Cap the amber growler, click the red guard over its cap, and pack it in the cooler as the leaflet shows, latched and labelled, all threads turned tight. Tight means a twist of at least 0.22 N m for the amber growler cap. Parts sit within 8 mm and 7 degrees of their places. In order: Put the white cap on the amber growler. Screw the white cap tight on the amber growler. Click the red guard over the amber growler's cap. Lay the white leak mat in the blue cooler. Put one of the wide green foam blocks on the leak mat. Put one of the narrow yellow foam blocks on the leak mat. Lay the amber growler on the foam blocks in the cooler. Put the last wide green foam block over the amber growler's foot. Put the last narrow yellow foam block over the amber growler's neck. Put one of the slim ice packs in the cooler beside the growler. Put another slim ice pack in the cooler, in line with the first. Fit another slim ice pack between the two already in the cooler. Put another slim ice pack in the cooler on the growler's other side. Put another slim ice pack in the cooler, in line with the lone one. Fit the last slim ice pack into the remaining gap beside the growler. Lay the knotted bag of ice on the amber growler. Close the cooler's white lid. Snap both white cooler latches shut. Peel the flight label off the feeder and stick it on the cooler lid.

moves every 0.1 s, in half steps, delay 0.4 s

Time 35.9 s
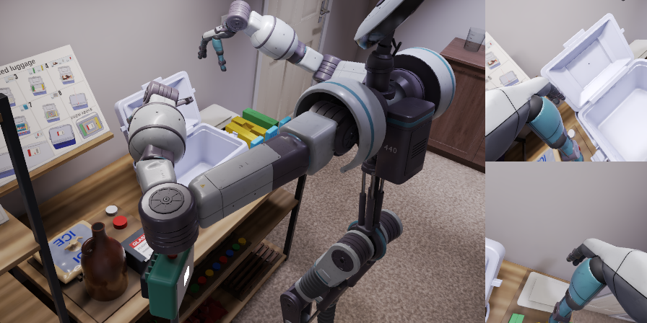C537 R485688675500600500433500575119t521486652i530630654m506630655e606684662 L440703547499600500567501425119t521513652i530370654m506370654e476656413

hold
B500498503
B499493511
B498486523
B498479534
B498473544
B498469552
B497466557
B497464560
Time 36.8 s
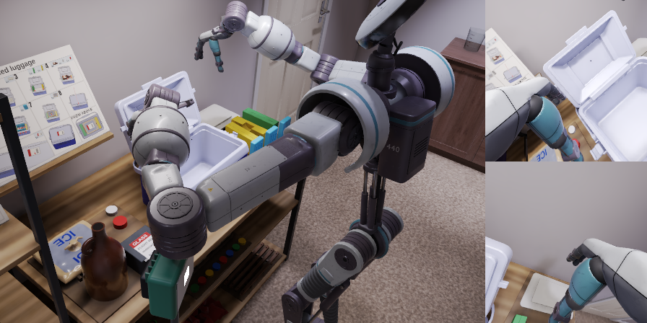C537 R481689672501600500430501572119t521486652i530630654m506630655e604684663 L441703541500600500570500428119t521513652i530370654m506370654e481656410

B497463561
B498464559
B498467554
B498471547
B498477539
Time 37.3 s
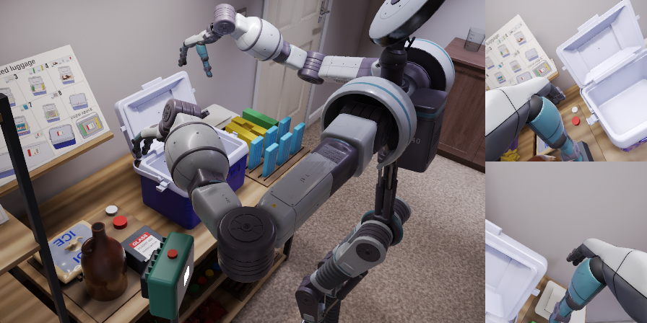C537 R467688655501600500418501557119t521486652i530630654m506630655e590684669 L453703519499600500582501443119t521513652i530370654m506370654e516657399

B498483529
B499490517
hold
hold
hold
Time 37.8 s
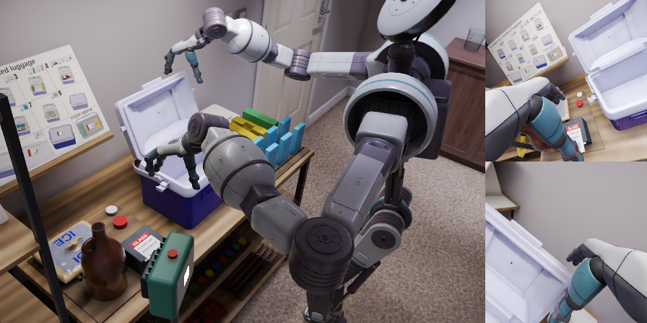C537 R458688638500600500409500542119t521486652i530630654m506630655e575684673 L468703503499600500591501458119t521513652i530370654m506370654e552657394

hold
hold
hold
hold
hold
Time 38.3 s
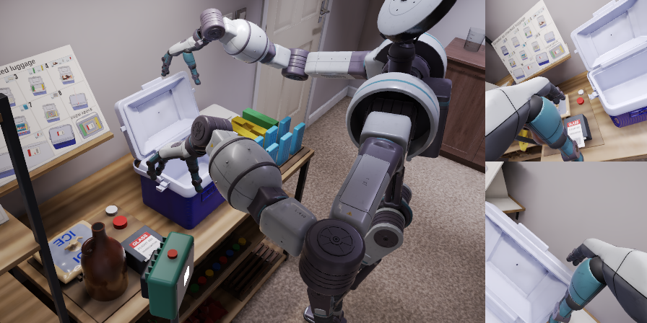C537 R456689636501600500409500540119t521486652i530630654m506630655e572684673 L469703500499600500591501460119t521513652i530370654m506370654e557656393

hold
hold
Li501500500
Li502500500m501500500
Li503500500m502500500
Lm503500500
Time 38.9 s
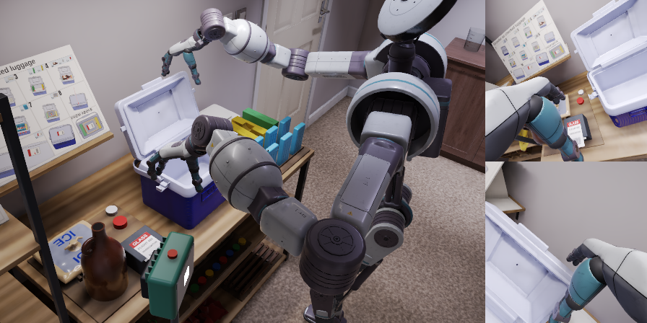C537 R457688636500600500409500540119t521486652i530630654m506630655e572684673 L469703500499600500591501460119t521513652i530370654m506370654e557656393

hold
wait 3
Le500510502
Le503534504
Le503554508
Li501500500e502566512
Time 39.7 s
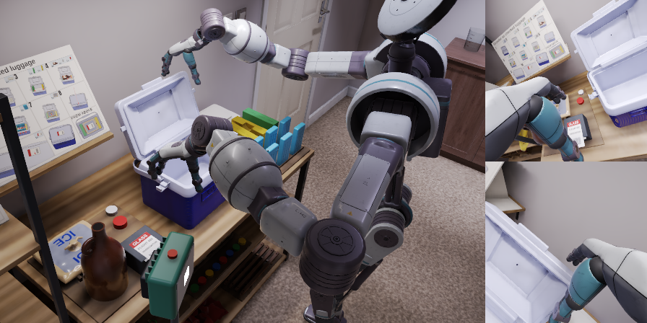C537 R457688636500600500409500540119t521486652i530630654m506630655e572684673 L469703500499600500591501460119t521514652i533371654m509370654e557656393

Le500568516
Le501572520
Le499572524
Le500570526
L500502502e498570529
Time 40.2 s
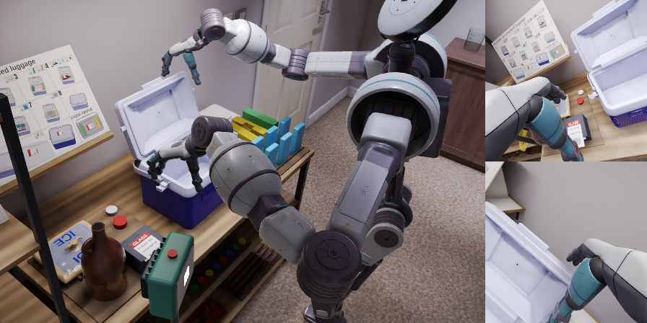C537 R457688636500600500408500540119t521486652i530630654m506630655e572684673 L469703500499600500591501460119t521514652i534371654m509370654e558666395

Le498568531
L500496502t500498501i500505501m500502500e496556529
L496480503t500495501i500509501m500506500e487524520
L485470510t500491501i500511500m500509500
L459478524t500489501i500510500m500510500
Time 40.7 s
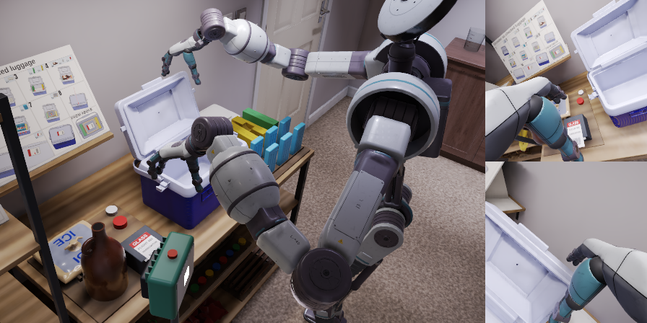C537 R457688636500600500409500540119t521486652i530630654m506630655e572684673 L469703500499600500592501460119t521514652i534371654m509370654e558684401

L435502539t500489501i500510500m500511500
L418530548i500510500m500511500
L412552550502500500500i500510500m500511500
L414564550504502499500t500498498i500510500m500511500
L418568550506502499500t500495499i500511500m500511500
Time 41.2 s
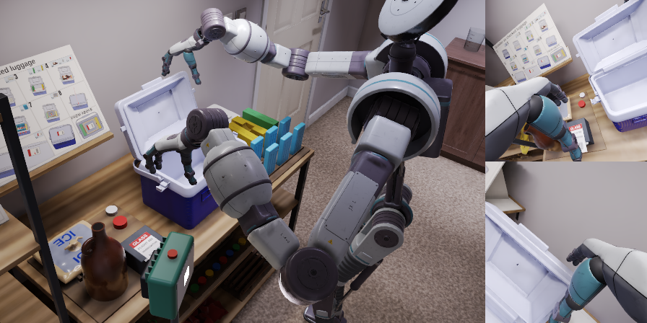C537 R457688636500600500409500540119t521486652i530630654m506630655e572684673 L464699503499600500592501460101t521504653i534385655m509381654e552690407

L420572547508500499500t500492499i500511500m500511500
L422574547508500499500t500490500i500505500m500510500
L421578545508500499500t500489500i500503500m500505500
L421580545508500499500t500489500m500503500
L425582544508500499500t500499500i500502500
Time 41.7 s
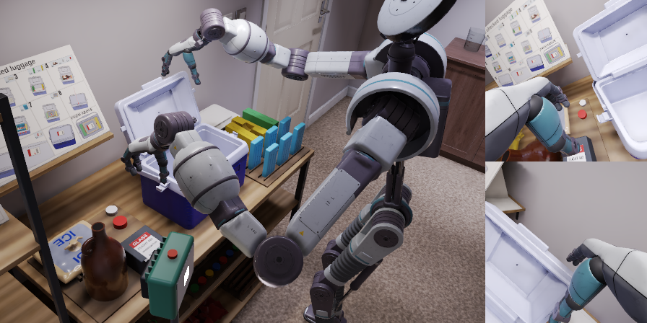C537 R457688636500600500409500540119t521486652i530630654m506630655e572684673 L442712516502600502591499459074t522494653i534402655m509398654e538699423

L427582544508502499500t501487499i499509499m500509498
L429586542508502501500t500499500i500501500m500501500
L431588540506500501500t500496500i500498500
L437594541t499501500
L441594540502498502500
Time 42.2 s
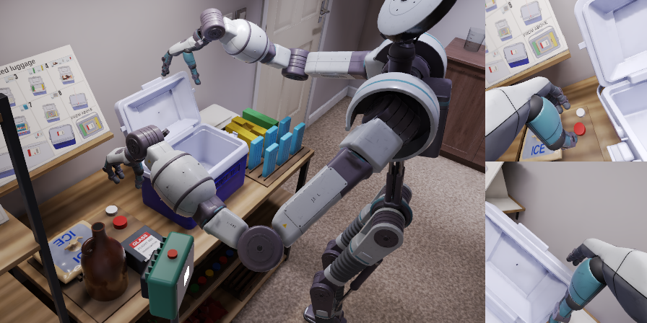C537 R457688636500600500409500540119t521486652i530630654m506630655e572684673 L423732528505599509591499459055t522482653i534407655m509406654e530709442

L452596535
L465590527
L482576519
L493554511
L499530504500500502500
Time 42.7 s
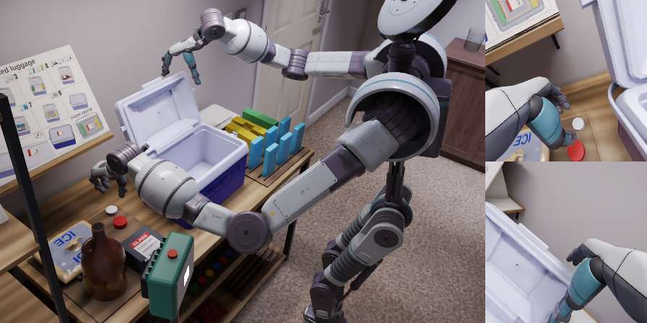C537 R457688636500600500409500540119t521486652i530630654m506630655e572684673 L406754539506599513591499458050t521477653i534407655m509407654e524714461

hold
hold
hold
L498516498
L498530498
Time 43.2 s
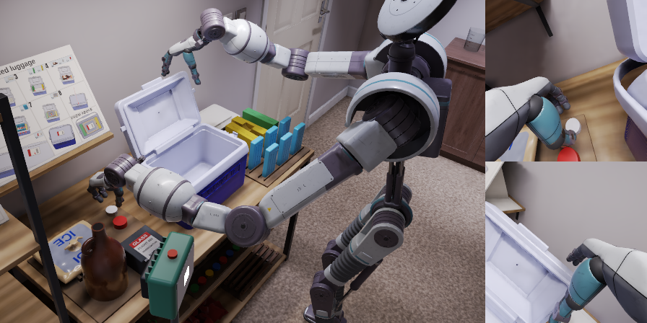C537 R457688636500600500409500540119t521486652i530630654m506630655e572684673 L402768542506599513591500458050t521477653i534407655m509407654e523717470

L498546502
L499548504
L501542504
L502530502
L500516502
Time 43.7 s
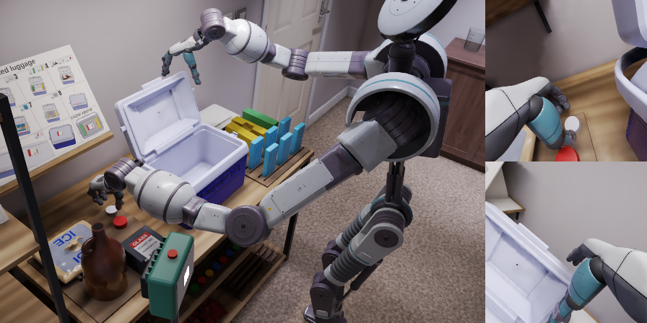C537 R457688636500600500409500540119t521486652i530630654m506630655e572684673 L402772542506599513591500458050t521477653i534407655m509407654e523718471

hold
hold
hold
Lt500498500i500501500m500501500
Lt500495500i500505500m500504500
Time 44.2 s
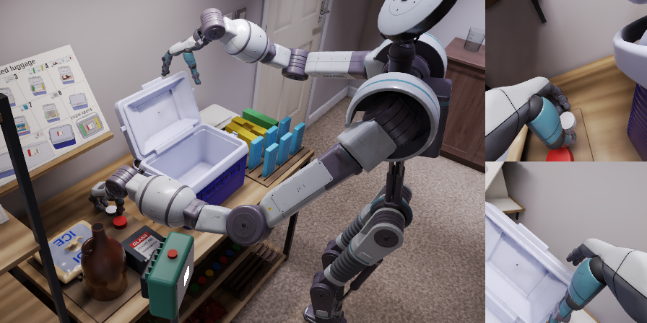C537 R457688636500600500409500540119t521486652i530630654m506630655e572684673 L402779543505599513591501458049t521477653i534407655m509408654e524720474

hold
Lt500496500i500505500
Lt500496500i500505500m500504500
Li500505500
Lt500497500i500505500m500504501
Lt500502500i500499500m500504501
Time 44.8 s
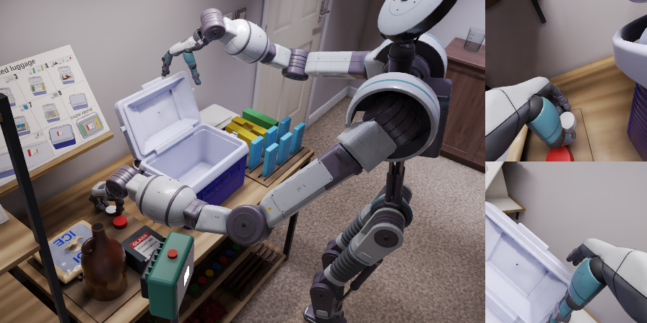C537 R457689636500600500409500540119t521486652i530630654m506630655e572684673 L402779543505599513591501458043t522473653i534411655m509410654e524720474

hold
L502504500m500501500
Lt501490499i500506499m500503499
Lt501481496i499511498m500507497
Lt502475494i499513497m500511496
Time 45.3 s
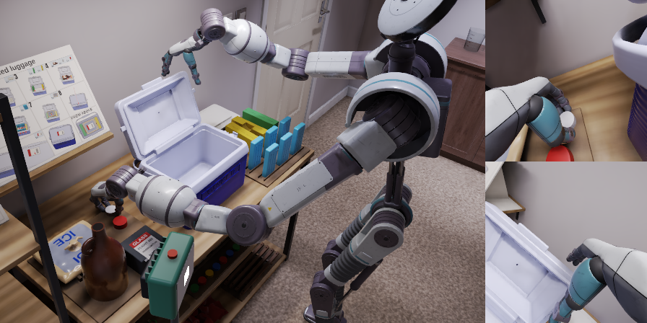C537 R457688636500600500409500540119t521486652i530630654m506630655e572684673 L402779543505599513591501458037t521472653i534415655m509414655e524720474

Lt502478494
L502502500500498500500t502478494i498512497m499511497
hold
hold
L500482500
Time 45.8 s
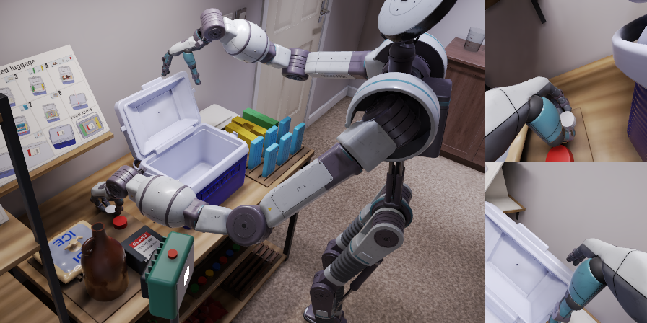C537 R457688636500600500409500540119t521486652i530630654m506630655e572684673 L402779543505599513591501458033t522469653i534416654m509416654e524720474

L500460498
L499432490500490500500
L503420479500478500500
L506420473500468500500
L508428471500462498500
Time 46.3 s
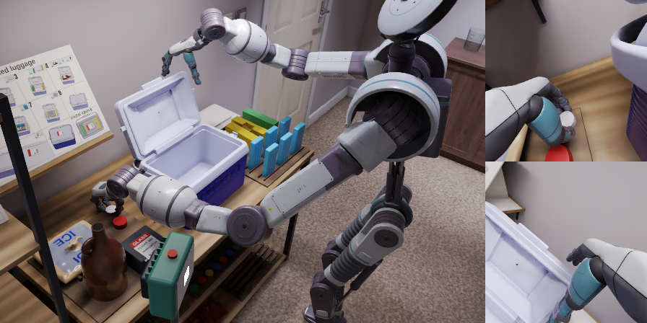C537 R457688636500600500409500540119t521486652i530630654m506630655e572684673 L402779543505599513591501459032t522469653i534416654m508416654e525720473

L508434467500460498500
L508438467500460498500
L510438466500458500500
L509436464498458500500
L511438462498460498500
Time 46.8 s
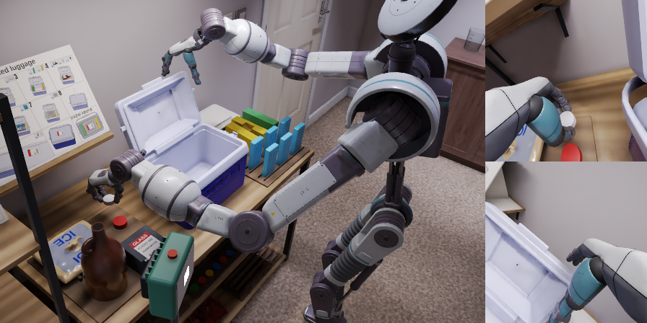C537 R457688636500600500409500540119t521486652i530630654m506630655e572684673 L403760538502599514598501478032t522469653i534416654m508416654e526719467

L509438460498460498500
L509440460500460498500
L511440460500458498500e490488499
L510442458498458498500
L510442456498460498500
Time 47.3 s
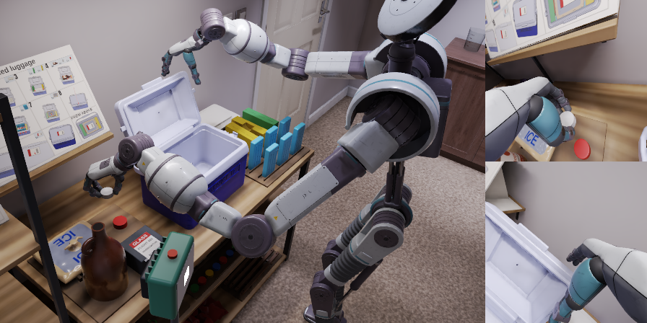C537 R457688636500600500409500540119t521486652i530630654m506630655e572684673 L405744529497599514599501514032t522469653i534416654m508416654e527719463

L510444456498460498500
L512446454498460498500
L512446454498460498500t501478494
L512448452500460498500
L511450450500458498500
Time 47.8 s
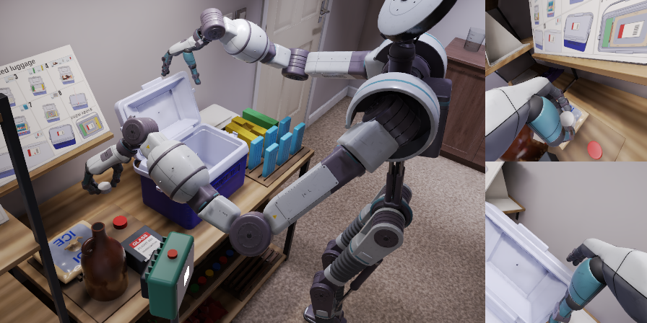C537 R457688636500600500409500540119t521486652i530630654m506630655e572684673 L408728518492599513587501549032t522469653i534416654m508416654e525717463

L509454448498460498500
L508464458498468498500
L508476469498476498500
L505480477500482498500
L501476478500484500500t500481496i499511498m500509497e496520559
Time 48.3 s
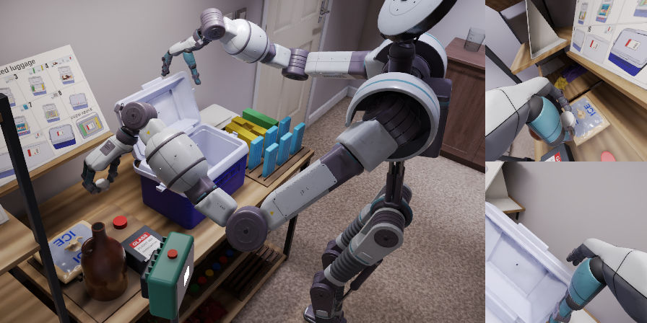C537 R457688636500600500409500540119t521486652i530630654m506630655e572684673 L411715505488599510564500577032t521469653i534416654m508416654e522714465

L503476475500482500500t500485497i499509498m501507498e505548624
L509486475498480498500t500484496m500508497e509554654
L510488472497478496500t502481495i498510497m500509497e503528625
L510486470495476497500t502477494i498511497m500511496e496508591
L510480456496472499500e493494580
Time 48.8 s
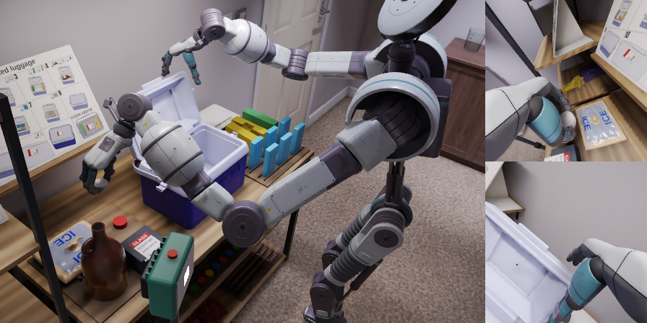C537 R457688636500600500409500540119t521486652i530630654m506630655e572684673 L412706496486599508546500589032t521469653i534417655m508416654e519713470

L511476444498466500500e488486578
L513480436498460500500e485478569
L515486435498458498500e483476553
L513496436496460499500e484478534
L513506434496462499500e489482520
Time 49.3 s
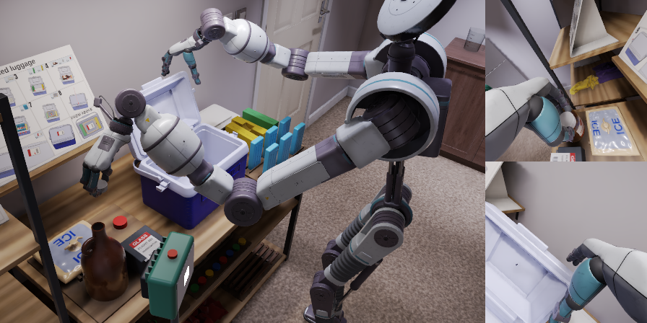C537 R457688636500600500409500540119t521486652i530630654m506630655e572684673 L415702488486599505527499596033t520470653i534417655m509416654e520719499

L510520442498470498500e495492505
L508530455498478498500e501502496
L505528475498488498500
L501514492
Lt503477494
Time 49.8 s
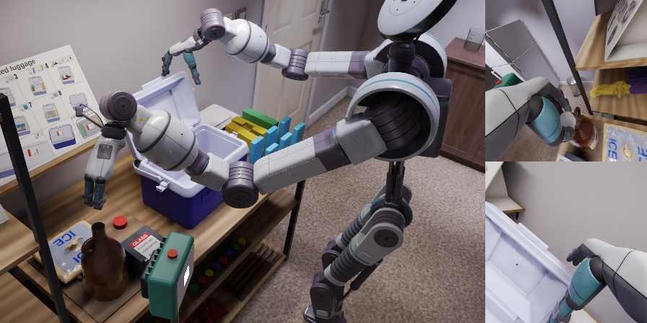C537 R457689636500600500409500540119t521486652i530630654m506630655e573684673 L418699471485599500492498600033t520470653i534417655m509416654e516714511

hold
hold
L497508494
L495520491498500500500
L495532491
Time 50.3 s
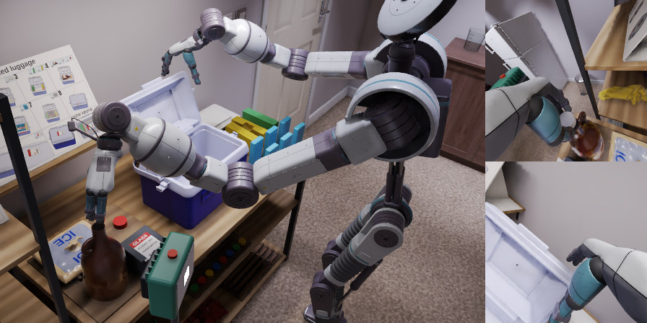C537 R457688636500600500409500540119t521486652i530630654m506630655e572684673 L419704465486599499482499598033t520470653i534417655m509416654e517714510

L495536493498500500500
L495530497
L500524498
L502514500
hold
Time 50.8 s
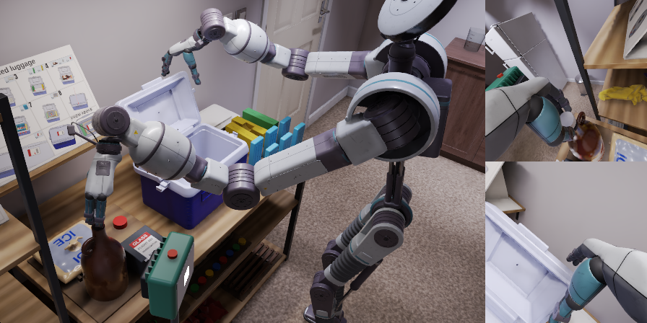C537 R457688636500600500409500540119t521486652i530630654m506630655e572684673 L419708464486599497482500598033t521470653i534417655m509416654e518716510

hold
L498500500
L498504500
L500508500
L500512500
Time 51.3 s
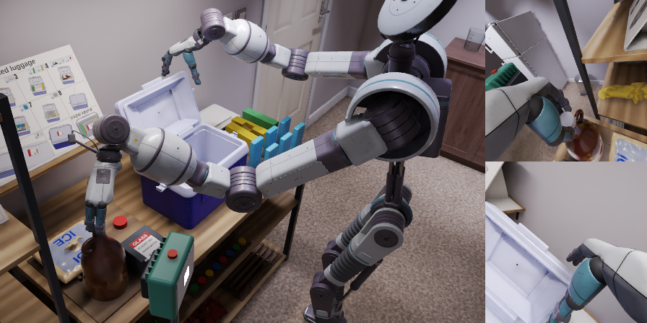C537 R457688636500600500409500540119t521486652i530630654m506630655e572684673 L418713463486599497482500598033t521470653i534417655m509416654e519718510

L500512500t504477494i498512497m499510497
L500512500
L500516500
L500500500
L500496502500500500500
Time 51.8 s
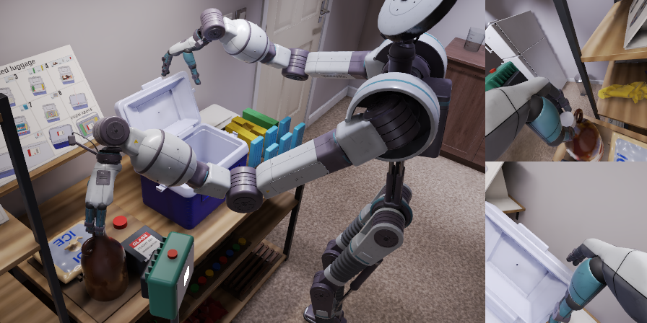C537 R457688636500600500409500540119t521486652i530630654m506630655e572684673 L418714463485599497482500598032t521470653i534417655m509416654e520718510

L498490500
hold
hold
Lt501477494
hold
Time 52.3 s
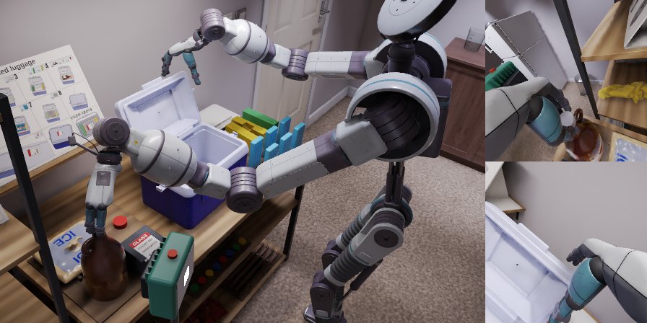C537 R457688636500600500409500540119t521486652i530630654m506630655e572684673 L418714463485599497482501598032t523469653i533417655m508416654e520719510

L498504500
R500500500 L498506500
L498508500
L498510500
L498510500
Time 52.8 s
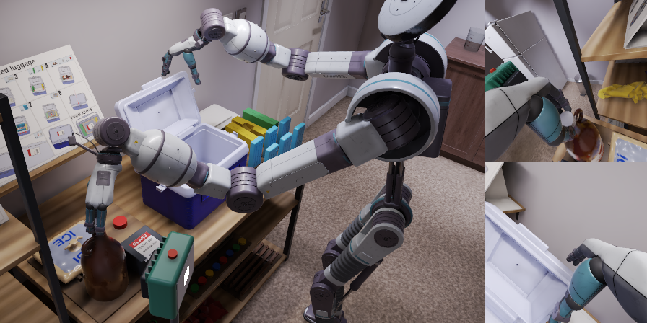C537 R457688636500600500409500540119t521486652i530630654m506630655e572684673 L418714463485599497482501598032t522469653i533417655m508416654e520718510

L498508500
L498506500
hold
L498504500
L498504500
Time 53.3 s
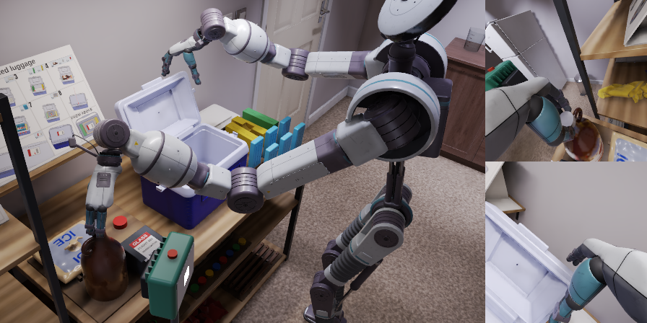C537 R457688636500600500409500540119t521486652i530630654m506630655e572684673 L418716463485599497482501598032t522469653i533417655m508416654e520719510

L498504500t501478494
L498504500
L498506500
hold
L498508500
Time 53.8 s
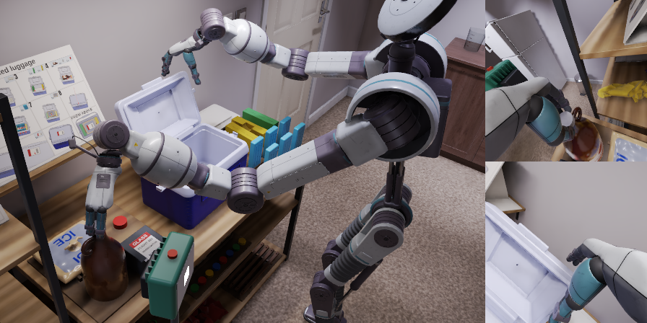C537 R457688636500600500409500540119t521486652i530630654m506630655e572684673 L418717463485599497482501598032t522469653i533418655m508416654e521719510

hold
hold
L498506500
L498504500
L498504502
L500502500
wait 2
L500500498
hold
L498504498t500482495i499509497m500509497
L498506498t499485497i499507498m501507498
L498506498i499508498m501508498
L498508498t500481496m500509498
Lt501478494i499509497m500510497
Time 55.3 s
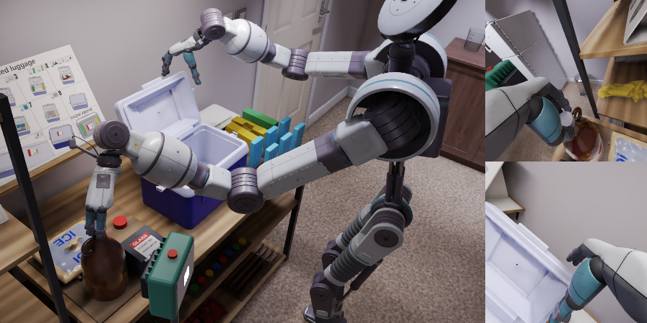C537 R457688636500600500409500540119t521486652i530630654m506630655e572684673 L418717463485599497482501598032t522469653i533418655m508415654e521719510

L498506498t501477494i499510497
L496504499
L496504501
L498506500
hold
L498508498
hold
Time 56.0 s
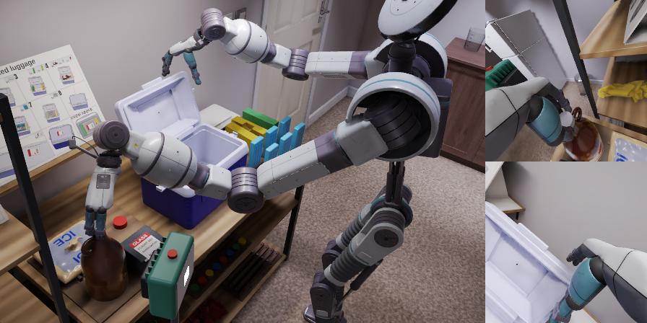C537 R457688636500600500409500540119t521486652i530630654m506630655e573684673 L418717463485599497482501598032t521469653i534419654m509416654e521719510

L496510501
L496508503
L498506500
L498506498t503478494i498510497m500511497
L498508498
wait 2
L496506501
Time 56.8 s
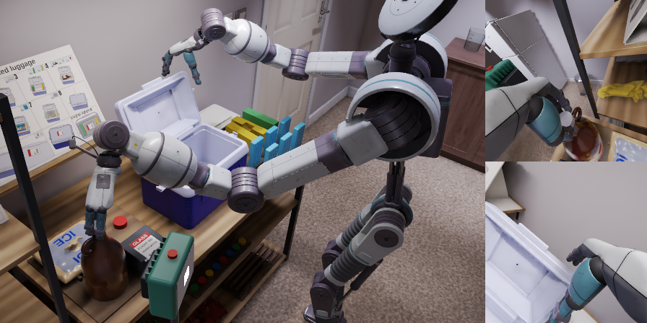C537 R457688636500600500409500540119t521486652i530630654m506630655e572684673 L418717463485599497482501598031t520469653i534419654m509415654e521719510

L498504502
hold
L500506500
L500508500
hold
L498510500
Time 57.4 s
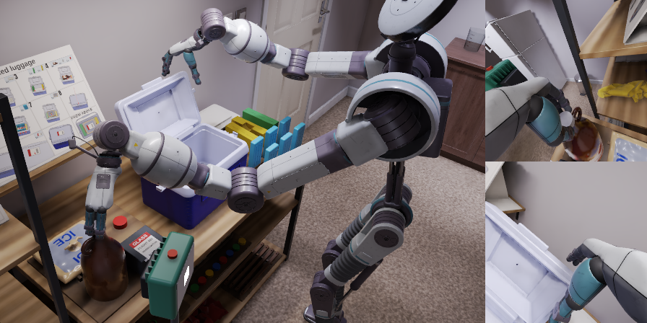C537 R457688636500600500409500540119t521486652i530630654m506630655e572684673 L418717463485599497482501598031t521469653i534419654m509415654e521719510

L498508502
L502506502
hold
L500508500
hold
L498510500
L500508500
L502506500
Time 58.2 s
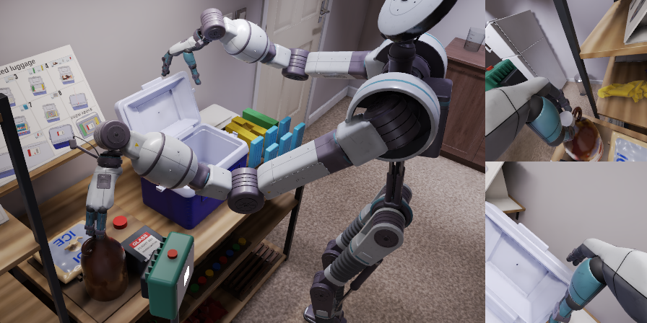C537 R457688636500600500409500540119t521486652i530630654m506630655e572684673 L418717463485599497482501598031t522469653i534418654m509415654e521720510

L500506500
L498506500
hold
L498508500
hold
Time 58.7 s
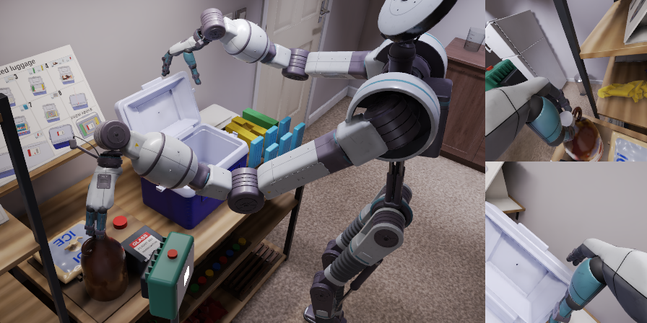C537 R457688636500600500409500540119t521486652i530630654m506630655e573684673 L418717463485599497482501598032t522469653i534418654m509415654e521720510

L500508500
L502506498
L499506496
hold
L499502496
L501504496
L499502494
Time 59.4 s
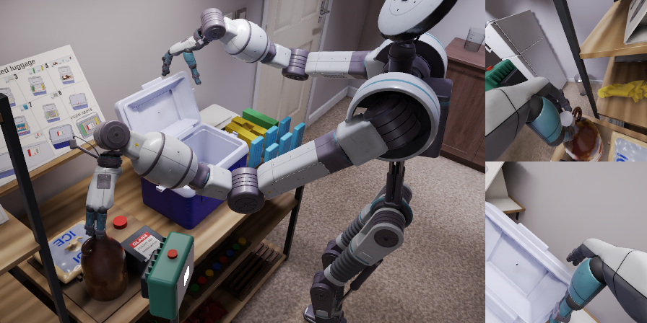C537 R457688636500600500409500540119t521486652i530630654m506630655e572684673 L418717463485599497482501598032t522469653i534418654m509415654e521720510

L497500494
L498502498
L498506498
L498506498
L498508498
hold
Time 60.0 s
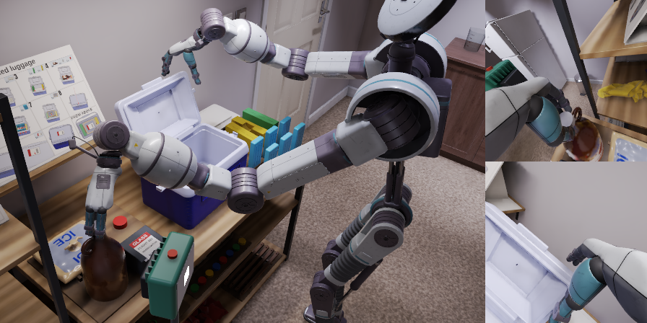C537 R457688636500600500409500540119t521486652i530630654m506630655e572684673 L418717462486599497482501598032t522470653i534419654m509416654e521719510

hold
L495508497
L494504497
L494504497
L494504499
L494502499
L496504501
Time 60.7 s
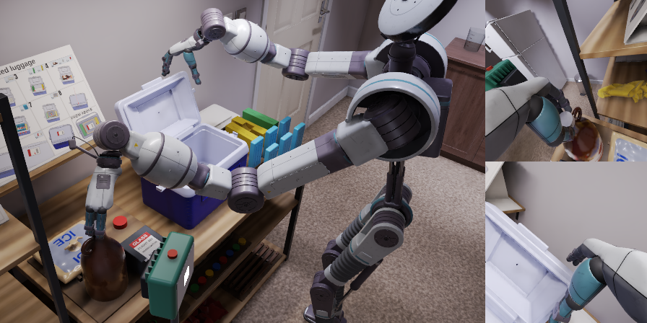C537 R457688636500600500409500540119t521486652i530630654m506630655e572684673 L418717463485599497482501598032t521470653i534419654m509416654e521719510

L498506500
Lt504477494i498510497
L498508500
L496508501
L495506505
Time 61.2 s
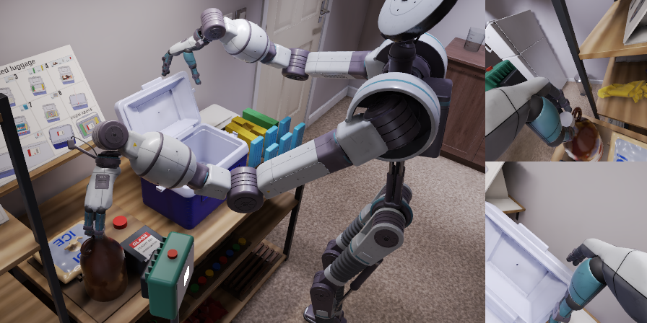C537 R457688636500600500409500540119t521486652i530630654m506630655e572684673 L417717462486599497482501598032t521469653i534419654m509416654e520719510

L496504503
L498506502
hold
L498508502
L498510500
L498508502
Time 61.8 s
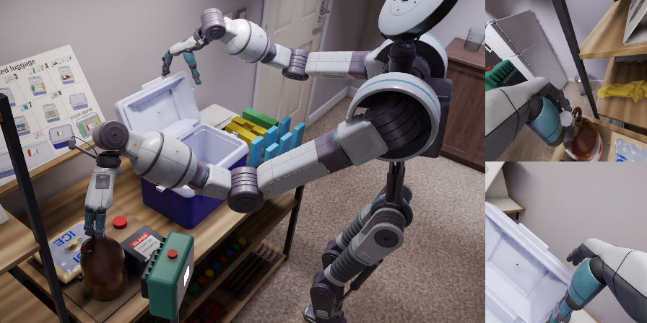C537 R457688636500600500409500540119t521486652i530630654m506630655e572684673 L417717463486599497482501598032t522469653i534419654m509416654e520719510

L497506506
L497506505
L496508503
hold
L498508500
hold
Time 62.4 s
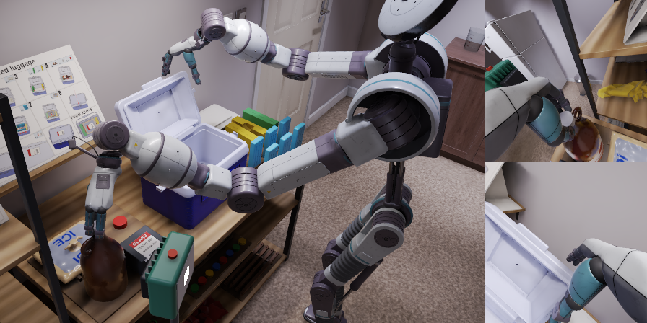C537 R457688636500600500409500540119t521486652i530630654m506630655e573684673 L418717463485599496482501598032t522469653i534418654m509415654e521719510

L498506502
L499504506
L499506508
L499504510
L501502506t502479495
L500504500
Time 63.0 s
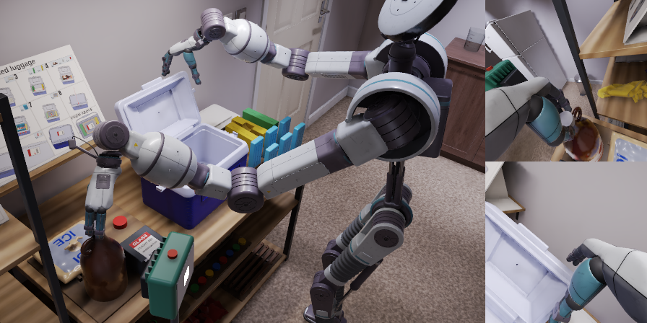C537 R457688636500600500409500540119t521486652i530630654m506630655e573684673 L418717463485599496482501598032t522469653i534418654m509415654e521719510

L500506500
L500508502
hold
L498510502
L498510500
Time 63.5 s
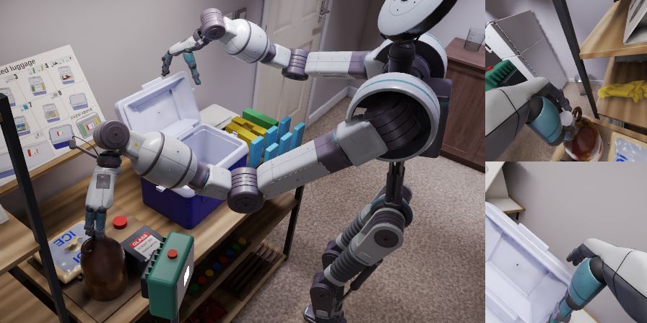C537 R457688636500600500409500540119t521486652i530630654m506630655e572684673 L418717463485599496482501598032t523468653i534418654m509415654e521719511

L498512500
L498510500
hold
Lt501479494
L500508502
L503506504
L503506506
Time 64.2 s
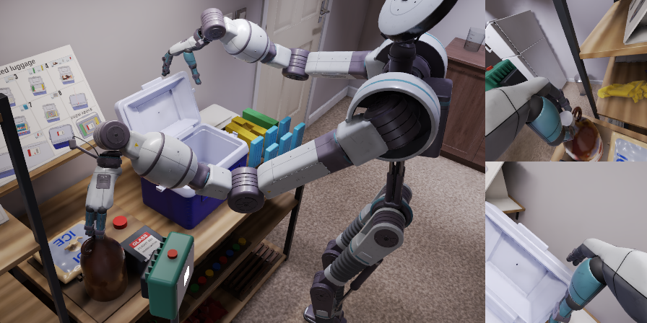C537 R457688636500600500409500540119t521486652i530630654m506630655e573684673 L418717463485599496482501598032t523469653i534418654m509415654e521719510

L505504505
L502504502
L500504498
L500506498
hold
L500508500t500479495
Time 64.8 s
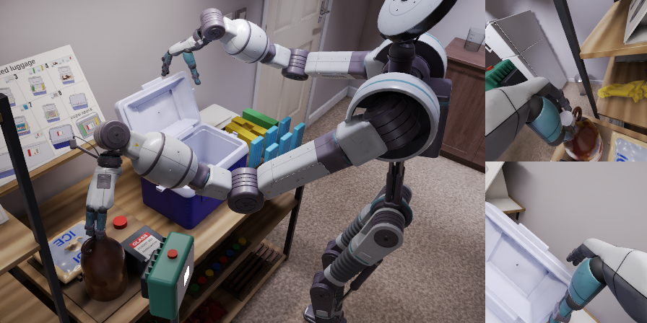C537 R457688636500600500409500540119t521486652i530630654m506630655e572684673 L418717463485599496482501598032t523468653i534418654m509415654e521720511

hold
L502506500
L504506499
L506506501
L504504499
L502504498t499478494m500510497
L500504498
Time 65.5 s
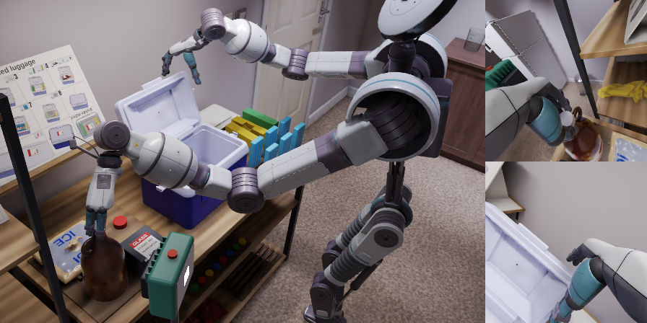C537 R457688636500600500409500540119t521486652i530630654m506630655e573684673 L418717463485599496482501598032t523469653i534418654m509416654e521719510

L500506498
hold
L500508500
L500508498
L501506496
hold
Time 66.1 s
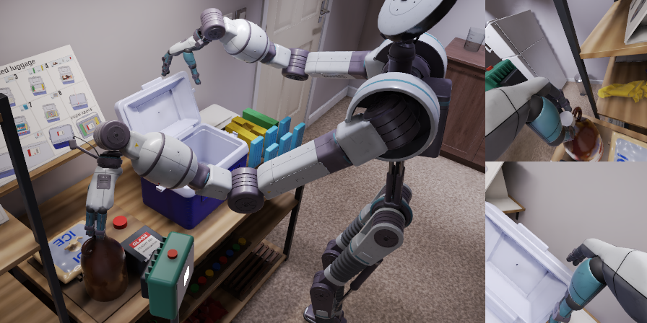C537 R457688636500600500409500540119t521486652i530630654m506630655e572684673 L418717463485599497482501598032t522469653i534418654m509416654e521720510

L501504496
L501502494
L499502496
L498504498
L498506498
hold
L498508498
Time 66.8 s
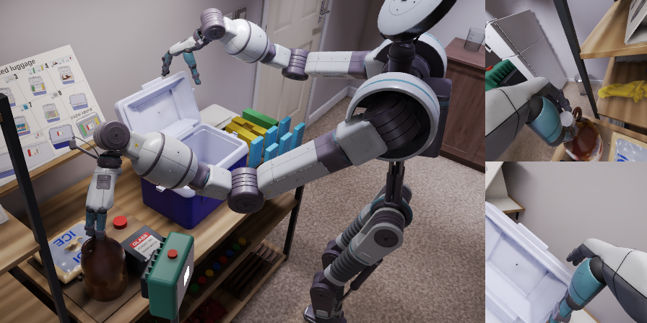C537 R457688636500600500409500540119t521486652i530630654m506630655e573684673 L418717462485599497482501598032t522470653i534419654m509416654e521720510

L499508496
L497506494
L495504495
L497506496
L500508498
hold
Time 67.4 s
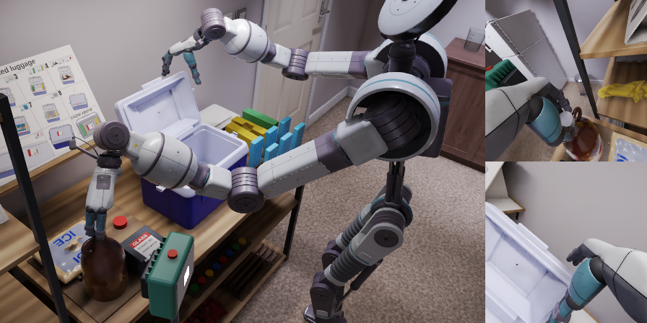C537 R457688636500600500409500540119t521486652i530630654m506630655e572684673 L418717462485599497482501598032t522470653i534419654m509416654e521719510

L500510498
hold
L498508498
L496506499
L494506497
L495504497
L494502499
L496502499
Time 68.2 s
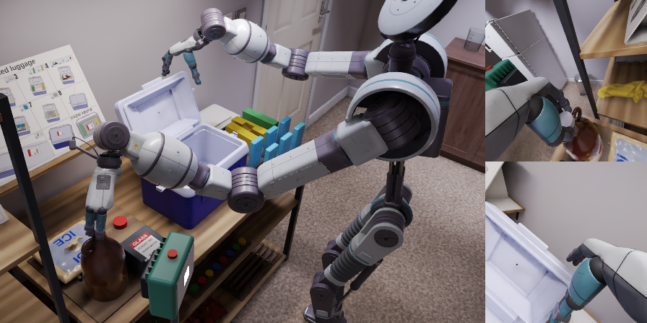C537 R457688636500600500409500540119t521486652i530630654m506630655e572684673 L418717462485599497482501598032t521470653i534419654m509416654e521719510

L498506500
hold
L498508500t503477494
hold
hold
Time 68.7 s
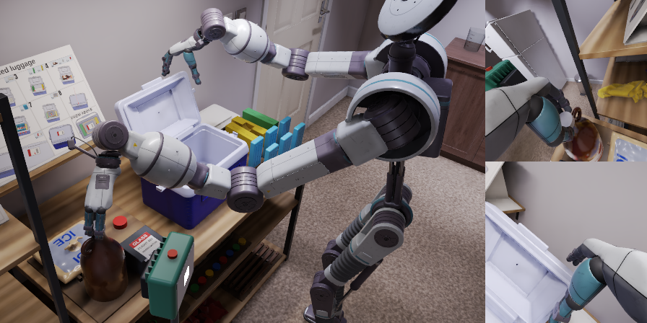C537 R457688636500600500409500540119t521486652i530630654m506630655e572684673 L417717462486599497482501598032t520470653i534419654m509416654e520719510

L492504503
hold
L492504503
L495502505
L499504504
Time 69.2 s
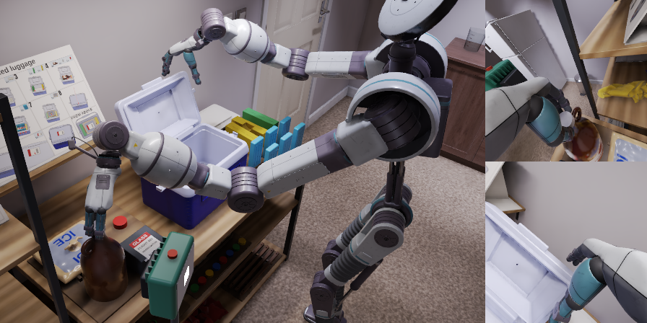C537 R457688636500600500409500540119t521486652i530630654m506630655e572684673 L418717462485599497482501598032t520469653i534419654m509416654e520719510

L498506502
L498506502
L498508502t504478494
hold
L497506506
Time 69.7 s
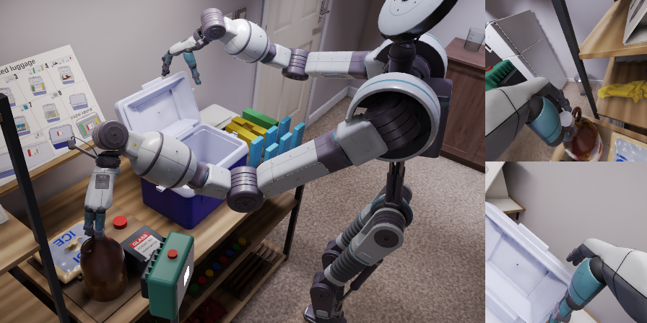C537 R457688636500600500409500540119t521486652i530630654m506630655e572684673 L417717462486599496482501598032t520469653i534419654m509415654e520719511

L497504505
L496506503
L496508501
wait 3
L496508501500504500500t505473492i497514496m499514495
L498508500500518500500t506465488i497518494m499518494
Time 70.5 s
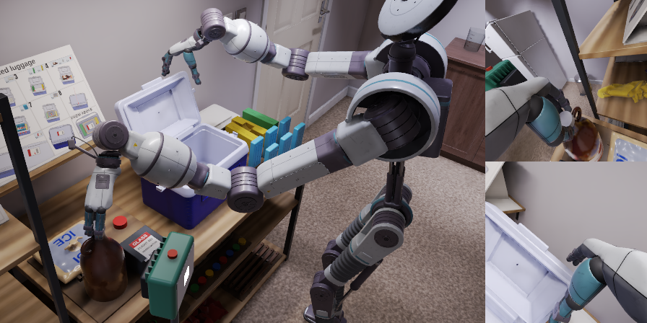C537 R457688636500600500409500540119t521486652i530630654m506630655e572684673 L417717463485599496482501598032t521468653i534418654m509415654e520719511

L498508500502534500500t506463487i497519494m499519493
L498508500502540500500m500518494
L498508500502542502500
L498508500500542502500
L498510500500544500500
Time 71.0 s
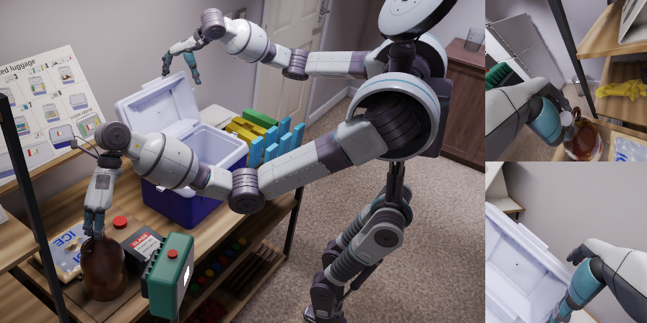C537 R457688636500600500409500540119t521486652i530630654m506630655e573684673 L417717463485599497490501599031t522468653i534418654m508416654e521720510

L498508500502544500500
L498508500502542500500
L498508500502542500500
L498510500502542500500
L498508500502542502500
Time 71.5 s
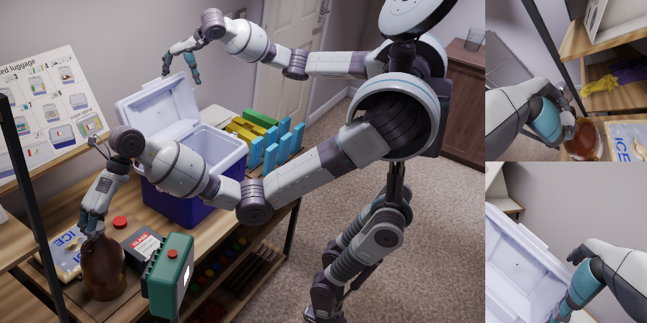C537 R457688636500600500409500540119t521486652i530630654m506630655e572684673 L418717463486599502526501596031t523468653i534418654m509416654e527727505

L498508500502542502500
L498508500502544500500
L498510500502544500500
L498508500502542500500
L498508500502542500500t502463486
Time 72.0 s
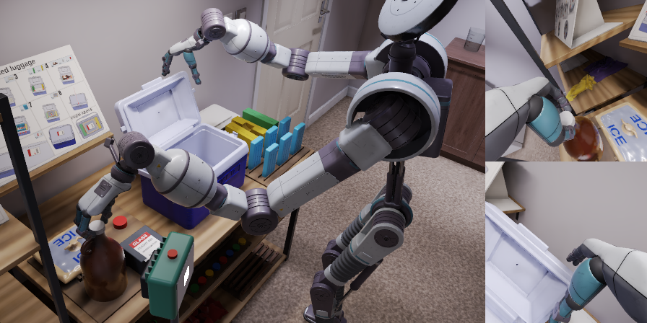C537 R457688636500600500409500540119t521486652i530630654m506630655e572684673 L418717463487599508559501581031t523468653i534418654m509416654e532731499

L498510500502544500500
L500508500502544500500
L500508500500542500500
L498510500500542500500
L498510500502542500500
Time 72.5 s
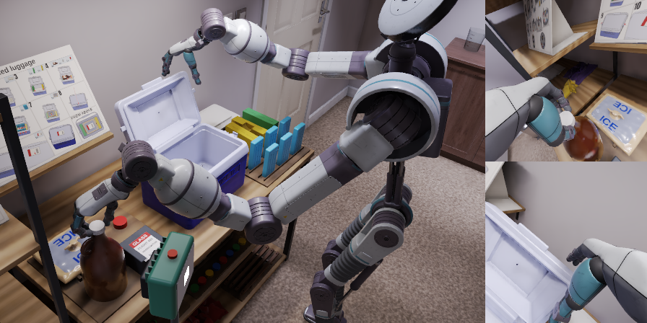C537 R457688636500600500409500540119t521486652i530630654m506630655e572684673 L418717463491599511584501554031t523468653i534418654m509416654e534733492

L500508498502542498500
L500508498502542498500
L498508498502544500500
L500510500502544500500
L500508500502542500500
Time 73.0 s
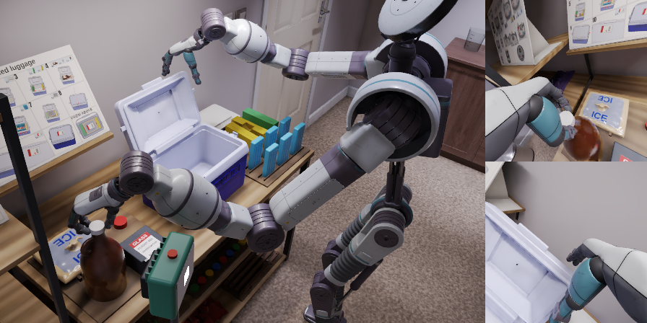C537 R457688636500600500409500540119t521486652i530630654m506630655e572684673 L418717463495599513598502520031t523468653i534418654m509416654e534732483

L500508498502542498500
L500508498502542498500
L500508500500542500500t501464487
L500508498500542500500
L499508496502544500500
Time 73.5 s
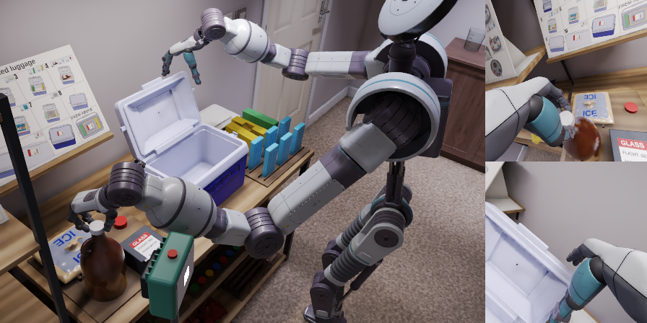C537 R457688636500600500409500540119t521486652i530630654m506630655e573684673 L418717463500599514599502484031t523468653i534418654m509416654e532728475

L498504498500502500500
hold
hold
L499504496
hold
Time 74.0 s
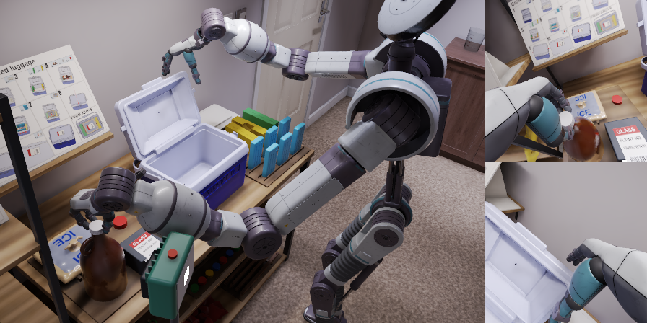C537 R457688637500600500409500540119t521486652i530630654m506630655e573684674 L418717464503599512593502462031t520468652i534419654m509415654e530724470

L499502496t505463487
hold
L499502496500500500500
hold
Lt505468490i498515495m500515495
Lt502486497i499506498m500507498
Lt499500500i500499500m500500501
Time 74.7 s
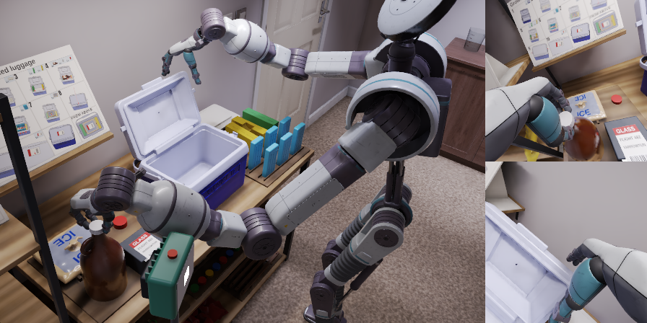C537 R457688636500600500409500540119t521486652i530630654m506630655e572684673 L418717464503599512592502462031t520468652i534419654m509415654e530724469

Lt500500499m500499500
Lt500500499i500499500
Li500499500m500499500
Lt500501500i500498500m500498500
Lt501505500i500493500m500494500
Lt501508501i500491501m500490500
Lt502506501i500492500m500494500
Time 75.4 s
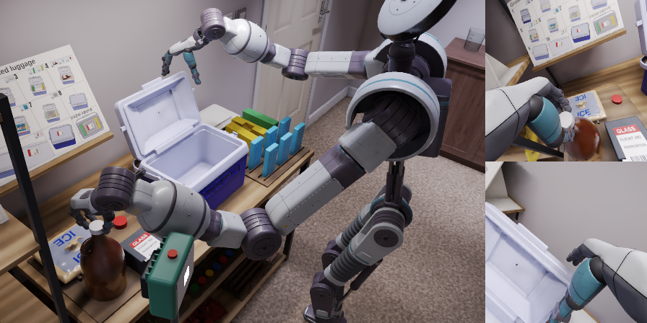C537 R457688636500600500409500540119t521486652i530630654m506630655e572684673 L418717464503599512592502462035t520471652i534418654m509414654e530724469

Lt501502501m500498500
Lm500502500
L499500496500498500500
L499500496498470500500t500499500
L500500498496436501500
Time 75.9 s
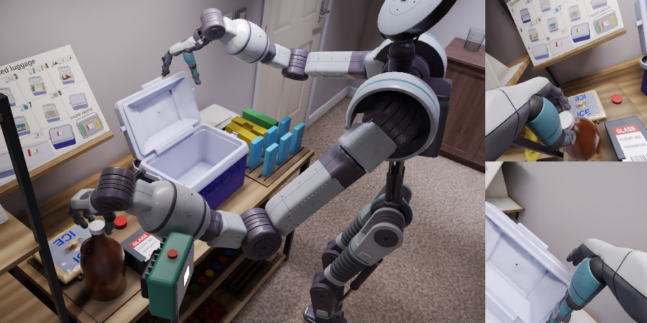C537 R457688636500600500409500540119t521486652i530630654m506630655e572684673 L418718464503599512592502462051t521478653i534409655m509405655e530724469

L503500504496414501500e524540559
L503498506494410501500
L501498508494408499500
L499500504492408497500
L496500503494408497500
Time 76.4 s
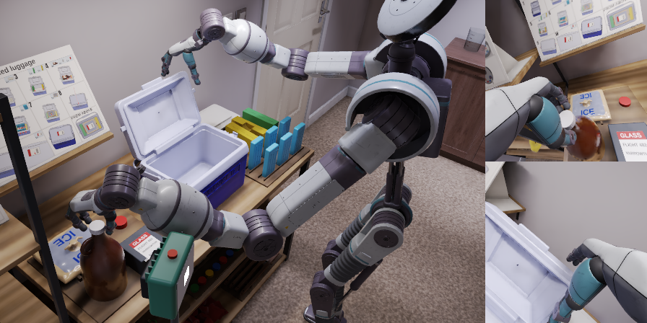C537 R457688635500600500408500540119t521486652i530630654m506630655e572684673 L418718462501599511598501482050t521478653i534407654m509407654e532728472

L496500503494408497500
L499498504493408495500
L498498502493408495500
L498496502493408495500e447446584
L498498500495408493500
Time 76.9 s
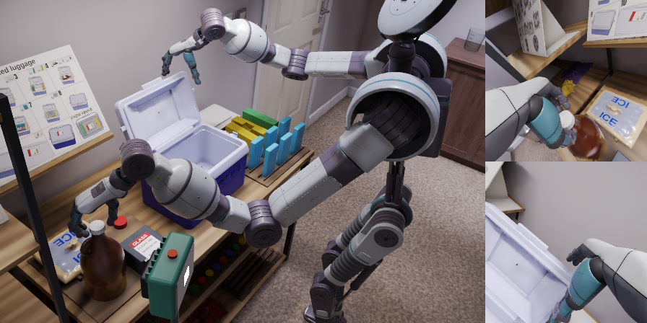C537 R457688636500600500409500540119t521486652i530630654m506630655e572684673 L418718463495600507582500558050t521477653i534407654m509407654e533732489

L497498505497408492500
L498498498497408492500
L499496496497410494500e433400558
L499496496499414494500e432376578
L499498506499438496500e449392568
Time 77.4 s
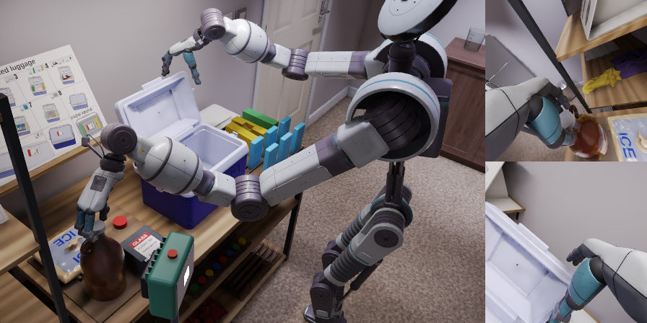C537 R457688636500600500409500540119t521486652i530630654m506630655e572684673 L417717463496600501515500599050t521477653i534407654m509407654e522721508

L499496508497470496500
hold
hold
L500500498500500500500
L498500500
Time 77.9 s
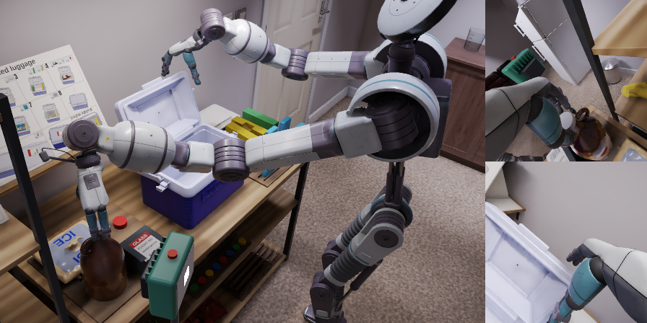C537 R457688636500600500408500540119t521486652i530630654m506630655e572684673 L417717462500600501445499584050t521477653i534407654m509407654e507696522

Lt500498500i500501500m500502500
Lt500495500i500504501m500505500
Lt500495500m500505500
Lt500495500i500505500m500505500
Lt500496500i500506500m500505500
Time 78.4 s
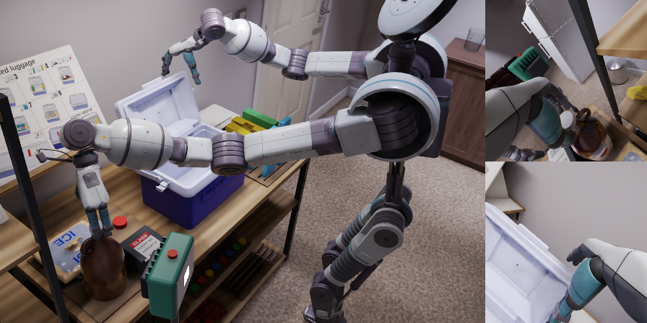C537 R457688636500600500409500540119t521486652i530630654m506630655e572684673 L418717463501600500442501581050t521477653i534407654m509407654e506694522

Lt500496500i500507500m500505500
Lt500495500i500506500m500499500
L500502500t500493499i499504499m500504499
L500504500t502479494i498510497m500511496
L500508500t502478494i498511497m500512496
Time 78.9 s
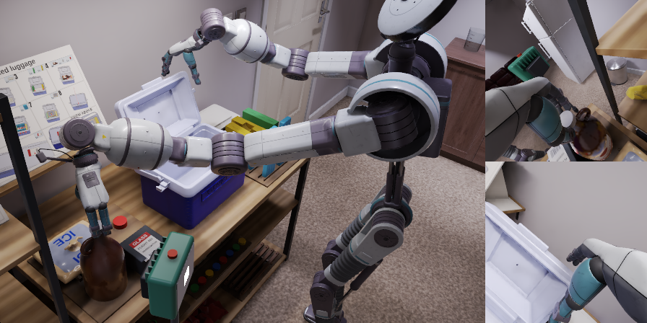C537 R457688636500600500409500540119t521486652i530630654m506630655e572684673 L417717463501600499442501582038t521471653i534413655m509413655e506694522

L500508502t502475493i498513497m499512496
L500508502t502472491i498514496m499514495
Lt503469489i498516495m499515494
L500508500t503465488i498518495m500517494
L500508500500504500500t503463486i498518494
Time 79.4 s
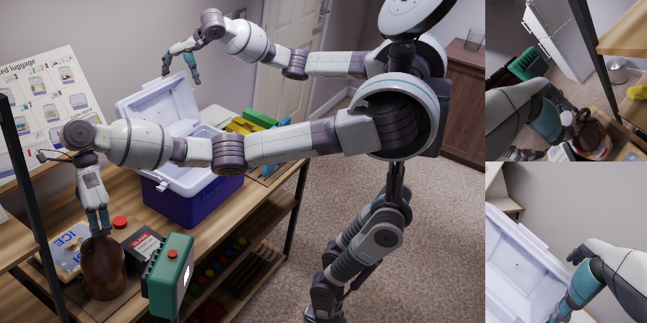C537 R457688636500600500409500540119t521486652i530630654m506630655e573684673 L417718463501600499442501581032t522468653i534416655m509415654e506694522

L500508500502518500500m500517494
L500508500502532500500
L500508500502540500500
L500508498500542500500
L500508498500542500500
L500508498502542500500
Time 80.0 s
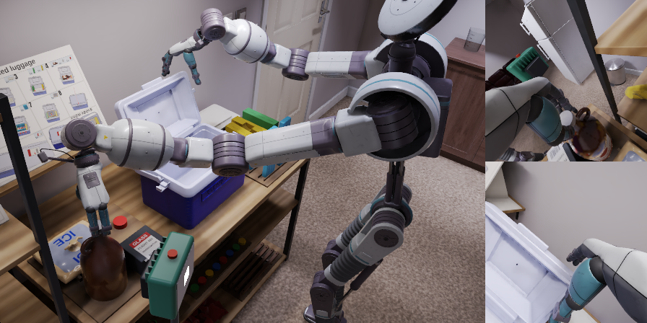C537 R457688636500600500409500540119t521486652i530630654m506630655e573684673 L417718463501600499446501584031t521468653i534417654m509416654e507696523

L500508498502542500500
L500508498500542502500
L502508498500540502500
L500508498502540500500
L500508498502542500500
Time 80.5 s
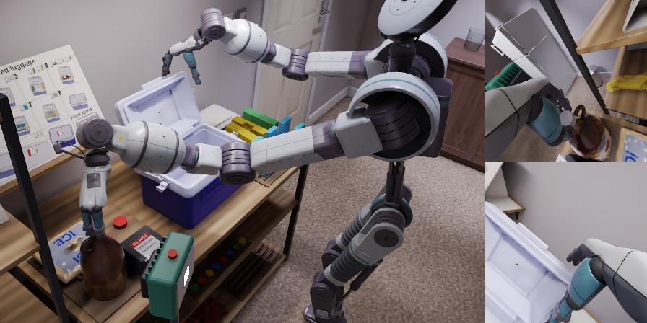C537 R457688636500600500409500540119t521486652i530630654m506630655e573684673 L417718463501600499479501598031t521468653i534417654m509416654e513706525

L500508498500542500500
L500510498500542500500
L500510498502542500500
L500508498502542500500
L500508498502542500500
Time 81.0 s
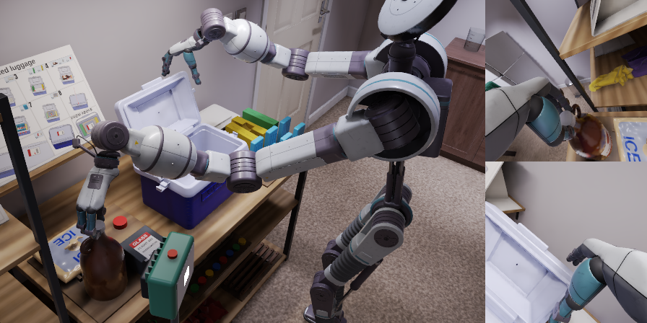C537 R457688636500600500409500540119t521486652i530630654m506630655e573684673 L417718463500600499515501599031t521468653i534417654m509416654e520714525

L500510498500542500500
L500510498500542500500t505463487
L500508498502542500500
L500508498502542500500
L500510498502542500500
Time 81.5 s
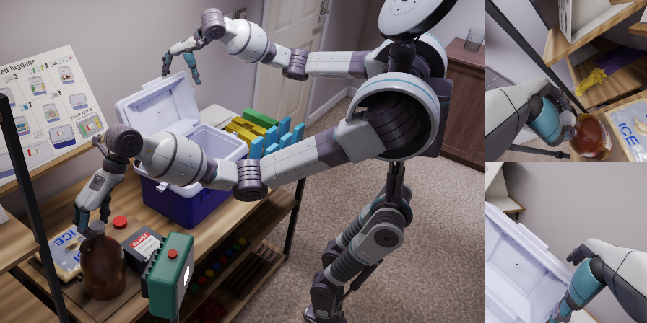C537 R457688636500600500409500540119t521486652i530630654m506630655e573684673 L418718463500600498549502587031t521468653i534417654m509416654e524721523

L500510498500542500500
L500510498500542498500
R498502498 L500508498502542498500
L500510498502542500500
L500510498502542500500
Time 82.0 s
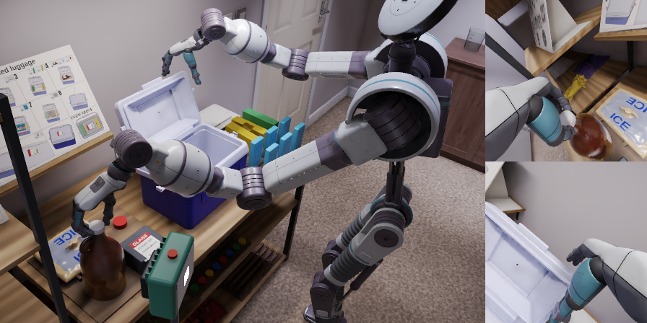C537 R457688636500600500408500540119t521486652i530630654m506630655e572684673 L418718463499600498577502564031t522468653i535417654m509416654e527725519

L500510498500542500500
L500508498502542500500
L500508498502540500500
L500510498502538498500
L500510498500524498500
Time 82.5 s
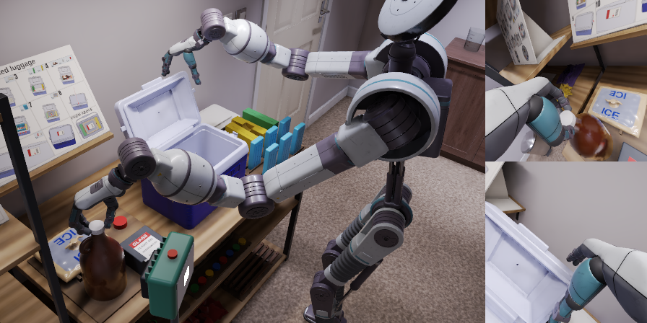C537 R457688636500600500409500540119t521486652i530630654m506630655e572684673 L418718463498600497595502532031t522468653i535417654m509416654e528727511

hold
L500508500502502500500
hold
hold
L498502498500500500500t502474492i498513497m499512496
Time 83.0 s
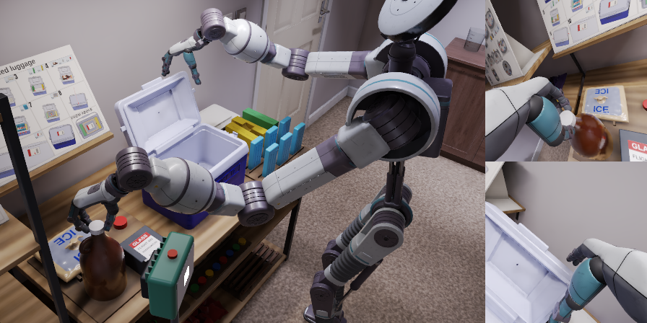C537 R457688636500600500409500540119t521486652i530630654m506630655e572684673 L418718463498600497600502502031t522468653i535417654m509416654e528727504

Lt501492498i499504499m500504499
Lt500501500i500499500m500499500
hold
L500502500i500499500m500499500
Lt500499500i500499500m500499500
Lt500502500i500497500m500497500
Lt500507500i500492500m500492500
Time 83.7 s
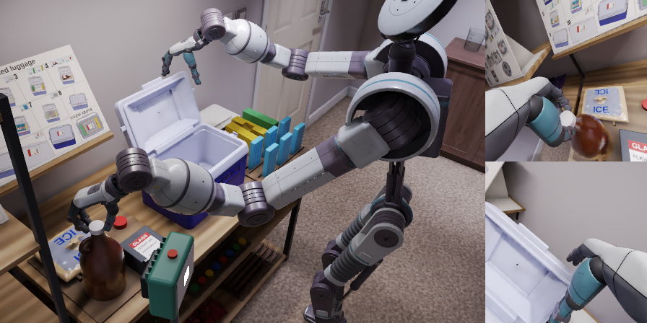C537 R457688636500600500409500540119t521486652i530630654m506630655e572684673 L418718463497600498600503501034t522470653i535416654m509415654e528727504

Lt500509500i499491500m500491500
Lt500506500i499495500m500495500
Lt500501500m500499500
hold
L500502500500492500500e503504495
L500504500500462498500e515516488
L500508502500432498500e522522483
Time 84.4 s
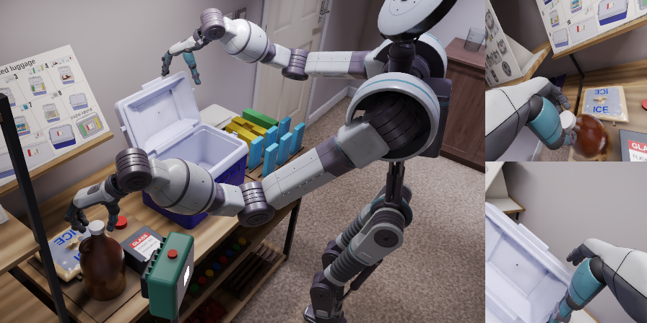C537 R457688636500600500409500540119t521486652i530630654m506630655e572684673 L418718463497600498600503501052t522479653i534406654m509406654e528727504

L500504502500416498500e517516490
L498500502500412500500e502500502
L498498502500410500500
L498500502498412500500
L496498503498412498500
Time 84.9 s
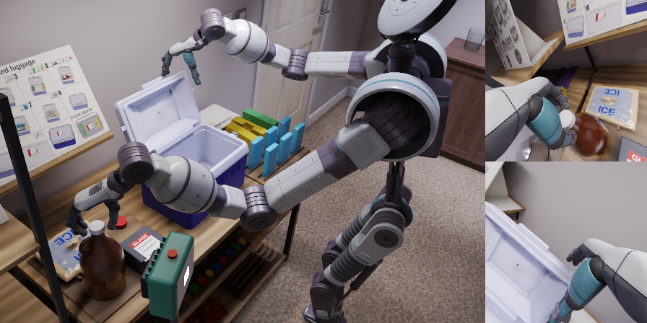C537 R457688636500600500409500540119t521486652i530630654m506630655e572684673 L418719463499600498595501532051t522477653i534407654m509406654e530730502

L496498503498412498500e459454540
L498496500498412498500e453442543
L500498500498412498500
L498496502498412500500
L498496500498412498500
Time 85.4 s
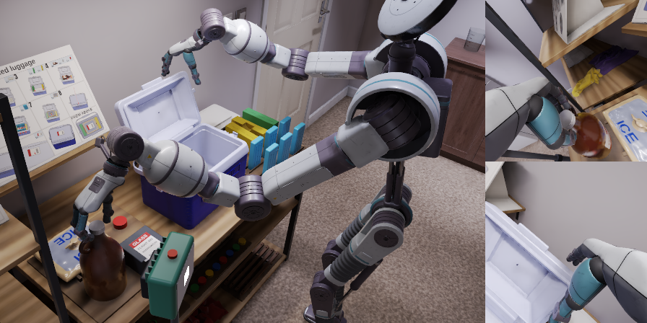C537 R457688636500600500409500540119t521486652i530630654m506630655e572684673 L417718463500600500545500589051t522477653i534407654m509406654e526725509

L498498498500412498500e438404521
L498496498500420500500e440392536
L499498504500450500500
hold
Le497492505
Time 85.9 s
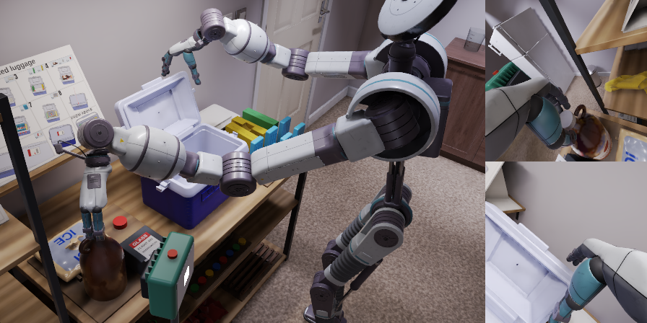C537 R457688636500600500409500540119t521486652i530630654m506630655e573684673 L417718463500600500469500595051t522477653i534407654m509406654e514709517

L500500500500500498500
hold
hold
hold
hold
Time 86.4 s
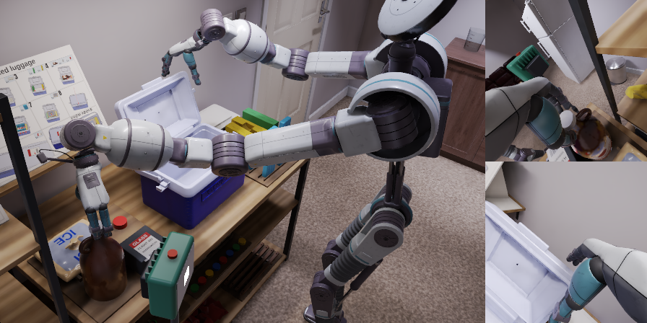C537 R457689636500600500409500540119t521486652i530630654m506630655e573684673 L417718463500600500442500582051t522477653i534407654m509406654e506695522

Lt499496500i500503500m500503500
L500500500t499495500i500504500m500504500
Li500504500m500504500
Lt500496500i500504500m500504500
Lt500497500i500504500m500504500
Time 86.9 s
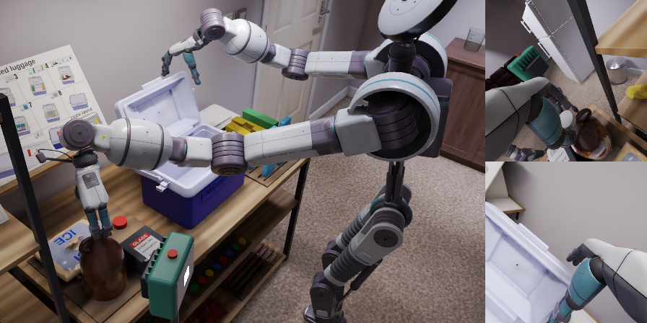C537 R457688636500600500409500540119t521486652i530630654m506630655e573684673 L417718463501600500442500581050t522477653i534407654m509406654e506694522

Lt500497500i500504500m500504500
Lt500497500i500504500m500501500
Lt500496500i500499500m500499500
L500504500t501493499i499503500m500504499
L500506500t502479495i499510498m500511497
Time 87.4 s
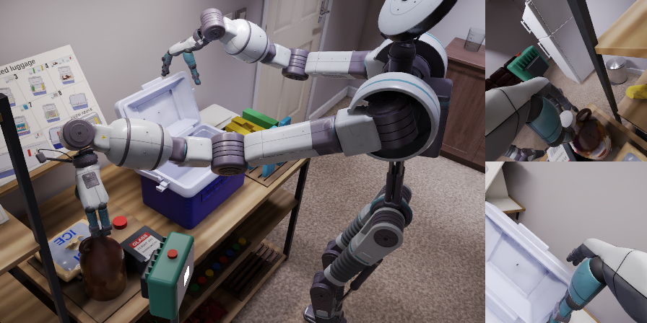C537 R457688636500600500409500540119t521486652i530630654m506630655e573684673 L417718463501600500442500581038t521471653i534413654m509412654e506694522

L500508500t503466488i498518495m499518494
L500510500t504464487i498518495m499517494
Lt504463486i497520494m499518493
hold
hold
hold
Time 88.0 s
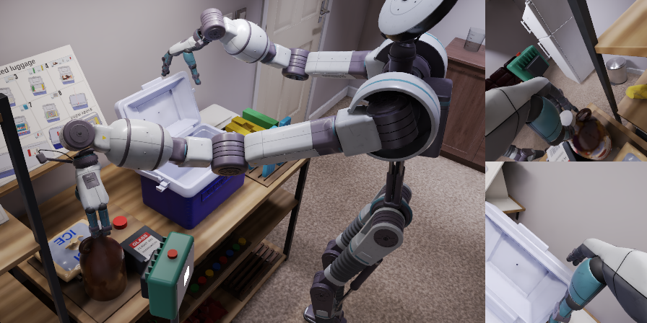C537 R457688636500600500409500540119t521486652i530630654m506630655e573684673 L417718463500600500442501581031t522467653i534416654m509415654e506694522

L500508500500510500500
L500508500502526500500
L500508498502538500500
L500508498500542500500
L500508498500542500500
L500508498502542500500
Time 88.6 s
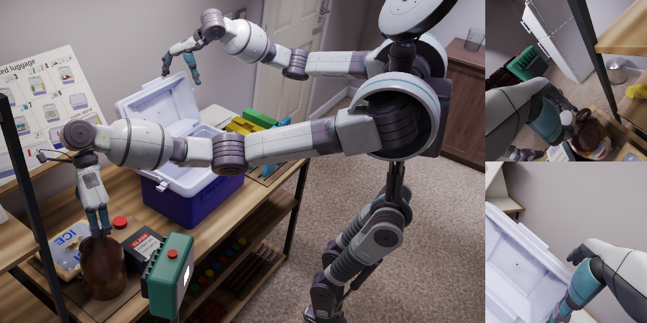C537 R457689636500600500409500540119t521486652i530630654m506630655e573684673 L417718463500600499444501583031t522467653i533416654m508415653e507695522

L500508498502542500500
L500508498500542500500t503463486m500517494
L500508498500540500500
L500510498502540500500
L500510498502542500500
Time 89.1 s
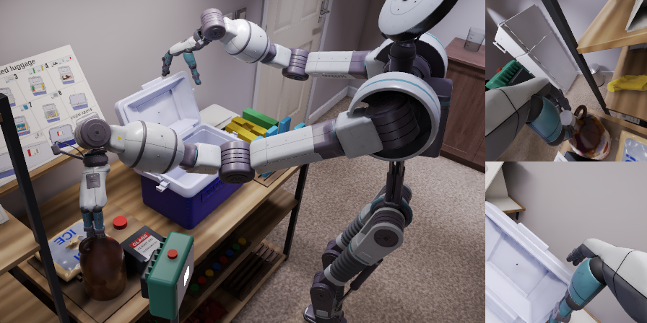C537 R457688636500600500409500540119t521486652i530630654m506630655e573684673 L417718463501600500475500597031t522467653i533416654m508416653e513705525

L500508498500542500500
L500508498500542500500
L500510498502542500500
L500510498502542500500
L500510498502542500500
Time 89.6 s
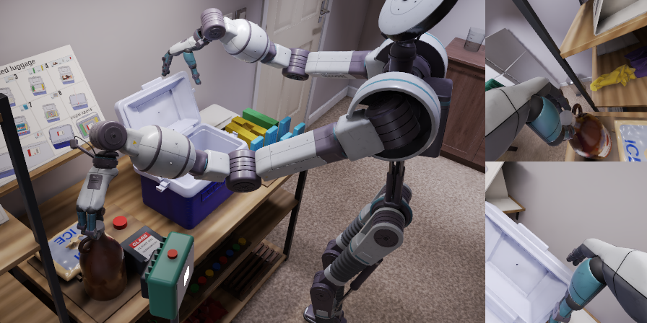C537 R457688636500600500409500540119t521486652i530630654m506630655e573684673 L417718464500600499511501599031t521467653i533416654m509415653e519713525

L500510498500542500500
L500510498500542500500
L500510498502542500500
L500508498502542500500
L500510498502542500500
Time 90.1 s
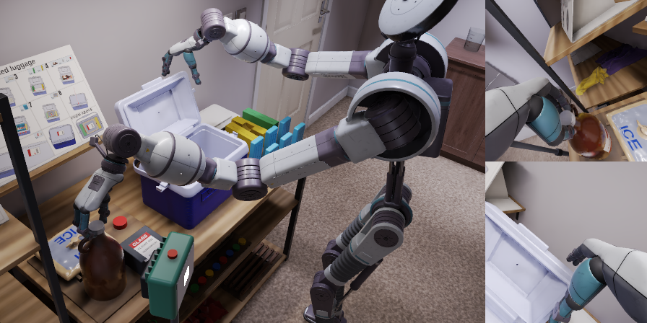C537 R457688636500600500409500540119t521486652i530630654m506630655e573684673 L417718464500600499546501589031t521467653i533416654m509415654e524720523

L500510498500542498500
L500510498500542498500
L500510498502540500500
L500510498502540500500
L500510498502542500500
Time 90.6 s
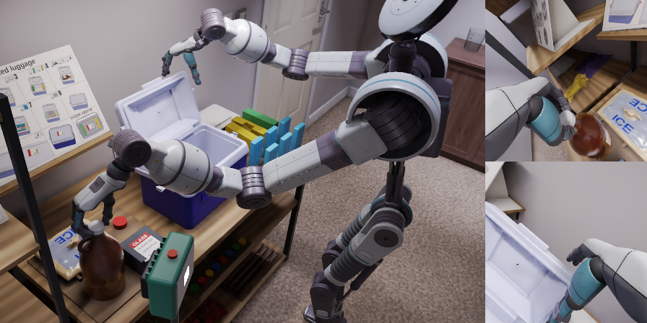C537 R457688636500600500409500540119t521486652i530630654m506630655e573684673 L417718464499600498575502567031t521467653i533416654m509415654e527724519

L498510498500544498500
L498510500502544498500t502463486
L500510500502542500500
L500510500502542500500
L500508500500534500500
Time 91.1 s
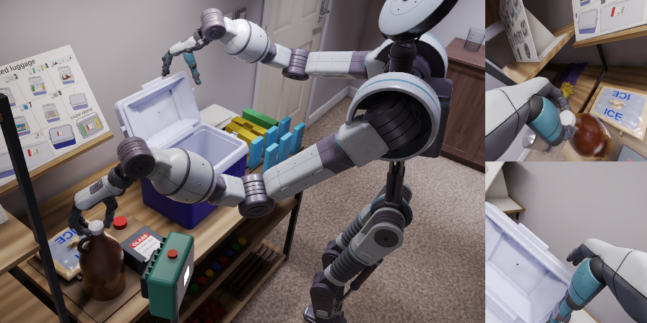C537 R457688636500600500409500540119t521486652i530630654m506630655e573684673 L417718463498600498593502537031t522467653i533416654m509415654e528727512

Lt499463486
hold
L498500500500500500500
hold
hold
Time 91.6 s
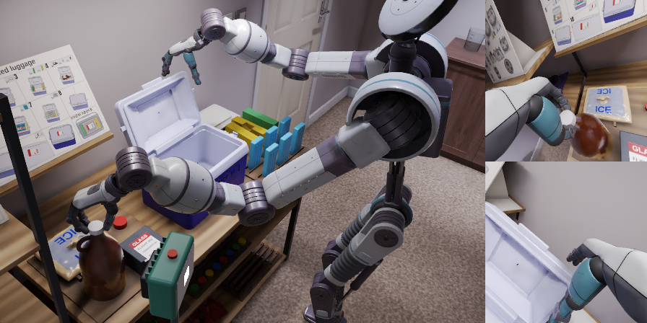C537 R457688636500600500409500540119t521486652i530630654m506630655e573684673 L417718463498600498600502504031t524467653i533415654m509416653e528727504

L500502500
R500502500 Lt499464486i498520494
hold
hold
hold
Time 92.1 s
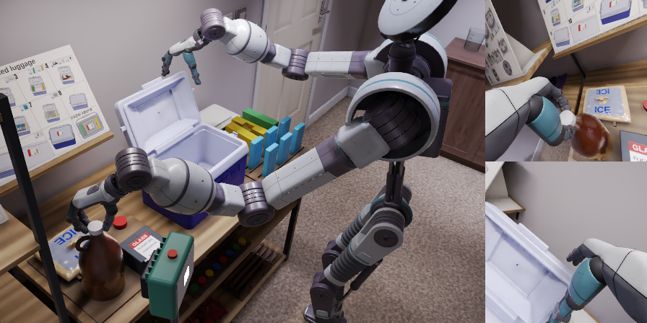C537 R457688636500600500409500540119t521486652i530630654m506630655e573684673 L417718463497600498600503503031t523467653i533415654m509416654e528727504

hold
hold
hold
hold
Lt501474492i499514496m500513496
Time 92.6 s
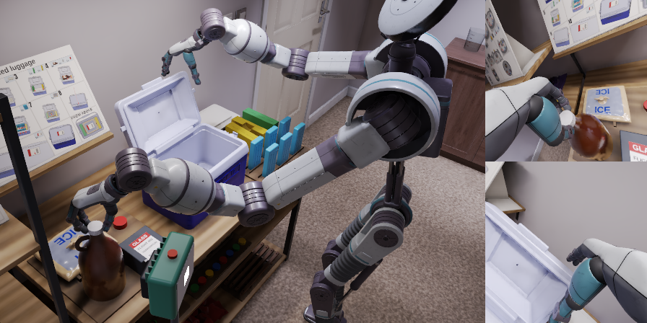C537 R457688636500600500409500540119t521486652i530630654m506630655e573684673 L417718463497600498600503503031t521467653i534416654m509415654e528727504

Lt500492498i500504499m500504499
Lt501500500i500499500m499500500
Lt501500500i499499500m500499500
Lt501500500i499499500
Lt500500499i500499500m500499500
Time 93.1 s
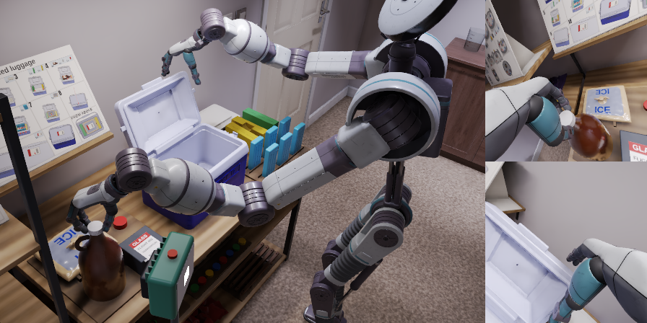C537 R457688636500600500409500540119t521486652i530630654m506630655e573684673 L417718463497600498600503502031t520467652i534416654m509415654e528727504

Lt500503500i500497500m500497500
Lt500508500i500492500m500493500
Lt500509501m500492500
Lt501506500i500496500m500496500
Lt501502500m501500500
Li500501500m500502500
L500500500500492500500t500499500m500501500e503504495
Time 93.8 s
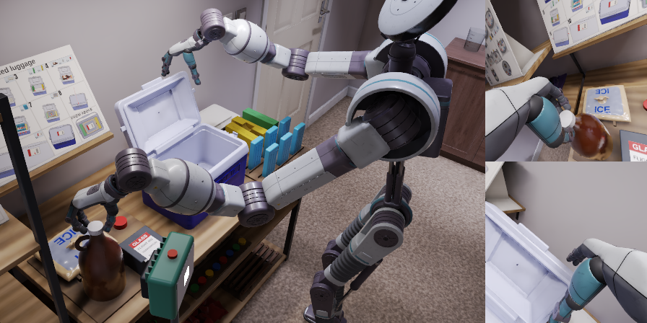C537 R457688636500600500409500540119t521486652i530630654m506630655e573684673 L417718463497600498600503502042t521472653i534410654m509410654e528727504

L500500500500458500500e514512496
L500500502500426498500
L499500504500410500500e499494565
L497498506500408500500
L497500506498406498500
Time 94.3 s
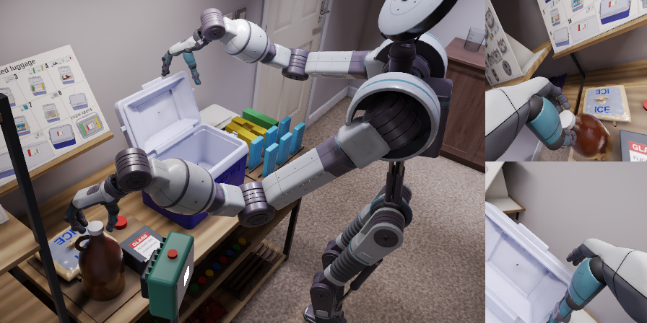C537 R457688636500600500409500540119t521486652i530630654m506630655e573684673 L417718463497600498600503504051t521478653i534407654m509407654e528727503

L496498503498404498500
L496500501498404498500
L498500500498404498500
L496498501498404498500
L496498501498404498500
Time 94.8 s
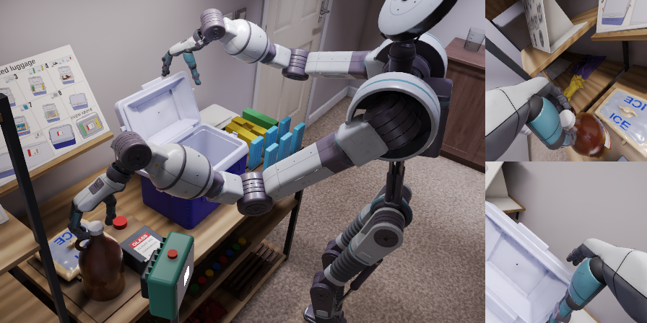C537 R457689636500600500409500540119t521486652i530630654m506630655e573684673 L417718463500600499572501570050t521477653i534407654m509407654e527725516

L496498499498404498500
L496500499498410498500
L498498500498442498500
hold
hold
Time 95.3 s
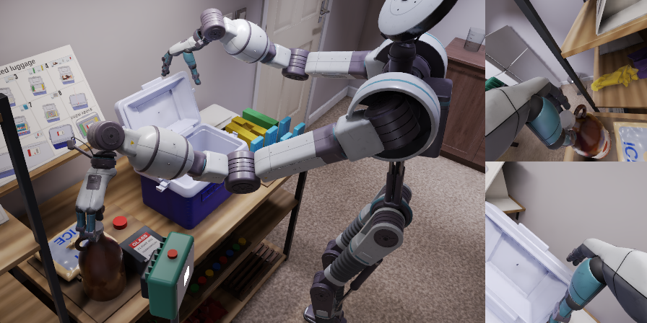C537 R457688636500600500409500540119t521486652i530630654m506630655e573684673 L416718463500600500495500600050t521477653i534407654m509407654e516710524

L500498502500500500500
hold
hold
hold
hold
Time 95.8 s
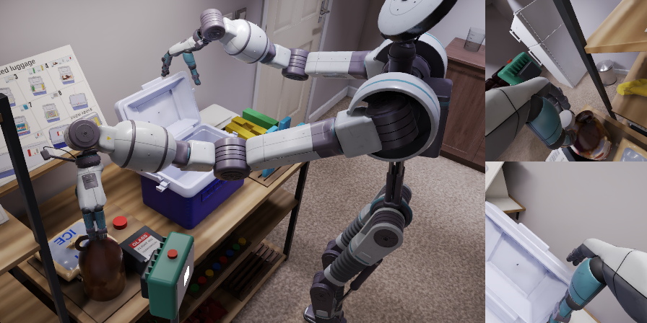C537 R457689636501600500409500540119t521486652i530630654m506630655e573684673 L416718463501600499454501589050t521477653i534407654m509407654e508698522

Lt500497500i500503500m500503500
Lt500496500i500504500m500505500
Li500504500m500505500
Lt500497500i500504500m500505500
Lt500497500i500504500m500500499
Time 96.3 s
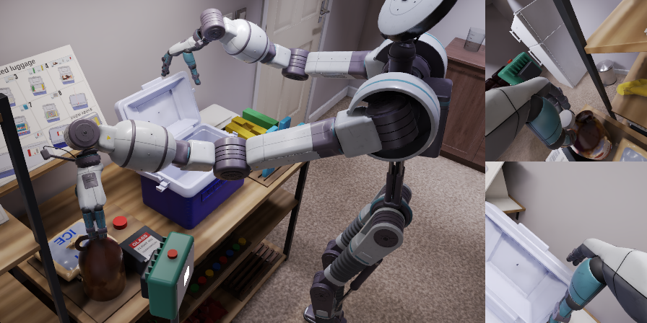C537 R457688636500600500409500540119t521486652i530630654m506630655e573684673 L416718463501600499454501589050t521477653i534407654m509407654e508698522

Lt500497500i500504500m500499500
L500500500t500497500i500499500m500499500
Lt500497500
Lt500497500
Lt500497500
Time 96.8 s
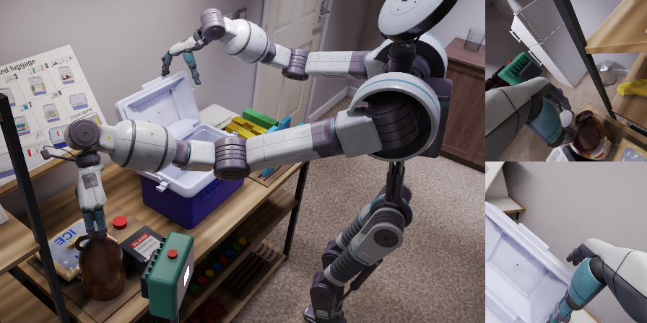C537 R457688636500600500409500540119t521486652i530630654m506630655e573684673 L416718463501600499454501589040t522472653i534413655m509411654e508698522

Lt500497500
L500498500t500494499i499504500m500504499
L500494500t502476493i498513497m499513496
L500492500t504460484i497521494m499521492
L500490500t505455481i497523493m499522491
Lt505455480i498523493m499523491
L502490500500508502500i498524493m499524491
L502492500500524500500
L502492500500536500500
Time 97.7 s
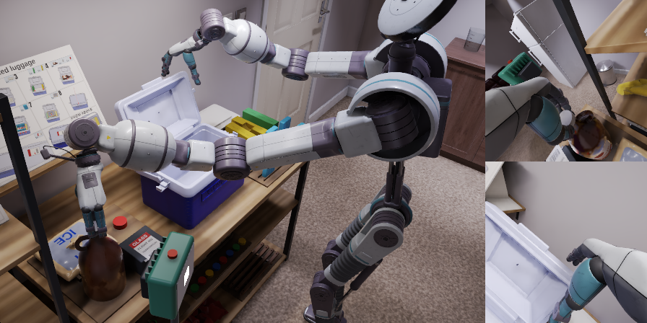C537 R457689636501600500409500540119t521486652i530630654m506630655e573684673 L416718463501600499454501589032t522466652i533414654m509413654e508698522

L502494500500540500500
L502494500500540502500
L502496500500542500500
L502496502500542500500
L500496502500542500500t497456480i496524492m501520491
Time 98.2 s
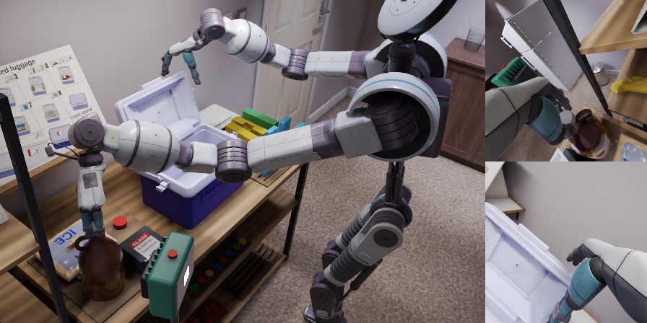C537 R457688636500600500409500540119t521486652i530630654m506630655e573684673 L416718463501600500467501594030t524465653i535415654m508414654e511702523

L500498502500536500500
L502496502500526500500
L502496502500518500500t494456480
L502496502500516500500
L502496502500516500500t493456480m500519492
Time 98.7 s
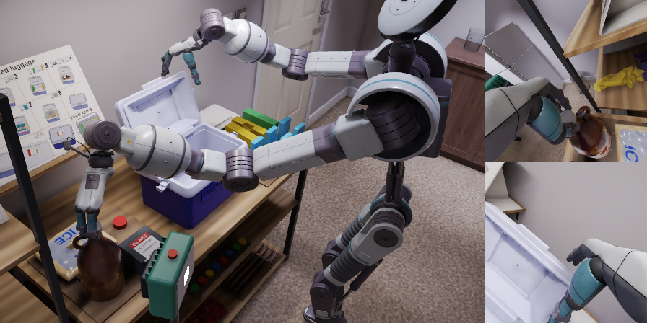C537 R457688636500600500409500540119t521486652i530630654m506630655e573684673 L416718463501600500502500600029t529465652i534414655m507416654e517711524

L502496502502516502500
L502496500502516500500
L502494500500516500500t492456480
L502494500500516500500
L502494500500516500500
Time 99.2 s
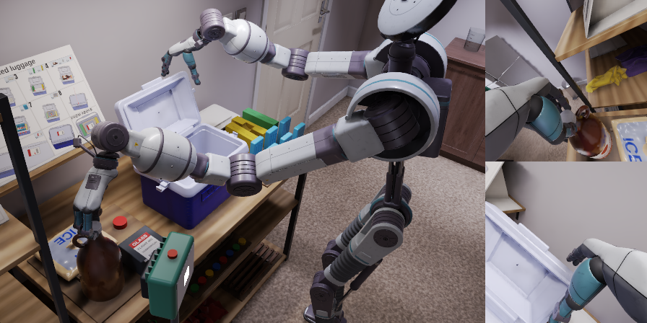C537 R457689636501600500409500540119t521486652i530630654m506630655e573684673 L416718463501600499518501598029t529465652i533414655m508416654e520715523

L502494500500516500500t492456480
L502494500500516500500
L502492500502522500500
L502492498502532500500t492457480i498524492m501521491
L502494498502534502500
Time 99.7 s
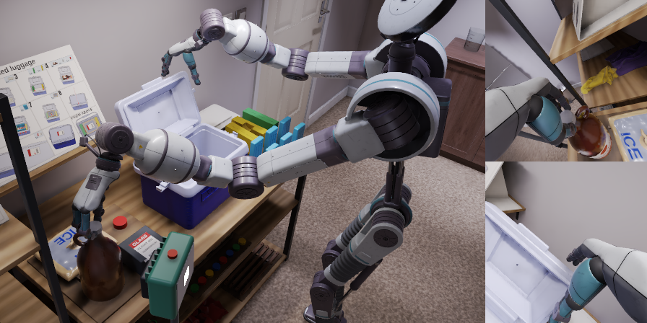C537 R457689636501600500409500540119t521486652i530630654m506630655e573684673 L416718463501600499530501595030t527465653i533414655m507415654e521717523

L502494500500526502500
L502494502500520500500
L500494502500516500500
L500494502502516500500
L502494502502516500500
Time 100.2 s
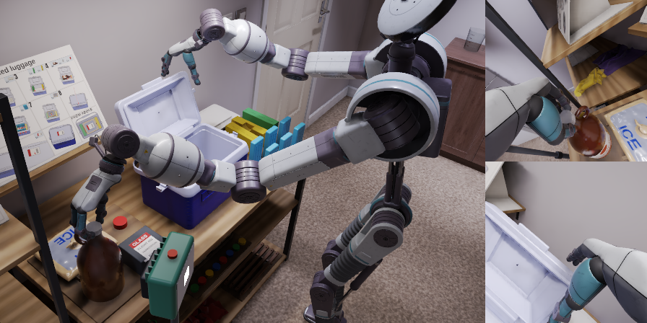C537 R456689636500600500409500540119t521486652i530630654m506630655e573684673 L416718463500600499548501588030t525465652i534414654m507415654e524720521

L502494502502518500500t493457481i497523493
L502494502500518500500
L502494502500516500500
L502494500502516500500
L502494500502516500500
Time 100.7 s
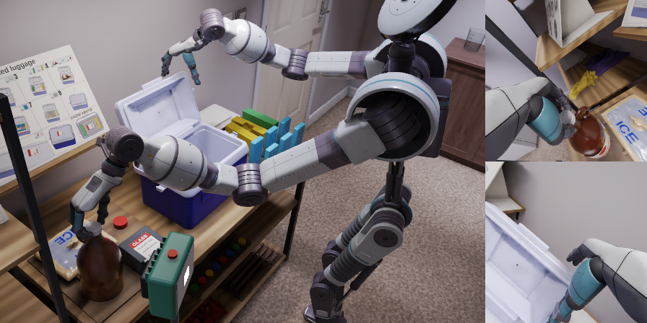C537 R456689636500600500409500540119t521486652i530630654m506630655e573684673 L416718463500600499559501581030t523465652i535415654m508414654e525722520

L502494500502518500500
L502494502500524500500
L502494500500532502500
L500494500502540502500
L502494500502544500500
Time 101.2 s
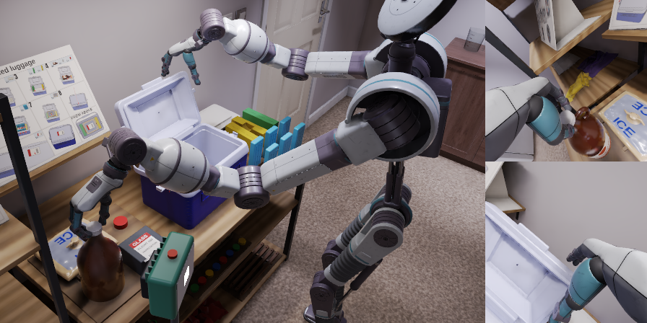C537 R457689636500600500409500540119t521486652i530630654m506630655e573684673 L416718463500600499568501573030t522465653i535415654m508414654e526723518

L502498502500488500500
hold
L501498504
Lt506458482i496518494m500525490
hold
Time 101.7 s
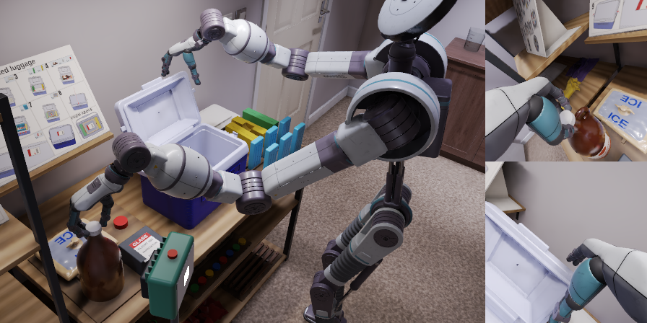C537 R457689636500600500409500540119t521486652i530630654m506630655e573684673 L416718463500600499585501553030t522465653i535415654m508414654e527725514

Lt503475492i498510497m500515495
Lt500497500i500501500m499502500
Lt499500500i501500500m499500500
Lt499500500i500499500m500499500
hold
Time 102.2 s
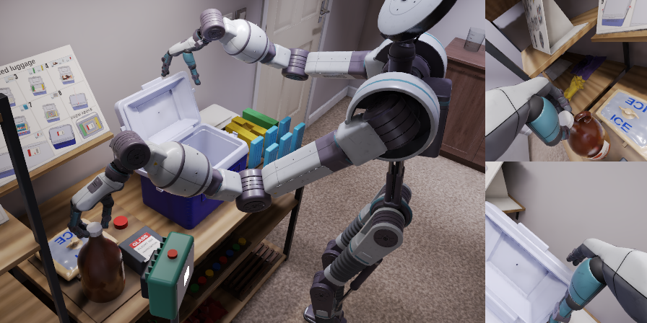C537 R457689636501600500409500540119t521486652i530630654m506630655e573684673 L416718463499600498577502564029t512465652i534418654m509411654e527725517

Lt500500499i500499500m500499500
Lt500504499i500496500m500496500
Lt505511500i499491500m500492500
Lt508511501i498489500m500492499
Lt508507501i499494500m500497499
Lt505502501i499499500m500501500
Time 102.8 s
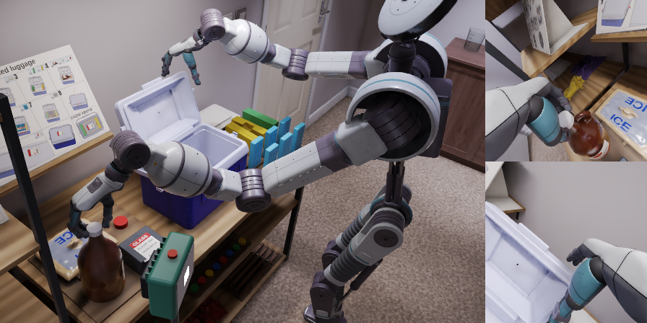C537 R457689636500600500409500540119t521486652i530630654m506630655e573684673 L416718463500600499577501563035t511467652i535415654m509408655e527724516

Lm500503500
L500500500500484500500m500503500e500502486
L498500498500450500500t501499500m500503500e492496487
L497502494500424500500m500503500
L497502496500414500500
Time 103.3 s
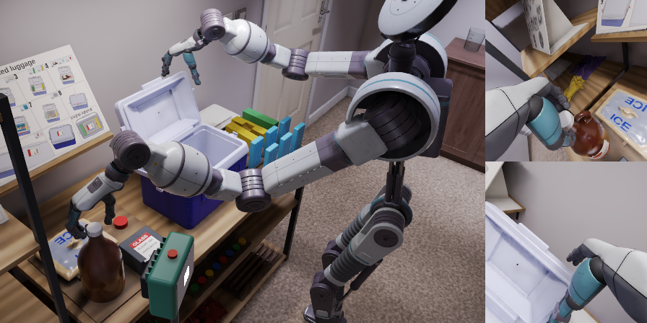C537 R457689636500600500409500540119t521486652i530630654m506630655e573684673 L416718463500600499577501563054t520478653i534406654m509402654e527724516

L498500498500412500500
L499498494498410500500
L501498494498426498500e459438522
L499498496498458498500
hold
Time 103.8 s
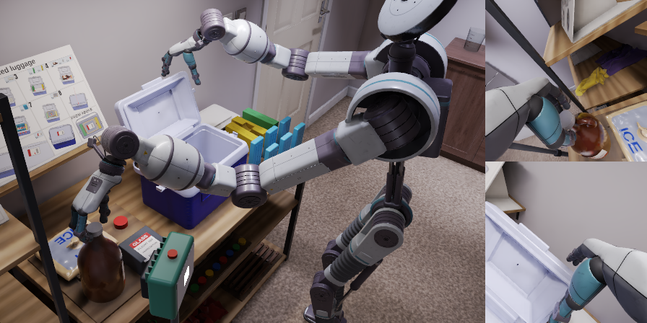C537 R457688636500600500409500540119t521486652i530630654m506630655e573684673 L416718462500600500535500594051t521478653i533407654m509406654e523721518

hold
hold
Lt500498500i500502500m500503500
L500500500t500496500i500504500m500505500
Lt500496500i500504500
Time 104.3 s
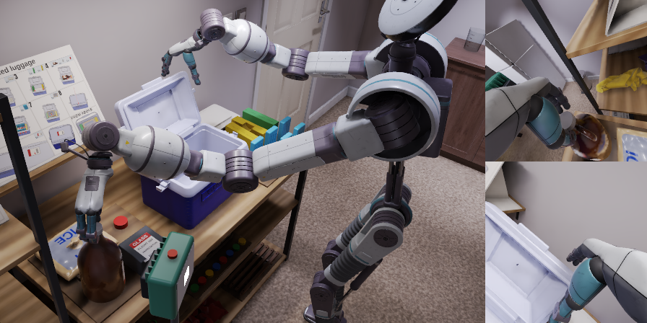C537 R457689636501600500409501540119t521486652i530630654m506630655e573684673 L416718461500600499494501600051t521477653i533407654m509407654e516710522

Lt500496500i500504500m500505500
Lt500496500i500504500m500505500
Li500504500m500505500
Lt500496500i500504500m500505500
Lt500501500i500504500m501500500
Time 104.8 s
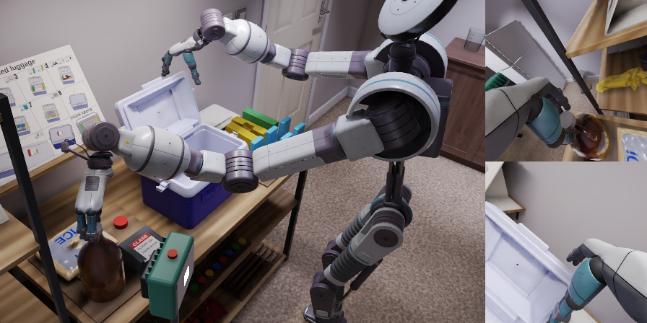C537 R457689636500600500409500540119t521486652i530630654m506630655e573684673 L416718461500600499494501600043t521474653i533410654m509411654e516710522

L500494500i500504500
L500490500t500493499i500502500m500504499
L500488500t502474494i499510498m499513496
L500488500t504463488i498515495m499518493
L500488500t504460486i498518494m499520492
Lt505457484i498520493m499522491
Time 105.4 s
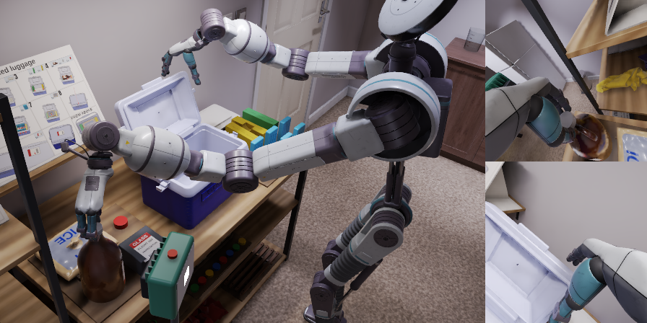C537 R457689636500600500409500540119t521486652i530630654m506630655e573684673 L416718461500600499494501600037t521473653i533416655m509415655e516710522

L502490500500506500500t505454480i497522492m499524489
L502490500500520500500
L502490500500532502500
L502492500500538502500
L502492500500538502500
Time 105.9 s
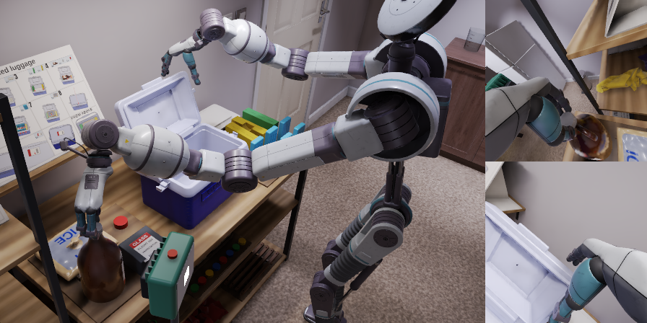C537 R456688636500600500409500540119t521486652i530630654m506630655e573684673 L416717461500600499494501600032t522469653i534418654m509416655e515709522

L502492500500538500500
L500492502502538500500t500456481i497525492
L500494502502538500500
L502494502500540502500t496456481m499522490
L504494501500540502500
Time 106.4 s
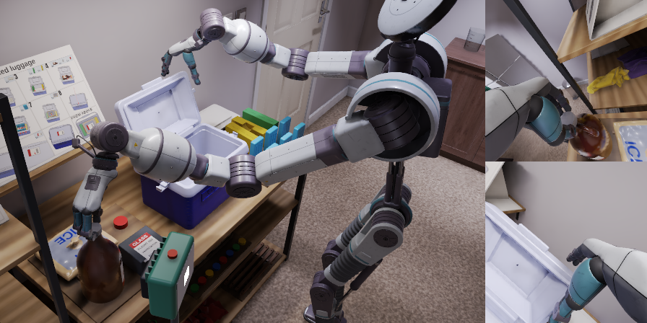C537 R457688636500600500409500540119t521486652i530630654m506630655e573684673 L416717461500600499519501598031t526468653i534416655m509417654e519715521

L504494501500538500500
L504492499502538500500t493457481
L504492497502534500500
L504494497500526502500
L502494500500518502500t491456481
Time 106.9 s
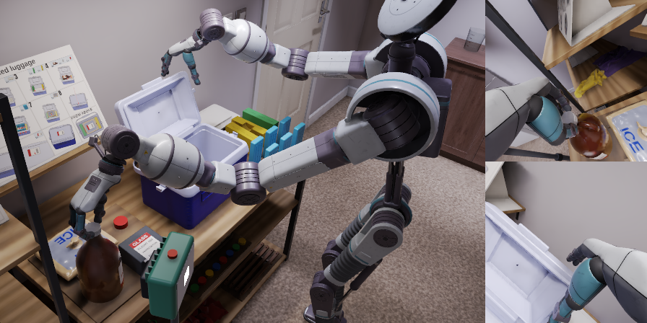C537 R456689636501600500409500540119t521486652i530630654m506630655e573684673 L416717461500600499550501587030t530467653i534416655m507418654e523720519

L502492500502516500500
L502492500502514500500t490457481
L502492500500514500500
L502492500500514500500
L502492500500516500500t490456481i497523492
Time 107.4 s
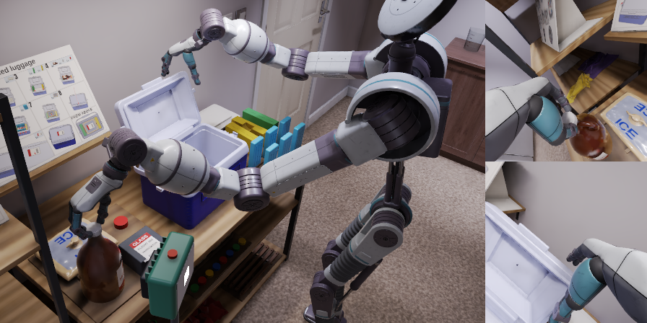C537 R457689636500600500409500540119t521486652i530630654m506630655e573684673 L416716461499600499569501573029t530467653i534416655m507418654e526723516

L502492500500516500500
L502492500500516502500t489457481m501522490
L502492500500514502500
L502492500500514500500
L500492500500516500500
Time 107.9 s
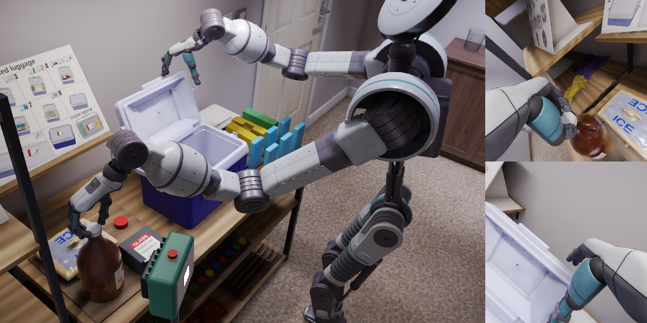C537 R456689636500600500409500540119t521486652i530630654m506630655e573684673 L416716461500600499576500565029t528467653i534416655m507418654e526724514

L502496500500516500500
L502502500500514500500t509465484i498516494
L502498500500514500500
L500492500500514500500
L500488500500514500500
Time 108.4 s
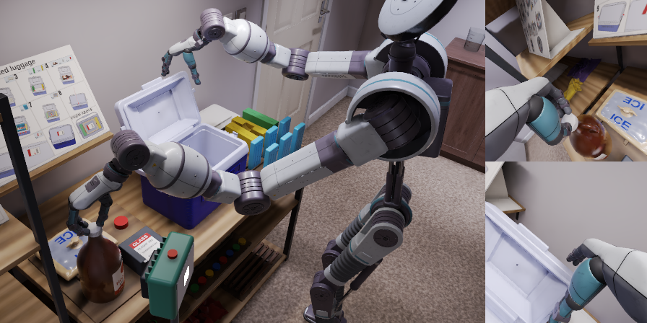C537 R457688636500600500409500540119t521486652i530630654m506630655e573684673 L416715461500600500583501556018t517459650i533423653m508418654e526724512

L500484502500518500500
L500484502500528502500
L502486502500534502500
L504488499500538502500
L506490499500538500500
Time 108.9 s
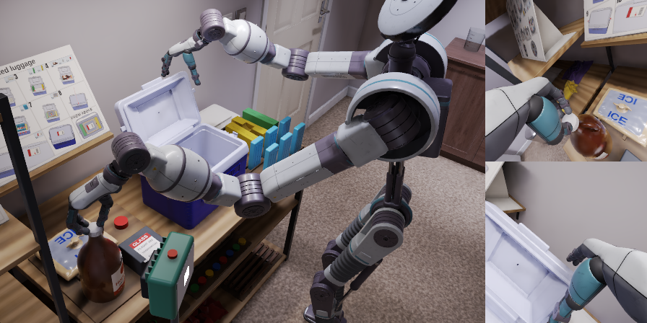C537 R457689635501600500408500540119t521486652i530630654m506630655e573684673 L416714461500600500589500546018t520459651i534423653m509419654e525724510

L504490499500538500500
L504490499500530500500
L504490497500516500500
L504490499500506500500
hold
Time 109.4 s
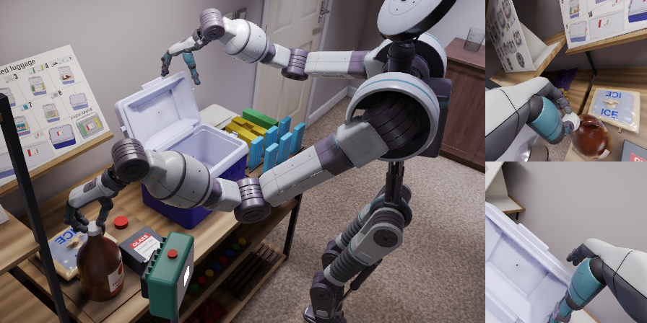C537 R456688636500600500409500540119t521486652i530630654m506630655e573684673 L416714461500600500598500519017t525458651i534421653m509420655e525724504

hold
L502498500500500500500
hold
hold
hold
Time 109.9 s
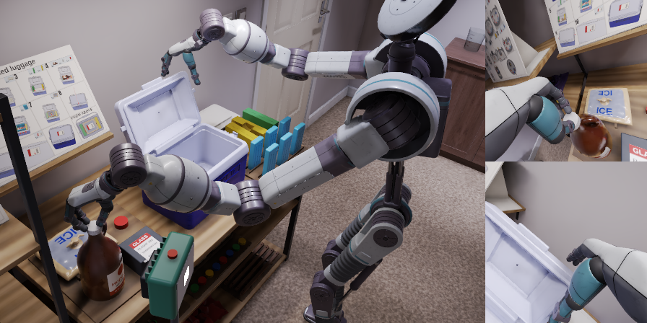C537 R456689636501600500409500540119t521486652i530630654m506630655e573684673 L416714461500600500600500506017t526458651i534421654m509421655e525724501

L500500500500500500500
hold
hold
hold
Lt501466485m499519490
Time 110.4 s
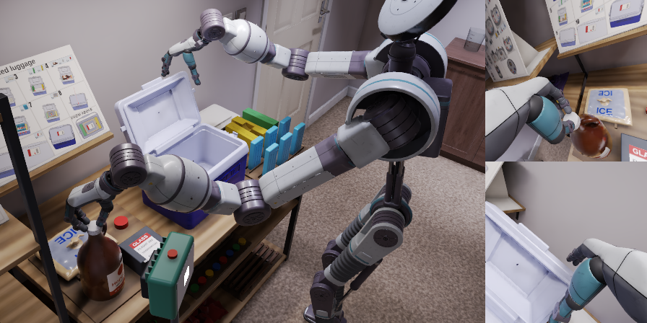C537 R457689636501600500409500540119t521486652i530630654m506630655e573684673 L416714461500600501600500507017t526458651i534421653m509421655e525724502

Lt499477491i498510496m500511493
Lt496502500i499495500m500496498
Lt495519502i500485501m501485500
Lt496523502i500484501m501484500
Li501485501
Lt500507500i500495500m500496500
Lt500501500i500500501
L500496502500496500500i500502500
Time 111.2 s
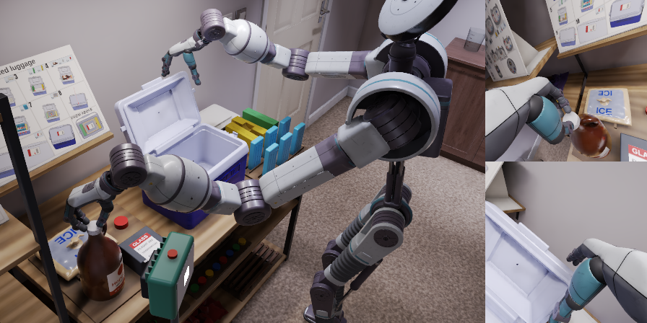C537 R457689636500600500409500540119t521486652i530630654m506630655e573684673 L416714461500600501600500507025t523461651i533416653m509416653e525724502

L497494505498480500500
L493494509498458500500e508506515
L495504509498444500500e515514506
L499514504498442500500e517518494
L500520500498446500500e515516490
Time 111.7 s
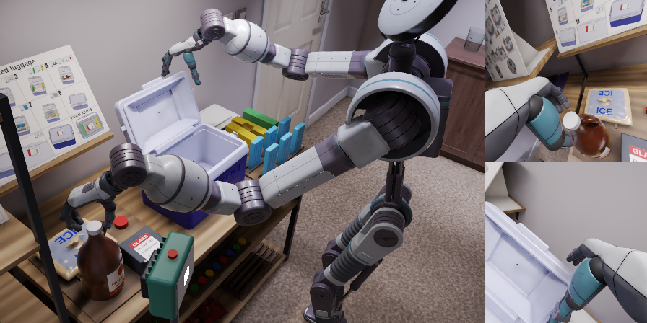C537 R457689636500600500409500540119t521486652i530630654m506630655e573684673 L416714461500600501600500508055t521479653i534404655m509404654e525724502

L498518498498452500500e508508501
L500512500500470500500
hold
hold
L500498498498500500500
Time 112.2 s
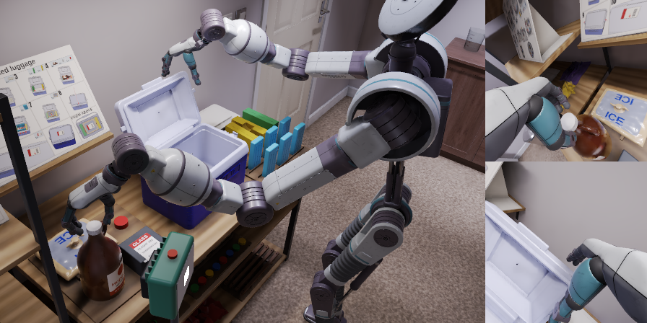C537 R457689636501600500409501540119t521486652i530630654m506630655e573684673 L415716463500600500587500549054t521479653i534405654m509404654e528727503

hold
hold
Lt500499500i500501500m500501500
Lt500496500i500504500m500504500
hold
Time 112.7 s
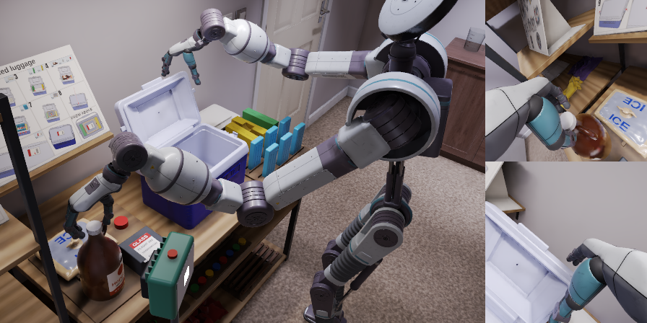C537 R457689636500600500409500540119t521486652i530630654m506630655e573684673 L415718463500600500580500561054t521479653i534405654m509404654e528727504

Lt500496500i500504500m500504500
Lt500497500i500504500m500504500
Lt500497500i500504500m500504500
Lt500501500i500504500m500504500
Lt500502500i500504500m500504500
Li500504500m500504500
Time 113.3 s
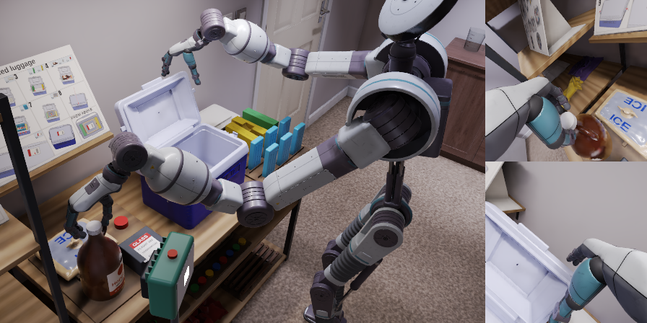C537 R457689636500600500409500540119t521486652i530630654m506630655e573684673 L415718462500600499580501561046t521476653i534409654m509408654e528727504

Li500504500m500504500
Li500504500m500504500
Li500504500m500504500
Li500499500m500504500
L500500502t500494500i500501500m500501500
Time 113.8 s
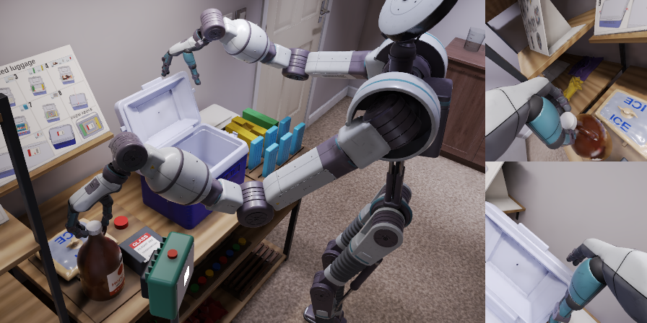C537 R457689636500600500409500540119t521486652i530630654m506630655e573684673 L415718462500600499580501561041t521476653i534415654m509415654e528727504

Lt501479497i499509498m499507497
Lt503464490i498517495m499515493
L500498500
L500494500t503466489i497519494m499518493
L498490500t504462487i497521493m499520492
Lt505457484i496523492m499522491
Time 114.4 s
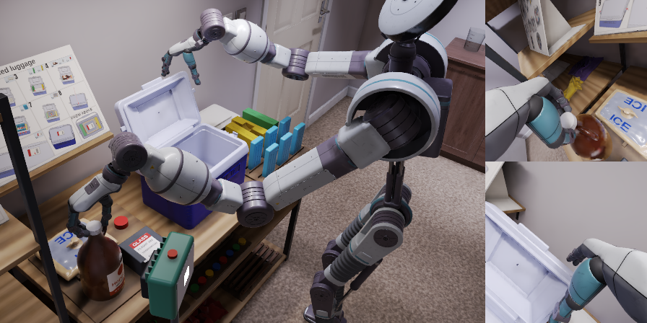C537 R457689636500600500409500540119t521486652i530630654m506630655e573684673 L415718462500600500580501561034t521473653i534419654m509418654e528727504

Lt506453481i496525491m499523489
Lt506452481
L502492500500502500500
L502492500500516500500
L502494500500530500500
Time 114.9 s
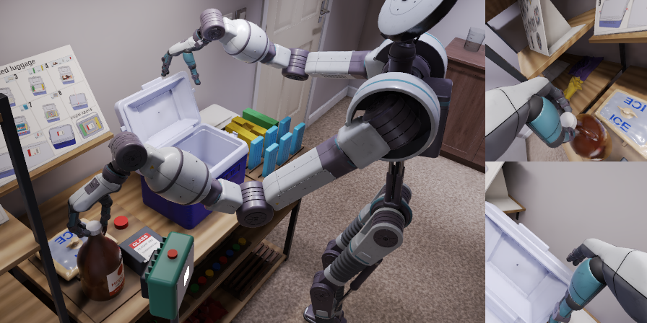C537 R456688636500600500409500540119t521486652i530630654m506630655e573684673 L415717463500600500580500561031t521472653i534420654m508420654e528727504

L502494500500540500500
L502494500502542500500
L502496500502542500500t501454481i496526490m500522490
L502496502502542500500
L502496502500542502500t497453481i497527490
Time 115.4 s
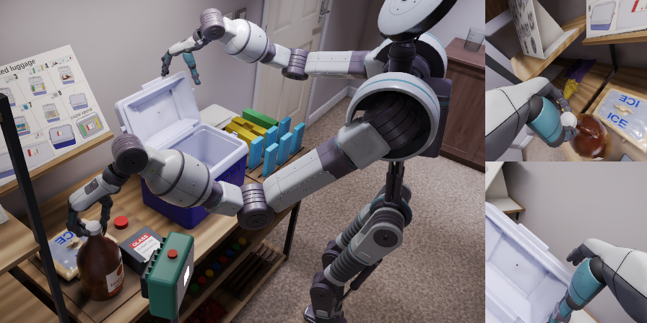C537 R456688636500600500409500540119t521486652i530630654m506630655e573684673 L415717462500600499587501549031t524471653i534419655m507421654e528727502

L502494502502540502500
L504494499502526500500t494454481
hold
Lt491454481m501519491
hold
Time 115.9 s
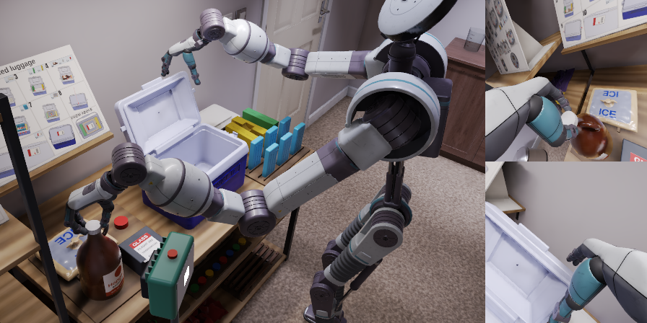C537 R456689636500600500409500540119t521486652i530630654m506630655e573684673 L415717462499600499599501515029t530470653i534418655m507423654e529728494

Lt491454481
hold
hold
Lt492454481
hold
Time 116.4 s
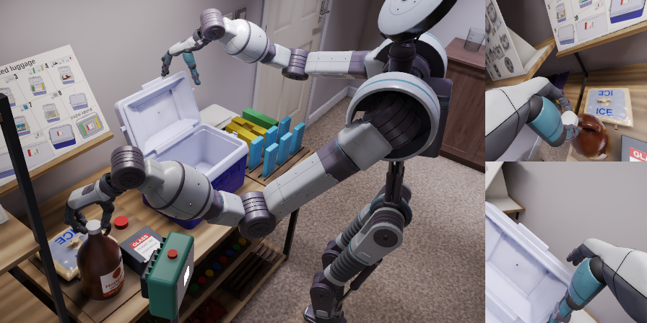C537 R457689636500600500409500540119t521486652i530630654m506630655e573684673 L415717463499600500600501508030t529470653i536418655m508422654e529728492

hold
hold
hold
hold
hold
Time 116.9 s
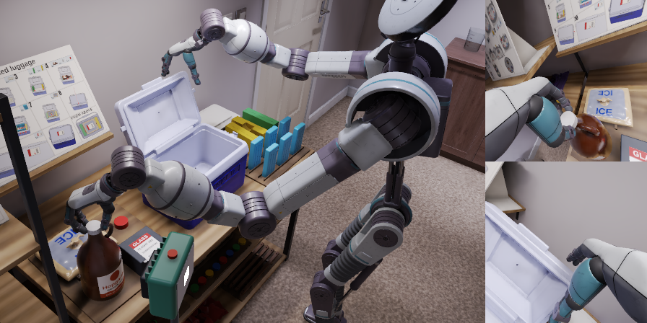C537 R457689636500600500409500540119t521486652i530630654m506630655e573684673 L415717463499600500600501508030t523470653i536419655m508420655e529728492

Lt501455482m499524489
hold
hold
Lt504455482
hold
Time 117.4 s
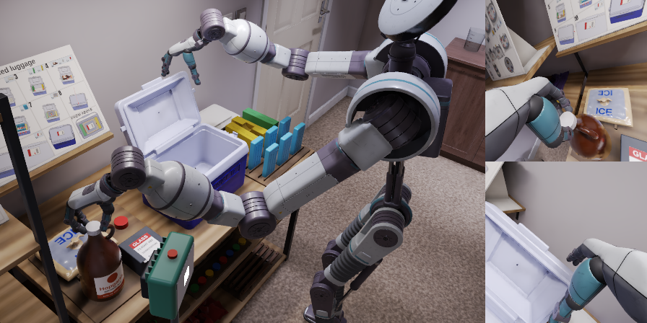C537 R457689636500600500409500540119t521486652i530630654m506630655e573684673 L415717463499600500600500508030t518470653i536420655m509419655e529728492

L502498500500500500500
Lt506455482
hold
hold
L500500500500500500500t508455482i494525490
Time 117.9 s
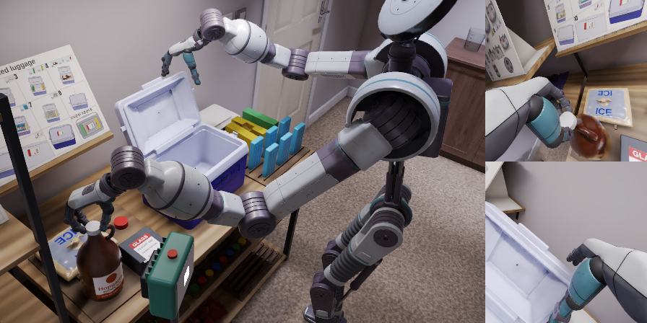C537 R457689636500600500409500540119t521486652i530630654m506630655e573684673 L415717463499600500600501508030t516470652i536421655m509419655e529728492

hold
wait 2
Lt509455482
L500500500500500500500
Lt510454482i494526490
hold
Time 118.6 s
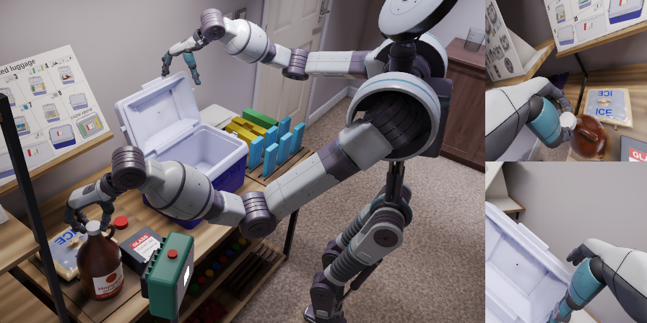C537 R457689636500600500409500540119t521486652i530630654m506630655e573684673 L415717463499600500600501508030t516470652i536421655m509419655e529728492

hold
Lt506471492i496516495m499515494
Lt501495499i499503499m500503499
Lt499500500i500499500m500499500
Lt499500500
Lt500500499m500499500
Li500500499
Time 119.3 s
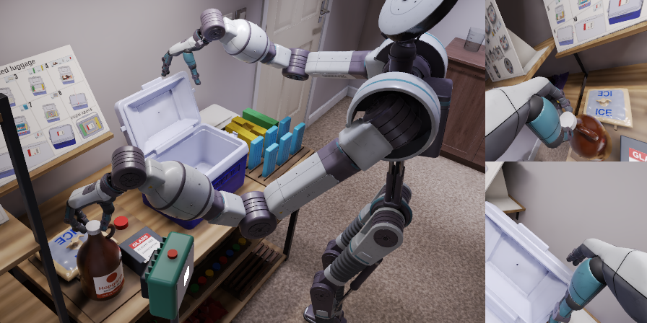C537 R457689636500600500409500540119t521486652i530630654m506630655e573684673 L415717463499600500600501508030t517470653i536420655m509419655e529728492

Lt500503500i500497500m500496500
Lt502505500i499491499m500492499
Lt504507501i499487500m500489500
Lt504507501i498488500m500490500
Lt502503500i498494500
Lt501501500
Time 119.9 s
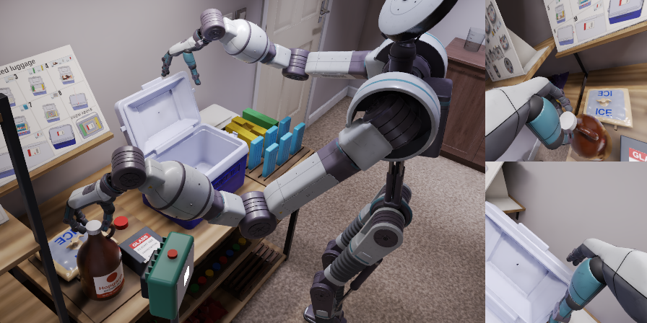C537 R457689636500600500409500540119t521486652i530630654m506630655e573684673 L415718463499600500600501508037t517474652i537417655m509416655e529728492

hold
hold
hold
Lt500499500
hold
hold
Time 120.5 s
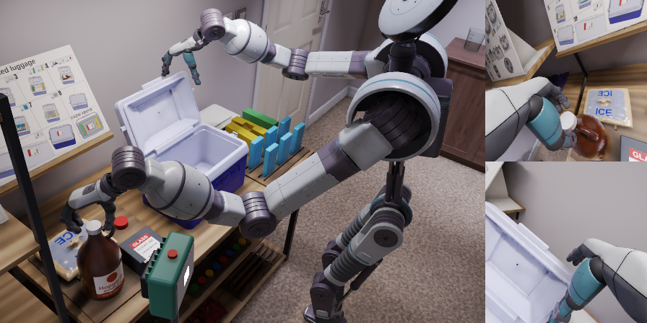C537 R457689636500600500409500540119t521486652i530630654m506630655e573684673 L415718463499600500600501508056t521480653i534404654m509403655e529728492

L499480496
L501458494500502498500
L501434494
L502426498
L500416500
L500412500
L500422500
L500444500
L498470500
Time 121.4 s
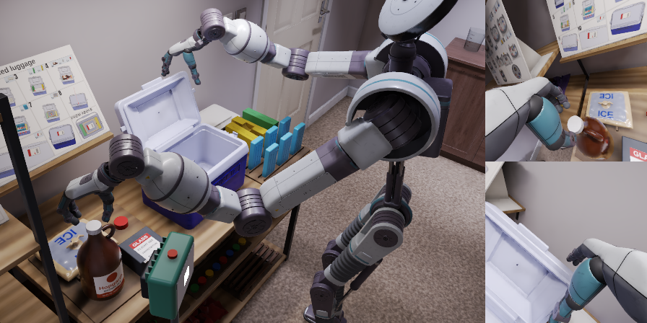C537 R457688636500600500409500540119t521486652i530630654m506630655e573684673 L415706462500600500600500507056t521480653i534404654m509403655e524723490

hold
hold
hold
Le498500512
Le492494542
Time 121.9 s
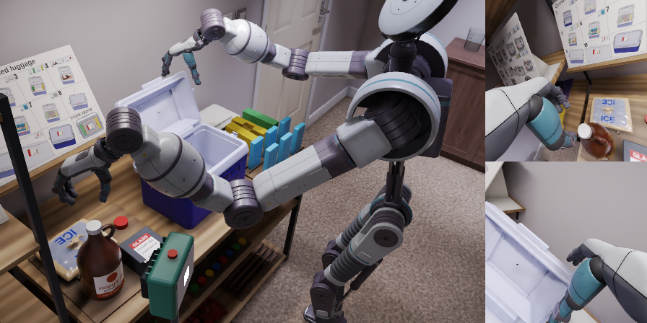C537 R457689636500600500409500540119t521486652i530630654m506630655e573684673 L415690462500600500600500507056t521480653i534404654m509403655e517714489

Le485484569
Le481476583
Le481470585
L500500502e481466585
Le481460583
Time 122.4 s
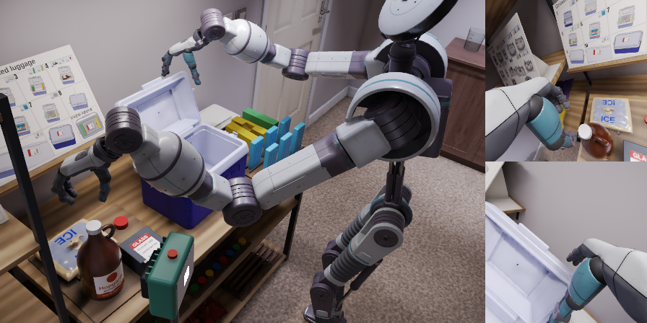C537 R457689636500600500409500540119t521486652i530630654m506630655e573684673 L415690462500600500600500507056t521480653i534404654m509403655e516713492

L500498502498500500500e483456581
L500500502e484452577
Le485448571
Le490462548
hold
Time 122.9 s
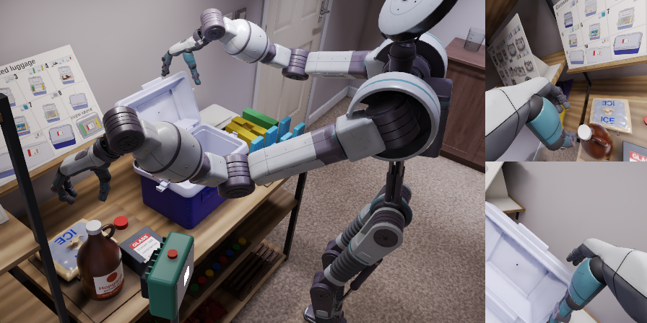C537 R457688636500600500409500540119t521486652i530630654m506630655e573684673 L415689462499600501600501507056t521480653i534404654m509403655e511705513

hold
hold
hold
hold
R500500502 L500500502
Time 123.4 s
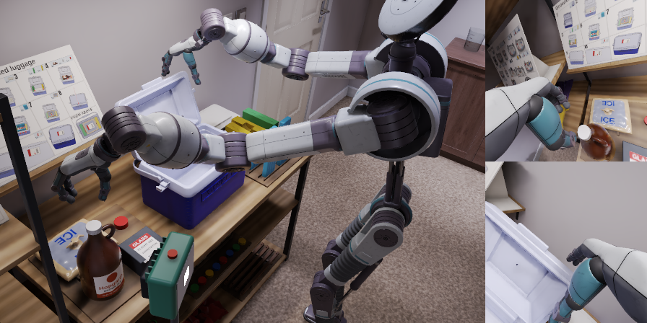C537 R457689636500600500409500540119t521486652i530630654m506630655e573684673 L415690462499600500600501507056t521480653i534404654m509403655e508696527

R499500504 L499500504 B499501500
R499500506 L499500506 B498502500
R497500506 L497500508 B497504500
R497500508 L497500508 B497504500
R498498512 L497500510 B496505500
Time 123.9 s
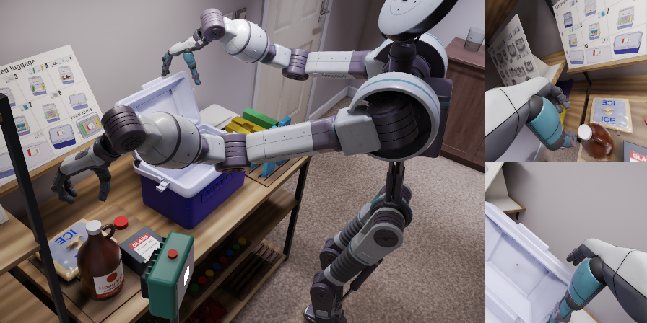C537 R457688636500600500409500540119t521486652i530630654m506630655e573684673 L415690462500600500600500507056t521480653i534404654m509403655e508696527

R496500517 L496500515 B495506500
R495500519 L495500519 B494507500
R495500519 L495500521 B494508500
R495500521 L495500521 B493509500
R493500523 L493500521 B492509500
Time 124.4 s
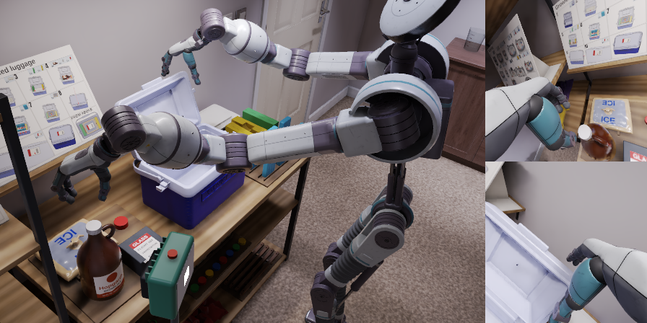C537 R457688636500600500408500540119t521486652i530630654m506630655e574683672 L415690462500600500600500507056t521480653i534404654m509403655e509696526

R493500523 L493500523 B492510500
R494498527 L494498527 B492510500
R494500529 L492500529 B491511500
R492500529 L490502530 B490512500
R492502529 L492502531 B490513500
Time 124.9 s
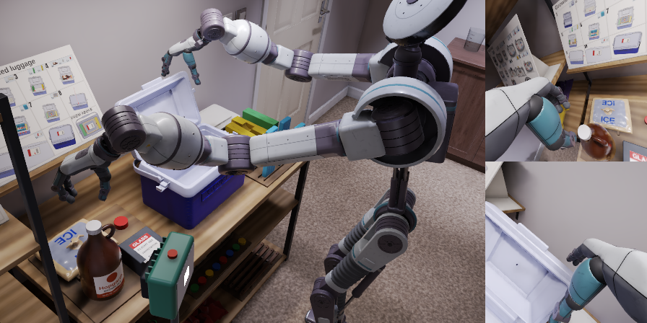C537 R457689636501600500409501540119t521486652i530630654m506630655e576683668 L415690462500600500600500507056t521480653i534404654m509403655e512696524

R490500530 L492500529 B490513500
R490500532 L490500532 B489513501
R490500534 L491500536 B489513501
R491500536 L491500536 B489514500
R491498536 L491500536 B489514500
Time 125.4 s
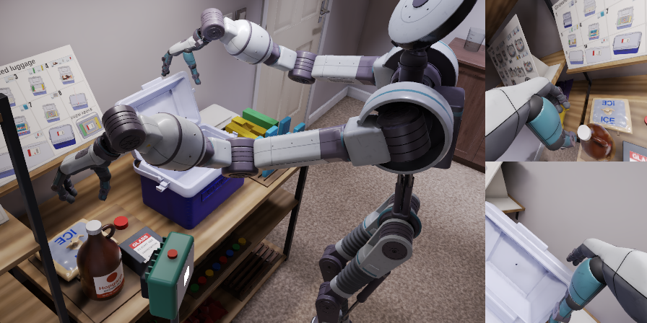C537 R457689636501600500409501540119t521486652i530630654m506630655e579682662 L415690463500600500600500507056t521480653i534404654m509403655e515696520

R489500536 L490500534 B488514500
R488500534 L490500534e505492524 B488514500
R491500536 L491498536 B488514500
R493498535 L491500536 B489514500
R491500536 L490502534 B489514500
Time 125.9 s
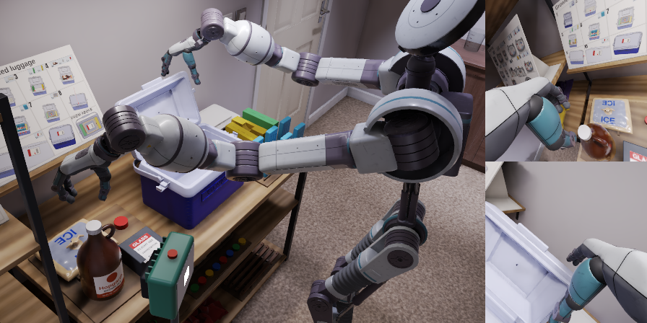C537 R456689636501600500408501540119t521486652i530630654m506630655e581680655 L415690462500600500600500507056t521480653i534404654m509403655e519695516

R488500534 L488502534 B489514500
R488502532e501486506 L488500534 B489513500
R492500529 L492500531 B490513500
R494500531 L494498531 B490513500
R492500529 L492500531 B490512500
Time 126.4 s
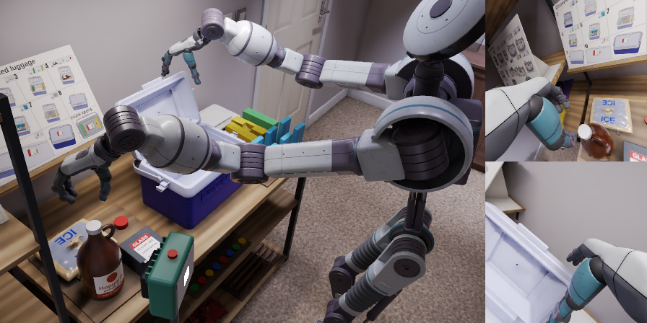C537 R457688636501600500408501540119t521486652i530630654m506630655e584678647 L415690462500600500600500507056t521480653i534404654m509403655e522694512

R490502528 L490502530 B490511500
R491498525 L492500527 B491511500
R494500527 L493498525 B492510500
R493500523 L493500523 B493509500
R493500521 L493500521 B493509501
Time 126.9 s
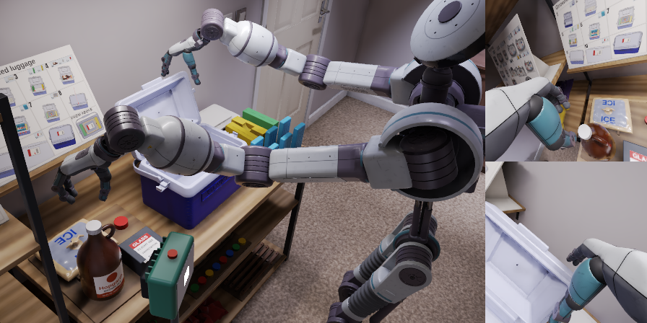C537 R457689636501600500408501540119t521486652i530630654m506630655e586676639 L415690462500600500600500507056t521480653i534404654m509403655e526693507

R495502519 L495500521 B493508501
R495502519 L496500517 B494507500
R496500515 L496500515 B495506500
R498498514 L496498517 B496505500
R498502512 L496500513 B496504500
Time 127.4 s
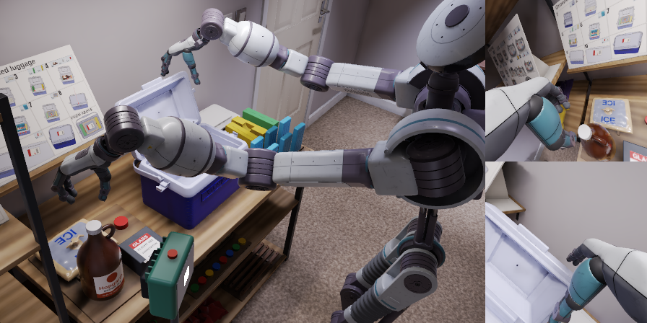C537 R456688636500600500408500540119t521486652i530630654m506630655e587674633 L415690462500600500600500508056t521480653i534404654m509403655e529692503

R497500510 L497500508 B497504500
R497500506 L499500506
hold
hold
R501502504
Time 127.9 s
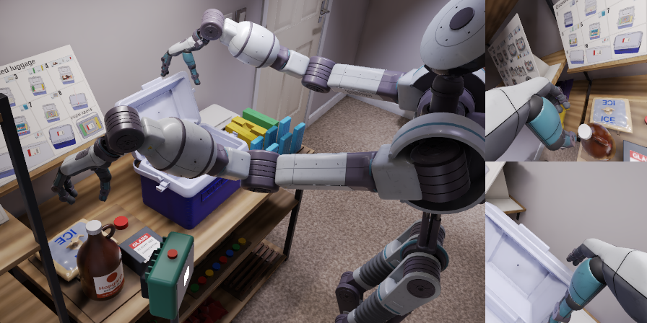C537 R456689635500600500408500540119t521486652i530630654m506630655e588673629 L415690462500600500600500508056t521480653i534404654m509403655e530692501

hold
hold
hold
hold
hold
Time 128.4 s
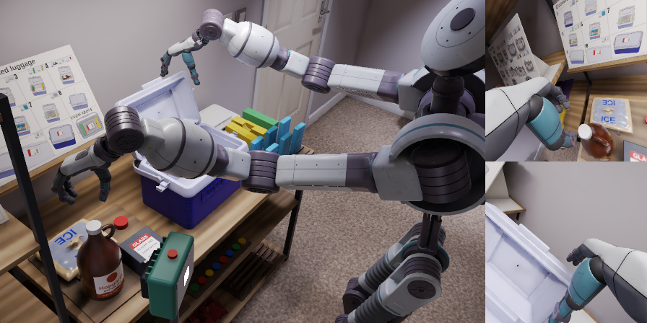C537 R456689636500600500408500540119t521486652i530630654m506630655e588673628 L415690462500600500600500508056t521480653i534404654m509403655e531692500

hold
hold
hold
L499484510500502500500t500501500i500499500e496504488
L499474524500506500500e493510477
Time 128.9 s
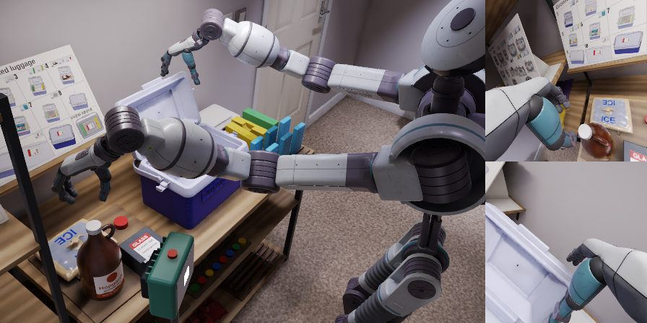C537 R456688636500600500408500540119t521486652i530630654m506630655e588672629 L415690462500600500600500508056t521480653i534404654m509403655e531692500

L497480553500512500500e495524466
L497504579500518500500e503540459
L497532595502522500500e510554452
L497552597502524500500e513558446
L499570593502526500500e514560440
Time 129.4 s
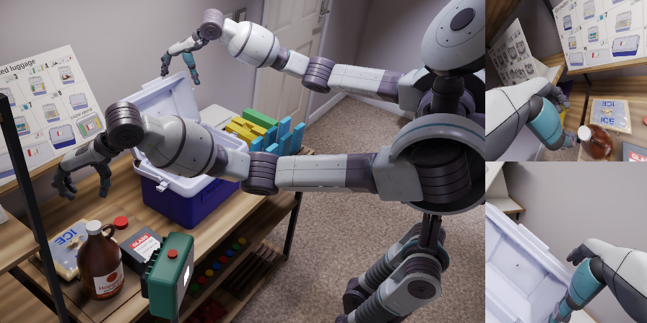C537 R456688636500600500408500540119t521486652i530630654m506630655e588672629 L415687464499600500600501506057t521481653i534403654m509403655e530693498

L497580585502528500500e513556434
L496588577504528499500e513552430
L498590573504528499500e510544426
L499596569504526499500e508538422
L499598567504526499500e506528423
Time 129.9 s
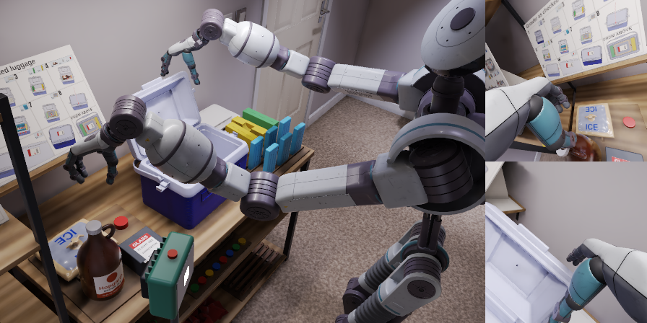C537 R456689636500600500408500540119t521486652i530630654m506630655e588672629 L414694487499600498599500487057t521481653i534403654m509403655e532705486

L498602561504528499500e502520429
L498602559504528501500e500512441
L497606555504528501500e503510461
L497606553504526499500e506510487
L497606551504526499500e507508509
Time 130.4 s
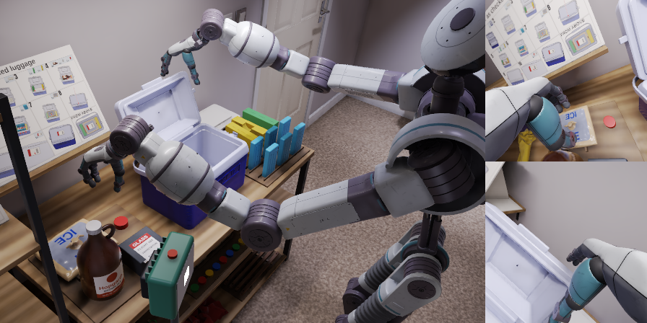C537 R456688636500600500408500540119t521486652i530630654m506630655e588672629 L414717505500600498593500464057t521481653i534403654m509403655e533715467

L499606549504526501500
L498600545502526502500
L499596538502524502500
L500582526502516502500
L500564516502510502500
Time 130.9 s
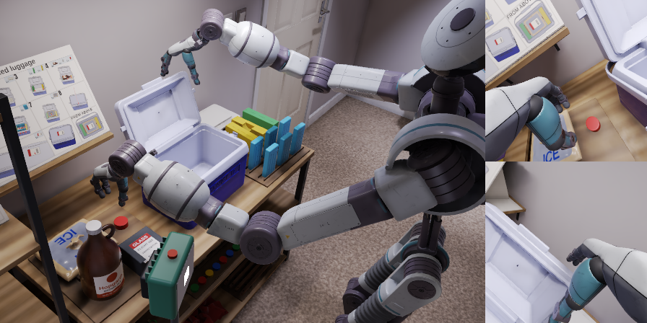C537 R456689636500600500408500540119t521486652i530630654m506630655e588673629 L413744519500600499582499443057t521481653i534403654m509403655e534717460

L499534508
hold
L500500500
hold
hold
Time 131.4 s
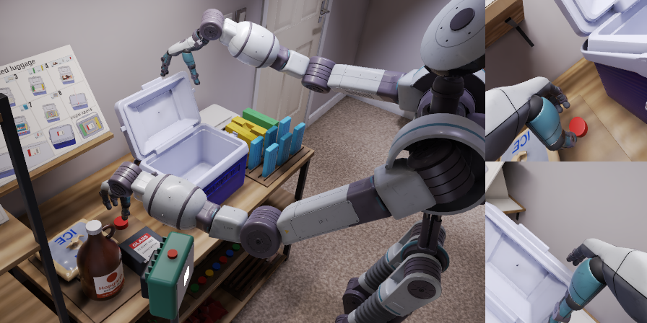C537 R456689636500600500408500540119t521486652i530630654m506630655e588673629 L413766527500600500571500430057t521481653i534403654m509403655e534716465

hold
L502514500
L504528499
L506544501500500498500
L504546501
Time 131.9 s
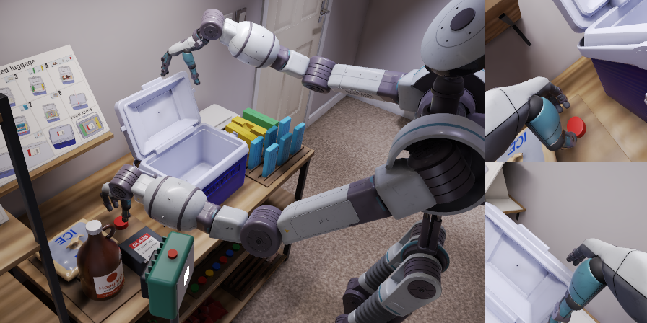C537 R456688636500600500408500540119t521486652i530630654m506630655e588673629 L413768528499600500571501429057t521481653i534403654m509403655e534716465

L502538500
L500530498
hold
L500504500
hold
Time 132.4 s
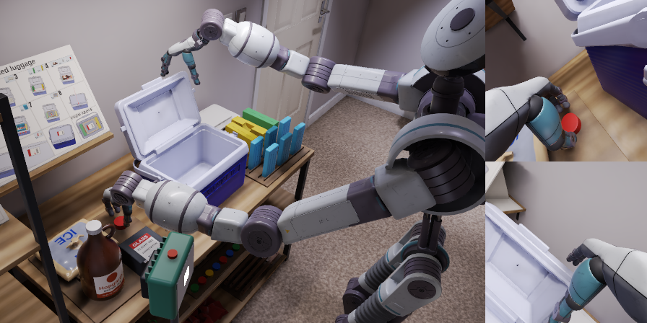C537 R456688636500600500408500540119t521486652i530630654m506630655e588673629 L414775528500600500571500429057t521481653i534403654m509403655e535717466

hold
Lt500498500i500501500m500502499
Lt500495500i500505500m500505500
hold
Lt500496500i500504500m500504500
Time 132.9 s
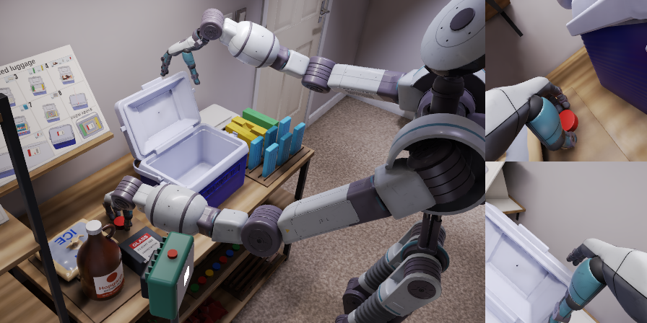C537 R456688636500600500408500540119t521486652i530630654m506630655e588672629 L414779528500600500571500429057t521481653i534403654m509403655e535717466

Lt500496500i500504500m500505500
Li500504500m500505500
Lt500497500i500504500m500505500
Lt500501500i500504500m500499500
Li500504500
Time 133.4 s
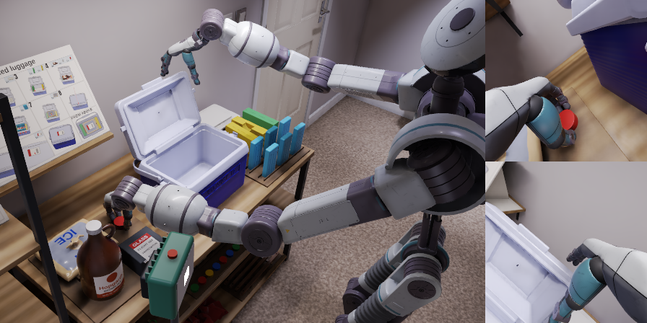C537 R456688636500600500408500540119t521486652i530630654m506630655e588673629 L414779528500600500571500429047t521476653i534408654m509409654e535717466

Lt500494499i500501500m500504499
Lt502481497i499505499m500510498
Lt503471493i498510497m500514495
Lt503471493i498513497m500514495
Lt502471493i498515497m500516495
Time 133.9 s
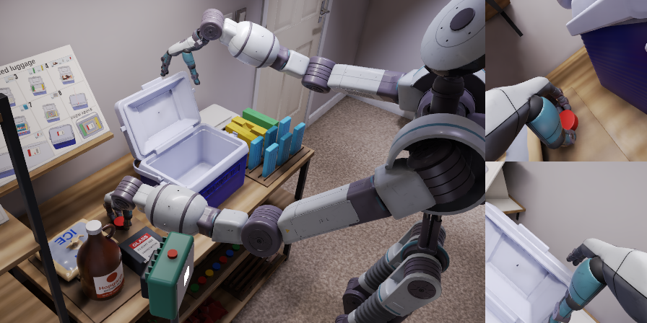C537 R456688636500600500408500540119t521486652i530630654m506630655e588673629 L414779528500600500571500429044t521477653i534413655m509411655e535717466

hold
Lt502471492
Lm499515495
L500498500
L500482500
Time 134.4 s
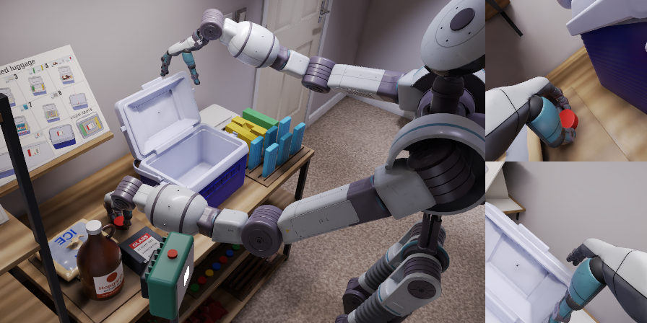C537 R456688636500600500408500540119t521486652i530630654m506630655e588673629 L414779528500600500571500429039t522473653i533413655m509413654e535717466

L500462498
L501438494500494500500
L502422486500486500500
L503412477500476500500e506512473
L502410469500468500500e506510473
L501412466500462500500e505510479
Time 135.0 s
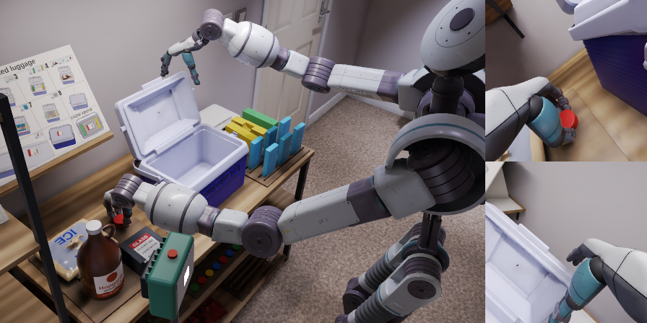C537 R456689636500600500408500540119t521486652i530630654m506630655e588673629 L414775528500600500571500429039t522472653i533413655m508413655e535717466

L501414462500462498500e503506490
L501418460500462498500
L501416460498462500500t501472492i499514496
L502416455498462500500
L502420453498462498500
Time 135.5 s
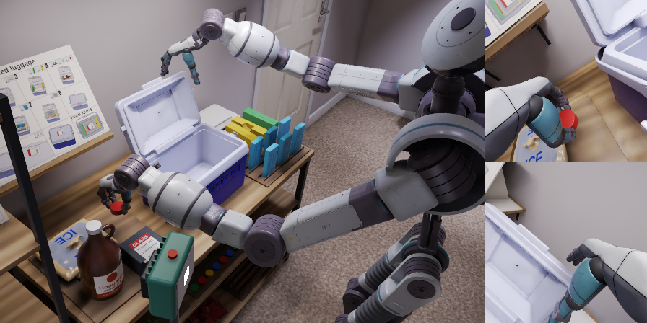C537 R456688636500600500408500540119t521486652i530630654m506630655e588672628 L414753522499600501585501447039t522472653i533413655m508413655e537720460

L501422449498462498500
L501422449498462498500
L501422445500462500500
L498424444500462500500
L500428439498462498500
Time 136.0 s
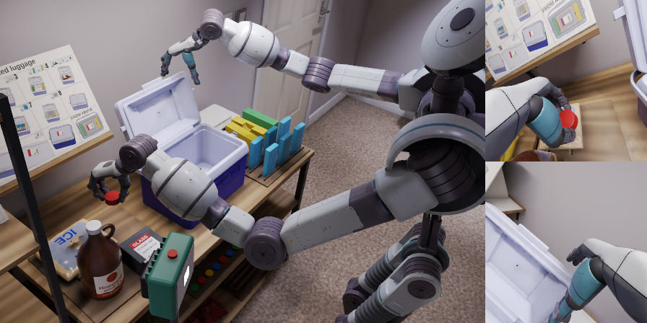C537 R456688636500600500408500540119t521486652i530630654m506630655e588672629 L415732511499600501598501478039t521472653i534413654m508413655e536720458

L501432435498462498500
L500436429498460498500
L500442425498460498500
L501450421498462498500
L501460417498464500500
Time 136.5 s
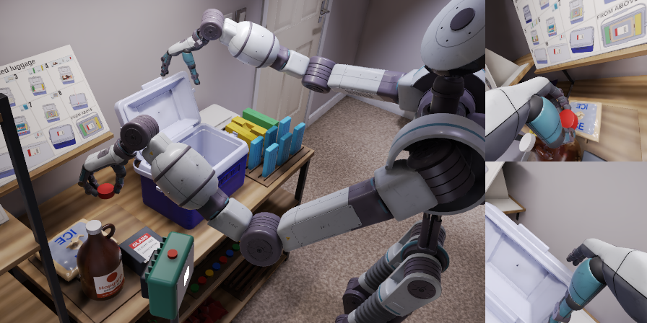C537 R456688636500600500408500540119t521486652i530630654m506630655e588672629 L415713497499600501599501512039t521472653i534413654m508413655e533716458

L501482415498464498500
L501502419498468498500
L500522439498476498500
L499534462498486500500
L500526484498494500500
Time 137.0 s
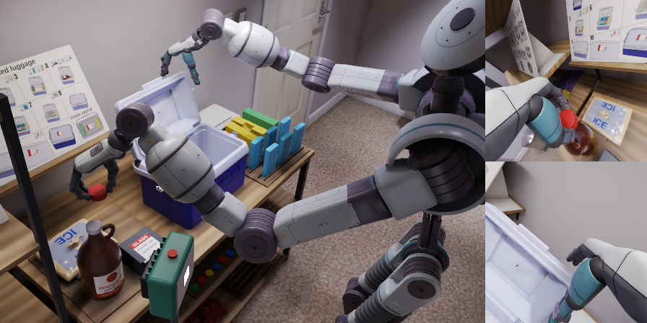C537 R456688636500600500408500540119t521486652i530630654m506630655e588672629 L416699477499600501590501544039t521472653i534413654m508413655e528711455

hold
hold
hold
L498514500
L496526499500498498500
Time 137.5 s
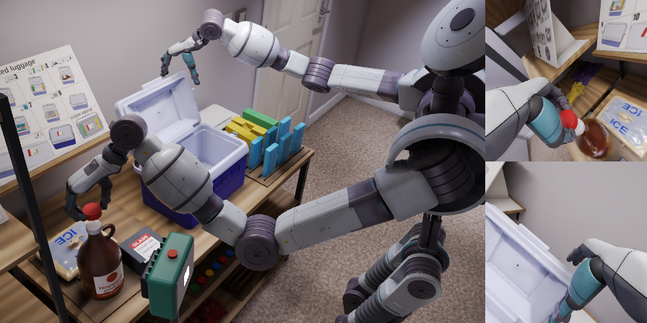C537 R456689636500600500408500540119t521486652i530630654m506630655e588673629 L416703464499600500580501560039t521472653i534413654m508413655e530713451

L496536499
L498536500
L500530500
L500522500
hold
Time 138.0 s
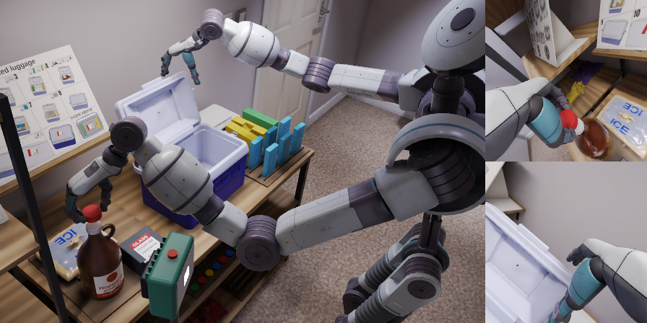C537 R456688636500600500408500540119t521486652i530630654m506630655e588672629 L416705464499600500580501560039t521472653i534413654m508413655e530713451

hold
hold
L500502500t502466490i498516495m500518493
L500504500t504457485i497521494m500522491
L500508500t504456484i497522494m499523491
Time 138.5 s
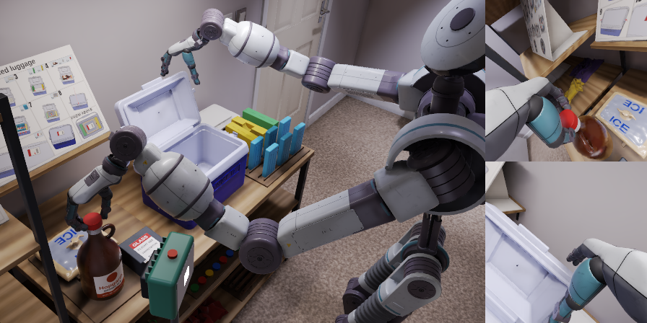C537 R456688636500600500408500540119t521486652i530630654m506630655e588672629 L415712463500600500579501561039t521472653i534413654m508413655e532716451

L500510500t504455483i497523493m499524490
L500510500
L500508500
L500508500
L500510500500502500500
L500510500
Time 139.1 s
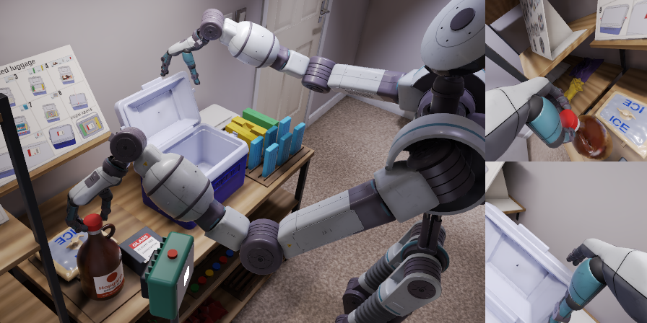C537 R456688636500600500408500540119t521486652i530630654m506630655e588672629 L415713463500600499579501561038t521472653i534414654m509413654e532716451

L500510500
L500508500
L500508500
L500508500
L500510500
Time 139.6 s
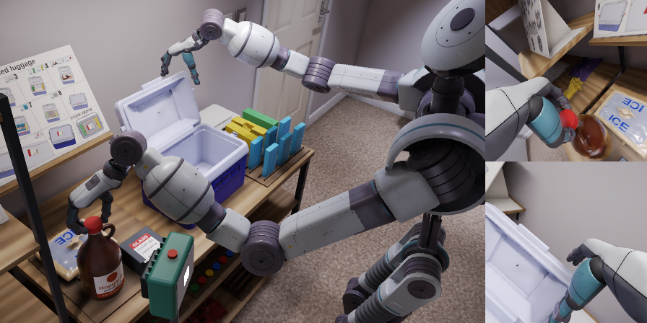C537 R456688636500600500408500540119t521486652i530630654m506630655e588672629 L415716463500600499580501560038t521472653i535414654m510413654e533717451

L500512500t505455483
L500516500
L500518500502500500500
L500522500
L500526500e507508491
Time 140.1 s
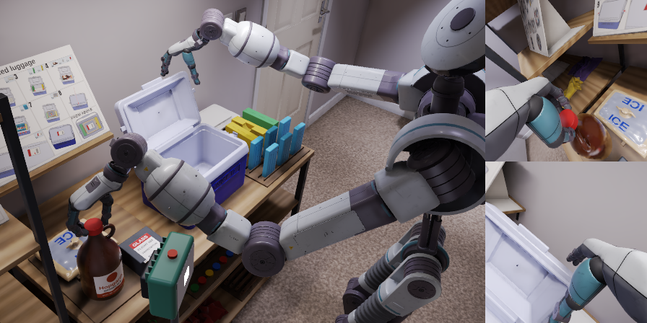C537 R456688636500600500408500540119t521486652i530630654m506630655e588672629 L415717463499600499580501560038t521472653i535414654m510413654e534718451

L500528500
L500528500
L500526500
L498522500
L498516500
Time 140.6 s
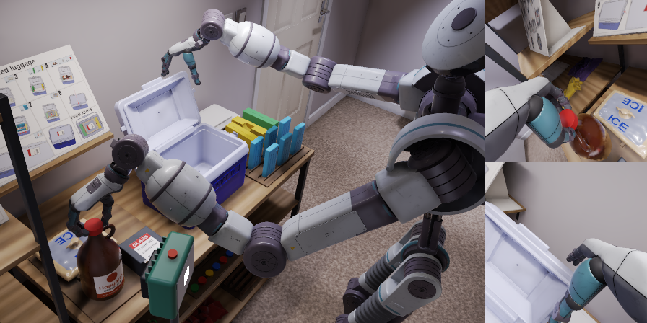C537 R457689636500600500408500540119t521486652i530630654m506630655e588673628 L415718463498600500580501560038t521472653i535414654m510413654e535719450

L500514500
L500512500
hold
hold
hold
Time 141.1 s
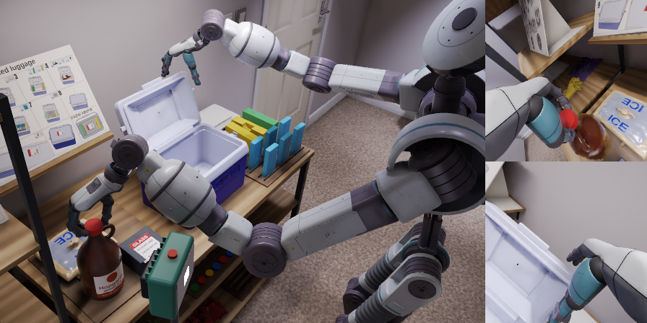C537 R457689636500600500408500540119t521486652i530630654m506630655e588673628 L415718463498600500580501560038t521472653i535414654m510413654e534718450

L498502500500500500500
hold
hold
hold
L500500500
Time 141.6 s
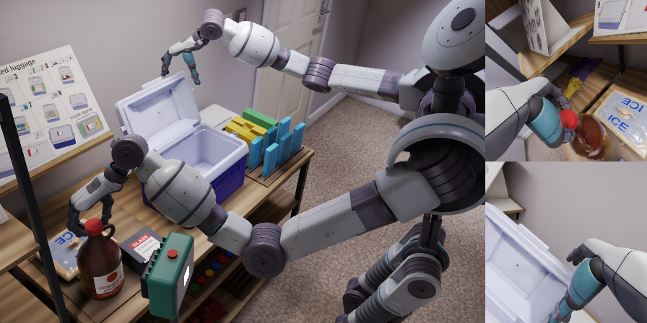C537 R456688636500600500408500540119t521486652i530630654m506630655e588672628 L415717463498600500580501560038t521472653i535414654m510413654e534718450

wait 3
Lt505457485i496521494m498523492
Lt502478495i498510498m499511497
Lt500501500i501500500m501500500
Li501500500m501500500
Li500499500m501500500
Lt500499500m500499500
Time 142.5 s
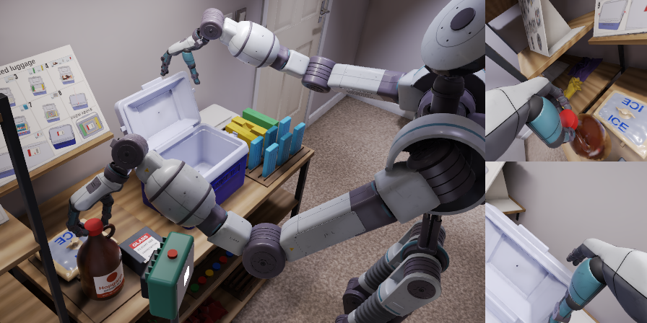C537 R456688636500600500408500540119t521486652i530630654m506630655e588672629 L415717464498600500580501560038t521472653i534414654m509413654e534718450

Lt500500499i500499500
Lt500504499i500495499m500495499
Lt500508500i499490500m500491499
Lt500509500i499488500m499488499
Lt500506500i499493500m499493500
Lt500502500i499498500m500498500
hold
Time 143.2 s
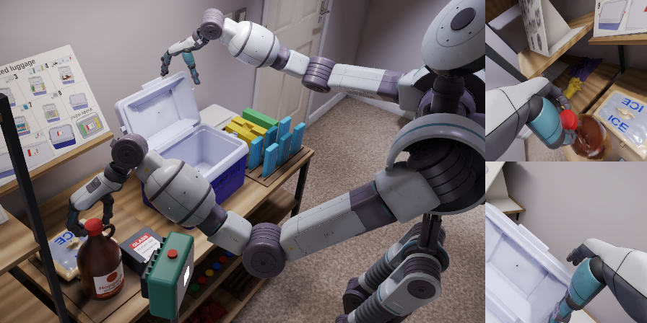C537 R456688636500600500408500540119t521486652i530630654m506630655e588672628 L415717463498600500580501560045t521476653i535411654m510410655e534718450

hold
L500496500t501499500
L500488500500500498500
L500474500
L500466500
L500474500
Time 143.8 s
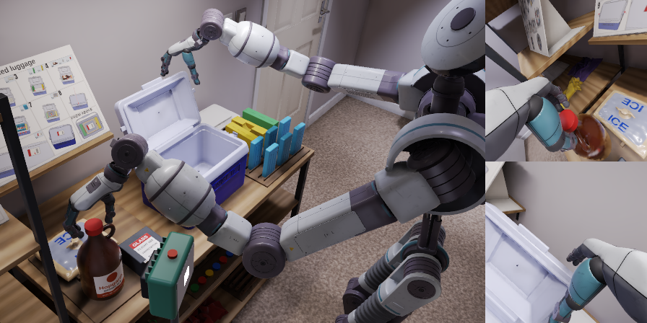C537 R456688636500600500408500540119t521486652i530630654m506630655e588672628 L415717463498600500580501560063t521484653i533400654m509400654e534718450

hold
hold
hold
L500500500
Lt500507501i500490499m500496500
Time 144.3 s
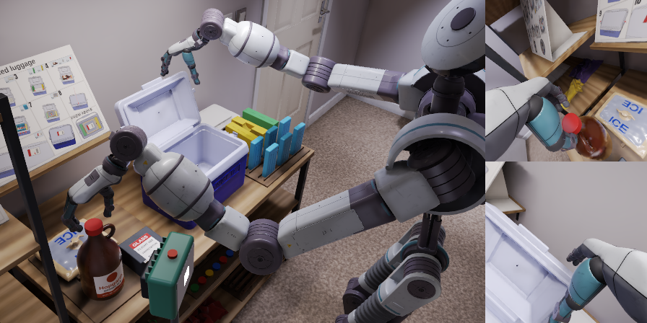C537 R456688636500600500408500540119t521486652i530630654m506630655e588672628 L415711464499600500580501560063t522484653i533400654m509400654e532716450

Lt498526500i499470494m499480498
Lt498543491i498455485m498463491
Lt500546481i496458482m497454483
Lt499535479i497469482m497462482
Lt498519484m498478487
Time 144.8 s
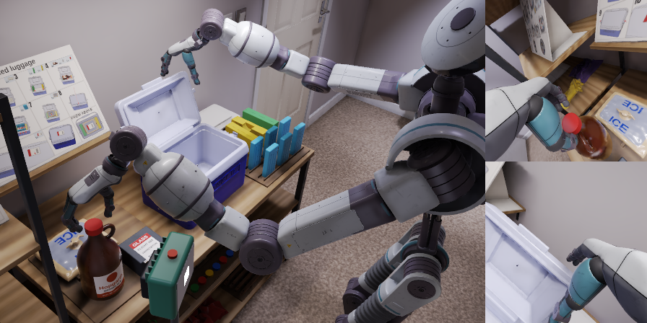C537 R456688636500600500408500540119t521486652i530630654m506630655e588672628 L415711463499600500580500560071t521488653i533395654m509398654e532716450

Lt501508491m499489492
hold
hold
L508488501503500504500t501496503i500503503m500504504
L516480502507500509500t500493507i500506507m500508508
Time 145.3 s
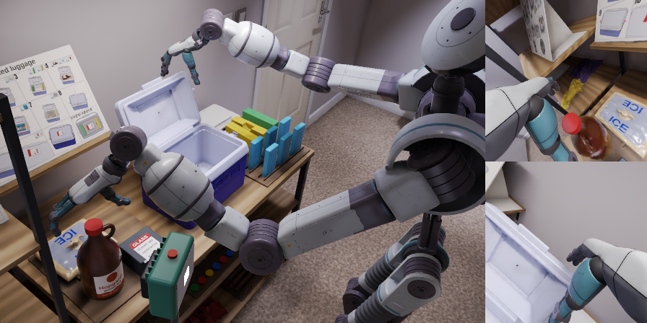C537 R456688636500600500408500540119t521486652i530630654m506630655e588672628 L415711463499600500580500560119t519543632i530342631m506343634e532716450

L529490502514498516500t500490510i500509509m500510510
L541510503521496519500t500489509i500511509m500510509
L547530504525496523500t500495504i500506505m500505504
L545540504528496525500i500504503m500503502
L541546503528494526500m500501501
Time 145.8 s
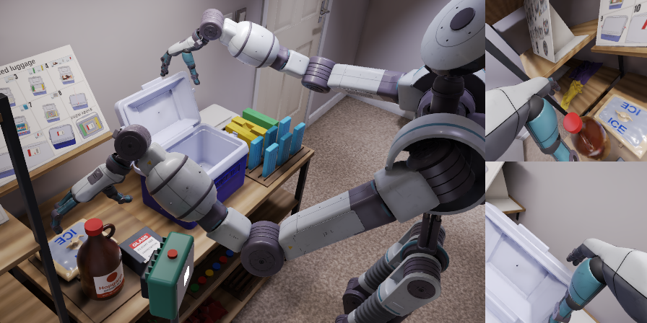C537 R456688636500600500408500540119t521486652i530630654m506630655e588672628 L417709464495600503580502560119t521540635i530345635m506346637e533717450

L538550501528494526500t500499500e594574495
L536552497526494527500t500498501e595568475
L534554495526496527500e597562455
L531556492528496528500i500502501m500502500e597554442
L529558490530496528500t500499500i501500500m500501500e601548444
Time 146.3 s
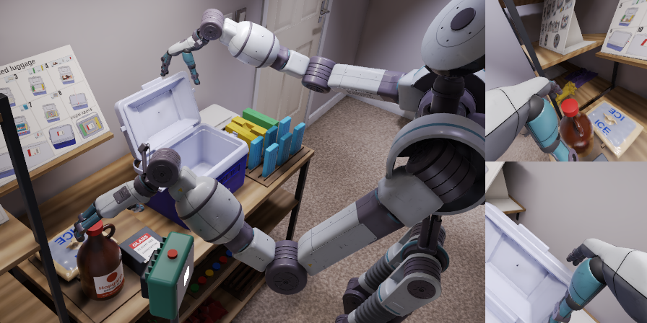C537 R456688636500600500408500540119t521486652i530630654m506630655e588672628 L427717466473593525577505564119t521533641i530354643m506353644e551735450

L527560488530494526500m500499500e602542462
L524558487528494526500i500499500m500499500e598534466
L522560483528494528500e596528461
L517562479528496528500e589522454
L513562476528496528500t500501500e579516461
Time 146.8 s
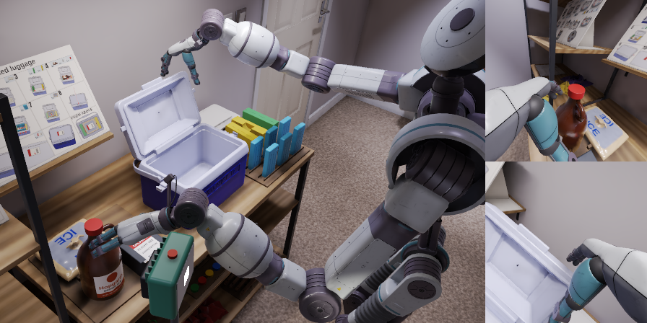C537 R456688636500600500408500540119t521486652i530630654m506630655e588673629 L434730465451576544573507568119t521530642i530355643m506355644e576750439

L510558472528494528500e571514484
L508558469528494528500e562512496
L504558467528494528500e549510501
L497556466528494528500
L493552467528494526500
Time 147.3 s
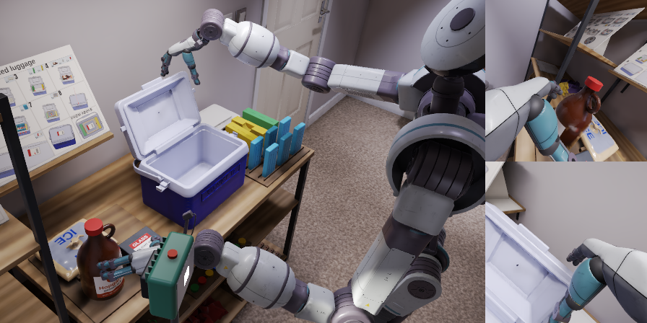C537 R456688636500600500408500540119t521486652i530630654m506630655e588673629 L438743461434549557568507573119t521530642i530354643m506354644e598756429

L486550470526496527500
L479544477524496525500
L473532492521496519500
L469520506514496512500
L479510509507496507500
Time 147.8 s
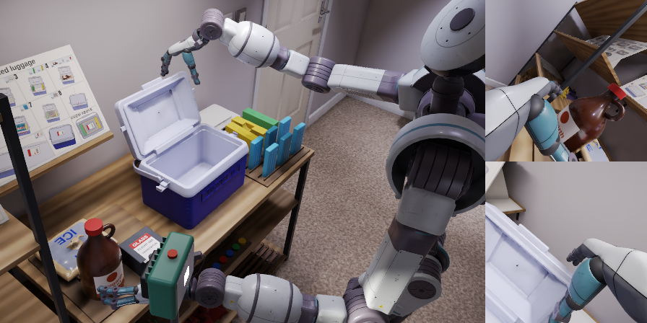C537 R456688636500600500408500540119t521486652i530630654m506630655e588673629 L437755452424518562564504577119t521530642i530354643m506354644e609759430

L493504505502498502500
L500500500
hold
hold
hold
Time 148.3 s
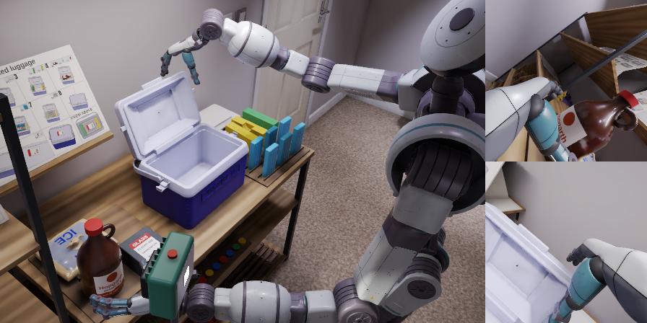C537 R456688636500600500408500540119t521486652i530630654m506630655e588672629 L431761451421499562561502579119t521530642i530354643m506354644e604759439

Rt500499500i500502499
Rt500491496i500511495m500506497
Rt500481490i500518489m500516490
Rt501474483i500523483m500519486
Rt498479484i500520483m500519484
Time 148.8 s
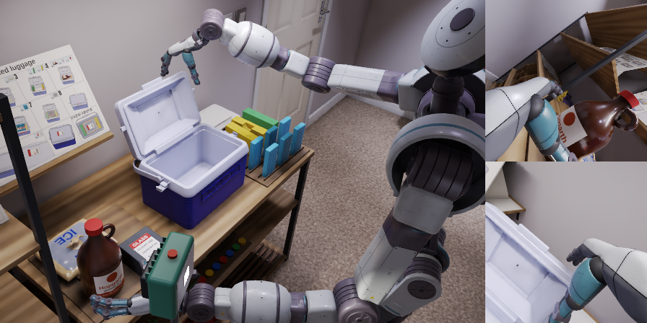C537 R456689636500600500408500540119t521486652i530630654m506630655e588673629 L431761451421500561561502579119t521530642i530354643m506354644e604759439

Rt499487488i500513487m500514488
Rt500492492m500511491
Rt501497496m500506495
Ri500501499
hold
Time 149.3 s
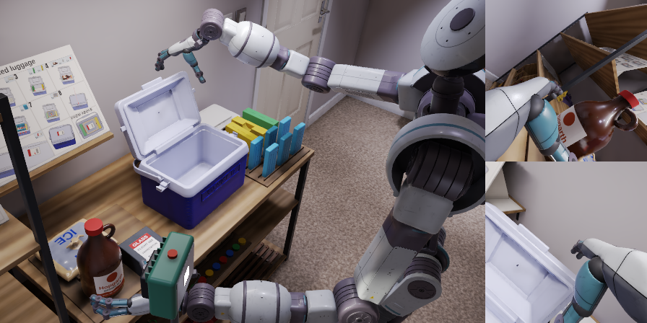C537 R456688636500600500408500540119t521460636i530656635m506652638e588673629 L431761451421500561561502579119t521530642i530354643m506354644e604759439

R503492506t500504502i500497503m500496504
R506478515t500507507i500493507m500492508
R513474539t500510510i500490510m500489510
R525484567t500511509i500489509m500489509
R534512590t500512508i500489509m500489509
R538536600500502500500t500509506i500489508m500489508
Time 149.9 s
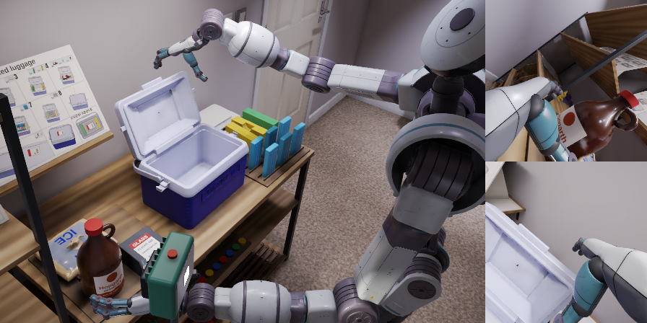C537 R456688636500600500408500540119t521456630i530659631m506660632e588672629 L431761451421500561561502579119t521530642i530354643m506354644e604759439

R535556596500504500500i500495504m500495504
R532566590500508502500t500503501i500495503m500496502e542520525
R529576583500512502500t500502501e539524521
R529582579500512502500i500499500m500499500
R528592573500512500500t500504500i500492503m500495501
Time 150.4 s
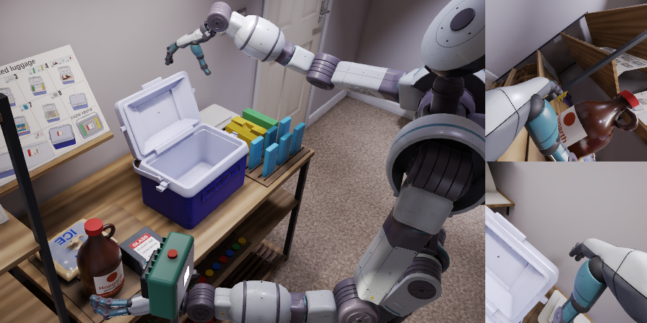C537 R463688653501600500409501540119t521472644i530643645m506643647e594672634 L431761451421500562561502579119t521530642i530354643m506354644e604759439

R526592571502512500500t500495497i500500501m500500501
R523590565502512502500t500500501i500501500
R523598562502512502500t500513504i500495501m500497500
R522602560500514502500t500500499i500501500m500500499
R522600558500514502500t500499499i500502499
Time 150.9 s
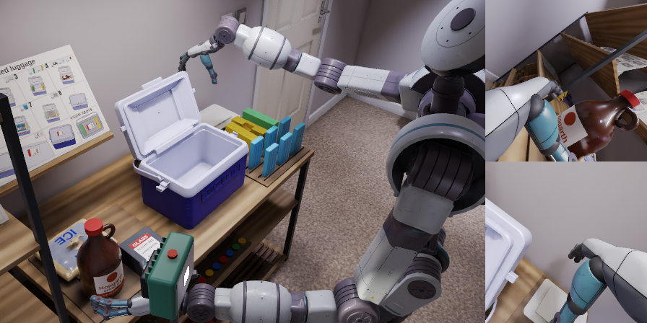C537 R471708674500600500412500548119t521477646i530637648m506638649e603678639 L431761451421500561561502579119t521530642i530354643m506354644e604759439

R519602554502510502500m500503500
R519606550502506500500t501499500e499520490
R516606544t500500501i500501500e492516485
R514602541e483514480
R510590531e479512477
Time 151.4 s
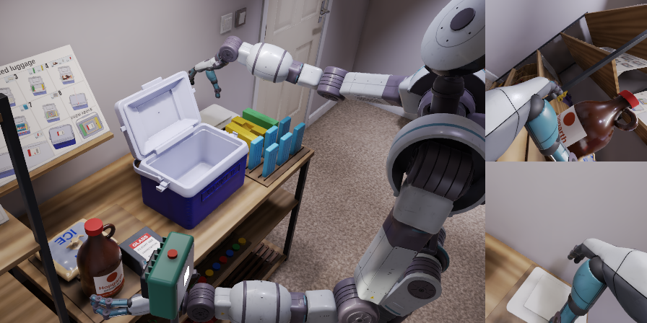C537 R477732690499600500419499558119t521478646i530637649m506637649e607686638 L431761451421500561561502579119t521530642i530354643m506354644e604759439

R507574521e479508479
R503546510e484504484
R503520504
R500504500
R500502500
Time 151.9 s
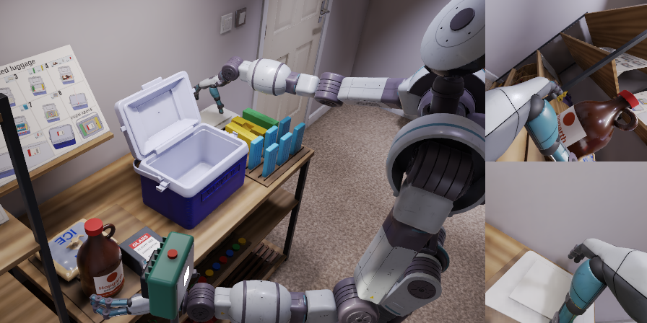C537 R481758701499600500420499560119t521478647i530638649m506639650e603690633 L431761451421500561561502579119t521530642i530354643m506354644e604759439

hold
hold
R498514500
R500532500
R498548500
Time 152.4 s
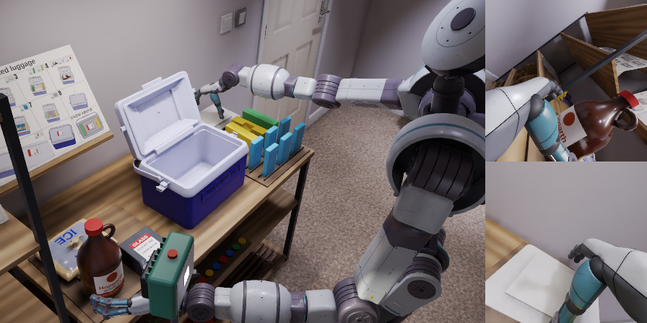C537 R482764703499600501420499560119t521478647i530638649m506639650e601691631 L431761451421500561561502579119t521530642i530354643m506354644e604759439

R498550502
R496542501
R500532502
R500516500
R500506500
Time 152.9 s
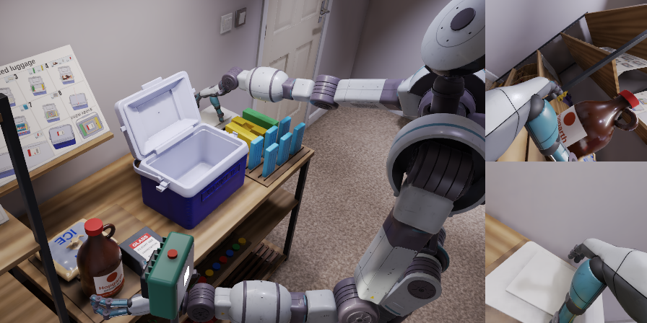C537 R482770703499600500420499560119t521478647i530638649m506639650e597691629 L431761451421500561561502579119t521530642i530354643m506354644e604759439

hold
R500500502500502500500
hold
hold
Rt500503501i500497501m500498501
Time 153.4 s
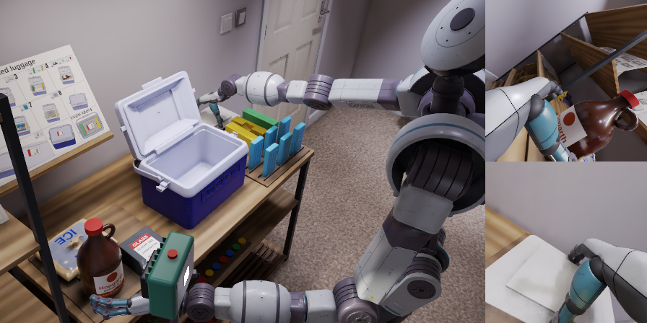C537 R481777703499600501420499560119t521478647i530638649m506639650e590688624 L431761451421500561561502579119t521530642i530354643m506354644e604759439

Rt500506503i500494503m500495503
Rm500495503
Ri500496503m500495503
Rt500504502i500496502m500494502
Ri500495502m500493502
Rt500501501i500495502
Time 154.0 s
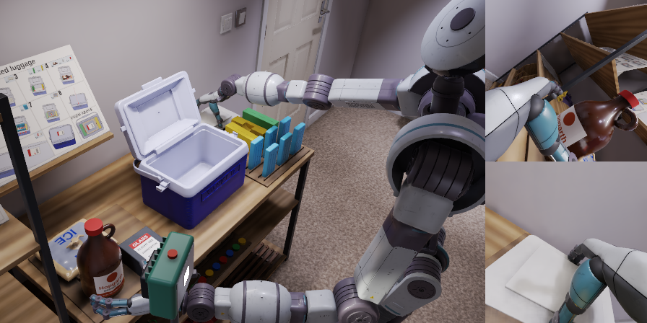C537 R481777703499600501421499561119t521480648i530636650m506637651e590688623 L431761451421500561561502579119t521530642i530354643m506354644e604759439

Rt501499499m500494501
Ri500502499
R502504500
hold
R504502497
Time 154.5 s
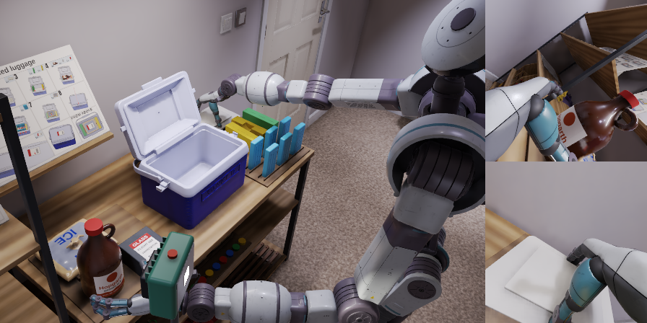C537 R481776703498600501421498561119t521483651i530629654m506632654e590688624 L431761451421500561561502579119t521530642i530354643m506354644e604759439

Rm500495501
R502502500m500493501
hold
Rm500494501
R502502498t500509504i500499500m500499500
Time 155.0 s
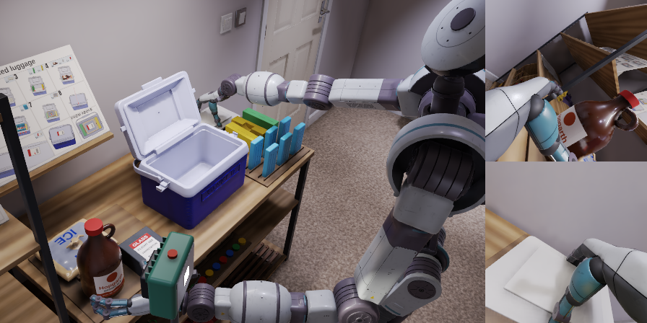C537 R481776703498600501421498561119t522481649i530628654m506629654e591689624 L431761451421500561561502579119t521530642i530354643m506354644e604759439

Rt500513505i500497501m500498500
hold
Rm500497501
Rm500496501
hold
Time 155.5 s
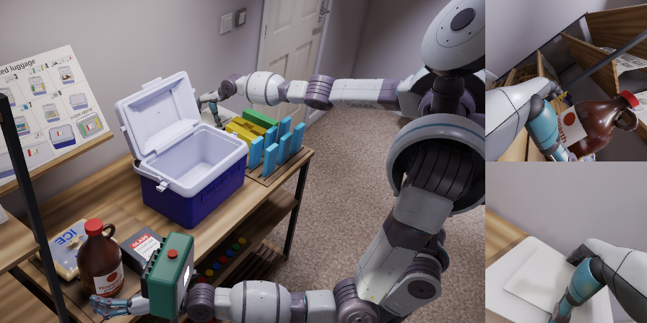C537 R481776703498600501420498561119t522482650i530626655m506626654e592689624 L431761451421500561561502579119t521530642i530354643m506354644e604759439

hold
R500488498
R500476498
R500466498
R504464497
R503454495t499509502i500496501
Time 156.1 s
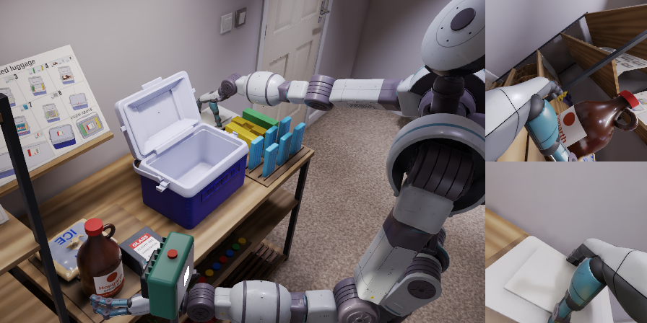C537 R481776703499600501421498561119t522484651i530627654m506627654e592689624 L431761451421500561561502579119t521530642i530354643m506354644e604759439

R504438497
R511418494
R525406493
R544404484
R557406476t501510504e594502554
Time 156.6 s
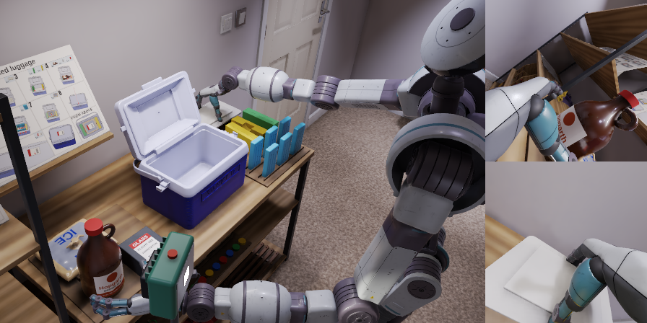C537 R482766703499600501421499561119t521483651i530627654m506627654e599691630 L431761451421500561561502579119t521530642i530354643m506354644e604759439

R568416465498498500500e600500553
R570420454
R571428442
R568434434498498498500
R562442425
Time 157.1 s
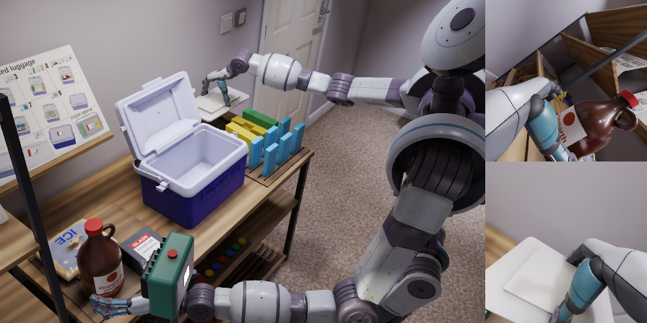C537 R491743699499600502421498561119t521482650i530626655m506626655e617692641 L431761451421500562562502579119t521530642i530354643m506354644e604759439

R555444418
R548450409496498499500
R539454402
R530460397497498496500e519492507
R520460394
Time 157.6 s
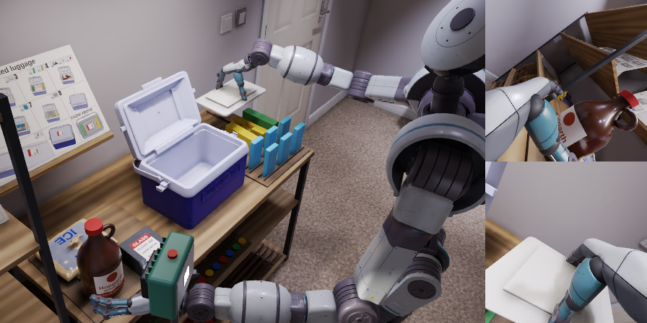C537 R508725682498600502420497560119t522482651i530626655m506626655e640692650 L431761451421499562562502579119t521530642i530354643m506354644e604759439

R507464392498498498500
R499468387498496498500
R489472387
R481472388
R471478389498498498500e434510477
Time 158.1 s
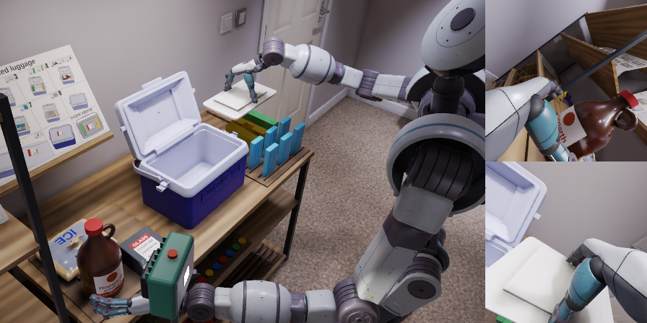C537 R516714657499600502419498559119t522482651i530626655m506626655e649691653 L431761451421499561561502579119t521530642i530354643m506354644e604759439

R463480392
R453482395
R446490396
R436500404
R432512412500498500500
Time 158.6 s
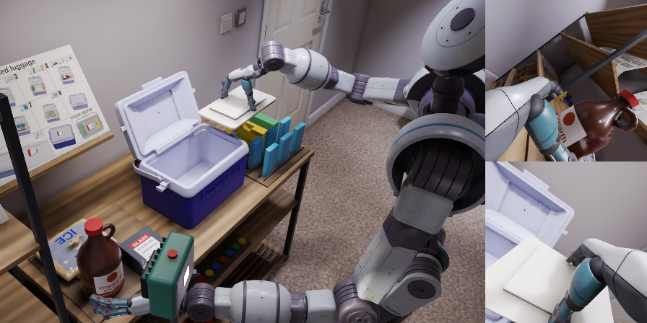C537 R512707628499600501418499557119t522482651i530626655m506626655e638694648 L431761451421500561561502579119t521530642i530354643m506354644e604759440

R438534432e437514456
R449550452e461516465
R470554476e487520478
R487548492e502520488
R498530500
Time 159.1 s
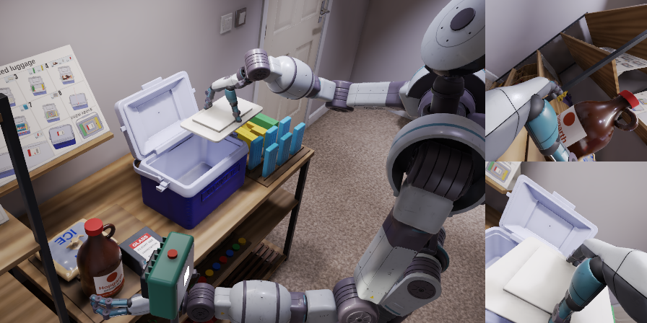C537 R497707604500600501418499557119t522482651i530626655m506626655e616698637 L431761451421500561561502579119t521530642i530354643m506354644e604759440

R500510502
hold
hold
hold
hold
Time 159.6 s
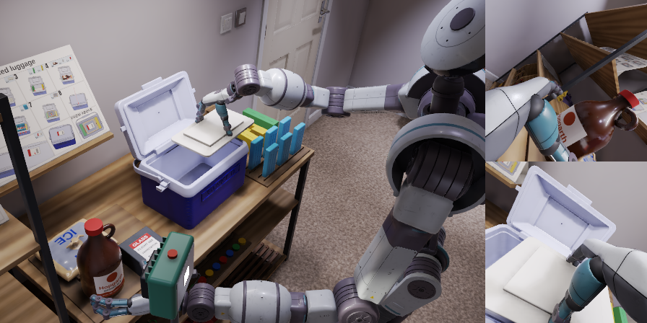C537 R491718600500600501418499557119t522482651i530626655m506626655e611702632 L431761451421500561561502579119t521530642i530354643m506354644e604759439

R490502485
R475504467
R460506443500502502500
R448510428
R445528423e444510447
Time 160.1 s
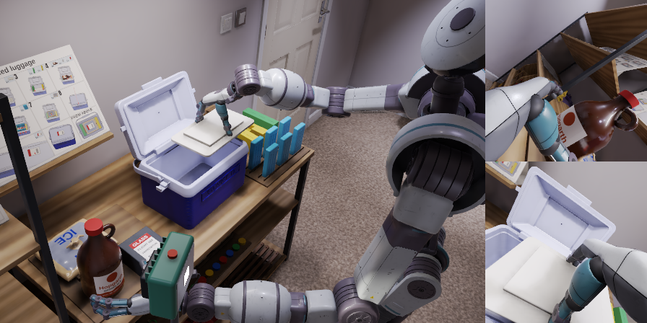C537 R491718600499600501418499557119t522482651i530626655m506626655e611702632 L431761451421500561561502579119t521530642i530354643m506354644e604759439

R448550432500500502500e457514449
R470580458e487528463
R488600484e513540478
R500616500e526544486
R500616502498500498500e526540484
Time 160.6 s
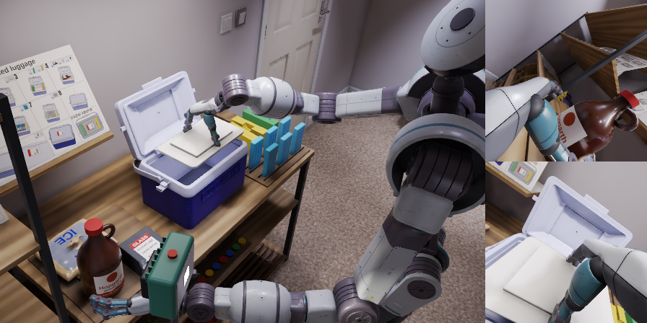C537 R479722584499600501418499557119t522482651i530626655m506626655e600704622 L431761451421500561561502579119t521530642i530354643m506354644e604759440

R498612502495500495500e518532481
R496610501493500491500e511528478
R498600502493500491500e507526479
R498580502495500495500e504520483
R499556504498500498500
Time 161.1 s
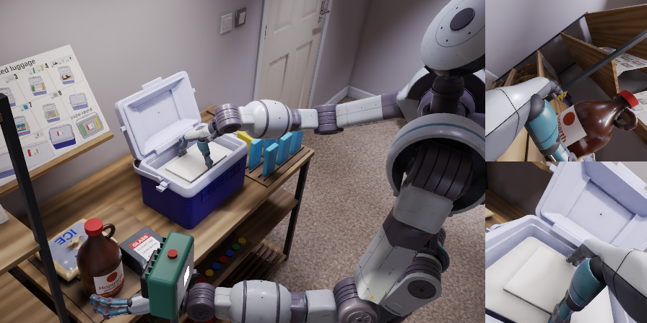C537 R476748581500600500418500557119t522482651i530626655m506626655e601712615 L431760451421500561561502579119t521530642i530354643m506354644e604759439

R502546500
R500532500
R500524500
R500514500
hold
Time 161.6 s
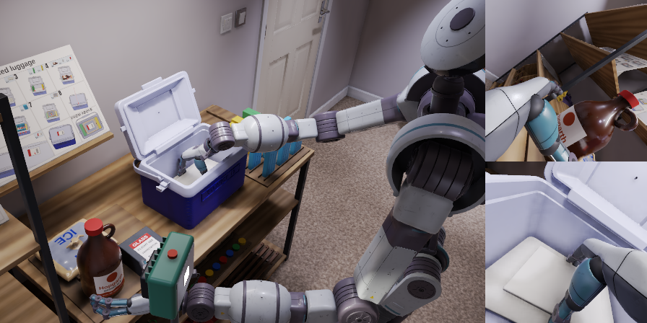C537 R476770581506600495418507557119t522482651i530626655m506626655e603718610 L431761451421500561561502579119t521530642i530354643m506354644e604759439

R500500500
hold
Rt500508502m500498500
Rt500503501i500499500m500499500
Rt500499500i500501500m500501500
hold
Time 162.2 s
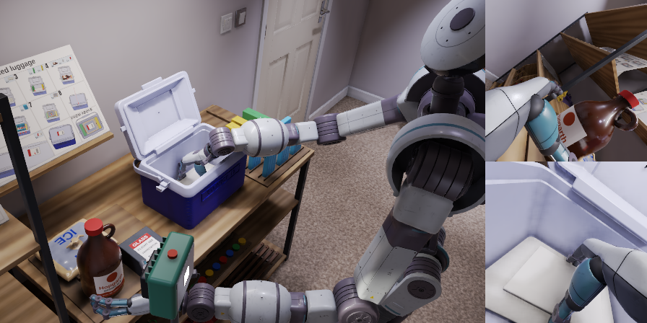C537 R476774581505600495418507557119t522482651i530626655m506626655e604720609 L431761451421500561561502579119t521530642i530354643m506354644e604759439

Rt500501500i500503499m500502500
Rt500499499i500505498m500504499
Ri500508497m500507498
Rt500501500
Rm500505499
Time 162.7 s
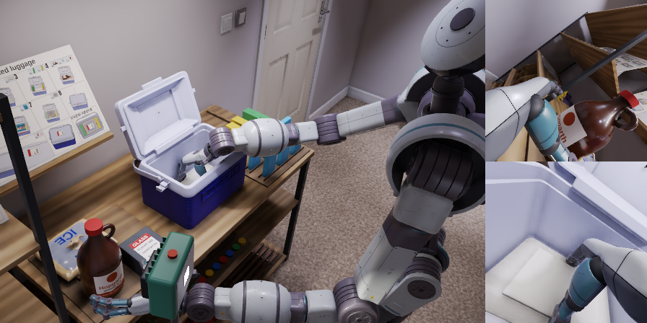C537 R476774581505600495418507557119t522481650i530625655m506626655e604720609 L431761451421500561561502579119t521530642i530354643m506354644e604759439

Rm500504499
Ri500504498m500504498
Rm500504498
hold
Rm500505499
hold
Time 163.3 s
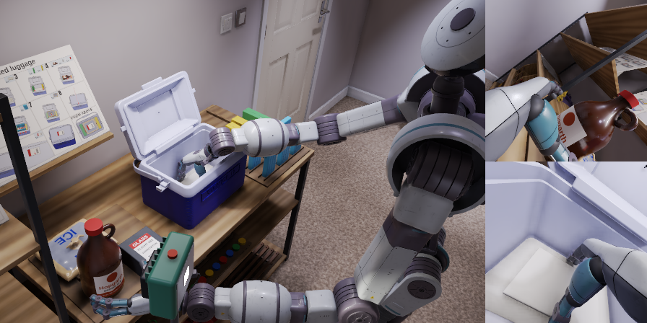C537 R476774581505600495418507557119t522481649i530629654m506632653e604720609 L431761451421500561561502579119t521530642i530354643m506354644e604759439

Rm500505498
hold
hold
hold
hold
Rm500503500
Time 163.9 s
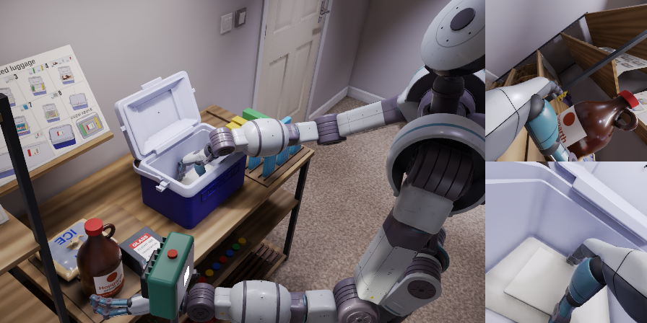C537 R476774581505600495418507557119t522481649i530628654m506634653e604720609 L431761451421500561561502579119t521530642i530354643m506354644e604759439

hold
hold
hold
Rm500501500
hold
Rm501500500
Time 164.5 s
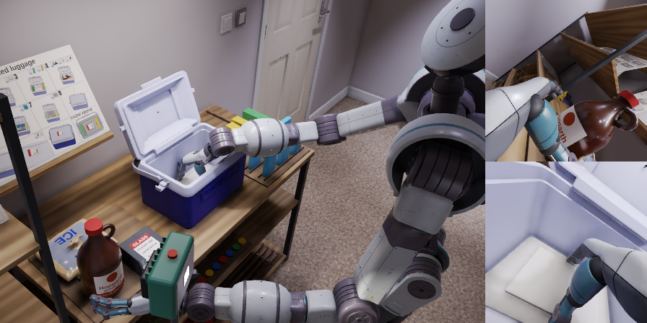C537 R476774581505600495418507557119t522482650i530628654m506636652e604720609 L431761451421500561561502579119t521530642i530354643m506354644e604759439

hold
Rm500499500
Rm500498500
hold
Rm500499500
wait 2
R500486500t500501500
R500470500
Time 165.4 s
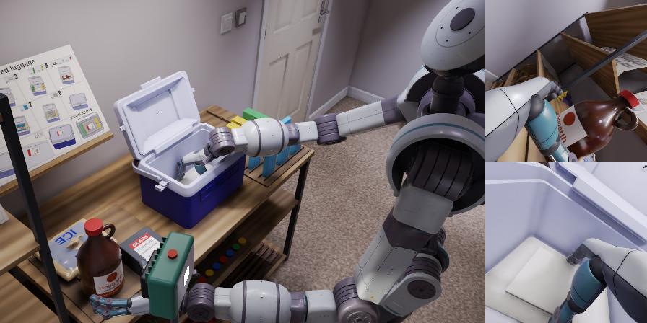C537 R476774581505600495418507557119t522482650i530628654m506635652e604720609 L431761451421500561561502579119t521530642i530354643m506354644e604759439

R498458500
R500458498
R502448498e490480514
R502434498
R502416500
R504408497
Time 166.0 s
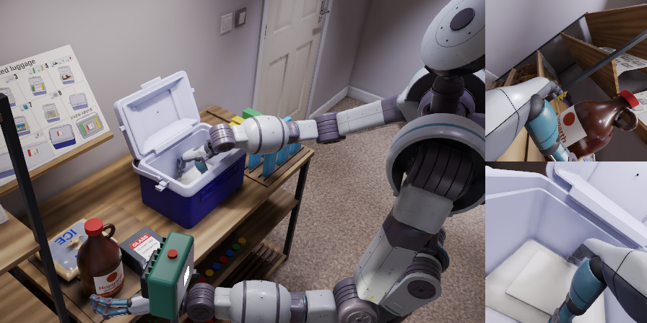C537 R476769581505600495418507557119t521483650i530628654m506635652e603719610 L431761451421500561561502579119t521530642i530354643m506354644e604759439

R504400499
R504406499500500498500e478464515
R502420500e480466513
R502436498e483472508
R502464498
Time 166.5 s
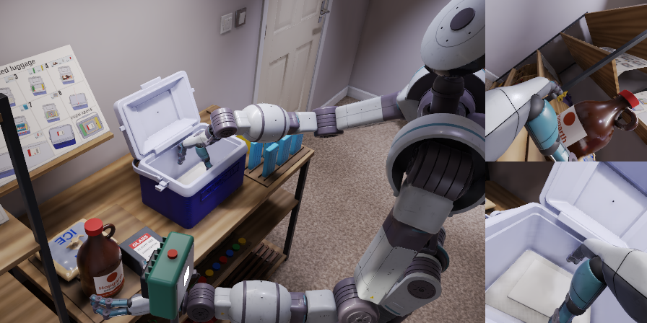C537 R477751580505600495418507557119t521483650i530628654m506635652e601713613 L431761451421500561561502579119t521530642i530354643m506354644e604759439

hold
hold
hold
hold
hold
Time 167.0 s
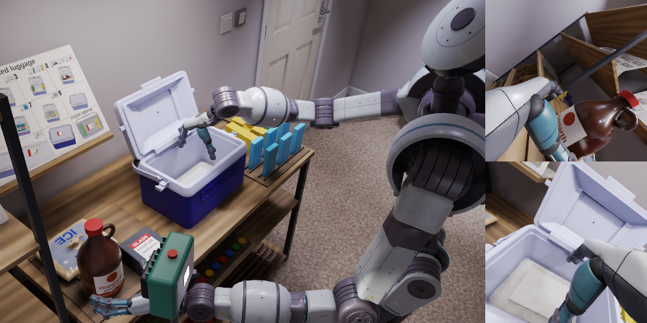C537 R477733580505600495418507557119t521483650i530628654m506635652e597706616 L431761451421500561561502579119t521530642i530354643m506354644e604758439

hold
Rt500500501i500505498m500499501
Rt500502501i500503499m500498501
Rt500503502i500502500m500497502
Rm500497502
Rt500502501
hold
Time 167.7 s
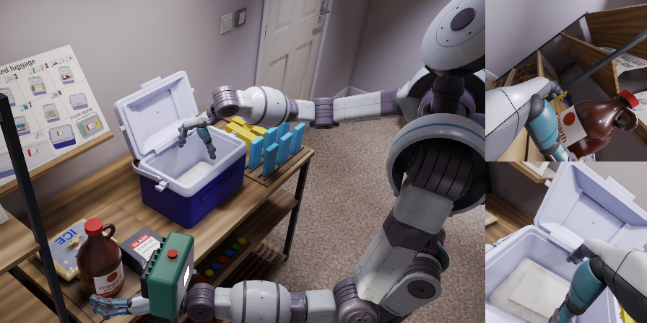C537 R477733580506600495418507557119t521482650i530628654m506635652e597706616 L431761451421500561561502579119t521530642i530354643m506354644e604759439

hold
hold
R499482506500506500500t500503501i500492501m500496500
R500466514500514500500t500506502i500489502m500492500
R500452526502522500500t500509501i500487501m500490500
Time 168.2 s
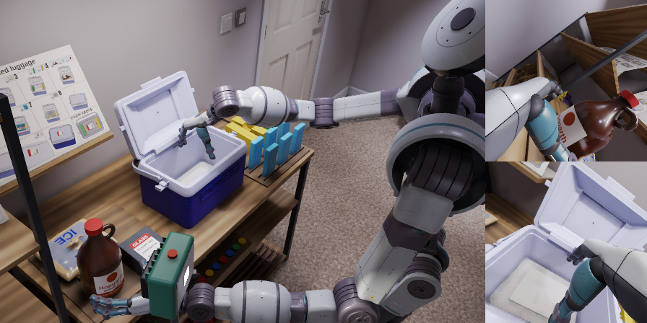C537 R477733580506600495418507557119t521486652i530630653m506631655e597706616 L431761451421500561561502579119t521530642i530354643m506354644e604759439

R505456538502530500500t500511501i500489500m500489500
R509460549502536500500t500511500i500490500m500489500
R514466557502540500500t500510500i500490500m500489500
R517472562502542500500t500510500i500490500m499490500
R519480566504540499500t500510500i500489500m499490500e497486510
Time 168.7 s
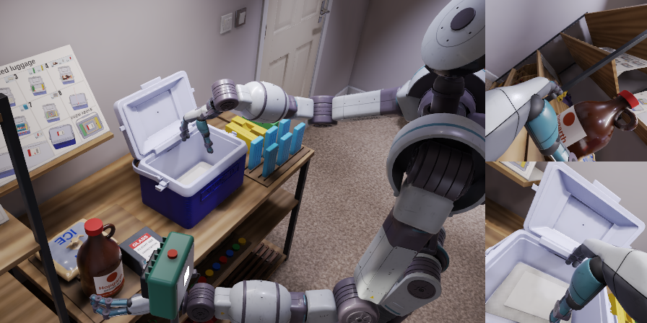C537 R477726584505600495425507566104t522494654i530616655m506622655e595704616 L431761451421500561561502579119t521530642i530354643m506354644e604759439

R523488565504540497500t500510500i500489500m500489500e502488514
R527492567504542497500t500509500i500489500m500489500
R529498565502542500500t500509500i500489500m500489500
R531502562502540500500t500509500m500489500e513470535
R532508560502540498500t500509500i500494500m500489500e515424569
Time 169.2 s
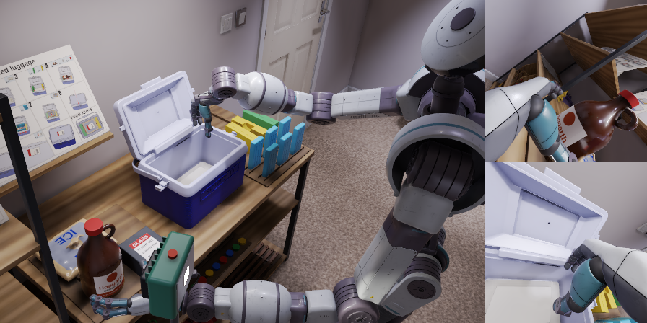C537 R481719599503600495453506588072t522510654i529600655m505605655e594702617 L431761451421500561561502579119t521530642i530354643m506354644e604759439

R535508564504540497500t500510500i500495500m500495500e517396582
R539514563502540498500t500509500m500495500e518402570
R540516559502540500500t500503499i500496499m500498499e518416556
R540514557502542500500t500501500i501500500m500498500e516424544
R542520555502542500500t499500500e515436536
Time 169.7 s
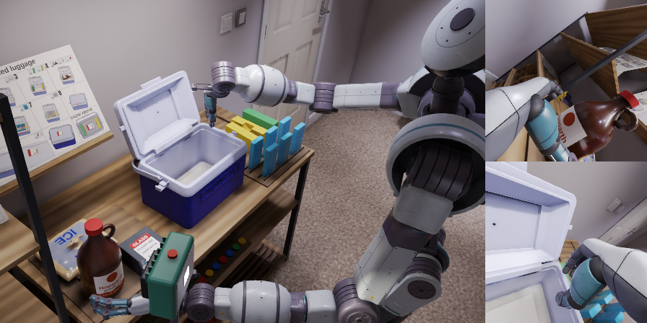C537 R489719614501600496487504599042t522524654i529586655m506587655e596695625 L431761451421499561561502579119t521530642i530354643m506354644e604759439

R543522553500540498500t500505499i500499500m500499500e514448528
R543528551500540498500t500503500i500501500e513458522
R540532545502540500500e510470515
R535544538502540500500i500501500e505482509
R526566525502538498500e492488499
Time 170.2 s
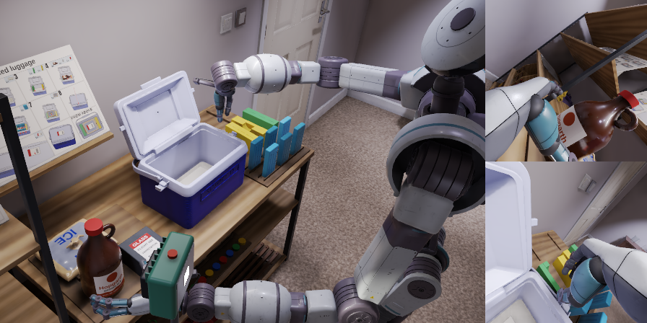C537 R500723629500600498523502597034t521530654i530583655m506584655e601674639 L431761451421500561561502579119t521530642i530354643m506354644e604759439

R514582514500534498500e481488491
R505594505500520500500e482506484
R502598502500508500500e488528484
R502586500
R502564500
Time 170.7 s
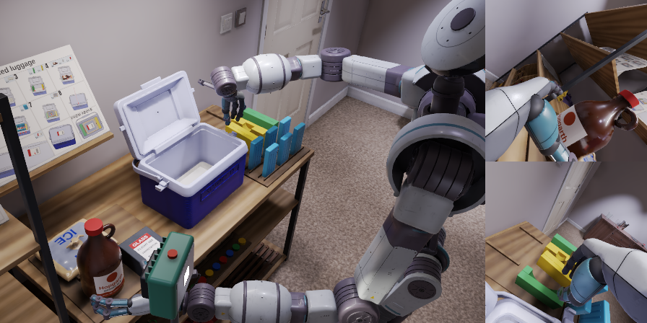C537 R509736639500600500555500583031t522532654i530584655m506584654e603667643 L432761451421500561561502579119t521530642i530354643m506354644e604759439

R498530500
hold
hold
hold
R502512500
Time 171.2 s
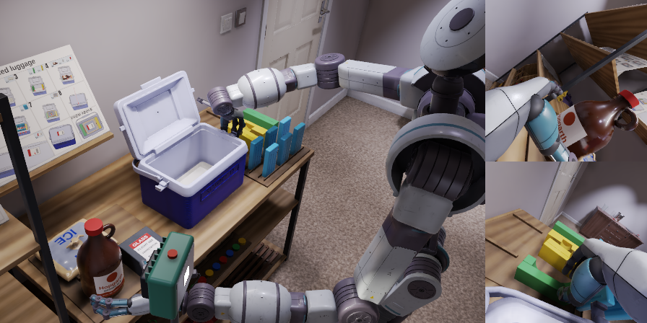C537 R509756639500600499561500580031t522532654i530584655m506584654e600672639 L431760451421499561561502579119t521530642i530354643m506354644e604759439

R504526501502500500500
R504540501
R502542502
R500536500
R500526498
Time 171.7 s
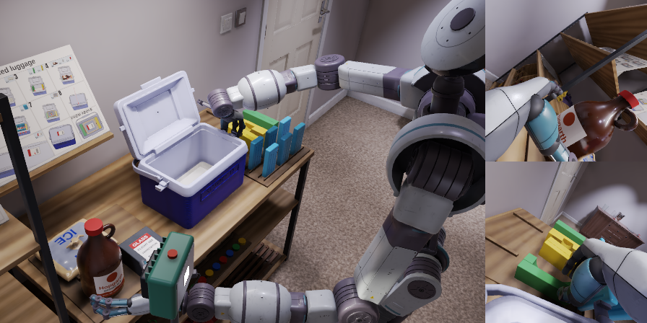C537 R509758639500600500560500580031t522532654i530584655m506584654e600673638 L431761451421500561561502579119t521530642i530354643m506354644e604759439

R500512498
hold
hold
hold
Rt500504500i500497500m500497500
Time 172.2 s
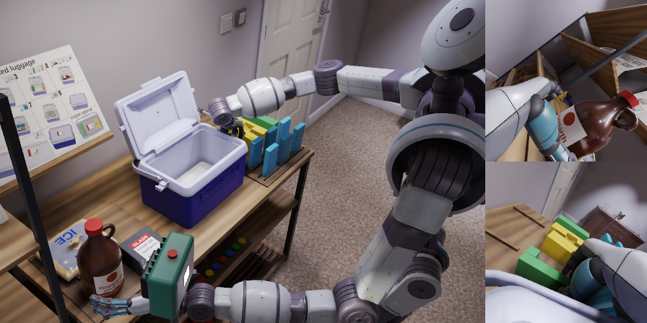C537 R510767640500600500560500580031t522532654i530584655m506584654e599678636 L431761451421500561561502579119t521530642i530354643m506354644e604759439

Rt500506500i500495500m500495500
Ri500495500
Rt500505500i500495500m500495500
Rt500505500i500495500m500495500
Rt499500500i500497500m500499500
Rt500504498i500498499
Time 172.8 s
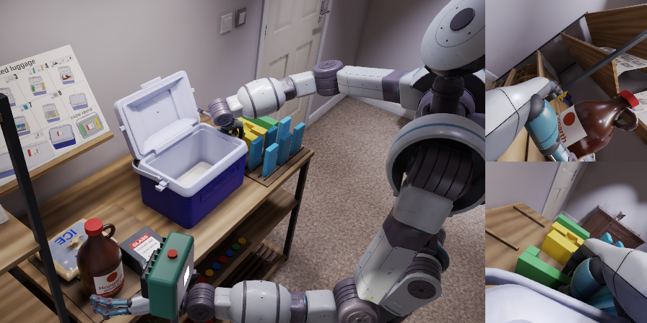C537 R510767639500600500560500580023t522537654i530580655m506580654e599678636 L431761451421500561561502579119t521530642i530354643m506354644e604759439

R500502500t500507498i500497499m500499499
Ri500498499e498492500
Rt500507498i500497499m500497499
Ri500496499
hold
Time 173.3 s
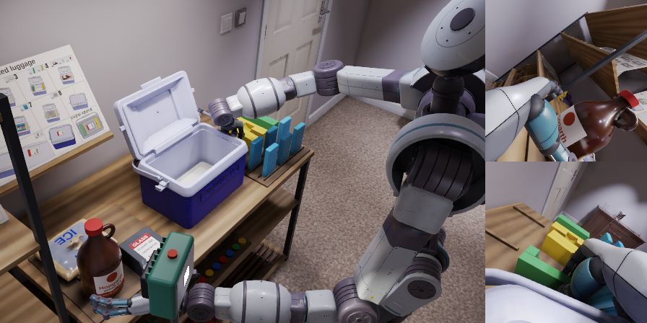C537 R510767639500600500560500580019t522538653i530577655m506578655e599678636 L431761451421500561561502579119t521530642i530354643m506354644e604759439

hold
R498496502
R498494502
R498492500
R500492500
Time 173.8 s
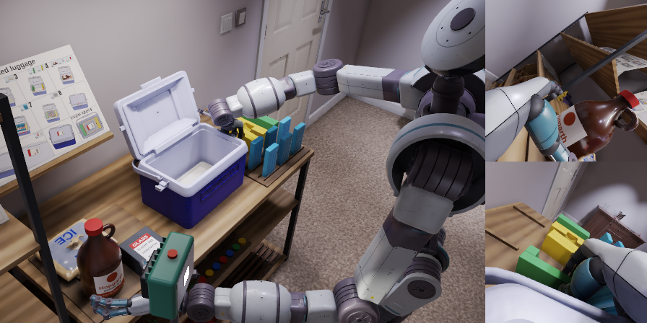C537 R510767639500600500560500580017t522540653i530576654m506577654e599677636 L431761451421500561561502579119t521530642i530354643m506354644e604759439

R500486500
R500476500
R498456500
R500436500
R500412500e507458519
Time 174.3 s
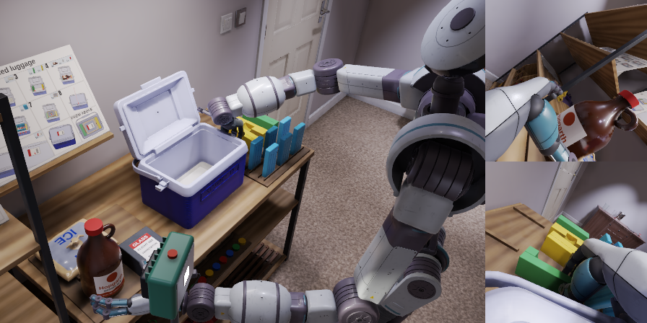C537 R510766640500600500560500580016t522541653i530576654m506577654e599677636 L431761451421500561561502579119t521530642i530354643m506354644e604759439

R502398502e507450521
R500388500e503432520
R500388500e496408519
R498386500e492384515
R499388496t501504499e491376507
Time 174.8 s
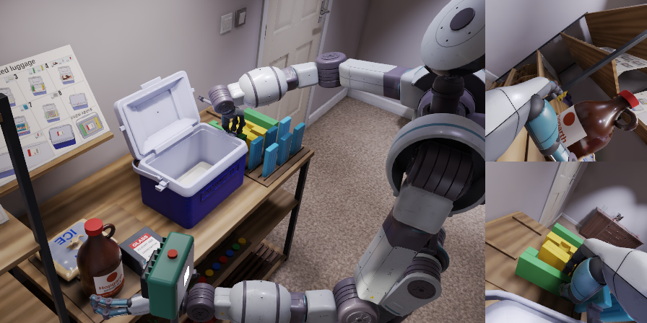C537 R510750640500600501560500580015t522541653i530576654m506577654e601671640 L431761451421500561561502579119t521530642i530354643m506354644e604759439

R497396480e487378496
R496410458e480384485
R492434428496498501500e470394472
R487452407494498501500e465402462
R482460397492498503500e464422458
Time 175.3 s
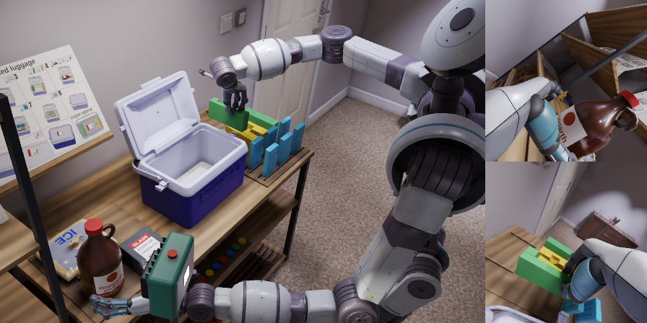C537 R510722639500600501561500580015t522541653i530576654m506577654e600647644 L431761451421499561561502579119t521530642i530354643m506354644e604759439

R480468396491500505500e467456464
R474474397489500506500e464464460
R468476395489498508500e459462453
R462482396489498506500e457474451
R456488397489498508500e455494454
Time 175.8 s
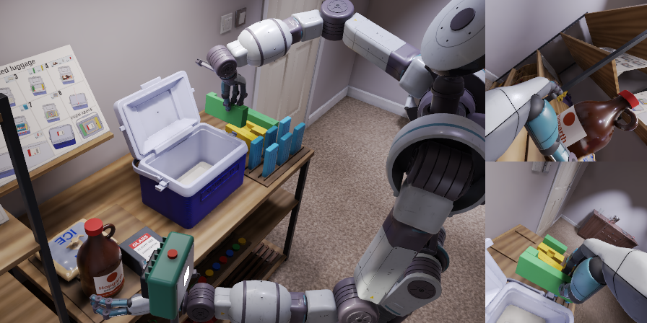C537 R507707619497600497560504580015t522541653i530576654m506577654e594622637 L431761451421500561561502579119t521530642i530354643m506354644e604759440

R448496402489498506500e453508452
R441498407489498508500e453512448
R434502412489498508500e450516444
R432508414489498508500e449520440
R428514417489500508500e449526438
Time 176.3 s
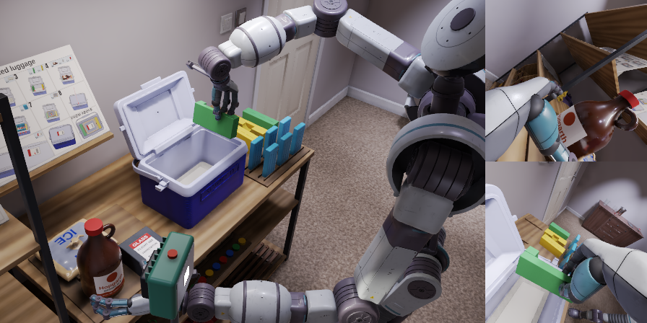C537 R497703592491599488558515580015t522541653i530576654m506577654e583615626 L431761451421500561561502579119t521530642i530354643m506354644e604759440

R426512419489500510500e453524436
R431518425491498507500
R440526431491498507500
R457532449
R476536471497500505500
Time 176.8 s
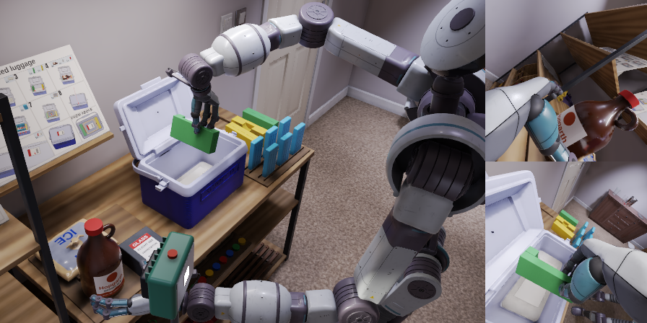C537 R479704570486597479556525579015t522541653i530576654m506577654e570620611 L431761451421500561561502579119t521530642i530354643m506354644e604759440

R490524489
hold
hold
hold
R499522494504500501500
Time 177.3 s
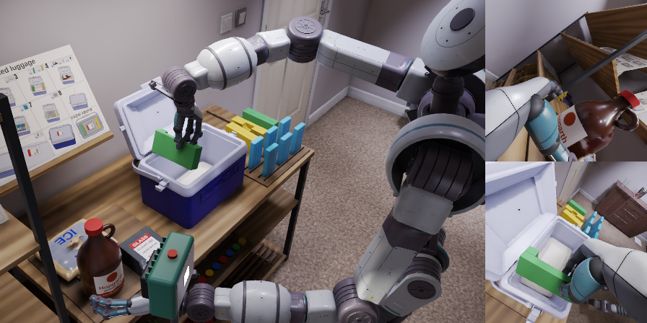C537 R467711556483595474554532578015t522541653i530576654m506577654e561628597 L431761451421500561561502579119t521530642i530354643m506354644e604759440

R495544491508502501500e489514477
R495572491e484532474
R495586495e487544482
R499606496e490560485
R498612498e490566483
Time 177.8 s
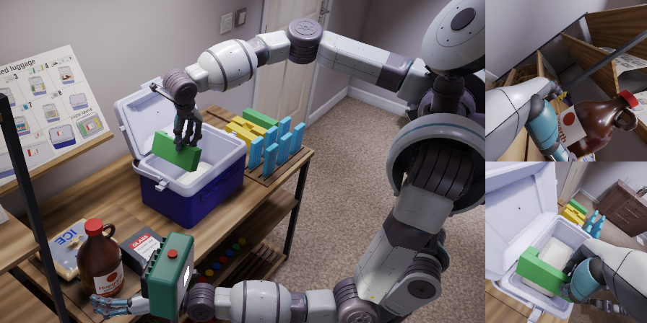C537 R467714555481595475554531578015t522541653i530576654m506577654e561629597 L431761451421500561561502579119t521530642i530354643m506354644e604759439

R497610496e491566477
R495606493e492564473
R495590491
R494572489
R497548492
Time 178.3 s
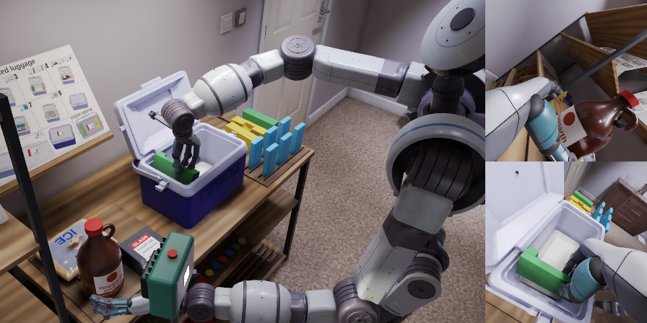C537 R466739554482596477555529578015t522541653i530576654m506577654e558641592 L431761451421500561561502579119t521530642i530354643m506354644e604759439

R498532498
R500524500
R502520500
R502512500
hold
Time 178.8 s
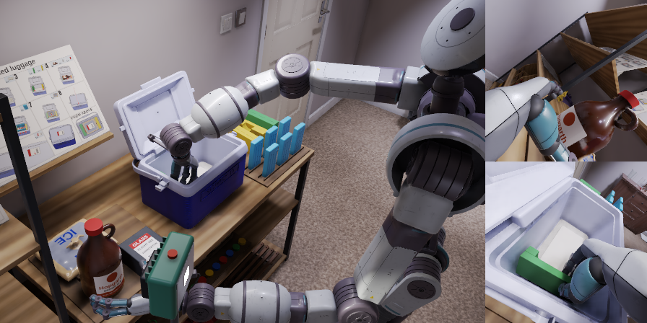C537 R465758552482596477555529578015t522541653i530576654m506576654e556655585 L431761451421500561561502579119t521530642i530354643m506354644e604759439

hold
hold
Rt500502500i500498500
Rt501500500i500499500m500499500
Rt500499500i500501500m500501500
hold
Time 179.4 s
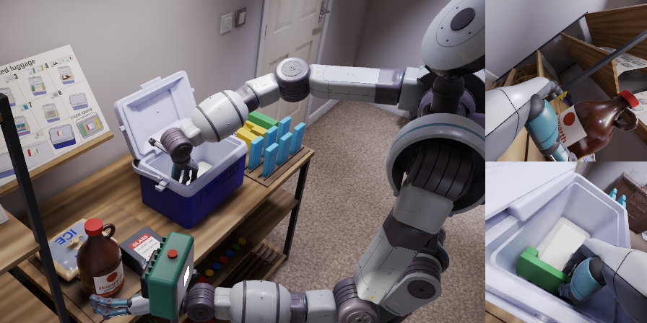C537 R465761552481596477555529578015t522541653i530576654m506576654e556658584 L431761451421500561561502579119t521530642i530354643m506354644e604759439

Rt500499500i500502500m500502500
Ri500502500m500502500
Rt500496500i500504500m500504500
hold
Ri500503500m500503500
Rt500498500
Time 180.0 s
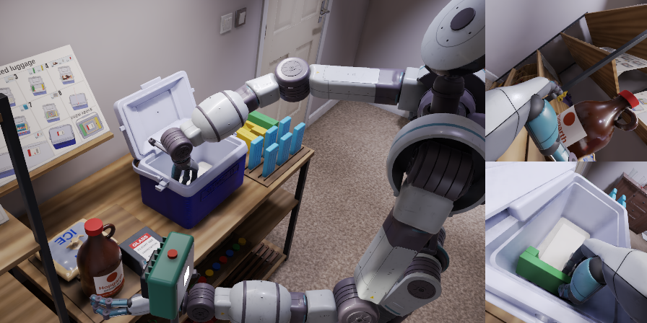C537 R465761552481596477555529578019t522539653i530578655m506578654e556658584 L431761451421500561561502579119t521530642i530354643m506354644e604759439

Ri500501500
Rt499499500
Rt499499500
hold
hold
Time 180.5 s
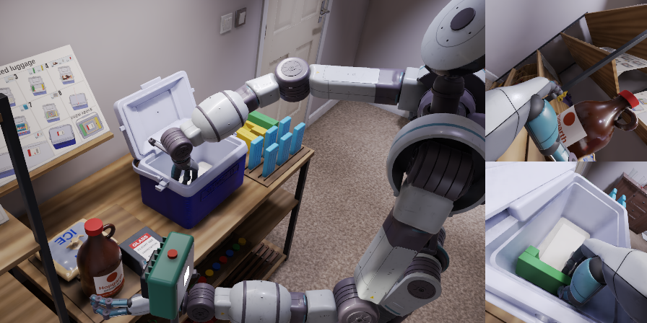C537 R465761552481596477555529578027t522535653i530582655m506582654e556658584 L431761451421500561561502579119t521530642i530354643m506354644e604759439

R500490502
R501476504
R503464506e500470512
R505456503
R503438504
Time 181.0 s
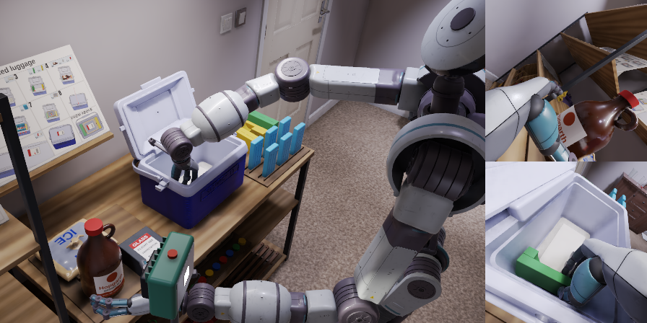C537 R465761552481596477555529578028t521534653i530582655m506582654e556658584 L431761451421500561561502579119t521530642i530354643m506354644e604759439

R500418502
R498398502e502438518
R503392504e507430519
R518402528
R536420556
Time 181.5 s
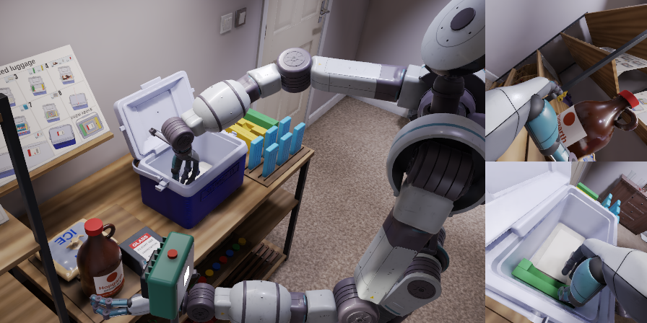C537 R466749553481596477555529578028t521534653i530582655m506582654e556651588 L431761451421500561561502579119t521530642i530354643m506354644e604759439

R547440580
R553454592e550456588
R557466595502500498500
R559474595
R559480595503500495500
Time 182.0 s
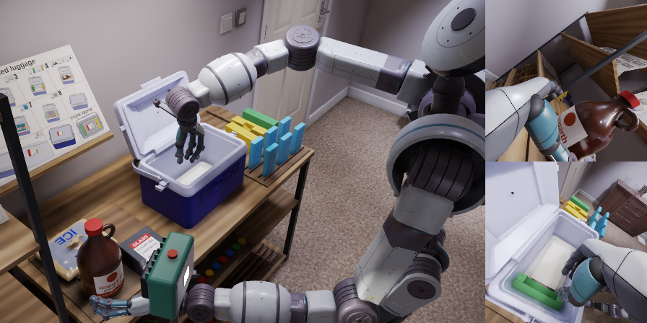C537 R470725560481596478555529578028t521534653i530582655m506582654e561635598 L431761451421500562562502579119t521530642i530354643m506354644e604758439

R560488597505502493500e553478563
R558494597507502493500e550478554
R558498597509502493500e549482550
R559504595511500490500e549490548
R559510595511500490500e547494546
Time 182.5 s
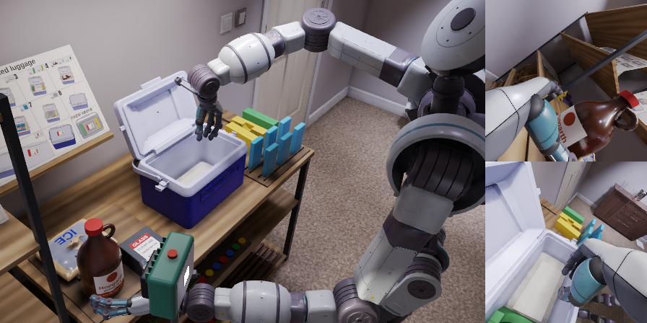C537 R485718584482596479555527579028t521534653i530582655m506582654e575627620 L431761451421500562562502579119t521530642i530354643m506354644e604759439

R557514595509502491500e548498544
R557518595509502493500e548500540
R557522593509502493500e545502536
R557530591509502493500e543508535
R557536591509502491500e541512533
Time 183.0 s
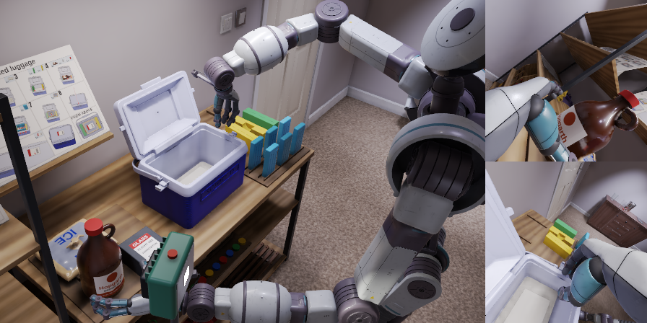C537 R501719609488598487557517580028t521534653i530582655m506582654e588623633 L431761451421500562562502579119t521530642i530354643m506354644e604759439

R555536591511500492500e541510531
R555542589511500492500e538514527
R554548587509502493500e536518525
R552548588507502495500e538520525
R552554584e544538530
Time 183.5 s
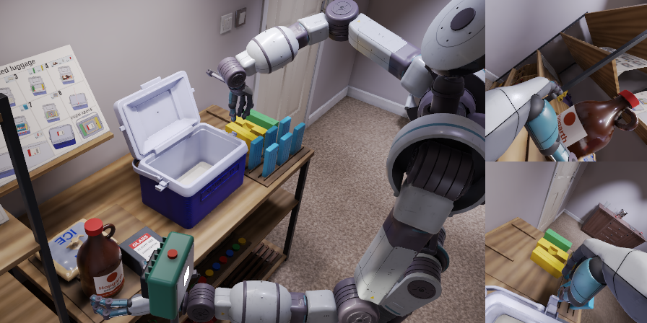C537 R516725633495600494559508580028t521534653i530582655m506582654e601624643 L431761451421500562561502579119t521530642i530354643m506354644e604759439

R552560582504500497500e553552533
R552564582e548548530
R547568576e546552526
R541568565e543556522
R531560546
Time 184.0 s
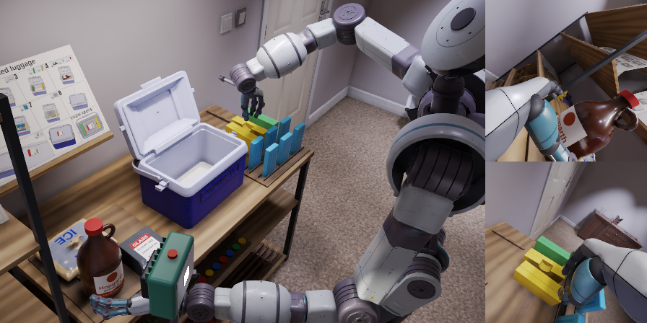C537 R530738656500600500560500580028t521534653i530582655m506582654e611630650 L431761451421500562561502579119t521530642i530354643m506354644e604758439

R518546530
R508528513
hold
hold
hold
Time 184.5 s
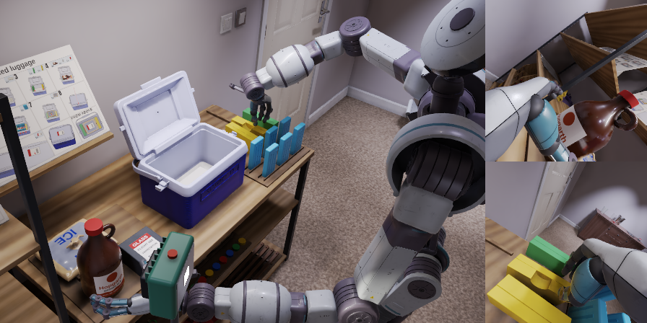C537 R540754672500600500560499580028t521534653i530582655m506582654e622643656 L431760451421500562561502579119t521530642i530354643m506354644e604759439

R500504500t500498500i500502500m500502500
R500508500t500494500i500506500m500506500
R502510500t500491500i500509500m500509500
R502510502t500489500i500510500m500510500
R502510502t500491500i500508500m500508500
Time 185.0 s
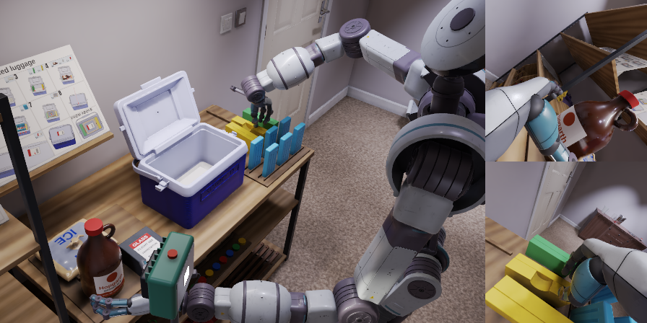C537 R541757673500600501560499580028t521534653i530582655m506582654e622645656 L431761451421500561561502579119t521530642i530354643m506354644e604759439

R502512502
R502514502
R502516502
R502516502498500500500
R502516500
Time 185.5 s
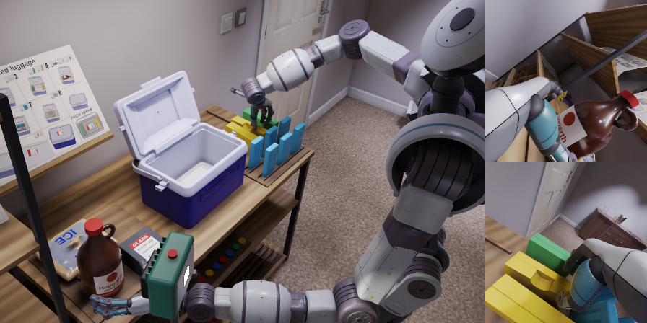C537 R542759673500600501560499580053t521521653i530595655m505595654e622646656 L431761451421500561561502579119t521530642i530354643m506354644e604759439

R500516500
R500514500
R500512500
R500510500
R500510500e491500495
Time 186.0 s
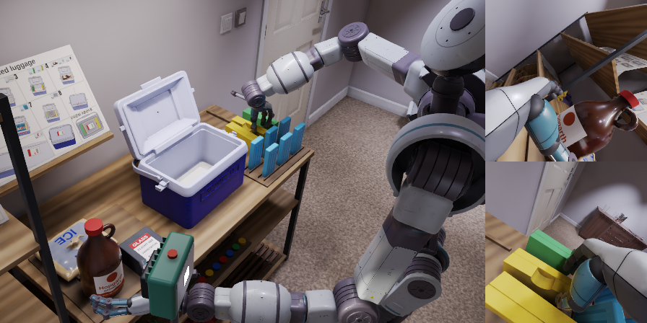C537 R542763673500600500560500580056t521520653i530596655m505596654e622648656 L431761451421500561561502579119t521530642i530354643m506354644e604759439

R500508500
R500506500
R502508500
hold
hold
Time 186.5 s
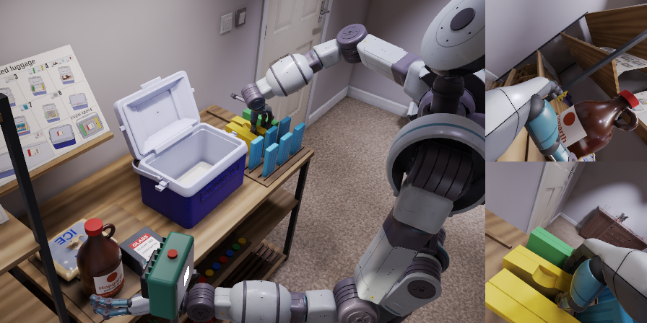C537 R542766674500600500560500580056t521520653i530596655m505596654e621650655 L431761451421500561561502579119t521530642i530354643m506354644e604759439

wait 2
Rt500503500i500498500m500499500
Rt500506500i500495500m500495500
Ri500495500
Rt500505500i500495500m500495500
Rt500503500i500495500m500495500
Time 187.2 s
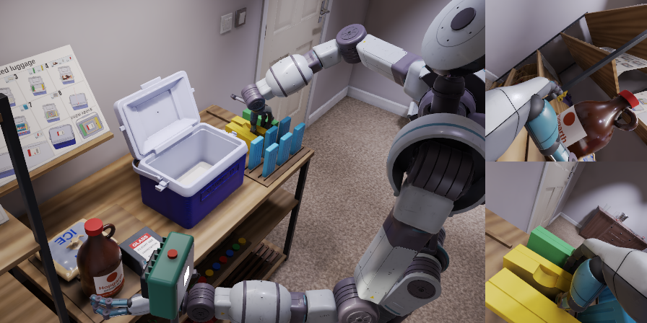C537 R542767674500600500560500580056t521520653i530596655m505596654e620650655 L431761451421500561561502579119t521530642i530354643m506354644e604758439

Rt500498500i500495500m500495500
Rt500501500i500499500m501500500
Rt501506499i500498499m500500499
Rt501512498i499496498m500500499
Rt501511498i499494498m500498499
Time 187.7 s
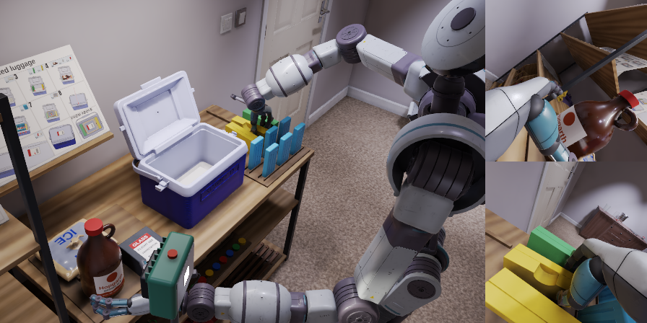C537 R542767674500600500560500580044t521525653i530589655m506590654e620650655 L431761451421500561561502579119t521530642i530354643m506354644e604758439

Rt501510499i500493499m500496500
hold
Ri500493499
Rt500509499i500492499m500496499
hold
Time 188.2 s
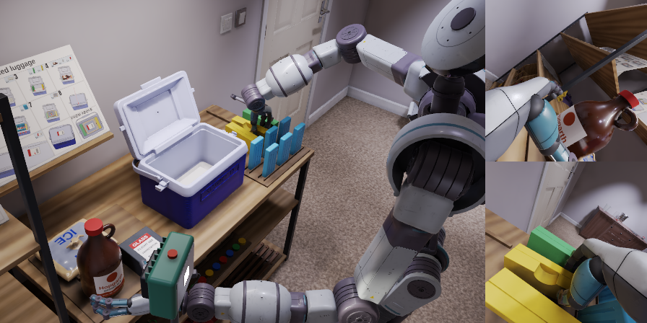C537 R542767674500600500560500580040t521528652i530588654m506589654e620650655 L431761451421500561561502579119t521530642i530354643m506354644e604758439

Rt500510498m500496499
R500498500
R500494500
R500492500t501510498i499493498m500496499
R500492500
R500488500
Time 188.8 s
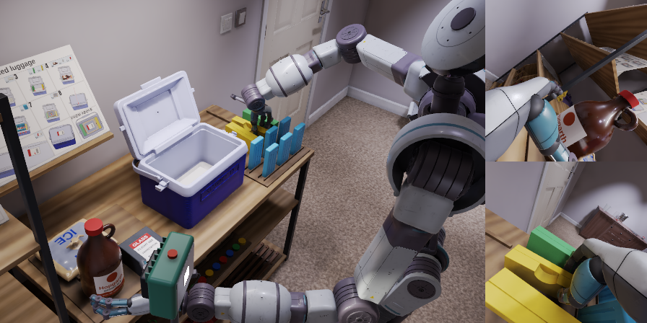C537 R542767674500600500560500580035t521530653i530585654m506586654e620650655 L431761451421500561561502579119t521530642i530354643m506354644e604758439

R500476500
R500456500
R500434500
R500412500e520454511
R499398496e521446509
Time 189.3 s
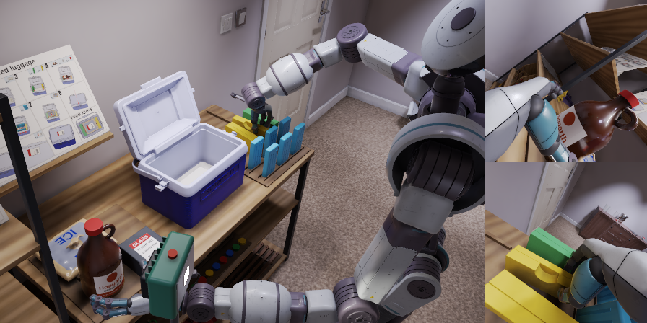C537 R542765674500600500560500580032t521532653i529583654m506585654e621649655 L431761451421500561561502579119t521530642i530354643m506354644e604758439

R491394481e513448504
R479396466e502454498
R470412444502500498500e481462491
R462424426e461468483
R454434415507500493500e440470474
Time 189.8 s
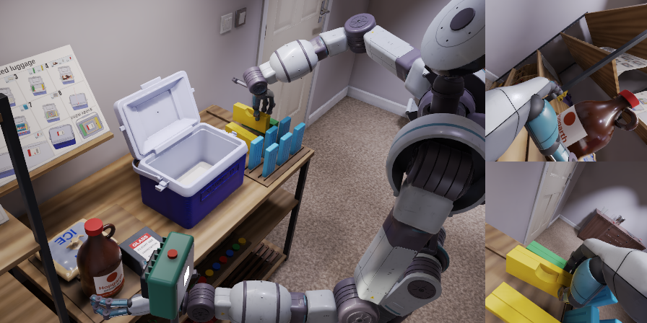C537 R542745673500600500560500580031t521532652i529583654m506585654e626640658 L431761451421500561561502579119t521530642i530354643m506354644e604759439

R451440410513500490500e422472462
R451450406516498486500e409478452
R449450404518498485500t499508498e405478442
R448456400518498485500e397464427
R448460400518498485500e391452414
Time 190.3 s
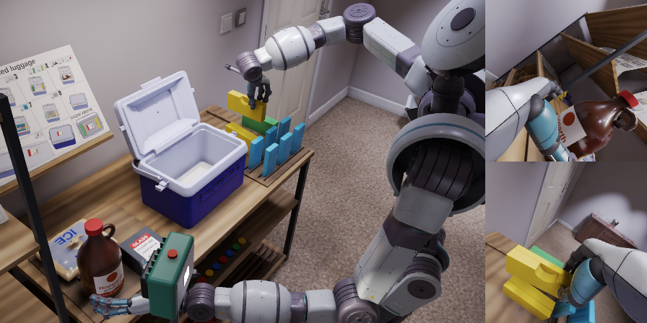C537 R533724657502600504560496580031t521533652i529583654m506584654e621630655 L431761451421500561561502579119t521530642i530354643m506354644e604759440

R448460400518498485500e391440400
R448464400518498485500e397452395
R446466398518498487500e401456384
R448472398518498487500e409468381
R448478398513500492500e420476384
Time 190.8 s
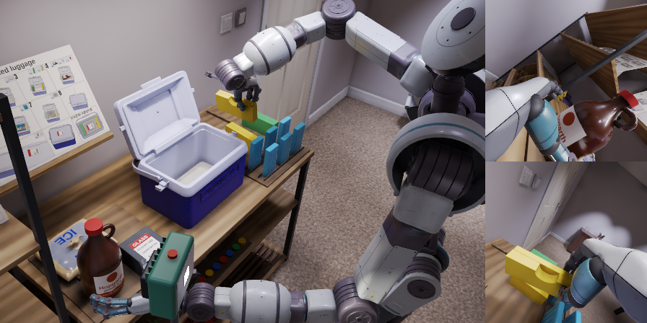C537 R521712633514597520557476579031t520533652i529583654m506585654e596621639 L431761451421500561561502579119t521530642i530354643m506354644e604758440

R448486400507500495500e433486392
R453504409e445504407
R461524423e455522423
R475540451e469532452
R487544476e481532476
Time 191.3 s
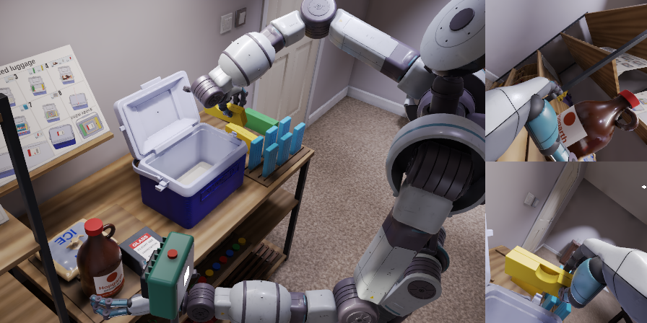C537 R507705608523591533553460574030t520533652i529583654m506585654e572612610 L431761451421500561561502579119t521530642i530354643m506354644e604759440

R497530494
hold
hold
hold
R500502498t501508499m500497500
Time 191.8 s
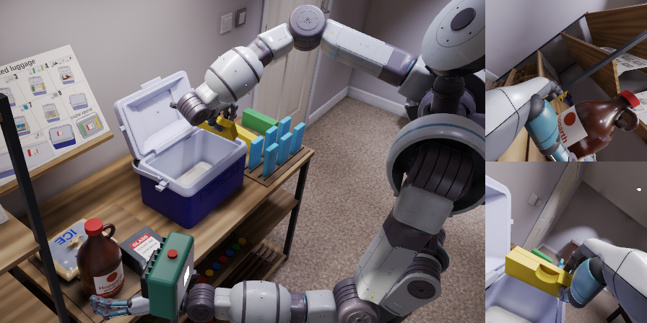C537 R500712593524591534553458574030t520533652i529583654m506585654e561616594 L431761451421500561561502579119t521530642i530354643m506354644e604759440

hold
R496510499500502502500
R495528497503506504500i501493499m500496499
R495556497503506506500
R496580499503504504500e484556486
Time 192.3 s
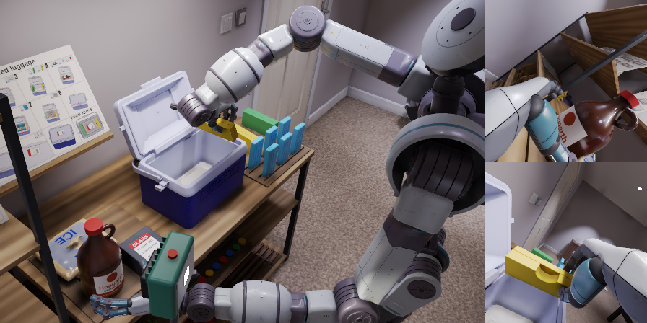C537 R500712593523591534553459574031t520533652i529583654m505585654e561617594 L431761451421500561561502579119t521530642i530354643m506354644e604759439

R498598500e484566484
R500610502t502510498e485574482
R503612504e488580484
R505612505e492580485
R507600507e497580494
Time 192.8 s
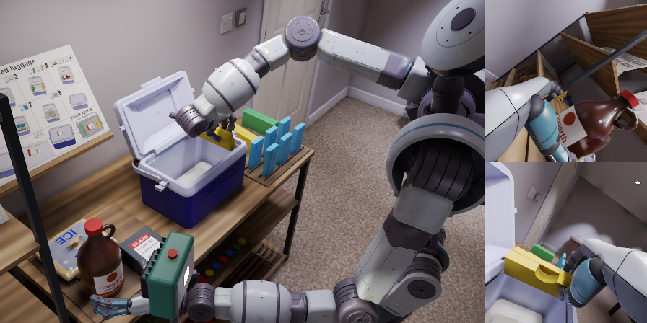C537 R499725593522591535557459572030t520532653i531582654m505584654e559625592 L431761451421500561561502579119t521530642i530354643m506354644e604759439

R507582509e505576507
R505558509
R503540506
R502528502
R502522498
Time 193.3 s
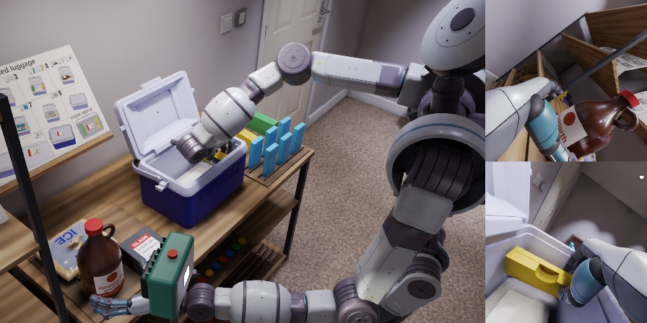C537 R500752594523591535556459572030t521533653i531582654m505584654e556645588 L431761451421500561561502579119t521530642i530354643m506354644e604759439

R500516500
R498508500
hold
hold
hold
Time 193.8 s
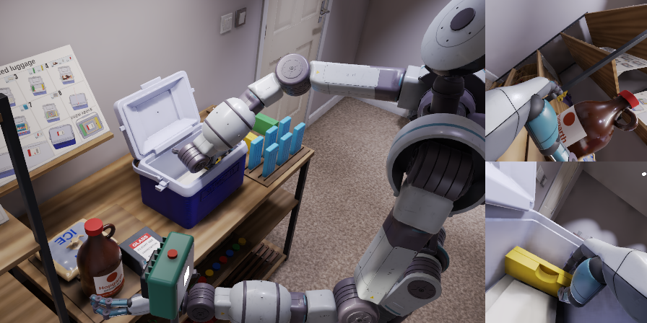C537 R501761595522591534557459572030t521533653i531582654m505584654e557655588 L431761451421500561561502579119t521530642i530354643m506354644e604759439

Rt501505499i500497499m500498499
Rt500499500i500499500m500499500
Ri500501500m500501500
hold
Rt500500499i500501500m500502500
Rt500499500i500501500
Rt500496500i500505500m500505500
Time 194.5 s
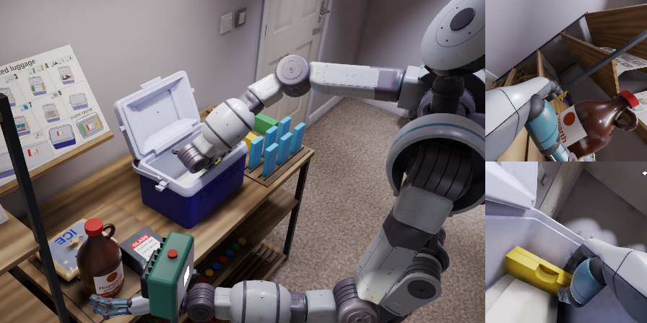C537 R501762595522591534557460572032t521531653i531582654m505584654e557656588 L431761451421500561561502579119t521530642i530354643m506354644e604759439

Rt500492500i500511500m500510500
Rt501491500i499511500
Rt500494500i499506500
Rm500501500
hold
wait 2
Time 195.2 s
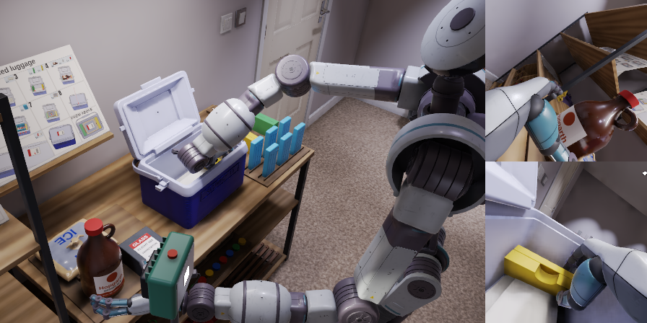C537 R501762595522591534557460572051t521523653i530594655m505594654e557656588 L431761451421500561561502579119t521530642i530354643m506354644e604759439

R499490496i500501500m500501500
R497478494
R495466495
R495458495
R497440496e499454510
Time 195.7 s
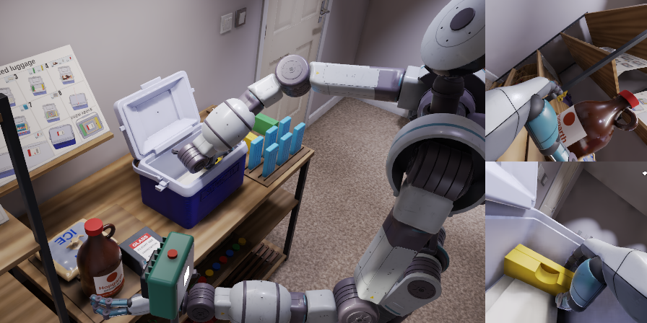C537 R501762595522591534557460572055t521520653i530595654m505596654e557656588 L431761451421500561561502579119t521530642i530354643m506354644e604759439

R500420498e502436516
R500400502e507424521
R503392504e511424525
R507394521e517424534
R516408542e524430545
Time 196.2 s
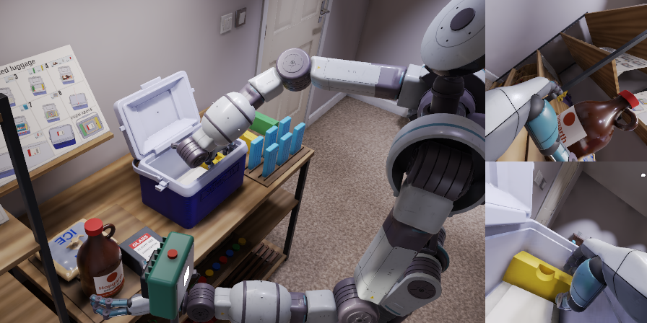C537 R500753594522591535556459572056t521520653i530596654m505596654e557649589 L431761451421500561561502579119t521530642i530354643m506354644e604759439

R528438571e534444560
R537466594e542460569
R541490607498502500500e549474576
R543500607494502503500e553478578
R543504607491500505500e562478582
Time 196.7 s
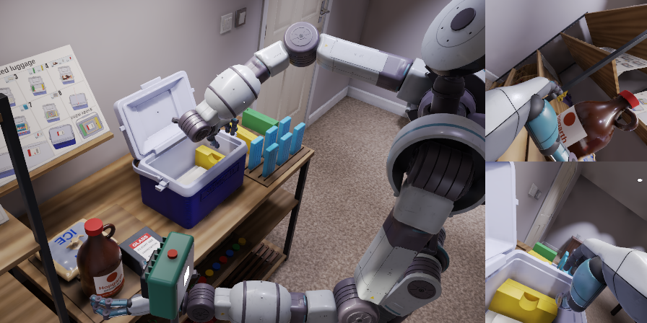C537 R501727598521591535556459572056t521520653i530596654m505596654e561630598 L431761451421500561561502579119t521530642i530354643m506354644e604759439

R545508607487498508500e570482585
R545514609485498510500e574488585
R543514609485500510500e578490582
R543518609485500510500e579496576
R545524607483500510500e588516581
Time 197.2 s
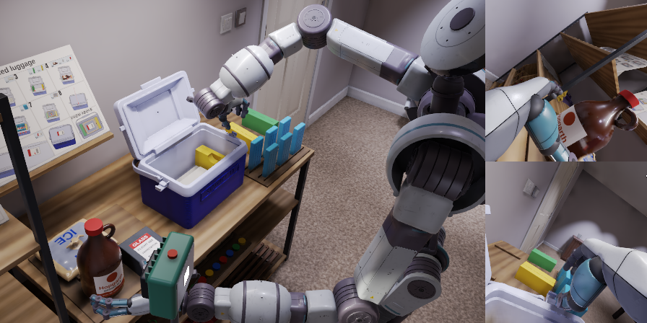C537 R512723623520593531558463573056t521520653i530596654m505596654e574622617 L431761451421500562562502579119t521530642i530354643m506354644e604759439

R541520607484500512500e598532584
R545526607483498510500e602552581
R545532607485498510500
R543530607485500512500e592542556
R542534603487500510500e583544547
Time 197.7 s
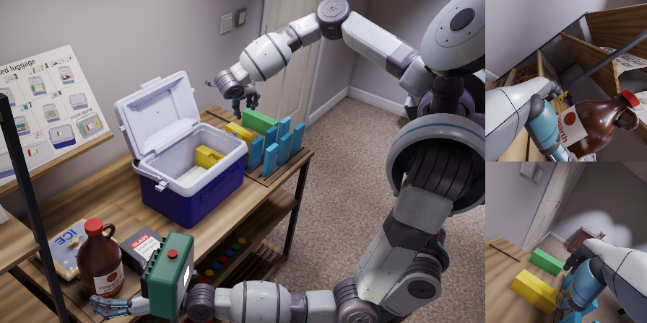C537 R523728650511598518560479577056t521520653i530596654m505596654e594621638 L431761451421500562562502579119t521530642i530354643m506354644e604759439

R542540601489500508500
R540546600493500507500
R537548594
R531558583e517528506
R525566565
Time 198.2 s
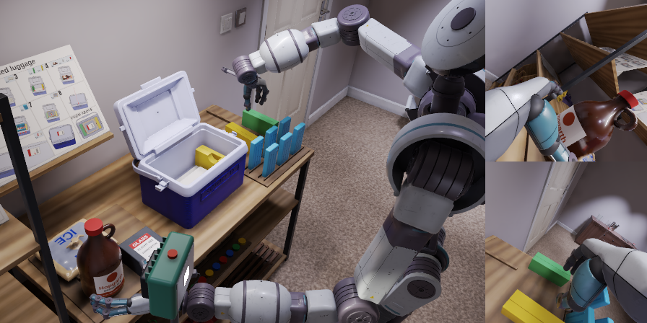C537 R534735677503600504560495580056t521520653i530596654m505596654e618632654 L431761451421500562562502579119t521530642i530354643m506354644e604758439

R516560542e500538500
R509552519e502544500
R503532506e502532500
hold
hold
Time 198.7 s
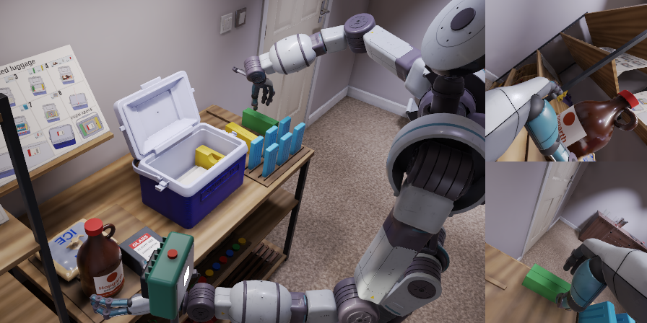C537 R543749699500600500560500580056t521520653i530596654m505596654e626641657 L431761451421500561561502579119t521530642i530354643m506354644e604759439

hold
hold
hold
L485500512
L471500524502498500500
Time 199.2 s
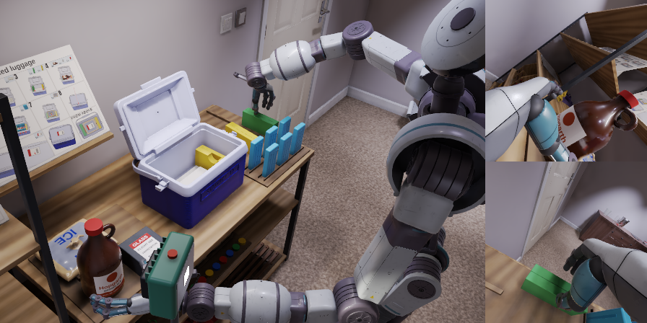C537 R544755702500600501560499580056t521520653i530596654m505596654e626647657 L431761451421500561561502579119t521530642i530354643m506354644e604759439

L453500537502496500500
L445504542
L445502542500496500500
L452500535
L464502529
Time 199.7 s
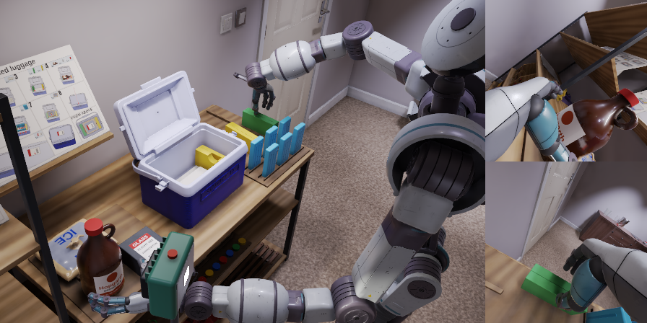C537 R544755701500600501560499580056t521520653i530596654m505596654e626647657 L429760453421499561561502579119t521530642i530354643m506354644e601758442

L472500518
L485500510
hold
hold
hold
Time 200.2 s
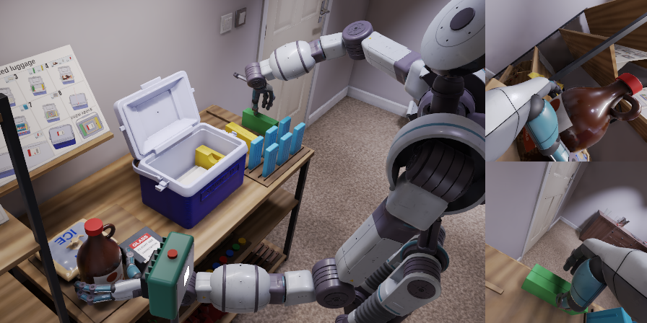C537 R544756702500600501560499580056t521520653i530596654m505596654e626647657 L416761462419498559559501581119t521530642i530354643m506354644e588755454

Lt500496502i500505503m500503502
Lt500495503i500506504m500505503
Li500506504m500505504
Li500505503m500504503
Li500505503m500504503
Lt500498501i500505503m500505503
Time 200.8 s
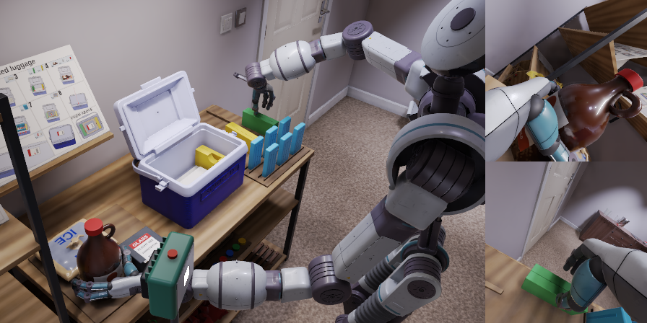C537 R544755702500600501560499580056t521520653i530596654m505596654e626647657 L414761464419499559559501581119t521530642i530355644m506354644e586754456

Lt500497502i500504503m500505503
Li500505503m500505503
Lt500496503i500501500m500505503
Lt500496503m500505503
Lt501499501i500499499m500505502
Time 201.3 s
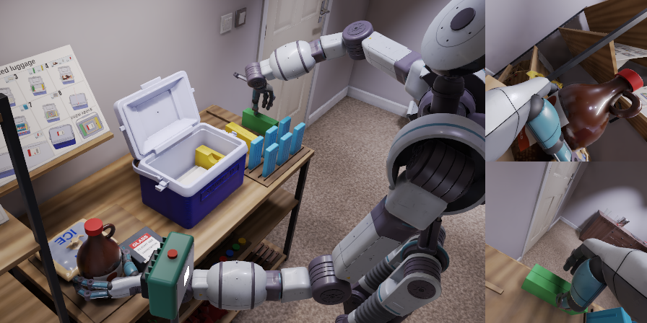C537 R544755702500600501560499580056t521520653i530596654m505596654e626647657 L414761464419499559559501581119t521524645i530364650m506362650e586754456

Lt501500499m500505501
Lm500505500
Lt500499500m500499500
Lt500481505i500511503m500505500
Lt500462507i500523505m500512501
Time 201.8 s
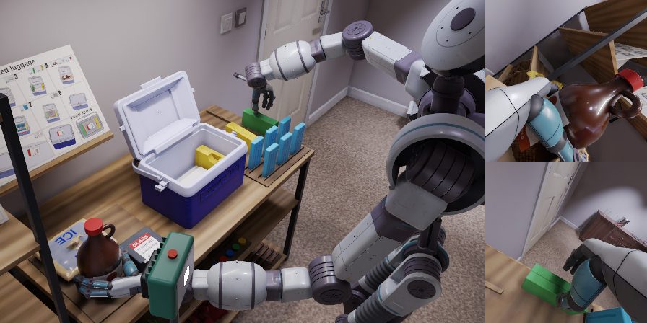C537 R544755702500600501560499580056t521520653i530596654m505596654e626647657 L414761464419499559559501581119t521521649i530365651m506370654e586754456

Lt501448504i499532505m500518501
Lt501452503m500519501
Lm500520501
hold
Li500529505
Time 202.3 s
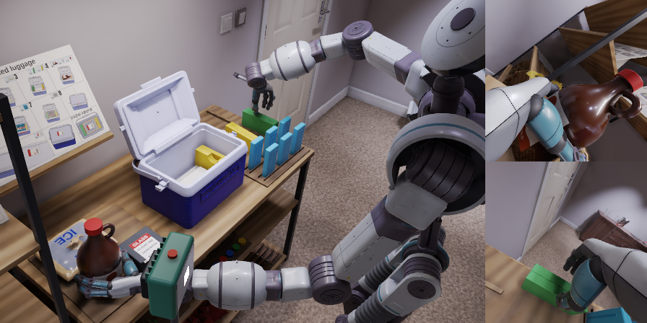C537 R544755702500600501560499580056t521520653i530596654m505596654e626647657 L414761464419499559559501581119t522514650i530370652m506372654e586754456

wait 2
L500482498
L500464498i499533506m500524501
L500438500496502501500
L501410504490506501500t504454501i501533506m501522501
L506382515480512501500
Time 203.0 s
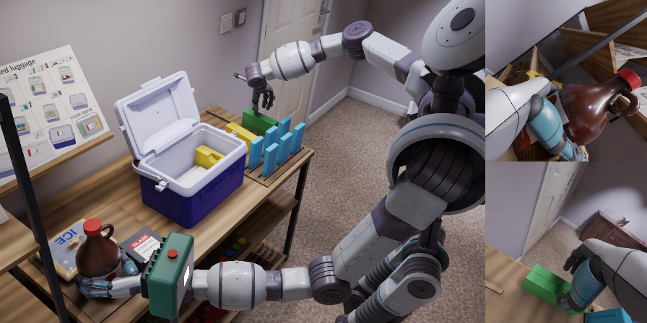C537 R544756702500600501560499580056t521520653i530596654m505596654e626647657 L414761464419499559559501581119t521510652i530368651m506370655e586754456

L518368528471518498500
L530378540467522498500t513457502e494490382
L533392550466524499500e487482377
L536410560463524497500e478476382
L537416566465524497500e469468389
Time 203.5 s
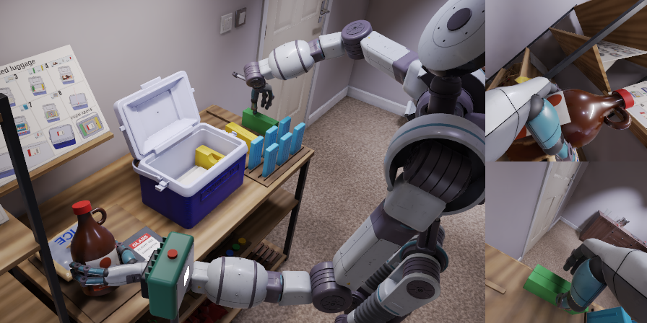C537 R543755701500600501560499580056t521520653i530596654m505596654e626646658 L414746466423505563563507577119t508506651i529366650m501366654e587755450

L542420571466524499500e461460394
L544422573466524499500e453452404
L546424574464524499500e444446415
L544430575466524499500e437440426
L545434577466524499500e433438436
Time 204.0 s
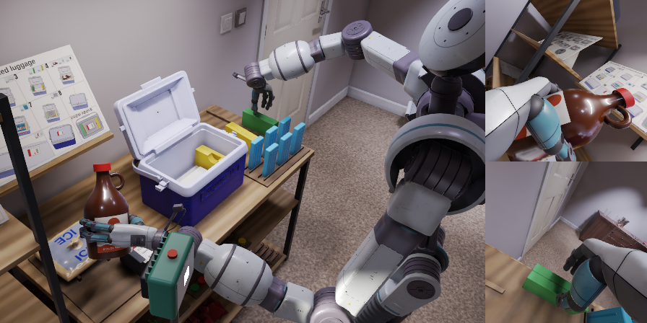C537 R543755701500600501560499580056t521520653i530596654m505596654e626647658 L422726481436528572577524559119t509507651i529366650m501366654e583751424

L545436579466524499500e427434449
L545438581464524499500e422434464
L545436581466524499500e421434481
L548438582465524497500e419436497
L548440582465524497500e419438511
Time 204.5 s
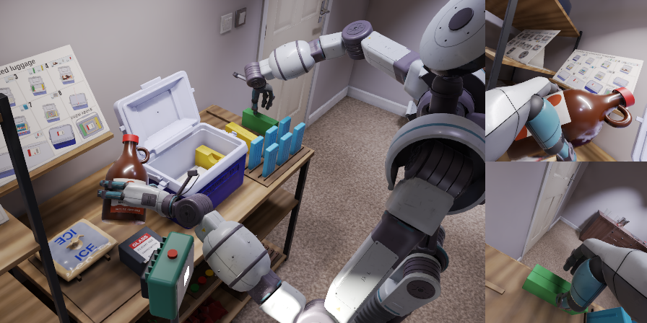C537 R543755702500600501560499580056t521520653i530596654m505596654e626647657 L433713502452551571587536533119t510507651i530366650m502366654e570739407

L546442585466524499500e421440525
L544444587466522499500e422442537
L546448589466522499500e424444551
L548452588466524499500e427448560
L549458590466524499500e433450570
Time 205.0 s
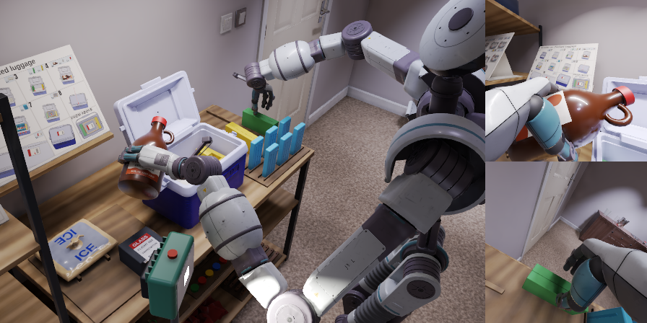C537 R543756702500600501560499580056t521520653i530596654m505596654e626647657 L445705524467573561592538504119t513508652i530366650m502367654e552725405

L549462590466522499500e438450579
L549470592465522497500e443452586
L549480592465522497500e452454589
L546500589467522496500e461462586
L543514581467522498500e470468579
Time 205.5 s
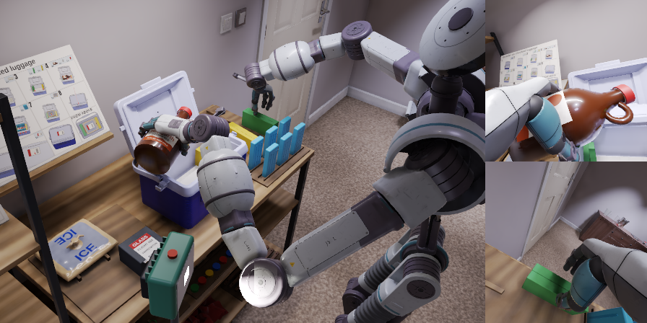C537 R543756702500600501560499580056t521520653i530596654m505596654e626647657 L456700546479589541591533475119t516508652i530366650m503367654e534713419

L535534562472520500500e482480561
L524548543476516499500t504455500e494492541
L513542520484510500500e499500520
L507524505492506501500e503502506
L506502497e502502498
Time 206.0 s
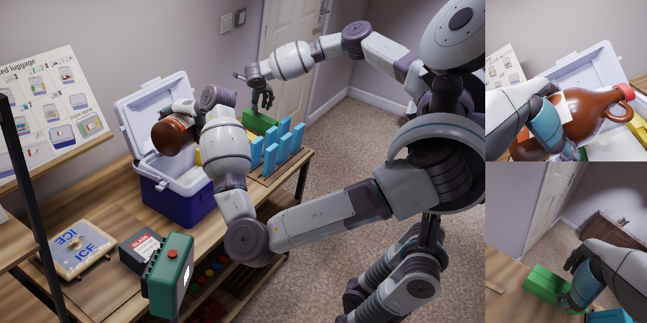C537 R543756702500600501560499580056t521520653i530596654m505596654e626647657 L467705568489598516585518450119t518508652i531366650m504367655e524704442

Le499498496
hold
hold
hold
hold
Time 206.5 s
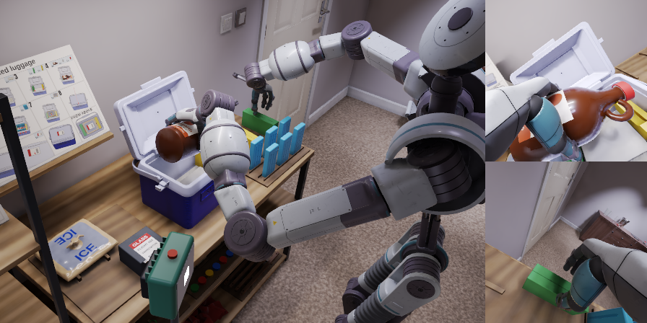C537 R543756702500600501560499580056t521520653i530596654m505596654e626647657 L469717572490599507581512443119t521507652i531366650m504367655e524704448

hold
L508474497
hold
hold
hold
hold
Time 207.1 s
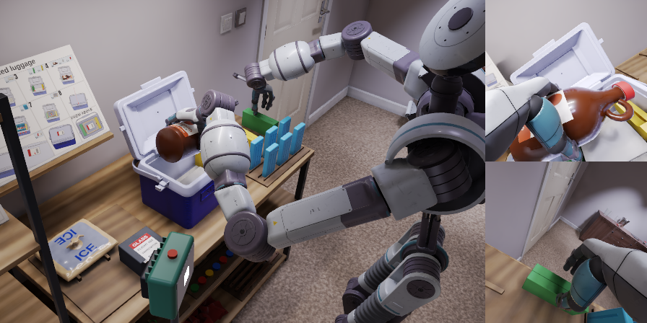C537 R543756702500600501560499580056t521520653i530596654m505596654e626647657 L469717572490599507581512443119t521507652i531365650m504367655e524705448

L505476495504500499500
L507470493511500494500
L509468493517500492500
L511468492521500489500e509512477
L511476492521500489500e511514476
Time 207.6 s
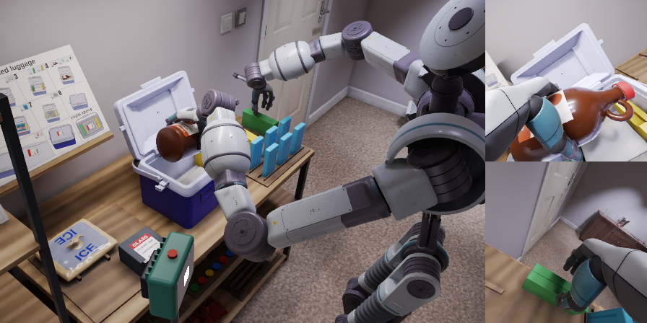C537 R543756702500600501560499580056t521520653i530596654m505596654e626647657 L469716572490599507581512443119t521507652i531365650m504367655e524704448

L509482493517500492500e509514479
L507482495509500495500e504506487
Le499500494
L504476497
hold
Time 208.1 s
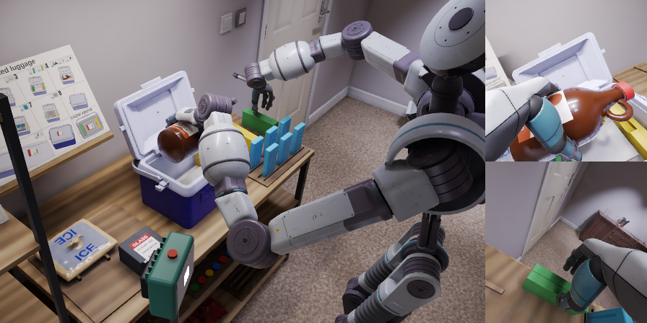C537 R543756702500600501560499580056t521520653i530596654m505596654e626647657 L471714572499598520582513444119t521507652i531365650m504367655e526708444

L506482497
L506498499502500502500
L506516501504502501500
L506542499e516522488
L506558497e520526485
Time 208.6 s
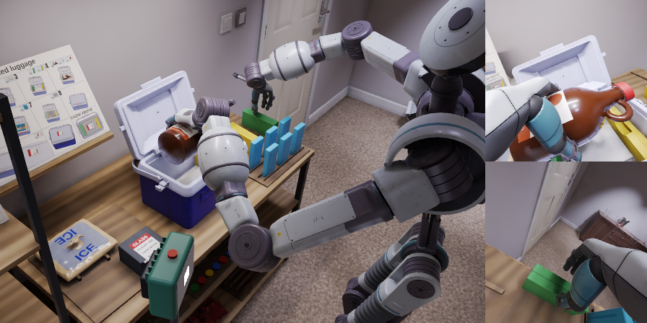C537 R543756702500600501560499580056t521520653i530596654m505596654e626647657 L471715572502597524582512445119t520507652i531365650m504367655e527709442

L503568495e522528487
L504572497e525528489
L504566497e523526491
L504552497e519520493
L504536497e513514494
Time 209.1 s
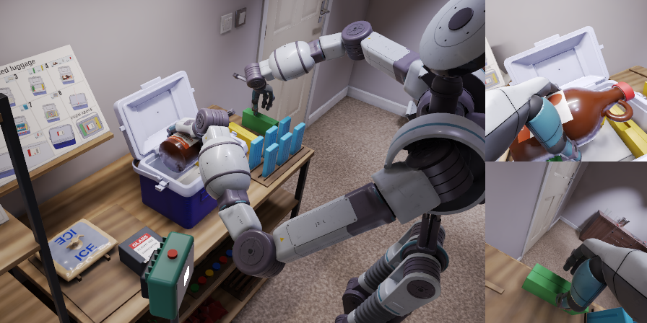C537 R543756702500600501560499580056t521520653i530596654m505596654e626647657 L472726572502597526582513444119t520507652i531365650m504367655e531714441

L505528495e511510494
L505524495e509510495
L505524495e510510497
L504518497e508508497
L502510498e506504497
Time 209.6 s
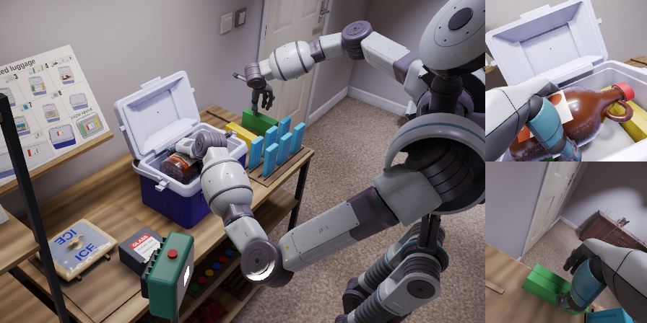C537 R543756702500600501560499580056t521520653i530596654m505596654e626647657 L471746573502597526582513444119t520507652i531365650m504367655e537721439

L501496496e502500498
Le499498496
hold
L504476497
hold
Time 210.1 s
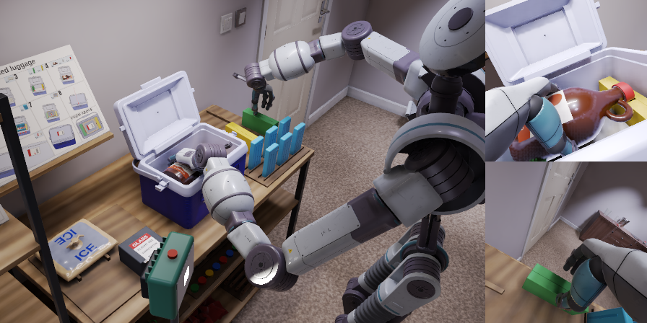C537 R543756702500600501560499580056t521520653i530596654m505596654e626647657 L471757572502597526582513444119t520507652i531365650m504367655e540724439

hold
L504482497
L504486497
L504490497500502502500
L501490496
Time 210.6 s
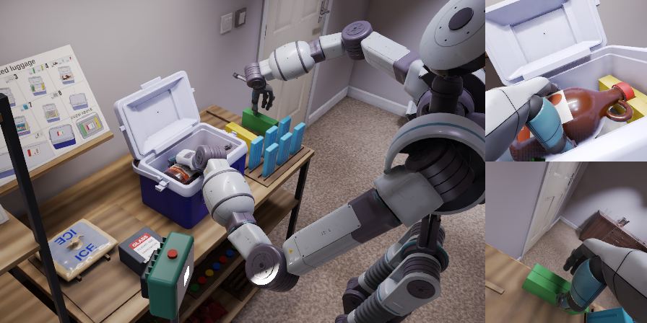C537 R543756702500600501560499580056t521520653i530596654m505596654e626647657 L472758572502597526582513444119t520507652i531365650m504367655e540724439

L501490496
L501490496
L504494497
L504500497
L504504497
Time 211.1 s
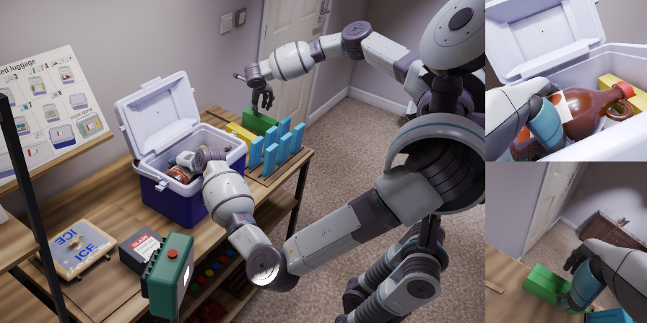C537 R543756702500600501560499580056t521520653i530596654m505596654e626647657 L472760572503596526582513444119t520507652i531365650m504367655e541725439

L502508498
R500498500 L502482498
hold
hold
hold
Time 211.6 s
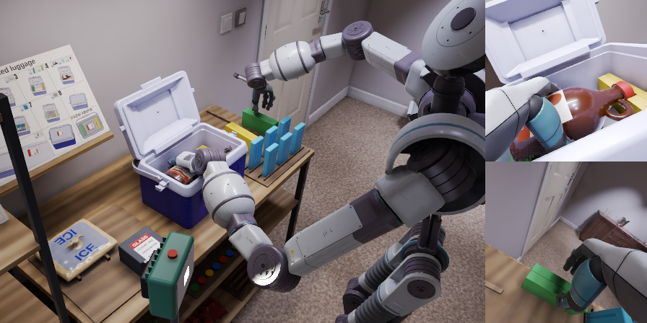C537 R544756701500600501560499580056t521520653i530596654m505596654e626647657 L472760572502596527581514444119t520506653i531364650m504366654e541725439

hold
hold
L502482498
hold
hold
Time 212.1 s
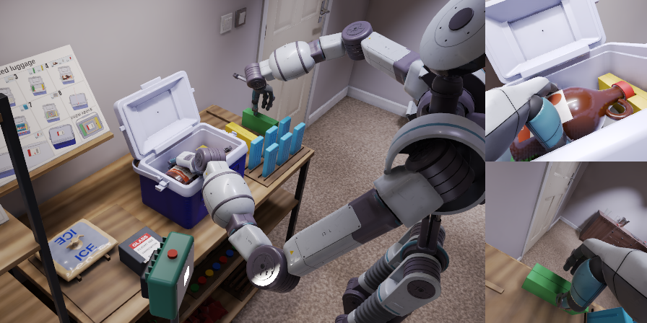C537 R544756701500600501560499580056t521520653i530596654m505596654e626647657 L472760572503597526582513444119t520506653i531364650m504366654e541725439

hold
L502498500500500500500t501472502i499523506m501516501
Lt500494501i500505502m500504500
Lt500501500i500499500m500499500
hold
Li500501500m500500499
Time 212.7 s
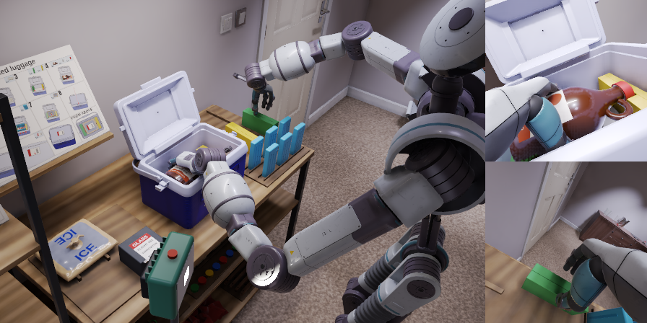C537 R544756702500600501560499580056t521520653i530596654m505596654e626647657 L472760572503596526582513444119t520506653i531364650m504366654e541725439

Lt500500501m500500499
Lt500502500i500498497m500497497
Lt501507498i500495495m501496496
Lt501510497i499493495m502498497
Lt501508498i499496498m502500499
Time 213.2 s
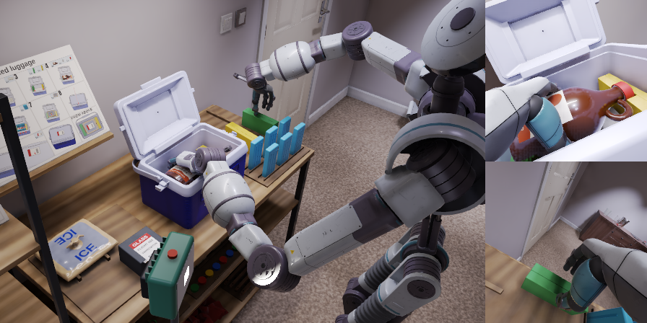C537 R544756701500600501560499580056t521520653i530596654m505596654e626647657 L472760572503596526582513444119t520509652i531361648m503364653e541725439

Lt501503499i499500501m501502501
Li500502502m501504502
Lt500500499i500503502
Li500503502m500503501
Li500503502m500503501
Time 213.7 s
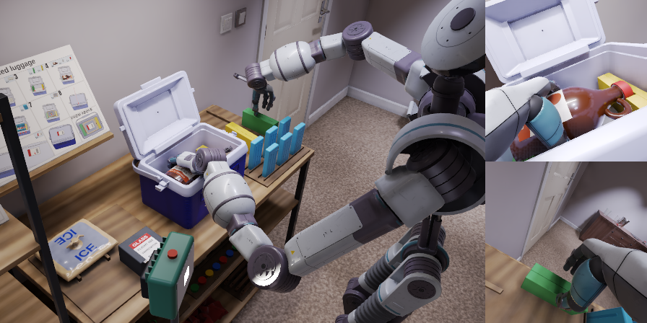C537 R544756701500600501560499580056t521520653i530596654m505596654e626647657 L472760572503597526582513444119t521518650i530355643m505361650e541725439

Li500503502m500504501
Li500503502
Li500503502m500504501
Li500503502
L500496500500500498500m500504502
L496490501495500495500
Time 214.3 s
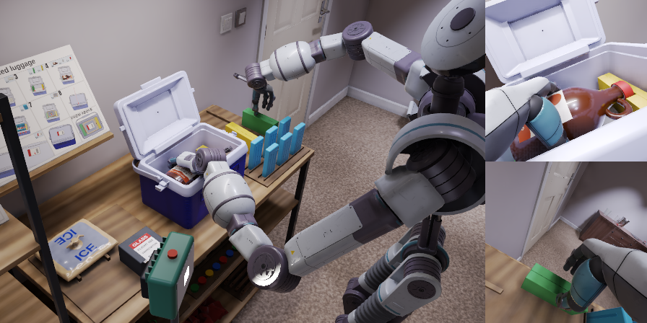C537 R544756701500600501560499580056t521520653i530596654m505596654e626647657 L472760572503597526582513444119t521518649i530360647m506363651e541725439

L492482501493500491500i500503501
L488472502490500487500i500502501
L488462500490500487500m500502500
L489452495495500491500i500501501
L493444493497500496500m500499499
L495430493m500498499
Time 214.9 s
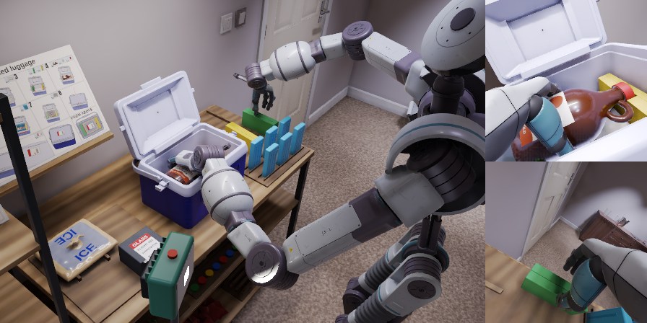C537 R544756701500600501560499580056t521520653i530596654m505596654e626647657 L471759572506597524582509443119t521518649i530364649m506366653e539723441

L499410496m500498499
L507398495e471464494
L517396490m500499500
L528400480
L533412475
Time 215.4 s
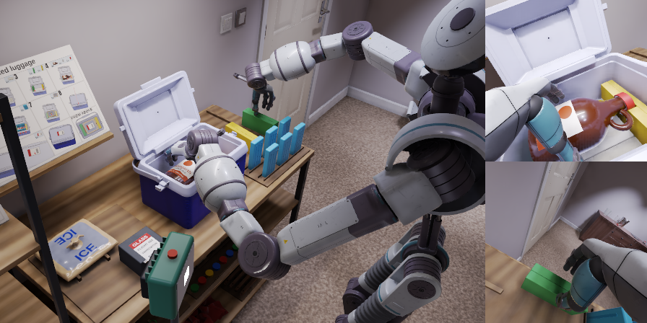C537 R544756701500600501560499580056t521520653i530596654m505596654e626647657 L470746571512597519582501443119t521518649i530365651m506367652e533717443

L531432478
L524452485
L511474492
hold
hold
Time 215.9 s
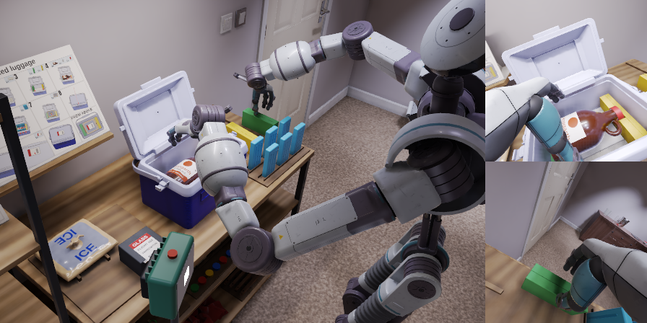C537 R544756702500600501560499580056t521520653i530596654m505596654e626647657 L475721567511597520582502443119t521518649i530365651m506365652e528710440

L500500500
hold
hold
L498502500
L498504500
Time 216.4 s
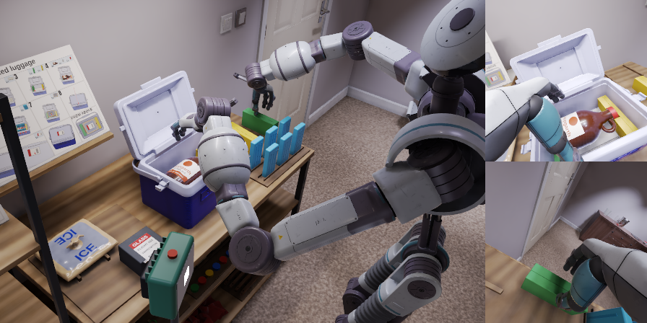C537 R544756701500600501560499580056t521520653i530596654m505596654e626647658 L478715565512597519582501443119t521518649i530365651m506365652e527708439

hold
hold
R500500500
hold
Li499501500m500502500
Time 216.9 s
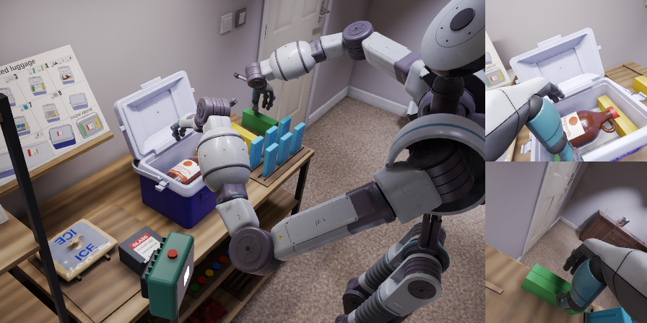C537 R544756701500600501560499580056t521520653i530596654m505596654e626647658 L478715565512597519582501443119t521518649i530365651m506365652e527708439

Lt500499501i497502501m500525499
Lt500497502i494503502m501561482
Lt500496502i493504502m502572454
Lm502549446
Lm502519466
Lm501504489
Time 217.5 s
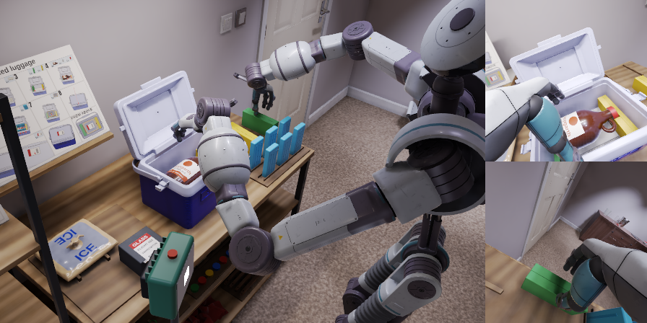C537 R544756701500600501560499580056t521520653i530596654m505596654e626647657 L478716565512597519582501443119t521518650i528366651m506382652e527708439

Lm500502494
Lm500501494
L498500500
L485498496500500502500
L460492487499500506500e498496500
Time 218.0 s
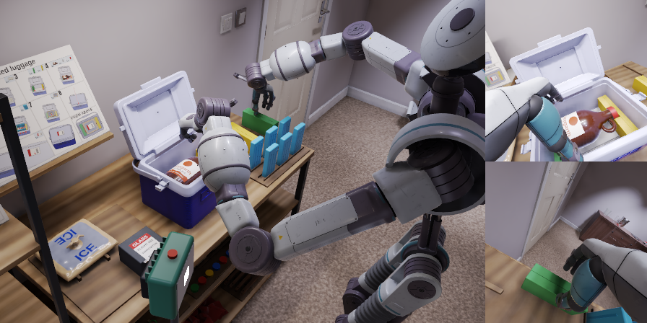C537 R544756701500600501560499580056t521520653i530596654m505596654e626647657 L478715565512597519582501443085t521514651i522371653m508445599e527708439

L422488472496498513500e497496505
L385484453494496517500e497496510
L353484431491494521500e497498510
L334484408485494524500e498498512
L325494385481494525500e498498514
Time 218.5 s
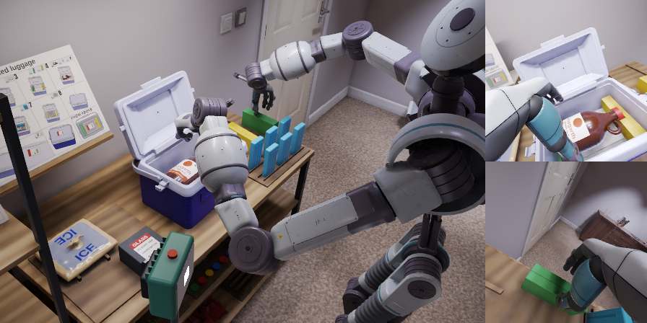C537 R544756702500600501560499580056t521520653i530596654m505596654e626647657 L472714563509598519582503443085t521514651i522371653m508446593e527708439

L326504364477492523500e498498514
L336518349472494520500e498498512
L357534342470496516500e500500512
L382546345471496510500e501502510
L408550357473498508500e501500510
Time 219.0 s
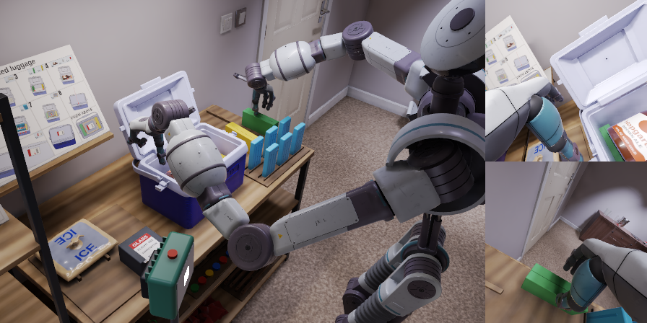C537 R544756702500600501560499580056t521520653i530596654m505596654e626647657 L432711541491599507583512446085t521514651i522371653m508446593e526707442

L430552374474500504500e501502508
L452548400478502501500e501502508
L470540429482502500500e501504506
L485524462e501502504
L496510484494500501500e500502502
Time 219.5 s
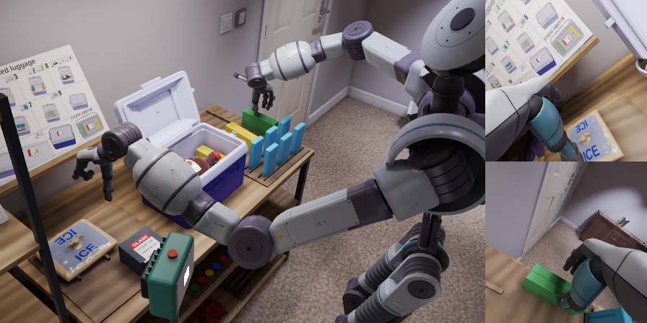C537 R544756701500600501560499580056t521520653i530596654m505596654e626647657 L400721502483597484584506446085t521514651i522372653m508446593e525706445

hold
hold
hold
hold
L495488507t500493502i500502501
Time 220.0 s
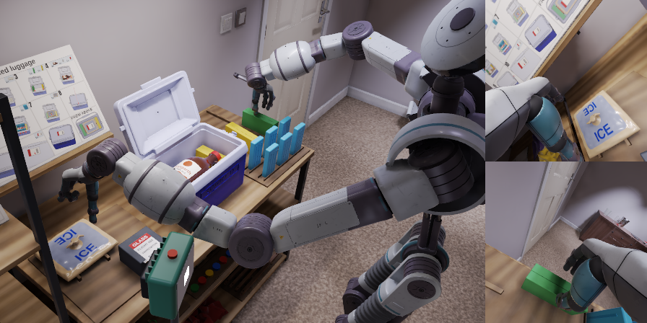C537 R544756702500600501560499580056t521520653i530596654m505596654e626647657 L394727489483595475583500445085t521514651i522372653m508446593e525706447

L488482514t500489502i499505502
L479508521t500487501i499508501
L472552520t500488500i500510501
L474592516t500489500i500509500
L476598513t500489500i500506499
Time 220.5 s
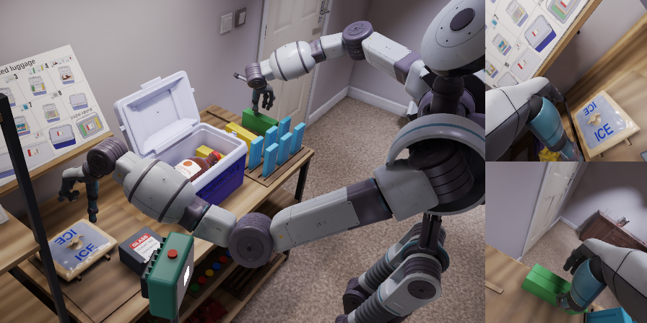C537 R544756701500600501560499580056t521520653i530596654m505596654e626647657 L394726490483595474583500445081t521511652i522373654m508446593e525706447

L481598511t500489500i500506499
L487592508500500502500t500489500i500508499
L493578505t500489500i500510500
L496560503t500490500i500510500
L498532500t500491500i500511500
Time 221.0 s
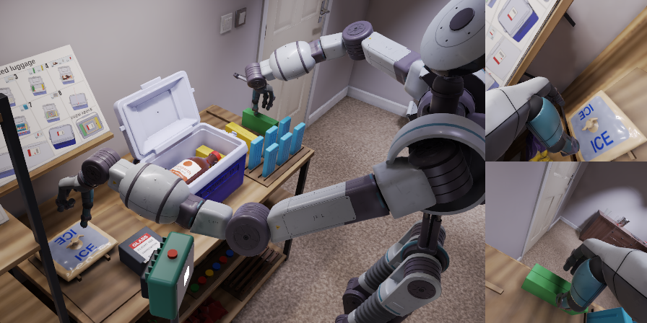C537 R544756702500600501560499580056t521520653i530596654m505596654e626647657 L388742494483595474583500445055t521492653i521387655m508446593e523702453

L498512500t500493500i500511500
Lt500499500i500505500
Lt500499500i500505500
Lt501498499i501505499
Lt502482496i503520496m500500497
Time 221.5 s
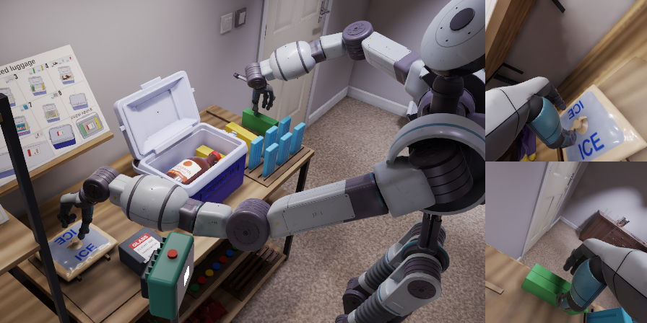C537 R544756702500600501560499580056t521520653i530596654m505596654e626647657 L386757495483595474583500445031t521476653i521403655m508446593e523702457

Lt500499500i500502500m500499500
L500502500t500490499i501509499m500500499
Lt499508502i499491502m500500502
L500500502i499494501
hold
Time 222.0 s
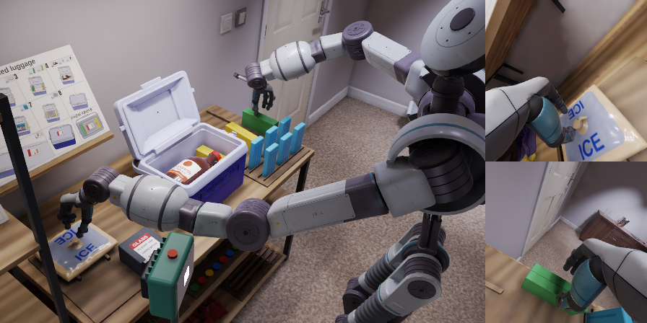C537 R544756701500600501560499580056t521520653i530596654m505596654e626647657 L386757495483595474583500445013t522466651i523419653m508446591e523702457

hold
R500512500
R502526502498500498500
R502538502
R500540502
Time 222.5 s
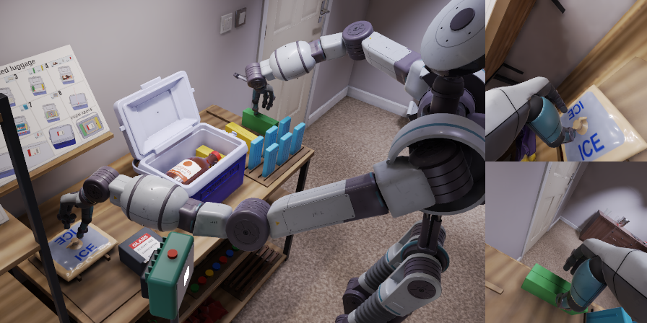C537 R544756701500600501560499580056t521520653i530596654m505596654e626647657 L386757495483595474583500445023t521472653i522411655m509446593e523702458

R500534500
R500524498
R500512500
hold
hold
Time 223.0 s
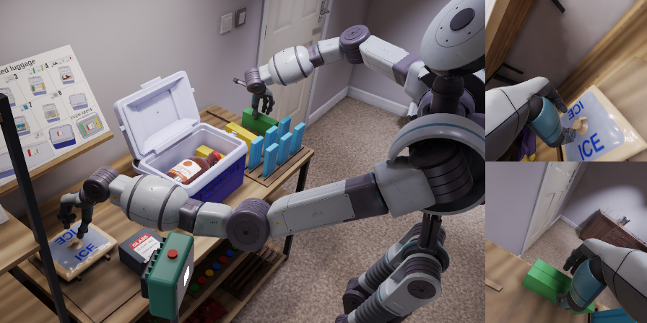C537 R544763702501600500561500580056t521520653i530596654m505596654e624651656 L386757495483595474583500445024t521473653i522411655m509446593e523702458

hold
Rt500503500i500497500m501497500
Rt500505500i500495500m501495500
Rm500495500
Rt500504500i500495500m500495500
Rt500503500i500495500m500495500
Rt500503500m500495500
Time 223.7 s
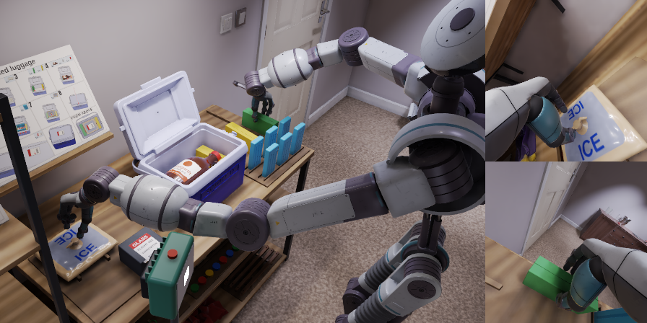C537 R544766702500600500560500580055t521521653i530596654m506596654e623653656 L386757495483595474583500445024t521473653i522411655m509446593e523702458

Rt501500500i501500500m500501500
Rt501504500i500499500m500501500
Rt500505499i500498499m500500499
Rt500505499i500496499m500498499
Rt500505499m500497499
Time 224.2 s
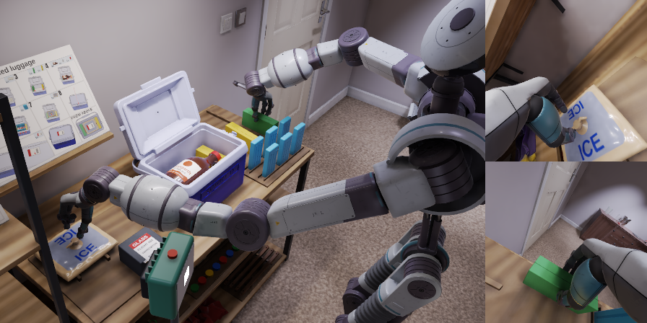C537 R544766702500600500560500580043t521525653i530588655m506588655e623653656 L386757495483595474583500445024t521473653i522411655m509446593e523702458

Rm500498500
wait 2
R498488500
R498476498
R500454500e509470507
R502438500e515460508
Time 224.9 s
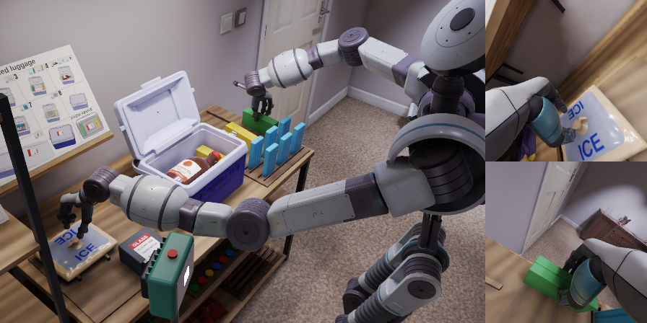C537 R544766702500600500560500580041t521527653i530588654m506588654e623653656 L386757495483595474583500445024t521473653i522411655m509446593e523702458

R500412500e522452511
R499396496e526450511
R492392483m500498500e521450509
R479396466e508454503
R469408448e494460497
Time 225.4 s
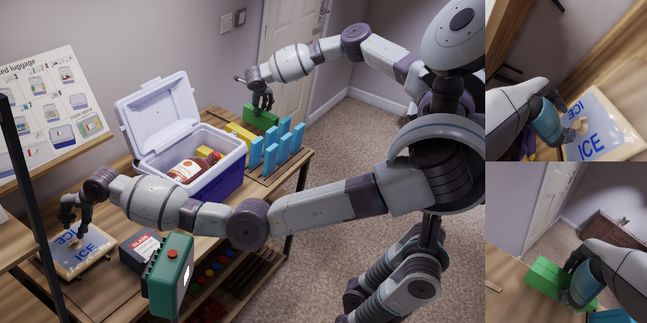C537 R544757702500600500560500580040t522528653i530587654m506588654e626648657 L386757495483595474583500445024t521473653i522411655m509446593e523702458

R459414433i499497500e483462492
R453422424500498498500e474466487
R453432420e468470484
R450434416498498500500e463470483
R450438414e457472480
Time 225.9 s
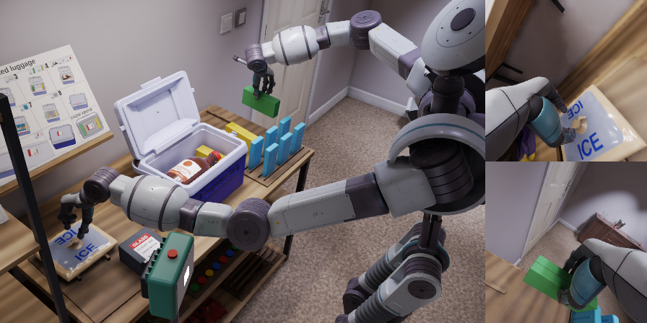C537 R541732696500600500560500580039t522528653i530587654m506587654e630636659 L386757495483595474583500445024t521473653i522411655m509446593e523702458

R450446412e452476476
R445446411e448476473
R445452409e445478469
R445458407e441480466
R445458407498498500500t500504500e441480464
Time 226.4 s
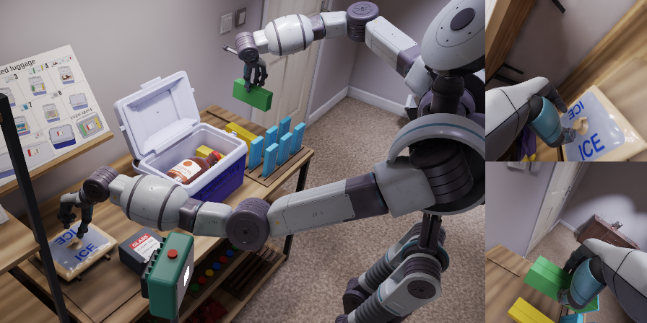C537 R529714675500600500559500580038t522528653i529586654m506587654e622628655 L386757495483595474583500445024t521473653i522411655m509446593e523702458

R445460405e437468454
R445466405i500497500m500498500e434460446
R442468403e432466443
R442476401t499504499i500496499e431468439
R444480401498500500500t499505499m500498499e433466435
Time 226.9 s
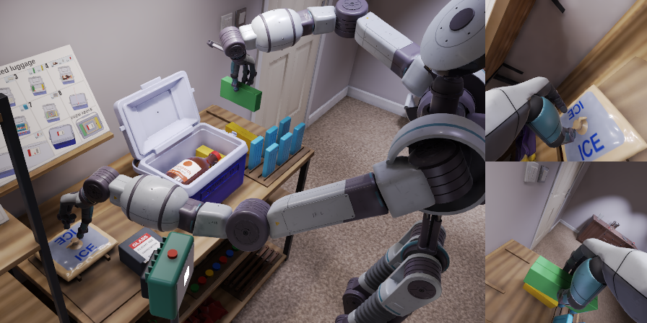C537 R514701652499600500559500581038t522528653i529586654m506587654e608622647 L386757495483595474583500445024t521473653i522411655m509446593e523703458

R442476401498498500500e436472432
R442480401e436484430
R444492401e435480420
R442496401e436484418
R440494399498500502500e441496419
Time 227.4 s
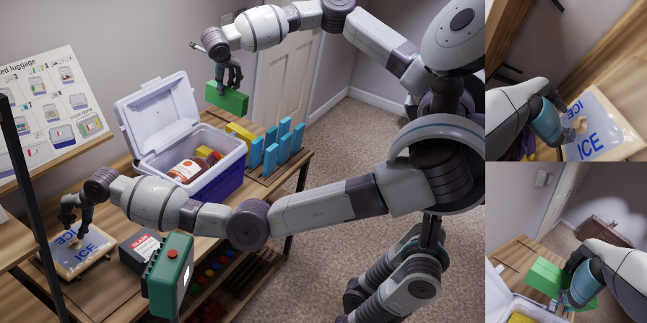C537 R500694627499600499559501581037t521529653i529585654m506586655e590613632 L386758495483595474583500445024t521473653i522411655m509446593e523703457

R442500399e443512419
R442508401e442520417
R442514401500498502500e444526413
R442524401t501505500e445534411
R442522401500498502500e449536406
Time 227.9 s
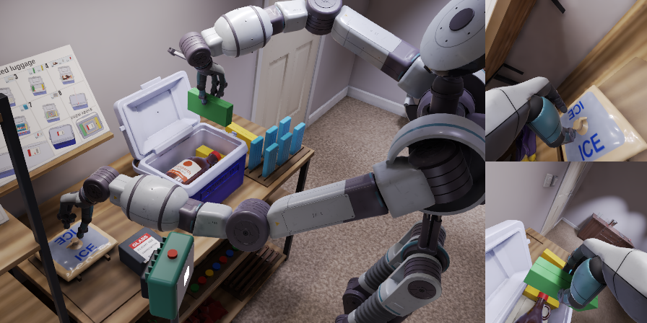C537 R485691602499600498558502581036t520529653i529585654m506586654e574609612 L386757495483595474583500445024t521473653i522411655m509446593e523703458

R444532403e453554406
R447544406e456582411
R453552420498498502500e461598423
R461560433e472598427
R474558457e485578446
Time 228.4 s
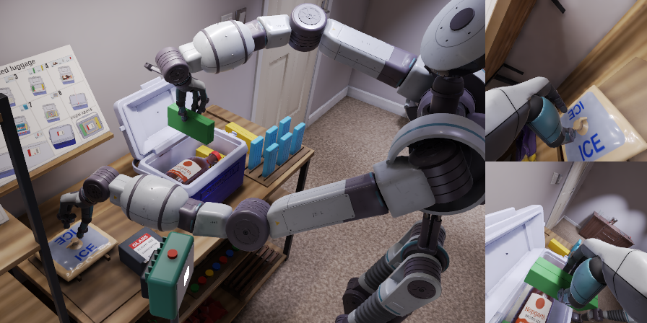C537 R469695577499600498557502582035t521529653i529585654m506586654e559617589 L386757495482595474583501445024t521473653i522411655m509446593e523702458

R487550478e489552467
R495530495
hold
hold
hold
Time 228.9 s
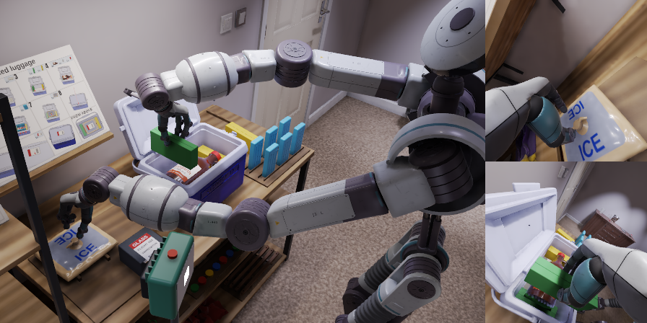C537 R458708557499600497557503582035t521530653i529585654m506586654e551638569 L385757495482595474583500445024t521473653i522411655m509446593e523702458

hold
hold
R498518498498502500500
R495538495496502501500
R495560493496502501500 L500502500
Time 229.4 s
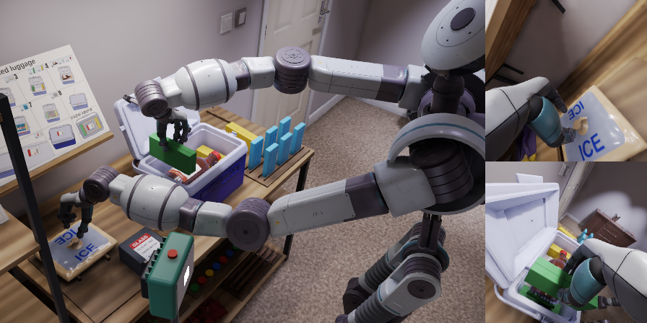C537 R458711556498600497557503582035t521530653i529585654m506586654e550641567 L386757495483595474583500445024t521473653i522411655m509446593e523702458

R493560491
R493554495498500502500
R497542496
R500532502e501528494
R502528502e499526494
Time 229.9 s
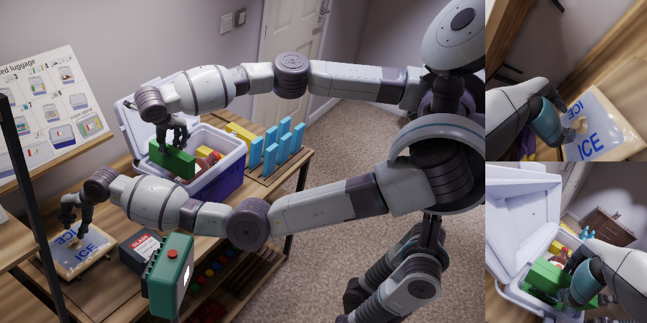C537 R457718555498600495557505582035t521530653i529585654m506586654e550646565 L386758495483595474583500445024t521473653i522411655m509446593e523702458

R502526502e502520498
R502520502e499512504
R503516504e499508506
R503512504e499506504
Re500504500
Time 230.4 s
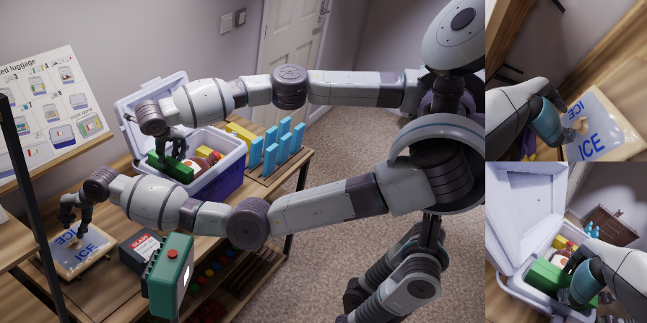C537 R456729555497600494557506582035t521530653i529585654m506586654e550654562 L386757495482595474583501445024t521473653i522411655m509446593e523702458

hold
hold
R500502500
Rt501505499i500497500m500498500
hold
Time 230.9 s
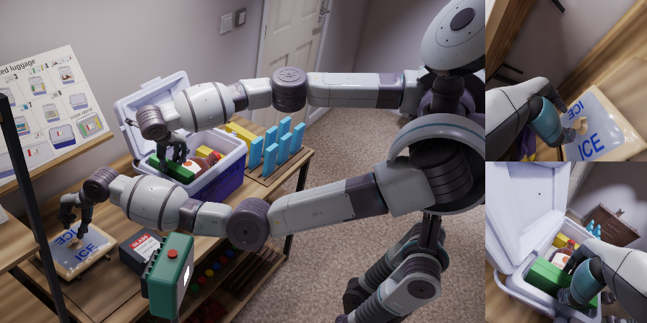C537 R457733555497600495557506582035t521530653i529585654m506586654e551656563 L386757495483595474583500445024t521473653i522411655m509446593e523702458

Rt501502500i500498500m500499500
Rt500499500i500500499m500500499
Rm500501500
Rt499499500i500501500
Rt500499500i500502500m500502500
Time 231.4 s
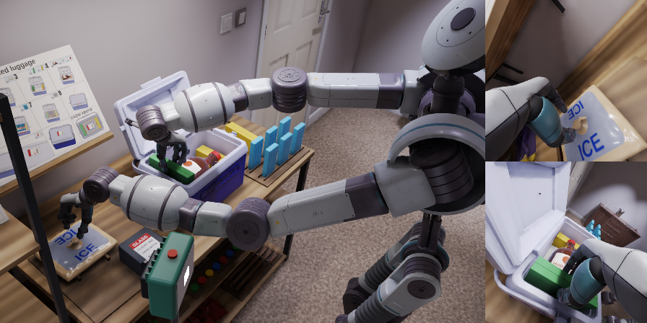C537 R457733556497600495557506582035t521530653i529585654m506585654e551656563 L386757495483595474583500445024t521473653i522411655m509446593e523702458

Rt500499500m500502500
Rt500495500i500505500m500505500
Rt500493499i500507500m500507500
Rt500494500m500505500
hold
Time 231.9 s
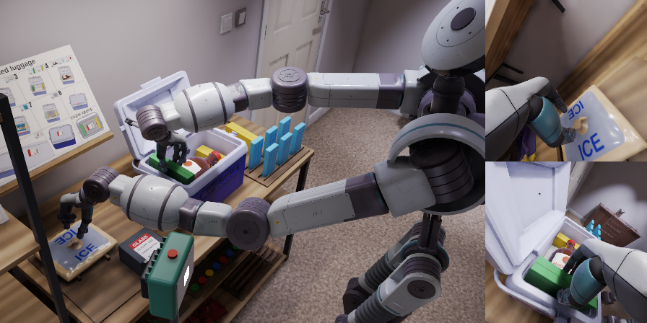C537 R457733555497600495557506582038t521528653i529587654m506587654e551656563 L386757495483595474583500445024t521473653i522411655m509446593e523702458

Rt501495500
Rt501495500
Rt501494500
Rt501494501i500500501
hold
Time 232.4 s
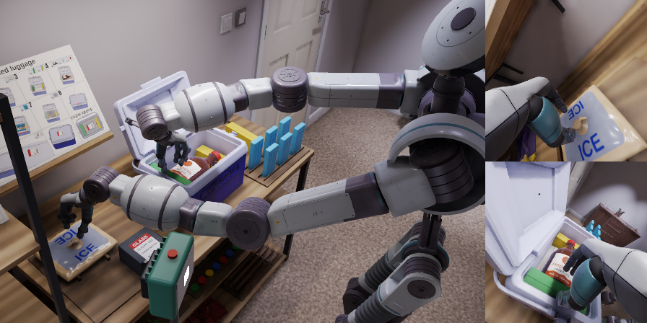C537 R457733556497600495557506582049t521524653i529594654m506594654e551656563 L386757495483595474583500445024t521473653i522411655m509446593e523702458

Rt501494501
Rt501493501
R499492496t501491501i500502500m500503500
R499478496t501490501
R500462500t500496500m500502500
R505452507t499503499
R518450526
R531448552t499503500e514462589
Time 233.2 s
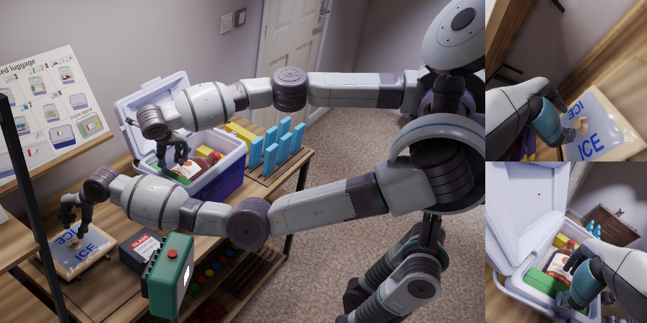C537 R457733556497600495557506582054t522520653i529595655m506594654e551656563 L386757495483595474583500445024t521473653i522411655m509446593e523702458

R542454575e525462612
R551460590t500501500e532454619
R555472595e540454614
R558478597500502498500e545456605
R558484597499504496500e545454593
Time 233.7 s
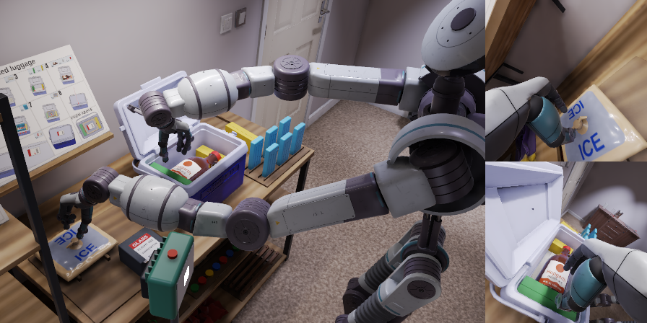C537 R460721560496600495557506582057t521519653i529596655m506596654e552649575 L386757495483595474583500445024t521473653i522411655m509446593e523702458

R558494597501504496500e546458583
R558502597501504496500e546450572
R556506597502506498500e547440560
R558510599502506498500e546454558
R558518597502506498500e549482560
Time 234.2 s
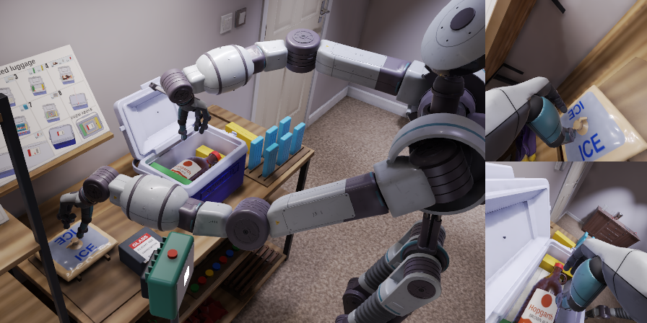C537 R474714583497600495558506581056t521520653i529596655m506596654e563637603 L386757495482595474583500445024t521473653i522411655m509446593e523702458

R557528595501506496500e549502562
R553528594504506497500e548506558
R553536592e548510554
R553538590502504498500e547514550
R553542590502506498500e545516546
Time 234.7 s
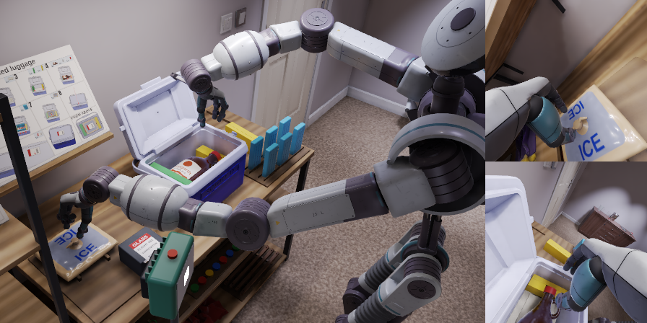C537 R489716608498600497562504578056t521520653i529596655m506596654e575627620 L386758495483595474583500445024t521473653i522411655m509446593e523702458

R552550586504506497500e542522541
R552556584e544534542
R548554582502504500500
R548562582
R547570580
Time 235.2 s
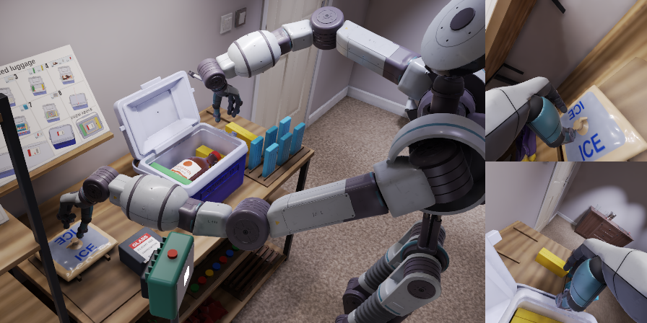C537 R503725631500600499565501576056t521520653i529596655m506596654e588629633 L386757495482595474583501445024t521473653i522411655m509446593e523702458

R542570573
R539570565e525530519
R531566552e515526510
R521556535
R511536519
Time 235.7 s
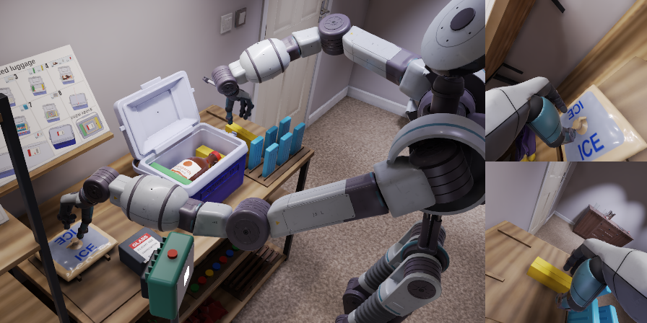C537 R516741652501600500568500574056t521520653i529596655m506596654e599638643 L386758495483595474583500445024t521473653i522411655m509446593e523702458

R505520507
hold
hold
hold
Lt500503500i500496500m500500501
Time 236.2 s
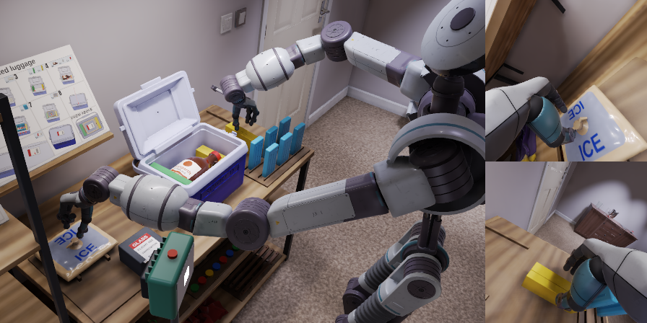C537 R523756664501600500567500574056t521520653i529596655m506596654e603646646 L386757495482595474583500445024t521473653i522411655m509446593e523702458

Lt500519502i500477498m499497510
Lt500545496i500453490m497468539
Lt500560482i502442480m497427543
Lt499550477i508453478m498405525
Lt498529480m500427500
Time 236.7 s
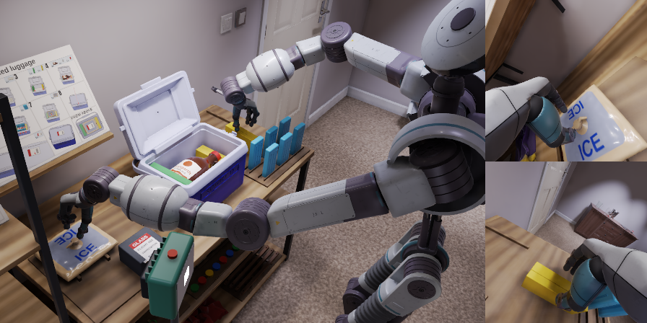C537 R523757664501600500567500574056t521520653i529596655m506596654e603646645 L386757495483595474583500445025t521473653i522410655m509446593e523702458

Lt500511490
Lt501504496m500487494
hold
L504492501t500497501i500505504m500502503
L511478507t500493506i500508508m500507508
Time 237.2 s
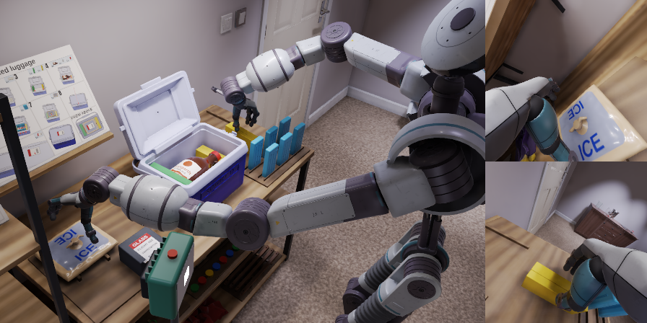C537 R523756664500600500567500574056t521520653i529596655m506596654e603646645 L386757495483595474583500445119t520541634i528342632m505353637e523702458

L526462513502500498500t500490510i500511510m500510510
L549450518504500497500t500488510i500511510m500511510
R502500500 L570444523505500495500t500488508i500511508m500511508
L588446526505500493500t500491505i500511508m500511508
L595448531505500491500i500507504m500511507
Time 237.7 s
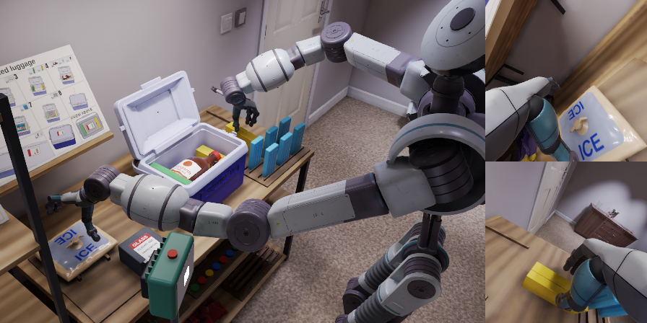C537 R523757664501600500567500574056t521520653i529596655m506596654e603646645 L387755495483595474583500445119t521542632i530344635m506344635e524703457

L600454535505500491500t500497502i500506504m500505504
L600460539507500491500t500498501i500505503m500504502
L601462543507500491500t500496502
L599464547507500491500t500497502
L596464554507500491500t500493502i500509503m500505501
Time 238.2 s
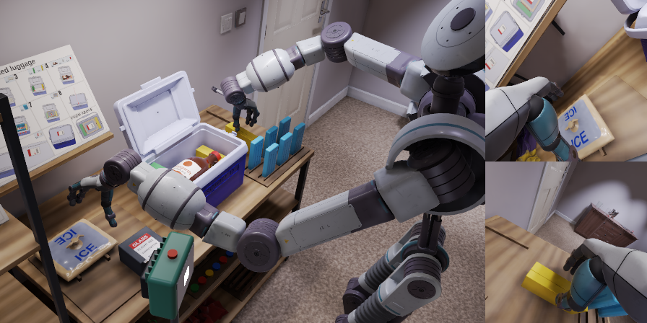C537 R523756664500600500567500574056t521520653i529596655m506596654e603646646 L405742502486597478583500444119t521526645i530360648m506361650e532716451

L595466558507500491500t500501499i501500500m500500501
L592468564505500491500t500499501i500498499m500499500
L586470569505500489500t500491503i500504501m500502500
L581470576505500491500t500501500i500498499m500499499e506506529
L578470582507500491500t501500500i500499500m500499500e496496519
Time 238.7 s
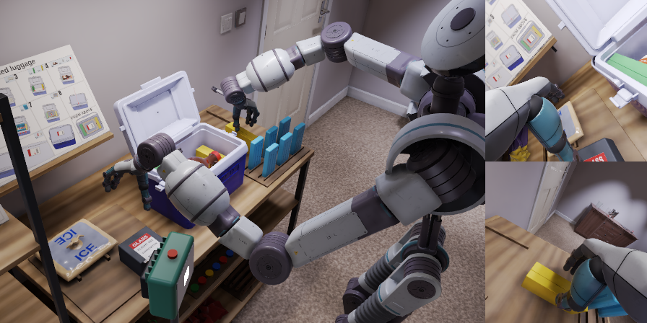C537 R523756664500600500567500574056t521520653i529596655m506596654e603646646 L430733513491598484583499444119t521520648i529367651m506366652e542726450

L572474587507500491500t500504499i500496499e488488514
L565474592507500491500e480480519
L558480599507500491500e474472518
L549488604507500493500e468468520
L541492607507500493500e469464526
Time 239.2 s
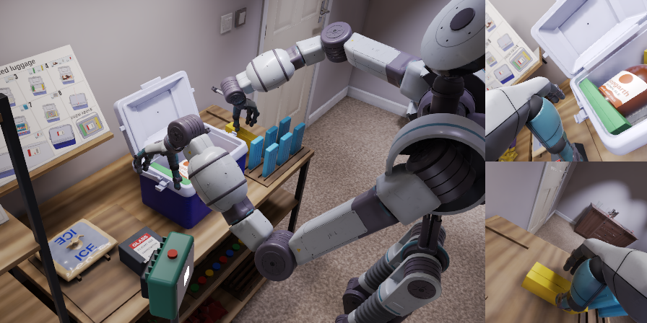C537 R523757664501600500567499574056t521520653i529596655m506596654e603646646 L452725531497599489583497444119t521518649i530367651m506365652e546730456

L532506605507500493500e472464528
L521520598507500493500e471464522
L512534575507500495500e480474513
L504544546e495496505
L499534520
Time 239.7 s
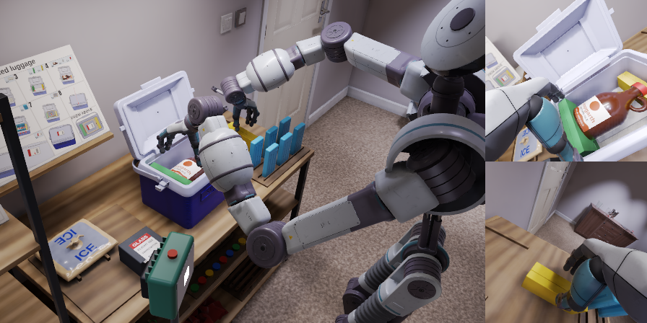C537 R523757664501600500567499574056t521520653i529596655m506596654e603646646 L467721556503600494583494444119t521518649i530366651m506365652e539723461

L499520506
hold
L500498500
hold
L500512500
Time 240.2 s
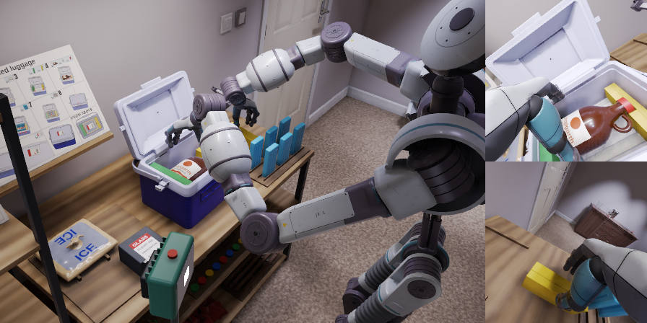C537 R523757664501600500567499574056t521520653i529596655m506596654e603646646 L470729572506600497582493444119t521518649i530366651m506365652e536718465

L498528500
L498554500502502498500
L498576498
L498586498
L496586499m500497499
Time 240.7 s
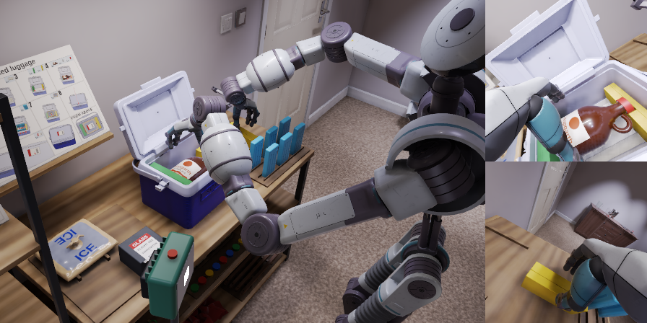C537 R523757664500600500567500574056t521520653i529596655m506596654e603646646 L470730573506600498582494444119t521518649i530366651m506365652e536719465

L496572501502500500500
L498558500m500497499
L500544502m500499500
L500536502
L500536500m500501500
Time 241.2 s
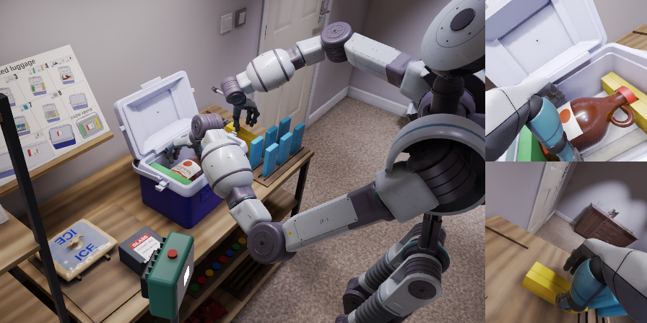C537 R523756664500600500567500574056t521520653i529596655m506596654e603646646 L470747572507600499582494443119t521518649i530366651m506367653e541725462

L502536498m500501500
L500528498
hold
hold
hold
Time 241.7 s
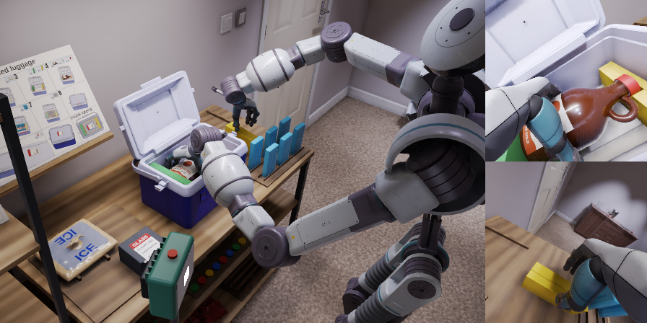C537 R523756664500600500567500574056t521520653i529596655m506596654e603646646 L469759573507600500582494443119t521518649i530366651m506364652e545729462

L502502500t500501500i500503501m500502501
L502498500m500505503
Li500502501
Lm500505501
Lm500506500
hold
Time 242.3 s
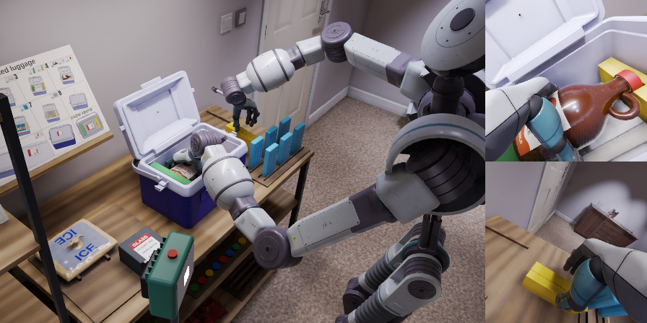C537 R523757664501600500567500574056t521520653i529596655m506596654e603646646 L469762573507600500582494443119t521519649i530364650m506365652e546729462

Lt500492503i500507503m500502501
Lt500479505i500516505m500506501
Lt501466506i500524506m500512501
L500500500t501463505i500526506m500514501
L500498500m500514501
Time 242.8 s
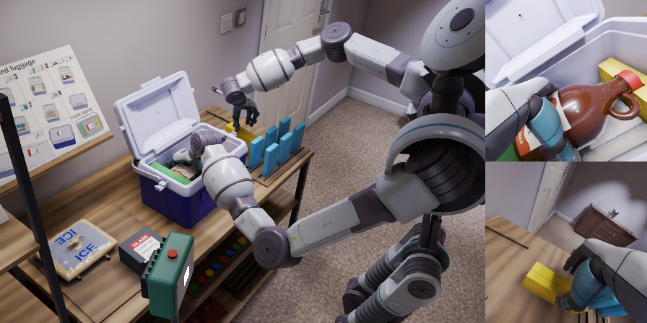C537 R523757664501600500567500574056t521520653i529596655m506596654e603646646 L469762573507600500582494443119t521520649i530363650m506372654e546729462

L500496500t500468504i499523505m500515501
L500494500t500469504
L500492500
L500492500
L500490500503500504500
L500490500505500505500
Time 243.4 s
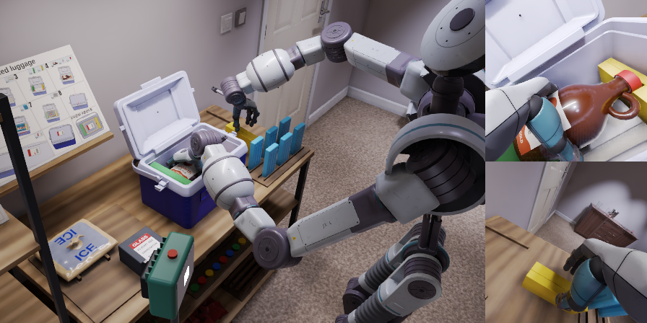C537 R523757664501600500567500574056t521520653i529596655m506596654e603646646 L470762572508600500582494443119t522512651i530367651m506372654e546729462

L500490500505500507500t498470503m500518501
L500490500505500507500
L500492502507500507500
L498492502507500509500
L500492500507500509500
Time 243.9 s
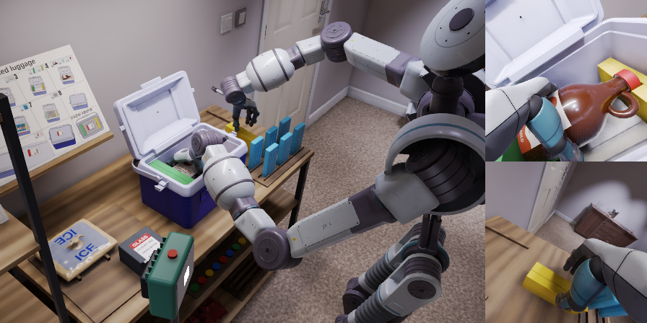C537 R523756665500600500567500574056t521520653i529596655m506596654e603646646 L470761572506600500582495443119t523513651i530366650m506370654e546730461

L502492500507500507500
L502492498507500507500
L502492498505500507500t497471503i500526507
L500492498
hold
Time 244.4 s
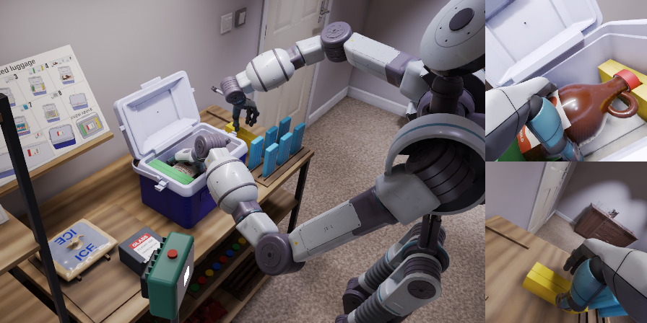C537 R523756665500600500567500574056t521520653i529596655m506596654e603646646 L470761572500600504582502443119t522512652i530365650m506370654e548732458

L500492498
hold
hold
hold
Lt497472503m501519502
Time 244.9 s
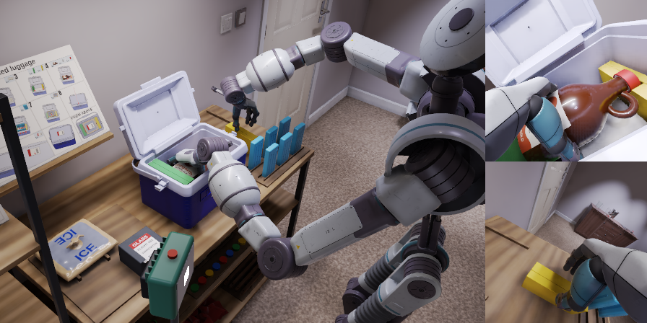C537 R523756665500600500567500574056t521520653i529596655m506596654e603646646 L469761572496600507582507443119t522512652i530364650m506370654e549733456

hold
hold
L502498500500500500500
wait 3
L500500500500500500500t497473503i498528507m500520501
hold
hold
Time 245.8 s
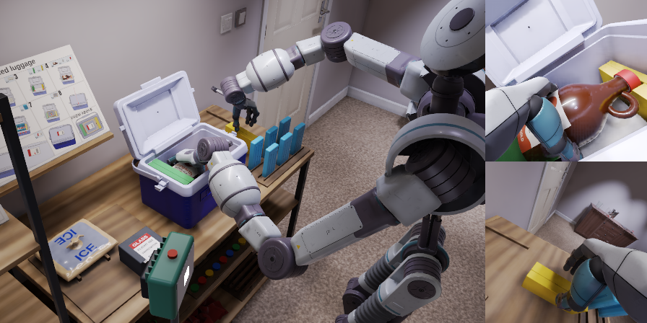C537 R523756664500600500567500574056t521520653i529596655m506596654e603646646 L469761572496600506582507443119t522512652i531364650m507370654e549733456

hold
Lt498476503m500519501
Lt499488502i499513504m500509501
Lt499500500i500500501m500500501
Lt500501500i500499500m500499500
Li500502500
Lt500499501i500504501m500500499
Lt500499501i500501500m500499499
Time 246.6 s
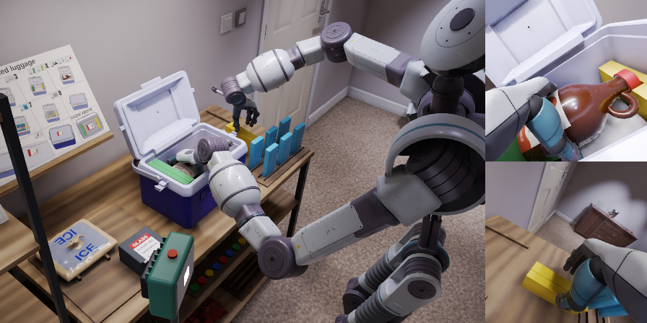C537 R523757664501600500567499574056t521520653i529596655m506596654e603646646 L469761572496600506582507443119t521512651i530364650m506369654e549733456

Lt500501500i500496497m500495496
Lt500503498i500494494m500493494
Lt501505497i499494494m500493495
Lt500504497i499498498m500498499
Lt500500499i500501502m500502502
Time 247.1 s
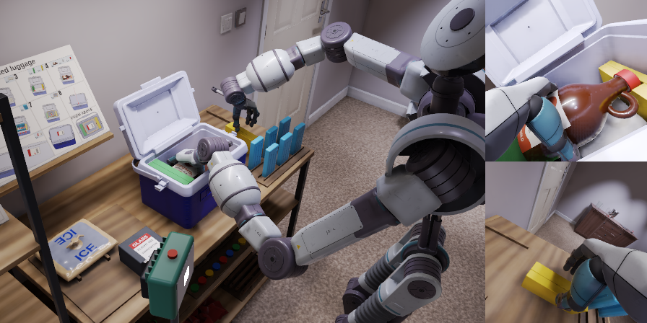C537 R523757664501600500567499574056t521520653i529596655m506596654e603646646 L470761572496600506582507443119t521519650i531360648m506367654e549733456

Lt500497501i500504504m500504503
Li500504503
Li500504502
Li500503502
L500496500i500503502
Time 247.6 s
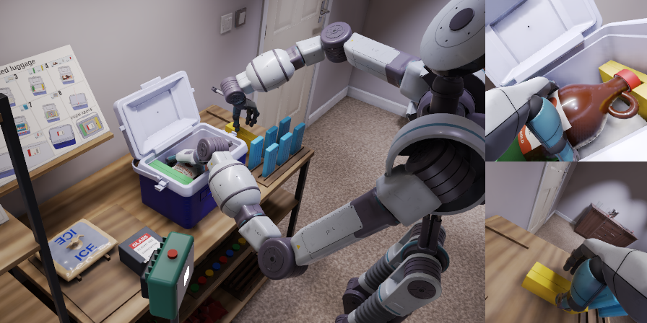C537 R523757664501600500567499574056t521520653i529596655m506596654e603646646 L469762572496600506582507443119t521523647i530355644m506361649e549733456

L500484498
L500470498502502500500i500503502
L500462498
L500460498i500502501
L500446500
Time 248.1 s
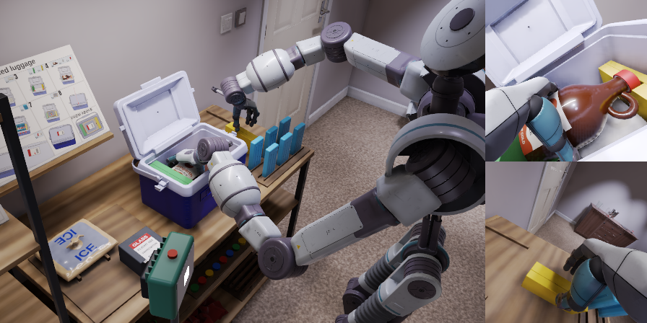C537 R523757664501600500567500574056t521520653i529596655m506596654e603646646 L469761572496600506582507443119t521520649i530361648m506363651e549733456

L498426502
L498406502
L500400500
L500410500
L500428500
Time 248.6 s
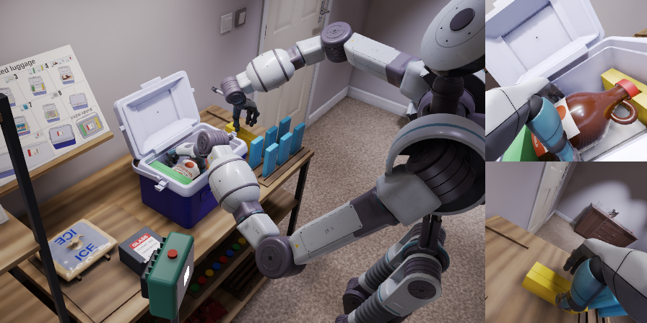C537 R523757664501600500567499574056t521520653i529596655m506596654e603646646 L470752572496600507581508442119t521520649i530364650m506364651e547731456

L500462500
L500486500
hold
hold
hold
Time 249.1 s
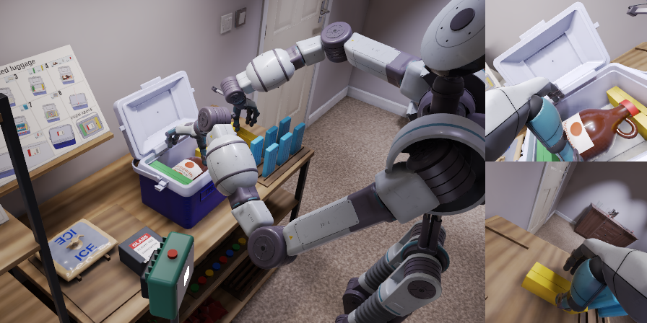C537 R523757664501600500567500574056t521520653i529596655m506596654e603646646 L470729572496600507581508442119t521520649i530364650m506364651e541725460

hold
Lm500502500
Lt500499501i497502501m499525500
Lt500496502i494504502m500561483
Lt500494503i493506503m502573455
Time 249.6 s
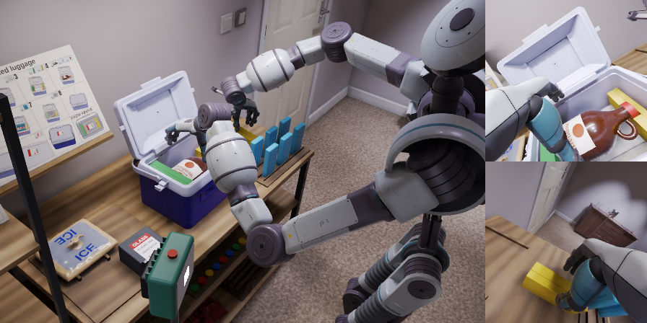C537 R523757664501600500567500574056t521520653i529596655m506596654e603646646 L470728572496600507581508442119t521520649i530364650m506364651e540724460

Li495505502m503551446
hold
hold
Lm500501494
hold
hold
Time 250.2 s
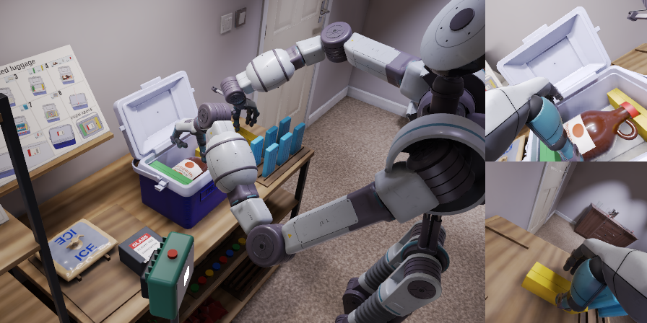C537 R523757664501600500567500574056t521520653i529596655m506596654e603646646 L470728572496600507581508442089t521515651i522369652m508441610e540724460

L495484497t500492502i500509502
L491468491t500489502i500513502e483482494
L474458473t500487501i500514501
L458464455t500488500i500511500
L437478438t500490500i500510500
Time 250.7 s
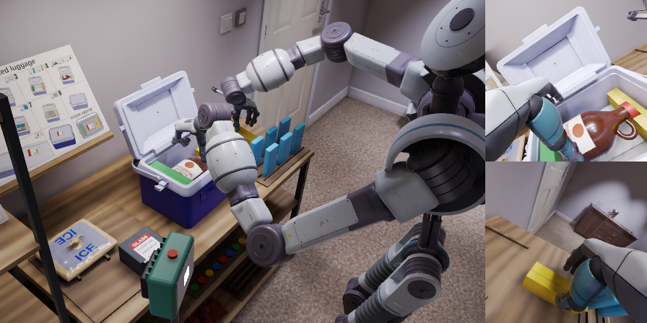C537 R523757664501600500567500574056t521520653i529596655m506596654e603646646 L470728572496600507581508442085t521514652i522371653m508445593e540724460

L424490428t500491500i500510500
L419504424496498501500t500490500i500511500
L419512424492498503500t500490500i500511500
L422516428491498505500t500490500i500511500
L422518428489498506500t500491500i500510500
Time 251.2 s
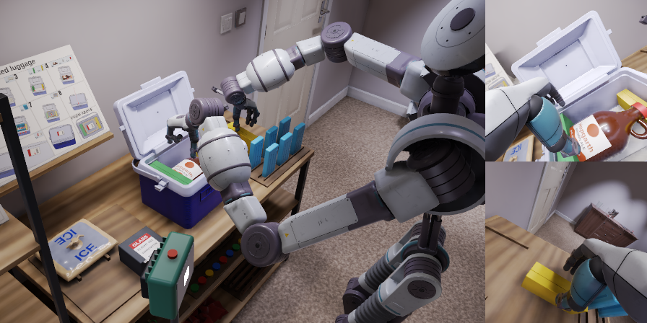C537 R523757664500600500567500574056t521520653i529596655m506596654e603646646 L461720564496600507581508442058t522496653i522390655m508445593e535719456

L422524430487498506500t500491500i500505500
L422524430485498508500t500501500i500501500
L422528430485498508500t500493499i501510499m500500499
L422528430485498508500t500500499i500502500m500500501
L424532430485498508500t500496500m500500501
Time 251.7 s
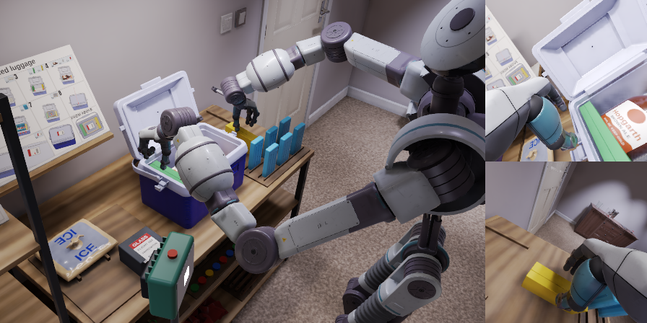C537 R523757664500600500567500574056t521520653i529596655m506596654e603646646 L441723545494600501582506443035t522482654i522407655m508445593e530714446

L424534432485498508500t500494499i500504499m501500500
L424536432485498508500t501482497i502516496m500500496
L424536434487498506500t500499500i500498500m499500500
L424542434489498506500m500500501
L424544434491498505500
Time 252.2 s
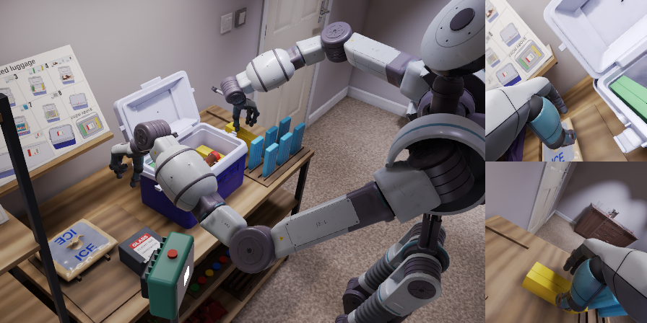C537 R523756664500600500567500574056t521520653i529596655m506596654e603646646 L420729526488598487583503444027t522476653i522412655m508446593e526708442

L429550435493498505500m500500501
L431556439
L440562448
L452566458500502502500
L470560474
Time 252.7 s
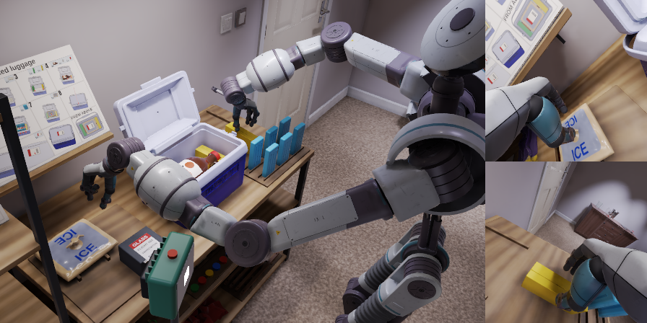C537 R523756664500600500567500574056t521520653i529596655m506596654e603646646 L400739508484596476584500445023t522472653i523412654m509446592e523702442

L484548486
L496526499
hold
hold
L500502500
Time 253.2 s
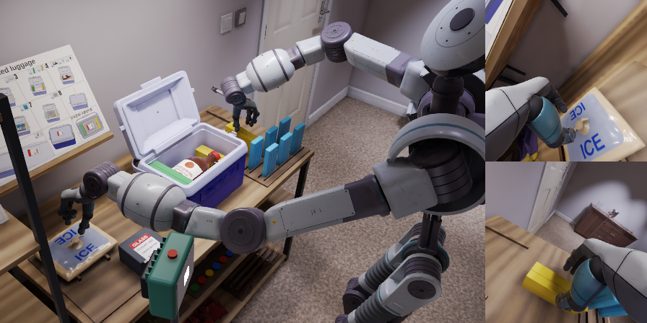C537 R523757664501600500567499574056t521520653i529596655m506596654e603646646 L386755495484595475584500445024t522473653i522411654m508446593e520697447

hold
hold
R500512502
R503526504500502500500
R502538502
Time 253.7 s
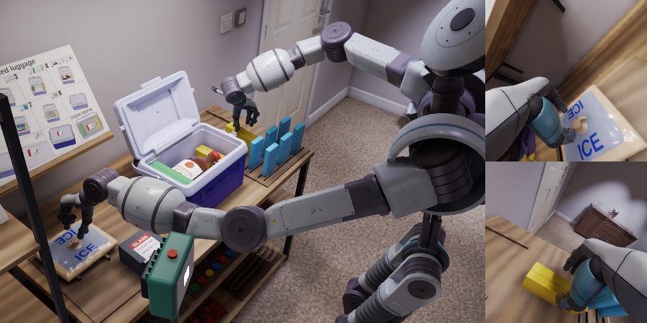C537 R523756664500600500567500574056t521520653i529596655m506596654e603646646 L386758495483595475584501445024t522473653i522411654m508446593e520697449

R500540502 L500500500
R500534502502500500500
R500526500
R500514498
hold
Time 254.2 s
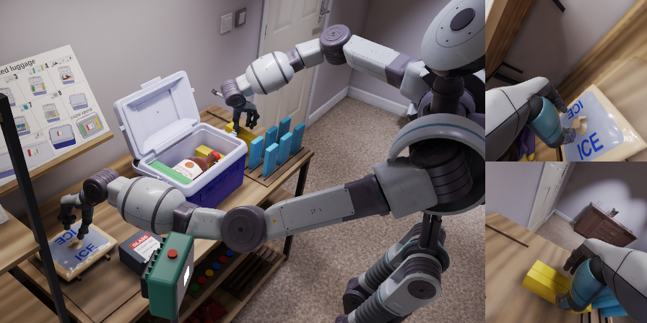C537 R523761665501600500568500573056t521520653i529596655m506596654e602649645 L386758495483595475584501445024t522473653i522411654m508446593e520697449

hold
hold
Rt500502500i500497500m500498500
Rt500505500i500494500m500495500
hold
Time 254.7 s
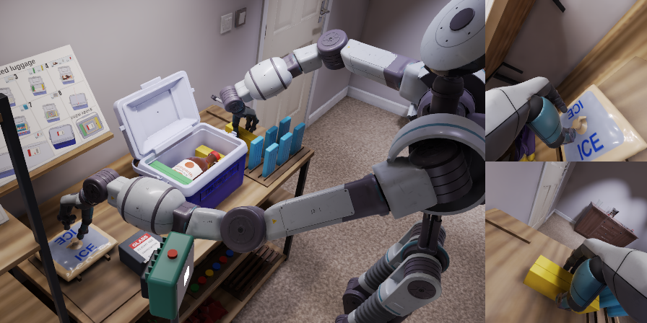C537 R523766665501600501568499573056t521520653i529596655m506596654e601653644 L386758495483595475584501445024t522473653i522411654m508446593e520697448

Rt500504500i500494500m500495500
Rt500504500i500494500m500495500
Ri500494500m500495500
Rt500499500i500499499m500495500
Rt500502500i500497499m500501500
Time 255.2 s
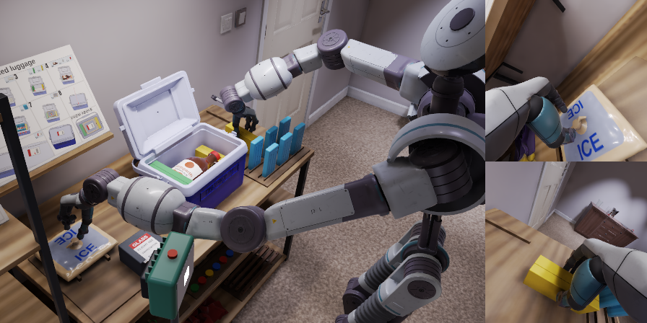C537 R523766665501600501568499573047t521524653i529591655m506592654e601653644 L386758495483595475584501445024t522473653i522411654m508446593e520697449

Rt500506499i500495499m500501500
Rt501507499i500496500
Ri500496499m500498499
Rt501506499i500495499
hold
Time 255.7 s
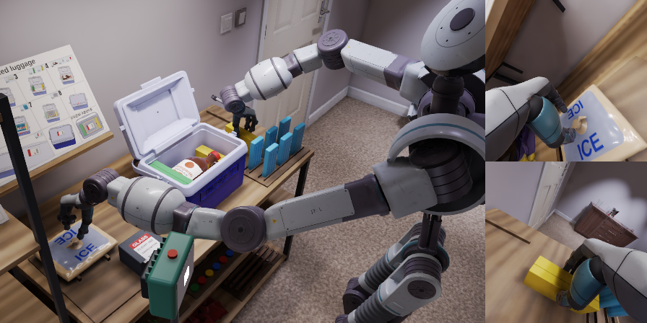C537 R523766665501600501568499573043t521524653i529587654m506588655e601653644 L386758495483595475584501445024t522473653i522411654m508446593e520697449

Rm500499500
hold
R500498500
R500488500
R500476500e505480505
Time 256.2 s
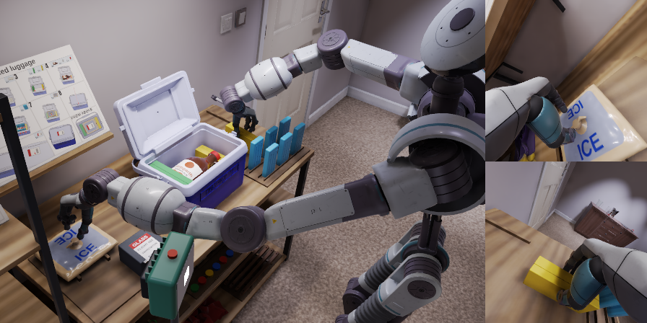C537 R523766665501600501568499573040t521526653i530585654m506587654e601653644 L386758495483595475584501445024t522473653i522411654m508446593e520697449

R500456500e509468509
R500438500e514460510
R500414500e520450513
R500400500500498500500e524444517
R499406494498484500500e531444518
R496422486496468501500e535446519
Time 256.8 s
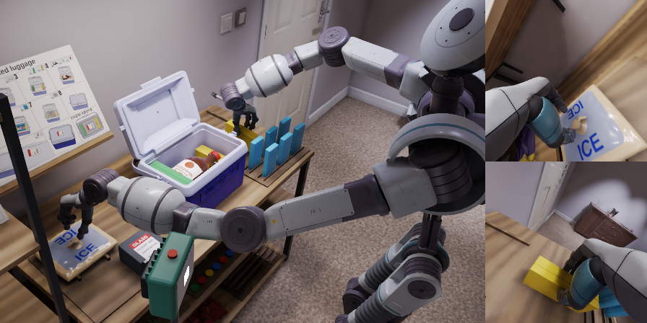C537 R523762665501600501568499573038t521527653i530585654m506587654e601649645 L386758495483595475584501445024t522473653i522411654m508446593e520698448

R492436485496456501500
R492452483496452501500
R492460483498452500500
R489458481496452503500
R489460479496452501500e538470515
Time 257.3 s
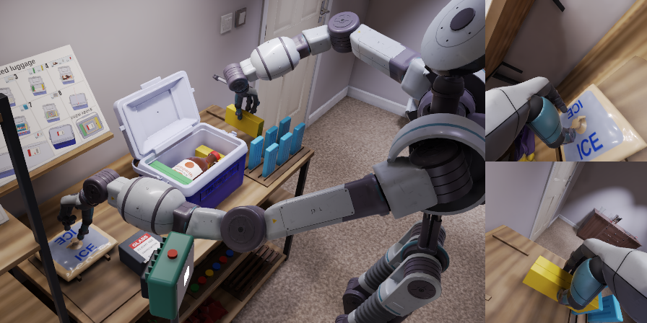C537 R523740664500600500560500580038t522527653i530585654m506587654e609635649 L386758495483595475584501445024t522473653i522411654m508446593e520697449

R491464479496452501500e536470513
R489462477496452501500e536472511
R489462477496452501500e538478513
R487462476496452501500e538482513
R489468475496452501500e534486512
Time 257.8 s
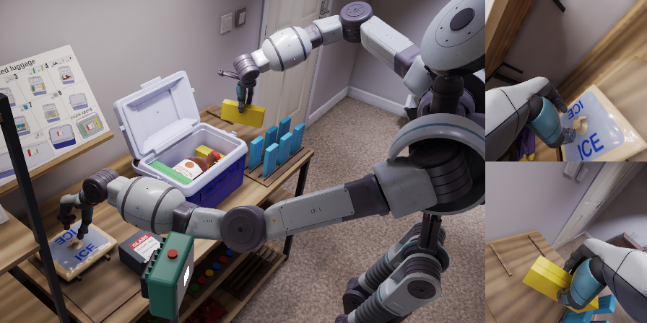C537 R520728659500600497521503598038t522528653i530585654m506587654e618628653 L386758495483595475584501445024t522473653i522411654m508446593e520697449

R487466476494454501500e536486511
R484462474494454501500e531486508
R486468474496452499500e529490508
R486468472496452499500e525490507
R484470472496452499500e521492505
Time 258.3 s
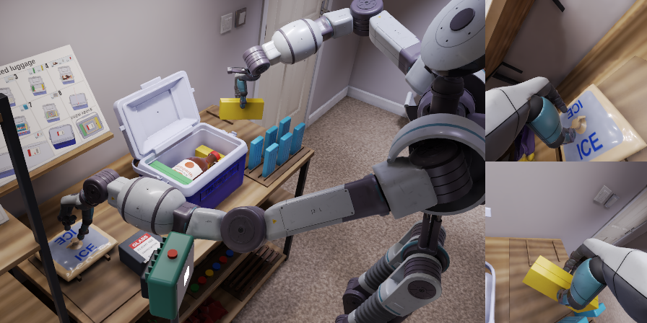C537 R517720653502600495478506597038t522528653i530585654m506587654e627622656 L386758495483595475584500445024t522473653i522411654m508446593e520698449

R484470472496452499500e519492504
R484472470496452499500e512494502
R484474468496454499500e508494501
R483476466498452498500
R481474464498452498500
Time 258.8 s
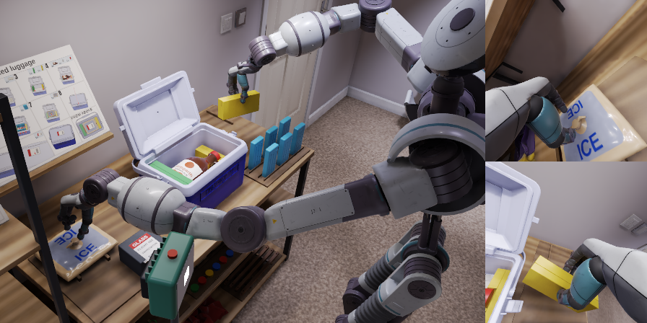C537 R513711646506600493440510579038t522528653i530585654m506587654e633619658 L386758495483595475584501445024t522473653i522411654m508446593e520697449

R481478464497452496500
R481482462497452496500
R480482460497452496500e483498494
R480486460497452496500e479498493
R480490460497452496500e475502493
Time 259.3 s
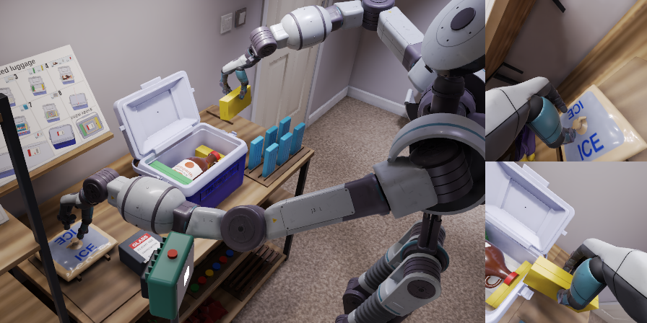C537 R509704637511599495413512547038t522528653i530585654m506587654e635617658 L386758495483595475584501445024t522473653i522411654m508446593e520697449

R480494458497452496500 Le497500492
R480496458499452496500
R478496459500452498500
R480504458499452496500
R482512458499452496500
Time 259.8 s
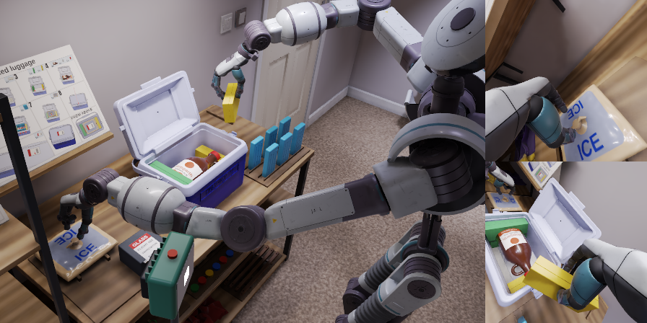C537 R504700628516599499401516506038t522528653i530585654m506587654e630617656 L386758495483595475584501445024t522473653i522411654m508446593e520697449

R480512458502452498500e457518484
R480516460502452498500e455518482
R483520462501452496500e453522480
R485526464501452496500e453530480
R486526468502456498500e459528479
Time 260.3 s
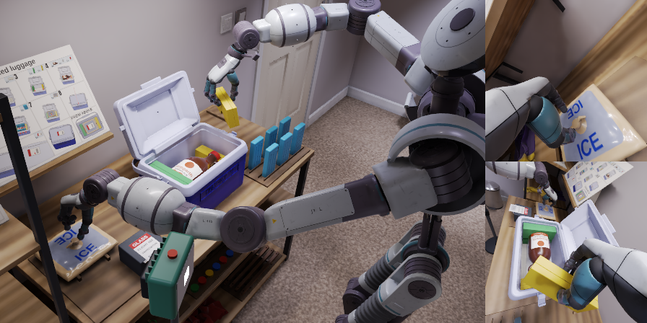C537 R499700617518598506408519465038t522528653i530585654m506587654e620622654 L386758495483595475584501445024t522473653i522411654m508446593e520697448

R488530473502462498500e463526479
R493536481502470498500e469524482
R494536485500478498500e476522487
R497522494500488500500
R497506496
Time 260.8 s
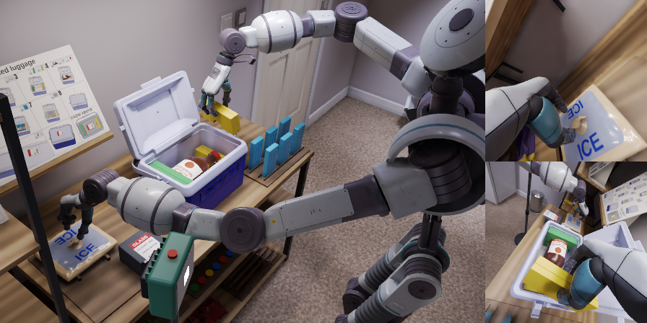C537 R495705608516598515431522431037t522528653i530585654m506587654e609628649 L386758495483595475584501445024t522473653i522411654m508446593e520697448

R500498500
hold
hold
hold
R500516498501500504500
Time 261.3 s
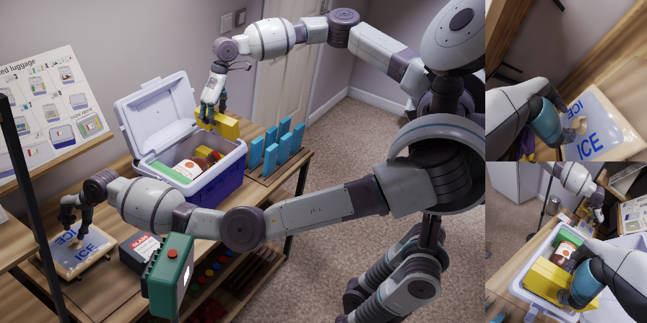C537 R493712605514597518444523420037t522528653i530585654m506587654e604632646 L386758495483595475584501445024t522473653i522411654m508446593e520697448

R501534496501500508500
R506558497501500508500
R504568501e505528505
R502578502e498532500
R500578502500500502500e494534497
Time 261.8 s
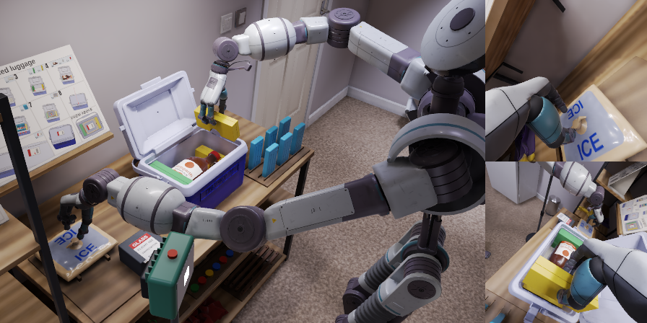C537 R493713605512598518444522420037t522528653i530585654m506587654e604633646 L386758495483595475584501445024t522473653i522411654m508446593e520697448

R500564502
R500548502
R502534500
R502526500
R500516500
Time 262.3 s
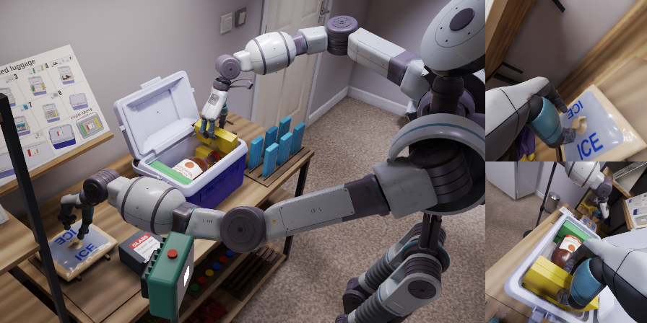C537 R494730605509598519443521420037t522528653i530585654m506587654e604641647 L386758495483595475584501445024t522473653i522411654m508446593e520697448

R500516498
hold
hold
hold
hold
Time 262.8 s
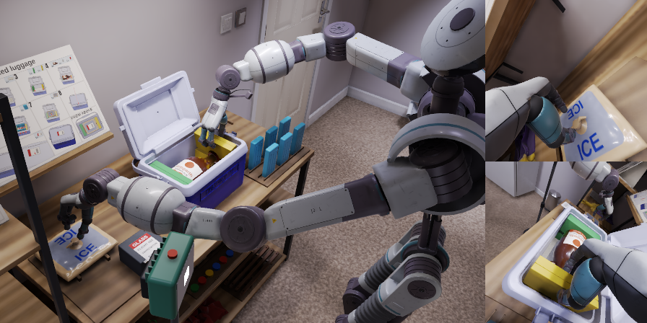C537 R494739605508598519443520420037t522528653i530585654m506587654e604645646 L386758495483595475584501445024t522473653i522411654m508446593e520697448

R500502500t500503500i500497500m500499500
Rt500501500i500499500m500499500
Rt500499500i500501500m500501500
hold
Rt500499500i500501500m500502500
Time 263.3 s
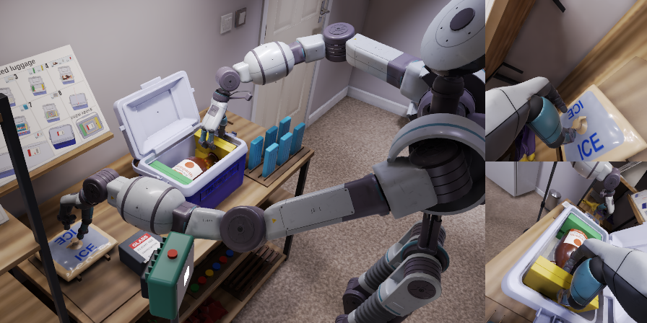C537 R494740605508598519443520420037t522528653i530585654m506587654e604646646 L386758495483595475584501445024t522473653i522411654m508446593e520697448

Rt500499500i500501500m500502500
Rt500497500i500503500m500504500
Rt500494500i500508500m500506500
Ri500508500m500506500
hold
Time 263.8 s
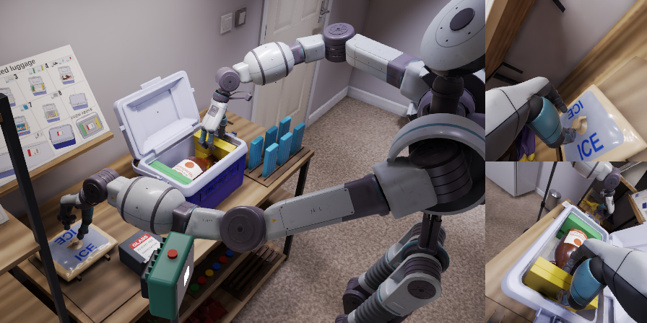C537 R494740605508598519443520420040t521526653i530586655m506587654e603646646 L386758495483595475584501445024t522473653i522411654m508446593e520697448

hold
hold
hold
hold
R500490500
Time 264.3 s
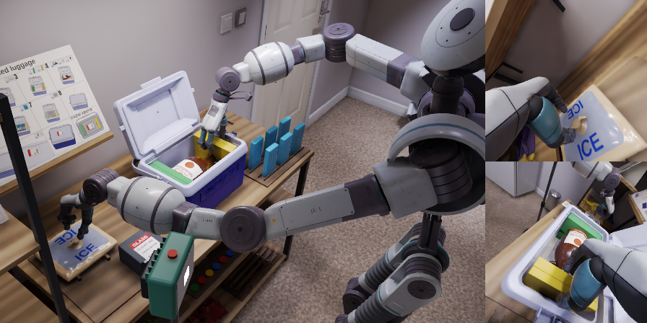C537 R494740605508598519443520420054t521520653i530595655m506595654e603646646 L386758495483595475584501445024t522473653i522411654m508446593e520697448

R500482498
R498476498
R500476498e498482500
R500470498
R498464498t500501501
R498472498
hold
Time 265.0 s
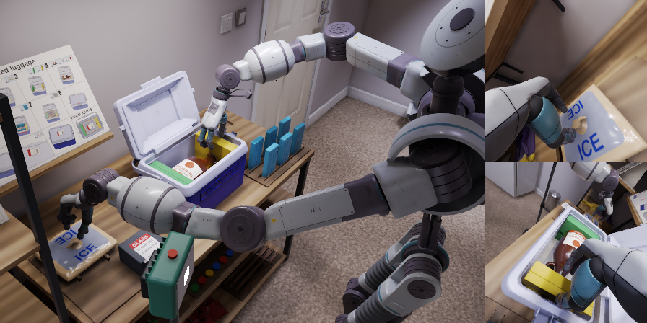C537 R494737605508598519443520420055t521520653i530595655m506595654e604645646 L386758495483595475584501445024t522473653i522411654m508446593e520697448

hold
hold
hold
Rt500496500i499505501m500495498
Rt500486501i497516502m501476485
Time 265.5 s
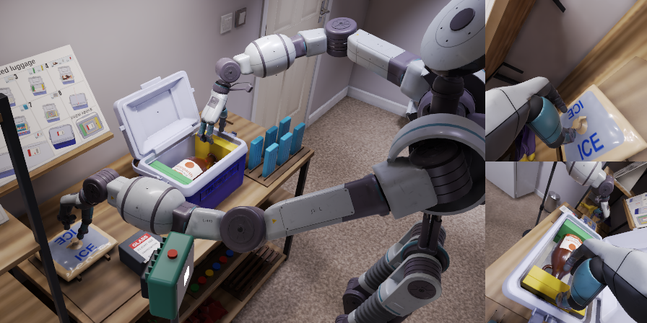C537 R494731604508598519443520420054t521521654i530595655m506595654e604641647 L386758495483595475584501445024t522473653i522411654m508446593e520697448

Rt500474500i494527500m502466466
Rt500471498i493527497m502468450
Rt501479497i495517496m503484458
Rm501494479
Rm500498492
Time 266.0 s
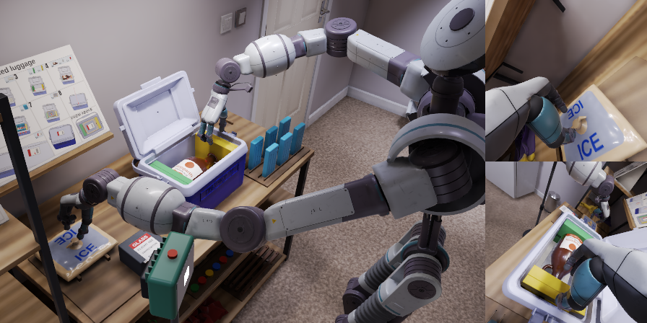C537 R494731604508598519443520420057t521516654i529602656m506586650e604641647 L386758495483595475584501445024t522473653i522411654m508446593e520697448

Rm500500495
hold
R500498502t500506501i500499500
R504482501t500510501i500495501
R513462504t500512501i500493502
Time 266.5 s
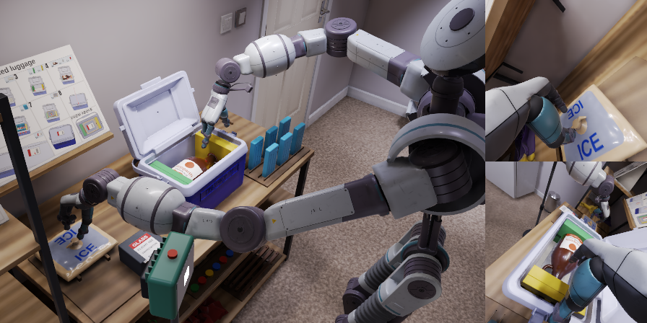C537 R494731604508598519443520420084t522487652i522629653m509554597e604641647 L386758495483595475584501445024t522473653i522411654m508446593e520697448

R534442514t499511500i499491501e539466523
R556434527501500504500t499506500i499490501e565460536
R582444541502500516500t500505500i500489500e608468552
R600464549504500528500t500504500i501500500e646486563
R610496554505498534500t500509500i500498500m500500498e666508560
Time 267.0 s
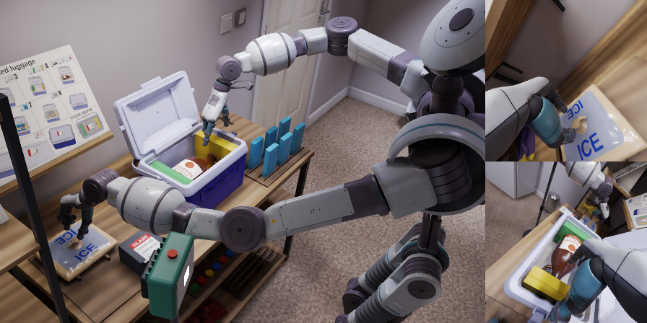C537 R494728605508598519443520420073t522496653i522625654m509555593e606640648 L386758495483595475584501445024t522473653i522411654m508446593e520697448

R608526554503498536500t500502500m500500501e670528549
R598550551503498538500i500496500m500500501e660538535
R589572544505498536500t500498500i500497500e642542521
R575588534503498524500t500501500i500501500e604542510
R559586530502500514500t500505500i500498500m500500498e569534503
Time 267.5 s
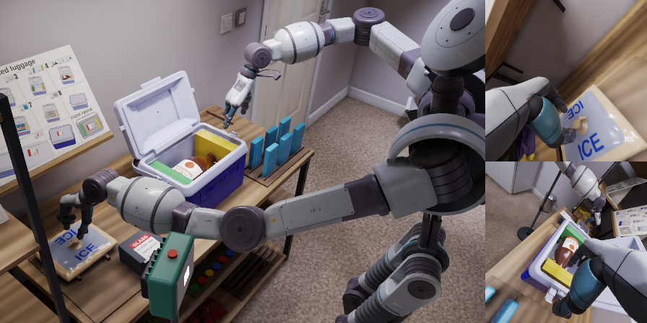C537 R514717614492597522440513421058t521507653i522615655m509555592e635634660 L386758495483595475584500445024t522473653i522411654m508446593e520697448

R539576521t500499500m500499500e534524499
R524564515t500501500i500499500e516518500
R511538507t500497500i500499500m500500501e502510500
hold
hold
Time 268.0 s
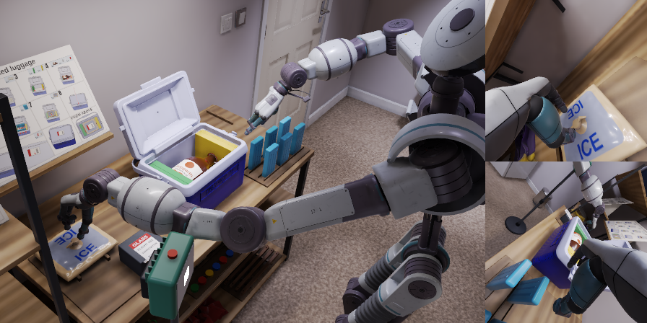C537 R535734625467591525440500420054t521509653i521612655m509555593e666644665 L386757495483595475584501445024t522473653i522411654m508446593e519697448

R500498498
R500502498
R498518498
R498534500
R500542500500502500500
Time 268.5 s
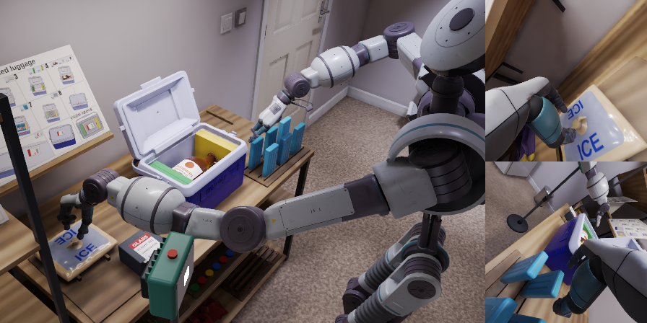C537 R538743627467591525440500420054t521507653i521609655m509554593e668646665 L386758495483595475584501445024t522473653i522411654m508446593e520697448

R500538500
R500522500
hold
R500500500
hold
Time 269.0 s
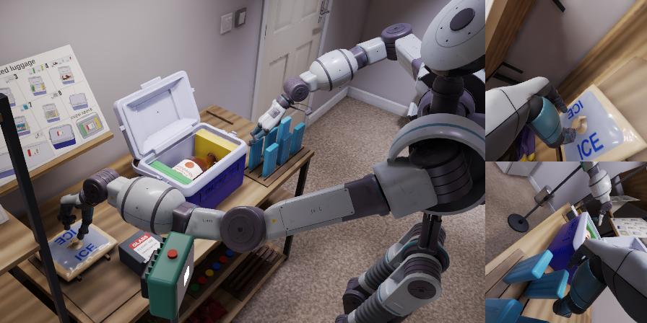C537 R538748627467591525439500421055t521507653i521609655m509554593e666648665 L386758495483595475584501445024t522473653i522411654m508446593e520697448

hold
hold
Rt500503500i500498500
Rt500505500i500496500
Rt500505500
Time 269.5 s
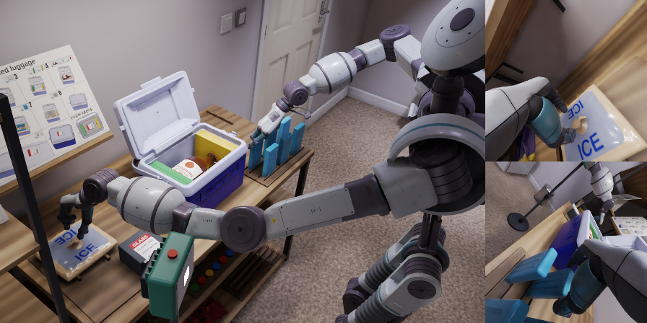C537 R538751627467591526439500421055t521507653i521609655m509554593e665649665 L386758495483595475584501445024t522473653i522411654m508446593e520697448

Rt500505500i500496500
Rt500504500i500496500
Rt500504500i500496500
Rt500504500i500496500
Rt500499500i500496500
Rt500501500i500499500
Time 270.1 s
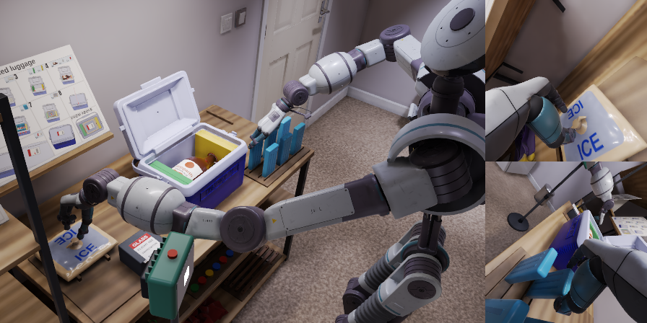C537 R538751627467591526439500421048t522512653i521605655m509554593e665649665 L386758495483595475584501445024t522473653i522411654m508446593e520697448

Rt500507500i501494500m500500498
Rt500513499i501489499m500499496
Rt500515499i501487499
Rt501515498i501486498m500500496
Rt501516498i501485498m500500496
Rm500500496
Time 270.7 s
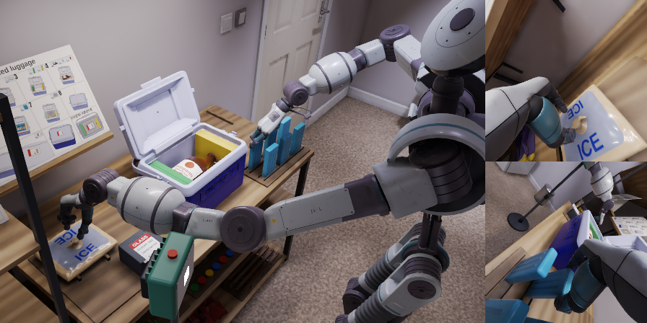C537 R538751627467591526439500421042t522515653i522601655m509554592e665649665 L386758495483595475584501445024t522473653i522411654m508446593e520697448

Rt501515499m500500496
hold
R500490500i502485499m500500496
R500476500
R498456500m500501497
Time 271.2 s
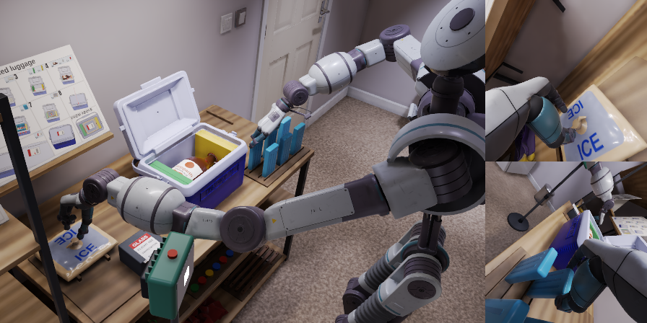C537 R538751627467591526439500421040t522516653i521600654m509554585e665649665 L386758495483595475584501445024t522473653i522411654m508446593e520697448

R500438498e516476502
R497422496e516472502
R493404493m500501498e518468502
R488392489
R486386486
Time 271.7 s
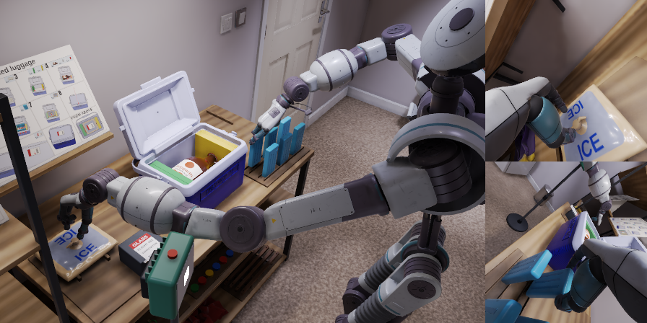C537 R538745627467591526439500421041t522516653i521600655m509555580e667648665 L386758495483595475584501445024t522473653i522411654m508446593e520697448

R481390478
R476392471e484468500
R467398464e467466498
R456404458498500502500e457466498
R445416449496498503500
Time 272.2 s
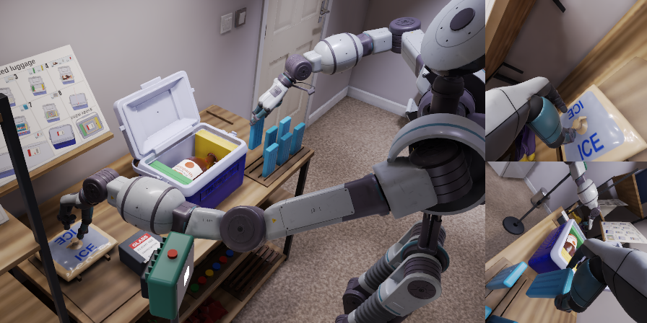C537 R535720624467591526439500421041t522516653i521600655m509556578e671641665 L386758495483595475584501445024t522473653i522411654m508446593e520697448

R434430444495498505500
R423444442495498507500
R415456441495498507500e413478486
R408468444495498507500e405480481
R404474446495498507500e404486477
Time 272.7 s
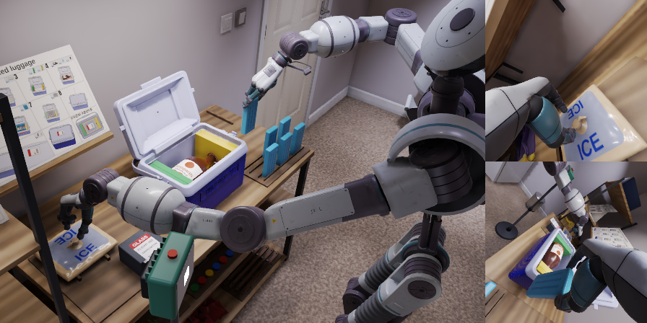C537 R525696614466591524439498420041t522516653i521600655m509556578e662633665 L386758495483595475584501445024t522473653i522411654m508446593e520697448

R402484449493498507500e406494474
R399484453493498507500e409498472
R397486457493498509500e409502468
R395490458495498509500e410506464
R396498460495498507500t500515499e410512460
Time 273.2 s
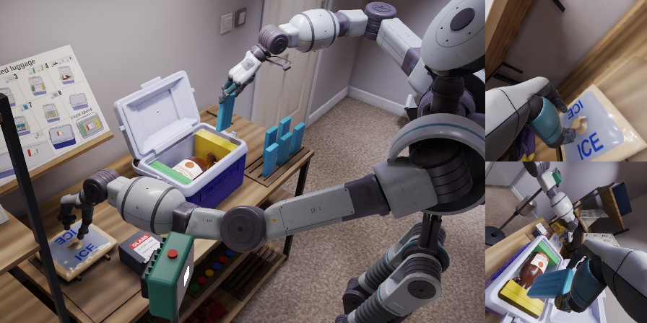C537 R502687599461590519441492420041t522516653i521600655m509556578e639628661 L386758495483595475584500445024t522473653i522411654m508446593e520697448

R394502462497498506500e409514454
R401514467e415520453
R414532473499500504500e425526456
R435542483e445528465
R464546491e469526480
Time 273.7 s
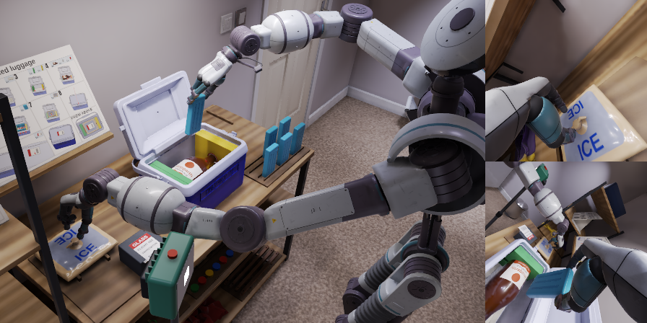C537 R474684588457589513443484419041t522516653i521600655m509556578e615629652 L386758495483595475584501445024t522473653i522411654m508446593e520697448

R488534498e487518494
R500518502
R502504502
hold
hold
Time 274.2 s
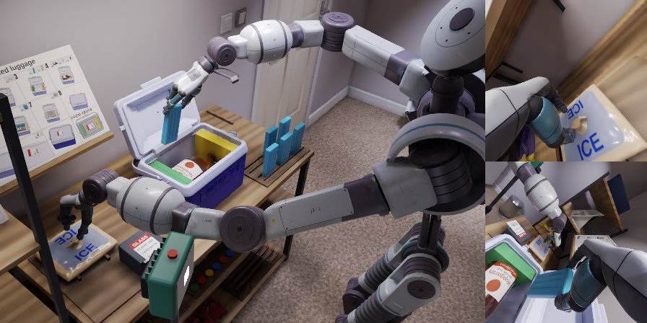C537 R457693583455589512443483419041t522516654i521600655m509556578e598635642 L386758495483595475584501445024t522473653i522411654m508446593e520697448

R500520500502498500500
R496540501
R492564503
R488582504500500502500e489538491
R490596501e486544490
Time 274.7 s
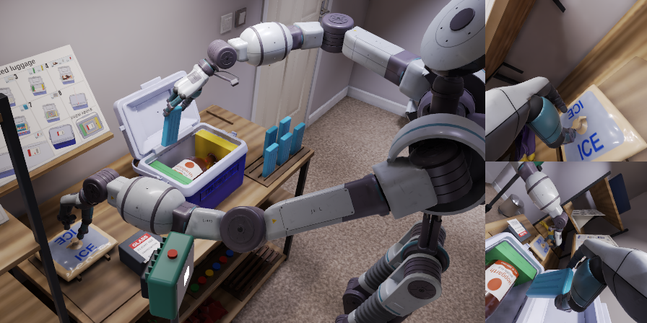C537 R457695583455588513444483419041t522516654i521600655m509556578e598636642 L386758495483595475584501445024t522473653i522411654m508446593e520697448

R494604499e488550487
R498610498e488558485
R497606496e490558483
R497596496e490554483
R498586498e490550485
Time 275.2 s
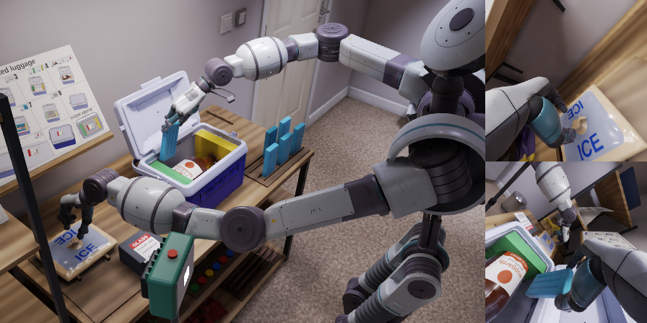C537 R455714583454588513444483419041t522516654i521600655m509556578e595645640 L386758495483595475584501445024t522473653i522411654m508446593e520697448

R498562498
R499546496
R499528496
R502526498
R502522500
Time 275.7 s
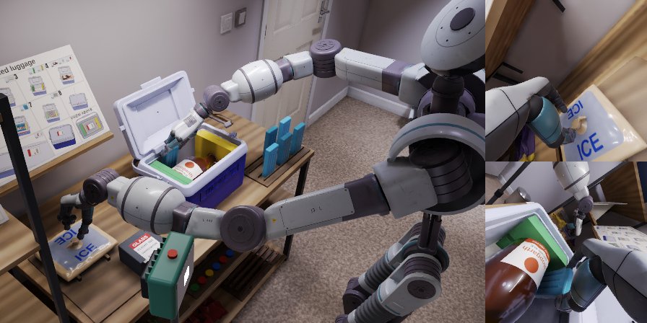C537 R454739583454588513444483419041t522516654i521600655m509556578e592659636 L386758495483595475584501445024t522473653i522411654m508446593e520697448

R500518500
hold
R502512500
hold
hold
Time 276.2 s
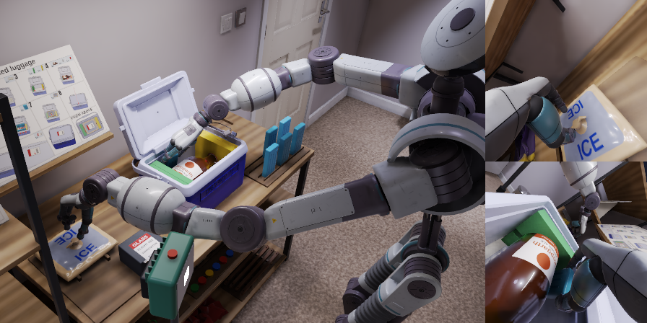C537 R454746582454588513444483419041t520516654i521600655m509556578e592665635 L386758495483595475584501445024t522473653i522411654m508446593e520697448

R498500500500500500500
hold
hold
R500502502
hold
R500498500
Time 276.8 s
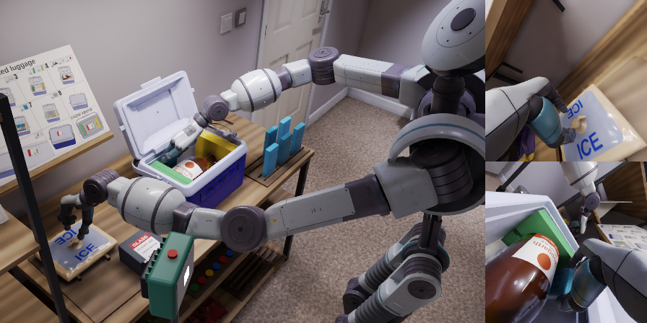C537 R454746582453588513444482419041t519517653i521600655m509556578e592665634 L386758495483595475584501445024t522473653i522411654m508446593e520697448

hold
hold
R500500500t503515498
hold
Rt502513499i501487499
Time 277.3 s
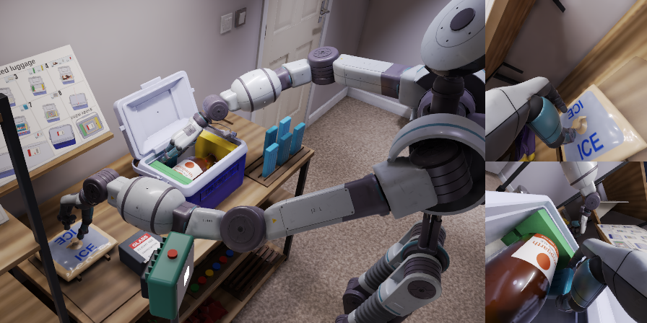C537 R454746582454588513444483419041t520516653i521600655m509556578e591665634 L386758495483595475584501445024t522473653i522411654m508446593e520697448

Rt500505500i500495500
Rt499500500i500501500
Rt499500500
R500502500t499499500i500501500
Rt500499500
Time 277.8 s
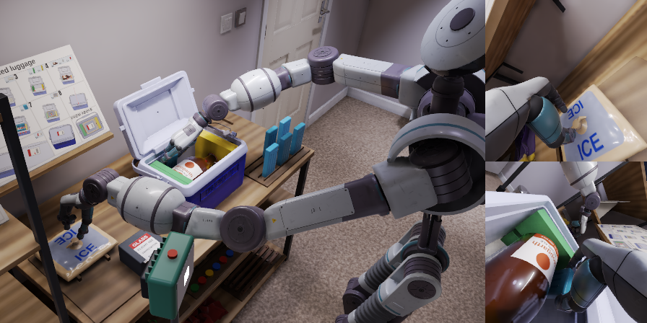C537 R454746582454588513444483419042t521516653i521601655m509556578e591665634 L386758495483595475584501445024t522473653i522411654m508446593e520697448

Rt500498500i500502500
Rt500496500i500504500
hold
hold
hold
Ri500499500
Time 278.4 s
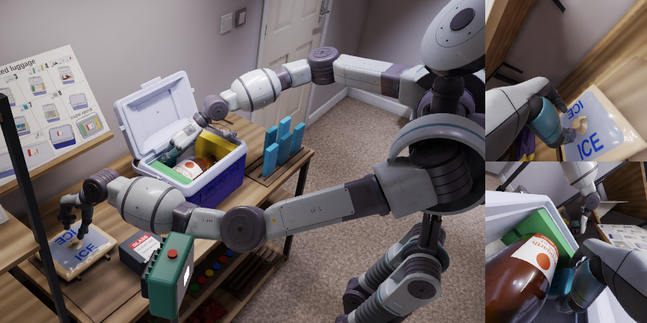C537 R454746582453588513444483419046t520514653i521604655m509556578e591665634 L386758495483595475584501445024t522473653i522411654m508446593e520697448

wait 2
R504492501502500498500
R507482505
R507470505
R509464507
R518452512
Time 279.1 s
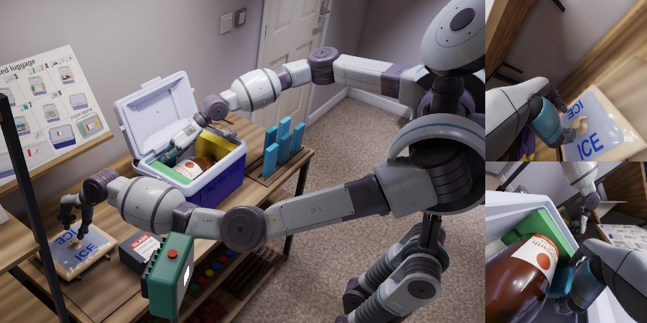C537 R454746582453588513444483419050t520511653i521606655m509556578e592665634 L386758495483595475584501445024t522473653i522411654m508446593e520697448

R531444522m500499502e533460534
R556446539t501500500i500499500m500499507e555458549
R578454552m500501508e575464558
R591468562m500500507e589474561
R595478564500500498500m500500507e594480556
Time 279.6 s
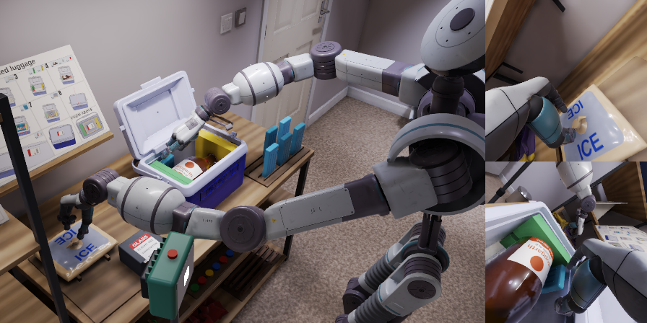C537 R456738584454588514444484419050t520511653i521606655m509556578e594660638 L386758495483595475584501445024t522473653i522411654m508446593e520697448

R596484566501500496500m500499506e594482550
R595490564503502494500e593482544
R595496564505502491500m500500502e592484538
R595500564505502491500e591486534
R596502566505502493500e593488530
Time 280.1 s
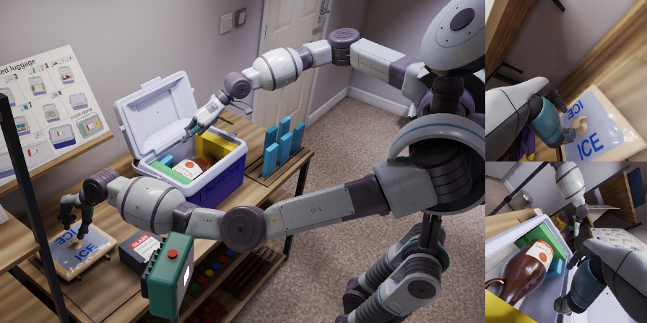C537 R475728596454588514444484419049t521511653i521605655m509555588e613651651 L386758495483595475584501445024t522473653i522411654m508446593e520697448

R598506565505502493500e595490527
R596504568505502493500e596492521
R596506566505502491500e593494518
R596508566507502491500e592494512
R597514563505500491500e594496509
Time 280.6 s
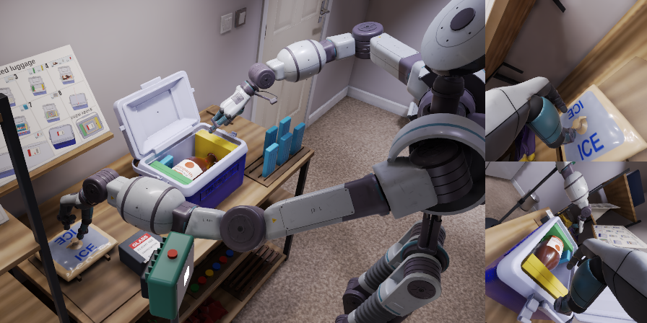C537 R500726612459589518442490419049t521511653i521605655m509555592e637647661 L386758495483595475584500445024t522473653i522411654m508446593e520697448

R595514564505500493500
R596522566503502494500
R593526564503502495500
R589532563
R580544556
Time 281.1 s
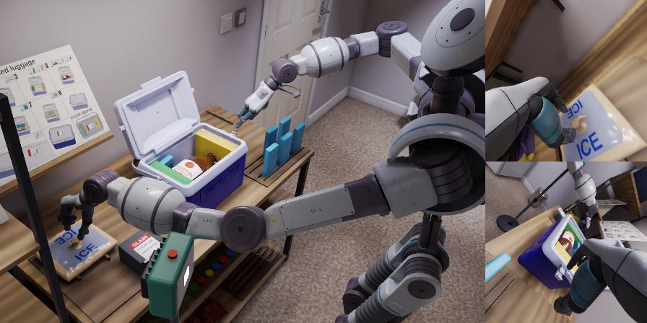C537 R525728629464590523441497420049t521511653i521605655m509555592e662645665 L386758495483595475584501445024t522473653i522411654m508446593e520697448

R569554547
R543554531
R520548515
R507530505
hold
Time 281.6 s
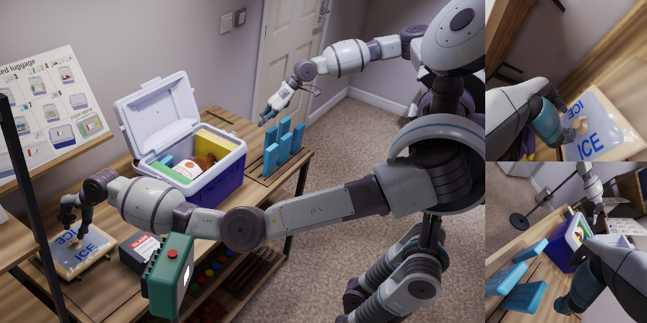C537 R548735644466591526440500420049t521511653i521605655m509555592e685647664 L386758495483595475584501445024t522473653i522411654m508446593e519697448

hold
hold
R500516500500502498500t500498500i500502500e490496501
R498530500t500496500i500504500
R496534501498502500500
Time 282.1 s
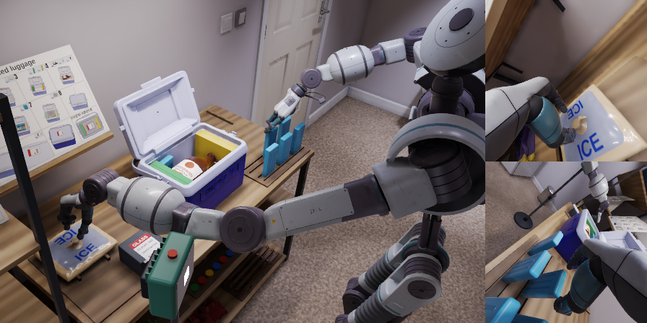C537 R555745649467591526440501420049t521511653i521605655m509555592e688649663 L386758495483595475584501445024t522473653i522411654m508446593e519697448

R498530500
R500516500500502500500
hold
hold
hold
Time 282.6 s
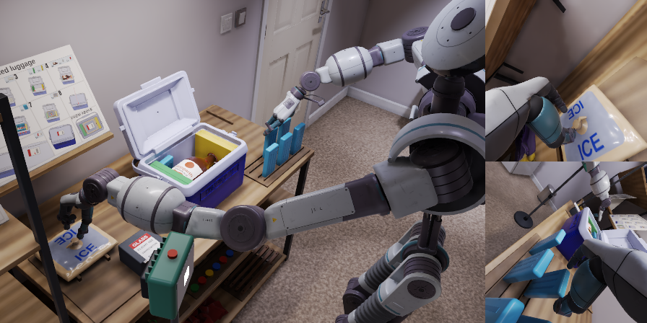C537 R554749649468591526439500421054t521508653i521609655m509555592e686649664 L386758495483595475584501445024t522473653i522411654m508446593e520696448

Rt501501500i500499500
Rt501505500i500496500
hold
Rt500504500i500496500
Rt500504500i500496500
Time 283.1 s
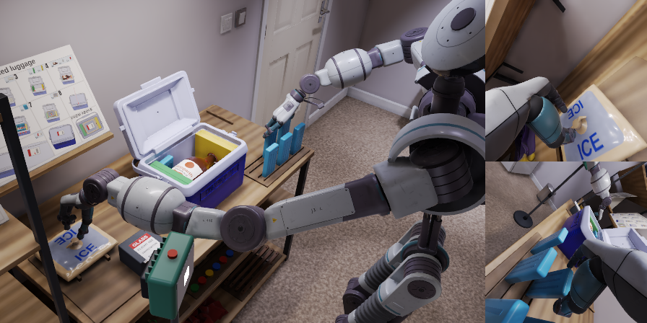C537 R555751649468591526438500421054t521507653i521609655m509555592e685650664 L386758495483595475584501445024t522473653i522411654m508446593e520696448

Rt500504500i500496500
Rt500504500i500496500
Rt500504500i500495500
Rt499500500i500499500
Rt500505500i501495500m500500499
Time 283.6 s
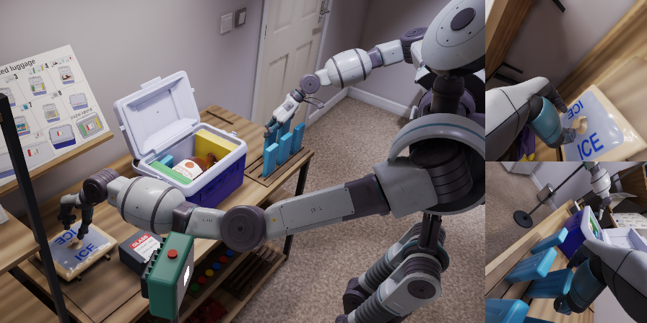C537 R554751649468591526438500421047t522512653i521604655m509555592e685650664 L386758495483595475584501445024t522473653i522411654m508446593e520696448

Rt500511499i501489499m500499496
Rt501514499i501486499
Ri501487499m500500496
Rt501515499i502485499m500500496
Rm500500496
Rm500500496
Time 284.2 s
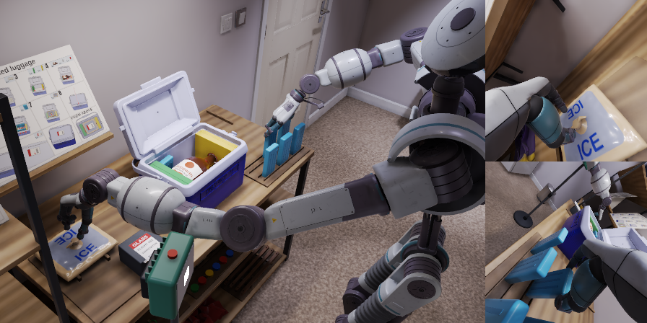C537 R554751649468591526438500421041t521516653i521600655m509554590e685650664 L386758495483595475584501445024t522473653i522411654m508446593e520697448

Rm500500496
R500498500
R500484500m500500496
R500466500
R495444497
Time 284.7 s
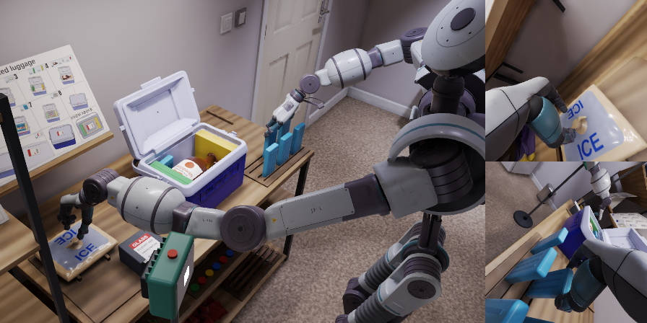C537 R554751649468591526438500421041t522516654i522600655m509554584e685650664 L386758495483595475584501445024t522473653i522411654m508446593e520696448

R491430493t501515498m500502499
R478414485502498500500
R467404478504498497500
R454402472504498497500e471476506
R447404469504500497500
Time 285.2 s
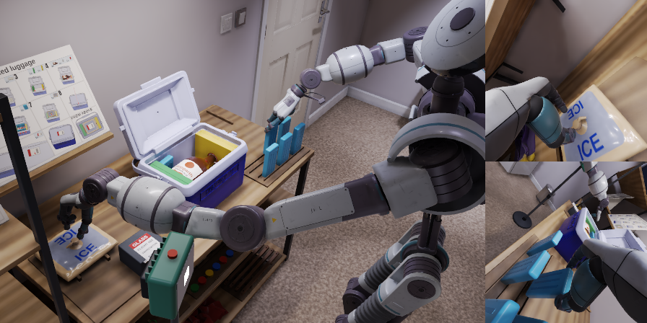C537 R554743649468591526438500421041t522516654i522600655m509554579e687648663 L386758495483595475584501445024t522473653i522411654m508446593e520696448

R441406466504500497500
R439406464504500497500
R436412460504498497500
R432418459504498497500e426470502
R428422457504498499500e419466499
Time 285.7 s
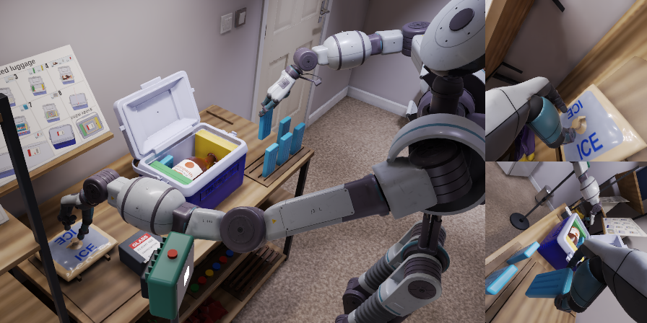C537 R544720642469591528439504421042t522516653i522600655m509556579e683643664 L386759495483595475584500445024t522473653i522411654m508446593e520697448

R423424456504498499500
R423432452504498499500
R419434451506500497500
R416442449
R412446447504498499500e398464476
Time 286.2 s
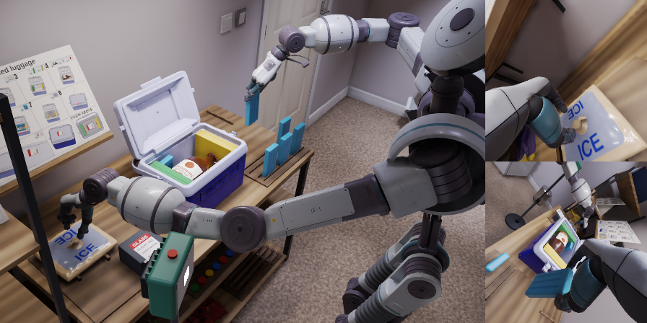C537 R526698633470590531440507420042t522516653i522600655m509556579e666637665 L386758495483595475584501445024t522473653i522411654m508446593e520697448

R410458446504498499500e397466470
R406464444506498499500e394468464
R403478443e394478460
R403492441504498499500e393484456
R405508442504498499500e397494452
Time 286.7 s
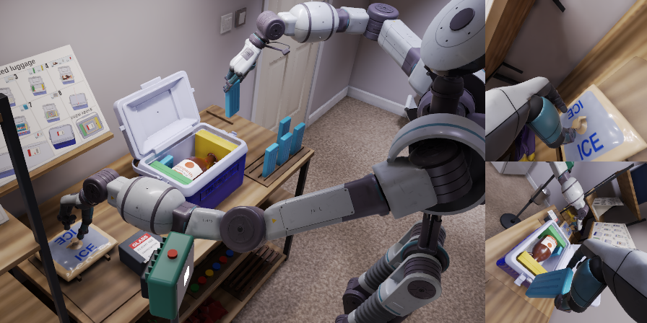C537 R505684620472590533441511420042t522516653i522600655m509556579e642629662 L386758495483595475584501445024t522473653i522411654m508446593e520697448

R408524444506498499500e402502449
R421544452e417512453
R440560462504500501500
R465560479
R483548492
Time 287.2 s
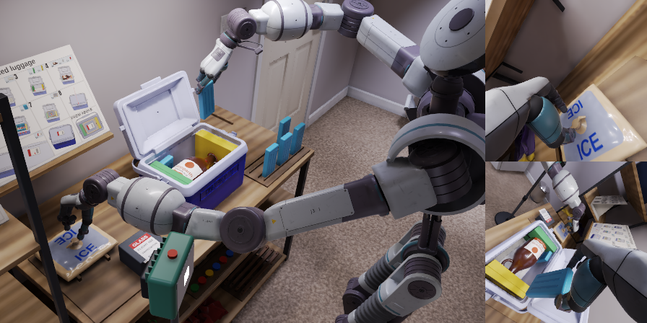C537 R480681606473589536443515419042t522516653i522600655m509556579e614624651 L386758495483595475584501445024t522473653i522411654m508446593e520697448

R496528501
hold
hold
hold
R502518498502498500500
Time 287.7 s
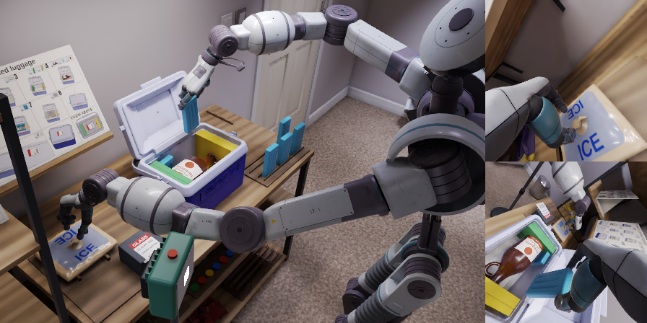C537 R468694599473588538443517420042t522516653i522600655m509556579e599629643 L386758495483595475584501445024t522473653i522411654m508446593e520697448

R500540498e496512499
R496566503502498500500e494524497
R493578507e492534497
R495596509e492544497
R499604506e494550497
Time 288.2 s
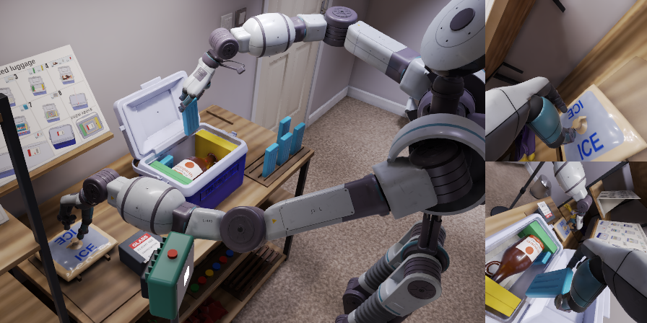C537 R469697599473588539443518419042t522516653i522600655m509556579e599630643 L386758495483595475584501445024t522473653i522411654m508446593e520697448

R501606504e493550495
R502602502e493548493
R504596501e493548493
R503582504e495542495
R501558504e497530496
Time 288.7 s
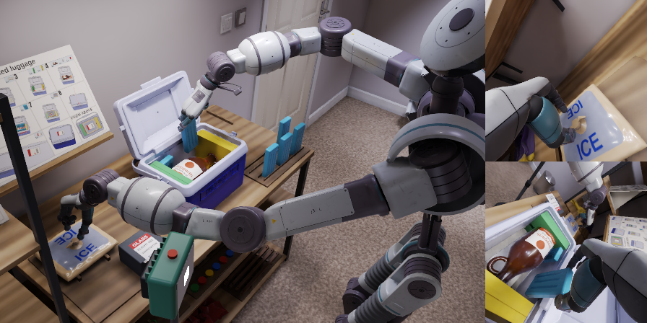C537 R468720601473588539444518419042t522516653i522600655m509556579e597640642 L386758495483595475584501445024t522473653i522411654m508446593e520697448

R504544501e499522496
R504532501e500516498
R504524499e500512498
R502522500e497510496
R500516498
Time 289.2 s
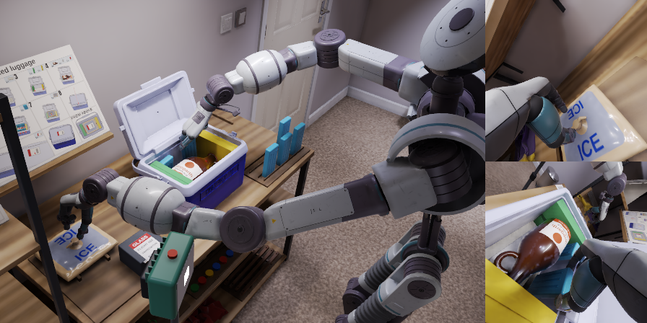C537 R468741601472588539444518419042t522516653i522600655m509556579e595650640 L386758495483595475584501445024t522473653i522411654m508446593e520697448

R498508500
hold
hold
hold
R498500500
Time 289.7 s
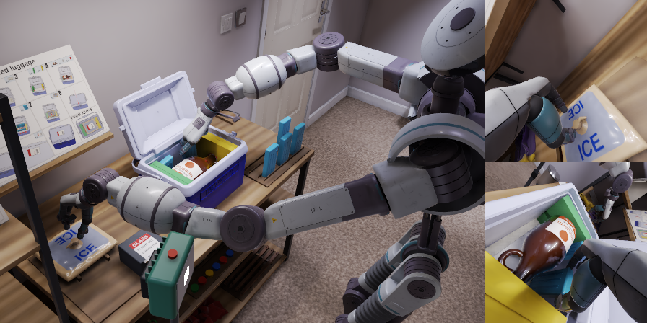C537 R468746602472588539444518419042t521516653i522600655m509556579e595653639 L386758495483595475584501445024t522473653i522411654m508446593e520696448

hold
hold
hold
R500500500
hold
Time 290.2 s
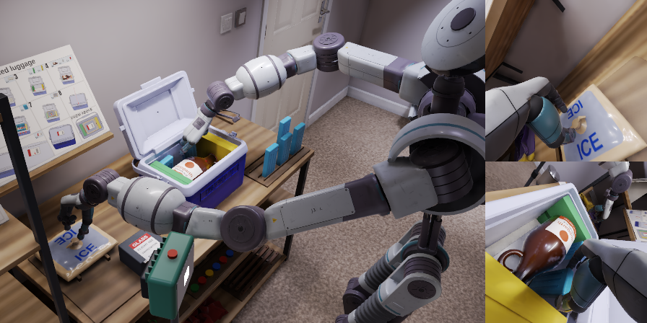C537 R468746601472588539444518419042t521516653i521600655m509556579e595654639 L386758495483595475584500445024t522473653i522411654m508446593e520697448

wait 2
Rt502514499
Rt501507500i501493500
Rt499500500i500501500
Rt499500500
Rt500499500i500501500
hold
Rt500499500i500501500
Rt500496500i500504500
hold
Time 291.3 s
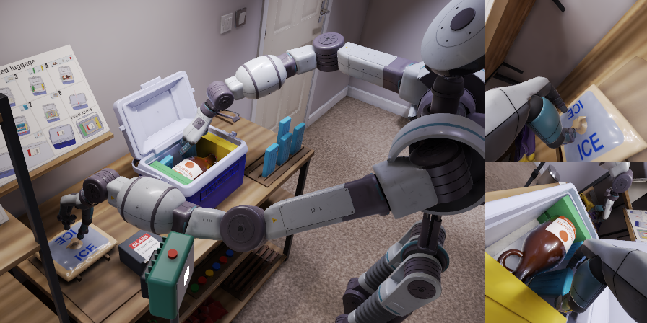C537 R468746601472588539444518419044t521514653i522602655m509556579e595654639 L386758495483595475584501445024t522473653i522411654m508446593e520697448

Ri500502500
hold
hold
R500490500
R502480498
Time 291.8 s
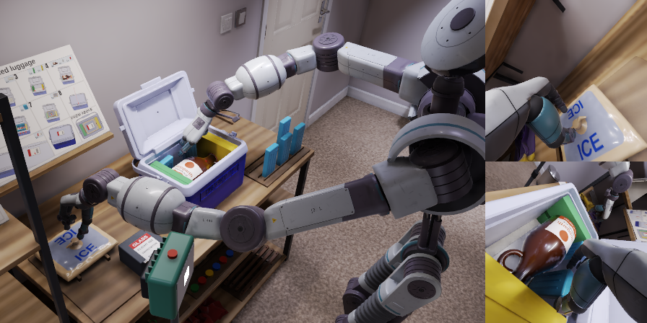C537 R468746601472588539444518419050t521510653i522605655m509556579e595654639 L386758495483595475584501445024t522473653i522411654m508446593e520697448

R502468498t500501500
R502464498
R511454505
R524446515m500499506e527466523
R547446532m500498509e550462538
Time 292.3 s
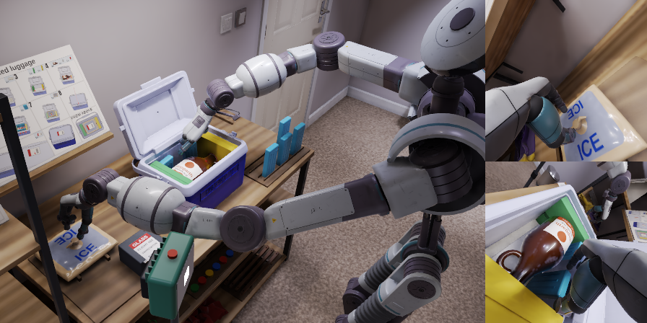C537 R468743601472588539444518419051t521509653i522605655m509556579e595653640 L386758495483595475584501445024t522473653i522411654m508446593e520697448

R569452545m500498509
R587468559m500500507
R591476562498500500500m500500505
R592484564496500501500e602490551
R593490564494502501500m500500502e605492544
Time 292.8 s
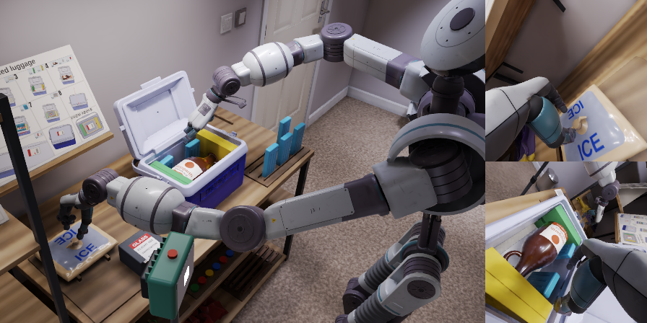C537 R475731605472588539444518419049t521510653i522605655m509554586e601646644 L385758495483595475584501445024t522473653i522411654m508446593e520696448

R594494566494502501500e608496540
R594496566492502501500e610502536
R594502566492502501500e609506530
R592504566492502503500e610508523
R590500566492502503500e611504517
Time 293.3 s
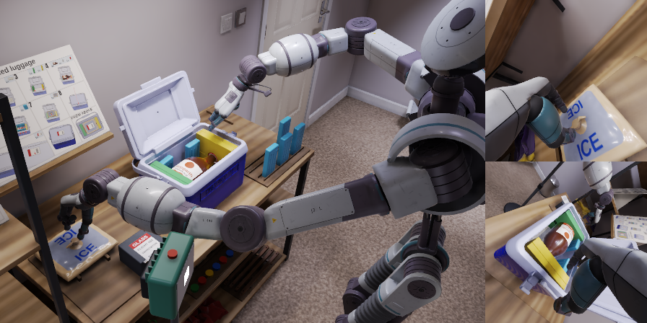C537 R498725620471588537443515419049t521510653i522605655m509554592e626642657 L386758495483595475584500445024t522473653i522411654m508446593e520697448

R594504566492502501500
R593508564492502501500
R592508566492502503500
R590510566492502503500
R592514566494502501500
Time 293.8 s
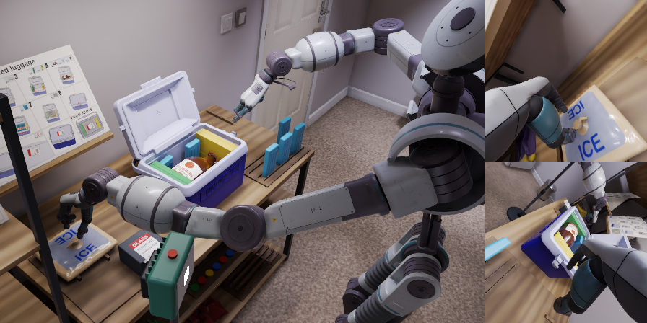C537 R522725637469590532441508419049t521510653i522605655m509554593e655643664 L386758495483595475584501445024t522473653i522411654m508446593e520696448

R592516564494500501500
R590520565496500501500
R587526563
R585532561498502500500
R576542554
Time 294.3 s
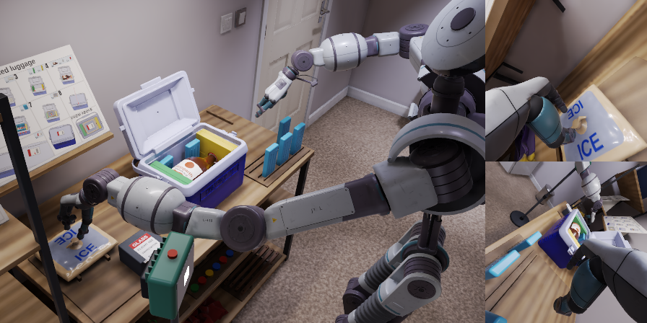C537 R546728653467591527440502420049t521510653i522605655m509554593e682646664 L386758495483595475584501445024t522473653i522411654m508446593e520696448

R564552544
R540554529
R520546515
R507528505
hold
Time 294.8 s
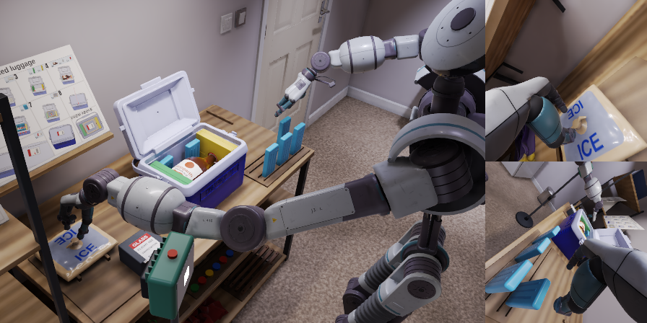C537 R567736667466591525440500420049t521510653i522605655m509554593e700646661 L386758495483595475584501445024t522473653i522411654m508446593e520696448

hold
hold
R496516499t500498500i500503500
R492532499500502498500t500497500i500504500
R494538499t500497500
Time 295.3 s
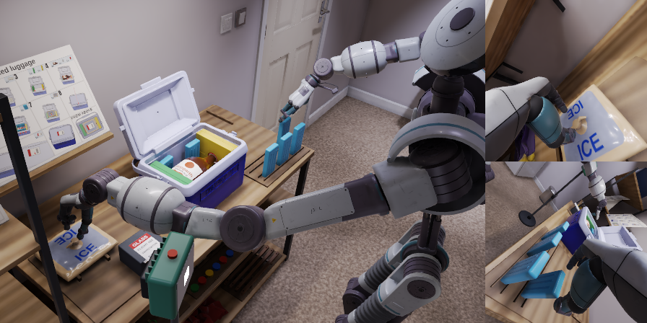C537 R571744671467591525440500420049t521510653i522605655m509554593e702646660 L386758495483595475584501445024t522473653i522411654m508446593e520697448

R498530500
R502516502
R502506500
hold
hold
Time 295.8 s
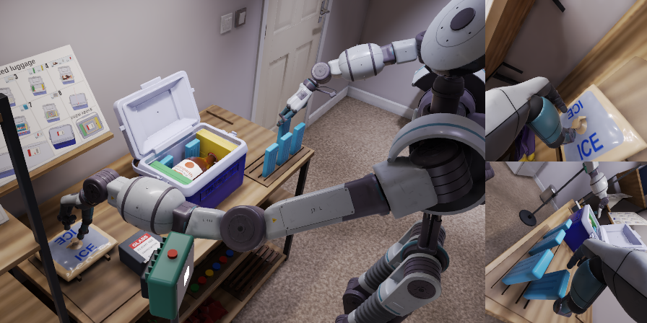C537 R570749670468591525439501421053t521508653i521609655m509554593e699648661 L386758495483595475584501445024t522473653i522411654m508446593e520697448

Rt500502500
Rt500505500i500497500
hold
Rt501505500i500496500
Rt500504500i500496500
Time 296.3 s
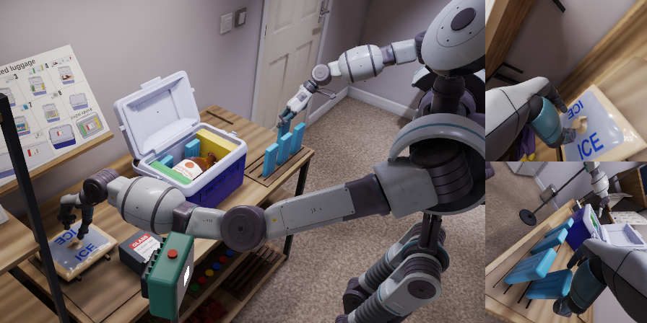C537 R571751670468591526439501421054t521507653i521609655m509554593e699648661 L386758495483595475584501445024t522473653i522411654m508446593e520696448

Rt500499500i500496500
Ri500496500
Ri500496500
Ri500496500
Ri500495500
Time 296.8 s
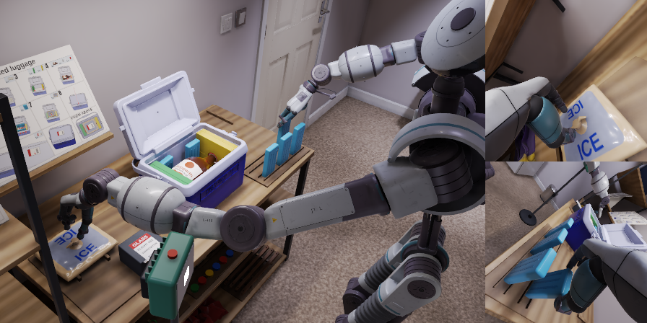C537 R571751670468591526439501421045t521513653i522604655m509554593e699648661 L386758495483595475584501445024t522473653i522411654m508446593e520696448

Rt500504500i500497500
Rt501509499i501493499m500500497
Rt501515499i502489498m500499496
Ri502488498
Rt500516499i501485498m500500496
Rm500500496
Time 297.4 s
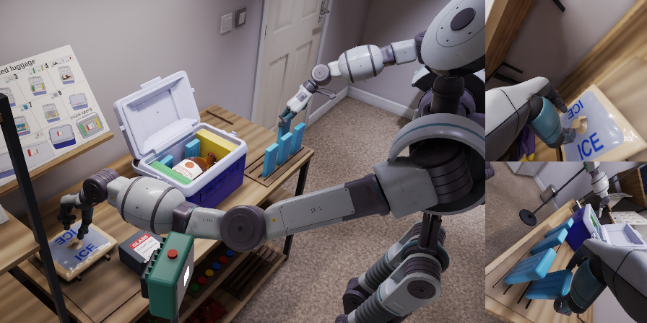C537 R571751670468591526439501421045t521511653i521598655m509554593e699648661 L386758495483595475584501445024t522473653i522411654m508446593e520696448

Rm500500496
Rm500500496
hold
R500496500m500500496
R500482500
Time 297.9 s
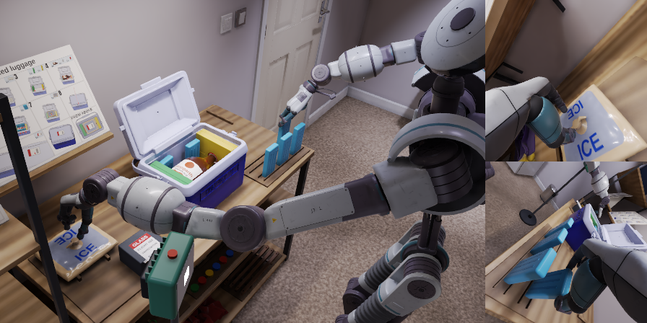C537 R571751670468591526439501421042t521514653i522598654m509554586e699648661 L386758495483595475584501445024t522473653i522411654m508446593e520697448

R498464500
R494444499m500501498
R489430493
R475418481
R457410469
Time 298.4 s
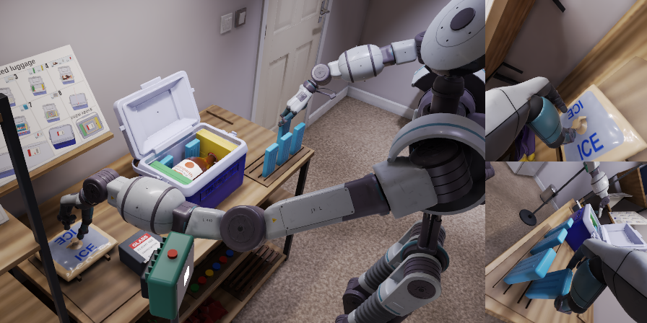C537 R571750670468591525439501421042t521514653i521598654m509554581e699648661 L386758495483595475584501445024t522473653i522411654m508446593e520697448

R444410459500498502500e477486507
R437412454
R430412449
R426414445
R428430443
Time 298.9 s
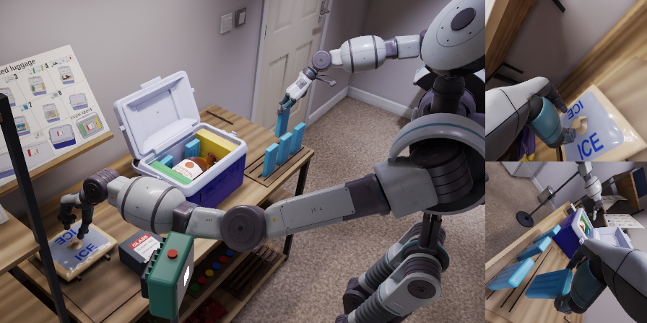C537 R566732667468591526439501421042t521514653i521598654m509555579e701646660 L386758495483595475584501445024t522473653i522411654m508446593e520696448

R423432442502498500500
R421436442502498502500e427484510
R421440440e424480508
R421446438e418480505
R417448437e411482502
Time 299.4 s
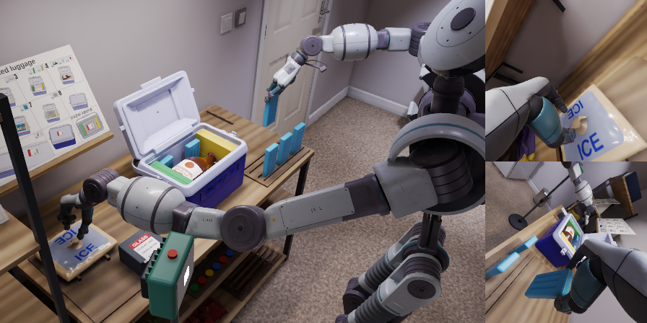C537 R548711655467591525440500420042t521514653i521598654m509555579e690643663 L386758495483595475584501445024t522473653i522411654m508446593e520696448

R414452435500498502500e409480498
R414460433e406480495
R414468431e404482491
R410468432e401482487
R410474430500498502500e401482481
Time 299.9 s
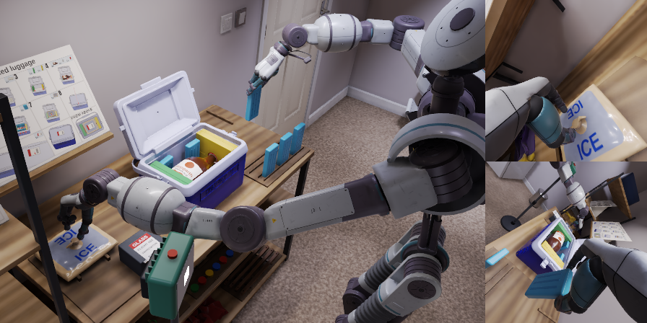C537 R528697639466590526440501420042t521514653i521598654m509555579e669638665 L386758495483595475584501445024t522473653i522411654m508446593e520697448

R410484430e400486477
R410486430e401486471
R410498430e401490467
R410506430501498504500e402496463
R410516432e404502459
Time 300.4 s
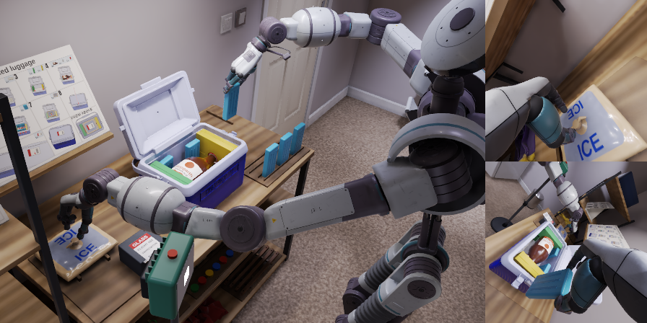C537 R505689622466590526441501419042t521514653i521598654m509555579e644634662 L386758495483595475584500445024t522473653i522411654m508446593e520697448

R412528433e405508456
R416538435e409514454
R430554443502498502500e421522456
R441560454e438526460
R462556471
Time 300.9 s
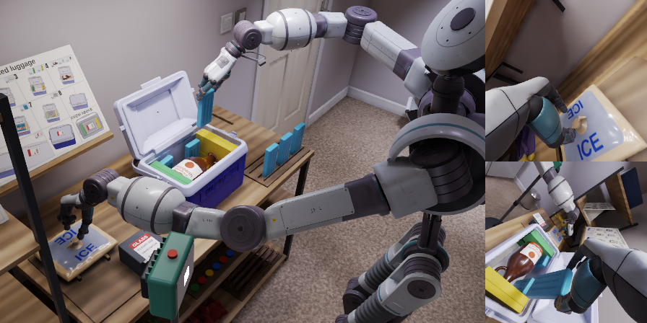C537 R481689605465590525442500418042t521514653i521598654m509555579e618632654 L386758495483595475584501445024t522473653i522411654m508446593e520697448

R484552486
R498532498
hold
R500498502
hold
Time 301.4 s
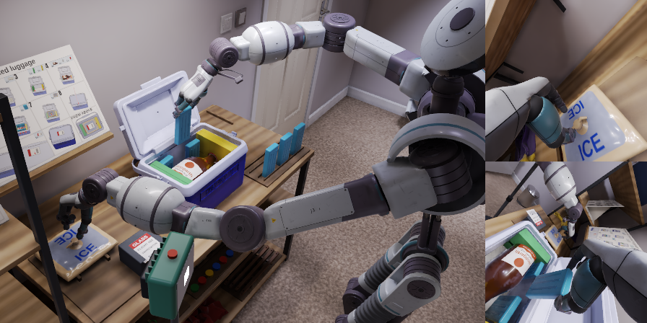C537 R464701591464590526443501418042t521514653i521598654m509555579e599637643 L385758495483595475584501445024t522473653i522411654m508446593e520696448

hold
hold
R500500500
R498504500
R496508501
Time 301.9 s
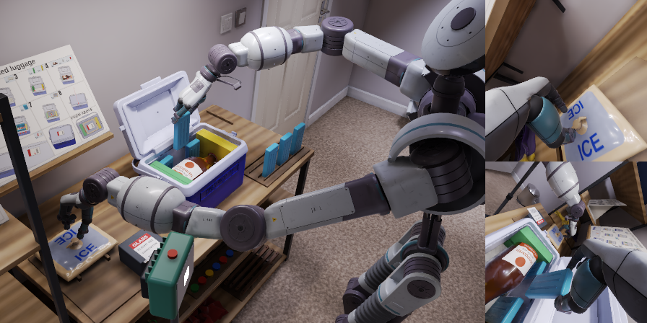C537 R463705591464589526443500418042t521514653i521598654m509555579e598639642 L386758495483595475584501445024t522473653i522411654m508446593e520696448

R494508503
R492510503
R494510501
R496510499
R498508500500498500500
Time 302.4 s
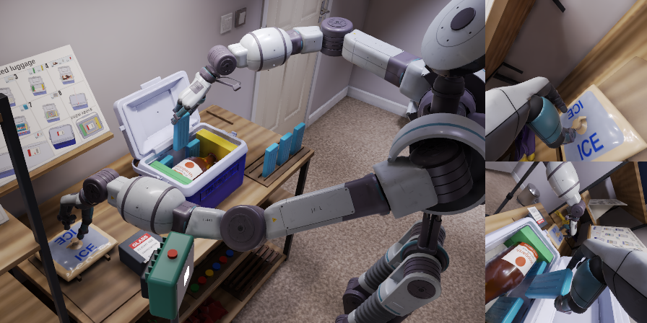C537 R463706591464589526443500418042t521514653i521598654m509555579e598640642 L386758495483595475584501445024t522473653i522411654m508446593e520696448

R500510500
R500510500
R500510500
hold
hold
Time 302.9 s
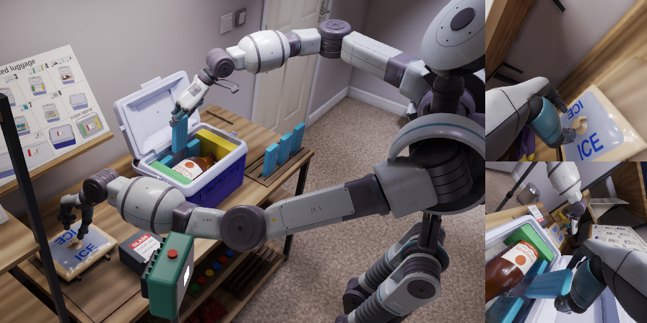C537 R461709592464590526443500418042t521514653i521598654m509555579e597642641 L386758495483595475584501445024t522473653i522411654m508446593e520696448

hold
R502516500e498500498
R502536500e496510499
R500562500502500502500e495526497
R500578500e495536495
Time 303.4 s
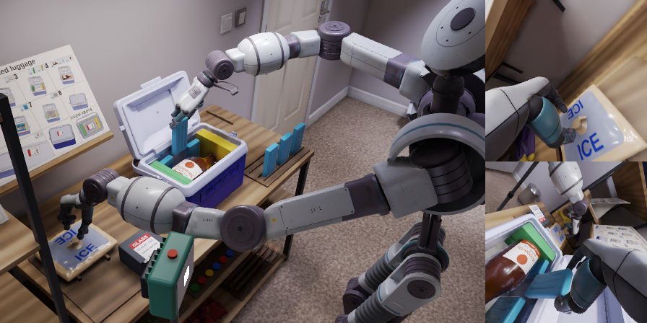C537 R461711592463590525444500417042t521514653i521598654m509555579e597643641 L386758495483595475584501445024t522473653i522411654m508446593e520696448

R500586500e495538493
R502582500503500504500
R504572497
R502552498
R498532500
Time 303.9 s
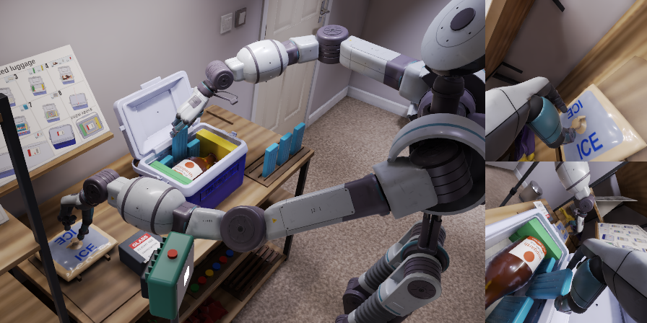C537 R461723592463589526444501417042t521514653i521598654m509555579e596647641 L386758495483595475584501445024t522473653i522411654m508446593e520697448

R500526500
R502516498
hold
hold
hold
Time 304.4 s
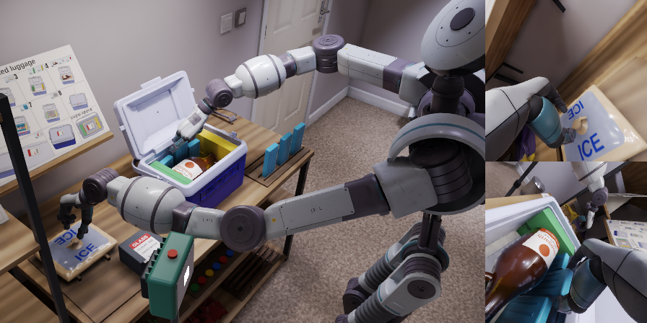C537 R461739592462588527443501418042t521514653i521598654m509555579e595656639 L386758495483595475584501445024t522473653i522411654m508446593e520696448

R500502500t500512499i502489499m500501500
Rt500504500i501496500
Rt500499500i500501500m500499500
Rm500499500
Ri500501500
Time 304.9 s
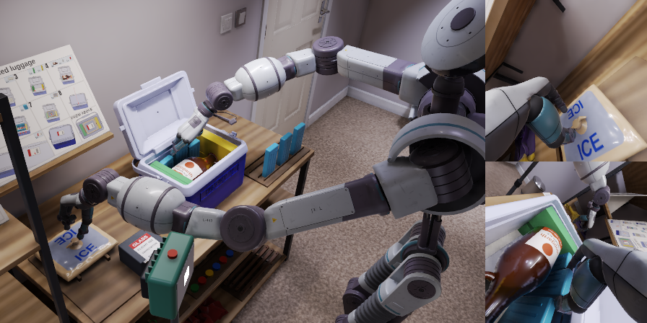C537 R461741591462588527444501417042t521514653i521598654m509555579e595657639 L386758495483595475584501445024t522473653i522411654m508446593e520696448

Rt500499500i500501500
Rt500497500i500503500
Rt500496500i500504500
Rt501497500i501505500
Rt501499500
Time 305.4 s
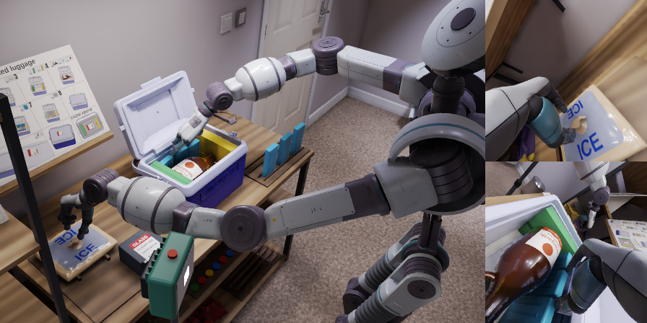C537 R461741591462588527443501418044t521512653i521599654m509555579e595657639 L386758495483595475584501445024t522473653i522411654m508446593e520697448

hold
hold
R500486500t500499500i500503500m500500501
R498472500t500495500i500509501m500499507e501478504
R498460500t500496500i500507501m500498509
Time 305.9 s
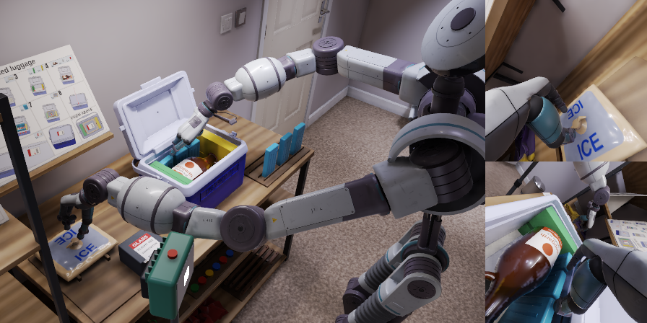C537 R461741591462588527444501417050t521509653i521603654m509555579e595657639 L386758495483595475584501445024t522473653i522411654m508446593e520697448

R500456500500500498500t500499500i500503500m500499509
R513448504497502496500i500499500m500501507
R528438510495502493500
R559442520490502487500i500499500m500501503e545468536
R585454529485500482500e563472544
R604470534485500480500
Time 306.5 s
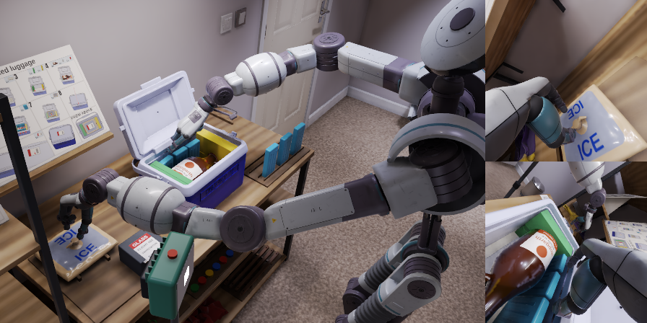C537 R461734591462588527444501417056t521505653i521611655m509553588e595653640 L386758495483595475584501445024t522473653i522411654m508446593e520697448

R608482534485502480500
R612498533485502480500
R610504536485502478500e582500539
R610506536485500478500e582500535
R610508534485500478500e581502531
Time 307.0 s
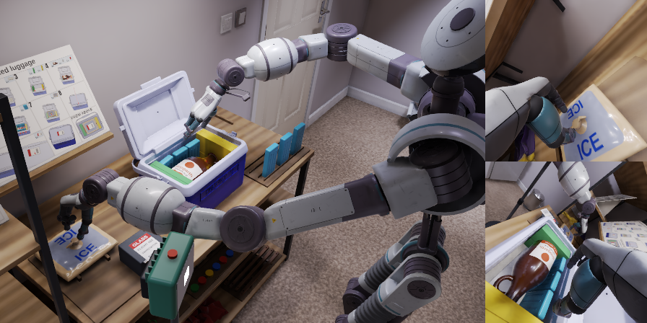C537 R478721596472594520443500418055t521506653i521609655m509554593e608646649 L386758495483595475584501445024t522473653i522411654m508446593e520696448

R612516533485502478500e580508527
R610518536485502478500e580508525
R608520536485502478500e580508521
R610528534485500478500e577512518
R605534532485500478500e574514512
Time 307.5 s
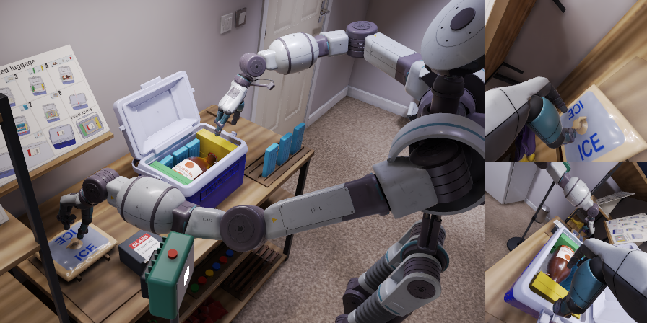C537 R506722604488599508442500419055t521506653i521609655m509554593e629646659 L386758495483595475584501445024t522473653i522411654m508446593e520696448

R601542531485500478500e568514509
R589556528485502480500e553518505
R574568524487502482500e537522503
R545562516492502487500
R521550507495500493500
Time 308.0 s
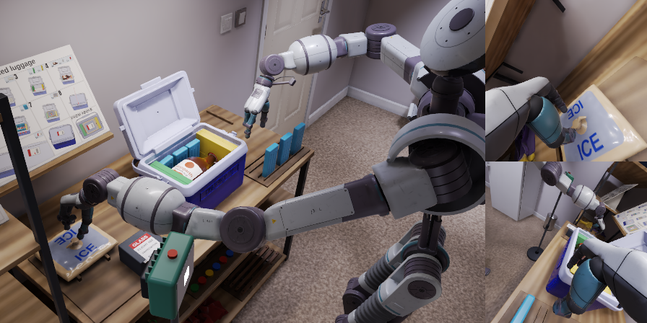C537 R535727611506600495441500419055t521506653i521609655m509554593e650649664 L386758495483595475584501445024t522473653i522411654m508446593e520697448

R508530501
R502512502500500498500
hold
hold
R504518501
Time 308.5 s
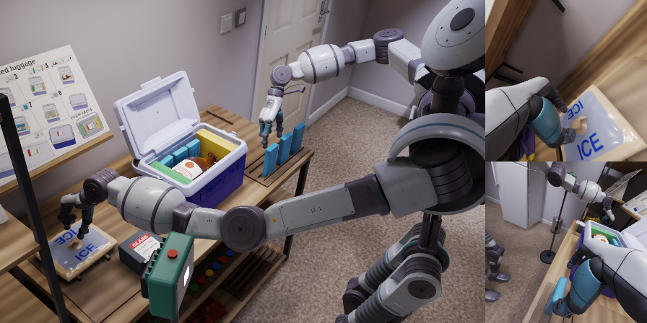C537 R551741616518597486440499420055t521506653i521609655m509554593e658654664 L386758495483595475584501445024t522473653i522411654m508446593e520697448

R505534503
R504542501
R500532500
R500518500
R500506500
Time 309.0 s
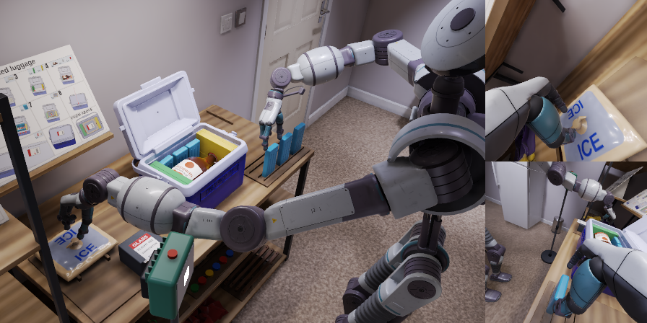C537 R552744616518597486440500420055t521506653i521609655m509554593e658654664 L386758495483595475584501445024t522473653i522411654m508446593e520697448

hold
hold
Rt500502500i500498500
Rt500505500i500495500
Rt500505500i500495500
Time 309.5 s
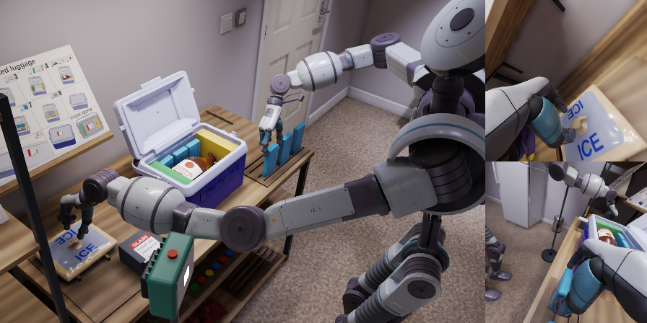C537 R552750616519597486440500420055t521506653i521609655m509554593e657657664 L386758495483595475584501445024t522473653i522411654m508446593e520697448

Rt500505500i500495500
Rt500505500i500495500
Rt500505500i500495500
Rt500504500i500499500
Rt500501500i500499500
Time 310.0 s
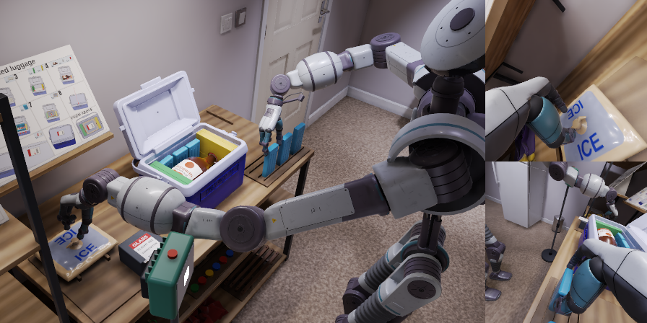C537 R552751616519597486440500420048t521511653i521604655m509554593e657657664 L386758495483595475584501445024t522473653i522411654m508446593e520697448

Rt500505500i500494500m500500499
Rt500510499i501488499m500499496
Rt501514499i502485499
Rm500500496
Rt501515499i502484499m500500496
Rm500500496
Rm500500496
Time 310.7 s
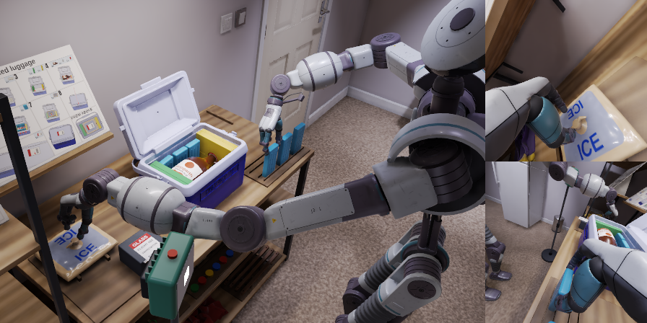C537 R552750616519597486440500420041t521515653i521600655m509554590e657657664 L386758495483595475584501445024t522473653i522411654m508446593e520697448

R500498502i501485498m500500496
R498484502e500486502
R498466500m500500497
R499448490
R499440476m500501498
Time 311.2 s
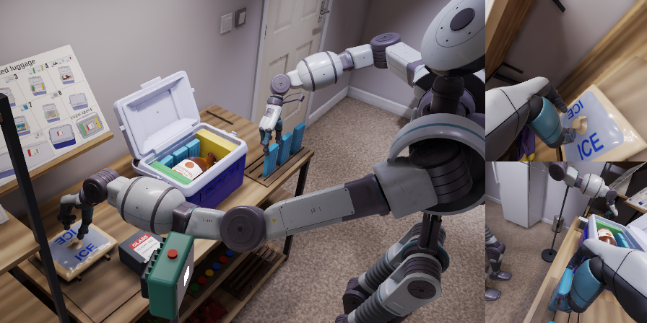C537 R552750616519597486440500420041t521516653i522599655m509554584e657657664 L386758495483595475584501445024t522473653i522411654m508446593e520697448

R497434452
R493432430
R485430417m500502499e482474500
R478430412498500500500e467474498
R468432414494500503500e457480496
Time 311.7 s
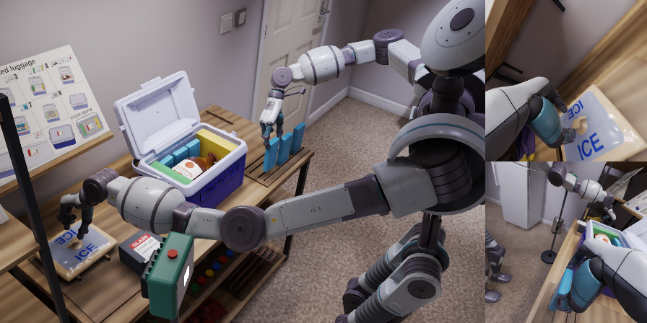C537 R552740613518597486440500420041t521515653i521599655m509554580e658654664 L386758495483595475584501445024t522473653i522411654m508446593e520697448

R460436417492498503500e451488493
R449436424490498503500e442490490
R440434429491498505500e436488487
R433442435490498503500e429490485
R425444442493498505500e425492482
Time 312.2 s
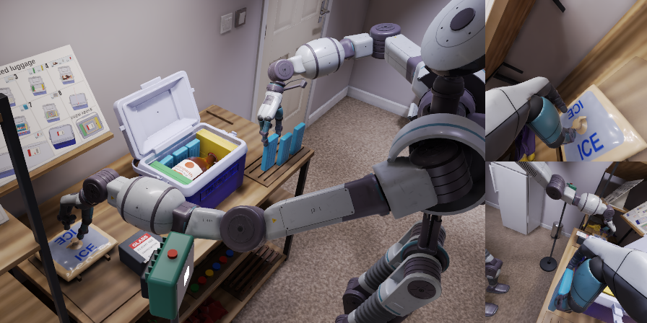C537 R546723592518597484440498420042t521515653i521599655m509556579e653648664 L386758495483595475584501445024t522473653i522411654m508446593e520697448

R416442449491498505500e422492478
R413446453491498505500
R408450460491500505500
R405454467493500505500
R401458473e416492461
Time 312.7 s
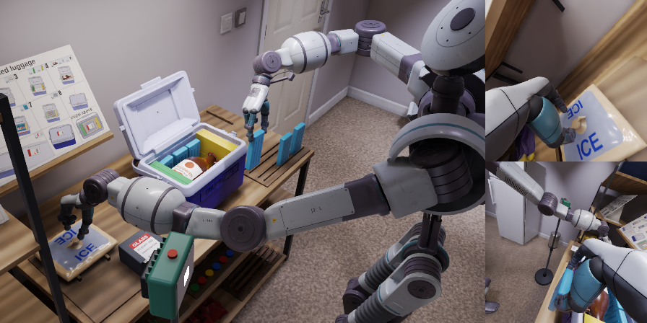C537 R529707575515596478442490419042t521515653i521599655m509556579e635645660 L386758495483595475584501445024t522473653i522411654m508446593e520697448

R398464478498500502500e415488455
R397468482498500502500e417490451
R403478487e423496450
R424498492e440504458
R447512499e460508471
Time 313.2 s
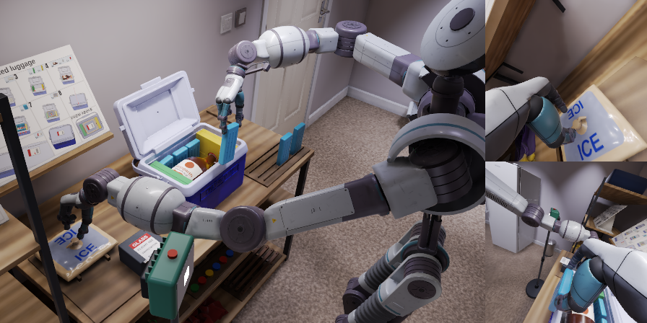C537 R505696566512595472443484420042t521515653i521599655m509556579e614644652 L386758495483595475584501445024t522473653i522411654m508446593e520697448

R474510502
hold
hold
hold
R502518498500500502500
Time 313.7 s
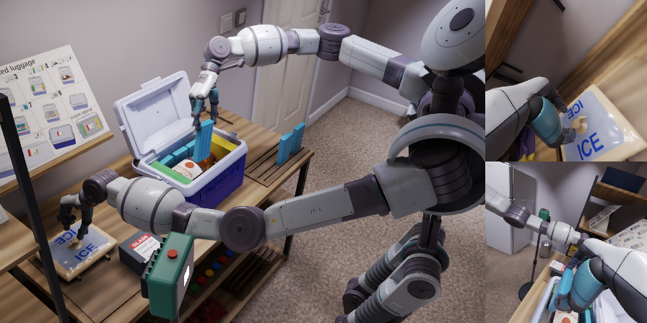C537 R485693564512595472443483420042t521515653i521599655m509556579e596644641 L386758495483595475584501445024t522473653i522411654m508446593e520697448

R503540495502498502500
R505566491
R507580491e499536496
R507596491e499544494
R503602494e497550492
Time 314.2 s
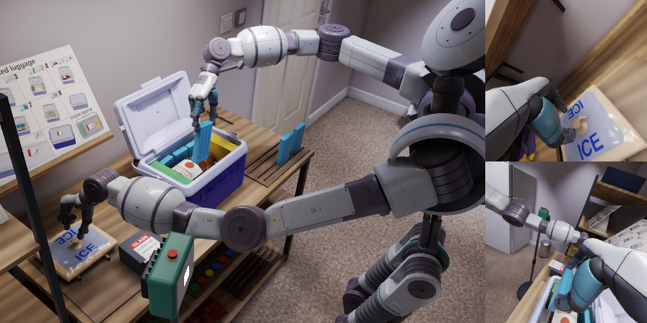C537 R485696564511595472443483419042t521515653i521599655m509556579e595645640 L386758495483595475584501445024t522473653i522411654m508446593e520697448

R501608494e494558489
R499608496e494556485
R499594496e496548484
R499580496e496542484
R503564494e496536488
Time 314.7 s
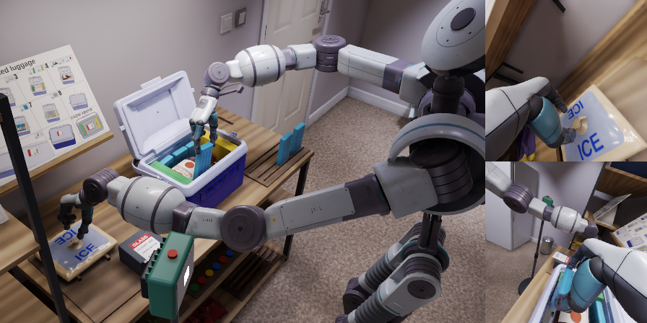C537 R486719562511596473444484419042t521515653i521599655m509556579e595655639 L386758495483595475584501445024t522473653i522411654m508446593e520696448

R501544496e497524492
R497528496e497514492
R498524498e495512493
R498522500
R499518504
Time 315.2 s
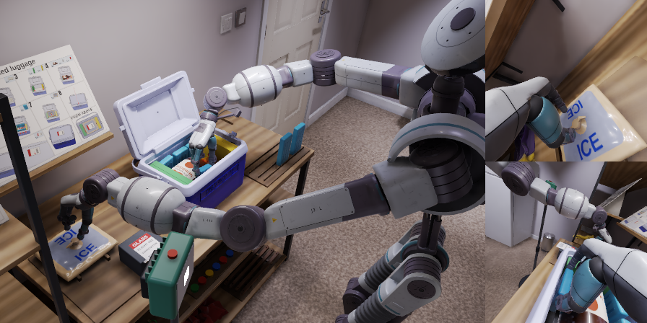C537 R486740561512595473444484419042t521515653i521599655m509556579e594668635 L386758495483595475584501445024t522473653i522411654m508446593e520697448

R498508502
hold
hold
hold
R498500500
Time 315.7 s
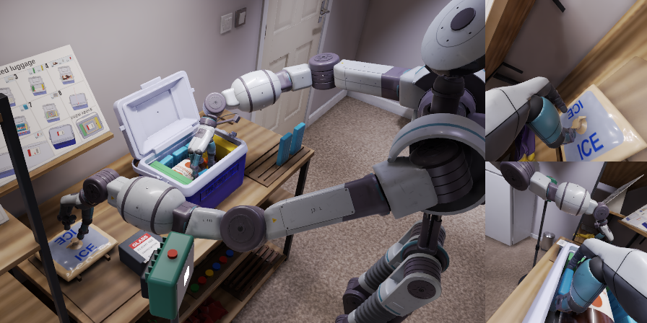C537 R485745561511596473444483419042t522515653i521599654m509556579e593671634 L386758495483595475584501445024t522473653i522411654m508446593e520697448

Rt499515499
hold
hold
R500500500
hold
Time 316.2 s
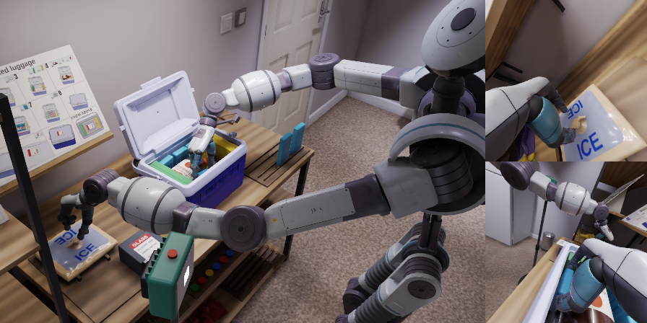C537 R485745560511596473444484419042t522516653i521599654m509556579e593671634 L386758495483595475584501445024t522473653i522411654m508446593e520697448

hold
hold
hold
R500500500
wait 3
R500500500500500500500t499508499i501492499
Rt500501500i500499500
Rt500499500i500501500
hold
Rt500499500i500501500
Rt500499500
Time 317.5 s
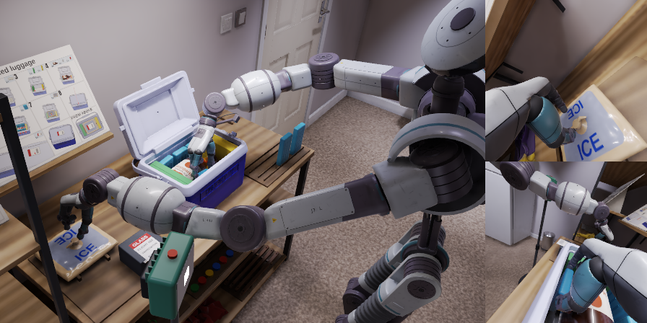C537 R485745560511596473444484419043t521515653i521600654m509556579e593670634 L386758495483595475584501445024t522473653i522411654m508446593e520697448

Rt500496500i500504500
Ri500504500
hold
hold
Ri500499500
hold
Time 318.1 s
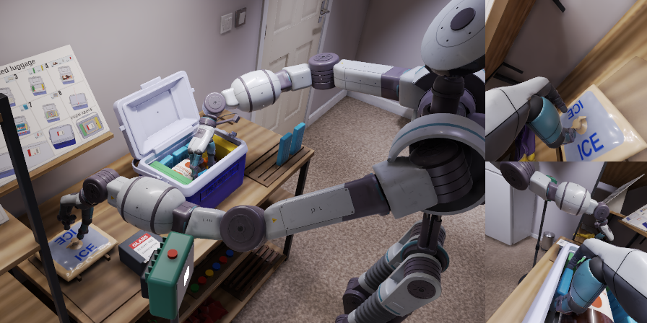C537 R485745560511596473444484419048t521512653i521604654m509556579e593670634 L386758495483595475584501445024t522473653i522411654m508446593e520697448

hold
R502492502
R505482505498498500500
R505470507
R507464507500500500500
R514454512
R525446523m500499506e526466531
R544446542t500501500m500500507e546464544
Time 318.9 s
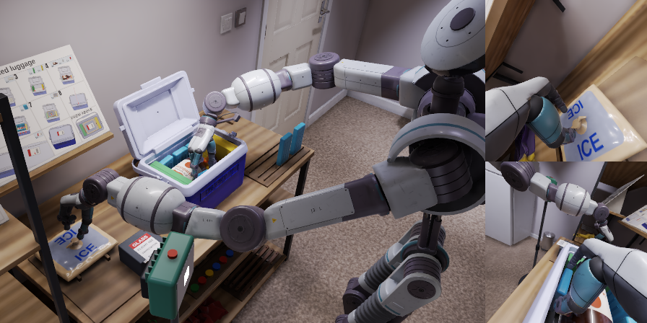C537 R485743561511596473444483419051t521510653i521606654m509556579e593670634 L386758495483595475584501445024t522473653i522411654m508446593e520697448

R560452558m500500507e564468552
R574466573500500498500m500500507e576478554
R579476576499500496500m500499506e582482551
R579486578499500494500m500499505e579484546
R579490576501500492500e576484540
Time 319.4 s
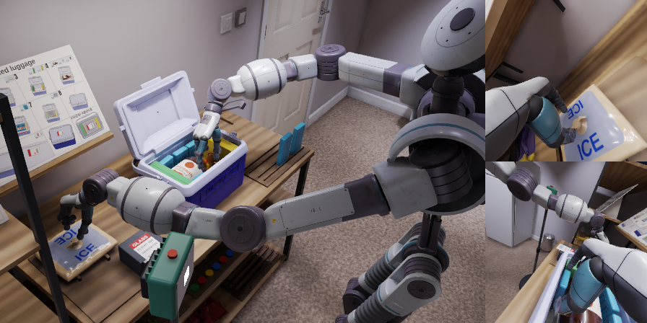C537 R491731566511596473444484419050t521510653i521605654m509555584e600663641 L386758495483595475584501445024t522473653i522411654m508446593e520697448

R577496576503500490500e576484536
R579498578503502490500e575486532
R579502578503502490500e574486528
R579502578503500490500e574486526
R579506578503500490500e569488521
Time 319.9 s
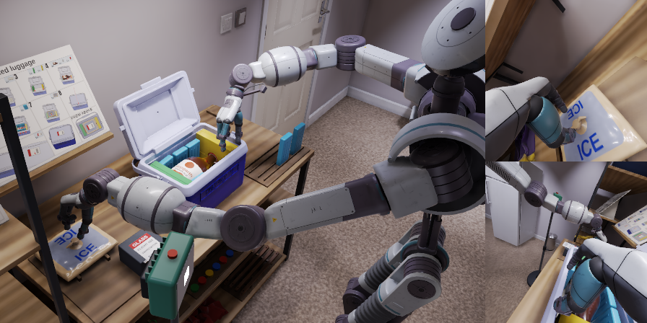C537 R510725584513596473443485419049t521511653i521605654m509555592e620658654 L386758495483595475584501445024t522473653i522411654m508446593e520696448

R579510578505502489500e571490519
R577508578505502489500e571490517
R577512576503500490500e566492513
R579518576503500492500e564496511
R577518576503500494500e566494507
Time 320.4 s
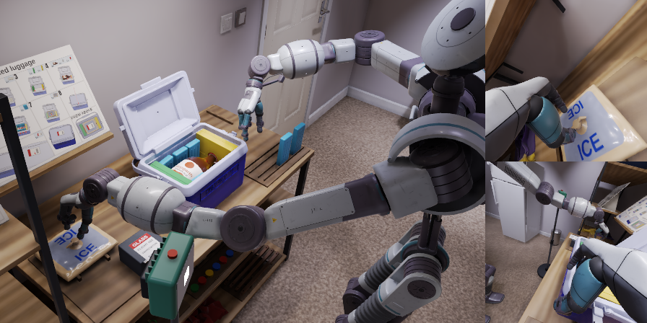C537 R531726604520595476441492419049t521511653i521605654m509555592e640655661 L386758495483595475584500445024t522473653i522411654m508446593e520697448

R577526574e563496506
R574536571e557500504
R567550564
R552554554
R531550534
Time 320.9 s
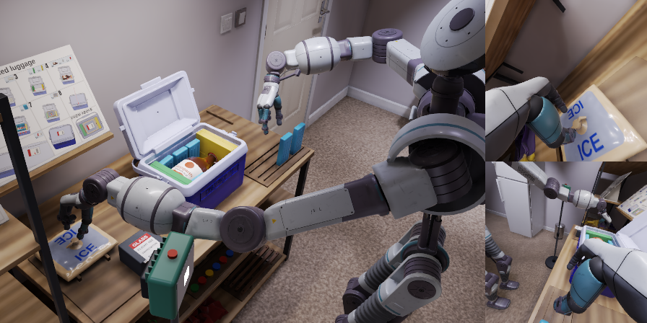C537 R552729624526594478440498420049t521511653i521605654m509555592e658653664 L386758495483595475584501445024t522473653i522411654m508446593e520697448

R516546516
R506528503
hold
hold
hold
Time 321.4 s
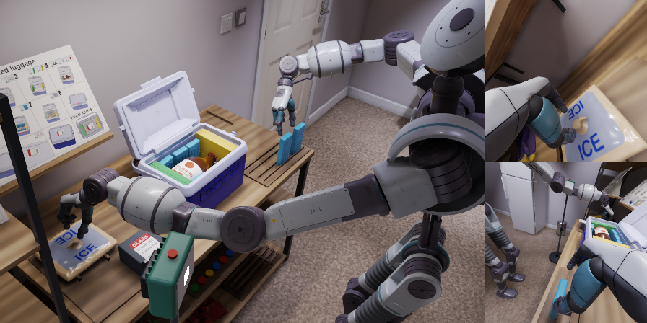C537 R567740638527594478440498420049t521511653i521605654m509555592e669654665 L386757495483595475584501445024t522473653i522411654m508446593e519697448

R500510500502500498500t500498500i500502500
R502518500t500496500i500504500
R502526498
R502526498
R502522500
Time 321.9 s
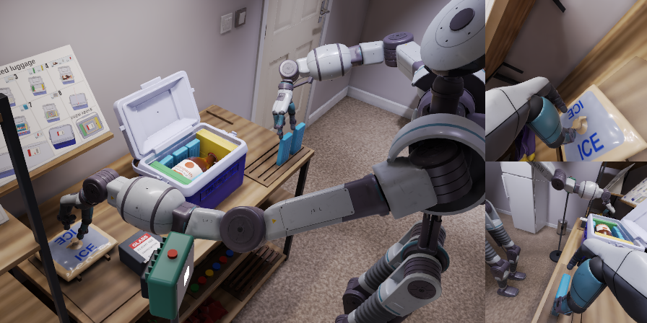C537 R568744639527594478440499420049t521511653i521605654m509555592e669656664 L386758495483595475584501445024t522473653i522411654m508446593e519697448

R502516500
hold
hold
hold
Rt500502500i500498500
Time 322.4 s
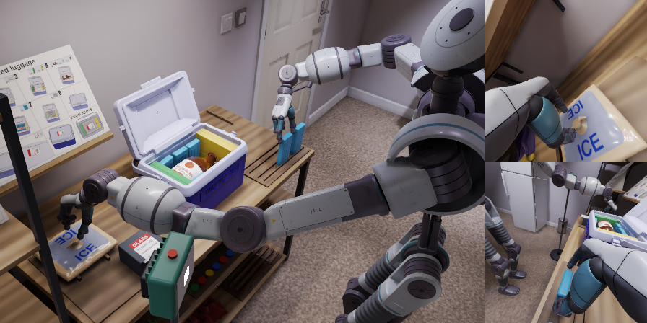C537 R568749638528594479440500420054t521507653i521609654m509555592e668658664 L386758495483595475584501445024t522473653i522411654m508446593e520697448

Rt500505500i500494500
hold
Rt500504500i500494500
Rt500504500i500495500
Rt500504500i500495500
Rt500504500i501500500
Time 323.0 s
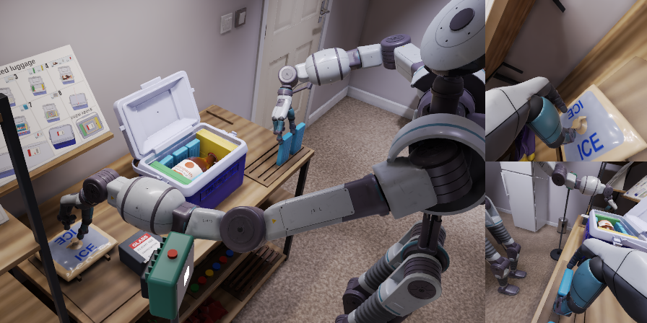C537 R569750638528594479440500420050t521510653i521605654m509555592e668658664 L386758495483595475584501445024t522473653i522411654m508446593e520697448

Rt500502500i501497500
Rt500507500i501491500m500500498
Rt501512499i501486499m500499496
Rt501513499i501486499
Rt501515498i501485498m500500496
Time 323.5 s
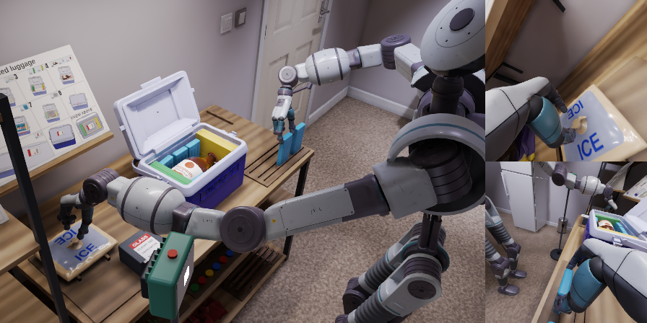C537 R569750638528594479440500420044t521514653i521601654m509555592e668658664 L386758495483595475584501445024t522473653i522411654m508446593e520697448

Rm500500496
Rm500500496
Rt501515499i502485499m500500496
R498498500
R498482502m500500496e500486500
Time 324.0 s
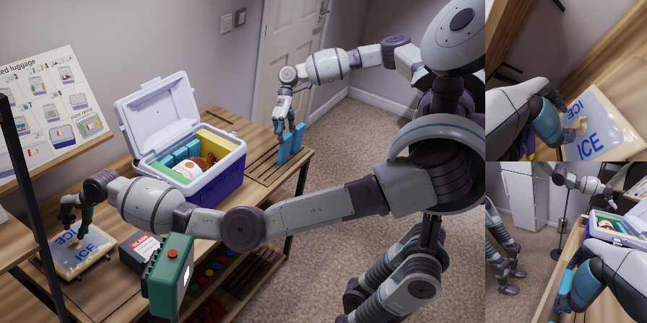C537 R569750638528594479440500420041t521515653i521599654m509554587e668658664 L386758495483595475584501445024t522473653i522411654m508446593e520697448

R498464500
R491440495
R486434486500500498500m500501498
R470416476
R455404466
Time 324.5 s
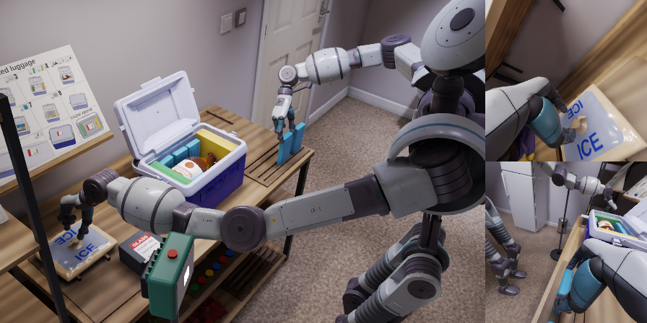C537 R568748639528594479440500420041t521515653i521598655m509554581e667657664 L386758495483595475584500445024t522473653i523411654m508446593e520697448

R446402457502500498500e466472503
R441406454e456472502
R439408450503498495500e445472499
R436410446505498495500e435474495
R432414445505498495500e426472492
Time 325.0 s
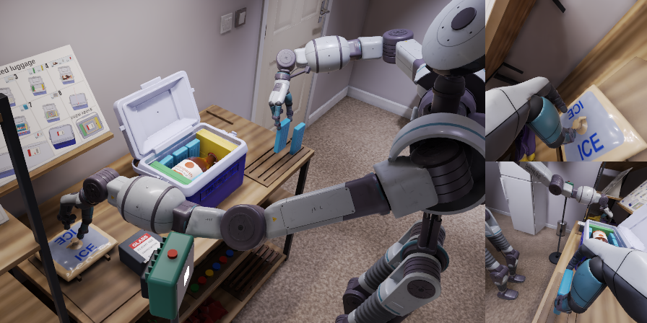C537 R561728633528594479440500420042t521515653i521598655m509555579e667652665 L386758495483595475584501445024t522473653i522411654m508446593e520696448

R430422443505500493500e420472489
R425430440505500493500e411472484
R421430436507498493500e406470478
R418434432507498495500e401468473
R418446430507498495500e399470467
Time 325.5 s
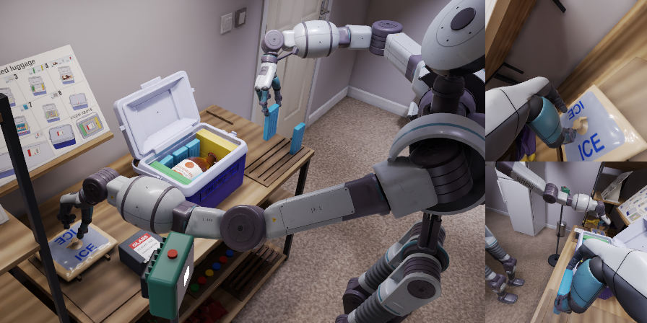C537 R545706620532593483441506420042t521515653i521598655m509555579e652645664 L386758495483595475584501445024t522473653i522411654m508446593e520696448

R415456427505498495500e398474459
R411462425505498495500e395474452
R411478425e398482447
R411494425504500497500e402492445
R414510429e410502444
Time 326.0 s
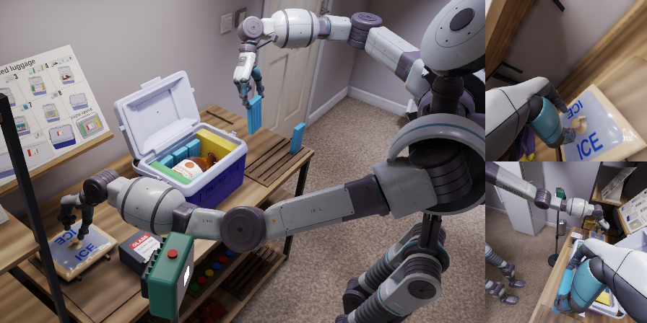C537 R525690604538592489443514419042t521515653i521598655m509555579e628638658 L386758495483595475584500445024t522473653i522411654m508446593e520697448

R421522436e420508446
R443538453e444516461
R466540472e468518476
R486526490
hold
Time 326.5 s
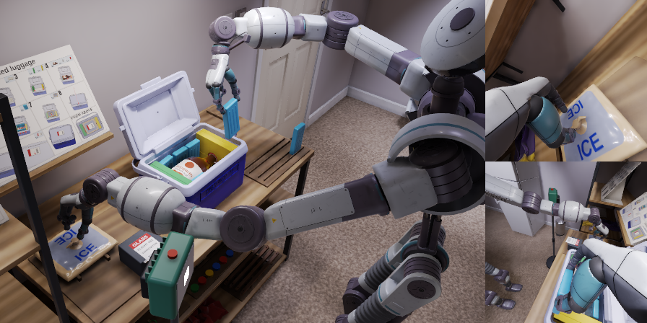C537 R502687586541591492444518419042t521515653i521598655m509555579e601634645 L386758495483595475584501445024t522473653i522411654m508446593e520697448

hold
R502502500
hold
hold
hold
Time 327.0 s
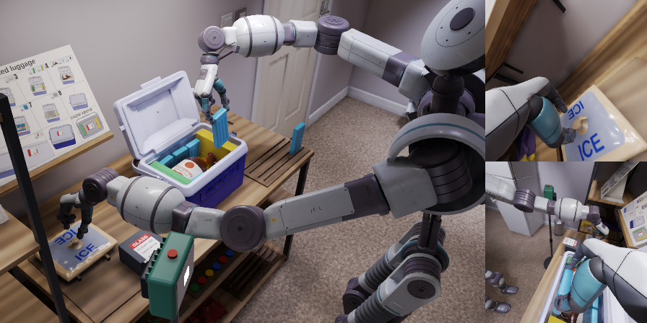C537 R495693580541591492444518419042t521515653i521598655m509555579e593637638 L386758495483595475584501445024t522473653i522411654m508446593e520696448

R500498500
hold
hold
hold
R499518496500498500500
R503538494498496500500
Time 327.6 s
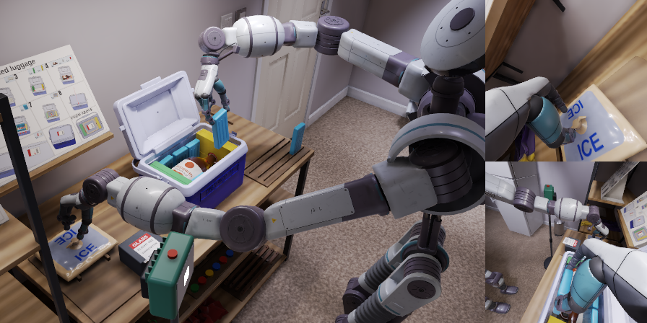C537 R495694580540591492443518420042t521515653i521598655m509555579e593637638 L386758495483595475584501445024t522473653i522411654m508446593e520697448

R507564493
R509580495e505536503
R510596497e504540501
R508604499e502546498
R506608501e499552496
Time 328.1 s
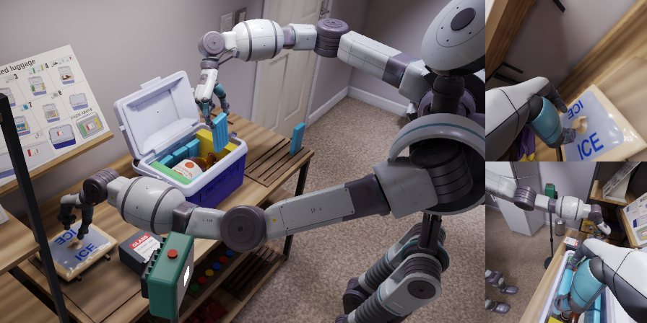C537 R496699579540591492445517418042t521515653i521598655m509555579e592639638 L386758495483595475584501445024t522473653i522411654m508446593e520697448

R504606501e499552494
R504596501e499546492
R502580502e499538492
R504558501e499528494
R506546501e501524496
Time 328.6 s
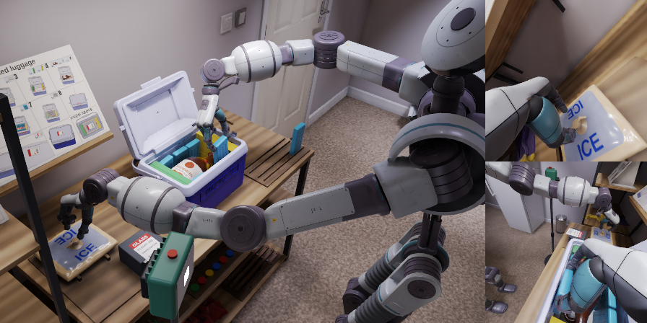C537 R498724579541591492445517418042t521515653i521598655m509555579e593651638 L386758495483595475584501445024t522473653i522411654m508446593e520696448

R502530500e500516498
R498524502e497512496
R498522502e497510494
R496516503
hold
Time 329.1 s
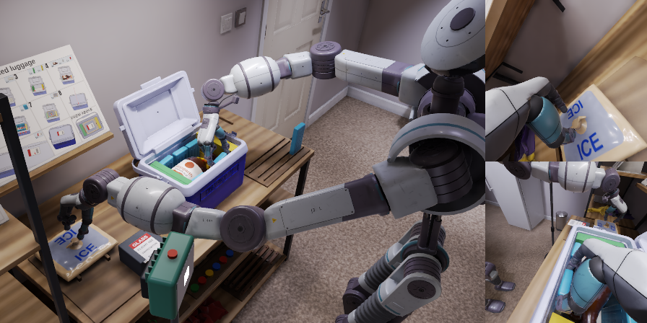C537 R499742579541591492445517418042t521515653i521598655m509555579e592661636 L386758495483595475584501445024t522473653i522411654m508446593e520697448

R502508500
hold
hold
R498500500
hold
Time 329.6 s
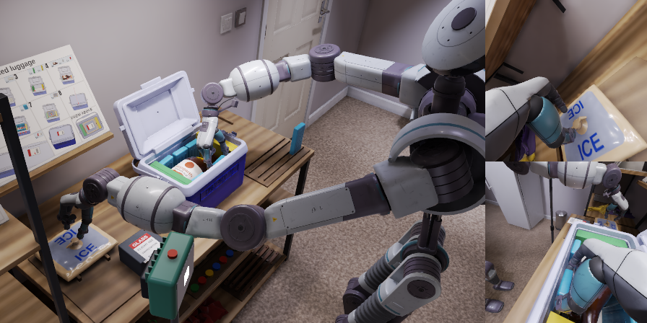C537 R498745579540591492445517418042t523514653i521598655m509555579e592663635 L386758495483595475584501445024t522473653i522411654m508446593e520696448

hold
hold
R500500500
hold
hold
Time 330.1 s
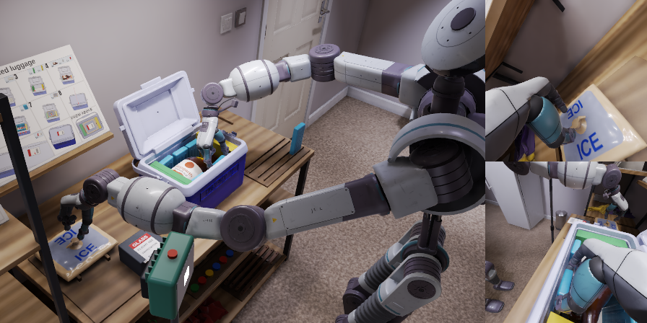C537 R498745579540591492445517418042t523514653i521598655m509555579e592663635 L386758495483595475584501445024t522473653i522411654m508446593e520696448

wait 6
Rt500509499i501492499
Rt500501500i500499500
Rt500499500i500501500
hold
Rt500499500i500501500
Ri500501500
Rt500496500i500505500
Ri500505500m500499506
Rt499497500m500500507
Rt499500500m500501509
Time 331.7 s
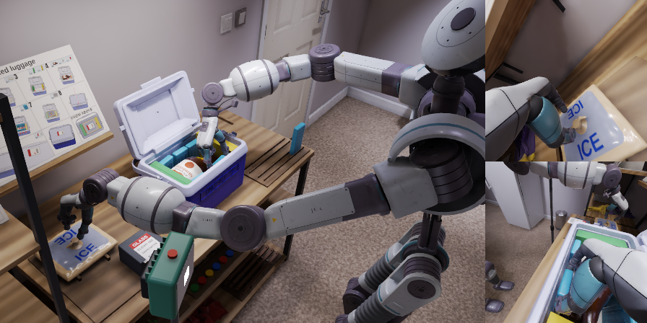C537 R498745579540591492445517418046t522512653i521600655m509555579e592663635 L386758495483595475584501445024t522473653i522411654m508446593e520696448

Rm500500507
Rm500499506
Rt500501500m500499504
hold
Rt500502500
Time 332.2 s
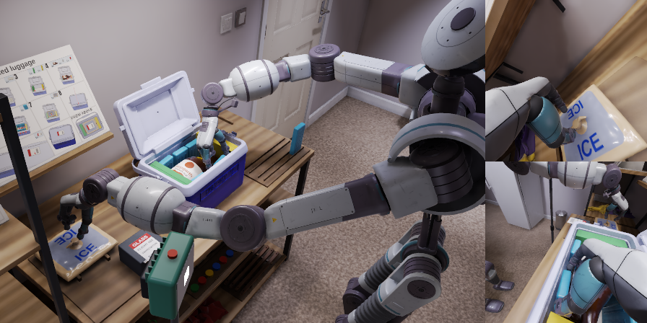C537 R498745579540591492445517418052t521508653i521605655m509555587e592663635 L386758495483595475584501445024t522473653i522411654m508446593e520696448

hold
hold
hold
R502500500
hold
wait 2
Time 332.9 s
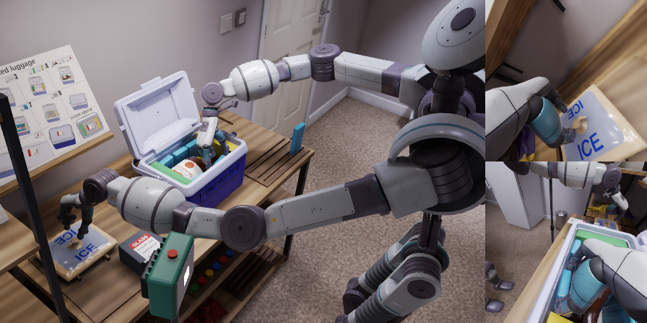C537 R498745579540591492445517418050t521509653i521605655m509554593e592663635 L386758495483595475584501445024t522473653i522411654m508446593e520696448

R500492500t500497500i500504500
R500480500t500496500
R500468498
R502460498
R511450507
R523442521t500501500e526466529
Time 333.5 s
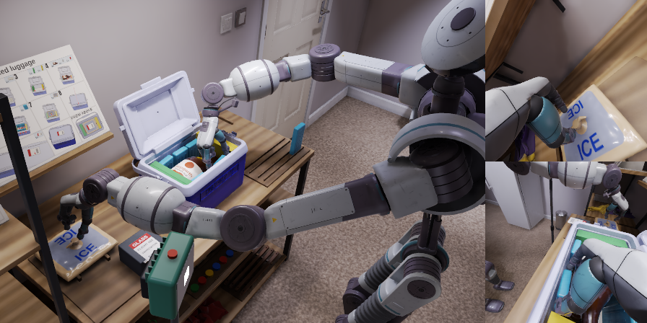C537 R498745579540591492445517418050t521509653i521606655m509554593e592662635 L386758495483595475584501445024t522473653i522411654m508446593e520696448

R546446544e548464544
R567454564e570470555
R581468578498500500500e587480559
R584476581e592486556
R584486583496500503500e598494551
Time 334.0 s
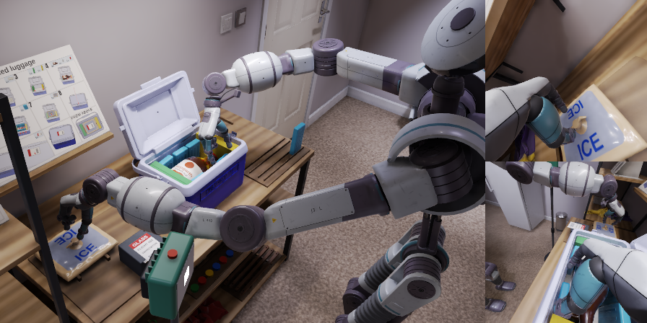C537 R500733581540591492445517418055t521506653i521609655m509554593e595657639 L386758495483595475584501445024t522473653i522411654m508446593e520696448

R584492581494502503500e601498547
R584496581492502503500e603498543
R584498581492502503500e602500537
R584502583495502505500e601500533
R584500583495502505500e601498527
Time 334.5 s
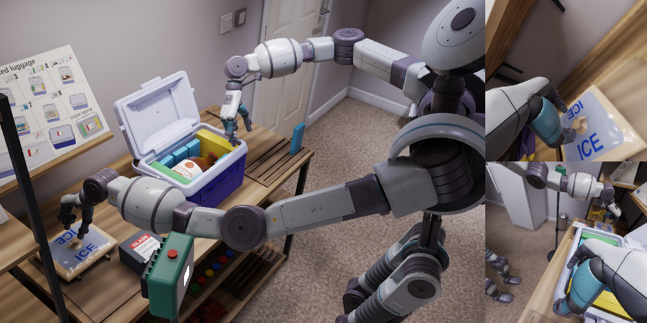C537 R520725599538592491444515418054t521507653i521609655m509554593e617652653 L386758495483595475584501445024t522473653i522411654m508446593e520696448

R586504581495502505500e598500521
R586508581495502505500e593500516
R584510581495502505500e590500510
R584512581495502505500e584498507
R584514581494500503500e577498504
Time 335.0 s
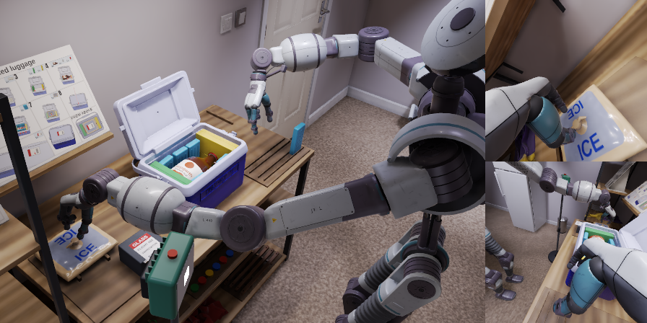C537 R541725620533593486442508419054t521507653i521609655m509554593e644651662 L386758495483595475584501445024t522473653i522411654m508446593e520697448

R584522581496500503500e571498502
R580526580e563500500
R579532576498500500500e554500497
R570542567e540502497
R558552557
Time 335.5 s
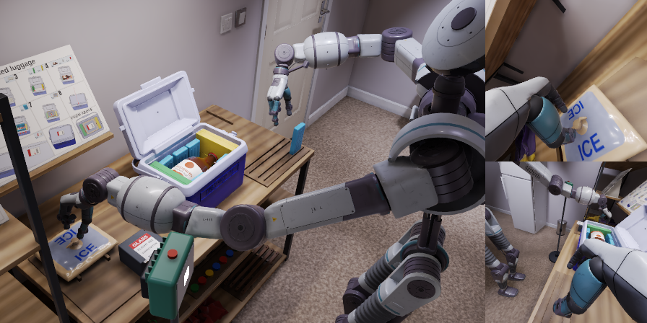C537 R563727640528594480441501420054t521507653i521609655m509554593e667651665 L386758495483595475584501445024t522473653i522411654m508446593e520696448

R539556537502500498500
R519546520
R505526505
R502512500
hold
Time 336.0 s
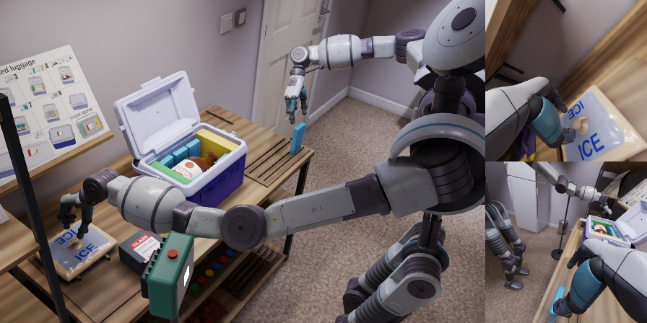C537 R582737658527594478440499420054t521507653i521609655m509554593e680651664 L386758495483595475584501445024t522473653i522411654m508446593e520696448

hold
R502516500
R502530500500502498500
R502534500
R500526500
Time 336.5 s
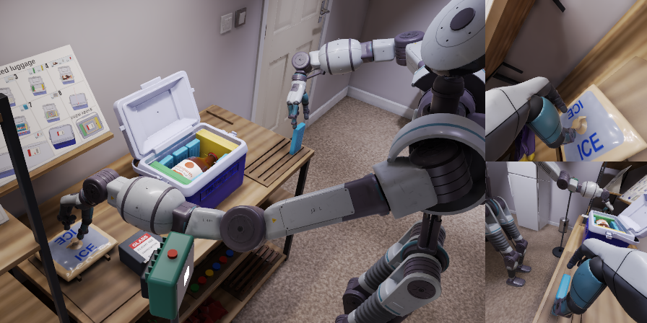C537 R585743660528594479440500420054t521507653i521609655m509554593e680653664 L386758495483595475584501445024t522473653i522411654m508446593e520697448

R500516500
hold
hold
hold
Rt500502500i500499500
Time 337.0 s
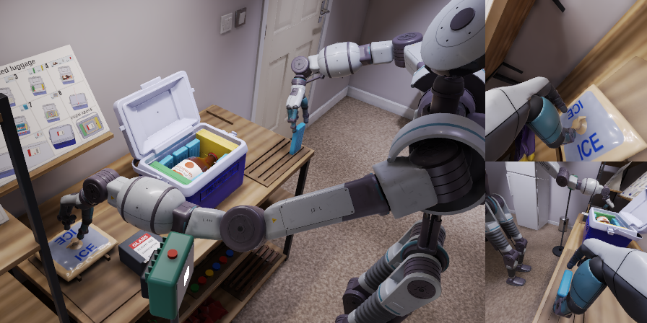C537 R585749660528594479440500420054t521507653i521609655m509554593e678655664 L386758495483595475584501445024t522473653i522411654m508446593e520697448

Rt500505500i500496500
Rt500505500
Rt500505500i500496500
Rt500505500i500496500
Ri500496500
Rt500504500i500495500
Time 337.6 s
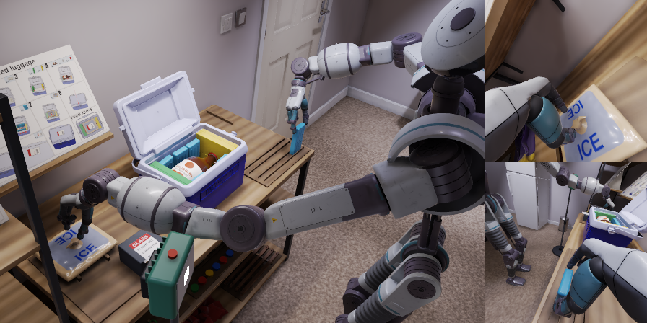C537 R585750660528594479440500420052t521509653i521607655m509554593e678655664 L386758495483595475584501445024t522473653i522411654m508446593e520697448

Rt500504500i501500500
Rt500502500i500498500
Rt501507500i501493500m500500498
Rt501512499i501486499m500499496
Rt501513499i502485499
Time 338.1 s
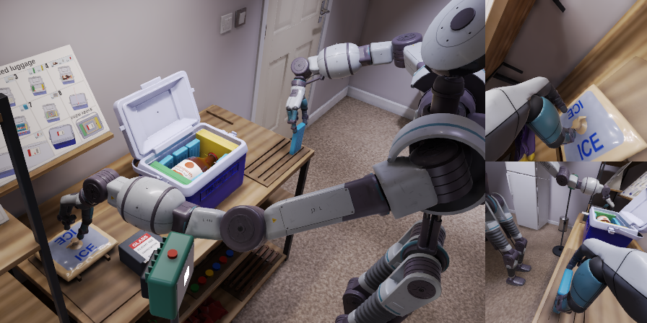C537 R585750660528594479440500420043t521515653i521602655m509554593e678655664 L386758495483595475584501445024t522473653i522411654m508446593e520697448

Rt501514499i502485499m500500496
Rt501515499m500500496
Rm500500496
Rm500500496
hold
R502498500t501514498i501485498m500500496
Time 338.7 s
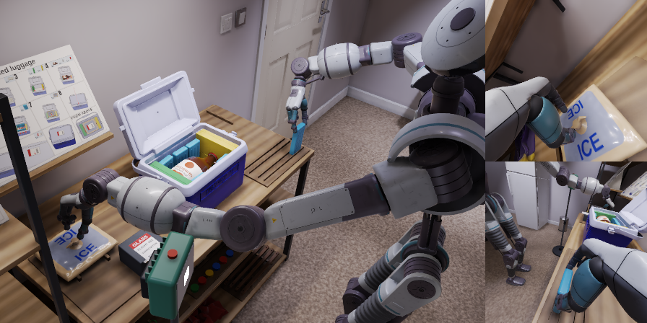C537 R585750660528594479440500420040t521517653i522601655m509553588e678655664 L386758495483595475584501445024t522473653i522411654m508446593e520697448

R502484500
R500466498
R493446493m500501498
R486436484
R467428468e496478503
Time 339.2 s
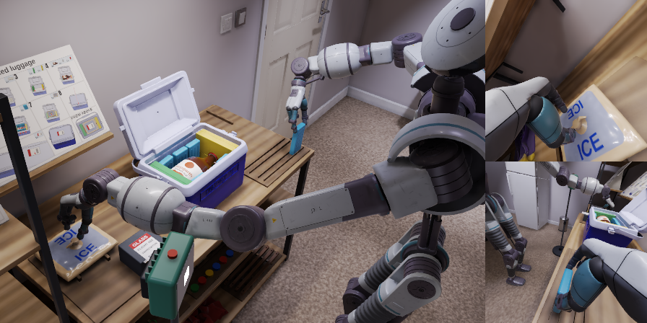C537 R585750660528594479440500420040t521517653i522601655m509554582e678655664 L386758495483595475584501445024t522473653i522411654m508446593e520697448

R454422456m500502499
R442420445
R438424442
R435428438
R435432438
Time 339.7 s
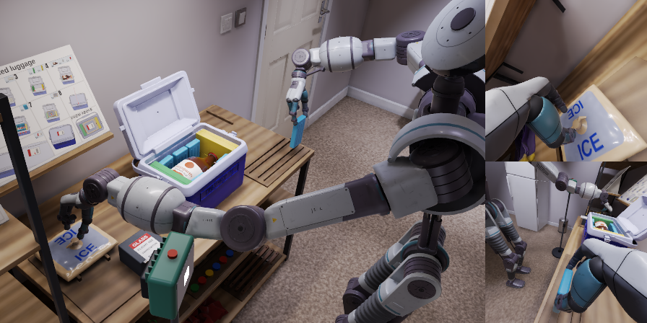C537 R582737657528594479440500420041t521516653i521600654m509555579e680652664 L386758495483595475584501445024t522473653i522411654m508446593e520697448

R433436435498498500500e446486501
R430440433e439484500
R426442431e435486499
R426448431e431492495
R426452429498498500500e426492494
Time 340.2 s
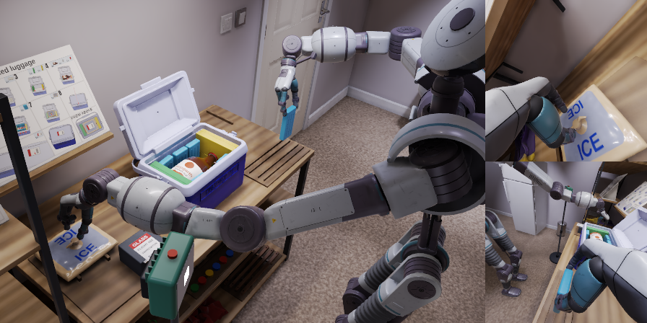C537 R566718643528594479440500420042t521516653i521600654m509556578e672649665 L386758495483595475584501445024t522473653i522411654m508446593e520697448

R424454428e422490490
R423462426500498498500e417492487
R421464426e417492483
R419468424e414490479
R419476424498498500500e414492475
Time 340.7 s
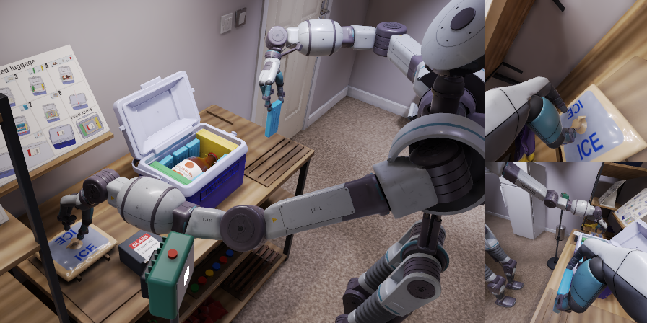C537 R548704625529593479441500419042t521516653i521600654m509556578e655646664 L386758495483595475584501445024t522473653i522411654m508446593e520696448

R421484422e411496472
R419486422e413496467
R419492422e412498462
R417500423e411500458
R419510422e413504453
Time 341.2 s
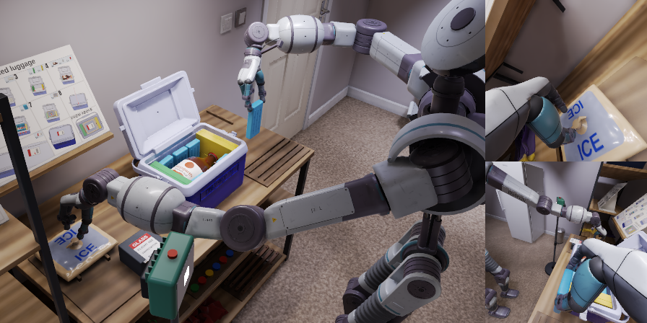C537 R527696606531593479442500418042t521516653i521600654m509556578e632643660 L386758495483595475584501445024t522473653i522411654m508446593e520696448

R421520424e415510451
R426526429e423512450
R433534436e431516451
R451540452e450520462
R470540470e468520476
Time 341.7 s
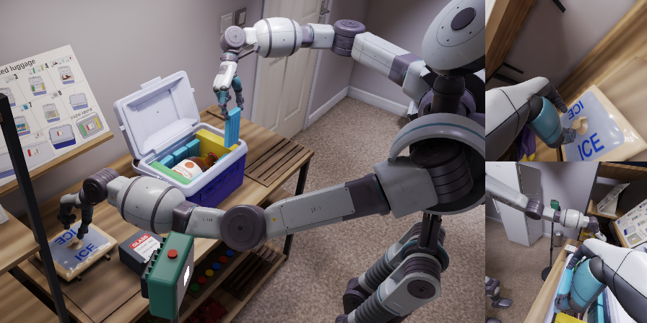C537 R506695587531593479443500418042t521516653i521600654m509556578e609643649 L386758495483595475584501445024t522473653i522411654m508446593e520696448

R488526489500500502500
R498508498
hold
hold
hold
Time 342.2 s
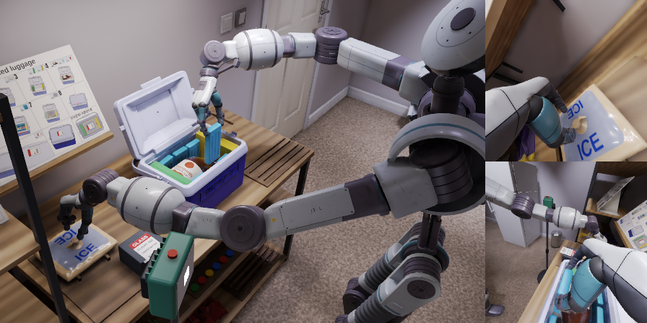C537 R491703572531593479443500418042t521516653i521600654m509556578e593647639 L386758495483595475584500445024t522473653i522411654m508446593e520696448

hold
R500502500
R504504497
R505508495
R505508495
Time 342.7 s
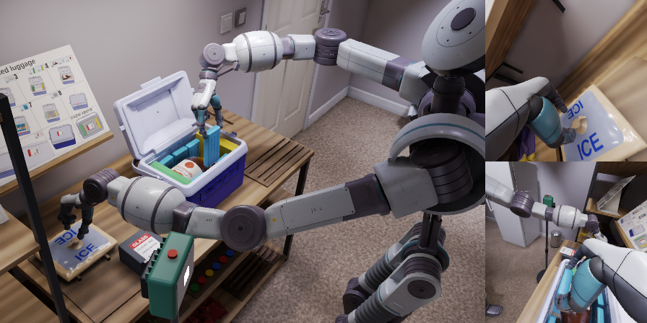C537 R491705572530593479443500418042t521516653i521600654m509556578e593648638 L386758495483595475584501445024t522473653i522411654m508446593e520696448

R505508495
R505508495
R505510495
R503510495
R502510498
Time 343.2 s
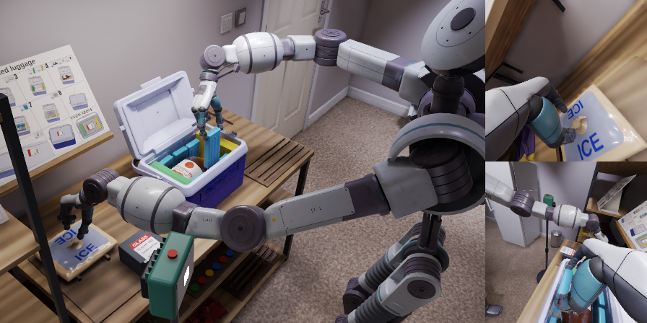C537 R491706571530593479443500418042t521516653i521600654m509556578e593649639 L386758495483595475584501445024t522473653i522411654m508446593e520696448

R500510500
R500510500
R500508500
hold
hold
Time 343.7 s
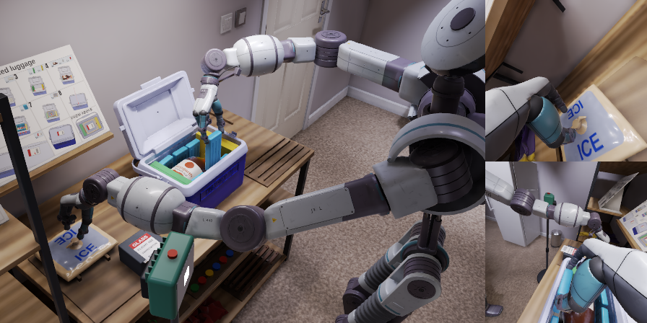C537 R492709570530593479443500418042t521516653i521600654m509556578e594650639 L386758495483595475584501445024t522473653i522411654m508446593e520696448

hold
R500516500
R500536500e497514496
R502564500498498498500e495528493
R500576500e495536491
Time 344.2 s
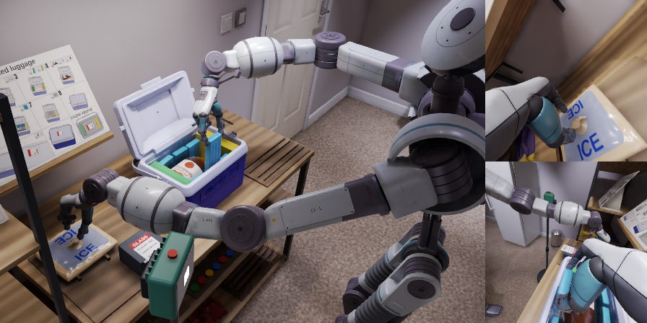C537 R492711570530593479443500418042t521516653i521600654m509556578e594652639 L386758495483595475584501445024t522473653i522411654m508446593e520696448

R500586500498500498500e494546487
R500586500e494544487
R500570500
R502554498500500500500
R502536500
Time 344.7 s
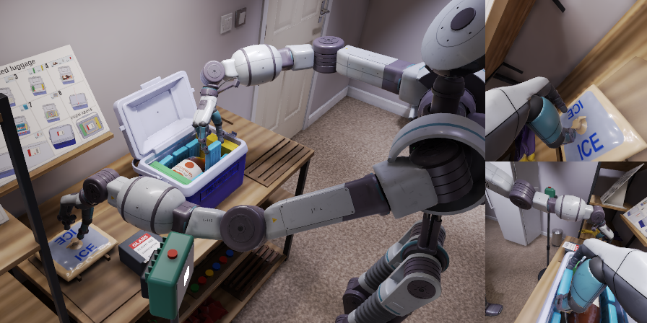C537 R493722570531592478444499417042t521516653i521600654m509556578e593657637 L386758495483595475584501445024t522473653i522411654m508446593e520696448

R500524500
R500514500
hold
hold
Rt500511499i501489499
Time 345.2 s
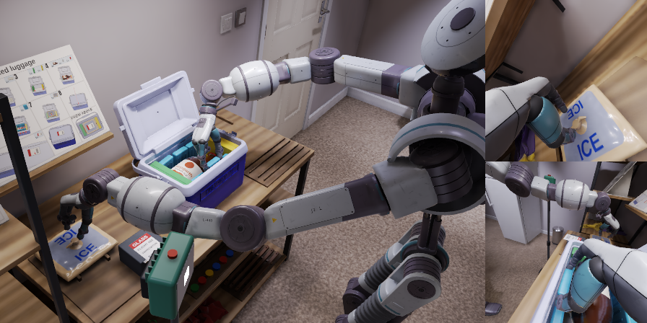C537 R493739570532592477444499417042t521516653i521600654m509556578e592666635 L386758495483595475584501445024t522473653i522411654m508446593e520696448

Rt500504500i500496500
Rt500499500i500501500
hold
R502502502t500499500
Rt500498500i501500500
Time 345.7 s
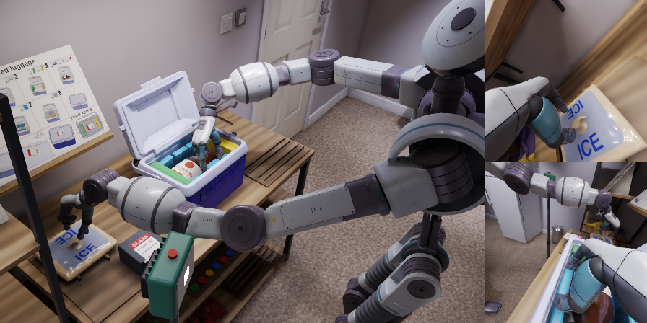C537 R493740570532592478444500417042t522516653i521601654m509556578e592667634 L386758495483595475584501445024t522473653i522411654m508446593e520696448

Rt499496500i500503500
R500502500t499495500
Rt499494500
hold
Rt499496500
hold
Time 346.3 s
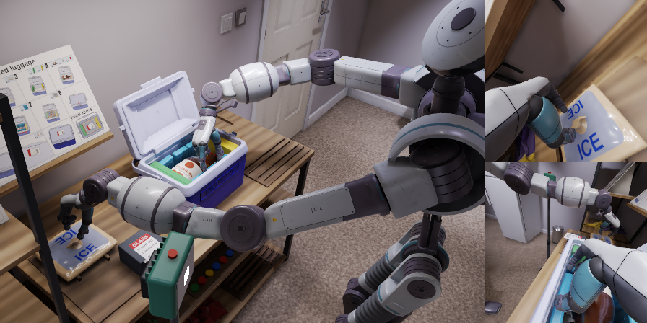C537 R493740570532592478444500417044t522515653i522602654m509556578e592667634 L386758495483595475584501445024t522473653i522411654m508446593e520696448

hold
R500488502
R498472502
R498460502t499500500m500499504e501476506
R498456502498502498500t500502500m500499507e501474506
R493448509495510497500m500500507e506476511
R486440518491518495500m500500508e515480518
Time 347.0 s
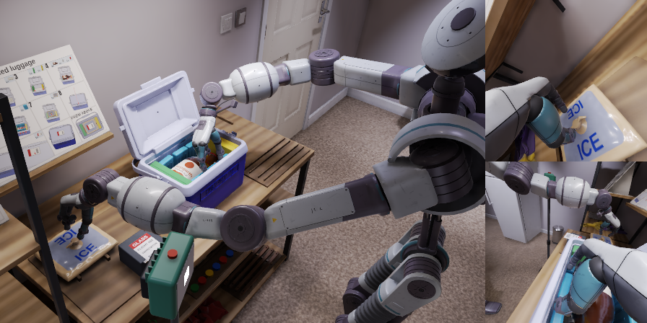C537 R493740570532592478444500417050t522510653i521604654m509556578e592667634 L386758495483595475584501445024t522473653i522411654m508446593e520696448

R480432529487526496500t500501500m500500507e521480523
R477428535483532494500m500499506e528480526
R477428539483536494500e532482526
R477434539483538492500e532486524
R473434542483538492500e532484524
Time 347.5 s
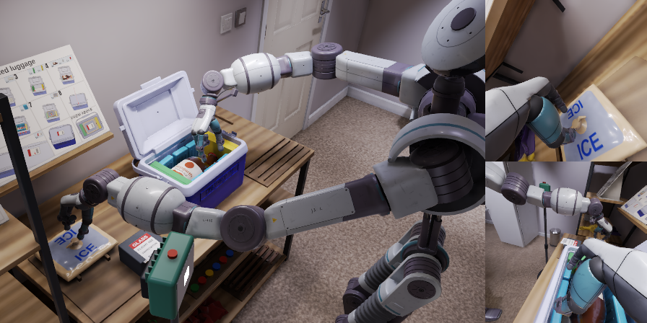C537 R491728572532591473438498421049t521511653i521604654m509555587e594661637 L386758495483595475584500445024t522473653i522411654m508446593e520697448

R471436542481538493500e527484523
R470440544483536494500e527484521
R470438546483536494500e527482521
R470440548483538494500e527480519
R470446548483538492500e524484517
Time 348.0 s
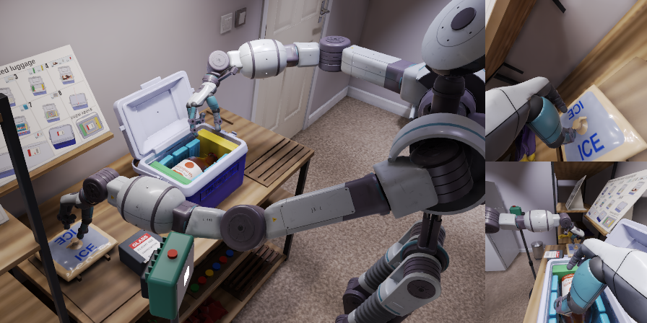C537 R485709581525584451417493445048t521511653i521604654m509554593e601656643 L386757495483595475584501445024t522473653i522411654m508446593e520696448

R467444551483538494500e520480513
R465448551483536494500e518480512
R463454553483536494500e515480510
R461458554483538494500e511480509
R459460556483538494500e509478507
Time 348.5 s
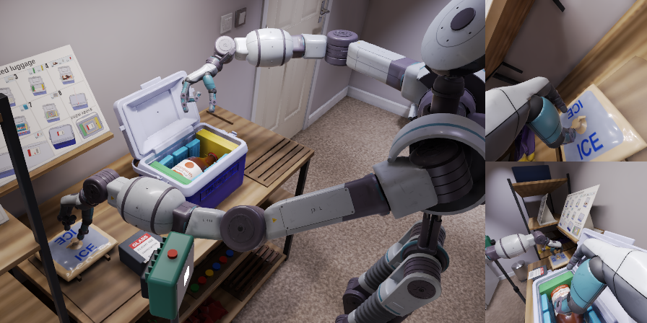C537 R477694592511574433403492476048t521511653i521604654m509554593e607651648 L386758495483595475584501445024t522473653i522411654m508446593e520697448

R459462556483538494500e506476503
R457470558483538494500e500478502
R454476559483538494500
R450486559485538494500
R447492558485536494500
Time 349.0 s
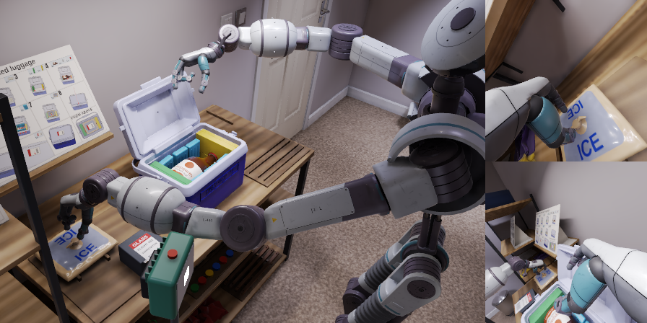C537 R466681605491562422400497509048t521511653i521604654m509554593e610646650 L386758495483595475584501445024t522473653i522411654m508446593e520696448

R445500554485536494500
R446514546485534494500e471484482
R451524525489528495500
R458528506494518497500
R473522498498510498500
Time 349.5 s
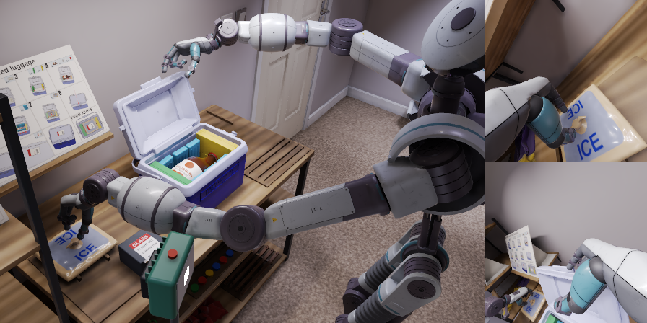C537 R453675621468551420409506540048t521511653i521604654m509554593e608641649 L386758495483595475584501445024t522473653i522411654m508446593e520696448

R489512495
hold
hold
hold
hold
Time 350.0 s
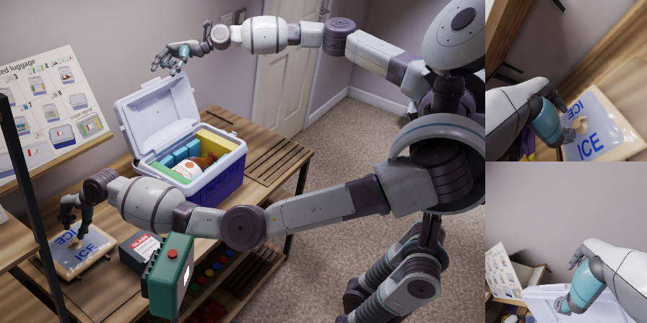C537 R441679627455546423419514556048t521511653i521604654m509554593e601641645 L386758495483595475584501445024t522473653i522411654m508446593e520696448

R498502500
R498502500
hold
hold
hold
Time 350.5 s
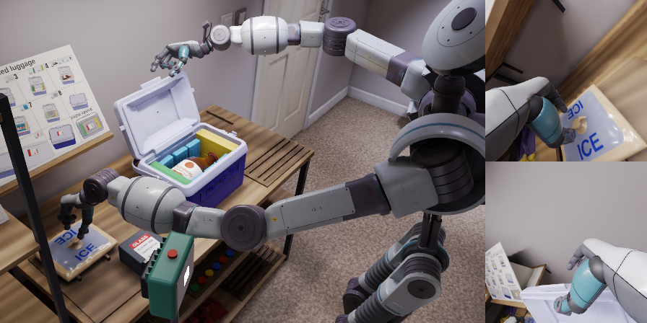C537 R441679627454546424419514557048t521511653i521604654m509554593e601640645 L386758495483595475584501445024t522473653i522411654m508446593e520696448

L500482502492498499500
L500472502486496498500
L499488504
L500522502494498499500
L502528500
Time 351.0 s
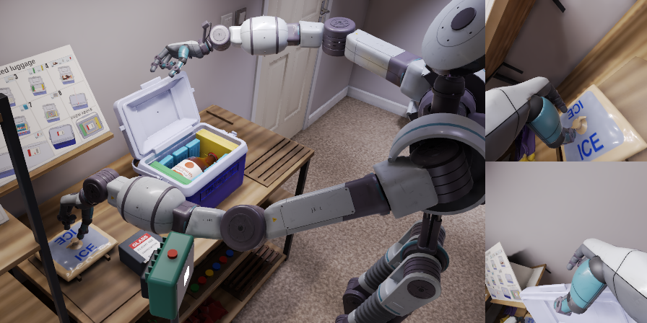C537 R441679627454546424419514557048t521511653i521604654m509554593e601640644 L386758495483595475584500445024t522473653i522411654m508446593e520696448

hold
hold
hold
hold
hold
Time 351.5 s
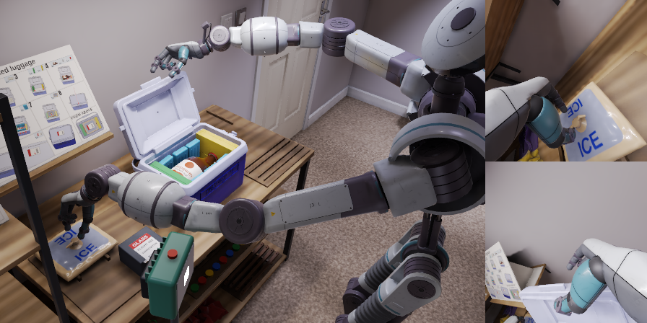C537 R441680627454546424419514557048t521511653i521604654m509554593e601640645 L386758495484593468585496447024t522473653i523411654m508446593e519694452

L498514498500502500500
L497530496500504500500
L497544494
L497544496500502500500
L500538498
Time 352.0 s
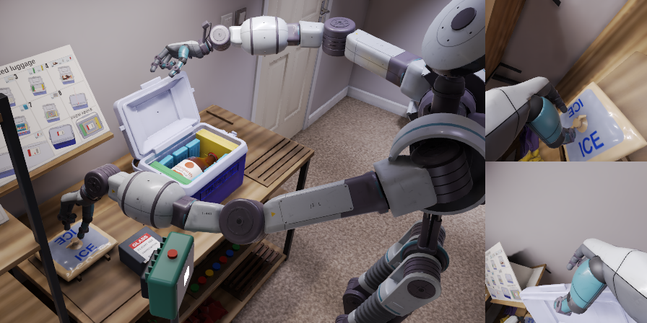C537 R441679627454546424419514557048t521511653i521604654m509554593e601640644 L386758495484593468585496447024t522473653i523411654m508446593e519694452

L500528500
L500516500
L500504500
hold
hold
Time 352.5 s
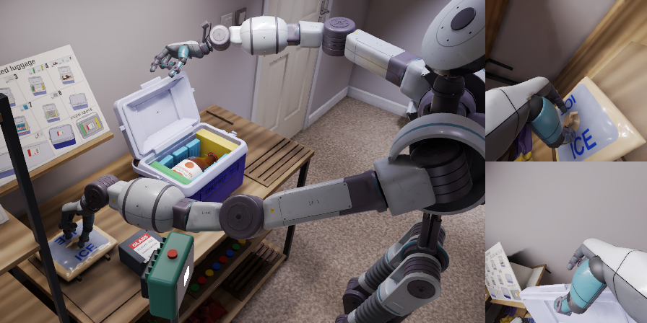C537 R441679627454546424419514557048t521511653i521604654m509554593e601640644 L385768494484593468584496445024t522473653i523411654m508446593e519694456

Lt500498500
Lt500495500i500504500
hold
Lt499496500
Lt500497500i501504500
Lt500502500i501504500
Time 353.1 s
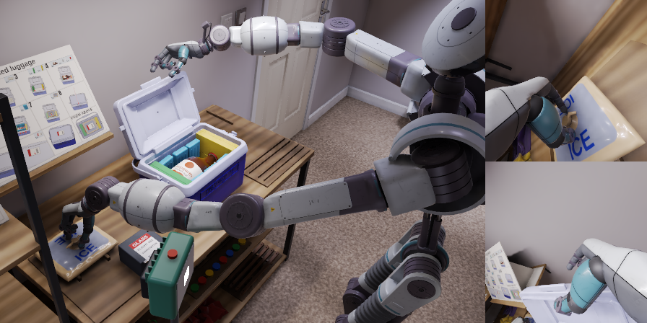C537 R441680627454546424419514557048t521511653i521604654m509554593e601640644 L385769494483593468584496445024t522473653i522411654m508446593e519694457

Lt500502500i501504500
Li500505500
hold
Li500505500
Li501506500
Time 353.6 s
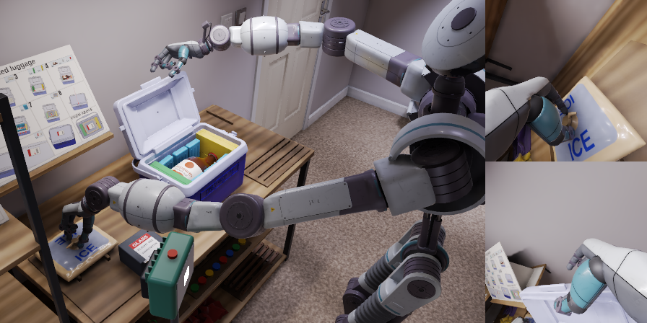C537 R441680627454546424419514557048t521511653i521604654m509554593e601640644 L385769494483593468584496445019t522469653i523415655m508446593e519694457

Li501506500
Li501506500
Li501507500
Li501507500
Li501508499
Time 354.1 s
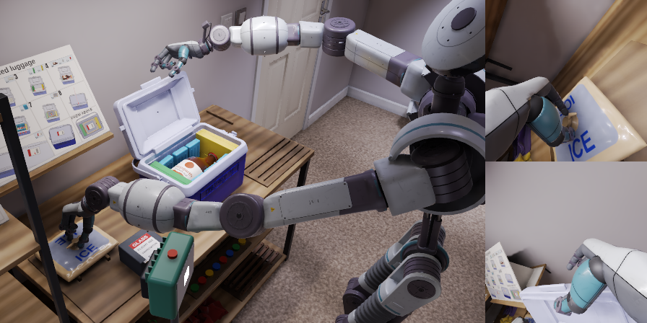C537 R441680627454546424419514557048t521511653i521604654m509554593e601640644 L385769494483593468583496445018t521471653i523420655m508446593e519694457

Lt500494499i501507498
Lt501482496i503517494m500500497
Lt503472492i505526489m500501496
Lt503469491i505528488
Lt503469491i505529488m500500496
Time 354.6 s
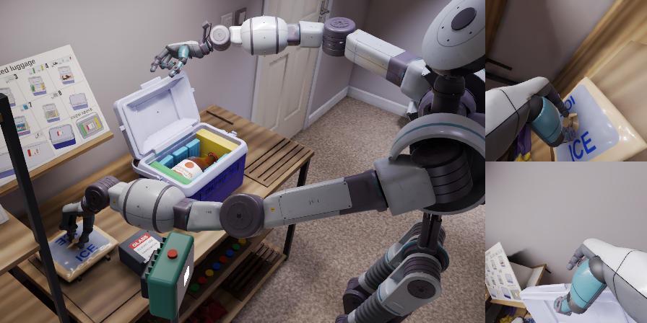C537 R441680627454546424419514557048t521511653i521604654m509554593e601640644 L385768494483593468583496445015t521472653i524426656m508446593e519694457

Lt501470491m501500496
Lm501500496
Lm500500496
hold
L502502498i505527488m500500496
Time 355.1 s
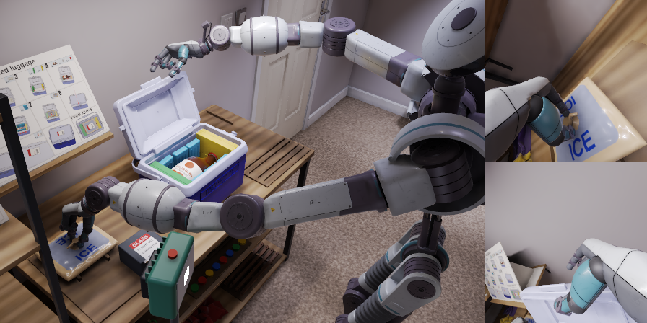C537 R441679627454546424419514557048t521511653i521604654m509554593e601640644 L385769494483593468584497445011t521468653i524428655m508446588e519694457

L501488496
L501472496t504471491m500499497
L506454497
L515438504
L539424507m500499499
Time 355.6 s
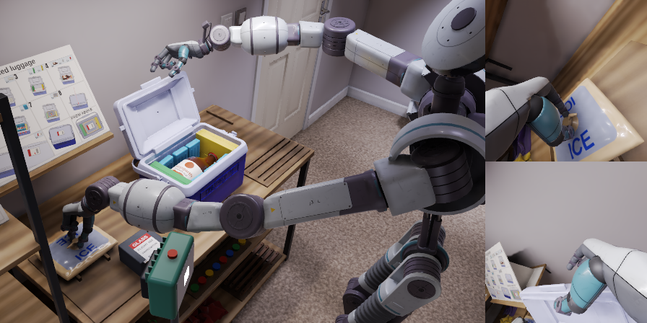C537 R441679627454546424419514557048t521511653i521604654m509554593e601640644 L385768494483593468584496445010t521468653i525429655m509446582e519694457

L560420514
L573414518
L580416525e518520439
L585418529e513514448
L585420533
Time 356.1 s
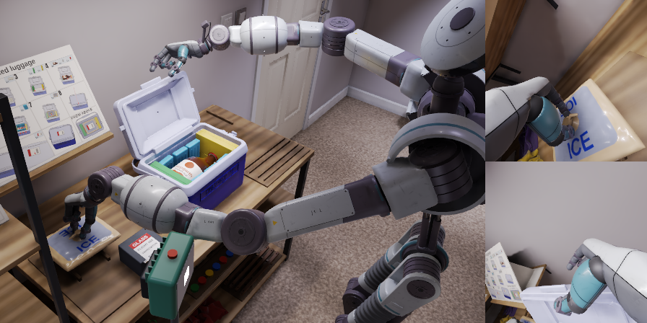C537 R441679627454546424419514557048t521511653i521604654m509554593e601640645 L390756494483593468583496445011t522468653i526429655m509445579e521698447

L586422537
L584422541499500496500
L585426545
L585430549
L586434553t505471491
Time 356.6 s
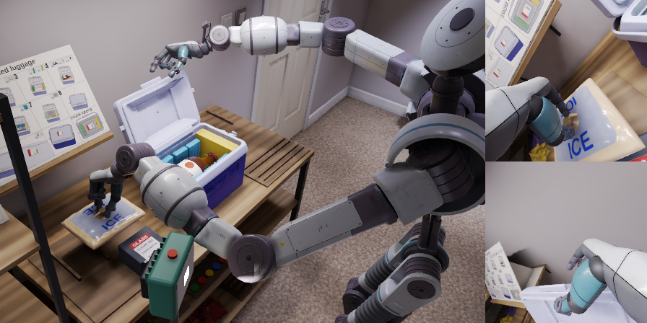C537 R441680627454546424419514557048t521511653i521604654m509554593e601640645 L411736501483593468583497445011t522468653i526429655m509444579e526705431

L585434559
L584438565
L582442570
L581446574e490494546
L580450580e489492556
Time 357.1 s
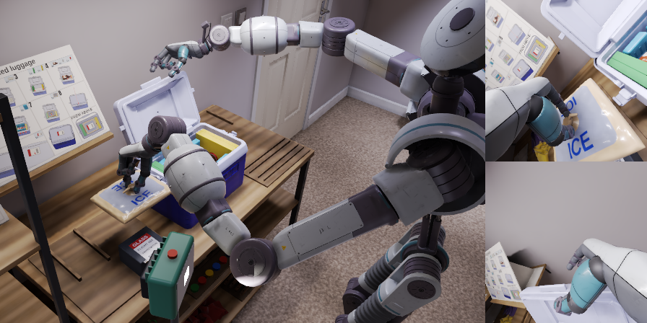C537 R441679627454546424419514557048t521511653i521604654m509554593e601640645 L433719513483593468583496445011t522468653i526429655m509444579e527706429

L574456585e491492566
L571464591e492494576
L568472596e495494581
L564478602e498492587
L557486605
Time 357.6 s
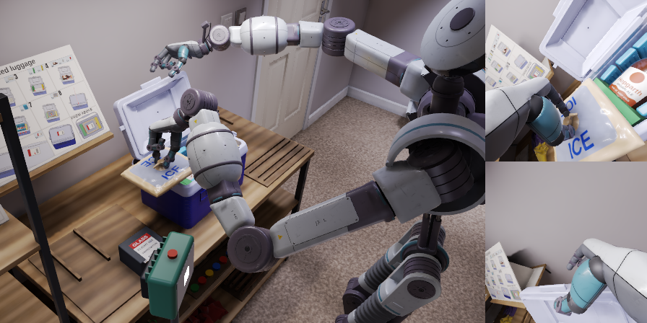C537 R441679627454546424419514557048t521511653i521604654m509554593e601640645 L453707531483593468583496445011t522468653i526428655m509444579e526706439

L551496606
L543510607500502498500e508492586
L537520608e495470567
L526534599e480450543
L517546580t505471491e475444526
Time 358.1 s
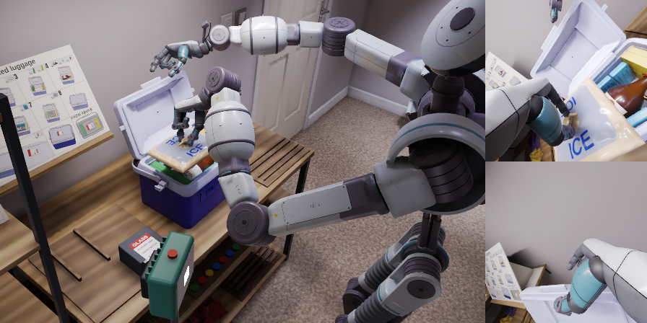C537 R441679627454546424419514557048t521511653i521604654m509554593e601640645 L469703555484593468583495445011t523468653i526428655m509444579e525705460

L508556545e487474508
L502550516502500500500e501504496
L500528500e505512491
hold
hold
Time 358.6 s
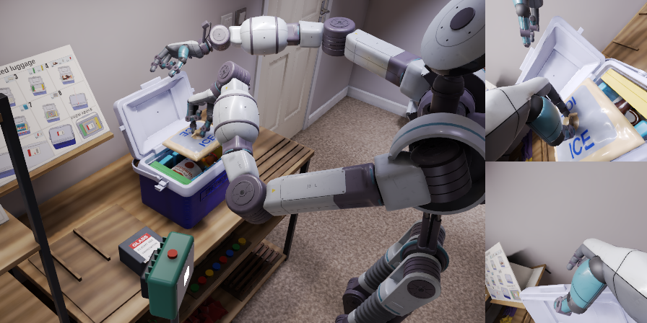C537 R441680627454546424419514557048t521511653i521604654m509554593e601640645 L476712580484593467583494444011t523468653i526428655m509444579e523697475

hold
hold
hold
L495508505500504500500
L489522510498508500500
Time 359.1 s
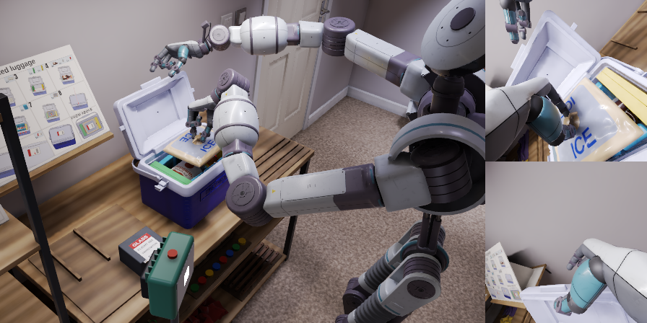C537 R441679627454546424419514557048t521511653i521604654m509554593e601640645 L476718580484593468583495444011t525468653i526428655m509444579e524697475

L493536507
L497534505
L500532502
L500526500
L502514500
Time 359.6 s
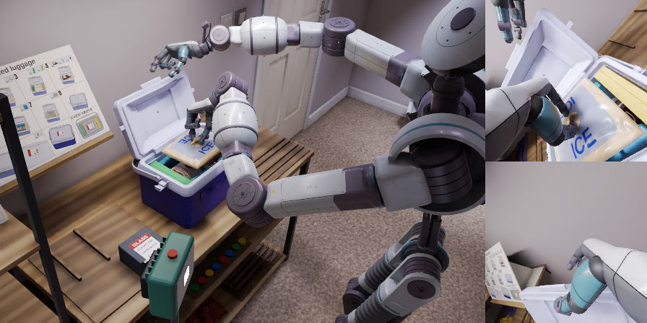C537 R441680627454546424419514557048t521511653i521604654m509554593e601640645 L475722582483593468581494442011t525468653i526428655m509444579e524698475

hold
hold
hold
hold
hold
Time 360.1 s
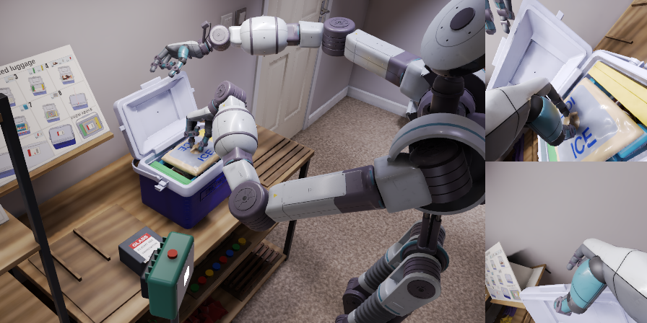C537 R441680627454546424419514557048t521511653i521604654m509554593e601640645 L474729582483593468581495442011t525468653i526428655m509444579e526702474

L504494499
hold
hold
hold
hold
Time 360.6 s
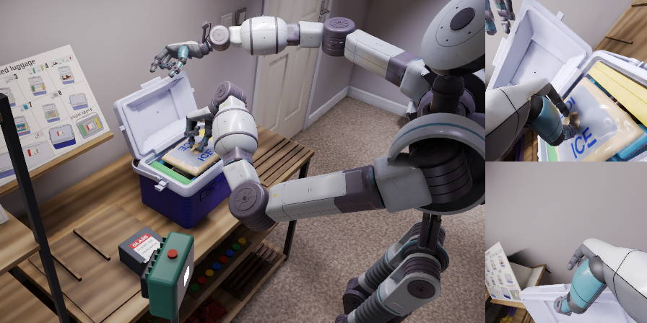C537 R441680627454546424419514557048t521511653i521604654m509554593e601640645 L474729582483593468581495441011t525468653i526428655m509444579e526702474

L500498500
L500504500
L502506500500502500500
L502506500
L502506500
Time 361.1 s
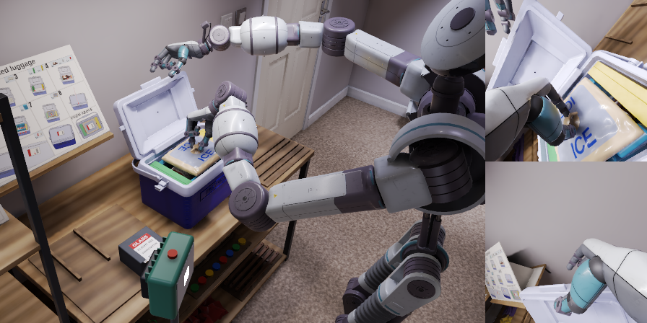C537 R441680627454546424419514557048t521511653i521604654m509554593e601640645 L474729582483593468581495441011t525468653i526428655m509444579e526702474

L500506500502500500500
L502494500500500500500
hold
hold
hold
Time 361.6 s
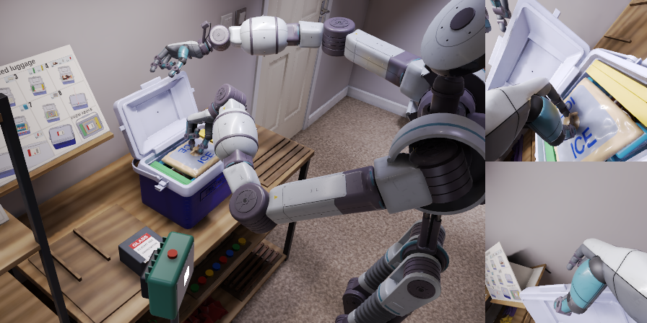C537 R441680627454546424419514557048t521511653i521604654m509554593e601640645 L474732582482593468580495441011t525468653i526428655m509444579e527703473

Lt501471491
hold
Lt501472491i503527488
L500500500t501486497i501513496
Lt501500500i501500500
Lt501501500i501499500
hold
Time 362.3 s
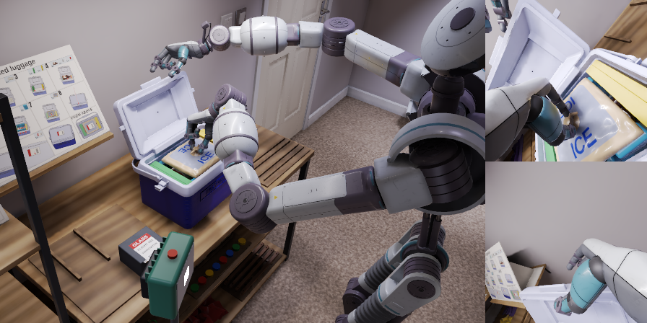C537 R441680627454546424419514557048t521511653i521604654m509554593e601640645 L474732582482593468580495441011t525468653i526428655m509444579e527703473

Lt500500499i500500499
Lt500501500i500499500
Lt499504500i499495500m500500501
Lt498507500i497486499m500501507
Lt497507500i496481499m500500507
Lt498503500i496483498m500500507
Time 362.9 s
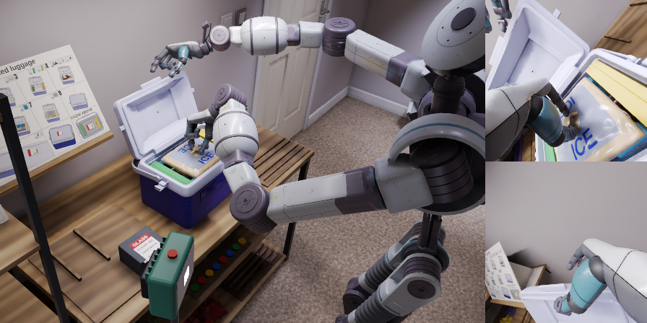C537 R441680627454546424419514557048t521511653i521604654m509554593e601640644 L474732582482593468580495441016t525471653i526426655m509444579e527703473

Lt498499500i498496500m500500507
Lt499497500i500503501m500501506
Lt499497500m500501504
Lt500497500m500500502
Lt500497500i500502500
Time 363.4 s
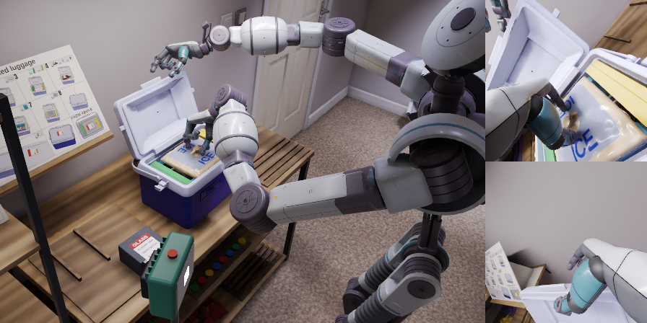C537 R441680627454546424419514557048t521511653i521604654m509554593e601640645 L474732582482593468580495441032t522478653i522407654m509445587e527703473

hold
hold
hold
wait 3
L498498500
hold
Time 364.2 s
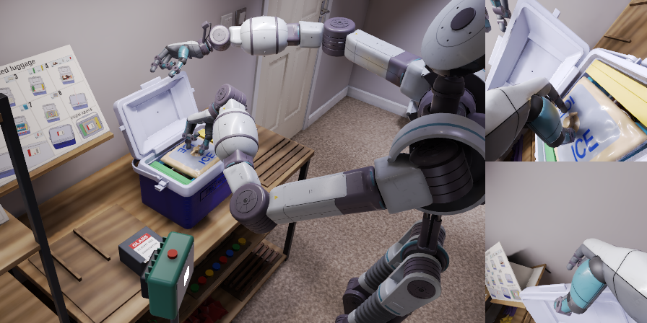C537 R441680627454546424419514557048t521511653i521604654m509554593e601640645 L474732582482593468580495441024t522473653i522412655m509445593e527703473

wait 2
L500484502
L500466500
L492456489502500500500
L480464470504498499500
L460482441506496501500
L447498418506496501500
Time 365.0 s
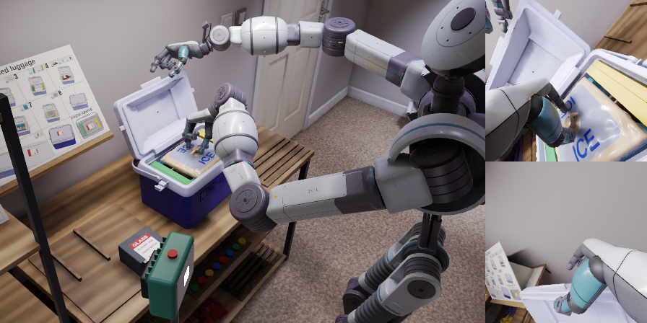C537 R441680627454546424419514557048t521511653i521604654m509554593e601640645 L474730582482593468580495441024t522473653i522412655m509445593e526703474

L439510407508498501500e490506411
L441512411508498501500
L452520432
L470534456502498500500
L485538480
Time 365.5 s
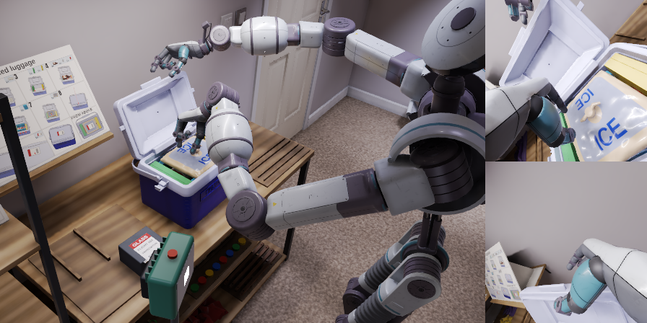C537 R441680627454546424419514557048t521511653i521604654m509554593e601640645 L466724569482594472582498442024t522473653i522412655m509445593e524702464

L493534491
L497532496
L497530494
hold
L498506498
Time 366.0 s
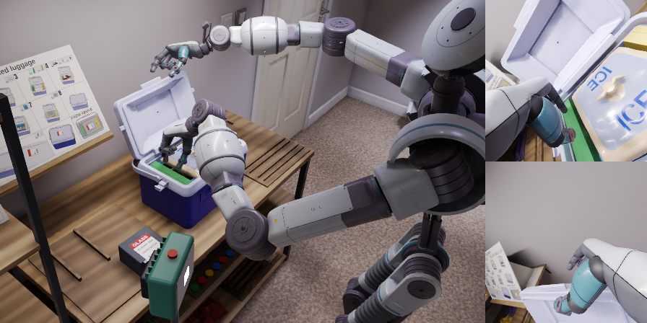C537 R441680627454546424419514557048t521511653i521604654m509554593e601640645 L457731557483595475582500443024t522473653i522412655m509445593e524704450

L500500502502500500500
hold
hold
L500502498
L500504498
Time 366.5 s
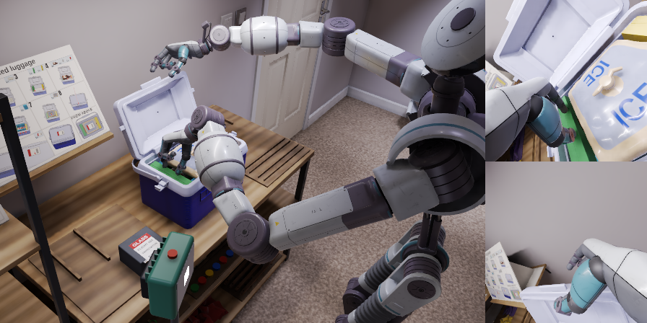C537 R441679627454546424419514557048t521511653i521604654m509554593e601640645 L456736556482595475582500443024t522473653i522412655m509445593e525706449

L500506498
L500506500
L500500500
hold
hold
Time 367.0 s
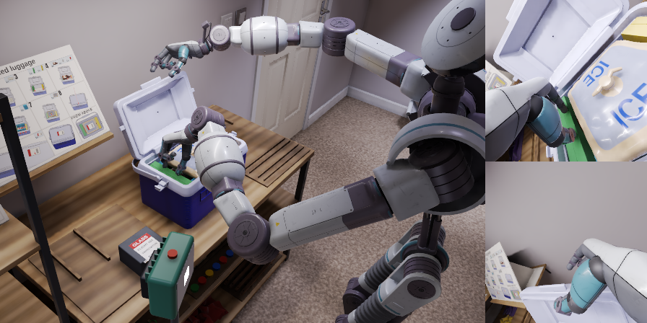C537 R441679627454546424419514557048t521511653i521604654m509554593e601640645 L456736556482595476582501443024t522473653i522411655m509445593e526707448

hold
hold
hold
L502502502498500500500
L503502504
L503502504
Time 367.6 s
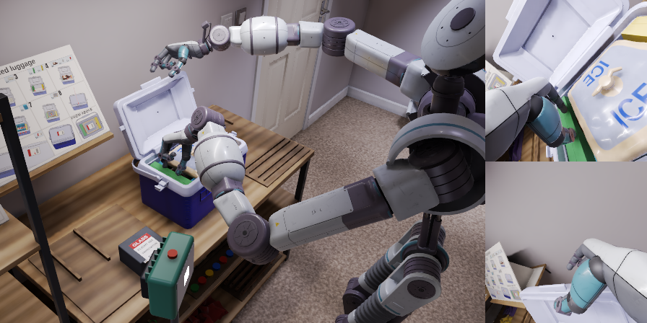C537 R441680627454546424419514557048t521511653i521604654m509554593e601640645 L456736556483595475582500443024t522473653i522412655m509445593e526707448

L503502504
L503502504
L505502505
L505502505
hold
L501500504
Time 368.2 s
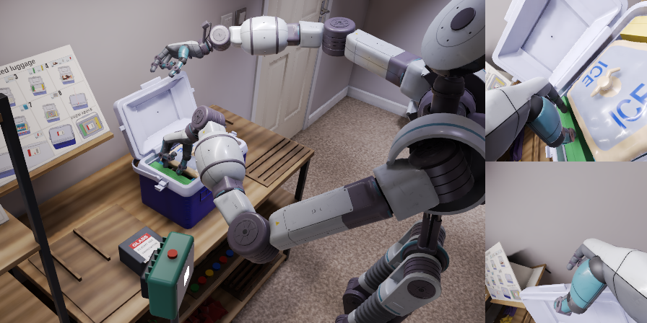C537 R441680627454546424419514557048t521511653i521604654m509554593e601640645 L457736556482595475582500443024t522473653i522412655m509445593e526707449

L500500502
hold
hold
L497498494i500500499
L496496488500502500500
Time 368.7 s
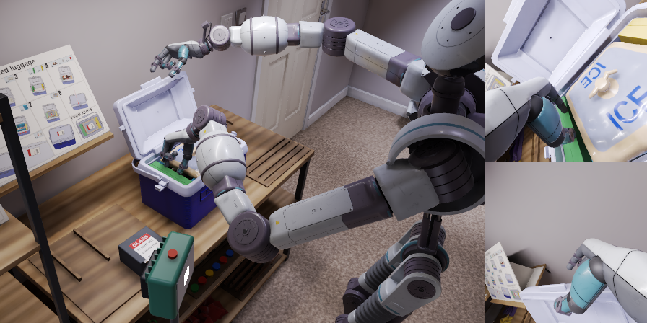C537 R441680627454546424419514557048t521511653i521604654m509554593e601640645 L458736557482595475582500443024t521473653i522412655m509445593e526707450

L494498487
L492500489
L495502493i500500501
hold
hold
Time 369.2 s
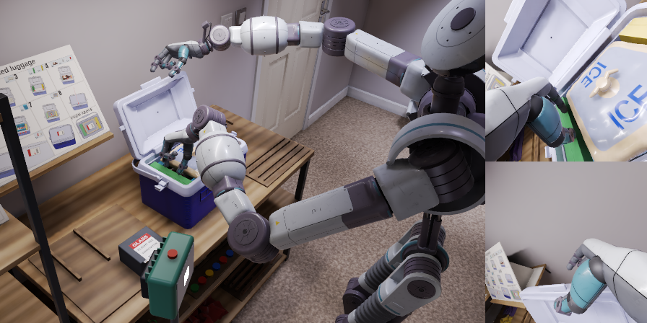C537 R441680627454546424419514557048t521511653i521604654m509554593e601640645 L457736557482595475582500443023t521473653i522412654m509445593e526707449

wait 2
L500502500
L500504500500498500500
L500504500
L500506500
hold
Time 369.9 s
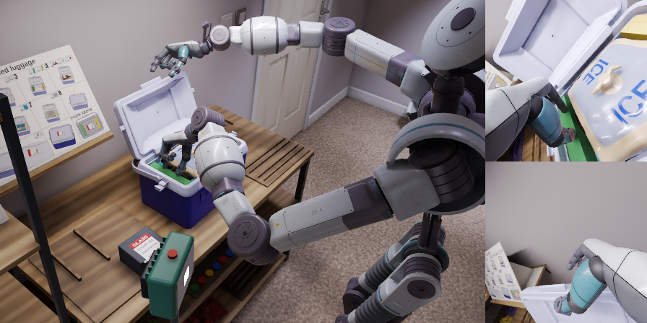C537 R441679627454546424419514557048t521511653i521604654m509554593e601640645 L457736555482595475582500443024t521473653i522412655m509445593e526707448

hold
L500504500
L502504502
L503504504i500500499
L503502506
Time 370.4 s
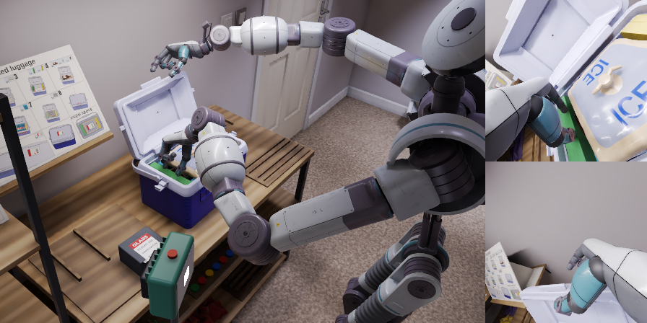C537 R441679627454546424419514557048t521511653i521604654m509554593e601640645 L457736555482595475582500443024t521473653i522412655m509445593e526707448

L503502506
L503502506t501498500
L503502506t501491498i501508499m500500498
L505502505t502483496i502516497m500501496
Lt502479495i503520496
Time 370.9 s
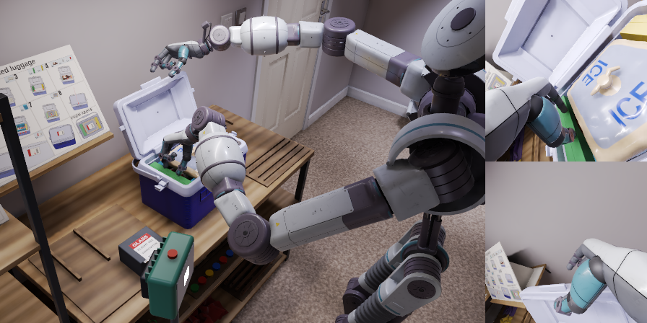C537 R441680627454546424419514557048t521511653i521604654m509554593e601640645 L457736556482595475582500443024t521473653i522412654m509445593e526707449

Lt499508502i499492502m500500502
Lm500500503
hold
L500502500m500500501
hold
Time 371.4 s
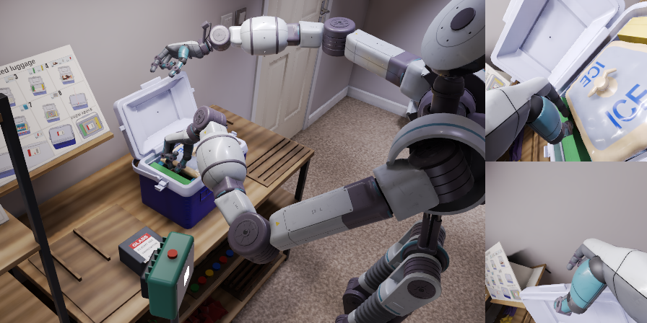C537 R441680627454546424419514557048t521511653i521604654m509554593e601640645 L458737557482595475582500443000t523455649i525428651m509446589e526708450

hold
L500500500t501498500i500501500
L500498500t500494500i500504500
L498496498i500506500
L495494495t500495500i500506500
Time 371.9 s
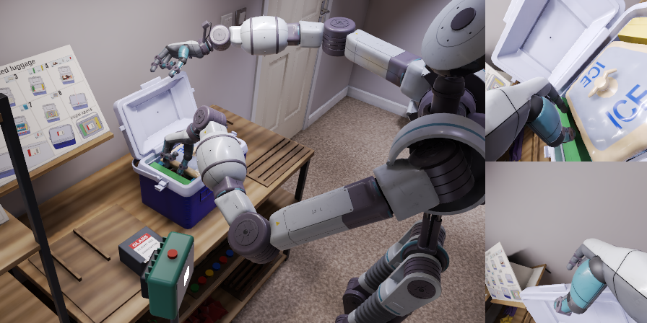C537 R441679627454546424419514557048t521511653i521604654m509554593e601640645 L458737557482595475582500443022t521472653i522412655m509446592e526707450

L495494491t500496500i501506500
L494496489t500496500i501506500
L493500491t500496500i501506500
L493502493t500496500i501506500
L495502495t500496500i500506500
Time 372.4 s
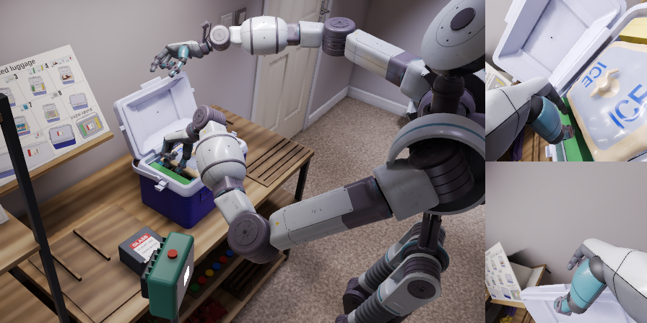C537 R441679627454546424419514557048t521511653i521604654m509554593e601640645 L457736556482595475582500443013t521465653i523418655m509446593e526707449

Lt500495500i500506500
Lt500495500i501506500
L502502500t500495500i501506500
Lt500495500i501506500
Lt500495500
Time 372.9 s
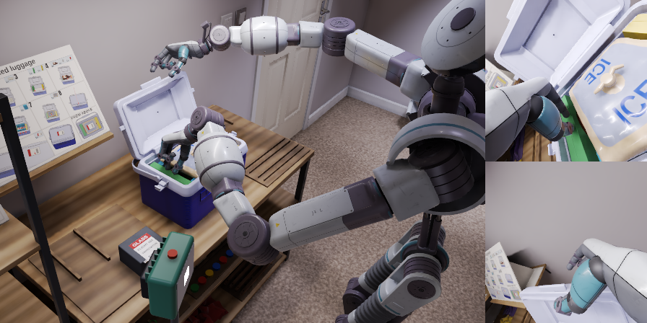C537 R441680627454546424419514557048t521511653i521604654m509554593e601640645 L456736554482595475582500443002t521459653i524427655m509446593e526707448

Lt500495500
Lt500496499i501505499
L500502500t501487495i502514495m500500497
Lt500494498i501506498m500501496
Lt500496499i500502499m500500496
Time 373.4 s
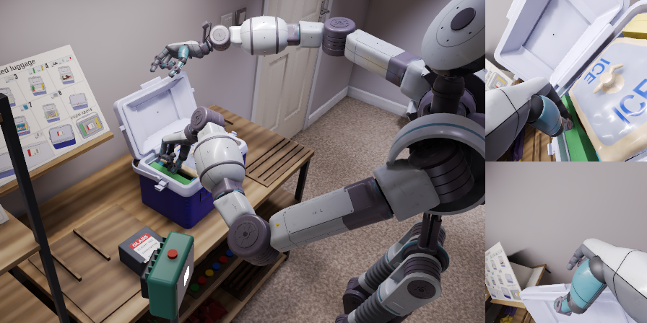C537 R441680627454546424419514557048t521511653i521604654m509554593e601640645 L456736554482595475582500443000t522452654i525434655m509446593e526707448

Lm500500496
L500502500
Lm500499498
Lt500497499
hold
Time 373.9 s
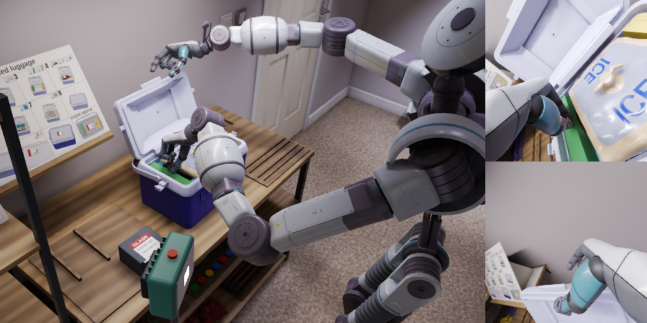C537 R441679627454546424419514557048t521511653i521604654m509554593e601640645 L456736554482595475582500443000t521451653i525435655m509446588e526707448

L498502502
L498504502i501503499
L500504502
L502506502
Lt501498498
L502506502
Lt500498499
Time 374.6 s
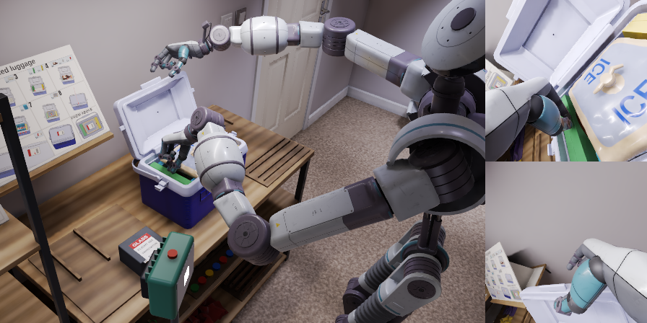C537 R441679627454546424419514557048t521511653i521604654m509554593e601640645 L456736555482595475582500443000t521451653i525435655m509445586e526707448

L503506504500502500500
hold
L500504502500500500500
L500504500
hold
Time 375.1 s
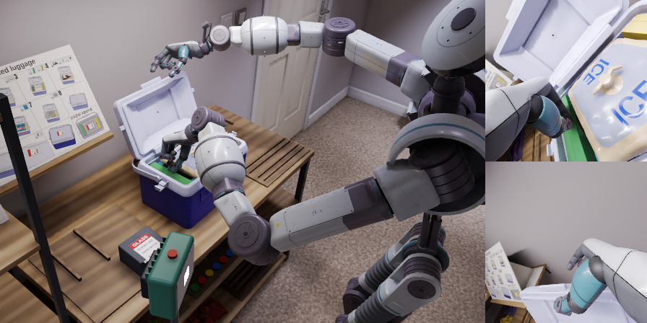C537 R441680627454546424419514557048t521511653i521604654m509554593e601640645 L456736555482595475582500443000t521451652i525435655m509445586e526707448

hold
L502504500
L504506499498500498500
L506506499
L506504501
L504504501500500498500
L504504501
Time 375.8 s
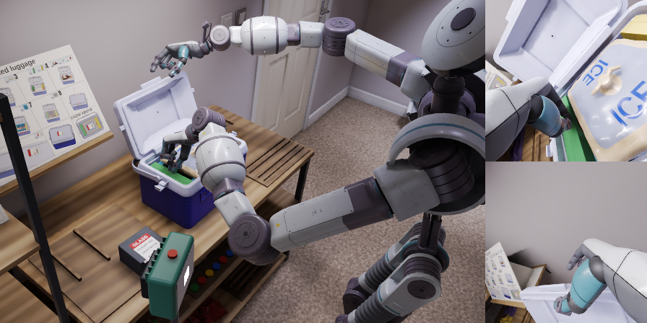C537 R441680627454546424419514557048t521511653i521604654m509554593e601640645 L457736556482595475582501443000t521452653i525435655m509445586e526708448

L502504502
L502504502
hold
hold
L502504502
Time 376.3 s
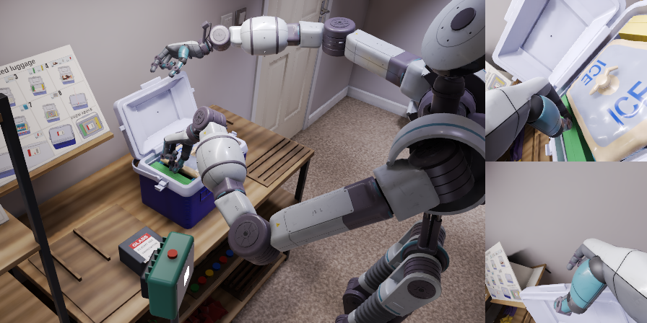C537 R441680627454546424419514557048t521511653i521604654m509554593e601640645 L458737556482595474582500443000t521451653i525435655m509445586e526708449

L503504504
L503502506
hold
L501502504
hold
hold
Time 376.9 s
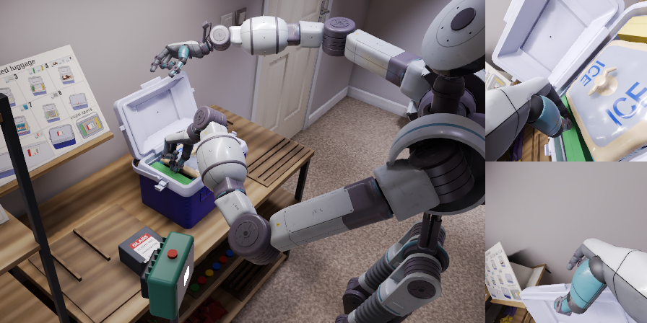C537 R441679627454546424419514557048t521511653i521604654m509554593e601640645 L458737556482595474582500443000t521451653i525435655m509445586e526708449

hold
L500500502502500500500
L500496502
L500490502
L498482500
L498474498
L497470496
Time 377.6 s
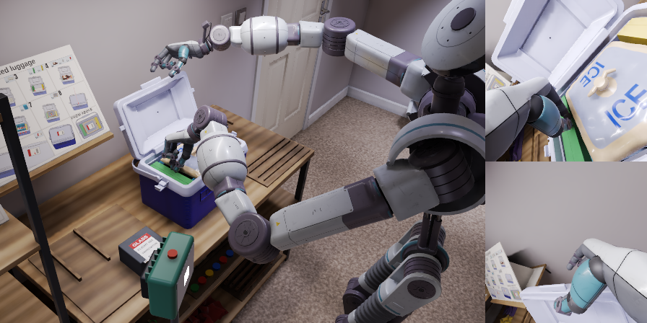C537 R441679627454546424419514557048t521511653i521604654m509554593e601640645 L459736557483595475582500443000t521451653i525435655m509445586e526708450

L497470494
L495476493
L497486494
hold
hold
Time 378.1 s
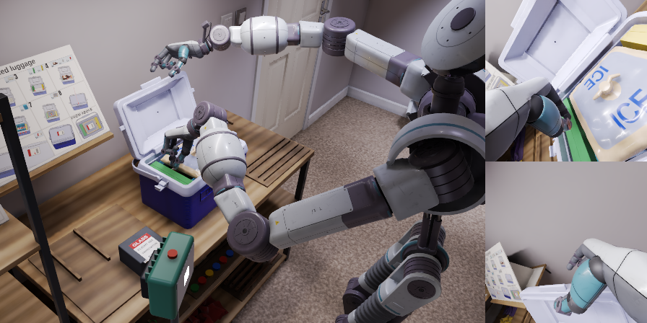C537 R441679627454546424419514557048t521511653i521604654m509554593e601640645 L458731557483595475582500443000t521451653i525435655m509445586e525706450

hold
L498484500t500499499i500501500
L498466498502498500500t500507500i499492501m500501503e490482499
L497448490510494499500t500515501i498483501m500500506
L493444481518490496500t500517501i498481500m500500507
L489446465525486493500t500511500i498487499
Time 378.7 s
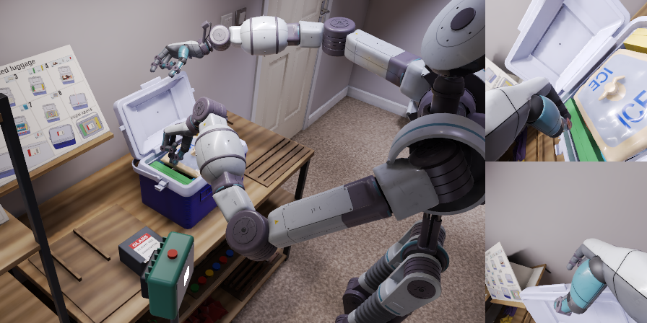C537 R441679627454546424419514557048t521511653i521604654m509554593e601640645 L458728556483595475582500443000t521451653i525435655m509445586e525705449

L483450452531482492500i499495499
L479464438533480491500
L476478431533480491500
L476498429533480491500
L476512429535480491500e534534427
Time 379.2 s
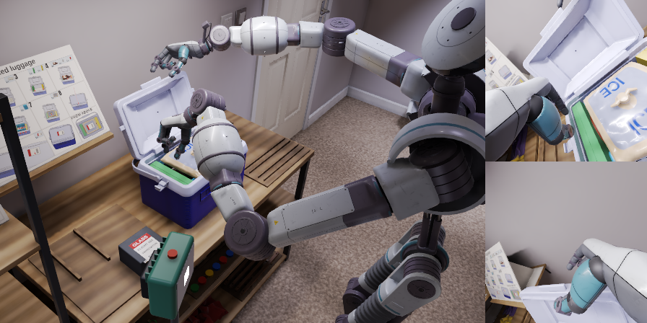C537 R441680627454546424419514557048t521511653i521604654m509554593e601640645 L457716553486598485586504449016t521468653i523416655m509446593e523703446

L479528432533480491500
L479538434533480491500
L480546442533480491500
L481552446533480491500t501499500
L484560454533480491500
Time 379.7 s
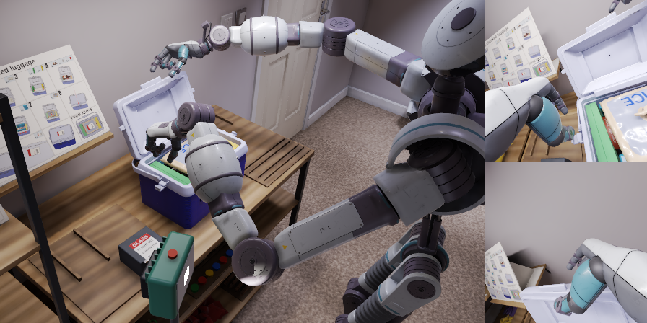C537 R441679627454546424419514557048t521511653i521604654m509554593e601640645 L451712537494599513594510467018t521469653i523415655m509445593e529709429

L484564458533480491500
L485568464533480493500
L488568469533480493500
L489570479533480491500
L490568489531482494500
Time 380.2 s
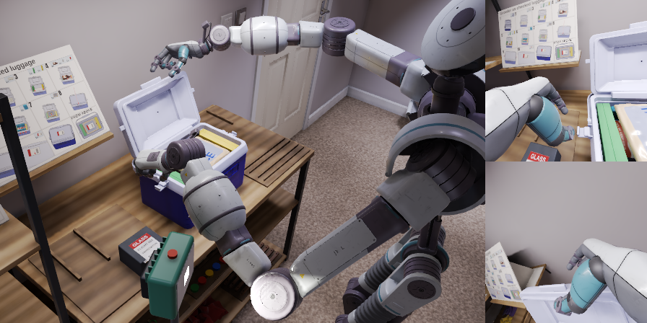C537 R441679627454546424419514557048t521511653i521604654m509554593e601640645 L446723524497591541599509486017t522468653i523415655m509445593e542721416

L492560503524486495500
L496548513516490496500
L498526512508494499500
hold
hold
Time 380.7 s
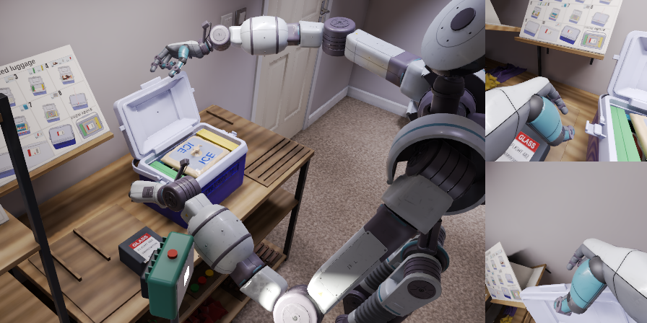C537 R441679627454546424419514557048t521511653i521604654m509554593e601640645 L443739518495576565600503505017t522468653i523415655m509445593e558733413

hold
R492506485t500502500i500498500
R482512472500498498500t500506500i500494500
R477516465t500509500i500491500
R480514468t500511500i500489500
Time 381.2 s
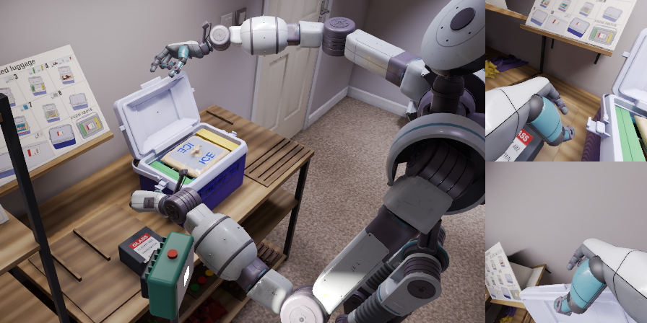C537 R441679627454546424419514557048t521511653i521604654m509554593e601640645 L442745520493571570600501509017t522468653i523415655m509445593e562737416

R487514476t500511500i501489500
R491510481t500510500i501489500
R494506489t500509500i500496500
Rt500502500i500496500
Rt500502500
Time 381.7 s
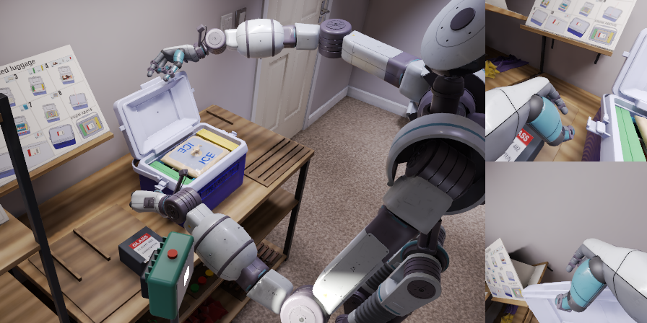C537 R437682621455546423419515556035t521520653i521595654m509554593e597641642 L442746520493571570600501509017t522468653i523415655m509445593e562737416

Ri500498500
Rt501506499i501494499m500500498
Rt500502500i500499500m500500501
R500498502t500504500i500497500m499500500
R500496502t500499501i500502501m500500501
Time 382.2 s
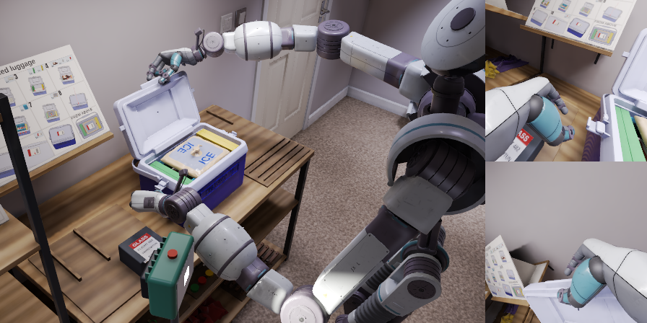C537 R436684618455546423419514556020t521530653i523585655m509554593e596642641 L442745520493571570600501509017t522468653i523415655m509445593e562737416

Rt500499500
Rt500498500
hold
hold
Rt500504500i500496500
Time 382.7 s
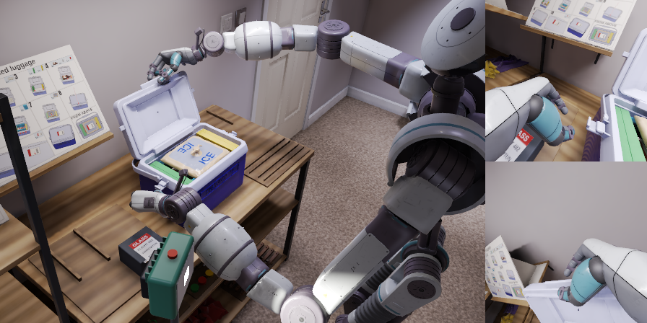C537 R436683619455546423419514556015t521533653i523583655m509554592e596642641 L442745520493571570600501509017t522468653i523415655m509445593e562737416

Rt500505500i500494500
Rt500505500i500494500
Rt500504500i501494500
Rt500504500i501494500
Rt500504500i501494500
Rt500504500i501494500
Rt500504500i501494500
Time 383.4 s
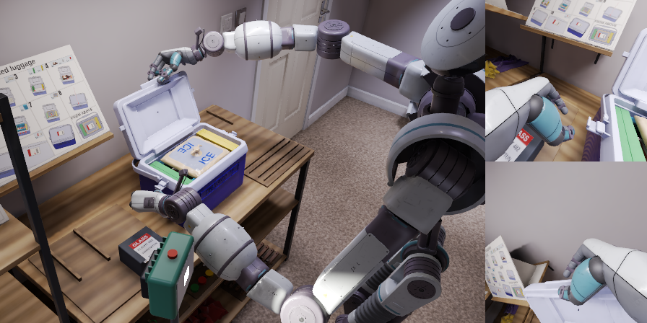C537 R436683619455546423419514556010t521536653i523579655m509554592e596642641 L442745520493571570600501509017t522468653i523415655m509445593e562737416

Rt500504500i500499500
Rt500504500
Rt500505500
Rt500505500
Rt500502499i501494498
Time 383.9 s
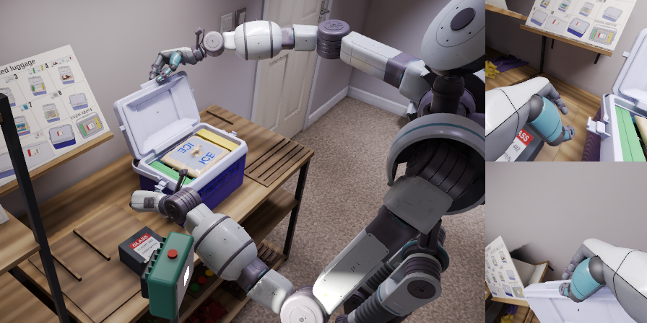C537 R436683619455546424419514556000t522542653i525571656m509554593e596642641 L442745520493571570600501509017t522468653i523415655m509445593e562737416

Rt500505498i501490497m500500497
Rt501508497i502487496m500499496
hold
Rm500500496
Ri502490497m500500496
Rm500500496
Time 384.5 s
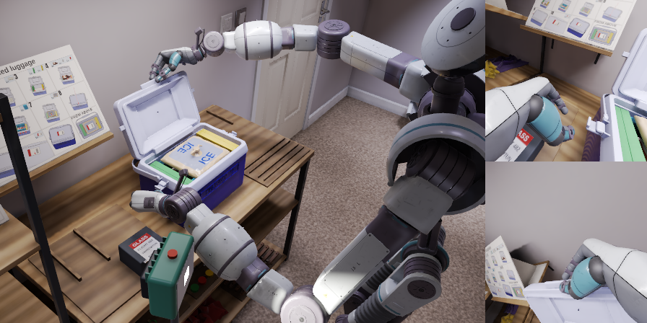C537 R436683619455546423419514556000t522546653i524571655m509554592e596642641 L442745520493571570600501509017t522468653i523415655m509445593e562737416

Rm500500496
hold
R509496493503500504500m500500496
R524490483505500509500
R544484470510500517500e549468534
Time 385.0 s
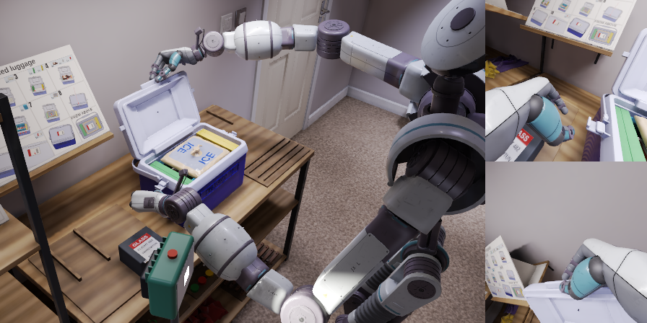C537 R436683619455546424419515556000t522546653i525570655m509554585e596642641 L442745520493571570600501509017t522468653i523415655m509445593e562737416

R563478457515500522500m500501498e560446538
R577478445520498528500e561422534
R584484438520498530500e553402519 Le497496494
R586494438520498530500e541400506
R588502438520498528500e535424503
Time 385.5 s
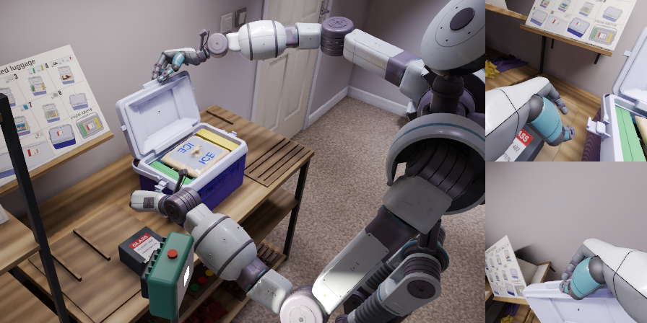C537 R440681616452546426418507557000t522546653i525570655m509554580e601638644 L442745520493571570600501509017t522468653i523415655m509445593e562737416

R587514440520498528500e541478517
R585522440520498530500e549534532
R583532442520498530500e550576540
R581540445520500530500e548594538
R577548445520500530500e541598531
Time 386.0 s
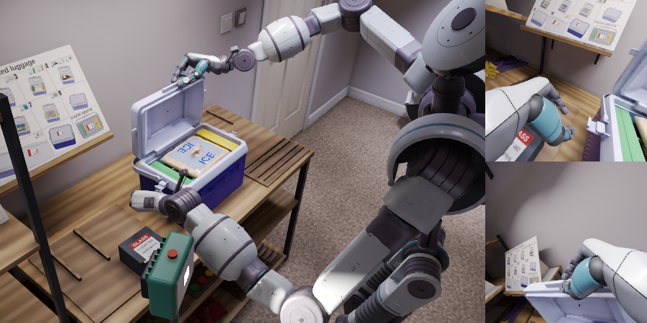C537 R460677602440545434421476556000t522546653i525570655m509555579e613615648 L442745520493571570600501509017t522468653i523415655m509445593e562737416

R574554448520498532500e527586519
R568564450520498532500e511576509
R564572453520498532500e498570502
R559578458520498530500e490572497
R553584460520498530500e483576490
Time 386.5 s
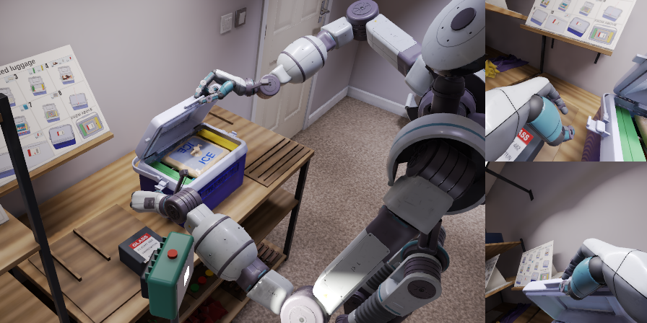C537 R481685587429540443431447549000t522545653i525569655m509555579e625629656 L442746520493571570600501509017t522468653i523415655m509445593e562737416

R546588466520498532500e476576485
R540594470520498532500e469578480
R533592473518498528500e479586479
R522580481515500522500e500594482
R515564488513500520500t502510497i500493498m500501500e512590484
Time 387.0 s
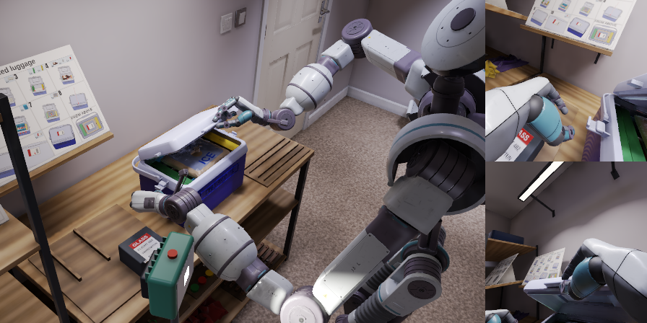C537 R497701576420530449448423537000t522545653i525568655m509555579e625647657 L442745520493571570600501509017t522468653i523415655m509445593e562737416

R511562490512500516500e508576485
R505550493510500513500
R501534496507500509500
R500526498505500507500
R500526498505500505500
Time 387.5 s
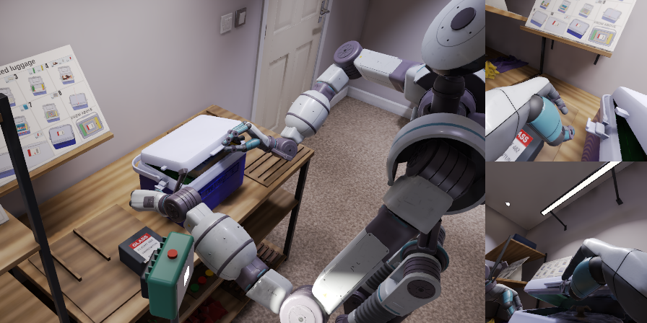C537 R505721570414519452467409524000t521545653i525568655m509555579e622668653 L442745520493571570600501509017t522468653i523415655m509445593e561736416

R498520498505500505500
R498520498505500505500t504511497i501494498
R498520498503500506500
R498518498503500504500
R498512498502500502500
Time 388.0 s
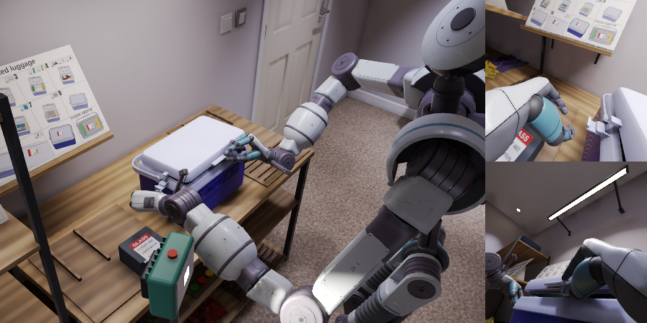C537 R507730569413514453475405518000t520544653i525567655m509556579e621677650 L442745520493571570600501509017t522468653i523415655m509445593e561737416

Re491498495
hold
hold
hold
Rt502505499i500497499
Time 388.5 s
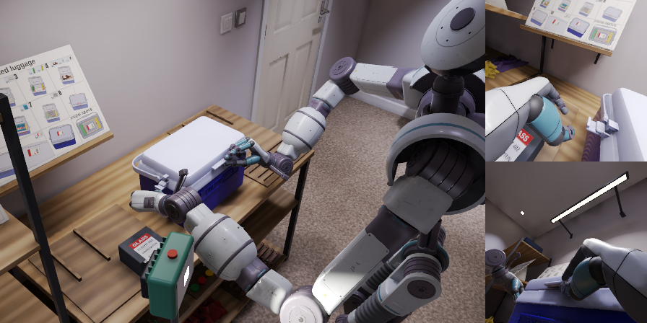C537 R507734569413512453479403515000t521544653i525567655m509556579e620681648 L442745520493571570600501509017t522468653i523415655m509445593e561737416

Rt500499500i500499500
Ri500500499
Rt500499500i500501500
Rt500499500
Rt500499500i500501500
Rt501495500i500505500m500500501
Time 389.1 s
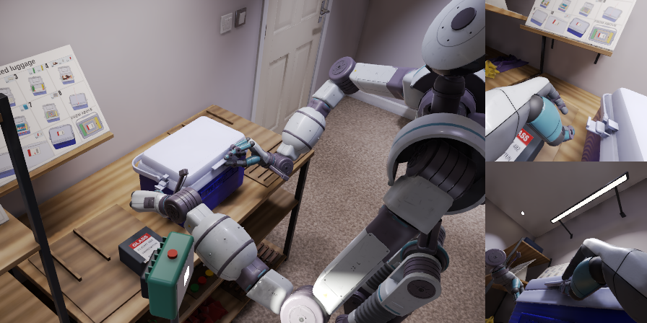C537 R507734569413512453479403515000t520544654i524569655m509556579e619680647 L442745520493571570600501509017t522468653i523415655m509445593e562737416

Rt501493500i499510499m500501504
Rt501495500m500499508
Ri499505500m500499505
Rm500499508
hold
Rm500499505
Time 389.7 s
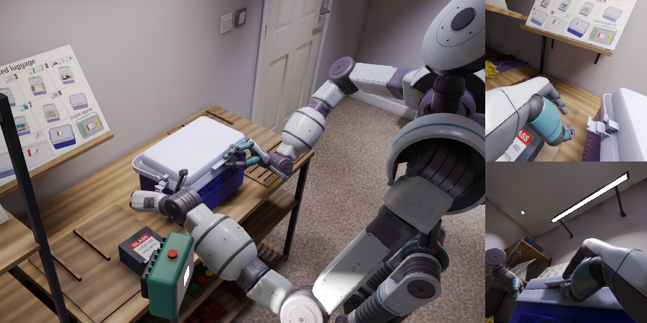C537 R507734569413512453479403515006t521539654i524575655m509556580e619680647 L442745520493571570600501509017t522468653i523415655m509445593e562737416

Rm499500503
hold
Ri499502501
hold
hold
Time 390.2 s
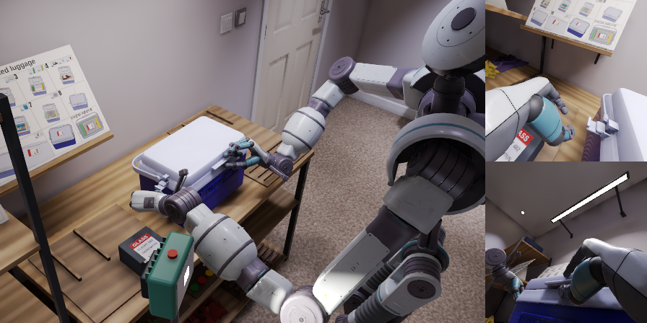C537 R507734569413512453479403515010t521537653i524579655m509554591e619680647 L442745520493571570600501509017t522468653i523415655m509445593e562737416

hold
R500500502t500501500
R511498509t500497500i499505500
R522496515t500496500i498508500
R531496518t500496500i499506500
R535494517i500501500
R541496521500502500500
R550496524497504496500e541486521
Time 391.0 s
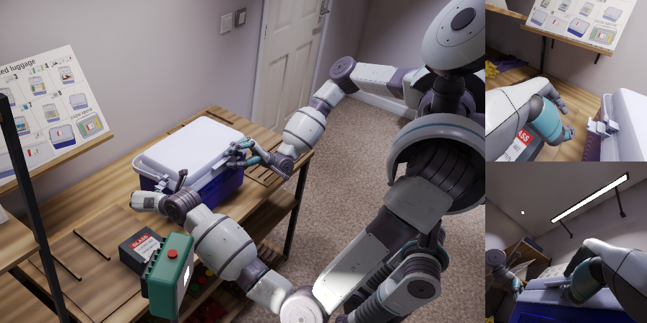C537 R508734570413512453478403515012t521536653i523582655m508555593e620680648 L442745520493571570600501509017t522468653i523415655m509445593e562737416

R569500531491508491500e562486528
R582500541486510486500e601496533
R589506559485514480500
R583506576483516480500
R559510591483516480500e590470524
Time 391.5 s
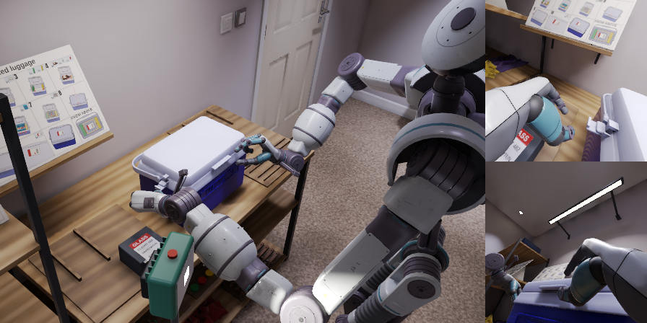C537 R519733575412513455477404517016t521533653i523584655m508555593e629677653 L442745520493571570600501509017t522468653i523415655m509445593e562737416

R532514601483516478500e571466519
R500514607483516478500e553466515 L496502501
R480514608483516478500e536470509
R464516606483518478500e517476506
R453516603483518478500e505480505
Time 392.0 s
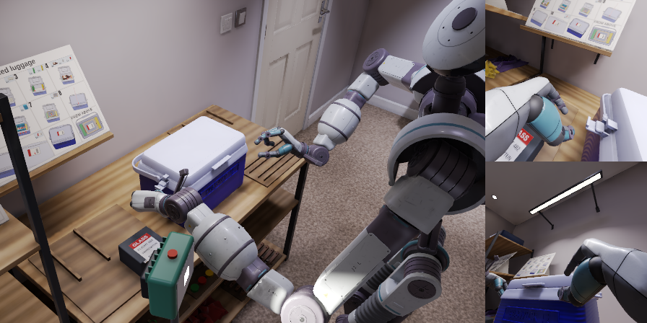C537 R538735593410523464464413533016t521533653i523584655m508555593e655674660 L443745520493571570600501509017t522468653i523415655m509445593e562737416

R442518591485518478500e490488503
R438520579487516480500e480492501
R439514557490512485500e471496498
R450516535492508489500e467502496
R472514514497506494500
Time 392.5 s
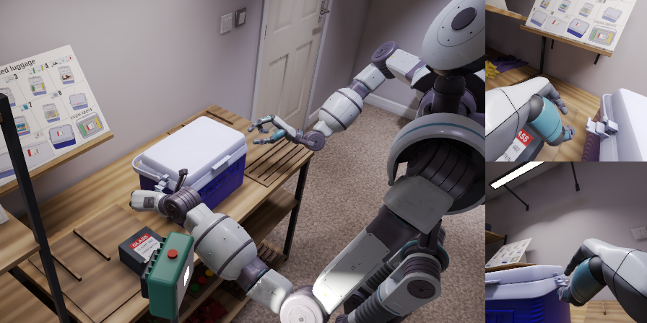C537 R532740621411535472455427552016t521533653i523584655m508555593e663666662 L442745520493571570600501509017t522468653i523415655m509445593e561736416

hold
R498498498
hold
hold
hold
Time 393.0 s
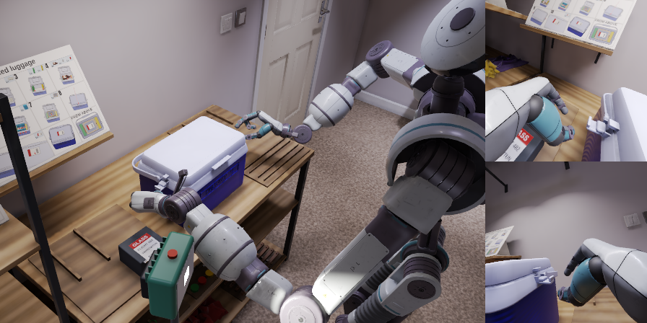C537 R520744632412542476453436560016t521533653i523584655m508555593e657666662 L442746520493571570600501509017t522468653i523415655m509445593e562737416

hold
R498500498
hold
hold
hold
R485500496500500498500 L498500516
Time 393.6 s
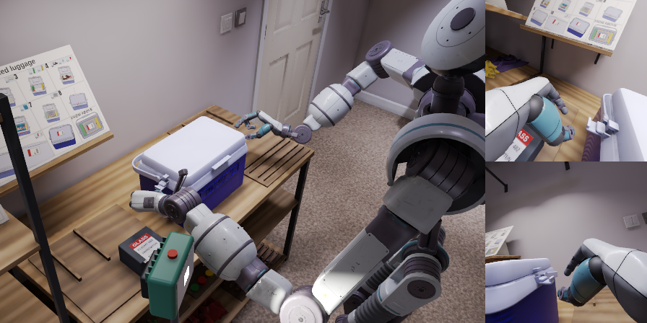C537 R520744632412542477453436560016t521533653i523584655m508555593e657666662 L442745520493571570600501509017t522468653i523415655m509445593e561737416

R470500490 L496500533502500500500
R460494487 L496498543
R464490489 L493494539
R477478493 L496480527
R492468497 L500470512
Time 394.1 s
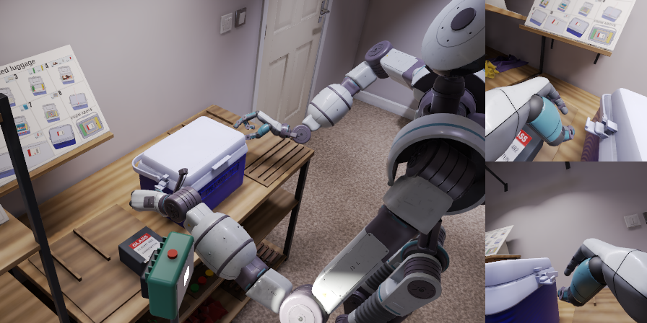C537 R518744631413542477453436561016t521533653i523584655m508555593e656666662 L442745522493571570600501509017t522468653i523415655m509445593e561737417

R500462500 L503462506t503502501
R502464502498498500500e511478507 L503458506t506504502
R502470502t501500500e509480505 L503464508t507505502
R500472502e509482505 L503472510t508506502
R500474500 L499474506t504504501
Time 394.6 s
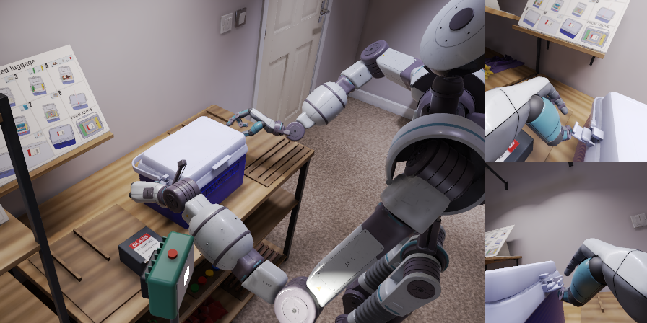C537 R511739629413543477453436560017t521532653i523584655m508555593e652666661 L440742528493571570600501509013t516464652i523415655m509445593e559737423

R500474498 L498474502
R497478494t501500499 L500476502t501501500
R495486491 L505482505t499500500
R492494489 L507494509
R493498491 L506498511t499500500
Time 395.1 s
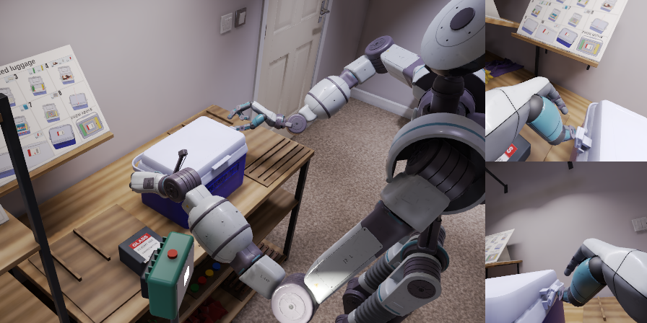C537 R512731629413543476452437561017t521532653i523584655m508555593e655662663 L441734530493571571600501509019t524469654i523415655m509445593e556735424

R493500491 L506500513t499501500
R492500489t503499501 L508502513
R490500487 L508504515
R488500485 L508504515t503505501
R486500486t507497502 L508504517t505507501
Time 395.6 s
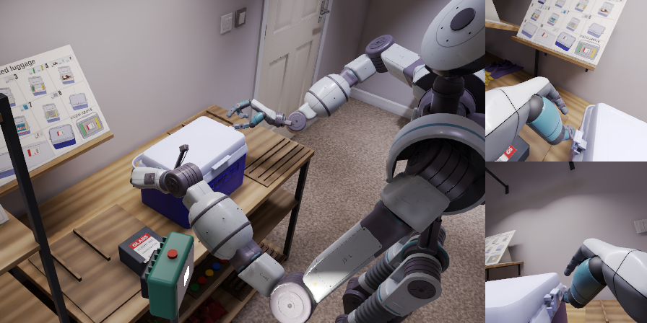C537 R511729627413543476452437561016t520533652i523584655m508555593e655661663 L442730531493570571600501509016t521467653i523415655m509445593e555735425

R486502486t509495502 L508504515t506509502
Rt511494503 L506506515t508511502
Rt513494503 L506506513t509513503
Rt515493503 Lt510515503
Rt516493502 Lt510515503
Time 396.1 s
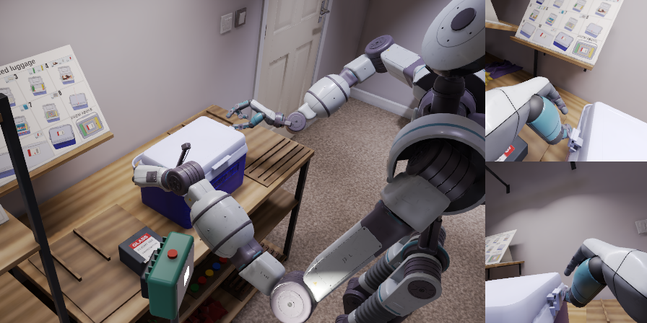C537 R510728626413543476452436560014t515535652i523584655m508555593e654661663 L443730532493571570600501509010t517461651i523415655m509445593e555735426

Rt518492502 Lt510517503
R486500486t519491502 L506506513t511517503
R486500484t519491502 L506504517t511518503
R485500480t519490501 L509504519t511519503
R483502478t520490501 L511504523t512520504
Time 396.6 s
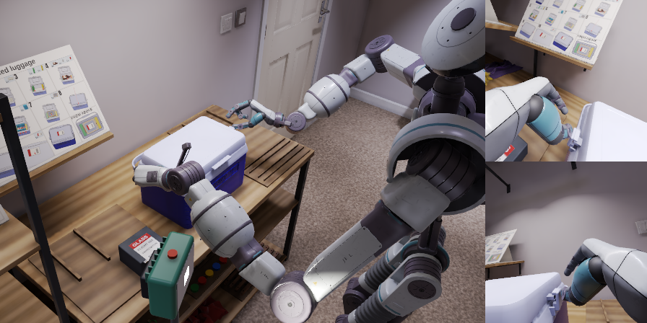C537 R510729626413544476451436560013t515536653i523584655m508555593e654661663 L443730532493571570600501509011t519462652i523415655m509445593e555735426

R483500478t521490501 Lt513521504
R483500478496500503500t522489502 L511506523t514523504
Rt523489502 Lt515525503
Rt524489502 Lt516526503
Rt525488502 Lt516527503
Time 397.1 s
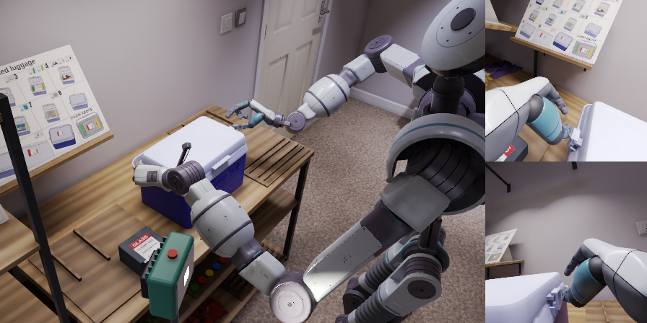C537 R510729626413544477451436560014t517535652i523584655m508555593e654661663 L443730532493571570600501509011t518462652i523415655m509445593e555735426

R487500482t526488502 L506508517t517528503
R493500491495500505500t527488502 L501510510504500497500t518529503
R498500498493500505500t528488502 L496510503t518529502
R502498500493500505500 L494508497t517528502
R506496497493500505500t524490501e498500498 L496506499t514525501
R503496494t519492500 L500502500t511522501
Lt509519500
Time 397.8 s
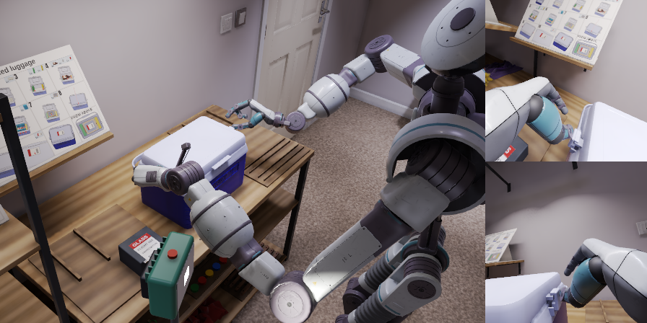C537 R510729627413544477451436559016t519533652i523584655m508555593e654661663 L442730532493571570600501509014t520465653i523415655m509445593e555735425

Rt512495500 Lt507516500
Rt510496500 Lt505514500
Rt508497500 L507502507t504512500
Rt506497500 Lt502511501
Rt508498500 Lt501509501
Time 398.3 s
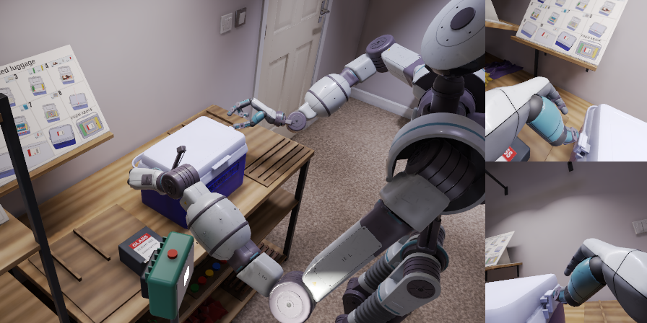C537 R511728629412542476453436561022t531527654i523584655m508555593e656660663 L440731530493571571600501509025t528476654i523415655m509445593e554734424

Rt506498501 Lt500508501
Rt505499501 Lt500507501
Rt503499500 L504500499502500500500t499506501
Rt502499500 L505494489t499506501
Rt500500499 L501484480t498505500e497494478
Rt499500500 L500476472t498501500
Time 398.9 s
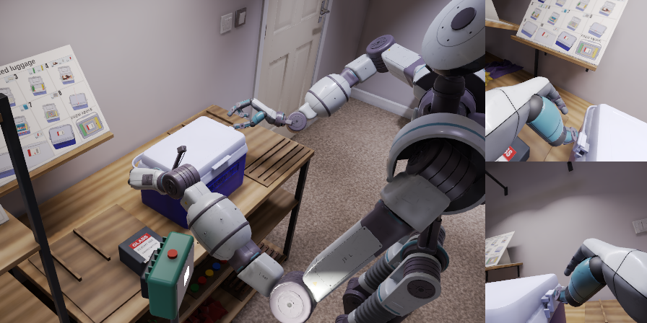C537 R512728629412542476453436561020t529529654i523584655m508555593e656660663 L440731530493570571600501509023t526474654i523415655m509445593e554734425

R495500495t498501500 L498470472t498494499
Rt498501500 L498462482t498491499
Rt498500500 L497452494t499492499
Rt499501500 L500452502t499495499
Rt499501500 L501464504500500498500
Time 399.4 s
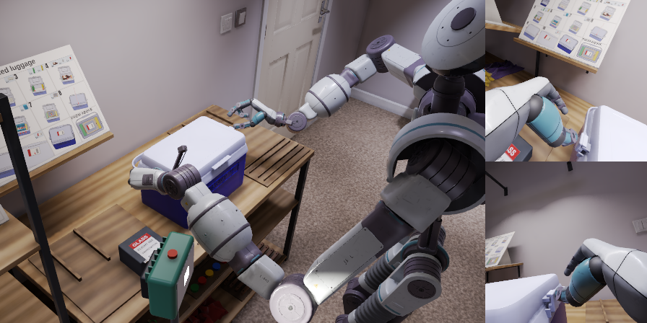C537 R511728628412541475453437561019t527530654i523584655m508555593e655661663 L441728527493570571600501509027t523478655i523415655m509445593e554733421

L500480502
Rt499500500
hold
Rt499500500
R506498503
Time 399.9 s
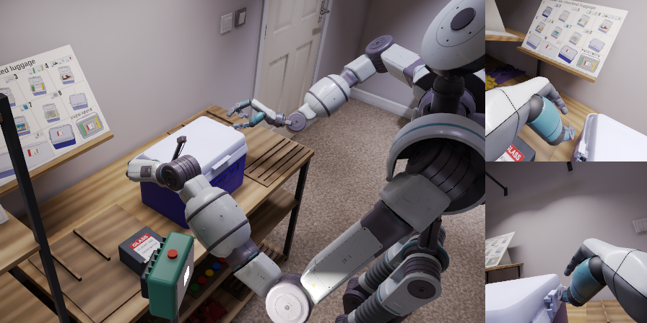C537 R511728628412541475453437562017t523532654i523584655m508555593e655661663 L441717525493570571600500509017t522468653i523415655m509445593e551730420

R518494512
R529490518502500500500 L500500500
R533486522502500498500
R529490518502500498500
R515494510
hold
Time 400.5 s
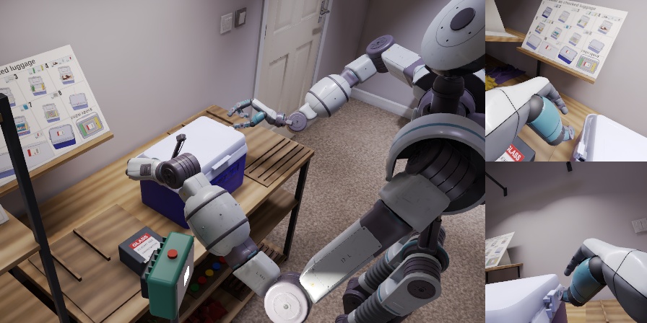C537 R512728628412541475453437562017t522532654i523584655m508555593e657661663 L441717525494570571600500509017t521468653i523415655m509445593e550730420

hold
hold
L500498498
L499498492 B500499499
L498500486500498500500 B500498497
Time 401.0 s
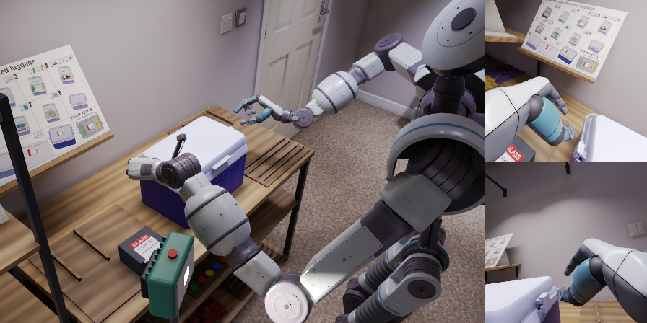C537 R518726632413542476452437561017t522532654i523584655m508555593e663659664 L441717525494570571600500509017t521468653i523415655m509445593e551730420

L495502480 B500496495
L495500475500498500500 B500495494
L491498465500496500500 B500493493
L492500459 B500492491
L489500451500496500500 B500491489
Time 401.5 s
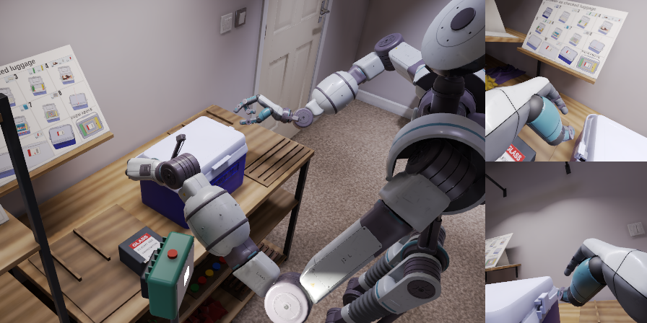C537 R518726632413542476453437561017t522532654i523584655m508555593e664658664 L441717524493570572600500509017t521468653i523415655m509445593e551730420

L489500447500494500500 B500490488
L488500439500494500500 B500489487
L487502435500494500500e512490454 B500487485
L484500429500494500500 B500486484
L486500425498494500500 B500486483
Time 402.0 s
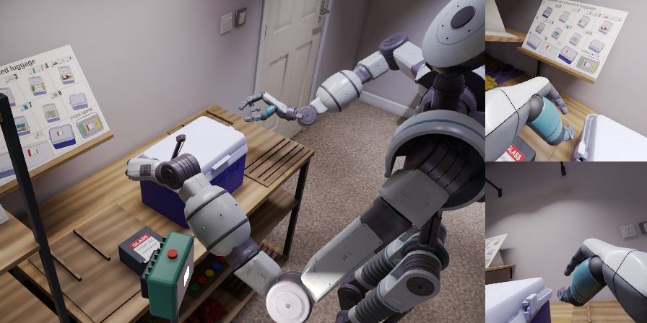C537 R524726639412542479454437563017t522532654i523584655m508555593e670659667 L441717524494569572600500509017t521468653i523415655m509445593e551729421

L485500419498492500500 B500485483
L482500416500492500500 B500484482
L482500412500492500500 B500484481
L482500412500492500500 B500484480
L483500407500492500500 B500483479
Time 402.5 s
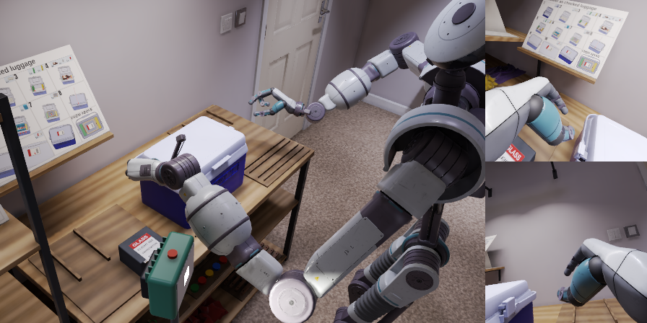C537 R534726652411542483458437565017t522532654i523584655m508555593e682658671 L441717524493570572600500509017t521468653i523415655m509445593e553727421

L481502406500492500500 B500482479
L481500404500492500500 B500482479
L481500406500492500500 B500482479
L481500404500490500500 B500482479
L481502406500490500500e521480447 B500482479
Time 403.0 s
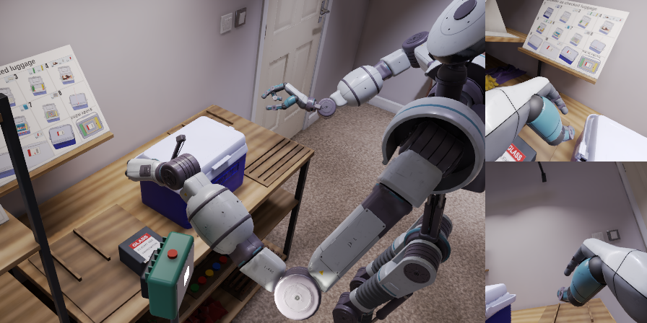C537 R549726667410542489462437568017t522532654i523584655m508555593e697658676 L441717524493570572600500509017t521468653i523415655m509445593e556725422

L481502406500492500500e521480447 B500482479
L481500408500492500500 B500482479
L482502410498492500500 B500483480
L482498414498492500500 B500484481
L482500416500492500500 B500484481
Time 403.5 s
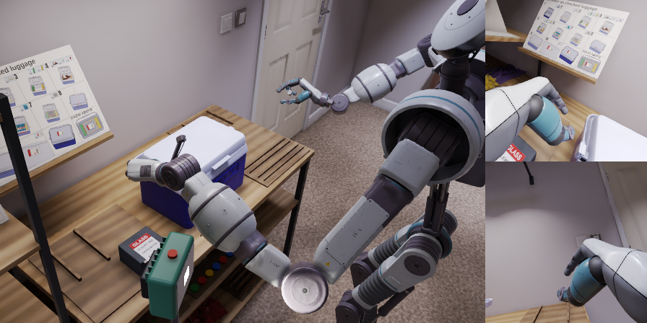C537 R566726683409542496468437570017t522532654i523584655m508555593e715658681 L441717524493569572600500510017t521468653i523415655m509445593e559721424

L485502419500492500500 B500485482
L486502425500494500500 B500486483
L486498429500494500500 B500487485
L485502433500494500500 B500487486
L486502439500494500500 B500489487
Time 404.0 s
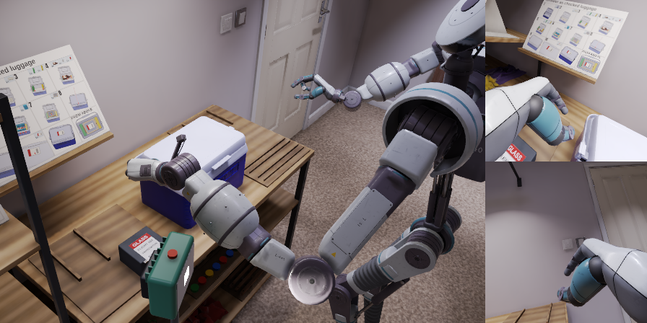C537 R583726696409542503473437572017t522532654i523584655m508555593e731658684 L441716525493569572600500509017t521468653i523415655m509445593e563717427

L489500447500494500500 B501490487
L490500453 B501491489
L490502459500496500500 B500492491
L491502467 B500493493
L496500472500498500500 B500495494
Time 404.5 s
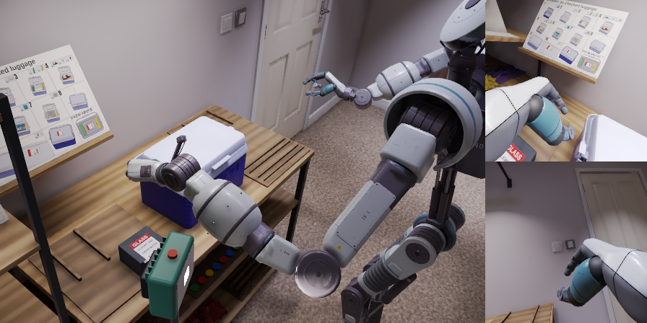C537 R597726706410542508477437574017t522532654i523584655m508555593e744658685 L441717524493569572600500509017t521468653i523415655m509445593e566715431

L497500480 B500496495
L496502486498498498500
hold
hold
hold
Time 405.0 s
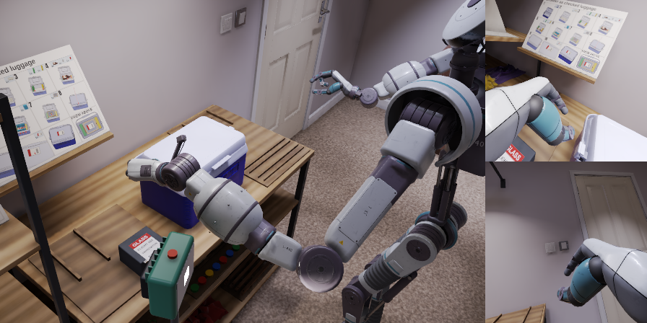C537 R605726711410542510479437574017t522532654i523584655m508555593e752658686 L441716525493569572600500509017t521468653i523415655m509445593e568714434

hold
hold
hold
hold
L496502501496500503500
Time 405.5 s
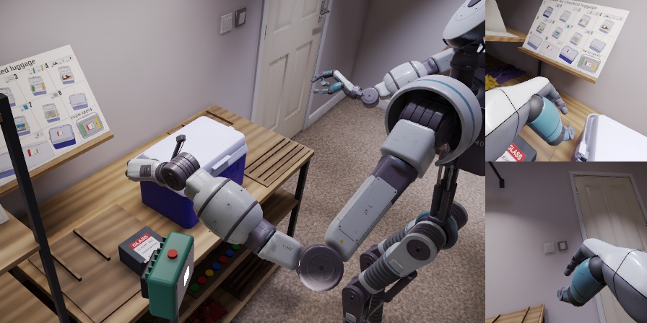C537 R606726711410542511479437575017t522532654i523584655m508555593e753658686 L441717525493570571600500509017t521468653i523415655m509445593e568714434

L492502499493502505500
L490502499491502509500e492482489
L488504500487504512500e492476485
L484506500482504517500e488472484
L480506501478506519500e484468484
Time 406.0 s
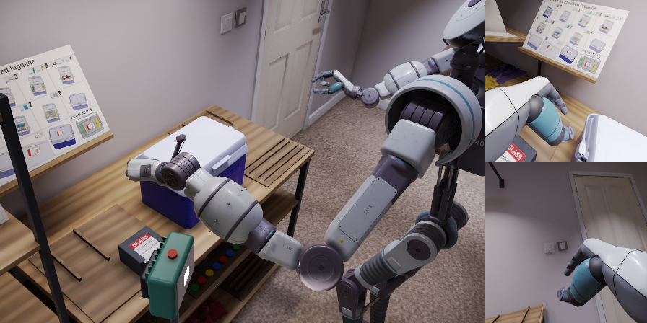C537 R606726711410542511479437575017t522532654i523584655m508555593e753658686 L441717525493570571600500509017t521468653i523415655m509445593e567714434

L478508501477508521500e481460480
L478506501473510524500e481454478
L478508501470512528500e481450478
L478512501466514531500e479446479
L478510501464518533500e477438477
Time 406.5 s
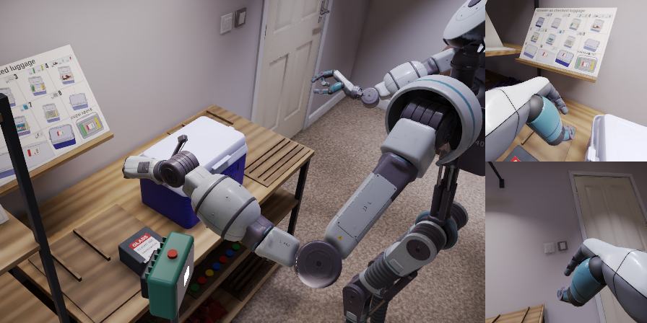C537 R606726711410542511479437575017t522532654i523584655m508555593e753659686 L437718524487578561599513505017t521468653i523415655m509445593e565708431

L482514500460522534500e473432479
L484514500458526534500e473428481
L486514502456530534500e474424483
L492520499456534534500e474420485
L498522498454536534500e474416487
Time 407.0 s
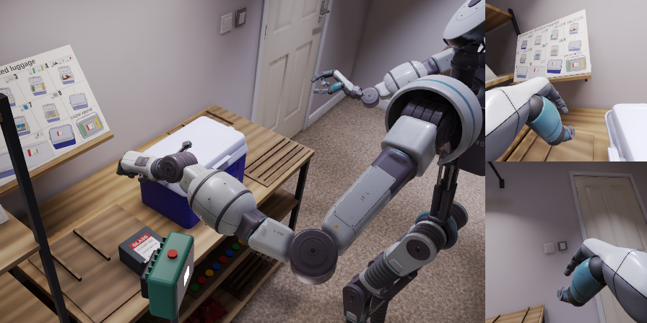C537 R606726711410542511479437575017t522532654i523584655m508555593e753658686 L430721524471587540592536487017t521468653i523415655m509445593e559694425

L500510500454538534500e473408492
L501496506453544537500e471406498
L500472516450556545500
L507460525445568552500
L522466529439578553500
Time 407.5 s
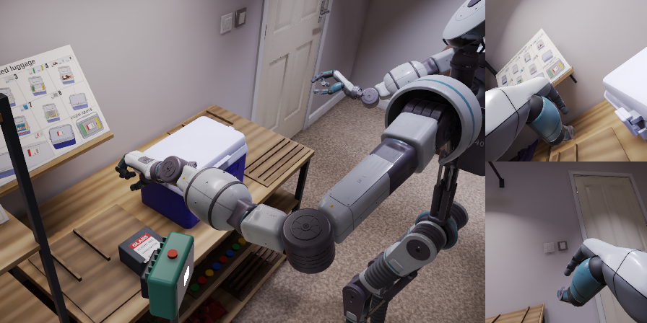C537 R606726711410542511479437575017t522532654i523584655m508555593e753658686 L426725523451586516569549447017t521468653i523415655m509445593e552675421

L534476528436582549500
L545490520435584545500e478400519
L553508507436586537500e483412523
L559520490436584531500e483412524
L561526472435582523500e484410530
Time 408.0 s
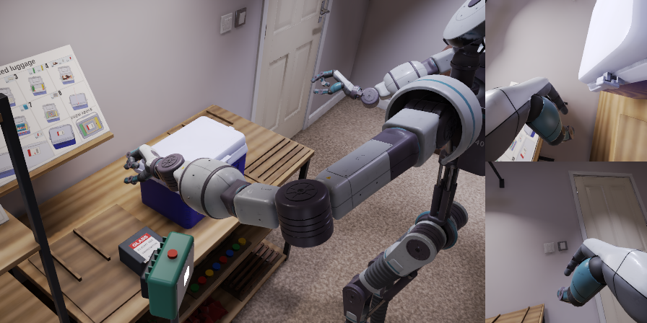C537 R606726711410542511479437575017t522532654i523584655m508555593e753658686 L427719528425565512510530405017t521468653i523415655m509445593e546652422

L559528456434578519500e486416532
L552528440435574513500e487420536
L547526427438568506500e487424540
L539520418440564502500e488430542
L533512413441558500500e491436540
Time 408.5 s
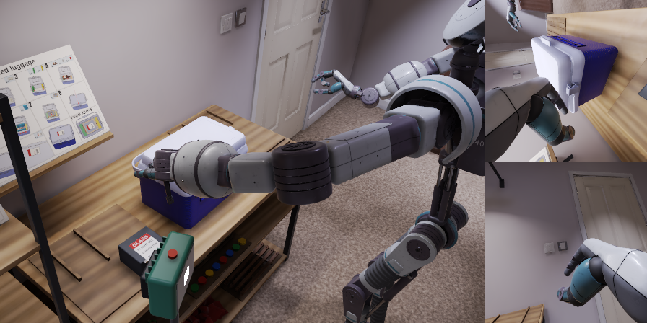C537 R606726711410542511479437575017t522532654i523584655m508555593e753659686 L441721529423552538442469425017t521468653i523415655m509445593e542629427

L526500412445550497500e493442537
L520496412449544495500e495450535
L515488419455538494500e496454533
L510486428461532493500e494464531
L506484439465526495500e496466529
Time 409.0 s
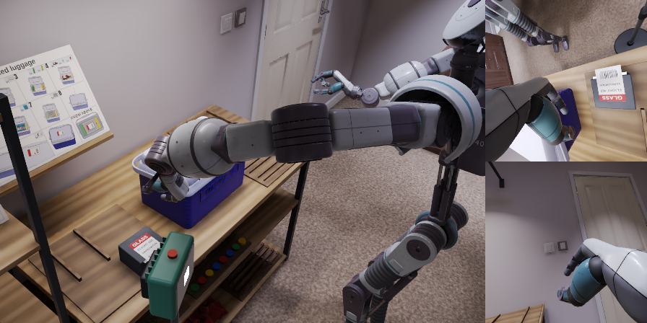C537 R606726712410542511479437575017t522532654i523584655m508555593e753658686 L453728510445569546420440495017t521468653i523415655m509445593e540612435

L503484449471520496500e495474525
L501486464479514495500e498480518
L503492475485508496500e496490515
L500494488492504499500
L499496496496502501500
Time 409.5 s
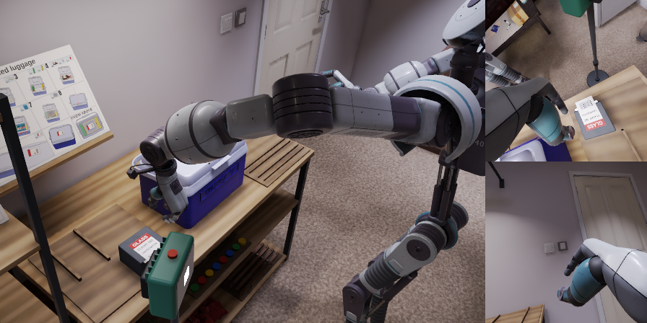C537 R606726711410542511479437575017t522532654i523584655m508555593e753659686 L457726489461586532424450542017t521468653i523415655m509445593e539601442

hold
hold
hold
L513500492t500503500i499497500
L528506482t500504500i499496500
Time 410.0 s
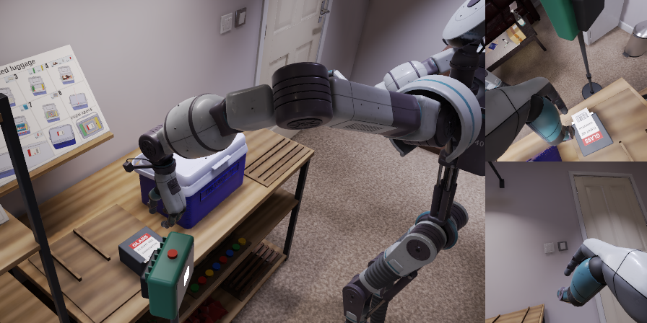C537 R606726712410542511479437575017t522532654i523584655m508555593e753659686 L458724483465590525427457554017t521468653i523415655m509445593e539598445

L541528472
L541554472
L524582485
L498594500
L480586513e474592487
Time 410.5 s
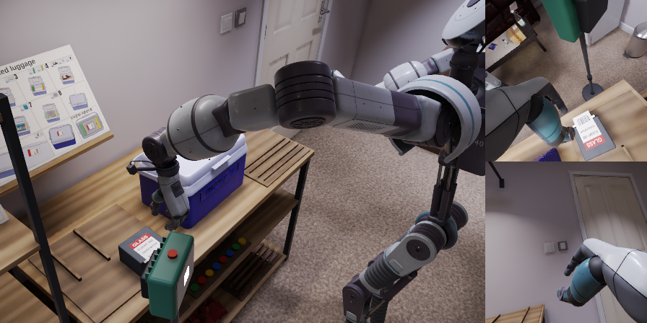C537 R606726712410542511479437575017t522532654i523584655m508555593e753659686 L461725480465590524427457554021t521471653i522412655m509445593e540597444

L470566520e483598476
Re500498500 L470550520e487592482
L474544516500498500500e483564506
L478536515e479534525
L487526512e485514522
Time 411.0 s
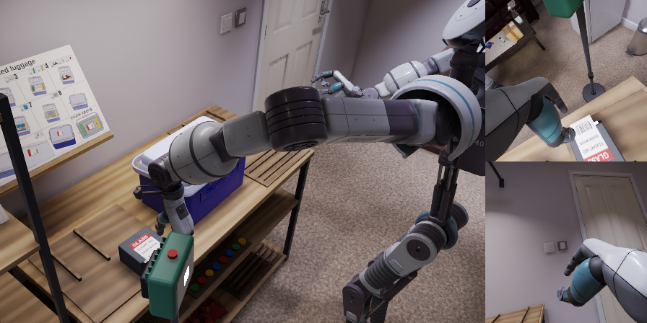C537 R606726712410542511479437575017t522532654i523584655m508555593e753659686 L463745479466591524427458554023t521472653i522412655m509445593e537609441

Le497500506
L500502500
hold
hold
hold
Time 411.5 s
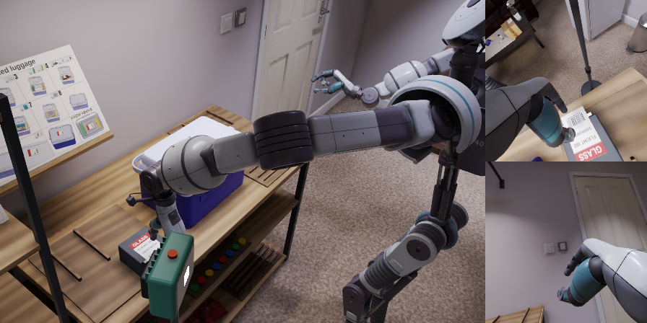C537 R606725712410542511480436574017t522532654i523584655m508555593e753658686 L457753484466591524427458553023t521472653i522412655m509445593e533624442

L500506488500506500500
L501508478500510502500
L503506479
L501500492500504500500
hold
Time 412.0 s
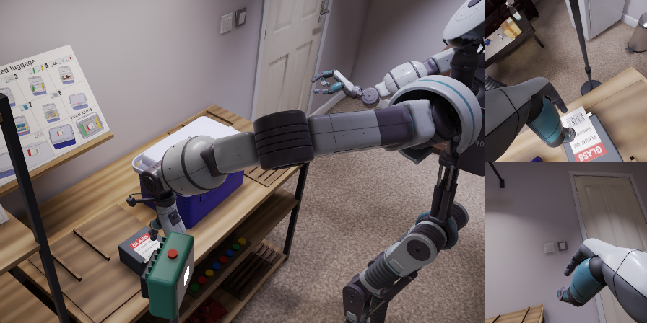C537 R606726711410542511479437575017t522532654i523584655m508555593e753658686 L458754483466591524427458554023t521472653i522412655m509445593e532624443

L498500502500500500500
L500504500
L500516500
L500528500
L496536501
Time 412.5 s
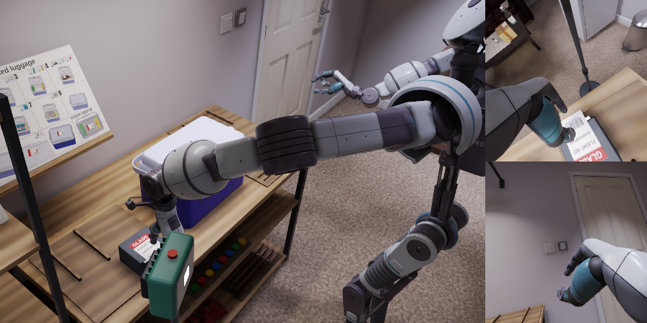C537 R606726711410542511479437575017t522532654i523584655m508555593e753658686 L458755480467591526430458557023t521472653i522412655m509445593e534625440

L492536503500502500500
L491524507
L487512510
L487500512
L489496510
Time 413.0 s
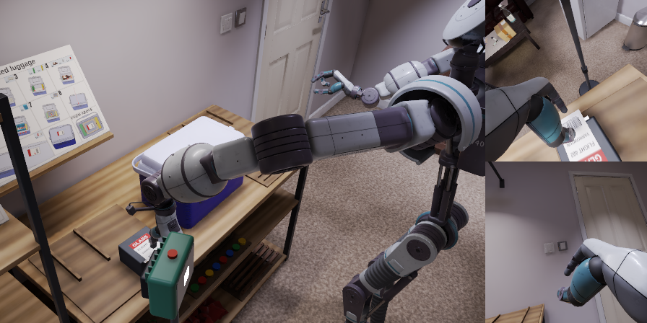C537 R606726711410542511479437575017t522532654i523584655m508555593e753659686 L457761480466590526430457557023t521472653i522412655m509445593e532626443

L489492508
L491492505
hold
L498498502
hold
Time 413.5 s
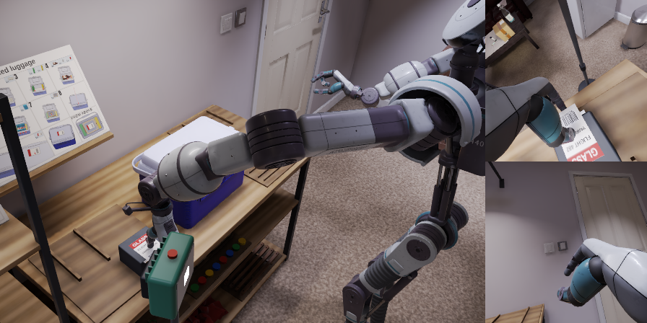C537 R606726711410542511479437575017t522532654i523584655m508555593e753658686 L454763483467590527430457557023t521472653i522412655m509445593e529627448

hold
L502498498t500496500i500503500
L503496495t500494500i501505500
L505494495
L505496495t500496500i501505500
L504496497t500496500i500504500
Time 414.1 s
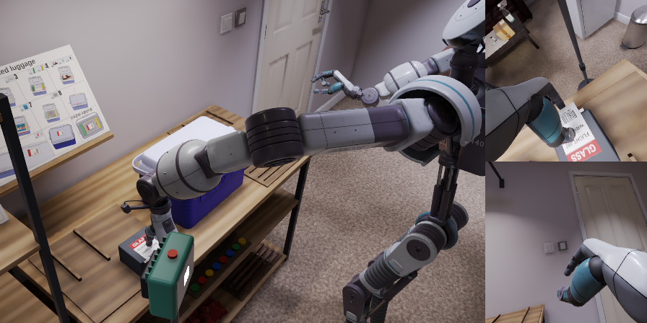C537 R606726711410542511479437575017t522532654i523584655m508555593e753659686 L454762483467591526430457557023t521472653i522412655m509445593e529627449

L504498497i500504500
L504498497t500497500i500504500
L502498498t500496500i501504500
L502496498t500496500i501505500
Lt500496500i501504500
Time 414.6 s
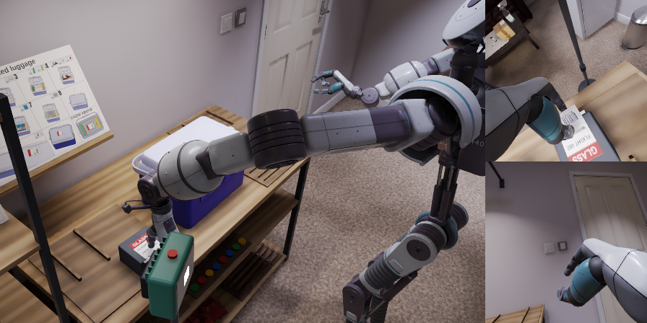C537 R606726711410542511479437575017t522532654i523584655m508555593e753659686 L455761482467590527430457557013t522465653i523418655m509445593e530626447

Lt500496500i500505500
L502500500t499496500i500505500
L502500500t499496500i500505500
Lt500496500i501506500
Lt500496500i501506500
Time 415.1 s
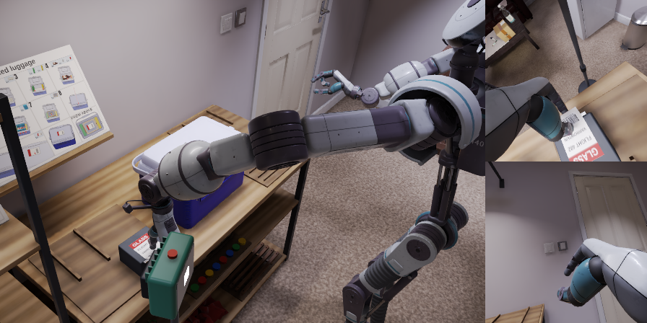C537 R606726711410542511479437575017t522532654i523584655m508555593e753659686 L455760482467590527430457557004t522459653i524425655m509445593e530626446

Lt500496500
Lt500496500
Lt500498499i500503499m500500499
L500502500t501495498i501507498m500500497
Lt501492497i502510497m500501496
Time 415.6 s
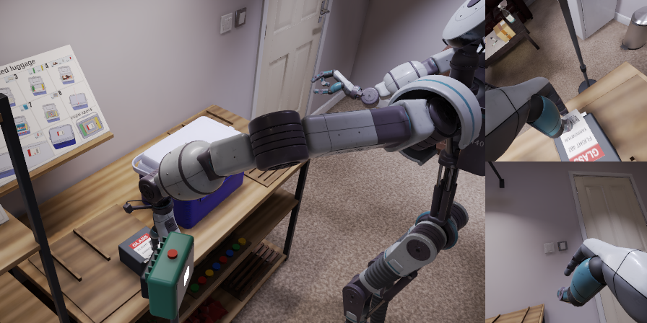C537 R606726711410542511479437575017t522532654i523584655m508555593e753659686 L455760482467590526430457557000t521454653i525432656m509445593e530626446

L496496503t501491497m500501496
L489486508m500500496
L484476512t501490497m500500496
L484464512m500500496
L485456512m500500496
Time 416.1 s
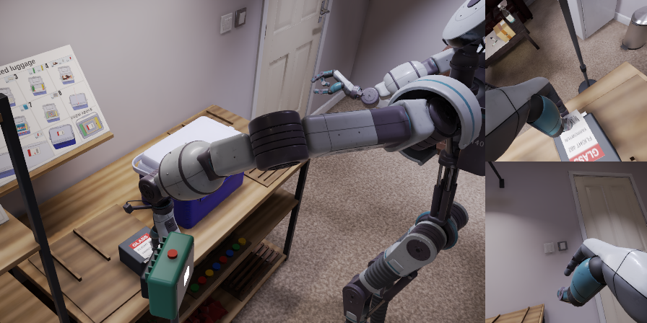C537 R606726711410542511479437575017t522532654i523584655m508555593e753659686 L455760482467590527430457557000t521453653i525435655m509446591e530626446

L487448510
L489440510m500500496
L489430510
L488416516500496498500
L489402524500488498500m500499498e510464497
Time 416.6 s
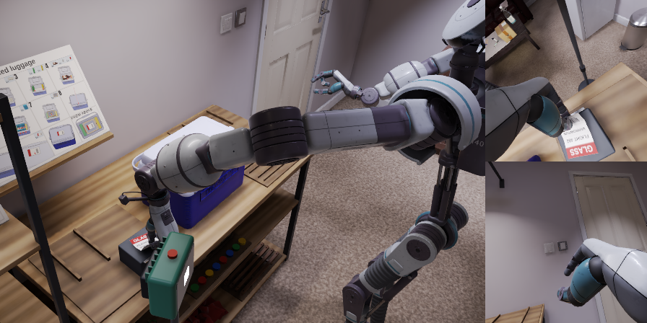C537 R606726711410542511479437575017t522532654i523584655m508555593e753659686 L452753484467590527430457557000t521452653i526437655m509446584e530624446

L495402535499478496500e505466505
L503416548499470496500
L508430559499464494500
L511438567501460494500
L512444573501460494500
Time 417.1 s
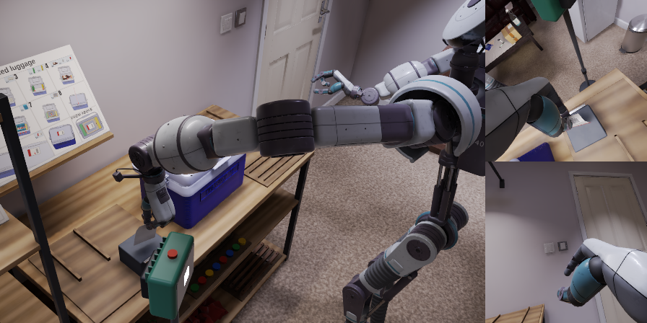C537 R606726711410542511479437575017t522532654i523584655m508555593e753658686 L449733487466591525428458555000t521452653i526437655m509446580e533616444

L516450574501460494500
L516450576501460496500
L516452576501460496500
L519456578501462494500
L519458580501462494500
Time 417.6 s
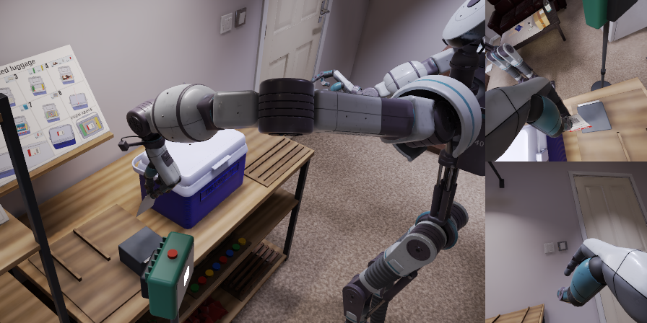C537 R606726712410542511479437575017t522532654i523584655m508555593e753659686 L452715502463592514413461529000t521452653i526437655m509445579e532607451

L517458580501460496500
L517458580503460495500
L519460580503462495500
L519464578503462494500
L519464580501460494500
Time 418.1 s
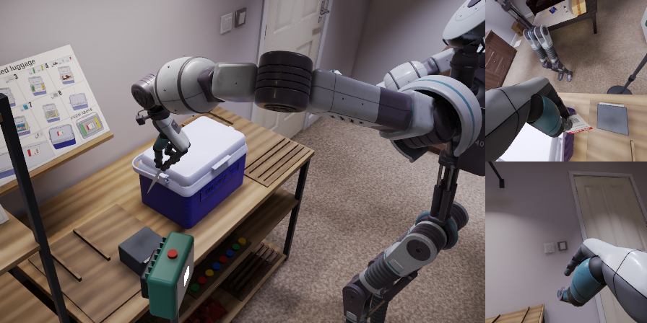C537 R606726711410542511479437575017t522532654i523584655m508555593e753659686 L457703521464593501407464498000t521452653i526437655m509445579e530599463

L519466582501460496500
L518466584501460496500t502491497i500506498m500499499
L519470582503460495500
L519474582503462495500e500484542
L520480584501462496500e502484544
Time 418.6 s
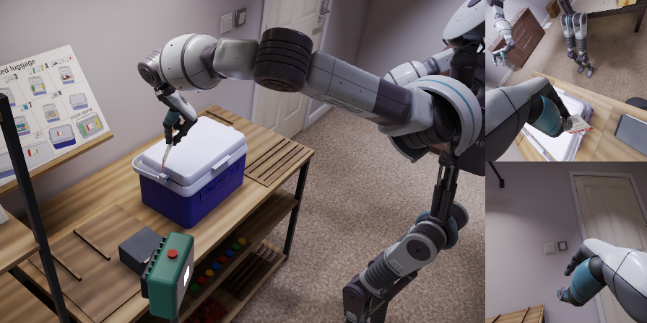C537 R606726711410542511479437575017t522532654i523584655m508555593e753659686 L462693541470595490412468465000t521452653i526437655m509445579e530592474

L520492584501462496500e500488546
L519508580501464496500
L515526563502472498500
L507536537504480499500
L502536514504490499500
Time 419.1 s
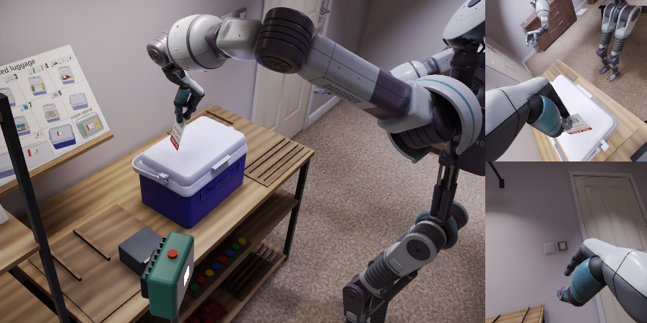C537 R606725712410542511479437574017t522532654i523584655m508555593e753658686 L467686562478596481428471436000t521452653i525436655m509444578e531586487

L500522500502496500500
hold
hold
hold
hold
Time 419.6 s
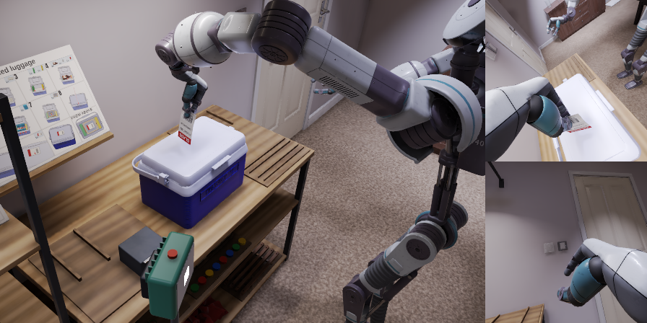C537 R606726712410542511479437575017t522532654i523584655m508555593e753658686 L471691576485596478444473422000t521452653i525436655m509444578e530586496

L497504496504494497500
L495508493507488495500
L494512489511480494500
L494516489513476494500t503491497
L494518489513474492500
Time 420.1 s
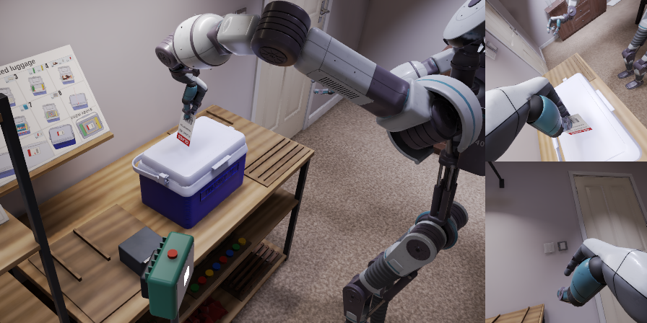C537 R606726712410542511479437575017t522532654i523584655m508555593e753658686 L471692575485596478444474421000t521452653i525436655m509444578e530586495

L497522490513478492500
L502526502
L510530513504494499500
L518528528
L523524533
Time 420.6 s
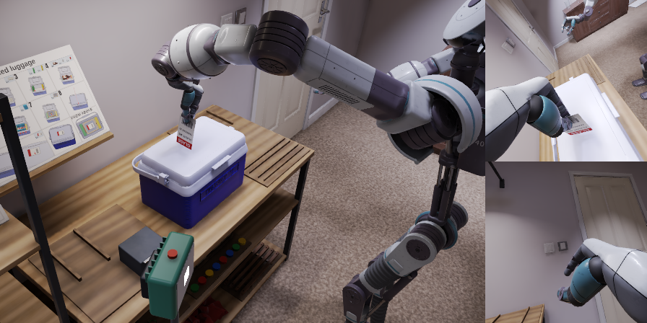C537 R606726711410542511479437575017t522532654i523584655m508555593e753658686 L470695573494599485457484411000t521452653i525436655m509444578e528590488

L525520537t504492498i501506498
L525520535t503496499i501504499m500500501
L522526531t502497499i500503499m500501503
L518532526m500501504
L515536522
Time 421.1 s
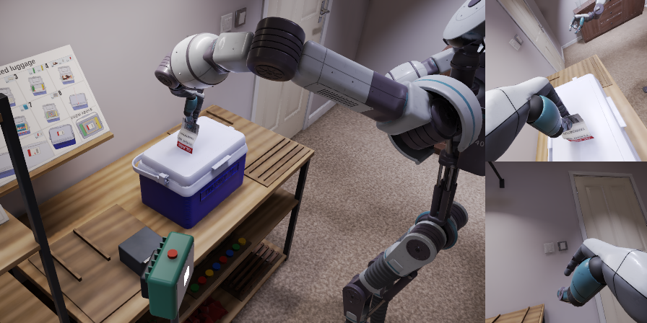C537 R606726711410542511479437575017t522532654i523584655m508555593e753658686 L473702577496599488463488408000t521452653i525435655m509444578e527592488

L513538518t502495499m500500502
L510536513505500495500
L505528505513500492500
L497520496518500487500t502494498i500503499
L495514491522500487500m500500499e483564446
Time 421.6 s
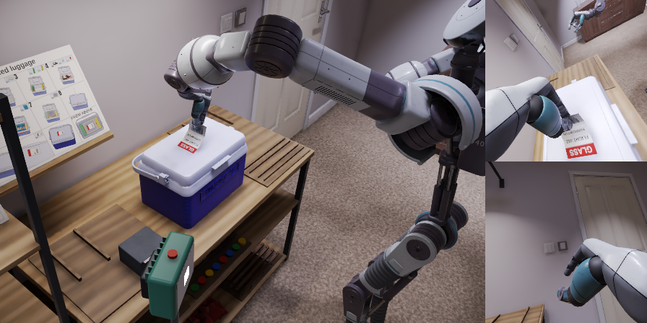C537 R606726711410542511479437575017t522532654i523584655m508555593e753658686 L479709585496599488463488408000t521452653i525436655m509445582e526594494

L492510487524500485500t503493498i501504498m500500498
L490508485524500485500t503492498i501505498m500500497
L492504489520500485500t503491498i501506498
L495502493515500490500t503489497
L497502496507500495500m500499499
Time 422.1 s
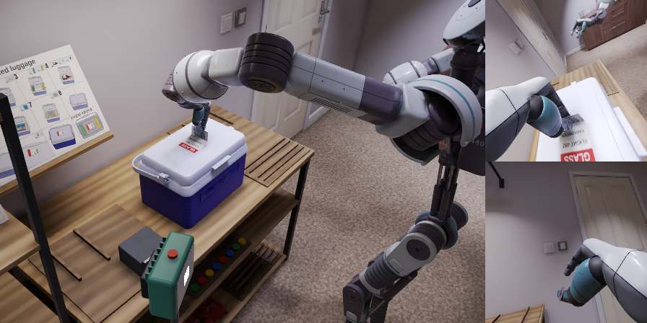C537 R606726712410542511479437575017t522532654i523584655m508555593e753658686 L480716587504600499462501407000t522452653i525436655m509445583e523604489

Lt502490497
hold
hold
Lt502492498i500503499
Lt502494498i500501499
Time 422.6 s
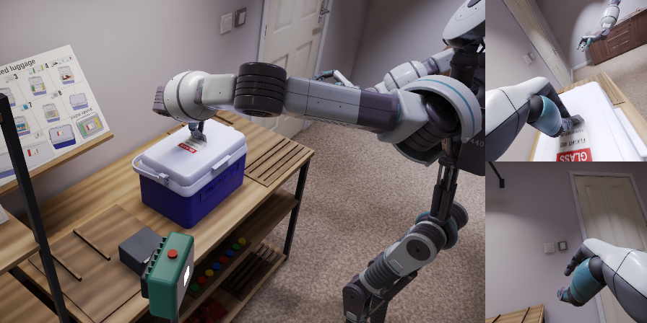C537 R606726711410542511479437575017t522532654i523584655m508555593e753658686 L479717585514598514463518409000t522452653i525437654m509445580e521615481

Lt502495499m500501501
L500504500t502496499i500501500m500501502
L500508500t501496499i500500499m500501503
L500512500t501496499m500501504
L500512500t501497499
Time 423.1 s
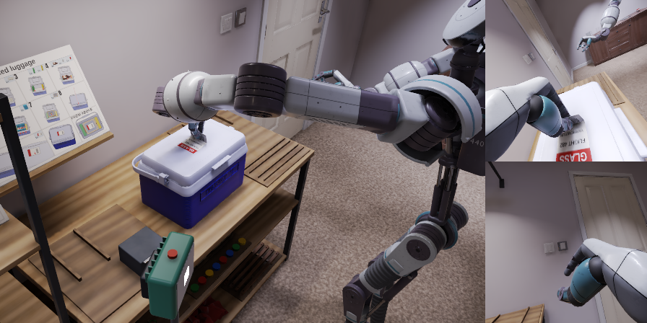C537 R606726711410542511479437575017t522532654i523584655m508555593e753658686 L479717585514598514463518409000t522453653i525437655m509444579e521615481

L500512500i500499500m500500503
L500514500m500500503
L500518498
L500518498
L498500500t501495499m500500501
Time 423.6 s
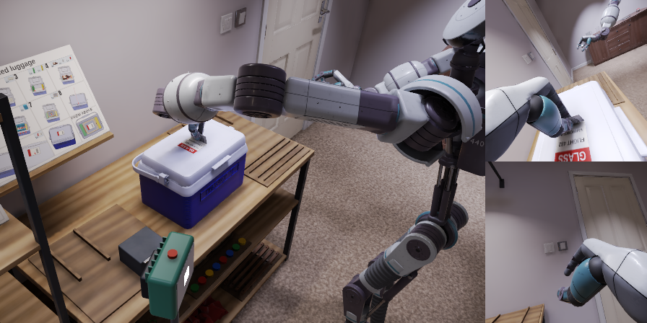C537 R606726711410542511479437575017t522532654i523584655m508555593e753658686 L479718585514598514463518409000t522454653i525438654m509446583e520616481

L500498502
hold
hold
hold
hold
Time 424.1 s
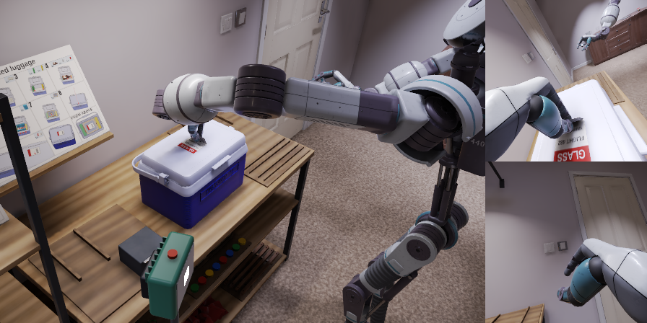C537 R606726711410542511479437575017t522532654i523584655m508555593e752659686 L478719585514598514463518409000t521456654i526440654m509446586e520617481

R500502500 L500502498
L500506498
L500510500m500500501
L500514500
L500514500
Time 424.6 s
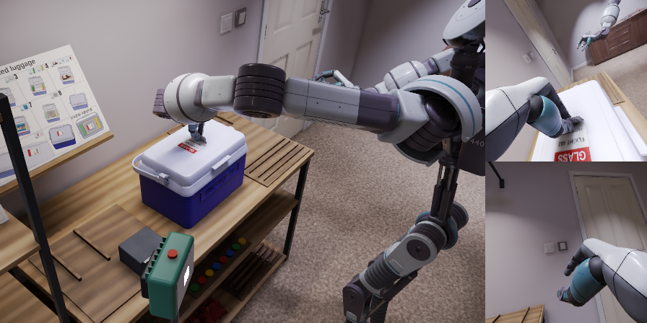C537 R606726711410542511479437575017t522532654i523584655m508555593e753658686 L479719585514598514463518409000t521455654i526439654m509446587e520616481

hold
hold
hold
hold
hold
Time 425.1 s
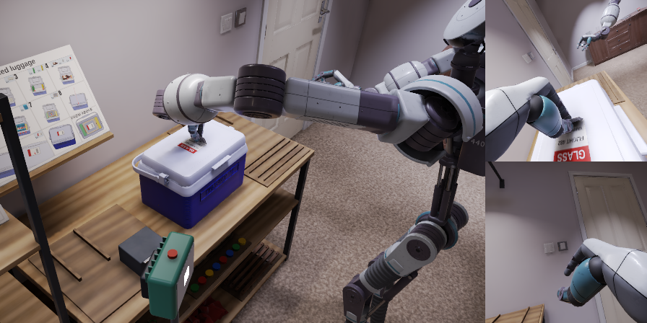C537 R606726711410542511479437575017t522532654i523584655m508555593e753658686 L478719585514598514463518409000t521456654i526440654m509446588e520617482

L500510500
hold
L500510500
hold
L500510500
L500512500
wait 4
L500510502t501496499i500498501
L503510504t500499500i500499501
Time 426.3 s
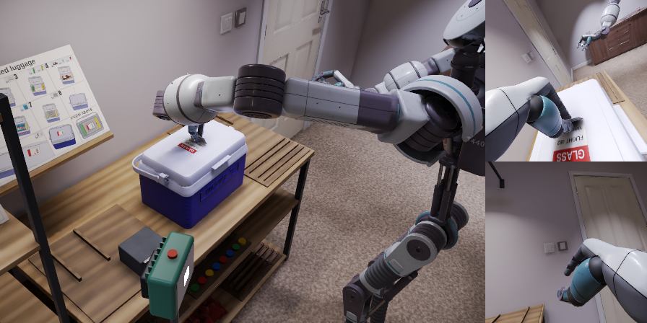C537 R606726711410542511479437575017t522532654i523584655m508555593e753658686 L479720585514598514463518409000t521456654i526439654m509446588e520617482

L503510508t500501500
L503508508
L503508510t500501500
L503508510t500501500i499499501
L503508510t500503500i499496502
L503508510t501506500i498488502m500500502
L501506508t501510499i497479502m500500503
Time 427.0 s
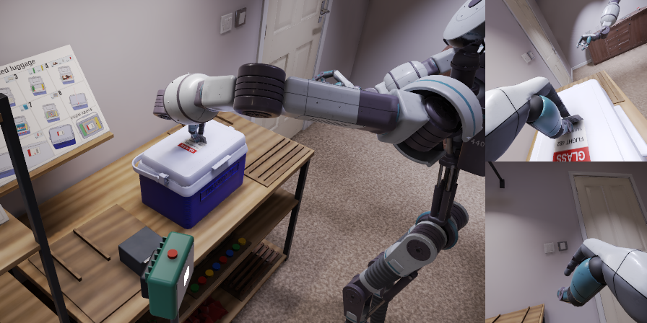C537 R606726711410542511479437574017t522532654i523584655m508555593e753659686 L479720586514598513463518409000t521457654i526438654m509446588e520617482

L501506510t502514499i497475500m500500504
L502504514t502519500i496473498
L502502516t502525500i496472496
L503504510t501518500i499491500m500500501
L503504504t500515500i500502502
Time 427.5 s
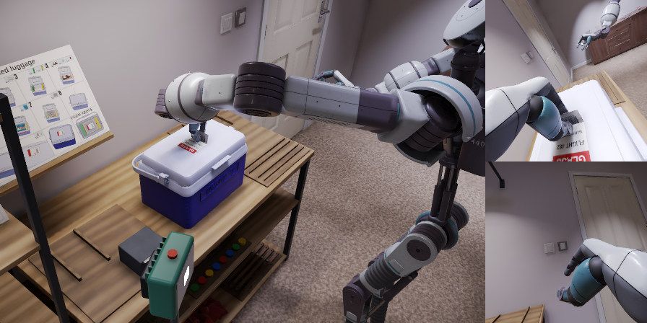C537 R606726711410542511479437574017t522532654i523584655m508555593e753659686 L480720587514598513463517409000t520459653i525433655m509446590e520616483

L502504502
L502506502t499508501
L500506502t499505501i500502500
Lt499503501
Lt499501501
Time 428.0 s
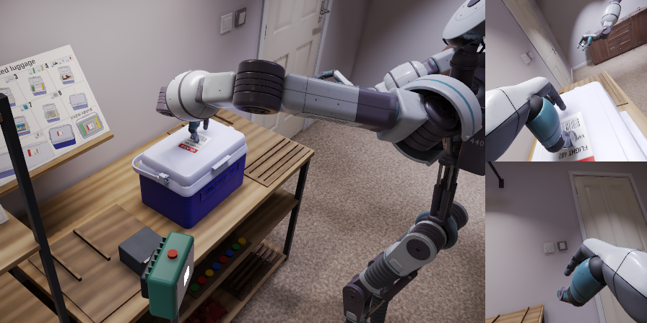C537 R606726712410542511479437575017t522532654i523584655m508555593e753658686 L481719590514598514463518409035t522481652i521405654m509446593e520616485

Lt499500501
Lt499499501
L503508504t499498501
L508508515t498498501
L513508524t498497501
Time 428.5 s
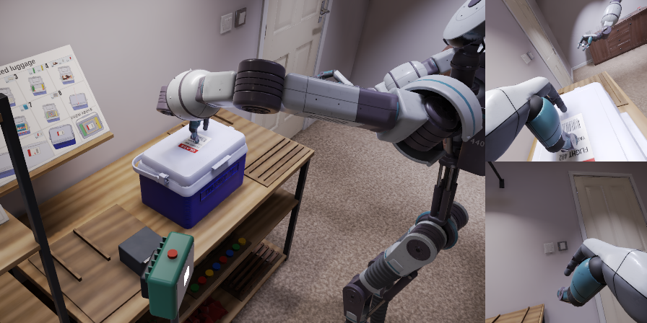C537 R606726711410542511479437575017t522532654i523584655m508555593e753658686 L481719591514598513463518409036t522484653i522409655m509446593e520616485

L514508530t499494500
L514508530t500492500
L514508528t500492499
L506506511t500493499
L490506489t500494499
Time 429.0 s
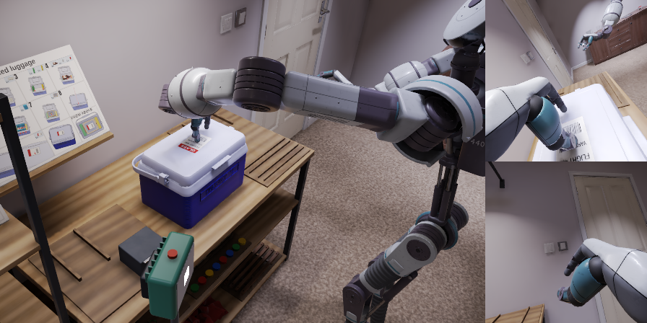C537 R606726711410542511479437574017t522532654i523584655m508555593e753658686 L482719593513598513464517408037t521485654i522409655m509446593e520615487

L480504470
L475504463
L475504461t500501500
L475506463t500502500
L475506465t500504501
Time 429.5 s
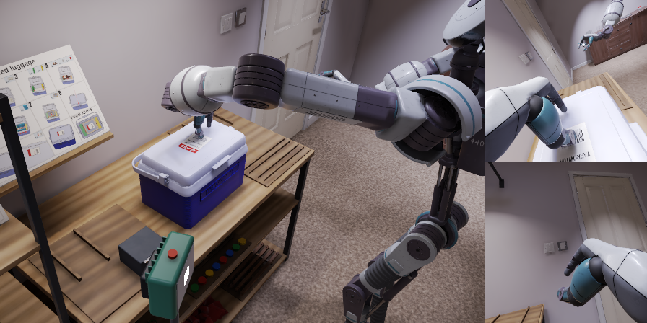C537 R606726712410542511479437575017t522532654i523584655m508555593e753659686 L483719596514598513463517409027t521475653i522409655m509446593e520615490

L477506465t499505501
L475506465t499507501
L475508463t499508501
L480508472t499509501
L490508485t498509501
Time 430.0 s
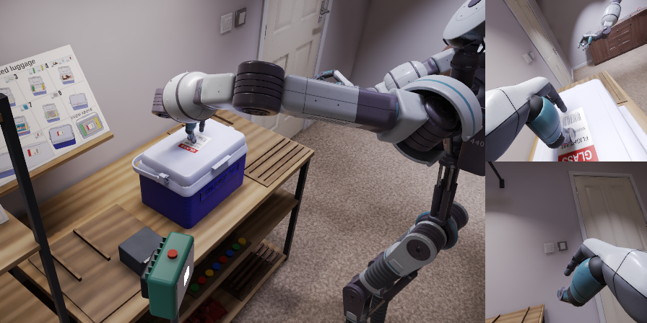C537 R606726711410542511479437575017t522532654i523584655m508555593e753658686 L477719587514598514463518409025t522473653i522409655m509446593e520617485

Lt498510500
Lt498510500
L498502500t498510500
L498492498t498510501
L497480496502500500500
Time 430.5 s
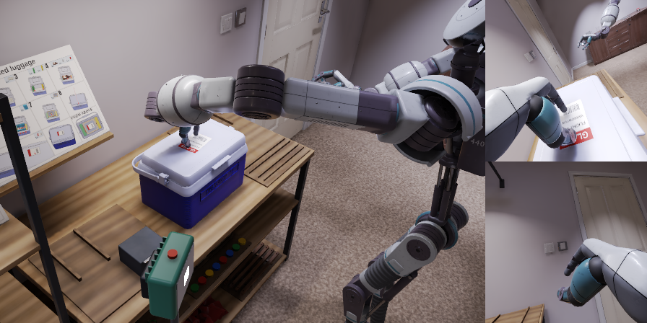C537 R606726711410542511479437575017t522532654i523584655m508555593e753658686 L473719581514598514463518409027t522475653i522409655m509446593e520618482

L499460496t499501500
L502438498t501494500
L502432502t501491500
L502438502t501492500
L500462500t500494500
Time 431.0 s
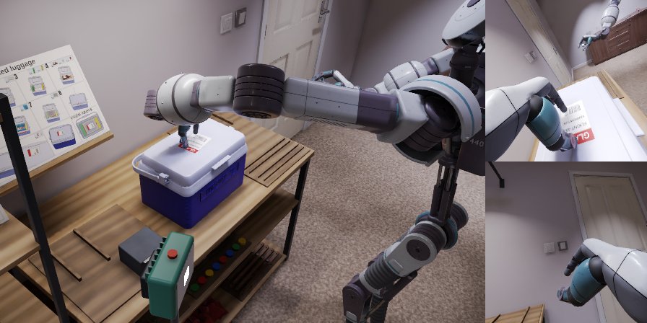C537 R606726711410542511479437575017t522532654i523584655m508555593e753659686 L472717581514598514464519409038t520486654i522409655m509446593e520617481

L498484500
hold
hold
hold
hold
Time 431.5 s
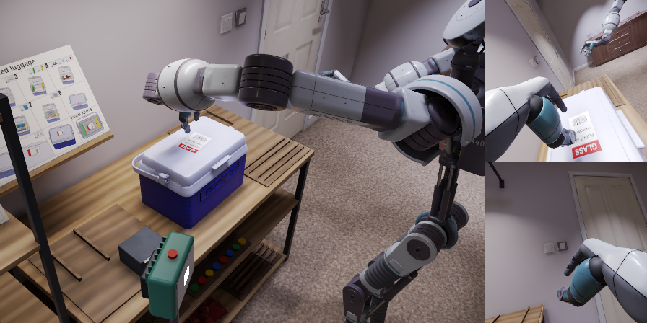C537 R606726712410542511479437575017t522532654i523584655m508555593e753658686 L473703581514598514463518409028t521476654i522409655m509446593e523609478

hold
hold
hold
hold
hold
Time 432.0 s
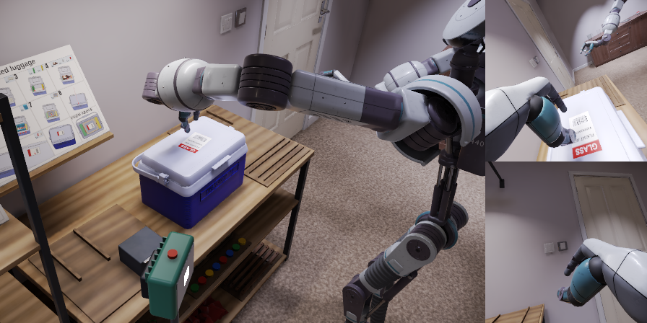C537 R606726711410542511479437575017t522532654i523584655m508555593e753658686 L473703581514598514463519409027t521475654i522409655m509446593e523609478

hold
hold
hold
hold
hold
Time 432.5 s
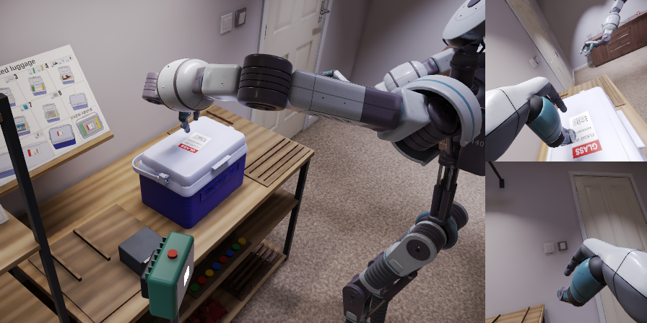C537 R606726711410542511479437575017t522532654i523584655m508555593e753658686 L472703581514598514463519409027t521475654i522409655m509446593e523609479

hold
hold
hold
hold
hold
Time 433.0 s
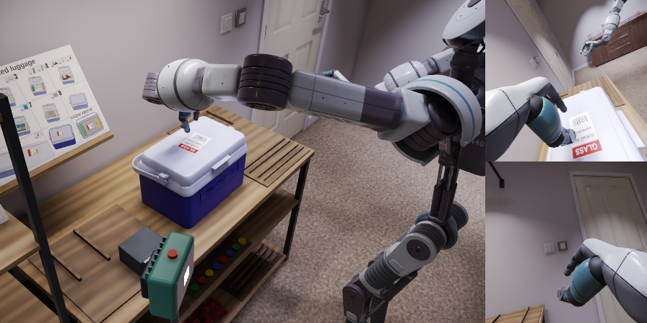C537 R606726711410542511479437575017t522532654i523584655m508555593e753658686 L472703581514598514463519409027t521475654i522409655m509446593e523609479

done
